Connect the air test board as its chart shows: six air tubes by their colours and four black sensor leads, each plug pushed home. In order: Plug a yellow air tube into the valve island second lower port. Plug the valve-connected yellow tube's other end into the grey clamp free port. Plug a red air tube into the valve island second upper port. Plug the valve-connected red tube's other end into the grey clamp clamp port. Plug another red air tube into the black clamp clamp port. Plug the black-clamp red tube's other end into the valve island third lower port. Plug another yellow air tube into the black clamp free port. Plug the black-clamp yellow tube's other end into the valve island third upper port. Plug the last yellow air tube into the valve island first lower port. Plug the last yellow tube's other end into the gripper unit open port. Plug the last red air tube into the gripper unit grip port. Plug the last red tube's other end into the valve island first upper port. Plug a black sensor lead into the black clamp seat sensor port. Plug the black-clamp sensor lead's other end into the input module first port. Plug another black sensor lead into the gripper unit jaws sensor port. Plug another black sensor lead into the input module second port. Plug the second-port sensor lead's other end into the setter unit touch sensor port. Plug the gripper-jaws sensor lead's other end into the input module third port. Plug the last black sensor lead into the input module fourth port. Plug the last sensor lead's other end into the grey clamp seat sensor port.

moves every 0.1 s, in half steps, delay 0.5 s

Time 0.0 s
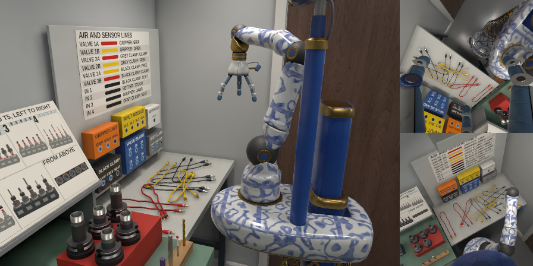C517 R542561585501600500481500402142t500418647i571541647m429541647e584515518

hold
B499498499
B495494497
B490488495
B485483492
B481477490
B478473488
B475470486
B473468485
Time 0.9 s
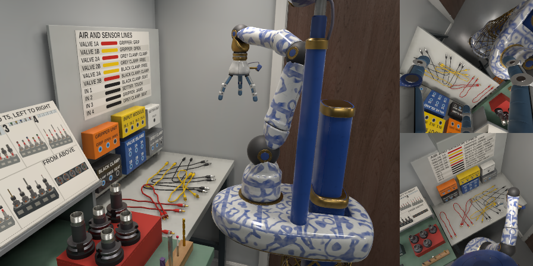C517 R544561587501600500481500402142t500418647i571541647m429541647e585515519

B472466485
B471466485
B472467485
B474469486
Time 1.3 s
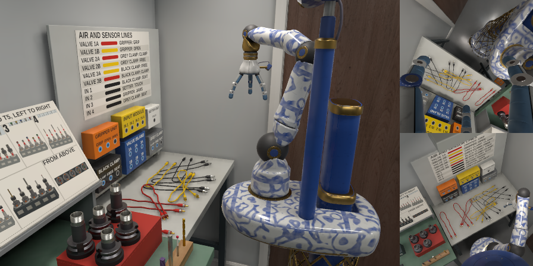C517 R557561596501600500477500403142t500418647i571541647m429541647e595515526

B477473488
B481478490
B486482492
B490488494
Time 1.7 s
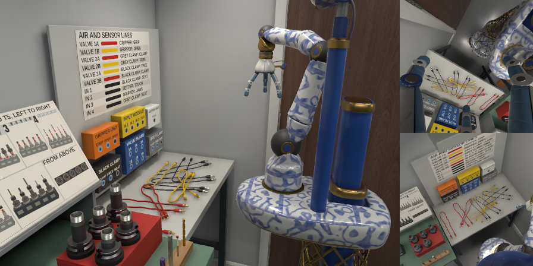C517 R578561610501600500472500404142t500418647i571541647m429541647e614515539

B495494497
hold
hold
hold
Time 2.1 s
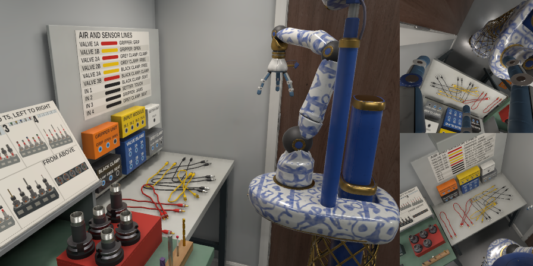C517 R591561617501600500470500405142t500418647i571541647m429541647e623515544

hold
hold
hold
R500502500
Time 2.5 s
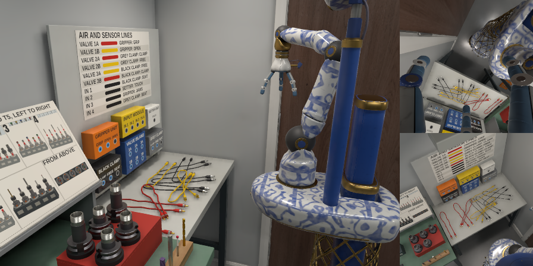C517 R593561619501600500469500405142t500418647i571541647m429541647e627515547

R500510500e500510500
R500520500e500522500
R500530500e500534500
R500538500e500540500
R500546500e500542500
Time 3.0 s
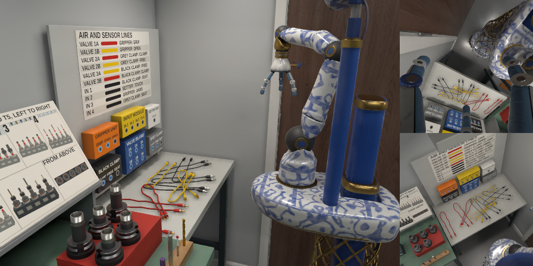C517 R593561619501600500469500405142t500418647i571541647m429541647e627515547

R500552500e501542499
R500550500e503542500
R500544500e501542499
R500540500e500542500
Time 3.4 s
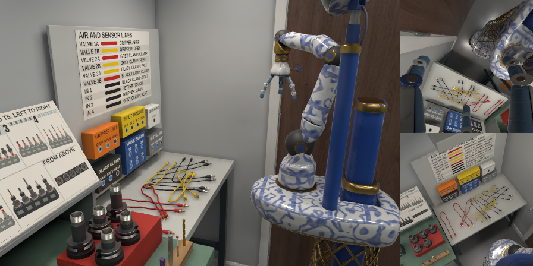C517 R593567619501600500469500405142t500418647i571541647m429541647e627521547

R500540500e500542500
R500538500e500542500
R500540500e500542500
R500544500e500542500
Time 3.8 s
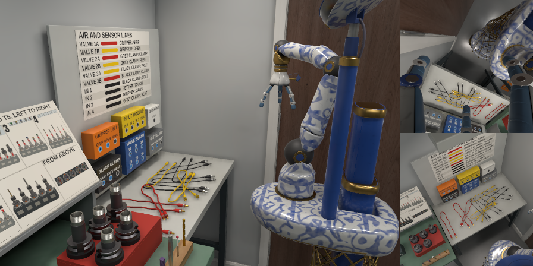C517 R593577619501600500469500405142t500418647i571541647m429541647e627528546

R500542500e500542500
R500540500e500542500
R500542500e500542500
R500540500e500542500
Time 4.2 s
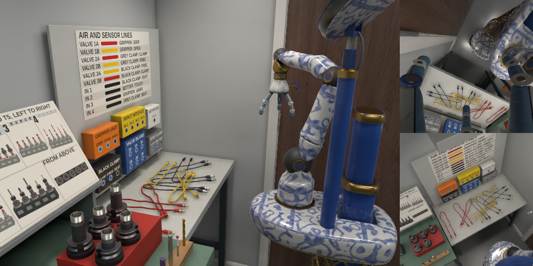C517 R593586619501600500469500405142t500418647i571541647m429541647e627537546

R500540500e500542500
R499540501e499542501
R499542501e500542500
R500540500e500542500
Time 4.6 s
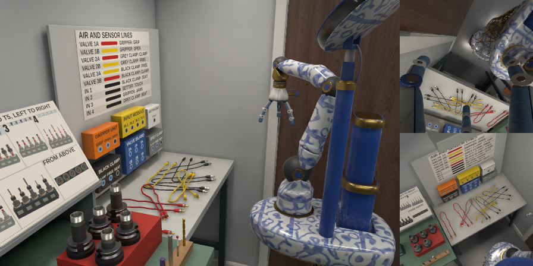C517 R593596619501600500469500405142t500418647i571541647m429541647e627549546

R500542500e501542499
R500540500e500542500
R500540500e500542500
R500538500e499542499
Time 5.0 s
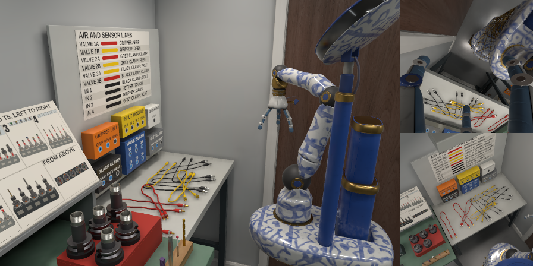C517 R593604619501600500469500405142t500418647i571541647m429541647e627556547

R500534500e497542500
R500526500e497536500
R500516500e499520501
hold
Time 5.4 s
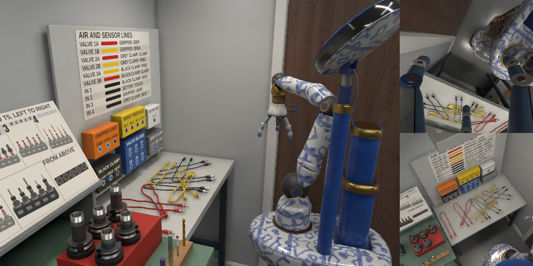C517 R593613619501600500469500405142t500418647i571541647m429541647e627565547

hold
hold
hold
hold
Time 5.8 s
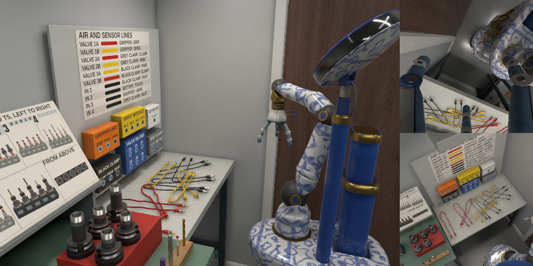C517 R593619619501600500469500405142t500418647i571541647m429541647e627573547

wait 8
B501500500
B509500500
B520500500
B526500500
B523499500
B513499500
hold
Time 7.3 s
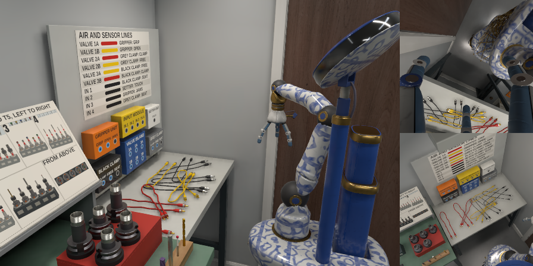C517 R593620619501600500469500405142t500418647i571541647m429541647e627574547

hold
hold
R484506503503500500500t500502500i499499500m501499500
R470512502504498499500t500507500i494497500m506497500
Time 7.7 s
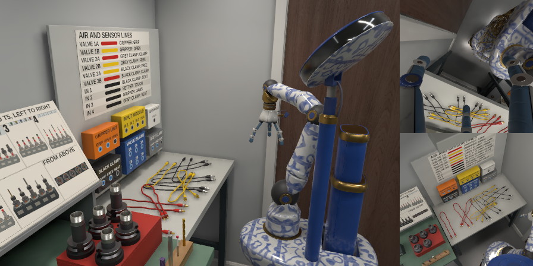C517 R584620622501600500469500405142t500418647i571541647m429541647e618574550

R459518505504498499500t500512500i490494500m510494500
R453520507507498499500t500511500i490495500m510495500
R446524508508496501500t500509500i491495500m509495500
R439526506510496499500t500506500i491495500m509495500
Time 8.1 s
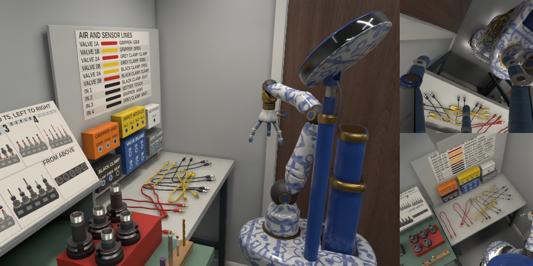C517 R583620622501600500469500405142t500418647i571541647m429541647e617574550

R436528506510498499500t500504500i491494500m509494500
R434528507510498499500t500505500i491495500m509495500
R436528509508496501500t500507500i491495500m509495500
R436528509508496501500t500508500i491495500m509495500
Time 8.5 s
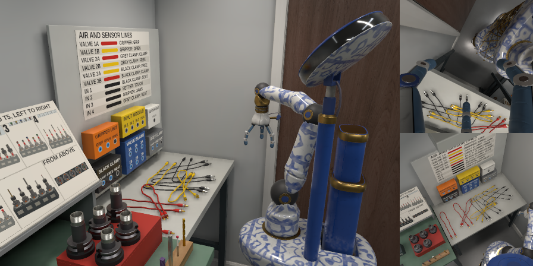C517 R574624624502600504471505405122t500431647i560535647m440535647e614573551

R434530507511496501500t500508500i491494500m509494500
R434530507511496501500t500508499i490494496m510494496
R434528507510498499500t500508500i490494492m510494492
R434528507510498499500t500508500i490494489m510494489
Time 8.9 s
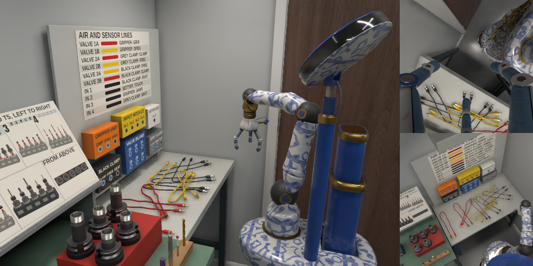C517 R560630625503599511473512404101t500438647i549529647m451529647e608571552

R433528509510496499500t500510496i490494489m510494489
R436526509510496499500t500512491i490495493m510495493
R434526510511496501500t500511489i491495497m509495497
R434524510511496501500t500512490
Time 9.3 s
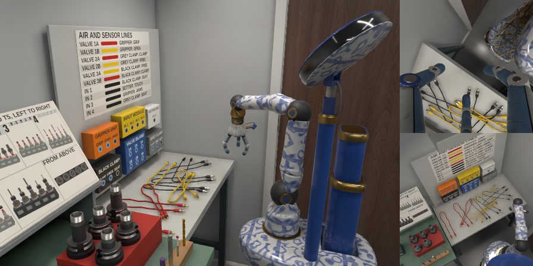C517 R547637627503598518476518405076t500448647i537521645m463521645e599570554

R434522510510496499500t500510494i495497500m505497500
R433518512510496499500t500508497i495497500m505497500
R433516514510496499500t500505499
R433516514510496499500t500504500
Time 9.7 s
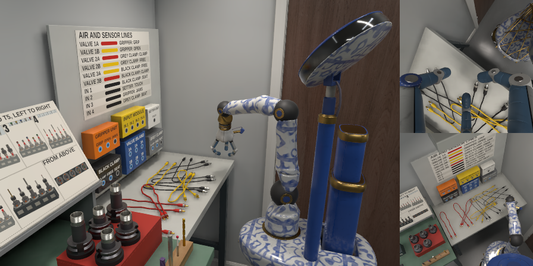C517 R532643629504597525478525406048t500462641i525514633m475514633e586570555

R431512516510496499500t500504500
R432508517510496499500t500502500i499499499m501499499
R432508520510496499500t500504498i495497497m505497497
R432506520511498501500t500502500i500500499m500500499
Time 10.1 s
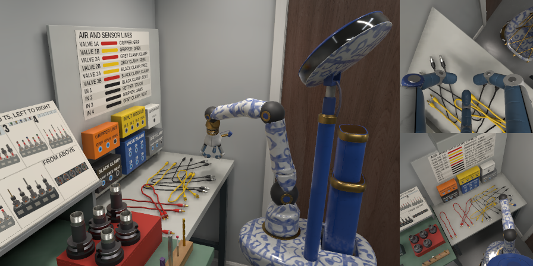C517 R516647632505594533482533407028t500474633i518510633m482510633e570572555

R432502520511498501500t500502499i498499499m502499499
R432500520510496499500t500502501i502501501m498501501e442532504
R434502522510496499500e442536506
R434502522510496499500t500501501i502501501m498501501e446538511
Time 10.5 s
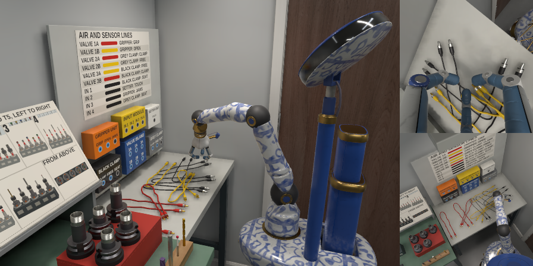C517 R503649636505592539484539409024t500477633i516509633m484509633e559575556

R433500524510496499500
R431500521510496499500
R434502522510496499500
R436502522510496499500
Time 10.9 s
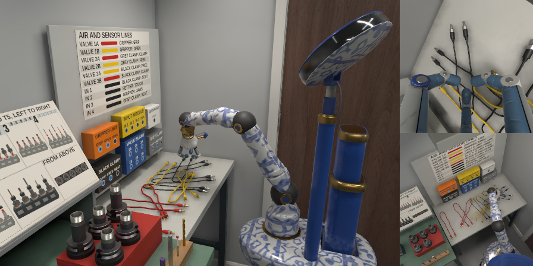C517 R488650640505589545487546412020t500480632i515509632m485509632e546582558

R439510525510498499500
R446518524510498499500
R459524523507498499500
R470526521
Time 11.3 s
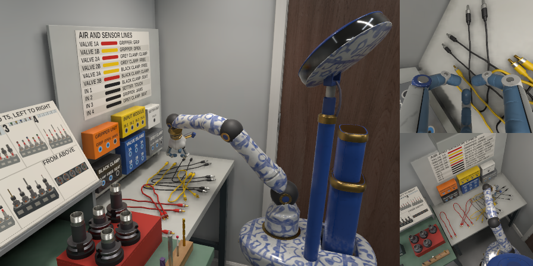C517 R472650646506585552490552415022t500481633i516509632m484509632e532594563

R483528520503498500500
R493528517
R499518508
hold
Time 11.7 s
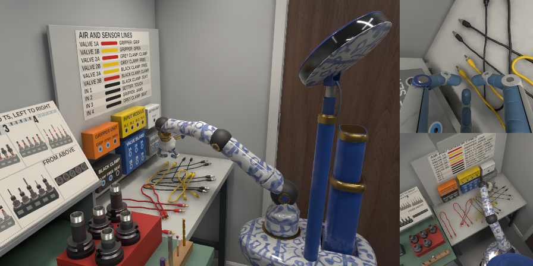C517 R461653650506582557492557418022t500481633i516509632m483509632e525603567

hold
hold
hold
R496508514
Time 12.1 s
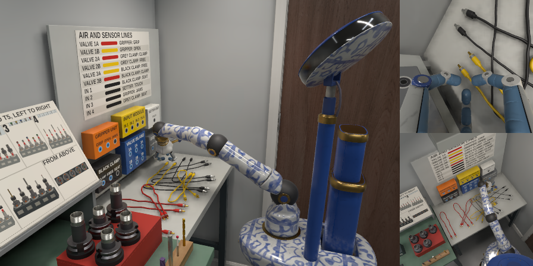C517 R458659654506581558493558419022t500481633i516509632m483509632e521610571

R491516529501500501500
R491524538
R491524535
R493526528
R496526514
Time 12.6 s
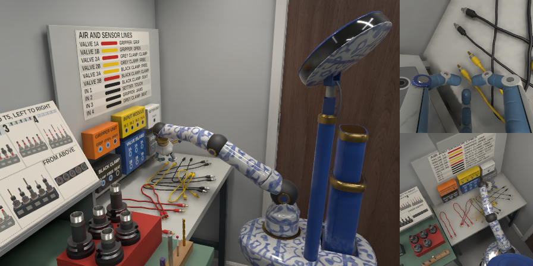C517 R458659654506581558493558419022t500481633i516509632m483509632e521610571

R498522504
R499522501
R503520503
R505516503
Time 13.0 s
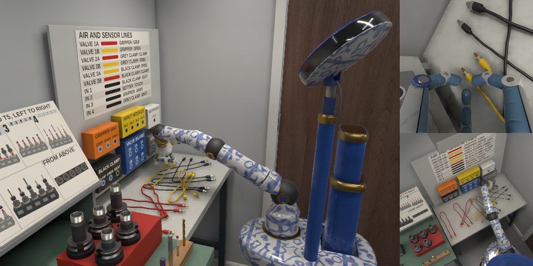C517 R456663661506581558492559419022t500481633i517509632m483509632e519617578

R505510503
Rt500503499i499500501m503500500
Rt500505500i497500502m505499501
Rt500505500i497499502m505499500
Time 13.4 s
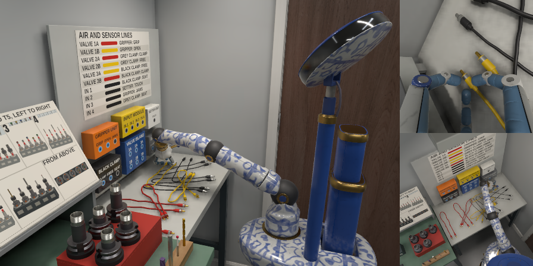C517 R456669663505581559492559419022t500481633i516509632m483509632e519620579

Rt500504500i497499501m505499500
Rt500500499i499500500m502500499
Rt500503498i496498497m505498497
Ri495498497m506497496
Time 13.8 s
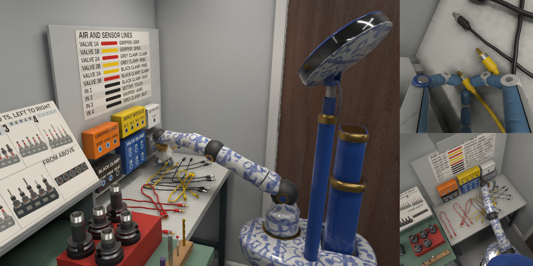C517 R456670663505581558492559419018t500482632i514507631m483508632e519619579

Rt500504499i494498497
Rt500503499i494498496m506498496
Rt500504499i493497496m507497496
Rt500504498i492497495m508497495
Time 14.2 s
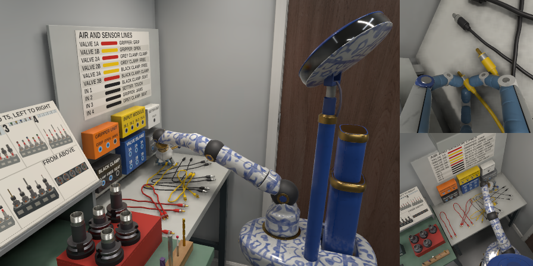C517 R456670663505581558492559419014t500485632i513506633m486507633e519619578

hold
R500504497
R499496490
R498488483
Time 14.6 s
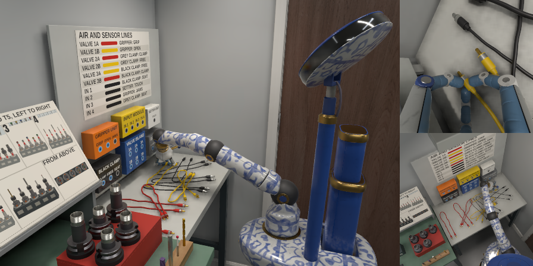C517 R456670663506581558492559419012t500486631i513506632m487506632e519619579

R497480479
R496470466t500501501i493498496m506498497
R497460452
R494452433500490500500
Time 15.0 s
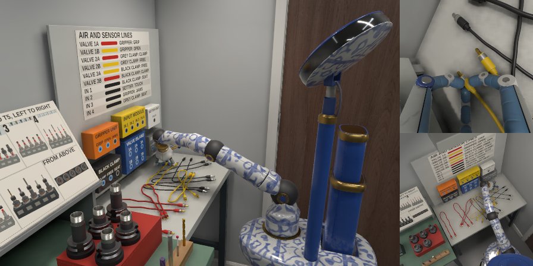C517 R457670663506581558492559419011t500488630i513505633m487506632e519618578

R489452421501476501500e524432428
R486462418501462501500m507498496
R486480427501452501500t500501500i492498495
R485492435501446501500t500502499i491497494m508497495
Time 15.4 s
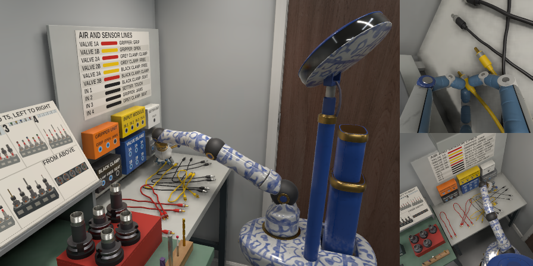C517 R456666658505581559492559419010t500489629i513505633m487506632e519615574

R485496438501446504500m509497495
R486498443501446504500
R486500443500446503500
R486500443500444503500
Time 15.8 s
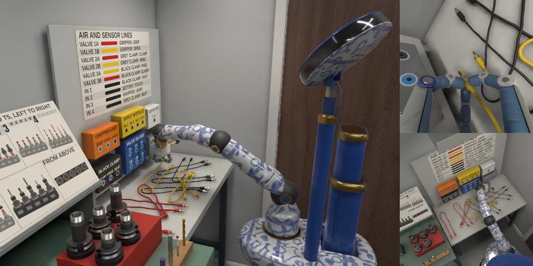C517 R453657642495580559505560420010t500489630i513505633m487505632e525601560

R488498444500444503500
R486498445500444503500
R485498447501446504500e544482544
R486494448501450504500e544486552
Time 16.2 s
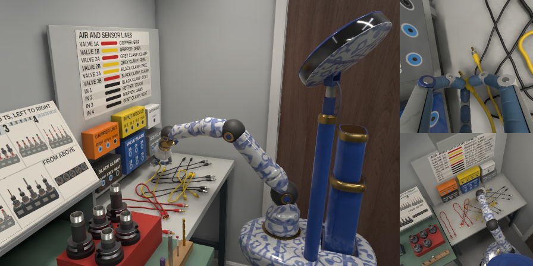C517 R450656629470579553535561429009t500490630i513505633m487505632e537588555

R487486452502454506500e546492566
R488474462505462509500e544496568
R484450482508480512500e534496542
R478446496509496513500e516498515
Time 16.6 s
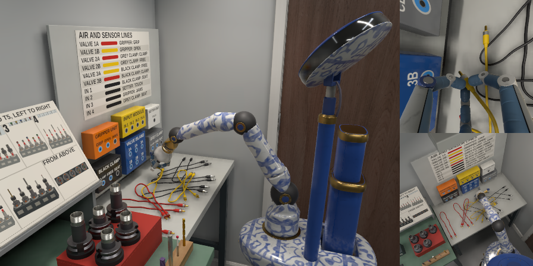C517 R446656616450578537560562449009t500490630i513505633m488505632e547582559

R467472508505502509500t500501500m508498495e491510514
R464498513501502504500t500500501i491498494m507499495e478518520
R478506511
Rt500501500i490498494m508498495
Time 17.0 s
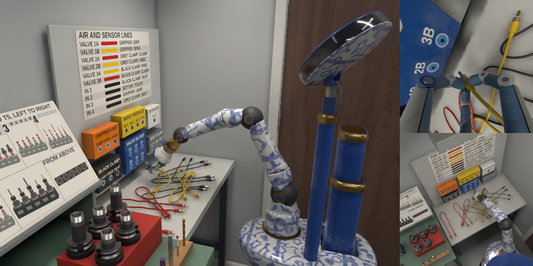C517 R443653605437575520570566474009t500490630i513505633m488505632e557579571

Rt500499500i492499495m507499496
Rm506499496
Rt500499501
hold
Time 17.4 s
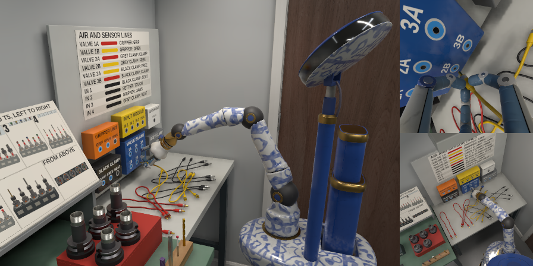C517 R436647605432570522566571478009t500490630i514505633m488505632e556581574

Ri492500496
Rm506497496
Rt500501500
hold
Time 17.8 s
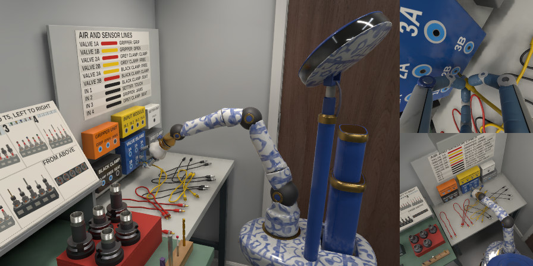C517 R435647606432570523566572478009t500489630i513505633m488506632e555581575

R496496498i492501496
R492494499
R490496501m506496496e497506511
R491498502e496508514
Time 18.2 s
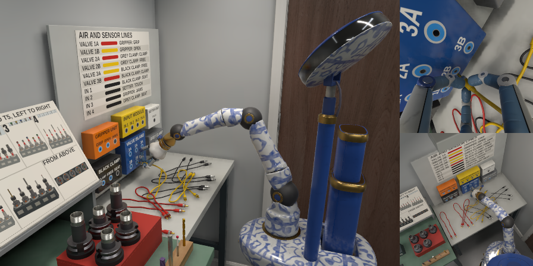C517 R435647606432570523566572478010t500489630i513504633m488507632e555581575

R493498504
R493498501m506496496
R494500502t500501499m507496495
Ri491498495m508495495
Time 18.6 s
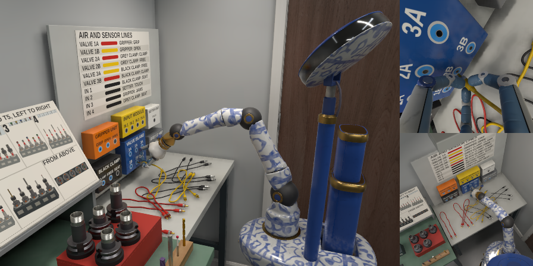C517 R434646606432570523566572478010t500489631i513505633m487507632e554582576

Rt500502499m509495494
Ri491497495
hold
Rt500501500
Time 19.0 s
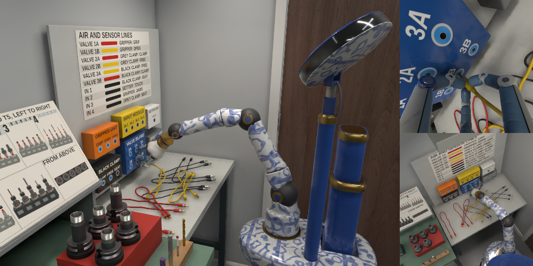C517 R433646606432570523566572478010t500490630i512506632m487506633e554583577

hold
R506500500
R513502499
Rt500501500i493498496m509497494
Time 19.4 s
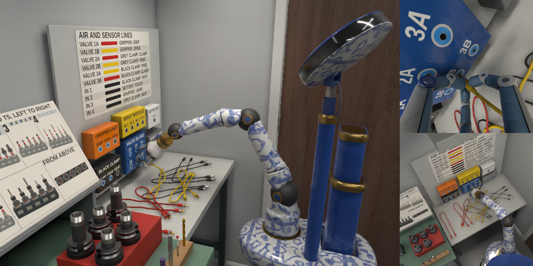C517 R433646606432570523566572478009t500490630i512506632m487506633e554583577

Rt500499501i494499497m508498495
R501500501
hold
Ri494500497
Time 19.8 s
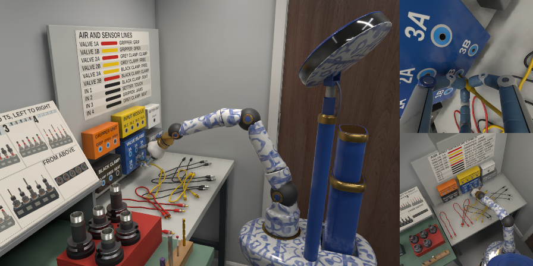C517 R434646606432570523566572478009t500490630i512506632m486505633e554583577

hold
R500498500t500501500
R499498501
R497498503
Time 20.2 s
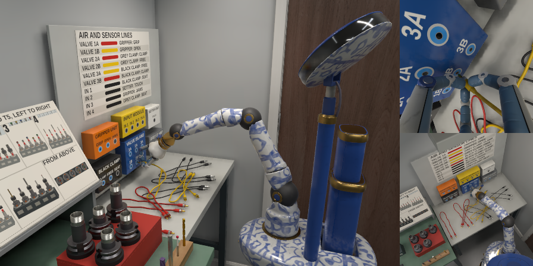C517 R435646606432570523566572478010t500489630i512505633m487505633e555582577

R493498504
R493498504
R491500502t500500499
R493500501m508498495
R496500501
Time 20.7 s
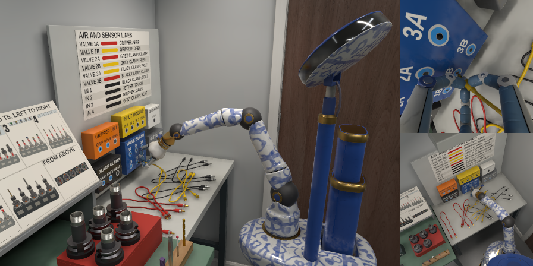C517 R435646606432570523566572478010t500489631i513505633m487505633e555582577

Rt500501500i493498495
Ri492497495m509497495
Rt500502499i491497494m509496494
hold
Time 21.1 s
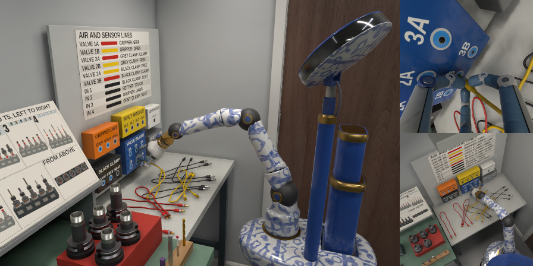C517 R433646607432570523566572478010t500489630i513505633m487506633e554583578

R500500500
R497500500502502509500
R493502501505506517500t500500501i493498496m507498496
R490502498507508523500t500499501m507497495
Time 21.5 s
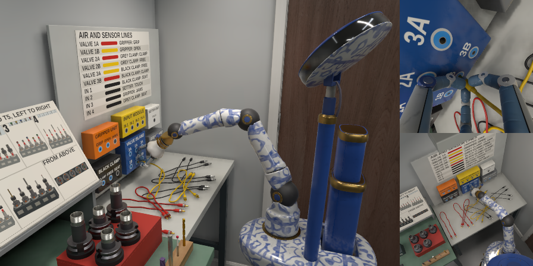C517 R433646607432570523566572478009t500490630i513505632m487506633e553584578

R489502499508508525500t500499501i492498496m508496495
R492498499506504519500t500501500i491498495m508495495
hold
Rt500501499m508496495
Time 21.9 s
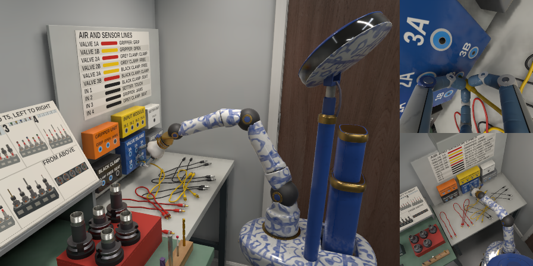C517 R432646607430568523564573478009t500491629i513505632m487506633e554583577

R499498501
hold
hold
Ri494498497m506497497
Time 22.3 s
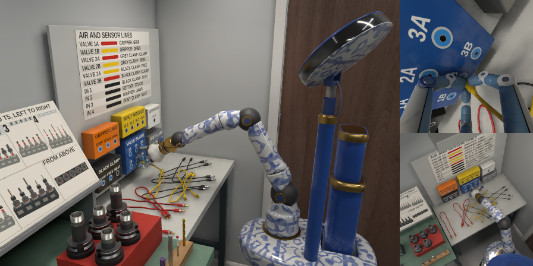C517 R431646607422555529551583479009t500490630i513505632m488506632e552581567

R503500500i498500499m501499499
R511502498t500499500i501500500m499500500
R520506496i500501500m500501500
R522508494m501501500
R519508497
Rt500501500i499500500
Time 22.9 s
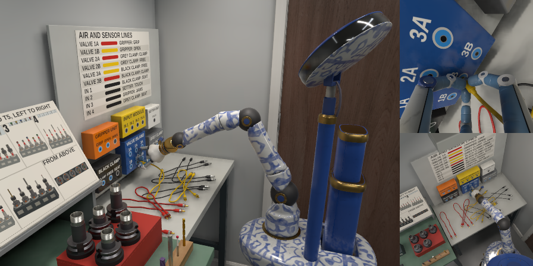C517 R431646607422555530551584479009t500491629i513504632m488506632e552580567

Rm501499500
R500502500t500502500
Rt500501503i495500500m504498500
R499500499t500499503m505498500
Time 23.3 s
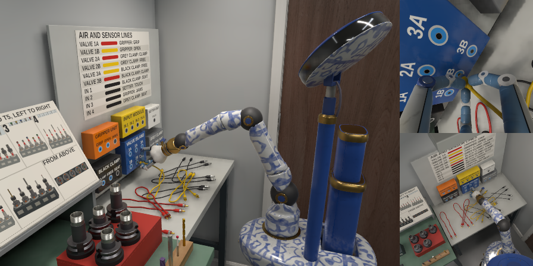C517 R435647606421554530550584479011t500489630i514505632m487507632e554579564

Rt500496503i495499500m502499500
Ri495498500m500500499
hold
Rt500500501i497499498m505498497
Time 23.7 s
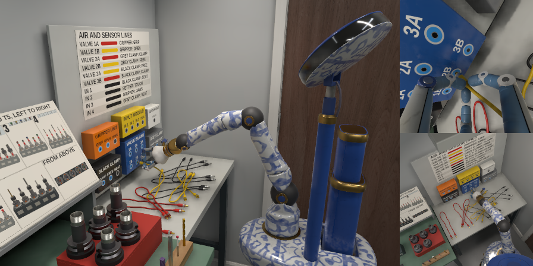C517 R436648606422554530550584479009t500490629i513505632m488506632e555579563

Rt500504498i493496493m511495493
Rt500508496i488493489m516492489
R497498500t500507496m515493489
R497496500t500504498i490496493m511495492
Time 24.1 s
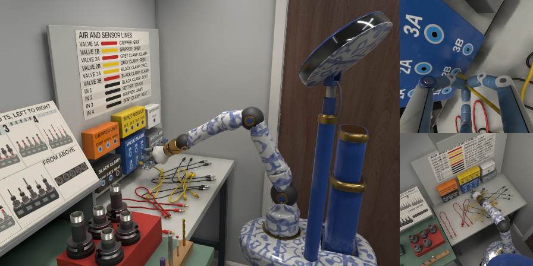C517 R436647606422554530550584479006t500489631i509504633m488506634e555578563

R492494499i491496493m511495493
R486494502t500503499i490495493m511495492
R480494504t500504499i489495492m512494491
R474496507
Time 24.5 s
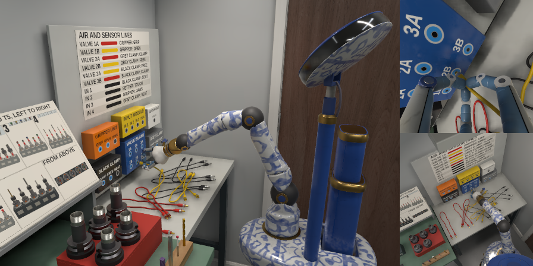C517 R436647606422554530550584479004t500491630i508504632m490505633e555578563

R471498510t500504498i487493490m513492490
R475500508
R475502508i486491490m515490490
R474502510t500503499i485490489m515489490
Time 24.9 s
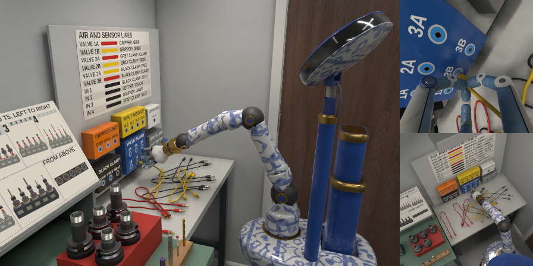C517 R435646606422555530551584479003t500493629i509504632m490505633e555579564

R481502506
R494502502
R501502499
R504500499
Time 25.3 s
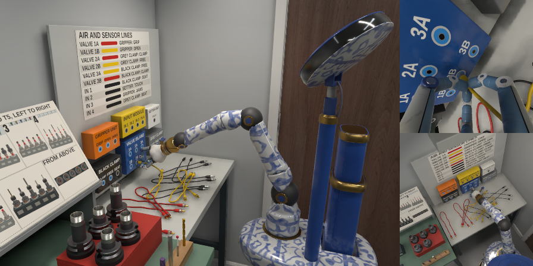C517 R433646607422555530551583479003t500495627i509506632m490508631e553580566

R503500500
hold
Rt500506497i484493487m516491488
hold
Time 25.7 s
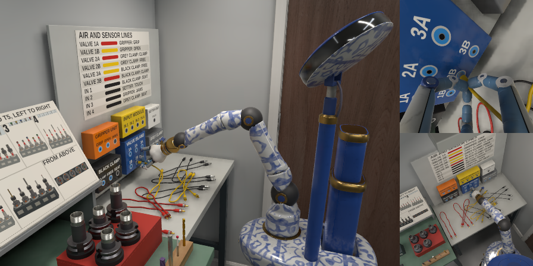C517 R433646606422555530551584479003t500495628i509506632m490507632e554579566

hold
Rt500505497i486494488m514493488
Rt500498500i494498494m506497494
Rt500491502i504504498m497502498
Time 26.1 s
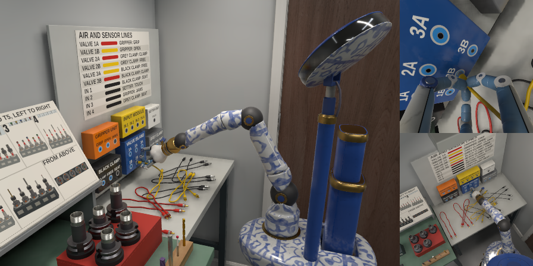C517 R434646606422555530550584479002t500493629i509504633m490505633e554579565

Rt500488504i507506500m493504500
Rt500490503i508507500m492505500
Rm495504501
Ri502501500m498502500
hold
R507490496
R517474493
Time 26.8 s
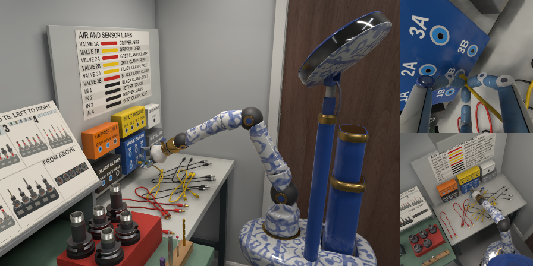C517 R434646606422554530550584479011t500486631i512506632m488506632e554579565

R525456492497506497500
R523444493493512495500
R521434500485526489500
R523428517477544483500
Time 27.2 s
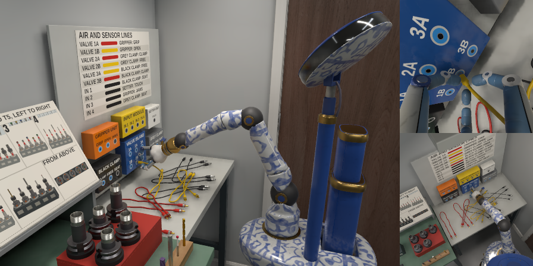C517 R434646606422554530550584479023t500480633i517510632m483510632e554579565

R535444539474556480500
R552472561477560480500
R557502570481562482500
R553528568483566483500
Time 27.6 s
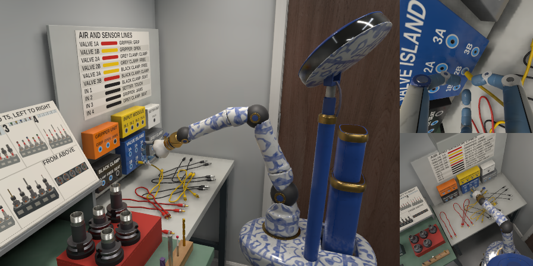C517 R438638605424556532550583475023t500480633i517509632m483510632e561576564

R535558552485570484500
R518584529491570484500
R503598516495560486500
R498600513498546489500
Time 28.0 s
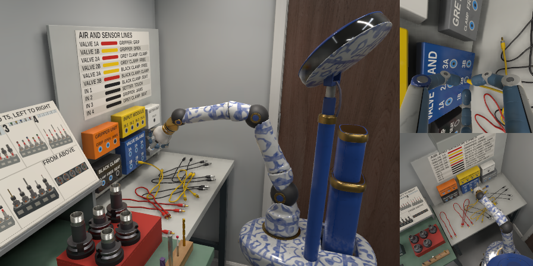C517 R448627615450573547543568441023t500480633i516509632m483510632e557578565

R498588515499530493500
R499566517500514497500
R501542513500506500500
R501518507
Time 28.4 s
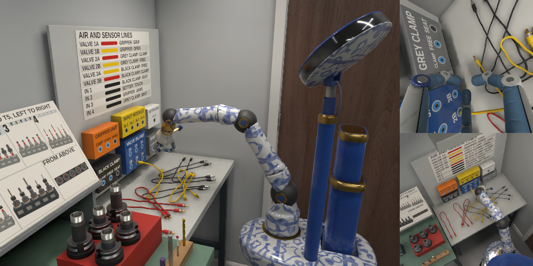C517 R456638624481581555518558421023t500480633i516509632m483510632e546584567

hold
hold
hold
R495506510500512500500t500498500i503502500m498501500
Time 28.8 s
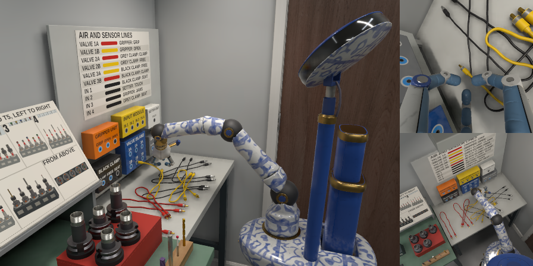C517 R456656628499582557502557418023t500480633i516509632m483510632e535593570

R492514521500526500500
R490522531499536499500t500498500
R492524534500538500500
R493528528500532500500
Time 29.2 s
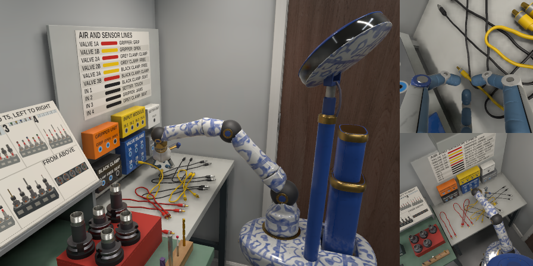C517 R456659628499582557501557418023t500480633i516509632m483510632e534594570

R496528517500522500500
R498528510
R500526503
R499514501501488499500
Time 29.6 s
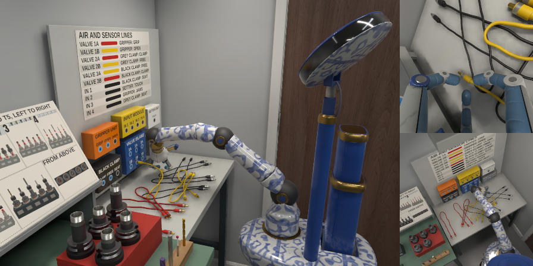C517 R454662634512583555482556419028t500478633i519511632m481511632e524607574

R499504501501476499500
R499498501501468501500
R499498501501464501500
R499496501500466500500
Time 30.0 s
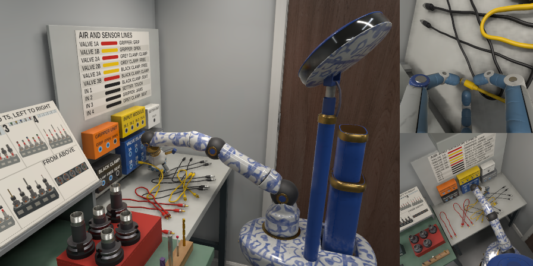C517 R454668637518583553474556422028t500478633i519511632m481511632e520615576

R500496503499472501500
R501498501499484501500
hold
hold
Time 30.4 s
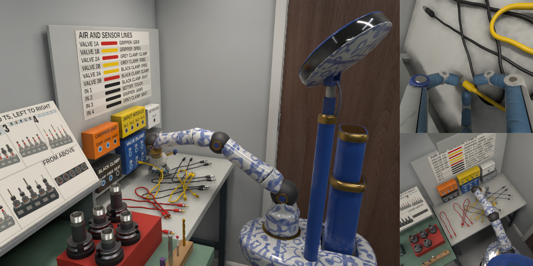C517 R453669637506582557492557418028t500478633i519511632m481511632e526605574

hold
R500500500
hold
R499504499500498500500
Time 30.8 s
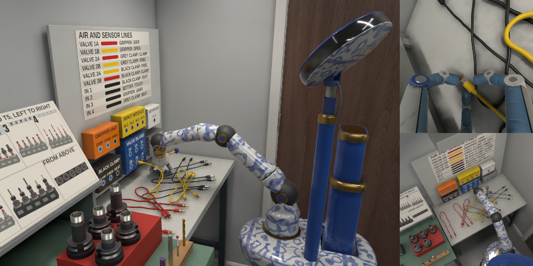C517 R453669637498582557503557418028t500478633i519511632m481511632e529601575

R496510498497494500500
R496510498497494500500t500506500i495497500m504497500
R497508500t500511500i490496501m509494500
Rt500505500
Rt500499500i495499501m499502500
Rt500499499i498500499m502500498
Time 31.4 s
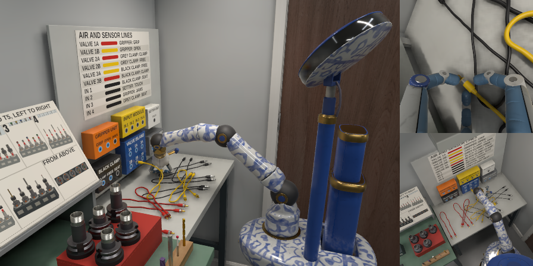C517 R453669637498582557503557418028t500478633i520511632m481511632e529601575

Rt500503499i495499497m506499497
Rt500504498i495499497m508497497
hold
hold
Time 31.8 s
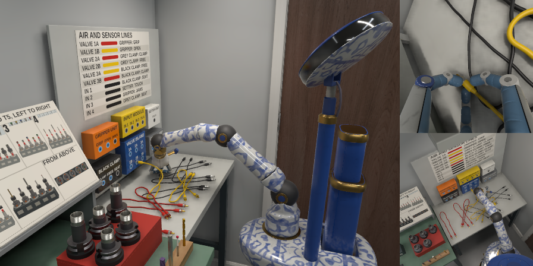C517 R452670637496583556505556417015t500484633i514507633m486507634e530601575

hold
R500494500
R500482500
R501466501i495498497m505498497
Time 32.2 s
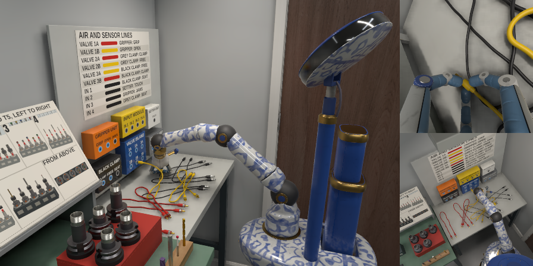C517 R452670637496583556505556417014t500484632i513506632m486507633e530601575

R501452501501498501500t500502500i494498497m506498497
R504434502507490507500
R505422503512482513500
R508426509519474521500i493498496m507498496
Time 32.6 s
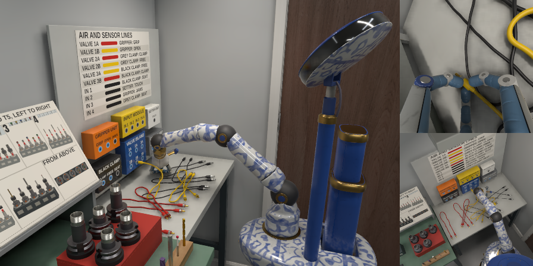C517 R452670637497583556505556417012t500486630i513506632m487506632e530601575

R508440512524466527500i494498496m506498496
R511446512524462530500m507498496
R511448509525462531500t500501499i493497495m508497495
R509450510525462531500t500502499i492497495
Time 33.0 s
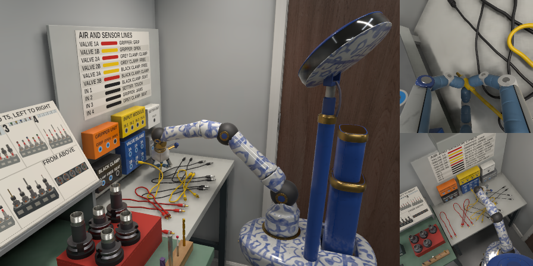C517 R452660637493582557507557418011t500487631i513506632m487506633e533597574

R508452512524464530500i491497494m509497494
R506464510519472521500
R505484503511480512500
R507496507505486506500t500500501i492498495m508497495e518496511
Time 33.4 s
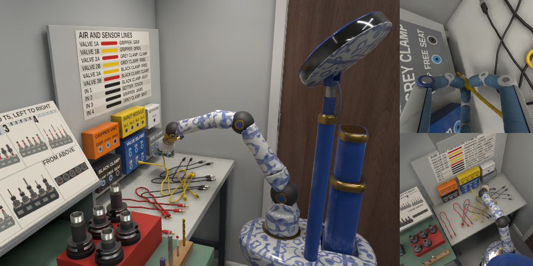C517 R453645639465569564512571431011t500488630i513506632m487506633e549583569

R505488509507486507500t500499501i493499496m506498496e537496545
R504480510509486510500m507498496e542498551
R500476506511484509500t500501500i492498495m508497495e541500546
R502478514511474501500t500502499i491497494m509497494
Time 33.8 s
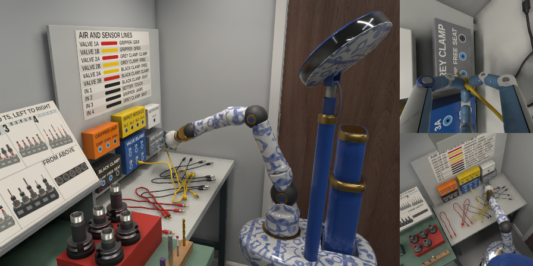C517 R454635641437548561513584447010t500489630i513505632m488506632e559577563

R510482529512462492500
R515490538510460481500
R516498542507462469500t500501500m510498494e511516546
R509514540505466461500e472518525
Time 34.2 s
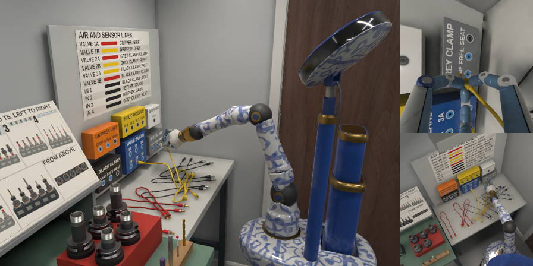C517 R455634643428542556513587452010t500488630i513506632m487505632e565576569

R503522540504470459500e452524521
R496532535502476463500m510499494e443530524
R486540529500484473500e445532525
R476540521501492486500t500498502i494497496m508501496e451530520
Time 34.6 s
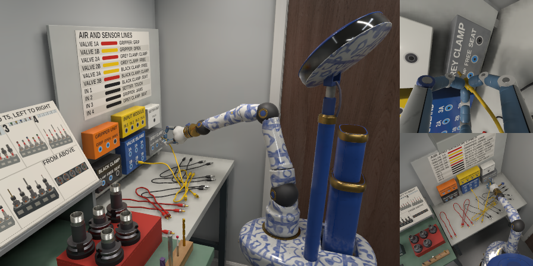C517 R457631647420543541529588463010t500489630i512506632m487505632e574578582

R474536515e461524510
R481522506501500499500
R491510502
Rt500501500
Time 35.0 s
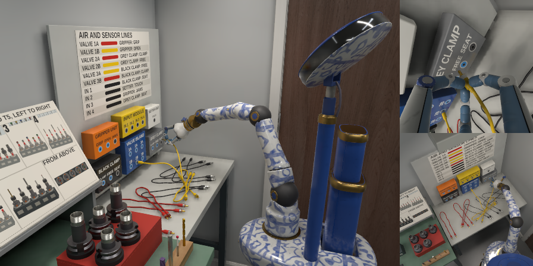C517 R458636655428564525559577475010t500489630i512507632m487505632e566583587

Rt500501499
hold
Rm508501496
Ri494496496
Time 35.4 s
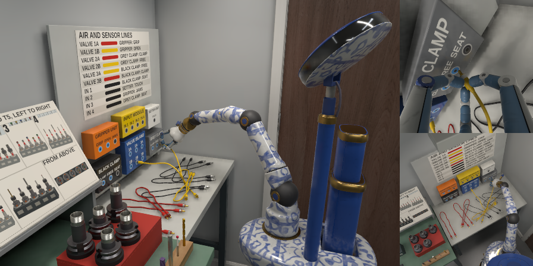C517 R453644658431569523566572478011t500487631i513507632m487505632e557588590

hold
hold
hold
Rt500500501
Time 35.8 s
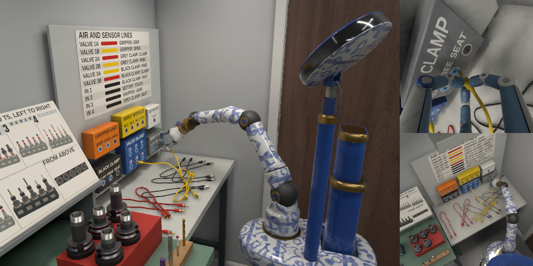C517 R453644658431569523565572478011t500487631i513507632m488505632e557588590

Ri493497495
R500498500500498500500
R497498497500494500500
R492498494500490500500
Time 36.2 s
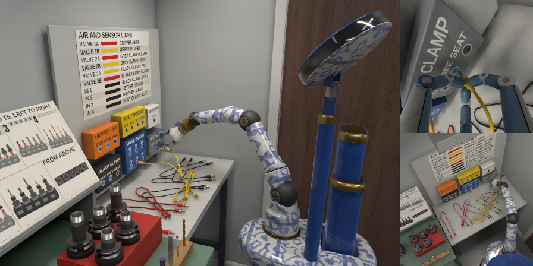C517 R453644658431569523565572478011t500488630i513506632m488505632e557588590

R489498497500490500500
R490500501e487506501
R491500502e485504495
R491498502m507501496e488504495
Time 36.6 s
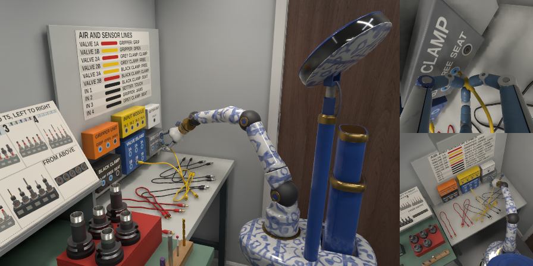C517 R453644658431569523565572478011t500487631i513506632m488506632e557588590

hold
R497500500
hold
Ri493496495m508501496
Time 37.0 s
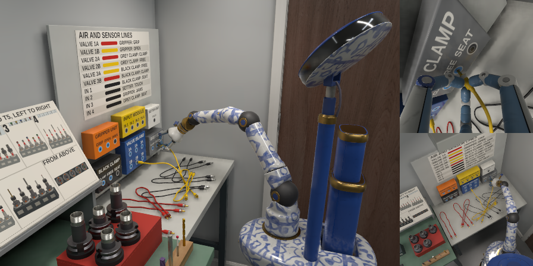C517 R451644657430569519567572482011t500487631i513506632m488506632e556590592

Rt500501499i492495494m509500495
Rm510500495
Rt500502499i491494494
R497498503504498507500m510500494
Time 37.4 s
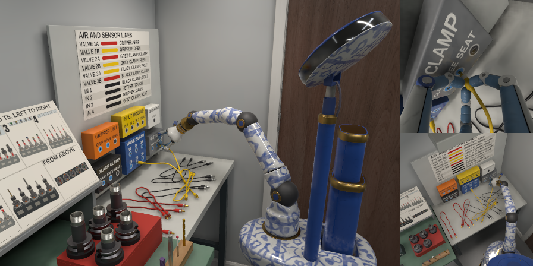C517 R450644657430569519567572482011t500488631i513507632m488506632e554590591

R496496504507494517500e517494504
R495496507509494522500i491495494
R495496507510494523500t500501499i491496494m508496495
R497496505507496517500
hold
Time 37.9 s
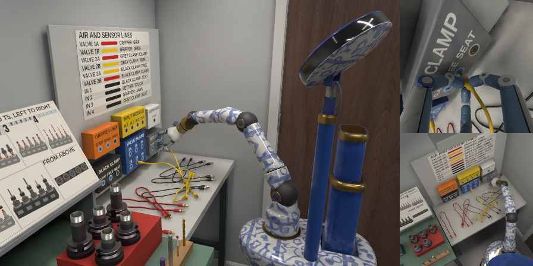C517 R450644658429567519565574483010t500489630i513507632m488506632e555590591

hold
hold
hold
R500500500
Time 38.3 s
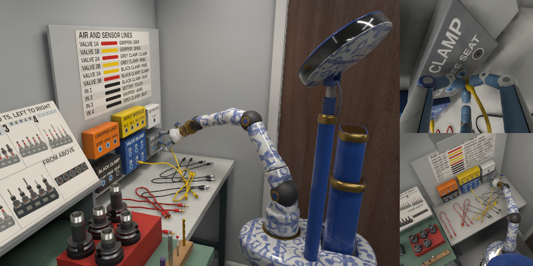C517 R449643658419556519555583490009t500490630i513506632m488506632e559589594

hold
hold
hold
hold
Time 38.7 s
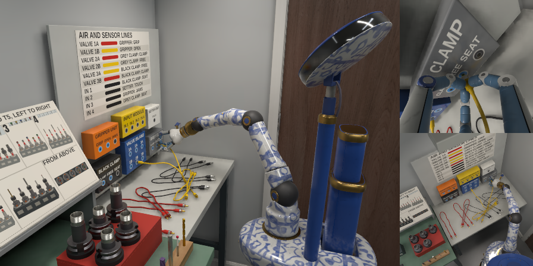C517 R449643658418554519554584490009t500490629i513506632m487505632e561590595

Rt500499500i493498496m508498496
Ri495499497m505499497
Rt500500501i499500499m501500499
Rt500499500i501500500m499500500
Ri501501500m499501500
Rt500498500i502501500m498501500
Rt500498500
hold
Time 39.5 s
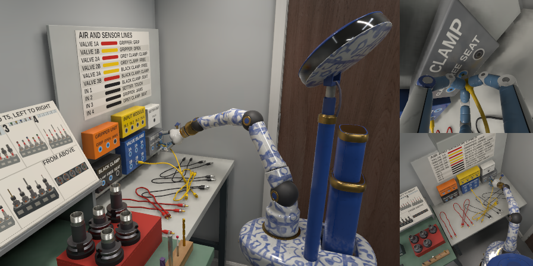C517 R449643658418554519554584490009t500489629i513505632m487505632e561589595

Rm500501500
R503500500
R510504496
R517506493t500499503i497500500m501503500
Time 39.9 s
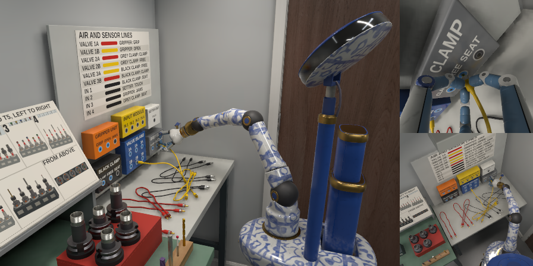C517 R449643658418554520553584490012t500488629i514506632m485505632e561589595

R519504494t500499502i497500499m504501499
R513504497t500503499i492497495m508497495
R506504498t500499501i500501501m500500501
Rt500499501i500501501m500500501
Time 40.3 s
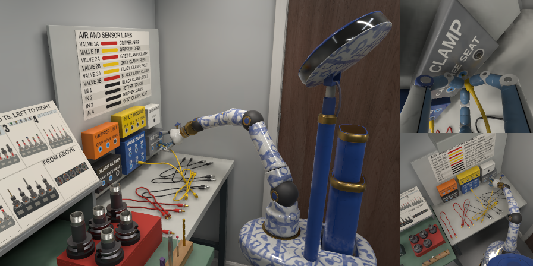C517 R449643658418554520553584491015t500487629i515507632m484506632e561589595

Rt500501500i499499500m502499499
Rt500503499i497498498m504498498
Ri496498498
Ri498499499
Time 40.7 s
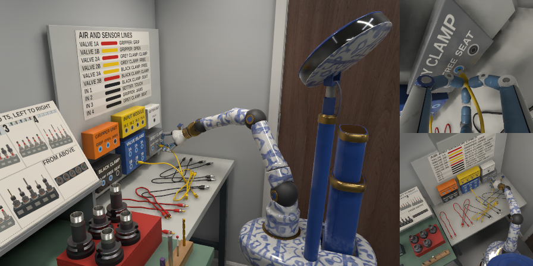C517 R452644657418554520553584491009t500487631i510506630m488506631e564588594

Rt500503499
R499498501m503498498
R500496503
R497494503i498499499
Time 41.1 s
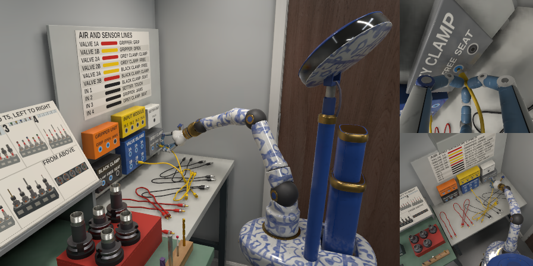C517 R453644657418554520553584491009t500487631i509505630m488507631e564588594

R491494505
R484494506
R478496509m504497498
R474500507t500502499i497497498
R474500507t500501500i498497500m504498499
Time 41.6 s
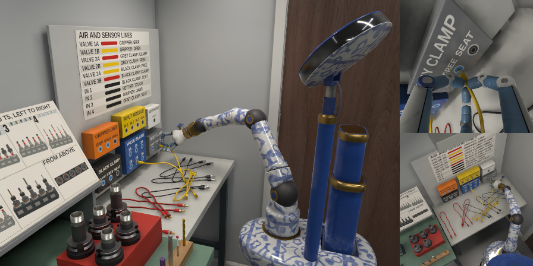C517 R453644657418554520553584491008t500488631i509506630m489507631e564588594

R477502507
hold
hold
R494502500
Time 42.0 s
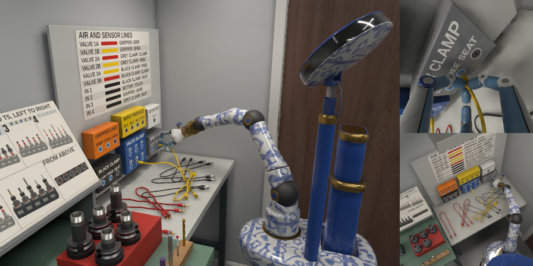C517 R450643659418554519554584490007t500490630i509507630m488507630e561589595

R499502499
R499502499
hold
hold
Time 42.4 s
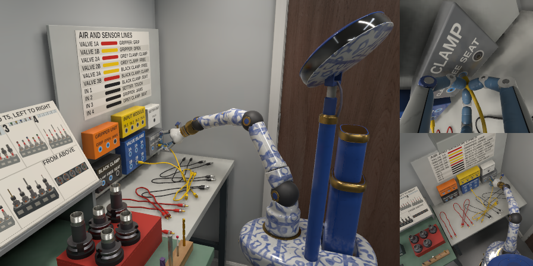C517 R449642659418555519554584490009t500491630i508509629m487509630e560590595

R500500500
hold
R499500501i497497499m505498498
Rt500502499i496497498m505497497
Rm506497497
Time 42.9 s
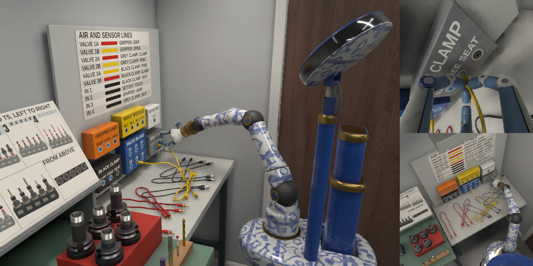C517 R450643658418554520553584490007t500490631i509507630m488507631e561589594

Rt500503499i495496497m507496496
R497500500t500503498i494496496m508496495
Rt500504498i493495496m509496495
R501502499t500505497i492495495m509495494
R504502499m510495493
R504500499t500506496i491494493m511495492
Rt500507496i490494492m512494492
Ri489494491m512494491
Rt500508495i488493491m513494490
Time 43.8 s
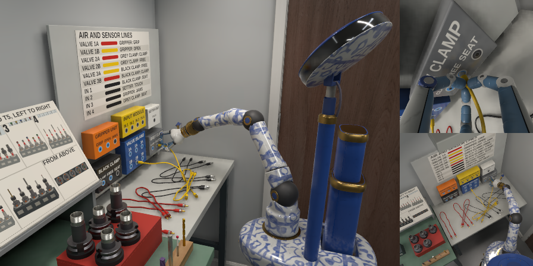C517 R450643658418554520553584490006t500490631i509506631m488506632e561589594

Rt500507496i489494492m512494491
Rt500501498i496498495m506498495
Rt500494501i504502499m498502499
Rt500490502i507505500m495504500
Ri508505501m494505500
Ri505503502
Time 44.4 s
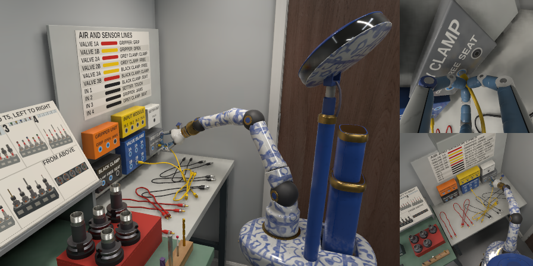C517 R451643658418554520553584490005t500490631i509505632m489505633e562589594

Rt500499500i502501501m498502500
hold
R506492498
R517476493
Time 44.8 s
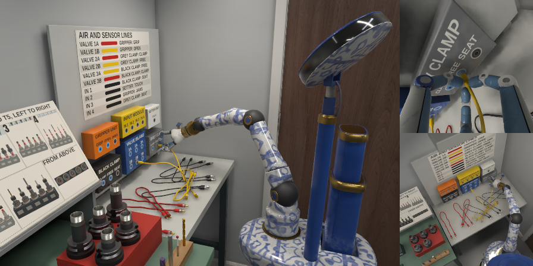C517 R451643658418554520553584490016t500483632i513508631m486507632e562589594

R527464479499504501500m500499500
R528464459494514505500
R525468435491524511500
R524476412488534516500
R523484405485538516500
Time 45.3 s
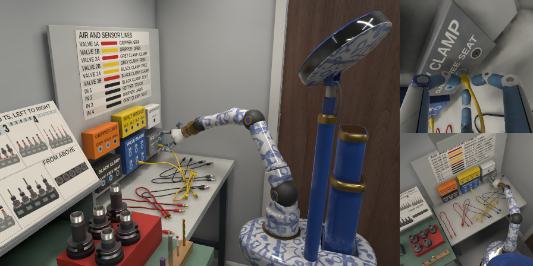C517 R451642658418554520553584490022t500481633i516510633m483510632e562588594

R521492415485534513500e544472447
R517496426487530512500e545486479
R516492424488532513500e534486469
R516488406486536515500e513482424
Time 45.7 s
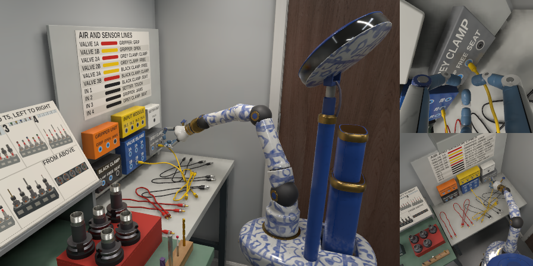C517 R457635650418551526548586482022t500481633i516510633m483509632e569580584

R516486395483540517500e499482397
R517488389478544514500
R514492389473546505500
R508502389465546496500
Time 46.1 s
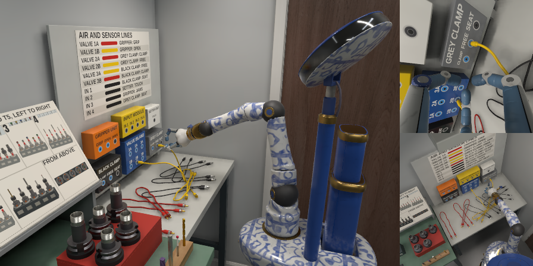C517 R461632632421545542531588463022t500481633i516510633m483509632e579574572

R504508390454544487500
R499514394446542478500
R495520401441538470500
R491528412440534465500
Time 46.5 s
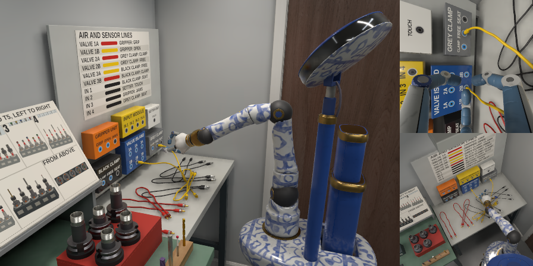C517 R466629612432543559507584447022t500481633i516510633m483509632e581570554

R486532418438530464500
R485534423436530464500
R485534425436530464500e390574533
R483534427436528464500
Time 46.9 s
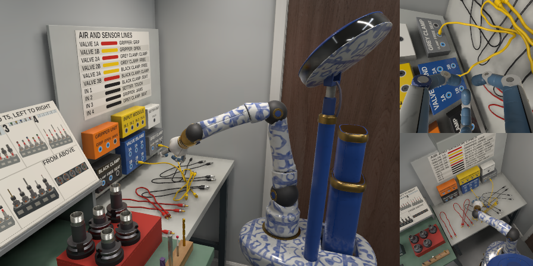C517 R468630588456566562491565424022t500481633i516509633m483509632e574572562

R484538428436528464500
R484538428437528465500
R487542428438528467500
R490554431444526470500
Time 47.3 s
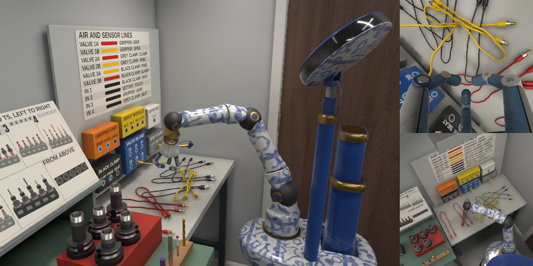C517 R467638567493596527481525405022t500481633i516510633m483509632e546587576

R495560443457520476500
R501558459474512486500
R503548476
R502526490
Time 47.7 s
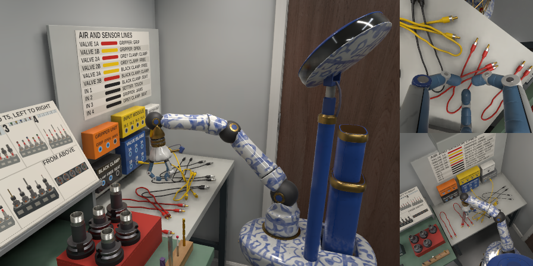C517 R466645549520596480463489408022t500481633i516509633m483509632e530603579

R499508499
hold
hold
hold
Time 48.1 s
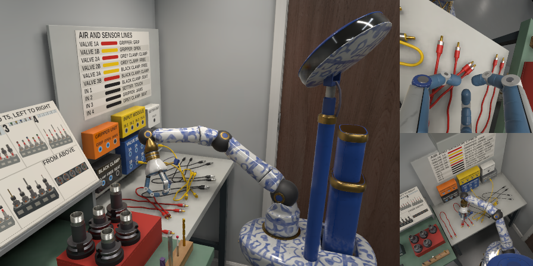C517 R466655538530584455450474418022t500481633i516510633m483509632e527610584

hold
R503510495499492499500t500502500i499499500m501500500
R508520488499482499500t500502499i498499499m502499499
R509526486499478499500t500505497i493496496m507497496
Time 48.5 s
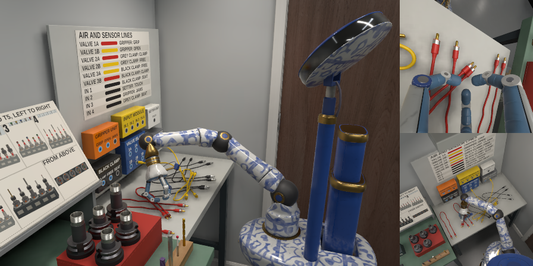C517 R466658537530584454449473418022t500481633i516510633m483509632e527610585

R509526486500478500500t500501499i498499499m501500499
R508526491500484500500t500504498i495497497m505498497e489518499
R505524493500492500500t500498502i502501502m498501503
R501522499
R500522500t500495502i506503503m495503503
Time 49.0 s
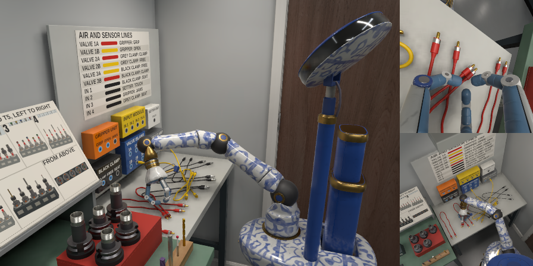C517 R468662535535583456458472414017t500484632i514508632m485508631e525613584

R504512496500506500500t500495501i506503501m495503501
R508504491500512500500m494503501
R508502488500516500500t500496501m493502502
R508502488500516500500i501501500m493502503
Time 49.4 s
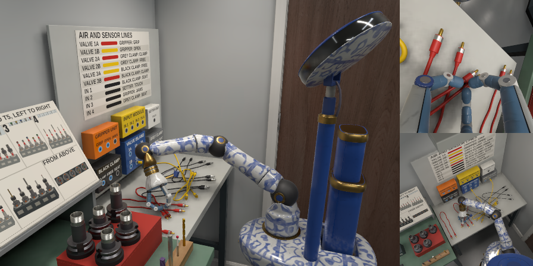C517 R469667534538583459465472411013t500485631i512507631m487508631e523615584

R509500486500516500500t500497501m493503504
R508502488499516499500
R506502492m494503504
hold
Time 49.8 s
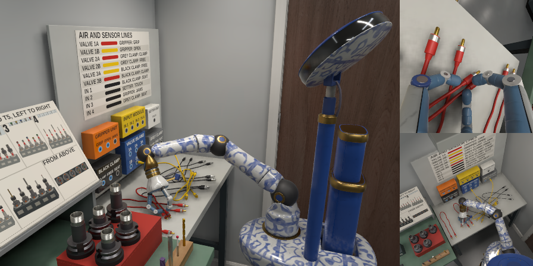C517 R470669532535583456458472413023t500480632i518510632m485510630e525614586

Rm494502504
hold
Rm494502505
hold
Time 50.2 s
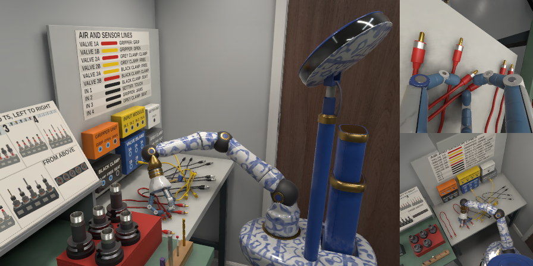C517 R471668530531583453450472418026t500478632i519511633m482511631e528612588

R502504496500502500500
R508512491500512500500t500500501
R514518485499520499500m494503505
R511516488497516497500t500505501i495497500m502498502
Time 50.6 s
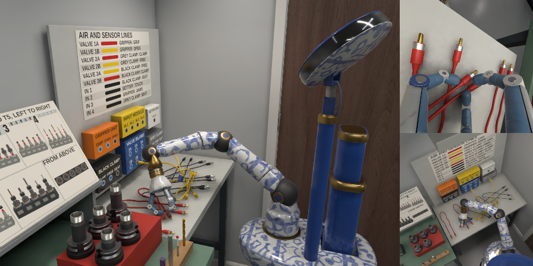C517 R471668530531583453450472418027t500478632i519511633m482511631e528611588

Rt500509501i491495500m507494502
R503514495t500499501i498499499m500498501
Rt500501500i495497497m502496499
Rt500501500i495497497m501497499
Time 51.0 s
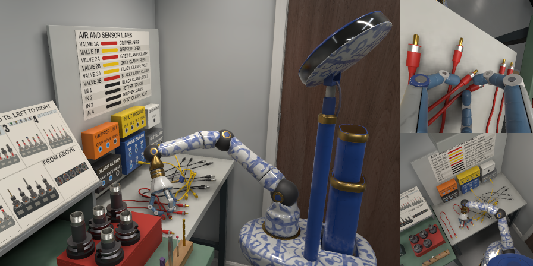C517 R472669530527583451446471421026t500479632i519511633m482511632e530610589

hold
hold
R500508497500500500500
hold
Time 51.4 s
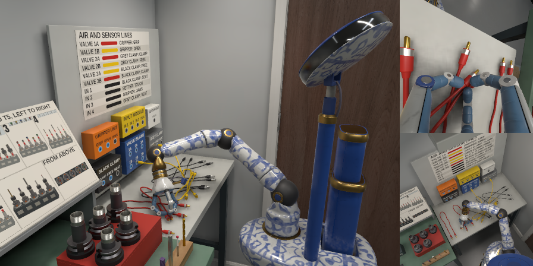C517 R473670529526582449442471424013t500486630i514508632m489509629e532609591

hold
R500504497t500500501i499500500m499498501
R499500499t500497502i503502501m496500502
R499492499t500493502i507504502m492502503
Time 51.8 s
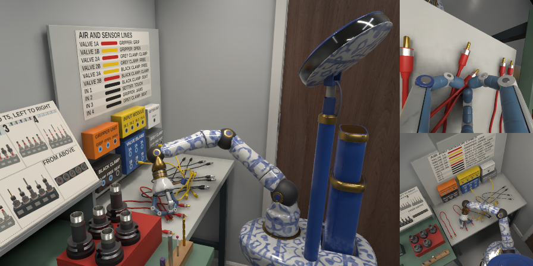C517 R473670529526582449442471424009t500487630i511506630m491508629e532609591

R500486497t500493502i508504502m491503503
R506488492496496498500t500493502m491503503
R511494485495494497500m493502502
R508498488495496497500t500499500
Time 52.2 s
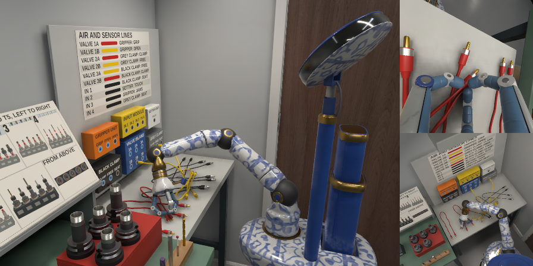C517 R473670529526582449442472424009t500486630i510506630m491508630e532609591

Rm497501501
hold
hold
R502514496504510502500m499500501
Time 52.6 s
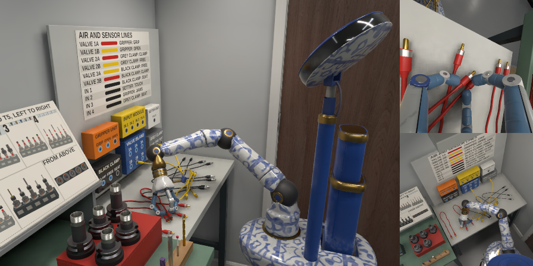C517 R473668527527581449443471423026t500479633i518510632m482511632e532609590

R502526493508518503500t500503500i498499500m501499500
R503520495505514503500t500508500i493496500m507496500
Rt500509501i491495500m507493502
R502512496t500502502i496498500m506493503
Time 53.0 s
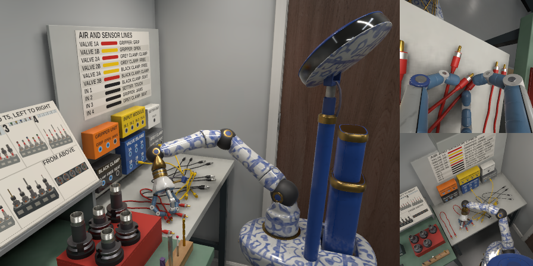C517 R474667526529580447443470423028t500478633i518510632m480512633e531609590

Rt500497501m496499502
Rt500501499i495498497m500496499
Rt500504498i492496495m503495497
Ri493497497m502495499
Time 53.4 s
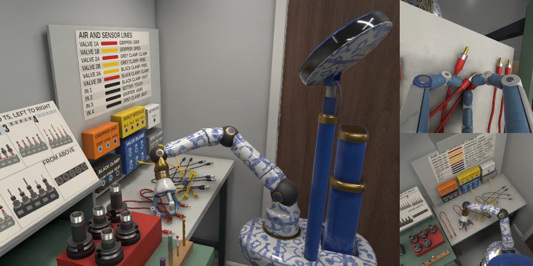C517 R474670526522583448437471428017t500485631i515508633m487511630e534606591

Ri493497497m503495499
Rm503494498
Rt500505497i494496497m504494497
hold
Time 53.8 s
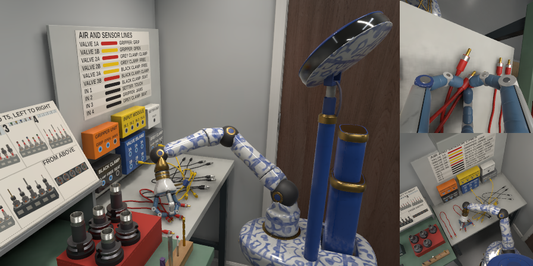C517 R474670526522583448437471428013t500485631i512506631m489510630e534606591

hold
R501506499
R500498500500500500500t500502499i499500501m501496499
R499486501t500496500i506504503m495500501e503500503
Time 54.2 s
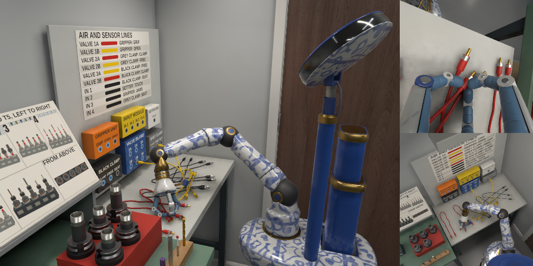C517 R474670526522583448437471428010t500485632i509506630m490510630e534606591

R498472507t500493501i511506504m492502502e503496500
R497460521504496502500t500493501i511506503m491502502e506490498
R498456534507492502500e506488495
R499462533506492500500m497500500
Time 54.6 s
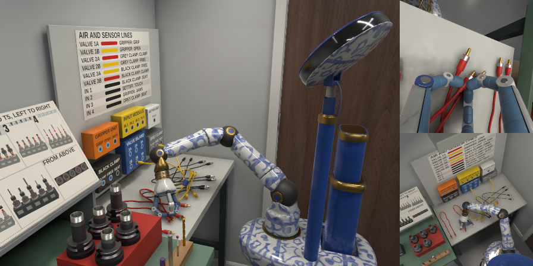C517 R474669526522583448437472428009t500485632i508504629m490510631e534606591

R498472525504494502500
R499484514
hold
hold
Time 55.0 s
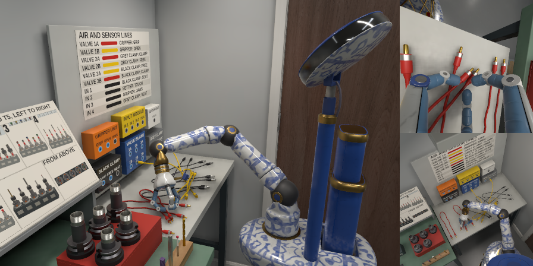C517 R473662530522584451439473425027t500478633i518510632m481511633e535604590

hold
R502504493503490503500t500496500i504502500m496502500
R504506483505476506500
R506508473509464510500i503502500
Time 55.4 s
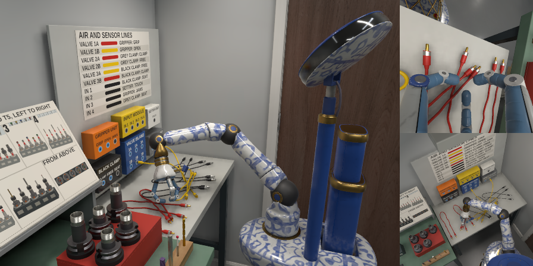C517 R473658534523585453441474423028t500478633i519511632m481511632e536603590

R508510466510456515500
R509512462510452515500
R509512462512450513500
R508512464513450515500
R509512462512450516500e484500466
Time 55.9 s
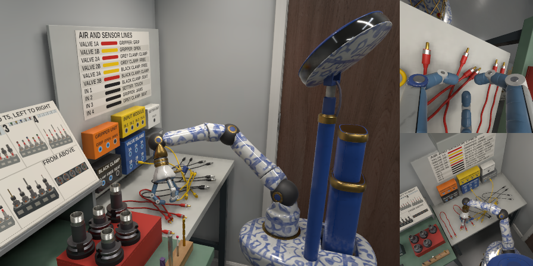C517 R474659532525587457448474418034t500475633i522512632m478512632e535604588

R509512462510450515500e486502469
R509512465510454515500e489498470
R507512472511464512500
R507512478508472509500
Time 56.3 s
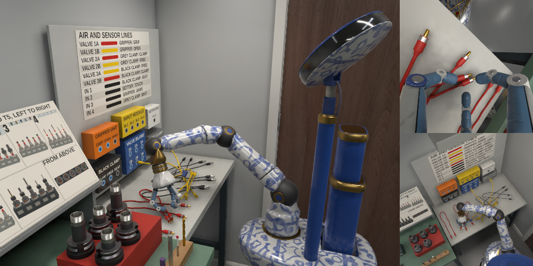C517 R475661525528592473483477404037t500474633i523513632m477513632e530603581

R507514483504484504500
R506516489
R503516495
R503514500
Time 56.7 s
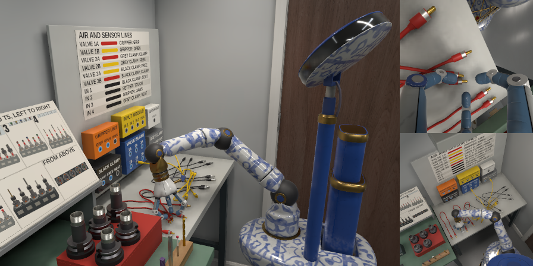C517 R477664518524597490521485403037t500474633i523513632m477513632e527603574

R505512503
R508514503499500499500
R511514506495500488500
R512512508493502477500t500497503
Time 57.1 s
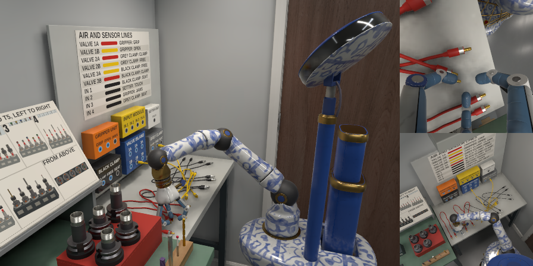C517 R479667514521598497534490407037t500474633i523513632m477513632e526603571

R508512509491506465500t500496504
R499512508488510457500t500495505
R490514509486520454500t500494505
R484516509484530458500t500493505
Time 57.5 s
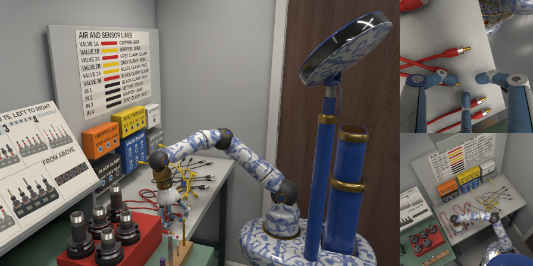C517 R479669515521598498535491407036t500476630i523513632m477513632e526603571

R481516512486540472500t500492505
R478516514492548488500t500490506
R478514517495554497500t500489506e519500558
R482498516497554503500t500498501e529486557
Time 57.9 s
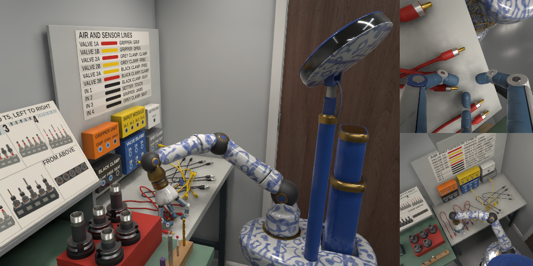C517 R482668516540591493528481406035t500477630i523513632m477513632e521609570

R483498517500552503500
R484498515500550503500
R487498512499542501500
R490498509499532501500t500500499
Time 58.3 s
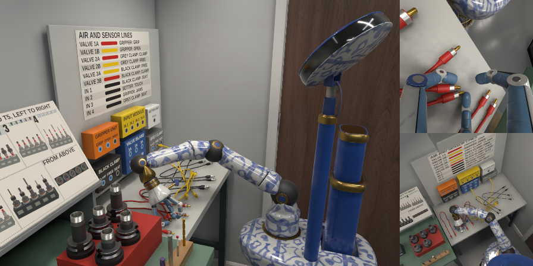C517 R478669518552581475495473404037t500473633i523513632m477513632e518616572

hold
R499498501500506500500t500501499
R500500500500502500500
Rt500502499
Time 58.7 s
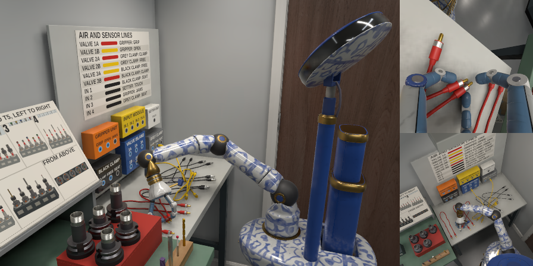C517 R474669520537583458461473412038t500472634i523513632m477513632e525612582

hold
hold
R501500507500510500500
R502502514501520501500
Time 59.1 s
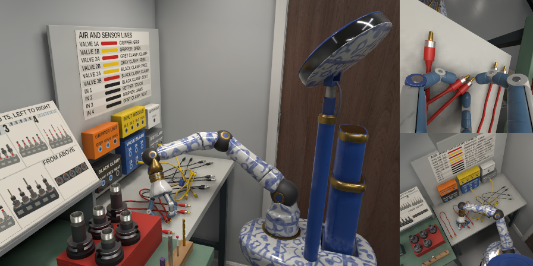C517 R473669521530583452448472419038t500472633i523513632m477513632e528610585

R505508517501524501500
R505514514500522500500
R504512510500514500500t500498501
Rt500499503i498499500m501499501
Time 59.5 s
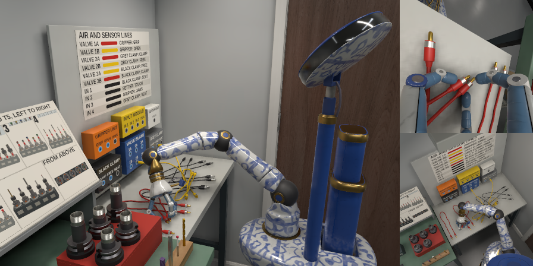C517 R473669521530583452448472419037t500473632i523513632m477513632e528609585

Rt500504503i493496500m506496501
Rt500509502i490494500m509494501
Rt500506502i490494500m507495501
Rt500499500i499499499m501497499
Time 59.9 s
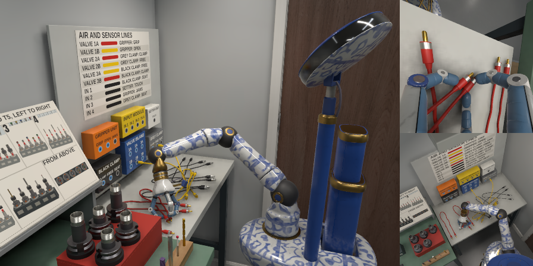C517 R473670524522583449436473428034t500477630i523513632m477514632e533606589

Rt500503498i496498497m505494496
Rt500506496i494496495m508492494
Rt500507497i493496496m509492494
hold
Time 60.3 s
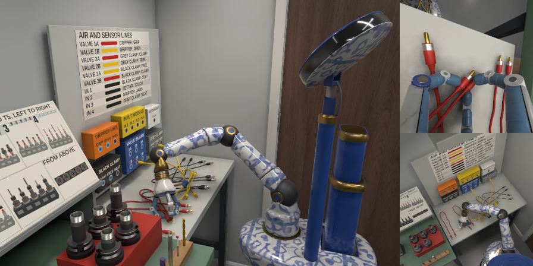C517 R474670525521584449435474429021t500483633i516509633m483512633e534605589

hold
hold
hold
hold
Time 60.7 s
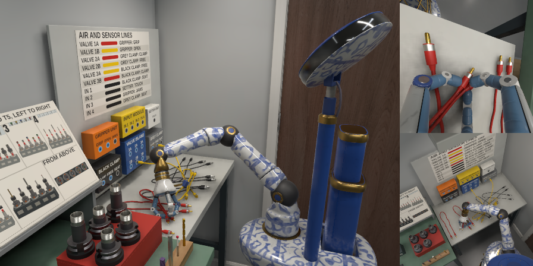C517 R474670525521584449434474429017t500483632i512507630m485512633e534605589

R499504499499500501500
R499498501500500500500t500503498i501502501m504495496
R498482504500494500500t500497500i507505504m498498499
R498466510497488500500t500493501i511507504m494500500
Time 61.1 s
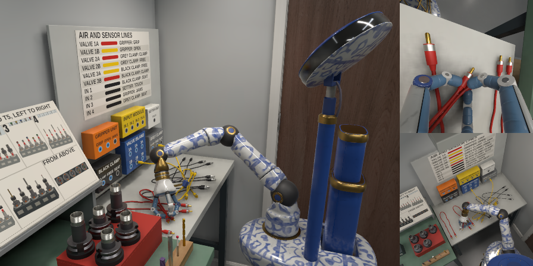C517 R474670525521584449434473429015t500483632i510505628m485512633e534605589

R494460524493474498500t500493501i511507504m493500500
R491464535489464497500t500495500i506504501m495501500
R490474533490466495500t500498499m498501500
R493482525495474497500
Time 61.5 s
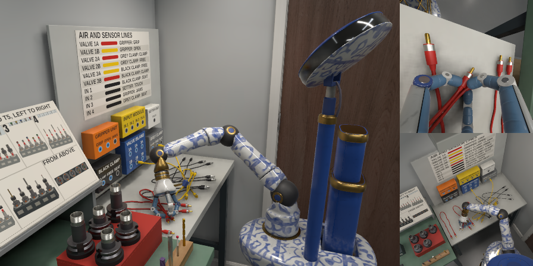C517 R473669525521584450434474429015t500483632i510505629m485512633e534605589

R498492513499484499500t500501500
R500498503
hold
hold
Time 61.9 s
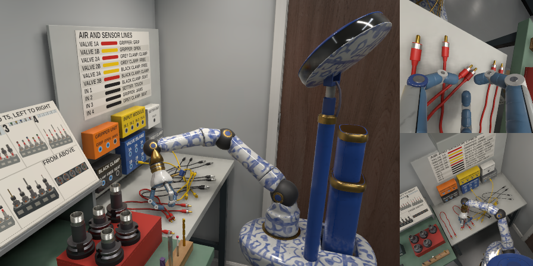C517 R472661531532580450449470419032t500475633i521512633m479512632e531608588

R503502492501490504500t500498500i502501500m498501500
R507504483505480509500
R511506474509470516500t500498500e495492483
R515508468512464519500
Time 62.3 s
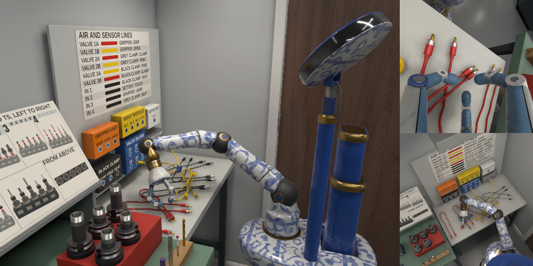C517 R472660533538579452457470415032t500476633i521512632m479512632e527612586

R516508464511460522500
R518510463511456522500
R518510463513456523500
R518510463514458522500
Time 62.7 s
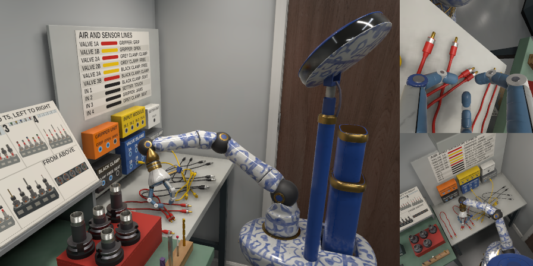C517 R472660531539582458467470411035t500474633i522513632m477513632e526611584

R518508466513460521500
R516508467512462519500
R514508474509470516500
R513508478505478512500e502492493
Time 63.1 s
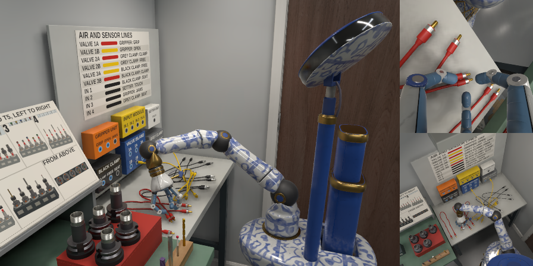C517 R476663523533592479505476403036t500474633i523513632m477513633e526607577

R508512485502488506500e499500499
R506518489e497502500
R504516496501500501500e500504503
R503512500e501502504
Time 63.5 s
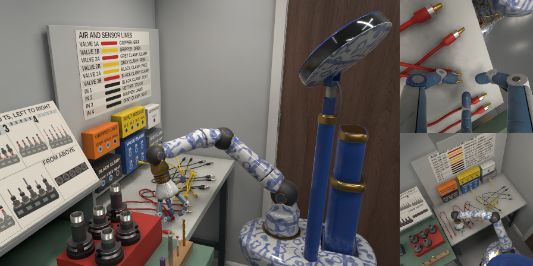C517 R480665517524597495534487407036t500474633i523513632m477513633e527602572

R504512502
R507514505497500497500
R512514508497500487500t500498502
R514514509495502473500
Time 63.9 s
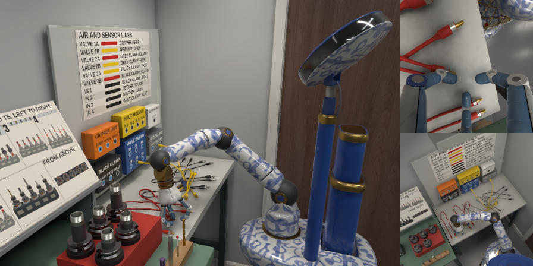C517 R481668514521598498540489409036t500474633i523513632m477513633e527602572

R506514510492506461500t500497504
R498516513489512454500t500496504
R488516513486522454500t500495505
R478518514486532457500t500493505
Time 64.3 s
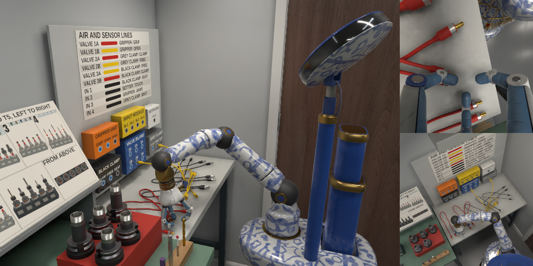C517 R482669515521598499540490409035t500476630i523513632m477513633e527602572

R476518516487544474500t500491506
R476518516491552490500t500489506
R478514517495556497500t500488506
R476514518497556500500t500485507e528494558
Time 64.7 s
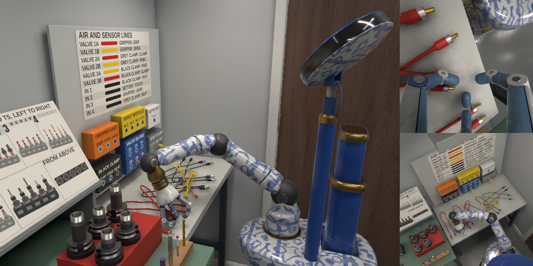C517 R483667517548587492526477406033t500478630i523513632m477513633e520611569

R479512519497554503500t500484508
R482500513497552503500t500497501
R485500510499544501500t500499501
R488500511499532501500
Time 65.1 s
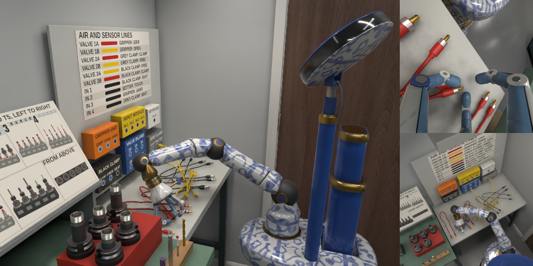C517 R480668519551582474494473404032t500480629i523513632m477513632e519614573

R494500505499518501500t500500501
Rt500501500
hold
Rt500501499
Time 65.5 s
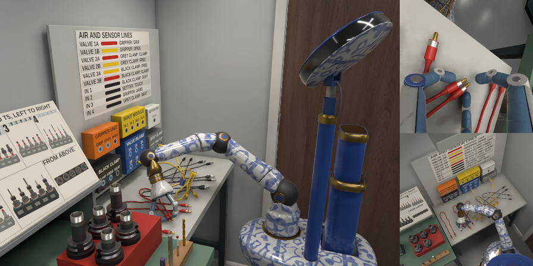C517 R475669522534583456455473415039t500471634i523513632m477513633e527610584

Rt500501499
Rt500502499
R499500501
R493506504
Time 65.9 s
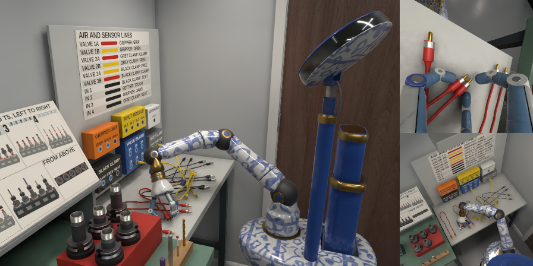C517 R474669522530583453449472419038t500471634i523513632m477513633e529608586

R485514508499502499500
R487516506
Rt500503500i496498500m504498500
R494514502t500508501i491495500m508495500
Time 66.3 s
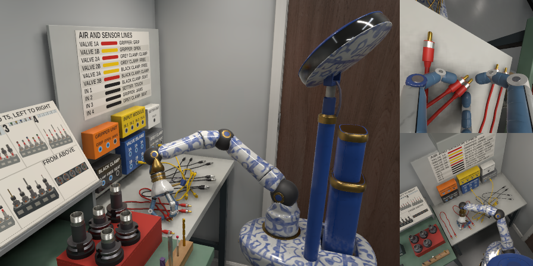C517 R474669522530583452449472419037t500473633i523513632m477513633e529608586

Rt500511501i490494500m510494500
Rt500498501i490494500m498500500
Rt500499498i500500498m501496497
Rt500501497i500500497m504494495
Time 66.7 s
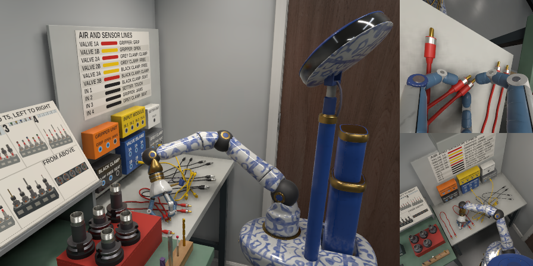C517 R473669523531582452448473419035t500475632i523513632m478513632e528610585

Rt500504497i498499495m508493495
Rt500505499
Rt500506499i496498498m507493496
Ri498499500m506493497
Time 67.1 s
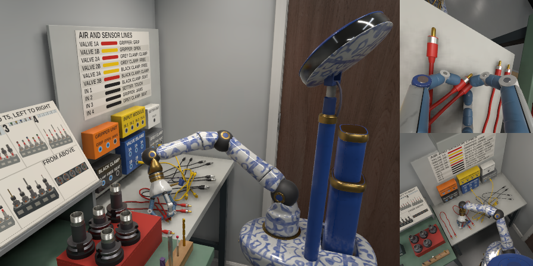C517 R472670524531583453447474419023t500479633i512507633m481514633e528610585

hold
Rm505492497
hold
hold
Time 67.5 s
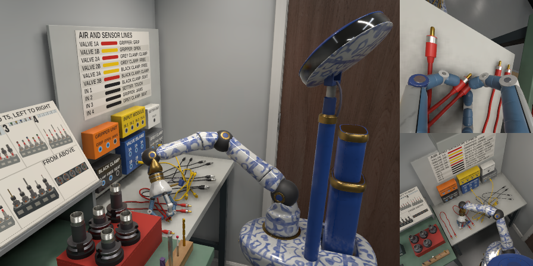C517 R472670523531583453447474419021t500478631i511506628m484513631e528610585

R497500500500500500500
hold
R500502500t500506497
Rm505491496
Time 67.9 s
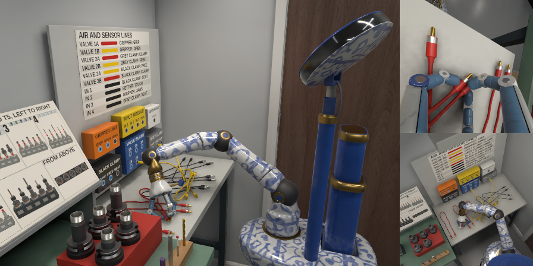C517 R472670524531583453447474419019t500479632i510506628m484514632e528610585

hold
hold
hold
hold
hold
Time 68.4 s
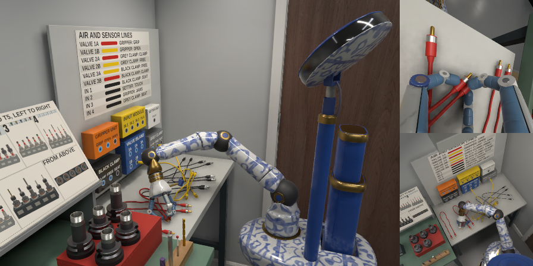C517 R472670524531583453447474419019t500479632i510506628m484514632e527610585

Rt500503499m503495498
Rt500499500m501500500
Ri501501500m499500500
Rt500498500i502501500m499500500
Rt500497500i503502500m498500499
Rt500496500i503502500m498500499
Rt500494501i508505502m495500499
Rt500493502i509505503m494499500
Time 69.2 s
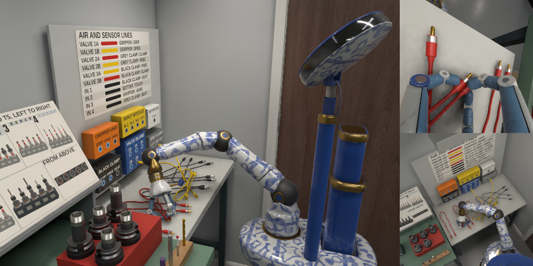C517 R472670524531583453447474419020t500479632i510506628m484514633e528610585

Ri508504503m496499500
Rt500495502i505503503m497499501
R500494503t500495502m497498501
R498480507497500500500
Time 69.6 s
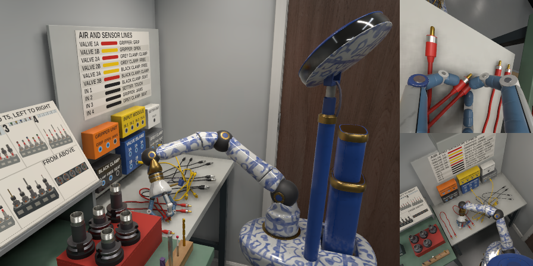C517 R472670523531583453447474419024t500477631i512507628m482515632e528610585

R493470519493496498500t500499501m499499501
R486470539490490495500t500503499m501500500
R482478546489488497500t500504499m502500500
R485484540489490497500
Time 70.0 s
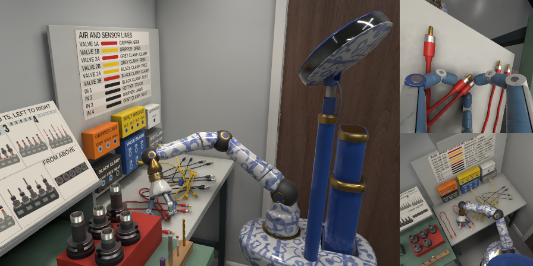C517 R472670523531583453447474419035t500474632i521512631m478515632e528610585

R491490526493494498500t500502500
R497496511499496499500
hold
hold
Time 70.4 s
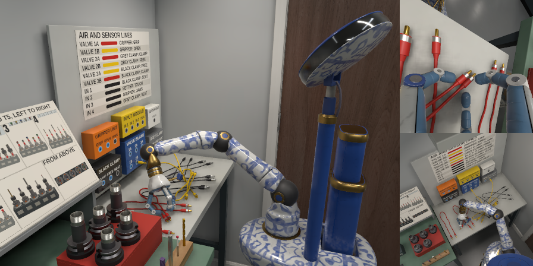C517 R470664528534580451450471419039t500471633i522513633m476513633e527611585

hold
R493506480501506501500t500502500i498499500m502499500
R488512460504512502500t500502499i498498499m503499499
R487514455505514503500t500502500i499499500m502499500
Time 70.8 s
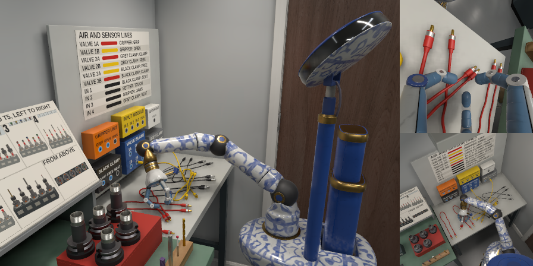C517 R468662534537577448453467418036t500474633i522513633m477513633e524615585

R489516464505512503500t500501499i498499499m502499499
R493520480t500503498i495497497m505497497
R496524493t500500499i499499500m501499500
R492522497t500500501i501501501m499501501
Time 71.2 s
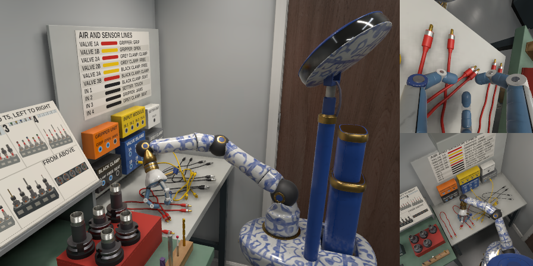C517 R468662532536578448452468418035t500474633i522513633m478513633e524615584

R486518494
R481514488t500498503m498501501
R474510483
R471508480t500496504
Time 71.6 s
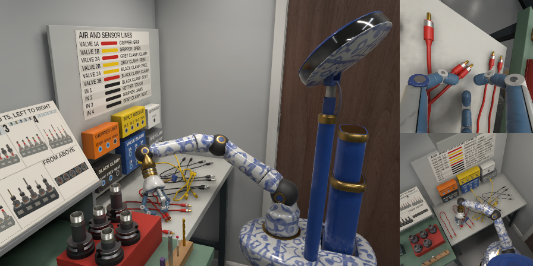C517 R465667524532580449447470421027t500477631i518510631m482511631e523614582

R473508481t500496504
R492506485t500496504
R509506489
R513506491
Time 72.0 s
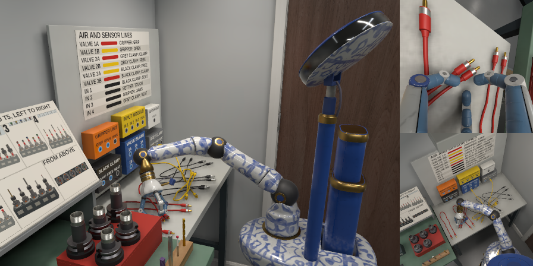C517 R463669523532580449446471421028t500479630i520512632m480512632e521616580

Rt500495504
hold
hold
hold
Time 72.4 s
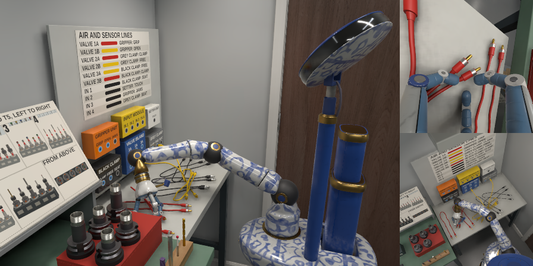C517 R459669520532580449446471421030t500477632i520512632m480512632e517619575

R513504499494512500500t500494504
R521500497493522498500e532480552
R523502490494516500500
R517504480t500500502i498499500m502499500
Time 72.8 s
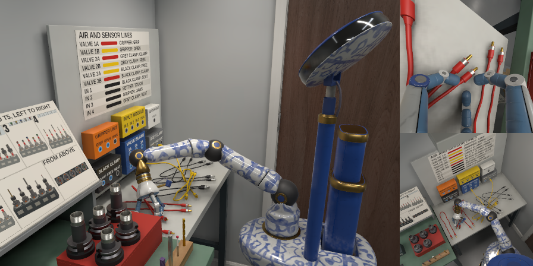C517 R460669520531580450447471421029t500478632i520512632m480512632e518618576

R509510484497502500500t500505500i496497500m504498500
R505514490t500508499i494496500m506496500
R502514496t500510500i491495500m509495500
R499514496t500499500i498499499m502499499
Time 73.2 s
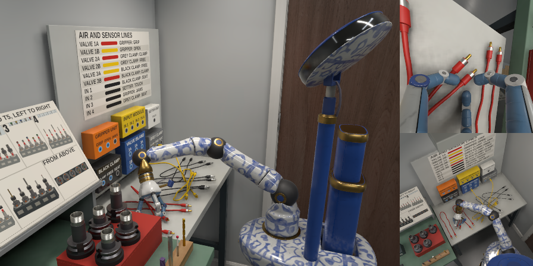C517 R462669519528579446440470425030t500477633i520512632m480512632e521615581

Rt500501500i495497497m505497497
Rt500501500i496498497m504497497
Ri495497498m504497498
Rt500502501m504497498
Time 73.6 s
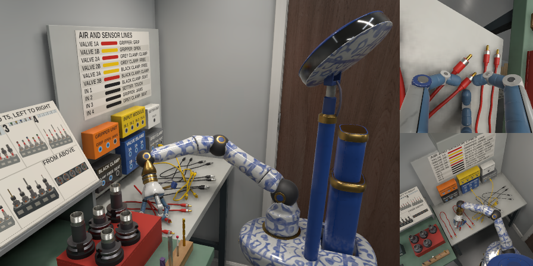C517 R464669517527579445438470427022t500482632i517510632m483510633e523614582

Rt500502500i497498498m505496497
Rt500503500i496498498m506495496
Ri496497498
R500496497t500504499
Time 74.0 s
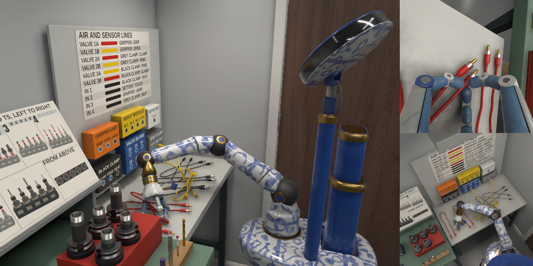C517 R465670517526579444438469428009t500488629i510506630m489508631e523614583

R500482497
R504472502499496501500i497498499m507494495
R509466508499494501500t500503499i499500501m505496497
R523476517500486500500
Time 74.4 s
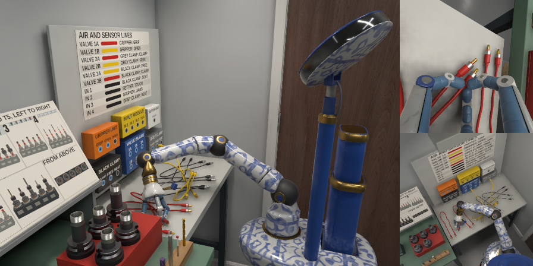C517 R464670517526579444438469428007t500488630i509505629m489508631e523614583

R537490523500474500500t500503499m504497497
R545498527499470499500i499500501m505496497
R546500528499470499500t500504498i498499500m506495496
R537508523501476499500t500505497i497499499
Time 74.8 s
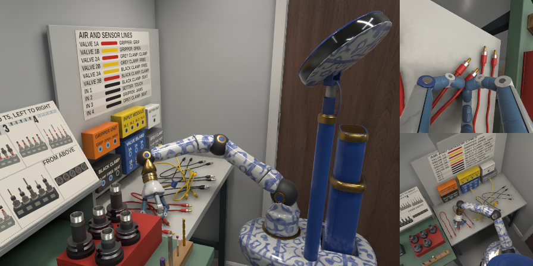C517 R465667517527579444439469427003t500489631i506503628m491506631e524613582

R523518514501482499500t500505497
R511526506t500504498i499500500m505496496
R504526502t500502499i501501502m503497498
R501518501i502501502m502497498
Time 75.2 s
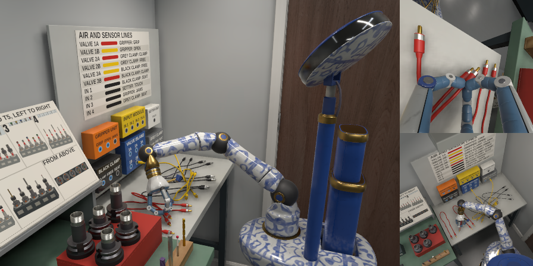C517 R472664521535578448451468419003t500489631i506503628m491507632e526611584

Rt500502499
hold
Rt500501500i502501502m501498499
hold
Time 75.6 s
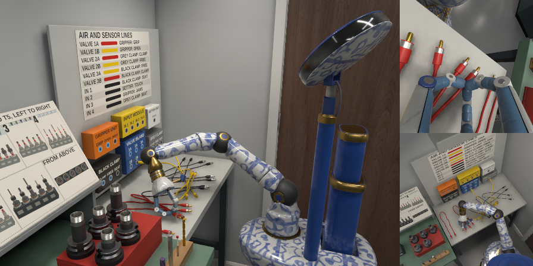C517 R478667525542578454462469413002t500489632i505503629m491507632e527612586

hold
R500500500
hold
hold
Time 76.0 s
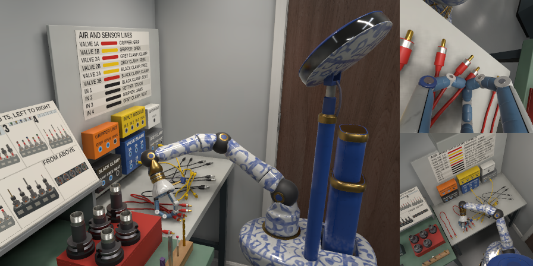C517 R478669525542578454462469413003t500490632i506504630m491507633e526612586

hold
R500500500
hold
hold
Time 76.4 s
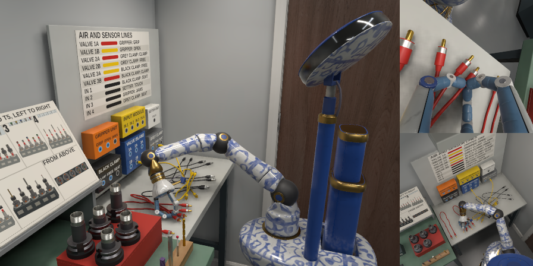C517 R478669525542578454462469413004t500490632i507504631m491507633e526612586

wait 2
Rt500498500i503502501m499499499
R500492500t500493501i507504502m494501500
R501486499t500490501i510506502m491503500
R508490491501496501500t500490500i509505501m492504500
R515498484504492504500t500493499
R518500481504492504500t500495499
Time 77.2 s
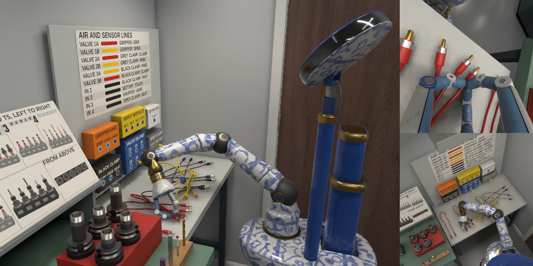C517 R478669525542578454462469413004t500490632i507504631m491507633e526612586

R517500483504492504500t500497500
R509500489
R504500496
Rt500501500
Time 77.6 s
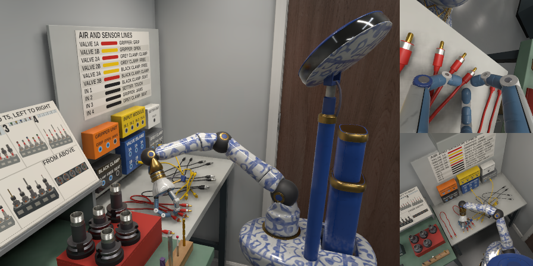C517 R478667525542579455463469412021t500481633i516509633m484509633e527611586

hold
Rt500502501
hold
hold
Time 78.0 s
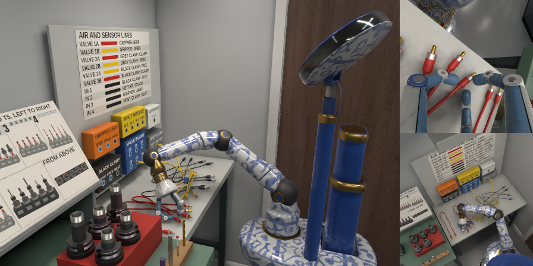C517 R482667521542581459469471410028t500476632i519511633m482511633e528609584

R502502496500506500500t500501500
R505506493501512501500
R506512492501516501500
R508518491501516501500
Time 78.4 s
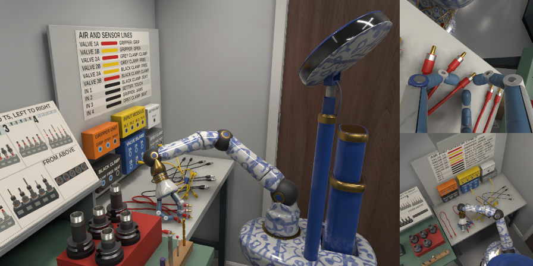C517 R482667521542581459469471410027t500477632i519511633m482511633e528609584

R505516493
R503512495500504500500t500503501i496498500m504498500
Rt500503502i491495500m509495500
Rt500503502i496497500m504498500
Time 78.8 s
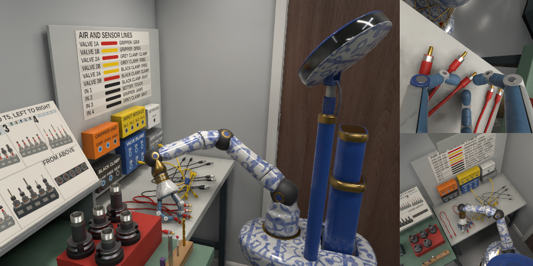C517 R482668521540581458465471411026t500479633i519511633m482511633e529607585

Rt500503502i495497500m505497500
Rt500498502i499499500m501499500
Rt500499500i496498498m504498498
Rt500501499i494497496m506497496
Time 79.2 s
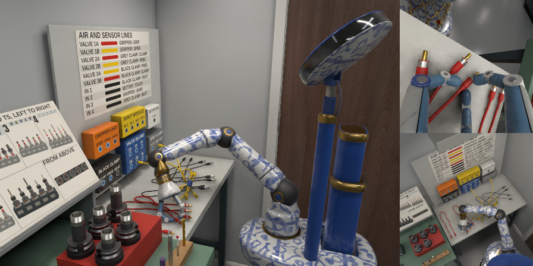C517 R483669520536583457459473413024t500481631i518510633m482510633e531606586

Rt500502500
Ri495498498
hold
hold
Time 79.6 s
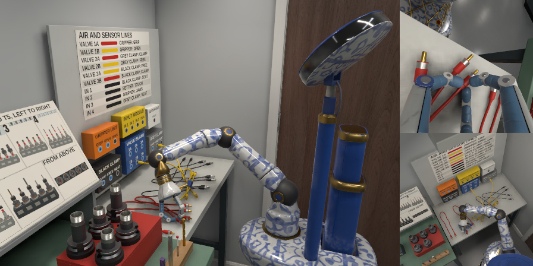C517 R483670520536583457458473413012t500485631i512507633m488507633e531605586

hold
hold
R500494497
R500480497
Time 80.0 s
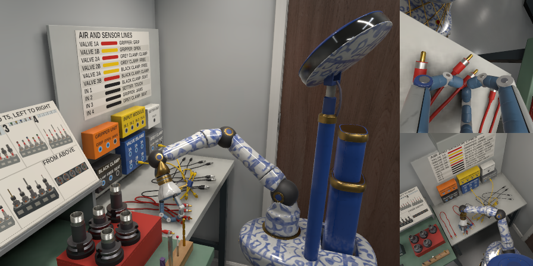C517 R483670520536582456458472413010t500485630i509505630m489507633e531606586

R497470500499502501500t500502500i498499500m504497498
R490466504499504501500t500503499i498499499m504497498
R473478505499512499500t500503499i497498498m504497498
R456492504499522499500t500500501i503502502m498501502
R466500504500516500500i501502502m499501501
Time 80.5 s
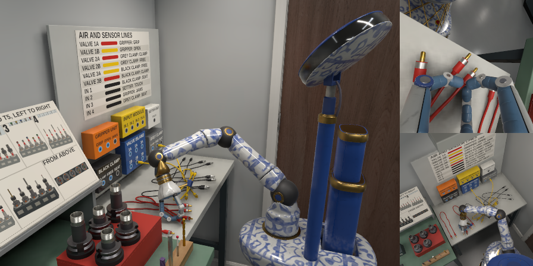C517 R483668520536582456458472413006t500485631i507504630m491506631e531605586

Rt500498502i503503503m497502502
Rt500500501i500501501m500500501
Rt500502499i497499498m503499498
R505490506500502500500t500500499i499500499m501500499
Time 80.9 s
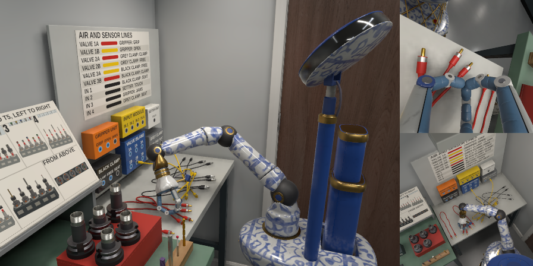C517 R479663520533582453452472417001t500488630i506503629m493503630e532604585

R515480514500504500500t500494500i506503500m494504500
R532478527500508500500t500488502i513507502m487508502
R546486542500510500500t500489501i513507501m487508501
R547490544500510500500i509505501m491505501
R539494535500510500500
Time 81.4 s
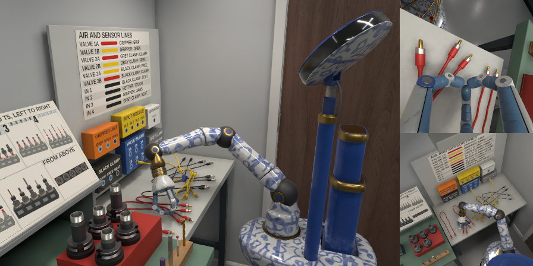C517 R475663520531582452449472419004t500488632i508505632m492504632e531605584

R523496520t500499500
R508498509
hold
hold
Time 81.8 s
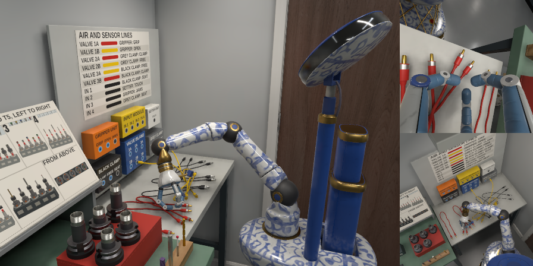C517 R483659527527582450444471423028t500477633i519511632m481511632e543597590

R506508489501504499500t500502500i499499500m501499500
R511518477501508499500t500506500i496498500m504497500
R512524471500510500500
R510526472501510501500t500501499i499499499m501499499
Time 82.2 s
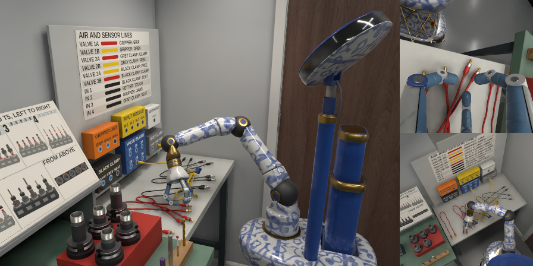C517 R487659531525582449441471425033t500475633i521512633m479512632e547595592

R508524482501508501500t500502499i496498498m504498498
R505524490t500499500i499500500m501500500
R501522499t500502500i496498499m504498499
R501520499500498500500t500502499i496498498m504498498
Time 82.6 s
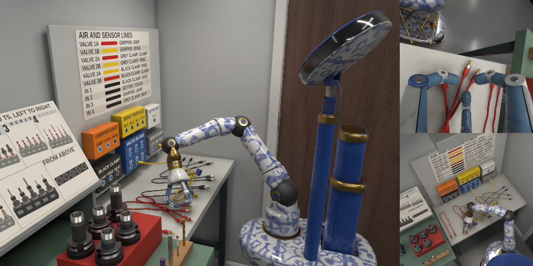C517 R488661528524583449438472427028t500479633i519511633m481511633e548594591

R501512499500488500500t500501499i498498499m502499499
R501504499500476500500t500499500i502501500m498501501
R503502497500466500500t500497501i504502502m495502503
R504500496500462500500m494502503
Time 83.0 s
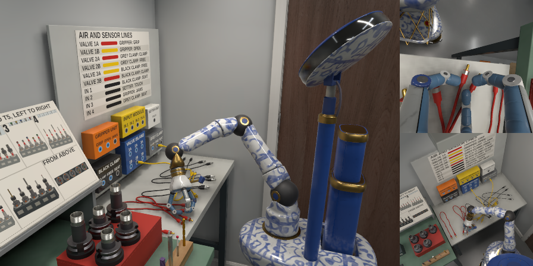C517 R490666524521583448435472429022t500480632i517510632m483509631e548594591

R505500493500460500500m496502502e459528491
R506498495500460500500m497502502e462528488
R504500496500464500500m499501500
R503500495501470499500i501501500
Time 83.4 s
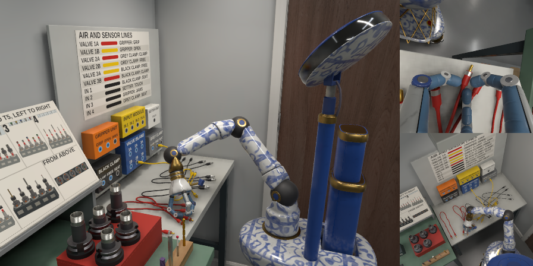C517 R490669524527583451444472422019t500481632i515509631m486509630e543597591

R502500496501482499500
R501500499500494500500m501500500
hold
hold
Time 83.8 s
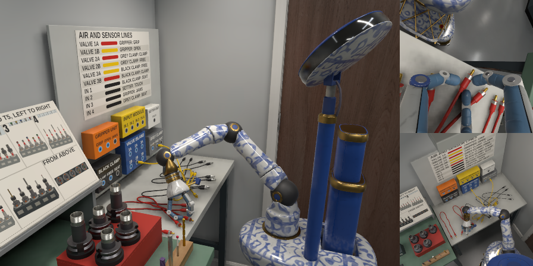C517 R491669524539583459466472410026t500479632i518510632m481511633e537602589

hold
R499508499501492501500
R500514497501486501500t500503500i498499500m502498500
R500512497501490501500t500508500i493496500m507496500
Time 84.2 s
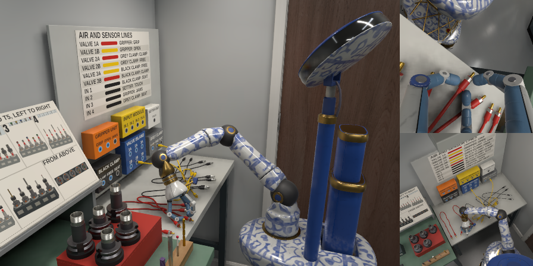C517 R492669523544583465479472406027t500479632i518511632m481511632e533604587

Rt500500501i499499500m501499500
R499508499t500502499i496498498m504497498
Rt500502499i496498497m504497497
Rt500503499i495497497
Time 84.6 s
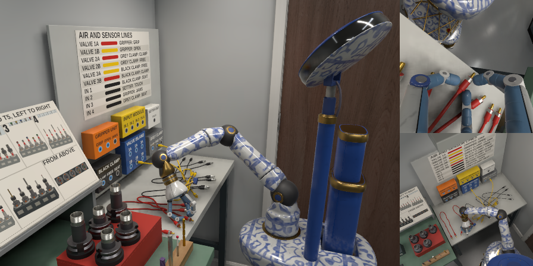C517 R492669523545583467481472406026t500479632i518511632m482511633e533604586

Rt500502500i497498499
hold
hold
R499494499
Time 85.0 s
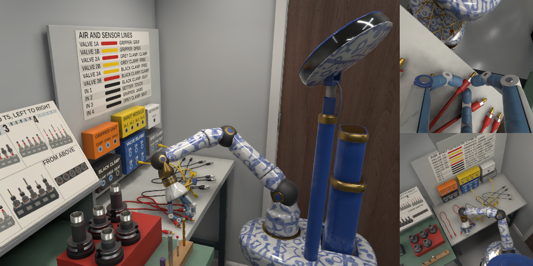C517 R492670523545584470485474405017t500484631i515509632m486509632e532604585

R497484500497502500500
R491478508494512500500t500503499i498499500m503497499
R483476517493524498500t500504498i498499499m504497498
R474470528489538497500i498499499
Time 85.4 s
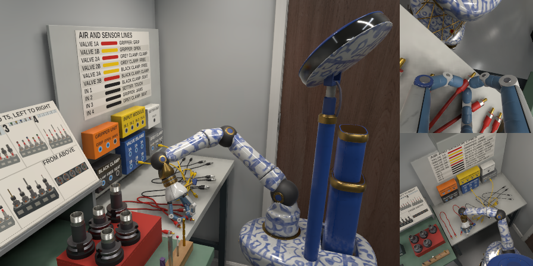C517 R492670523545584470485474405013t500485631i512507630m488508631e532604585

R467464535488548495500t500504498i498499499m505496497
R462462539486552496500t500504498m505495497
R461462537486554496500i499499500m504495497
R462462539485556495500e540494536
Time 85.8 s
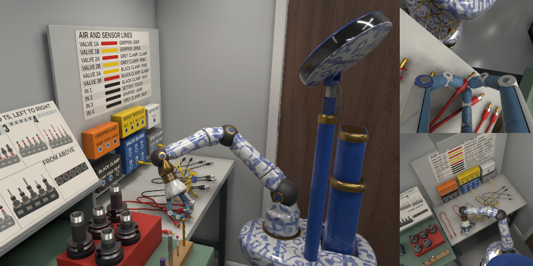C517 R491667524544583465480471406012t500485632i511506630m488508632e533604586

R464462538485556495500
R464462538485554495500
R464462538486554496500t500505497i498500500m505494495
R464462538486554496500t500506497i498499500m505493495
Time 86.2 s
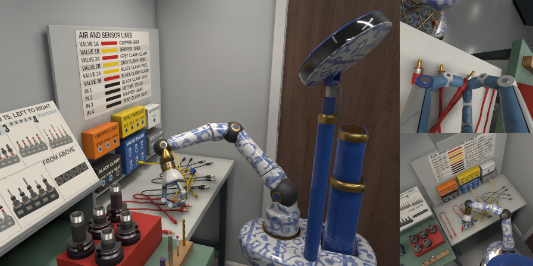C517 R482658531527577442444464426010t500485632i510505629m489508632e542601594

R465458533486554496500t500506496i497499499m506493494
R469450528489556497500m506492494
R477442523495556497500
R488430513502556496500
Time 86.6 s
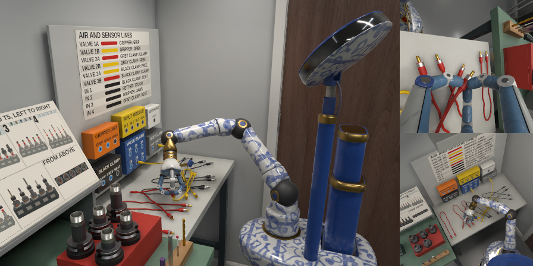C517 R474651538507570429420461454010t500485632i510505629m489508632e549599598

R494424511506556495500t500504497i501501502m503493496
R490436525507556496500t500505497m504493495
R485456543504556499500
R476476564501556504500
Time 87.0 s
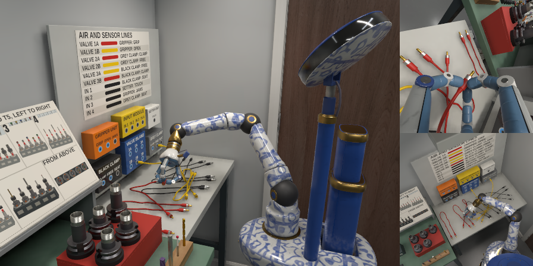C517 R466641545478565427408462493010t500485632i509505629m489508632e559593599

R473492578499556508500m504493495e529480463
R469500586498556510500t500506495i498499499m505492494
R468500587498556510500i498498499m506492494
R467500586499556508500t500507495
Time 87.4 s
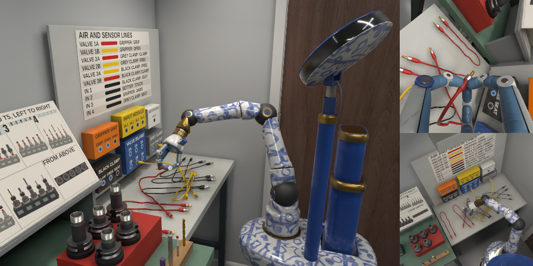C517 R463627551453568444412464531010t500485632i509506630m489508632e573579585

R467500586499556508500
R467500586499558508500
R467502586499558508500
R465502582499554508500
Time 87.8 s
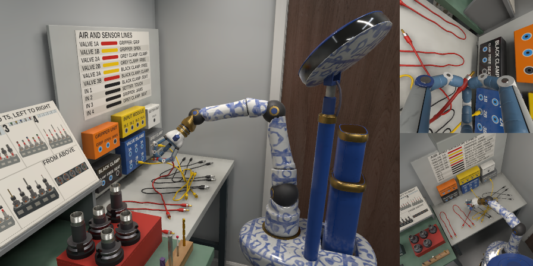C517 R456625568431565468434461564011t500485632i510506630m488508632e579574575

R466508576499550508500
R463518557501538507500
R462530539501522504500i499500500
R464538526501510501500
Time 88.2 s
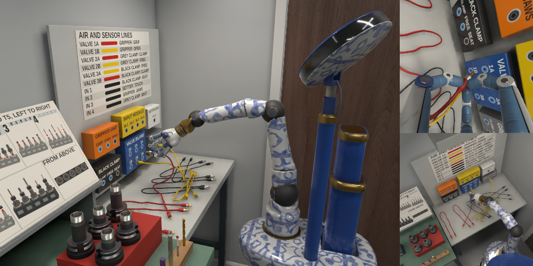C517 R447625590420560503473459587010t500485632i509505630m488507632e575573567

R471538515
R481524503501502499500
Rt500506496i501501501m505492494
Rt500505496i503501502m504494495
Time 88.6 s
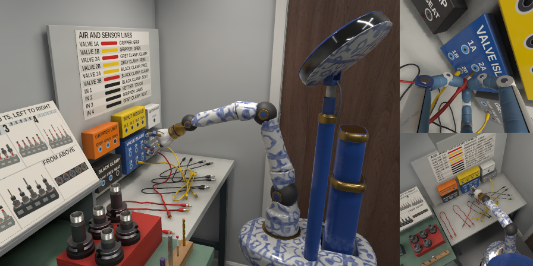C517 R440627603421556523498459591010t500485632i509505630m488508632e568574565

hold
Rt500506496
R500500500i500500501
R499500501
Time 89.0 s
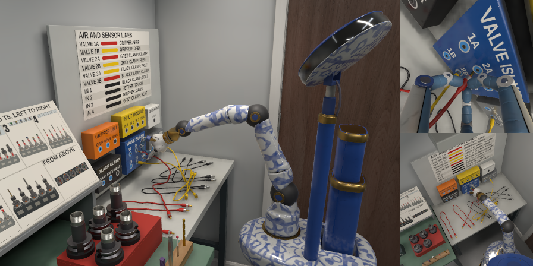C517 R435633605421556526501459591010t500485632i509505630m488508632e560577567

R495498507
R492494512500502500500
R489494512
R491498505
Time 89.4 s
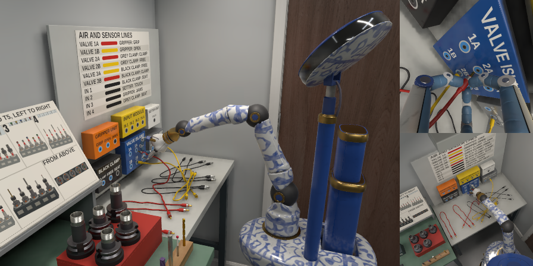C517 R435633605422556526501459591012t500485632i512506632m488508632e560577566

R491498502t500505497i499500499
R491498502
Ri497499498m506493495
Rt500506496i497498498m507494495
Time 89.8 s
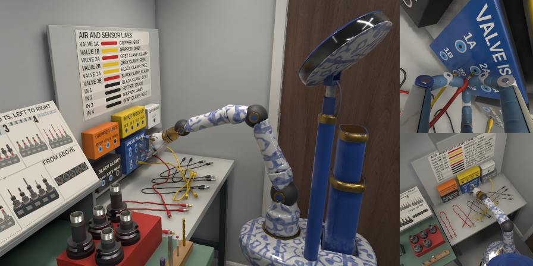C517 R434632607422556527502459591012t500485632i511506632m488508632e559577567

hold
hold
R500500500
R506500498
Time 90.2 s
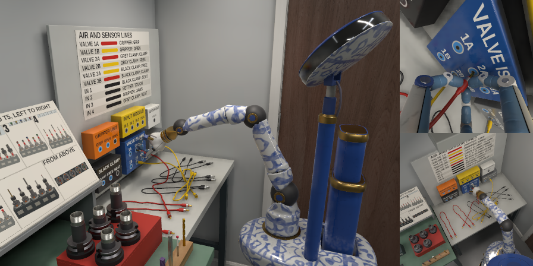C517 R433632608422556527502459591012t500485632i511506631m487507631e558578568

R507498496
R507496493t500505497i502501501m505495497
hold
Ri502501502m505495496
R500500500t500504498i502501502m504495497
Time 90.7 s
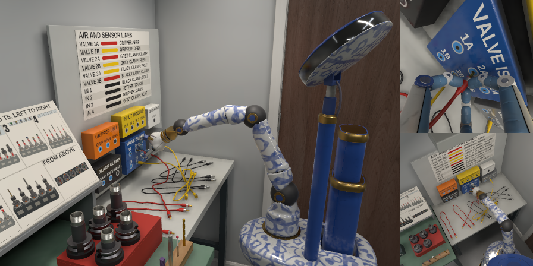C517 R433632608422556527502459591011t500485632i510506630m487507631e558578568

Rt500503499i501500500m503496498
hold
Ri499499499m503497498
hold
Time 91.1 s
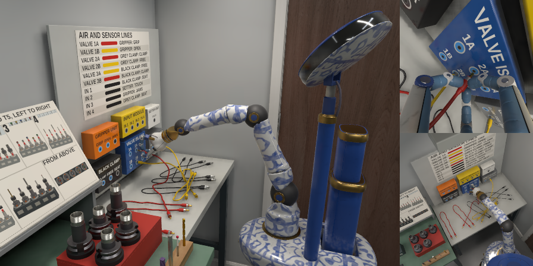C517 R434632607422556527502459591011t500485632i510506630m488507632e559577567

R497500500
R496500498
R493500498
R491498502
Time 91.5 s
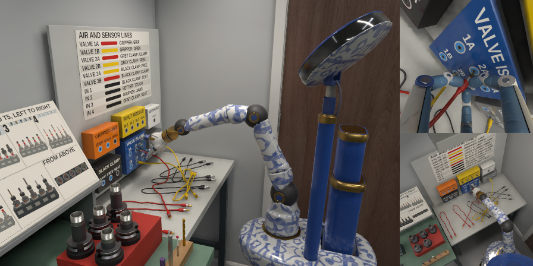C517 R434632607422556527502459591012t500485632i512506631m487507632e559577567

R491498502
R494498502
R496498501
Ri499500499m504497497
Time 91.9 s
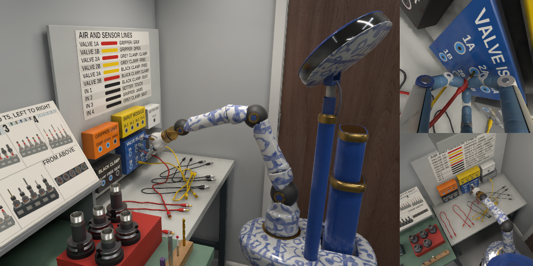C517 R434632606422556527501459591011t500486632i511506631m487508632e559577567

Rt500503498i498499499m505496497
Rt500504497i498499498m506496496
Ri497499498m507495495
Rt500505497i497499498
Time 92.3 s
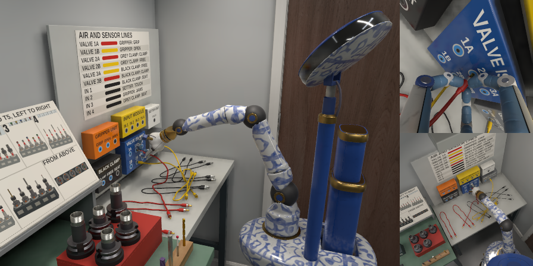C517 R432632607422556527502459591011t500486632i511506631m487508632e557578567

Ri497498499m508494495
R496496501500502500500i498499499m508494494
R494492500501502501500t500506496
R493490498500504503500
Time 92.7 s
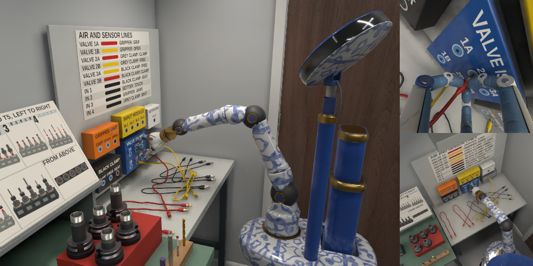C517 R432632607422556527502459591010t500486632i509505630m487508632e557578567

R493492501500504503500
R493494501
R491496502500504503500i500500501
hold
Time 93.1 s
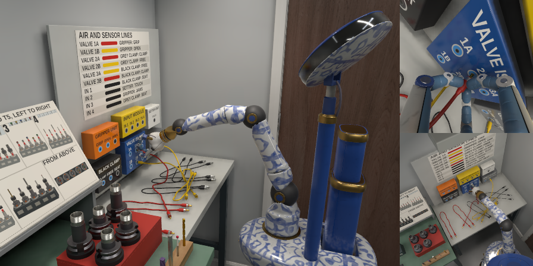C517 R432631607422556528502459591009t500486632i507505629m487508632e557578567

R497498500501500501500
hold
hold
Rt500504498m506495496
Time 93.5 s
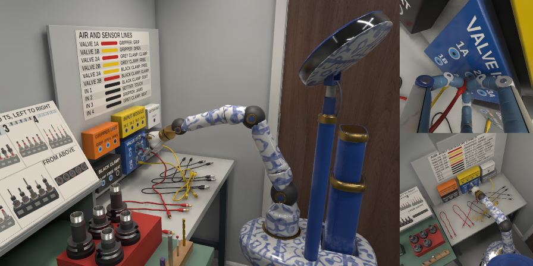C517 R431630607422555529504459591008t500486632i507504628m487508632e556578566

R501500499t500501499m502498499
R510504496t500499500i501500500m499500500
R519506494t500500501i505502504m501499501
R520506493t500501501
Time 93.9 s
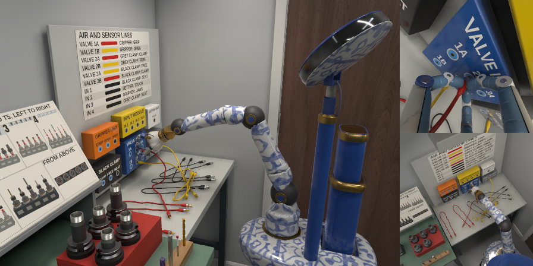C517 R431630607422555530506459591009t500486632i507505629m487508632e556578565

R516506494i504502503m501497500
R509504498m500499500
R504502499
hold
Rt500503500m503499500
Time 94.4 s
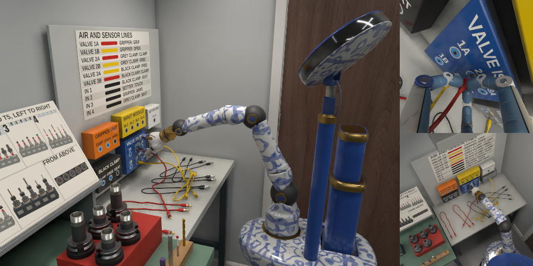C517 R433631606422554530506458591011t500485632i508505630m487509633e558577564

Rt500505500m505498500
R499500501t500505500m505497500
Rt500501499i498499499m501499499
Rt500505496i492496495m507496494
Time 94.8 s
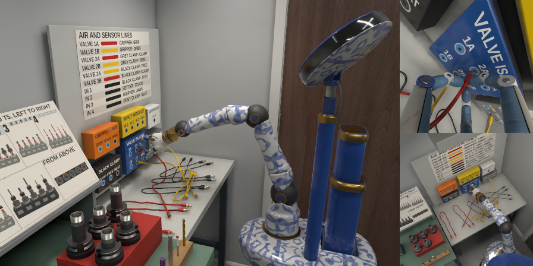C517 R435632605422554530506458591012t500486633i513507633m488507633e559576563

Rt500509493i487493491m512493490
Rt500512492i484491488m515491487
R499498501t500508495i488493492m511493492
R499496501t500505497i492495496m507495495
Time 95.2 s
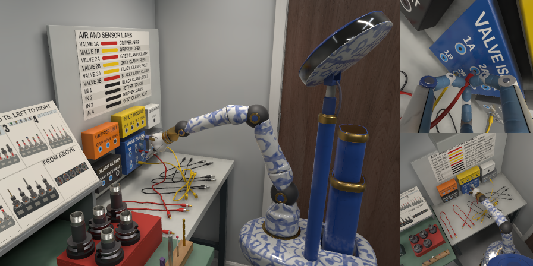C517 R435632605422554530506458591009t500489633i513507633m490506634e559576563

R493496504t500503498i495497498m505497497
R487496506t500504498
R478496509t500504498
R472498511
R470500511
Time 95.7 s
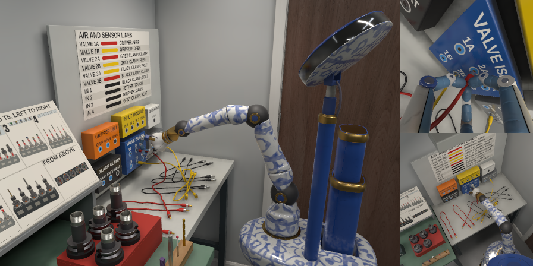C517 R435631605421554530506458591006t500490632i511506632m491506632e559576563

R470502511
R472504511
hold
R487502506
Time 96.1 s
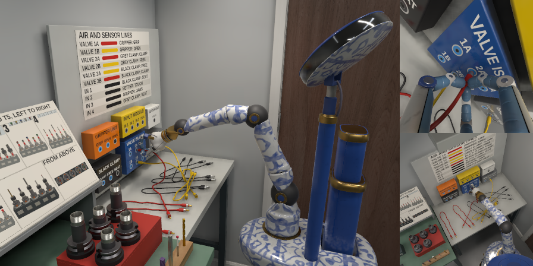C517 R434630606422555530506458591006t500489632i510506631m489505632e558577564

R499500501
R503500500
R504500499
R503500500m509496495
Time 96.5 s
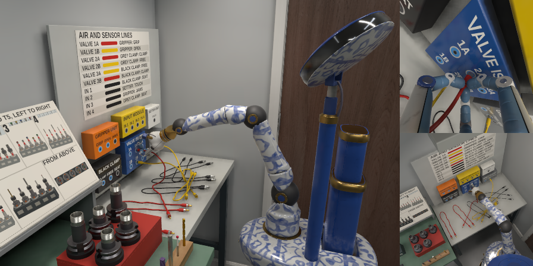C517 R432630606422555530505458591007t500488631i508505630m487505632e557578565

Rt500505497i496498497
Ri495497497m510495494
Rt500506496i495497496m510495493
Rt500507496i494496496m511495493
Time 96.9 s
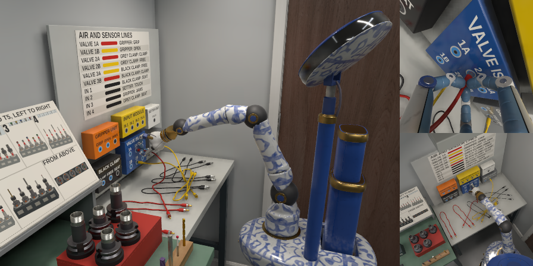C517 R433630606422554530506458591006t500489632i508505631m488506633e558577564

Rt500507495i494496495m512494492
Rt500505496i497498498m510495493
Rt500500498i503501501m504498496
Rt500493500i509505503m497502498
Rt500491501i511506504m494504499
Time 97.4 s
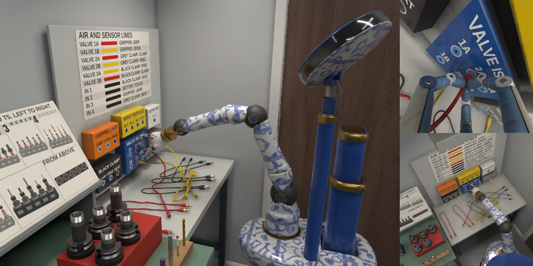C517 R433630606422554530506458591005t500490633i508505631m489506634e558577564

Rt500491501m493504500
Rt500496500i504503501m496503501
Rm499501500
hold
R506490498
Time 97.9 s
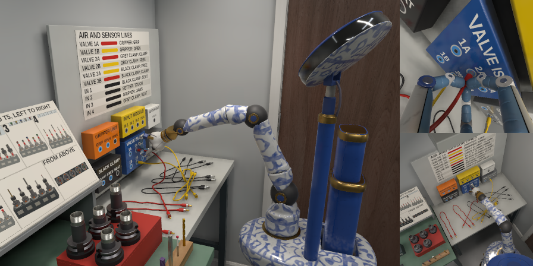C517 R433630606422554530506458591010t500486632i510506631m489507632e558577564

R520474493
R531466481496498496500
R536470465491496487500
R536478441483492478500
R539488417475486469500
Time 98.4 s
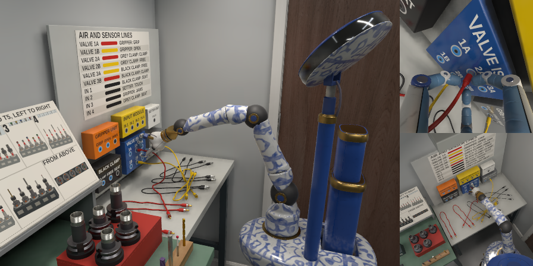C517 R433630606422554530506458591022t500480633i516510633m484510633e558577564

R540494406470482463500
R538496402467482460500
R538498402466482458500
R540500400467482457500
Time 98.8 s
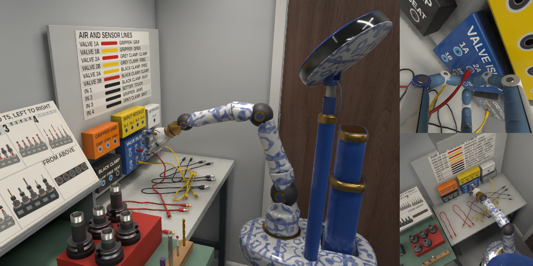C517 R439624602423558527503461592022t500480633i516510633m484510632e564574562

R540504403467482457500e460518522
R537514406466482455500
R533532414464482454500
R529554421466482453500
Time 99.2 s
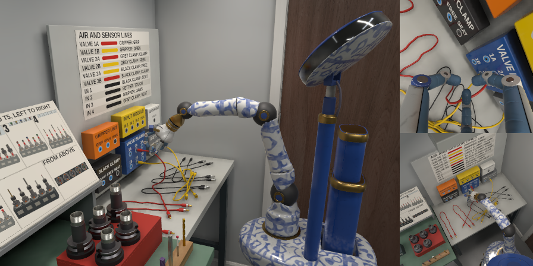C517 R449623580442581503484485598022t500480633i516510633m484510632e565574561

R524574433466482453500
R519590446467484454500
R515596454470486460500
R514594461478488469500
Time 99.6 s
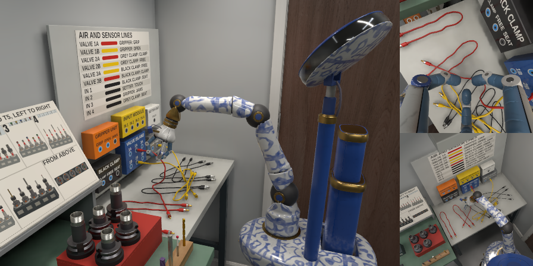C517 R457624561466592480473511596022t500480633i516510633m484510632e559577564

R513582467484492479500
R509564474
R507542483497498497500
hold
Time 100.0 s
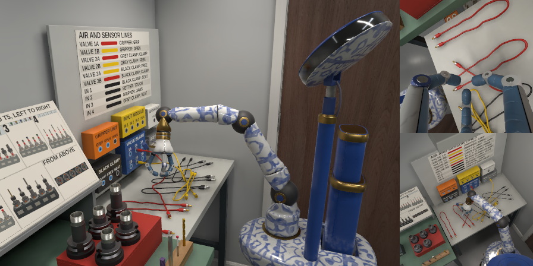C517 R464639546501590456471542586022t500480633i516510633m484510632e545585570

R500504500
hold
hold
R504506499500488500500
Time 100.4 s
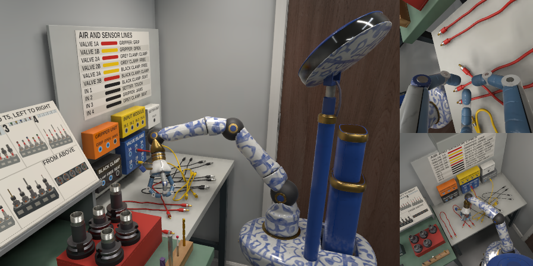C517 R467656538518582446474557578022t500480633i516510633m484510632e537592573

R507514499500474500500
R510520499501464501500
R511522501501460501500
R510524499500468500500e476526503
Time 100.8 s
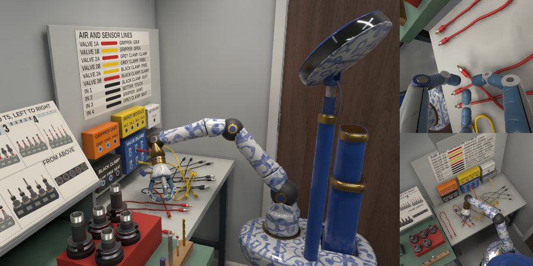C517 R468659537519582446473557578022t500480633i516510633m484510632e536593573

R507528499500478500500
R503528500
R501526499t500498500i502501500m498501500
R502516496500506500500
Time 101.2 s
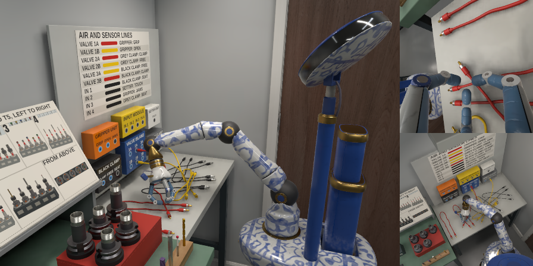C517 R470662537529582451458557571022t500480633i516510633m484510632e533596572

R501504492501514499500
R502498487500518500500
R504498486500520500500
R504500486500520500500
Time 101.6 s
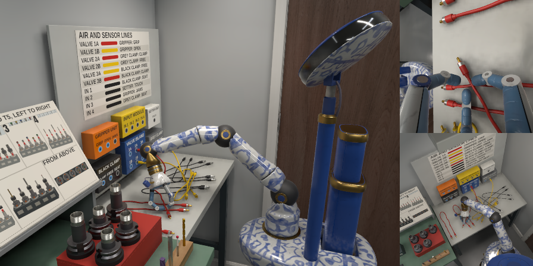C517 R471668537535582456448557564022t500480633i516510633m484510632e529600573

R502500485500520500500
R502498485500522500500
R502498485500520500500
R504500486499518501500
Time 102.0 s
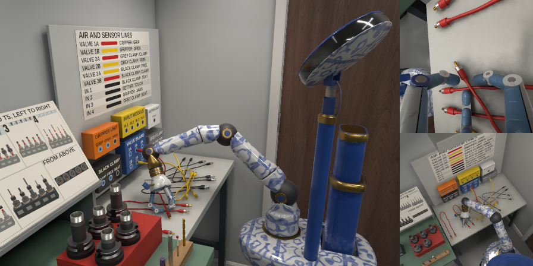C517 R471669535531582452455557569026t500479633i518511633m482511633e530599573

R503500489499516501500
hold
hold
hold
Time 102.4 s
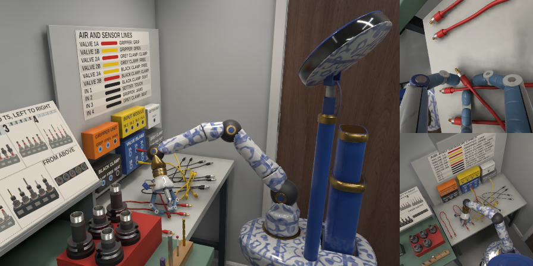C517 R472669531523583449467556576026t500479633i518511633m482511632e534594572

R502506490500506500500
R503512482503510500500t500504500i498498500m502498500
R504508486t500506500i493495500m506496501
R502506493i496498500m508496501
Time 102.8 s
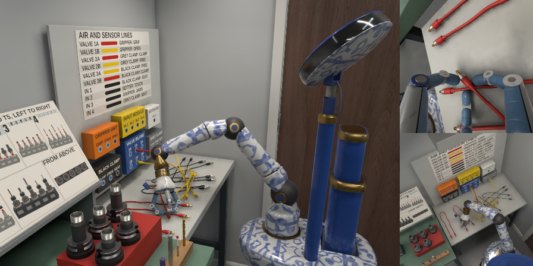C517 R472669530518582446473557578026t500479633i518511633m482511632e538591572

Rt500499500i500501500m503499501
hold
Rt500501499i495498498m502500498
Rt500504498i493497498m504499498
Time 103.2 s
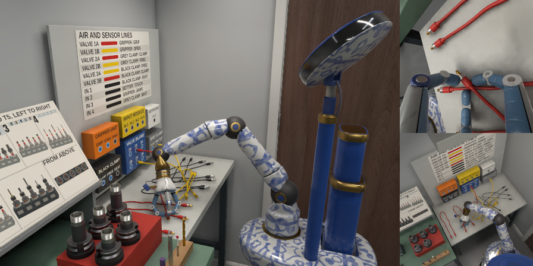C517 R472670528516583447477556580022t500481633i517509632m483509631e538590571

hold
hold
Rt500502500
Rt500502500m504499498
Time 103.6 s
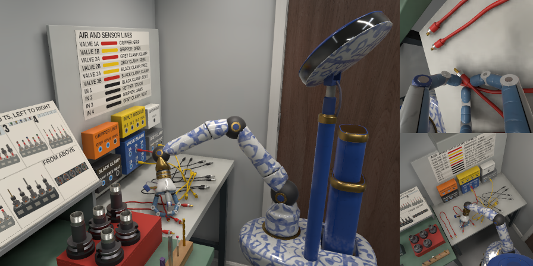C517 R472670527516583447477556580017t500481633i515508632m488506632e539590571

hold
hold
Rt500500501i498500499m502500499
R500500500t500497502i502503500m498502500
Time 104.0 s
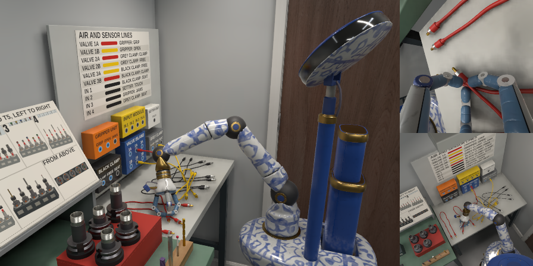C517 R472670527516583447477556580011t500485630i512505632m488506632e539590571

R500494500t500494502i506505501m494504501
R500486500t500494502i507506501m494505501
R500486494497502500500t500496501
R501494486494506500500
R503500482493508498500
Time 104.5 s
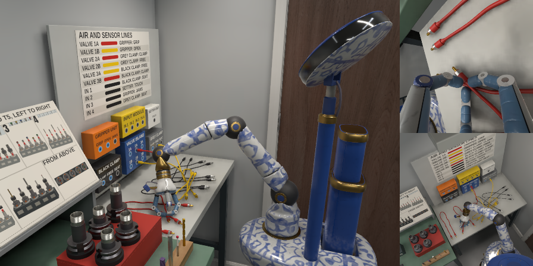C517 R472670527516583447477556580011t500485630i512505632m488506632e539590571

R503500482493506498500m499500500
R502500487494504500500
R500500494497502500500
hold
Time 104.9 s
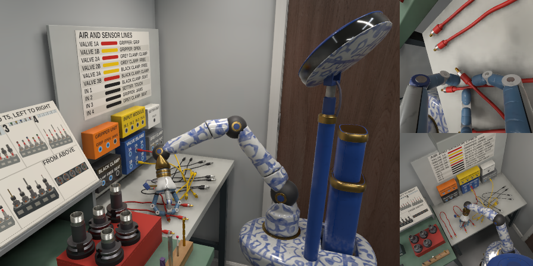C517 R472668527516583446477556580025t500479633i518510633m483510633e539589570

hold
hold
R497510500506498500500
R493520498510494502500t500503500i498498500m502498500
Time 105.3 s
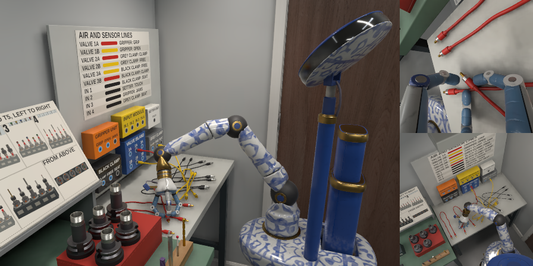C517 R473668523514580442481560578027t500478633i519511633m482511633e540589571

R493516498t500509500i493496500m507496501
Rt500501499i499499499m501503501
Rt500503498i496499498m504502500
Rt500503498i495498497m505502499
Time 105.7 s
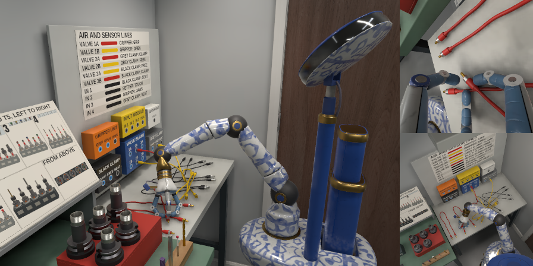C517 R473668523514580442482560578027t500478633i519511633m482511633e539589570

Ri494498498m506501499
Ri496499499m504502500
hold
hold
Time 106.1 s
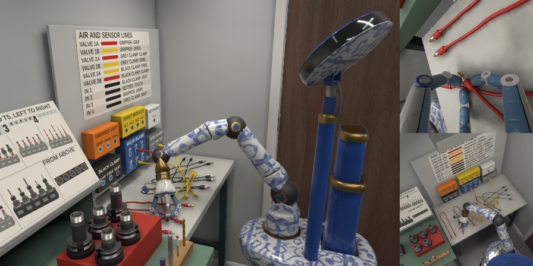C517 R472670523514582445479557580018t500482632i516508632m484505631e538590569

R500494500
R501482501500502500500
R502466511496512501500t500502499i496499498m503500499
R503456527489524502500t500502499i495498498m504499498
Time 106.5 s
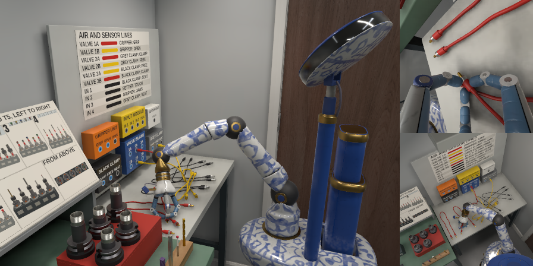C517 R472670523514582445479557580014t500484631i514507631m487505630e538590569

R502442544483536505500t500501500i498499499m502500499
R504428553477544504500i497499499m503500499
R505420557474548504500m504499499
R505420560473552505500t500501500i496499498m504499498
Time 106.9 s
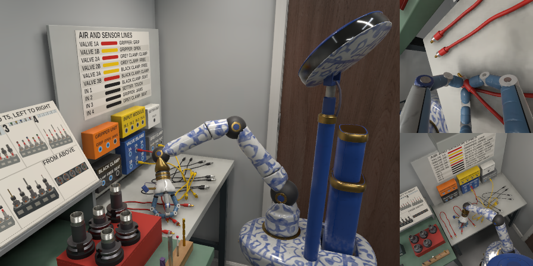C517 R472669523514582445480557580013t500486631i513507631m487506631e539589569

R505420560473552505500t500502499i495498497m505498497
R505422557474550504500i494498497m506498497
R504424558476550506500t500502499i493498496m507498496
R506428561478552506500
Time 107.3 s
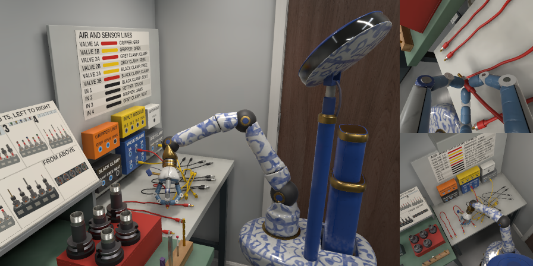C517 R472654532493574433501567574012t500487631i513506631m487506631e555580572

R507436568483554505500
R510444574488556505500m507497496
R511454579494556505500
R512460580497558503500m506498496
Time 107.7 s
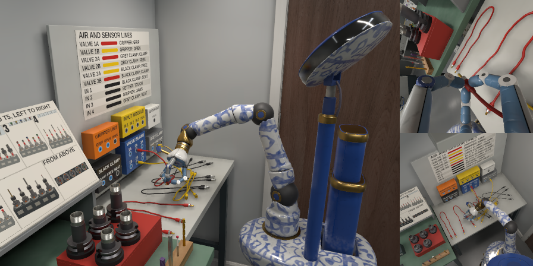C517 R472637545463560429523580555011t500488630i513506631m487506631e571573566

R511462581499558501500m507497496
R511462581500558503500
R511462581500558503500m507497495e519502440
R509462583500558503500i492499495e510504448
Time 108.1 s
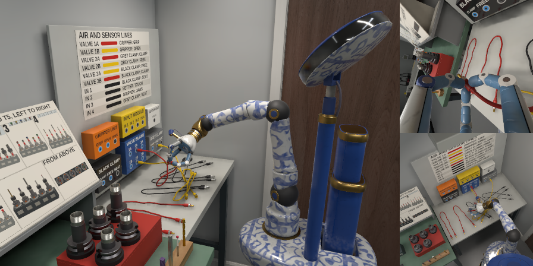C517 R473623561434550445538586533010t500488630i513506631m487506631e582570553

R502466589503550500500
R493474597507536499500
R478488602513512497500
R464502604517490493500t500500501
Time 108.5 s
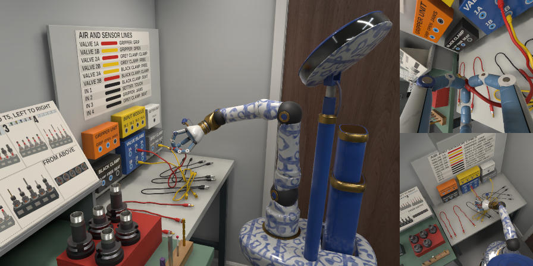C517 R474615580416548477546588513010t500489630i513506631m487506632e588569540

R458514604520478490500i493497495
R457522599520478490500m508499495
R458536594522492489500
R458552585521510487500
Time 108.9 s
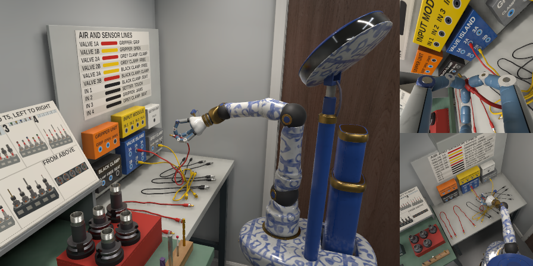C517 R475608598412548503548588500010t500489630i513506631m487506632e588570539

R465564569519530486500m508500495
R470574556519546486500
R472574546519552488500i493496495
R468572539516548491500m509501496
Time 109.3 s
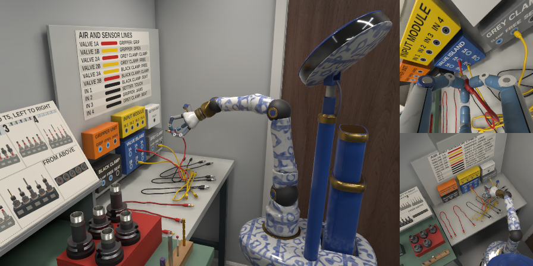C517 R466611619416554500553583518010t500488630i512507631m487505631e580571565

R466562528512534495500
R466554519509522498500
R468546515506512498500
R471538510
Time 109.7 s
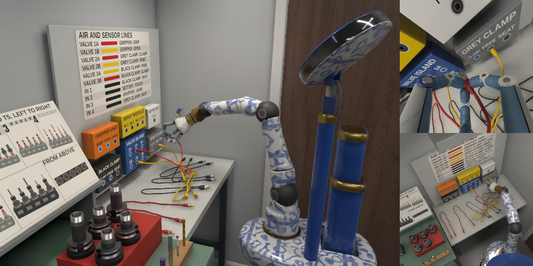C517 R459625636424561522565574518011t500488630i512507631m487505631e571575573

R483524505i494497496m507502496
Rt500499501i495497497m506503497
R499500499
Ri495497496
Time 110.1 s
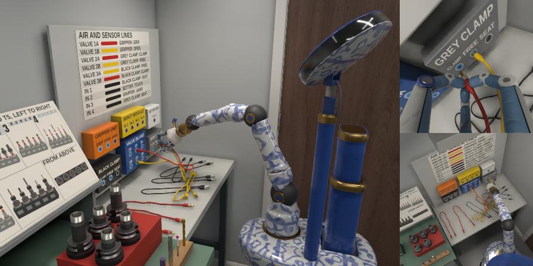C517 R453638644435561545571570506010t500488631i513507631m487505631e558578570

Rt500500499i497499498m503500498
Rt500500499m502500499
Rt500499500i497500499
Rt500499500i497499498m503500499
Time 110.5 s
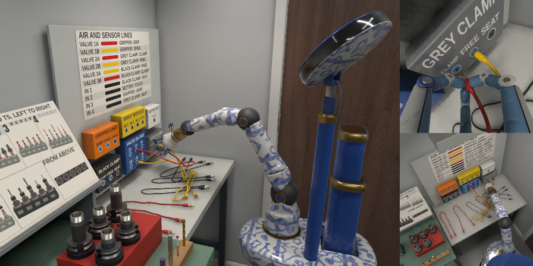C517 R449643645437561547572569506011t500488631i513507631m487505631e552581571

Rt500501500i496498498
Ri495498497m505500498
Rt500502499i494497496m505500497
Rt500502499m506499497
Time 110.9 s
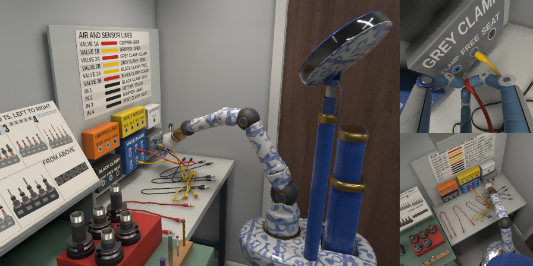C517 R449643645437561547572569506011t500487631i513507631m487505631e552581570

Rt500501500i495497497m505500498
Rt500499500i495498497m504501498
Rt500499500
hold
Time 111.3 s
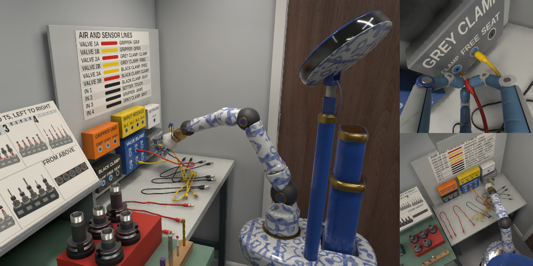C517 R449643645437561547572569506011t500488631i513507632m487505631e552581570

Ri496498498m503502499
Ri496498497m504501499
Rt500501500i495497497m505500498
Rt500501499i494497496m506500497
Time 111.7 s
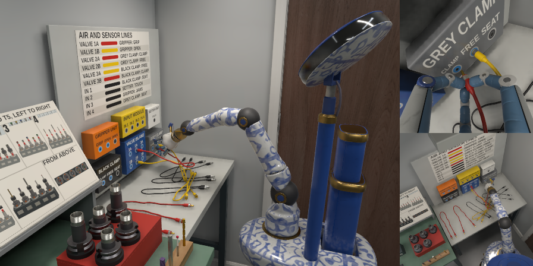C517 R449643645437561547572569506011t500488630i513507632m487504631e552581570

Rt500502499i493496496
Rt500501500i494497497m505501498
R499500501t500499500i495498497m504501498
R496496504t500499501
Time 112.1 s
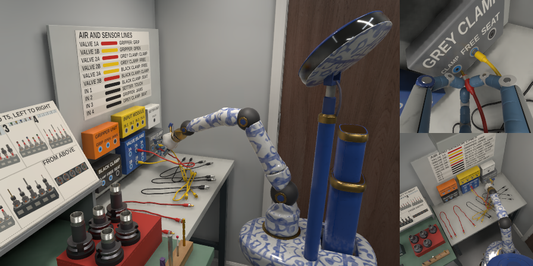C517 R449643645437561547572569506011t500488630i513507632m487504631e552581570

R490492506
R490494506t500498501i498499498m502503500
R491498505
R493498504t500499500i497498498m503502499
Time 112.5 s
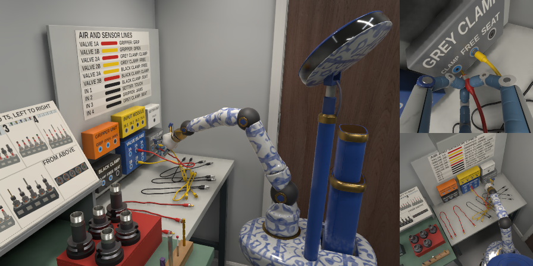C517 R448643645437561547572569506010t500489630i513507632m487504631e552581571

R493500501t500501499i495497497m504501498
Rt500502499m505500498
Rt500502499i494496496m506499497
R500500500t500502499i493495495m507499497
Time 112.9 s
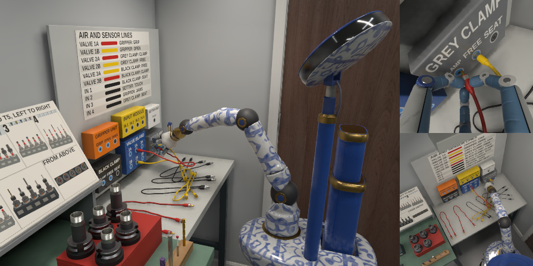C517 R447643646437561547572569506011t500488631i513507632m487504630e551582571

hold
hold
R504500499500498500500
R507500496500494500500
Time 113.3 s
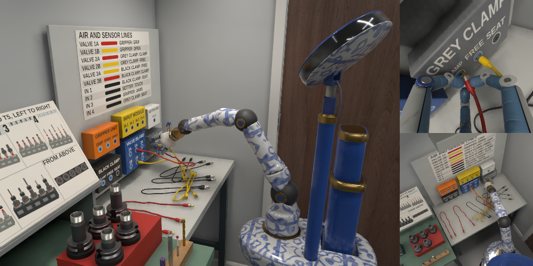C517 R446643646437561547572569506012t500488630i513508632m487505631e550583572

R507502496500488500500t500499501i495498497m504502499
R504504496500484500500
R503502497499482499500i494498497
R503500497500484500500t500501500i494497496m505501498
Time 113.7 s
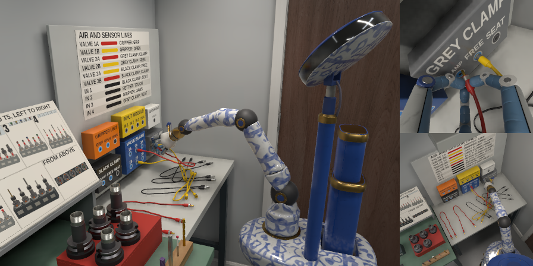C517 R446643646437561547572569506010t500489629i513508632m487504630e550583572

R501500499500490500500t500501499i493496495m506500497
hold
Rt500499500i495498497m504502498
Rt500499501
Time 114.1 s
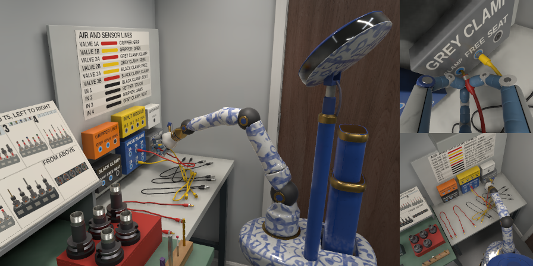C517 R447643645433561542571569511011t500489630i514507632m487504631e554582575

hold
Rt500499501i496498498m503502499
Rt500501500i495497497m504501499
Ri494497496m505501498
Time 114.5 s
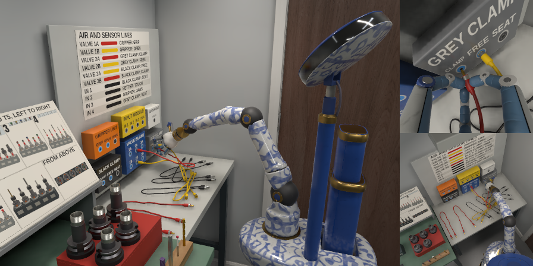C517 R447643645431562537570569517010t500489630i513507632m487503631e557582579

Rt500501499i494496496
Ri495497497m504501499
hold
Rt500499501
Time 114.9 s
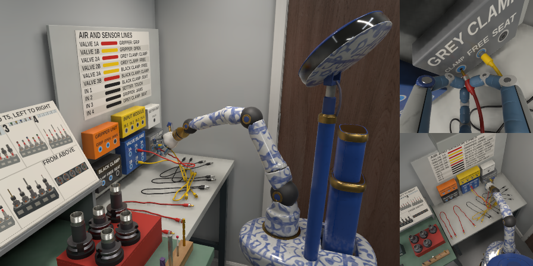C517 R447643645431562537570569517011t500488630i513508632m487504630e557582579

Rt500498501i497499498m502503499
hold
hold
Ri496498497m504501499
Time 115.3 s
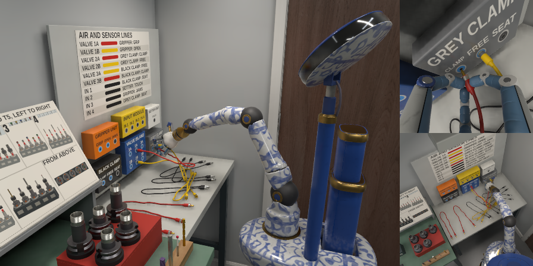C517 R447643645431562537570569517010t500489630i513507632m487504631e557582579

Rt500501500i495497497
Rt500502499i495497496m505499498
Ri494496496m506499497
Rt500499500i496498498m504501499
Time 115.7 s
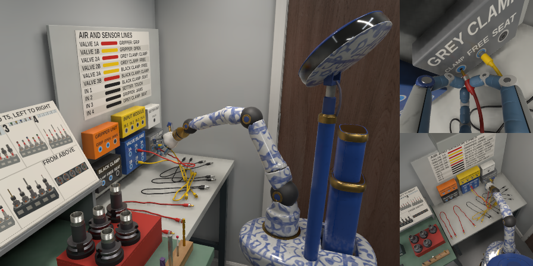C517 R447643645431562537570569517012t500487631i513508632m487505631e557582579

R500500500500498500500t500499500i495498497m504501498
R497502500499494496500
R496504501498490491500i496498498m503501499
R494502502t500501500i495498497m504501498
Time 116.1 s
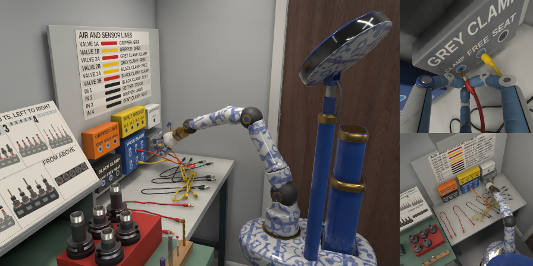C517 R447643645431562537570569517011t500488630i513507632m487505631e557582579

R493498504t500499501i498499499m502502500
R491500502t500500501i497498498m503502499
R493500504t500499501m502502500
Rm503502499
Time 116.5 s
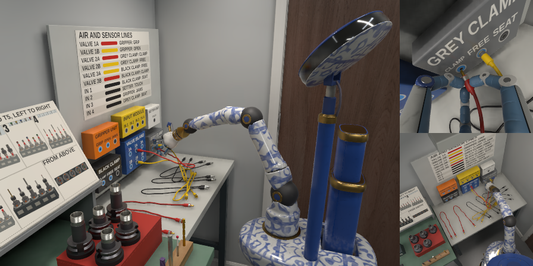C517 R447644645431563535571568518011t500487630i513507632m487504631e556583581

Rt500501499i495497497m504501498
Ri494496496m505500497
Rt500502498m506499497
Rt500502499i493496495m507499497
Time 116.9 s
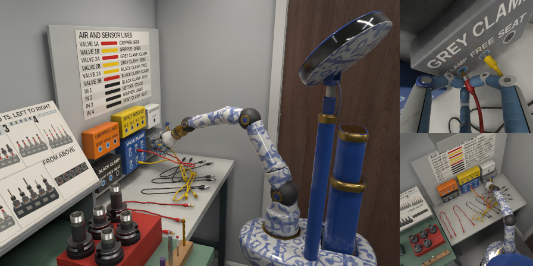C517 R445644645431565533572567519012t500487631i513508632m487504631e555584582

Ri493496495
hold
hold
R497496503502496506500t500499501i495497497m504502499
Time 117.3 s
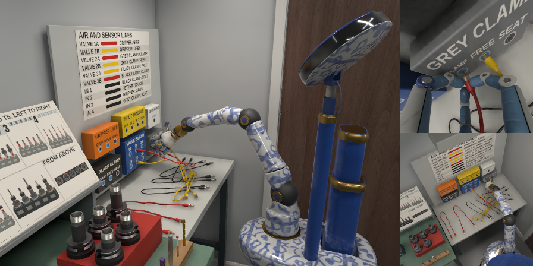C517 R445644646431565533572567519012t500488630i513508632m487505631e555584582

R494494505505490514500m505501498
R494496505506488516500t500499500i494496496m506501497
R494496505506490516500t500501499i493495495m507500496
R494498502504494510500m507500497
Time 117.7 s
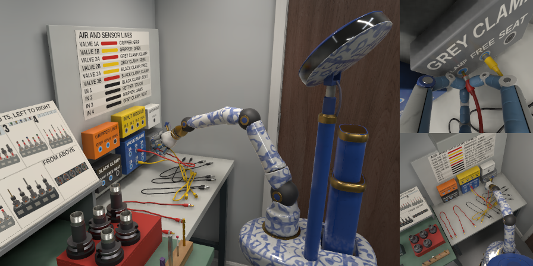C517 R445644645431565533572567519010t500489629i513507632m487503631e555584582

hold
hold
R500500500500500500500
hold
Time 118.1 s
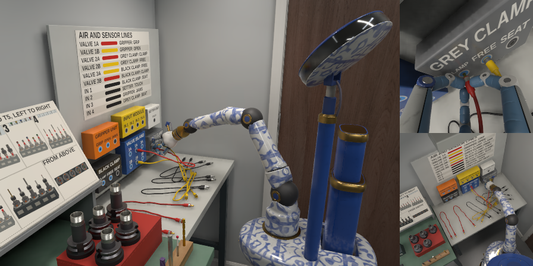C517 R444643646425559531566571525011t500489630i513508632m487504631e559585586

hold
hold
hold
hold
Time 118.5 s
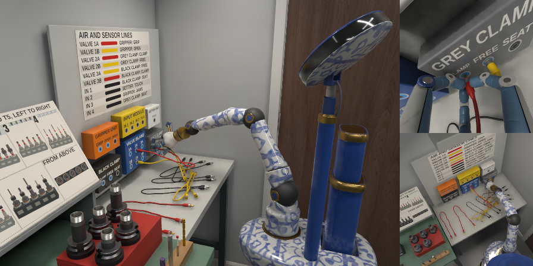C517 R444643646422555530562573528010t500490629i513507631m487503630e561585589

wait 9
R497500503501500504500t500501500i492496495m508501496
R496502504504500510500m508500496
R494504502505498512500
R491502502505498512500i492495495
R490500504m509501496
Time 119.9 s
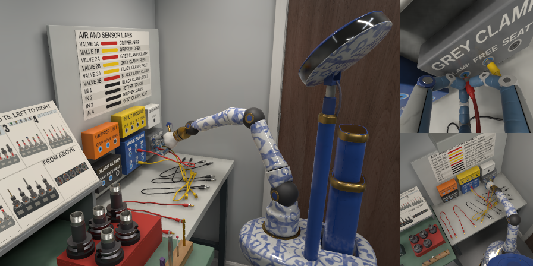C517 R444643646422555530562573527010t500490629i513507631m487503630e561585589

R490500504t500502499i491494495m510500496
hold
hold
Rt500502499i490493494m511500495
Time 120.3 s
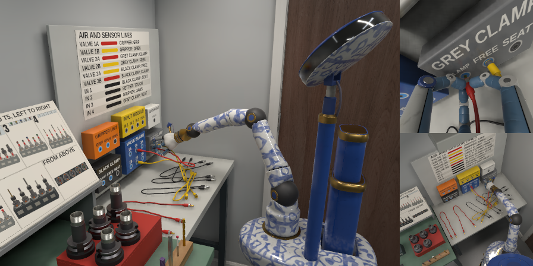C517 R443643646419549531557576530009t500491629i512508631m486502630e563586591

hold
hold
hold
R500502500500502500500t500501500i492494495m509501496
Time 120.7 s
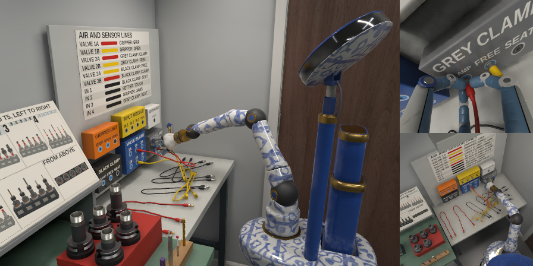C517 R442643647417547531556577530008t500491629i512508631m487502630e563587593

R507504499497508497500t500496502i498498498m504504499
R516506497495516494500t500492503i502500500m499506501
R522506494493522495500t500492503i503502501m497505502
R523504493493522495500t500499502i500501501m501504502
R517502495495522494500t500504499i496498498m505500498
R513500497495522494500t500507497i492496496m509497496
R507500499496514496500t500505497i495498497m505497497
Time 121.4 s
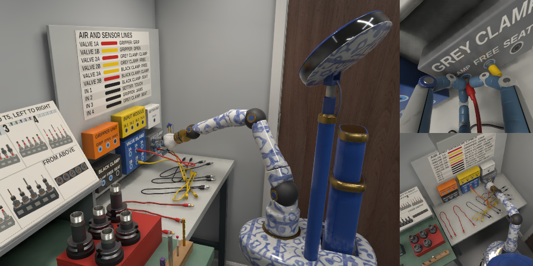C517 R443643647419548533557577528009t500490630i513507632m487502631e563586591

Rt500500501i501501502m498501502
hold
Rt500500501i499500501m500500501
Rt500502499i496498498m504498498
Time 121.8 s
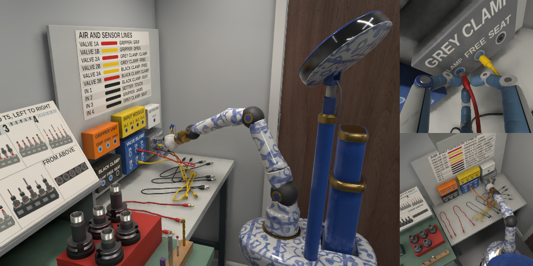C517 R447644646426552542563576515014t500485633i514508632m487507632e557581578

Rt500503498i495497497m505497497
hold
Rm504498498
R499498501
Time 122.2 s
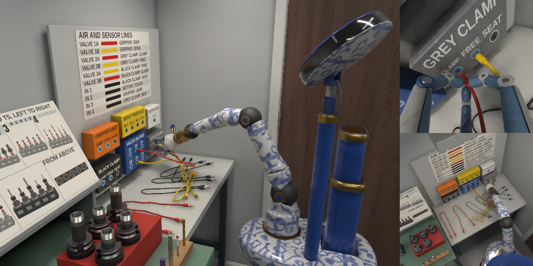C517 R448644646430554546565575510011t500486632i512507633m488507632e555581573

R497496500
R492494499t500503499
R486494502
R480496507
R473498508
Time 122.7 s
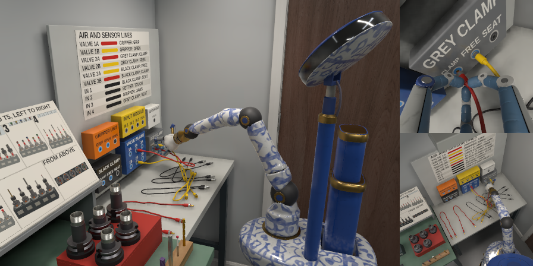C517 R448644646430554546565575510008t500487632i510506632m490505632e554581573

R473500508
R477500507
R478500509
R480502507
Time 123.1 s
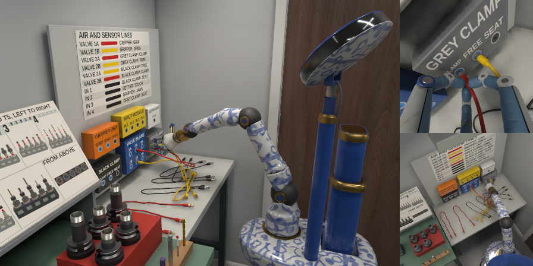C517 R447642646430555546565575510008t500489631i510507632m490507631e553581572

R484502506
R486502505
hold
hold
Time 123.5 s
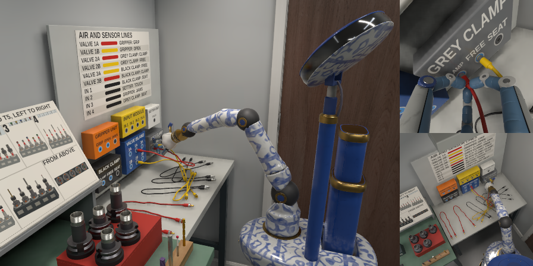C517 R445642647430555546566575510009t500490631i511509631m489509630e551582572

R497502500500500500500
hold
R494502502
hold
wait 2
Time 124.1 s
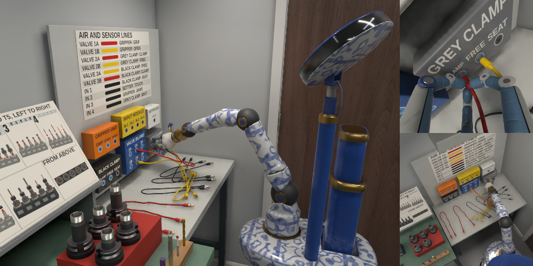C517 R445642647430555546565575510009t500490631i511509631m490509630e551582573

R493500504
R497500503
R500500500
hold
R499500501
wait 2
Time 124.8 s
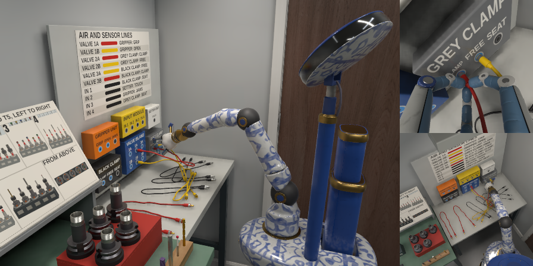C517 R446643646430555546566575510008t500489631i511507632m490507631e552582572

Ri496498498
Rt500498500i500500499m499500500
Rt500494501i504503500m495503501
Rt500493501i505504500m493504501
Ri505504501m493504501
Ri503502501m496502501
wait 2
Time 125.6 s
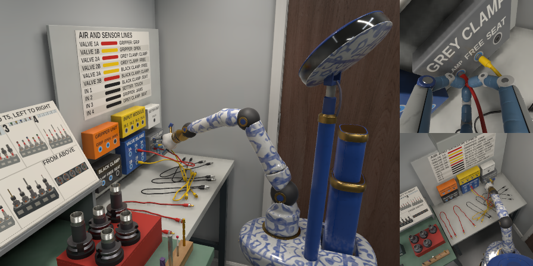C517 R446643646430555546565575510008t500488631i511506632m490506631e552582572

R506490495
R518474484
R523458472504496496500
R522450462510488491500
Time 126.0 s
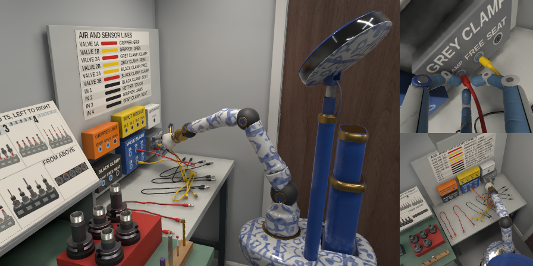C517 R446643646430555546565575510022t500481632i516510633m483510633e552582572

R517440453517480483500
R515426441523470472500
R511418431530462465500
R514416429532458464500
R513424421532456461500
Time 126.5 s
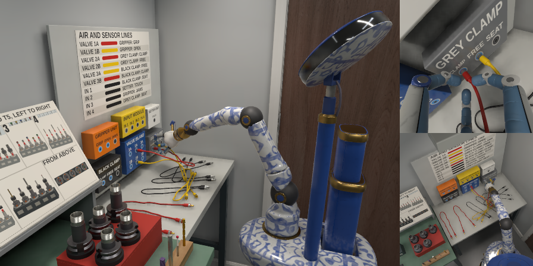C517 R449638643430555546566574512022t500481632i516510633m483510633e556579569

R514436413529452458500
R514450405527446455500
R513466397524442455500
R514486392521442455500
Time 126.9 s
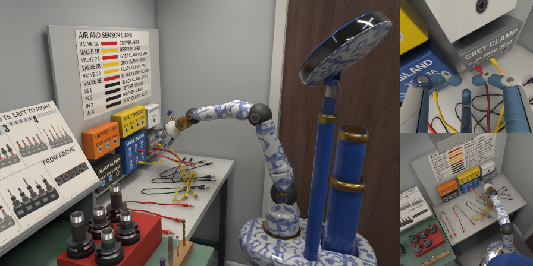C517 R452623631431560541573557538022t500481632i516510633m483510633e563574561

R515502393517442453500
R515514393511442455500
R513524395505440458500
R513534397500438457500
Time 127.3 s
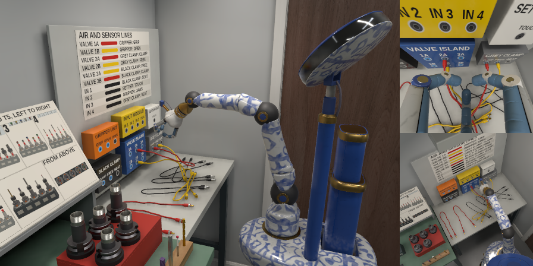C517 R456609613438571532565523572022t500481632i516510633m483510633e568572557

R512544402493440458500
R511552404485440459500
R511558410480442462500
R508564413475442463500
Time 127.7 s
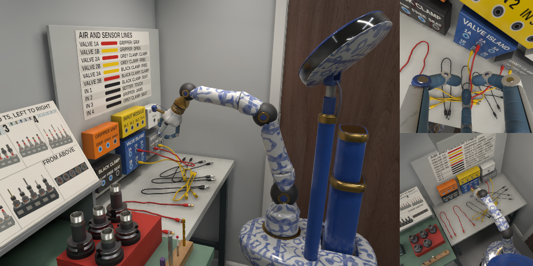C517 R460609586455588518526494596022t500481632i517510633m483510633e564573555

R508568413472442463500
R508570415472444463500
R509572414471444464500
R508572413471444464500
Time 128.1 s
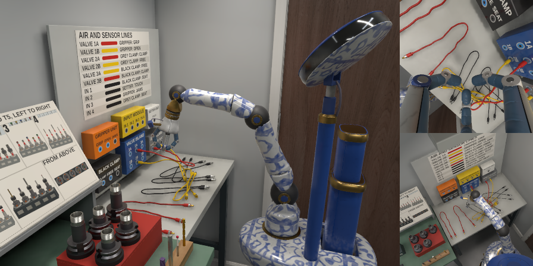C517 R464619565479598498480498598022t500481632i517510633m483510633e554577556

R508570413471444464500
R509574420475450466500
R514576429478458472500
R519570446486470481500
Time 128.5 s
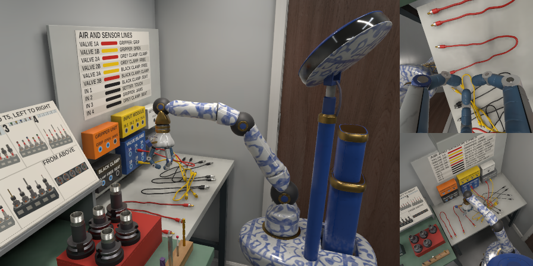C517 R466631549507598479449521583022t500481632i517510633m483510633e542584557

R520560469492486491500e490512501
R515542487497496497500e504496510
R506518498
hold
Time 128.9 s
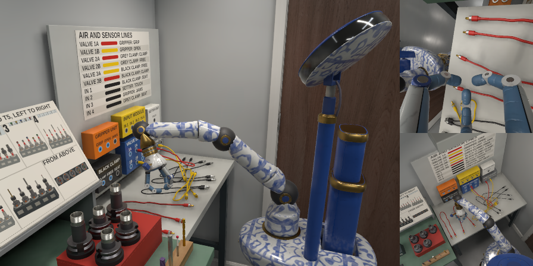C517 R469646530541586471431550552022t500481632i517510633m483510633e525600554

hold
hold
hold
R517508495
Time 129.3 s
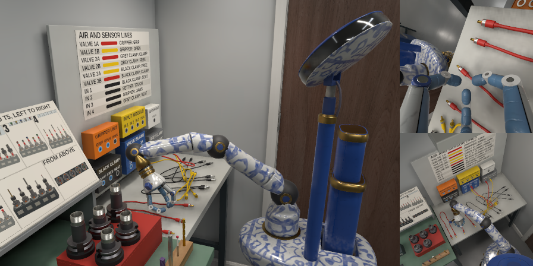C517 R474659522553580472430560538022t500481632i517510633m483510633e521605553

R536518489
R543522488
R537524491
R522526494
R509528498
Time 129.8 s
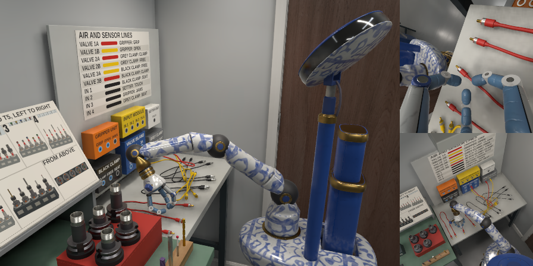C517 R474660522553580472430560538022t500481632i517510633m483510633e521604553

R501528499
R500524500
R500514500
Rt500503500i497499500m503500500
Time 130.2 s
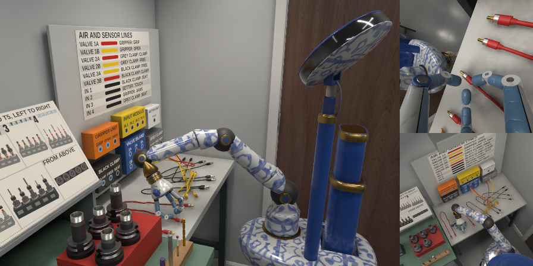C517 R482664520553580472430560538022t500481632i517510633m483510633e527597554

R501508499499500499500t500505500i496499500m504500500
Rt500505500i495499500
Rt500504500i495499500m504500501
Rt500499500i495499500m500503501
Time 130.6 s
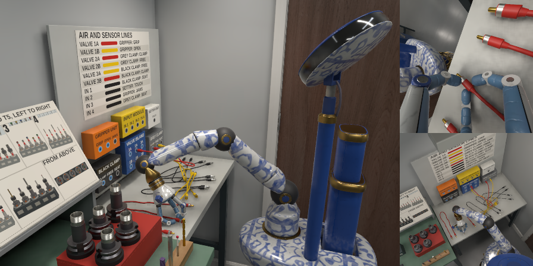C517 R483670519553580472430560538021t500481632i517509633m483508632e526598554

Rt500501500i498500499m503501499
Rt500502498i498499497m505500497
Ri498500498
Rm504500498
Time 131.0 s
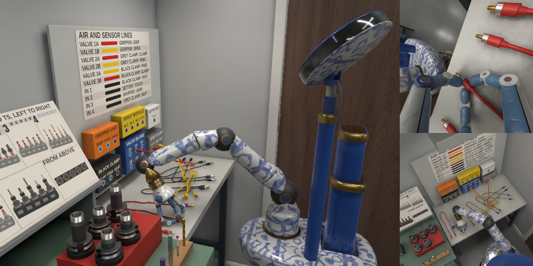C517 R483670520553580472429560538015t500485632i514506632m485506632e526598554

Rt500502500i497500498m504500498
hold
R501504499t500502500i495499497m506499497
R501494499
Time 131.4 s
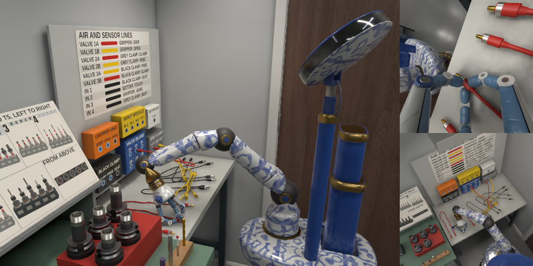C517 R483670520553580472429560538013t500485632i512505632m485506632e526598554

R501480499
R500460500t500502499i494498496m507498496
R497446503500502500500t500502499i493498495m508498495
R480442507508518503500
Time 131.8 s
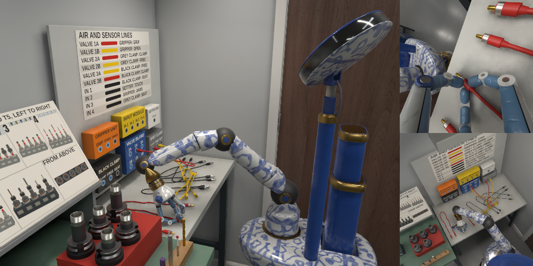C517 R483670520553580472429560538012t500486631i512505632m486505631e526598554

R461448513515534508500t500501500
R449468518519546510500m508497495
R444490521522552510500
R442498519524552508500
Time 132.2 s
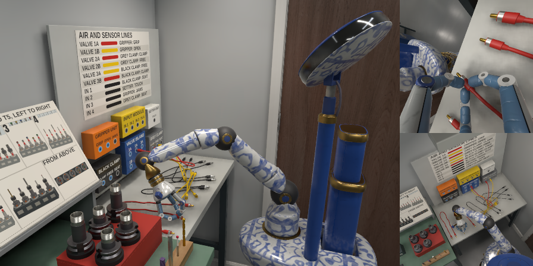C517 R483664519553580472430560538011t500487630i512505632m486506631e527597554

R441500518525552510500
R439500519523552511500
R441500518523552511500
R442498519525554513500i492498495
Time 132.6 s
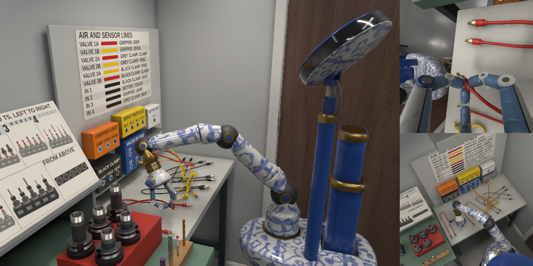C517 R474656523540586469440550562011t500488630i512505632m486505631e529595553

R441498518523554514500
R442496516520554514500
R445496517518554514500
R449494515513554515500t500500501i492499495
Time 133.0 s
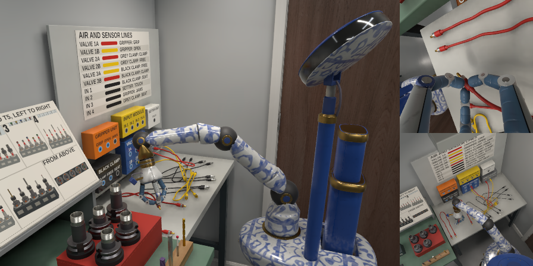C517 R460656527523594473467534588011t500488630i513505632m486505631e528596551

R449492515510556518500m508498495
R452490516506556519500
R457488514504556520500
R458488513503556521500
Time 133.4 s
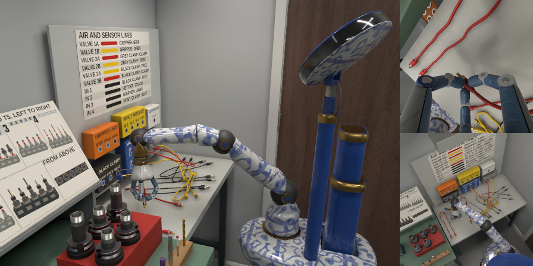C517 R447655531505598483503517598011t500488630i512505632m486505631e526598548

R460486512501554523500
R462484512497554524500
R468484509496554525500
R473482508494552527500
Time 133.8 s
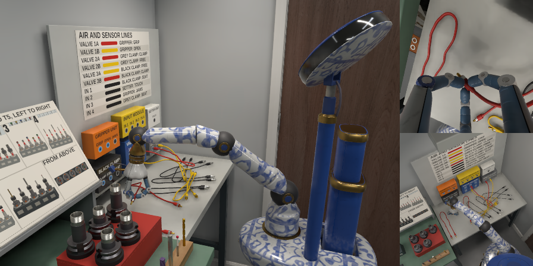C517 R435653535485599492545514588011t500488631i512505632m486505631e526598544

R477478507491552526500m508497495
R483476505489552526500
R489474502487550528500
R494476500486544526500e535478464
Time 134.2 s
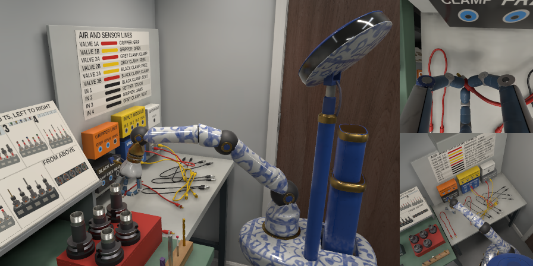C517 R427651537469595499571524567011t500488631i512505632m486506631e527597542

R499480499486538523500e531490435
R499482499486536523500i491500495e527508407
R499478499486540526500e522528387
R494480502484542527500e511552383
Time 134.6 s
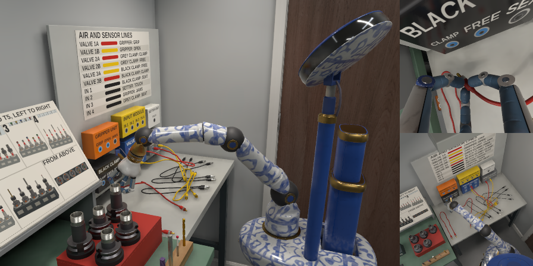C517 R422646539453588507584542534011t500487631i512505631m486506631e532592537

R483494507486538526500e488580393
R471510510490528519500i492499495e471592422
R467526508497514511500e465572461
R474530510
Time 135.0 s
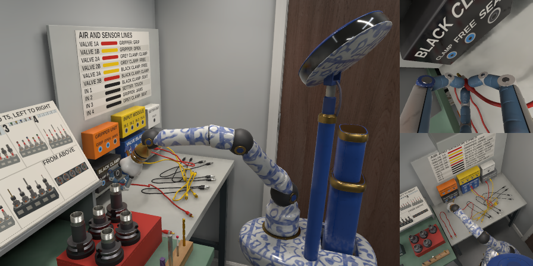C517 R421641539441579513580560503011t500487631i512505631m486505631e539590524

R485518508
R496506504
hold
hold
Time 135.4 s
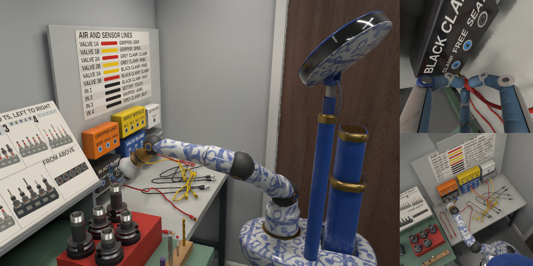C517 R416641540432570522567571478011t500487631i512506631m486505631e535608502

hold
hold
hold
hold
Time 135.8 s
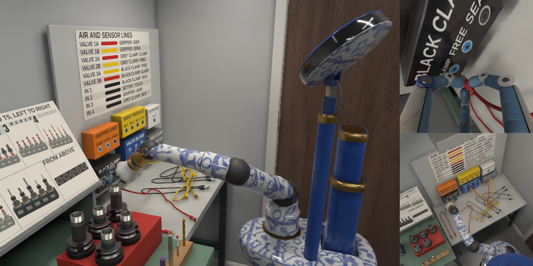C517 R414643541432570522566572478011t500487631i512506631m486505631e534610503

hold
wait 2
R497494505i492498495
R492490509m508499495
R491492508e488510505
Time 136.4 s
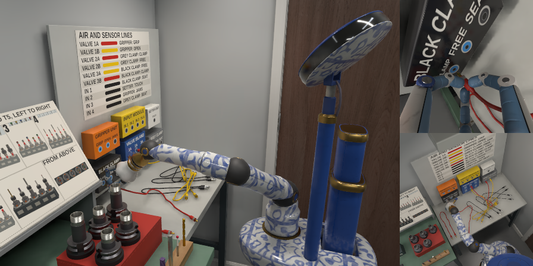C517 R414644541432570522566572478011t500487631i512506631m486505631e534610503

R491496505e489514502
R493498504i492498494e491512502
R493498504e491510502
hold
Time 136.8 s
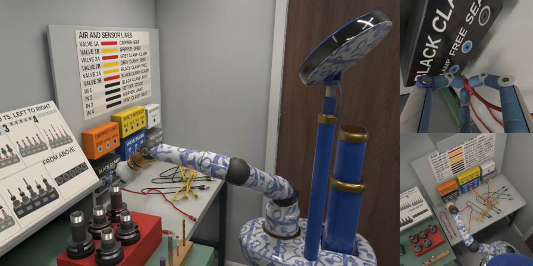C517 R414643542432570522566572479011t500487631i512506632m486505631e533610504

hold
hold
R496500501502500511500
R494498502506500522500
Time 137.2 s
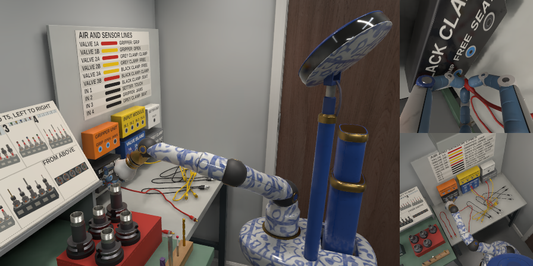C517 R412642543432570522566572478011t500487631i512506632m486505631e531612504

R491498502508500525500
R493498504509500522500t500502498i493497496m507498497
R496500504506500516500
hold
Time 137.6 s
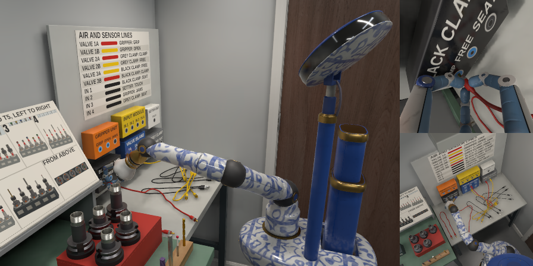C517 R412642543431569522565572479011t500488631i512506631m487505631e531612503

hold
R497498500
hold
R500500500
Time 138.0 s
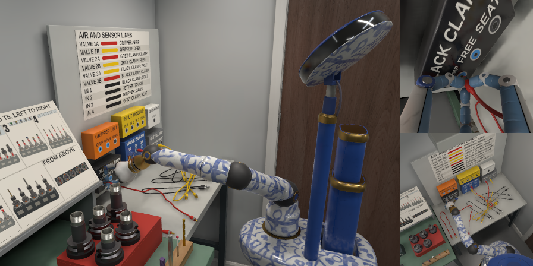C517 R410641544422557525554582483011t500488631i513506631m487505630e535612499

hold
hold
hold
hold
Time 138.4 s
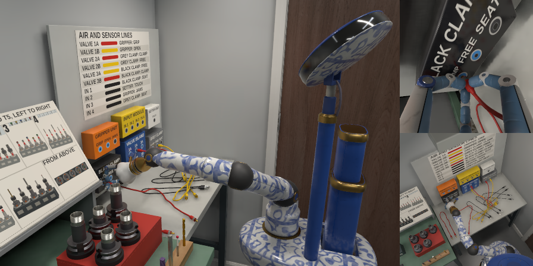C517 R410641544420554525552584483010t500490629i513506631m487506631e536612498

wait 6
Rt500498501i495499497m505500498
Rt500495503i499501500m501502500
Rt500493503i502503501m499503501
Rm498503501
Ri503503501m498503501
hold
R510502499i501500500
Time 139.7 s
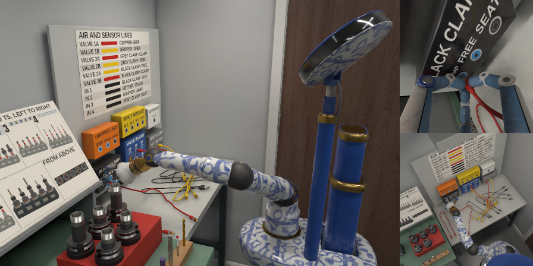C517 R410641544420554526552584483010t500489629i513506631m487505631e536612498

R519506497t500503500i498498500m502499500
R520506496t500502500i498499499m502499499
R516506497t500505497i494497496m506496496
Rt500499500i499500500m501499500
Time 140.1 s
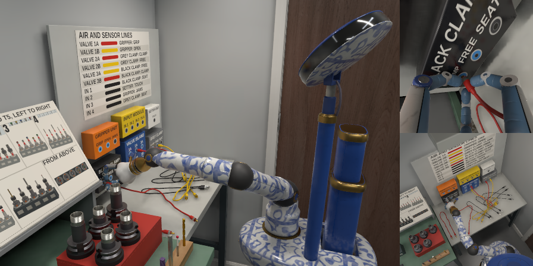C517 R410641544420554526552584483018t500483632i515509632m485508632e536612498

Rt500502499i496498498m503498498
Rm502499499
hold
Rt500503499m503498499
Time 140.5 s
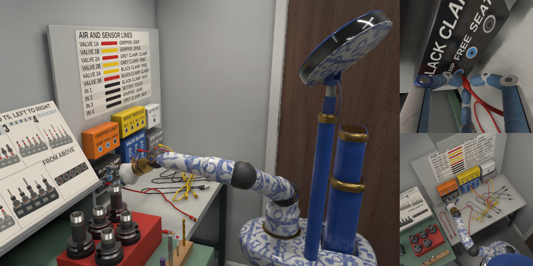C517 R413642543420554525551584483017t500484632i515508632m486509632e538610496

Ri499499500
R500496500
R497494500
R491494502t500503499i499499500
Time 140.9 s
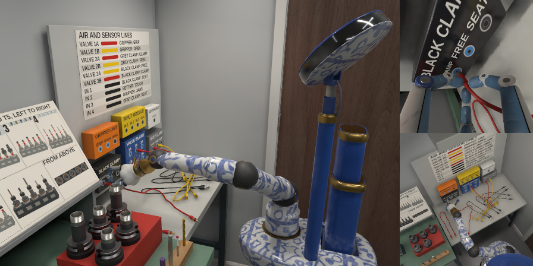C517 R414643543420554526551584483011t500486631i510506630m488507631e539610496

R486494505m503498499
R480496507i498499500m503498499
R475498508
R475500508
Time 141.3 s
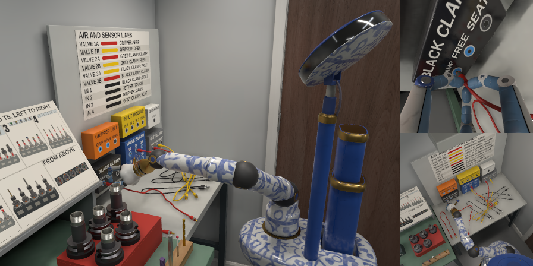C517 R414642543420554526552584483009t500486631i510506630m489507631e539610496

R478502509
R481502509
R481502509
hold
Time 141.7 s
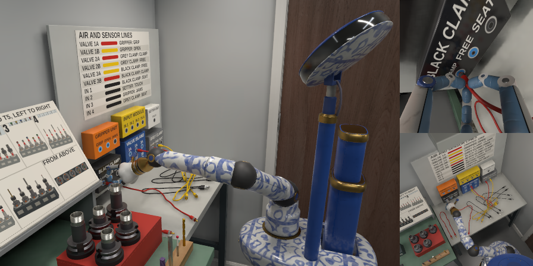C517 R413641543420554526552584484008t500489630i511507630m490508630e538611497

R496504501500500500500
hold
hold
hold
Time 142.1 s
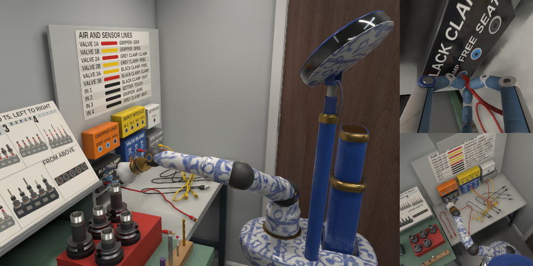C517 R411641543420555525552584484010t500489630i511509629m489509630e536612498

hold
R480502510
R472502514
R484502509
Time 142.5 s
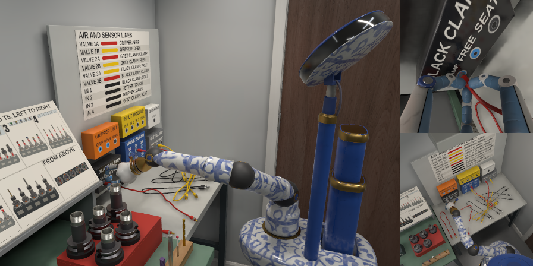C517 R411641543420555525552584484008t500489630i511507630m490508630e536611498

R498504504
R504502502
R504500502
hold
Rt500501500
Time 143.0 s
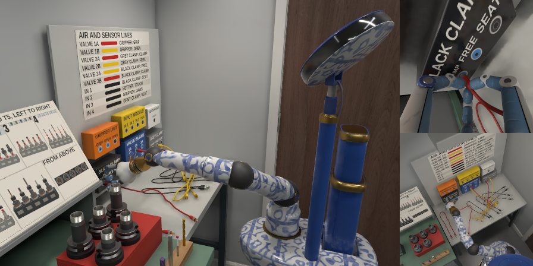C517 R411641543420555525553583484010t500489630i511509629m489510629e535612499

Rt500502500i497498498m504497498
Ri496497497m505497497
Rt500502499
Rt500499500i498499499m503498498
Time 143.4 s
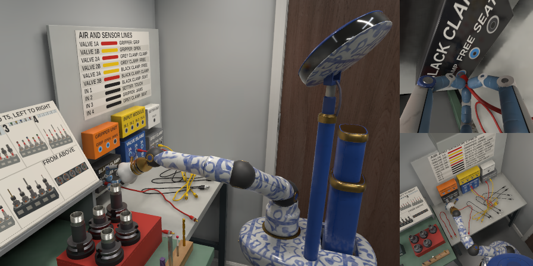C517 R412641543420555525552584483007t500489630i510506631m489506631e537610498

Rt500495501i503502500m498501500
Rt500492502i506504501m495503501
Rt500493502i507504502m494503502
Rm495503502
Rt500498500m498501501
R500500500i501500500
R503498500
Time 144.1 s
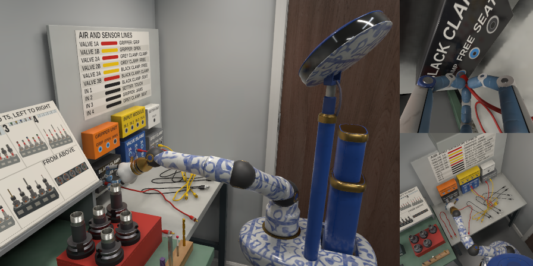C517 R412641543420555525552584484008t500488631i510506631m489506631e537610498

R514484495
R527466492501496499500
R543464488505484493500
R554472492509468486500
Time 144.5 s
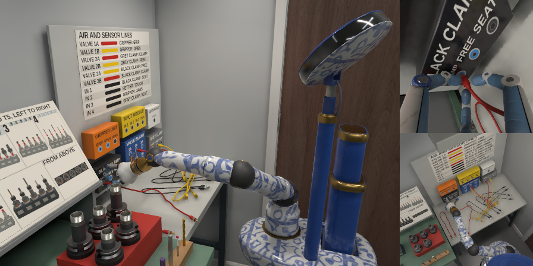C517 R412641543420555525552584484022t500481633i516510633m483510633e537610498

R563482492515450478500e547420547
R567490494520438471500e537426560
R568494493520434469500e529438565
R570494494520432469500e516452563
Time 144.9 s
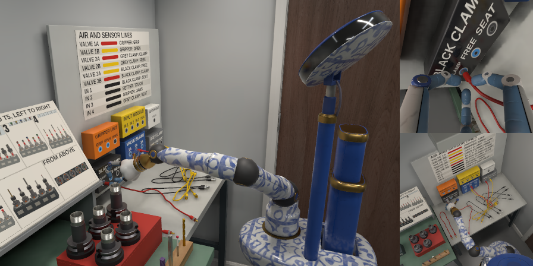C517 R416637542420555524553583486022t500481632i517509632m483509633e540608497

R568496493520432466500
R567498494520432466500
R568498493519432467500
R568498493519430467500
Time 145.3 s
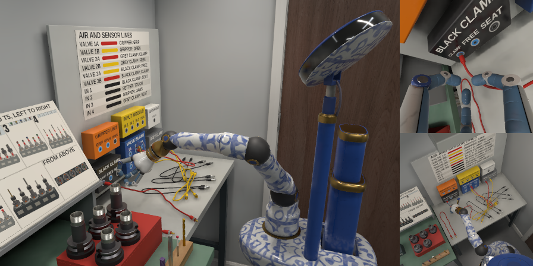C517 R430634540426567502566573519022t500481632i517509632m483509633e550592506

R567502491516428470500
R566510493511428474500
R566514493506428476500e476506521
R564522494499426477500e472510520
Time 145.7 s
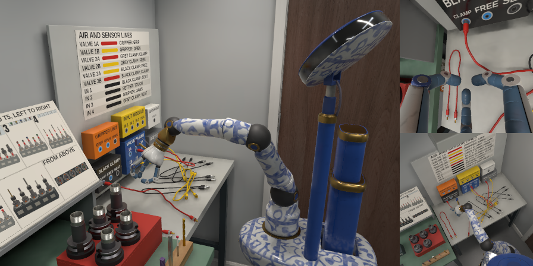C517 R445635537448583481560551561022t500481632i517509632m483509633e553584517

R560528492490426482500e470512521
R558532494484426485500
R556538493480426486500
R553544493477428486500
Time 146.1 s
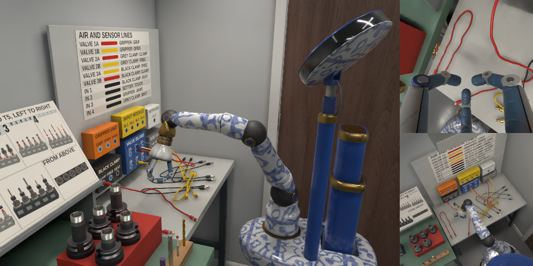C517 R460636535479593471527534590022t500481632i517509632m483509633e550582525

R553554490475434487500
R549560486479442489500
R538560485488464492500
R522552486493484495500
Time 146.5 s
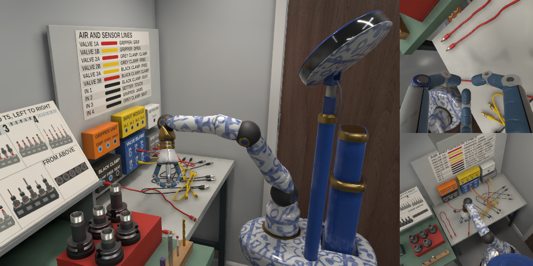C517 R474642532509591460480540589022t500481632i517509632m483509633e546584529

R510530491
hold
hold
hold
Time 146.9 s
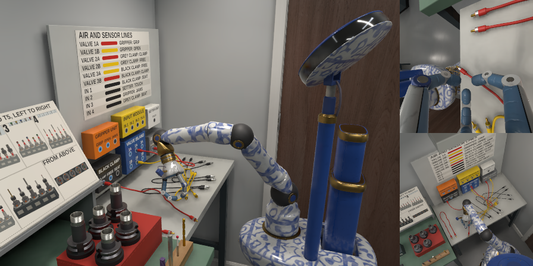C517 R486653530535583456448556565022t500481632i517509632m483509633e540587531

R516512491500498500500e509496486
R531524481
R537528475500496500500
R534530478501496499500
R521532484
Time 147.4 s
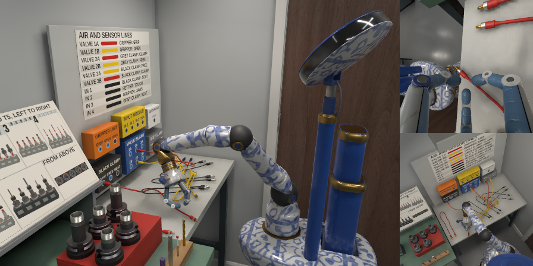C517 R488659528538582456447558562022t500481632i517509632m483509633e539588530

R507530493
R500528500
R501526501
R500516500
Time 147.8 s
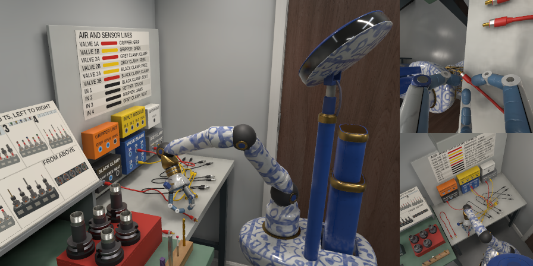C517 R493663525538581457445558561022t500481632i517509632m483509633e542586527

Rt500505500i495500501m504500501
R503512497
Rt500499500m505501501
Rt500499500i495500500m500503500
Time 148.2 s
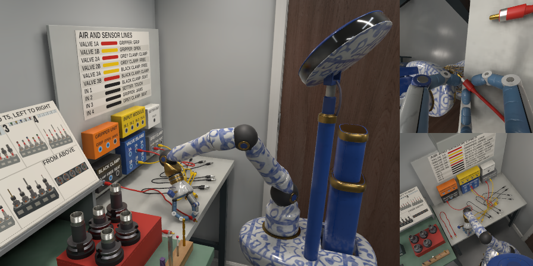C517 R496669523539582457445558560022t500481632i517509632m483509633e543587526

Rt500501499i497501499m503502499
Rt500504498i495501497m506501497
Rt500504499m506501499
Rm505501499
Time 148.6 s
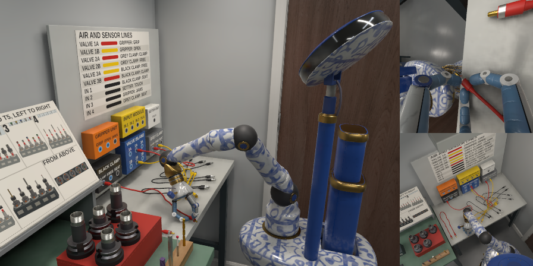C517 R496670523539582458445557561017t500482632i515506632m485505632e542587526

hold
hold
R502500496499498501500
R500488497499496501500
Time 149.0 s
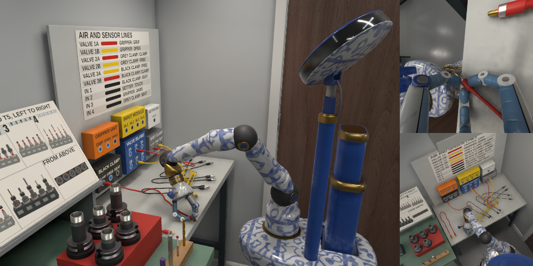C517 R496670523539582458445557561015t500482632i513504631m486504631e542587526

R496480501499486501500i496500498m505500498
R490476509501474501500t500501499i495499497m506499497
R485474516503460503500t500502499i494498497
R483470520501448504500m507499496
R483468520502444506500t500502499i493498496m508498496e482516492
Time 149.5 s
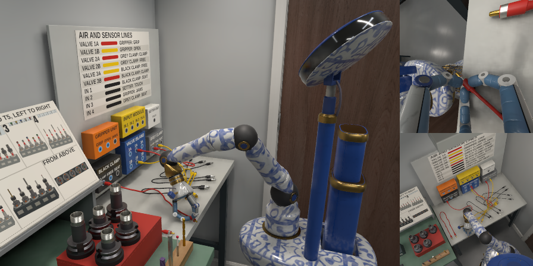C517 R496669523539582459444557560013t500485631i513506631m486505632e543587526

R483468520502444506500i492498495m508498495
R485466522502442506500
R483466526503442503500
R484466527503442503500
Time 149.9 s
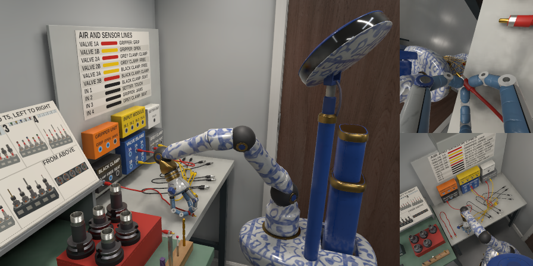C517 R494664526546583469430555546012t500486630i513505632m487505632e541588526

R483466529503444503500
R485464532503444503500
R484464533501442501500
R485464535500442500500t500500501m509499495
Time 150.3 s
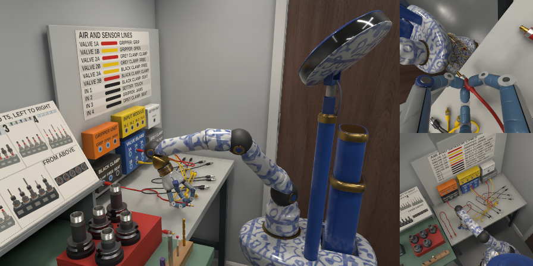C517 R490657531551586491415552512011t500487629i513505632m487505632e538590525

R485464537500442500500
R487464536501442501500e517486498
R487462536501444501500
R485464537503444500500
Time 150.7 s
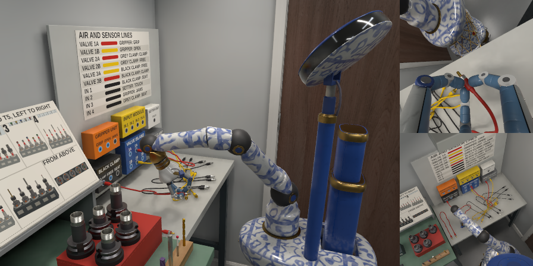C517 R486650539548587514417550476011t500487629i513505632m487504632e537591526

R486464542503442500500m509500495
R485464543504442502500
R485464546507442502500
R483466553510442502500
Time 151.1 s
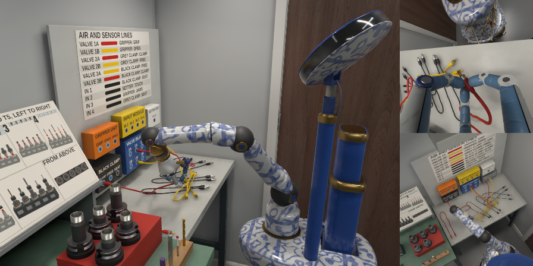C517 R483642547538587532434550443011t500487630i513506632m487504632e540589527

R481468557511444503500
R481468563515444505500
R480470568518444505500
R479470570518444505500i492496494
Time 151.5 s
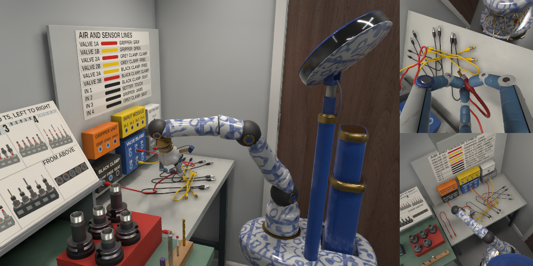C517 R479634556521586546464551422011t500487630i513506632m487505632e546584529

R479472570518446505500
R480470571518446508500
R482470573518444508500
R479470575517444507500i491497494
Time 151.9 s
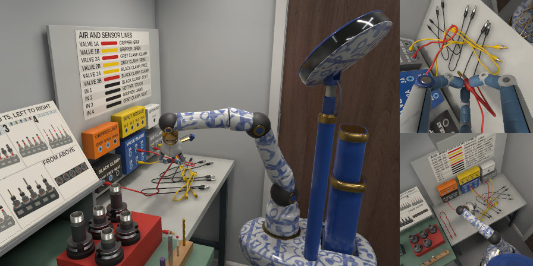C517 R474627570497581558498558419011t500487630i513506632m487505632e556577534

R473472578514444506500i491498494
R461476583507448507500
R454478586501454510500m509499494
R461486567495468510500
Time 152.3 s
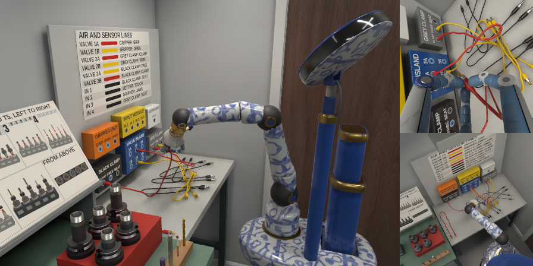C517 R468619587466572561530569435011t500487630i513505632m487505632e570571544

R475494541494482508500
R480500526494490505500
R480504523493492504500
R482504524493490504500
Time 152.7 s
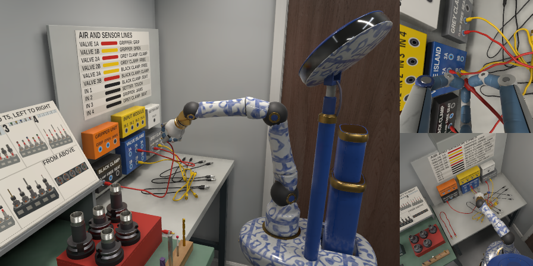C517 R460615601445567550548574452011t500487630i513505632m487506632e574570548

R482506524493490504500e485506532
R482504524493490504500m508498494e494506551
R487514522493490504500i490499494e505506563
R491526514493488504500e513506566
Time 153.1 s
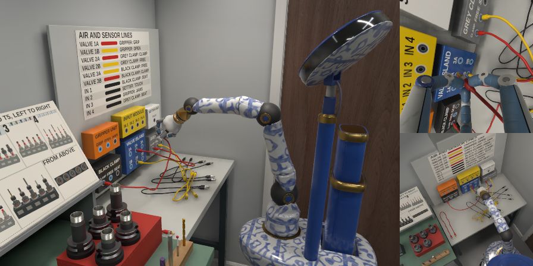C517 R454614610437567539551574456011t500487630i513505632m488506632e568572551

R494530511493488504500e517508568
R494532511490488504500e517512570
R494532511490488504500e514518570
R494536511490486504500e514524573
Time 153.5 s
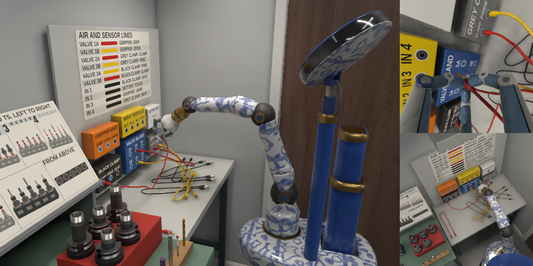C517 R450615615433568531553572455011t500487630i513505632m488506632e565573557

R492560509488482505500e517536592
R492582509486480505500e518552610
R485576510488484505500e507556598
R477562510493490504500t500500501e491554575
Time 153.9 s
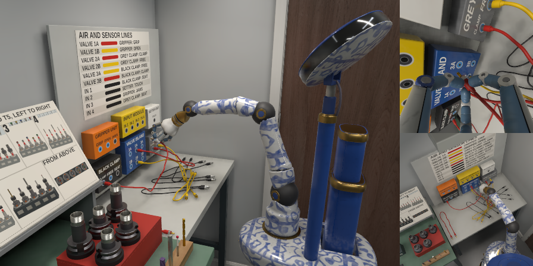C517 R448622617430568521555571456011t500487630i513506632m487506632e568575572

R471550510e480544550
R473542508t500503499i491497496m509497496e477536534
R483524505e486520518
Re494506505
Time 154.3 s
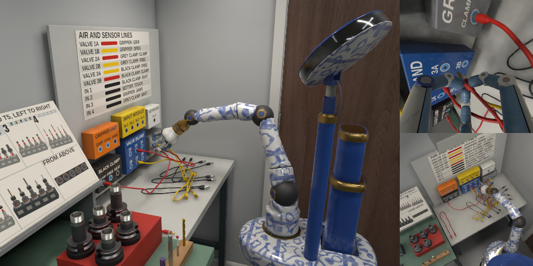C517 R446636619426567506559569457011t500487630i513506632m487506632e571583590

Rt500502499i491497494m510496494
R500500500m510497494
hold
hold
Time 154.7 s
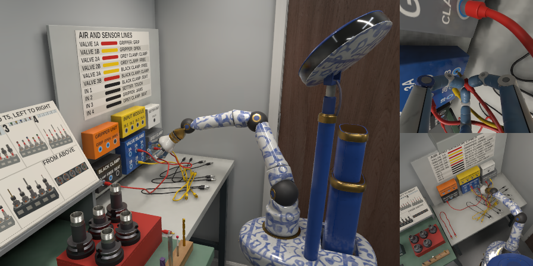C517 R440646620425566502559568457010t500488630i513505632m487505632e567593603

R495500494
R488500489
R486500494e490508504
R490500501e494514511
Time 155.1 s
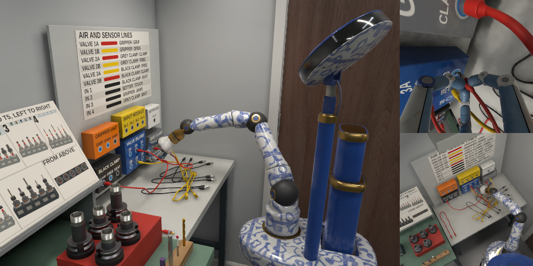C517 R440646620425566503559568457009t500489630i513505632m487505633e567593603

R491500502e495512510
R493498501e495510507
R496500501e497506505
Re500502503
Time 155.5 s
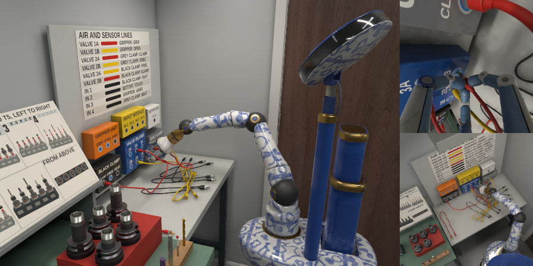C517 R439646619425566503559568457009t500489630i513505632m487505632e566593603

R499500501
hold
hold
R496500504504502510500
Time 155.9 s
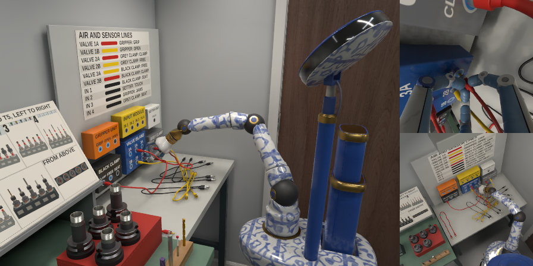C517 R437646619425566503559568457009t500489629i513505632m487505632e564596605

R494500505507504520500e517496501
R493500504508504525500m509496494
R491500505508504525500
R494500502506502516500i490498495
hold
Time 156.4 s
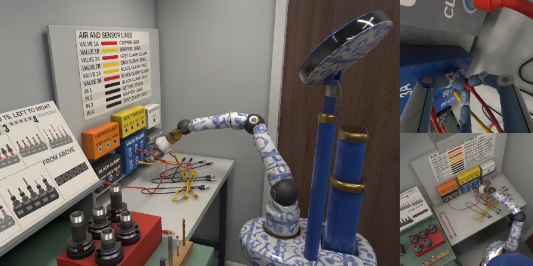C517 R437646619425566503558569457009t500489629i513505632m487505632e564596605

hold
hold
Ri495499498m505498497
R500500500i499500500m501500500
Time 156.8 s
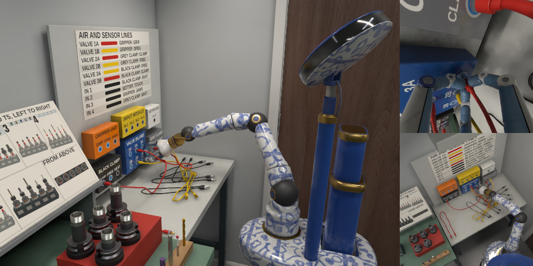C517 R436646620415552508545580460009t500490629i513505632m487505632e567594604

R507502499t500499500i501500500m499500500
R514506495t500499500i499500500m501500500
R517506495t500500501i499500500
R516506497t500501500
R509504498
hold
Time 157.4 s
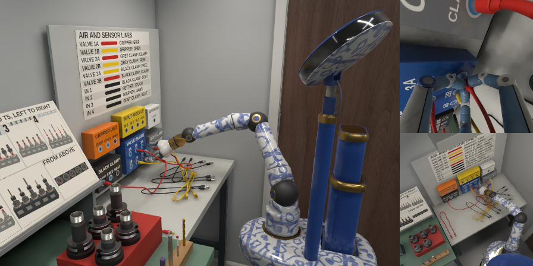C517 R436646620415551509544581461009t500490629i513504632m487505632e568593603

hold
Rt500497503i497501501m504500500
Ri495500500m506499500
R499500501i495499500m501502500
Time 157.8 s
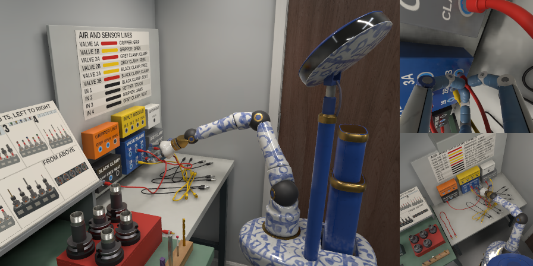C517 R439647619414551509544581461010t500489630i512504632m487505633e570591602

Ri495498499
Rt500500501i496499497m505499497
Rt500504498i492496493m511495493
Rt500508496i487493489m516492489
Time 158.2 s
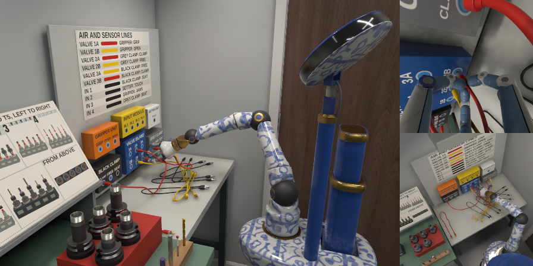C517 R440647619415551509544581461008t500490630i512504633m488505633e570591602

Rt500507496i486493488m516492488
Rt500505498i489495491m513494491
R499498501i488494490m514494490
R496494501t500505498i487494490m514493490
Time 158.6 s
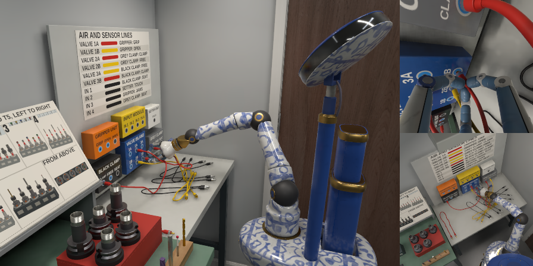C517 R440647619415551509544581461006t500489630i508505633m488505633e571591602

R490494504i486493489m515493489
R484494506t500506497m516492488
R478496509
R471498510
R468500512
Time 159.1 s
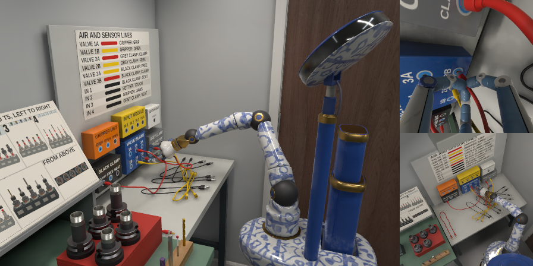C517 R440647619415551509544581461003t500492629i509504632m490504633e571591602

R468502512
R474500510t500502499i486491490m515490490
Rt500499502i489492494m512492494
R487502506t500497504i492494497m508494497
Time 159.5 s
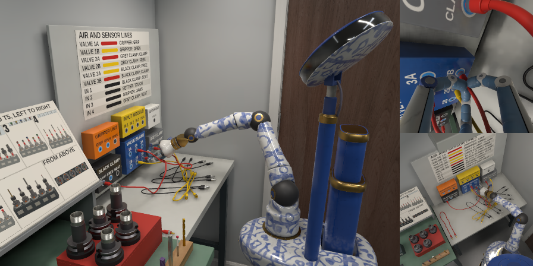C517 R438646619415552509545580461003t500494628i509505632m490506632e569592603

R497500503t500495504i494495498m507495498
R501500501
R503500500t500499501m508495497
Ri493496496m508495496
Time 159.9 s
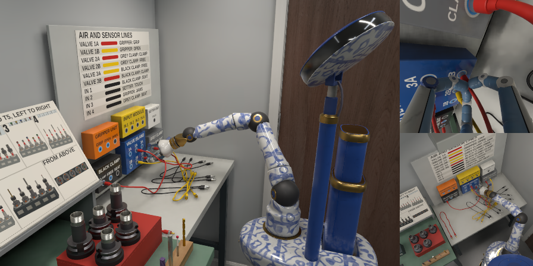C517 R437646620415552508545580461003t500495627i509507631m490507631e568593603

Rt500501499i492496495m509495495
Rt500502499i491496494m510495494
Ri491495494
R500500500t500503499i490495493m511495493
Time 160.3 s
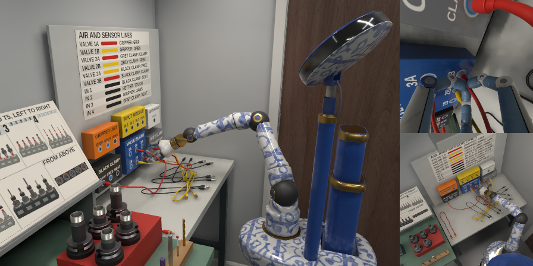C517 R438646619415551509544581461005t500491630i509506632m490506633e569592603

Rt500503498i489495492m512494492
Rt500504497i488494491m513494491
Rt500505497
Ri487494490m514493490
Rt500506496i486493489m515493489
R500500500
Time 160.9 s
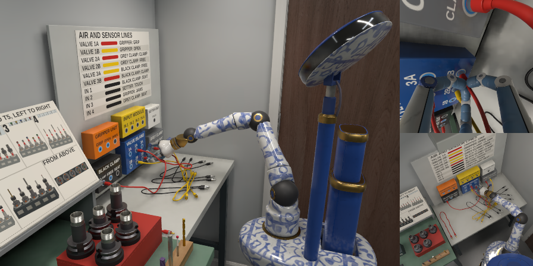C517 R438646619415551509544581461003t500491630i509504633m490504633e570592602

Ri485493488m516492488
Rt500507496i484492487m516492487
Rt500505497i487494489m514493489
Rt500498500i495499494m505498494
Rt500491502i504504498m496504498
Rt500489504i507506500m493506500
Rt500491503i508507501m493506500
Ri505504501m495504501
Rt500499500i502501500m498501500
hold
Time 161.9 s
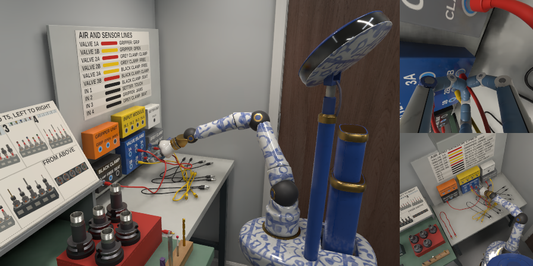C517 R438646619415551509544581461004t500491629i509504632m490504633e570591602

R508488501
R523472501
R531454496496502498500
R532442488489506494500m501500500
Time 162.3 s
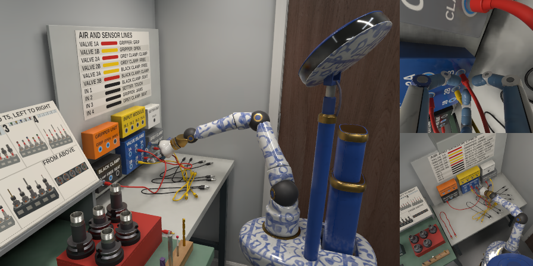C517 R438646619415551509544581461023t500481633i517510632m483510632e570592602

R528426478482514486500
R525412465473520479500
R524408446466524477500m499500501
R529412437463526474500
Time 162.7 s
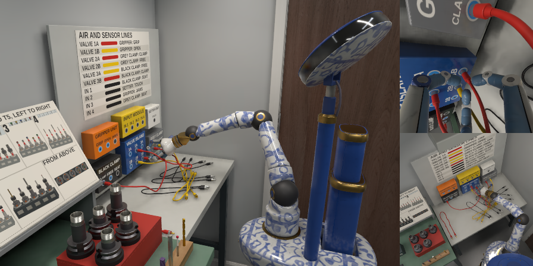C517 R441642619415551509544580460022t500481633i517510632m483510632e572591602

R536428426465530472500
R540448416466532471500
R544468408469534471500
R545488404472534471500
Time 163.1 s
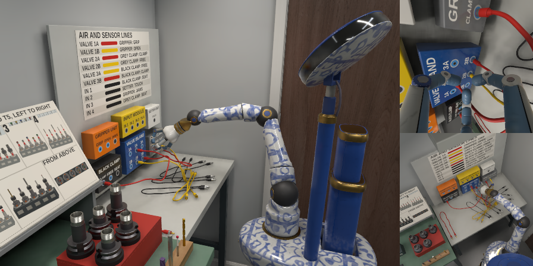C517 R447626614422562510547568443022t500481633i517510632m485510632e577585596

R548504404475534472500
R547516405476536470500
R543536413475540469500
R539556420476544467500
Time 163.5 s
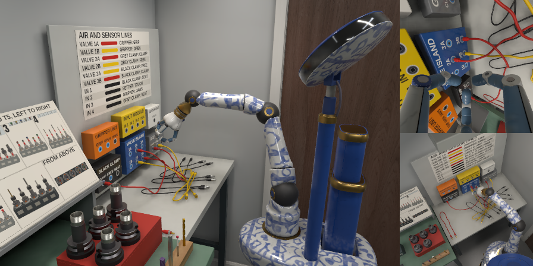C517 R456612597438578509541541419022t500481633i517510632m484509633e574578582

R531574435481544466500
R523588448485542468500
R518598460488540471500
R516600464486540472500
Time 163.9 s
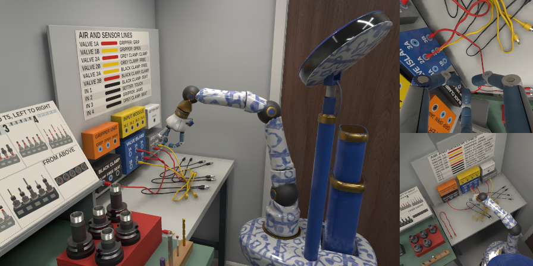C517 R466614577458590507523518404022t500481633i517510632m484509633e573574570

R512598471489534475500
R510596478493526480500
R506584486495516488500
R503568495e482514519
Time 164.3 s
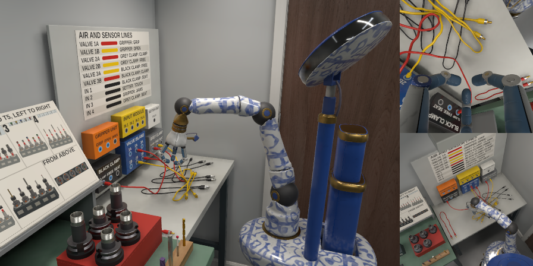C517 R474631564482598505493504400022t500481633i517510632m484509633e567574568

R501542499499502499500
R500516500
hold
hold
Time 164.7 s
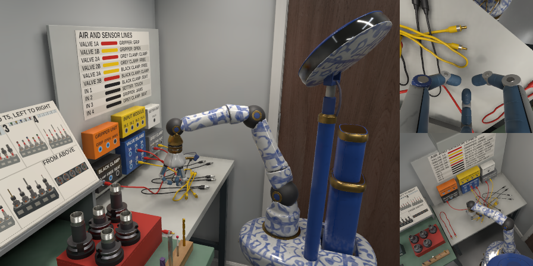C517 R477652558499600501470501404022t500481633i517510632m484509633e558579571

hold
R500502500
R500520503
R500540503
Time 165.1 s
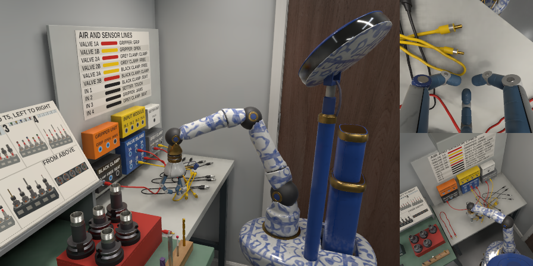C517 R477660557500600500469500405022t500481633i517510632m484509633e555581574

R500544503501500501500
R500538500
R500532500
R500528500
R500516500
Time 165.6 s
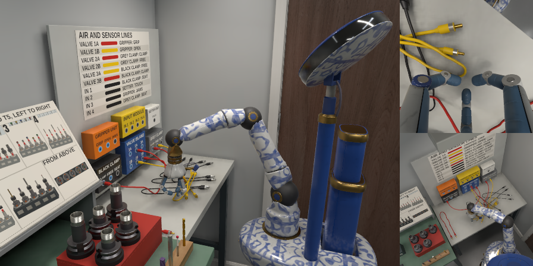C517 R477664557500600500469500405022t500481633i517510632m484509633e554582575

hold
Rt500504501i496498501m504498501
hold
Rt500504500m504498500
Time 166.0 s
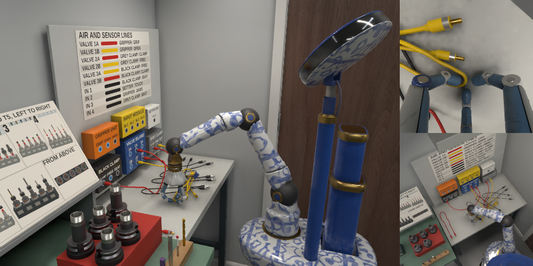C517 R477671558500600500469500405022t500481633i517510632m484509633e553583575

Rt500504500i496498500m504497500
Rt500504500i496498500m504497500
Ri496498501
Rt500504501i497498501m504498501
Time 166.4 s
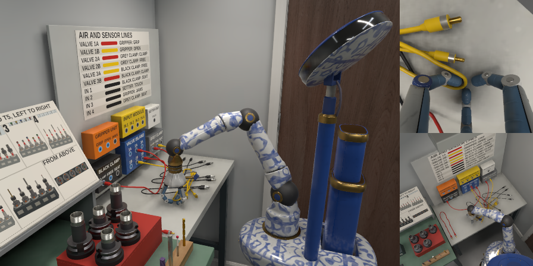C517 R477672557499600501469500405018t500483632i515509632m486508632e552583576

Rt500504500i496498500m501500500
Rt500502500i496497500
Rt500501499i499499499m502499499
Rt500503498i496497497m505497497
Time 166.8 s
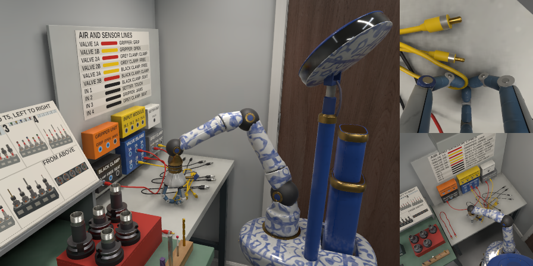C517 R477672557499600501469500405008t500488632i510506632m489506632e552583576

Rt500506496i493495494m509495494
Rt500507495i490494493m511494493
Rt500507496m510494493
hold
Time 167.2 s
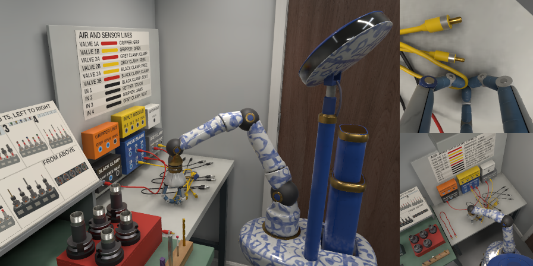C517 R477672557499600500469500405007t500489633i510506633m489506633e552583576

hold
R501490501
R500474503
R495456507500502500500
R489446512
R486438518499502499500
R483430520500504500500
R478428514500504503500
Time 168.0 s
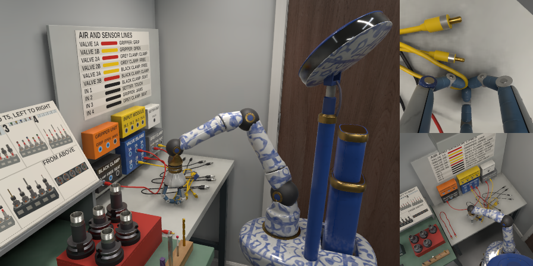C517 R477671558500600500469500405005t500490632i509506632m490506632e553583576

R474428504500504503500
R469430493500506506500
R466436482499506508500
R463440471501506510500
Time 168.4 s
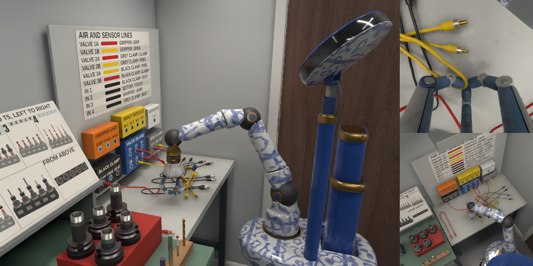C517 R475660560500600500468500405005t500490632i509506632m490506633e554582575

R461446462499504511500
R462454451499504511500
R464464444499502514500
R467476436499500514500
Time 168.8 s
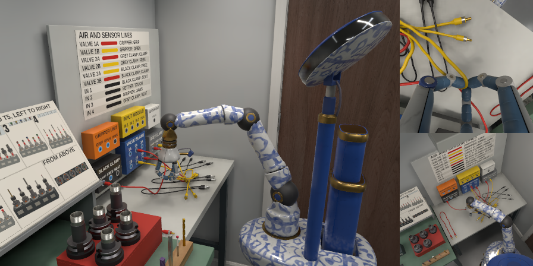C517 R469645561497600500464499407005t500490632i509506632m490506633e552582573

R471484432499498514500e486504481
R475492439498498513500
R483498454498498510500
R492500473
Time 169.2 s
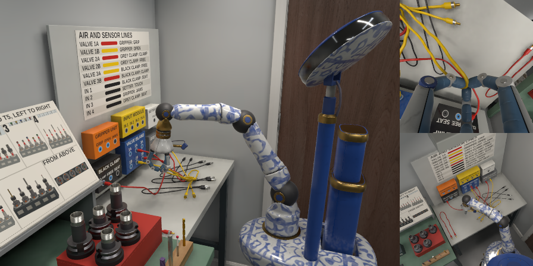C517 R461633553489599500461496408005t500490632i509506632m490506633e547584569

hold
R500498500499498501500
hold
hold
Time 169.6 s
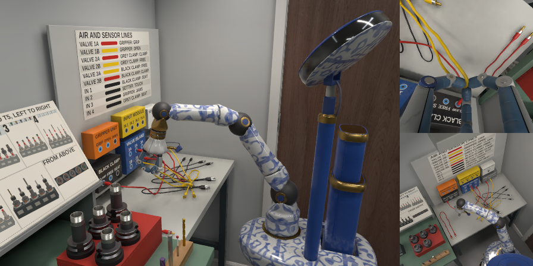C517 R454629540480598499462491408005t500490632i509505632m490506633e543585564

hold
hold
R494498478498500504500
R488496457495500507500
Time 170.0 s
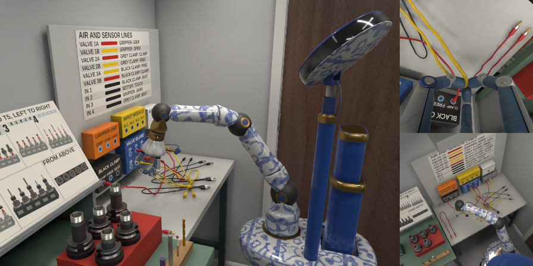C517 R453629536477597498463490407005t500490632i509505632m490506633e543585563

R484496437495498510500
R480494427494496511500
R481494418494496511500
R485496417495494510500
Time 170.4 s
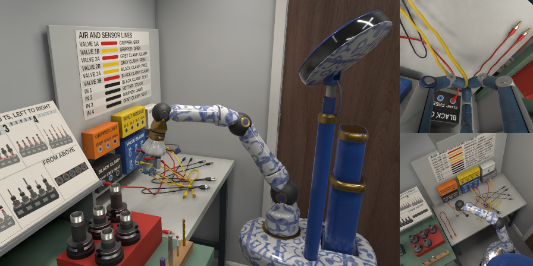C517 R453629536477597498464490407005t500490632i509505632m490506633e543584563

R503504422500486503500
R523512429503480495500
R545522442506474486500
R559530455511470479500
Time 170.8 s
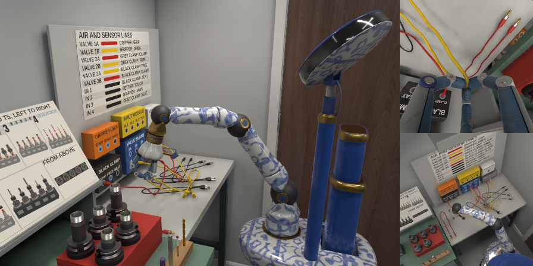C517 R450628523471596494466484407005t500490632i509506632m490506633e541585559

R567536467511468477500
R565542474511470477500e494506500
R563548481510474481500e500502506
R560554484508476485500e506496510
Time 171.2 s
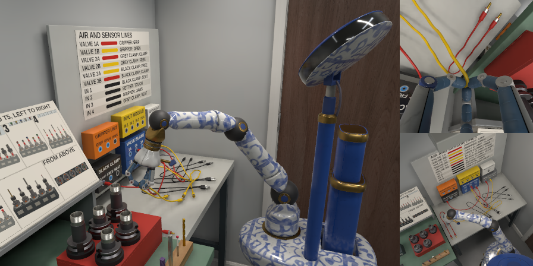C517 R450629506471595491475483405005t500490632i509505632m491506633e538587552

R557560489506478489500
R551564492505482493500
R551564492502482496500
R553566493502482496500
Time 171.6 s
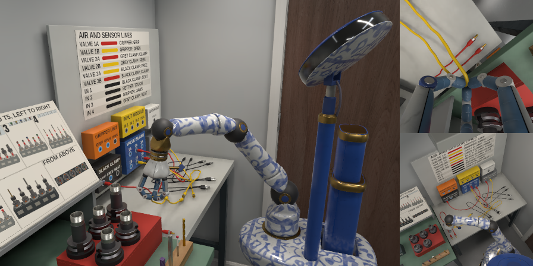C517 R464637499487599494495494400005t500490632i509506632m491506633e537587550

R551566495502484496500
R549564494502484496500
R541552495502486496500
R531540496502490496500t500506496i492495494
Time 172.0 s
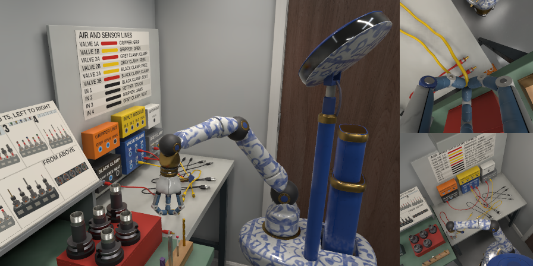C517 R477650496495600498511499401005t500490632i509506632m491506633e540586553

R517522498500494497500t500502497i496497496m505497495
Rt500494499i504502499m496502498
Rt500488501i510506501m490505500
Rt500488501i511506502m489506501
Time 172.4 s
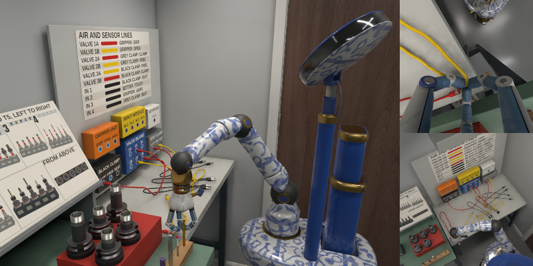C517 R488664495498600499524500403005t500490632i509506632m491506633e542584555

hold
Rt500497500m497502500
Ri501501500m499500500
R500496500t500501500
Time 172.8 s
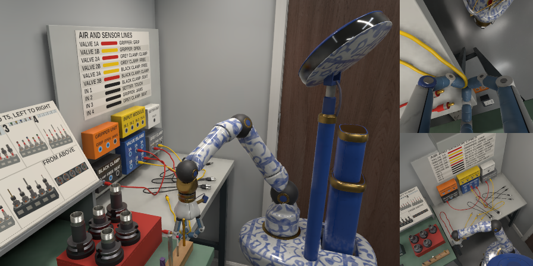C517 R492670494500600500529500404007t500488631i509505631m490506632e542584555

R500484500t500501500
R500470500
R500460500
R501456499e510494502
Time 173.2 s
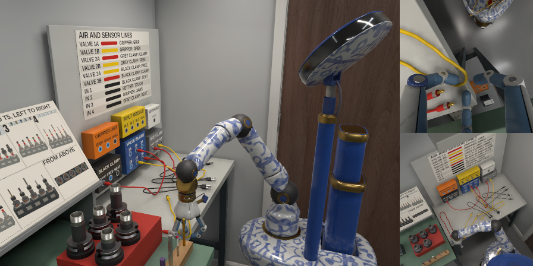C517 R492670494500600500529500404030t500477632i520511633m480512632e542584555

R501460499e507496502
R500468500
R499480501
hold
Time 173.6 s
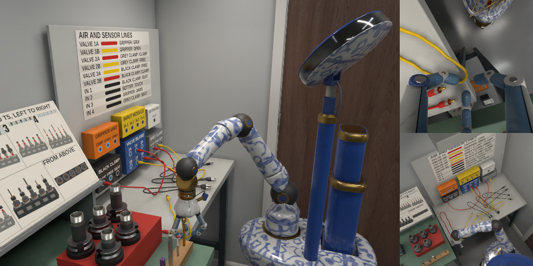C517 R492667494500600500529500404030t500477632i520512633m480511632e543583555

hold
hold
R496496522507500502500t500501500i499499500m501500500
R490490549515500505500t500502499i497498498m503499499
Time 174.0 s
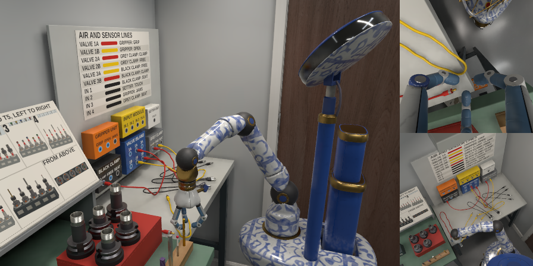C517 R492658494500600500529500404030t500477632i520512633m480511632e545582555

R486486574522500507500t500502500i498499500m502499500
R480484590528502507500t500501499i498499499
R477482598532502509500t500503499i496497498m504498498
R476482602534502508500t500499500i500499500m501500500
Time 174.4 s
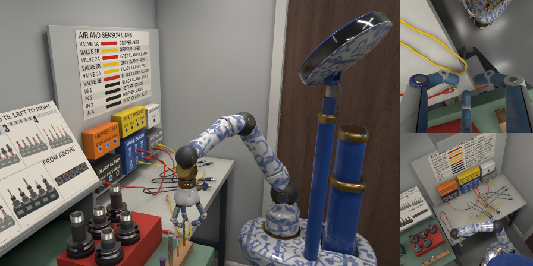C517 R492657495500600500529500404030t500477632i520512633m480511632e545582555

R474484603534502508500t500502500i497498499m503498499
R470488602533502510500t500501501i501501501m500500501
R466492600533502510500t500501500i498499500m502499500
R462498598535500509500t500500501i501501501m499500501e488506511
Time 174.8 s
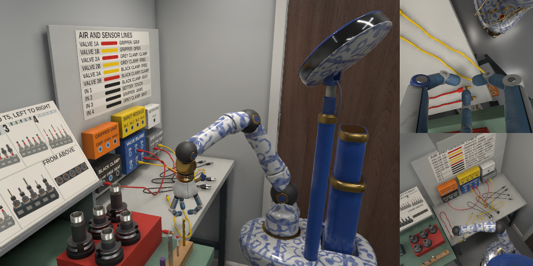C517 R487654515494598520527521406024t500480631i517510632m482510632e551579556

R461514591531500507500i501501501
R465528582525502507500
R475538557515500505500
R487542533
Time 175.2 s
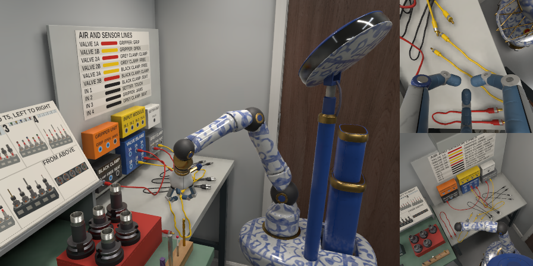C517 R482651534489591539524541412020t500481632i516509631m484509632e554577556

R495528515503500503500
hold
hold
R500500500
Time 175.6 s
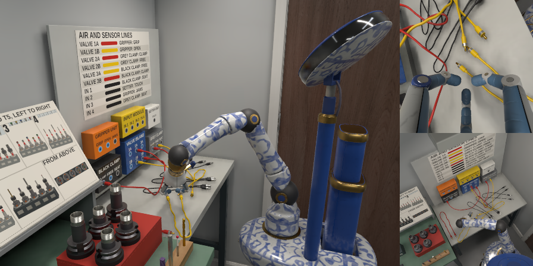C517 R474654553485581556521558422022t500481633i516509632m484509632e550579559

hold
hold
R491510516
R481520533
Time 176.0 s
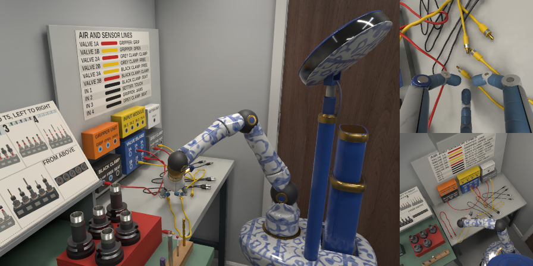C517 R473659556484580558521560423022t500481633i516510632m484509632e549580560

R476526540501498499500
R480526534
R487528522
R495528510
R499528501
R500524500
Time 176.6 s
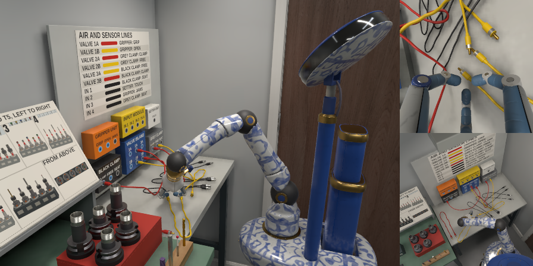C517 R470662561484580558521560423022t500481633i516510632m484509632e546582562

R501514499
Rt500503500i498500501m502500501
Rt500505500i496500501m504500501
R500508503t500505500m505500501
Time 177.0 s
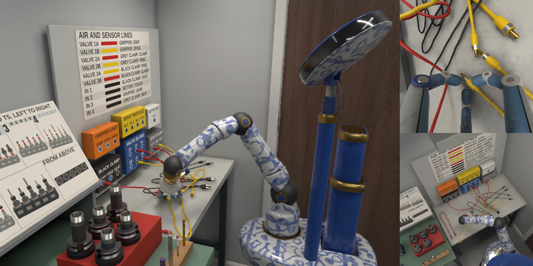C517 R468668564484580558522560423022t500481633i516510632m484509632e544584563

Rt500505500i495500501m506500500
Rt500499500i495500501m505500500
Rt500501499i497500499m503500498
Rt500503498i496500497m505499496
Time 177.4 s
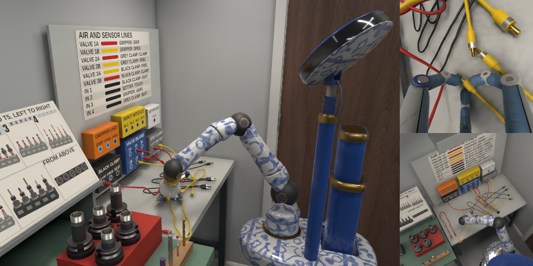C517 R468670564484580558522560423020t500481633i516507631m483506632e543585563

hold
Ri496500497
Ri495499497m506499497
Rt500503499i494499496m506498496
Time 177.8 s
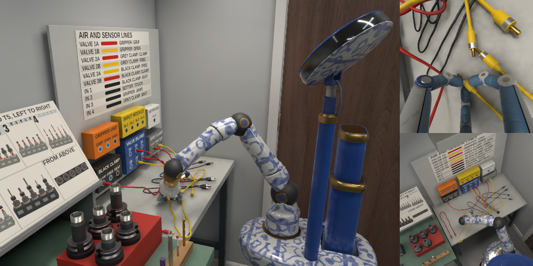C517 R468670564484580558522560423013t500484632i513505633m487505633e543585563

hold
R500496503t500504499i492498495m508498495
R500482503
R500462500
R500442497501498501500t500501500i492497494
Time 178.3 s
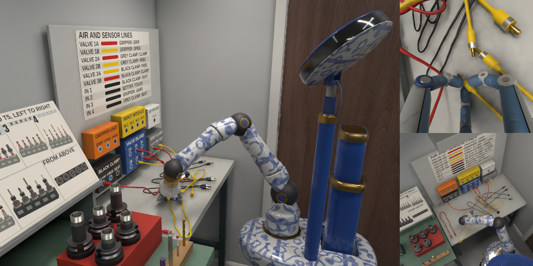C517 R468670564484580558522560423012t500486631i513505632m487505632e543585563

R496420498498490504500e540478500
R489402497495482507500
R480394496491470511500
R474396491489460515500m509497495
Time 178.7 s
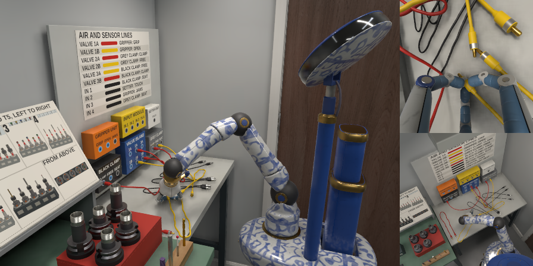C517 R468669565484580558522560423011t500488630i513505632m487505632e544584563

R461400489489454518500i491498494
R446412484489452518500t500500501
R425440479489452521500m509498494
R409466476492452524500
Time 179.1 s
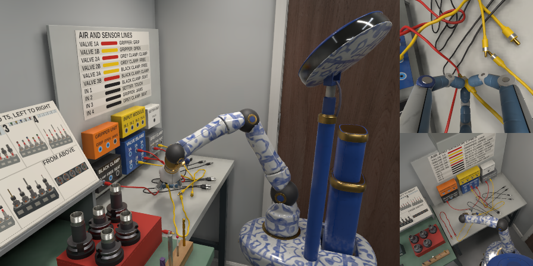C517 R466649564475580554527559424010t500488630i513505632m487505632e556578562

R398490473493454525500i491497493e459524550
R398508473494456524500
R408532478494460524500
R422552481496466522500
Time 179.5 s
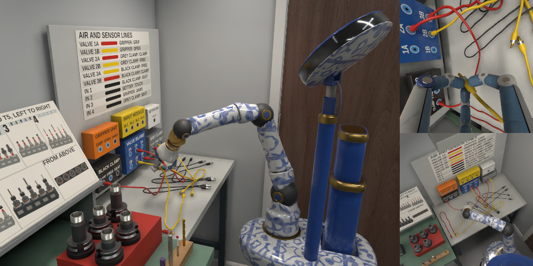C517 R457631561454580537543557430010t500488630i513505632m487505632e564574562

R438558491496476517500
R450556501498486510500
R461548508
R470542508
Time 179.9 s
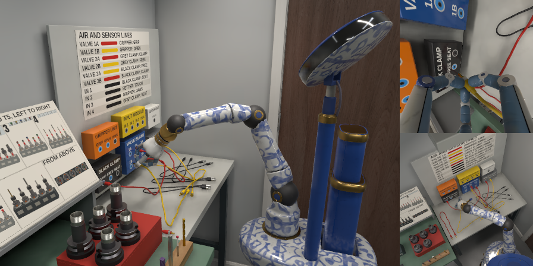C517 R436627554433573514555562444010t500488631i513505632m487505632e556579571

R483526507t500500501
hold
R500502500m509499495
hold
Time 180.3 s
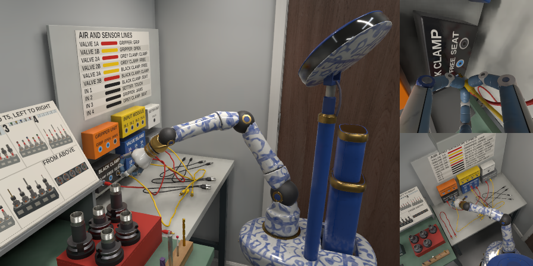C517 R422638552424565499557567453010t500488631i513505632m487505632e547587577

Ri490498493
hold
hold
hold
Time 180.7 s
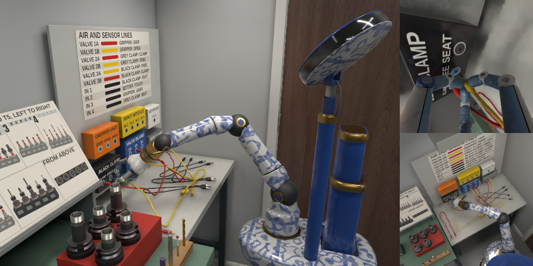C517 R418643553423564498557567453010t500488631i513505631m487505632e543590578

hold
hold
hold
hold
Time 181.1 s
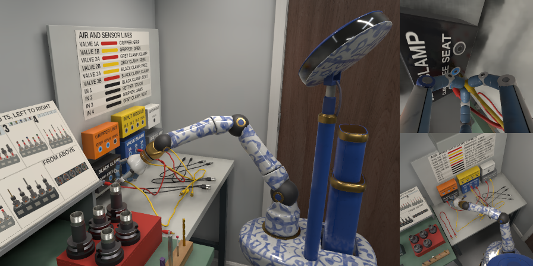C517 R418644553423564498557567453010t500488631i512505631m487505632e543590578

Rm510499494
hold
Ri491498494
R497496503m509499494
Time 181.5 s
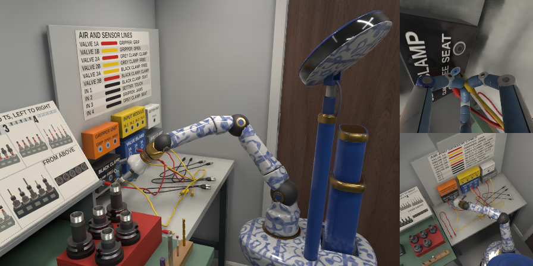C517 R418644553423564498557567453010t500488631i512505631m487505632e543590578

R493492504
R490494504
R490496504m510499494
R493500504
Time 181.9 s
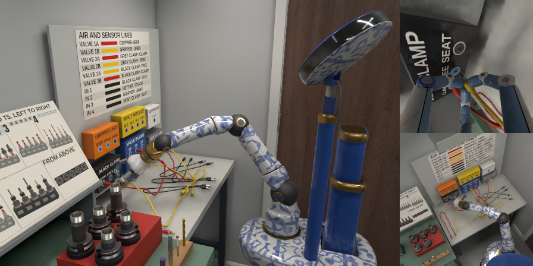C517 R418644553423564498557567453010t500488631i512505631m487505632e543590578

R493500504
Ri491499494
hold
hold
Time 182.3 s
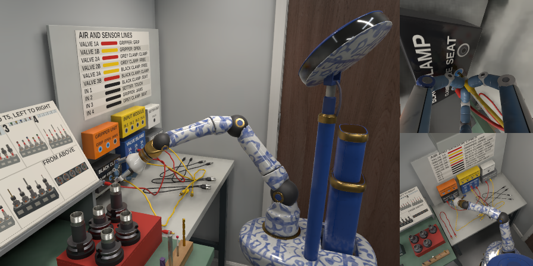C517 R416643554423564498557567453010t500488631i512505631m487505632e541591579

R496500501504504510500
R493500504507506520500
R493498504507506523500t500502497i493498496m508496495
R493498504506506522500m507496495
R494498502505504514500t500502498
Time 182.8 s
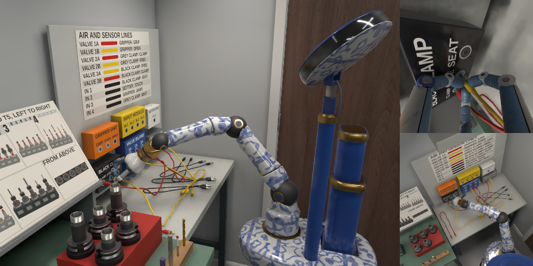C517 R415643554423564498557567453010t500488632i513505631m487506632e541592579

hold
hold
R500500500500500500500
hold
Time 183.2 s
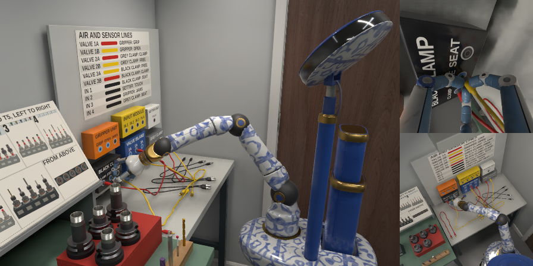C517 R414643554417555503548575454011t500488631i513506631m488507632e543588573

hold
hold
hold
hold
hold
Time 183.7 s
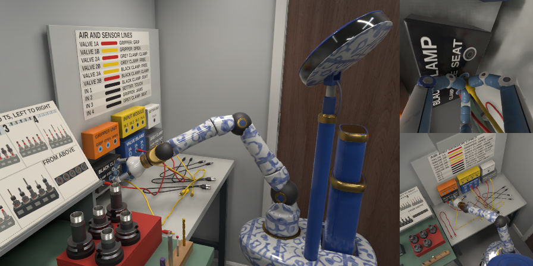C517 R414642555413550505542578455009t500490629i513505631m487506632e544585568

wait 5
Rt500499501i493498497m507498496
Rt500497502i496500499m504500498
Rt500494503i500502501m500502500
Rt500493503i502503501m498503501
Ri502503501m497503501
hold
R504502499t500497501m499501500
R512506495t500496501
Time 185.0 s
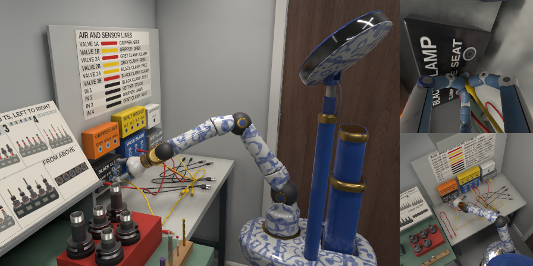C517 R414642555413550505542578455011t500488630i513506631m487506632e544585568

R519508491t500500501i499499500m502499500
R519508491t500504499i496498498m504498498
R513506494t500502500i499499500m501499500
R507504496t500502499i498499499m502499499
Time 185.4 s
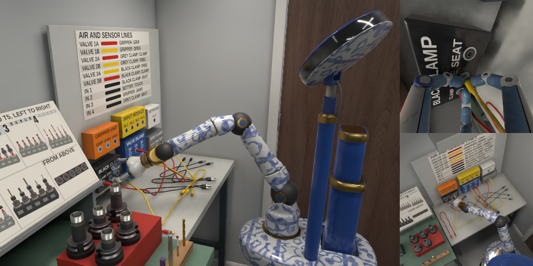C517 R414642555413550505542578455018t500484632i515509632m484509633e544585568

Rt500503498i496498498m504498498
hold
Rm503498498
Rt500503499i498499499m502498499
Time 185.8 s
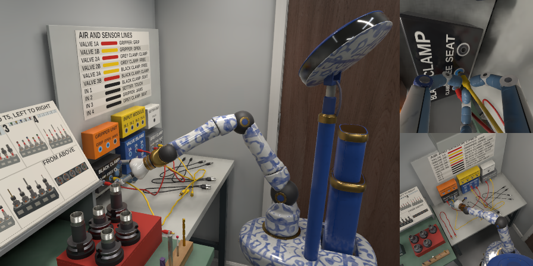C517 R417644553413550505542578455015t500484632i513508632m487508632e546584567

R499498501
R499496501
R498494504m503498499
R493494507
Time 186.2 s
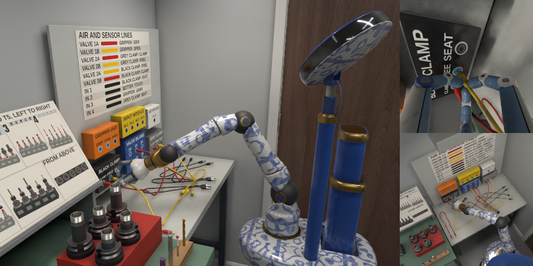C517 R418644553413550505542578455010t500485631i510506630m489507631e546583566

R487496509i498498500
R480498510t500502499i497498499
R475500511t500501500i498498500
R475502511
R477504510
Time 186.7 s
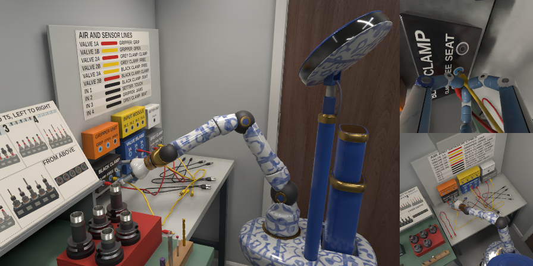C517 R418643553413550505542578455009t500487631i510506630m489506631e547583566

R480502510
hold
R496504501500500500500
hold
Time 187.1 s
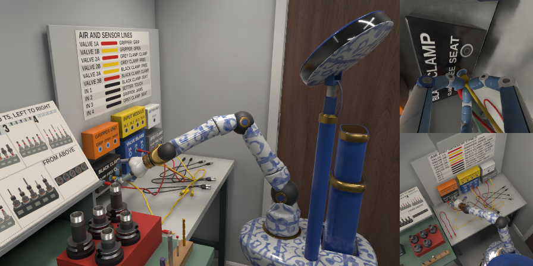C517 R415643554414550505543578455009t500489630i510508629m489508630e545585568

hold
hold
hold
hold
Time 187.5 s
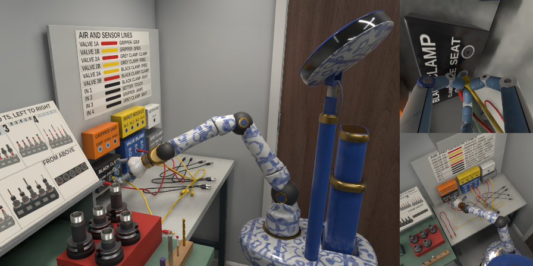C517 R415642554414550505543578455010t500489631i511509629m490509630e544585568

R481502509
R474504513
R485504510
R498504504
R503504503
R504502502
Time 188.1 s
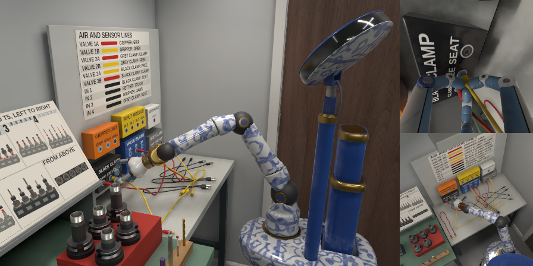C517 R415643554414550505543578455008t500489631i510508630m490507630e545584567

hold
Rt500501500i498498499m504497498
Ri497498498m505497497
Rt500502499i496497498
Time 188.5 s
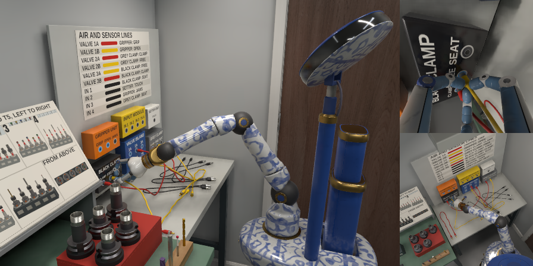C517 R415643554414550504543578455009t500489631i510508630m489508630e545584567

Rt500501500i498498499m504498498
Rt500499501i500499500m502499499
Rt500495501i504502501m498502500
Rt500492502i507503502m495503501
Ri507504501m495503501
Ri504502501m495503501
Rm498501500
hold
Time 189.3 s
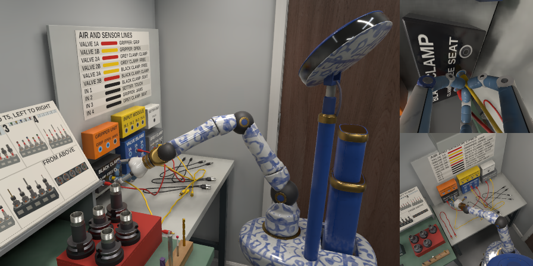C517 R416643554413550505543578455008t500489631i510506631m489506632e545584567

R503498500
R514484501
R528468505500502500500
R539456514495506497500
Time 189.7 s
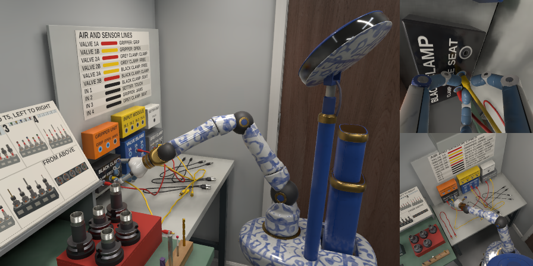C517 R416643554414550505543578455021t500481633i516509632m484509633e545584567

R541450522484512491500
R544438538470522487500
R548430548459530481500
R553428554453534477500
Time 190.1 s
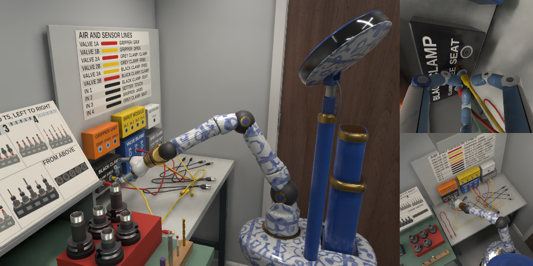C517 R418641555413550505543578455022t500481633i516509633m483510632e547583567

R556432557453536477500
R560440562456536480500e528498523
R564452569459538481500
R568466576463538479500
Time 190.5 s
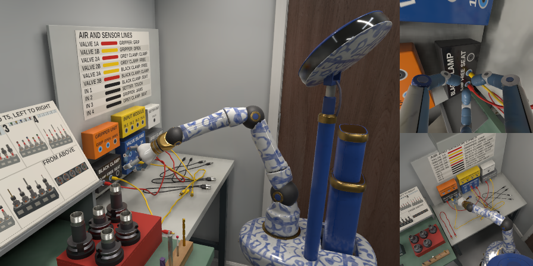C517 R427629561418556508540567438022t500481633i516509633m483510632e556578569

R571478576467538481500
R570488579473538484500
R572496581477538483500
R572498581476536482500
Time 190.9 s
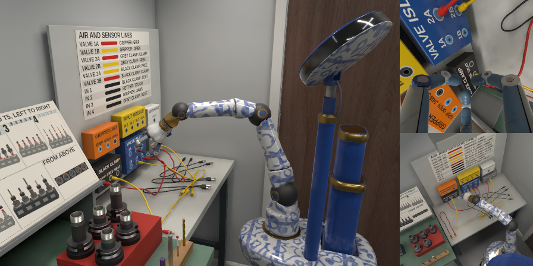C517 R440616574429570507527536411022t500481633i516509633m483510632e564577574

R572500581477536483500
R573500582477538483500
R575500581477538483500
R573504582477538483500
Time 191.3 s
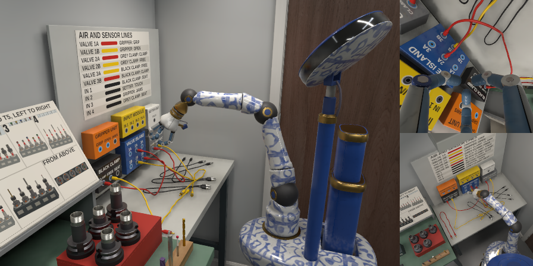C517 R455612591441580509503513401022t500481633i516509633m483510632e571576575

R572512581476540482500
R570524579477544480500
R566538578480548480500
R560552570481552479500
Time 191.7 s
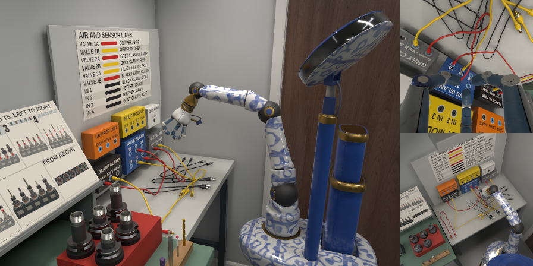C517 R470612608453588508477497403022t500481633i516509633m483510632e575575576

R554566564484552479500
R549576555489552478500e495516531
R544582549489552478500e491518532
R540586548489552478500e485520532
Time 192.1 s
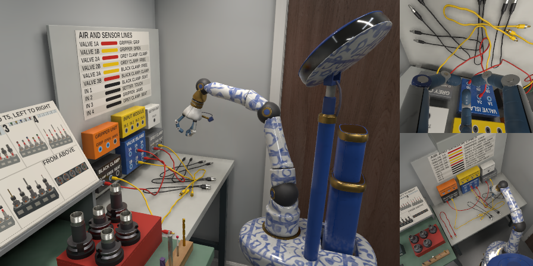C517 R486615625467594505447486416022t500481633i516509633m483510632e575577582

R537588545491548478500e483524532
R531590534493540483500
R523586525495530488500
R512572513499518493500
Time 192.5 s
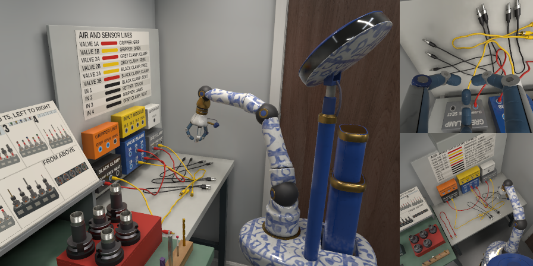C517 R498630638483599504418488444022t500481633i516509633m483510632e575580588

R505554506
R501530501
R500510500500500500500
R500500500
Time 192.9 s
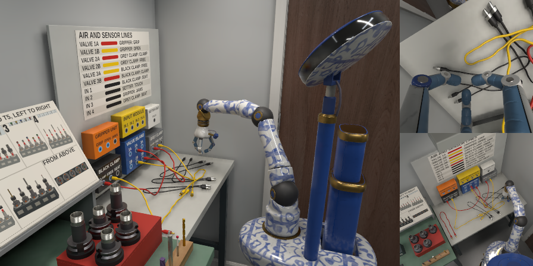C517 R505650646498600500403498475022t500481633i516509633m483510632e572585595

R500498500
hold
hold
R499514496
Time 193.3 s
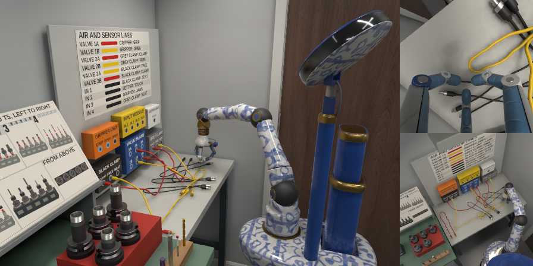C517 R507660647500600500402500480022t500481633i516509633m483510632e571587597

R498530491
R498536489
R498536489
R499530493
R500526497
R500524500
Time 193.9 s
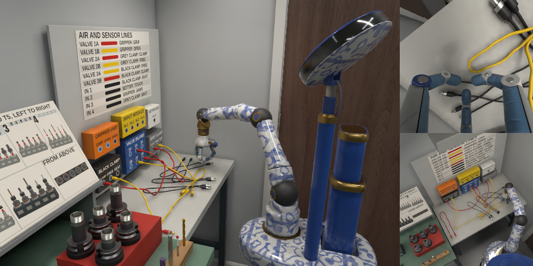C517 R507661647500600500402500480022t500481633i516509633m483510632e571587597

R500520500
R500512500
hold
hold
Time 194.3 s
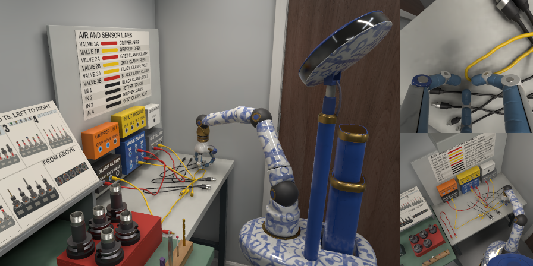C517 R506668645500600500402500480022t500481633i516509633m483510632e570588598

Rt500505500i496498500m504498500
hold
hold
Rt500503501i496498501m504498501
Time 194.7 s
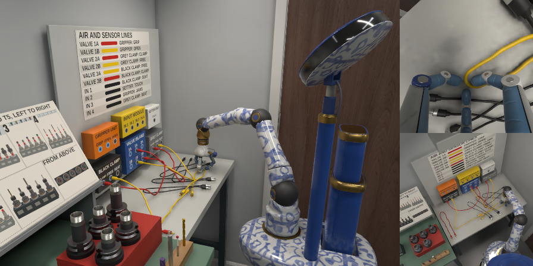C517 R506672645500600500402500480022t500481632i516509632m483510632e570588598

Rt500503501
Rt500503501i496498501m504498501
Rt500504500i496498500m504497500
Rt500504500i496497500m504497500
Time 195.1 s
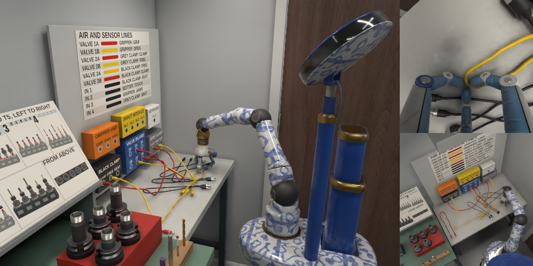C517 R506672645500600500402500480013t500486632i513507632m487508632e570588598

Rt500505500i496497500m504497500
Rt500500499i495497500m505497500
Rt500503498i496497497m504497497
Rt500506496i493495494m508495494
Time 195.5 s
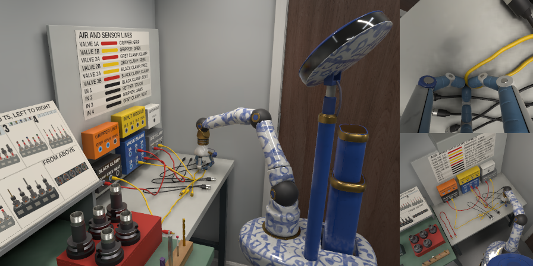C517 R506672645500600500402500480007t500489632i510506633m490506633e570588598

Rt500510494i489494491m511494491
hold
hold
hold
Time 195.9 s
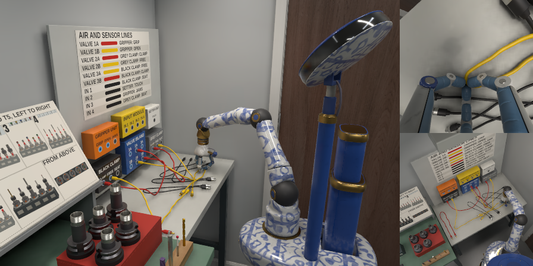C517 R506672645500600500402500480005t500489634i509505634m491505634e570588598

R500492500
R501478501
R507460505
R514448509500502500500
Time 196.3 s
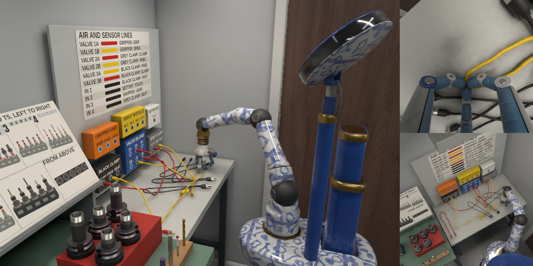C517 R506672645500600500402500480004t500490633i508505633m491506633e570588598

R520440514500504500500e514492495
R522434518500504500500
R523430517501504501500
R520430514
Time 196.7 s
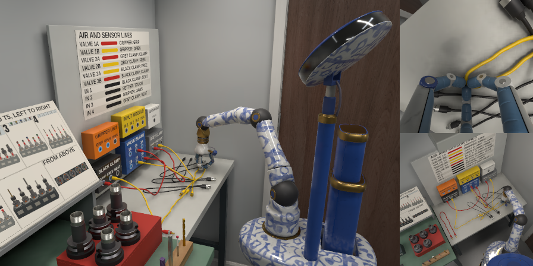C517 R506669645500600500402500480004t500490634i508505633m491505633e570588598

R519430512504502502500
R516428512507504505500
R516426509508504506500
R515426508508502506500
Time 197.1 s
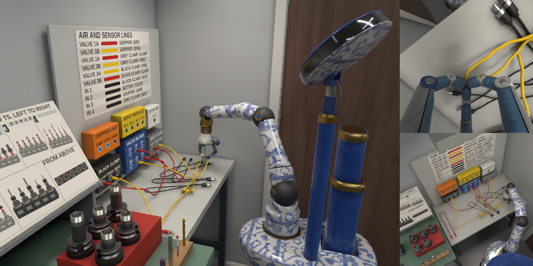C517 R511653649499600501402500483004t500490634i509505633m491505633e574585595

R512428505508502506500
R511426501510502505500
R509428495511502506500
R504430486509502508500
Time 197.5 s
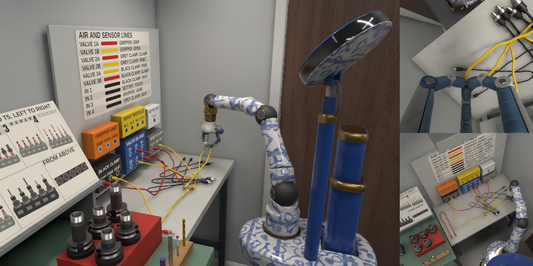C517 R514640651497600504401497485004t500490634i508505633m491505633e575583593

R501440480508500506500
R497454481507500505500
R498474489
R499492496501500501500
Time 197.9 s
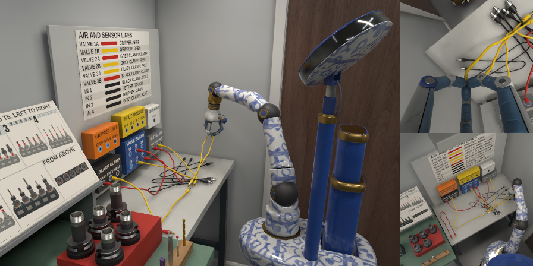C517 R517622652491599512401493486004t500490634i508505633m491505633e577579587

hold
hold
hold
hold
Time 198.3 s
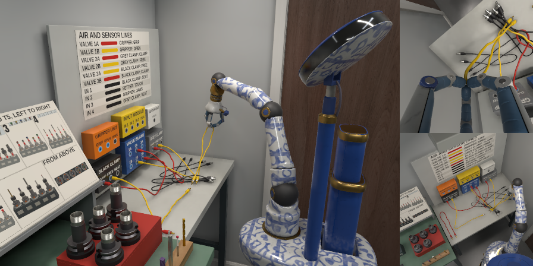C517 R517612649488598517401490486004t500490634i508505633m491505633e578577583

hold
R496492480497500500500
R490482458496500498500
R487476440495500497500
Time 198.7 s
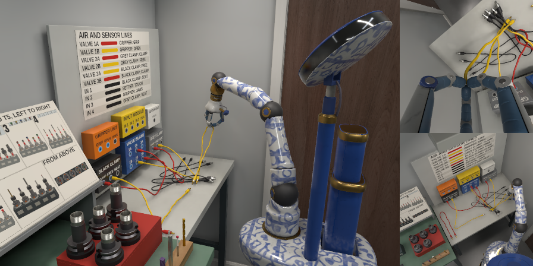C517 R517612648488598517402490486004t500490634i508505633m491505633e578577582

R483474432493500498500
R482472428493500498500
R483474427493498498500
R483476427493498498500e500494482
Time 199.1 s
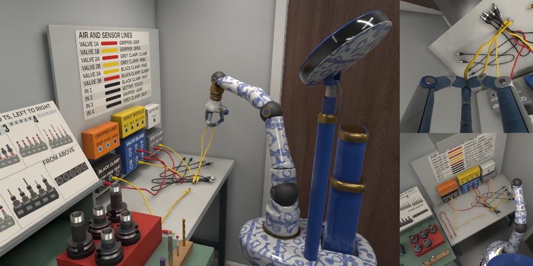C517 R516610644488598516401490486004t500490634i508505633m491505633e578576580

R483476427493500498500
R482478428493500498500
R480480427493500498500
R480482427
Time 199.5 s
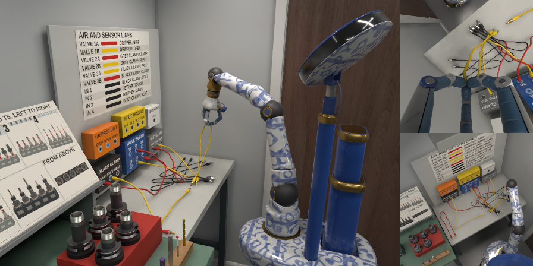C517 R512604629489599512401491486004t500490634i509505633m491505633e577574574

R482482425496500498500
R480484424496498498500
R479484428496498501500
R480478427496500504500
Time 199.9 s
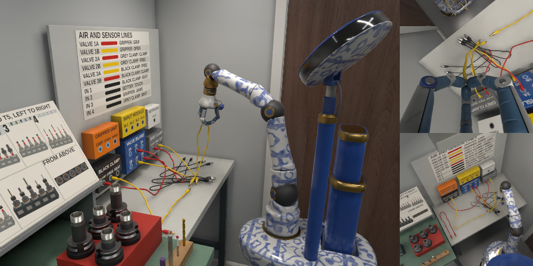C517 R509600615491599508401492486004t500490634i509505633m491505633e577573571

R482474428497500505500
R480470432499500508500
R483466435499500511500
R485466444501500513500
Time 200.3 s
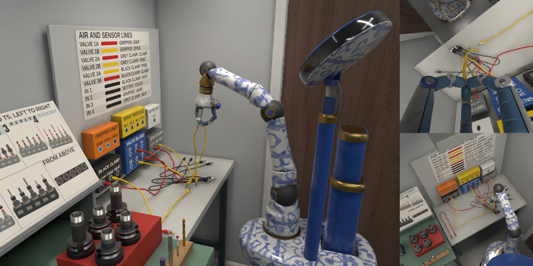C517 R504596599491599506401492486004t500490634i509505633m491505633e576572566

R487470458502500511500
R493482477501498507500
hold
R500500500499500501500
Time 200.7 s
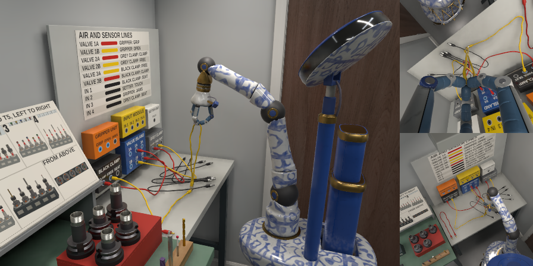C517 R500589582485599505402486487004t500490634i509505633m491505633e575571560

hold
hold
hold
hold
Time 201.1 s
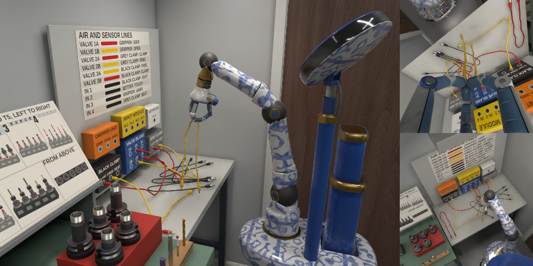C517 R498585576480598506403481486004t500490634i509505633m491505633e576571558

hold
hold
hold
hold
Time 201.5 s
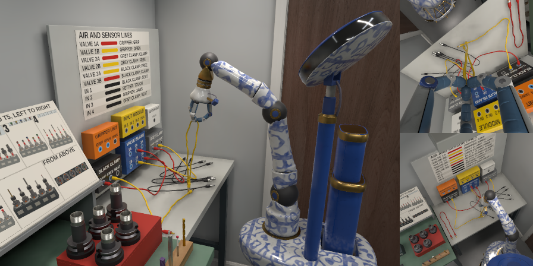C517 R498585576480598506403481486004t500490634i509505633m491505633e576571558

hold
hold
hold
hold
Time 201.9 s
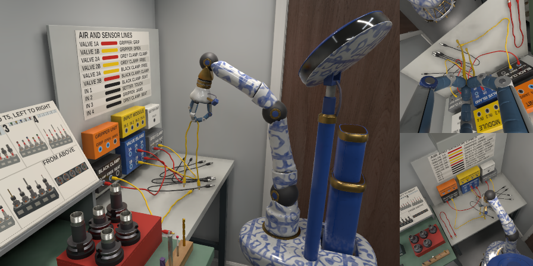C517 R498586576480598506403481486004t500490634i509505633m491505633e576571558

hold
hold
hold
hold
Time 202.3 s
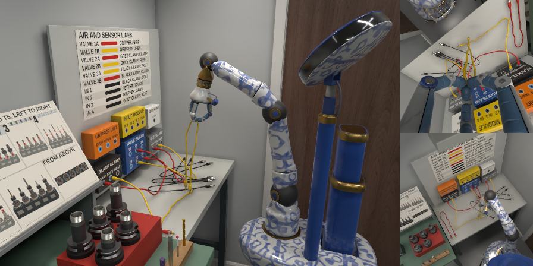C517 R498586576480598506403481486004t500490634i509505633m491505633e576571558

hold
hold
hold
hold
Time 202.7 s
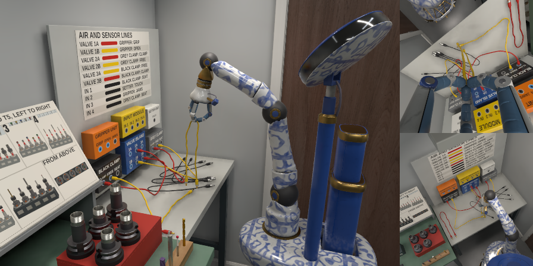C517 R498586576480598506403481486004t500490634i509505633m491505633e576571558

hold
hold
hold
hold
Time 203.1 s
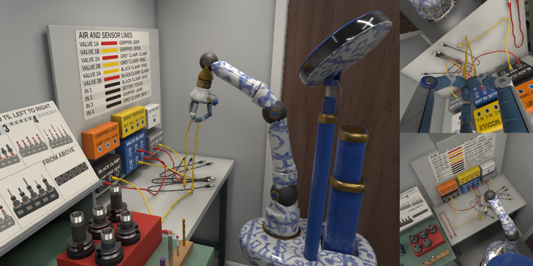C517 R498586576480598506403481486004t500490634i509505633m491505633e576571558

hold
hold
hold
hold
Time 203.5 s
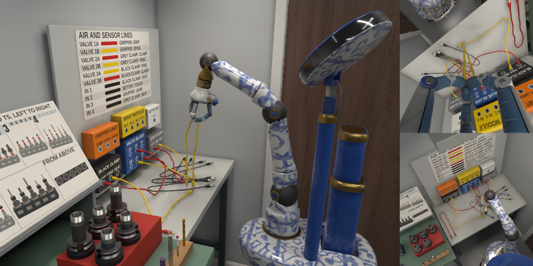C517 R498586576480598506403481486004t500490634i509505633m491505633e576571558

hold
hold
hold
hold
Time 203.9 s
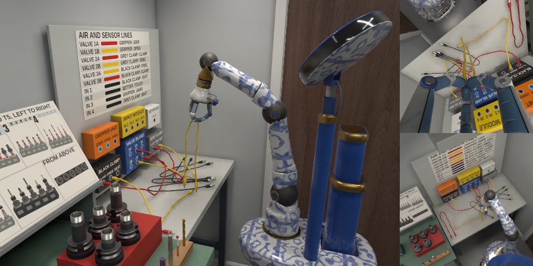C517 R498586576480598506403481486004t500490634i509505633m491505633e576571558

hold
hold
hold
hold
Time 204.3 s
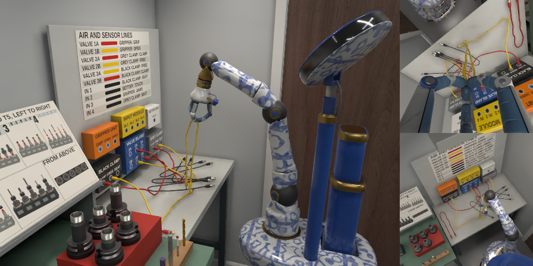C517 R498586576480598506403481486004t500490634i509505633m491505633e576571558

hold
hold
hold
hold
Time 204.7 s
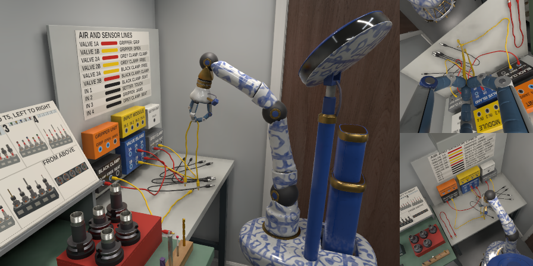C517 R498586576480598506403481486004t500490634i509505633m491505633e576571558

hold
hold
hold
hold
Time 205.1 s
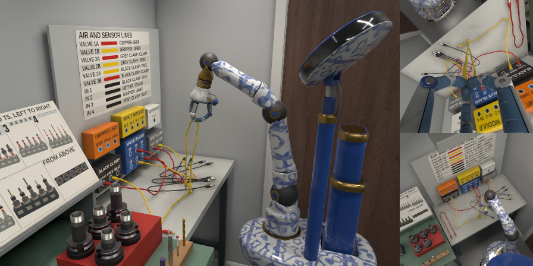C517 R498586576480598506403481486004t500490634i509505633m491505633e576571558

hold
hold
hold
hold
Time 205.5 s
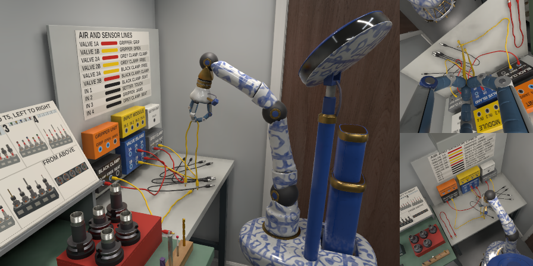C517 R498586576480598506403481486004t500490634i509505633m491505633e576571558

hold
hold
hold
hold
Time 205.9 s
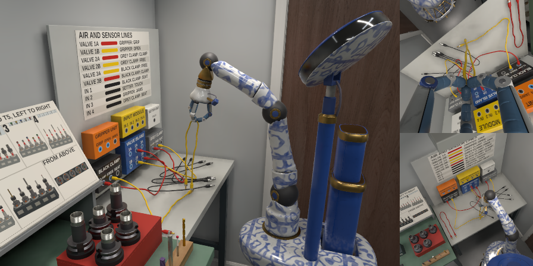C517 R498586576480598506403481486004t500490634i509505633m491505633e576571558

R494500478499500501500
R489500454497502503500
R486500433496502504500
R485500423493502504500
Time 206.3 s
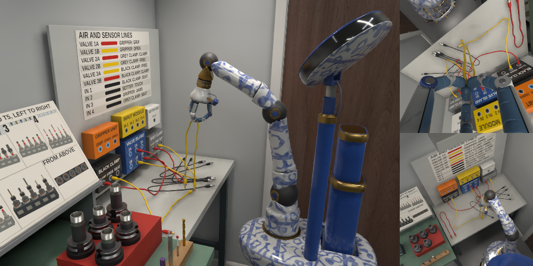C517 R498586576480598506403481486004t500490634i509505633m491505633e576571558

R484502418491502505500
R482502417491502505500
R484500415491504505500
R482502417493504504500
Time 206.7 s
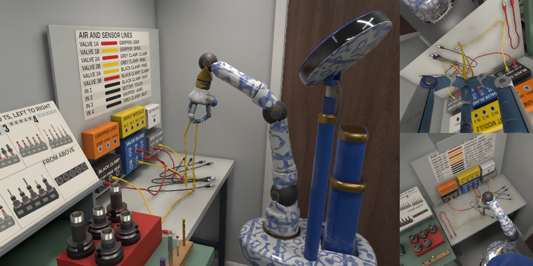C517 R496586569479598505403479487004t500490634i509505633m491505633e576571557

R484506418493502504500
R487516426493504498500
R502538460495506483500e469506517
R516560500499508469500
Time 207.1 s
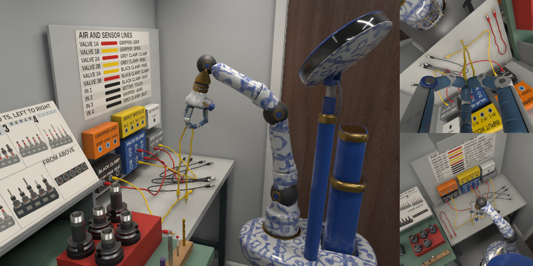C517 R492586549475597500404475491004t500490634i509505633m491505633e575570553

R524568530502508466500
R529566541503506468500
R530562549502504475500
R528560553500504479500
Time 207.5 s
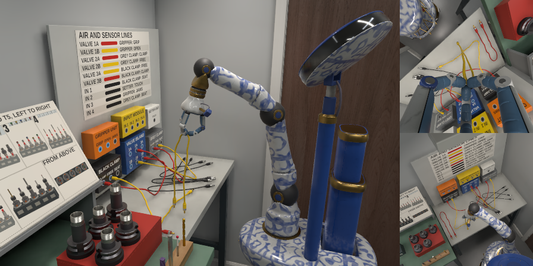C517 R490589534476597497403476494004t500490634i509505633m491505633e573571553

R531560553498502483500
R531560556497502487500
R532558554498502489500
R531558553498500489500
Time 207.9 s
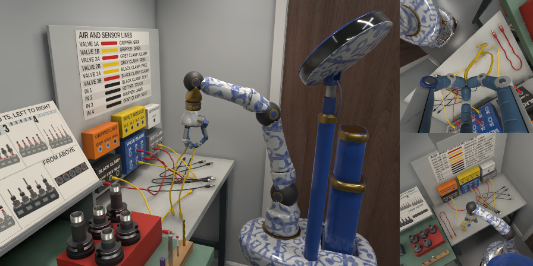C517 R496605542502600499400502500004t500490634i509505633m491505633e570572557

R531560553499500490500
R530562549499500493500
R527566546
R524570543
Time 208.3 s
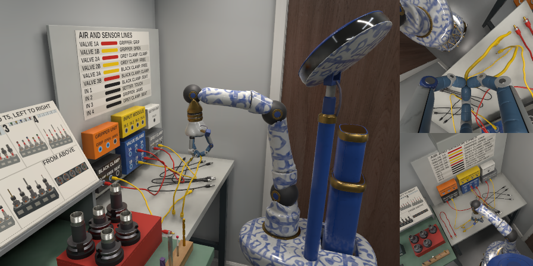C517 R503617553511599497401511501004t500490634i509505633m491505633e575571555

R523574535501502504500
R521576530504502507500
R518578524505500512500
R516578521505500514500
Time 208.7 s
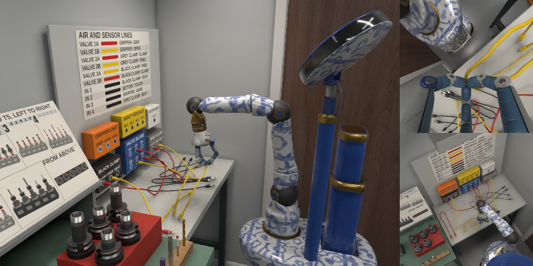C517 R510631563518598495402518501004t500490634i509505633m491505633e579570553

R514580519505500514500
R515578516505500514500
R512566513505500514500
R509550510503500513500t500508494m510495493
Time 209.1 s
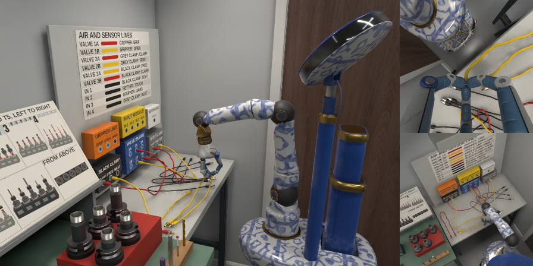C517 R515647571515599496401515502004t500490634i509505633m491505633e581569550

R505526506t500503496i494497494m505497495
Rt500494498i504502498m496503498
R500500500t500488500i510506499m490506500
Rt500487501i511507500m489507501
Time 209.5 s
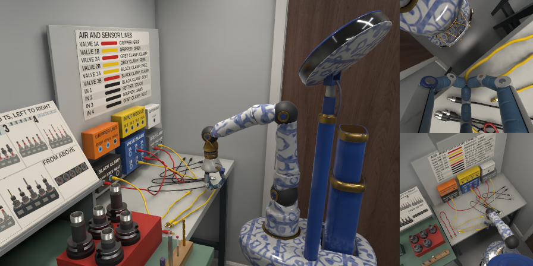C517 R518665575505600499400505502004t500490634i509505633m491505633e583569547

Rt500492500
Ri504502501
Rm499501500
R499496499
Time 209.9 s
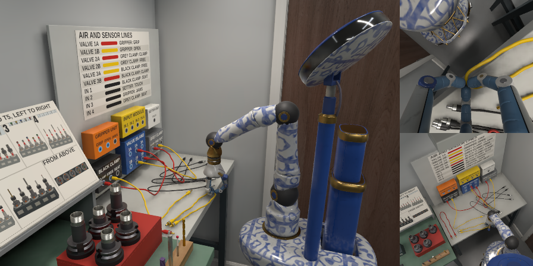C517 R519670576500600500400500502007t500488632i510506632m490505631e584569546

R499484499
R500470500
R500460500e507500472
R500456500
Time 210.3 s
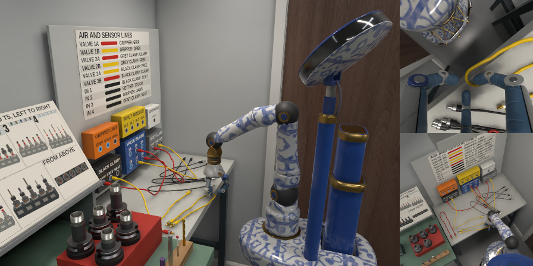C517 R518670576500600500400500502030t500477632i520511633m480511633e584569546

R500460500
R501468501
R500482500
R500494500
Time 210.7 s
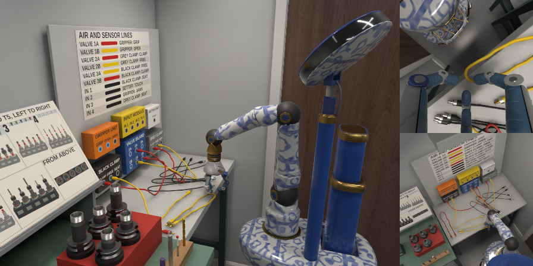C517 R518665576500600500400500502030t500477632i520511633m480511633e585569544

hold
hold
hold
R499498499500498500500
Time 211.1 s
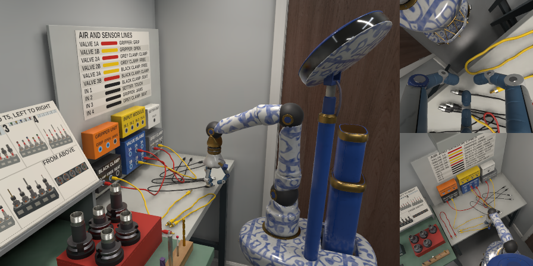C517 R518657576500600500400500502030t500477632i520511633m480511633e586569539

R497496497500492497500
R492490494501480492500
R482486492504466486500
R476482492504454480500
R468480494507446475500
R456480496510440472500e442510570
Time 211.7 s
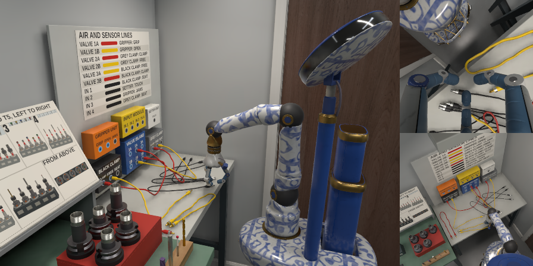C517 R518657576500600500400500501030t500477632i520511633m480511633e586569539

R445484495516440470500e423518555
R437488489520440469500e407524540
R431492489524444470500e404530524
R432494483526452475500e406534506
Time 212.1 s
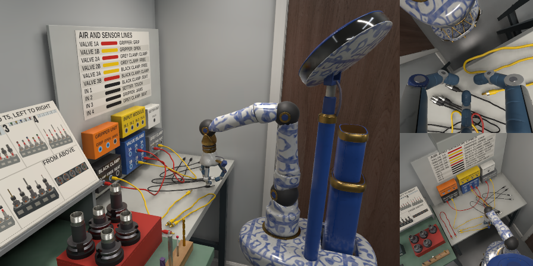C517 R515654574510599503403510478030t500477632i520511633m480511633e583569546

R436496476525460477500e415534492
R448498477522468483500e433530485
R463500479518478490500
R478500487512488495500
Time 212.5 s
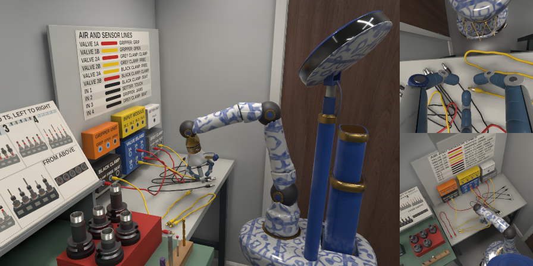C517 R503650573528593524430537439030t500477632i520511633m480512633e562574560

R492500494
R499500499
hold
hold
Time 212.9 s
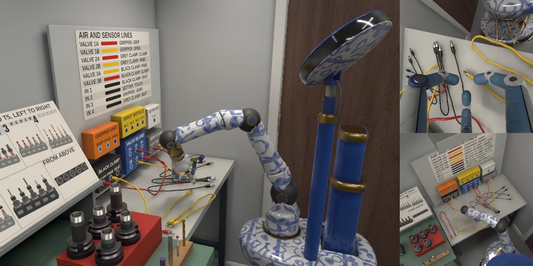C517 R491649570531583545454555431030t500477632i520511633m480512633e550580559

R500520500500498500500t500501500i499500499
R500538500t500503499i496498498m503498498
R500546500t500502501i498499500m502499500
R500540500t500501500i499499499m502499499
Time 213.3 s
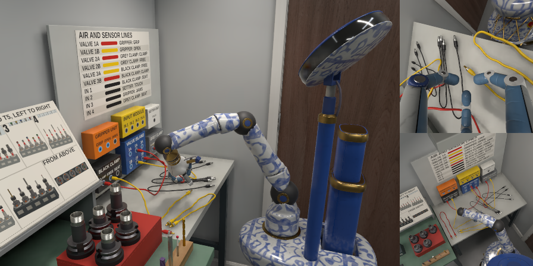C517 R488649568531580551459560431030t500477632i520511633m480512633e546582557

R500524500t500503499i496498498m504497498
R500508500t500499500i500500501m500500501
Rt500502499i497498499m503498499
Rt500500501i501500502m500500502
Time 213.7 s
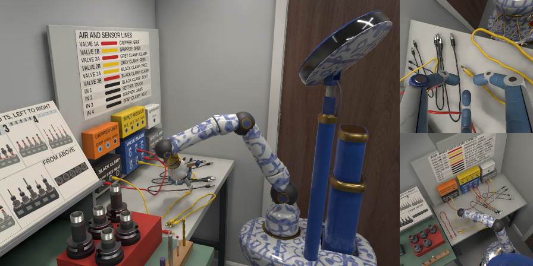C517 R488654568530580552459560431026t500479632i518511632m481511632e545582557

Rt500502500i498499499m502499499
Rt500500501i501501501m499501501
R503502503
R506510519
R508520536501500499500
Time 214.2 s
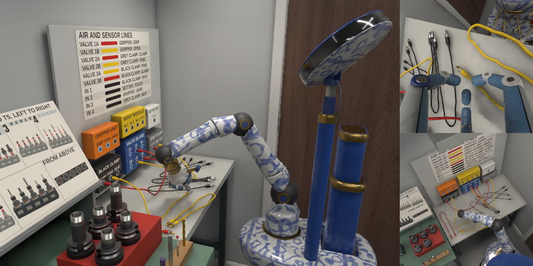C517 R488659568530580552459560431021t500480632i516509631m484509631e544583558

R509526543
R510528539
R506528524
R501528510
R500528503
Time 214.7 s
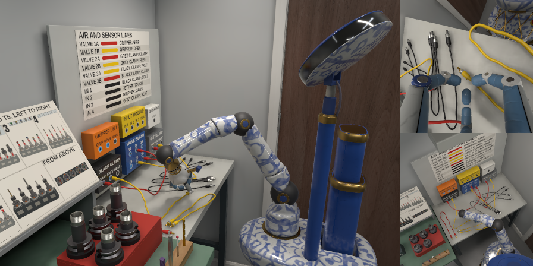C517 R489661572531580552460560431022t500481632i516510632m484510632e544583559

R501526501
R500516500
Rt500503500i498500501m502500501
R501510501501500499500t500505500i496500501m504500501
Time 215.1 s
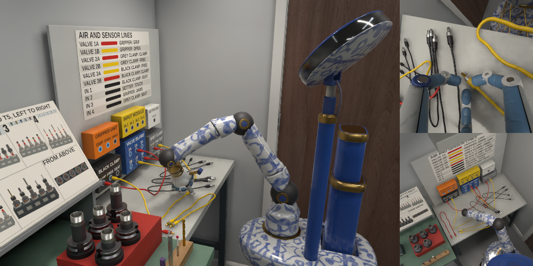C517 R491667578531580552460561431022t500481632i517510632m484510632e545583561

R503508503t500505500
Rt500502500i495501501m505500500
Rt500499500i495500501m505500500
Rt500500499i498501499m503501499
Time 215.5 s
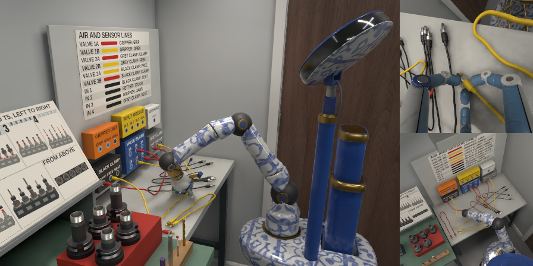C517 R491670577530580552460560431020t500481632i516507631m483507632e543584561

Rt500503498i496500497m505500497
hold
hold
Rt500503499i495500497m505500497
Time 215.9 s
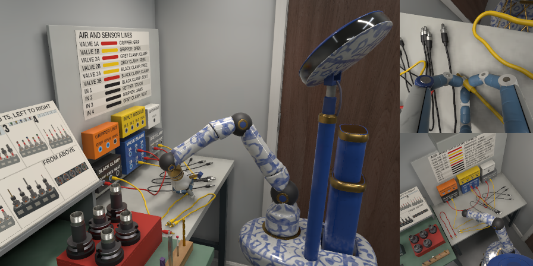C517 R491670577531580552460560431013t500485632i513505632m486505632e543584561

Ri494499497m506499497
Ri493499496m507499496
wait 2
R500496503
R501484504t500503500i492499495m508498495
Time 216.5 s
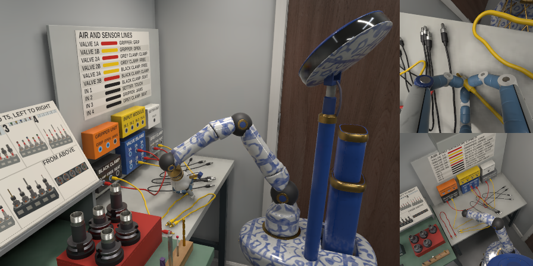C517 R491670577531580552460561431011t500486630i513504631m487505632e543584561

R501464501t500502500
R501446499500498500500
R501424499500492503500
R503404500497482505500
R504394499494468508500
R504392499492458512500
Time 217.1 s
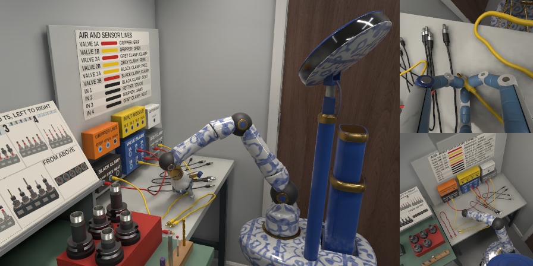C517 R491669578531579552460561431011t500487630i513505632m487505632e544584561

R504392502491452514500t500500501m509498495
R500394506492450515500i491498494
R491402514495448515500
R482412522498446515500
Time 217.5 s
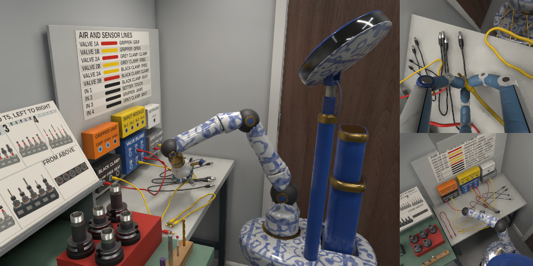C517 R491653578525581553463559428011t500488630i513505632m487505632e552579559

R467428535499446517500m509498494
R452444545503446519500
R439466557507448520500
R431482567509450522500
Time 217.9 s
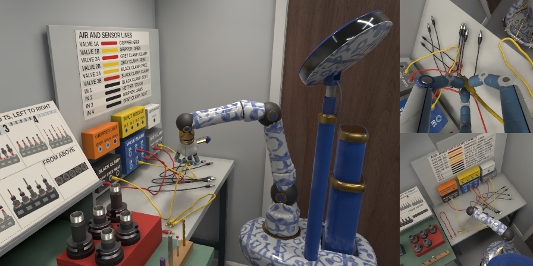C517 R490630578499586552485551415011t500488631i513505632m487505632e572571552

R425494572509452522500
R423500573511452522500
R422502575511454522500m510499494
R425502572511456522500
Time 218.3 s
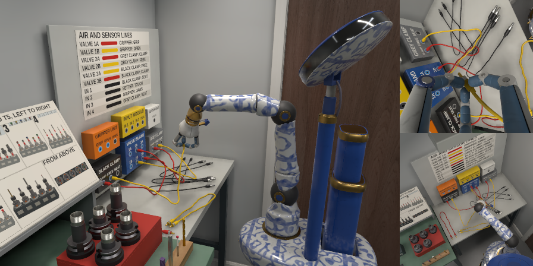C517 R483614585470584544513550414011t500487631i513505632m486505632e582569548

R443506556507466517500
R462508536506476513500
R472514525504482510500e492510545
R473516524505484509500e504514568
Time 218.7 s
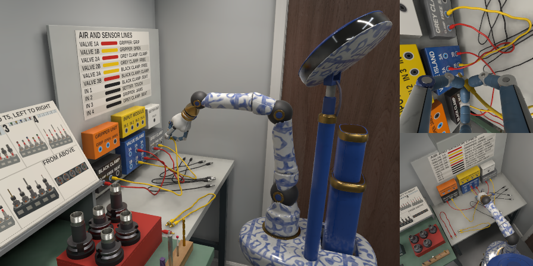C517 R466612599444576533535558427011t500487631i513505632m486505632e579570553

R476510527504484510500e511520581
R479526524506480513500e520528595
R483560520510472518500e534546620
R485572516512474519500e531556619
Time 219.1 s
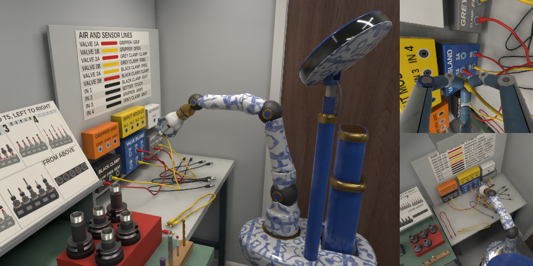C517 R453612611428566521545567441011t500487631i513505632m487506632e572572562

R478562511508484515500t500500501e510552590
R471554507504492507500e488542559
R470546508e478532538
R478532506m509497493e480522523
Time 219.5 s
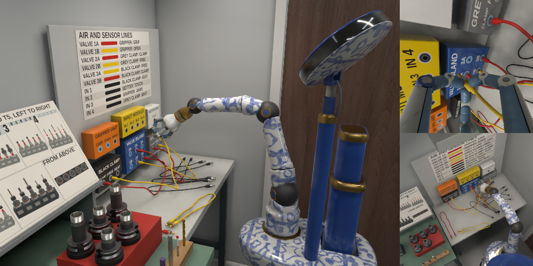C517 R448616615422560514547573450011t500487631i513505632m487506632e574576579

R490516504e490510509
Re499502501
Rm509498494
hold
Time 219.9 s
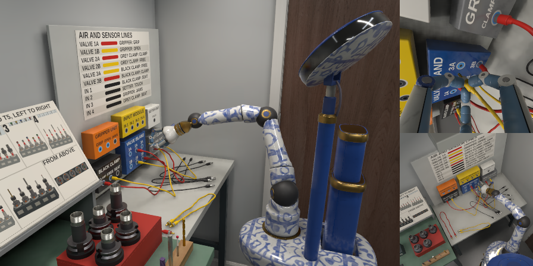C517 R442630618414551507545580462011t500487632i513505632m487506632e575588600

hold
Ri491498494
hold
hold
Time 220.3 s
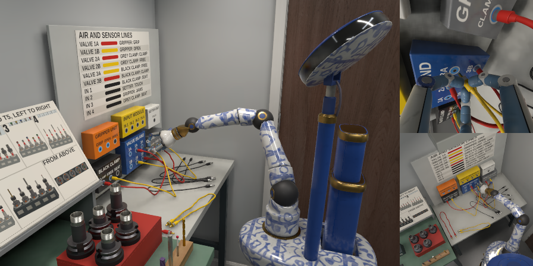C517 R440633618414551506545580461011t500487632i513505631m487506632e573589601

R500500500500498500500
hold
hold
R500498500
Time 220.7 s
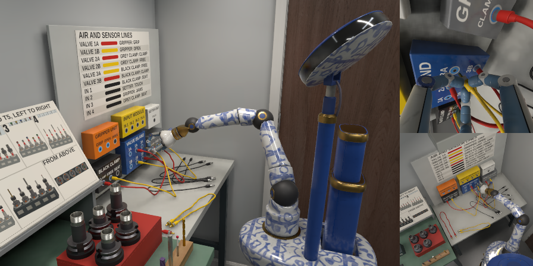C517 R440633618414551507545580461011t500487632i513505631m487506632e573589601

hold
hold
hold
hold
Rt500501499
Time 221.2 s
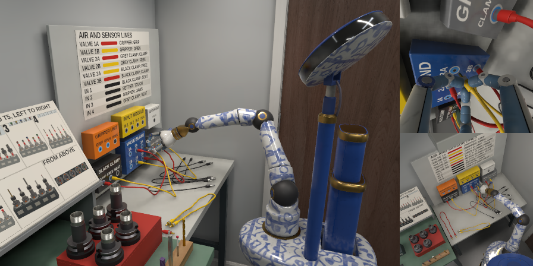C517 R440633618414551506546580462011t500487632i512505631m487506632e573590602

hold
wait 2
R493496501
R486492505t500500501
R486494505
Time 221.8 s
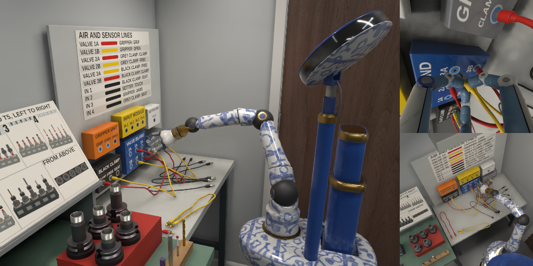C517 R440633618414551506546580462011t500487632i512505631m487506632e573590602

R490496504i491499495
R493496501t500501500e495508507
R493498501e495510510
R494500502i492498495m509497494
Rt500503497i494497496m508497495
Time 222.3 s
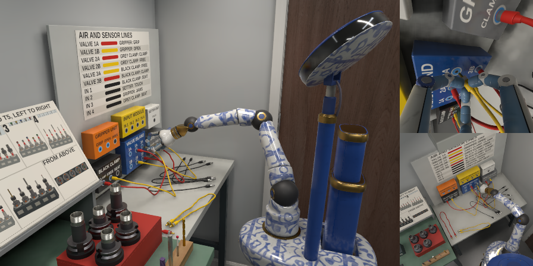C517 R438632619414551506546580462011t500487631i512505631m487506632e572591602

hold
Rt500502498i493497496
hold
Rt500499501
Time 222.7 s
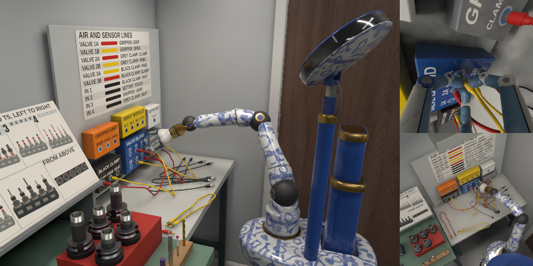C517 R436632619414551506546580462011t500487632i512506631m487506632e570592603

hold
R497496503500502500500
R496492504500504500500i492498496
R494490502500504500500t500501499i493498496e496500498
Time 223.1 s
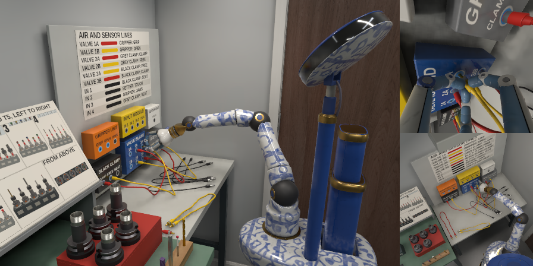C517 R436632619414551506546580462010t500489629i512506631m487506632e570592604

R493492504499504501500e494504502
R494494505499504501500e493500498
R494496502500504500500e495498497
Ri493498496e496500498
hold
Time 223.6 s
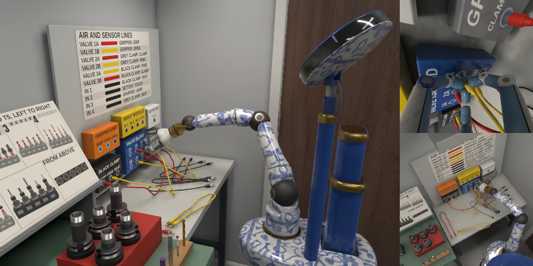C517 R436631620415552507545580461010t500489630i512506631m487506632e570592603

R500500500
hold
hold
hold
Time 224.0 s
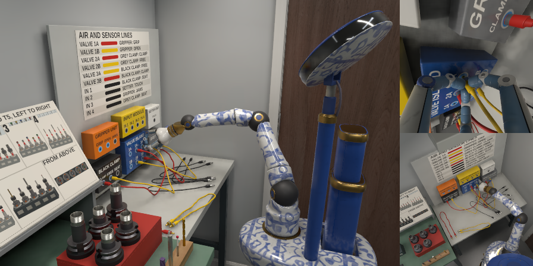C517 R435630620415552509544580459010t500489629i513505631m487506632e569592603

hold
hold
R499498501
R497496503500502500500
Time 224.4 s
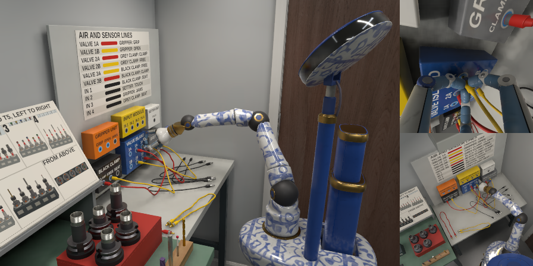C517 R435630620415552509544580459010t500489629i513505631m487506632e569592603

hold
hold
hold
hold
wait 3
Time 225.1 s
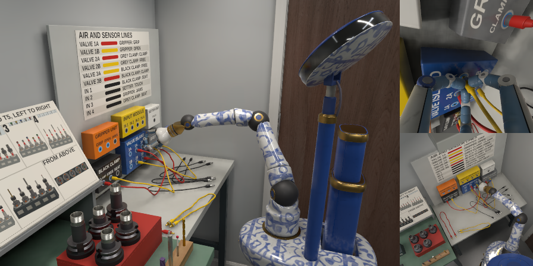C517 R435630620415552510544580459010t500489629i513505631m487506632e569592602

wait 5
R500500500t500499501i493499497m507497496
R501500499t500497502i497501499m503499498
R510502496t500494503i501503501m499502500
R517506493t500498503i500502501m501501501
R520506490t500501501i497500499m504500499
R517506493t500506498i492497496m508497496
Rt500500501i499500500m501500500
Rt500499501i501501502
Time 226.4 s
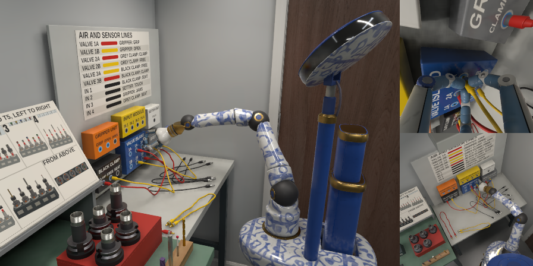C517 R435630620415552510544580459011t500488630i513505631m487506632e569591602

R500502500t500498501i503502502m498502502
Ri499500501m499501501
Ri496498500
Rt500501500
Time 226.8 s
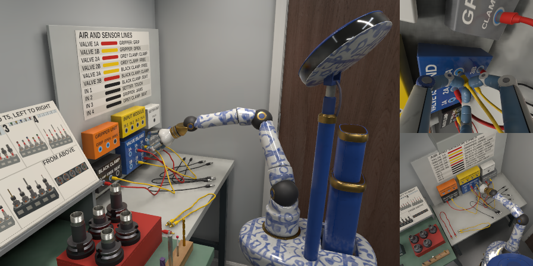C517 R439631619415551510543580459009t500487632i511506631m489506631e572589600

Ri496497500
Ri499499499m501500499
Rt500504497i495497496m506497496
hold
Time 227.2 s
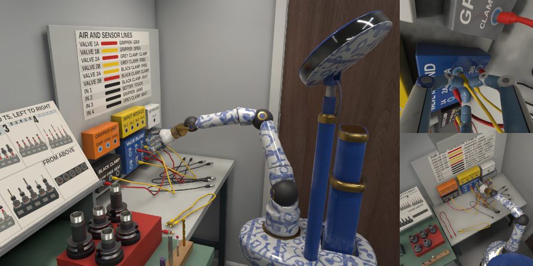C517 R439632619415552510544580459012t500486633i512507633m488507633e573589600

R499496501
R499494501t500504498m505497497
R493494504
R486494505
R478496509
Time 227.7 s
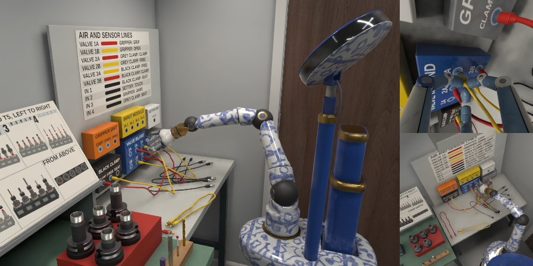C517 R439632619415552510544580459008t500486633i508505632m488507632e573589601

R474498510
R473500508
R474500507
hold
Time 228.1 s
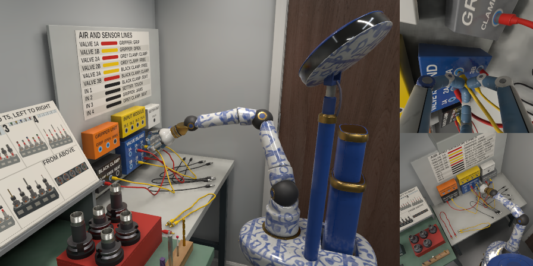C517 R439631619415552510544580459007t500488631i508506632m489507632e572590601

R477502507i495494499
R487502503
R489502502
R489502502m505495499
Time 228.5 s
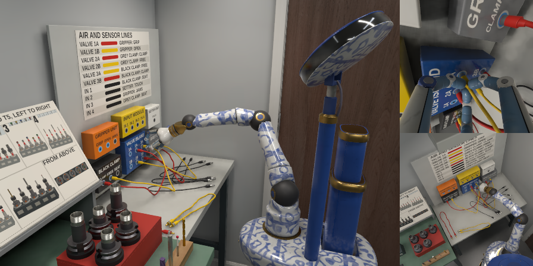C517 R437630620415552510544580459008t500490630i509508631m489509631e570591602

hold
R497502500500500500500
hold
hold
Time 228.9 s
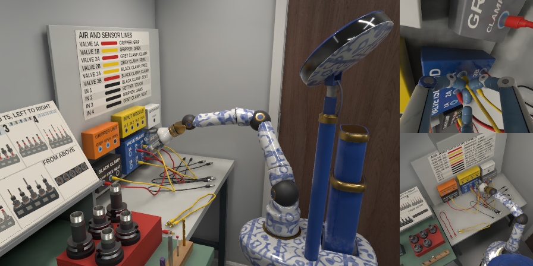C517 R437630620415552510544580459008t500490630i509508630m488509630e570591602

hold
hold
R491500502
hold
R496500501
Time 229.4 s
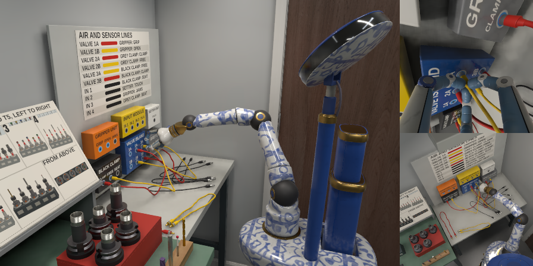C517 R437630620415552510544580459007t500489631i509507631m489507632e571591601

R497500500
R499500499
hold
R497500500
hold
R500500500
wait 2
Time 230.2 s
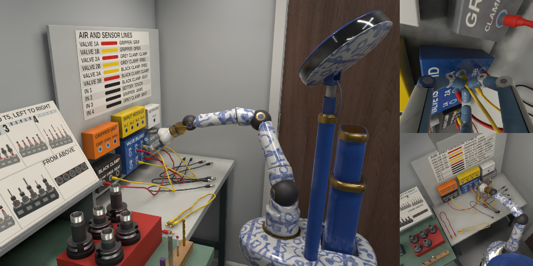C517 R437630620415552510544580459007t500489631i509506632m489507632e571590601

Ri494496497m506497497
Rt500503498i494496496m506496496
Rt500501499i496497497m504498497
Rt500497500i502501499m499501499
Rt500493501i507504500m496503500
Rt500493502i508504501m495503501
Rt500495501
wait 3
R511486501
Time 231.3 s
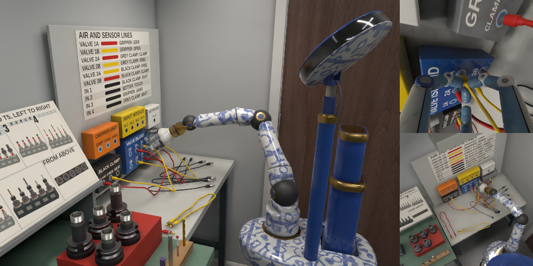C517 R437630620415552510544580459014t500484632i512507632m487508632e571590601

R524470500497500500500
R532458491487504498500
R531456475472510493500
R529456458455516489500
R526456445441522485500
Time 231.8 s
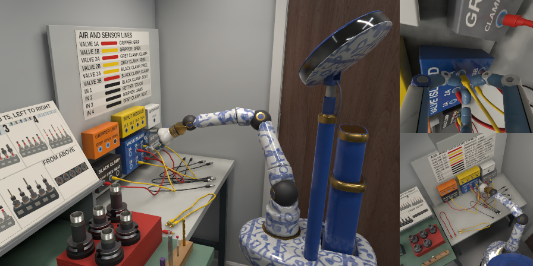C517 R437630620415552510544580459022t500481632i517509633m484509633e571590601

R527458434435526481500
R528462427433526479500
R530470417436528476500
R534480409439530474500
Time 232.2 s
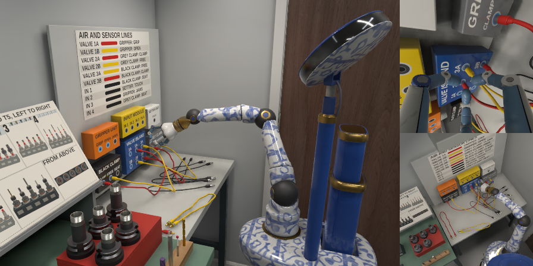C517 R443623617417555508544574450022t500481632i517509633m484509633e576588600

R536488402445532471500
R538494402451532469500
R537498400454530469500
R537500400455530470500
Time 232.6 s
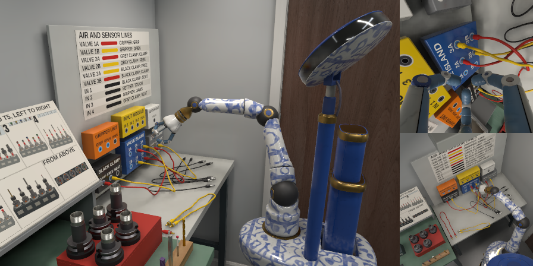C517 R451614602426567494537532413022t500481632i517509633m484509633e577582591

R538502402454530469500
R538506402452530467500
R538518405453534465500
R538532407454538460500
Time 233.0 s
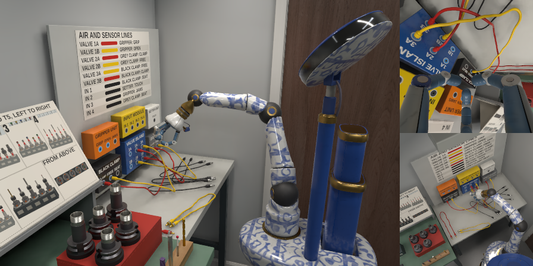C517 R459612581438576483515490402022t500481632i517509633m484509633e578576580

R533548414456540456500
R528562427458540452500
R525576438462540451500
R522586446463540450500
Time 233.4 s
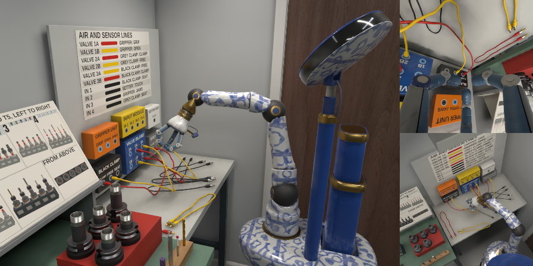C517 R466612562448581471491461408022t500481632i517509633m484509633e579573573

R517590453466538450500
R515592457469538450500
R512592460474532456500
R508588461481524469500
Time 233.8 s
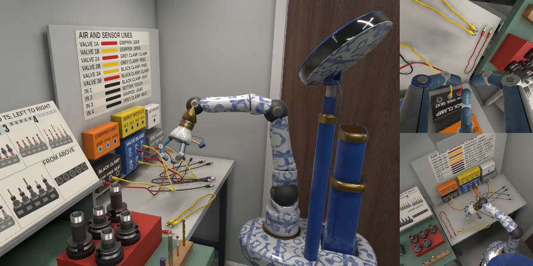C517 R475624542466583456446445437022t500481632i517509633m484509633e577572567

R502572469488516481500
R499554477
R498530489
R500510494500500500500
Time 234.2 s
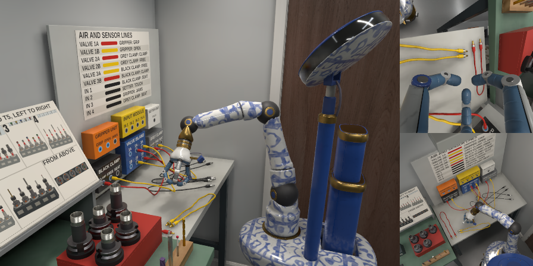C517 R479644531482581444414460470022t500481632i517509633m484509633e568576574

R500500500
hold
hold
hold
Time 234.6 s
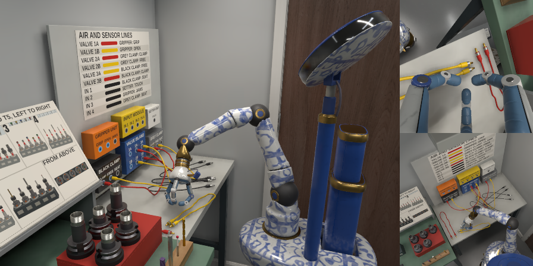C517 R480658525487579440407469481022t500481632i517509633m484509633e563579578

R498504494501490501500
R495508488501478501500
R491514481500468500500
R489516478500460500500
R490516477500460500500
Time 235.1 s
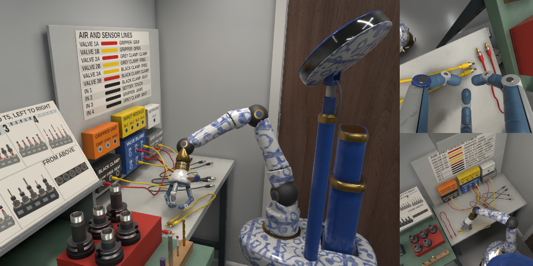C517 R480659524487579440407470481022t500481632i517509633m484509633e562579578

R491516481501466501500
R495518486501476501500
R498524491501484499500
R499524496
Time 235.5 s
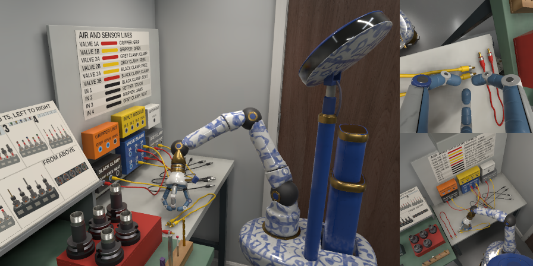C517 R478662521500579438414469460022t500481632i517509633m484509633e552585582

R499522499500502500500
R500514500499516501500
R500504500500528500500
R497498497500538500500
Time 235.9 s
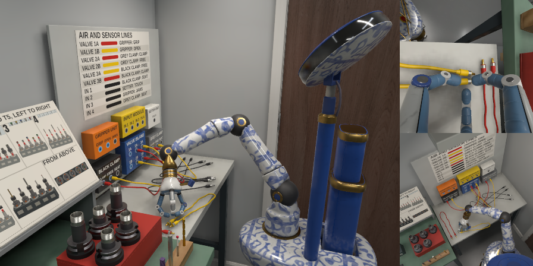C517 R478666518513579440423470444022t500481632i517509633m484509633e543592582

R497498497500544500500
R497498497500544500500
R499498496500544500500e542468484
R499500496500544500500
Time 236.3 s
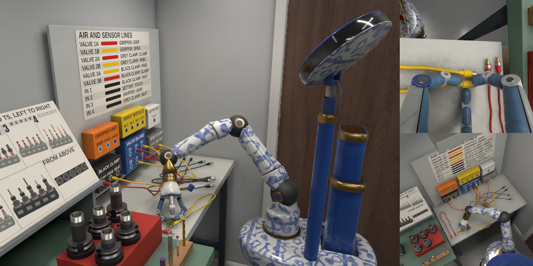C517 R477669517508579439419469449022t500481632i517509633m484509633e543592583

R499500496499544501500
R499498496499540501500
R499498499500536500500
R499500499500522500500
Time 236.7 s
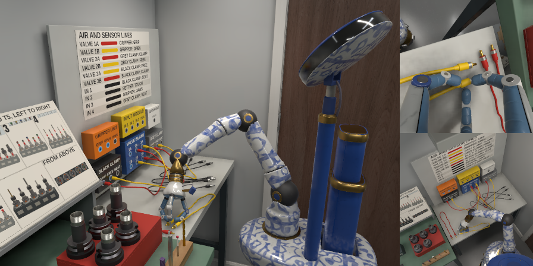C517 R476669516487579440407470480022t500481632i517509633m484509633e553584579

hold
hold
hold
R500506497
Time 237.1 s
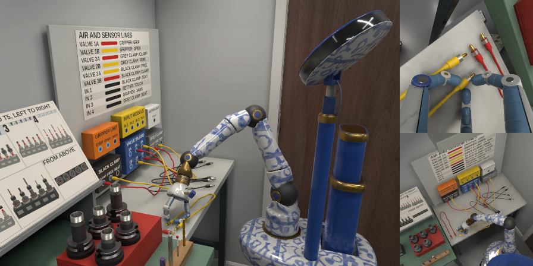C517 R475669516471579446405469506022t500481632i517509633m484509633e559579574

R500514497t500503501i497499500m503498500
Rt500505501i495498500m505497500
R499510499501502501500t500505501i495497500
Rt500504501i495497500m504496500
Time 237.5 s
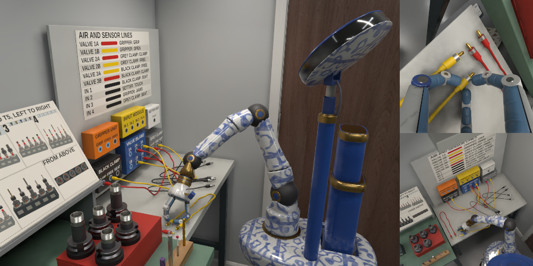C517 R475669516468579448406469513022t500481632i517509633m484509633e561577572

R496510498500500503500t500501499i498498498m502497498
Rt500504497i494497496m506495495
Ri494497496
Rt500505498i494497497m506495496
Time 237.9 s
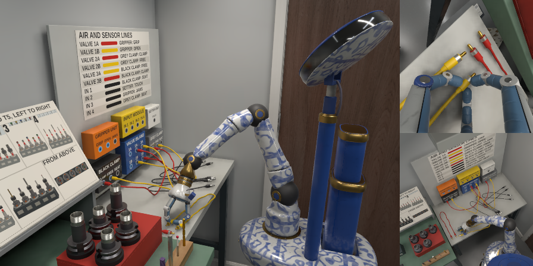C517 R475670516468579448405470513015t500485632i514508633m487509633e561577572

Ri494497497m507494495
Rt500506497m508494495
Rt500507496i494497497m508493494
R496506498
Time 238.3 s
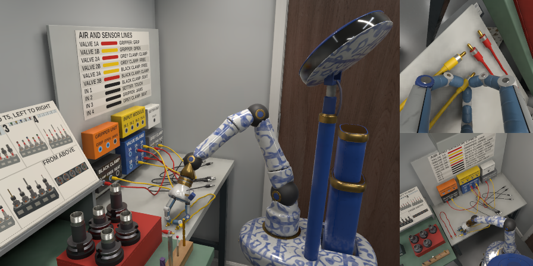C517 R475670516468579448406470513011t500486632i511506631m488508633e561577571

R496496498
R494484500500500503500
R487470512501508501500t500506496i498498499m507494494
R473460527501516499500t500505497i499499501m506495495
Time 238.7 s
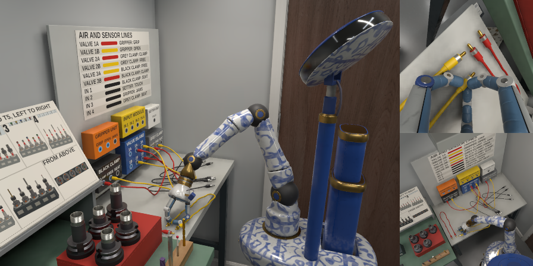C517 R475670516468579448406470513009t500486633i509505630m489508633e561577571

R459446539503524497500
R449434551504532496500
R444428555504536496500i499499500m506494495
R443428556504536496500
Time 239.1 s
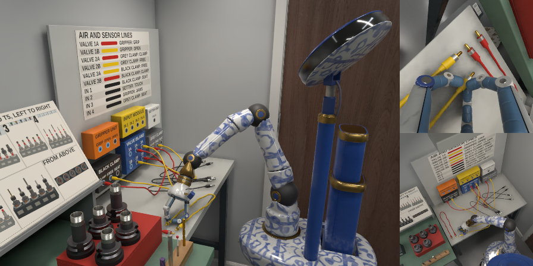C517 R474668516467579449406469514008t500486633i506504628m489508633e562577571

R445428562504536496500t500507496i498499499m507493494
R451430568503538497500i497499499m508493494
R460436576501542501500t500507495m508493493
R467440583501544504500t500507495
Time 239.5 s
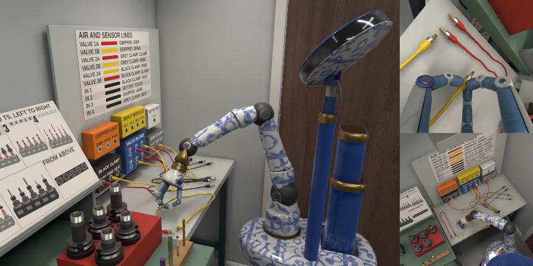C517 R463653527458581460411471535008t500485633i506504629m489509633e565574564

R472444589500542506500m508492493
R472446589498542507500
R475444589499544508500
R475446589501544507500
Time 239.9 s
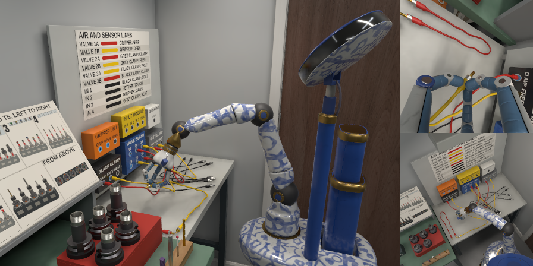C517 R453640540452583472421473555007t500486634i506504628m489509634e564574562

R475454592507540507500i500500502
R473472596514538509500
R475508586525534513500
R479546572536530513500
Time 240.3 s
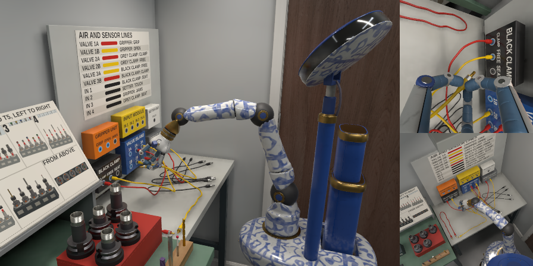C517 R446628559442581488443471577006t500486634i504503627m490509633e564574561

R482576546538524512500t500508494i502501503m507491493
R486592523532520512500
R482584510522514510500
R476568506512506505500
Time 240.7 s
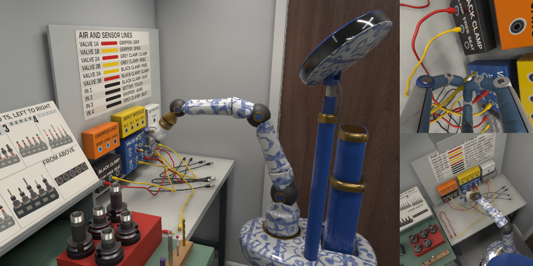C517 R441620580437577511470463588005t500486634i504502627m490509633e561575562

R470554508507502502500m506490493
R473544508e463522506
R483524505
R494508502t500507495i503501504m505490494
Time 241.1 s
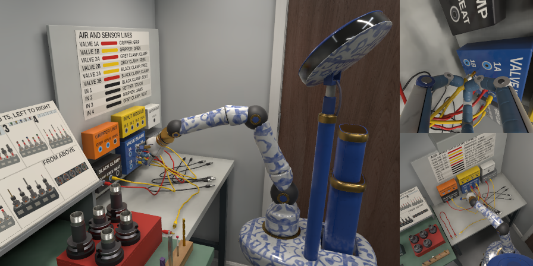C517 R437636590435566539488441580005t500486634i504503627m490509633e557576557

Rt500506495i504502505m504491495
hold
hold
Ri502501502
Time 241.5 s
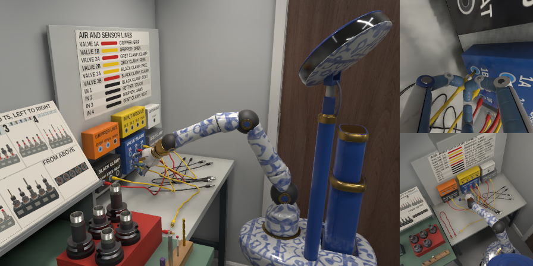C517 R431647592435563543491438578006t500486634i504503627m490509633e548580556

hold
hold
R498498504498510494500i499500500m504493495
R495498507496518490500
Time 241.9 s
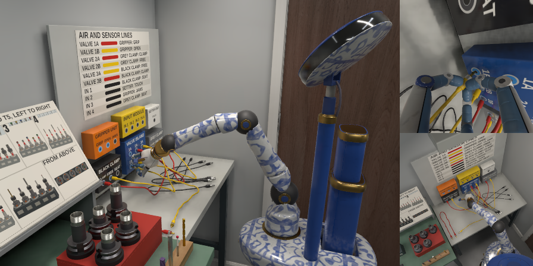C517 R431647592435563543491438578008t500485634i506504630m489508634e548581556

R491500505498514491500
R491500502
R491500502
R494498502
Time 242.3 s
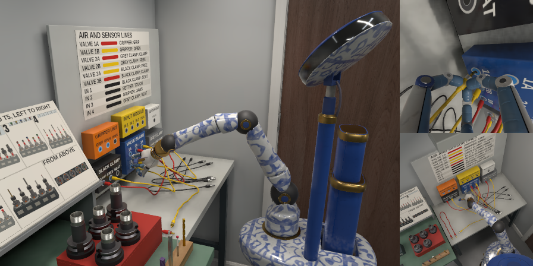C517 R431647592436563543491438578009t500485634i508504630m489508634e548581556

Rt500507495i500498499
R499500501
hold
hold
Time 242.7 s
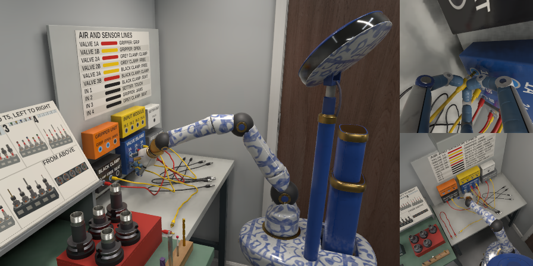C517 R429647593443567547494439579009t500485634i507505630m489508634e544583557

Rm505494495
Ri499500500
hold
R500498500
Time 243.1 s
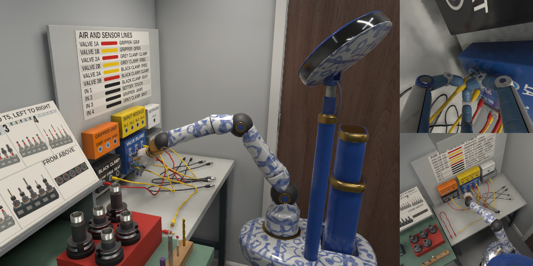C517 R428647594443567547494439579008t500485633i507504629m489508634e543584557

R497494500504498510500
R494492500509492522500
R493490501510490526500
R493494501510490526500i498499499m507493495
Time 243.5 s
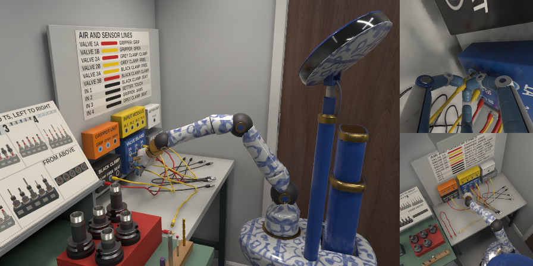C517 R428647594443567547494439579008t500485633i507504629m489508634e543584557

R494498500506492519500t500508495i497499498m508492494
hold
hold
Ri498499499
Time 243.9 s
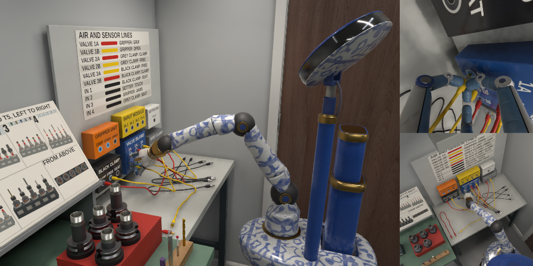C517 R428645593435559547498436577008t500485633i507504629m488508633e545582555

hold
hold
R497500503502498506500t500509494i498498498m509492493
R496502504504496510500i497498498m510492492
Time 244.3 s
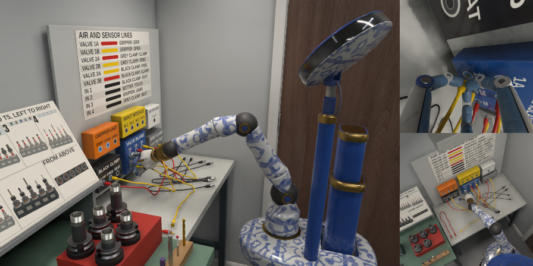C517 R427645593427550546501434575007t500485633i506503629m488508633e546581550

R494502502504496510500
R493502501504496510500
R490500501
R490498504e495502512
R490496504
hold
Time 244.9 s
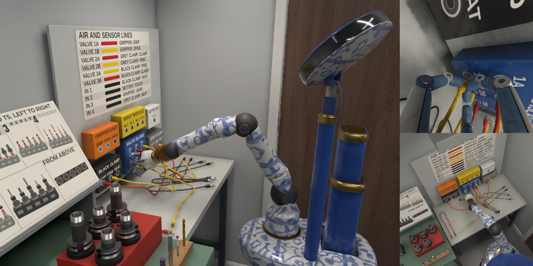C517 R427645594424547545503433574007t500485633i505503629m488508633e546581548

hold
hold
R497498503t500505497i499499500m506496496
R500500500t500501500i499500500m501500500
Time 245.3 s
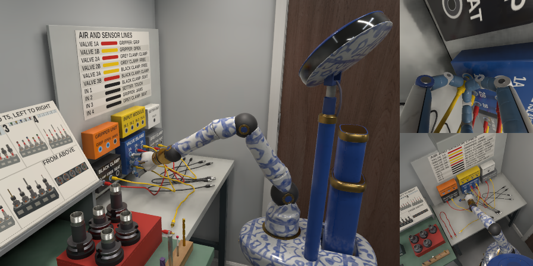C517 R426646593422544545504432573007t500485633i505503628m488508633e546581549

R506502500t500499500i501500500m499500500
R511504498t500498500i502501500m498501500
R516504497t500497500i503501500m497501500
R516506494t500501500i500501500m500499500
R513504497i499500500
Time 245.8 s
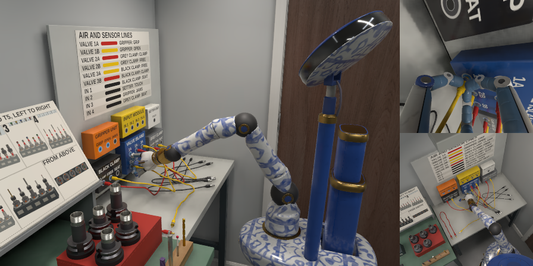C517 R426645594422544545504432573007t500485633i505503628m488508633e546581549

R510502499
Ri498499499
Rt500501500i503501502
Rt500504500i503501505m503497499
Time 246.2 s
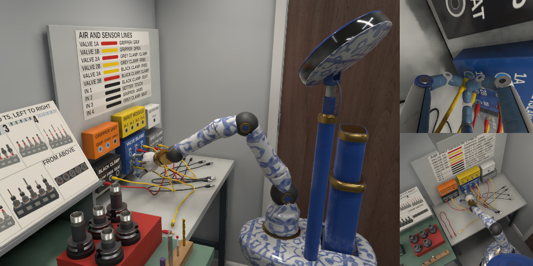C517 R428646593422543545504432573012t500483633i507504628m486510634e548580550

Rt500506499i500500504m505496499
Rt500506499i499499503
R499502501t500501499i498499502m501500499
Rt500502498i501500501m503498498
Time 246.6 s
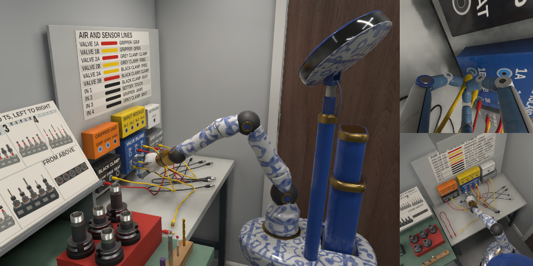C517 R430647592422543545504432573009t500485633i506504628m487508634e549579550

Rt500505497i497498498m507496495
hold
R496500501
R496496501
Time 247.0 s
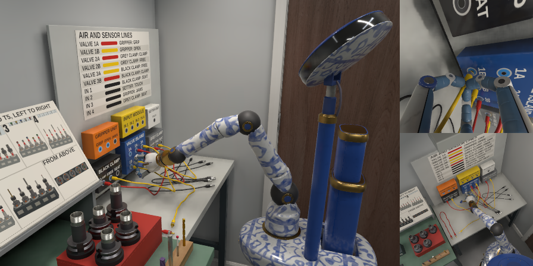C517 R430647592422543545504432573005t500489634i506504631m489507634e549579550

R491494502
R486494505
R478496509
R471498512
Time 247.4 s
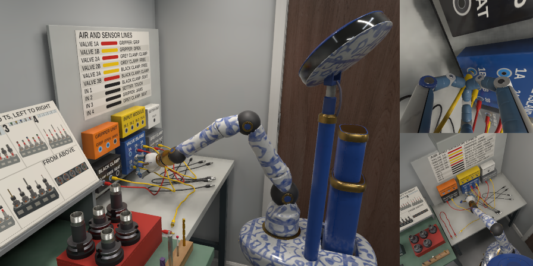C517 R430647592422543545504432573004t500489633i506504631m490507633e549579550

R471498512
R472498511
R472500511
hold
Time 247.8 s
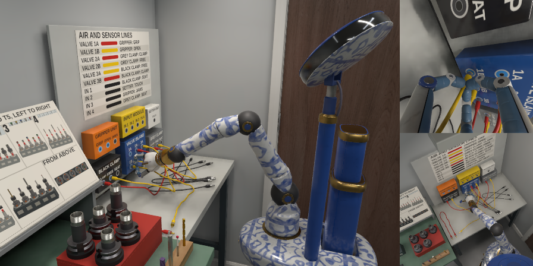C517 R429646592422544545504432573004t500489632i505504630m489506633e548580549

R484500506
R496500504
R501500501
R501500501
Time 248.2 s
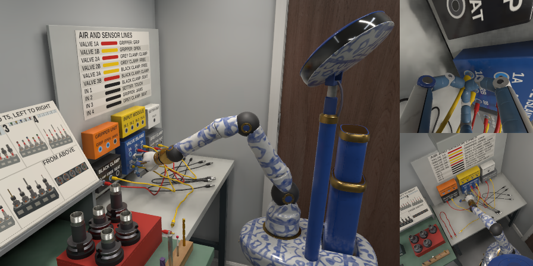C517 R428645593422544545504432573004t500488631i504503629m487506632e547580549

hold
hold
R500500500t500505497i498498499m509495495
Rt500506497i497498498m510494494
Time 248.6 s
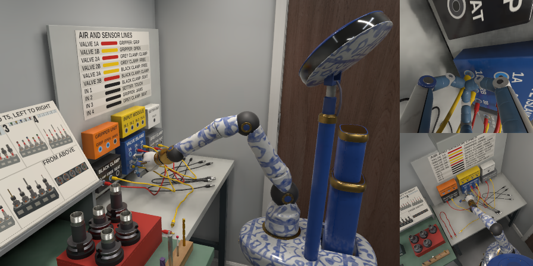C517 R429645592422544545504432573004t500489632i504503630m488506633e548580550

hold
Rt500507495i495497496m511493492
hold
Rt500505496i498498497m509495493
Rt500498498i505502500m502499496
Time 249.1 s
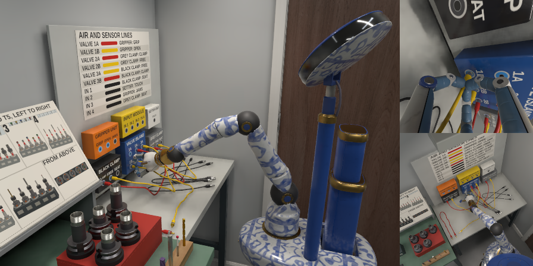C517 R429646592422543545504432573003t500490633i504503630m489507634e548580550

Rt500492500i511506502m496502498
Rt500491500i512506503m494503499
Rm493503501
Rm496502501
hold
R500498500
R509486495t500501500
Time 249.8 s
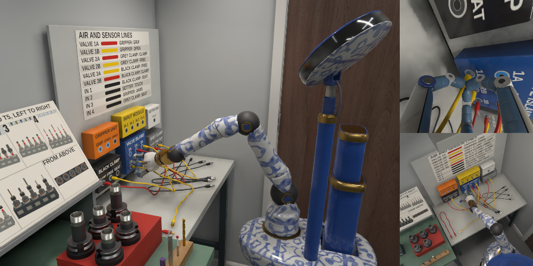C517 R429646592422543545504432573007t500487632i508505630m489507632e548580550

R519470486t500501500m501500500
R524452484496504498500
R519438486489508497500
R510424491480514496500
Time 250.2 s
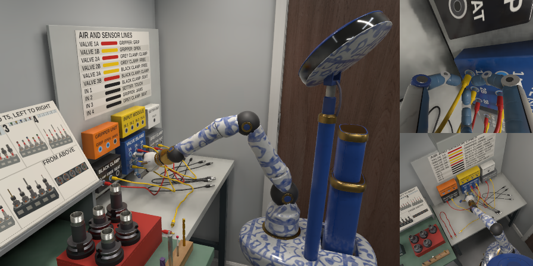C517 R429646592422543545504432573023t500480633i516509633m483510633e548580550

R504414496472520493500
R508410488464522489500
R519410470457520488500
R534428445454516487500
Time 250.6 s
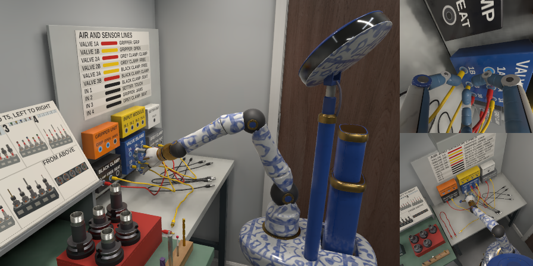C517 R433638590423545545505433574022t500481633i516509633m484510633e553577548

R548458428457510488500
R556480418460506488500
R560494414461504489500
R560500414462504488500
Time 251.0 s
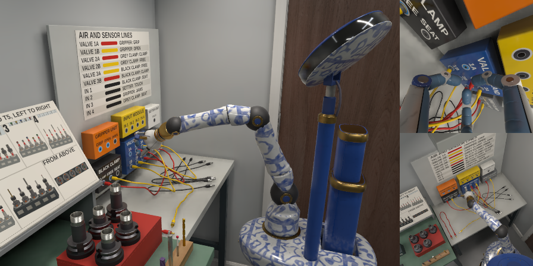C517 R435619588432558545514450586022t500481633i516509633m484510633e558575551

R562502416462502488500
R560502414464502489500
R563502415464504489500
R562504416462502488500
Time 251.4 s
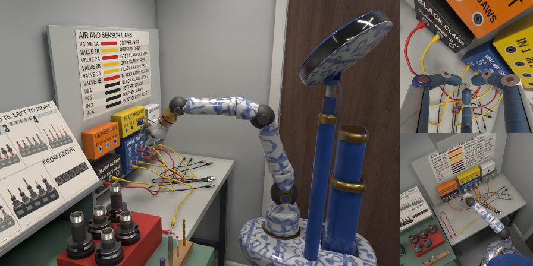C517 R447611569441576526518480596022t500481633i517509633m484510633e565573551

R560510417461500486500
R556526421458496483500
R549550432456490478500
R534574454458482473500
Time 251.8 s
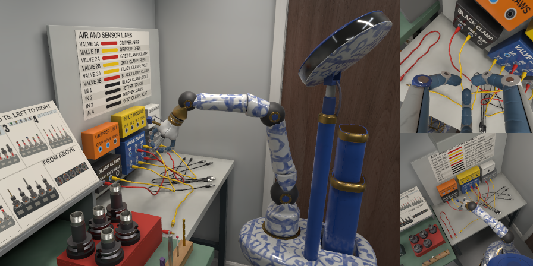C517 R460611550447585506519505598022t500481633i517509633m484510633e574570549

R519594473459476472500
R506606489463472471500
R500612503468470473500
R497612503472472477500
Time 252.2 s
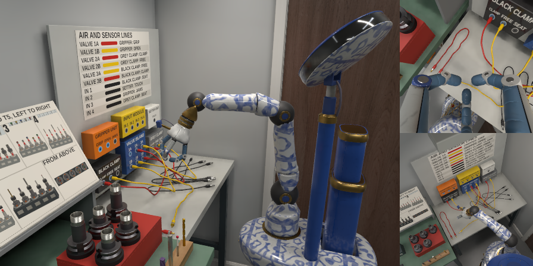C517 R472615534455588483519528594022t500481633i517509633m484510633e580570548

R496606496478478482500e417530536
R497590487487484488500
R498566486
R501540486499498499500
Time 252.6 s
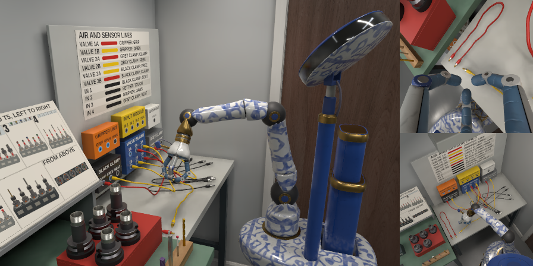C517 R476637528482585450509552585022t500481633i517509633m484510633e568572552

R502518493
hold
hold
hold
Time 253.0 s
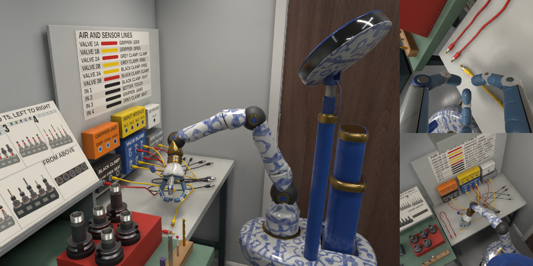C517 R476655526497579439504561579022t500481633i517509633m484510633e555577557

hold
hold
R499498501
hold
hold
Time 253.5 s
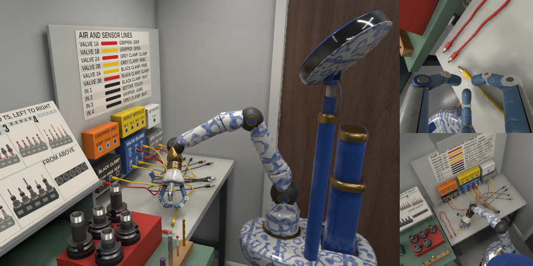C517 R476659524497579439504561579022t500481633i517509633m484510633e553578557

hold
R503510482
R506522465500502500500
R507528459
R506528465
R504528478
R502528490
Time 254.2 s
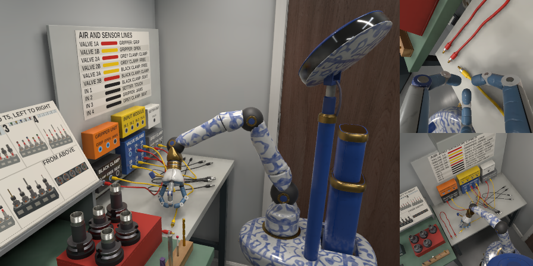C517 R476659524497579439504561579022t500481633i517509633m484510633e553578557

R500528497
R500526500
hold
R500508500i500501500
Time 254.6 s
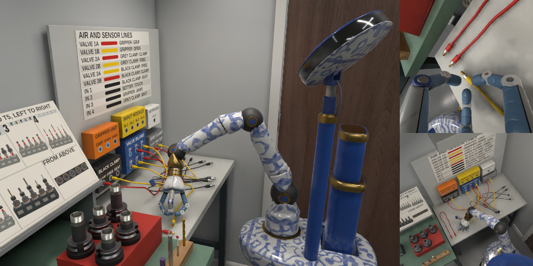C517 R477664517497579439505561579022t500481633i517509633m484510633e552578556

Rt500505500i495499500m504499501
R501506499500502500500
Rt500505500
R499504499500500500500t500502500i495499500m505500500
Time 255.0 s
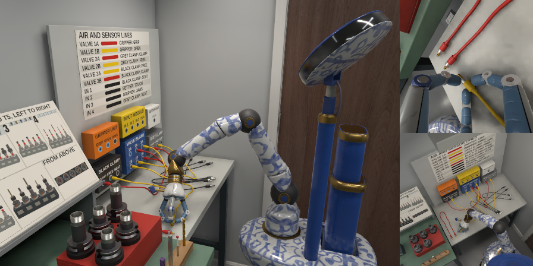C517 R477670515497579439504561579021t500481633i517509632m484508632e550579556

R499506499t500501499i498500499m502501499
Rt500503498i496499497m505499497
Ri496499497
Ri495499497m505499497
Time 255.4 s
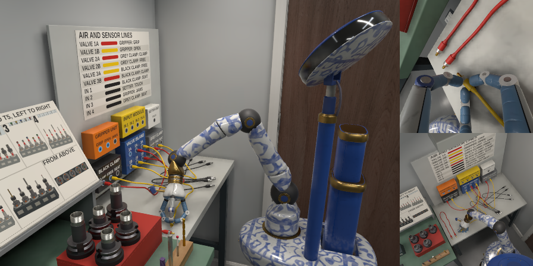C517 R478670516496580440505560580014t500485633i514506632m487506632e550579556

Ri494498496m506499496
hold
Rt500503499i493497495m507498495
R499498499i492497495m508498495
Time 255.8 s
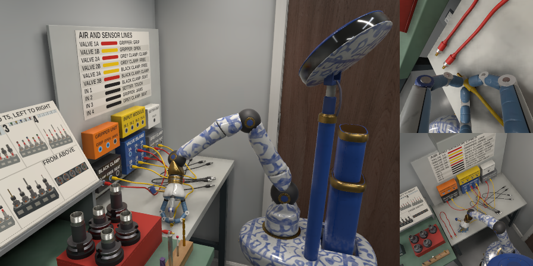C517 R477670516496580440505560580012t500486631i513506632m487505632e550579556

R499488499
R501472499
R503456500m509497494
R499438501500504506500t500501500i491497494
R497420503501512513500
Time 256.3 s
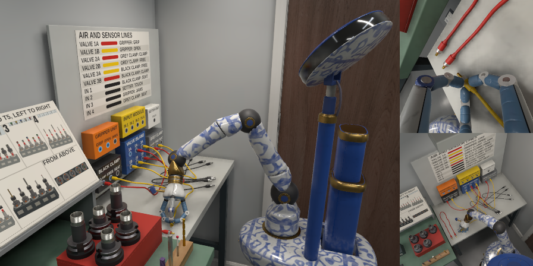C517 R477670516496580440505560580011t500487631i513506632m487505632e550579556

R495412507500524521500
R492418509500534530500
R490426509502538536500
R490430509502540538500m510498494
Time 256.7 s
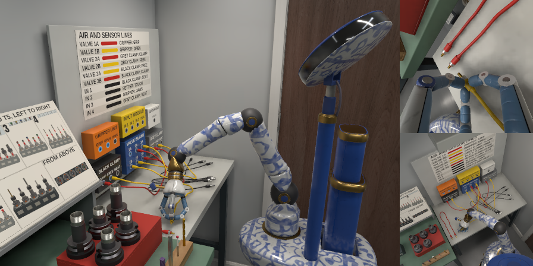C517 R477665515496580440505560580010t500488630i513506632m487505632e553578555

R488432508502540538500t500500501
R488432508501542537500
R490432506501542537500
R490432509502542538500i491498494
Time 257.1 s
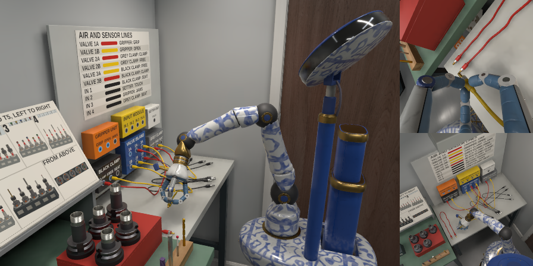C517 R475647517475578443509561579010t500488630i513506632m487505632e568572552

R484436512501542537500
R476440516496542535500
R466448525490544531500m510498493
R454462538481544527500
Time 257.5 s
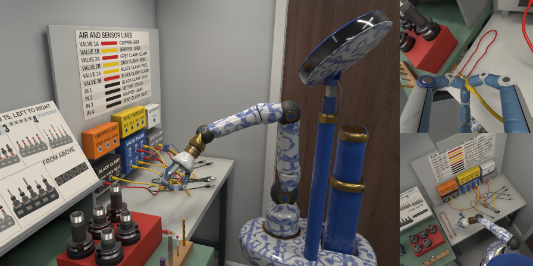C517 R472632519439566457515563576010t500488631i513506632m487505632e589569546

R441476547473542521500i491497493
R429486555467540514500
R426486555464538505500i491497494
R431482548465534499500m510499494
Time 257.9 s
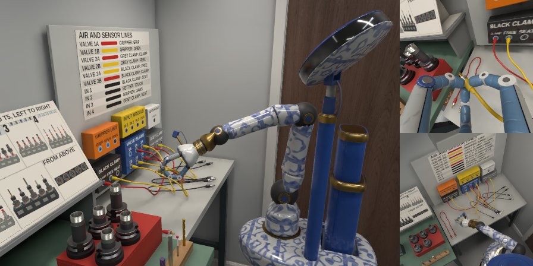C517 R467618523413546480520569570010t500488631i513506632m487505632e600570542

R434476543466532495500
R430470538467534490500
R426464537464534484500t500500501e401520561
R426466534463532482500
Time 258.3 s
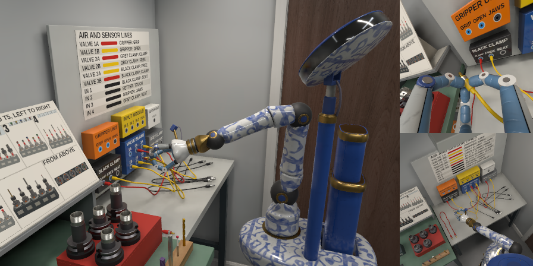C517 R455611533405531502528583548010t500488631i513506632m487505632e592569541

R430472538464530484500
R436498527475522487500
R446518524486514494500
R456528517494508500500
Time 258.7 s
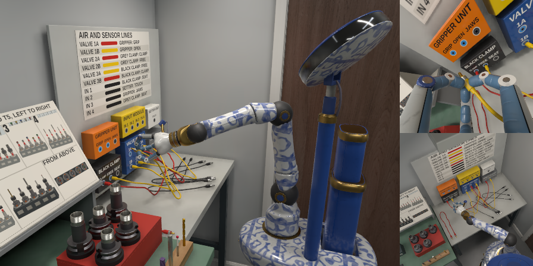C517 R440606543409537518540590517010t500488631i513506632m488505632e576570549

R470528511499502501500
R484520506i490498493
R496506504
hold
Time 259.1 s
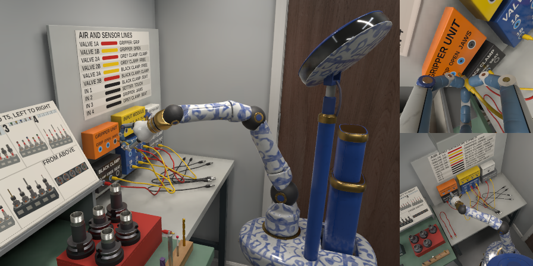C517 R424603551420555525553584485011t500487632i513506632m488505632e550580560

hold
hold
hold
hold
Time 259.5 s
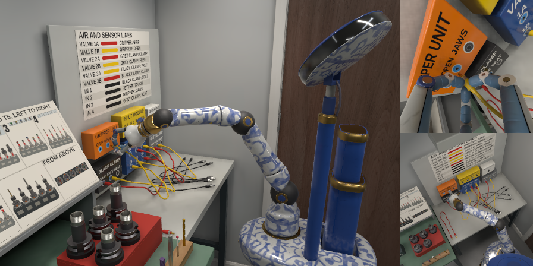C517 R418608553421555526553583482011t500487632i513506632m488506632e546582561

Rm510498493
hold
hold
Rm509498494
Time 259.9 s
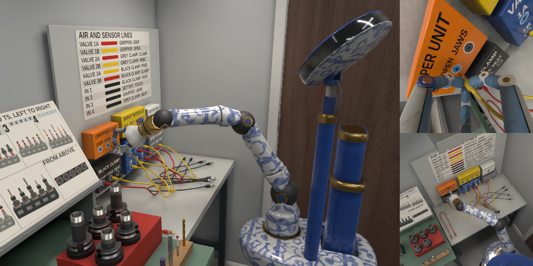C517 R418608553421555526552584483011t500487632i513506632m488506632e546582561

hold
hold
R493500504
R485500508
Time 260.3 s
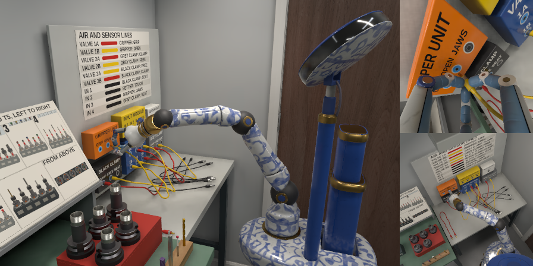C517 R418608553421555526552584483010t500487632i513506632m488506631e546582561

R485500508
R491496505
R493498504
R491498502
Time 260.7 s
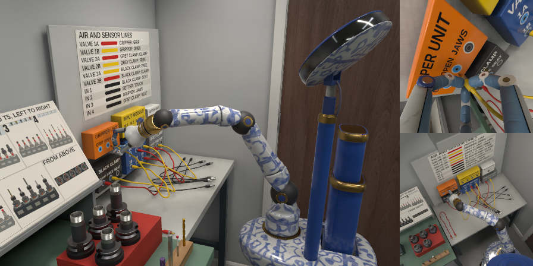C517 R418608553421555526552584483010t500487632i513506631m488505631e546582561

hold
Ri491498494
hold
hold
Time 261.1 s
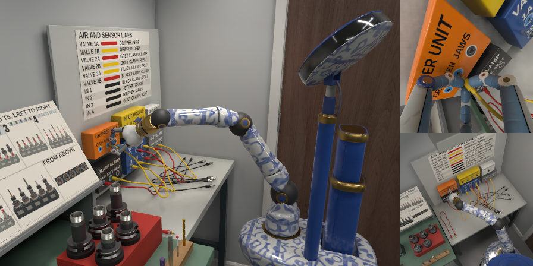C517 R416608554421555526552583483010t500487632i513506631m488505631e543584561

R497496503
R496492504i491497494
R494490505
R494492505t500503497i493496496m507497496
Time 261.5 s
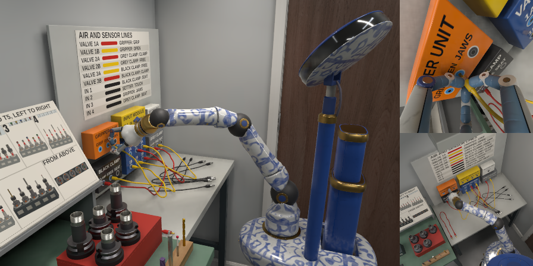C517 R415608554421555526552583483010t500488632i513507631m488506631e542585561

R493496504
hold
R494498502501500501500i492497496
hold
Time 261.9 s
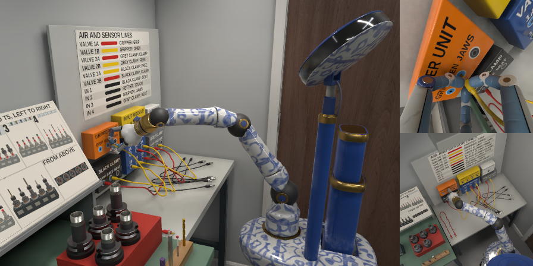C517 R415607555421555526552583483011t500488632i513507631m488506631e542585561

hold
R500500500
hold
hold
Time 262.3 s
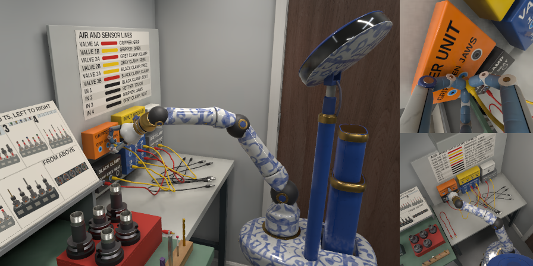C517 R414606555421555526552583483009t500491629i513506631m488505631e541586561

hold
hold
hold
R499498501
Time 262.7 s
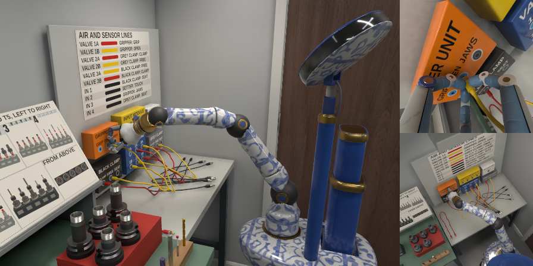C517 R414606555420555526552584483009t500491629i513506632m487505631e541586561

R497498503500498500500
hold
hold
hold
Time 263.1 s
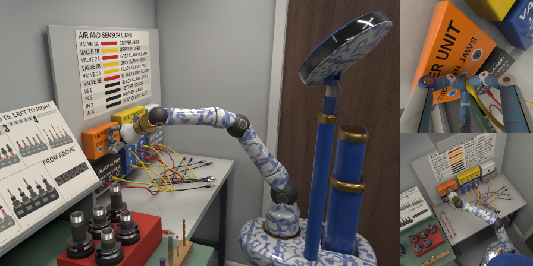C517 R414606555420555526552584483009t500491629i513506632m487505631e541586561

hold
hold
R500500500
hold
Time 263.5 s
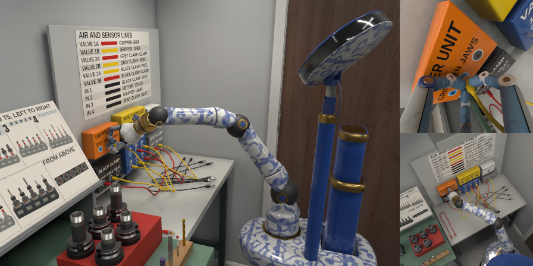C517 R414606555420555525552584484009t500491629i513506632m487505632e541586561

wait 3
Rt500499501
Rt500497501i495499497m505500497
Rt500494503i499502500m500502500
Rt500493503i502503501m498504501
Ri502503501m498504501
Rt500497501i502502501m498503501
R503502500i501501500m499501500
R511504498
R520506496t500503500i497498500m503498500
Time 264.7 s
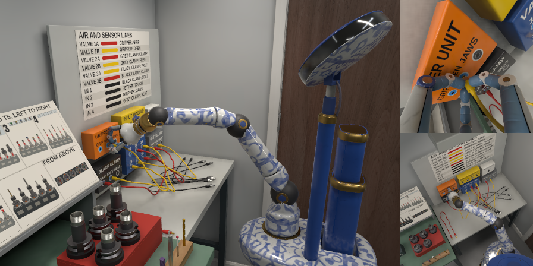C517 R414606555420555525552584484013t500487631i513507632m486506632e541586561

R522508494t500503499i497498498m503498498
R516506497t500501500i499500500m500499500
R507504499t500501500i498499499m502499499
R503502500t500503498i496498498m504498498
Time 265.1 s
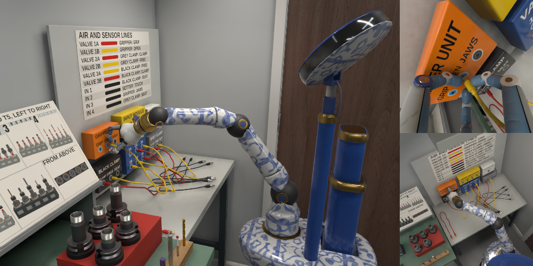C517 R414606555420555525552584484019t500483632i515509633m485509633e541585561

Rt500503498i496497498
R500500500t500503498i497498498m503498498
Rt500503499m503498499
R500498500
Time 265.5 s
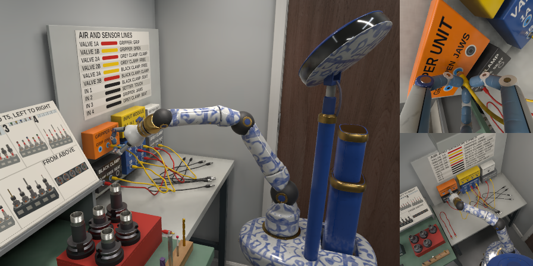C517 R418608554420554525552584484015t500485632i513508632m486508632e546582561

R499496501
R494494502t500503499i498499499
R487494503
R481494506
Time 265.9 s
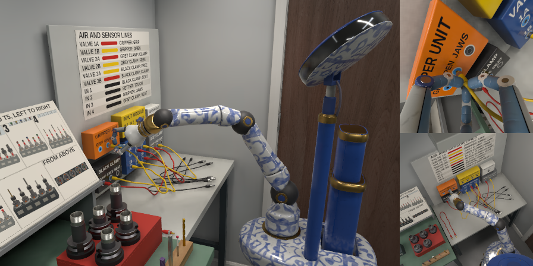C517 R418608554420555525552584484010t500486631i510506630m489507631e546582561

R477496510t500501500i497498499m503497498
R475500511m503497499
R475502511
R480504510
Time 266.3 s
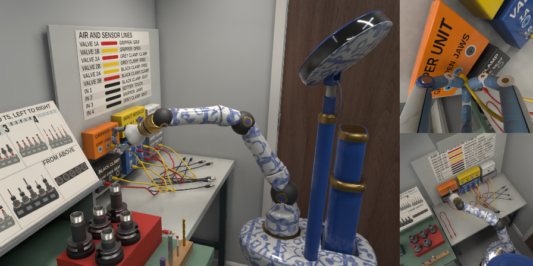C517 R418607554420555525552584484008t500487631i510506630m490507631e545583561

R480504510i497496500
hold
hold
R496504501500500500500
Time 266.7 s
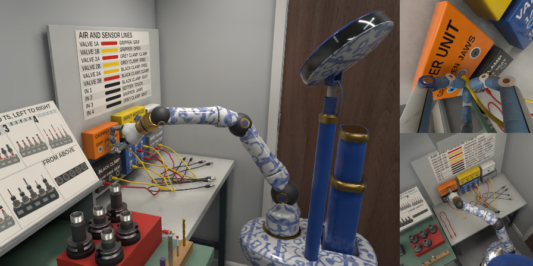C517 R415606554420555525553583484009t500489631i510508630m489509630e542585561

hold
Ri497496500
hold
hold
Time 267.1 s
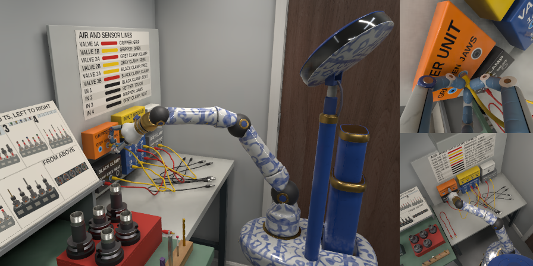C517 R415606554420555525553584484010t500489631i511510629m490510630e541585561

R480504510
R472506514
R482506510
R497506505
R503504503
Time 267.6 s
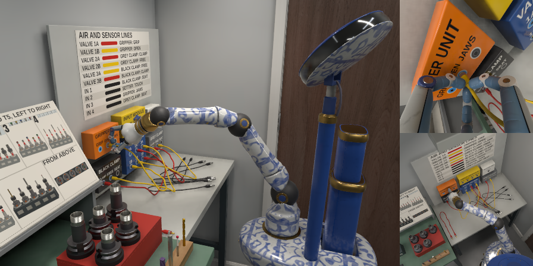C517 R415606554420555525553583484008t500489631i511508630m490508631e542585561

R503502503
hold
hold
R500500500
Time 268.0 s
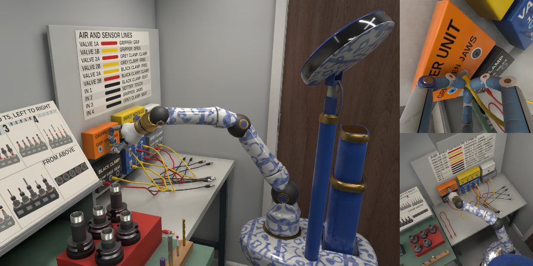C517 R415606554420555525553583484009t500489631i511509629m490509630e541585561

hold
Rt500502499i497498498m504498497
Rt500503499i496497498m505497497
hold
Rt500501499i498498498m504498498
R499500501t500497500i502501500m499501499
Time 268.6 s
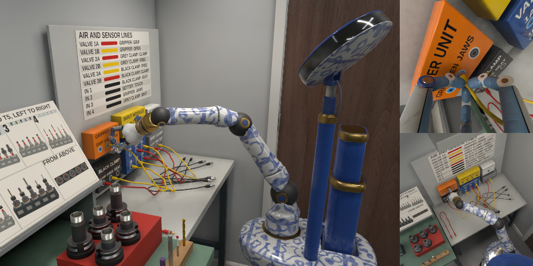C517 R416607554420555525552584484007t500489631i510506631m489506631e543584562

Rt500493501i506503501m495503501
Rt500493502i507504502m494504501
Rt500495501m495503501
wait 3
R509488498
R519474494
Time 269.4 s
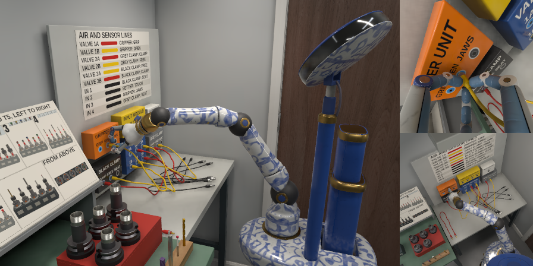C517 R416607555420555525553584484019t500482633i515509632m485509632e543584562

R526468493
R523470493
R516478494
hold
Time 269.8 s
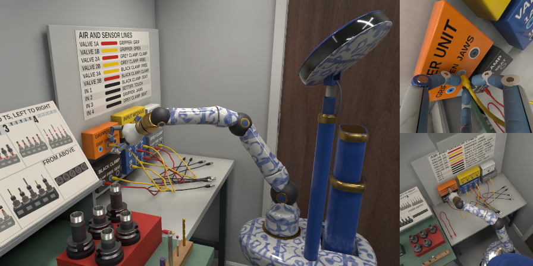C517 R416607555420555525553583484022t500481632i517510633m483510632e543584562

hold
hold
R500492500e500492500
R500478500e500478500
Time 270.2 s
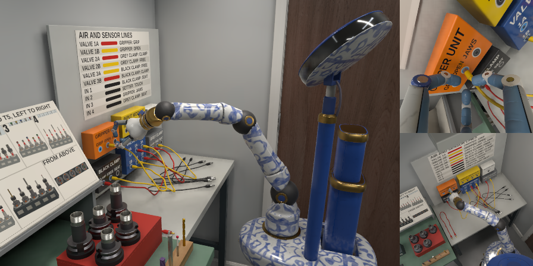C517 R421600553420555525552584484022t500481632i517510633m483510632e547581561

R500464500e500464500
R500452500e500458500
R501446501e499458499
R500450500e499460499
R500456500e500460500
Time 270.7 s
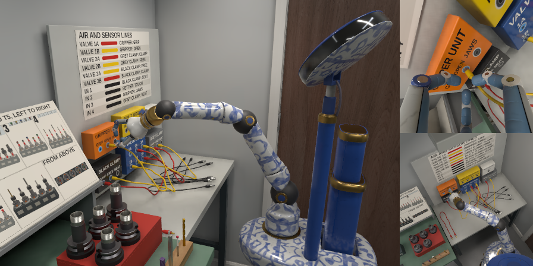C517 R421599553420555525553584484022t500481632i517510633m483510632e547581561

R500460500e500458500
R501460501e501458501
R500466500e501458501
R500480500e504466502
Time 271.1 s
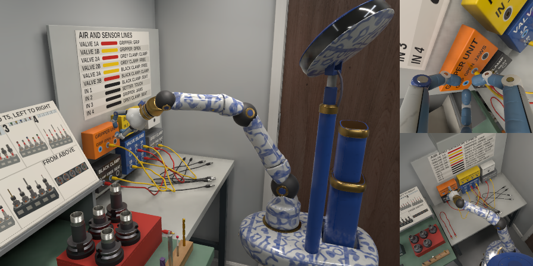C517 R421589553420555525553583484022t500481632i517510633m483510632e547573560

hold
hold
hold
R500498500
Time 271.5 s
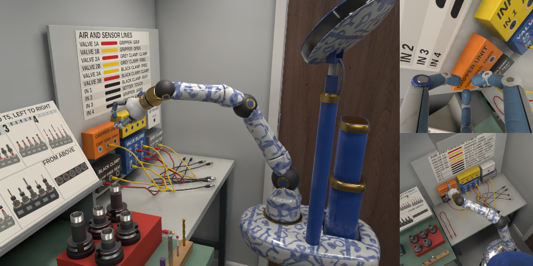C517 R421580553420555525553584484022t500481632i517510633m483510632e547564560

hold
R506500489504492504500
R520502471512480511500
R537502451522464518500
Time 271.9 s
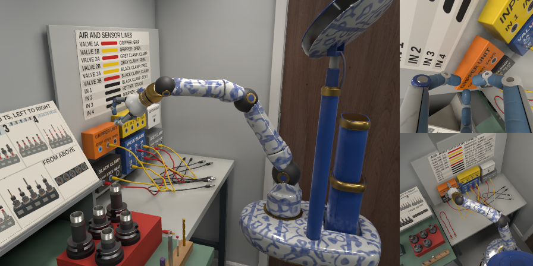C517 R421578553420555525552584484022t500481632i517510633m483510632e547559561

R547506432528452523500
R554508422531446526500
R554510420534442526500
R547518432529448520500e559482453
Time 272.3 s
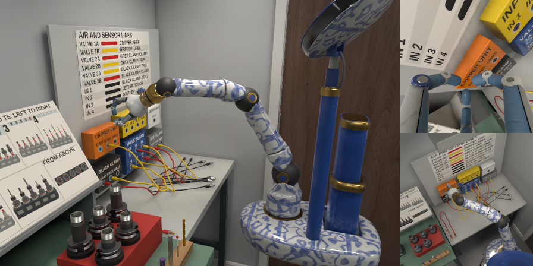C517 R422578551418553523551585488022t500481632i517510633m483510632e549559561

R531516454519462512500e535492464
R523512466512470508500e519496483
R518508476511474509500e512498495
R518512476512476508500
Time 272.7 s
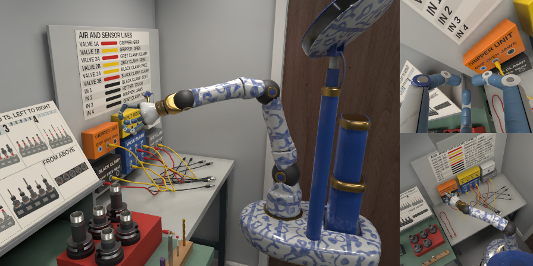C517 R432579536406534501533592522022t500481632i517510633m483510632e567550556

R520518469517468507500
R529532461524452506500
R534548457528438502500
R532562461529432496500
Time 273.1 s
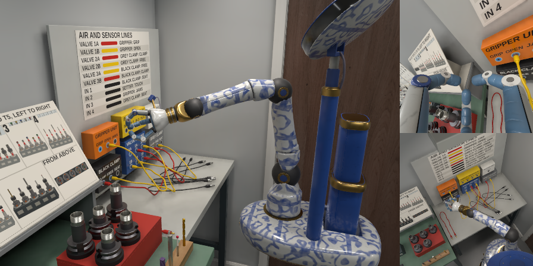C517 R438581526406526479516590542022t500481632i517510633m483510632e577548549

R527572470529432490500
R522578480529434482500
R518584487531436478500
R513590491531436475500
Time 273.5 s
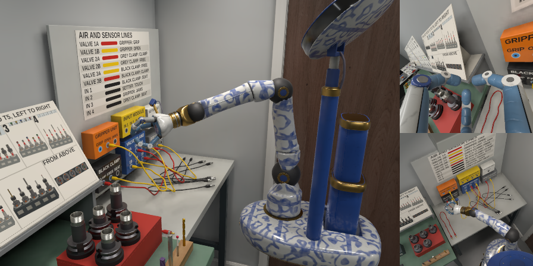C517 R444586518414526456497583556022t500481632i517510633m483510632e577548549

R512592492531436475500
R513592491531436475500
R512592489531438475500
R512592489533438474500
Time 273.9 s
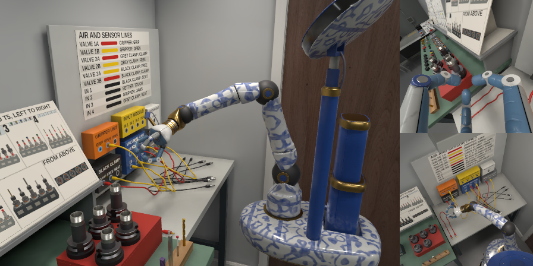C517 R452604510451548427471570565023t500481632i517510633m483510632e561553557

R512594487533438474500
R514594485531438475500
R515594484528442478500
R518594481524454482500
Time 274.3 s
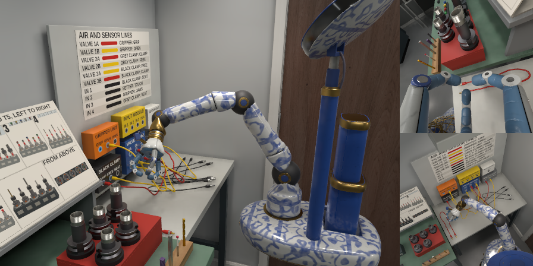C517 R456622509491567426454563563023t500481632i517510633m483510632e544562561

R518584481518468487500
R518566484510484494500
R512544489504494499500
R507518496
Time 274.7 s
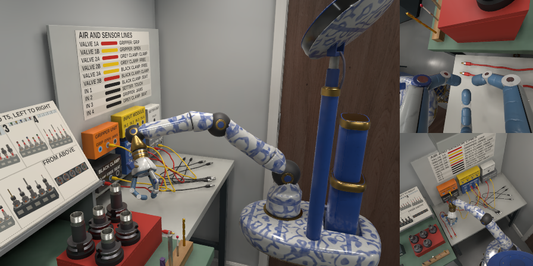C517 R460642507535579449439560551023t500481632i517510633m483510632e521582553

R501504499500500500500
hold
hold
R513508494500508500500
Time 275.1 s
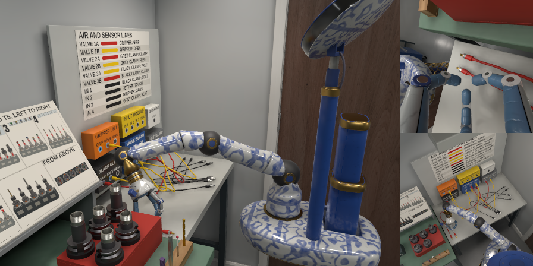C517 R465658504550580466434560545023t500481632i517510633m483510632e512598543

R526518487500518500500
R533520486500522500500
R533522489500522500500
R525522492499516501500
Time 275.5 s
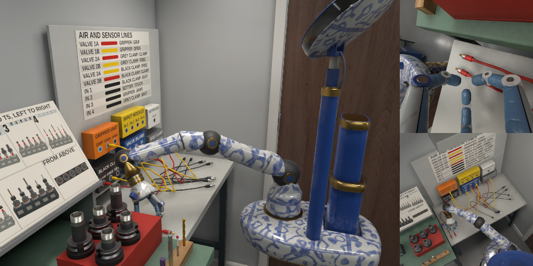C517 R465659503550580466434560545023t500481632i517510633m483510632e512598543

R513522497
R504524499500502500500
R501522499
R501512499500490500500
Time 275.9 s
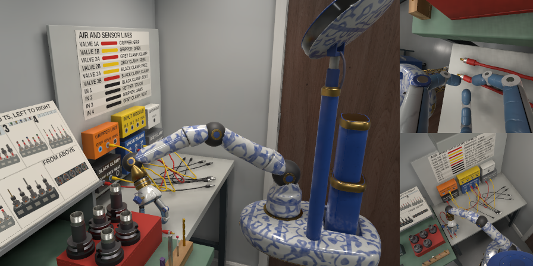C517 R471663501546580461440560553023t500481632i517510633m483510632e516590546

R501504499500480500500
R503506497500478500500
R504512499500478500500
R503512497500486500500m501501501
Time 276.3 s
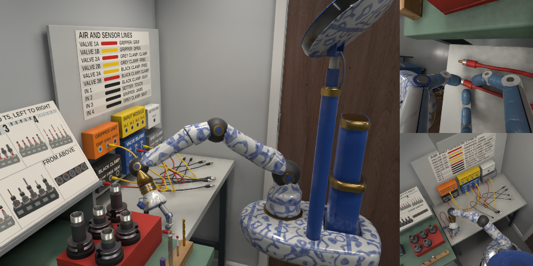C517 R473669500543580458443560556023t500481632i517510633m483510632e518586547

Rt500503500i498500500m502501501
Rt500505500i496499501m505501501
Rt500505500
Rt500504500i496499500m506501500
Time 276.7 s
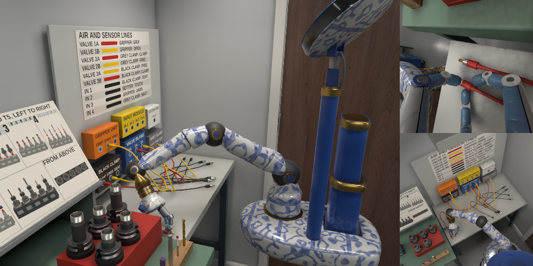C517 R474670500548580464436560548022t500481632i517509633m483508632e516590545

Rt500499500i495499500m501503500
Rt500501499i497500498m504501498
Rt500503498i496499497m506500497
hold
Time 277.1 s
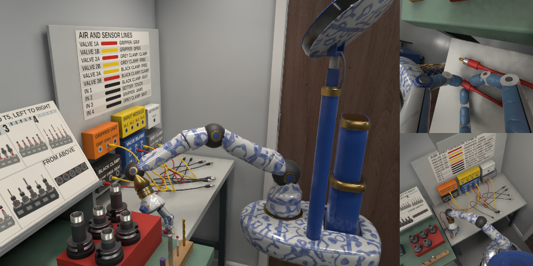C517 R474670500549580466434560545017t500484632i515507632m484505632e516591544

hold
R500504500500500500500t500501500i498500499m503500499
R497498500t500499501i500500501m499500500
R496484498500496503500t500498501i501501500m499501500
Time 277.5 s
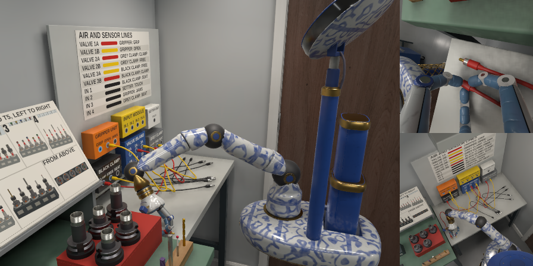C517 R474670500550580466434560545014t500484632i512505632m485505632e515591544

R495468497501490504500t500497501i502501500m498501500
R489462494502476509500t500496501i503502500m498501500
R484468491503464513500t500494500i506504500m496504500
R479472489505456517500t500495500i506504500m497504500
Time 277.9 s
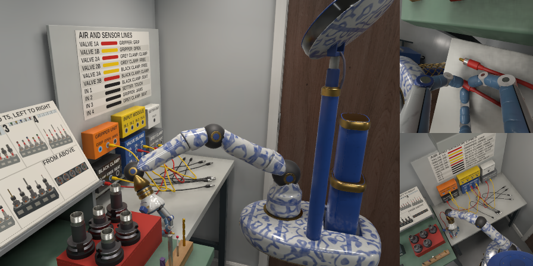C517 R474670500550580467434559546013t500485631i512505632m485505632e515591544

R479470489505454517500i504504500m498504500
R482472489506456516500i502502501
R484474491506458516500
R486478491503466513500i500501501
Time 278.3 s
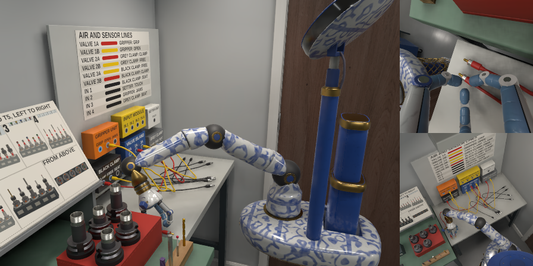C517 R471663499549584476423554534021t500481632i515507632m482507632e515592540

R489486494502476509500
R495492497502488506500m500501500
R499496499501496501500
hold
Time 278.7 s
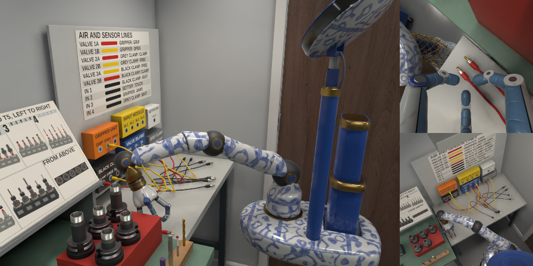C517 R467658497544590493411545512028t500478632i519511632m480510632e515595533

hold
hold
R507508505499512496500t500503500i497498500m502499500
R514516506498526489500t500501500i498498499
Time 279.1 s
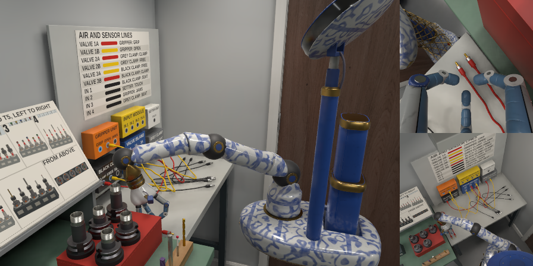C517 R465655496539592501408539498029t500477632i519511633m480511632e515596528

R521520511495538483500t500503499i495497497m505497498
R523526511494546478500t500499500i499500500m500500501
R528528513493548477500t500502499i497499499m502499499
R526526511493546480500t500501501i501500501m500500501
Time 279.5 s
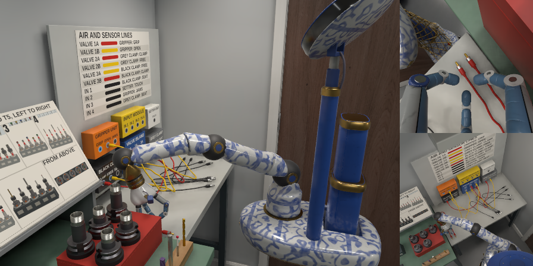C517 R465656496540592500408540499029t500478632i519511633m480511632e515597528

R519524510495536486500t500501500i499499500m502499499
R512526508496524490500t500503499i496497498m505497498
R505528503498512494500t500500501i501501501m500500501
R503526500499502499500t500500501i502501501
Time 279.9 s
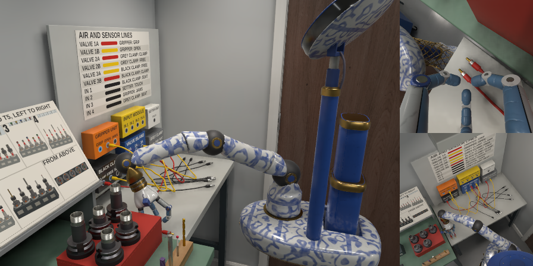C517 R470661498549586484418552524023t500479632i516509632m483510632e515595535

R500516500500490500500
R500506500500482500500
R500508497500478500500
R500514497500478500500t500503500i498499501m503498500
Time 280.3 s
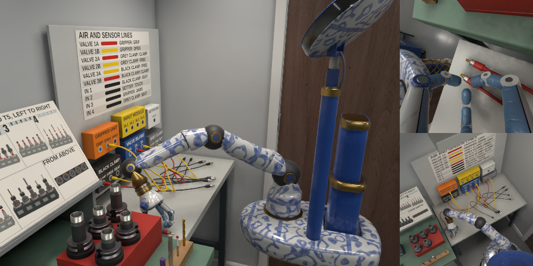C517 R474666500552580470431560540017t500482631i514508631m486508631e515592542

R500512497500486500500t500505500i496498501m505498500
Rt500505500m505499500
R503508497501498499500t500505500i495499500m506500500
Rt500501499i498501499m503501499
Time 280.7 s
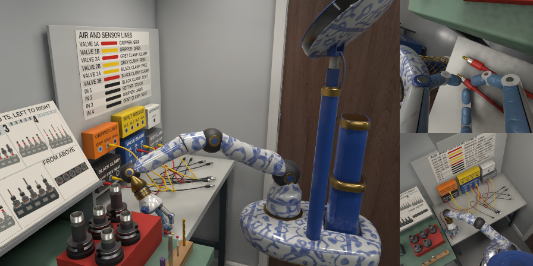C517 R474669500555579474428561534021t500481633i516509632m484509633e514595541

Rt500503498i495499497m506499497
Rt500504498i495498497
Rm507499496
Rt500504499i494498497m507498496
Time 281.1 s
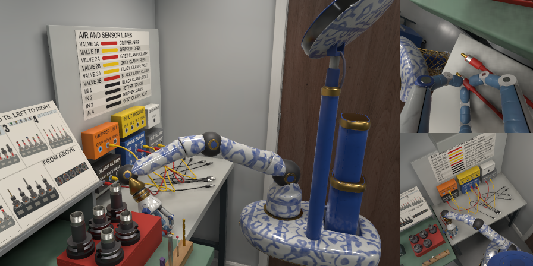C517 R474670500556580478425560528013t500485633i514506633m486505633e513598539

Rt500504499i493498496m508498496
Rt500504498i492497495m509497495
R503506497
R503496497t500505498i491497494m510497494
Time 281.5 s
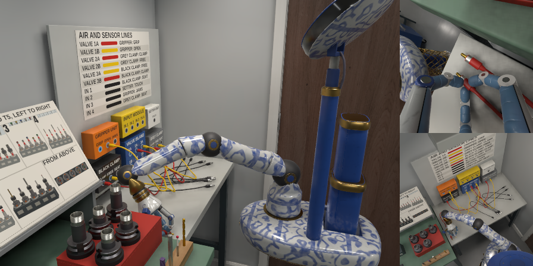C517 R474670500556580479425560528012t500486631i513506632m487505633e513598539

R501486499500496500500
R495476507500486506500
R486472515502474511500i491496494
R476466521503462519500
R472460525503454521500
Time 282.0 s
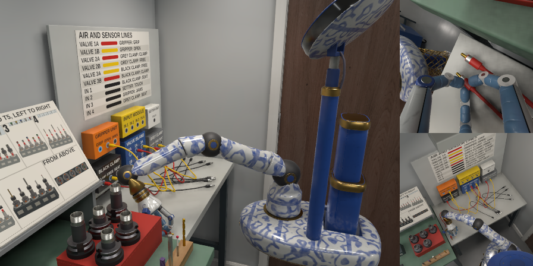C517 R474670500556580479425560528011t500487630i513506632m487505633e513598539

R472456525503448521500
R472458525503444519500
R473460521503442513500
R478462517501442507500
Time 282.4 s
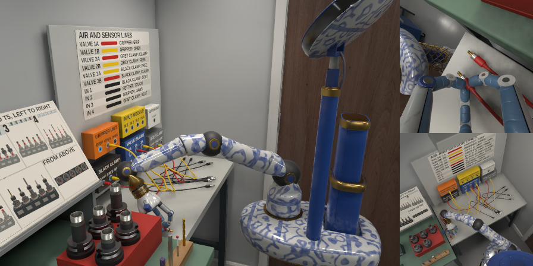C517 R472666501555582485420557521009t500490630i513506633m487505633e513597537

R479464513501442504500
R482464513501442501500
R482466510503440500500
R482466510503440500500
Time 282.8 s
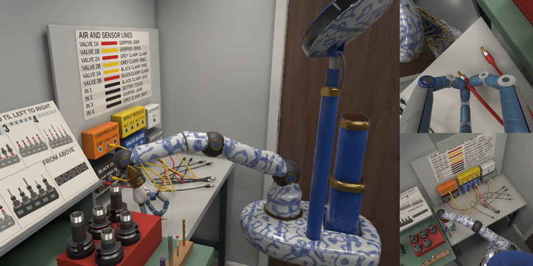C517 R466657507544590504411544489009t500490629i513506633m487504633e515596533

R482466510503442500500
R484464512503442500500
R482464513503442500500
R481462512504442502500
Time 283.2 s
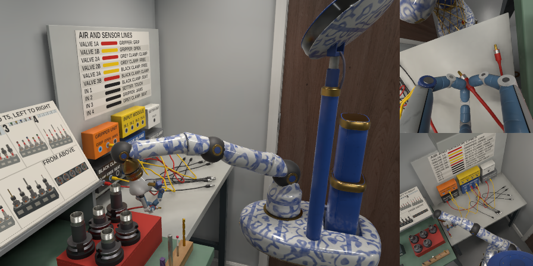C517 R460649511535591521422541452009t500491629i513506633m487504633e514599527

R478458509507442502500
R478452509510442502500
R475448508514442504500
R474444510517444507500
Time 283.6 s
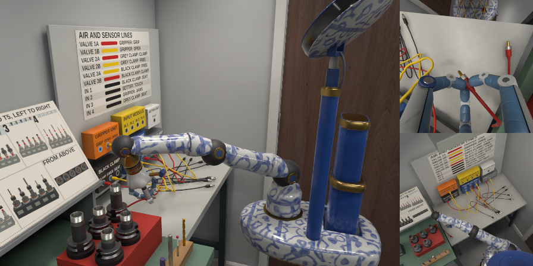C517 R456642514523591535450542424008t500491629i513506633m487504633e516599523

R473440508521446508500
R471438507524446508500t500500501i490495493m511499494
R471436507524446508500
R471436510522446510500
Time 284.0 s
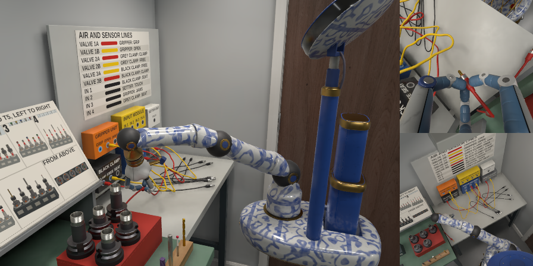C517 R451633516505589545487545412008t500491629i513506633m487504633e520590523

R471436512522446510500
R468434515524448508500
R464432526527448503500
R462432539530450500500
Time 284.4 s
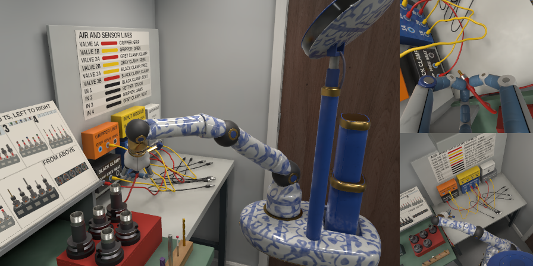C517 R444620518481581555520558421008t500491629i513506633m487504633e527581523

R457438554533454498500
R457454563537458497500
R458500561539462495500
R461542553536468495500
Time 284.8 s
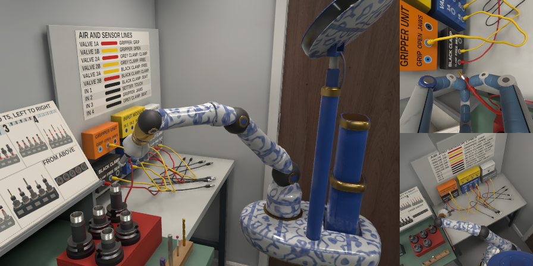C517 R437606521454570555544571445008t500491629i513506633m488504633e536570527

R462560536523478496500t500500501i489495492m511499493
R464556526511488498500
R466548519t500500502
R471540512
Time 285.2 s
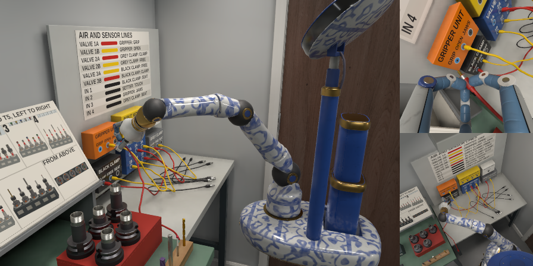C517 R427593531438559552559579482008t500491629i513506633m488504633e539565534

R481524506
Rt500500501
hold
hold
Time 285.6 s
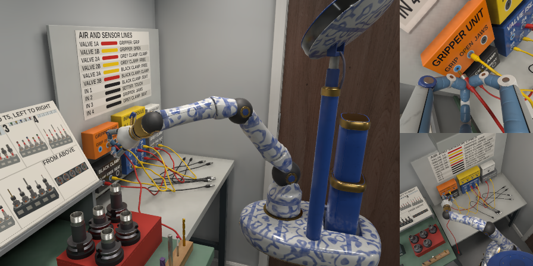C517 R418604540431551551563577508008t500491629i513506633m488504633e537566538

hold
hold
hold
hold
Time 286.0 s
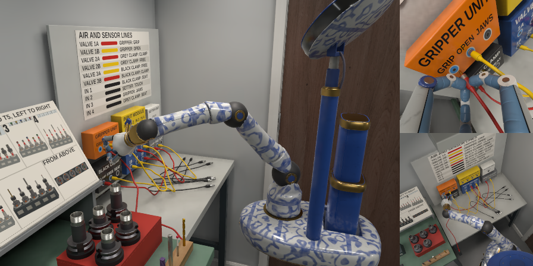C517 R415609541431551551563577508008t500491630i513506633m488504633e535568538

hold
hold
hold
hold
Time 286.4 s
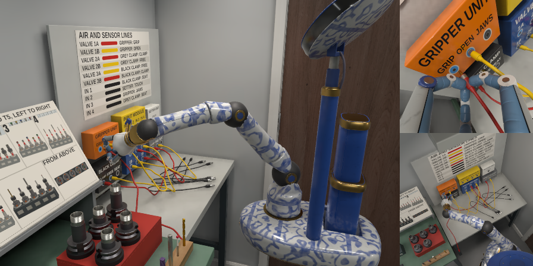C517 R415609541430551550563578508008t500491630i513506633m488504633e535568538

hold
hold
hold
hold
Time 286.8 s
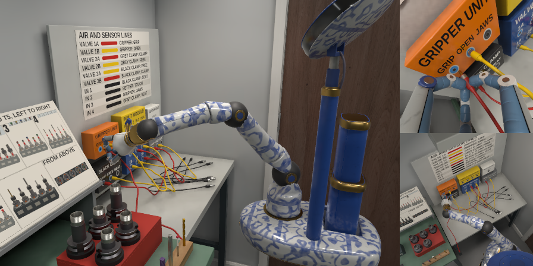C517 R415609541430551550563578508008t500491630i513506633m488504633e535568538

R490498498501498501500
R483498496501496501500
R485498498
R490496501
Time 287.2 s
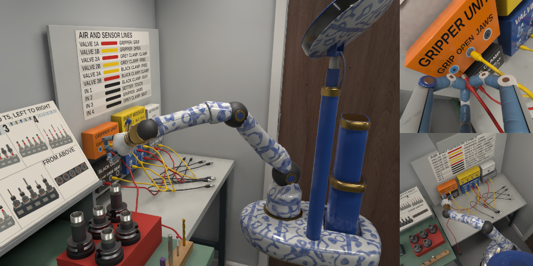C517 R415609541430551550563578508008t500491630i513506633m488504633e535568538

R491496502
R493498504
hold
hold
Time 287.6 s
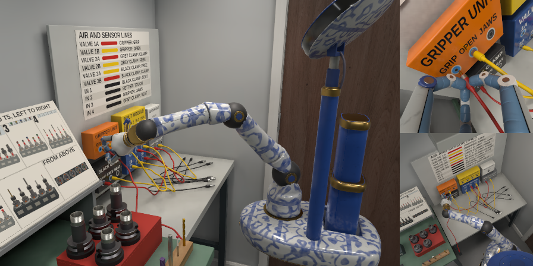C517 R413608540430551550562578509008t500491630i513506633m488504633e534569537

Rm511499493
hold
hold
hold
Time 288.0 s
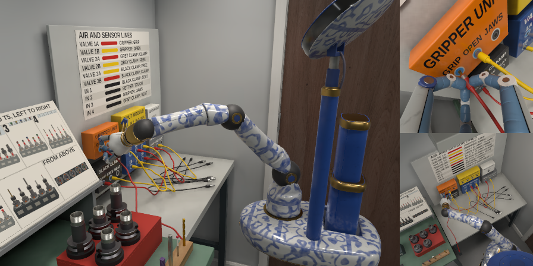C517 R411608541429551550562578509008t500491630i513506633m488505633e532571537

R497494503500494500500
R497488505500490497500
R495486507500486497500t500499501
R495488507501486499500
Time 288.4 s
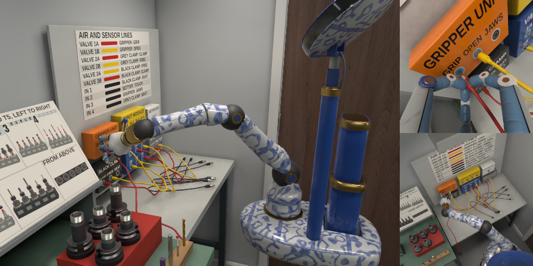C517 R411608541429551550562578509008t500491630i513506633m488505633e532571537

R494492505501486499500
R493496504500488497500t500502498i490496494m510496494
hold
R499498501500496500500
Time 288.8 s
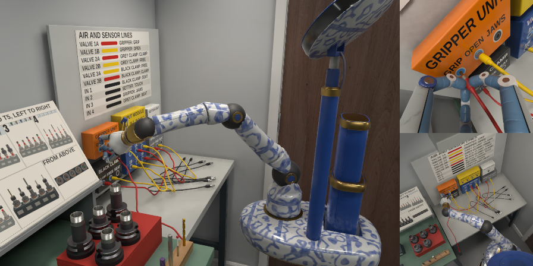C517 R411607541428551547562577512009t500491630i513507633m487505633e533570539

R499498501
Rt500501500
R500500500
hold
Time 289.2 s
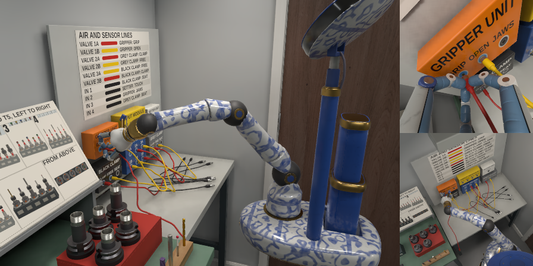C517 R410606542425553540563576518008t500491630i513506633m487505633e535568542

hold
hold
hold
Rm510498493
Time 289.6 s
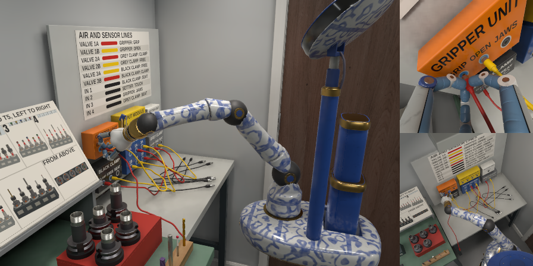C517 R410606542424553539563576519008t500491629i513506633m487505633e535567542

hold
Ri495498497m506499497
Rt500499500i499500500m501500500
Ri501500500m499500500
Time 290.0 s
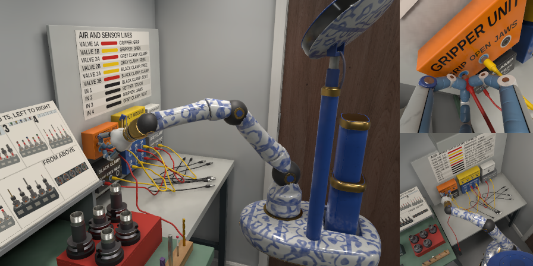C517 R410606542424552539562576519008t500491629i513506633m487504633e535567542

Rt500498500i502501500m498501500
Rt500497500i502501500m498501500
Rt500497500i503502500m498502500
Rt500497500i502501500m498502500
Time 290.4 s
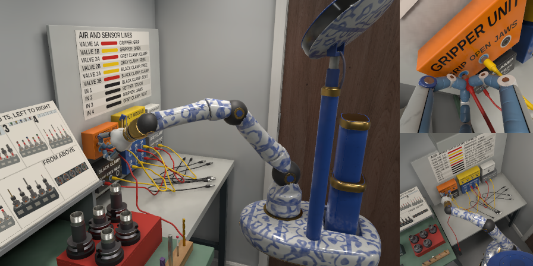C517 R410606542424552539562576519008t500491630i513506633m487504633e535567542

Rt500497501i501501500
Rt500497502i500501500m500502500
Rt500497502m501502499
R504502499t500497502i499501500
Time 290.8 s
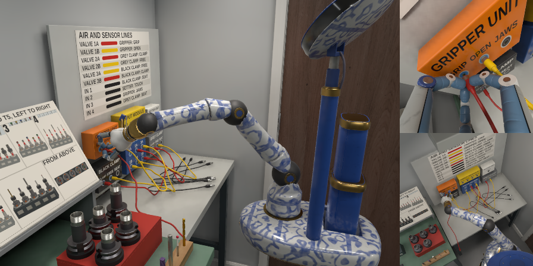C517 R410606541424552539562576519012t500489630i515507633m485505633e535567542

R513506499
R520506498t500500501i498500499m501500499
R517506498t500503499i495497497m505497498
R511504498t500502500i498499499m502499500
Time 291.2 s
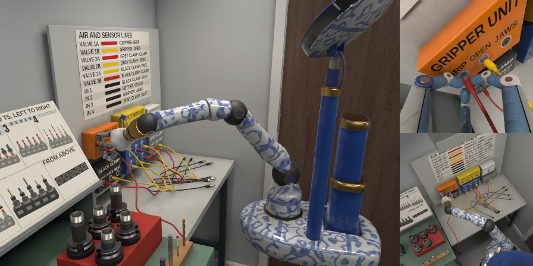C517 R410606542424552539562576519018t500485631i516508633m484508633e535567542

R504502499t500502499i497498499m502499499
Rt500503498i496498498m504498498
Rt500504498i495497497m505498497
Rt500503499i497498499m503498498
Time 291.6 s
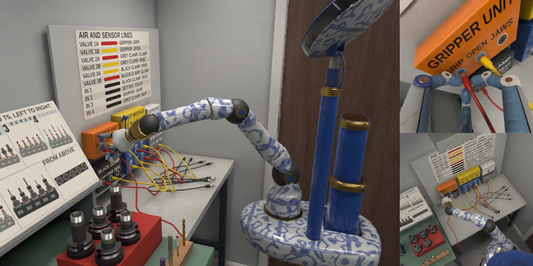C517 R413607541424552539562576519018t500483633i515509633m485508632e538565542

hold
Rm502498499
Rt500503499
R499496501m503498498
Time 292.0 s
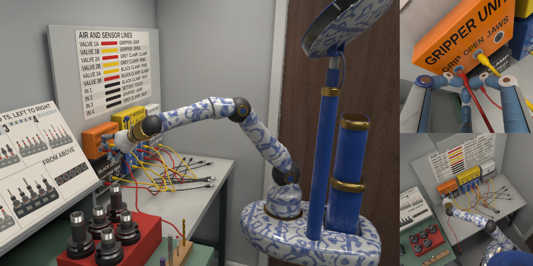C517 R414607541424552539562576519012t500486631i511507631m488507631e538565542

R497494500i498499499
R493492504
R487494506
R478496509t500502500i498498499m503498498
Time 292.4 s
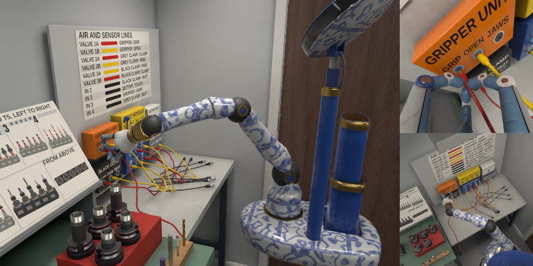C517 R414607541424552539562576519009t500486631i509506631m489507631e538565542

R474498510i497497498m504497498
R474502510i498497500m503498499
R474504513
R474504513
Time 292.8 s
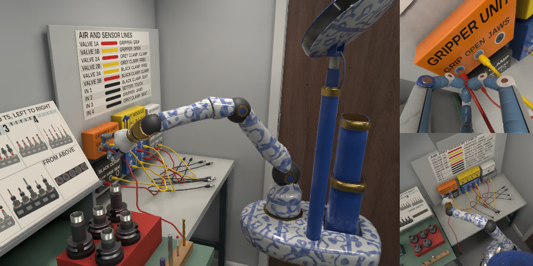C517 R413606541424552539562576519008t500488631i509506631m489507631e538565542

hold
hold
hold
R494504502500500500500
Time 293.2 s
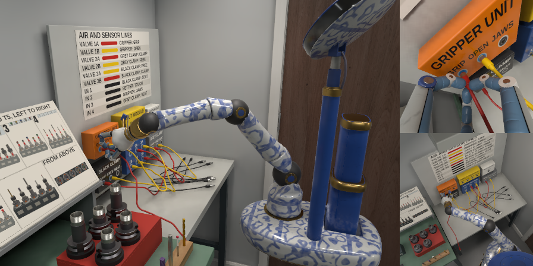C517 R411605541425553539563576519009t500490631i509509628m489509630e535567542

hold
R490504504
Rm504496499
hold
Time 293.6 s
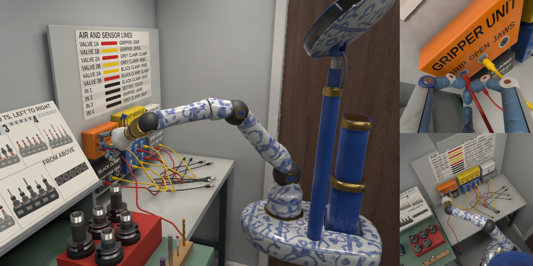C517 R411605541425553539563576519010t500490631i509511628m488510629e535567542

hold
R487504506
R485506508
R488508508
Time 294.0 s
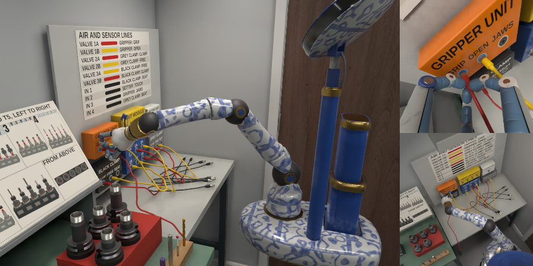C517 R412605541425553539563576519009t500490631i509509629m488508631e536567542

R493506507
R494504505
hold
hold
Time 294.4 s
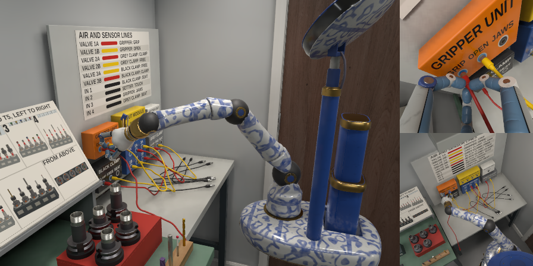C517 R412605541425553539563576519009t500490631i509509629m488508631e536567542

hold
hold
hold
hold
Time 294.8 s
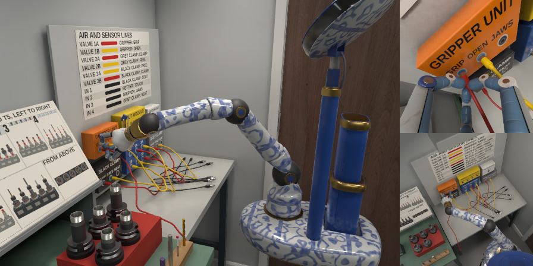C517 R412606541425553539563576519008t500489631i509508629m488507631e536566542

hold
R491504505t500499500i500497501m503498499
R493506504t500496501i503499503m500500501
R496508504t500494501i506501503m497502501
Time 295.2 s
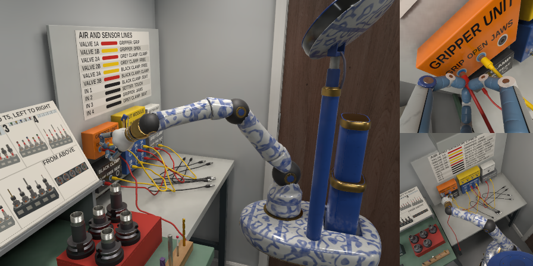C517 R412606541425553539563576519008t500489631i509508629m488507631e536566542

R497508503t500494501m496502501
R499508501t500500501i503500502m499500500
R503504500t500505499i497498499m504497499
R504502499t500507498i494497497m507496497
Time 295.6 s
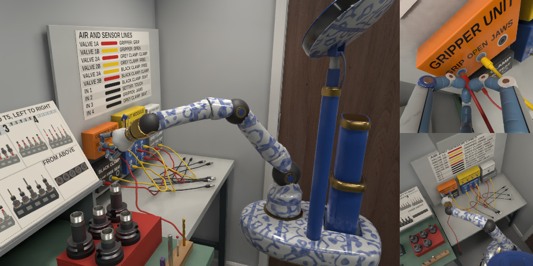C517 R412606541425553539563576519008t500489631i509508629m488507631e536566542

R503504500t500505497i496497498m505498498
hold
Rt500505498i497498499m502499499
hold
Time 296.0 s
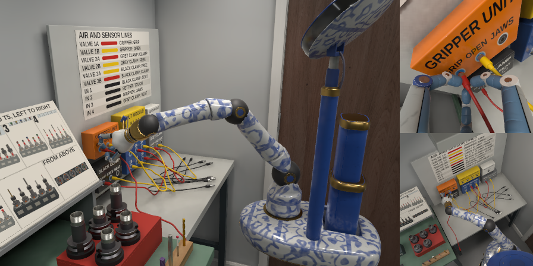C517 R411608542425553539563576519017t500483632i514508632m485508632e536566542

hold
Ri497498498
R497500503m503499499
R497498503
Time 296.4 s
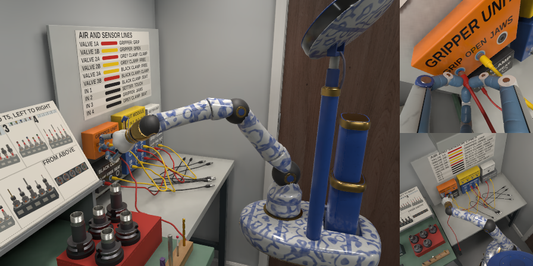C517 R412608541424552539562576519011t500485633i512507631m489506631e537566542

R494496502t500505497i496497497m503498498
R488494505
R481496509t500505497i494496496m505497496
R472498511i494495497m507496496
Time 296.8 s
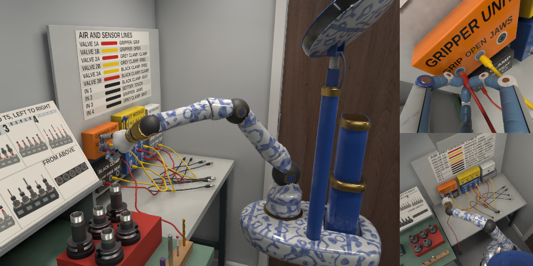C517 R412608541424552539562576519011t500485633i512507632m489506631e537566542

R471500512i494493497m508495496
R475502511t500504498i493493496m509494495
R475504514i492491495
Rt500503498m510492495
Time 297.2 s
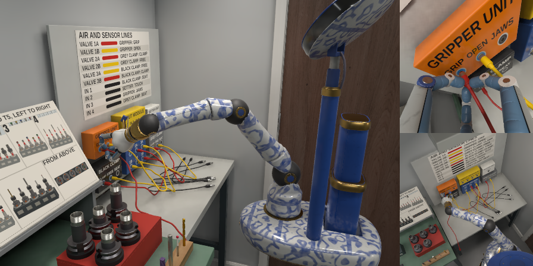C517 R411607541425553539563576519010t500488631i511509631m489507632e536567542

R479502513t500503499i491490494m510491495
R481500512t500504499i490490494m511490495
R481504512t500504498i489489493m512490494
R481508512t500504498m512489493
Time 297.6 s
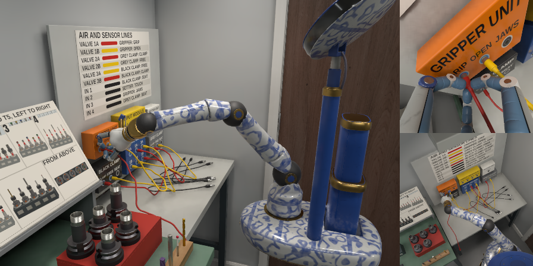C517 R409606542425553539563575519010t500491630i511511631m488510631e534569542

R481508514i488488492m513488493
R481506514t500505497i487488491m513488492
R481504512
R483502507
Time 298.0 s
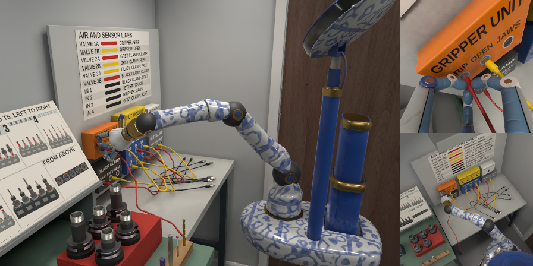C517 R409606542425553539563575519011t500492629i511511631m488511630e533569542

R493502504
R504504504
R508504503
R507502502
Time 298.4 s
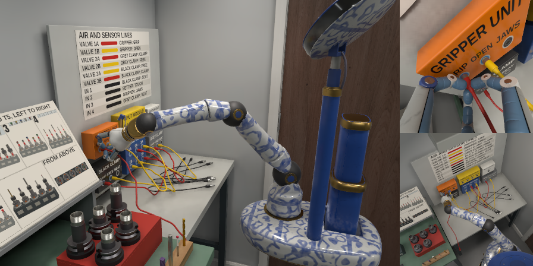C517 R409606542425553539563576519010t500492629i511511631m488511630e533569542

R506500500t500509494i487492490m513492490
R504500502
hold
hold
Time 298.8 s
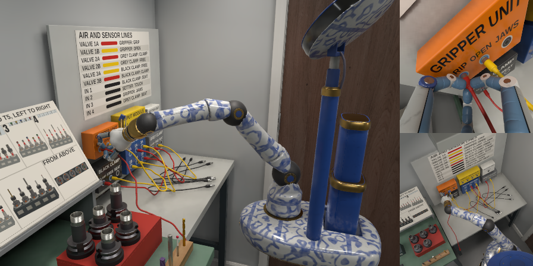C517 R410606542424553539563576519010t500490630i511509632m488509631e535568542

R500498500
hold
hold
Rm514493488
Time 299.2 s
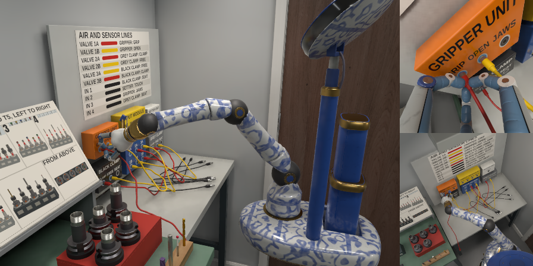C517 R410606542424552539562576519009t500489631i511507632m488507632e536567542

Rt500505497i491494493m511495492
Rt500501499i497498498m503498498
Rt500499500i501500500m499500500
Rt500498500i501501500m499501500
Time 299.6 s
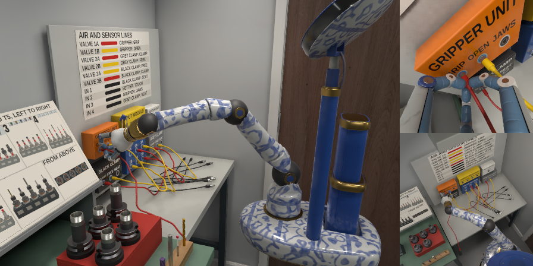C517 R411606542424553539563576519008t500490630i511508633m488507633e535567542

Rt500497501i502502500m498501500
R500500500t500497501i503502500m497502500
Rt500496500i504502500m496502500
Rt500495501
Rt500495502
Ri501500500
R503496497
R515482487t500499501
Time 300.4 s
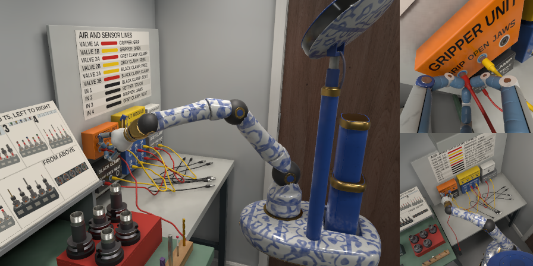C517 R411606542425553539563576519014t500487630i513509633m486508633e536567542

R530470476497502500500
R543470467490508498500
R553476461482516497500
R571486450469526495500
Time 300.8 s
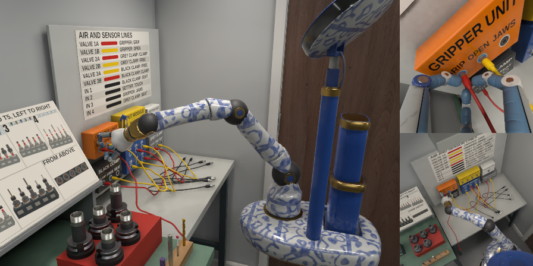C517 R411606542425553539563576519021t500482632i516510633m483509633e536567542

R586494443458536492500
R590496439454540490500
R589498440454540490500
R591502440452540491500
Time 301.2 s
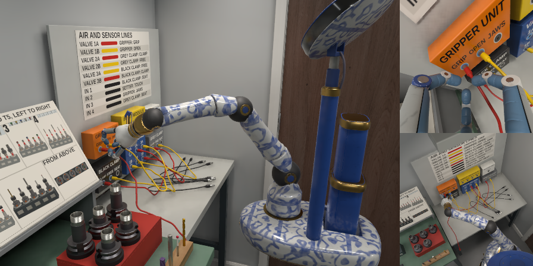C517 R419600535427556540564576510022t500481633i516510633m483509633e541563540

R591508440454542490500
R588520443455546489500
R583536445455550486500
R577552451458554486500
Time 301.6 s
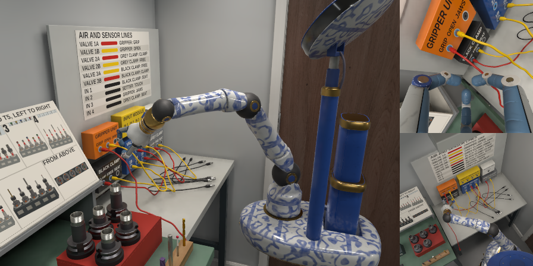C517 R436600524439569538565572474022t500481633i516510633m483509633e546560538

R568568456461556484500
R559580461466556482500
R549588467470554481500
R544594471471552480500
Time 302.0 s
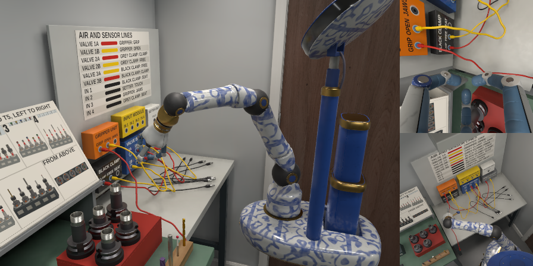C517 R455603512454584529553553433022t500481633i516510633m483509633e553556537

R543596473473552479500
R541596474474552480500
R537596475476550482500
R532594479480542486500
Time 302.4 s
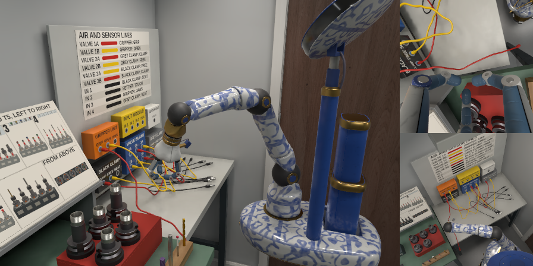C517 R470619503473594521523527407022t500481633i516510633m483509633e555556536

R524590484485530489500
R515576492491516492500
R504554499495506497500
R501528501
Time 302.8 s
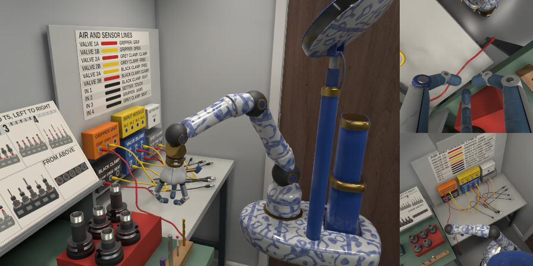C517 R480640497493599509488508401022t500481633i516510633m483509633e551557535

R500508500
hold
hold
R500514500
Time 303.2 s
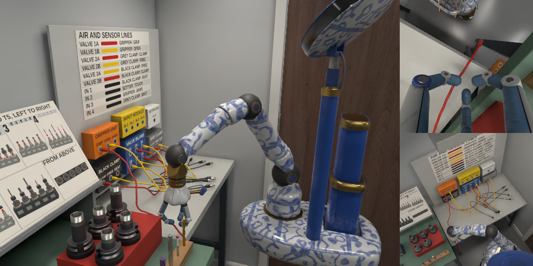C517 R485657494501600501469501405022t500481633i516510633m483509633e546560535

R501530499
R503538500
R503536500
R500530500501500501500
R500524500
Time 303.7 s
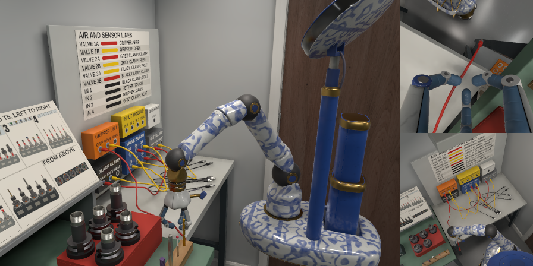C517 R485660494501600500469500405022t500481633i516510633m483509633e545561535

R500522500
R500520500
R500512500
Ri501500500
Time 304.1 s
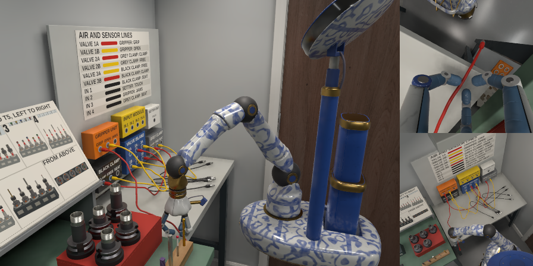C517 R485667494501600500469500405022t500481633i516510633m483509633e543563534

hold
Rt500504500i496497500m504498500
hold
Rt500504500m504498500
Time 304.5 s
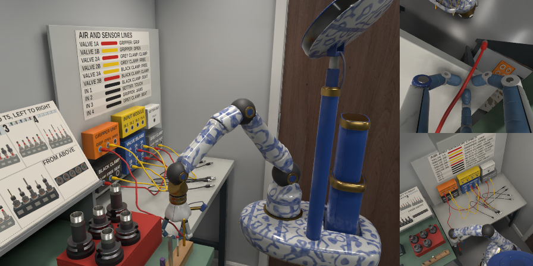C517 R485672493500600500469500405021t500481632i516510632m483509633e541564533

Rt500503501i496498501m504498501
Rt500503501i497498501m504498501
Rt500503501i496498501m504498501
Rt500504500i496498500m504498500
Rt500504500i496498500m504498500
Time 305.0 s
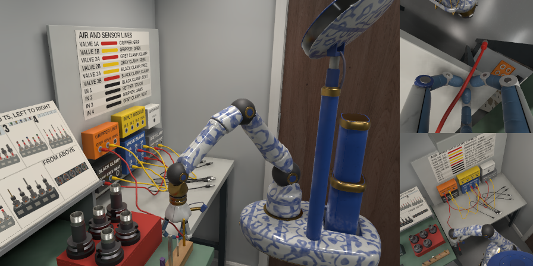C517 R485672493500600500469500405013t500485632i512507632m487507632e541564533

Rt500504500i496497500m504498500
Rt500504501i496498501m504498501
Rt500501500i500499500m501500500
R501506501t500503498i495497497m505497497
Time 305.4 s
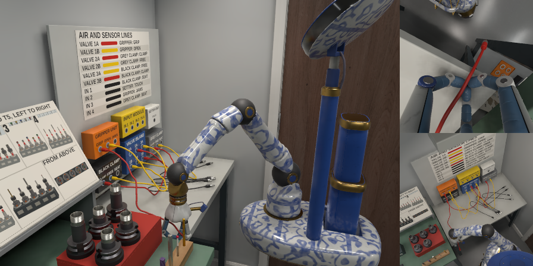C517 R485672493500600500469500405004t500489632i508505632m491505632e541564533

Rt500506495i492495493m509495493
Rt500508495i489494492m511494492
hold
hold
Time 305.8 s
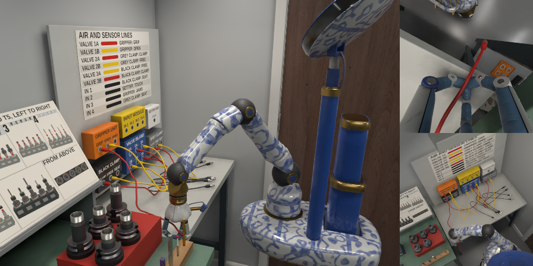C517 R485672493500600500469500405000t500492633i507504633m493504633e541564533

R500490500i491494493
R501472501
R500452503500494500500
R500436506500488500500
R498424507500484500500
R498418513500478500500
R500424527500464500500
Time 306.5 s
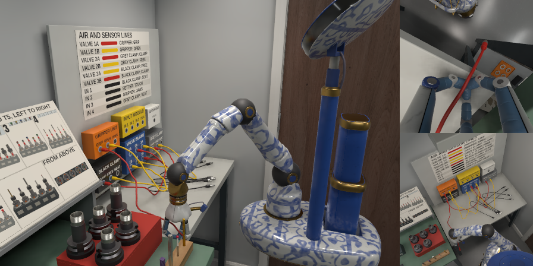C517 R485671493500600500469500405000t500493632i505504632m494503632e542563533

R503438540500452500500
R503456548501446499500
R504474553501444499500
R505486557501442499500
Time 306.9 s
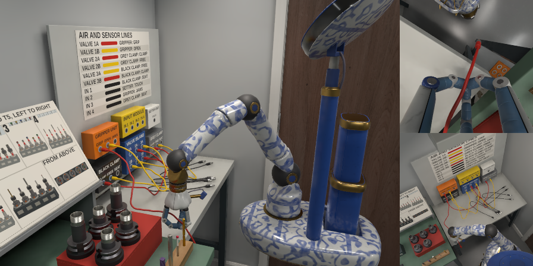C517 R485656495499600500478500402000t500493632i505504632m494503633e548559537

R508492557500442500500
R505496557500444500500
R505498560503444500500
R506500564503442500500
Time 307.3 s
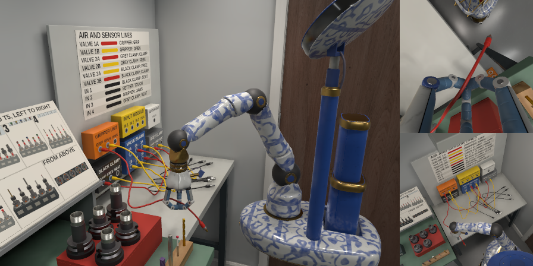C517 R485645502499600500509500400000t500493632i505504632m494503633e552556541

R506502567501442501500
R503504572500442500500
R503508575501444499500
R502514578503444500500
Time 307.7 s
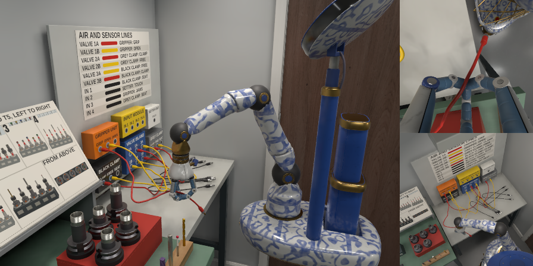C517 R486643514500600499549499413000t500493632i505504632m494503633e557554547

R501520579501444501500
R500534575500448500500
R499552568501454499500
R496568549503464500500
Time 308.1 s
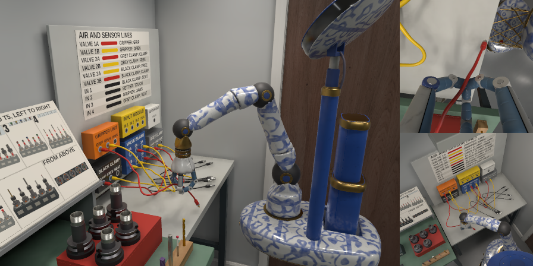C517 R487643529500600499581500442000t500493632i505504632m494503633e561552551

R494576532501476501500t500506496
R495570518501488501500t500503497i495497496m506497495
R497556508501494501500t500500499i499499499m502499498
R499532501t500492501i507504501m494504500
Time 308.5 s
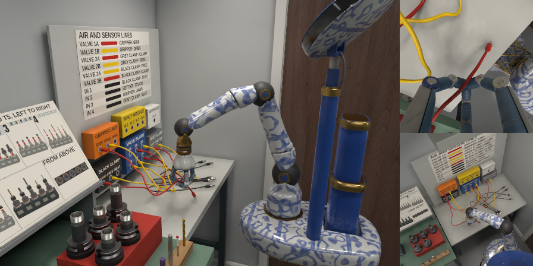C517 R487650547500600499599500483000t500493632i505504632m494503633e560553558

Rt500485502i513508501m488507500
Rt500481501i517510500m485509500
Rt500483501i516509500m485509500
Rt500490500i510506500
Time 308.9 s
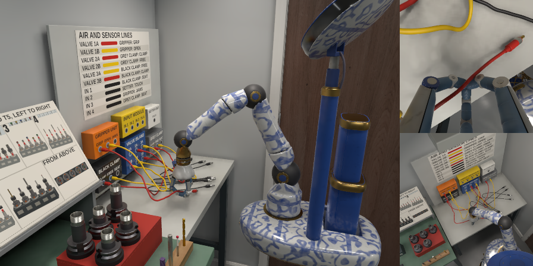C517 R486663554500600500600500498000t500493632i505503632m494503633e554556562

hold
Rt500499499
Rt500497501i504502503m496502503
Rt500494505i508505509m491505509
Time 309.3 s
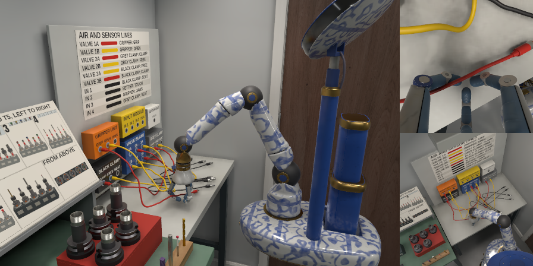C517 R486667554500600500600500500028t500476634i519511632m482510632e552557562

Rt500487513i512507513m491505512
Rm490506510
Rm494503506
Rt500498502
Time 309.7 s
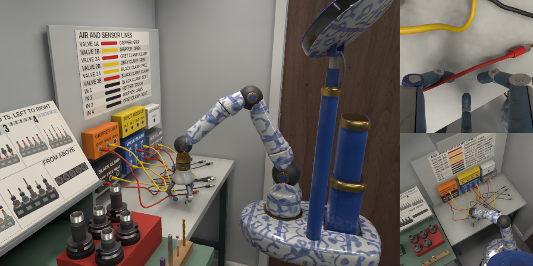C517 R486667554500600500600500500045t500469633i526515633m474515632e552557562

hold
hold
R500498500
R501488489
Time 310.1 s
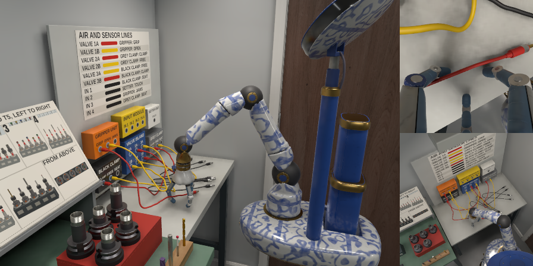C517 R486667554500600500600500499069t500457645i538522645m464521644e552557562

R501476480
R501464486
R500454494
R500454497
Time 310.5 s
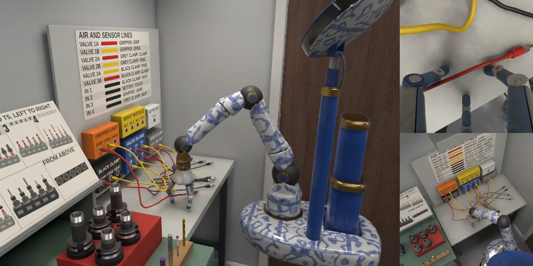C517 R486667554500600500600500499074t500455647i539523646m461522647e552557562

R500462500
R500478500
R500492500
hold
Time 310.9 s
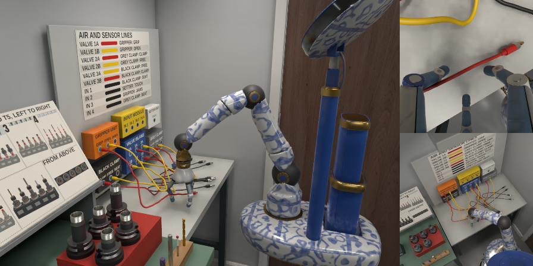C517 R486663551500600500600500499074t500455647i539523646m461522647e555556561

hold
hold
hold
hold
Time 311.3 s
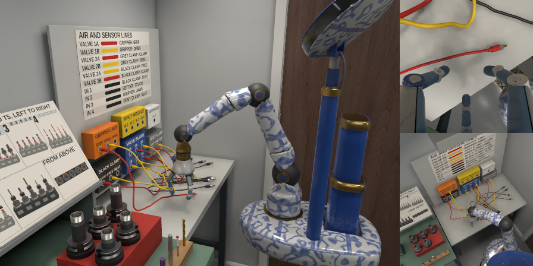C517 R486655551500600500600500499074t500455647i539523646m461522647e558554559

hold
hold
hold
hold
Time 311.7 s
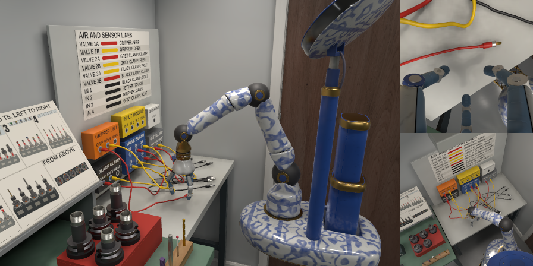C517 R486655551500600500600500499074t500455647i539523646m461522647e558554559

hold
hold
hold
hold
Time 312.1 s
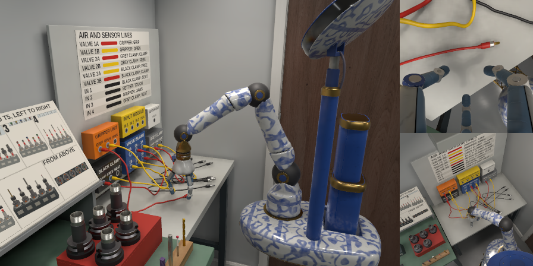C517 R486655551500600500600500499074t500455647i539523646m461522647e558554559

hold
hold
hold
hold
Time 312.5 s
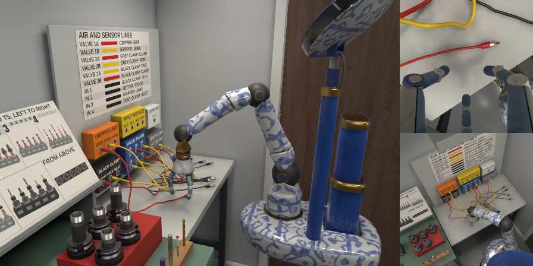C517 R486655551500600500600500499074t500455647i539523646m461522647e558554559

hold
hold
hold
hold
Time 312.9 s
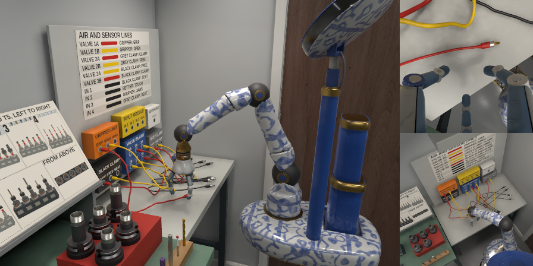C517 R486655551500600500600500499074t500455647i539523646m461522647e558554559

hold
R500494500500502500500t500501499i498499499
R500474500503514497500t500506494i494496493m505497495
R500450500507530496500t500510490i489493487m510494488
R500422500512548495500t500512487i490494488m511494487
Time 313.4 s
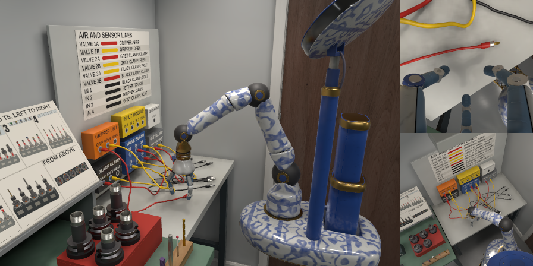C517 R486655551500600500600500499074t500455647i539523646m461522647e558554559

R500402497515560492500t500511491i491495493m510495491
R500394497516566491500i491495497m509495496
R499392501516568491500i490495499m509495499
R498396504517568493500t500502500i495497500m505497500
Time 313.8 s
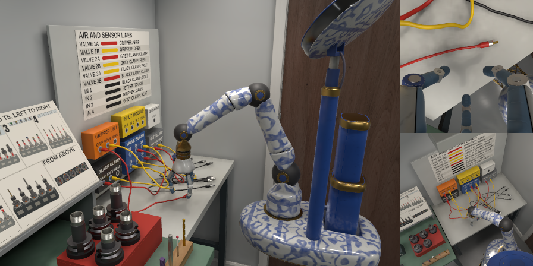C517 R486652551500600501600500495069t500458645i536521644m462522646e559554559

R497408508519570491500t500504500i496498500m504497500
R493436522522572491500t500506500m503498500
R491466538526572496500t500505500
R490494546530572498500t500504500m502499500
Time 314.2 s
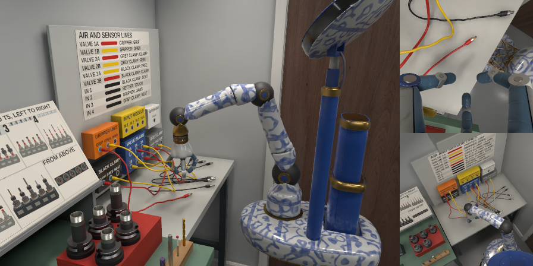C517 R486633551507599510589498455040t500472633i524514633m475514633e561552555

R490516543531570499500t500500499i498499499m502499499
R491546532531566502500t500502498i495497497m506497497
R495570518531560505500t500500499i500499500m501500500
R497584505532552506500t500503499i497498499m503498498
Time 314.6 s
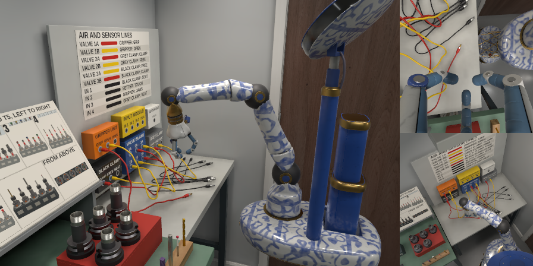C517 R486614553518597517555504417027t500476633i517510632m482510633e555555553

R497590500531548507500t500501501i502501502m497501501
R499592499528548507500
R497592500528548507500
R497590500529548506500m499501501
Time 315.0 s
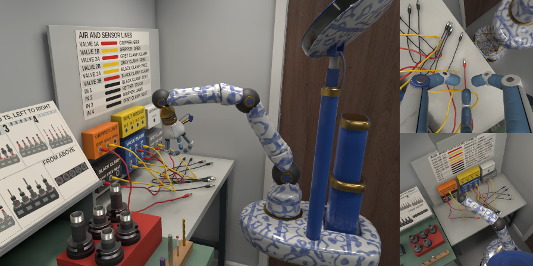C517 R484619563530592527501528404019t500480631i514508631m486508631e546560553

R499588499528546507500i501501500
R499576499525538507500
R500558500518530505500
R500532500510516505500
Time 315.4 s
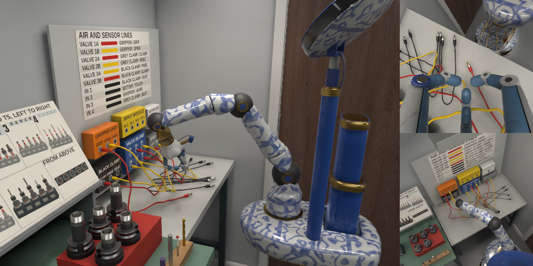C517 R484636563537587534470545416020t500481632i515509632m485508632e540563551

hold
R500500500500500500500
hold
hold
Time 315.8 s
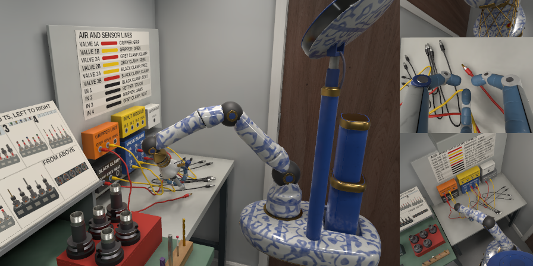C517 R484656563545580538442559444022t500481632i516510633m484509633e529573547

hold
hold
R510510515
R522522528
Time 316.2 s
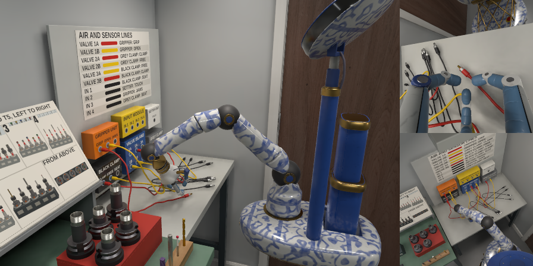C517 R484658563546580539438560449022t500481632i517510633m484509633e529573547

R525528534
R522530531
R514530519
R506530510
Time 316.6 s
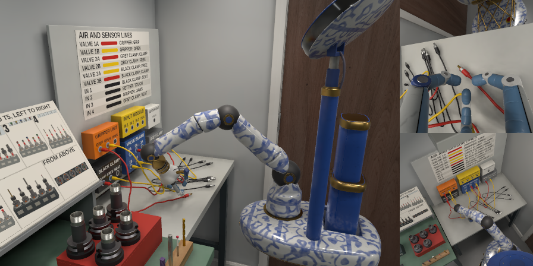C517 R484658563546580538439560449022t500481632i517510633m484509633e528573547

R503530503
R500526500
R499516499
Rt500503501i498500501m502500501
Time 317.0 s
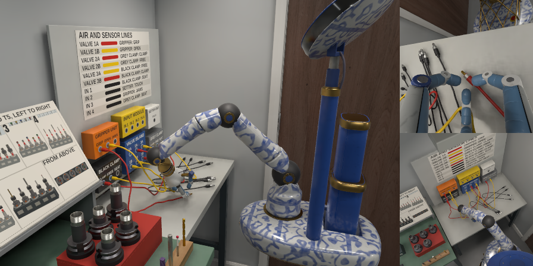C517 R489665570546580538439560449022t500481632i517510632m484509633e530572549

Rt500505500i496501501m504501501
Rt500505500i496501501m505501501
Rt500500499i495501501
Rt500499500i495500501m505500500
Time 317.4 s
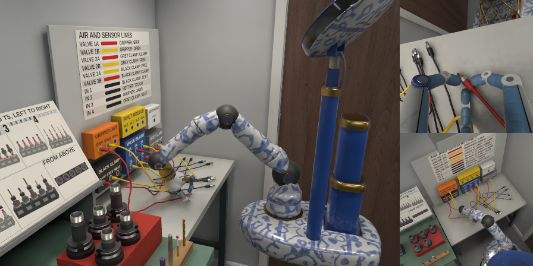C517 R489670571546580538439560449020t500481632i516507631m484507632e528574550

Rt500501500i498502500m502501500
R503508503t500504498i496501497m505500497
Rt500505498i495501497m506500497
hold
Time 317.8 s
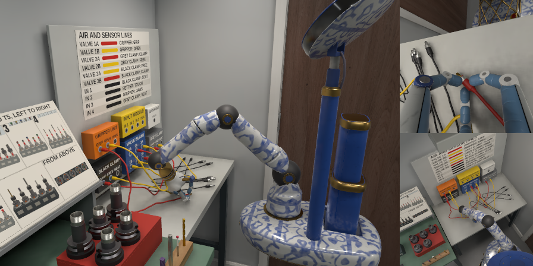C517 R489670571546580538438559448015t500483633i514506632m486505632e528574550

hold
R503496500
R504484499500498500500
R514472485499494501500t500502500i494499497m506499497
R523460469497490503500t500502499i493498496m507498496
R531446451496486504500t500502499i492497496m508498496
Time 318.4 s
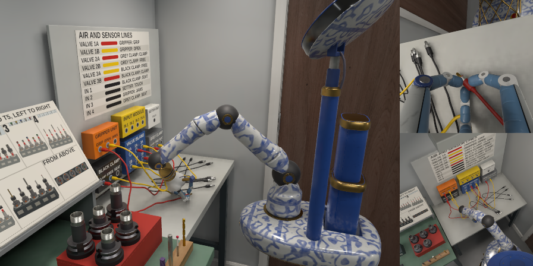C517 R489670571546580538438559448013t500485631i514505632m487504632e528574550

R535430443494484505500t500503499m509497495
R530414447496482504500i491497495
R518404454497482503500t500502499m509497494
R508398461500484500500
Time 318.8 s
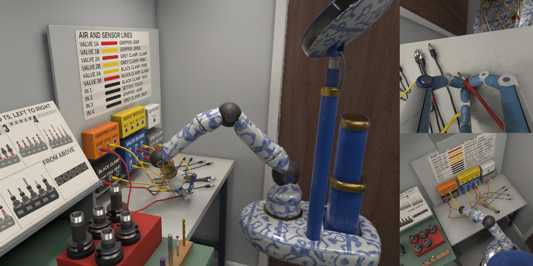C517 R491666568544581539440559446011t500487631i513506632m487505632e531571549

R504396465500484497500
R495396473501476499500
R484400488501464499500t500501500m510498494
R473418505504454499500i491496494
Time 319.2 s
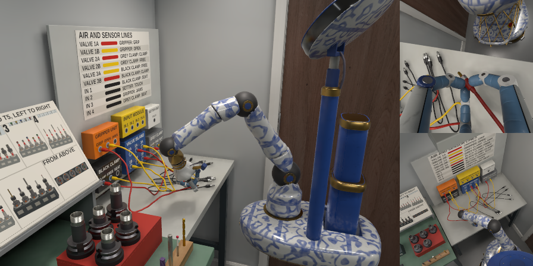C517 R497650557535584541445554437010t500489630i513506633m488505633e544560546

R463434519507446499500
R457446527507442499500
R456450531507442499500
R456452531508442501500
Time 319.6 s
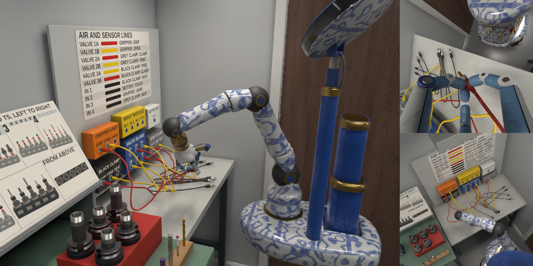C517 R497628551528584547456554428009t500489629i513506633m487504633e554555544

R455454534507442502500
R454460536507442502500
R451468541508442503500
R445478546511442506500t500500501m510498493
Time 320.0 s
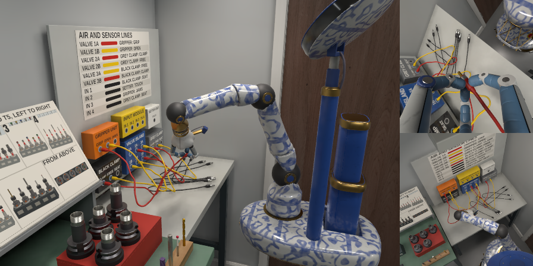C517 R488614555508582556488557419009t500489629i513506633m488504633e560553544

R442490552511442509500
R436504554511444509500
R436508557511444512500i490497494
R431508561511442512500
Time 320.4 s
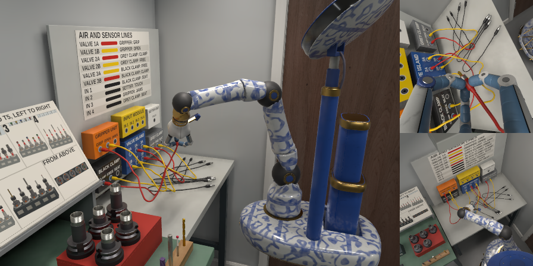C517 R477605563483580558522561424009t500490629i513506633m488504633e566550546

R433498560513444512500m510499493
R433468554516454509500
R438446544519466507500
R445472535525478504500
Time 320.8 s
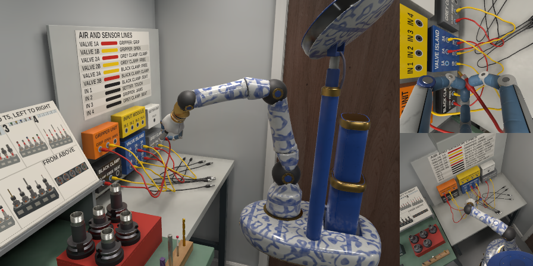C517 R462604575453573549550568446009t500489630i513506633m488504633e572549549

R454520527530486503500
R468566518528490505500
R478594511524492503500
R483602507520492501500m511499493
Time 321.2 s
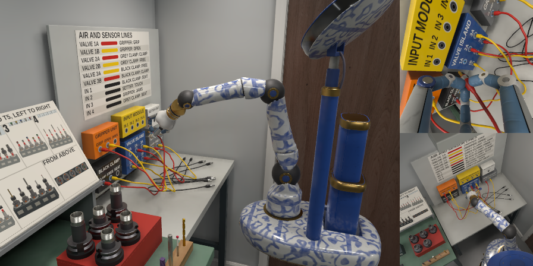C517 R449600584436567538560575470009t500489630i513506633m488504633e570549552

R481598506514494501500
R477582507510496502500
R473564508507496502500
R471550510
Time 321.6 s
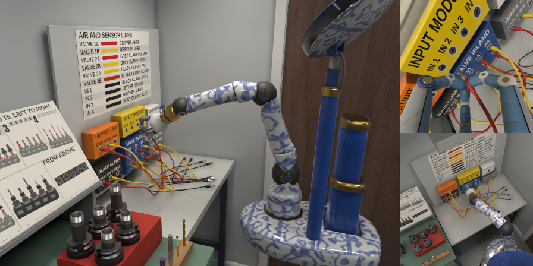C517 R440607589431557544561579492009t500489630i513506633m488504633e563551553

R472538511
R483520507
R494506502
R501498499500500500500
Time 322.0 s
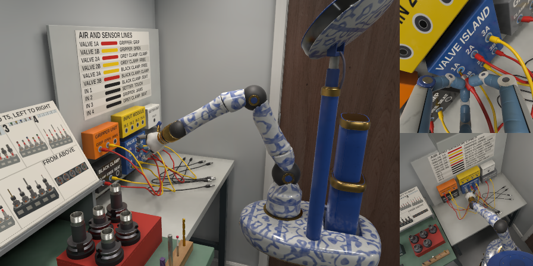C517 R436626591429553546560580502009t500489630i513506633m488504633e554555551

Rm511500493
hold
hold
R493498498
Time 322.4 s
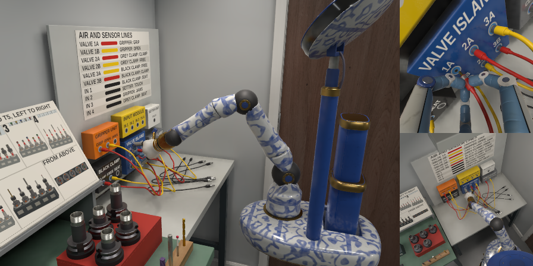C517 R431633592428552546560580503009t500489630i513506633m488504633e546559551

R489498497i490496493
R489498499
R491498502
R491500502
R491500502
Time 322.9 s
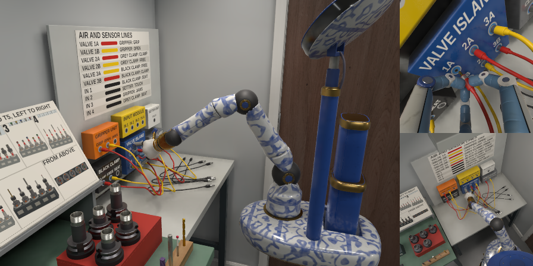C517 R431633592428553546560580503009t500489630i513506633m488504633e546559551

hold
hold
hold
R507498499
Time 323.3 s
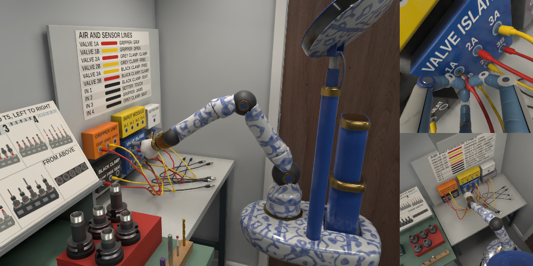C517 R429632592428553546560580503009t500489630i513506633m488504633e544560551

R513496497
R511498498
R504500499
hold
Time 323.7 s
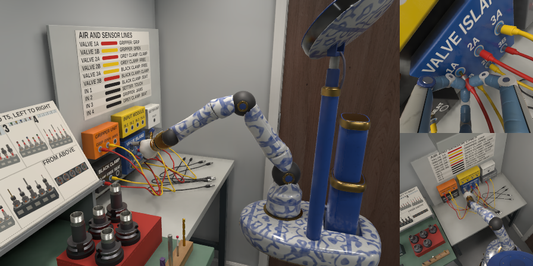C517 R428633592428553546560580503009t500489630i513506633m488505632e544561551

Rm511500494
hold
hold
R499500501500498500500
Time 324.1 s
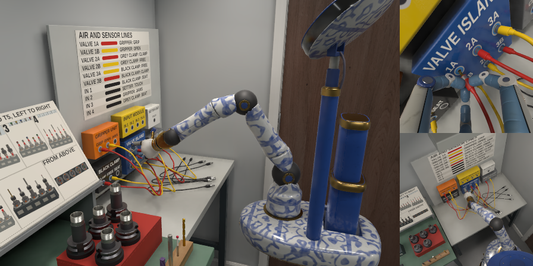C517 R430632592428552546560580503009t500489630i513506633m488505632e545560551

R497502503499496499500
R496500504
R494498502
R493498504
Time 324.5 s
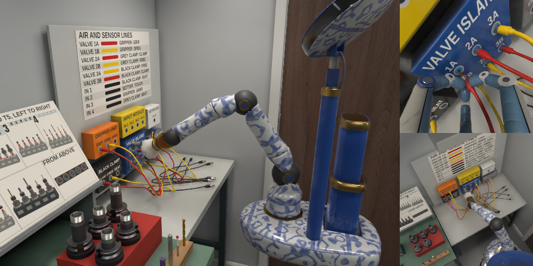C517 R430632591428553546560580503009t500489630i513506633m488505632e545560551

R493500504
R496500501
Rt500501499i491496494m509497494
hold
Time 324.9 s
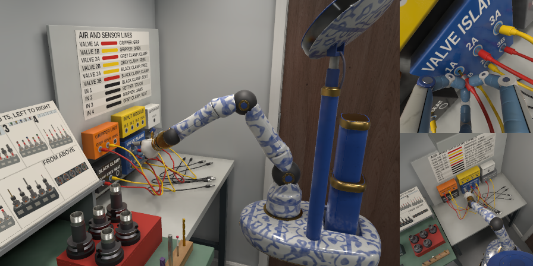C517 R429632592428553544561579504009t500489630i513506633m488505632e545560552

hold
R496496504500496500500
R495492507500490500500t500501500
R495488507503488500500
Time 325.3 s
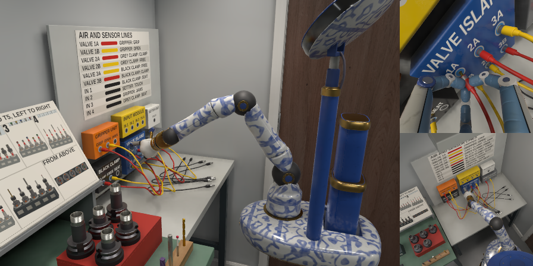C517 R428632592428553544561579504009t500489630i513506633m488505633e544560552

R495490507503488500500
R494494505501488499500
R494496505501490499500
R494498502500494500500
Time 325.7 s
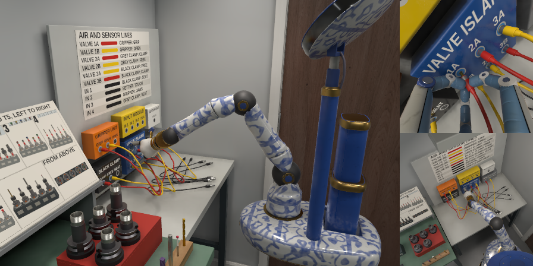C517 R428632592427553543561579505009t500490629i513506632m488504632e544560552

hold
hold
hold
hold
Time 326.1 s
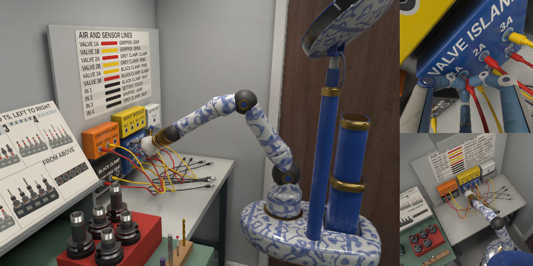C517 R427631593424553537561579511009t500490630i513506632m488504632e546560554

hold
hold
R499500501i494498497m506498497
R500500500i498499499m502500499
R509502498t500499500i501500500m499500500
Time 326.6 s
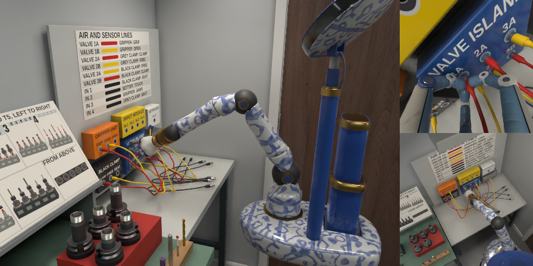C517 R427631593423554536561579512009t500490629i513506632m488504632e546560554

R519506497t500499500i500500499m500501500
R520506496t500499500i499500500m501500500
R517506495t500501500i499500500
R510504499t500501500
Ri499500500
Rt500502499
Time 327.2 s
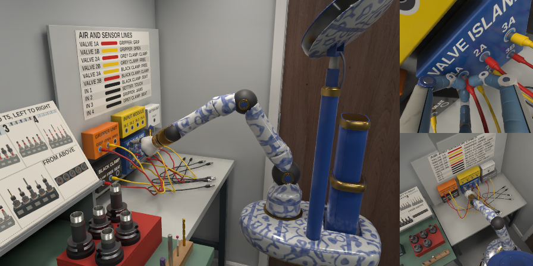C517 R427631593423553536561579512009t500490629i514505632m487504632e546559554

Rt500498502i497501500m504501500
Ri495499500m505500500
Rm505499500
Ri500501500m501501500
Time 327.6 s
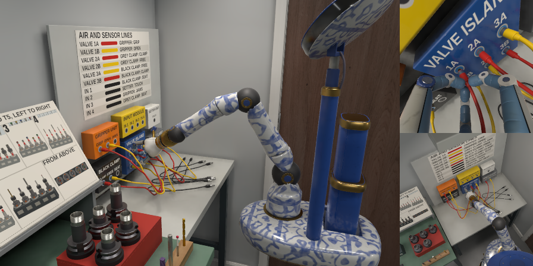C517 R431632592423553536560579512010t500489630i513505632m488504632e548558554

Rt500503499i495498497m506498497
Rt500504498i494497496m507498495
Ri495498497m506498496
R499498501
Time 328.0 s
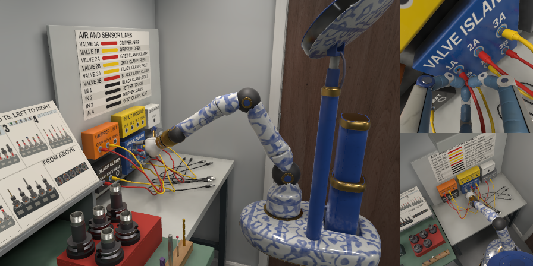C517 R431632592423554536561579512007t500487632i510505633m490504633e548558554

R496494501
R493494504m505498497
R487494506
R478496506t500503499i494496496m507497496
R473498508m508496495e479512495
R471500510t500502499i493495496e479512497
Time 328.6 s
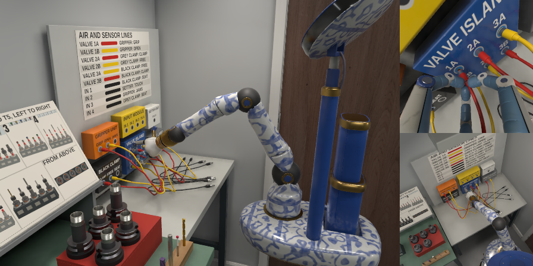C517 R431631592423554536561579512006t500488631i510506632m491504632e548558554

R477500510t500502499e483510502
R477502510t500499501i496495499m506495498
Rt500499501m507495498
R490504504
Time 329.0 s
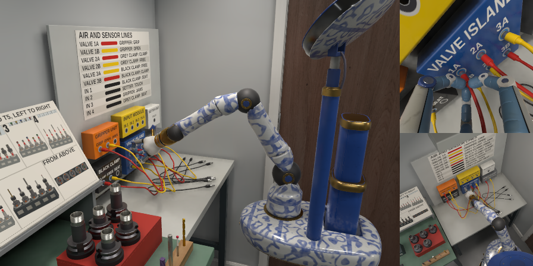C517 R429630593423554536561579512006t500490630i510507631m490506632e547559553

R501502501
R506502500
Ri496495498m507496497
Rt500501499i495496497m508496496
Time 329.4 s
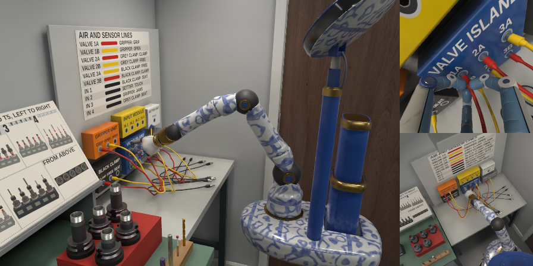C517 R428630593424554536561578512008t500491630i510509630m489508631e546559553

R500500500t500502498i494496496m508496495
Rt500503498i493495495m509496494
Ri492495495m510496494
Rt500504498i492495494m510495493
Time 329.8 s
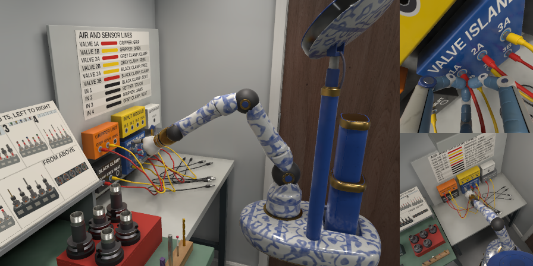C517 R429630593423553536561579512006t500490631i510507632m490505633e547559552

Ri491494494m511495493
Rt500505497i490494493m512495492
Rt500503498i492495494m509496493
Rt500498500i499499498m502500497
Rt500492501i505503500m495504499
Rt500491502i507504501m493505500
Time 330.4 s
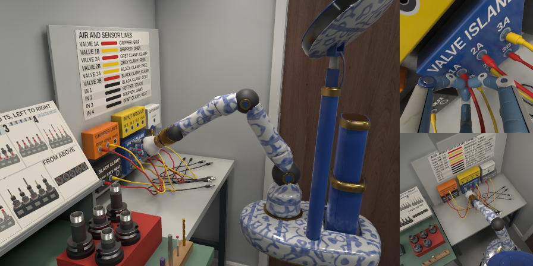C517 R429630593423553536561579512005t500490631i510506632m490504633e547559552

Ri507504501m493506500
Ri504502501m496503501
Rm499501500
hold
R507488493
R519472486
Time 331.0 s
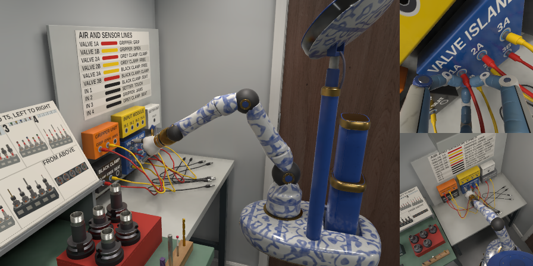C517 R429630593423553536561579512018t500482632i514508632m486508632e547559552

R522454483494506500500
R519444486487514498500
R512428492476528494500
R505406493465540491500
R505400493455548489500
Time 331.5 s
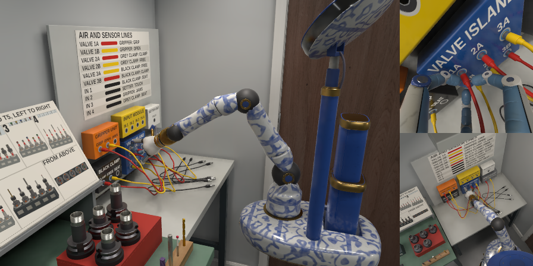C517 R430630592423553536561579512023t500481633i517510633m483510633e548558552

R510398496454554490500
R530408498457558490500
R554424498459562491500
R578448498468562491500
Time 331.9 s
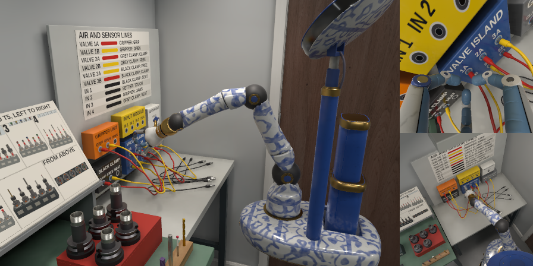C517 R433617590428557539562579498023t500481633i517510633m483510632e555555554

R592474498476558492500
R602488498483554493500
R605496501486552491500
R605500501486552491500
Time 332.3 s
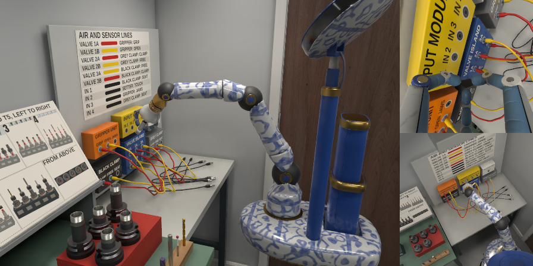C517 R437596589449575542557566451023t500481633i517510633m483510632e550557556

R605500501486552491500
R605502501486552491500
R605510501488556489500
R596528503491562490500
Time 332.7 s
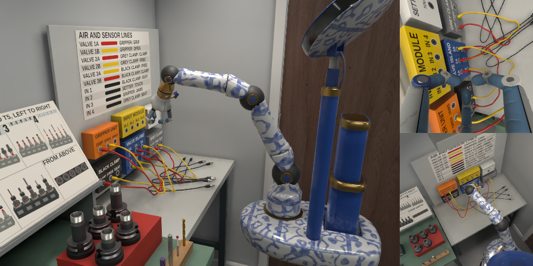C517 R459589588473586543529550418023t500481633i517510633m483510632e556554554

R585548502495568488500
R566572503499568487500
R542592503504566486500
R521602503508562485500
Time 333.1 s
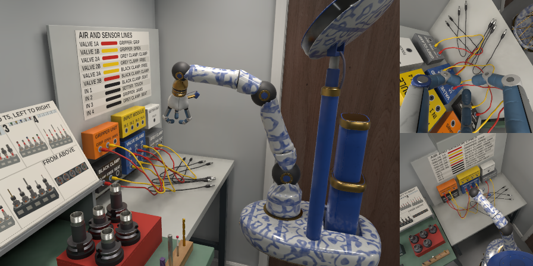C517 R480589588491591541503541409023t500481633i517510633m483510632e564551553

R505604503509556486500
R500606503509552486500
R497608503509550486500
R497608503511550488500
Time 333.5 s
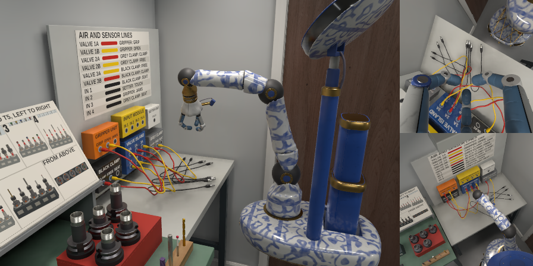C517 R498599587515592535464538415023t500481633i517510633m483510632e569550552

R496608501511550488500
R501602501509544489500
R508598503507534493500
R515582505504522496500
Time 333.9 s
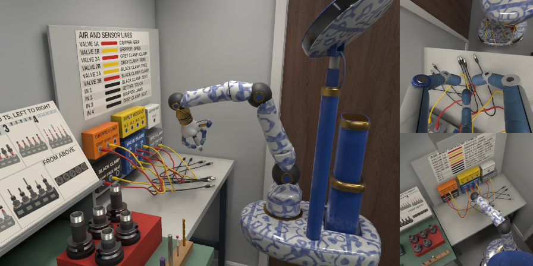C517 R502622588538587530436549440023t500481633i517510633m483510632e557554554

R518564505501510499500
R512538505
R505514503
hold
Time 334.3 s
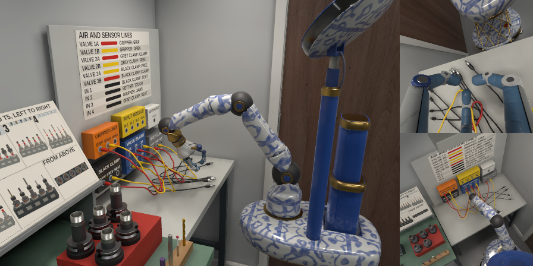C517 R502645588556581520425559470023t500481633i517510633m483510632e541563557

hold
R518508508
R534520518500498503500
R540524524
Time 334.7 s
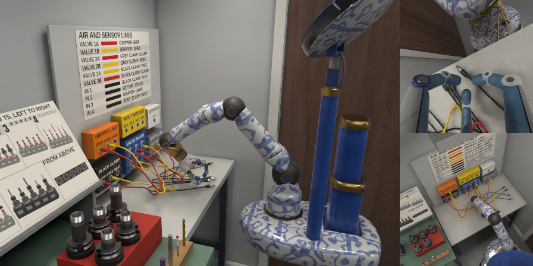C517 R506659589559579516424561479023t500481633i517510633m483510632e536567559

R536526522500498503500
R523528514500498503500
R511530506
R501530501
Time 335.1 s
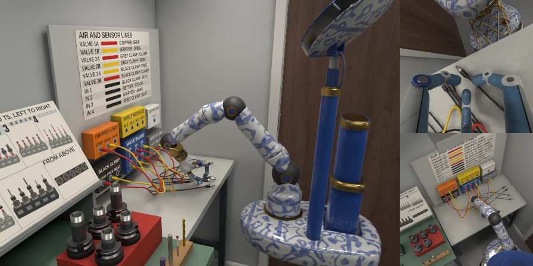C517 R507660589559579516424561479023t500481633i517510633m483510632e536567559

R500526500
R501516499
Rt500506500i496500501m504500501
Ri496501501
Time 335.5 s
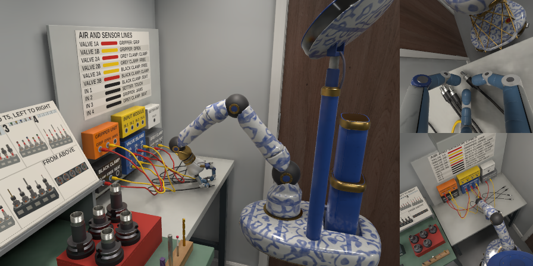C517 R515667594557581516423559478023t500481633i517510633m483510632e538566561

Rt500501500i495501501
Rt500499500i495500501m505500501
Rt500500499i498502500m502501500
Rt500504499i496501498m505500498
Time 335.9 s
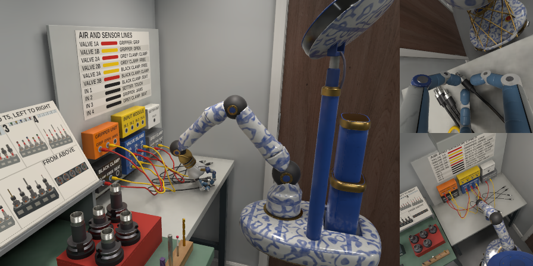C517 R514670594556581516422559478021t500481633i517506632m483507631e537566561

Rt500504498i496501497m505501497
hold
hold
R503498500
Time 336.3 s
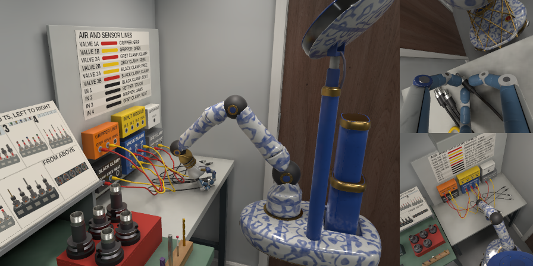C517 R514670594556581517422559478015t500482632i513504633m486505633e537566561

R502488496
R494480478500502500500t500502500i496500498
R483478456499504501500i495499498m505499498
R471474432498506504500t500502500i494499497m506499497
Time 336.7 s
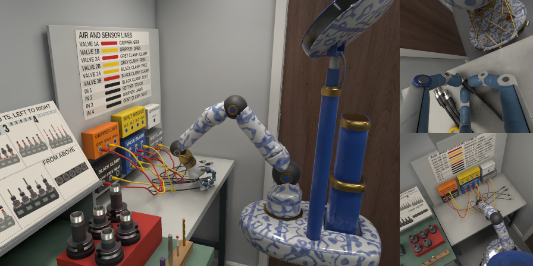C517 R514670594556581517422559478014t500483631i513504631m486504631e537566561

R467470414498506504500t500502499i493498496m507498496
R466470404498506507500
R466472402498504507500t500502499i492498495
R465474400497502508500m508498495
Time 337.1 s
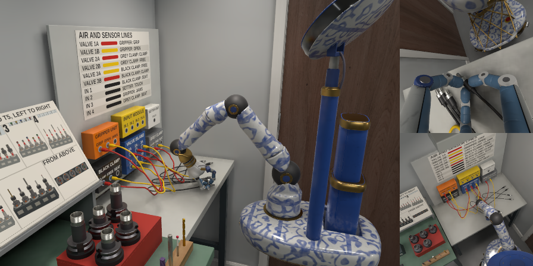C517 R513667590556581516422558478012t500486630i513505631m487506631e539565560

R465476400497500508500t500501500
R466474399497498508500
R469470402497494508500
R473456409494486508500
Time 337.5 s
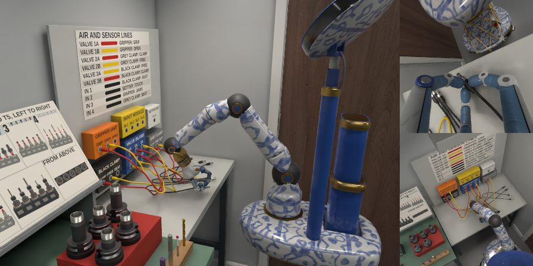C517 R507662574554583514419555481011t500487630i513505632m487506632e540564555

R474440416494478508500
R477426426495470510500
R481418434497462508500
R482414438495458507500
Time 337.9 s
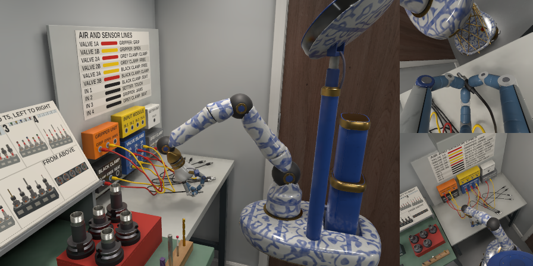C517 R499656553548587513416550480011t500488630i513505632m487506632e541563548

R482412441495456507500
R483412454498452504500m509499495
R486414467501446501500
R486420481503444500500t500500501
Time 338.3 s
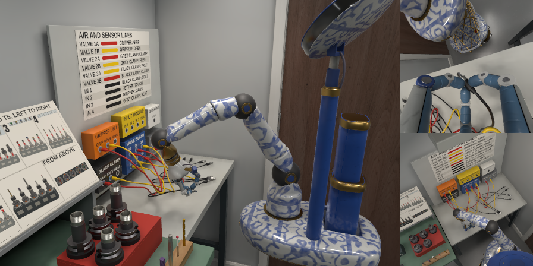C517 R493644535540590517417544465011t500488630i513505632m487506632e543561542

R488426492506444500500
R490430498507442499500i491498495
R492430499509442498500i491498494
R490430501509442498500
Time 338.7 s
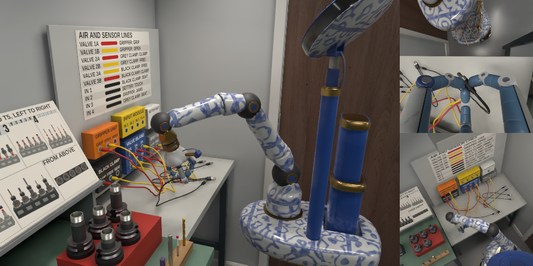C517 R489625522529592526431539438011t500488630i513506632m487506632e546560537

R489430502507442499500
R487436506507444499500
R482448516508444501500
R471466534510444502500
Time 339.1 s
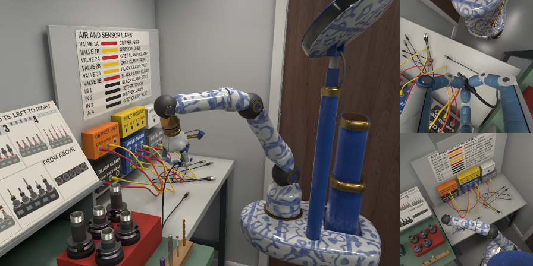C517 R486609520515591538462540417011t500488630i513506632m487506632e548559535

R463484552510444505500
R452504569509444508500
R446520580511446509500
R442526586511446512500
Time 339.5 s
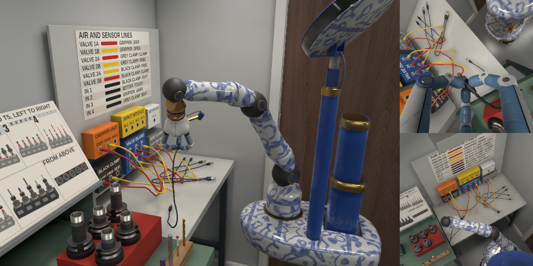C517 R483594520498589545501545411011t500488630i513506632m487506632e551558534

R442526589511446512500
R444526590511446512500i491499494m509499494
R442528589509446510500
R441526590508446512500
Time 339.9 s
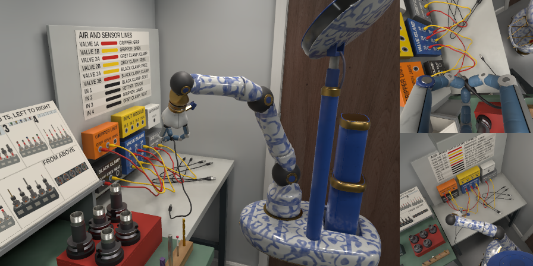C517 R474590530477586546536551422011t500488630i513505632m487506632e559553540

R444518587509448516500
R458484570510462529500
R469452546507476544500
R457450533503488551500
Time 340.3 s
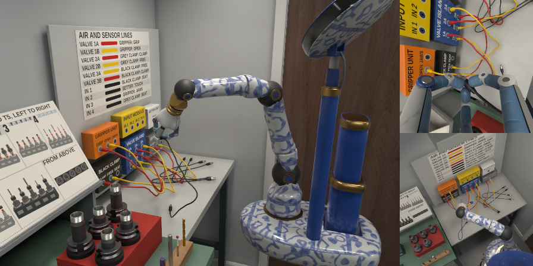C517 R461596549455580538559559446011t500488630i513505632m487506632e568550546

R436472533497494551500
R432520529488496535500
R448562520482498516500t500499500
R471590512477498499500
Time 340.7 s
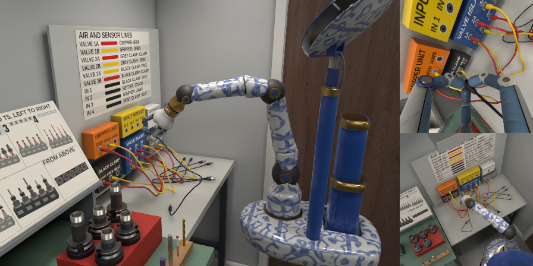C517 R449598565434571524566570473011t500488630i513506632m487507631e572549551

R488604508475498487500
R497606505474498483500
R499608501474496483500
R496600501477496483500e465528569
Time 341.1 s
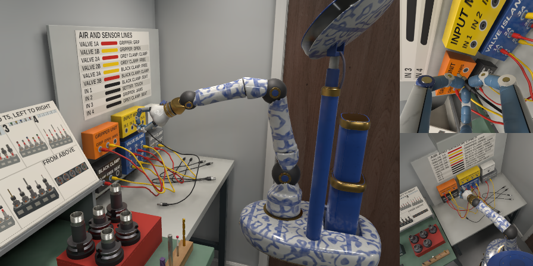C517 R435594572413547517542587474011t500488630i513505631m487507631e568550554

R493594498481498485500m508497495e461532559
R485582492489498491500i491500495e457530533
R478568487495498497500t500503499i492497496m508496496
R473552481
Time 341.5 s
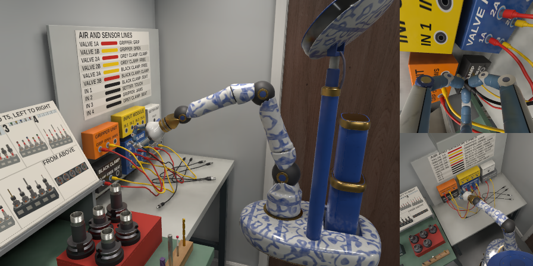C517 R433614573417556508549578462011t500487630i513505631m488507631e562553561

R469536480
R469524477t500503499i491498495m508496495
R472514477
R482506486
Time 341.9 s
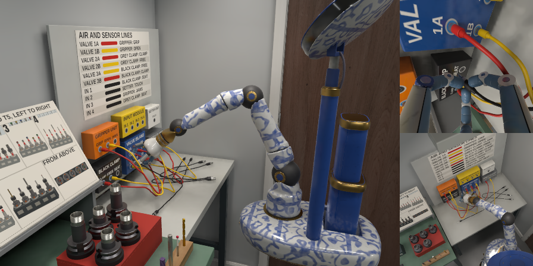C517 R431634572423564498557568453011t500487630i513505631m487507631e553559572

Rm509496495
R500500500
Ri490498495
hold
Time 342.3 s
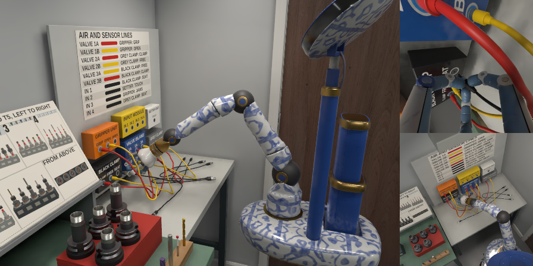C517 R425643567424564497558567453010t500488630i513504632m488506632e545563570

Ri490498494
Rm509496494
hold
hold
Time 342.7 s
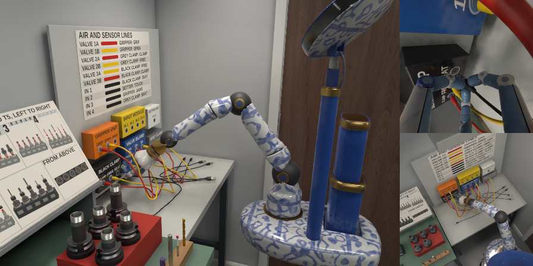C517 R423644565423564497558567453009t500489629i513504632m488506632e542564568

R497496505500502500500t500501500
R491496511500504500500
R490496509
R491498505
R493498504
R491500502
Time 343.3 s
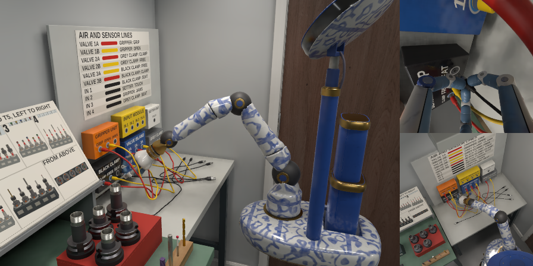C517 R423644565423564497558567453009t500490629i513504633m487506633e542564568

hold
hold
hold
R494500500502508509500
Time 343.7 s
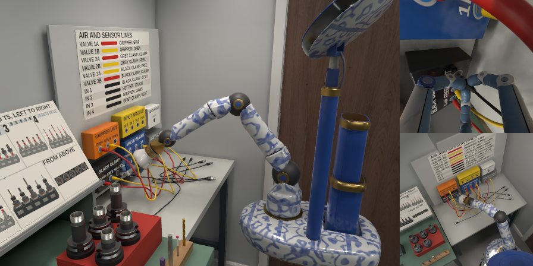C517 R420643567423564499557567452009t500490629i513503633m487506633e541565568

R492500497503516516500
R490498495504518520500t500500501
R489496499506518519500
R491494502503512513500
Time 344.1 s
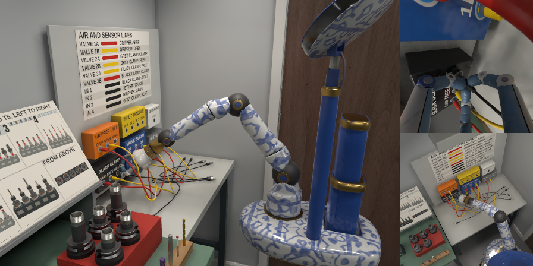C517 R420643567423564499557567452009t500490629i513504633m487506633e541566568

hold
Rm509496494
R496498501501502501500
hold
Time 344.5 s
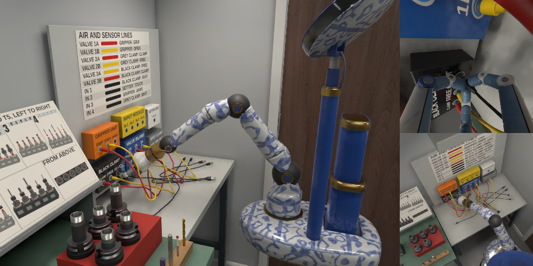C517 R419643567417556508544573449009t500490629i513504632m488506632e539564556

hold
hold
R499500499i491498495m508497495
R501500499500500500500i496499498m504499498
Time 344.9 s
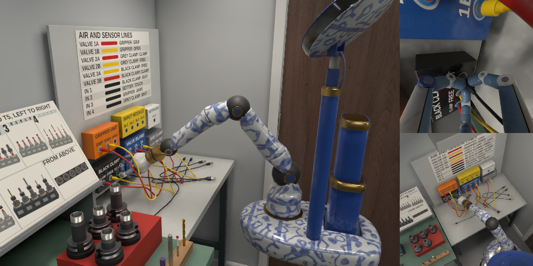C517 R418642567416552512540576448009t500490630i513504632m488506632e538564548

R510502496i500501500m500501500
R517506495t500499500
R520508493i500501500
R516508494m501500500
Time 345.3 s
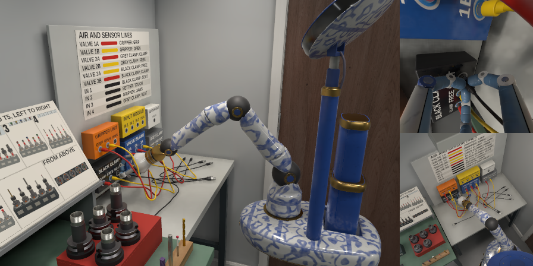C517 R418642567416552512539576448009t500490630i513504632m488506632e538565547

Rt500501500
Rt500502499
Rt500503499
R500502500t500498502i494500500m505498500
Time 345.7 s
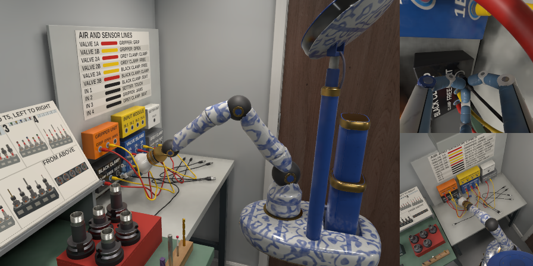C517 R421643567416552512539576448010t500489630i514504633m487506633e539564546

hold
Rm505498500
Rt500501500i497500498m503499498
Rt500504498i494498496m506498496
hold
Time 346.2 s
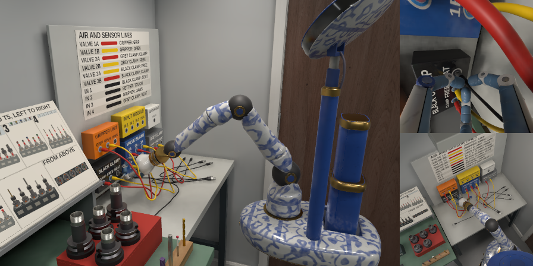C517 R422644566416552512539576448011t500488631i513504633m488506633e540563545

R499500501
R497498503
R494494502m506497496
R488492505
R483494507
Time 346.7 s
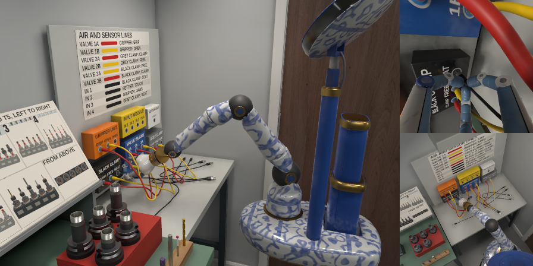C517 R422644566416552512539576448008t500486632i510504633m490505633e540563545

R475496511
R472498511
R474500510
R475500508
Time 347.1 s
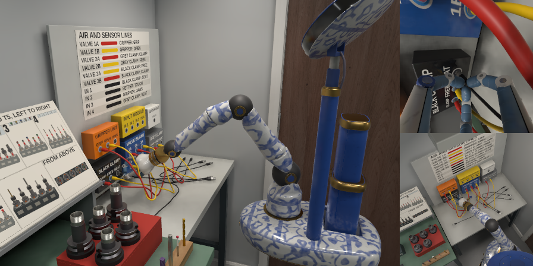C517 R422643566416552512540576448007t500488632i510504633m490506633e540563545

R475502508
R483502507
R494500502
R503500500
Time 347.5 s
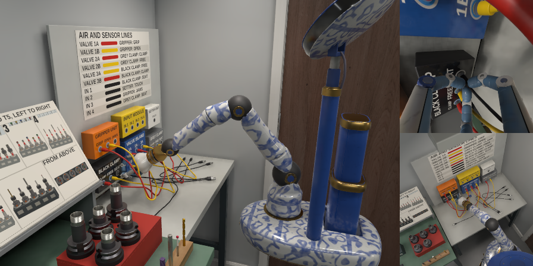C517 R420642567416553512540576448007t500489631i510506632m490507631e539564547

R506500500
R504500502
hold
Rt500502499m507497496
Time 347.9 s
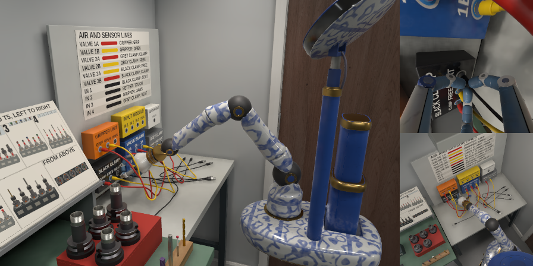C517 R420642567416553512540576448008t500490631i511507631m491508631e539564547

R500498500i493497496m507496496
Rt500503499i493497495m508496495
Rt500502499i494498496m507497496
Rt500498500i499501497m502500497
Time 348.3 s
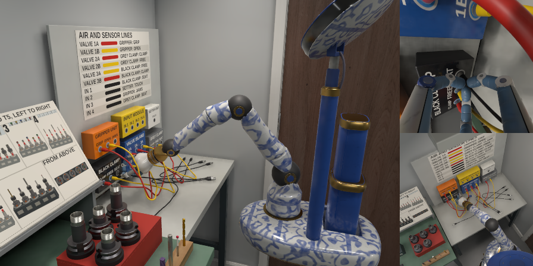C517 R421642567416552512539576448006t500489631i509504633m490505633e540563546

Rt500493501i505504499m496503499
Rt500492502i507505500m493504500
Rt500494501i507505501m493504501
Ri504503501
Rm499501500
hold
R508492501
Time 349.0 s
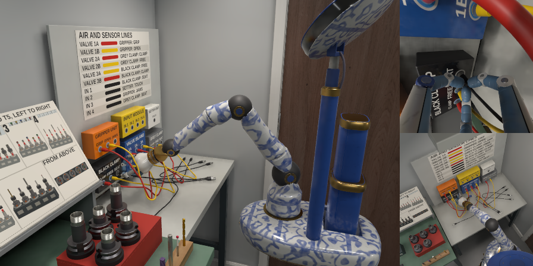C517 R421642567416552512539576448011t500485632i511506632m489507632e540563546

R522476504
R536462508
R543452515
R545440521496502498500
R545424527486506496500
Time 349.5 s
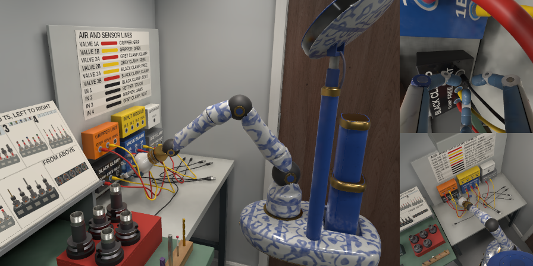C517 R421642567416552512539576448022t500481632i517510633m483510633e540563546

R535410525471514494500
R516394515454522490500e553484554
R504388502444526488500
R502388487437526486500
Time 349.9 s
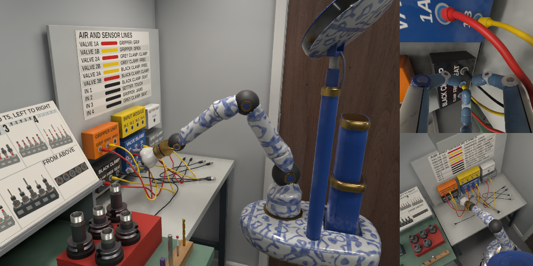C517 R428635568416552512539576448022t500481632i517510633m483510633e548558548

R510394478434530486500
R519408461434534483500
R529430439437536481500
R539456423443536481500
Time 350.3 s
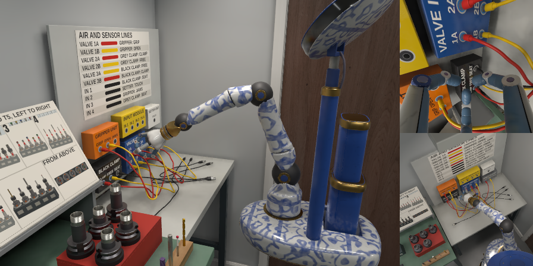C517 R435614573420559509534557426022t500481632i517510633m484510633e563552559

R545476409450534480500
R548490404455532479500
R548496404457530479500
R550500402460530479500
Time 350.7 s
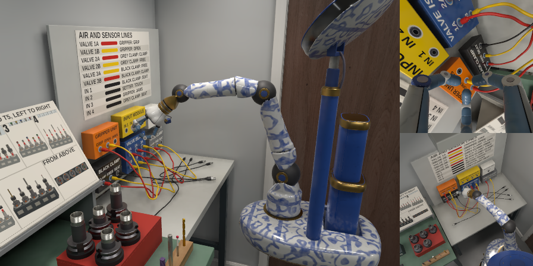C517 R438593567428569497516513402022t500481632i517510633m484510633e565551558

R550502402460530479500
R550508402459532478500
R546522411456536475500
R542542417454540469500
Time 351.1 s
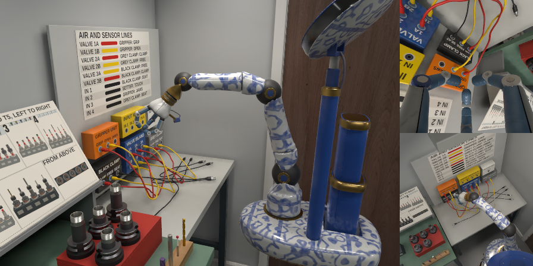C517 R447589550435576490493481402022t500481632i517510633m484510633e569550554

R532564434454542466500
R521586455457544463500
R510600475461544462500
R502606490465540464500
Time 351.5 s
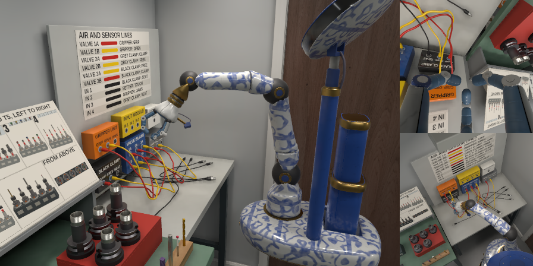C517 R459590526445581480463454419022t500481632i517510633m484510633e575548549

R499606499468538467500
R499606501469536468500
R497602505473534470500
R495594510476528473500
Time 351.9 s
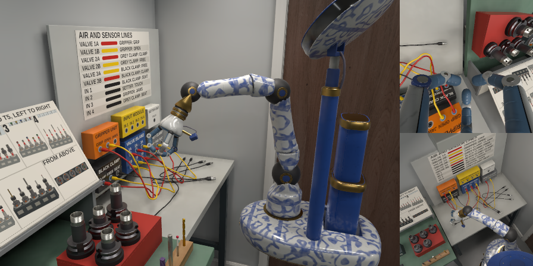C517 R466603514455584470432446450022t500481632i517510633m484510633e574548548

R494578514481520482500
R493562519486510491500
R490550525490502498500
R487544530493496501500
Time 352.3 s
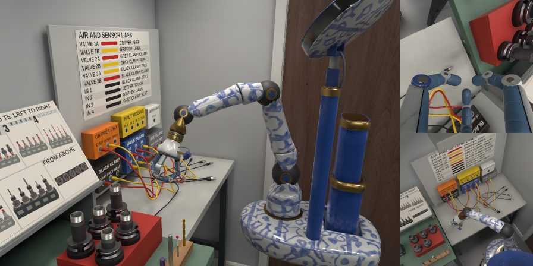C517 R466626512467586461410459485022t500481632i517510633m484510633e565551551

R484542533494494502500
R484542533496492504500
R485540532496494504500
R487536528497494503500
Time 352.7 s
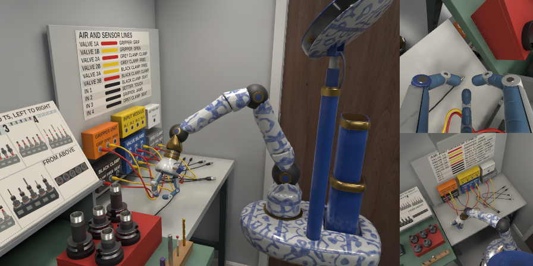C517 R465644515473584453404472505022t500481632i517510633m484510633e555555555

R490528522497496503500
hold
R500502503500500500500
hold
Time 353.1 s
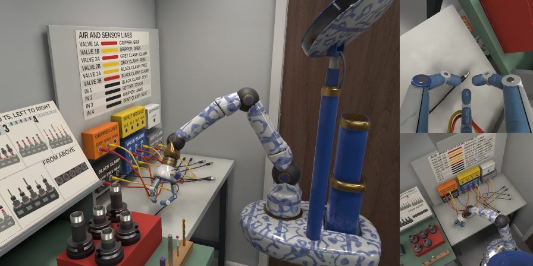C517 R462653521474582448404471502022t500481632i517510633m484510633e548559562

hold
hold
hold
R490510485
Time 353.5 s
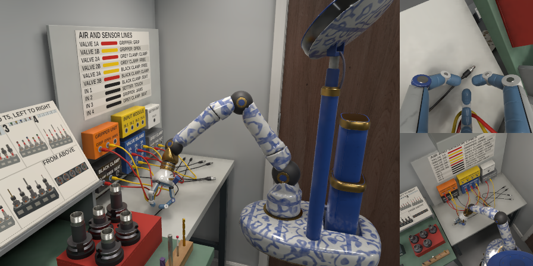C517 R460659526475580445405470500022t500481632i517510633m484510633e544563566

R478520472
R474526467
R478526472
R485528484
R493528493
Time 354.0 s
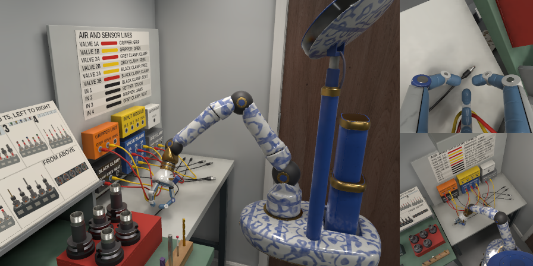C517 R460659526475580446405470500022t500481632i517510633m484510633e544563566

R499528499
R500526500
R500516500
Rt500502501i498498500m502498500
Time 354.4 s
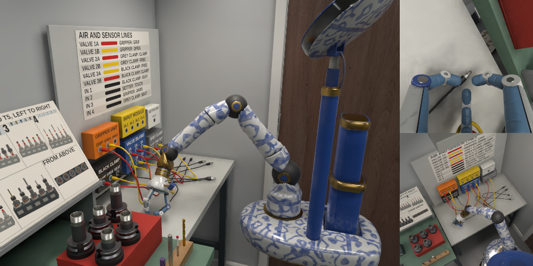C517 R456664519475580446405470500022t500481632i517510633m484510633e537567564

Rt500504501i496497500m504497500
R499508501500500500500i496497500
R497508500t500504501i495497500m504497500
Rt500499500i499500499m500498499
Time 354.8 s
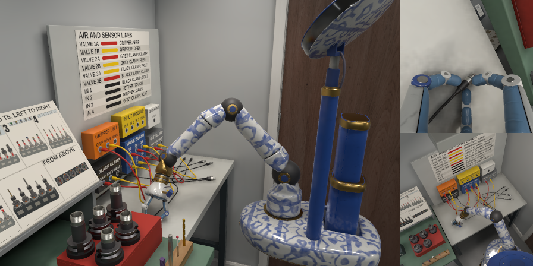C517 R455670518475580445405470500022t500482632i517510633m484510633e534570565

Rt500502499i496498497m504496497
Rt500503498i494497496m505496496
Rm505495497
Rt500504498i495497498m506495496
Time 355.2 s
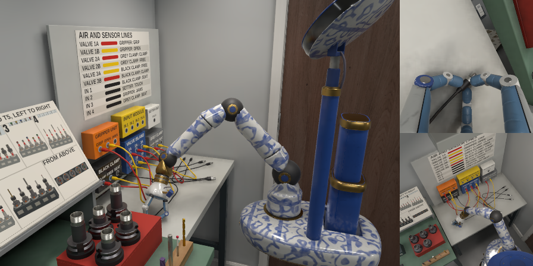C517 R455670519476581446404471500015t500485632i514508633m487509633e534570565

Rt500505498i495497498
Rt500506497i495497498m507494495
R499506499i495497497m508494494
R499496499
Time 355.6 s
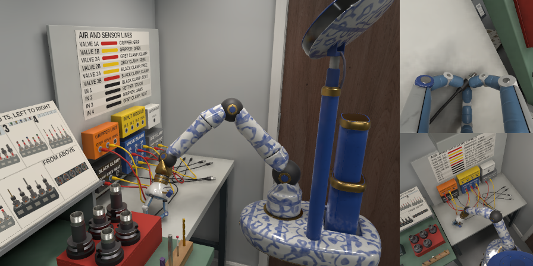C517 R455670519476581446404471500012t500485632i511506631m488509632e534570565

R500484497
R516470491499504501500i497499500m507494495
R536458487499508501500t500504498i499500501m506494496
R552442483499514501500
R559426482499518501500t500506497i498499500m507494495
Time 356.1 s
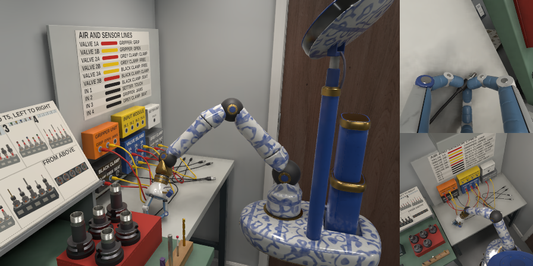C517 R455670519475580446404471500010t500486632i509505629m488509633e534570565

R554412492497522503500t500505497
R542402503494526502500t500506496m507494494
R533396510494528502500i497499499m508493493
R528396513494528502500t500507496m509493493
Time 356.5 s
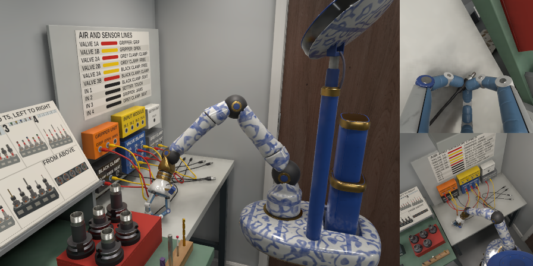C517 R460663517472580447405470505008t500486633i507504628m488509633e544562563

R521398521496530504500
R515400529494532505500
R502408544495536507500
R485416561497538505500
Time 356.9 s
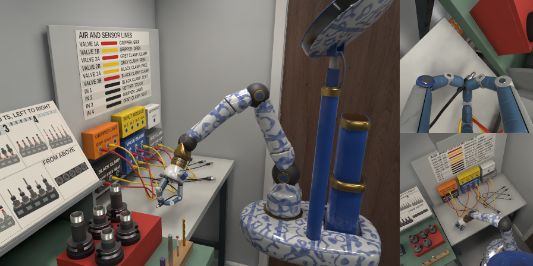C517 R469646516462578450407468520008t500486633i507503629m489509634e560553557

R477426571497538505500
R473430575497540508500
R473430575498540507500
R473432575498540507500
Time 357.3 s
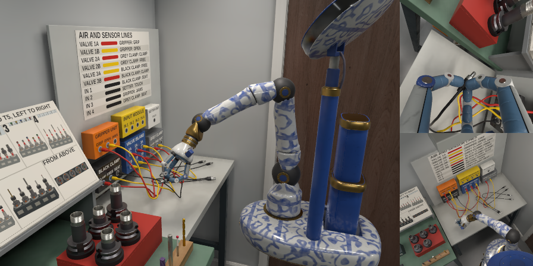C517 R474624520449575457416466542007t500486633i506503628m489509634e581547548

R471432576499542508500
R470434575499542508500
R472452571498542510500
R472478568498542510500
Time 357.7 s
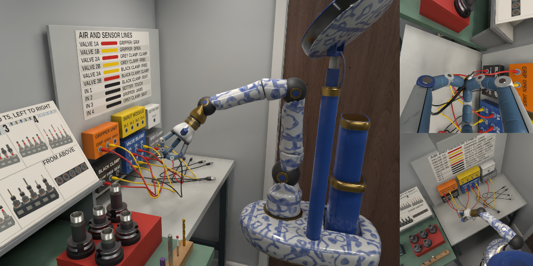C517 R468605537434570474436464568007t500486633i506503628m489509634e590547544

R464512562501536510500
R454536560504528510500
R441530566504522510500
R433514573502520511500
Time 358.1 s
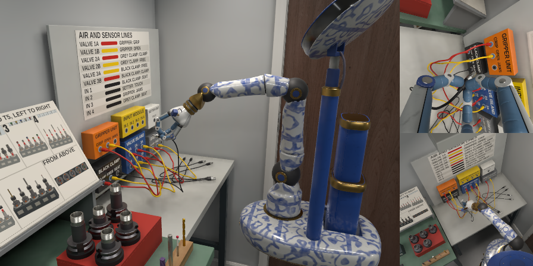C517 R461591554425566495461462584007t500486633i506503628m489509634e588547544

R432508577502518511500
R434510570502516509500t500507495i498499500m509491492
R442520552502512506500
R451532535502506506500
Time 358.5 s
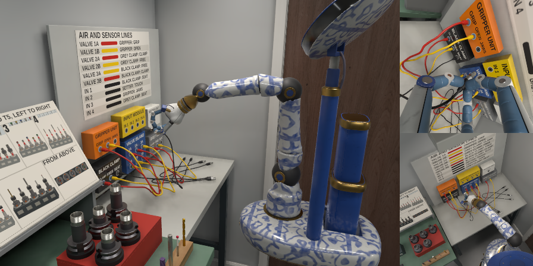C517 R454593567422562512483460590007t500486633i506503628m489509634e583547547

R462538520
R470538511
R481524503
R494508500500500500500t500505496i501501502m506493494
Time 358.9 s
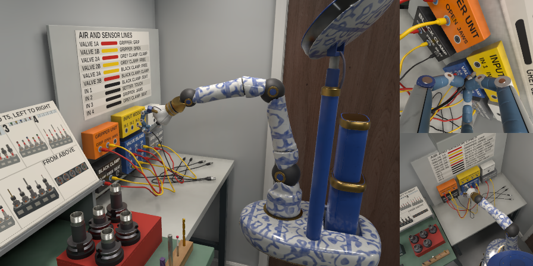C517 R438595584421556524499459591007t500486633i506503628m489509634e567551560

hold
R500500500
hold
hold
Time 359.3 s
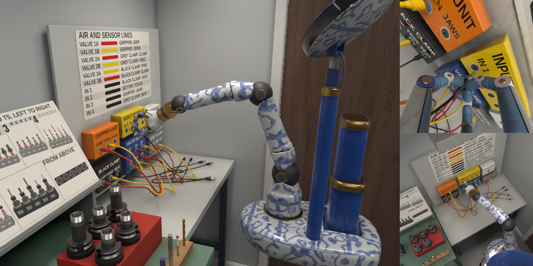C517 R431602588420554526501458591007t500486633i506503628m489509634e561553562

hold
hold
hold
hold
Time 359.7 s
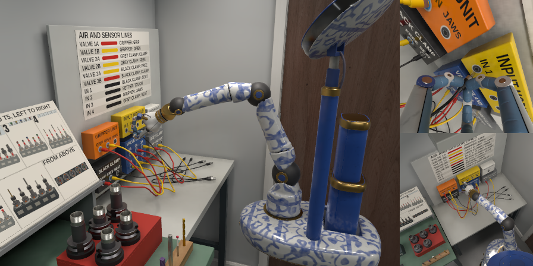C517 R430603588420554526501458591008t500486633i507504629m489509634e560554562

hold
hold
R494500502
R487500503
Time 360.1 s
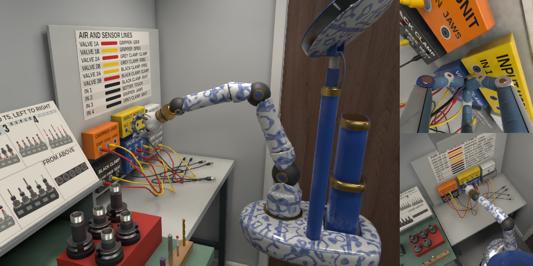C517 R430603588420554526501458591008t500486633i507504629m488509634e560554562

R486500505
R490498504
R493498501
R493500501
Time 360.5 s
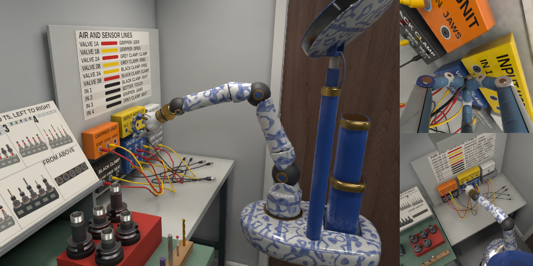C517 R430603588420554526501458591008t500486633i507504629m488509634e559554562

R494500502
Rt500505497i499500501m507493494
Rm508493493
Rt500506496i498499500m509493492
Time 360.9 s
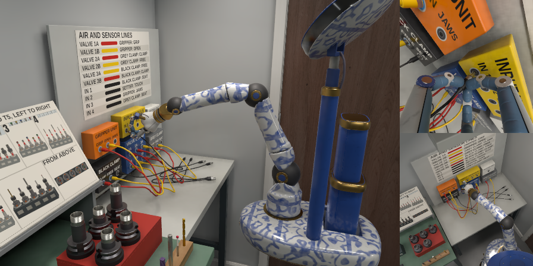C517 R427603589420554526501458591008t500486633i507504629m488509634e557555563

Rt500507496m510493492
hold
R499498501
R504498499
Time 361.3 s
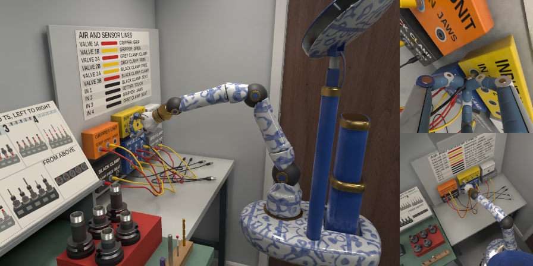C517 R427603589420554526501458591008t500486633i506503629m488508634e557555564

R509498498500500497500
R509498498496502490500t500506496i499500500m508493493
R506498500494504484500t500505497i500500501m507494494
R503498500494504481500
R501498499495502483500
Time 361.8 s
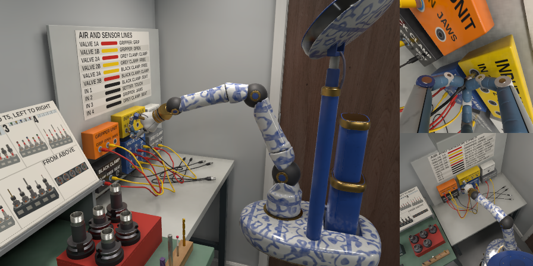C517 R427603589420554526501458591008t500486633i506503629m488508634e557555564

R501498499496502490500
hold
hold
hold
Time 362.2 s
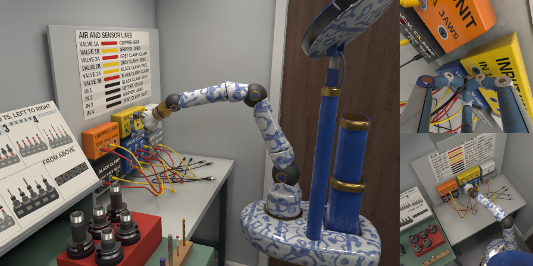C517 R429603589425561526500461592008t500486633i507503629m488509634e557555565

R500496500
R499490499
R494492500
R491496502
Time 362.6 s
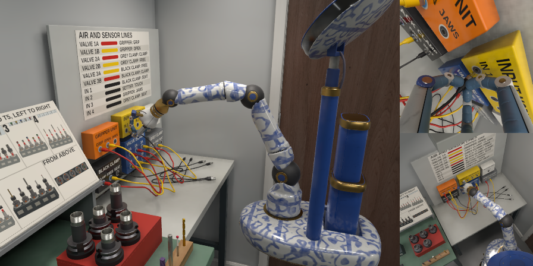C517 R429603588430566526498462593008t500486633i507503629m489509634e554557566

R491498502
R494498502
R496498501
R499500501
Rt500505496i498500500e499502508
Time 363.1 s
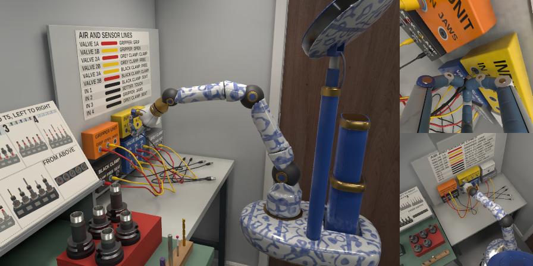C517 R428602588430566526498462593008t500486633i507503629m489509634e554557566

Ri499501500
hold
hold
hold
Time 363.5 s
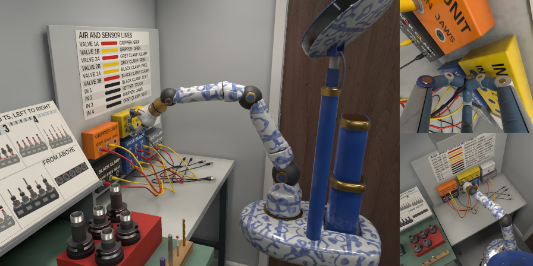C517 R427601589430566526498462593008t500486633i507503629m488509634e552558566

R496496501502500509500
R493492501505502517500
R493492501506502519500i498500500m508494494
R491496502506502519500t500506496i498499499m509493493
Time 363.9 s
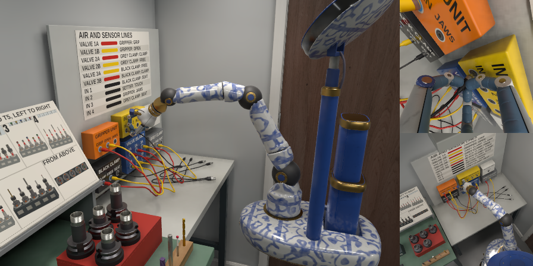C517 R427601589430566526498462593008t500486633i507504629m488509634e552558567

R493498501503502513500t500507496i497498498
hold
hold
hold
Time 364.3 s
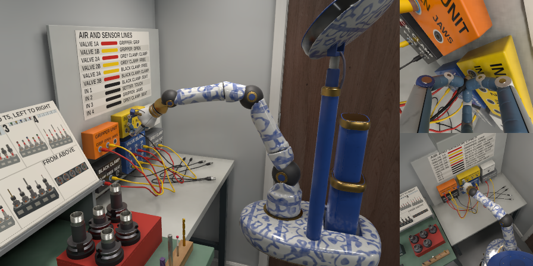C517 R426601589426562527501461592008t500486633i506504629m488509633e554557566

R497502503502500506500
R497504505504500510500t500508495i496497497m510492491
R494504502504498510500
R491502502504498510500m511491491
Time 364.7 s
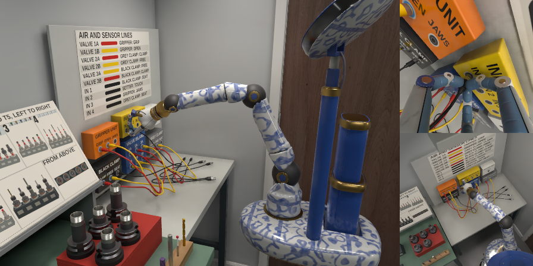C517 R425600589421555529506459591008t500486633i506504629m489509633e555556563

R489500502i496498498
R487500503500500503500
hold
Ri498499501
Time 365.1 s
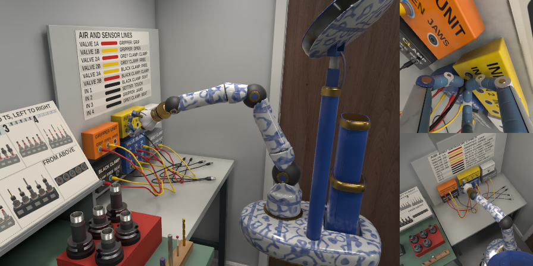C517 R425601589420551530507458591007t500486633i506504629m489509633e556555562

hold
hold
R496502501t500504497i499500500m506496496
R500502500t500500499i499500500m501500500
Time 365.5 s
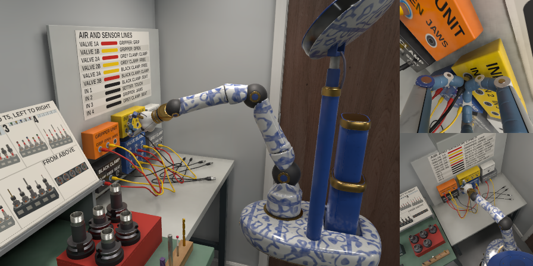C517 R424601589417547530508457590007t500486633i505503627m488509633e556555561

R506504498t500499500i501500500m499500500
R512506495t500498500i502501500m498501500
R516506494t500497500m497501500
R516506494t500501500i498499499m500499500
R512504495
R509504498i496498498
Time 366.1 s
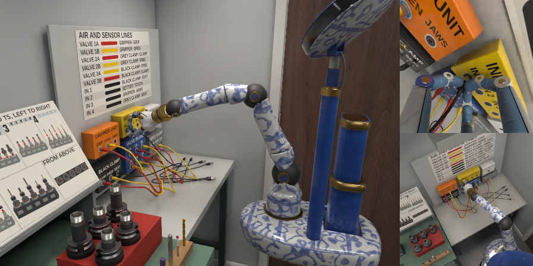C517 R425601589417547530508458590007t500485633i505503627m488509633e556555561

R504504499
hold
Ri497498498
Rt500503499i504502504m503497499
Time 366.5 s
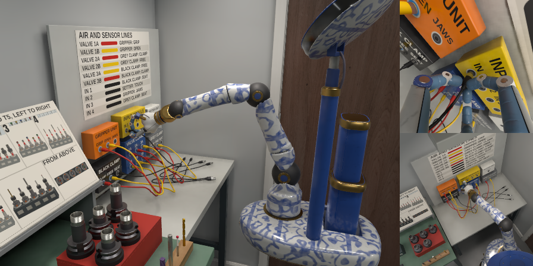C517 R428602588417547530508458590012t500484633i508505629m487510633e558554559

Rt500506499i505503505m505496499
hold
Rt500505500m500499500
Rt500502498i499499500m504497497
Rt500506496i493496497m509493493
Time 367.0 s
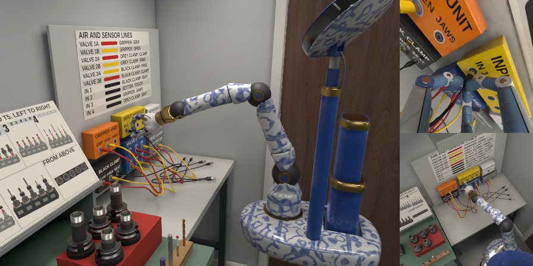C517 R429602588417547530508458590009t500485633i506504627m488509633e559553558

Rt500510492i489493492m514490488
Ri488493492m515490488
Rt500508494i491495494m511493491
R496498501
R496496501t500509494i491495495m512492490
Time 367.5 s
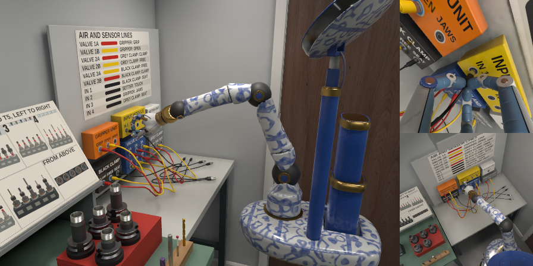C517 R429602588417547530508458590005t500490633i509505630m491507633e559553558

R491494502i491495494m513492489
R486494505t500510493i490494494m514491489
R477496510
R471498512
R470500511t500511492m515492487
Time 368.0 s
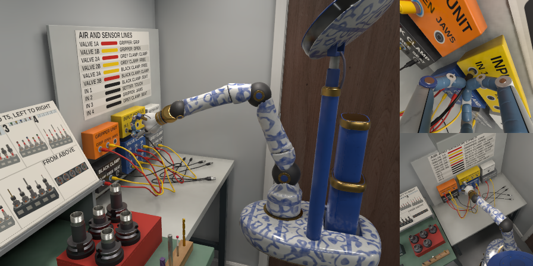C517 R429602588417547530508458590003t500490632i507504629m491506633e559553558

R471500510t500510494i493496496m513493490
R470502511t500508497i497498499m511495494
Rt500505499i501500502m508497497
R484502506
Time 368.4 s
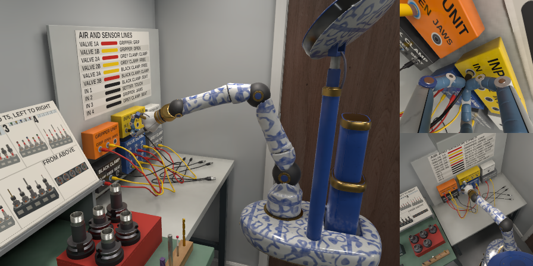C517 R427601588417547530508458590003t500489632i506503629m490505633e558554559

R494502502
R500502500
R501502501
hold
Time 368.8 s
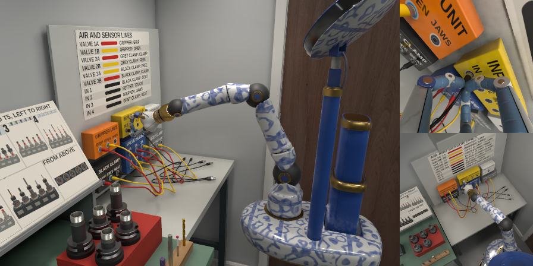C517 R427600588417548530508458590004t500488631i504503627m488505632e557555560

R499500501t500505497i499499499
Ri498499499m508495495
Rt500506496i497498498m509495494
hold
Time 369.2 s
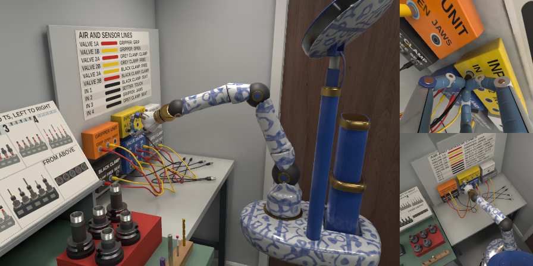C517 R427601588417547530508458590004t500489632i506503630m489506633e558554559

Rt500502498i500500499m506497496
Rt500496499i506503501m499501498
Rt500492501i510506503m494503500
Rt500492501i510506503m493504500
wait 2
Rm499500500
R503496500
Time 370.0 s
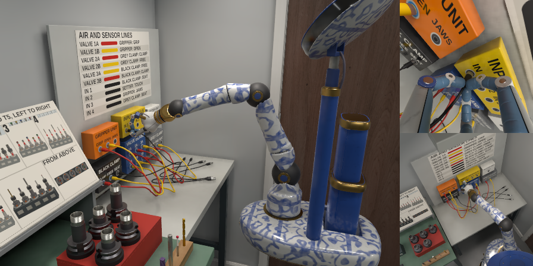C517 R427601588417547530508458590007t500487632i508505630m489506632e558554559

R514482495
R529468493501500499500t500498500i502501500m498502500
R546462494505496490500t500492500i507504500m493504500
R561468499508490482500t500487500i512507501m489507501
R582474505513482470500t500488503i511506503m489506503
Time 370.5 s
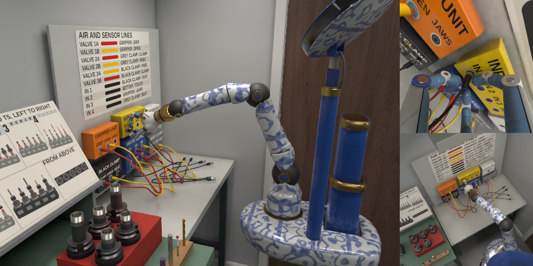C517 R427601588417547530508458590022t500481633i517510632m483510633e558554559

R599482509518476460500t500492502
R603492510518472454500
R601502512517470453500m499501501
R597522516514464453500t500500499
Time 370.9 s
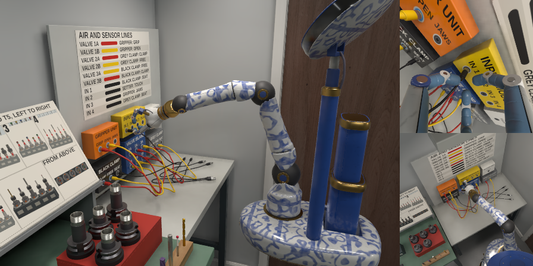C517 R435594588418550530505455589032t500476633i520512632m479512633e568551558

R592540520511460453500t500501500
R582560523508460455500t500500501
R574574526505460458500
R568582525501460459500
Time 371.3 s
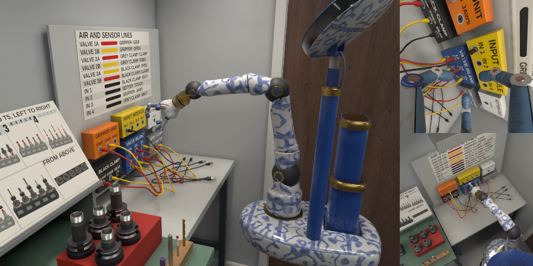C517 R453592590428565525481447582052t500466635i529517635m470517635e577548554

R564584524500460460500
R562586525500460460500
R562584525501460462500
R562586525501460462500
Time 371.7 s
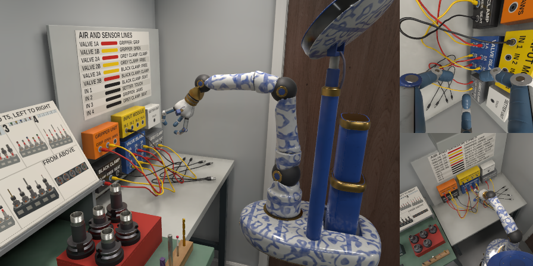C517 R473600593447583515443452567052t500466635i529517635m470517636e581547552

R562586525501460462500e479512548
R561586523502460463500e477514550
R560584522502462463500
R550586517502468469500
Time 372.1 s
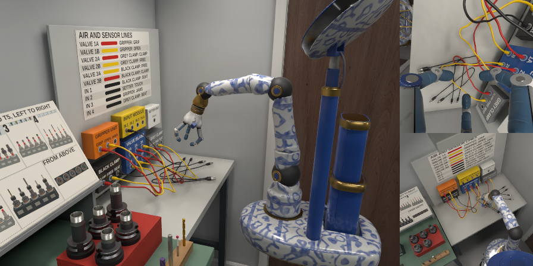C517 R489620599472596502413474541052t500466636i529517635m470517636e577549560

R539586514501476477500
R522574507501486486500
R507556502
R500530500
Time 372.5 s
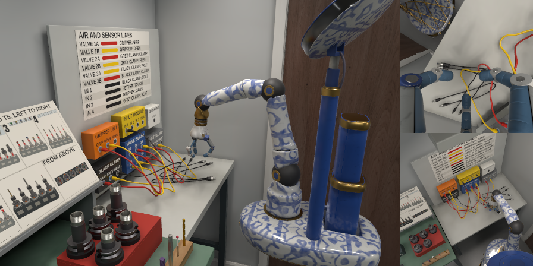C517 R502637603496600498401496516052t500466636i529517635m470517636e574551567

hold
hold
hold
hold
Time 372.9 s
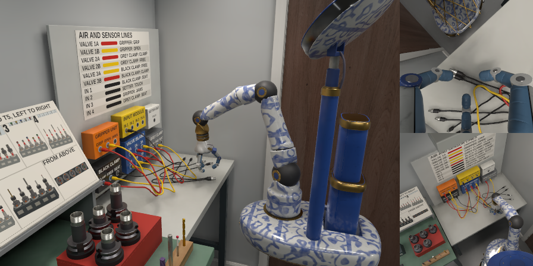C517 R511655606513599500401513497052t500466636i529517635m470517636e568554575

R502506496t500496504i505503506m495503506
R503510492t500491510i509505511m491505511
R505512490i508505510
R505514490
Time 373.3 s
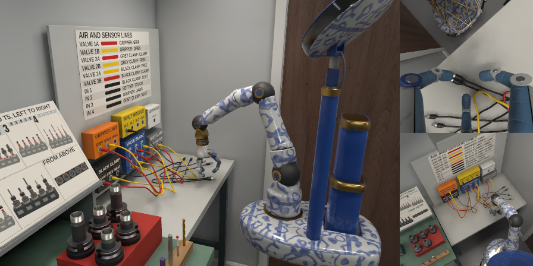C517 R511658606514599500401514497052t500466636i529517635m470517636e567555577

R503516495
R500516497
R499516499
R500516500t500498501
R501516499
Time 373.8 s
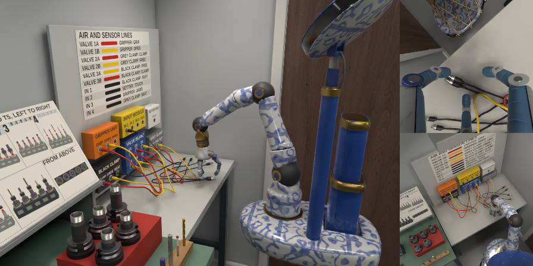C517 R512660604514599500401514497070t500458644i538522645m462522645e567555576

R501516499
R500510500
hold
hold
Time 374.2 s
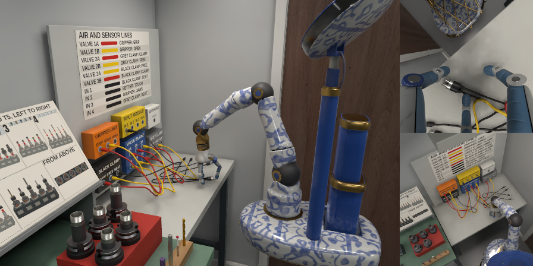C517 R512664603514599500401514497073t500457646i539523647m461522647e565556578

R500504500m499501500
R500506500
R500508500
R500510497
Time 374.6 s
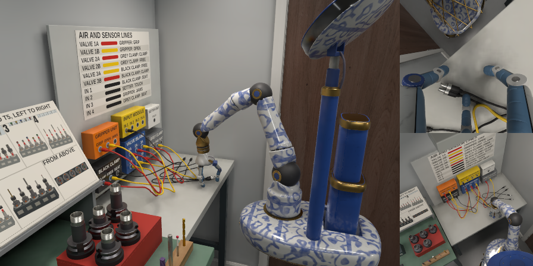C517 R512667603514599500401514497074t500455647i539523647m461522647e565557578

hold
R501510499
Ri501501501m500502501
Ri502501501m500503501
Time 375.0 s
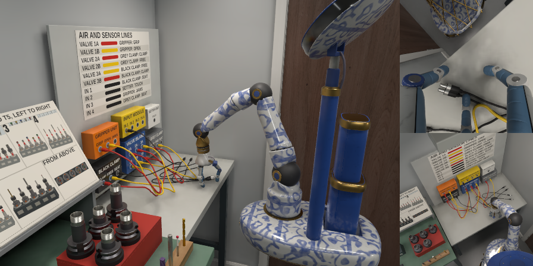C517 R512667603513599500401513497073t500455647i539522647m461522646e565557579

hold
Ri502502501
R501508499
R501504499m500503501
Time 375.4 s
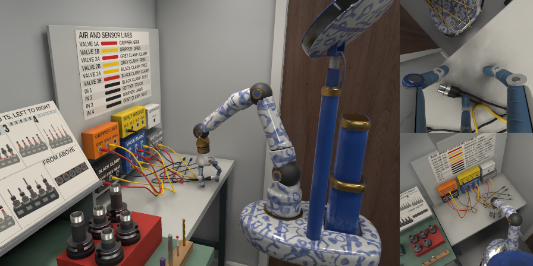C517 R512667603513599500401513497073t500455647i538522646m460521646e565556578

R502500496i503502501m501503501
R499498493m501503501
R498498489
R497500484
R497502479i499499500
R495502473
R495502470m501500501
R496502469i499499500
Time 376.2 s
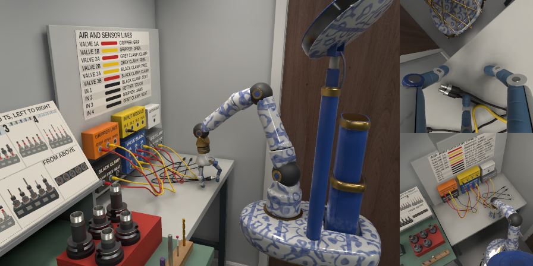C517 R512667602513599500401513497076t500455647i540524647m461524647e565556578

R496502469m501499500
R496502469m503499500
R496502471
R497502481m503499500
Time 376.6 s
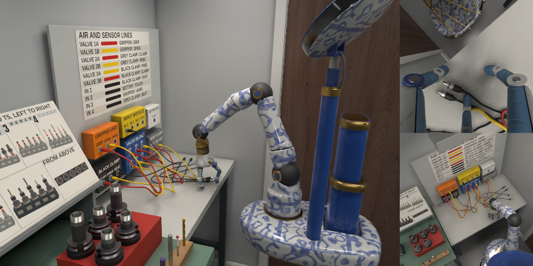C517 R512667598514599500401514497076t500455647i540523647m461524647e565556576

hold
Rm503500499
Rm503500499
hold
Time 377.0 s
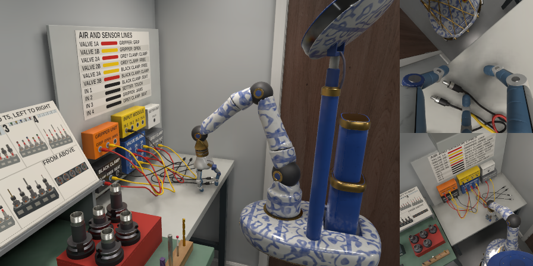C517 R511667592513599501401513497075t500455647i539523647m459523647e565555573

hold
hold
Rm499500500
R501496501i501501499
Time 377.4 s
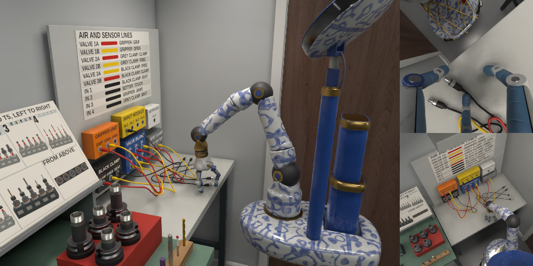C517 R510667589514599500401514497074t500455647i539522647m461522647e564555573

R501478501
R498466504500502494500t500504496i497498495m504497495
R491470508500506482500t500509492i491495490m508495489
R482482510498512467500t500511488i488493487m510494487
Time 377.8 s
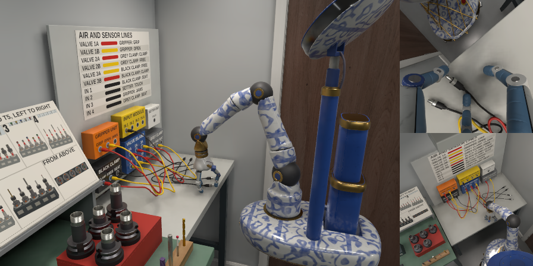C517 R510667589514599500401514497073t500455647i538522647m463522646e564555573

R478492511496516456500t500512490i490494491m509494492e422554556
R477498513494518451500t500509493i491494495m509494496
R475502514496518450500i491495499m509495499
R478502511497518452500t500503499i495497499m505497499
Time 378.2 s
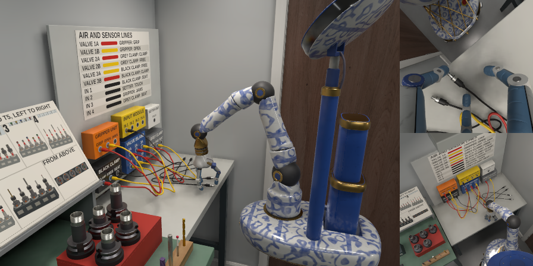C517 R510663590515599500401515498071t500456646i538522645m463522645e565554572

R481502509498514462500t500503500i495498500m505498500
R488502508497508473500t500506500i496498500m503498500
R494500502498504486500t500506500i497498500
R500500500t500505500
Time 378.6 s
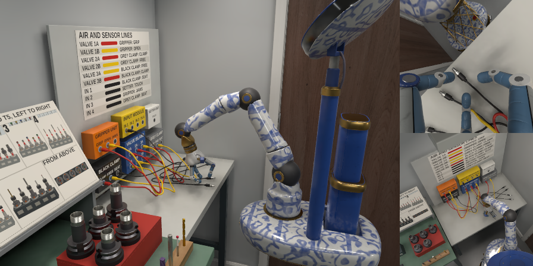C517 R507660592542590494410543507042t500470634i525514633m475514633e551564581

Rt500500499m501499499
Rt500502498i495497497m506497497
Rt500502500i499500500m501500500
Rt500503499i496498498m504498498
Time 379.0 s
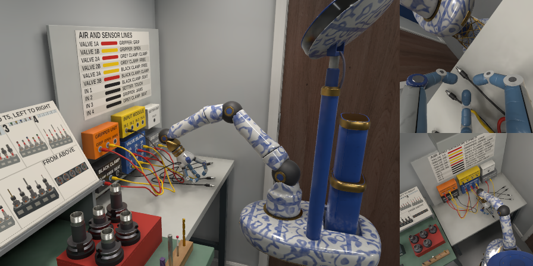C517 R503659594565575487426566514028t500475633i518511633m482510633e536579586

Rt500501501i502501501m497501501
Ri502501501m498501501
hold
hold
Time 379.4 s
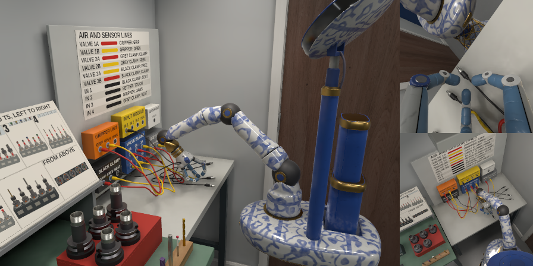C517 R503659594566574486428568515022t500479632i516509632m484509632e535580587

R521508503502498506500
R539518505504498510500
R548522506502498511500
R544524507502498511500
R530526503502498509500
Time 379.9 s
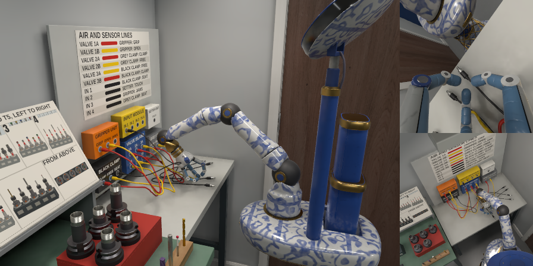C517 R503659594566574486428568515021t500481632i516509632m484509632e535580587

R513528502
R501528501
R500526500
R500516500
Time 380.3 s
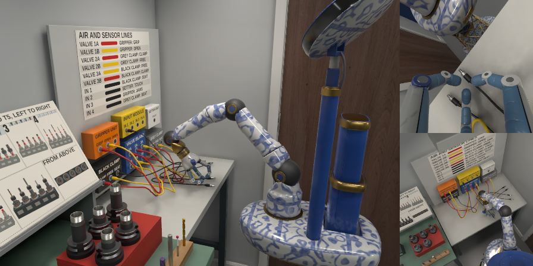C517 R511664595561578489423562514021t500481632i516509632m484509632e543572586

Rt500503500i498501501m502500501
Rt500505500i497501501m504500501
Rt500505500i496501501
Rt500499500i496500501m505500500
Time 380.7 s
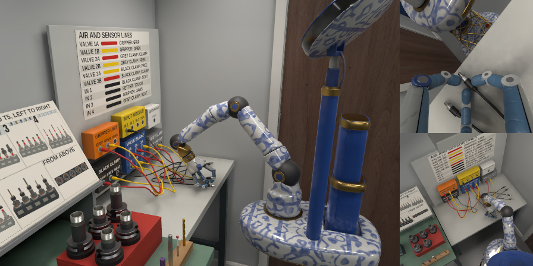C517 R514669595559580490421560514021t500481632i516509632m484509632e543573587

Rt500499500i496500501m505500500
Rt500501500i499502500m502501500
R504508499t500504499i496501498m504501498
Rt500504498m505501497
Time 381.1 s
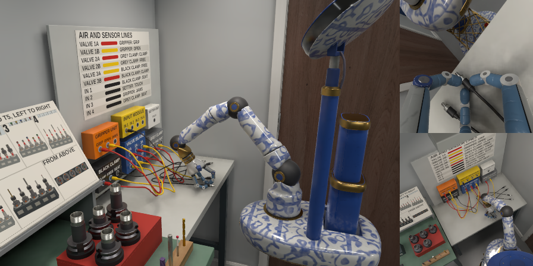C517 R514670595558581490421559515017t500483632i516506632m484506632e542573587

hold
Rt500503499
Rm504500498
hold
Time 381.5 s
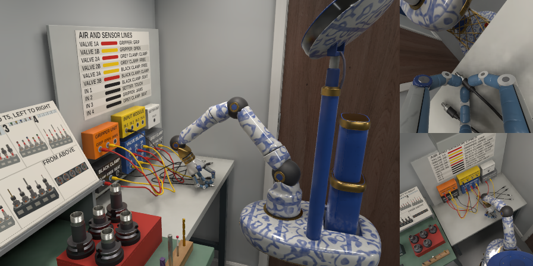C517 R514670595558581490421559515014t500483632i513505632m487505633e542573587

hold
R501496499
R503486495499500501500
R499476474502496511500i495499498m505499498
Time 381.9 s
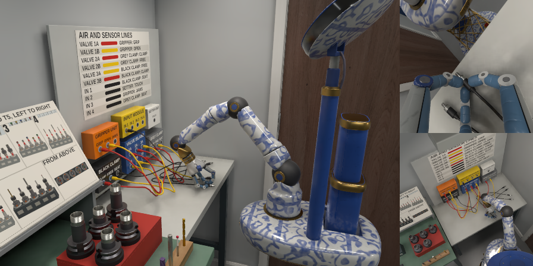C517 R514670595558581490421559515012t500485631i513505632m487505632e543573587

R493470453504494523500t500501500i495499497m506499497
R487468426504488531500t500502499i494498496m507498496
R483466408504484534500i493498496
R476470398501482526500t500502499i492497495m508498495e540460446
R472478396499478517500e517478458
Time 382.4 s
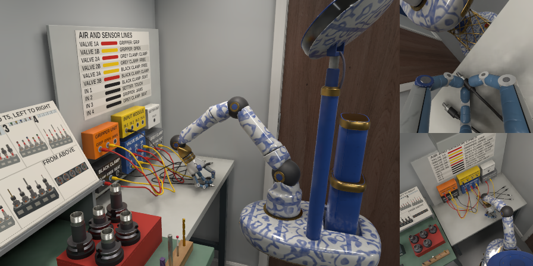C517 R514669595558581489421559514012t500486631i513506632m487505632e543572587

R471482395499476511500m509498495e502488463
R470480393498474510500
R469472396498472507500
R470460403500470506500
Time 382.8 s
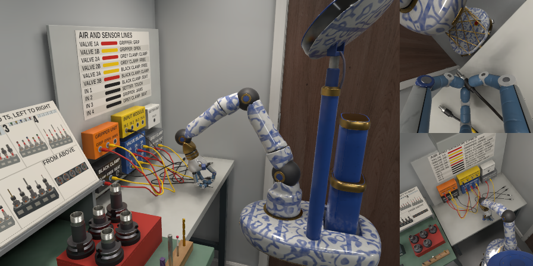C517 R510662578538592498408538507011t500487630i513506632m487505632e555558573

R472444415499464501500m509499494
R472428423500460497500
R471420432502460496500
R471418435502460496500i492497494
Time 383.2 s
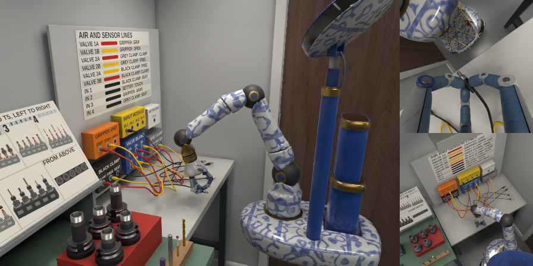C517 R505658558531595503405531492010t500488630i513506632m487505632e555557567

R473416436500456494500
R474416440503454495500
R476416455506450495500m510500494
R481418469506444495500
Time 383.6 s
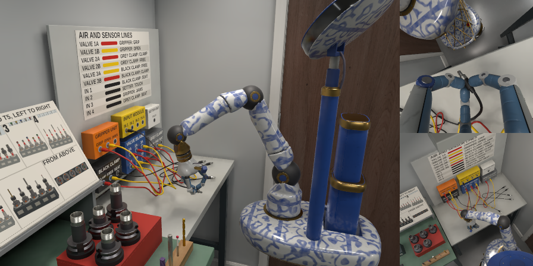C517 R498646539528595511410530468010t500488630i513506632m487504632e552557560

R483422483507442496500t500500501i491497494
R484426491509442498500
R485430495510442496500
R485430498510442496500
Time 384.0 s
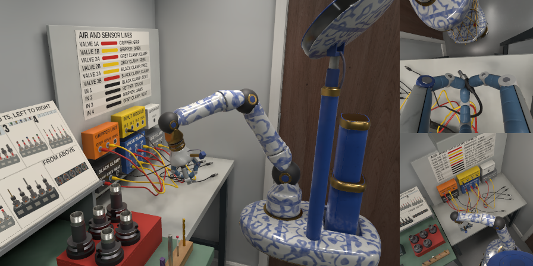C517 R492628526525594521426533441010t500488630i513506632m487504632e546559554

R485430498509442498500e517490468
R484432500510442499500e524486470
R483436507511442501500m510500494e525486480
R472446520513444502500e527486495
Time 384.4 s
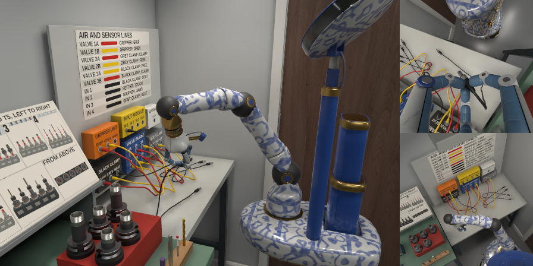C517 R487609521514592536462539416010t500488630i513506632m488505632e543561546

R462460539512444505500e533480513
R450474558514444509500
R442486573515444511500
R436492578515444514500i490498494
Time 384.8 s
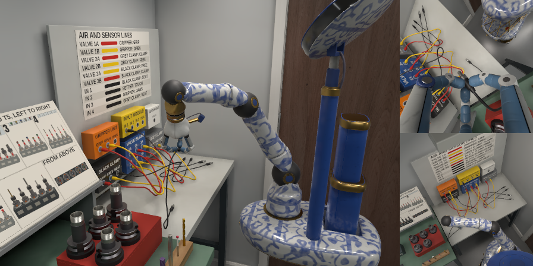C517 R484596520501590544496544410010t500488630i513506632m488505632e545560542

R434494582515444514500
R434494585515444514500
R434496585513444515500
R431496585512446516500
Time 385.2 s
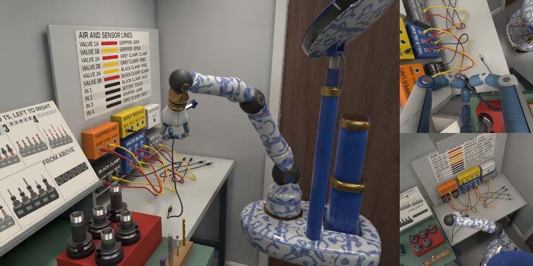C517 R473586530476585547535553423010t500488630i514506632m488506632e554555546

R420496576504454520500t500499501i490499494m509498494
R410500561496464525500
R405512544485474532500
R409528530475484535500i489499494
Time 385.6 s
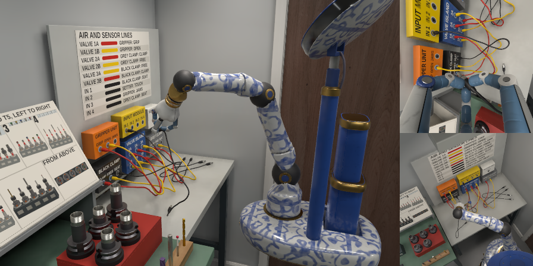C517 R460585545454578542556562445010t500488630i514505632m488506632e562551551

R435560520471488534500
R465584515473490530500
R479580513480492520500m509497494
R477568513489496512500t500501500
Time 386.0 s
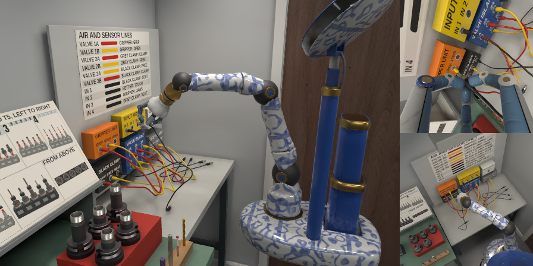C517 R443585559433570525562572468011t500487631i514505632m488507632e565551557

R471556512494498505500
R474542510i490500494
R484524509
R494508502m509497494
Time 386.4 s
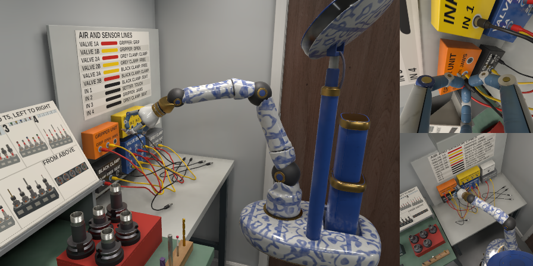C517 R428596563417555506549577460011t500487631i514505632m488507632e561553565

Ri489500494
hold
hold
Rm509497494
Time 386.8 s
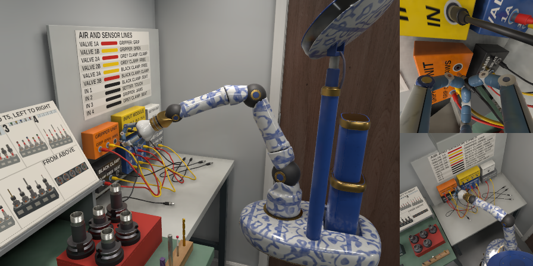C517 R423608565414551501546578457011t500487631i514505632m488506632e556557568

hold
hold
hold
hold
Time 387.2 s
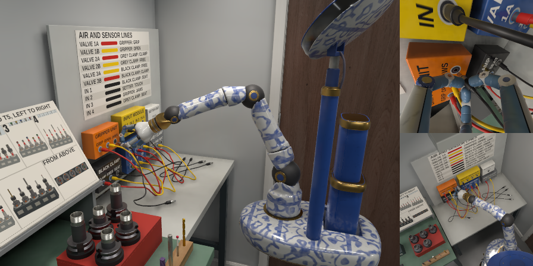C517 R422609565414551501546578457011t500487631i513506632m488507632e555557568

Rm509497494
hold
hold
hold
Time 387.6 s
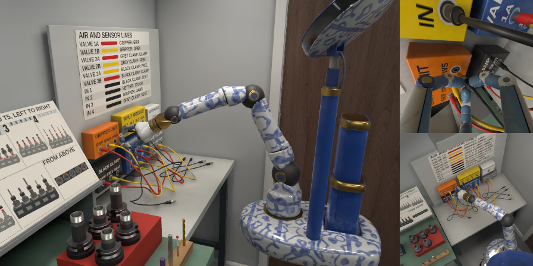C517 R422609565414551501546578457011t500487631i513506632m488506632e555557568

hold
R497496503
R493494504500498500500
R490494504i491498494
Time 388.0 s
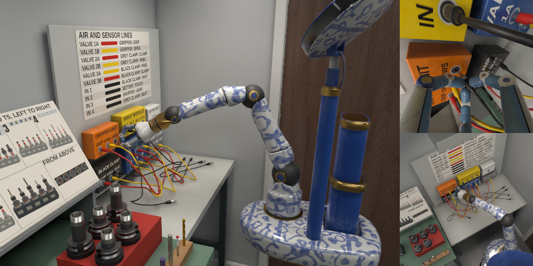C517 R422609565414551501546578457011t500487631i512507632m487506632e555557568

R491496505
R493498504
R493498504
Ri491498495
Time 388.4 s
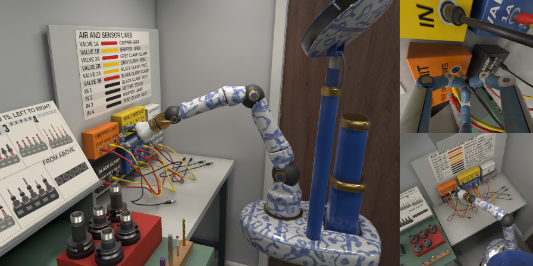C517 R422608565414551501546578457011t500488631i512507632m487506632e555557568

Rt500502498i493496496m508497495
hold
hold
R497496503500500503500
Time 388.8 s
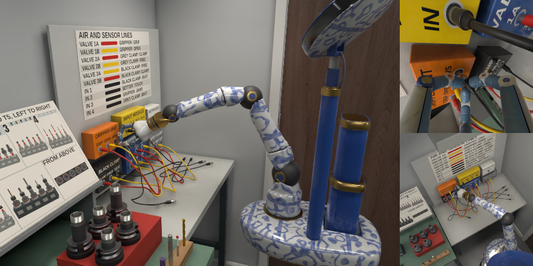C517 R420608566414551500546578457011t500488631i512507632m487506632e553558570

R496494504t500500501i492497495
R495492507501502504500t500499500i493497495
R495492507501504504500t500499500
R494494505t500500499
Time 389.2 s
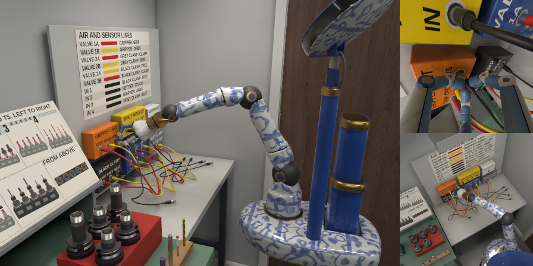C517 R419608566414551500546578457010t500489630i513506632m487505632e553559571

R493498504501502501500i493497496
hold
hold
R500500500
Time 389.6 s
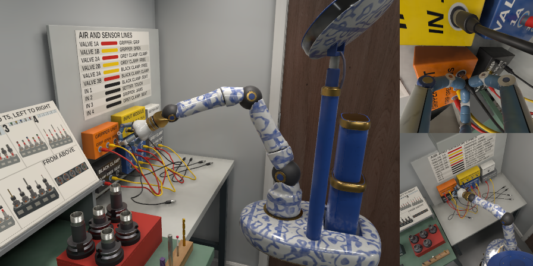C517 R419607567413550501545579457010t500489630i513506631m487505632e553558570

hold
hold
hold
hold
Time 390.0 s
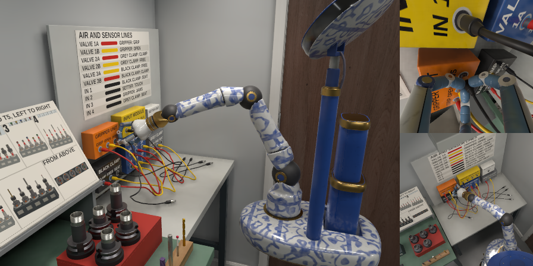C517 R418606567413549502543579457010t500489629i513506631m487505631e553558569

hold
R497498503
R496498504
hold
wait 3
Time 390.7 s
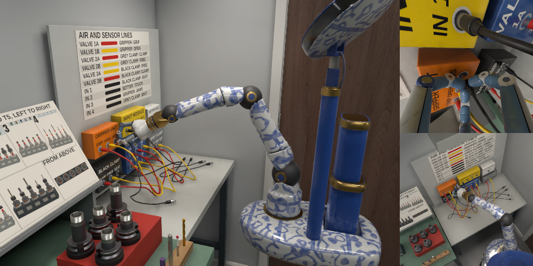C517 R418606567413549502543580457010t500489629i513505631m487504631e553558568

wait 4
R499500501
R500500500t500499501i494499497m506499497
R509502498t500496502i498501499m502502499
R517506493t500497503i500502501m501503501
R520506490t500500501i497501499m504501499
R516504491t500504499i493498497m507498496
R509502498t500505497i492496495m508496495
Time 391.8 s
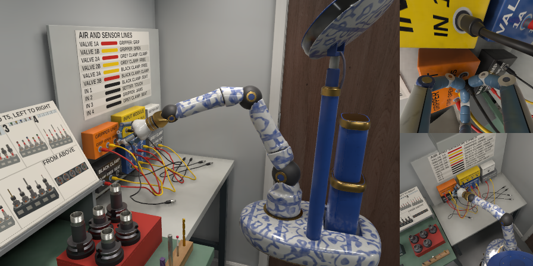C517 R418606567413549502543580457010t500489629i513505631m487504631e553558568

Rt500499502i501501502m498501502
Rt500498502i502502502m497502502
Rt500499502i500501501m500501501
Rt500505497i493496495m507496495
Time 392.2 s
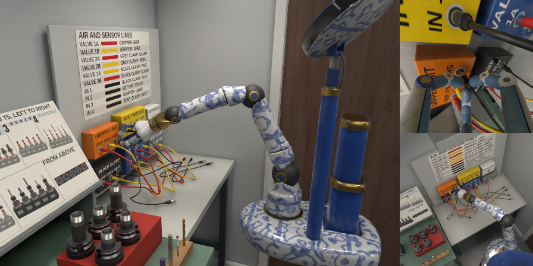C517 R421607566412548502543580457010t500487631i512507631m489506632e555557567

R499500499t500509494i488493491m513493491
Rt500510493i487492490m513492490
R500500500t500509494
R500498503t500508495
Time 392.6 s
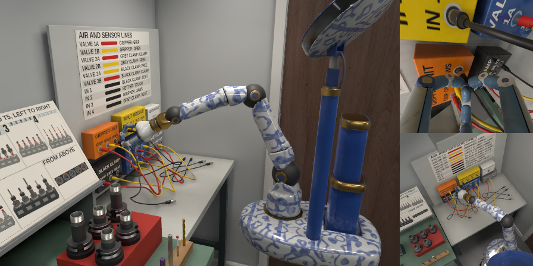C517 R422607566413549502543580457010t500487632i512507632m489506632e556556566

R497494505i487493490m513493490
R494494508t500505499
R487494509
R478496511i486493490m514493490
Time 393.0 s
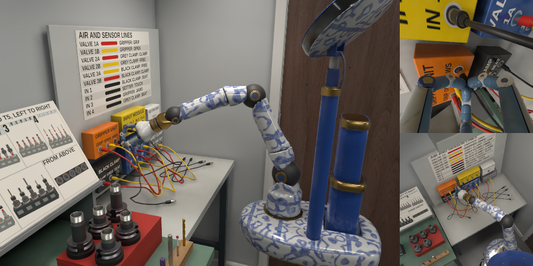C517 R422607565413548503543580457005t500490630i510505632m491505632e556556566

R472500514
R471500512
R475500511
R475502511
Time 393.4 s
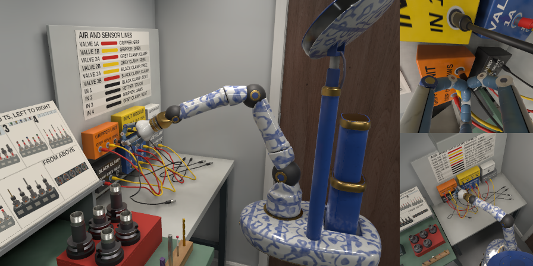C517 R422606566413549502543579457002t500494628i510505632m491505632e555557567

Rm515490489
R488504508
R500502503t500502500
R504502502
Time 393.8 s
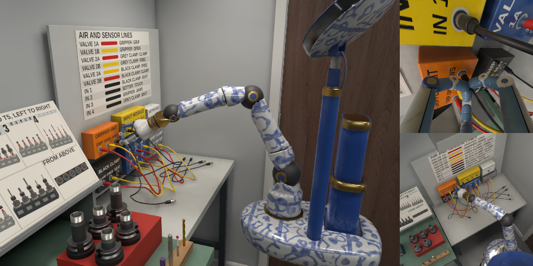C517 R420606567413549502544579457003t500496627i510508632m490507632e553558569

R505500503
R503500503t500504498i485491488m516491487
Rt500505497m516491487
hold
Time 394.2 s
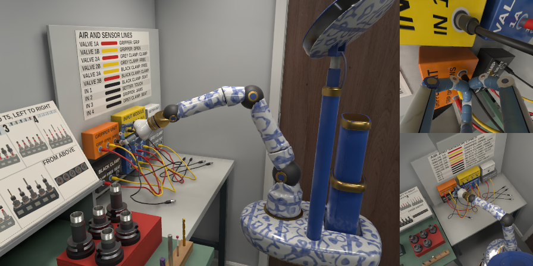C517 R420606567413549502543579457003t500496627i510507632m490507632e554558568

hold
Rt500504498i487492489m514492488
Rt500497501i494497494m506497494
Rt500489503i504502498m497502498
Rt500486504i507504500m493505499
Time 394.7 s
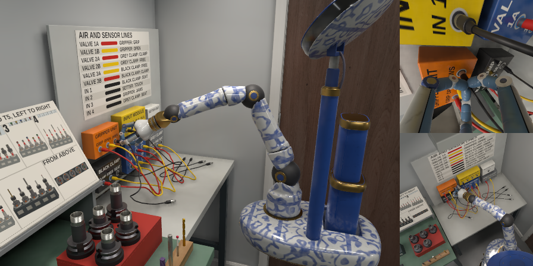C517 R421606567413549502543580457002t500495629i510505633m490505634e555557568

Ri508505501m493506500
Rt500495501
Rt500499500i502502500m498501500
hold
R508492501
R524476503
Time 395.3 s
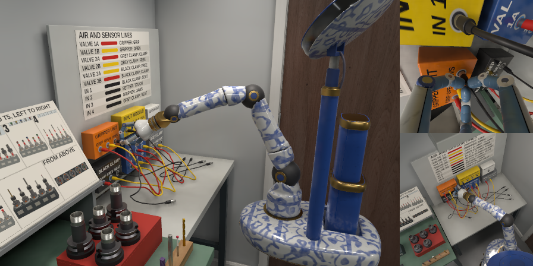C517 R421606567413549503543580457015t500483632i513507632m486508632e555557568

R536462513496502498500
R541458528489506494500
R545458548484510488500
R550456568477516483500
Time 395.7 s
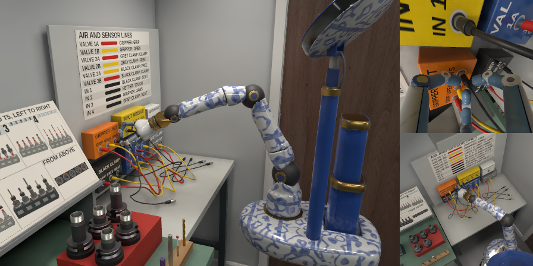C517 R421606567413549503543580457023t500481632i517510632m483510632e555557568

R555458583470520481500
R554466588469522480500
R554474591471524480500
R557484594474526480500
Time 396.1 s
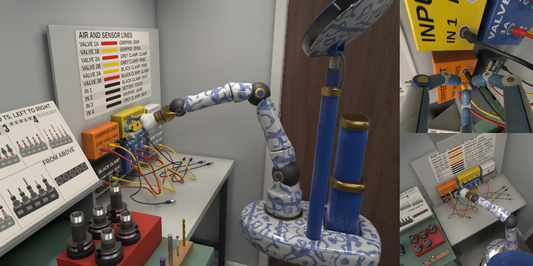C517 R427599570414550503543577453023t500481632i517510632m483510632e562555570

R558492593474526480500
R557498594476528479500
R557500597476530479500
R558500596476530479500
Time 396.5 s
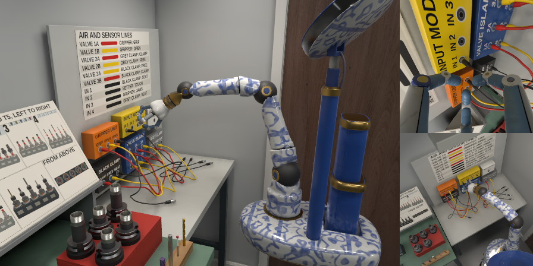C517 R439591587421561504544561434023t500481632i517510632m483510632e569554576

R559498597477530480500
R558500596477528480500
R557508594476530479500
R555520595477534477500
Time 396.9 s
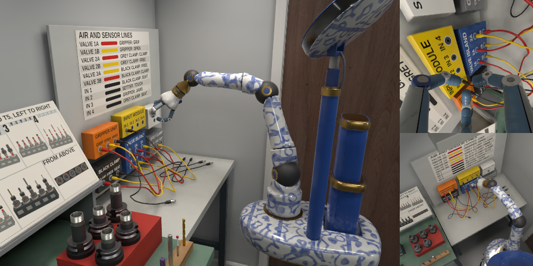C517 R451589607432573506536541416023t500481632i517510632m483510632e571555580

R551536588479536476500
R548554581480538475500
R541572570482540476500
R533586559486540478500
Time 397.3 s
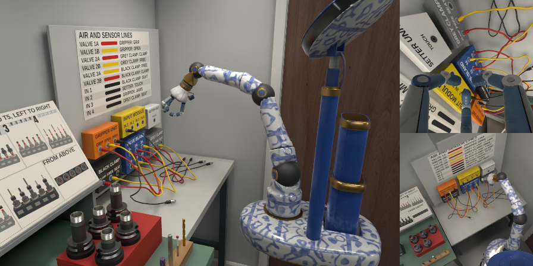C517 R464589627444583506521521405023t500481632i517510632m483510632e569560588

R527596548490538477500
R522600540491536478500
R518602535491536478500
R521602535491536478500
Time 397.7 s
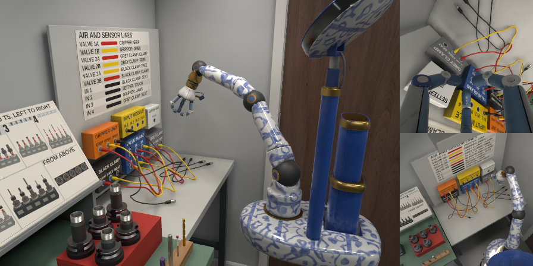C517 R477598648462592504494502400023t500481632i517510632m483510632e559571599

R519604534493536480500
R521602535493536480500
R517600531494532481500
R511600525495526486500
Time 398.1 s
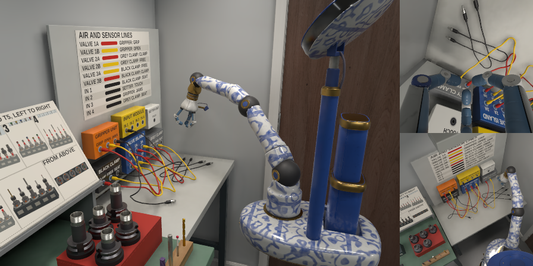C517 R482616657476597504470496405023t500481632i517510632m483510632e557575603

R509586516496516490500
R505568509499508496500
R501544501
R500518500
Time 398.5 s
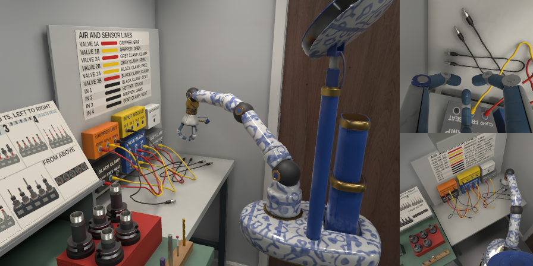C517 R487638664492600502445497417023t500481632i517510632m483510632e551585608

hold
hold
hold
hold
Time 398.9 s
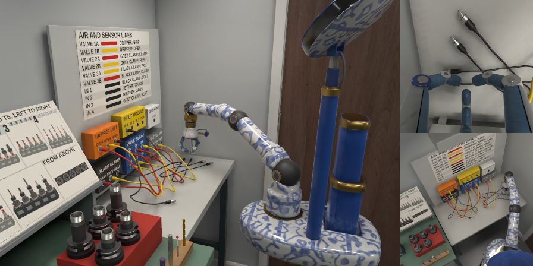C517 R489657668500600500434500425023t500481632i517510632m483510632e548594612

hold
R497522500
R496542501
R496546501
R497538500
R499532501
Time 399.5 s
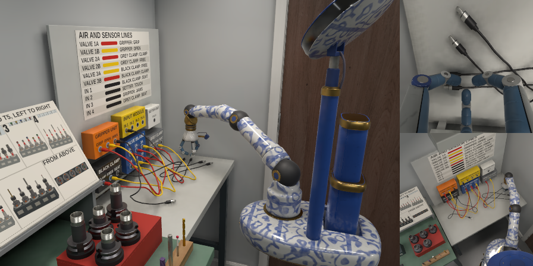C517 R489660668500600500434500425023t500481632i517510632m483510632e548594612

R499528501
R500518500
hold
Ri500499501
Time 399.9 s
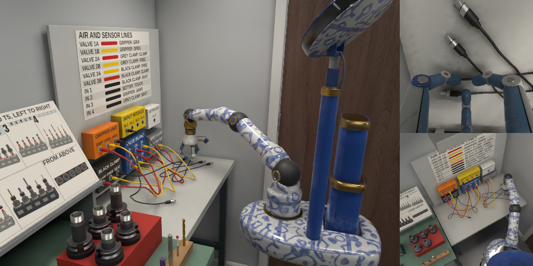C517 R488667668500600500434500425023t500481632i517510632m483510632e548596613

Rt500503501i499499501m502499501
Rt500505501i497498501m504498501
Ri496498500m504498500
Rt500504500i496497500m505497500
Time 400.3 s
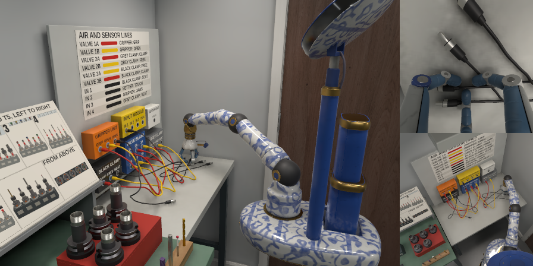C517 R488672668500600500434500425022t500481632i517510632m483510632e548597613

Rt500504500i496497500m505497500
Rt500504500i496497500
Rt500504500i496497500m505498500
Rt500504500i496497500m505497500
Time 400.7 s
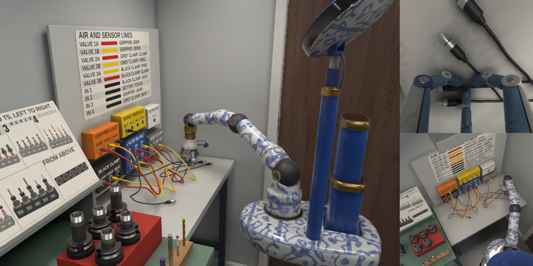C517 R488672668500600500434500425019t500484633i516510632m484509633e548597613

Rt500505500i500500499
Rt500505499i500500499m501499499
Rt500502498i496498498m504498497
Rt500504497i492495496m507495495
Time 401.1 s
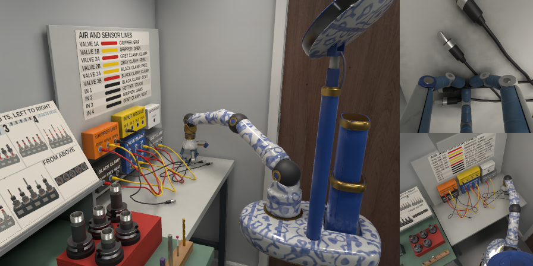C517 R488672668500600500434500425010t500489633i513507633m489506633e548597613

Rt500506495i488493493m510493492
hold
Rm510493493
Ri492496495
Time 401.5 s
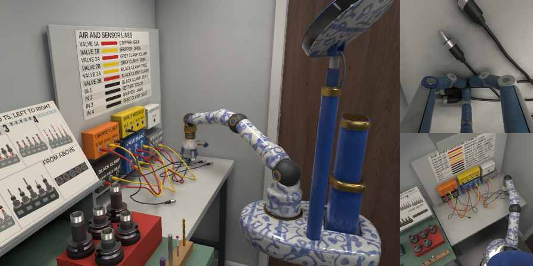C517 R488672668500600500434500425007t500492633i513507633m491506633e548597613

hold
hold
R500490500
R501476499499502499500
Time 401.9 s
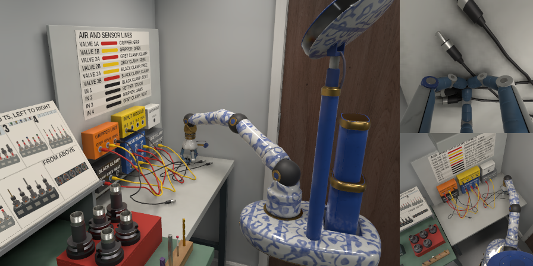C517 R488672668500600500434500425003t500492632i509505631m492506632e548597613

R506470498500510500500
R513472494500520500500
R523476490500534500500e526466496
R529480485500546500500
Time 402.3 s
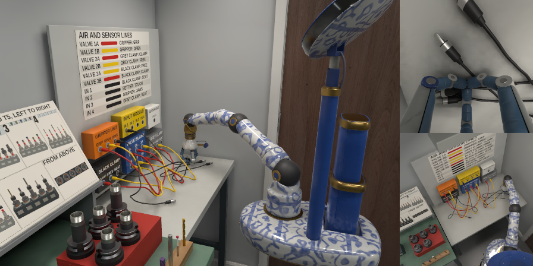C517 R488672668500600500434500425002t500492632i509505631m492506632e548597613

R534488481500552500500
R534496478499554499500
R534500478497552500500
R531502481497548500500
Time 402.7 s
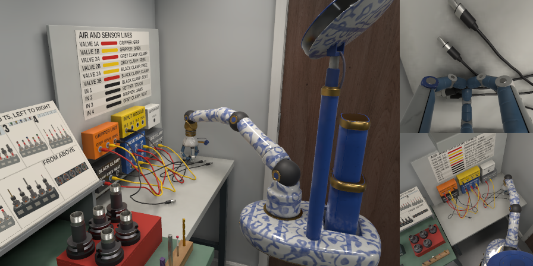C517 R490667668500600500428500430002t500492632i509504631m492506632e549594612

R526508485499538499500
R519518488500526500500
R513526491500514500500
R512528492
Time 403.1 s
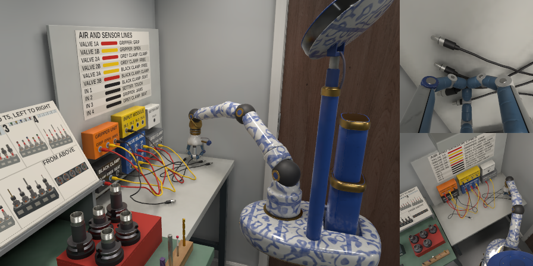C517 R496665664500600501408500461002t500492632i509504631m492506632e555584609

R516520488
R525510483500496500500
R532510479500492500500
R534510481500490500500
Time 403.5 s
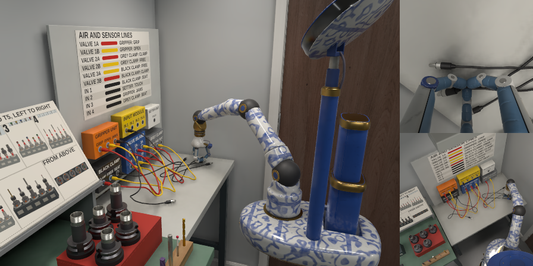C517 R502667660500600500401500489002t500492632i509504631m492506632e558579606

R535508482497490500500
R529502482497492500500
R516500488t500501498i497499497m505496496
R506500495500498500500t500493500i504503500m496501499
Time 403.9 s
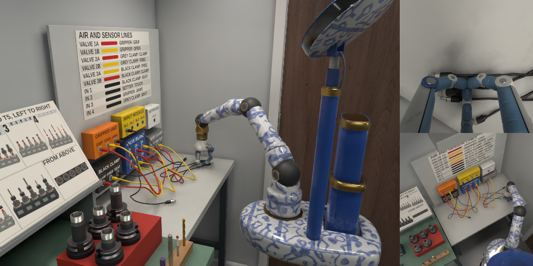C517 R506670657500600500400500490001t500493631i508504631m492506632e560576605

Rt500487502i509506501m491504500
Rt500487502i510507502m490505501
Rt500489502i508506502
Rt500492501i504503501m497502501
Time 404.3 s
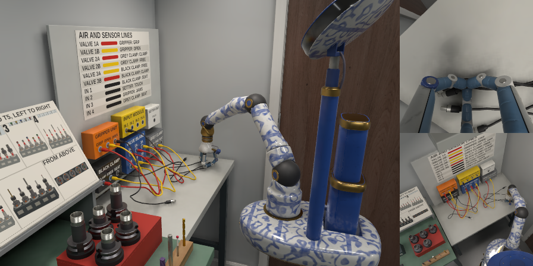C517 R513671653500600500401500484001t500493632i508504631m492506632e565572603

Ri502502501
R500500500
R500486500t500498502
R500470500
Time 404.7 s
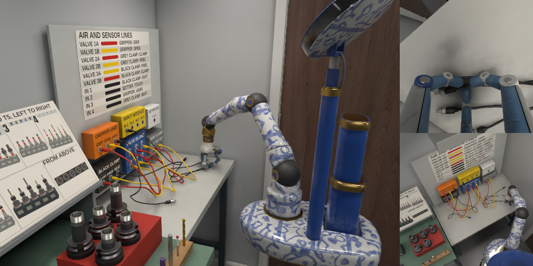C517 R513671653500600500401500483018t500483632i515508631m485509632e566571602

R500460500t500503499i498499498m503498498
R500456500t500507497i494496496m506496496
R500460500t500502499i499499500m501499500
R500466500t500503499i497498499m503498499
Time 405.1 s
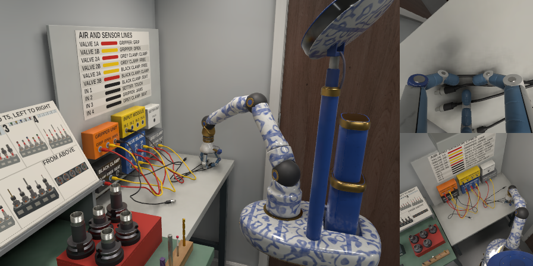C517 R513671653500600500401500483027t500477632i518511632m482511633e566571602

R500480500t500499501i502501502m496502502
hold
hold
hold
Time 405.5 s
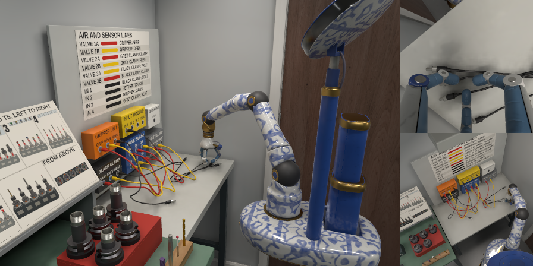C517 R513663653500600500401500483023t500479632i517510631m485509631e567569600

hold
hold
hold
R501500499
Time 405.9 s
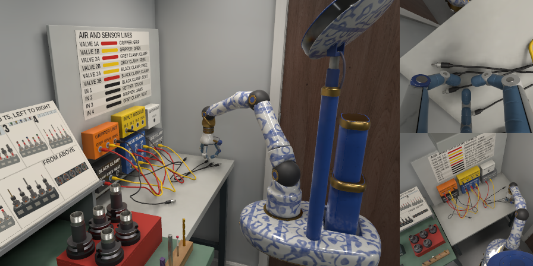C517 R513659653500600500401500483022t500480632i516509632m484509632e567567598

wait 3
R498500504503492495500t500502500i499500500m501500500
R494500508508484485500t500504499i496498498m504498498
R491500511513476478500t500501500i499499500m501500500
R489500512516470473500i501500501m500500501
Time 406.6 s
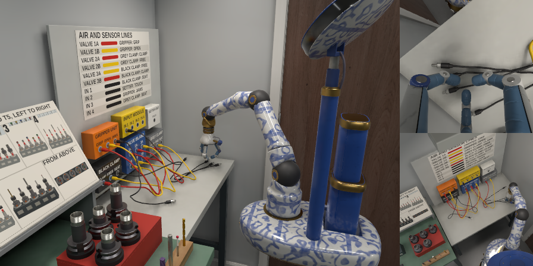C517 R514659653500600500401500483024t500479632i517510632m482510632e567567598

R489500515516468470500t500499501i502501501
R489502515517466468500
R489500515519466467500
R489500515519466467500
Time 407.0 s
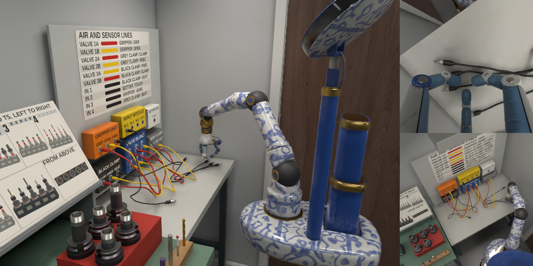C517 R513659654507600504403508476020t500482632i515509631m484509631e565568599

R488502513517466468500
R491502514517468471500
R492500509514474477500
R495500507511482482500
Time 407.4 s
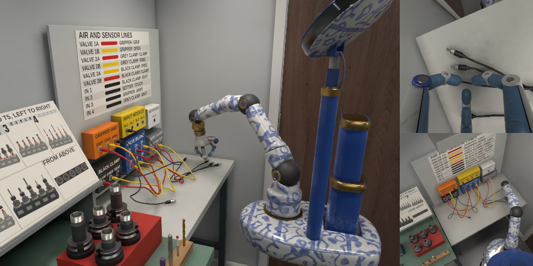C517 R511659658528593522419535453022t500481633i517510632m483510633e554572597

R498500504506490489500
R499500501503496497500
hold
R500500500
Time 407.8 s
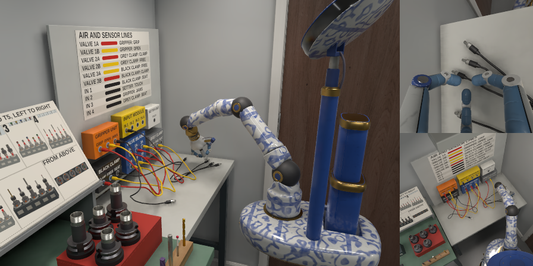C517 R509659661538584538438554443022t500481633i517510632m483510633e549574595

hold
hold
R503510513500498500500
R506520524
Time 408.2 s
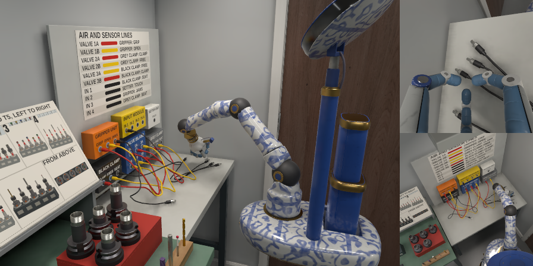C517 R509659662540580544446560441022t500481633i517510632m483510633e546575594

R507526532500496500500e500518524
R505526530501496499500
R504526520
R501524510
R503522503
R501520501500498500500t500498500i502501500m498501500
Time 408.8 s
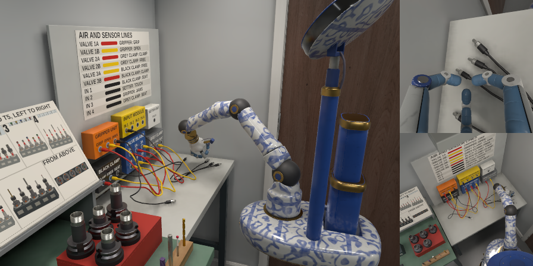C517 R510662666540580544446560440022t500481633i517510632m483510633e546578597

R503512503500492500500
R505504503500486500500t500498500
R508498506500484500500
R508498506500484500500
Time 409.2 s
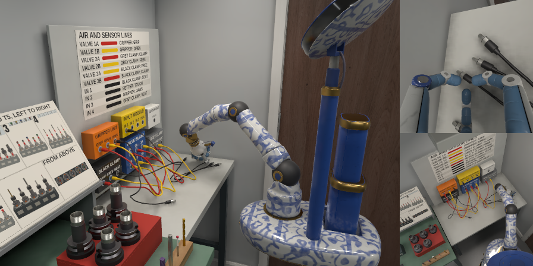C517 R510667669540580545448560440022t500481633i517510632m483510633e545580599

R508498506500486500500
R508496506500486500500
hold
hold
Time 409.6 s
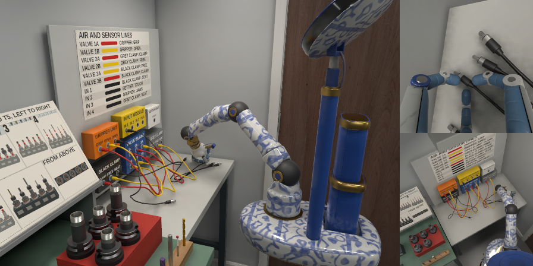C517 R511669670537580547451560437026t500479633i518510632m482510633e546580599

hold
R503508503500494503500
R505514506500488503500t500503500i498499500m503499500
R504512504499490501500t500506500i493497501m508496500
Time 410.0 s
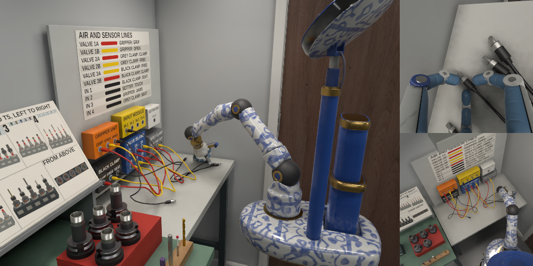C517 R512669671532580551458560432026t500479633i519510632m481511633e549577598

Ri492496501m509496500
Rt500504500i496499501m505499500
Rt500499500i498501500
Rt500501499i497501498m503500498
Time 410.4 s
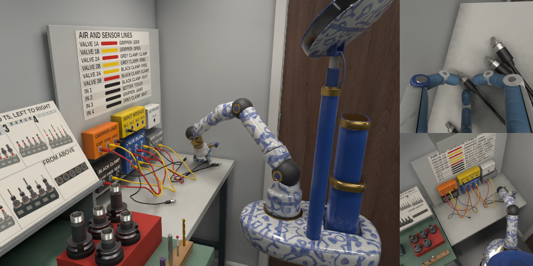C517 R513670672529580552461560430026t500479633i518510632m481510633e550576598

Rt500503498i495500497m505498496
hold
Ri494499497m506498497
Rt500503499
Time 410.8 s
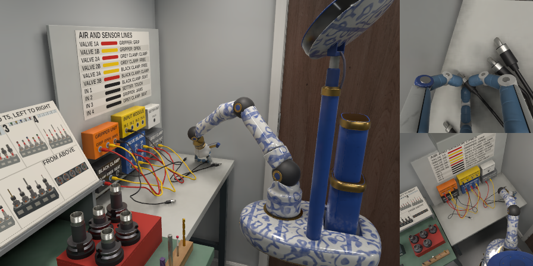C517 R513670672527581552463559428014t500484633i513505633m487506633e551575598

Rt500503499i493498496m507498496
Rt500502499i494499497m506498497
R501504501t500501500i498500499m502499499
R500500500t500499501i500501500m499500500
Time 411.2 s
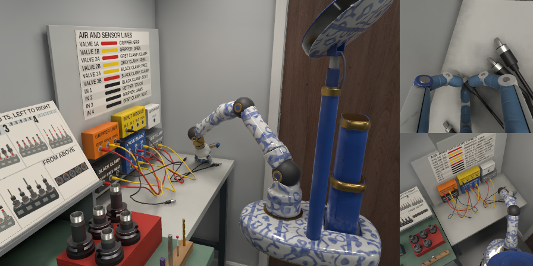C517 R513670672527581552463559428013t500485631i513505632m487505632e551575598

R500492500t500498501i501501500m499501500
R500484500t500497501i502501500m498501500
R498486494501506499500t500496500i503502500m498502500
R495494491504512499500t500495500i504503500m496503500
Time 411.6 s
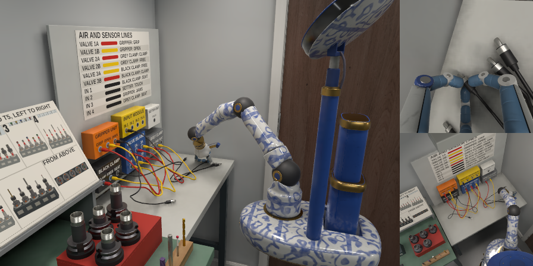C517 R513670672527581552463559429012t500486630i513505632m487505632e551575598

R496500493503510497500i504503500m496504500
R500500497t500498501i502503501
Rt500499501
hold
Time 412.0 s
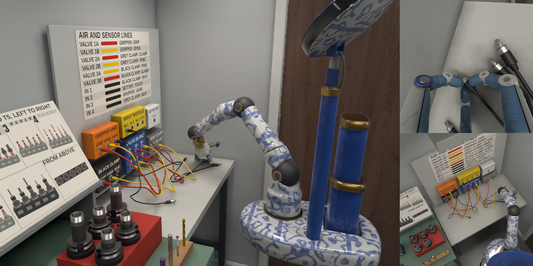C517 R513669672527581552463559429015t500484631i514506632m486506632e551575598

Ri500501500m500501500
hold
hold
R500510500497494503500
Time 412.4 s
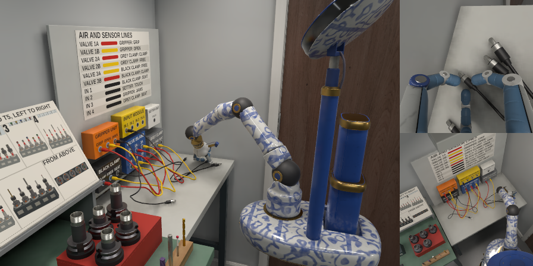C517 R512668671532579552459561432024t500479631i518509632m482509632e549575597

R501522499494488505500t500502500i498499500m502499500
R503518500496490504500t500508500i493496500m506496500
Rt500501500i499501500m501500500
Rt500502499i497500499m504499498
Rt500502498i496500498m505499497
Rt500504498i495499498
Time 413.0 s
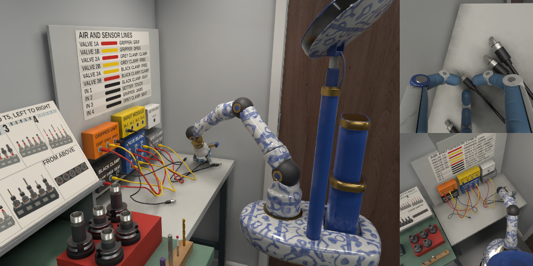C517 R512669671529580552461559430026t500479632i518510632m482511632e550575597

Ri495499498m505499498
Ri496500499m504499499
Ri495500498
Rt500502500i494499498m505498498
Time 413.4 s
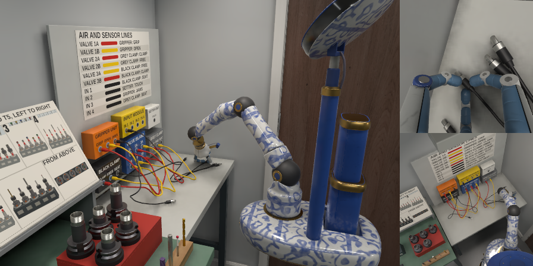C517 R512670670526582551462558428017t500483632i515506631m485507631e551575598

Ri493499497m506498497
Rt500502500m507498496
Ri493499496
R501504501
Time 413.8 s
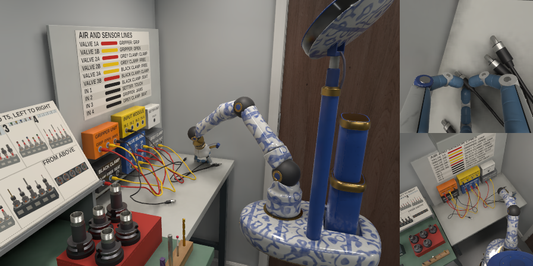C517 R512670670526582551462558428013t500485630i514505630m486506631e551575598

R501496501
R501484501
R503466497501502499500
R505448493501504499500
R506430489501506499500m507498495
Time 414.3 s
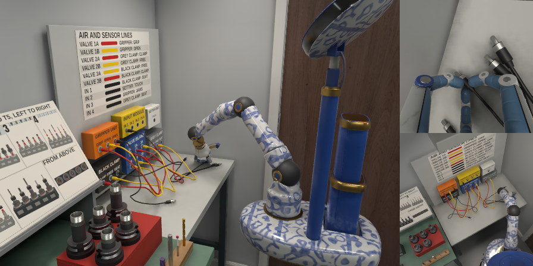C517 R512670670526582551462558428012t500486630i513505631m487506631e551575598

R509410486503504497500i492499495
R512400481e533460468
R514396477500498500500
R513398475499496501500t500500501
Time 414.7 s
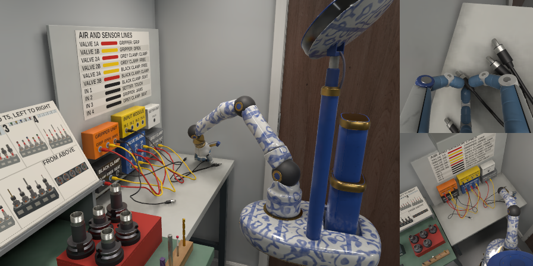C517 R513665670527581552462558428012t500487630i513505631m487506631e553572596

R510398472497494500500m508499496
R512398471499492499500m508499495
R510400467499492499500
R507404456499488501500
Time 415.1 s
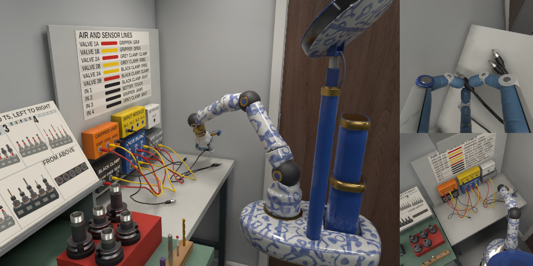C517 R515648667529580552461560430012t500487630i513506631m487506631e557566590

R503410446500484500500
R502412439499480499500
R501414438499480499500
R501416435500478500500
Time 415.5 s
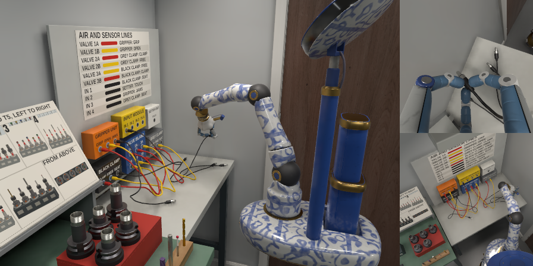C517 R517626662526581553464559428012t500487631i513506631m487506631e565557581

R496418432500476500500i491499495
R482430428501470499500m508499495
R462448427503464500500
R445464420504460502500
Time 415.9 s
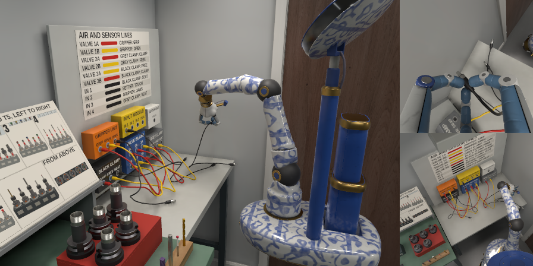C517 R518604649518581556474559423012t500487631i513506631m487506631e574550566

R437476423506458500500t500499500
R432482424506456500500m508499495
R431486422506454500500t500499501
R431484422505454503500
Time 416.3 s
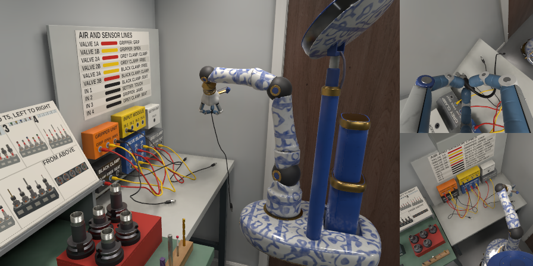C517 R516589636509580559487560421012t500487631i513506631m487507631e580548557

R432484427505454503500
R427486439502450506500
R418490453498448510500
R415494474492446515500
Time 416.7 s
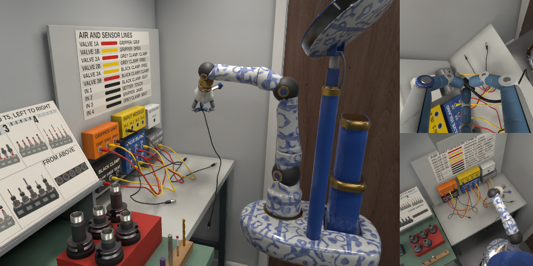C517 R503583620489578562512563423012t500486631i513506631m487507631e583547549

R414496488489446518500m508498495
R415498498489446521500
R418500501489448521500
R439500503491462516500
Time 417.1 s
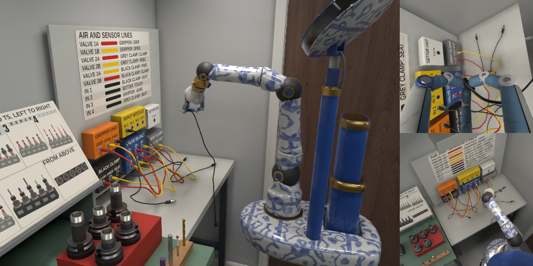C517 R487580604467575557536566434013t500486631i513506631m487507631e585547546

R459502505492476509500e482508540
R470506502495484507500e492510555
R477500507495486507500e503510564
R480492504497484508500e502510557
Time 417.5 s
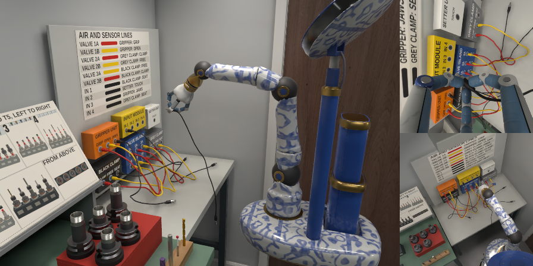C517 R465579598438572530554567450013t500486632i513506631m487508631e579548553

R479494500495484507500i490500494e495512552
R473500500495484507500m507497495e492518558
R457516503492480512500e487534591
R438534502487474522500e481558626
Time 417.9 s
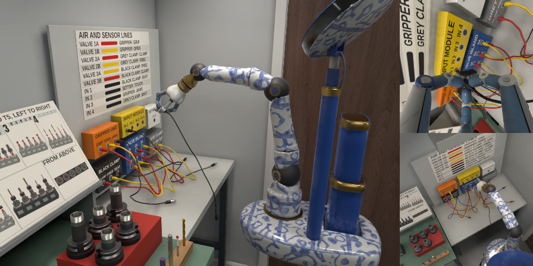C517 R456580598429569515558569456013t500486632i513506631m487508631e577550564

R444558507487488525500e495554606
R469578504489510523500e514528555
R482576500492516518500e511512525
R478566506495512510500e494510514
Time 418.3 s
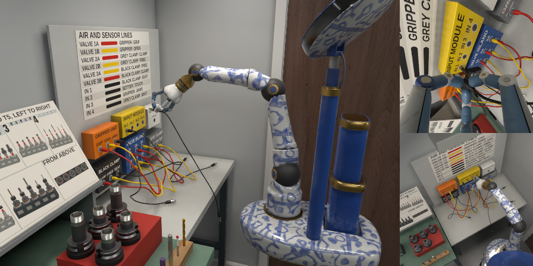C517 R452579598425566506559570461013t500486632i513506631m487508631e576552573

R473554508498506504500e477512510
R473540508i492499495e473512508
R481524506e480508504
R493510504e492502499
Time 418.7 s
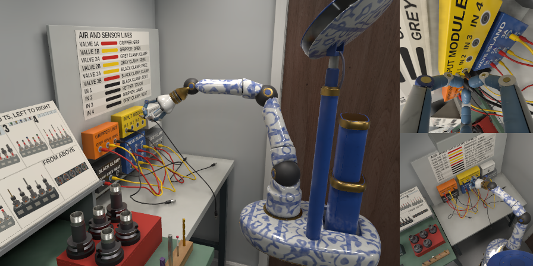C517 R441590598416554496551576459013t500486632i512506631m487507631e575561593

hold
R501500499
hold
hold
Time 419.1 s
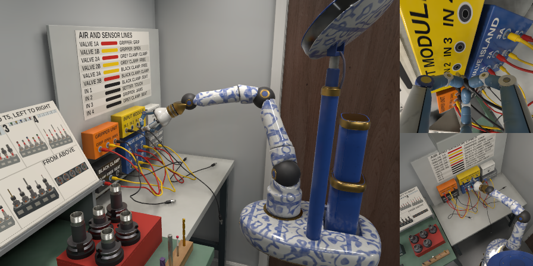C517 R435603599413550499545577455013t500486632i512506631m487507631e570564596

hold
hold
hold
hold
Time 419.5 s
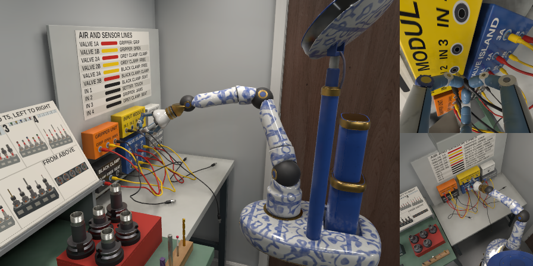C517 R434603599413550499545577455013t500486632i512506631m487507631e570564595

hold
hold
hold
hold
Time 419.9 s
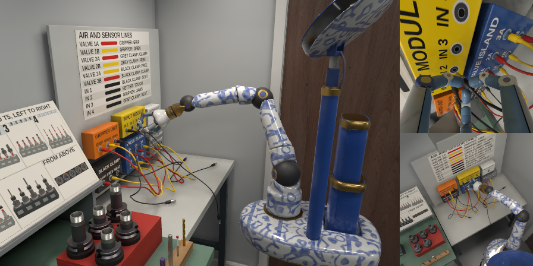C517 R434603599413550499545577455013t500486632i512506631m487507631e570564595

hold
hold
hold
hold
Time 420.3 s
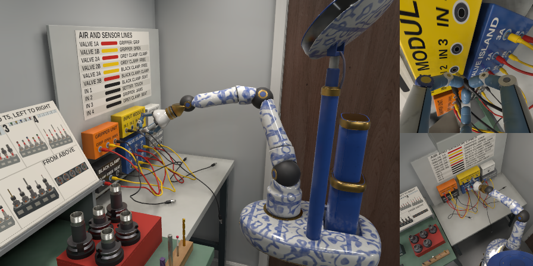C517 R434603599413550499545577455013t500486632i512506631m487507631e570564595

hold
hold
Rm509498495
hold
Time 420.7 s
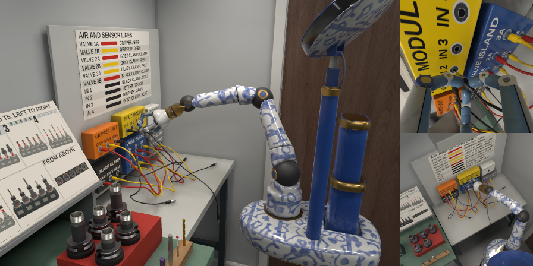C517 R434603599413550499545577455013t500486632i512506631m487507631e570564595

hold
hold
hold
R491498502
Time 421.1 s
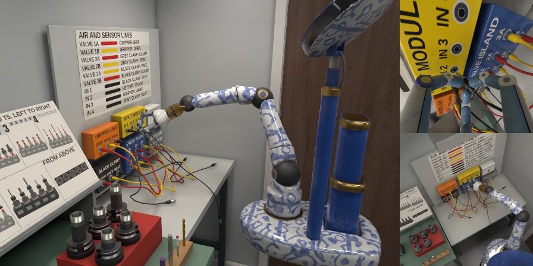C517 R434603599413550499545577455013t500486632i512506631m487507631e570564595

R484498503
R484500503
R489498502
R491498502
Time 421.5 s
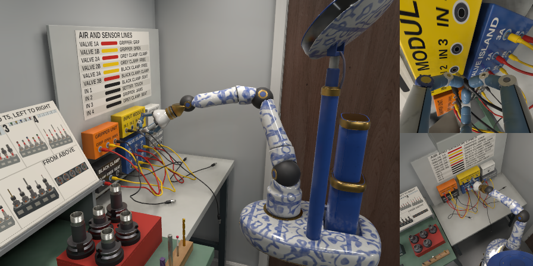C517 R434603599413550499545577455013t500486632i513506631m487507631e570564595

R494498502
R494498502m508498495
Rt500503498i494497497m506497497
hold
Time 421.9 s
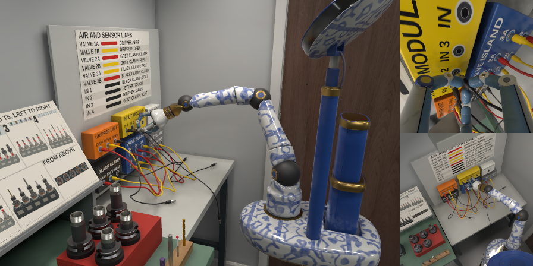C517 R432603600413550499545577455013t500486632i513506631m487507631e567565596

R499500501
Rt500501499i493497496m506496496
hold
R499498501
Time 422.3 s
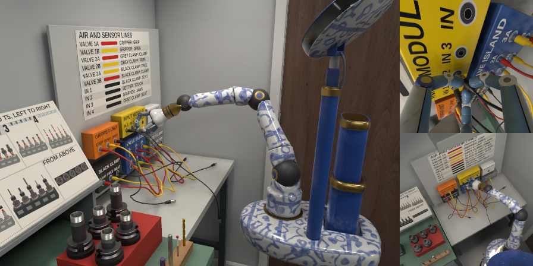C517 R431603600414550499545577455013t500486631i513507631m487508631e566566596

R496494501499504501500
R494490502499508501500
R493490501500508500500i494498497
R493490501499508499500m506497497
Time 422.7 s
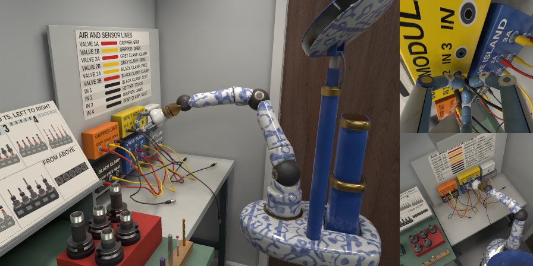C517 R431603600413550499545577455012t500488630i513506631m487508631e566566596

R493492501497510500500
R494496500499508501500
hold
R497500503
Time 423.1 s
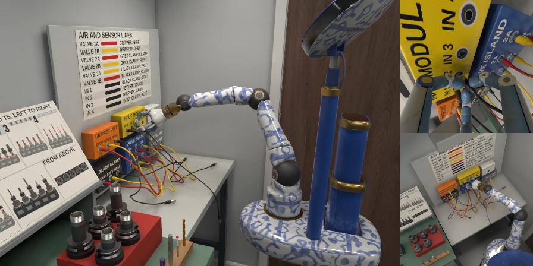C517 R430602601413550501544577453011t500488629i513506631m487507631e566565594

R500500500
hold
hold
R499500501
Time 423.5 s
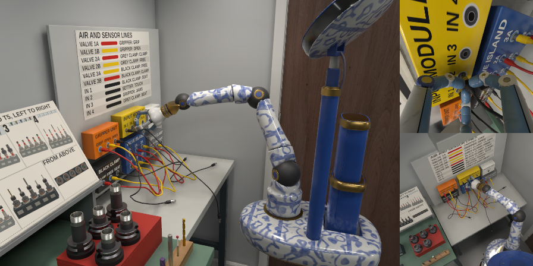C517 R430601601414550505541576450011t500488629i513506631m487507631e565562590

hold
hold
R496500501
R494500502500502497500
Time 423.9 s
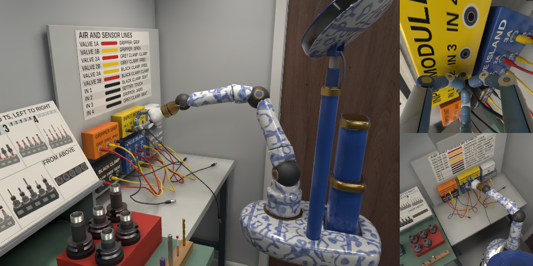C517 R430601601414550506541576450011t500488629i513506631m487506631e565562590

R494500502
R496500501500500500500
hold
hold
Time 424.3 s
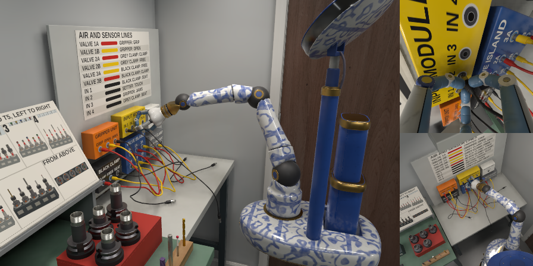C517 R430601601414550506541576450011t500488629i513506631m487506631e565562590

hold
hold
hold
hold
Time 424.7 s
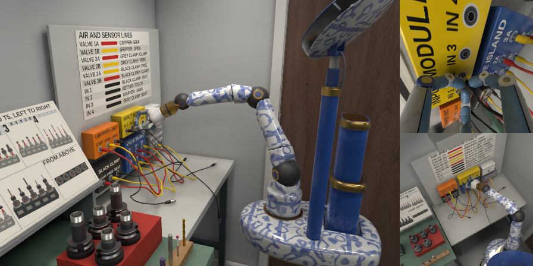C517 R429601601414551506541576449011t500488629i513506631m487506631e564562590

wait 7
R497500500501502504500t500501499i492497495m507497495
R496502498502504509500t500505497i487494491m512494491
R493502498504504510500t500508495i484493488m516492488
R490498498504504510500i484493487
R490498501
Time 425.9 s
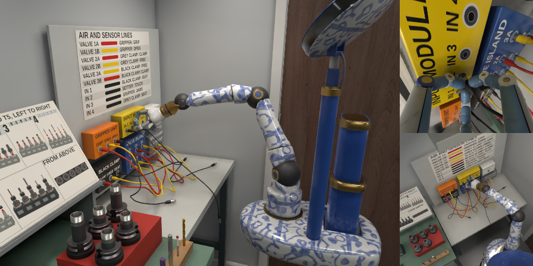C517 R429601601414551506541576450011t500488629i513506631m487506631e564562590

R488500505503502503500i484492487m516492487
R490500504501500501500t500505497
Rt500504499m517492487
hold
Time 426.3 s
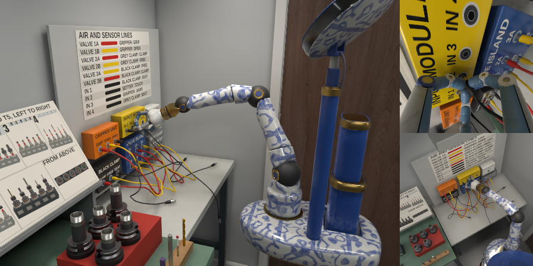C517 R429601601412546509536579450009t500490628i513506631m487506630e564561587

hold
R496500501t500502499i489494492m512495492
R500500500t500501500i497498499m503499499
R506502498t500499500i501500500m499500500
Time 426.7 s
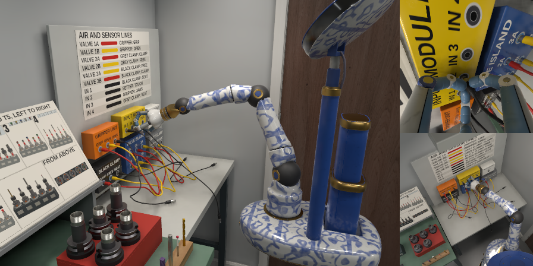C517 R428601601411544510534580451009t500491627i513507631m487506631e564560585

R512504495t500498500i501501500m499501500
R516504494
R517504493t500496504i498501500m502502500
R514502495t500501503i493497497m507498497
R510502496t500502501m508497496
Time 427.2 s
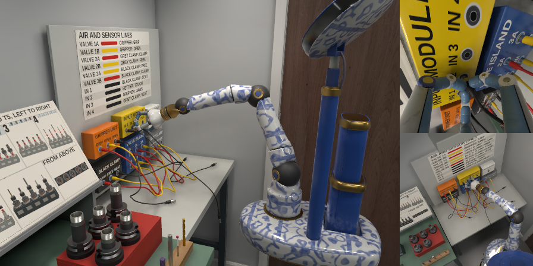C517 R428601601411544510534580451009t500491627i513506631m487506631e564560585

R506502498t500501500i498499499m503499499
Rt500502499i499500500m502499500
Ri498500500
Ri499500500
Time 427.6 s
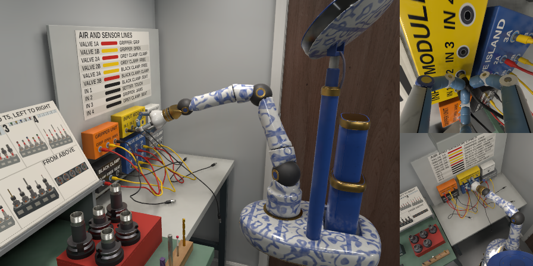C517 R431602600411543510533580451012t500488628i513507631m486507631e566558583

Rt500503499
R499500501i498500499
R500498503
R498496504m503499499
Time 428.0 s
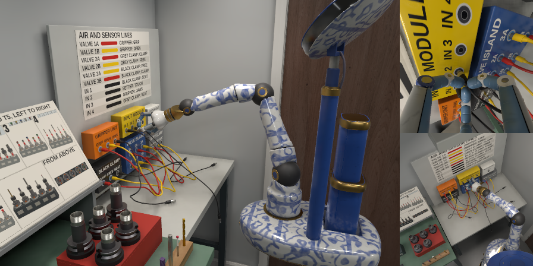C517 R433602599411544510533580450007t500487631i510505630m490505630e568557583

R494494505t500503499i497498499
R488494508i496498498m504498497
R480496510t500503499i495497498m505497497
R474498510t500503499i494496497m506496497
R474500510t500503498i493495496m507495497
R478502509
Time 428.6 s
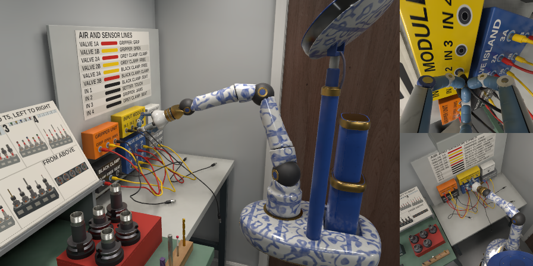C517 R433602600411544510534580450007t500489631i510506630m490506631e568558583

R477502510t500500501i497497499m503497499
Rt500500501m503496500
R488502505
R501502501
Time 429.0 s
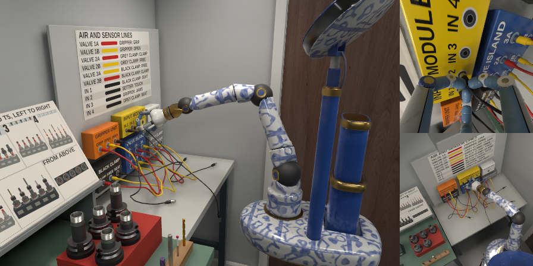C517 R430601601411544510534580451007t500491631i510507631m489507630e566559585

R506502500
R507502499t500501499
Ri496498498m504498498
Rt500503498i496498498m506498496
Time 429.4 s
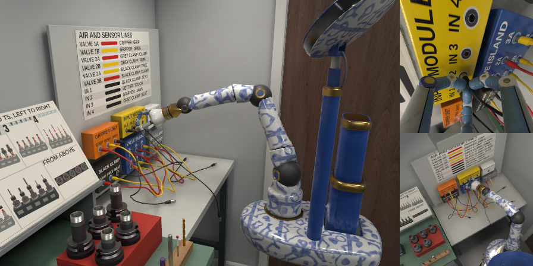C517 R430601601411544510534580451008t500491631i511508629m489509629e566559585

Rt500504498i495497497m507497496
Ri494497497
Rt500505497i493496496m508496495
Ri493496495m509496494
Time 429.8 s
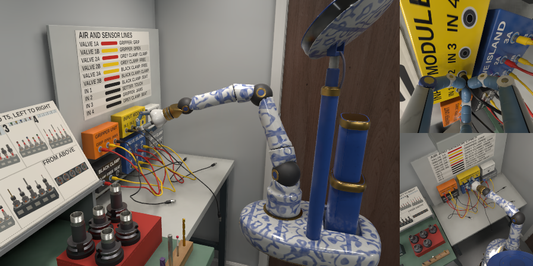C517 R431601601411544510533580451006t500490632i510505631m489506632e567558584

Rt500503497i495497496m507497495
Rt500497499i500501499m501500498
Rt500492501i506504501m496503500
Rt500491502i507505501m494504500
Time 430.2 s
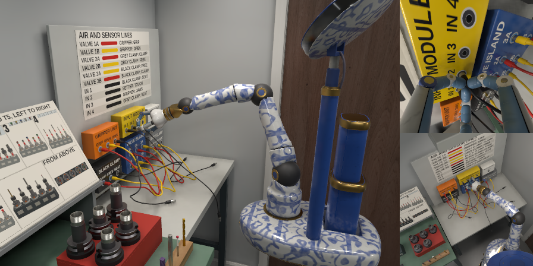C517 R431601601411544510533580451006t500490632i509505631m489506632e567558584

Ri507504502m494505502
Ri503502501m497502501
hold
hold
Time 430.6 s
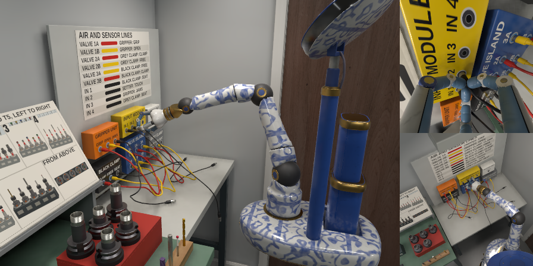C517 R431601601411544510534580451007t500489631i510505631m489505632e567558584

R511488501
R525474502
R538466504491506492500
R544466501480514483500
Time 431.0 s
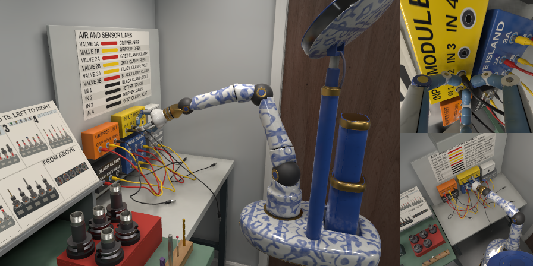C517 R431601601411544510534580451022t500481633i516510633m483510633e567558584

R546470494468522473500
R548474487458528465500
R551478485451532460500
R555480483450534459500
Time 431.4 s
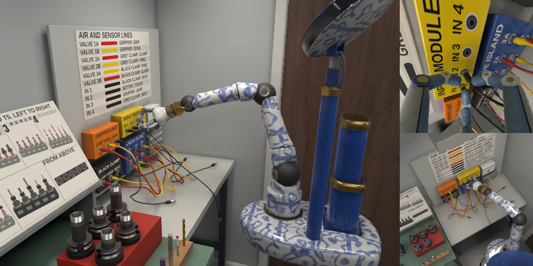C517 R435598601411544511534580450022t500481633i516510633m483510633e570557584

R565484480453538459500
R576488478456544459500
R588490475463548461500
R595496474469550466500
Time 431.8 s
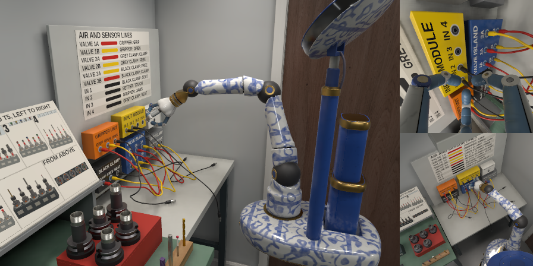C517 R445592600424564511537556426022t500481633i516510633m483510633e574555581

R599500473474552467500
R599502473475552466500
R598512475475554466500
R595524474475556469500
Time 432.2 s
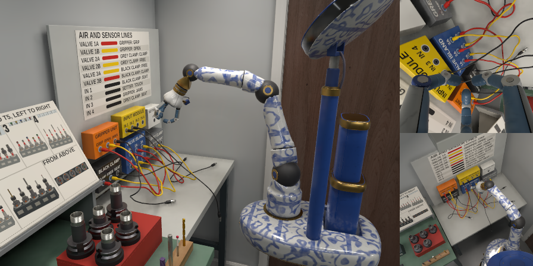C517 R461589595448585505521519404022t500481633i516510633m483510633e571554577

R588544475478558472500
R578562479480560475500
R562578485486560481500
R549590489492556485500
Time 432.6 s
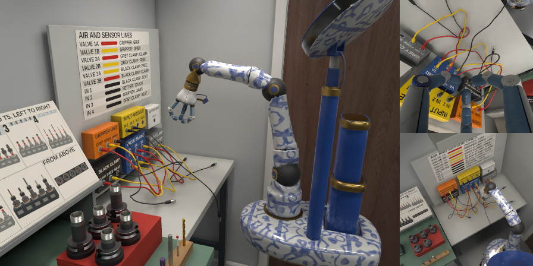C517 R485590589474596503479497402022t500481633i516510633m483510633e577549564

R537596491498552489500
R529598493501550492500
R526598493500548494500
R526598493500548494500
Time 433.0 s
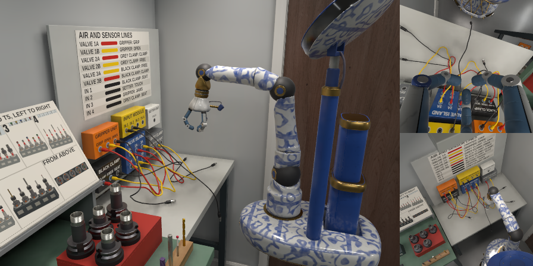C517 R501601585488599497443491418022t500481633i516510633m483510633e581548554

R524598494500548494500
R524600494500548494500
R522596494500540494500
R516590497500530497500
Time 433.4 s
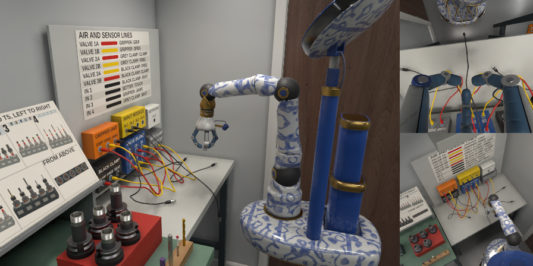C517 R508622583495600498416495446022t500481633i516510633m483510633e583547546

R508578501501518499500e489506563
R503560500
R501536499
hold
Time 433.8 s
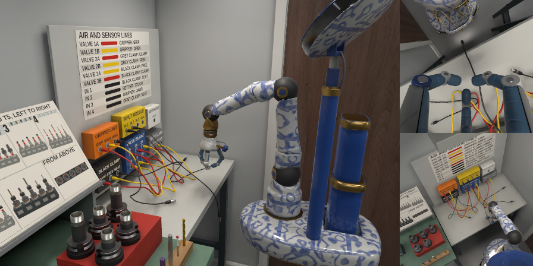C517 R515646582499600500402499482022t500481633i516510633m483510633e581547551

hold
hold
hold
R496520496
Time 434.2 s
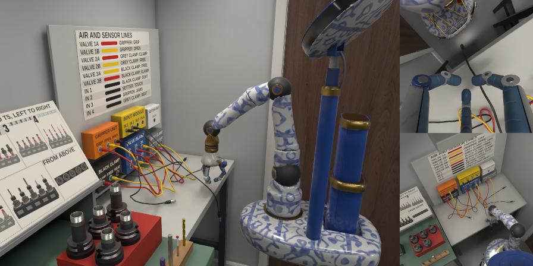C517 R516659581500600500401500490022t500481633i516510633m483510633e579549562

R494538490500502500500
R495542491
R498536494
R499532499
R500526500
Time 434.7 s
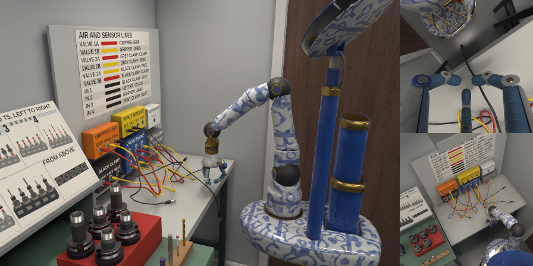C517 R516660581500600500401500490022t500481633i516510633m483510633e579549563

R500516500
hold
hold
Rt500503500i498498500m502499500
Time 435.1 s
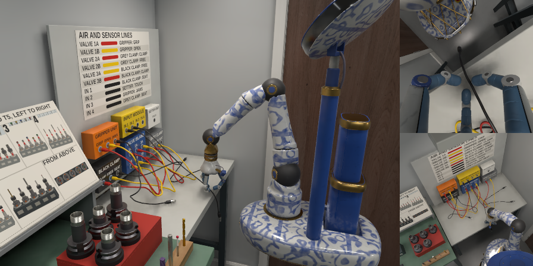C517 R515668579500600500400500490022t500481633i516510633m483510633e575551571

Rt500505500i496497500m504498500
Rt500505500
Rt500504500i496498500m504498500
Rt500503501i496498501m504498501
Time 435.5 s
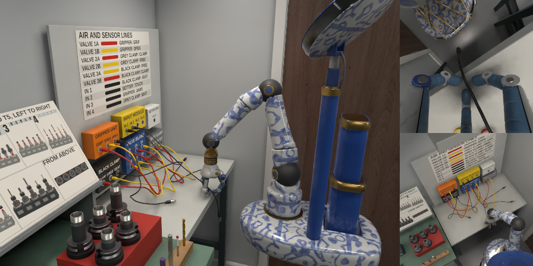C517 R515672579500600500400500490022t500481632i516510632m483509632e573552573

Rt500503501i496498501
Rt500504501i496498501m504498501
Rt500504500i496498500m504497500
R500502500t500505500i496498500m504497500
Rt500505500i496497500m504497500
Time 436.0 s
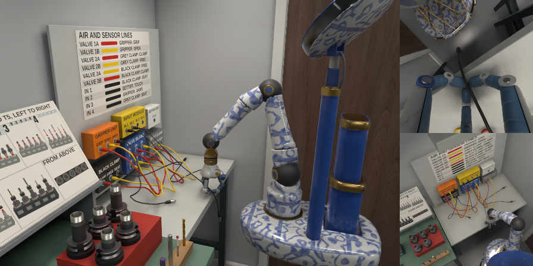C517 R515672579500600500400500490012t500487632i512507632m487507632e573552573

Rt500505500i496497500m504498500
Rt500505500i495497500m505497500
Rt500506499m506497499
Rt500507498i494496498m506496498
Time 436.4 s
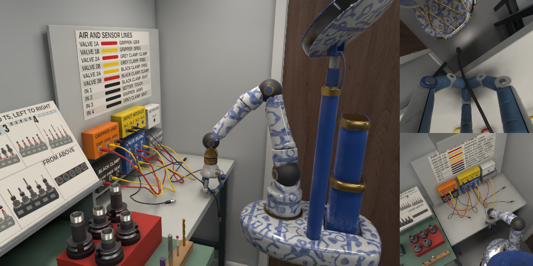C517 R515672579500600500400500490002t500491632i508505632m492505633e573552573

Rt500503497i497497497m504498497
Rt500506495i493495494m508496494
Rt500509493i489493491m511494491
Rt500511493i488492490m513493490
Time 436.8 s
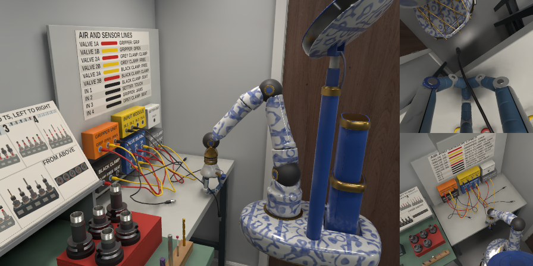C517 R515671579500600500400500490000t500493634i506504634m493504634e574552573

hold
hold
hold
R500490500
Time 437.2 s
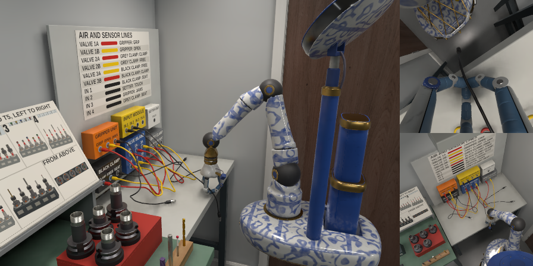C517 R515671579500600500400500490000t500493634i506504634m493504634e574552573

R500474500499498499500
R500454500496496496500
R499440501495496491500
R500428503492494485500
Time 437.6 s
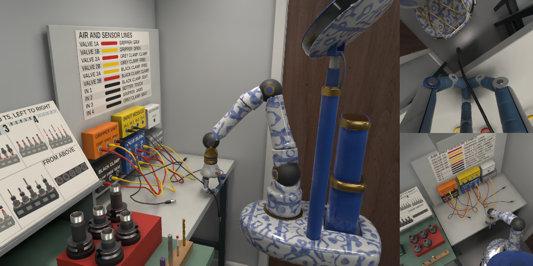C517 R515671579500600500400500490000t500493634i506504634m493504634e574552573

R500422506491492484500
R498420507491490484500e505500503
R499420511492484485500e504502510
R500428524494472490500
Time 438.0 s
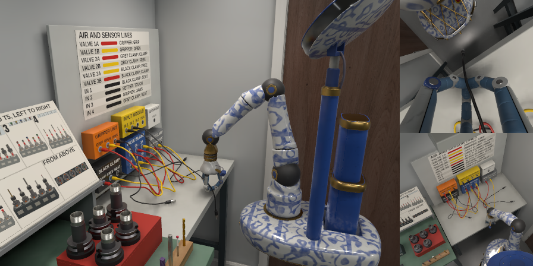C517 R515666579501600499401501489000t500495634i505504633m494504634e576551569

R501440537495458497500
R502458544494448502500
R501472550497444508500
R501484552497444511500
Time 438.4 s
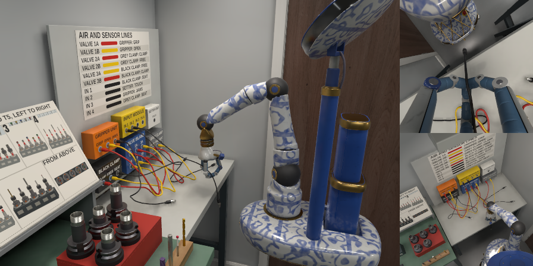C517 R515650580512599494402510483000t500495634i505504633m494504634e578550566

R502490554498444513500
R504496555499444511500
R504500555499444511500e515506529
R501502558499444511500e517512541
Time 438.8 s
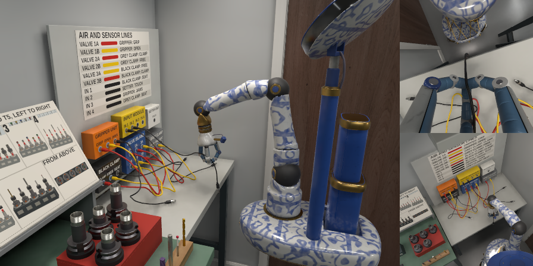C517 R515636589515599494413511451000t500495634i505504633m494504634e580550568

R502506562499444508500
R502512562501444507500
R503518564502444506500
R503524564502444506500
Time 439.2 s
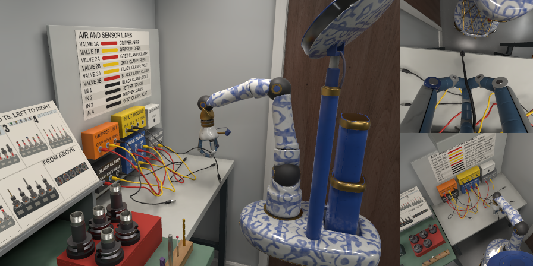C517 R515634599509600497436503423000t500495634i505504633m494504634e582550570

R502532560503446503500
R498548540503456503500
R491564516503466503500
R485572492501478501500
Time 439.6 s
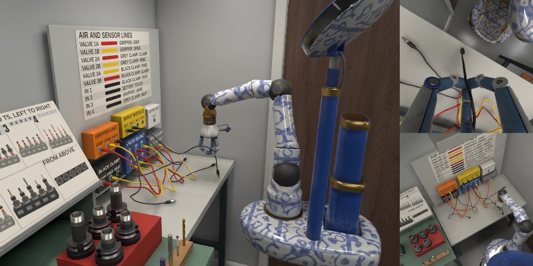C517 R515636614503600498479499402000t500495634i505504634m494504634e586555584

R483572475501490501500
R481566461
R480560456501502501500t500509494m512493491e477510513
R480550459500504500500t500504495i493495494m507495493e475510511
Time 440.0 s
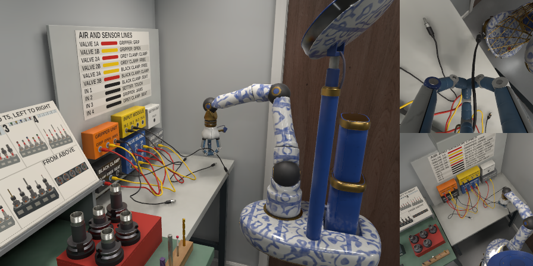C517 R515643624501600499512499401000t500495634i505504633m494504634e587560593

R485538465500504500500t500502497i497497497m504497496e478508506
R491522478t500494499i505502499m496502498
Rt500488500i510506499m491506498
Rt500484500i514508499m487508499
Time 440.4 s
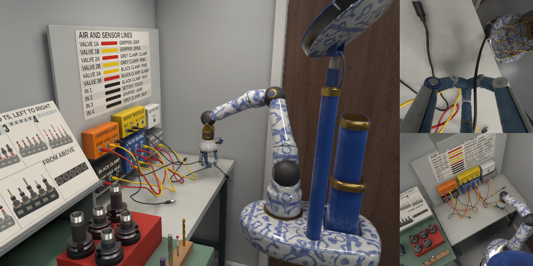C517 R511660618500600500522500403000t500495634i505504633m494504634e582564599

Rt500482501i517509501m484510501
Rt500487501i513507501m488507501
hold
Rt500497500
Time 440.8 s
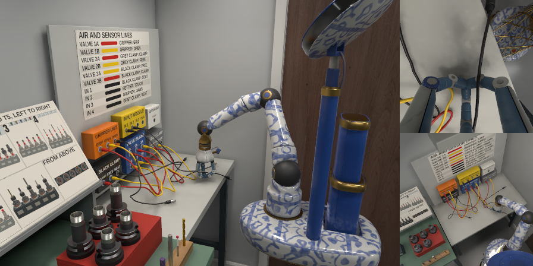C517 R508667612500600500520500402000t500492633i506504633m493504633e579565600

Rt500497500i504502501m496502501
Rt500494505i508505508m491505508
Rt500489512i512507514m487507514
Rt500489511i510506511
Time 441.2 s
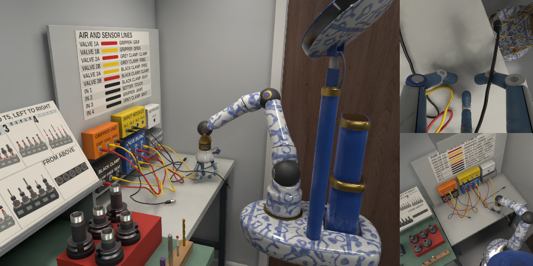C517 R508667612500600500520500402037t500472634i523513633m477513633e579565600

hold
Rm499501501
hold
Rt500498500
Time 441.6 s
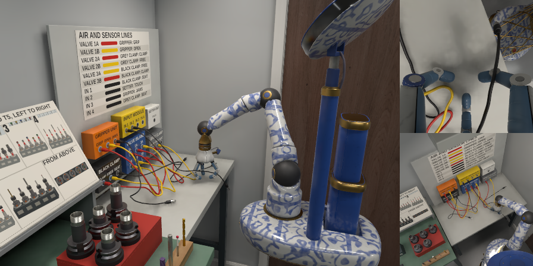C517 R508667612500600500520500402050t500467635i529517635m472516635e579565600

R501498501
R510488505t500499500
R518476511
R515464508
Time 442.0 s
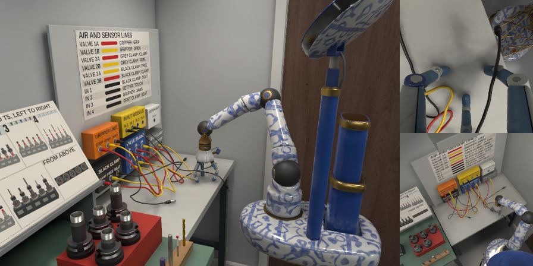C517 R508667612500600500520500402073t500456647i539523646m461522647e579565600

R505456503
R500454500
R500460500
R500478500
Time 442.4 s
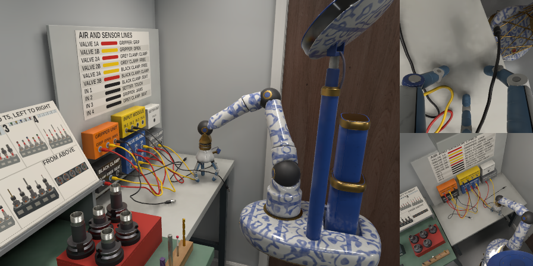C517 R510666613500600500520500402074t500455647i539523646m461522646e581564599

hold
hold
hold
R499480501
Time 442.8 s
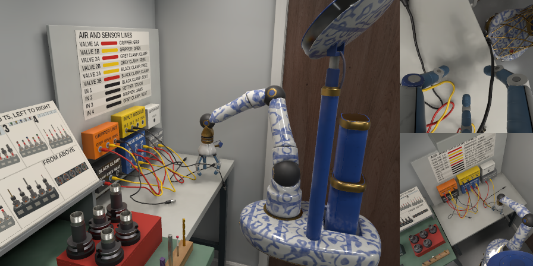C517 R511656614500600500520500402074t500455647i539523646m461522646e584561594

R498460504
R500450506
R495452510
R482464522
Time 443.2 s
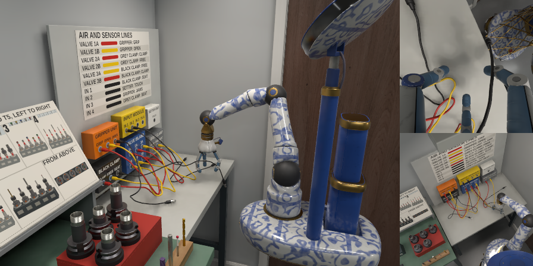C517 R511655614500600500520500402074t500455647i539523646m461522646e584561594

R470480535
R463492543
R463496543
R462498542
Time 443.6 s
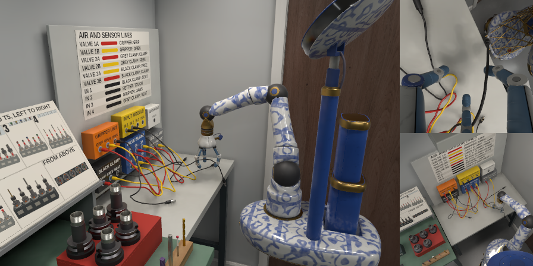C517 R511648615500600500520500402074t500455647i539523646m461522646e585559592

R462500542
R464506535
R467512526
R477518510
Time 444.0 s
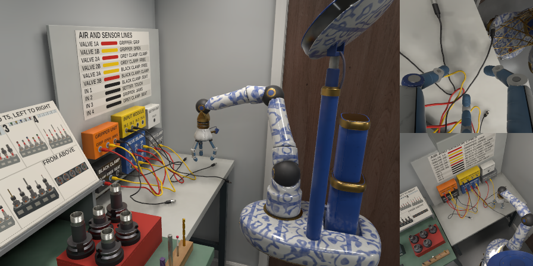C517 R505643621500600499520499402074t500455647i539523646m461522646e581563596

R485526495
R491528487
R492530485
R491530484499500499500e492512509
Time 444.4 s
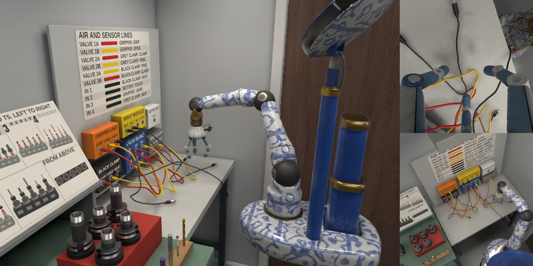C517 R497643630501600499520499402074t500455647i539523646m461522646e573569603

R494528484496500493500
R498526486488500481500
R501522486483500469500
R501524483478500460500
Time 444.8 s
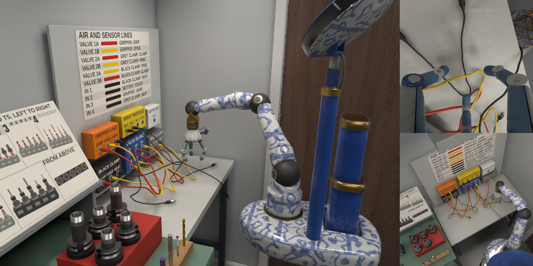C517 R493648630500600500520500402074t500455647i539523646m461522646e569572605

R503526482476500457500
R502524485480500462500
R502518490485500471500
R502508493
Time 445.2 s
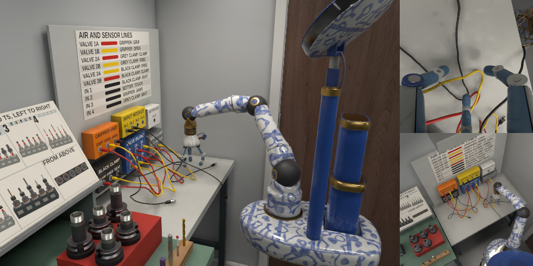C517 R492655626510599494520492402074t500455647i539523646m461522646e561579608

R500504497498498494500
hold
hold
hold
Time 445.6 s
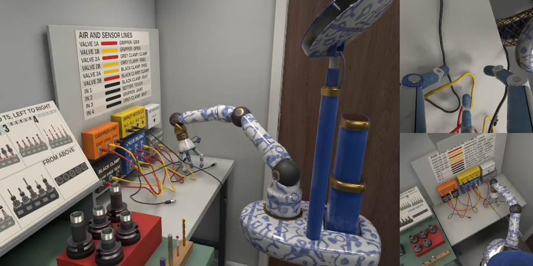C517 R493659623535592480515474405074t500455647i539523646m461522646e548590609

hold
hold
hold
hold
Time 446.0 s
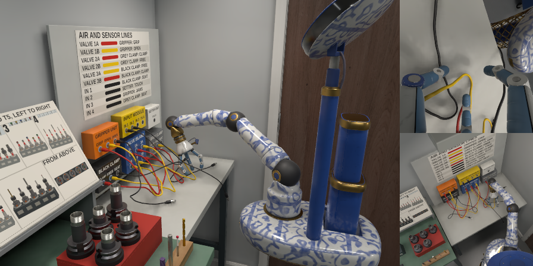C517 R494660622541588477514469406074t500455647i539523646m461522646e544594609

hold
hold
hold
hold
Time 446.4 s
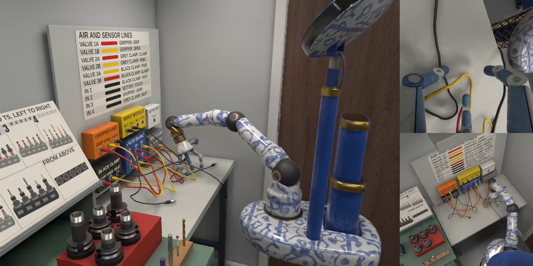C517 R494660622542588478514469406074t500455647i539523646m461522646e544594609

hold
hold
hold
R513490515
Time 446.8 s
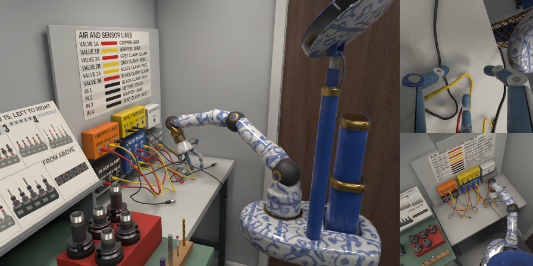C517 R494660622541588478514469406074t500455647i539523646m461522646e544594609

R527478530501504501500t500503498i498499499m502499498
R538468531509514510500t500507493i493496492m507496491
R544462520519526518500t500511489i489493486m511494486
R551456506527540527500t500512488i490494488m510494489
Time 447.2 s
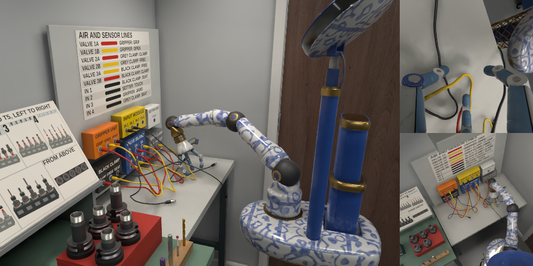C517 R494660622541588478514470406074t500455647i539523646m461522646e544594609

R551456495532552533500t500510492i491495493m509494494e629388455
R555460483531560534500t500506497i491495499m509494499
R555470478525564531500i490494500m509495500
R551484470517568525500t500503500i496497500m505498500
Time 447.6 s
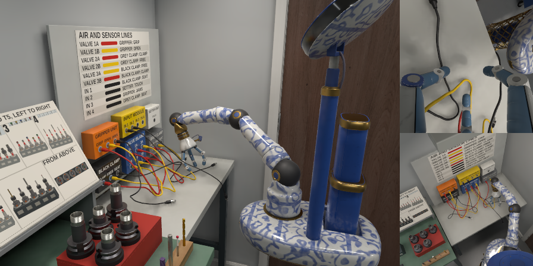C517 R499655627535591479508475404062t500460642i534520642m467519641e555585610

R549494465510572520500t500505500i496498500m504498500
R548504460503574519500t500507500i498499500
R547510456499574517500t500505500
R545514455495574515500t500501499m501499499
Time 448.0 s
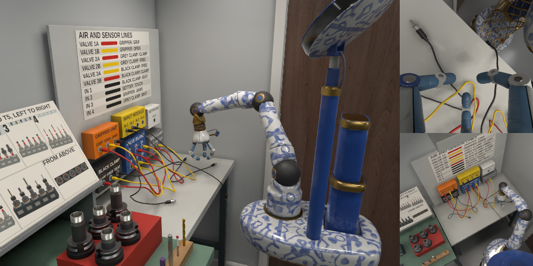C517 R510647626507599493473495404036t500472633i522513633m478512633e580562595

R542518457495570515500t500501499i496498498m503498498
R536530462495558512500t500502500i500500499m500500499
R526540469497544508500m499500500
R514548482498524504500i502501501
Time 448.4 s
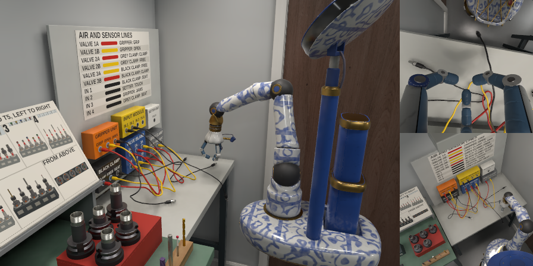C517 R519647619491600501433495426026t500477633i517510633m483510633e587552577

R503546489
R499528496
hold
R499500499
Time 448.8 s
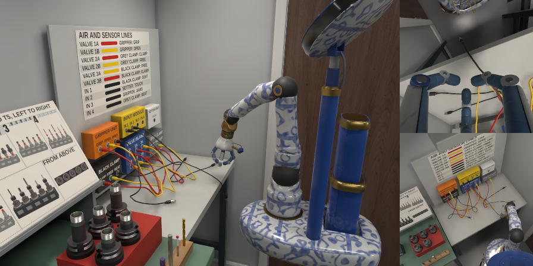C517 R528651610481598506406484469021t500480632i515509632m485509632e583547552

hold
hold
R497514497501498507500
R493528493503496513500
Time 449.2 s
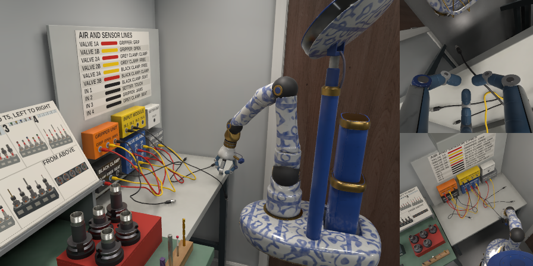C517 R530660608480598507404482479022t500481633i517510633m483509632e584547555

R493532493505496512500
R495528494505496509500
R495526497504498507500
R494522500
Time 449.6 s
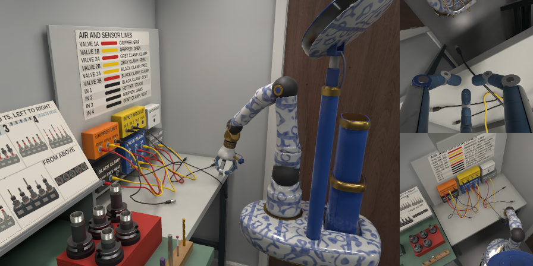C517 R529661607478597507404480479022t500481633i517510633m483509632e584547556

R494520502
R494516502
R496510501
hold
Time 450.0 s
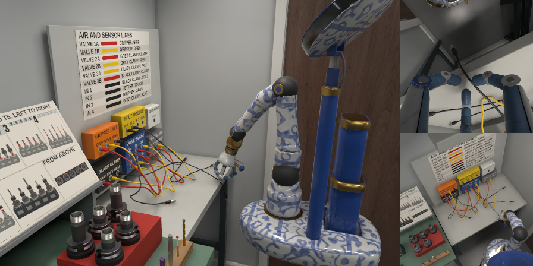C517 R528667606472595509406475475022t500481633i517510633m483509632e585548560

hold
Rt500503500i498499500m502499500
Rt500505500i496498500m504498500
Rt500505500
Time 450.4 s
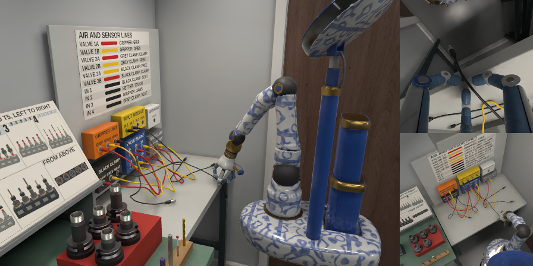C517 R527671606471595510407474475022t500481633i517510633m483509632e586549567

Rt500504500i496498500m504498500
Rt500504500i496497500m504498500
Rt500504500i496497500m504498500
Rt500504500i496497500m504498500
Rt500505500i495498500m504498500
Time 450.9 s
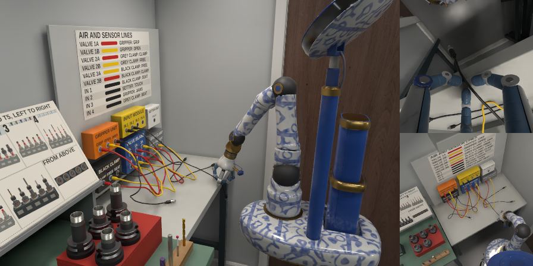C517 R527671606471595510407474475018t500484633i515509633m485508632e586549567

Rt500505499i495497499m504498500
Rt500501499i495497499m505497500
Rt500503498i496498498m503498498
Rt500506496i493496495m506496495
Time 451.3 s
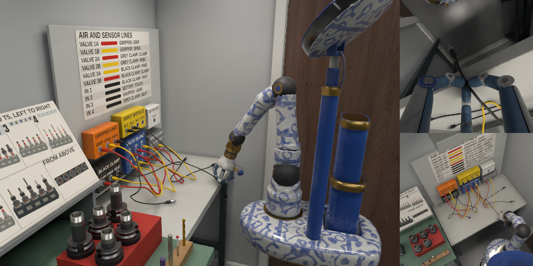C517 R527671606471595510407474475007t500489633i510506633m490506632e586549567

Rt500509494i490494492m509495492
Rt500509494i490494492m510495493
Rt500509494
hold
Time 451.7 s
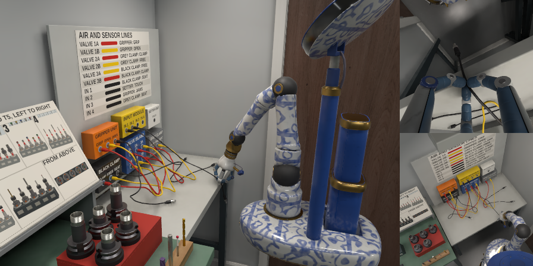C517 R527671606471595510407474475004t500490634i508505634m492505634e586549567

hold
hold
hold
hold
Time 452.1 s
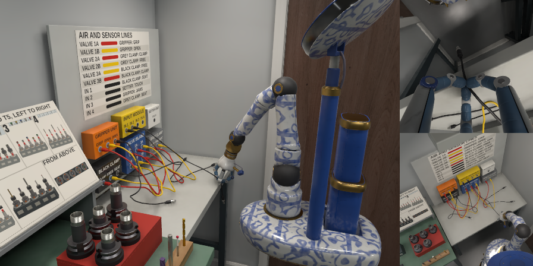C517 R527671606471595510407474475001t500490633i507504633m493504632e586549567

hold
hold
hold
hold
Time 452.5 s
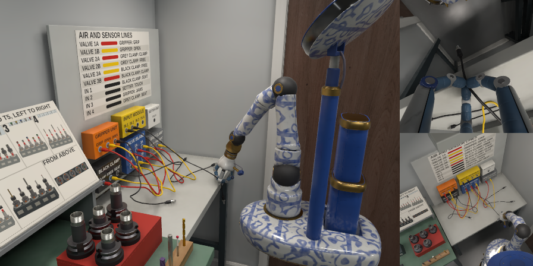C517 R527671606471595510407474475001t500490633i507504633m493504632e586549567

hold
hold
R497486500
R497468500497498497500
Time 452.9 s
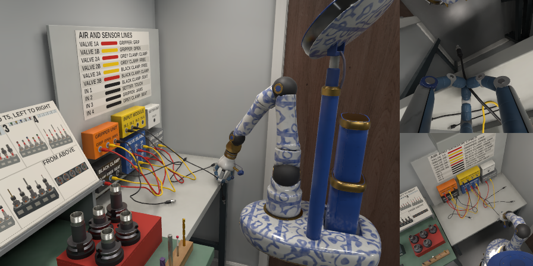C517 R527671606471595510407474475001t500490633i507504633m493504632e586549567

R496450501494496487500
R494438502489492478500
R493428504485490471500
R491422508485488468500e506508537
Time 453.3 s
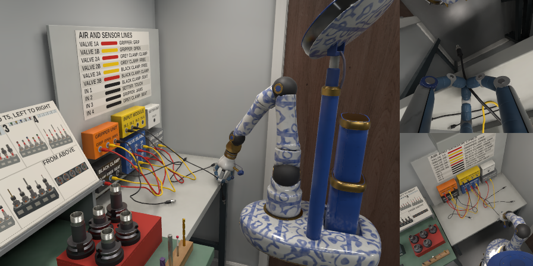C517 R527671606471595510407474475001t500490633i507504633m493504632e586549567

R486420518486480467500
R481426530490472471500
R475442544496462480500
R467458556499452490500
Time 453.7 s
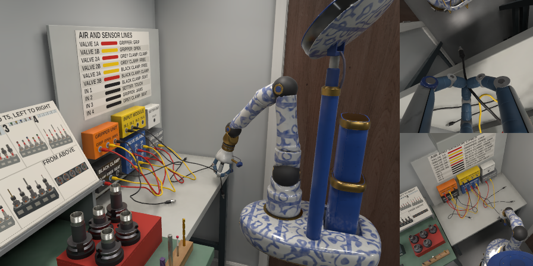C517 R526659606481598503405483473001t500491633i507504633m493504632e585548560

R462474563500446500500
R459486566502442506500
R459494566505442509500
R458500564505442509500
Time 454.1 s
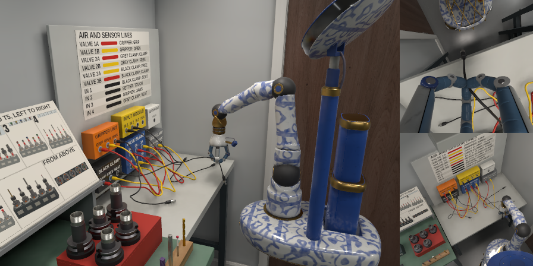C517 R524645610501600495408499461000t500491633i507504633m494504632e585550571

R457504563504442507500
R455506561502440506500
R454510560503440503500
R453514558503442503500
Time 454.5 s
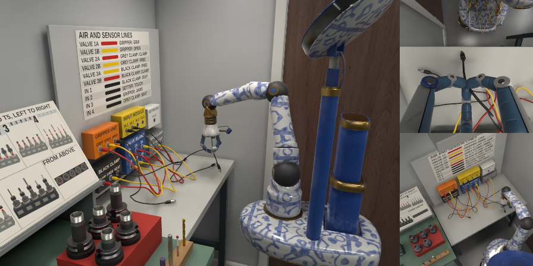C517 R516638622505600496430501429000t500491633i507504633m494504632e583557587

R453518555503444503500
R454518551503444503500
R462516542501454501500
R473512532503466500500e469540522
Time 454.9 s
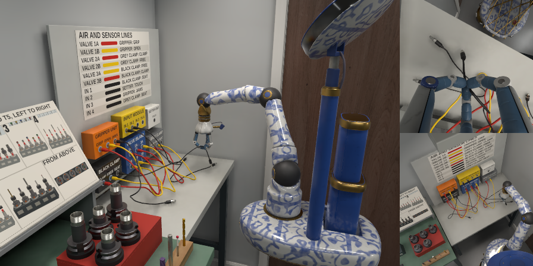C517 R507638636501600499466499406000t500491633i507504633m494504632e579566600

R486508518503482500500i491494493
hold
hold
R500500500501500501500
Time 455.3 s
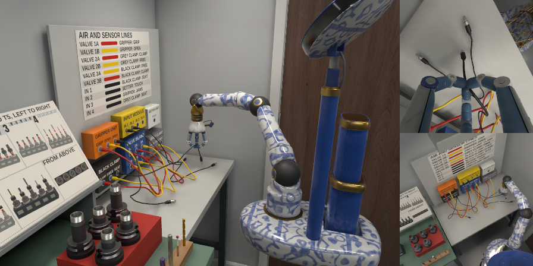C517 R497641647500600499508499400000t500491633i507505633m494504632e569578610

hold
R500498500
hold
hold
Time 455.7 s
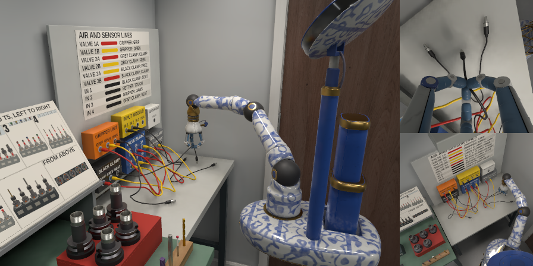C517 R493643651500600499523499403000t500491633i507505633m494504632e565583613

hold
R496514493506504498500
R494528487513508497500
R493536483516510497500
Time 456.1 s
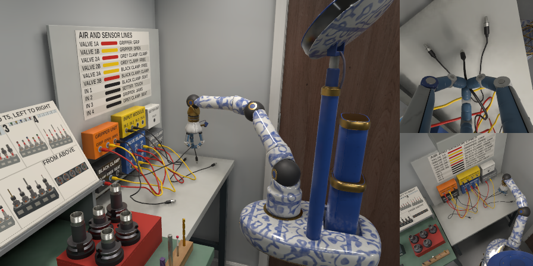C517 R493643652500600500524500403000t500491633i507505633m494504632e565583613

R493536483516510497500
R494536481514510495500
R493534480513512497500
R493532480511514498500
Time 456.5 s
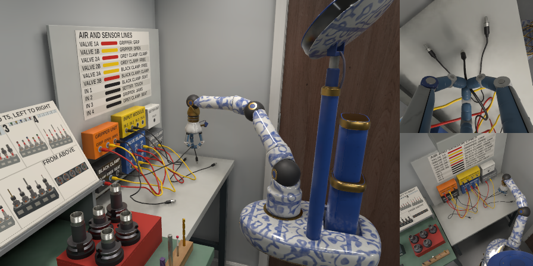C517 R493645651501600503522503402000t500491633i507505633m494504632e565582612

R493530480510514499500
R493530480508514501500
R491530478507514502500
R494528478506512500500
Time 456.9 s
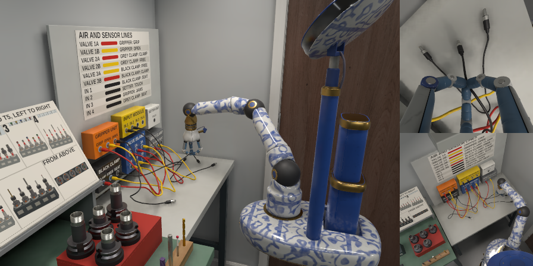C517 R492653647505599514514513402000t500491633i507505633m494504632e564579610

R494524481504512502500
R495514488503508500500t500501497i498498496m501500497
R499504496t500488500i511506499m488507500
R501500499500500500500t500478501i519511500m480512501
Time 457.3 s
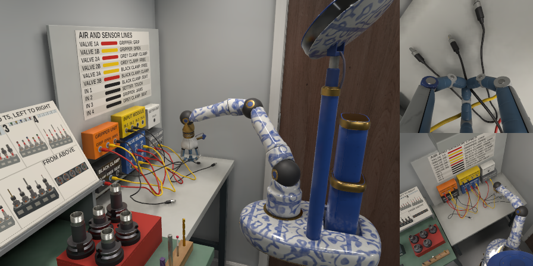C517 R490659643507598520505520402000t500491633i507505633m494504632e562578608

Rt500477502i519511501m480512502
Rt500486501m486508502
Rt500496500i505503500m491505500
Rm494503500
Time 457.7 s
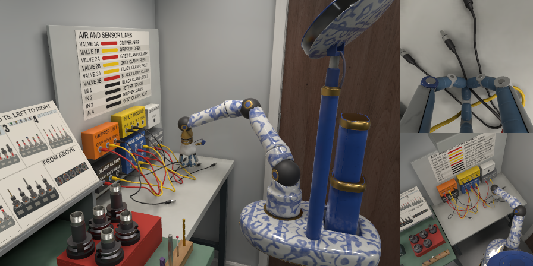C517 R489664640508597523497523403001t500491633i507505633m494504631e559578606

R499498501t500501499
R501488504
R502476509m499500500
R503470513m501499500
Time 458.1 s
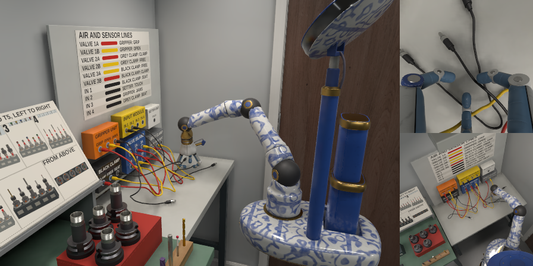C517 R489664640508597523497523403045t500468634i526515633m474515633e560578606

R506472516
R506474516m502498500e510500505
R505476514m502498500
R504488510m502499500
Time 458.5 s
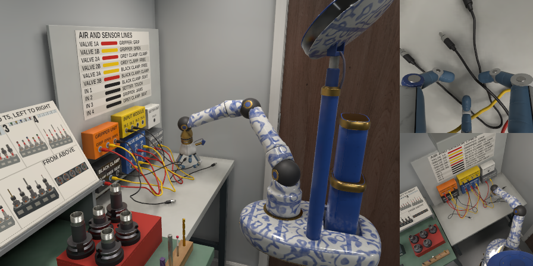C517 R489663640508597523497523403050t500468633i527516633m469518632e560578606

hold
hold
hold
hold
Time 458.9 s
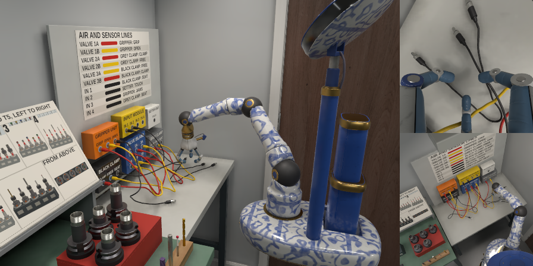C517 R490657643508597523497523403049t500468633i527516633m470517632e561577606

hold
R500498500
hold
hold
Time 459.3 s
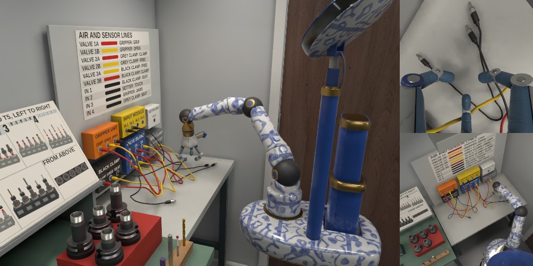C517 R490656644508597523497523403048t500468633i527516633m472516632e562577606

hold
hold
hold
hold
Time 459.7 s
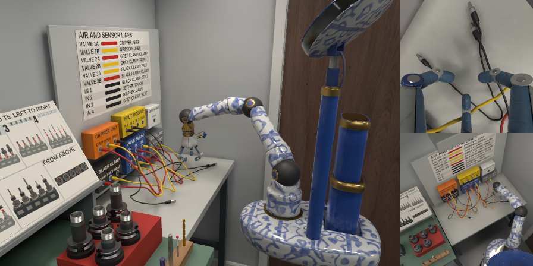C517 R490656644508597523497523403048t500468633i527516633m472516632e562577606

hold
hold
hold
hold
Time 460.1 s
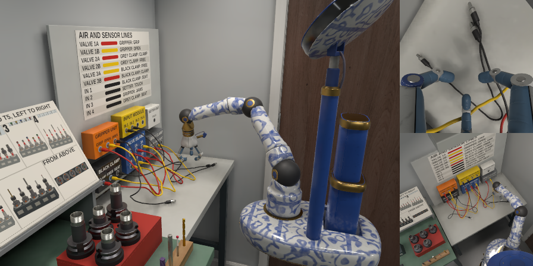C517 R490655644508597523497523403048t500468633i527516633m472516632e562577606

R513500502503510500500
R527498506504520502500
R542496508507530502500
R553496512508536501500
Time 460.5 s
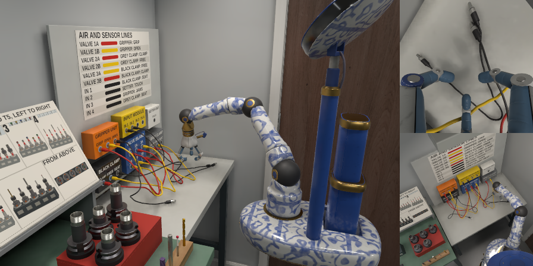C517 R490655644508597523497523403048t500468633i527516633m472516632e562577606

R556496512508540501500
R557496513508542501500
R554496513507540502500
R550496511506538500500
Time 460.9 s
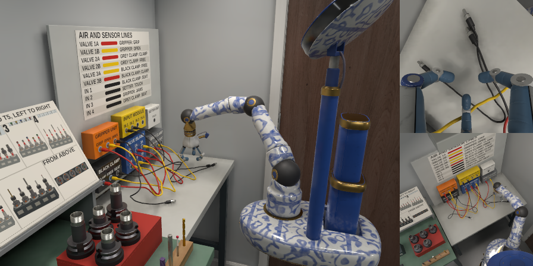C517 R494655645509597524487525404048t500468633i527516633m472516632e563575606

R543496510506532500500
R532498506504522499500
R517498504503512500500
R505498503501504499500
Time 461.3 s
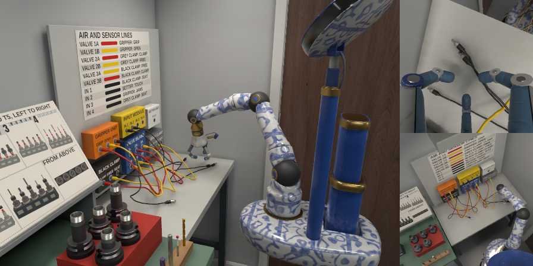C517 R507655648516595527459531414048t500468633i527516633m472516632e568570602

hold
hold
R497510503509496495500t500502499i498498500m503498500
R498520507518492487500t500507499i493496500m507496500e479508500
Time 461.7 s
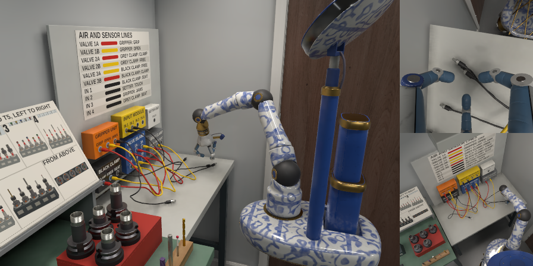C517 R515654650521594527442534426048t500468633i527516633m472516632e571567599

R495528510525490480500t500511500i490494500m510494500e469512501
R495532512528488480500i491495500m509495500
R495530510524490484500t500504500i496497500m504498500
R498526507516494488500t500502500i498499500m503498500
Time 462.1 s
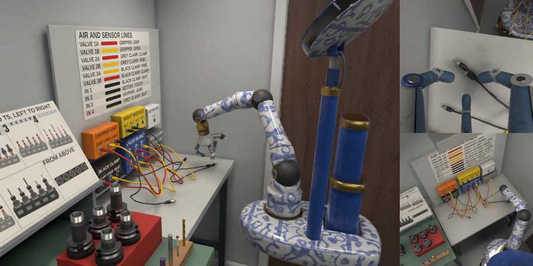C517 R515655651522593529443537427047t500469633i527516633m473516632e570567599

R500524503t500502500m501499500
R497524500504498499500t500499499i497499499m502498499
R494518502503496500500t500502498i494497497m506497497
R487512506500494500500t500501499i499499499m501499499
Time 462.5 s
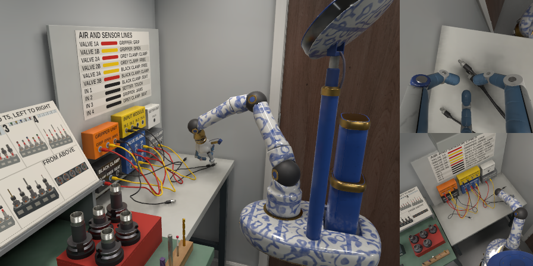C517 R515660653530584545454555430026t500479633i518510633m482511632e565569599

R481506512500492500500t500504499i497498498m503498498
R477502513500492500500t500500502i503501502m497502502
R475498514500490500500
R475498514500490500500t500499501
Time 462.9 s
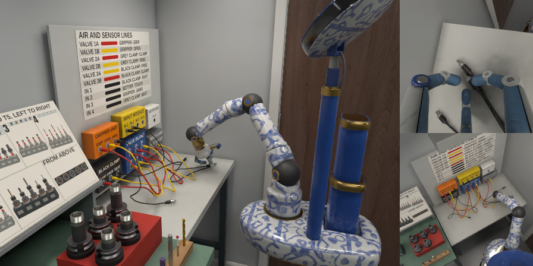C517 R514665654532580551457560433022t500479632i516509632m484509632e560571600

R475500514500490500500
R477502513500490500500
R482506510
R490512506501496501500i500501500
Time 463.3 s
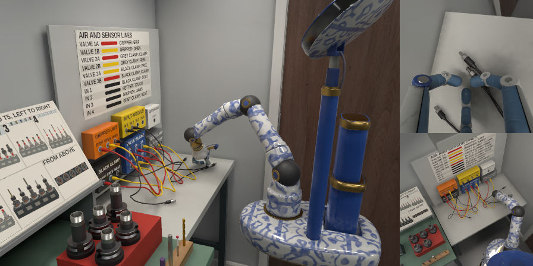C517 R510666656529580553461560430018t500482632i515508632m485508631e558574601

hold
R501508501
Ri502504502
Ri502504502
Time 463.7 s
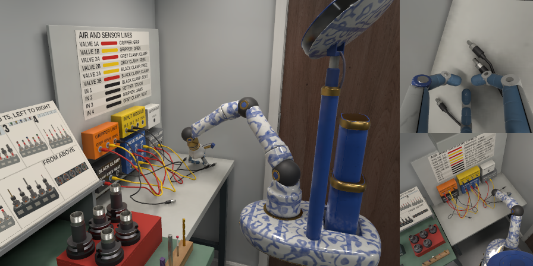C517 R504667660526580554467560427021t500481633i517508633m483510633e556576603

hold
Ri502505502
R500504503i503505503
R495504507
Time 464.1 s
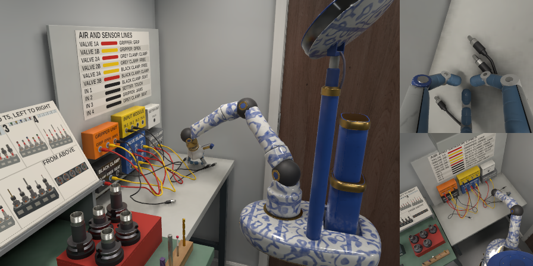C517 R503667660525580555467560427020t500481632i515507631m483510633e555577603

R488504511i503505503
R485502513
R484500512i500499499
R481498512i499497498e492516509
R482496510
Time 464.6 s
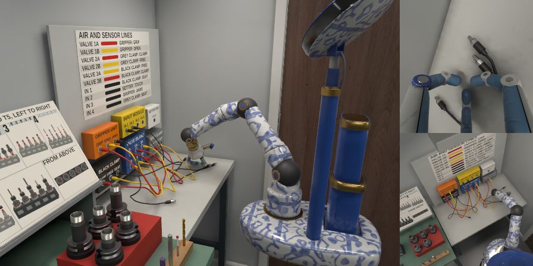C517 R503667660525580555467560427021t500481632i516508632m483510633e555577603

R491486505
R497478500
R503476495
R506478489500502500500
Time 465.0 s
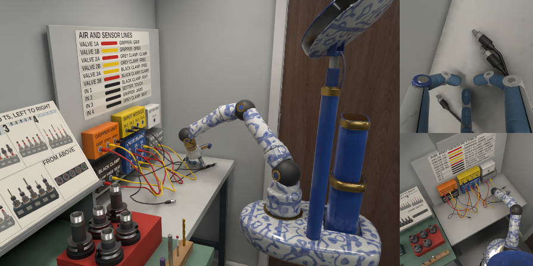C517 R500668662525580555467560427024t500481632i518512634m483510633e553580604

R513482478
R517488468500504500500
R522494464
R522494464499504499500
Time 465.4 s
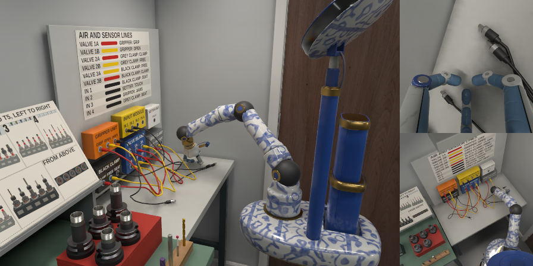C517 R498665663525580555467560427022t500481632i517510632m483510633e553580604

R522494462499506499500
R521494463499506501500
R520494466500504500500
R519494470499504499500
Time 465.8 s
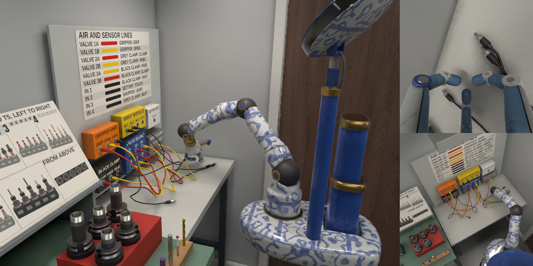C517 R500662659526580555466560428022t500481632i517510632m483510633e555576602

R511496479
hold
R500500500
hold
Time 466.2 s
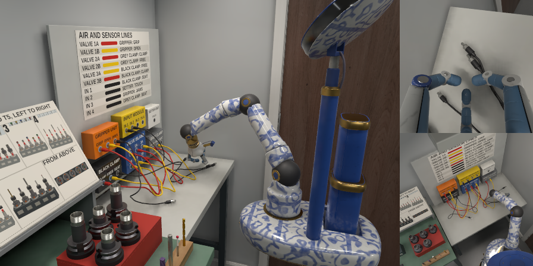C517 R505661651527580554463560429022t500481632i517510632m483510633e557571598

hold
hold
R516502515500504500500e509504510
R532506530500506500500
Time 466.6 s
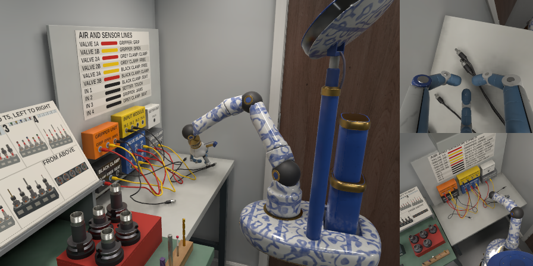C517 R508660647528580553462560430022t500481632i517510632m483510633e559568596

R543508542500508500500
R544508544500508500500
R544508544501508501500
R544510544501508501500
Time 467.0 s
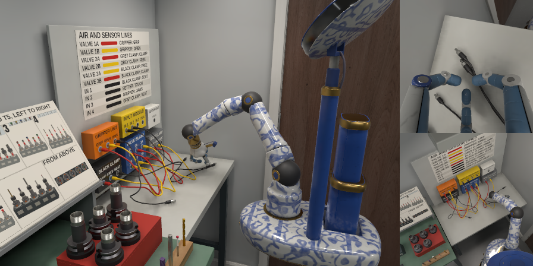C517 R508660647529580553462560429022t500481632i517510632m483510633e559569596

R535514533500506500500
R523518523500504500500
R512524511
R504528502500502500500
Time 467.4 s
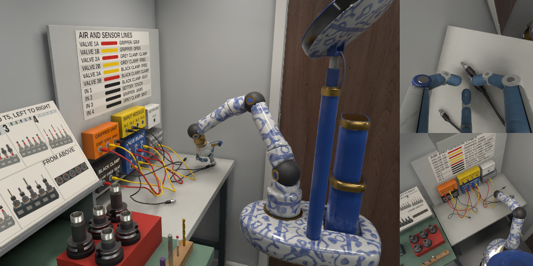C517 R517662656532580551458560432022t500481632i517510632m483510633e562569599

R506522492501504499500
R515514484501506499500e503502503
R523506477500510500500
R524502476499512501500
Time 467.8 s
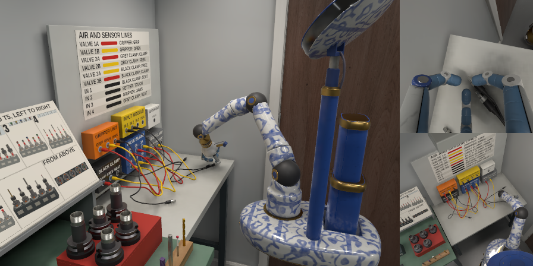C517 R524665662533580550455560434022t500481632i517510632m483510633e565570601

R521500473500510500500
R523498474500510500500i500500501
R521492479500510500500
R517486483499508499500
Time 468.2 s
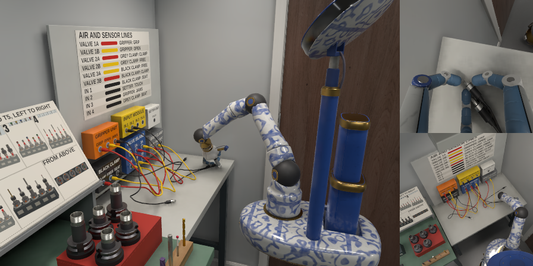C517 R526669660536580549453560436022t500481632i517509632m483510633e564572603

R502474487
R488466492500504500500
R471472488500504500500
R455482486500504500500
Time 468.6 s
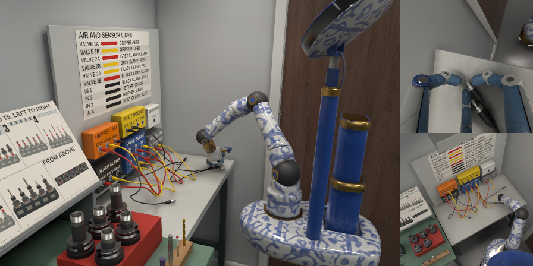C517 R531669654539580546448560440022t500481632i517509633m483510633e566569600

R449488481499506499500
R450490480499506499500
R450490480500506500500
R450490483501506501500e471520507
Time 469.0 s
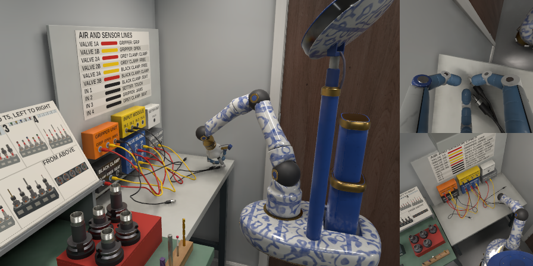C517 R531663652541580545446560442022t500481633i517509633m483510633e567566597

R453490483500506500500
R460492485500504500500
R475496490
R492498497
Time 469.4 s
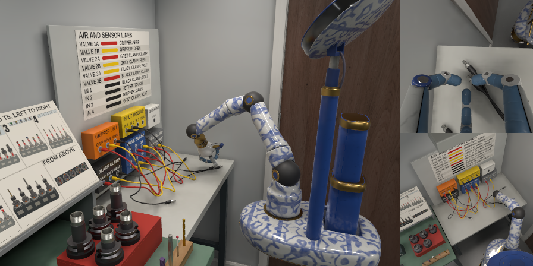C517 R520661648543580542444560443022t500481632i517509633m483510633e561569597

hold
hold
R504500507494500505500t500494500i505503500m495503500
R506498513491500511500t500489500i509506500m491505500
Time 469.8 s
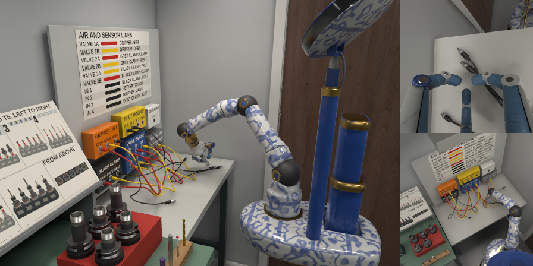C517 R511659644544580541442560446022t500481632i517509633m483510633e554573598

R510498518488502513500t500486503i514508504m486508504
R510498515488502513500t500486509i515509511m485509511
R510500518488500513500t500485513i514508513m488507512
R510500518488500513500m491505509
R510498518488500513500
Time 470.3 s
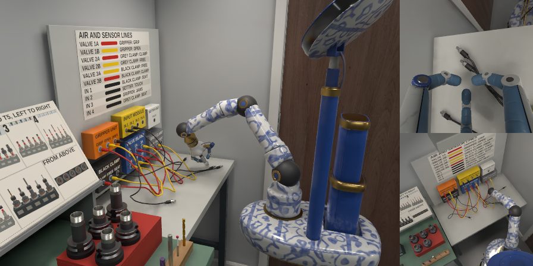C517 R511659645542582539440558444027t500478633i519510633m481511633e556573599

R510498515488500513500i501501501
R510498515488500513500
R510498518488500513500t500499500
R510498518489500515500t500499500
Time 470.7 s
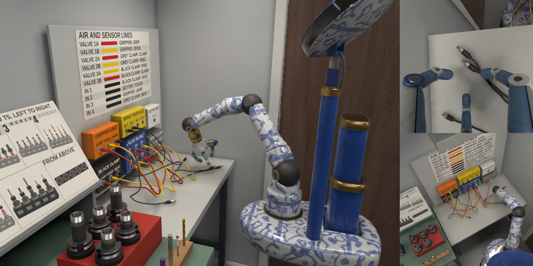C517 R512659648535588532435548441063t500462641i535520643m466520642e560572600

R510500518489502515500
R509500516488502513500
R509500516488500513500
R510504515489500512500
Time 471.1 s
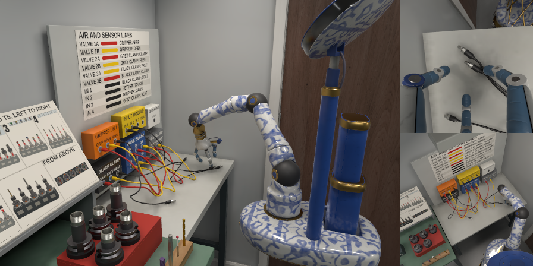C517 R515659651525594523431534437073t500456646i539522647m461522646e568571603

R508508512492500509500
R502516506
R501520501499500501500
R500522500
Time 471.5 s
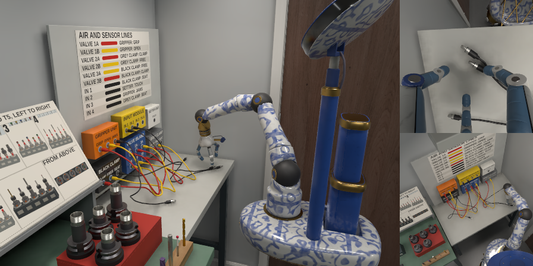C517 R516659654517597515427523435073t500455646i539522647m461522646e572572605

R500522500
R499518501
R497516503
R496514504e499512511
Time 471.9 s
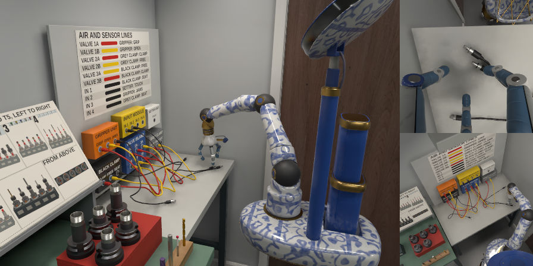C517 R517661657510599510426514434073t500455646i539522647m461522646e576574608

R493512507
R487506512
R478502514
R472502517
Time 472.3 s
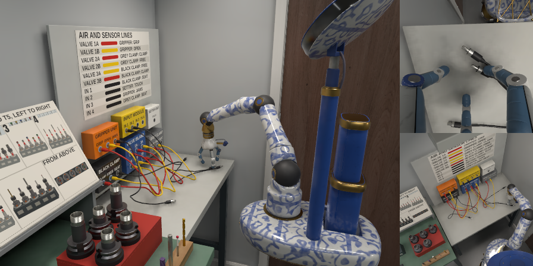C517 R517665657510599509426514434073t500455646i539522647m461522646e575575609

R472502517i498501500
R472502517i497501500
R472502517
R474502515
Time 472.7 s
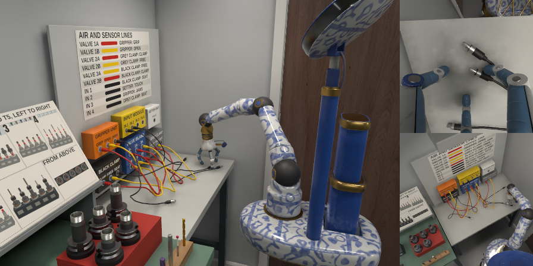C517 R515667658510599509426514434074t500455646i540522647m461522646e574578612

R476502516
R485502510
hold
R499502501m499501500
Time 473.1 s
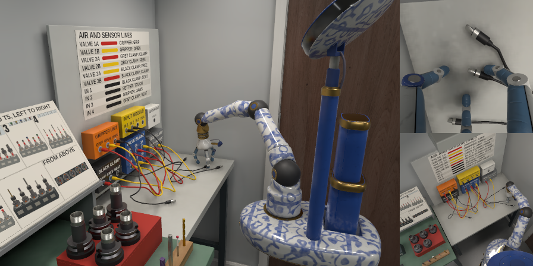C517 R510667662510599509426514434074t500455646i540522646m461522646e569582614

hold
hold
R497500497504496496500t500502498i497500498m502499498
R496500493509490492500t500504500i495498500m505497500
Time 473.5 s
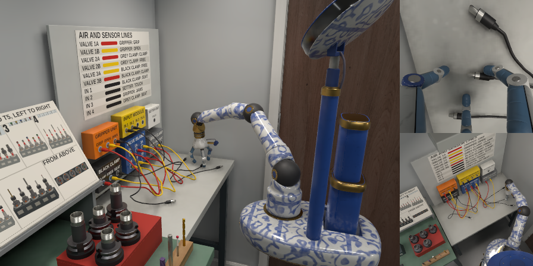C517 R505667664511599509426514434073t500455646i539522646m462522646e565586615

R495502491510488491500t500508499i490494499m511494497
R498502491510488491500t500508499i491495499m510494497
R499506493510488491500t500509497i489493497m511493495
R499508493510488491500t500503499i495497499m504498498
R500510494510490491500t500503498i495497498m504498498
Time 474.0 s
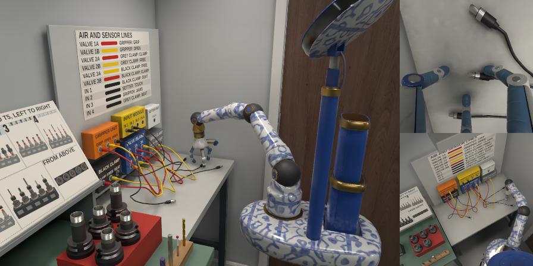C517 R505667664511599510427515433072t500456646i538522646m462522646e564586615

R500508494512490492500t500500499i500501499m500500499
R500508494512488492500t500502498i498500499m502499498
R500508494512488492500t500500499i502502501m499500499
R500506494512488492500t500502498i500501500m502499498
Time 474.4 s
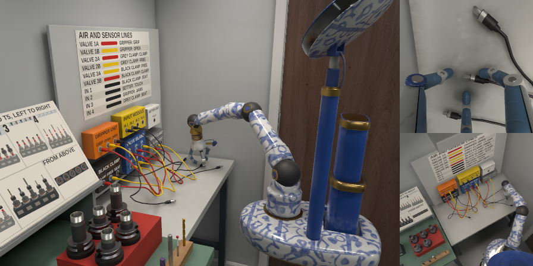C517 R504668662517597518435525428050t500465644i529516644m473516642e562583612

R501506492513488491500t500500499i503502501m499501499
R501504492512488492500t500502497i500501499m502500497
R501504492512488492500t500503496i500500493m503499491
R503502492512488492500t500508490i494498490m508496490
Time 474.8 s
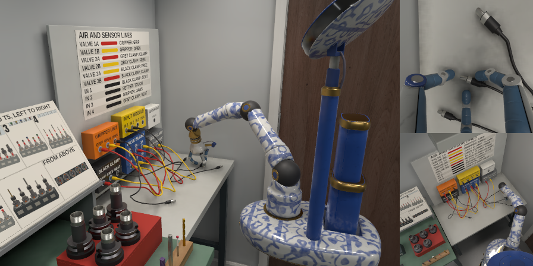C517 R505668661521594527443534425042t500468642i523513640m476514640e560581609

R502500490512490492500t500507491i496499493m505497494e498492491
R501500492513490494500t500506493i496498496m505497497
R501500492513488494500t500490503i501501503m498501504
R502500493513488494500t500494502i500500503m500500503
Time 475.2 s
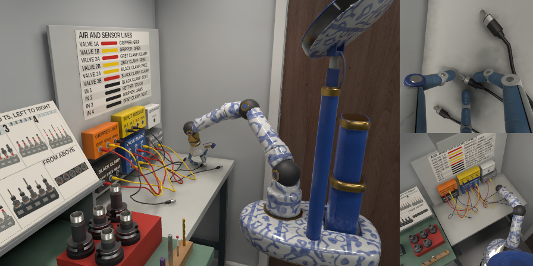C517 R505669660523590537452544424038t500469640i521511638m477513638e558579607

R503500495512490495500t500501502m500500503
R502500496507494496500t500508500
Rt500507500
Rt500502500i499499500
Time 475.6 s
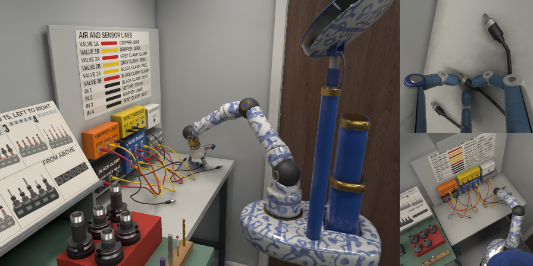C517 R505669658524584549462554425024t500478630i516510629m484509629e557576603

Rt500503498i495497498m504498498
Rt500501500i499500500m501500500
Rt500504498i497498498m504498498
Rt500501501i502501501m498501501
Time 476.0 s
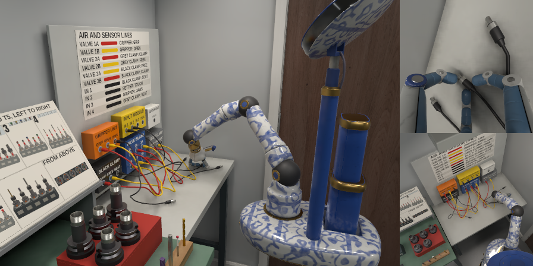C517 R505669657523580555468560427026t500475633i517510632m483509632e556575602

R500504503499492501500
R501512507497484500500t500500501i501500501m499500501
R502510506497486500500t500505500i497498501m503498501
hold
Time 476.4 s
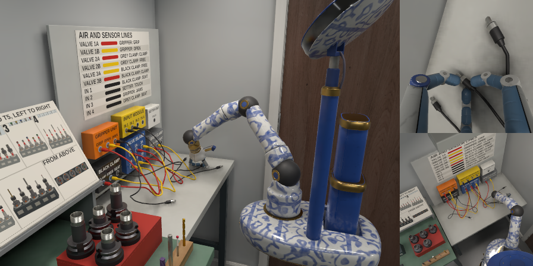C517 R505669657523580555469560427020t500480632i514508632m486508632e556575602

R503508503t500505500i496499501m505499500
Rt500500499i499501500m501501500
Rt500502499i497500498m504499498
Rt500503498i496499497m505499497
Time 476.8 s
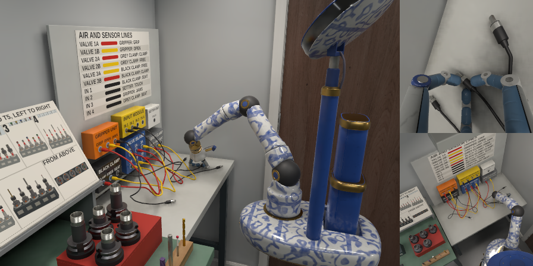C517 R505670658520581556473559424020t500481633i515508632m484508632e557574602

hold
hold
R501496501t500502500i495499498
R501482501
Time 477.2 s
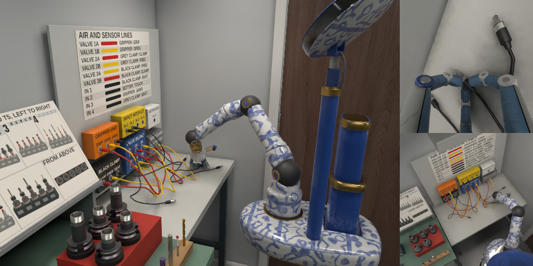C517 R505670658518581556475559423014t500484632i513506632m487506633e558574602

R500462500503498500500t500502499i495499497m505499497
R497442497504496499500i494499496m506498496
R493422495506494498500t500502499i493498496m507498496
R489404494509490498500i493498495m508497495e520464466
R481396490510476499500t500502499i492498495e531458459
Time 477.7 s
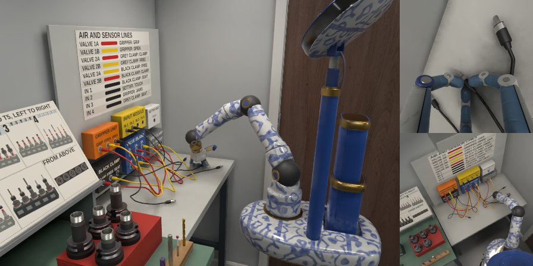C517 R505669658519581556475559423012t500487631i513505632m487506632e558574602

R475398490511462501500m509497495e541454453
R469406490511450501500
R468414491511444501500t500501500i491498495
R468420491510444502500m509497494
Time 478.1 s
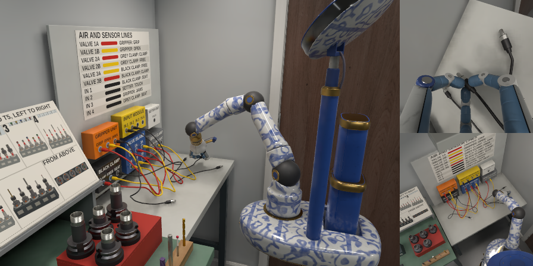C517 R504655658517579559478562424010t500488630i513505632m487506632e561568597

R467420490510442502500
R465422491510442502500i491498494
R461428492508442503500
R448442493507442505500e535502512
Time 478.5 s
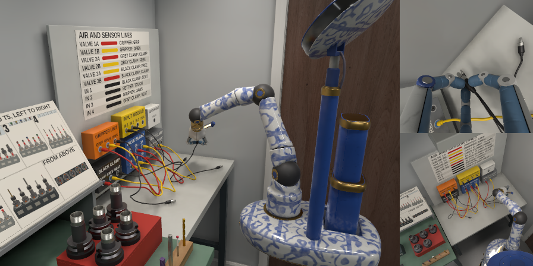C517 R498634656497574567501567426010t500489630i513505632m487506632e569559587

R434456495508442506500
R416476499507442507500
R406486500506442510500
R412478500505444512500m510498494
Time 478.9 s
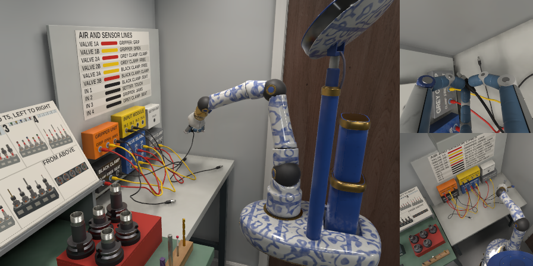C517 R488615653464569563533573440010t500489630i513505632m487505632e580552576

R425462500506448513500t500500501
R439474506506460513500i490498494e494578593
R447502512504474510500e481574575
R457524514500488506500i490499494
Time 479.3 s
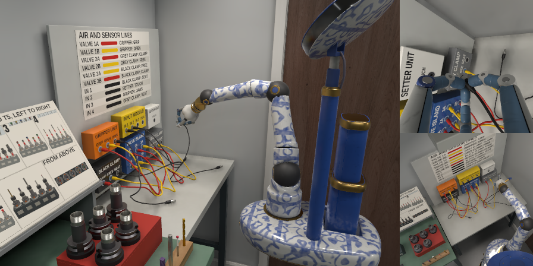C517 R470609651438563546551577462010t500489630i513505632m487505632e584559591

R467532511500496503500
R481522506
hold
hold
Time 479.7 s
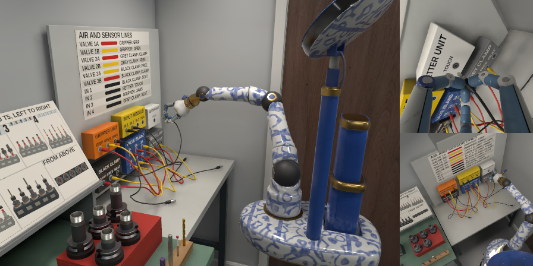C517 R457603651423557529554582480010t500489630i513505632m487505632e583570606

hold
hold
R493500498m510499493
R486498499
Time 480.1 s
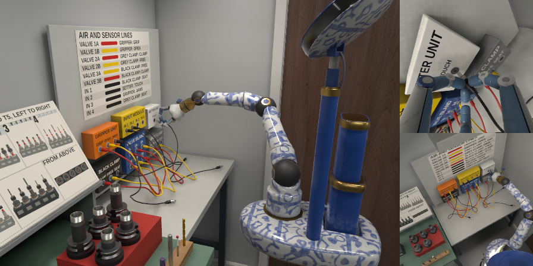C517 R451608653421556526553583482010t500489630i513505632m487505633e578578612

R486498502i490499493
R489498502t500499501
R491498502
R493500501i490499494
R496500501
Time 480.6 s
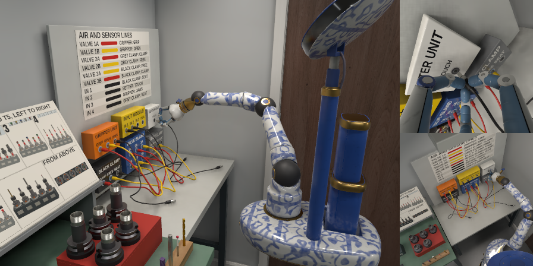C517 R450608653421556526553583482010t500489630i513505632m487506632e578578612

hold
hold
R496496501
R494492502500498503500
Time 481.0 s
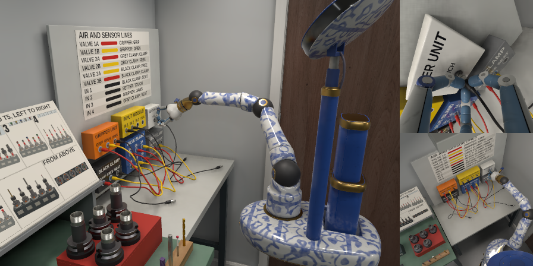C517 R448608653421556526553583482011t500488630i513506632m487506632e575579613

R494490502
R496490504501498501500t500502498i492496495m508495495
R493492501501498501500m508495495
R493496501
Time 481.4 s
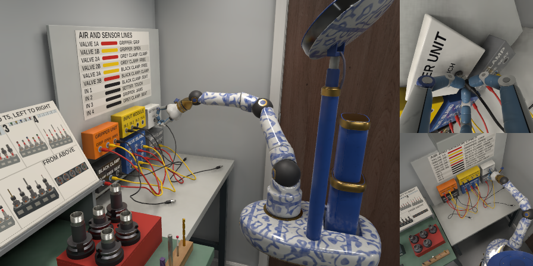C517 R447608653421556526553583482011t500488631i513506632m487507632e575579613

hold
hold
R500500500
hold
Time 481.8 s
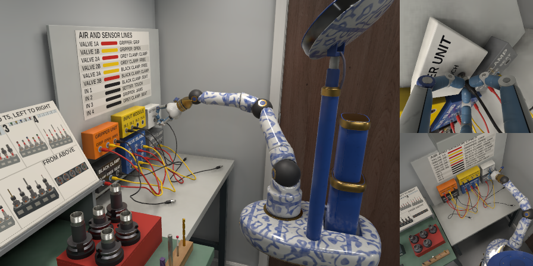C517 R447606654420555525552583483010t500489630i513506632m487506632e574580613

hold
hold
hold
R499498501
hold
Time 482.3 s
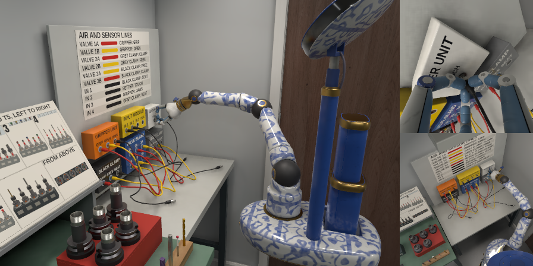C517 R446606654420555525552584483009t500489629i513505631m487505632e574580613

R496498501
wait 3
R500500500i493498496m507498496
Rt500497501i497500498m503500498
Rt500494503i501503500m499503500
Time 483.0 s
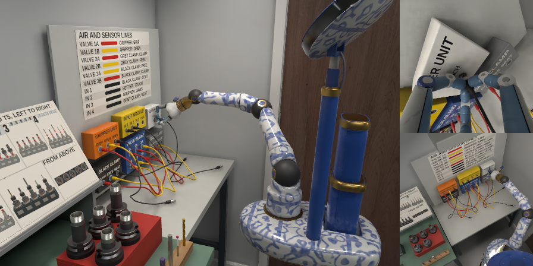C517 R446606654420555525552584483009t500490629i513505631m487505632e574580614

Rt500493503i502504501m498503501
Ri502503501m498503501
Rt500498501i502502501m498502501
R507502499
R516504497m500501500
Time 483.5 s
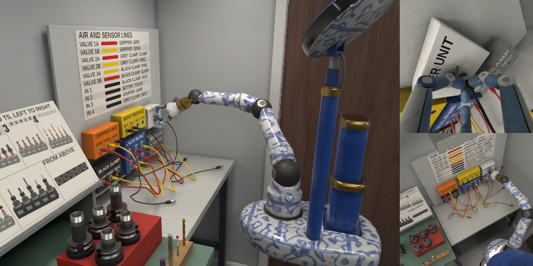C517 R446606654420555525552584483011t500488630i513505631m487506632e574580614

R520504496t500501500i499500500m501500500
R519504494t500504498i496497497m505497497
R513504497t500507496i491495494m509494494
Rt500501500i499499500m501499500
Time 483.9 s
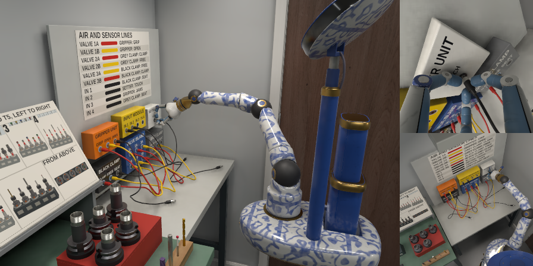C517 R446606654420555525552584483019t500482632i515509632m484509633e574580614

Rt500500501i500500501m500500501
Rt500500501i500500501m501499500
Rt500502499i498499499m503498499
hold
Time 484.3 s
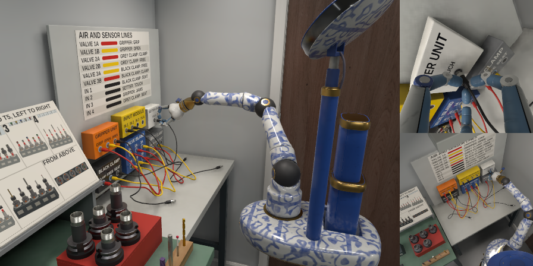C517 R450607653420554525552584483015t500485631i513508631m487508631e578579613

Rt500502499i498499499
R500496500
R496494501t500502500
R487494503m502499499
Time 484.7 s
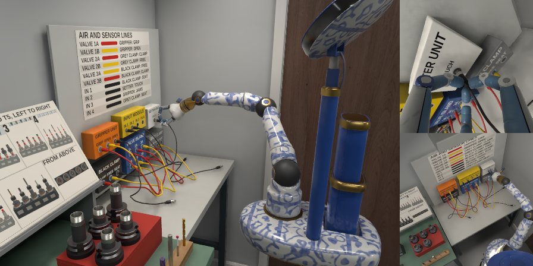C517 R450607653420555525552584483010t500486631i511506631m489506631e578578613

R480496504i499499500
R476498506t500502500i497498500m503498499
R474500507t500501500i497498500m502497500
R474502510
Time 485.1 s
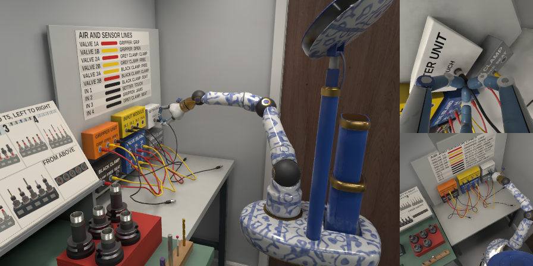C517 R450606653420555525552584483007t500488631i509506630m490506631e578578613

R473504508
hold
Ri498496500
R494504502500500500500
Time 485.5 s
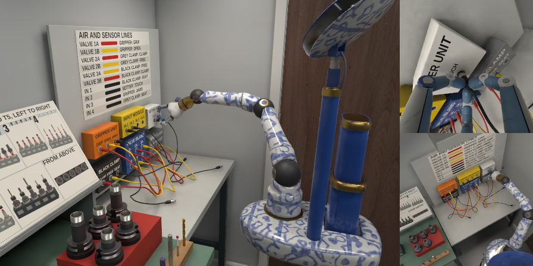C517 R448606654420555525552584483008t500490631i510508630m489509630e575580613

hold
hold
hold
hold
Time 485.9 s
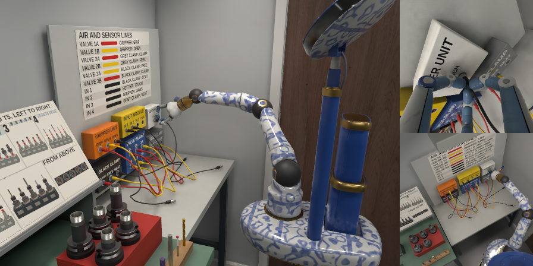C517 R447606654420555525552583483009t500490631i510509630m489510630e574580613

hold
R478504506
R470504508501500501500e473520508
R480504507
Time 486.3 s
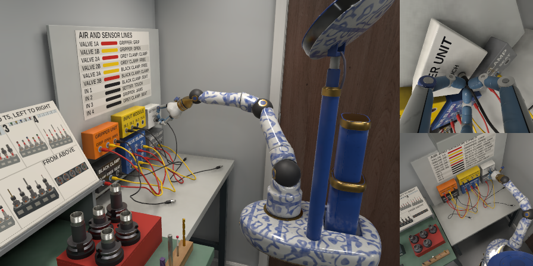C517 R447606654420555525553583483008t500490631i510507630m489508630e574580613

R494504502
R500504500
hold
hold
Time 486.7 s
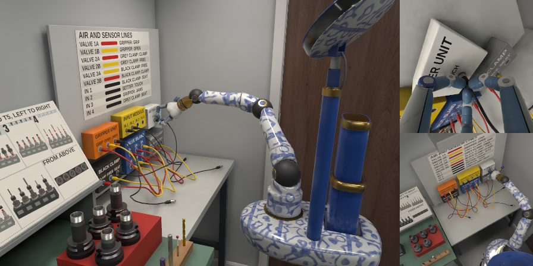C517 R447606654420555525553583483010t500490631i510509629m488510629e573581614

R499500501
hold
Rm504497499
Rt500501500
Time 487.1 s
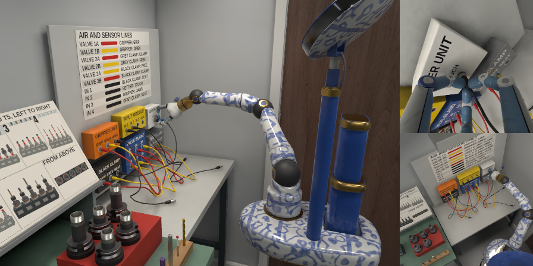C517 R448606654420555525552584484008t500489631i510506631m489507630e575580614

hold
R500500500
Ri497498498
R499500501t500502499i496498498m505497498
Rt500503498m505496497
Ri495497497m506496497
Rt500502498i496498497m505497497
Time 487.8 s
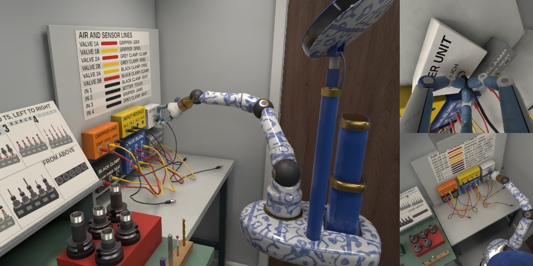C517 R448606654420555525552584484007t500489631i510506631m489507631e576580614

Rt500498500i500500499m501499499
Rt500493501i505503500m496502500
Rt500491502i507504501m494503501
Rm493503501
Rm496502501
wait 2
R506490498
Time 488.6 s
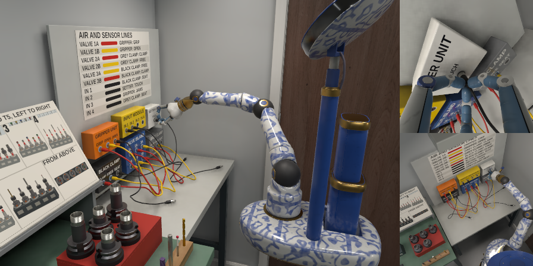C517 R448606654420555525552584484009t500487631i511506631m489507631e576580614

R516474494
R523462490490506501500
R522456491474518501500
R514456495460528500500
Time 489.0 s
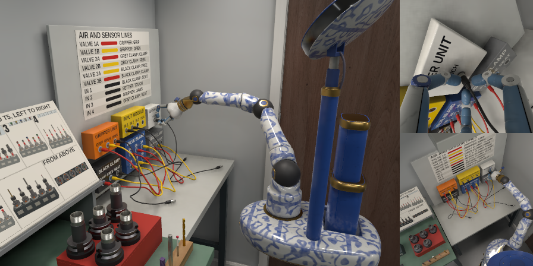C517 R448606654420555525552584484022t500481633i517509632m483509632e576580614

R504460496448536501500
R502466493442542501500
R504470483442546501500
R510476467445550501500
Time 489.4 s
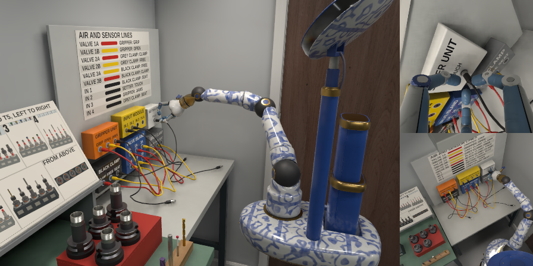C517 R451601653420555525551583480023t500480633i517509632m483510632e578578612

R519482446449554503500
R527488425453556501500
R535494410455558500500
R536498402456558499500
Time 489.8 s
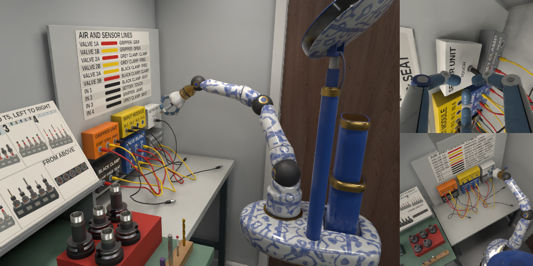C517 R453593652427564524540569440023t500480633i517509632m483510632e572574608

R537498400458556497500e516456427
R537498397458556497500e513464430
R537500397456558499500
R537500397455558497500
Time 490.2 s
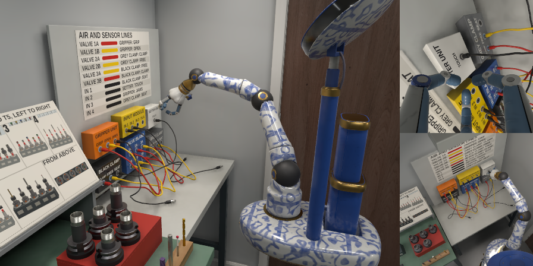C517 R457589641435572525508540409023t500480633i517509632m483510632e572566598

R539498399456558496500
R537498400458558497500
R539500399456556499500
R538502402456556499500
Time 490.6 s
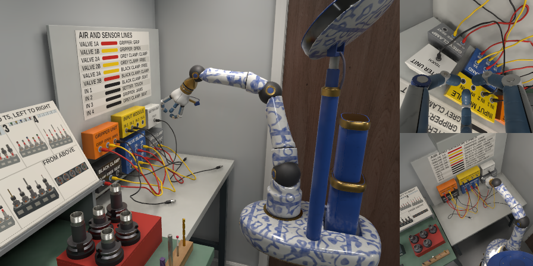C517 R467589617448581527462506408023t500480633i517509632m483510632e577553577

R538502405456558499500
R532510415459560496500
R525522435462564493500
R515536457465566491500
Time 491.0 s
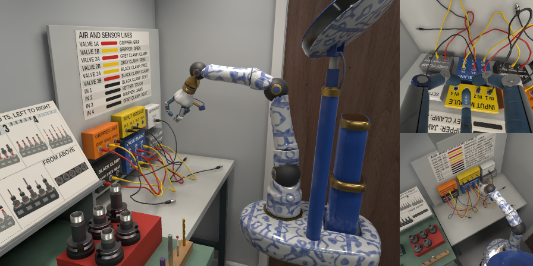C517 R474589598458588522430483431023t500480633i517509632m483510632e578550565

R509542474469566490500
R505550488471568488500
R502556496474570489500
R500568497475568490500e486506547
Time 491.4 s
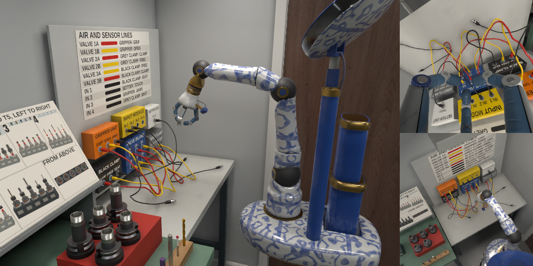C517 R483591576467594510407469483023t500480633i517509632m483510632e581548548

R502582493475562496500e496504525
R507592483477546504500e510496481
R511598474482522516500
R515600468487504525500
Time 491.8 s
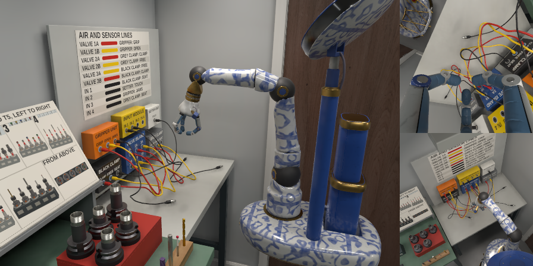C517 R485599571476597504408476530023t500480633i517509632m483510632e580548554

R514602471491498532500
R508592476494496532500
R501578480495498528500
R493564483497498521500
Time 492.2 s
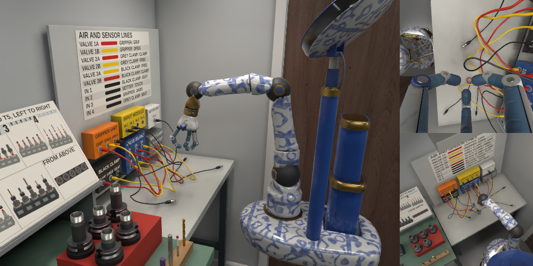C517 R486617569480598496430488570023t500480633i517509632m483510632e579549559

R487556485497500518500
R482550486498500515500
R478544487496500514500
R475542487496502514500
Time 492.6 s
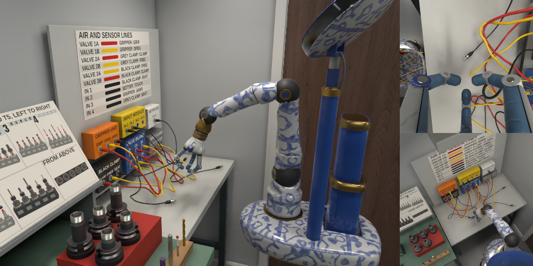C517 R488640561459590488434480572023t500480633i517509632m483510633e582548543

R477540489498502513500
R482528492499502511500
R492512497
hold
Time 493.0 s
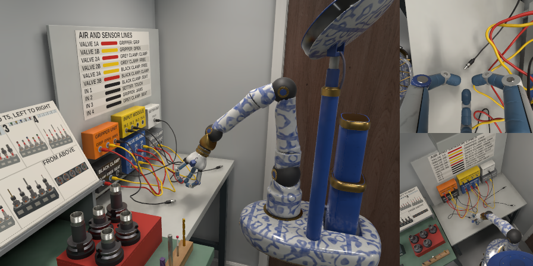C517 R485652558449585486437474573023t500480633i517509632m483510633e579548556

hold
hold
hold
hold
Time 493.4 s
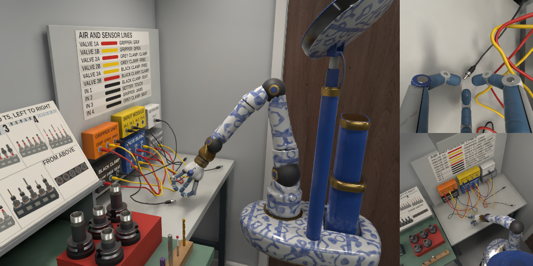C517 R481659555443581485440471574023t500480633i517510632m483510633e575551568

R499498501
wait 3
R480510502500498500500
R462520502
R454526503500498500500
R457526503500496500500
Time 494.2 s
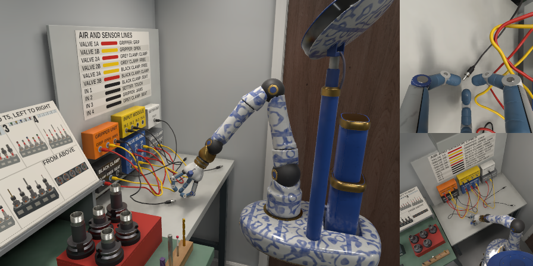C517 R481659555442580485440470574023t500480633i517509632m483510633e575551569

R467526502
R480526499
R489526497
R493524498
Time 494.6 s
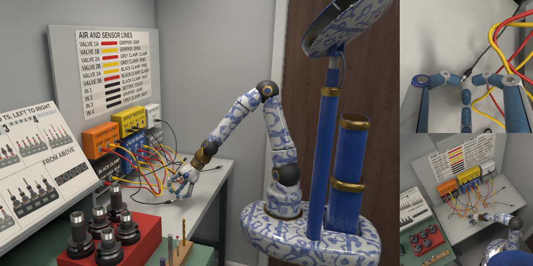C517 R475662556442580484439470574023t500480633i517510632m483510633e570553571

R496514498
R497510500t500503500i498499500m502498500
Rt500505501i496498500m503497500
R497508500501500501500i496498500
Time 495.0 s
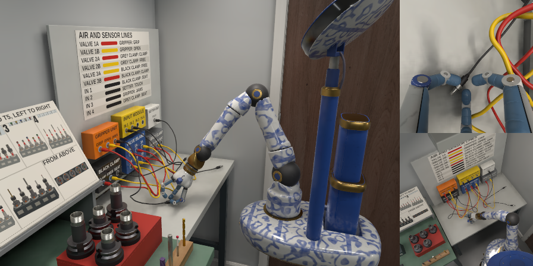C517 R470668555443580483438471572023t500480633i517509632m483510633e561557576

Rt500504501i496498500m503497501
Rt500499500i496498500m499499500
Rt500501500i498499499m501497499
Rt500504497i495497496m505495496
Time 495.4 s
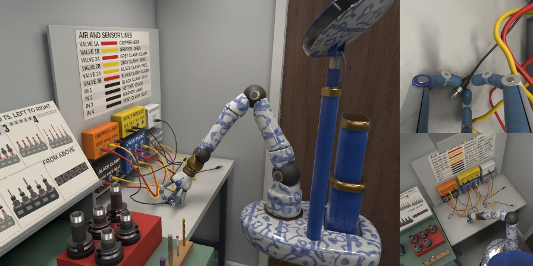C517 R469670555443580483438471573020t500482632i516509632m485510632e558559577

Rt500507496i493496494m508494494
Ri492496494m508493494
hold
hold
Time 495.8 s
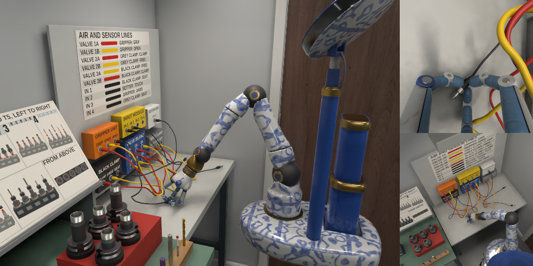C517 R469670555443580484438471573013t500486632i511507633m487509632e558559577

R503490500500500500500
R513476502501498499500
R533474501503496495500t500506497i494496496m507494496
R549484502503496489500t500505498i496497497m506495497
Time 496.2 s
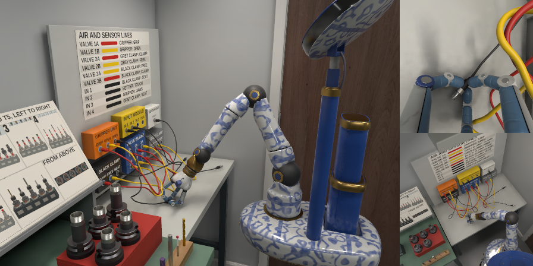C517 R469670555443580484438470573012t500486632i511506632m488509632e558559577

R558492502505494485500t500505497i495497496m506495496
R562492504505492482500t500506497i494496496m507494495
R568494507507488481500t500506496i493496495m508494494
R569498508508484479500t500507496
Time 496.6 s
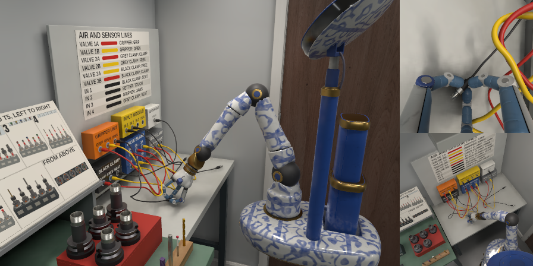C517 R471667555444581484437471572012t500486632i510507632m487509632e560557575

R566502508508482479500
R558506508507484481500
R541516507505490485500m509494493
R521524503503494492500t500505496i495497496m507495495
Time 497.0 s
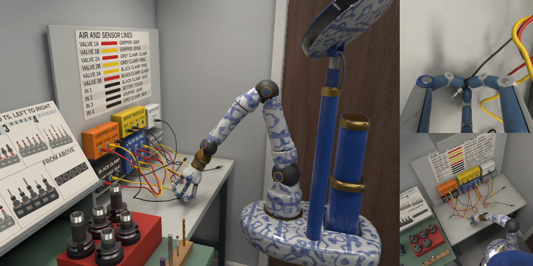C517 R484665556454587484430475567011t500486633i510506631m487508633e568551564

R508518501t500502499i498499499m502498499
Rt500499500i501500500m499500500
Rt500498500i501501500m499501500
Rt500498500i502501500m498501500
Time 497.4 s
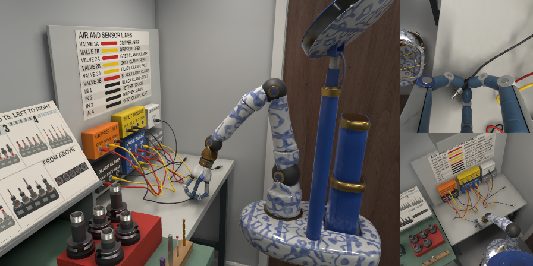C517 R497666558467593485420481558011t500486633i510506631m487509633e574549558

Rt500497500i503502500m498501500
Rt500494500i506503501m495503500
Rt500493500i507504501m495502500
Ri506503501
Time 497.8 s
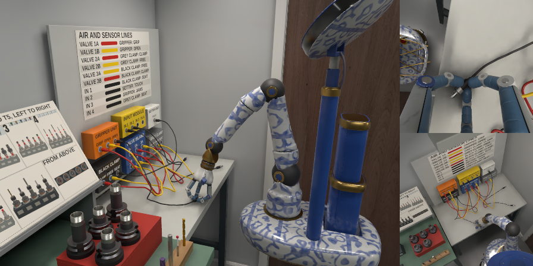C517 R499669558470594485419483556012t500486633i510506631m487509633e572550559

hold
Ri502501500
hold
R500498500
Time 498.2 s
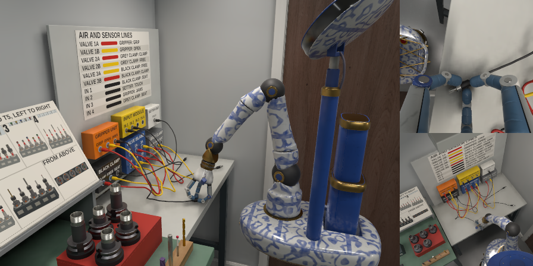C517 R499669558470594485419483556021t500481633i515509632m483511633e572550559

R500488500502496496500
R499474499506490492500
R496470496511482485500
R493470495515474478500
R492472497519468473500
R495472497520468474500
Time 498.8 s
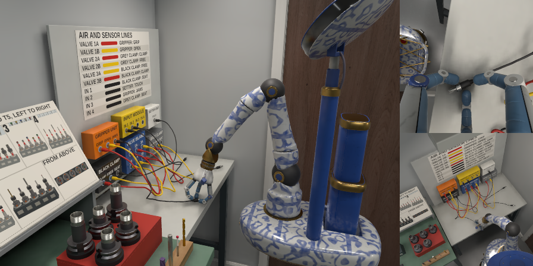C517 R499669558470594485419483556029t500477633i520511632m481512633e572550559

R495476497517474477500
R496482498512482484500
R496492498508490491500
hold
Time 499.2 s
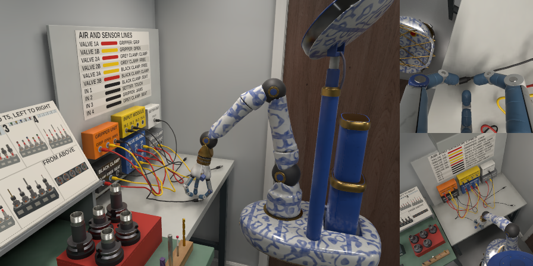C517 R498663558481598489411488544029t500477633i520511632m481512633e572549557

hold
hold
hold
hold
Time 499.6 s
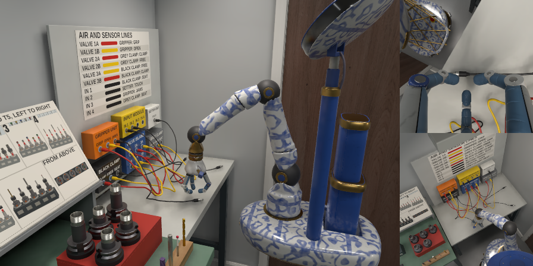C517 R498658557499600499403499525029t500477633i520511632m481512633e567551558

R501500499
hold
R501500499
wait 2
R500502500499492490500t500504499i498499500m503498499
R497502500498484480500t500502499i498499499m502498499
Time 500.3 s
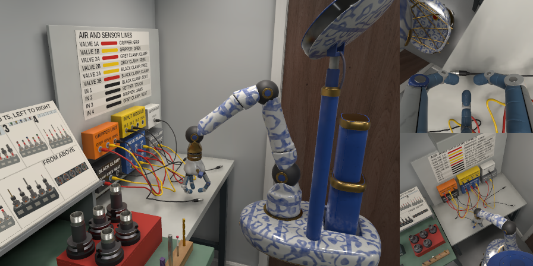C517 R498658557500600500403500523029t500477633i520511632m481512633e566551558

R493504498499478472500t500504498i495497498m505497497
R495506497501474465500t500499500i499500500m501500500
R495506497501470459500t500502500i497498499m503498499
R495506497500468457500t500500501i500500501m499500501
R496508496501470459500t500501500i498499500m502499500
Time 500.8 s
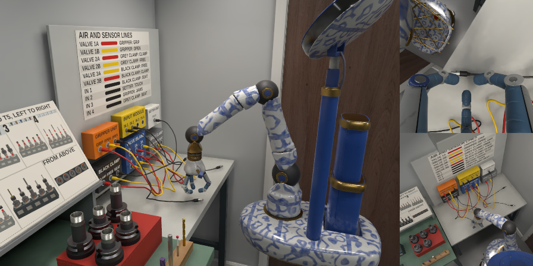C517 R498658557503600500402503521028t500478633i519511632m481511633e565551558

R496508496501472462500i501500501m499501501
R497506497502476469500
R499506499501482477500t500500501
R499502499499490487500
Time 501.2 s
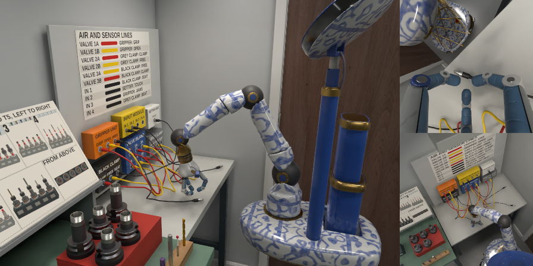C517 R497659557528596503404528502022t500480632i516510632m484509632e551558563

R500500500
hold
hold
hold
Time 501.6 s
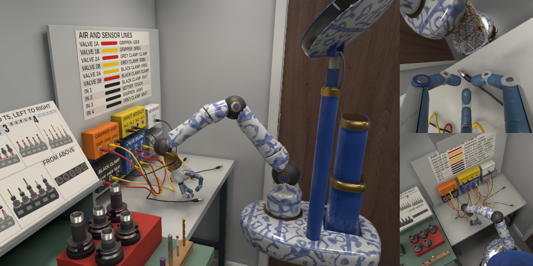C517 R497660556551585511416552483021t500481632i516509632m484509632e536568565

R508512509502504496500e497508511
R519522518503506492500e493512517
R519528521503506492500
R513526515502504496500
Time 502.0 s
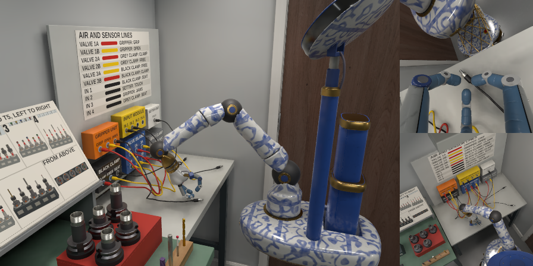C517 R497660556555582513420557480022t500481633i516509632m484510632e533571564

R507526507500502497500
R503526503
R500524500
R500522500
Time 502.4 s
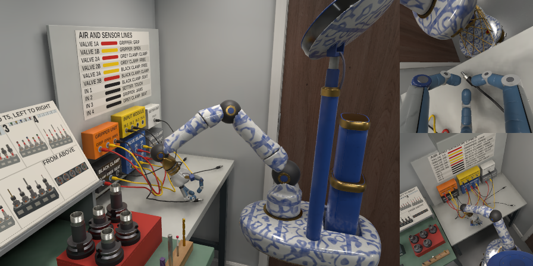C517 R500663558559580513422560483022t500481633i517509632m484510632e532572566

R500514500
Rt500506500i496500501m504500501
hold
hold
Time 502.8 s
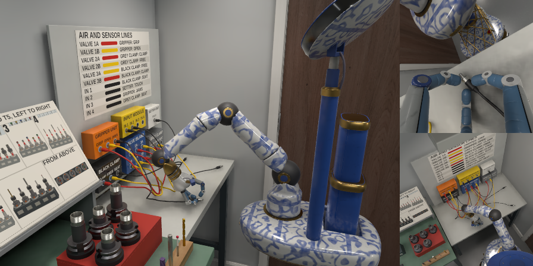C517 R501669560560579513423562484022t500481633i517509632m484510632e530575568

Rt500499500i495501501m505500501
Rt500500499i499502500m501502500
Rt500503498i496501498m504501498
Rt500504498i496501498
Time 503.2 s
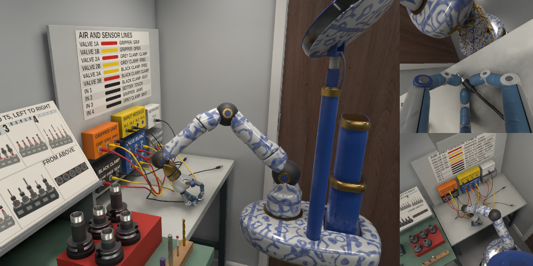C517 R501670560559579513422561484017t500483633i516505632m484506631e530575568

hold
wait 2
R503498500t500502500m504501498
R504486499500500500500
R508468488498496510500i495500498m505500498
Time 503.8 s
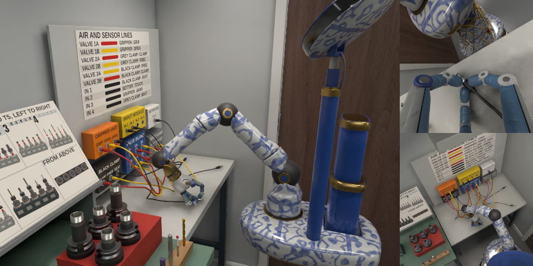C517 R501670560560579513422561484013t500485631i513504631m487504631e530575568

R509454471496490522500t500502499i494499497
R501448443493484528500i494498496m506499497
R489450421490480528500i493498496m507498496
R479456407492478524500t500502499i492498495m508498495
R473458403493478519500
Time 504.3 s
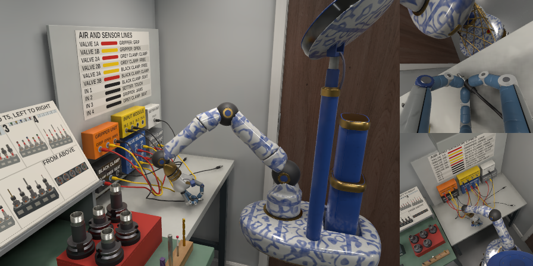C517 R501668560559580513422560484012t500487631i513505632m487505632e533572567

R472450408492474515500
R476436419494466511500
R481418434497460505500
R485406449500456500500
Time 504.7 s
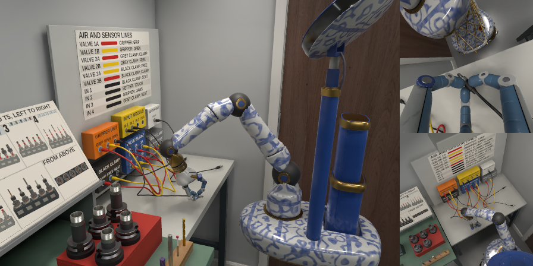C517 R500659549542590514415545472011t500488630i513505632m487505632e542563562

R488400460501452499500
R491398468503450497500m509498495e497502481
R493398480504448496500e498500486
R495400497507446496500e505496485
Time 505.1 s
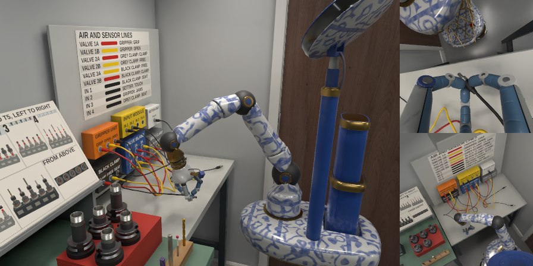C517 R494648529528595517418533453010t500489630i513505632m487505632e545560554

R498406513510444496500e516490488
R500410524511442498500t500500501i491498495e524486494
R501416528511442498500e530484500
R502416533511442498500e535484504
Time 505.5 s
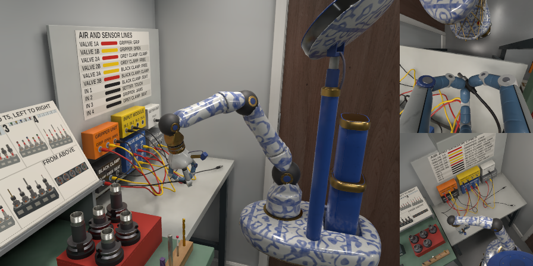C517 R491627520521594526439533428010t500489630i513505632m487505632e545560549

R501416537511442498500m509499494
R499420541511444501500
R491434559514446504500
R483452577515448505500i491498494
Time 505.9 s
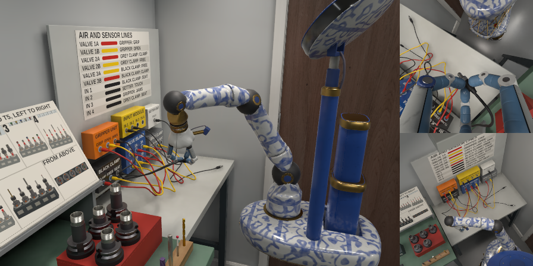C517 R490606521509592537474538411010t500489630i513505632m487505632e549558547

R475470592515452508500
R470484602514458509500m510499494
R470490604512462511500
R467492604512462511500
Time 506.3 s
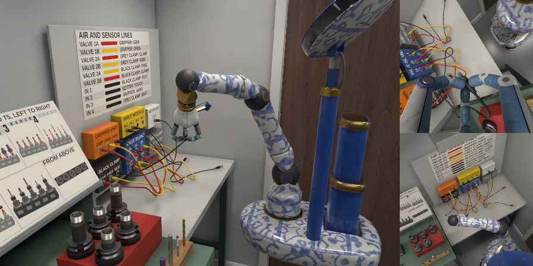C517 R489586530489589544518546413010t500489630i513506632m487505632e561552549

R468492606512462511500
R468492609512462511500
R468492609512462513500
R467492607510462515500
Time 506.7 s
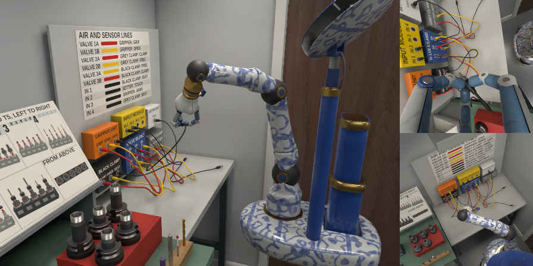C517 R482580551470584546543555428010t500489630i513506632m487505632e577548548

R458492604506466516500
R449494596502470517500m510499494
R453496571496480517500
R465500542494490514500t500499500
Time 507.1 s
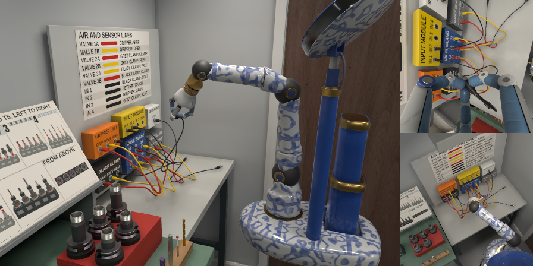C517 R476579570454578542556562445010t500489630i513506632m487505632e584547545

R469502525494494511500
R467504524494494511500m510500494e484504533
R469502525492494509500e489506545
R467504529489494512500e492508558
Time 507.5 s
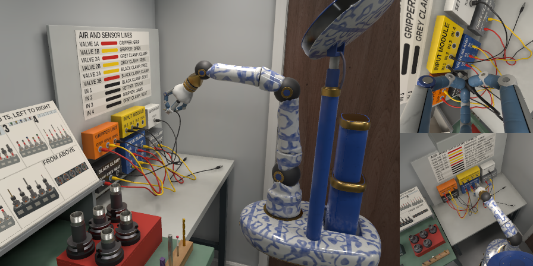C517 R466577591437571532561570463010t500489630i513506632m487505632e583547549

R450528537483490520500m510499494e491520596
R439550549477486526500t500500501e495536630
R449570545476484527500e503548636
R461580529480486523500i490499494e506554621
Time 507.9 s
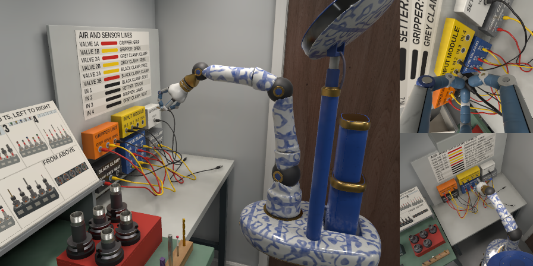C517 R459577598430567524558573464011t500488630i513505632m487505632e578548555

R468572518488492516500e497552593
R468562515492496509500e486546569
R468550509e477538550
R471540510499498501500m509498494
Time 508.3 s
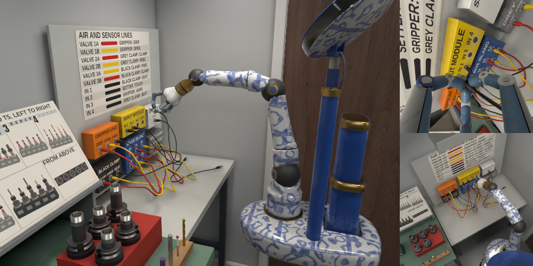C517 R448583606421560512551576459011t500488630i513505632m487506632e576553575

R484522506
R496508501
hold
hold
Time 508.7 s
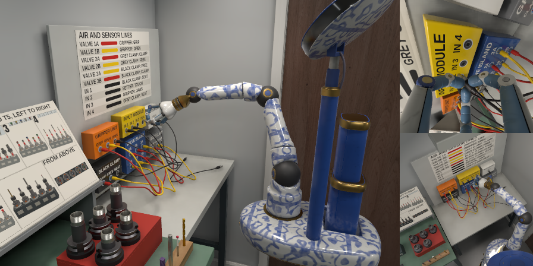C517 R440597610414551500545577455011t500488631i513505632m487506632e575563596

hold
hold
R496498504i490500494
R491498508
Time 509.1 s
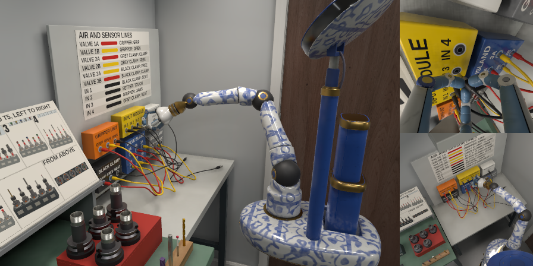C517 R437603611413550499545577454011t500488631i513505632m487506632e572567600

R490500506e491512511
R490498504e494514511
R491498502e494510508
R494498502e495508507
R497500503e498504504
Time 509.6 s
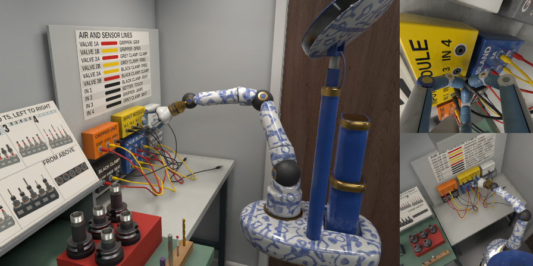C517 R436603612413550499545577454011t500488631i513505632m487506632e571567600

R499500501t500502498i492497495m508497495e499502501
hold
hold
R496496501500506500500
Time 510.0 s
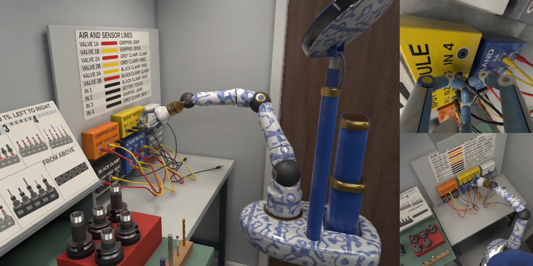C517 R434603612413550499545577455011t500488631i513506632m487506632e569570602

R493492501500510500500t500500501
R489490499500512500500t500500501
R490494504497512500500
R493496501t500500499
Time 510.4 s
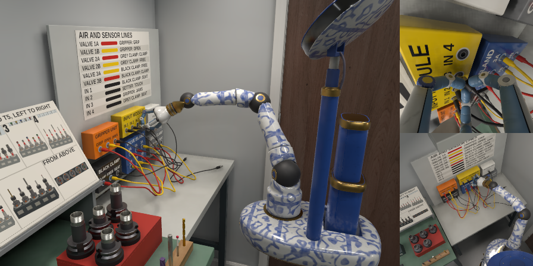C517 R434603612413550499545577455010t500489629i513506632m487506632e569571603

R496498501500504500500
hold
hold
hold
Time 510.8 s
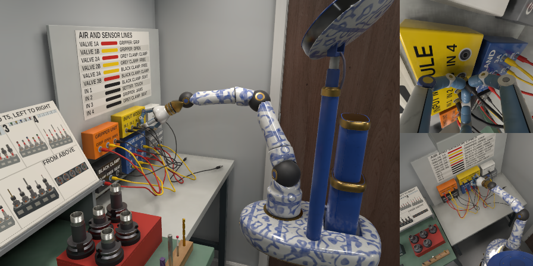C517 R433602613414550505542576451010t500490630i513505632m487507632e568568599

hold
hold
R500500500
hold
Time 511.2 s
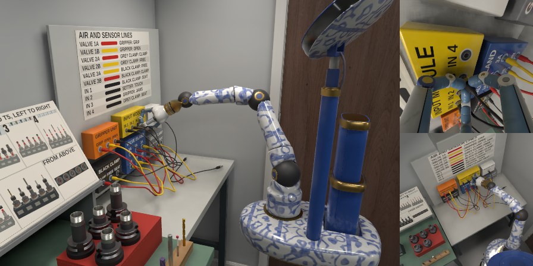C517 R432601613414551507541576450010t500490629i513505632m487506631e567566597

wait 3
R497500500501502504500
R497498500502504509500t500501500i491498495m509496495
R494496500504504510500i491497494
R492498499504504510500m509496494
R490498501
R490500504
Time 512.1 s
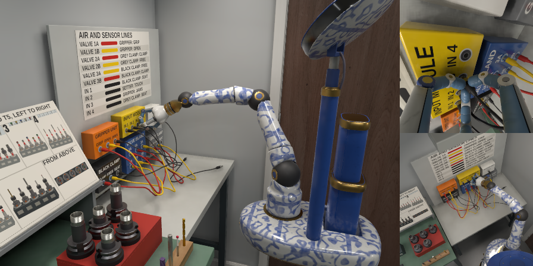C517 R432601613414550507541576450009t500490629i513505632m487506631e567566597

Rm509497495
hold
R494500502501500501500
hold
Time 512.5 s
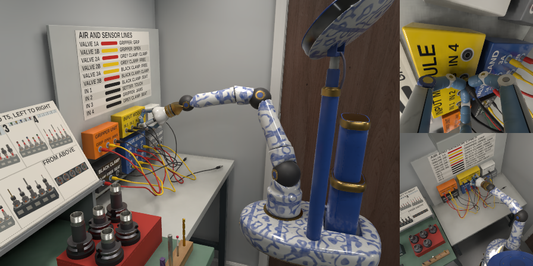C517 R432601613411544510534580450009t500490629i513505631m487506631e568564594

hold
R497500500i493497496m507498497
R500500500i497499499m502499499
R509502498t500499500i500501500m499500500
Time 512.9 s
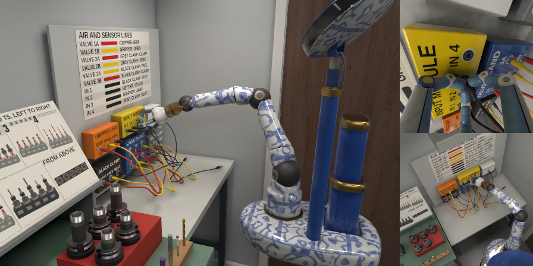C517 R431601613411544510534580450009t500490629i513505631m487506631e567564594

R517504495i501501500m499501500
R520504493t500498500i502502500m499502500
R520504493t500497503i498502500m502502500
R517504495t500500502i494499498m505499498
R511502498
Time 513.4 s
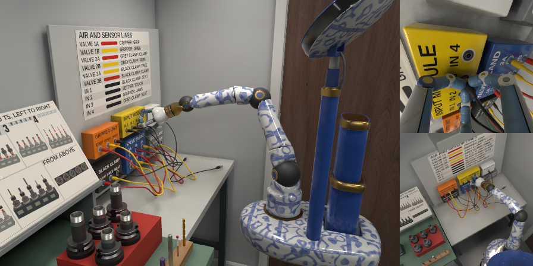C517 R431601613410543510533580451009t500490629i513505631m487505631e567564594

R504500499
Rt500503499m503499499
hold
hold
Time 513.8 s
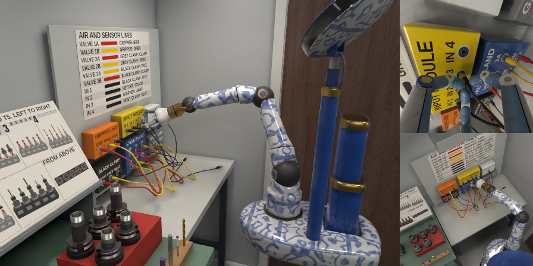C517 R435602612410543511533581451013t500487631i514507632m487507631e572562592

Ri498499500
hold
R500498500t500503499m503498499
R499496501
R493494504t500503498i498499499
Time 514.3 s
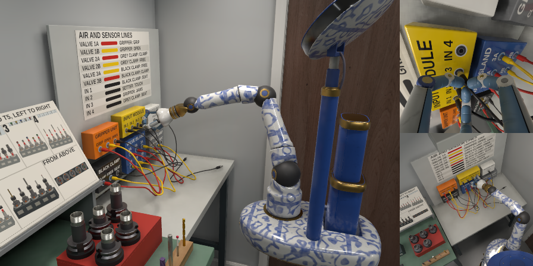C517 R437602612410543511533581451007t500487632i509505630m489506631e572561592

R487494506t500503499m504498498
R481496509t500503499i497498498
R475498511t500503499i495497497m505496497
R474500510t500501500i496497499m504497499
R477502507
R477502507m504496499
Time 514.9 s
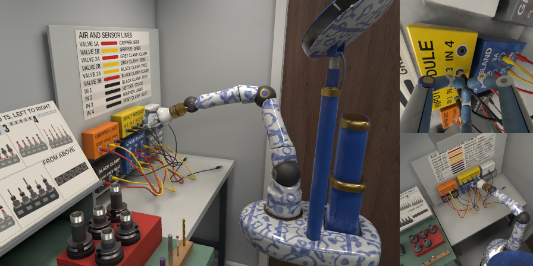C517 R436601612411543510533580451006t500489631i509506631m489506632e572562592

Ri496496499
R490502504
R501502501
R506502498
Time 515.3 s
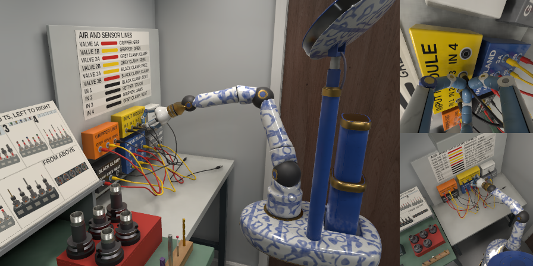C517 R434601613411544510534580451007t500491631i510507631m489508630e570563594

R506500498
R504498499t500503499i496497498m505497498
Rt500503498i495497497m506497497
Rt500504498i494497496m507496496
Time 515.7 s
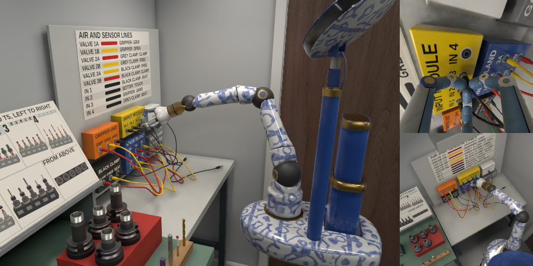C517 R434601613411544510534580451007t500491631i510508630m489508630e570563593

Rt500505497i493496495m508496495
Ri492496494m508495494
Rt500506496i491495493m509495493
Rt500504497i492496494m508495494
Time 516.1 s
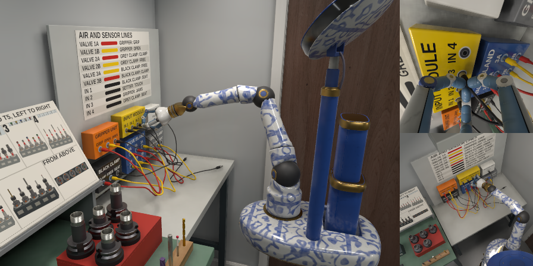C517 R435601612410543510533581451006t500490632i510505632m489506632e571562593

Rt500499499i498499497m502499497
Rt500492501i504503500m496502500
Rt500490501i507504500m494504500
Ri507505501m493504501
Ri504503501m496502501
Rt500499500m499501500
hold
R508492501
R522478504
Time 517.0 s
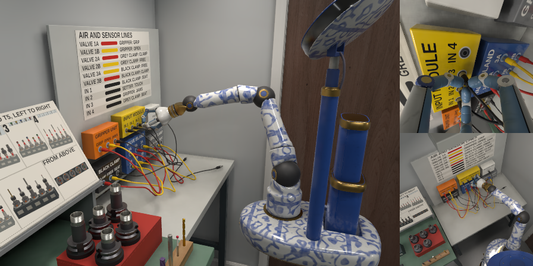C517 R435601612410543511533581451017t500483632i514508632m486508632e572562593

R538468507497504497500
R549464510493508493500
R561464515488514487500
R578466524479524479500
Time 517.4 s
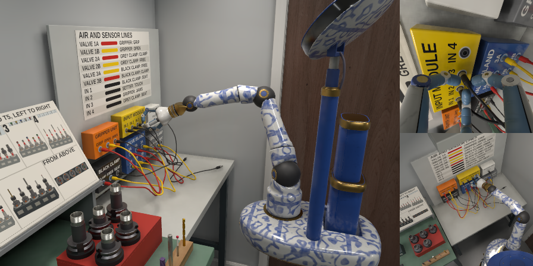C517 R435601612410543510533580451022t500481632i516510633m483510633e572562593

R590472529475532474500
R595482528476538473500
R596490530479540473500
R596494530480542475500
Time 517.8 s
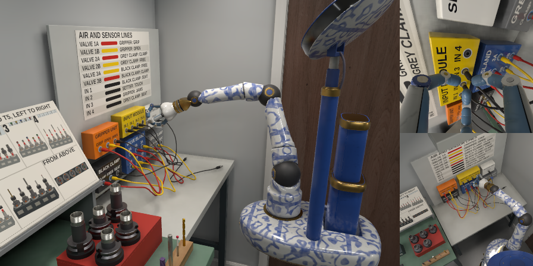C517 R444594614413547513534578447022t500481633i516510633m484510632e580559590

R597498531480542475500
R599500533482544473500
R596508533482546473500
R593520530485550474500
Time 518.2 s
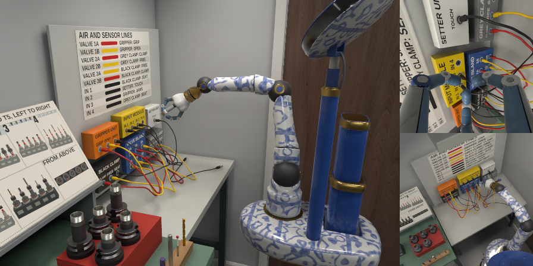C517 R462590620425562522531563429022t500481633i516510633m484510632e586554581

R589536528487554474500
R579556526490556474500
R565574522496556474500
R550588517500556476500
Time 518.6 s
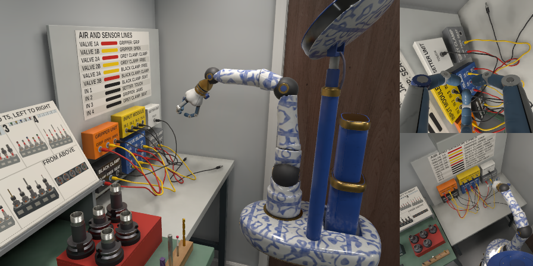C517 R483589628446577533516548414022t500481633i516510633m484510632e588550568

R538596512504554478500
R529602512505550479500
R524604508505550479500
R521604508505548479500
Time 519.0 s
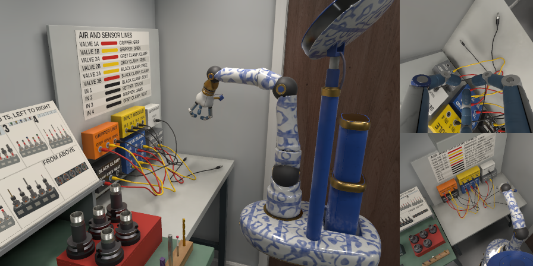C517 R502597634474588540489538408022t500481633i516510633m484510632e585549563

R521604511507548481500
R522604510507548481500e440552574
R522600510507542483500e445554568
R523596514504534486500
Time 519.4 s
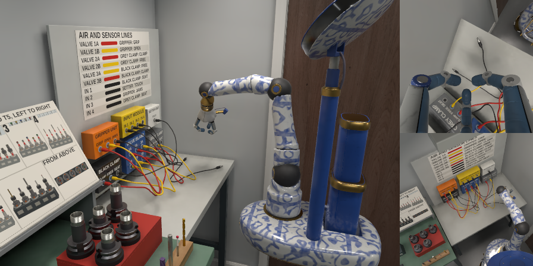C517 R512617637505589545462544419022t500481633i516510633m484510632e581551573

R523582514503522492500
R519562512502510496500
R514538509
R505518503
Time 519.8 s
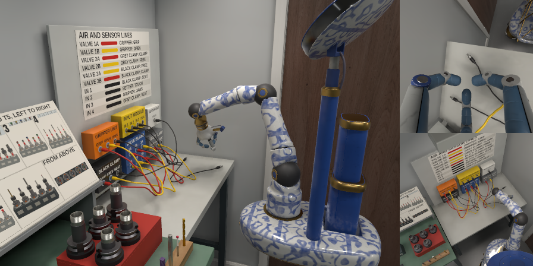C517 R518639639534584542443554438022t500481633i516510633m484510632e570560589

hold
R500498500
hold
hold
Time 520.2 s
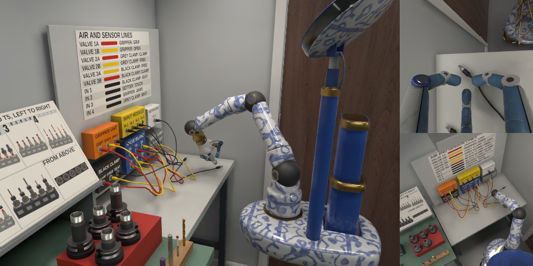C517 R523657642547580537437560450022t500481633i516510633m484510632e562569598

hold
hold
R510508515
R519518531500498500500
R523526535
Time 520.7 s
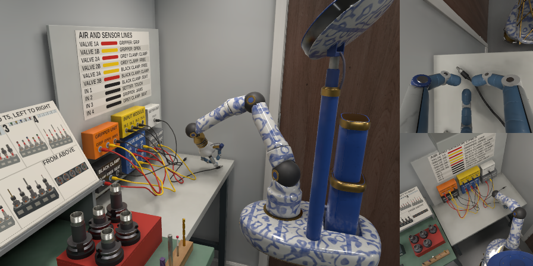C517 R523659642547580537437560450022t500481633i516510633m484510632e562569599

R521528530
R514528519e506514519
R505528509
R501528501
R500524500
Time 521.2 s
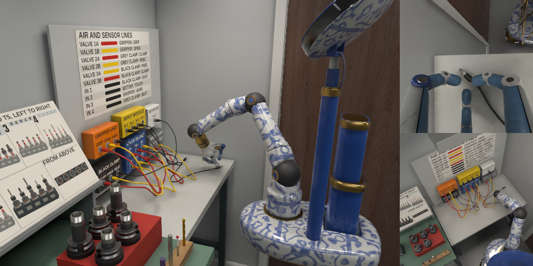C517 R526662647547580537438560450022t500481633i516510633m484510632e563570600

R499514499
R500510500t500503500i498500501m502500501
Rt500505500i496500501m504500501
Rt500505500i496500501m504500501
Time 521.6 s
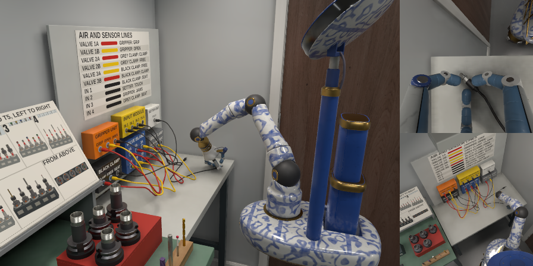C517 R528668650547580537438560450022t500481633i516510633m484510632e564573604

Rt500504500i495500500m505500500
R503508500501500499500t500499500i495500500m505499500
Rt500501499i497501498m503500498
Rt500503498i496500497m504499497
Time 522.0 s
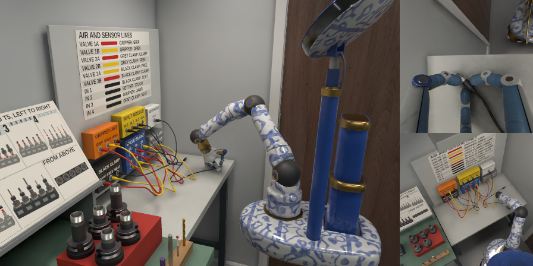C517 R528670650546581537437559449019t500482633i516507632m484507632e563574604

hold
hold
R503496500
R504482499i495500498m505499497
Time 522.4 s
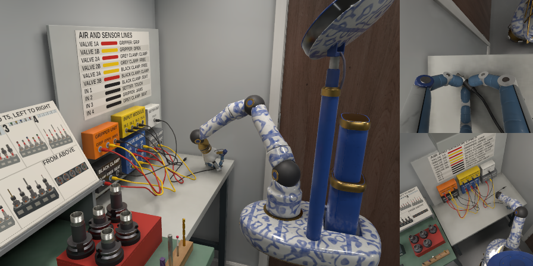C517 R528670650546580538437560450013t500484632i513505633m487505633e563574604

R509464489499502501500i494499497m506498496
R511450477497504503500t500501500i493498496m507498496
R513432464496502504500t500502499m508497495
R513414454497500505500i492497495e541448447
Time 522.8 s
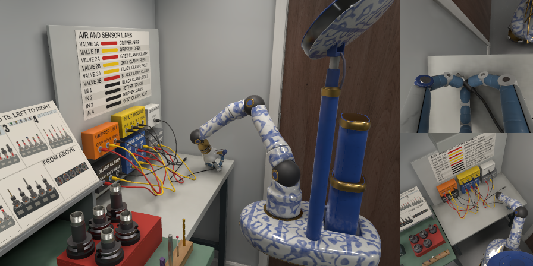C517 R528670650546580537437560450012t500486631i513505632m487506632e563574604

R509404450497496505500
R505402448494492505500t500501500
R502402448493490504500i492498495
R502402448493490504500
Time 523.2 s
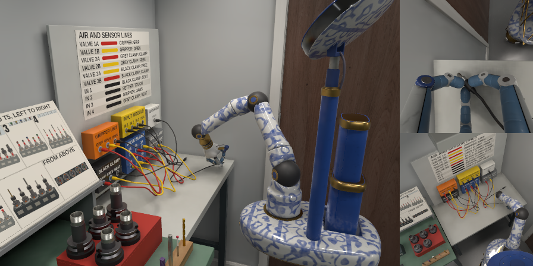C517 R530662647546581536436558450011t500487631i513505632m487506632e566569600

R497400452493486504500m509498494
R494398454493480504500
R491396463491472505500t500500501
R488394468490464506500
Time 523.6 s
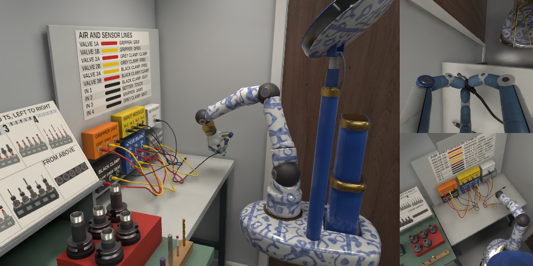C517 R532641636540584535436554445010t500488630i513505632m487505632e575558586

R485394471490460506500
R482396473490458506500
R475406474490452504500
R465420475494446502500
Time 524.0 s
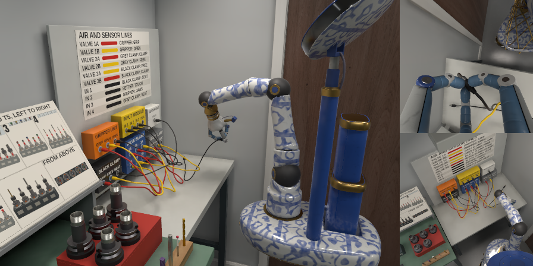C517 R531620626533587536441549435010t500488630i513505632m487506632e580550568

R456442478499444501500
R450460480500442500500i491499494m509498494
R447472483500442500500
R443478484501442501500
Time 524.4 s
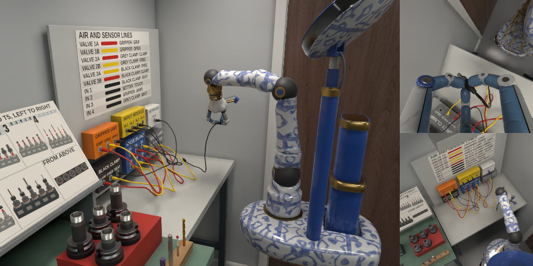C517 R527598620517591537462541417010t500488631i513505632m487506632e582548551

R439482485505444503500
R434484486510444505500
R425486491514446509500
R418486498518448514500
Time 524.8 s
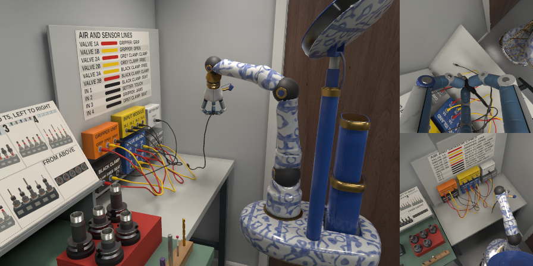C517 R516586615500592539500539408011t500488631i513505632m487506632e582548547

R409490506522448518500t500500501m510498494
R403492508521450521500
R406494511520450522500
R414496512516450524500
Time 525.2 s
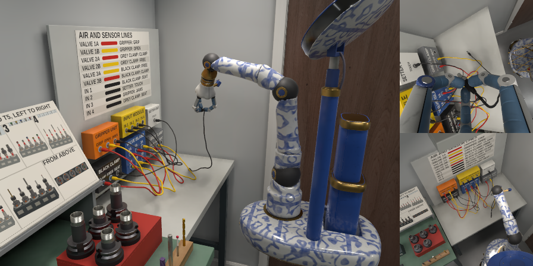C517 R502582612482590540537544418011t500488631i513505632m487506632e582548549

R434500513509456519500e505506557
R454500514500464516500i490499494e518514596
R468494518496466514500e524526618
R465494515494462514500e518548647
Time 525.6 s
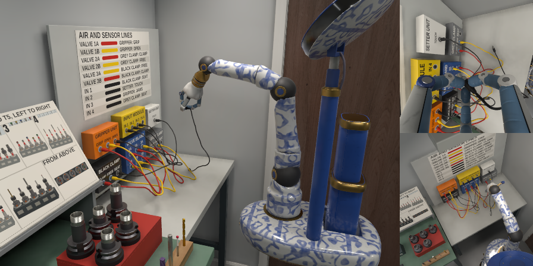C517 R482580613456580540557559444011t500488631i513505632m487506632e581548553

R461500516491456514500e502586683
R456512526486460518500e482616682
R446534532479470524500e468626648
R440556526476490527500e477610603
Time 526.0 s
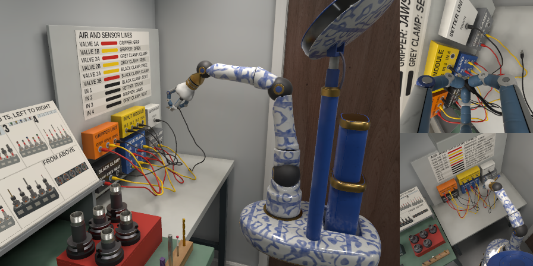C517 R468580615437573527564569465011t500488631i513505632m487506632e582550566

R447570518479516524500e502562554
R457570512483530520500i490500494e513514515
R463562509489524512500
R465554509494514505500
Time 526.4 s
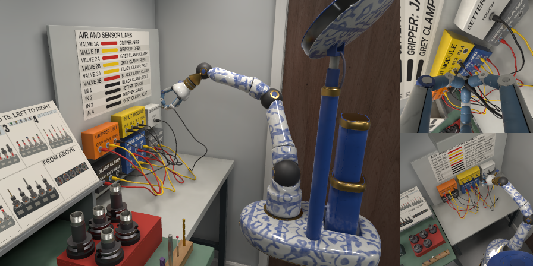C517 R458581618425566501564574479011t500488631i513505632m487506632e582566601

R468546509497508503500
R477532510
R488516505
hold
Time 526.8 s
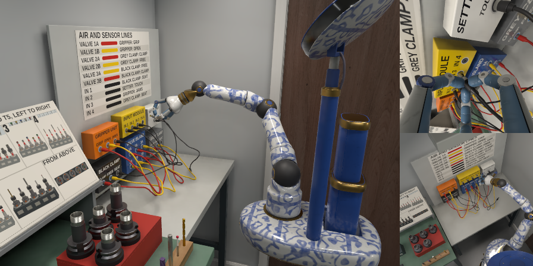C517 R447594621415553501549579463011t500487631i513505632m487506632e579580615

hold
hold
Rt500500501
hold
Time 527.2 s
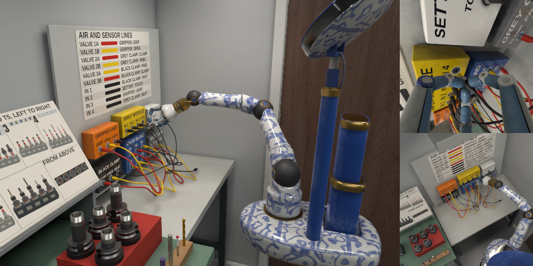C517 R441603623414552503546579459011t500487631i513505632m487506632e576582615

hold
hold
R493498501
R484496503
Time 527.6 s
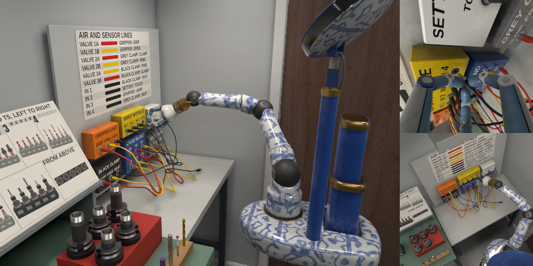C517 R441603623414552503546579459011t500487631i513505632m487506632e575581615

R484498503
R489496502
R493496501
R493500501
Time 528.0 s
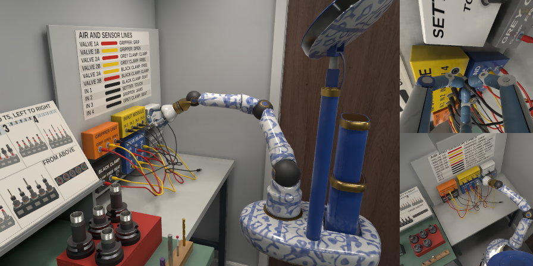C517 R441603623414552504546579459011t500487632i513505632m487506632e575581615

R496500501
hold
hold
Rm509496493
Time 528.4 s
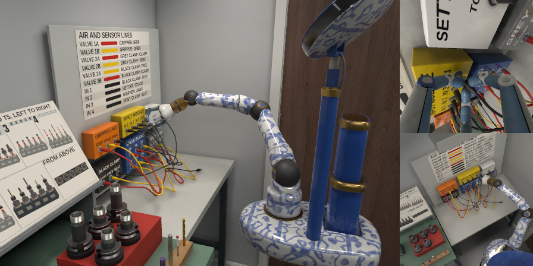C517 R438602624415552503546579459011t500487632i513506632m487507632e572582615

hold
hold
R503500500
R509500498
R510500496500504500500i490499494
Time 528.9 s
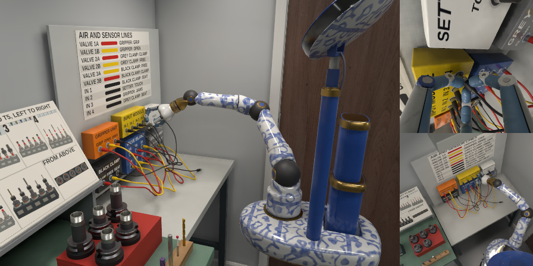C517 R437602624414552503546579459012t500487632i513506632m487507632e571583615

R507498496500506500500
hold
R501500499500502500500
hold
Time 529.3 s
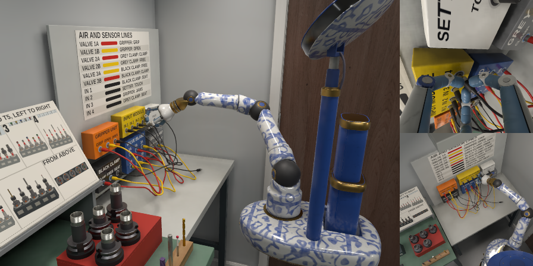C517 R438602624414552504546579459012t500487632i513506632m487507632e572582615

hold
Rt500500499
hold
hold
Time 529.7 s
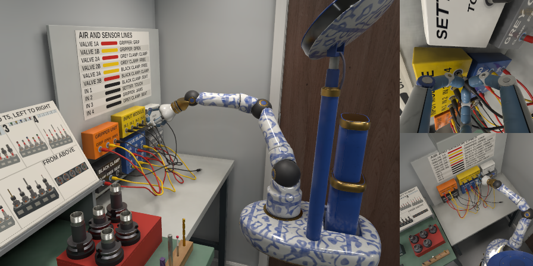C517 R439602623415552506545579458012t500487632i513506632m487507632e574580613

R499498501
R496500501
R493500501m510498494
R491498502
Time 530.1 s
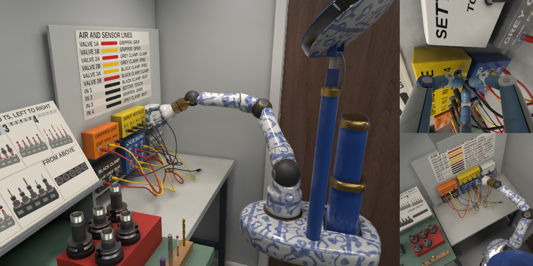C517 R439602623415552506544579458012t500487632i513506632m487507632e574580613

R491498502i490498494
R493498501
R496498501t500503498i493497496m508497496
hold
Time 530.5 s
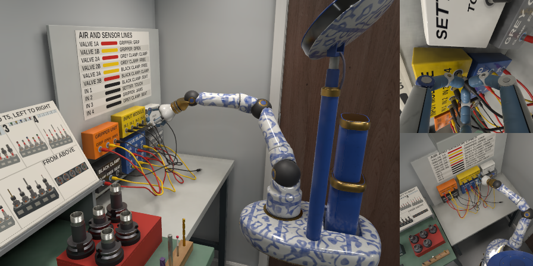C517 R439602623415552506545579457012t500487631i513506632m487506632e573580613

hold
R497496503500502500500m508496495
R496492504i492496495
R493490504500504500500
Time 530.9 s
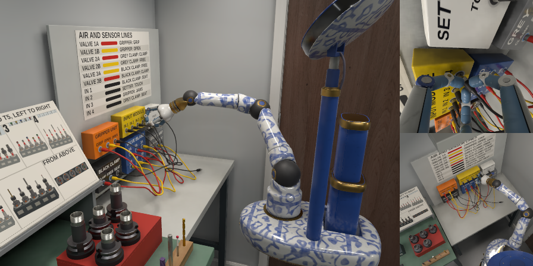C517 R437602624415552506545579457011t500487631i513507632m487507632e571581613

R493492504
R491496502499504501500i492497496
hold
hold
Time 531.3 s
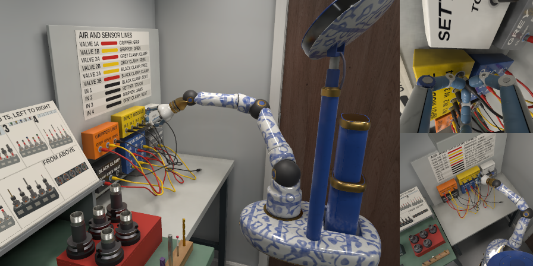C517 R437601624415552507544579457010t500490629i513506632m487506632e571580613

hold
R500500500
hold
hold
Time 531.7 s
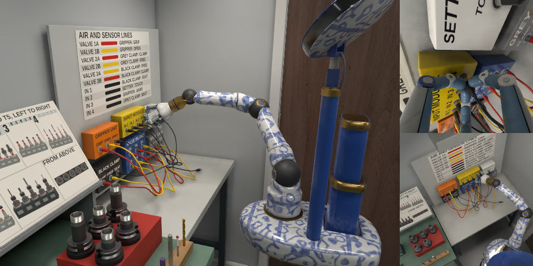C517 R436601624415552508543578455009t500490629i513506631m487506631e570579612

hold
hold
hold
R497500500
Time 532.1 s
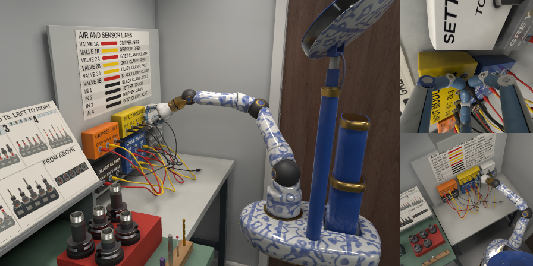C517 R436601624415551509543579455009t500489630i513505632m487505631e570579612

R496500501
hold
hold
hold
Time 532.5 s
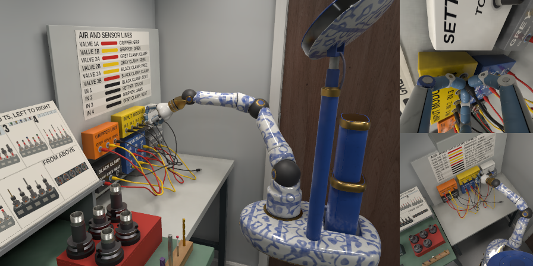C517 R436601624415551509543579455009t500489630i513505632m487505631e570579612

Ri495499498m505499498
R500500500i499500500m501500500
R510502496t500499500i501500500m499500500
R519506491t500497503i499502501m500502501
R522506491m502502501
R519506494
R510506496t500499501
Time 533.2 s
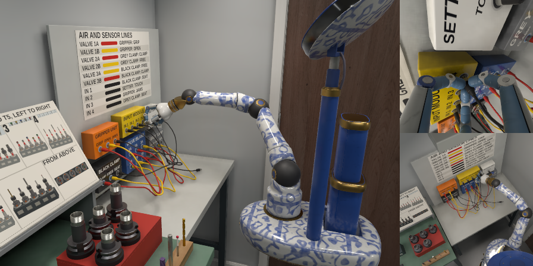C517 R436601625415552509543578455009t500489629i513505632m487506631e570579612

hold
Rm500499500
Ri498498500m503498500
Ri496497500m505497500
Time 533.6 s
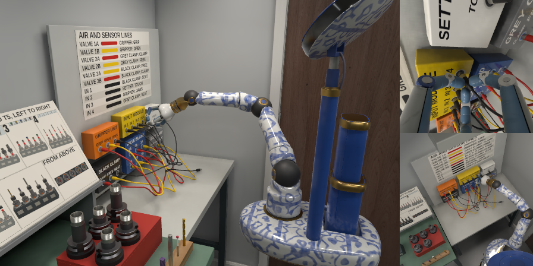C517 R440602623415551509543579455012t500487632i512507633m487507633e575577611

Ri496497500
Ri495497500m500500499
Rt500503498i496498497m504497496
Rt500507496i491495492m510494492
Rt500510494i488493489m515492489
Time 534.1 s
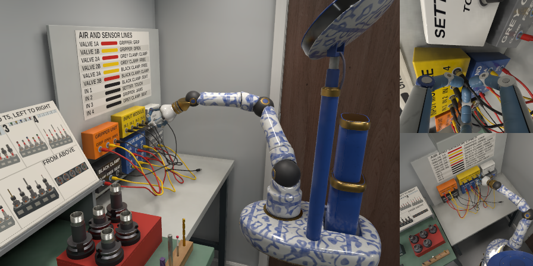C517 R440602623415551509543579455011t500486633i512507633m488507633e575577611

Rt500508496i490495492m512493492
R497500500t500506497i493497494m509495494
R499498501i492496493
R497496503t500506497i491495493m510494493
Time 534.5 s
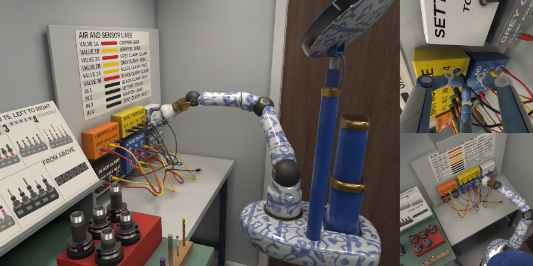C517 R441602623415551509543579455008t500486632i509505633m489506633e575577611

R491496505
R485496508i490495492m511494492
R478498509t500506497i489494491m511493491
R474500510
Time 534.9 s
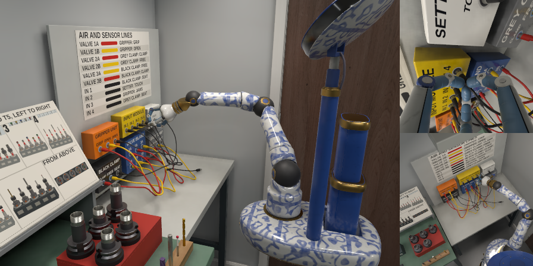C517 R440602623415551509543579455006t500488631i509505633m491505633e575577611

R472502511t500506497i487492491m513492491
R477502510t500505498i488492492m512491492
R474504510t500501500i492493495m508493495
Rt500499501i494495497m506494497
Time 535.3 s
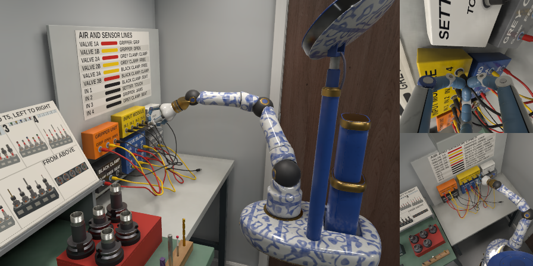C517 R440601623415551508543579455005t500490630i510505633m491506633e574578611

R488504505
R500504500
R504502499m506494498
R504502499
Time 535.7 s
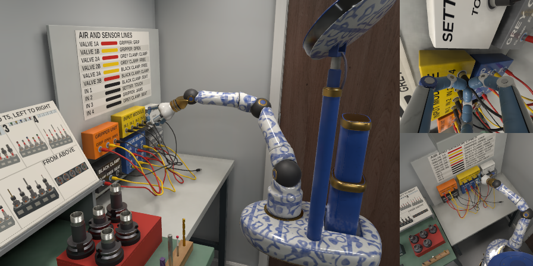C517 R438600624415552508543578455006t500492630i510508632m490508632e571579612

R503500500t500502499i494496496m507495496
Ri493496495
Rt500504498i492496495m508495495
Rt500504497i491495494m509495494
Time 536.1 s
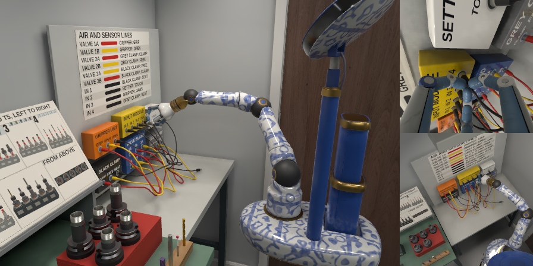C517 R438601624415551509543579455006t500490631i510506632m490507632e573578611

Rt500505497m510494493
Ri490495493
Rt500503497i493497494m507496494
Rt500497499i500501497m500500497
Rt500493501i506504499m494503499
Rt500492502i507505500m493504500
Ri507504502m493504501
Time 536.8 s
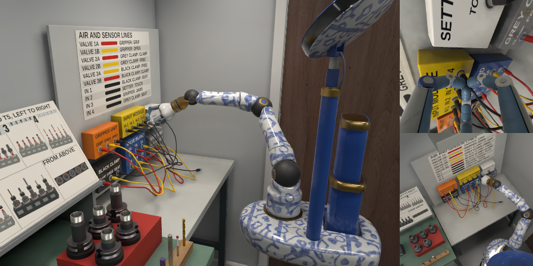C517 R439601624415551509543579455005t500489631i509505633m491506633e573578611

Rm497502501
Ri501501500
hold
R513488499
R528472502
R547464496496506496500
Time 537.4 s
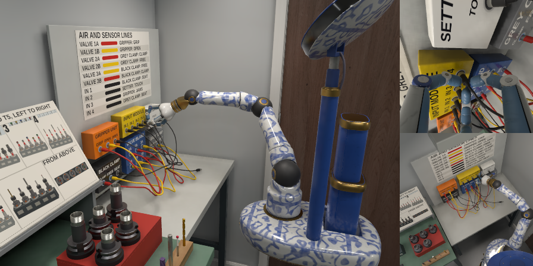C517 R439601624415551509543579455020t500482632i515509632m484509632e574578611

R559466488494512490500
R575468476488522484500
R590476469483530478500
R600482471480536475500
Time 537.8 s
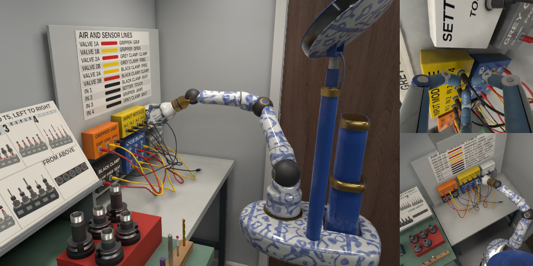C517 R441599624415551509543579455022t500481633i516510632m483510633e574577611

R603484481479540473500
R603486499480542472500e532466442
R602490516480544472500
R597498537483544475500
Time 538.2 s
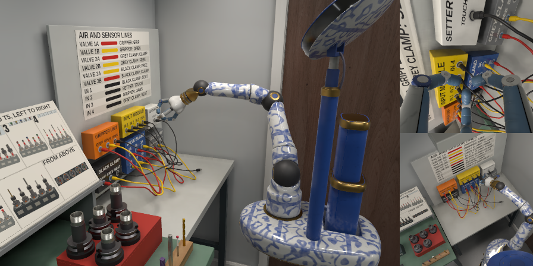C517 R455592621421559515543572445022t500481633i516510632m483510633e584569605

R593504548486546475500
R584524549490552474500
R570550545492558473500
R549576531496558474500
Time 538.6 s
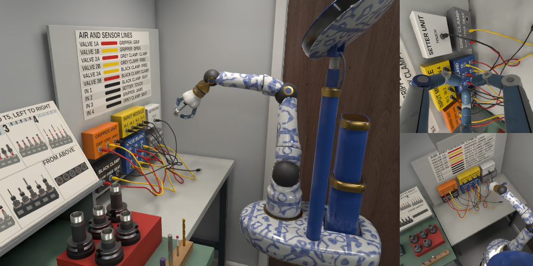C517 R478589620439575527534555424022t500481633i516510632m483510633e594558590

R527594519499556477500
R509604508503552479500
R500608503505548482500e437516534
R497610500507546483500e435528553
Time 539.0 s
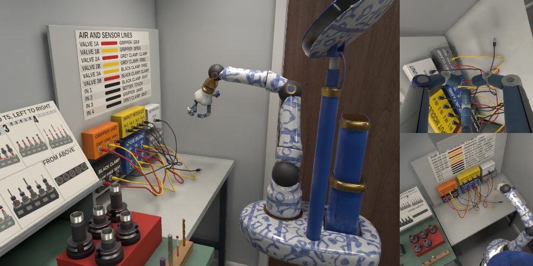C517 R500595631469587538509542410022t500481633i516510632m483510633e594554580

R497610500504546483500e429540558
R493598498504540486500e430542551
R492584497502532490500e441540542
R490568495500522494500e456534531
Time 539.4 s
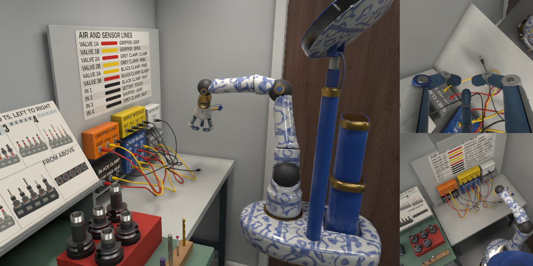C517 R504614634496590544483543411022t500481633i516510632m483510633e585553579

R488558495499516499500
R486552494499514501500
R486552494499512501500
R485548492499510501500
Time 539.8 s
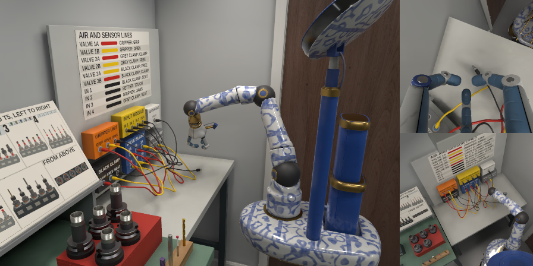C517 R503636634520587545462549421022t500481633i516510632m483510633e571561590

R486542494497508503500
R492528497
R496510498499502501500
hold
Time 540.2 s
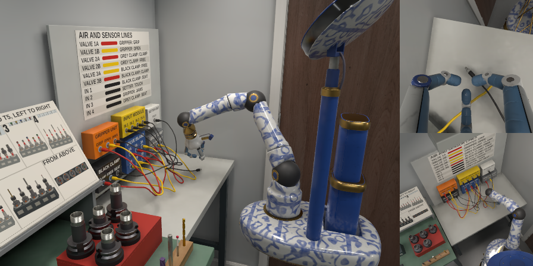C517 R501650632527587541452549427022t500481633i516510632m483510633e561569597

hold
hold
R500500500
R501506507
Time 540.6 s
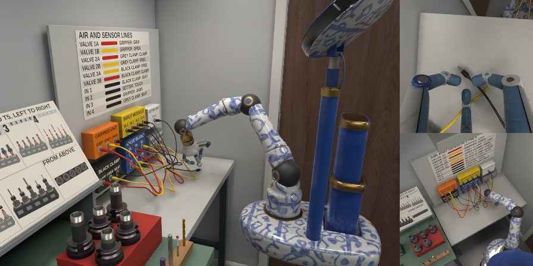C517 R499657631528588539449547428022t500481633i516510632m483510633e558572598

R504518520500498500500
R509528532499498501500
R511532533499498501500e508518525
R508534527
R505532517
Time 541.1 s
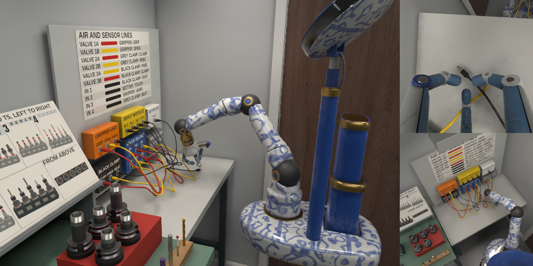C517 R499657631527588538448547428022t500481633i516510632m483510633e557572599

R502530506
R500526500
R500522500
R500512500
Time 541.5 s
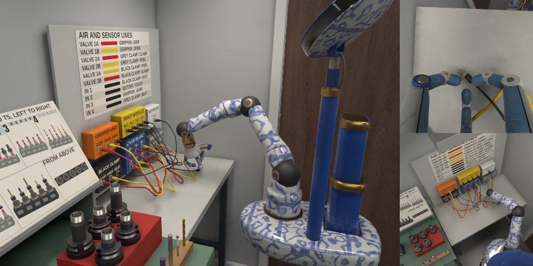C517 R501664638527589538449546427022t500481633i516510632m483510633e558576603

hold
hold
Ri497498500m504498500
Ri496497500
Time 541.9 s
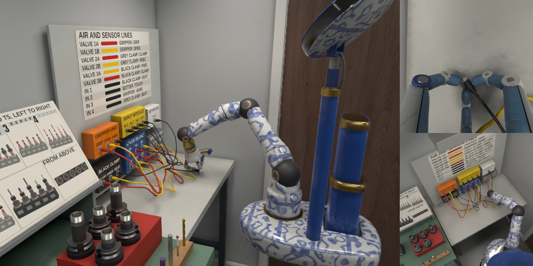C517 R501669638527589538449546427022t500481633i516510632m483510633e557578604

Rm505497500
Ri496498500m505497499
Rt500502499i498499499m502499498
Rt500505498i495497497m505497496
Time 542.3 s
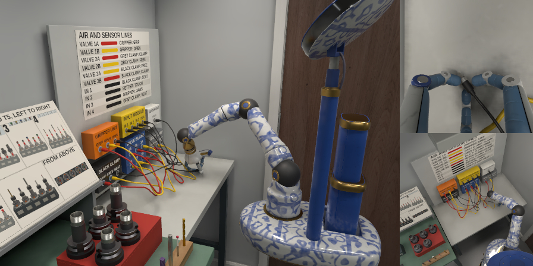C517 R501670638526589538449546427022t500481632i516510632m483510633e557578605

Rt500507497i492496494m508496494
Rt500507497i491496494m509495494
hold
Ri492496495
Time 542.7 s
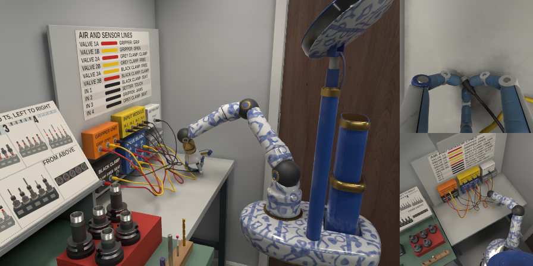C517 R501670638526589538449546427017t500481633i513507633m487507633e557578605

hold
hold
hold
Re491488484
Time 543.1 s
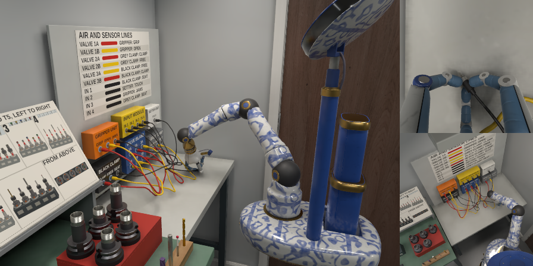C517 R501670639527589538449546427013t500484631i512507632m487506632e557578605

Re483480469
R499502499e481478463
R499500499e485482468
R499488499e494484478
R500476503501498499500
R504464510509494495500
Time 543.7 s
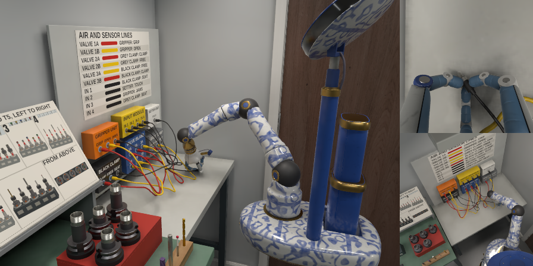C517 R501670639527589538449547427013t500485630i512507632m487506632e556577603

R507454517518488490500t500503500i491497495m509497495
R507440526526478487500
R501434534531468486500
R492442536530460492500t500502499
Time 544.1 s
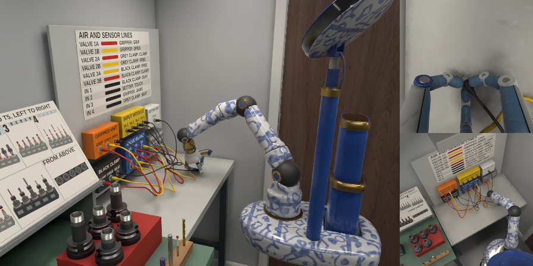C517 R501669638527589538449546427012t500486630i513506632m488506632e553573597

R485456537527454497500
R481464539526450499500
R477468537524448500500
R475468538523448501500
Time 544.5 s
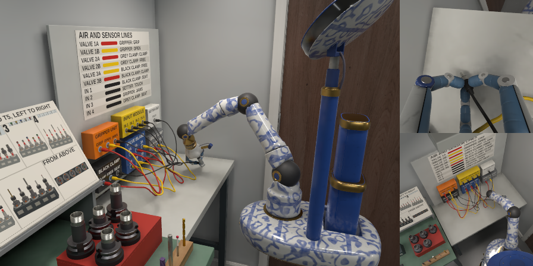C517 R502659643527582551459558429010t500487631i512506632m488505632e554569592

R477468537521448503500e538482488
R477468537522448504500e537486494
R475468538522448504500
R471466539521448503500
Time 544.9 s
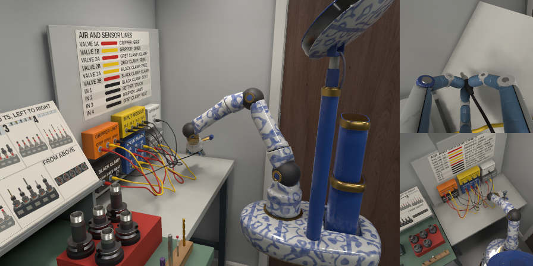C517 R499648651510568572485573433010t500488631i512505632m488505632e559562586

R461470537512450505500
R439478530492458512500
R424486522475464517500
R427494514468464515500
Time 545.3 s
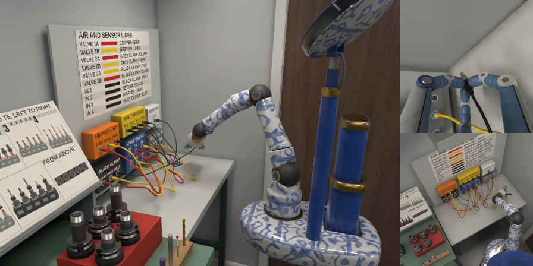C517 R492641660480556580507583444010t500488630i512505632m488504632e566559583

R439496509468458512500
R453494504475450508500m510498494e470522521
R464496505481446506500
R473500508487446506500
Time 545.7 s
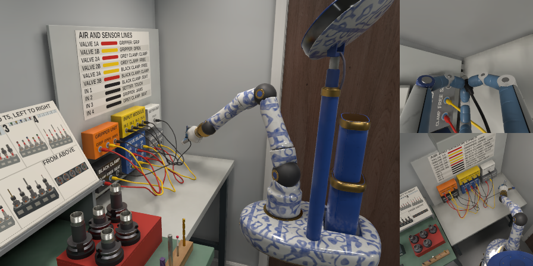C517 R482635666451550571521586454010t500488630i512505632m488504632e571559586

R472512511488450505500
R468524512491458505500
R465534512493472504500
R467536511496486504500
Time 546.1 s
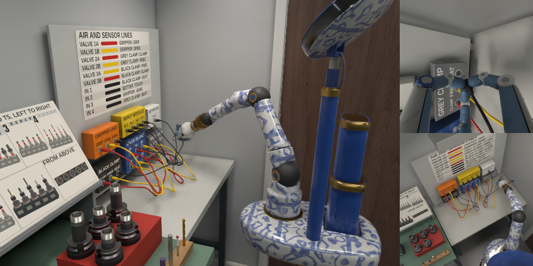C517 R468635667430558541530577444010t500488630i512505632m488504632e565563590

R473530508
R486516505
R496504501500500500500
R500500500
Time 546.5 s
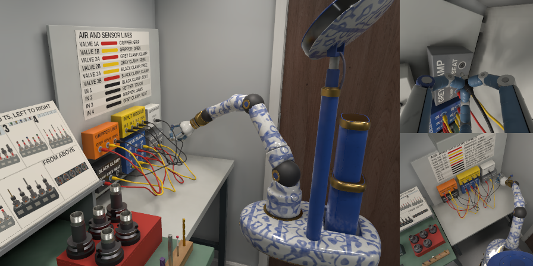C517 R461638668419558507548573452010t500488630i512505632m488505632e560577605

hold
hold
hold
R497496500
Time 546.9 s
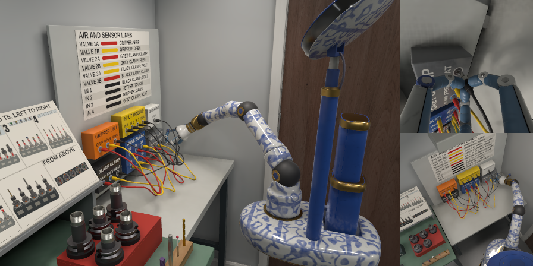C517 R456644670418557503549573453010t500488630i512505632m488505632e557582608

R492492499
R490494501
R491498502
R491500502t500501500
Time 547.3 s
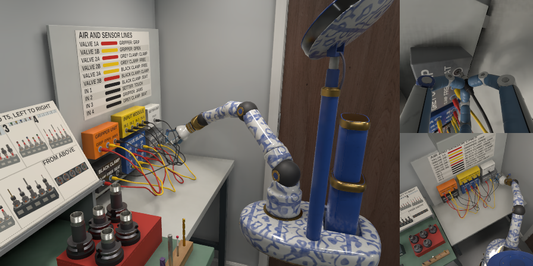C517 R456644670418557503550573453009t500488630i512505632m488504632e557582608

R493500501i490497494
R496498501
hold
hold
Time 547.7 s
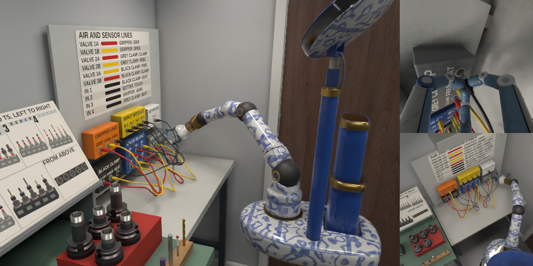C517 R454643670418557503550573453009t500488630i512505632m488504632e555583608

hold
R496504504502498506500
R494506505503496513500
R491506505506494516500
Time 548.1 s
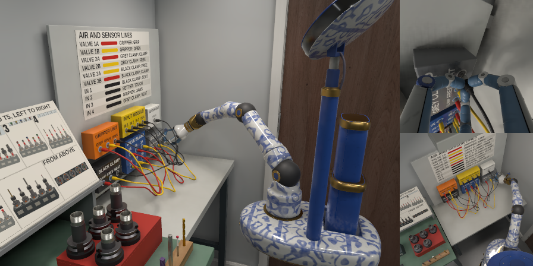C517 R453643670418557503550573453009t500488630i512505632m488505632e555583608

R491504505506494516500
Ri490498495
R496502501
hold
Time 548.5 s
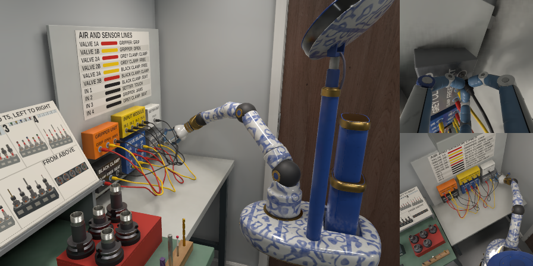C517 R453643670417555503548575454009t500488630i512505632m488505632e555584609

hold
R497502500i493498496m508498496
R501502499i497499499m503499499
R510502496t500499500i501500500m499500500
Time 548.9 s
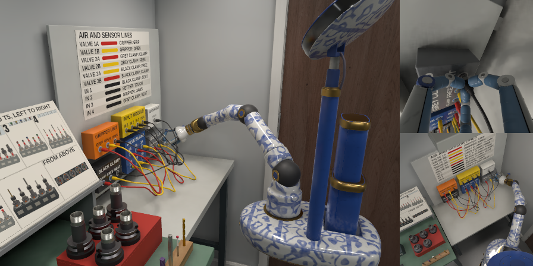C517 R452643671412548501543580458009t500488630i512506632m488505632e558586612

R519504494t500501500i499500500m501500500
R522504494
R519504494m502500499
R510502496t500501499
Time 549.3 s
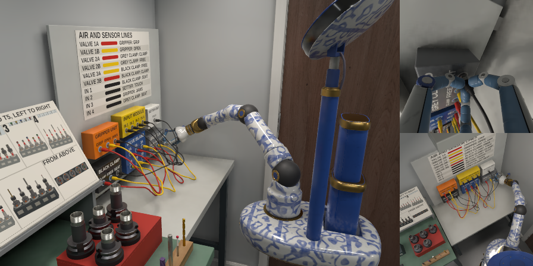C517 R452643671412548501543580458010t500488630i512506632m488505632e558586612

hold
Rt500502499
Rt500501502i497499500m503500500
Rt500502502i496498500m505499500
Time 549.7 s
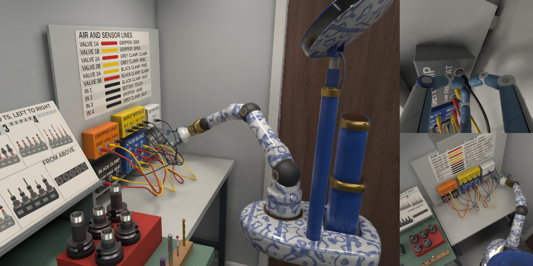C517 R456644670412547502542580458010t500488631i512506633m487505633e561584612

Rt500502502i496498500
Rt500501502i496498500m500501500
Rt500499501i499500499m502500499
Rt500502499i495497496m507497496
Ri495497496
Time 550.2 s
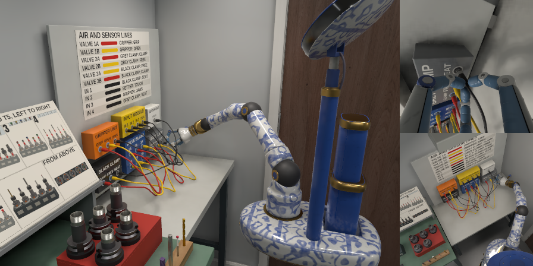C517 R457644669412548501543580458008t500489630i511506632m488505632e562584612

R497500503
R496496504
R491494505
R486494505t500502499
R478496506t500502499i494497496m507496496
R471498507t500502499i493496496
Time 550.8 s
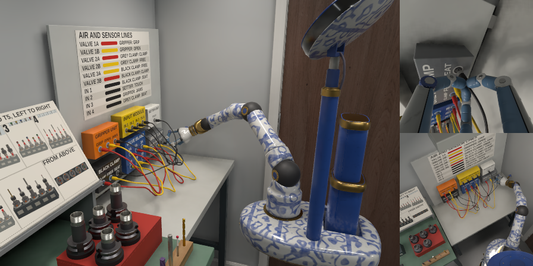C517 R457644669412547501542580458004t500491632i508504633m490506633e562583612

R470500508t500502499i492495495m509494495e485520508
R468502507i491494495
R468504507t500499502i494494498m507494498
Rt500498502i495494498
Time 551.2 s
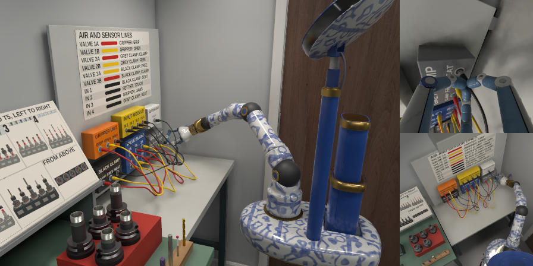C517 R456643670412548501543580457004t500492630i509505633m490507633e561584612

R482504500
R492504497
R496504496
R497502497
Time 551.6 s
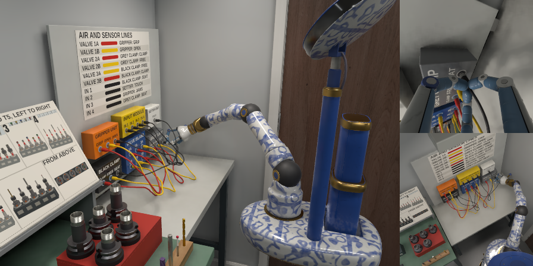C517 R455642671412548501543580458005t500495629i508508631m488509631e560586613

R496500498t500500501i494495497m508495497
Rt500501500i493495496m508495496
R494500500t500502499i492495495m509495495
Rt500503499i491495494m509495494
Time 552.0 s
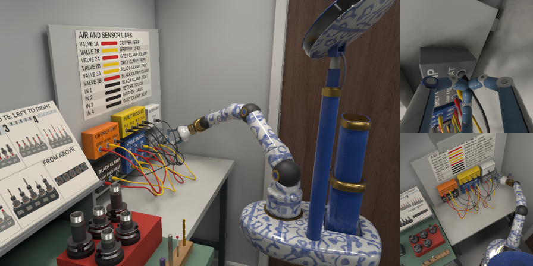C517 R456643671412548501543580457004t500493629i508507632m489507632e561585612

Rt500503498i491494493m510494493
Rt500504498i490494493m511494493
R497500500t500502499i492495494m509495494
R499500499t500496500i499499497m502499497
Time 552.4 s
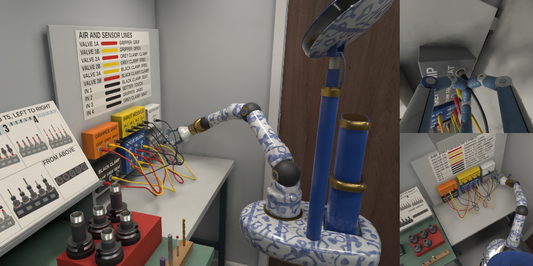C517 R456643670412548501543580457004t500492630i509505633m489506633e561584612

R500502497t500491502i505503499m497502499
R500506497t500496502i502501500m500501500
R500506497t500496503i503502501m499502501
R500506497i501501501
R500504497
hold
Rt500501500
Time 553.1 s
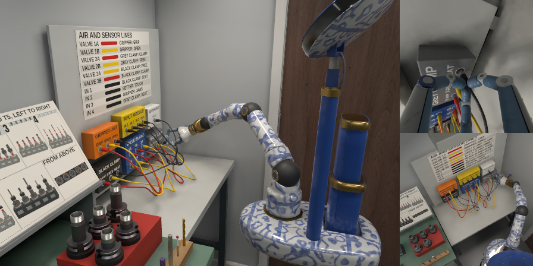C517 R456643670412548501543580458011t500486632i511506632m488507632e562584612

Ri499500500m501499500
Ri496498500m504497500
hold
Ri496497500m500499500
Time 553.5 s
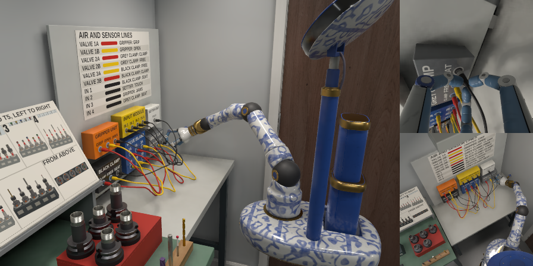C517 R456644669412547501542580458012t500485633i512507632m488507633e562584612

Rt500501499i496497500
Rt500502498i498499499m503498498
Rt500505497i496498496m507496496
R499498501i496498496
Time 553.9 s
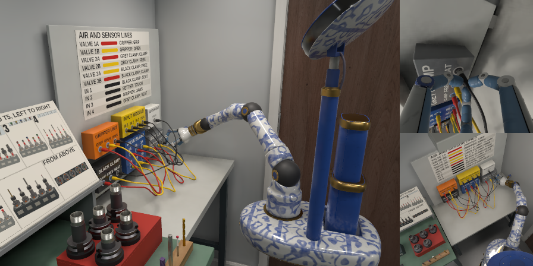C517 R456644669412547501542580458010t500485633i510506633m490506633e562584612

R499496501
R496494504
R491494505
R484496506t500504498i495497496m507496496
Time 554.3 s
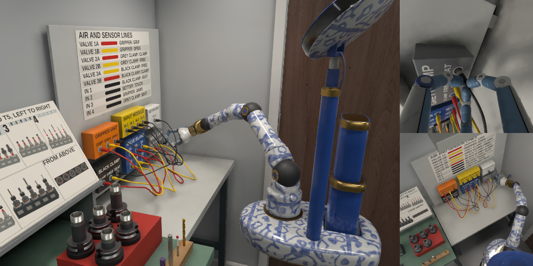C517 R456644669412547501543580458008t500485633i508505633m489506633e562584612

R474498507
R470498508
R467500508t500501500i496496499m506494498
R467502508
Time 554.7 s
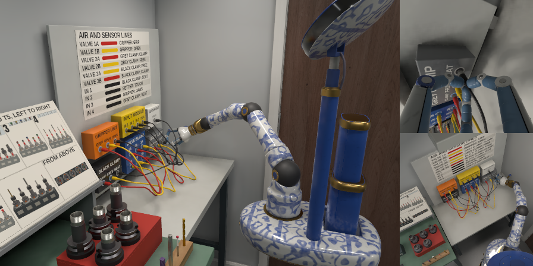C517 R456643670412548501543580458007t500487632i508505632m490506633e562584612

R466504506
R468502507m507492499
R471502507
hold
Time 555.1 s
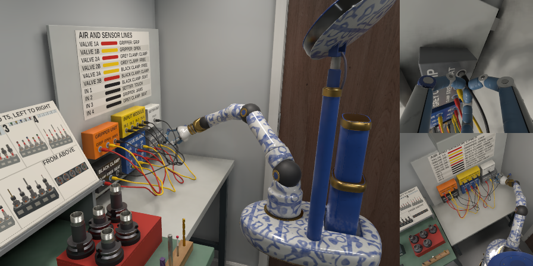C517 R455643671412548501543580458008t500490630i508509630m489510631e560585612

R471502507
hold
Ri497493500
R494504502500500500500
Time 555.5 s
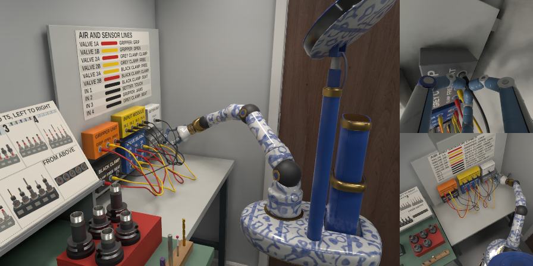C517 R455642671412548501543580458010t500490631i508509630m488511630e559586613

hold
hold
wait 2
R471504504500502500500
R456506504
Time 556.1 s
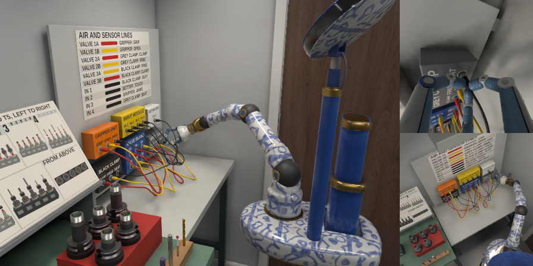C517 R455643671412548500543580458008t500490631i508507631m489509631e560585613

R457506509501502501500
hold
R470500508
R473498505
R483500502
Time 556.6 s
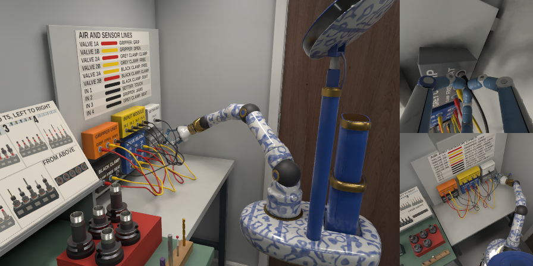C517 R455643671412548501543579458008t500490631i508507630m488509631e560586613

hold
R483502502
hold
hold
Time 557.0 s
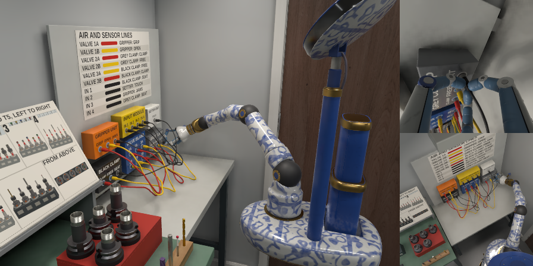C517 R453643671412548501543580458010t500490631i507509629m487511630e558587613

R496502501500500500500
hold
R494502502
hold
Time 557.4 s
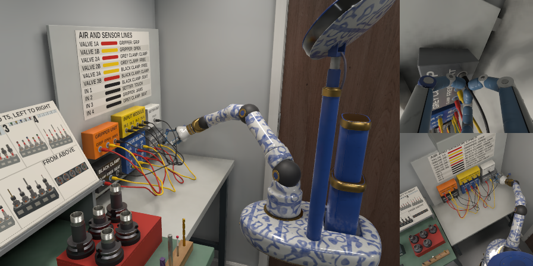C517 R454643671412548501543580458009t500490631i508508630m488510631e559586612

Rt500501499i495496498m508494496
Rt500502498i495496497m509494495
R496500501t500503498i494496497m509493495
R499498499i494496496m510493494
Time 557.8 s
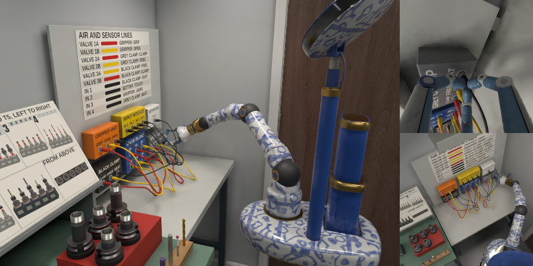C517 R454643671412548501543580458007t500489631i508506631m488508633e560585612

Rt500504498i493495495m511493494
Ri492495494m511493493
Rt500505497i491495493m512493492
Ri490495493
R500500500t500506496i489494492m513492491
hold
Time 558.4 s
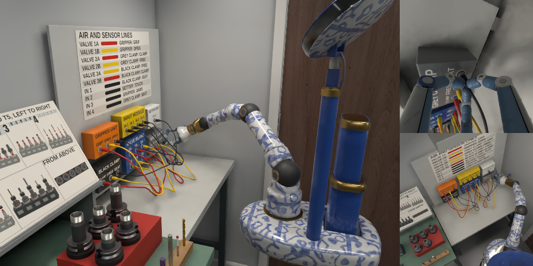C517 R455643671412548501543580458006t500489631i508505632m489507633e560585612

Rt500507496i488494491m514491490
Rt500508495i487493490m515491489
R500500500
Rt500509494i486493488m516491487
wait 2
Ri486493488
Rt500506496i489495491m512493490
Rt500499499i498500497m503498496
Rt500493501i506505500m495503499
Rt500492502i508506501m494504500
Ri509506501m493504500
Ri505503501m496502501
Ri501501500m499501500
R500498500
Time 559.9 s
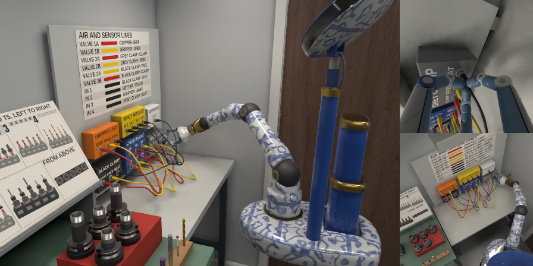C517 R455643670412548502543580458006t500488631i509504632m490506633e560584612

R510488502m501500500
R521474503
R530460503
R530450503
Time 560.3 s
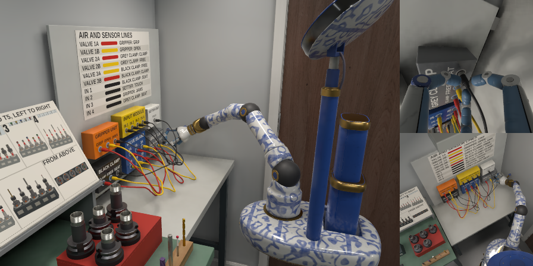C517 R455643670412548501543580458023t500481633i517510633m483510633e560585612

R531436502
R534422499
R540414494
R545416487
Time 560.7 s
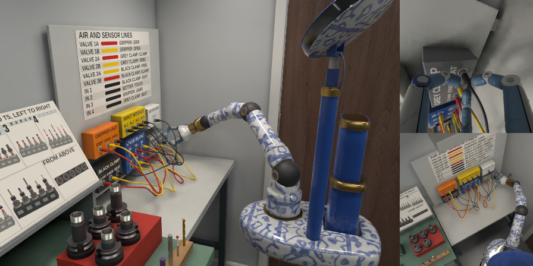C517 R457641671412548502543580458023t500480633i516510633m483510633e562583611

R551420482
R557424476
R560430474
R557432474
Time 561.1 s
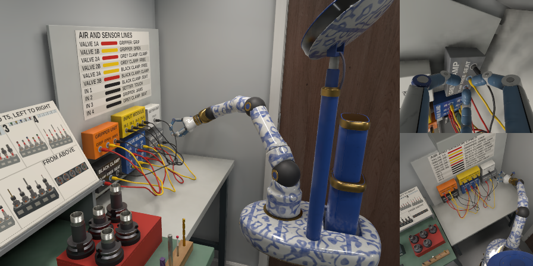C517 R465625671412548502543580458022t500480633i516510633m484510633e567573605

R547444480
R535460485
R519478491
R507492496
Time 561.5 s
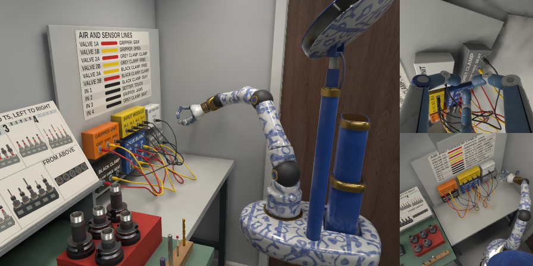C517 R475610668412548502542580457022t500480633i516510633m484510633e572566598

hold
hold
hold
hold
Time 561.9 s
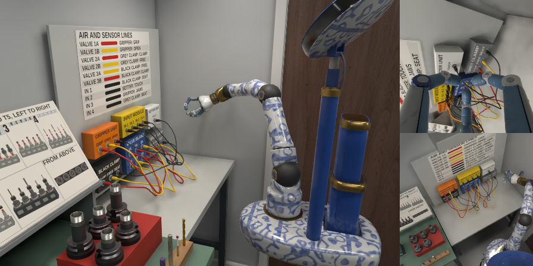C517 R485598664412548502542580457022t500480633i516510633m484510633e577559590

hold
hold
hold
hold
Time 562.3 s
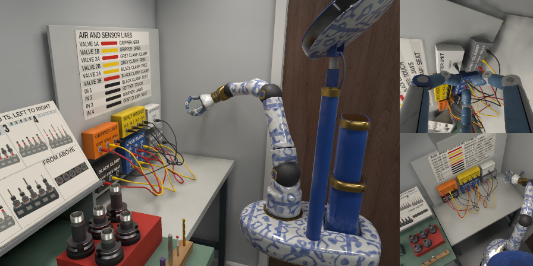C517 R486597663412548502543580457022t500480633i516510633m484510633e578559589

hold
hold
hold
hold
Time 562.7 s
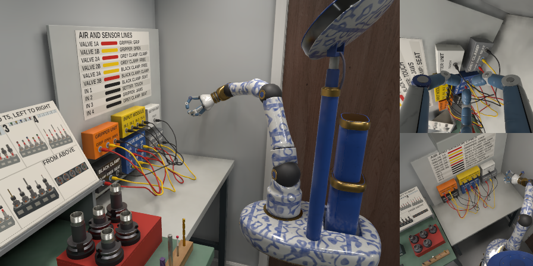C517 R486597663412548502543580457022t500480633i516510633m484510633e578559590

hold
hold
hold
hold
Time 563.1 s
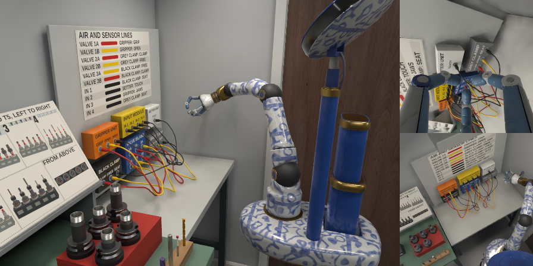C517 R486597663412548502543580457022t500480633i516510633m484510633e578559590

done
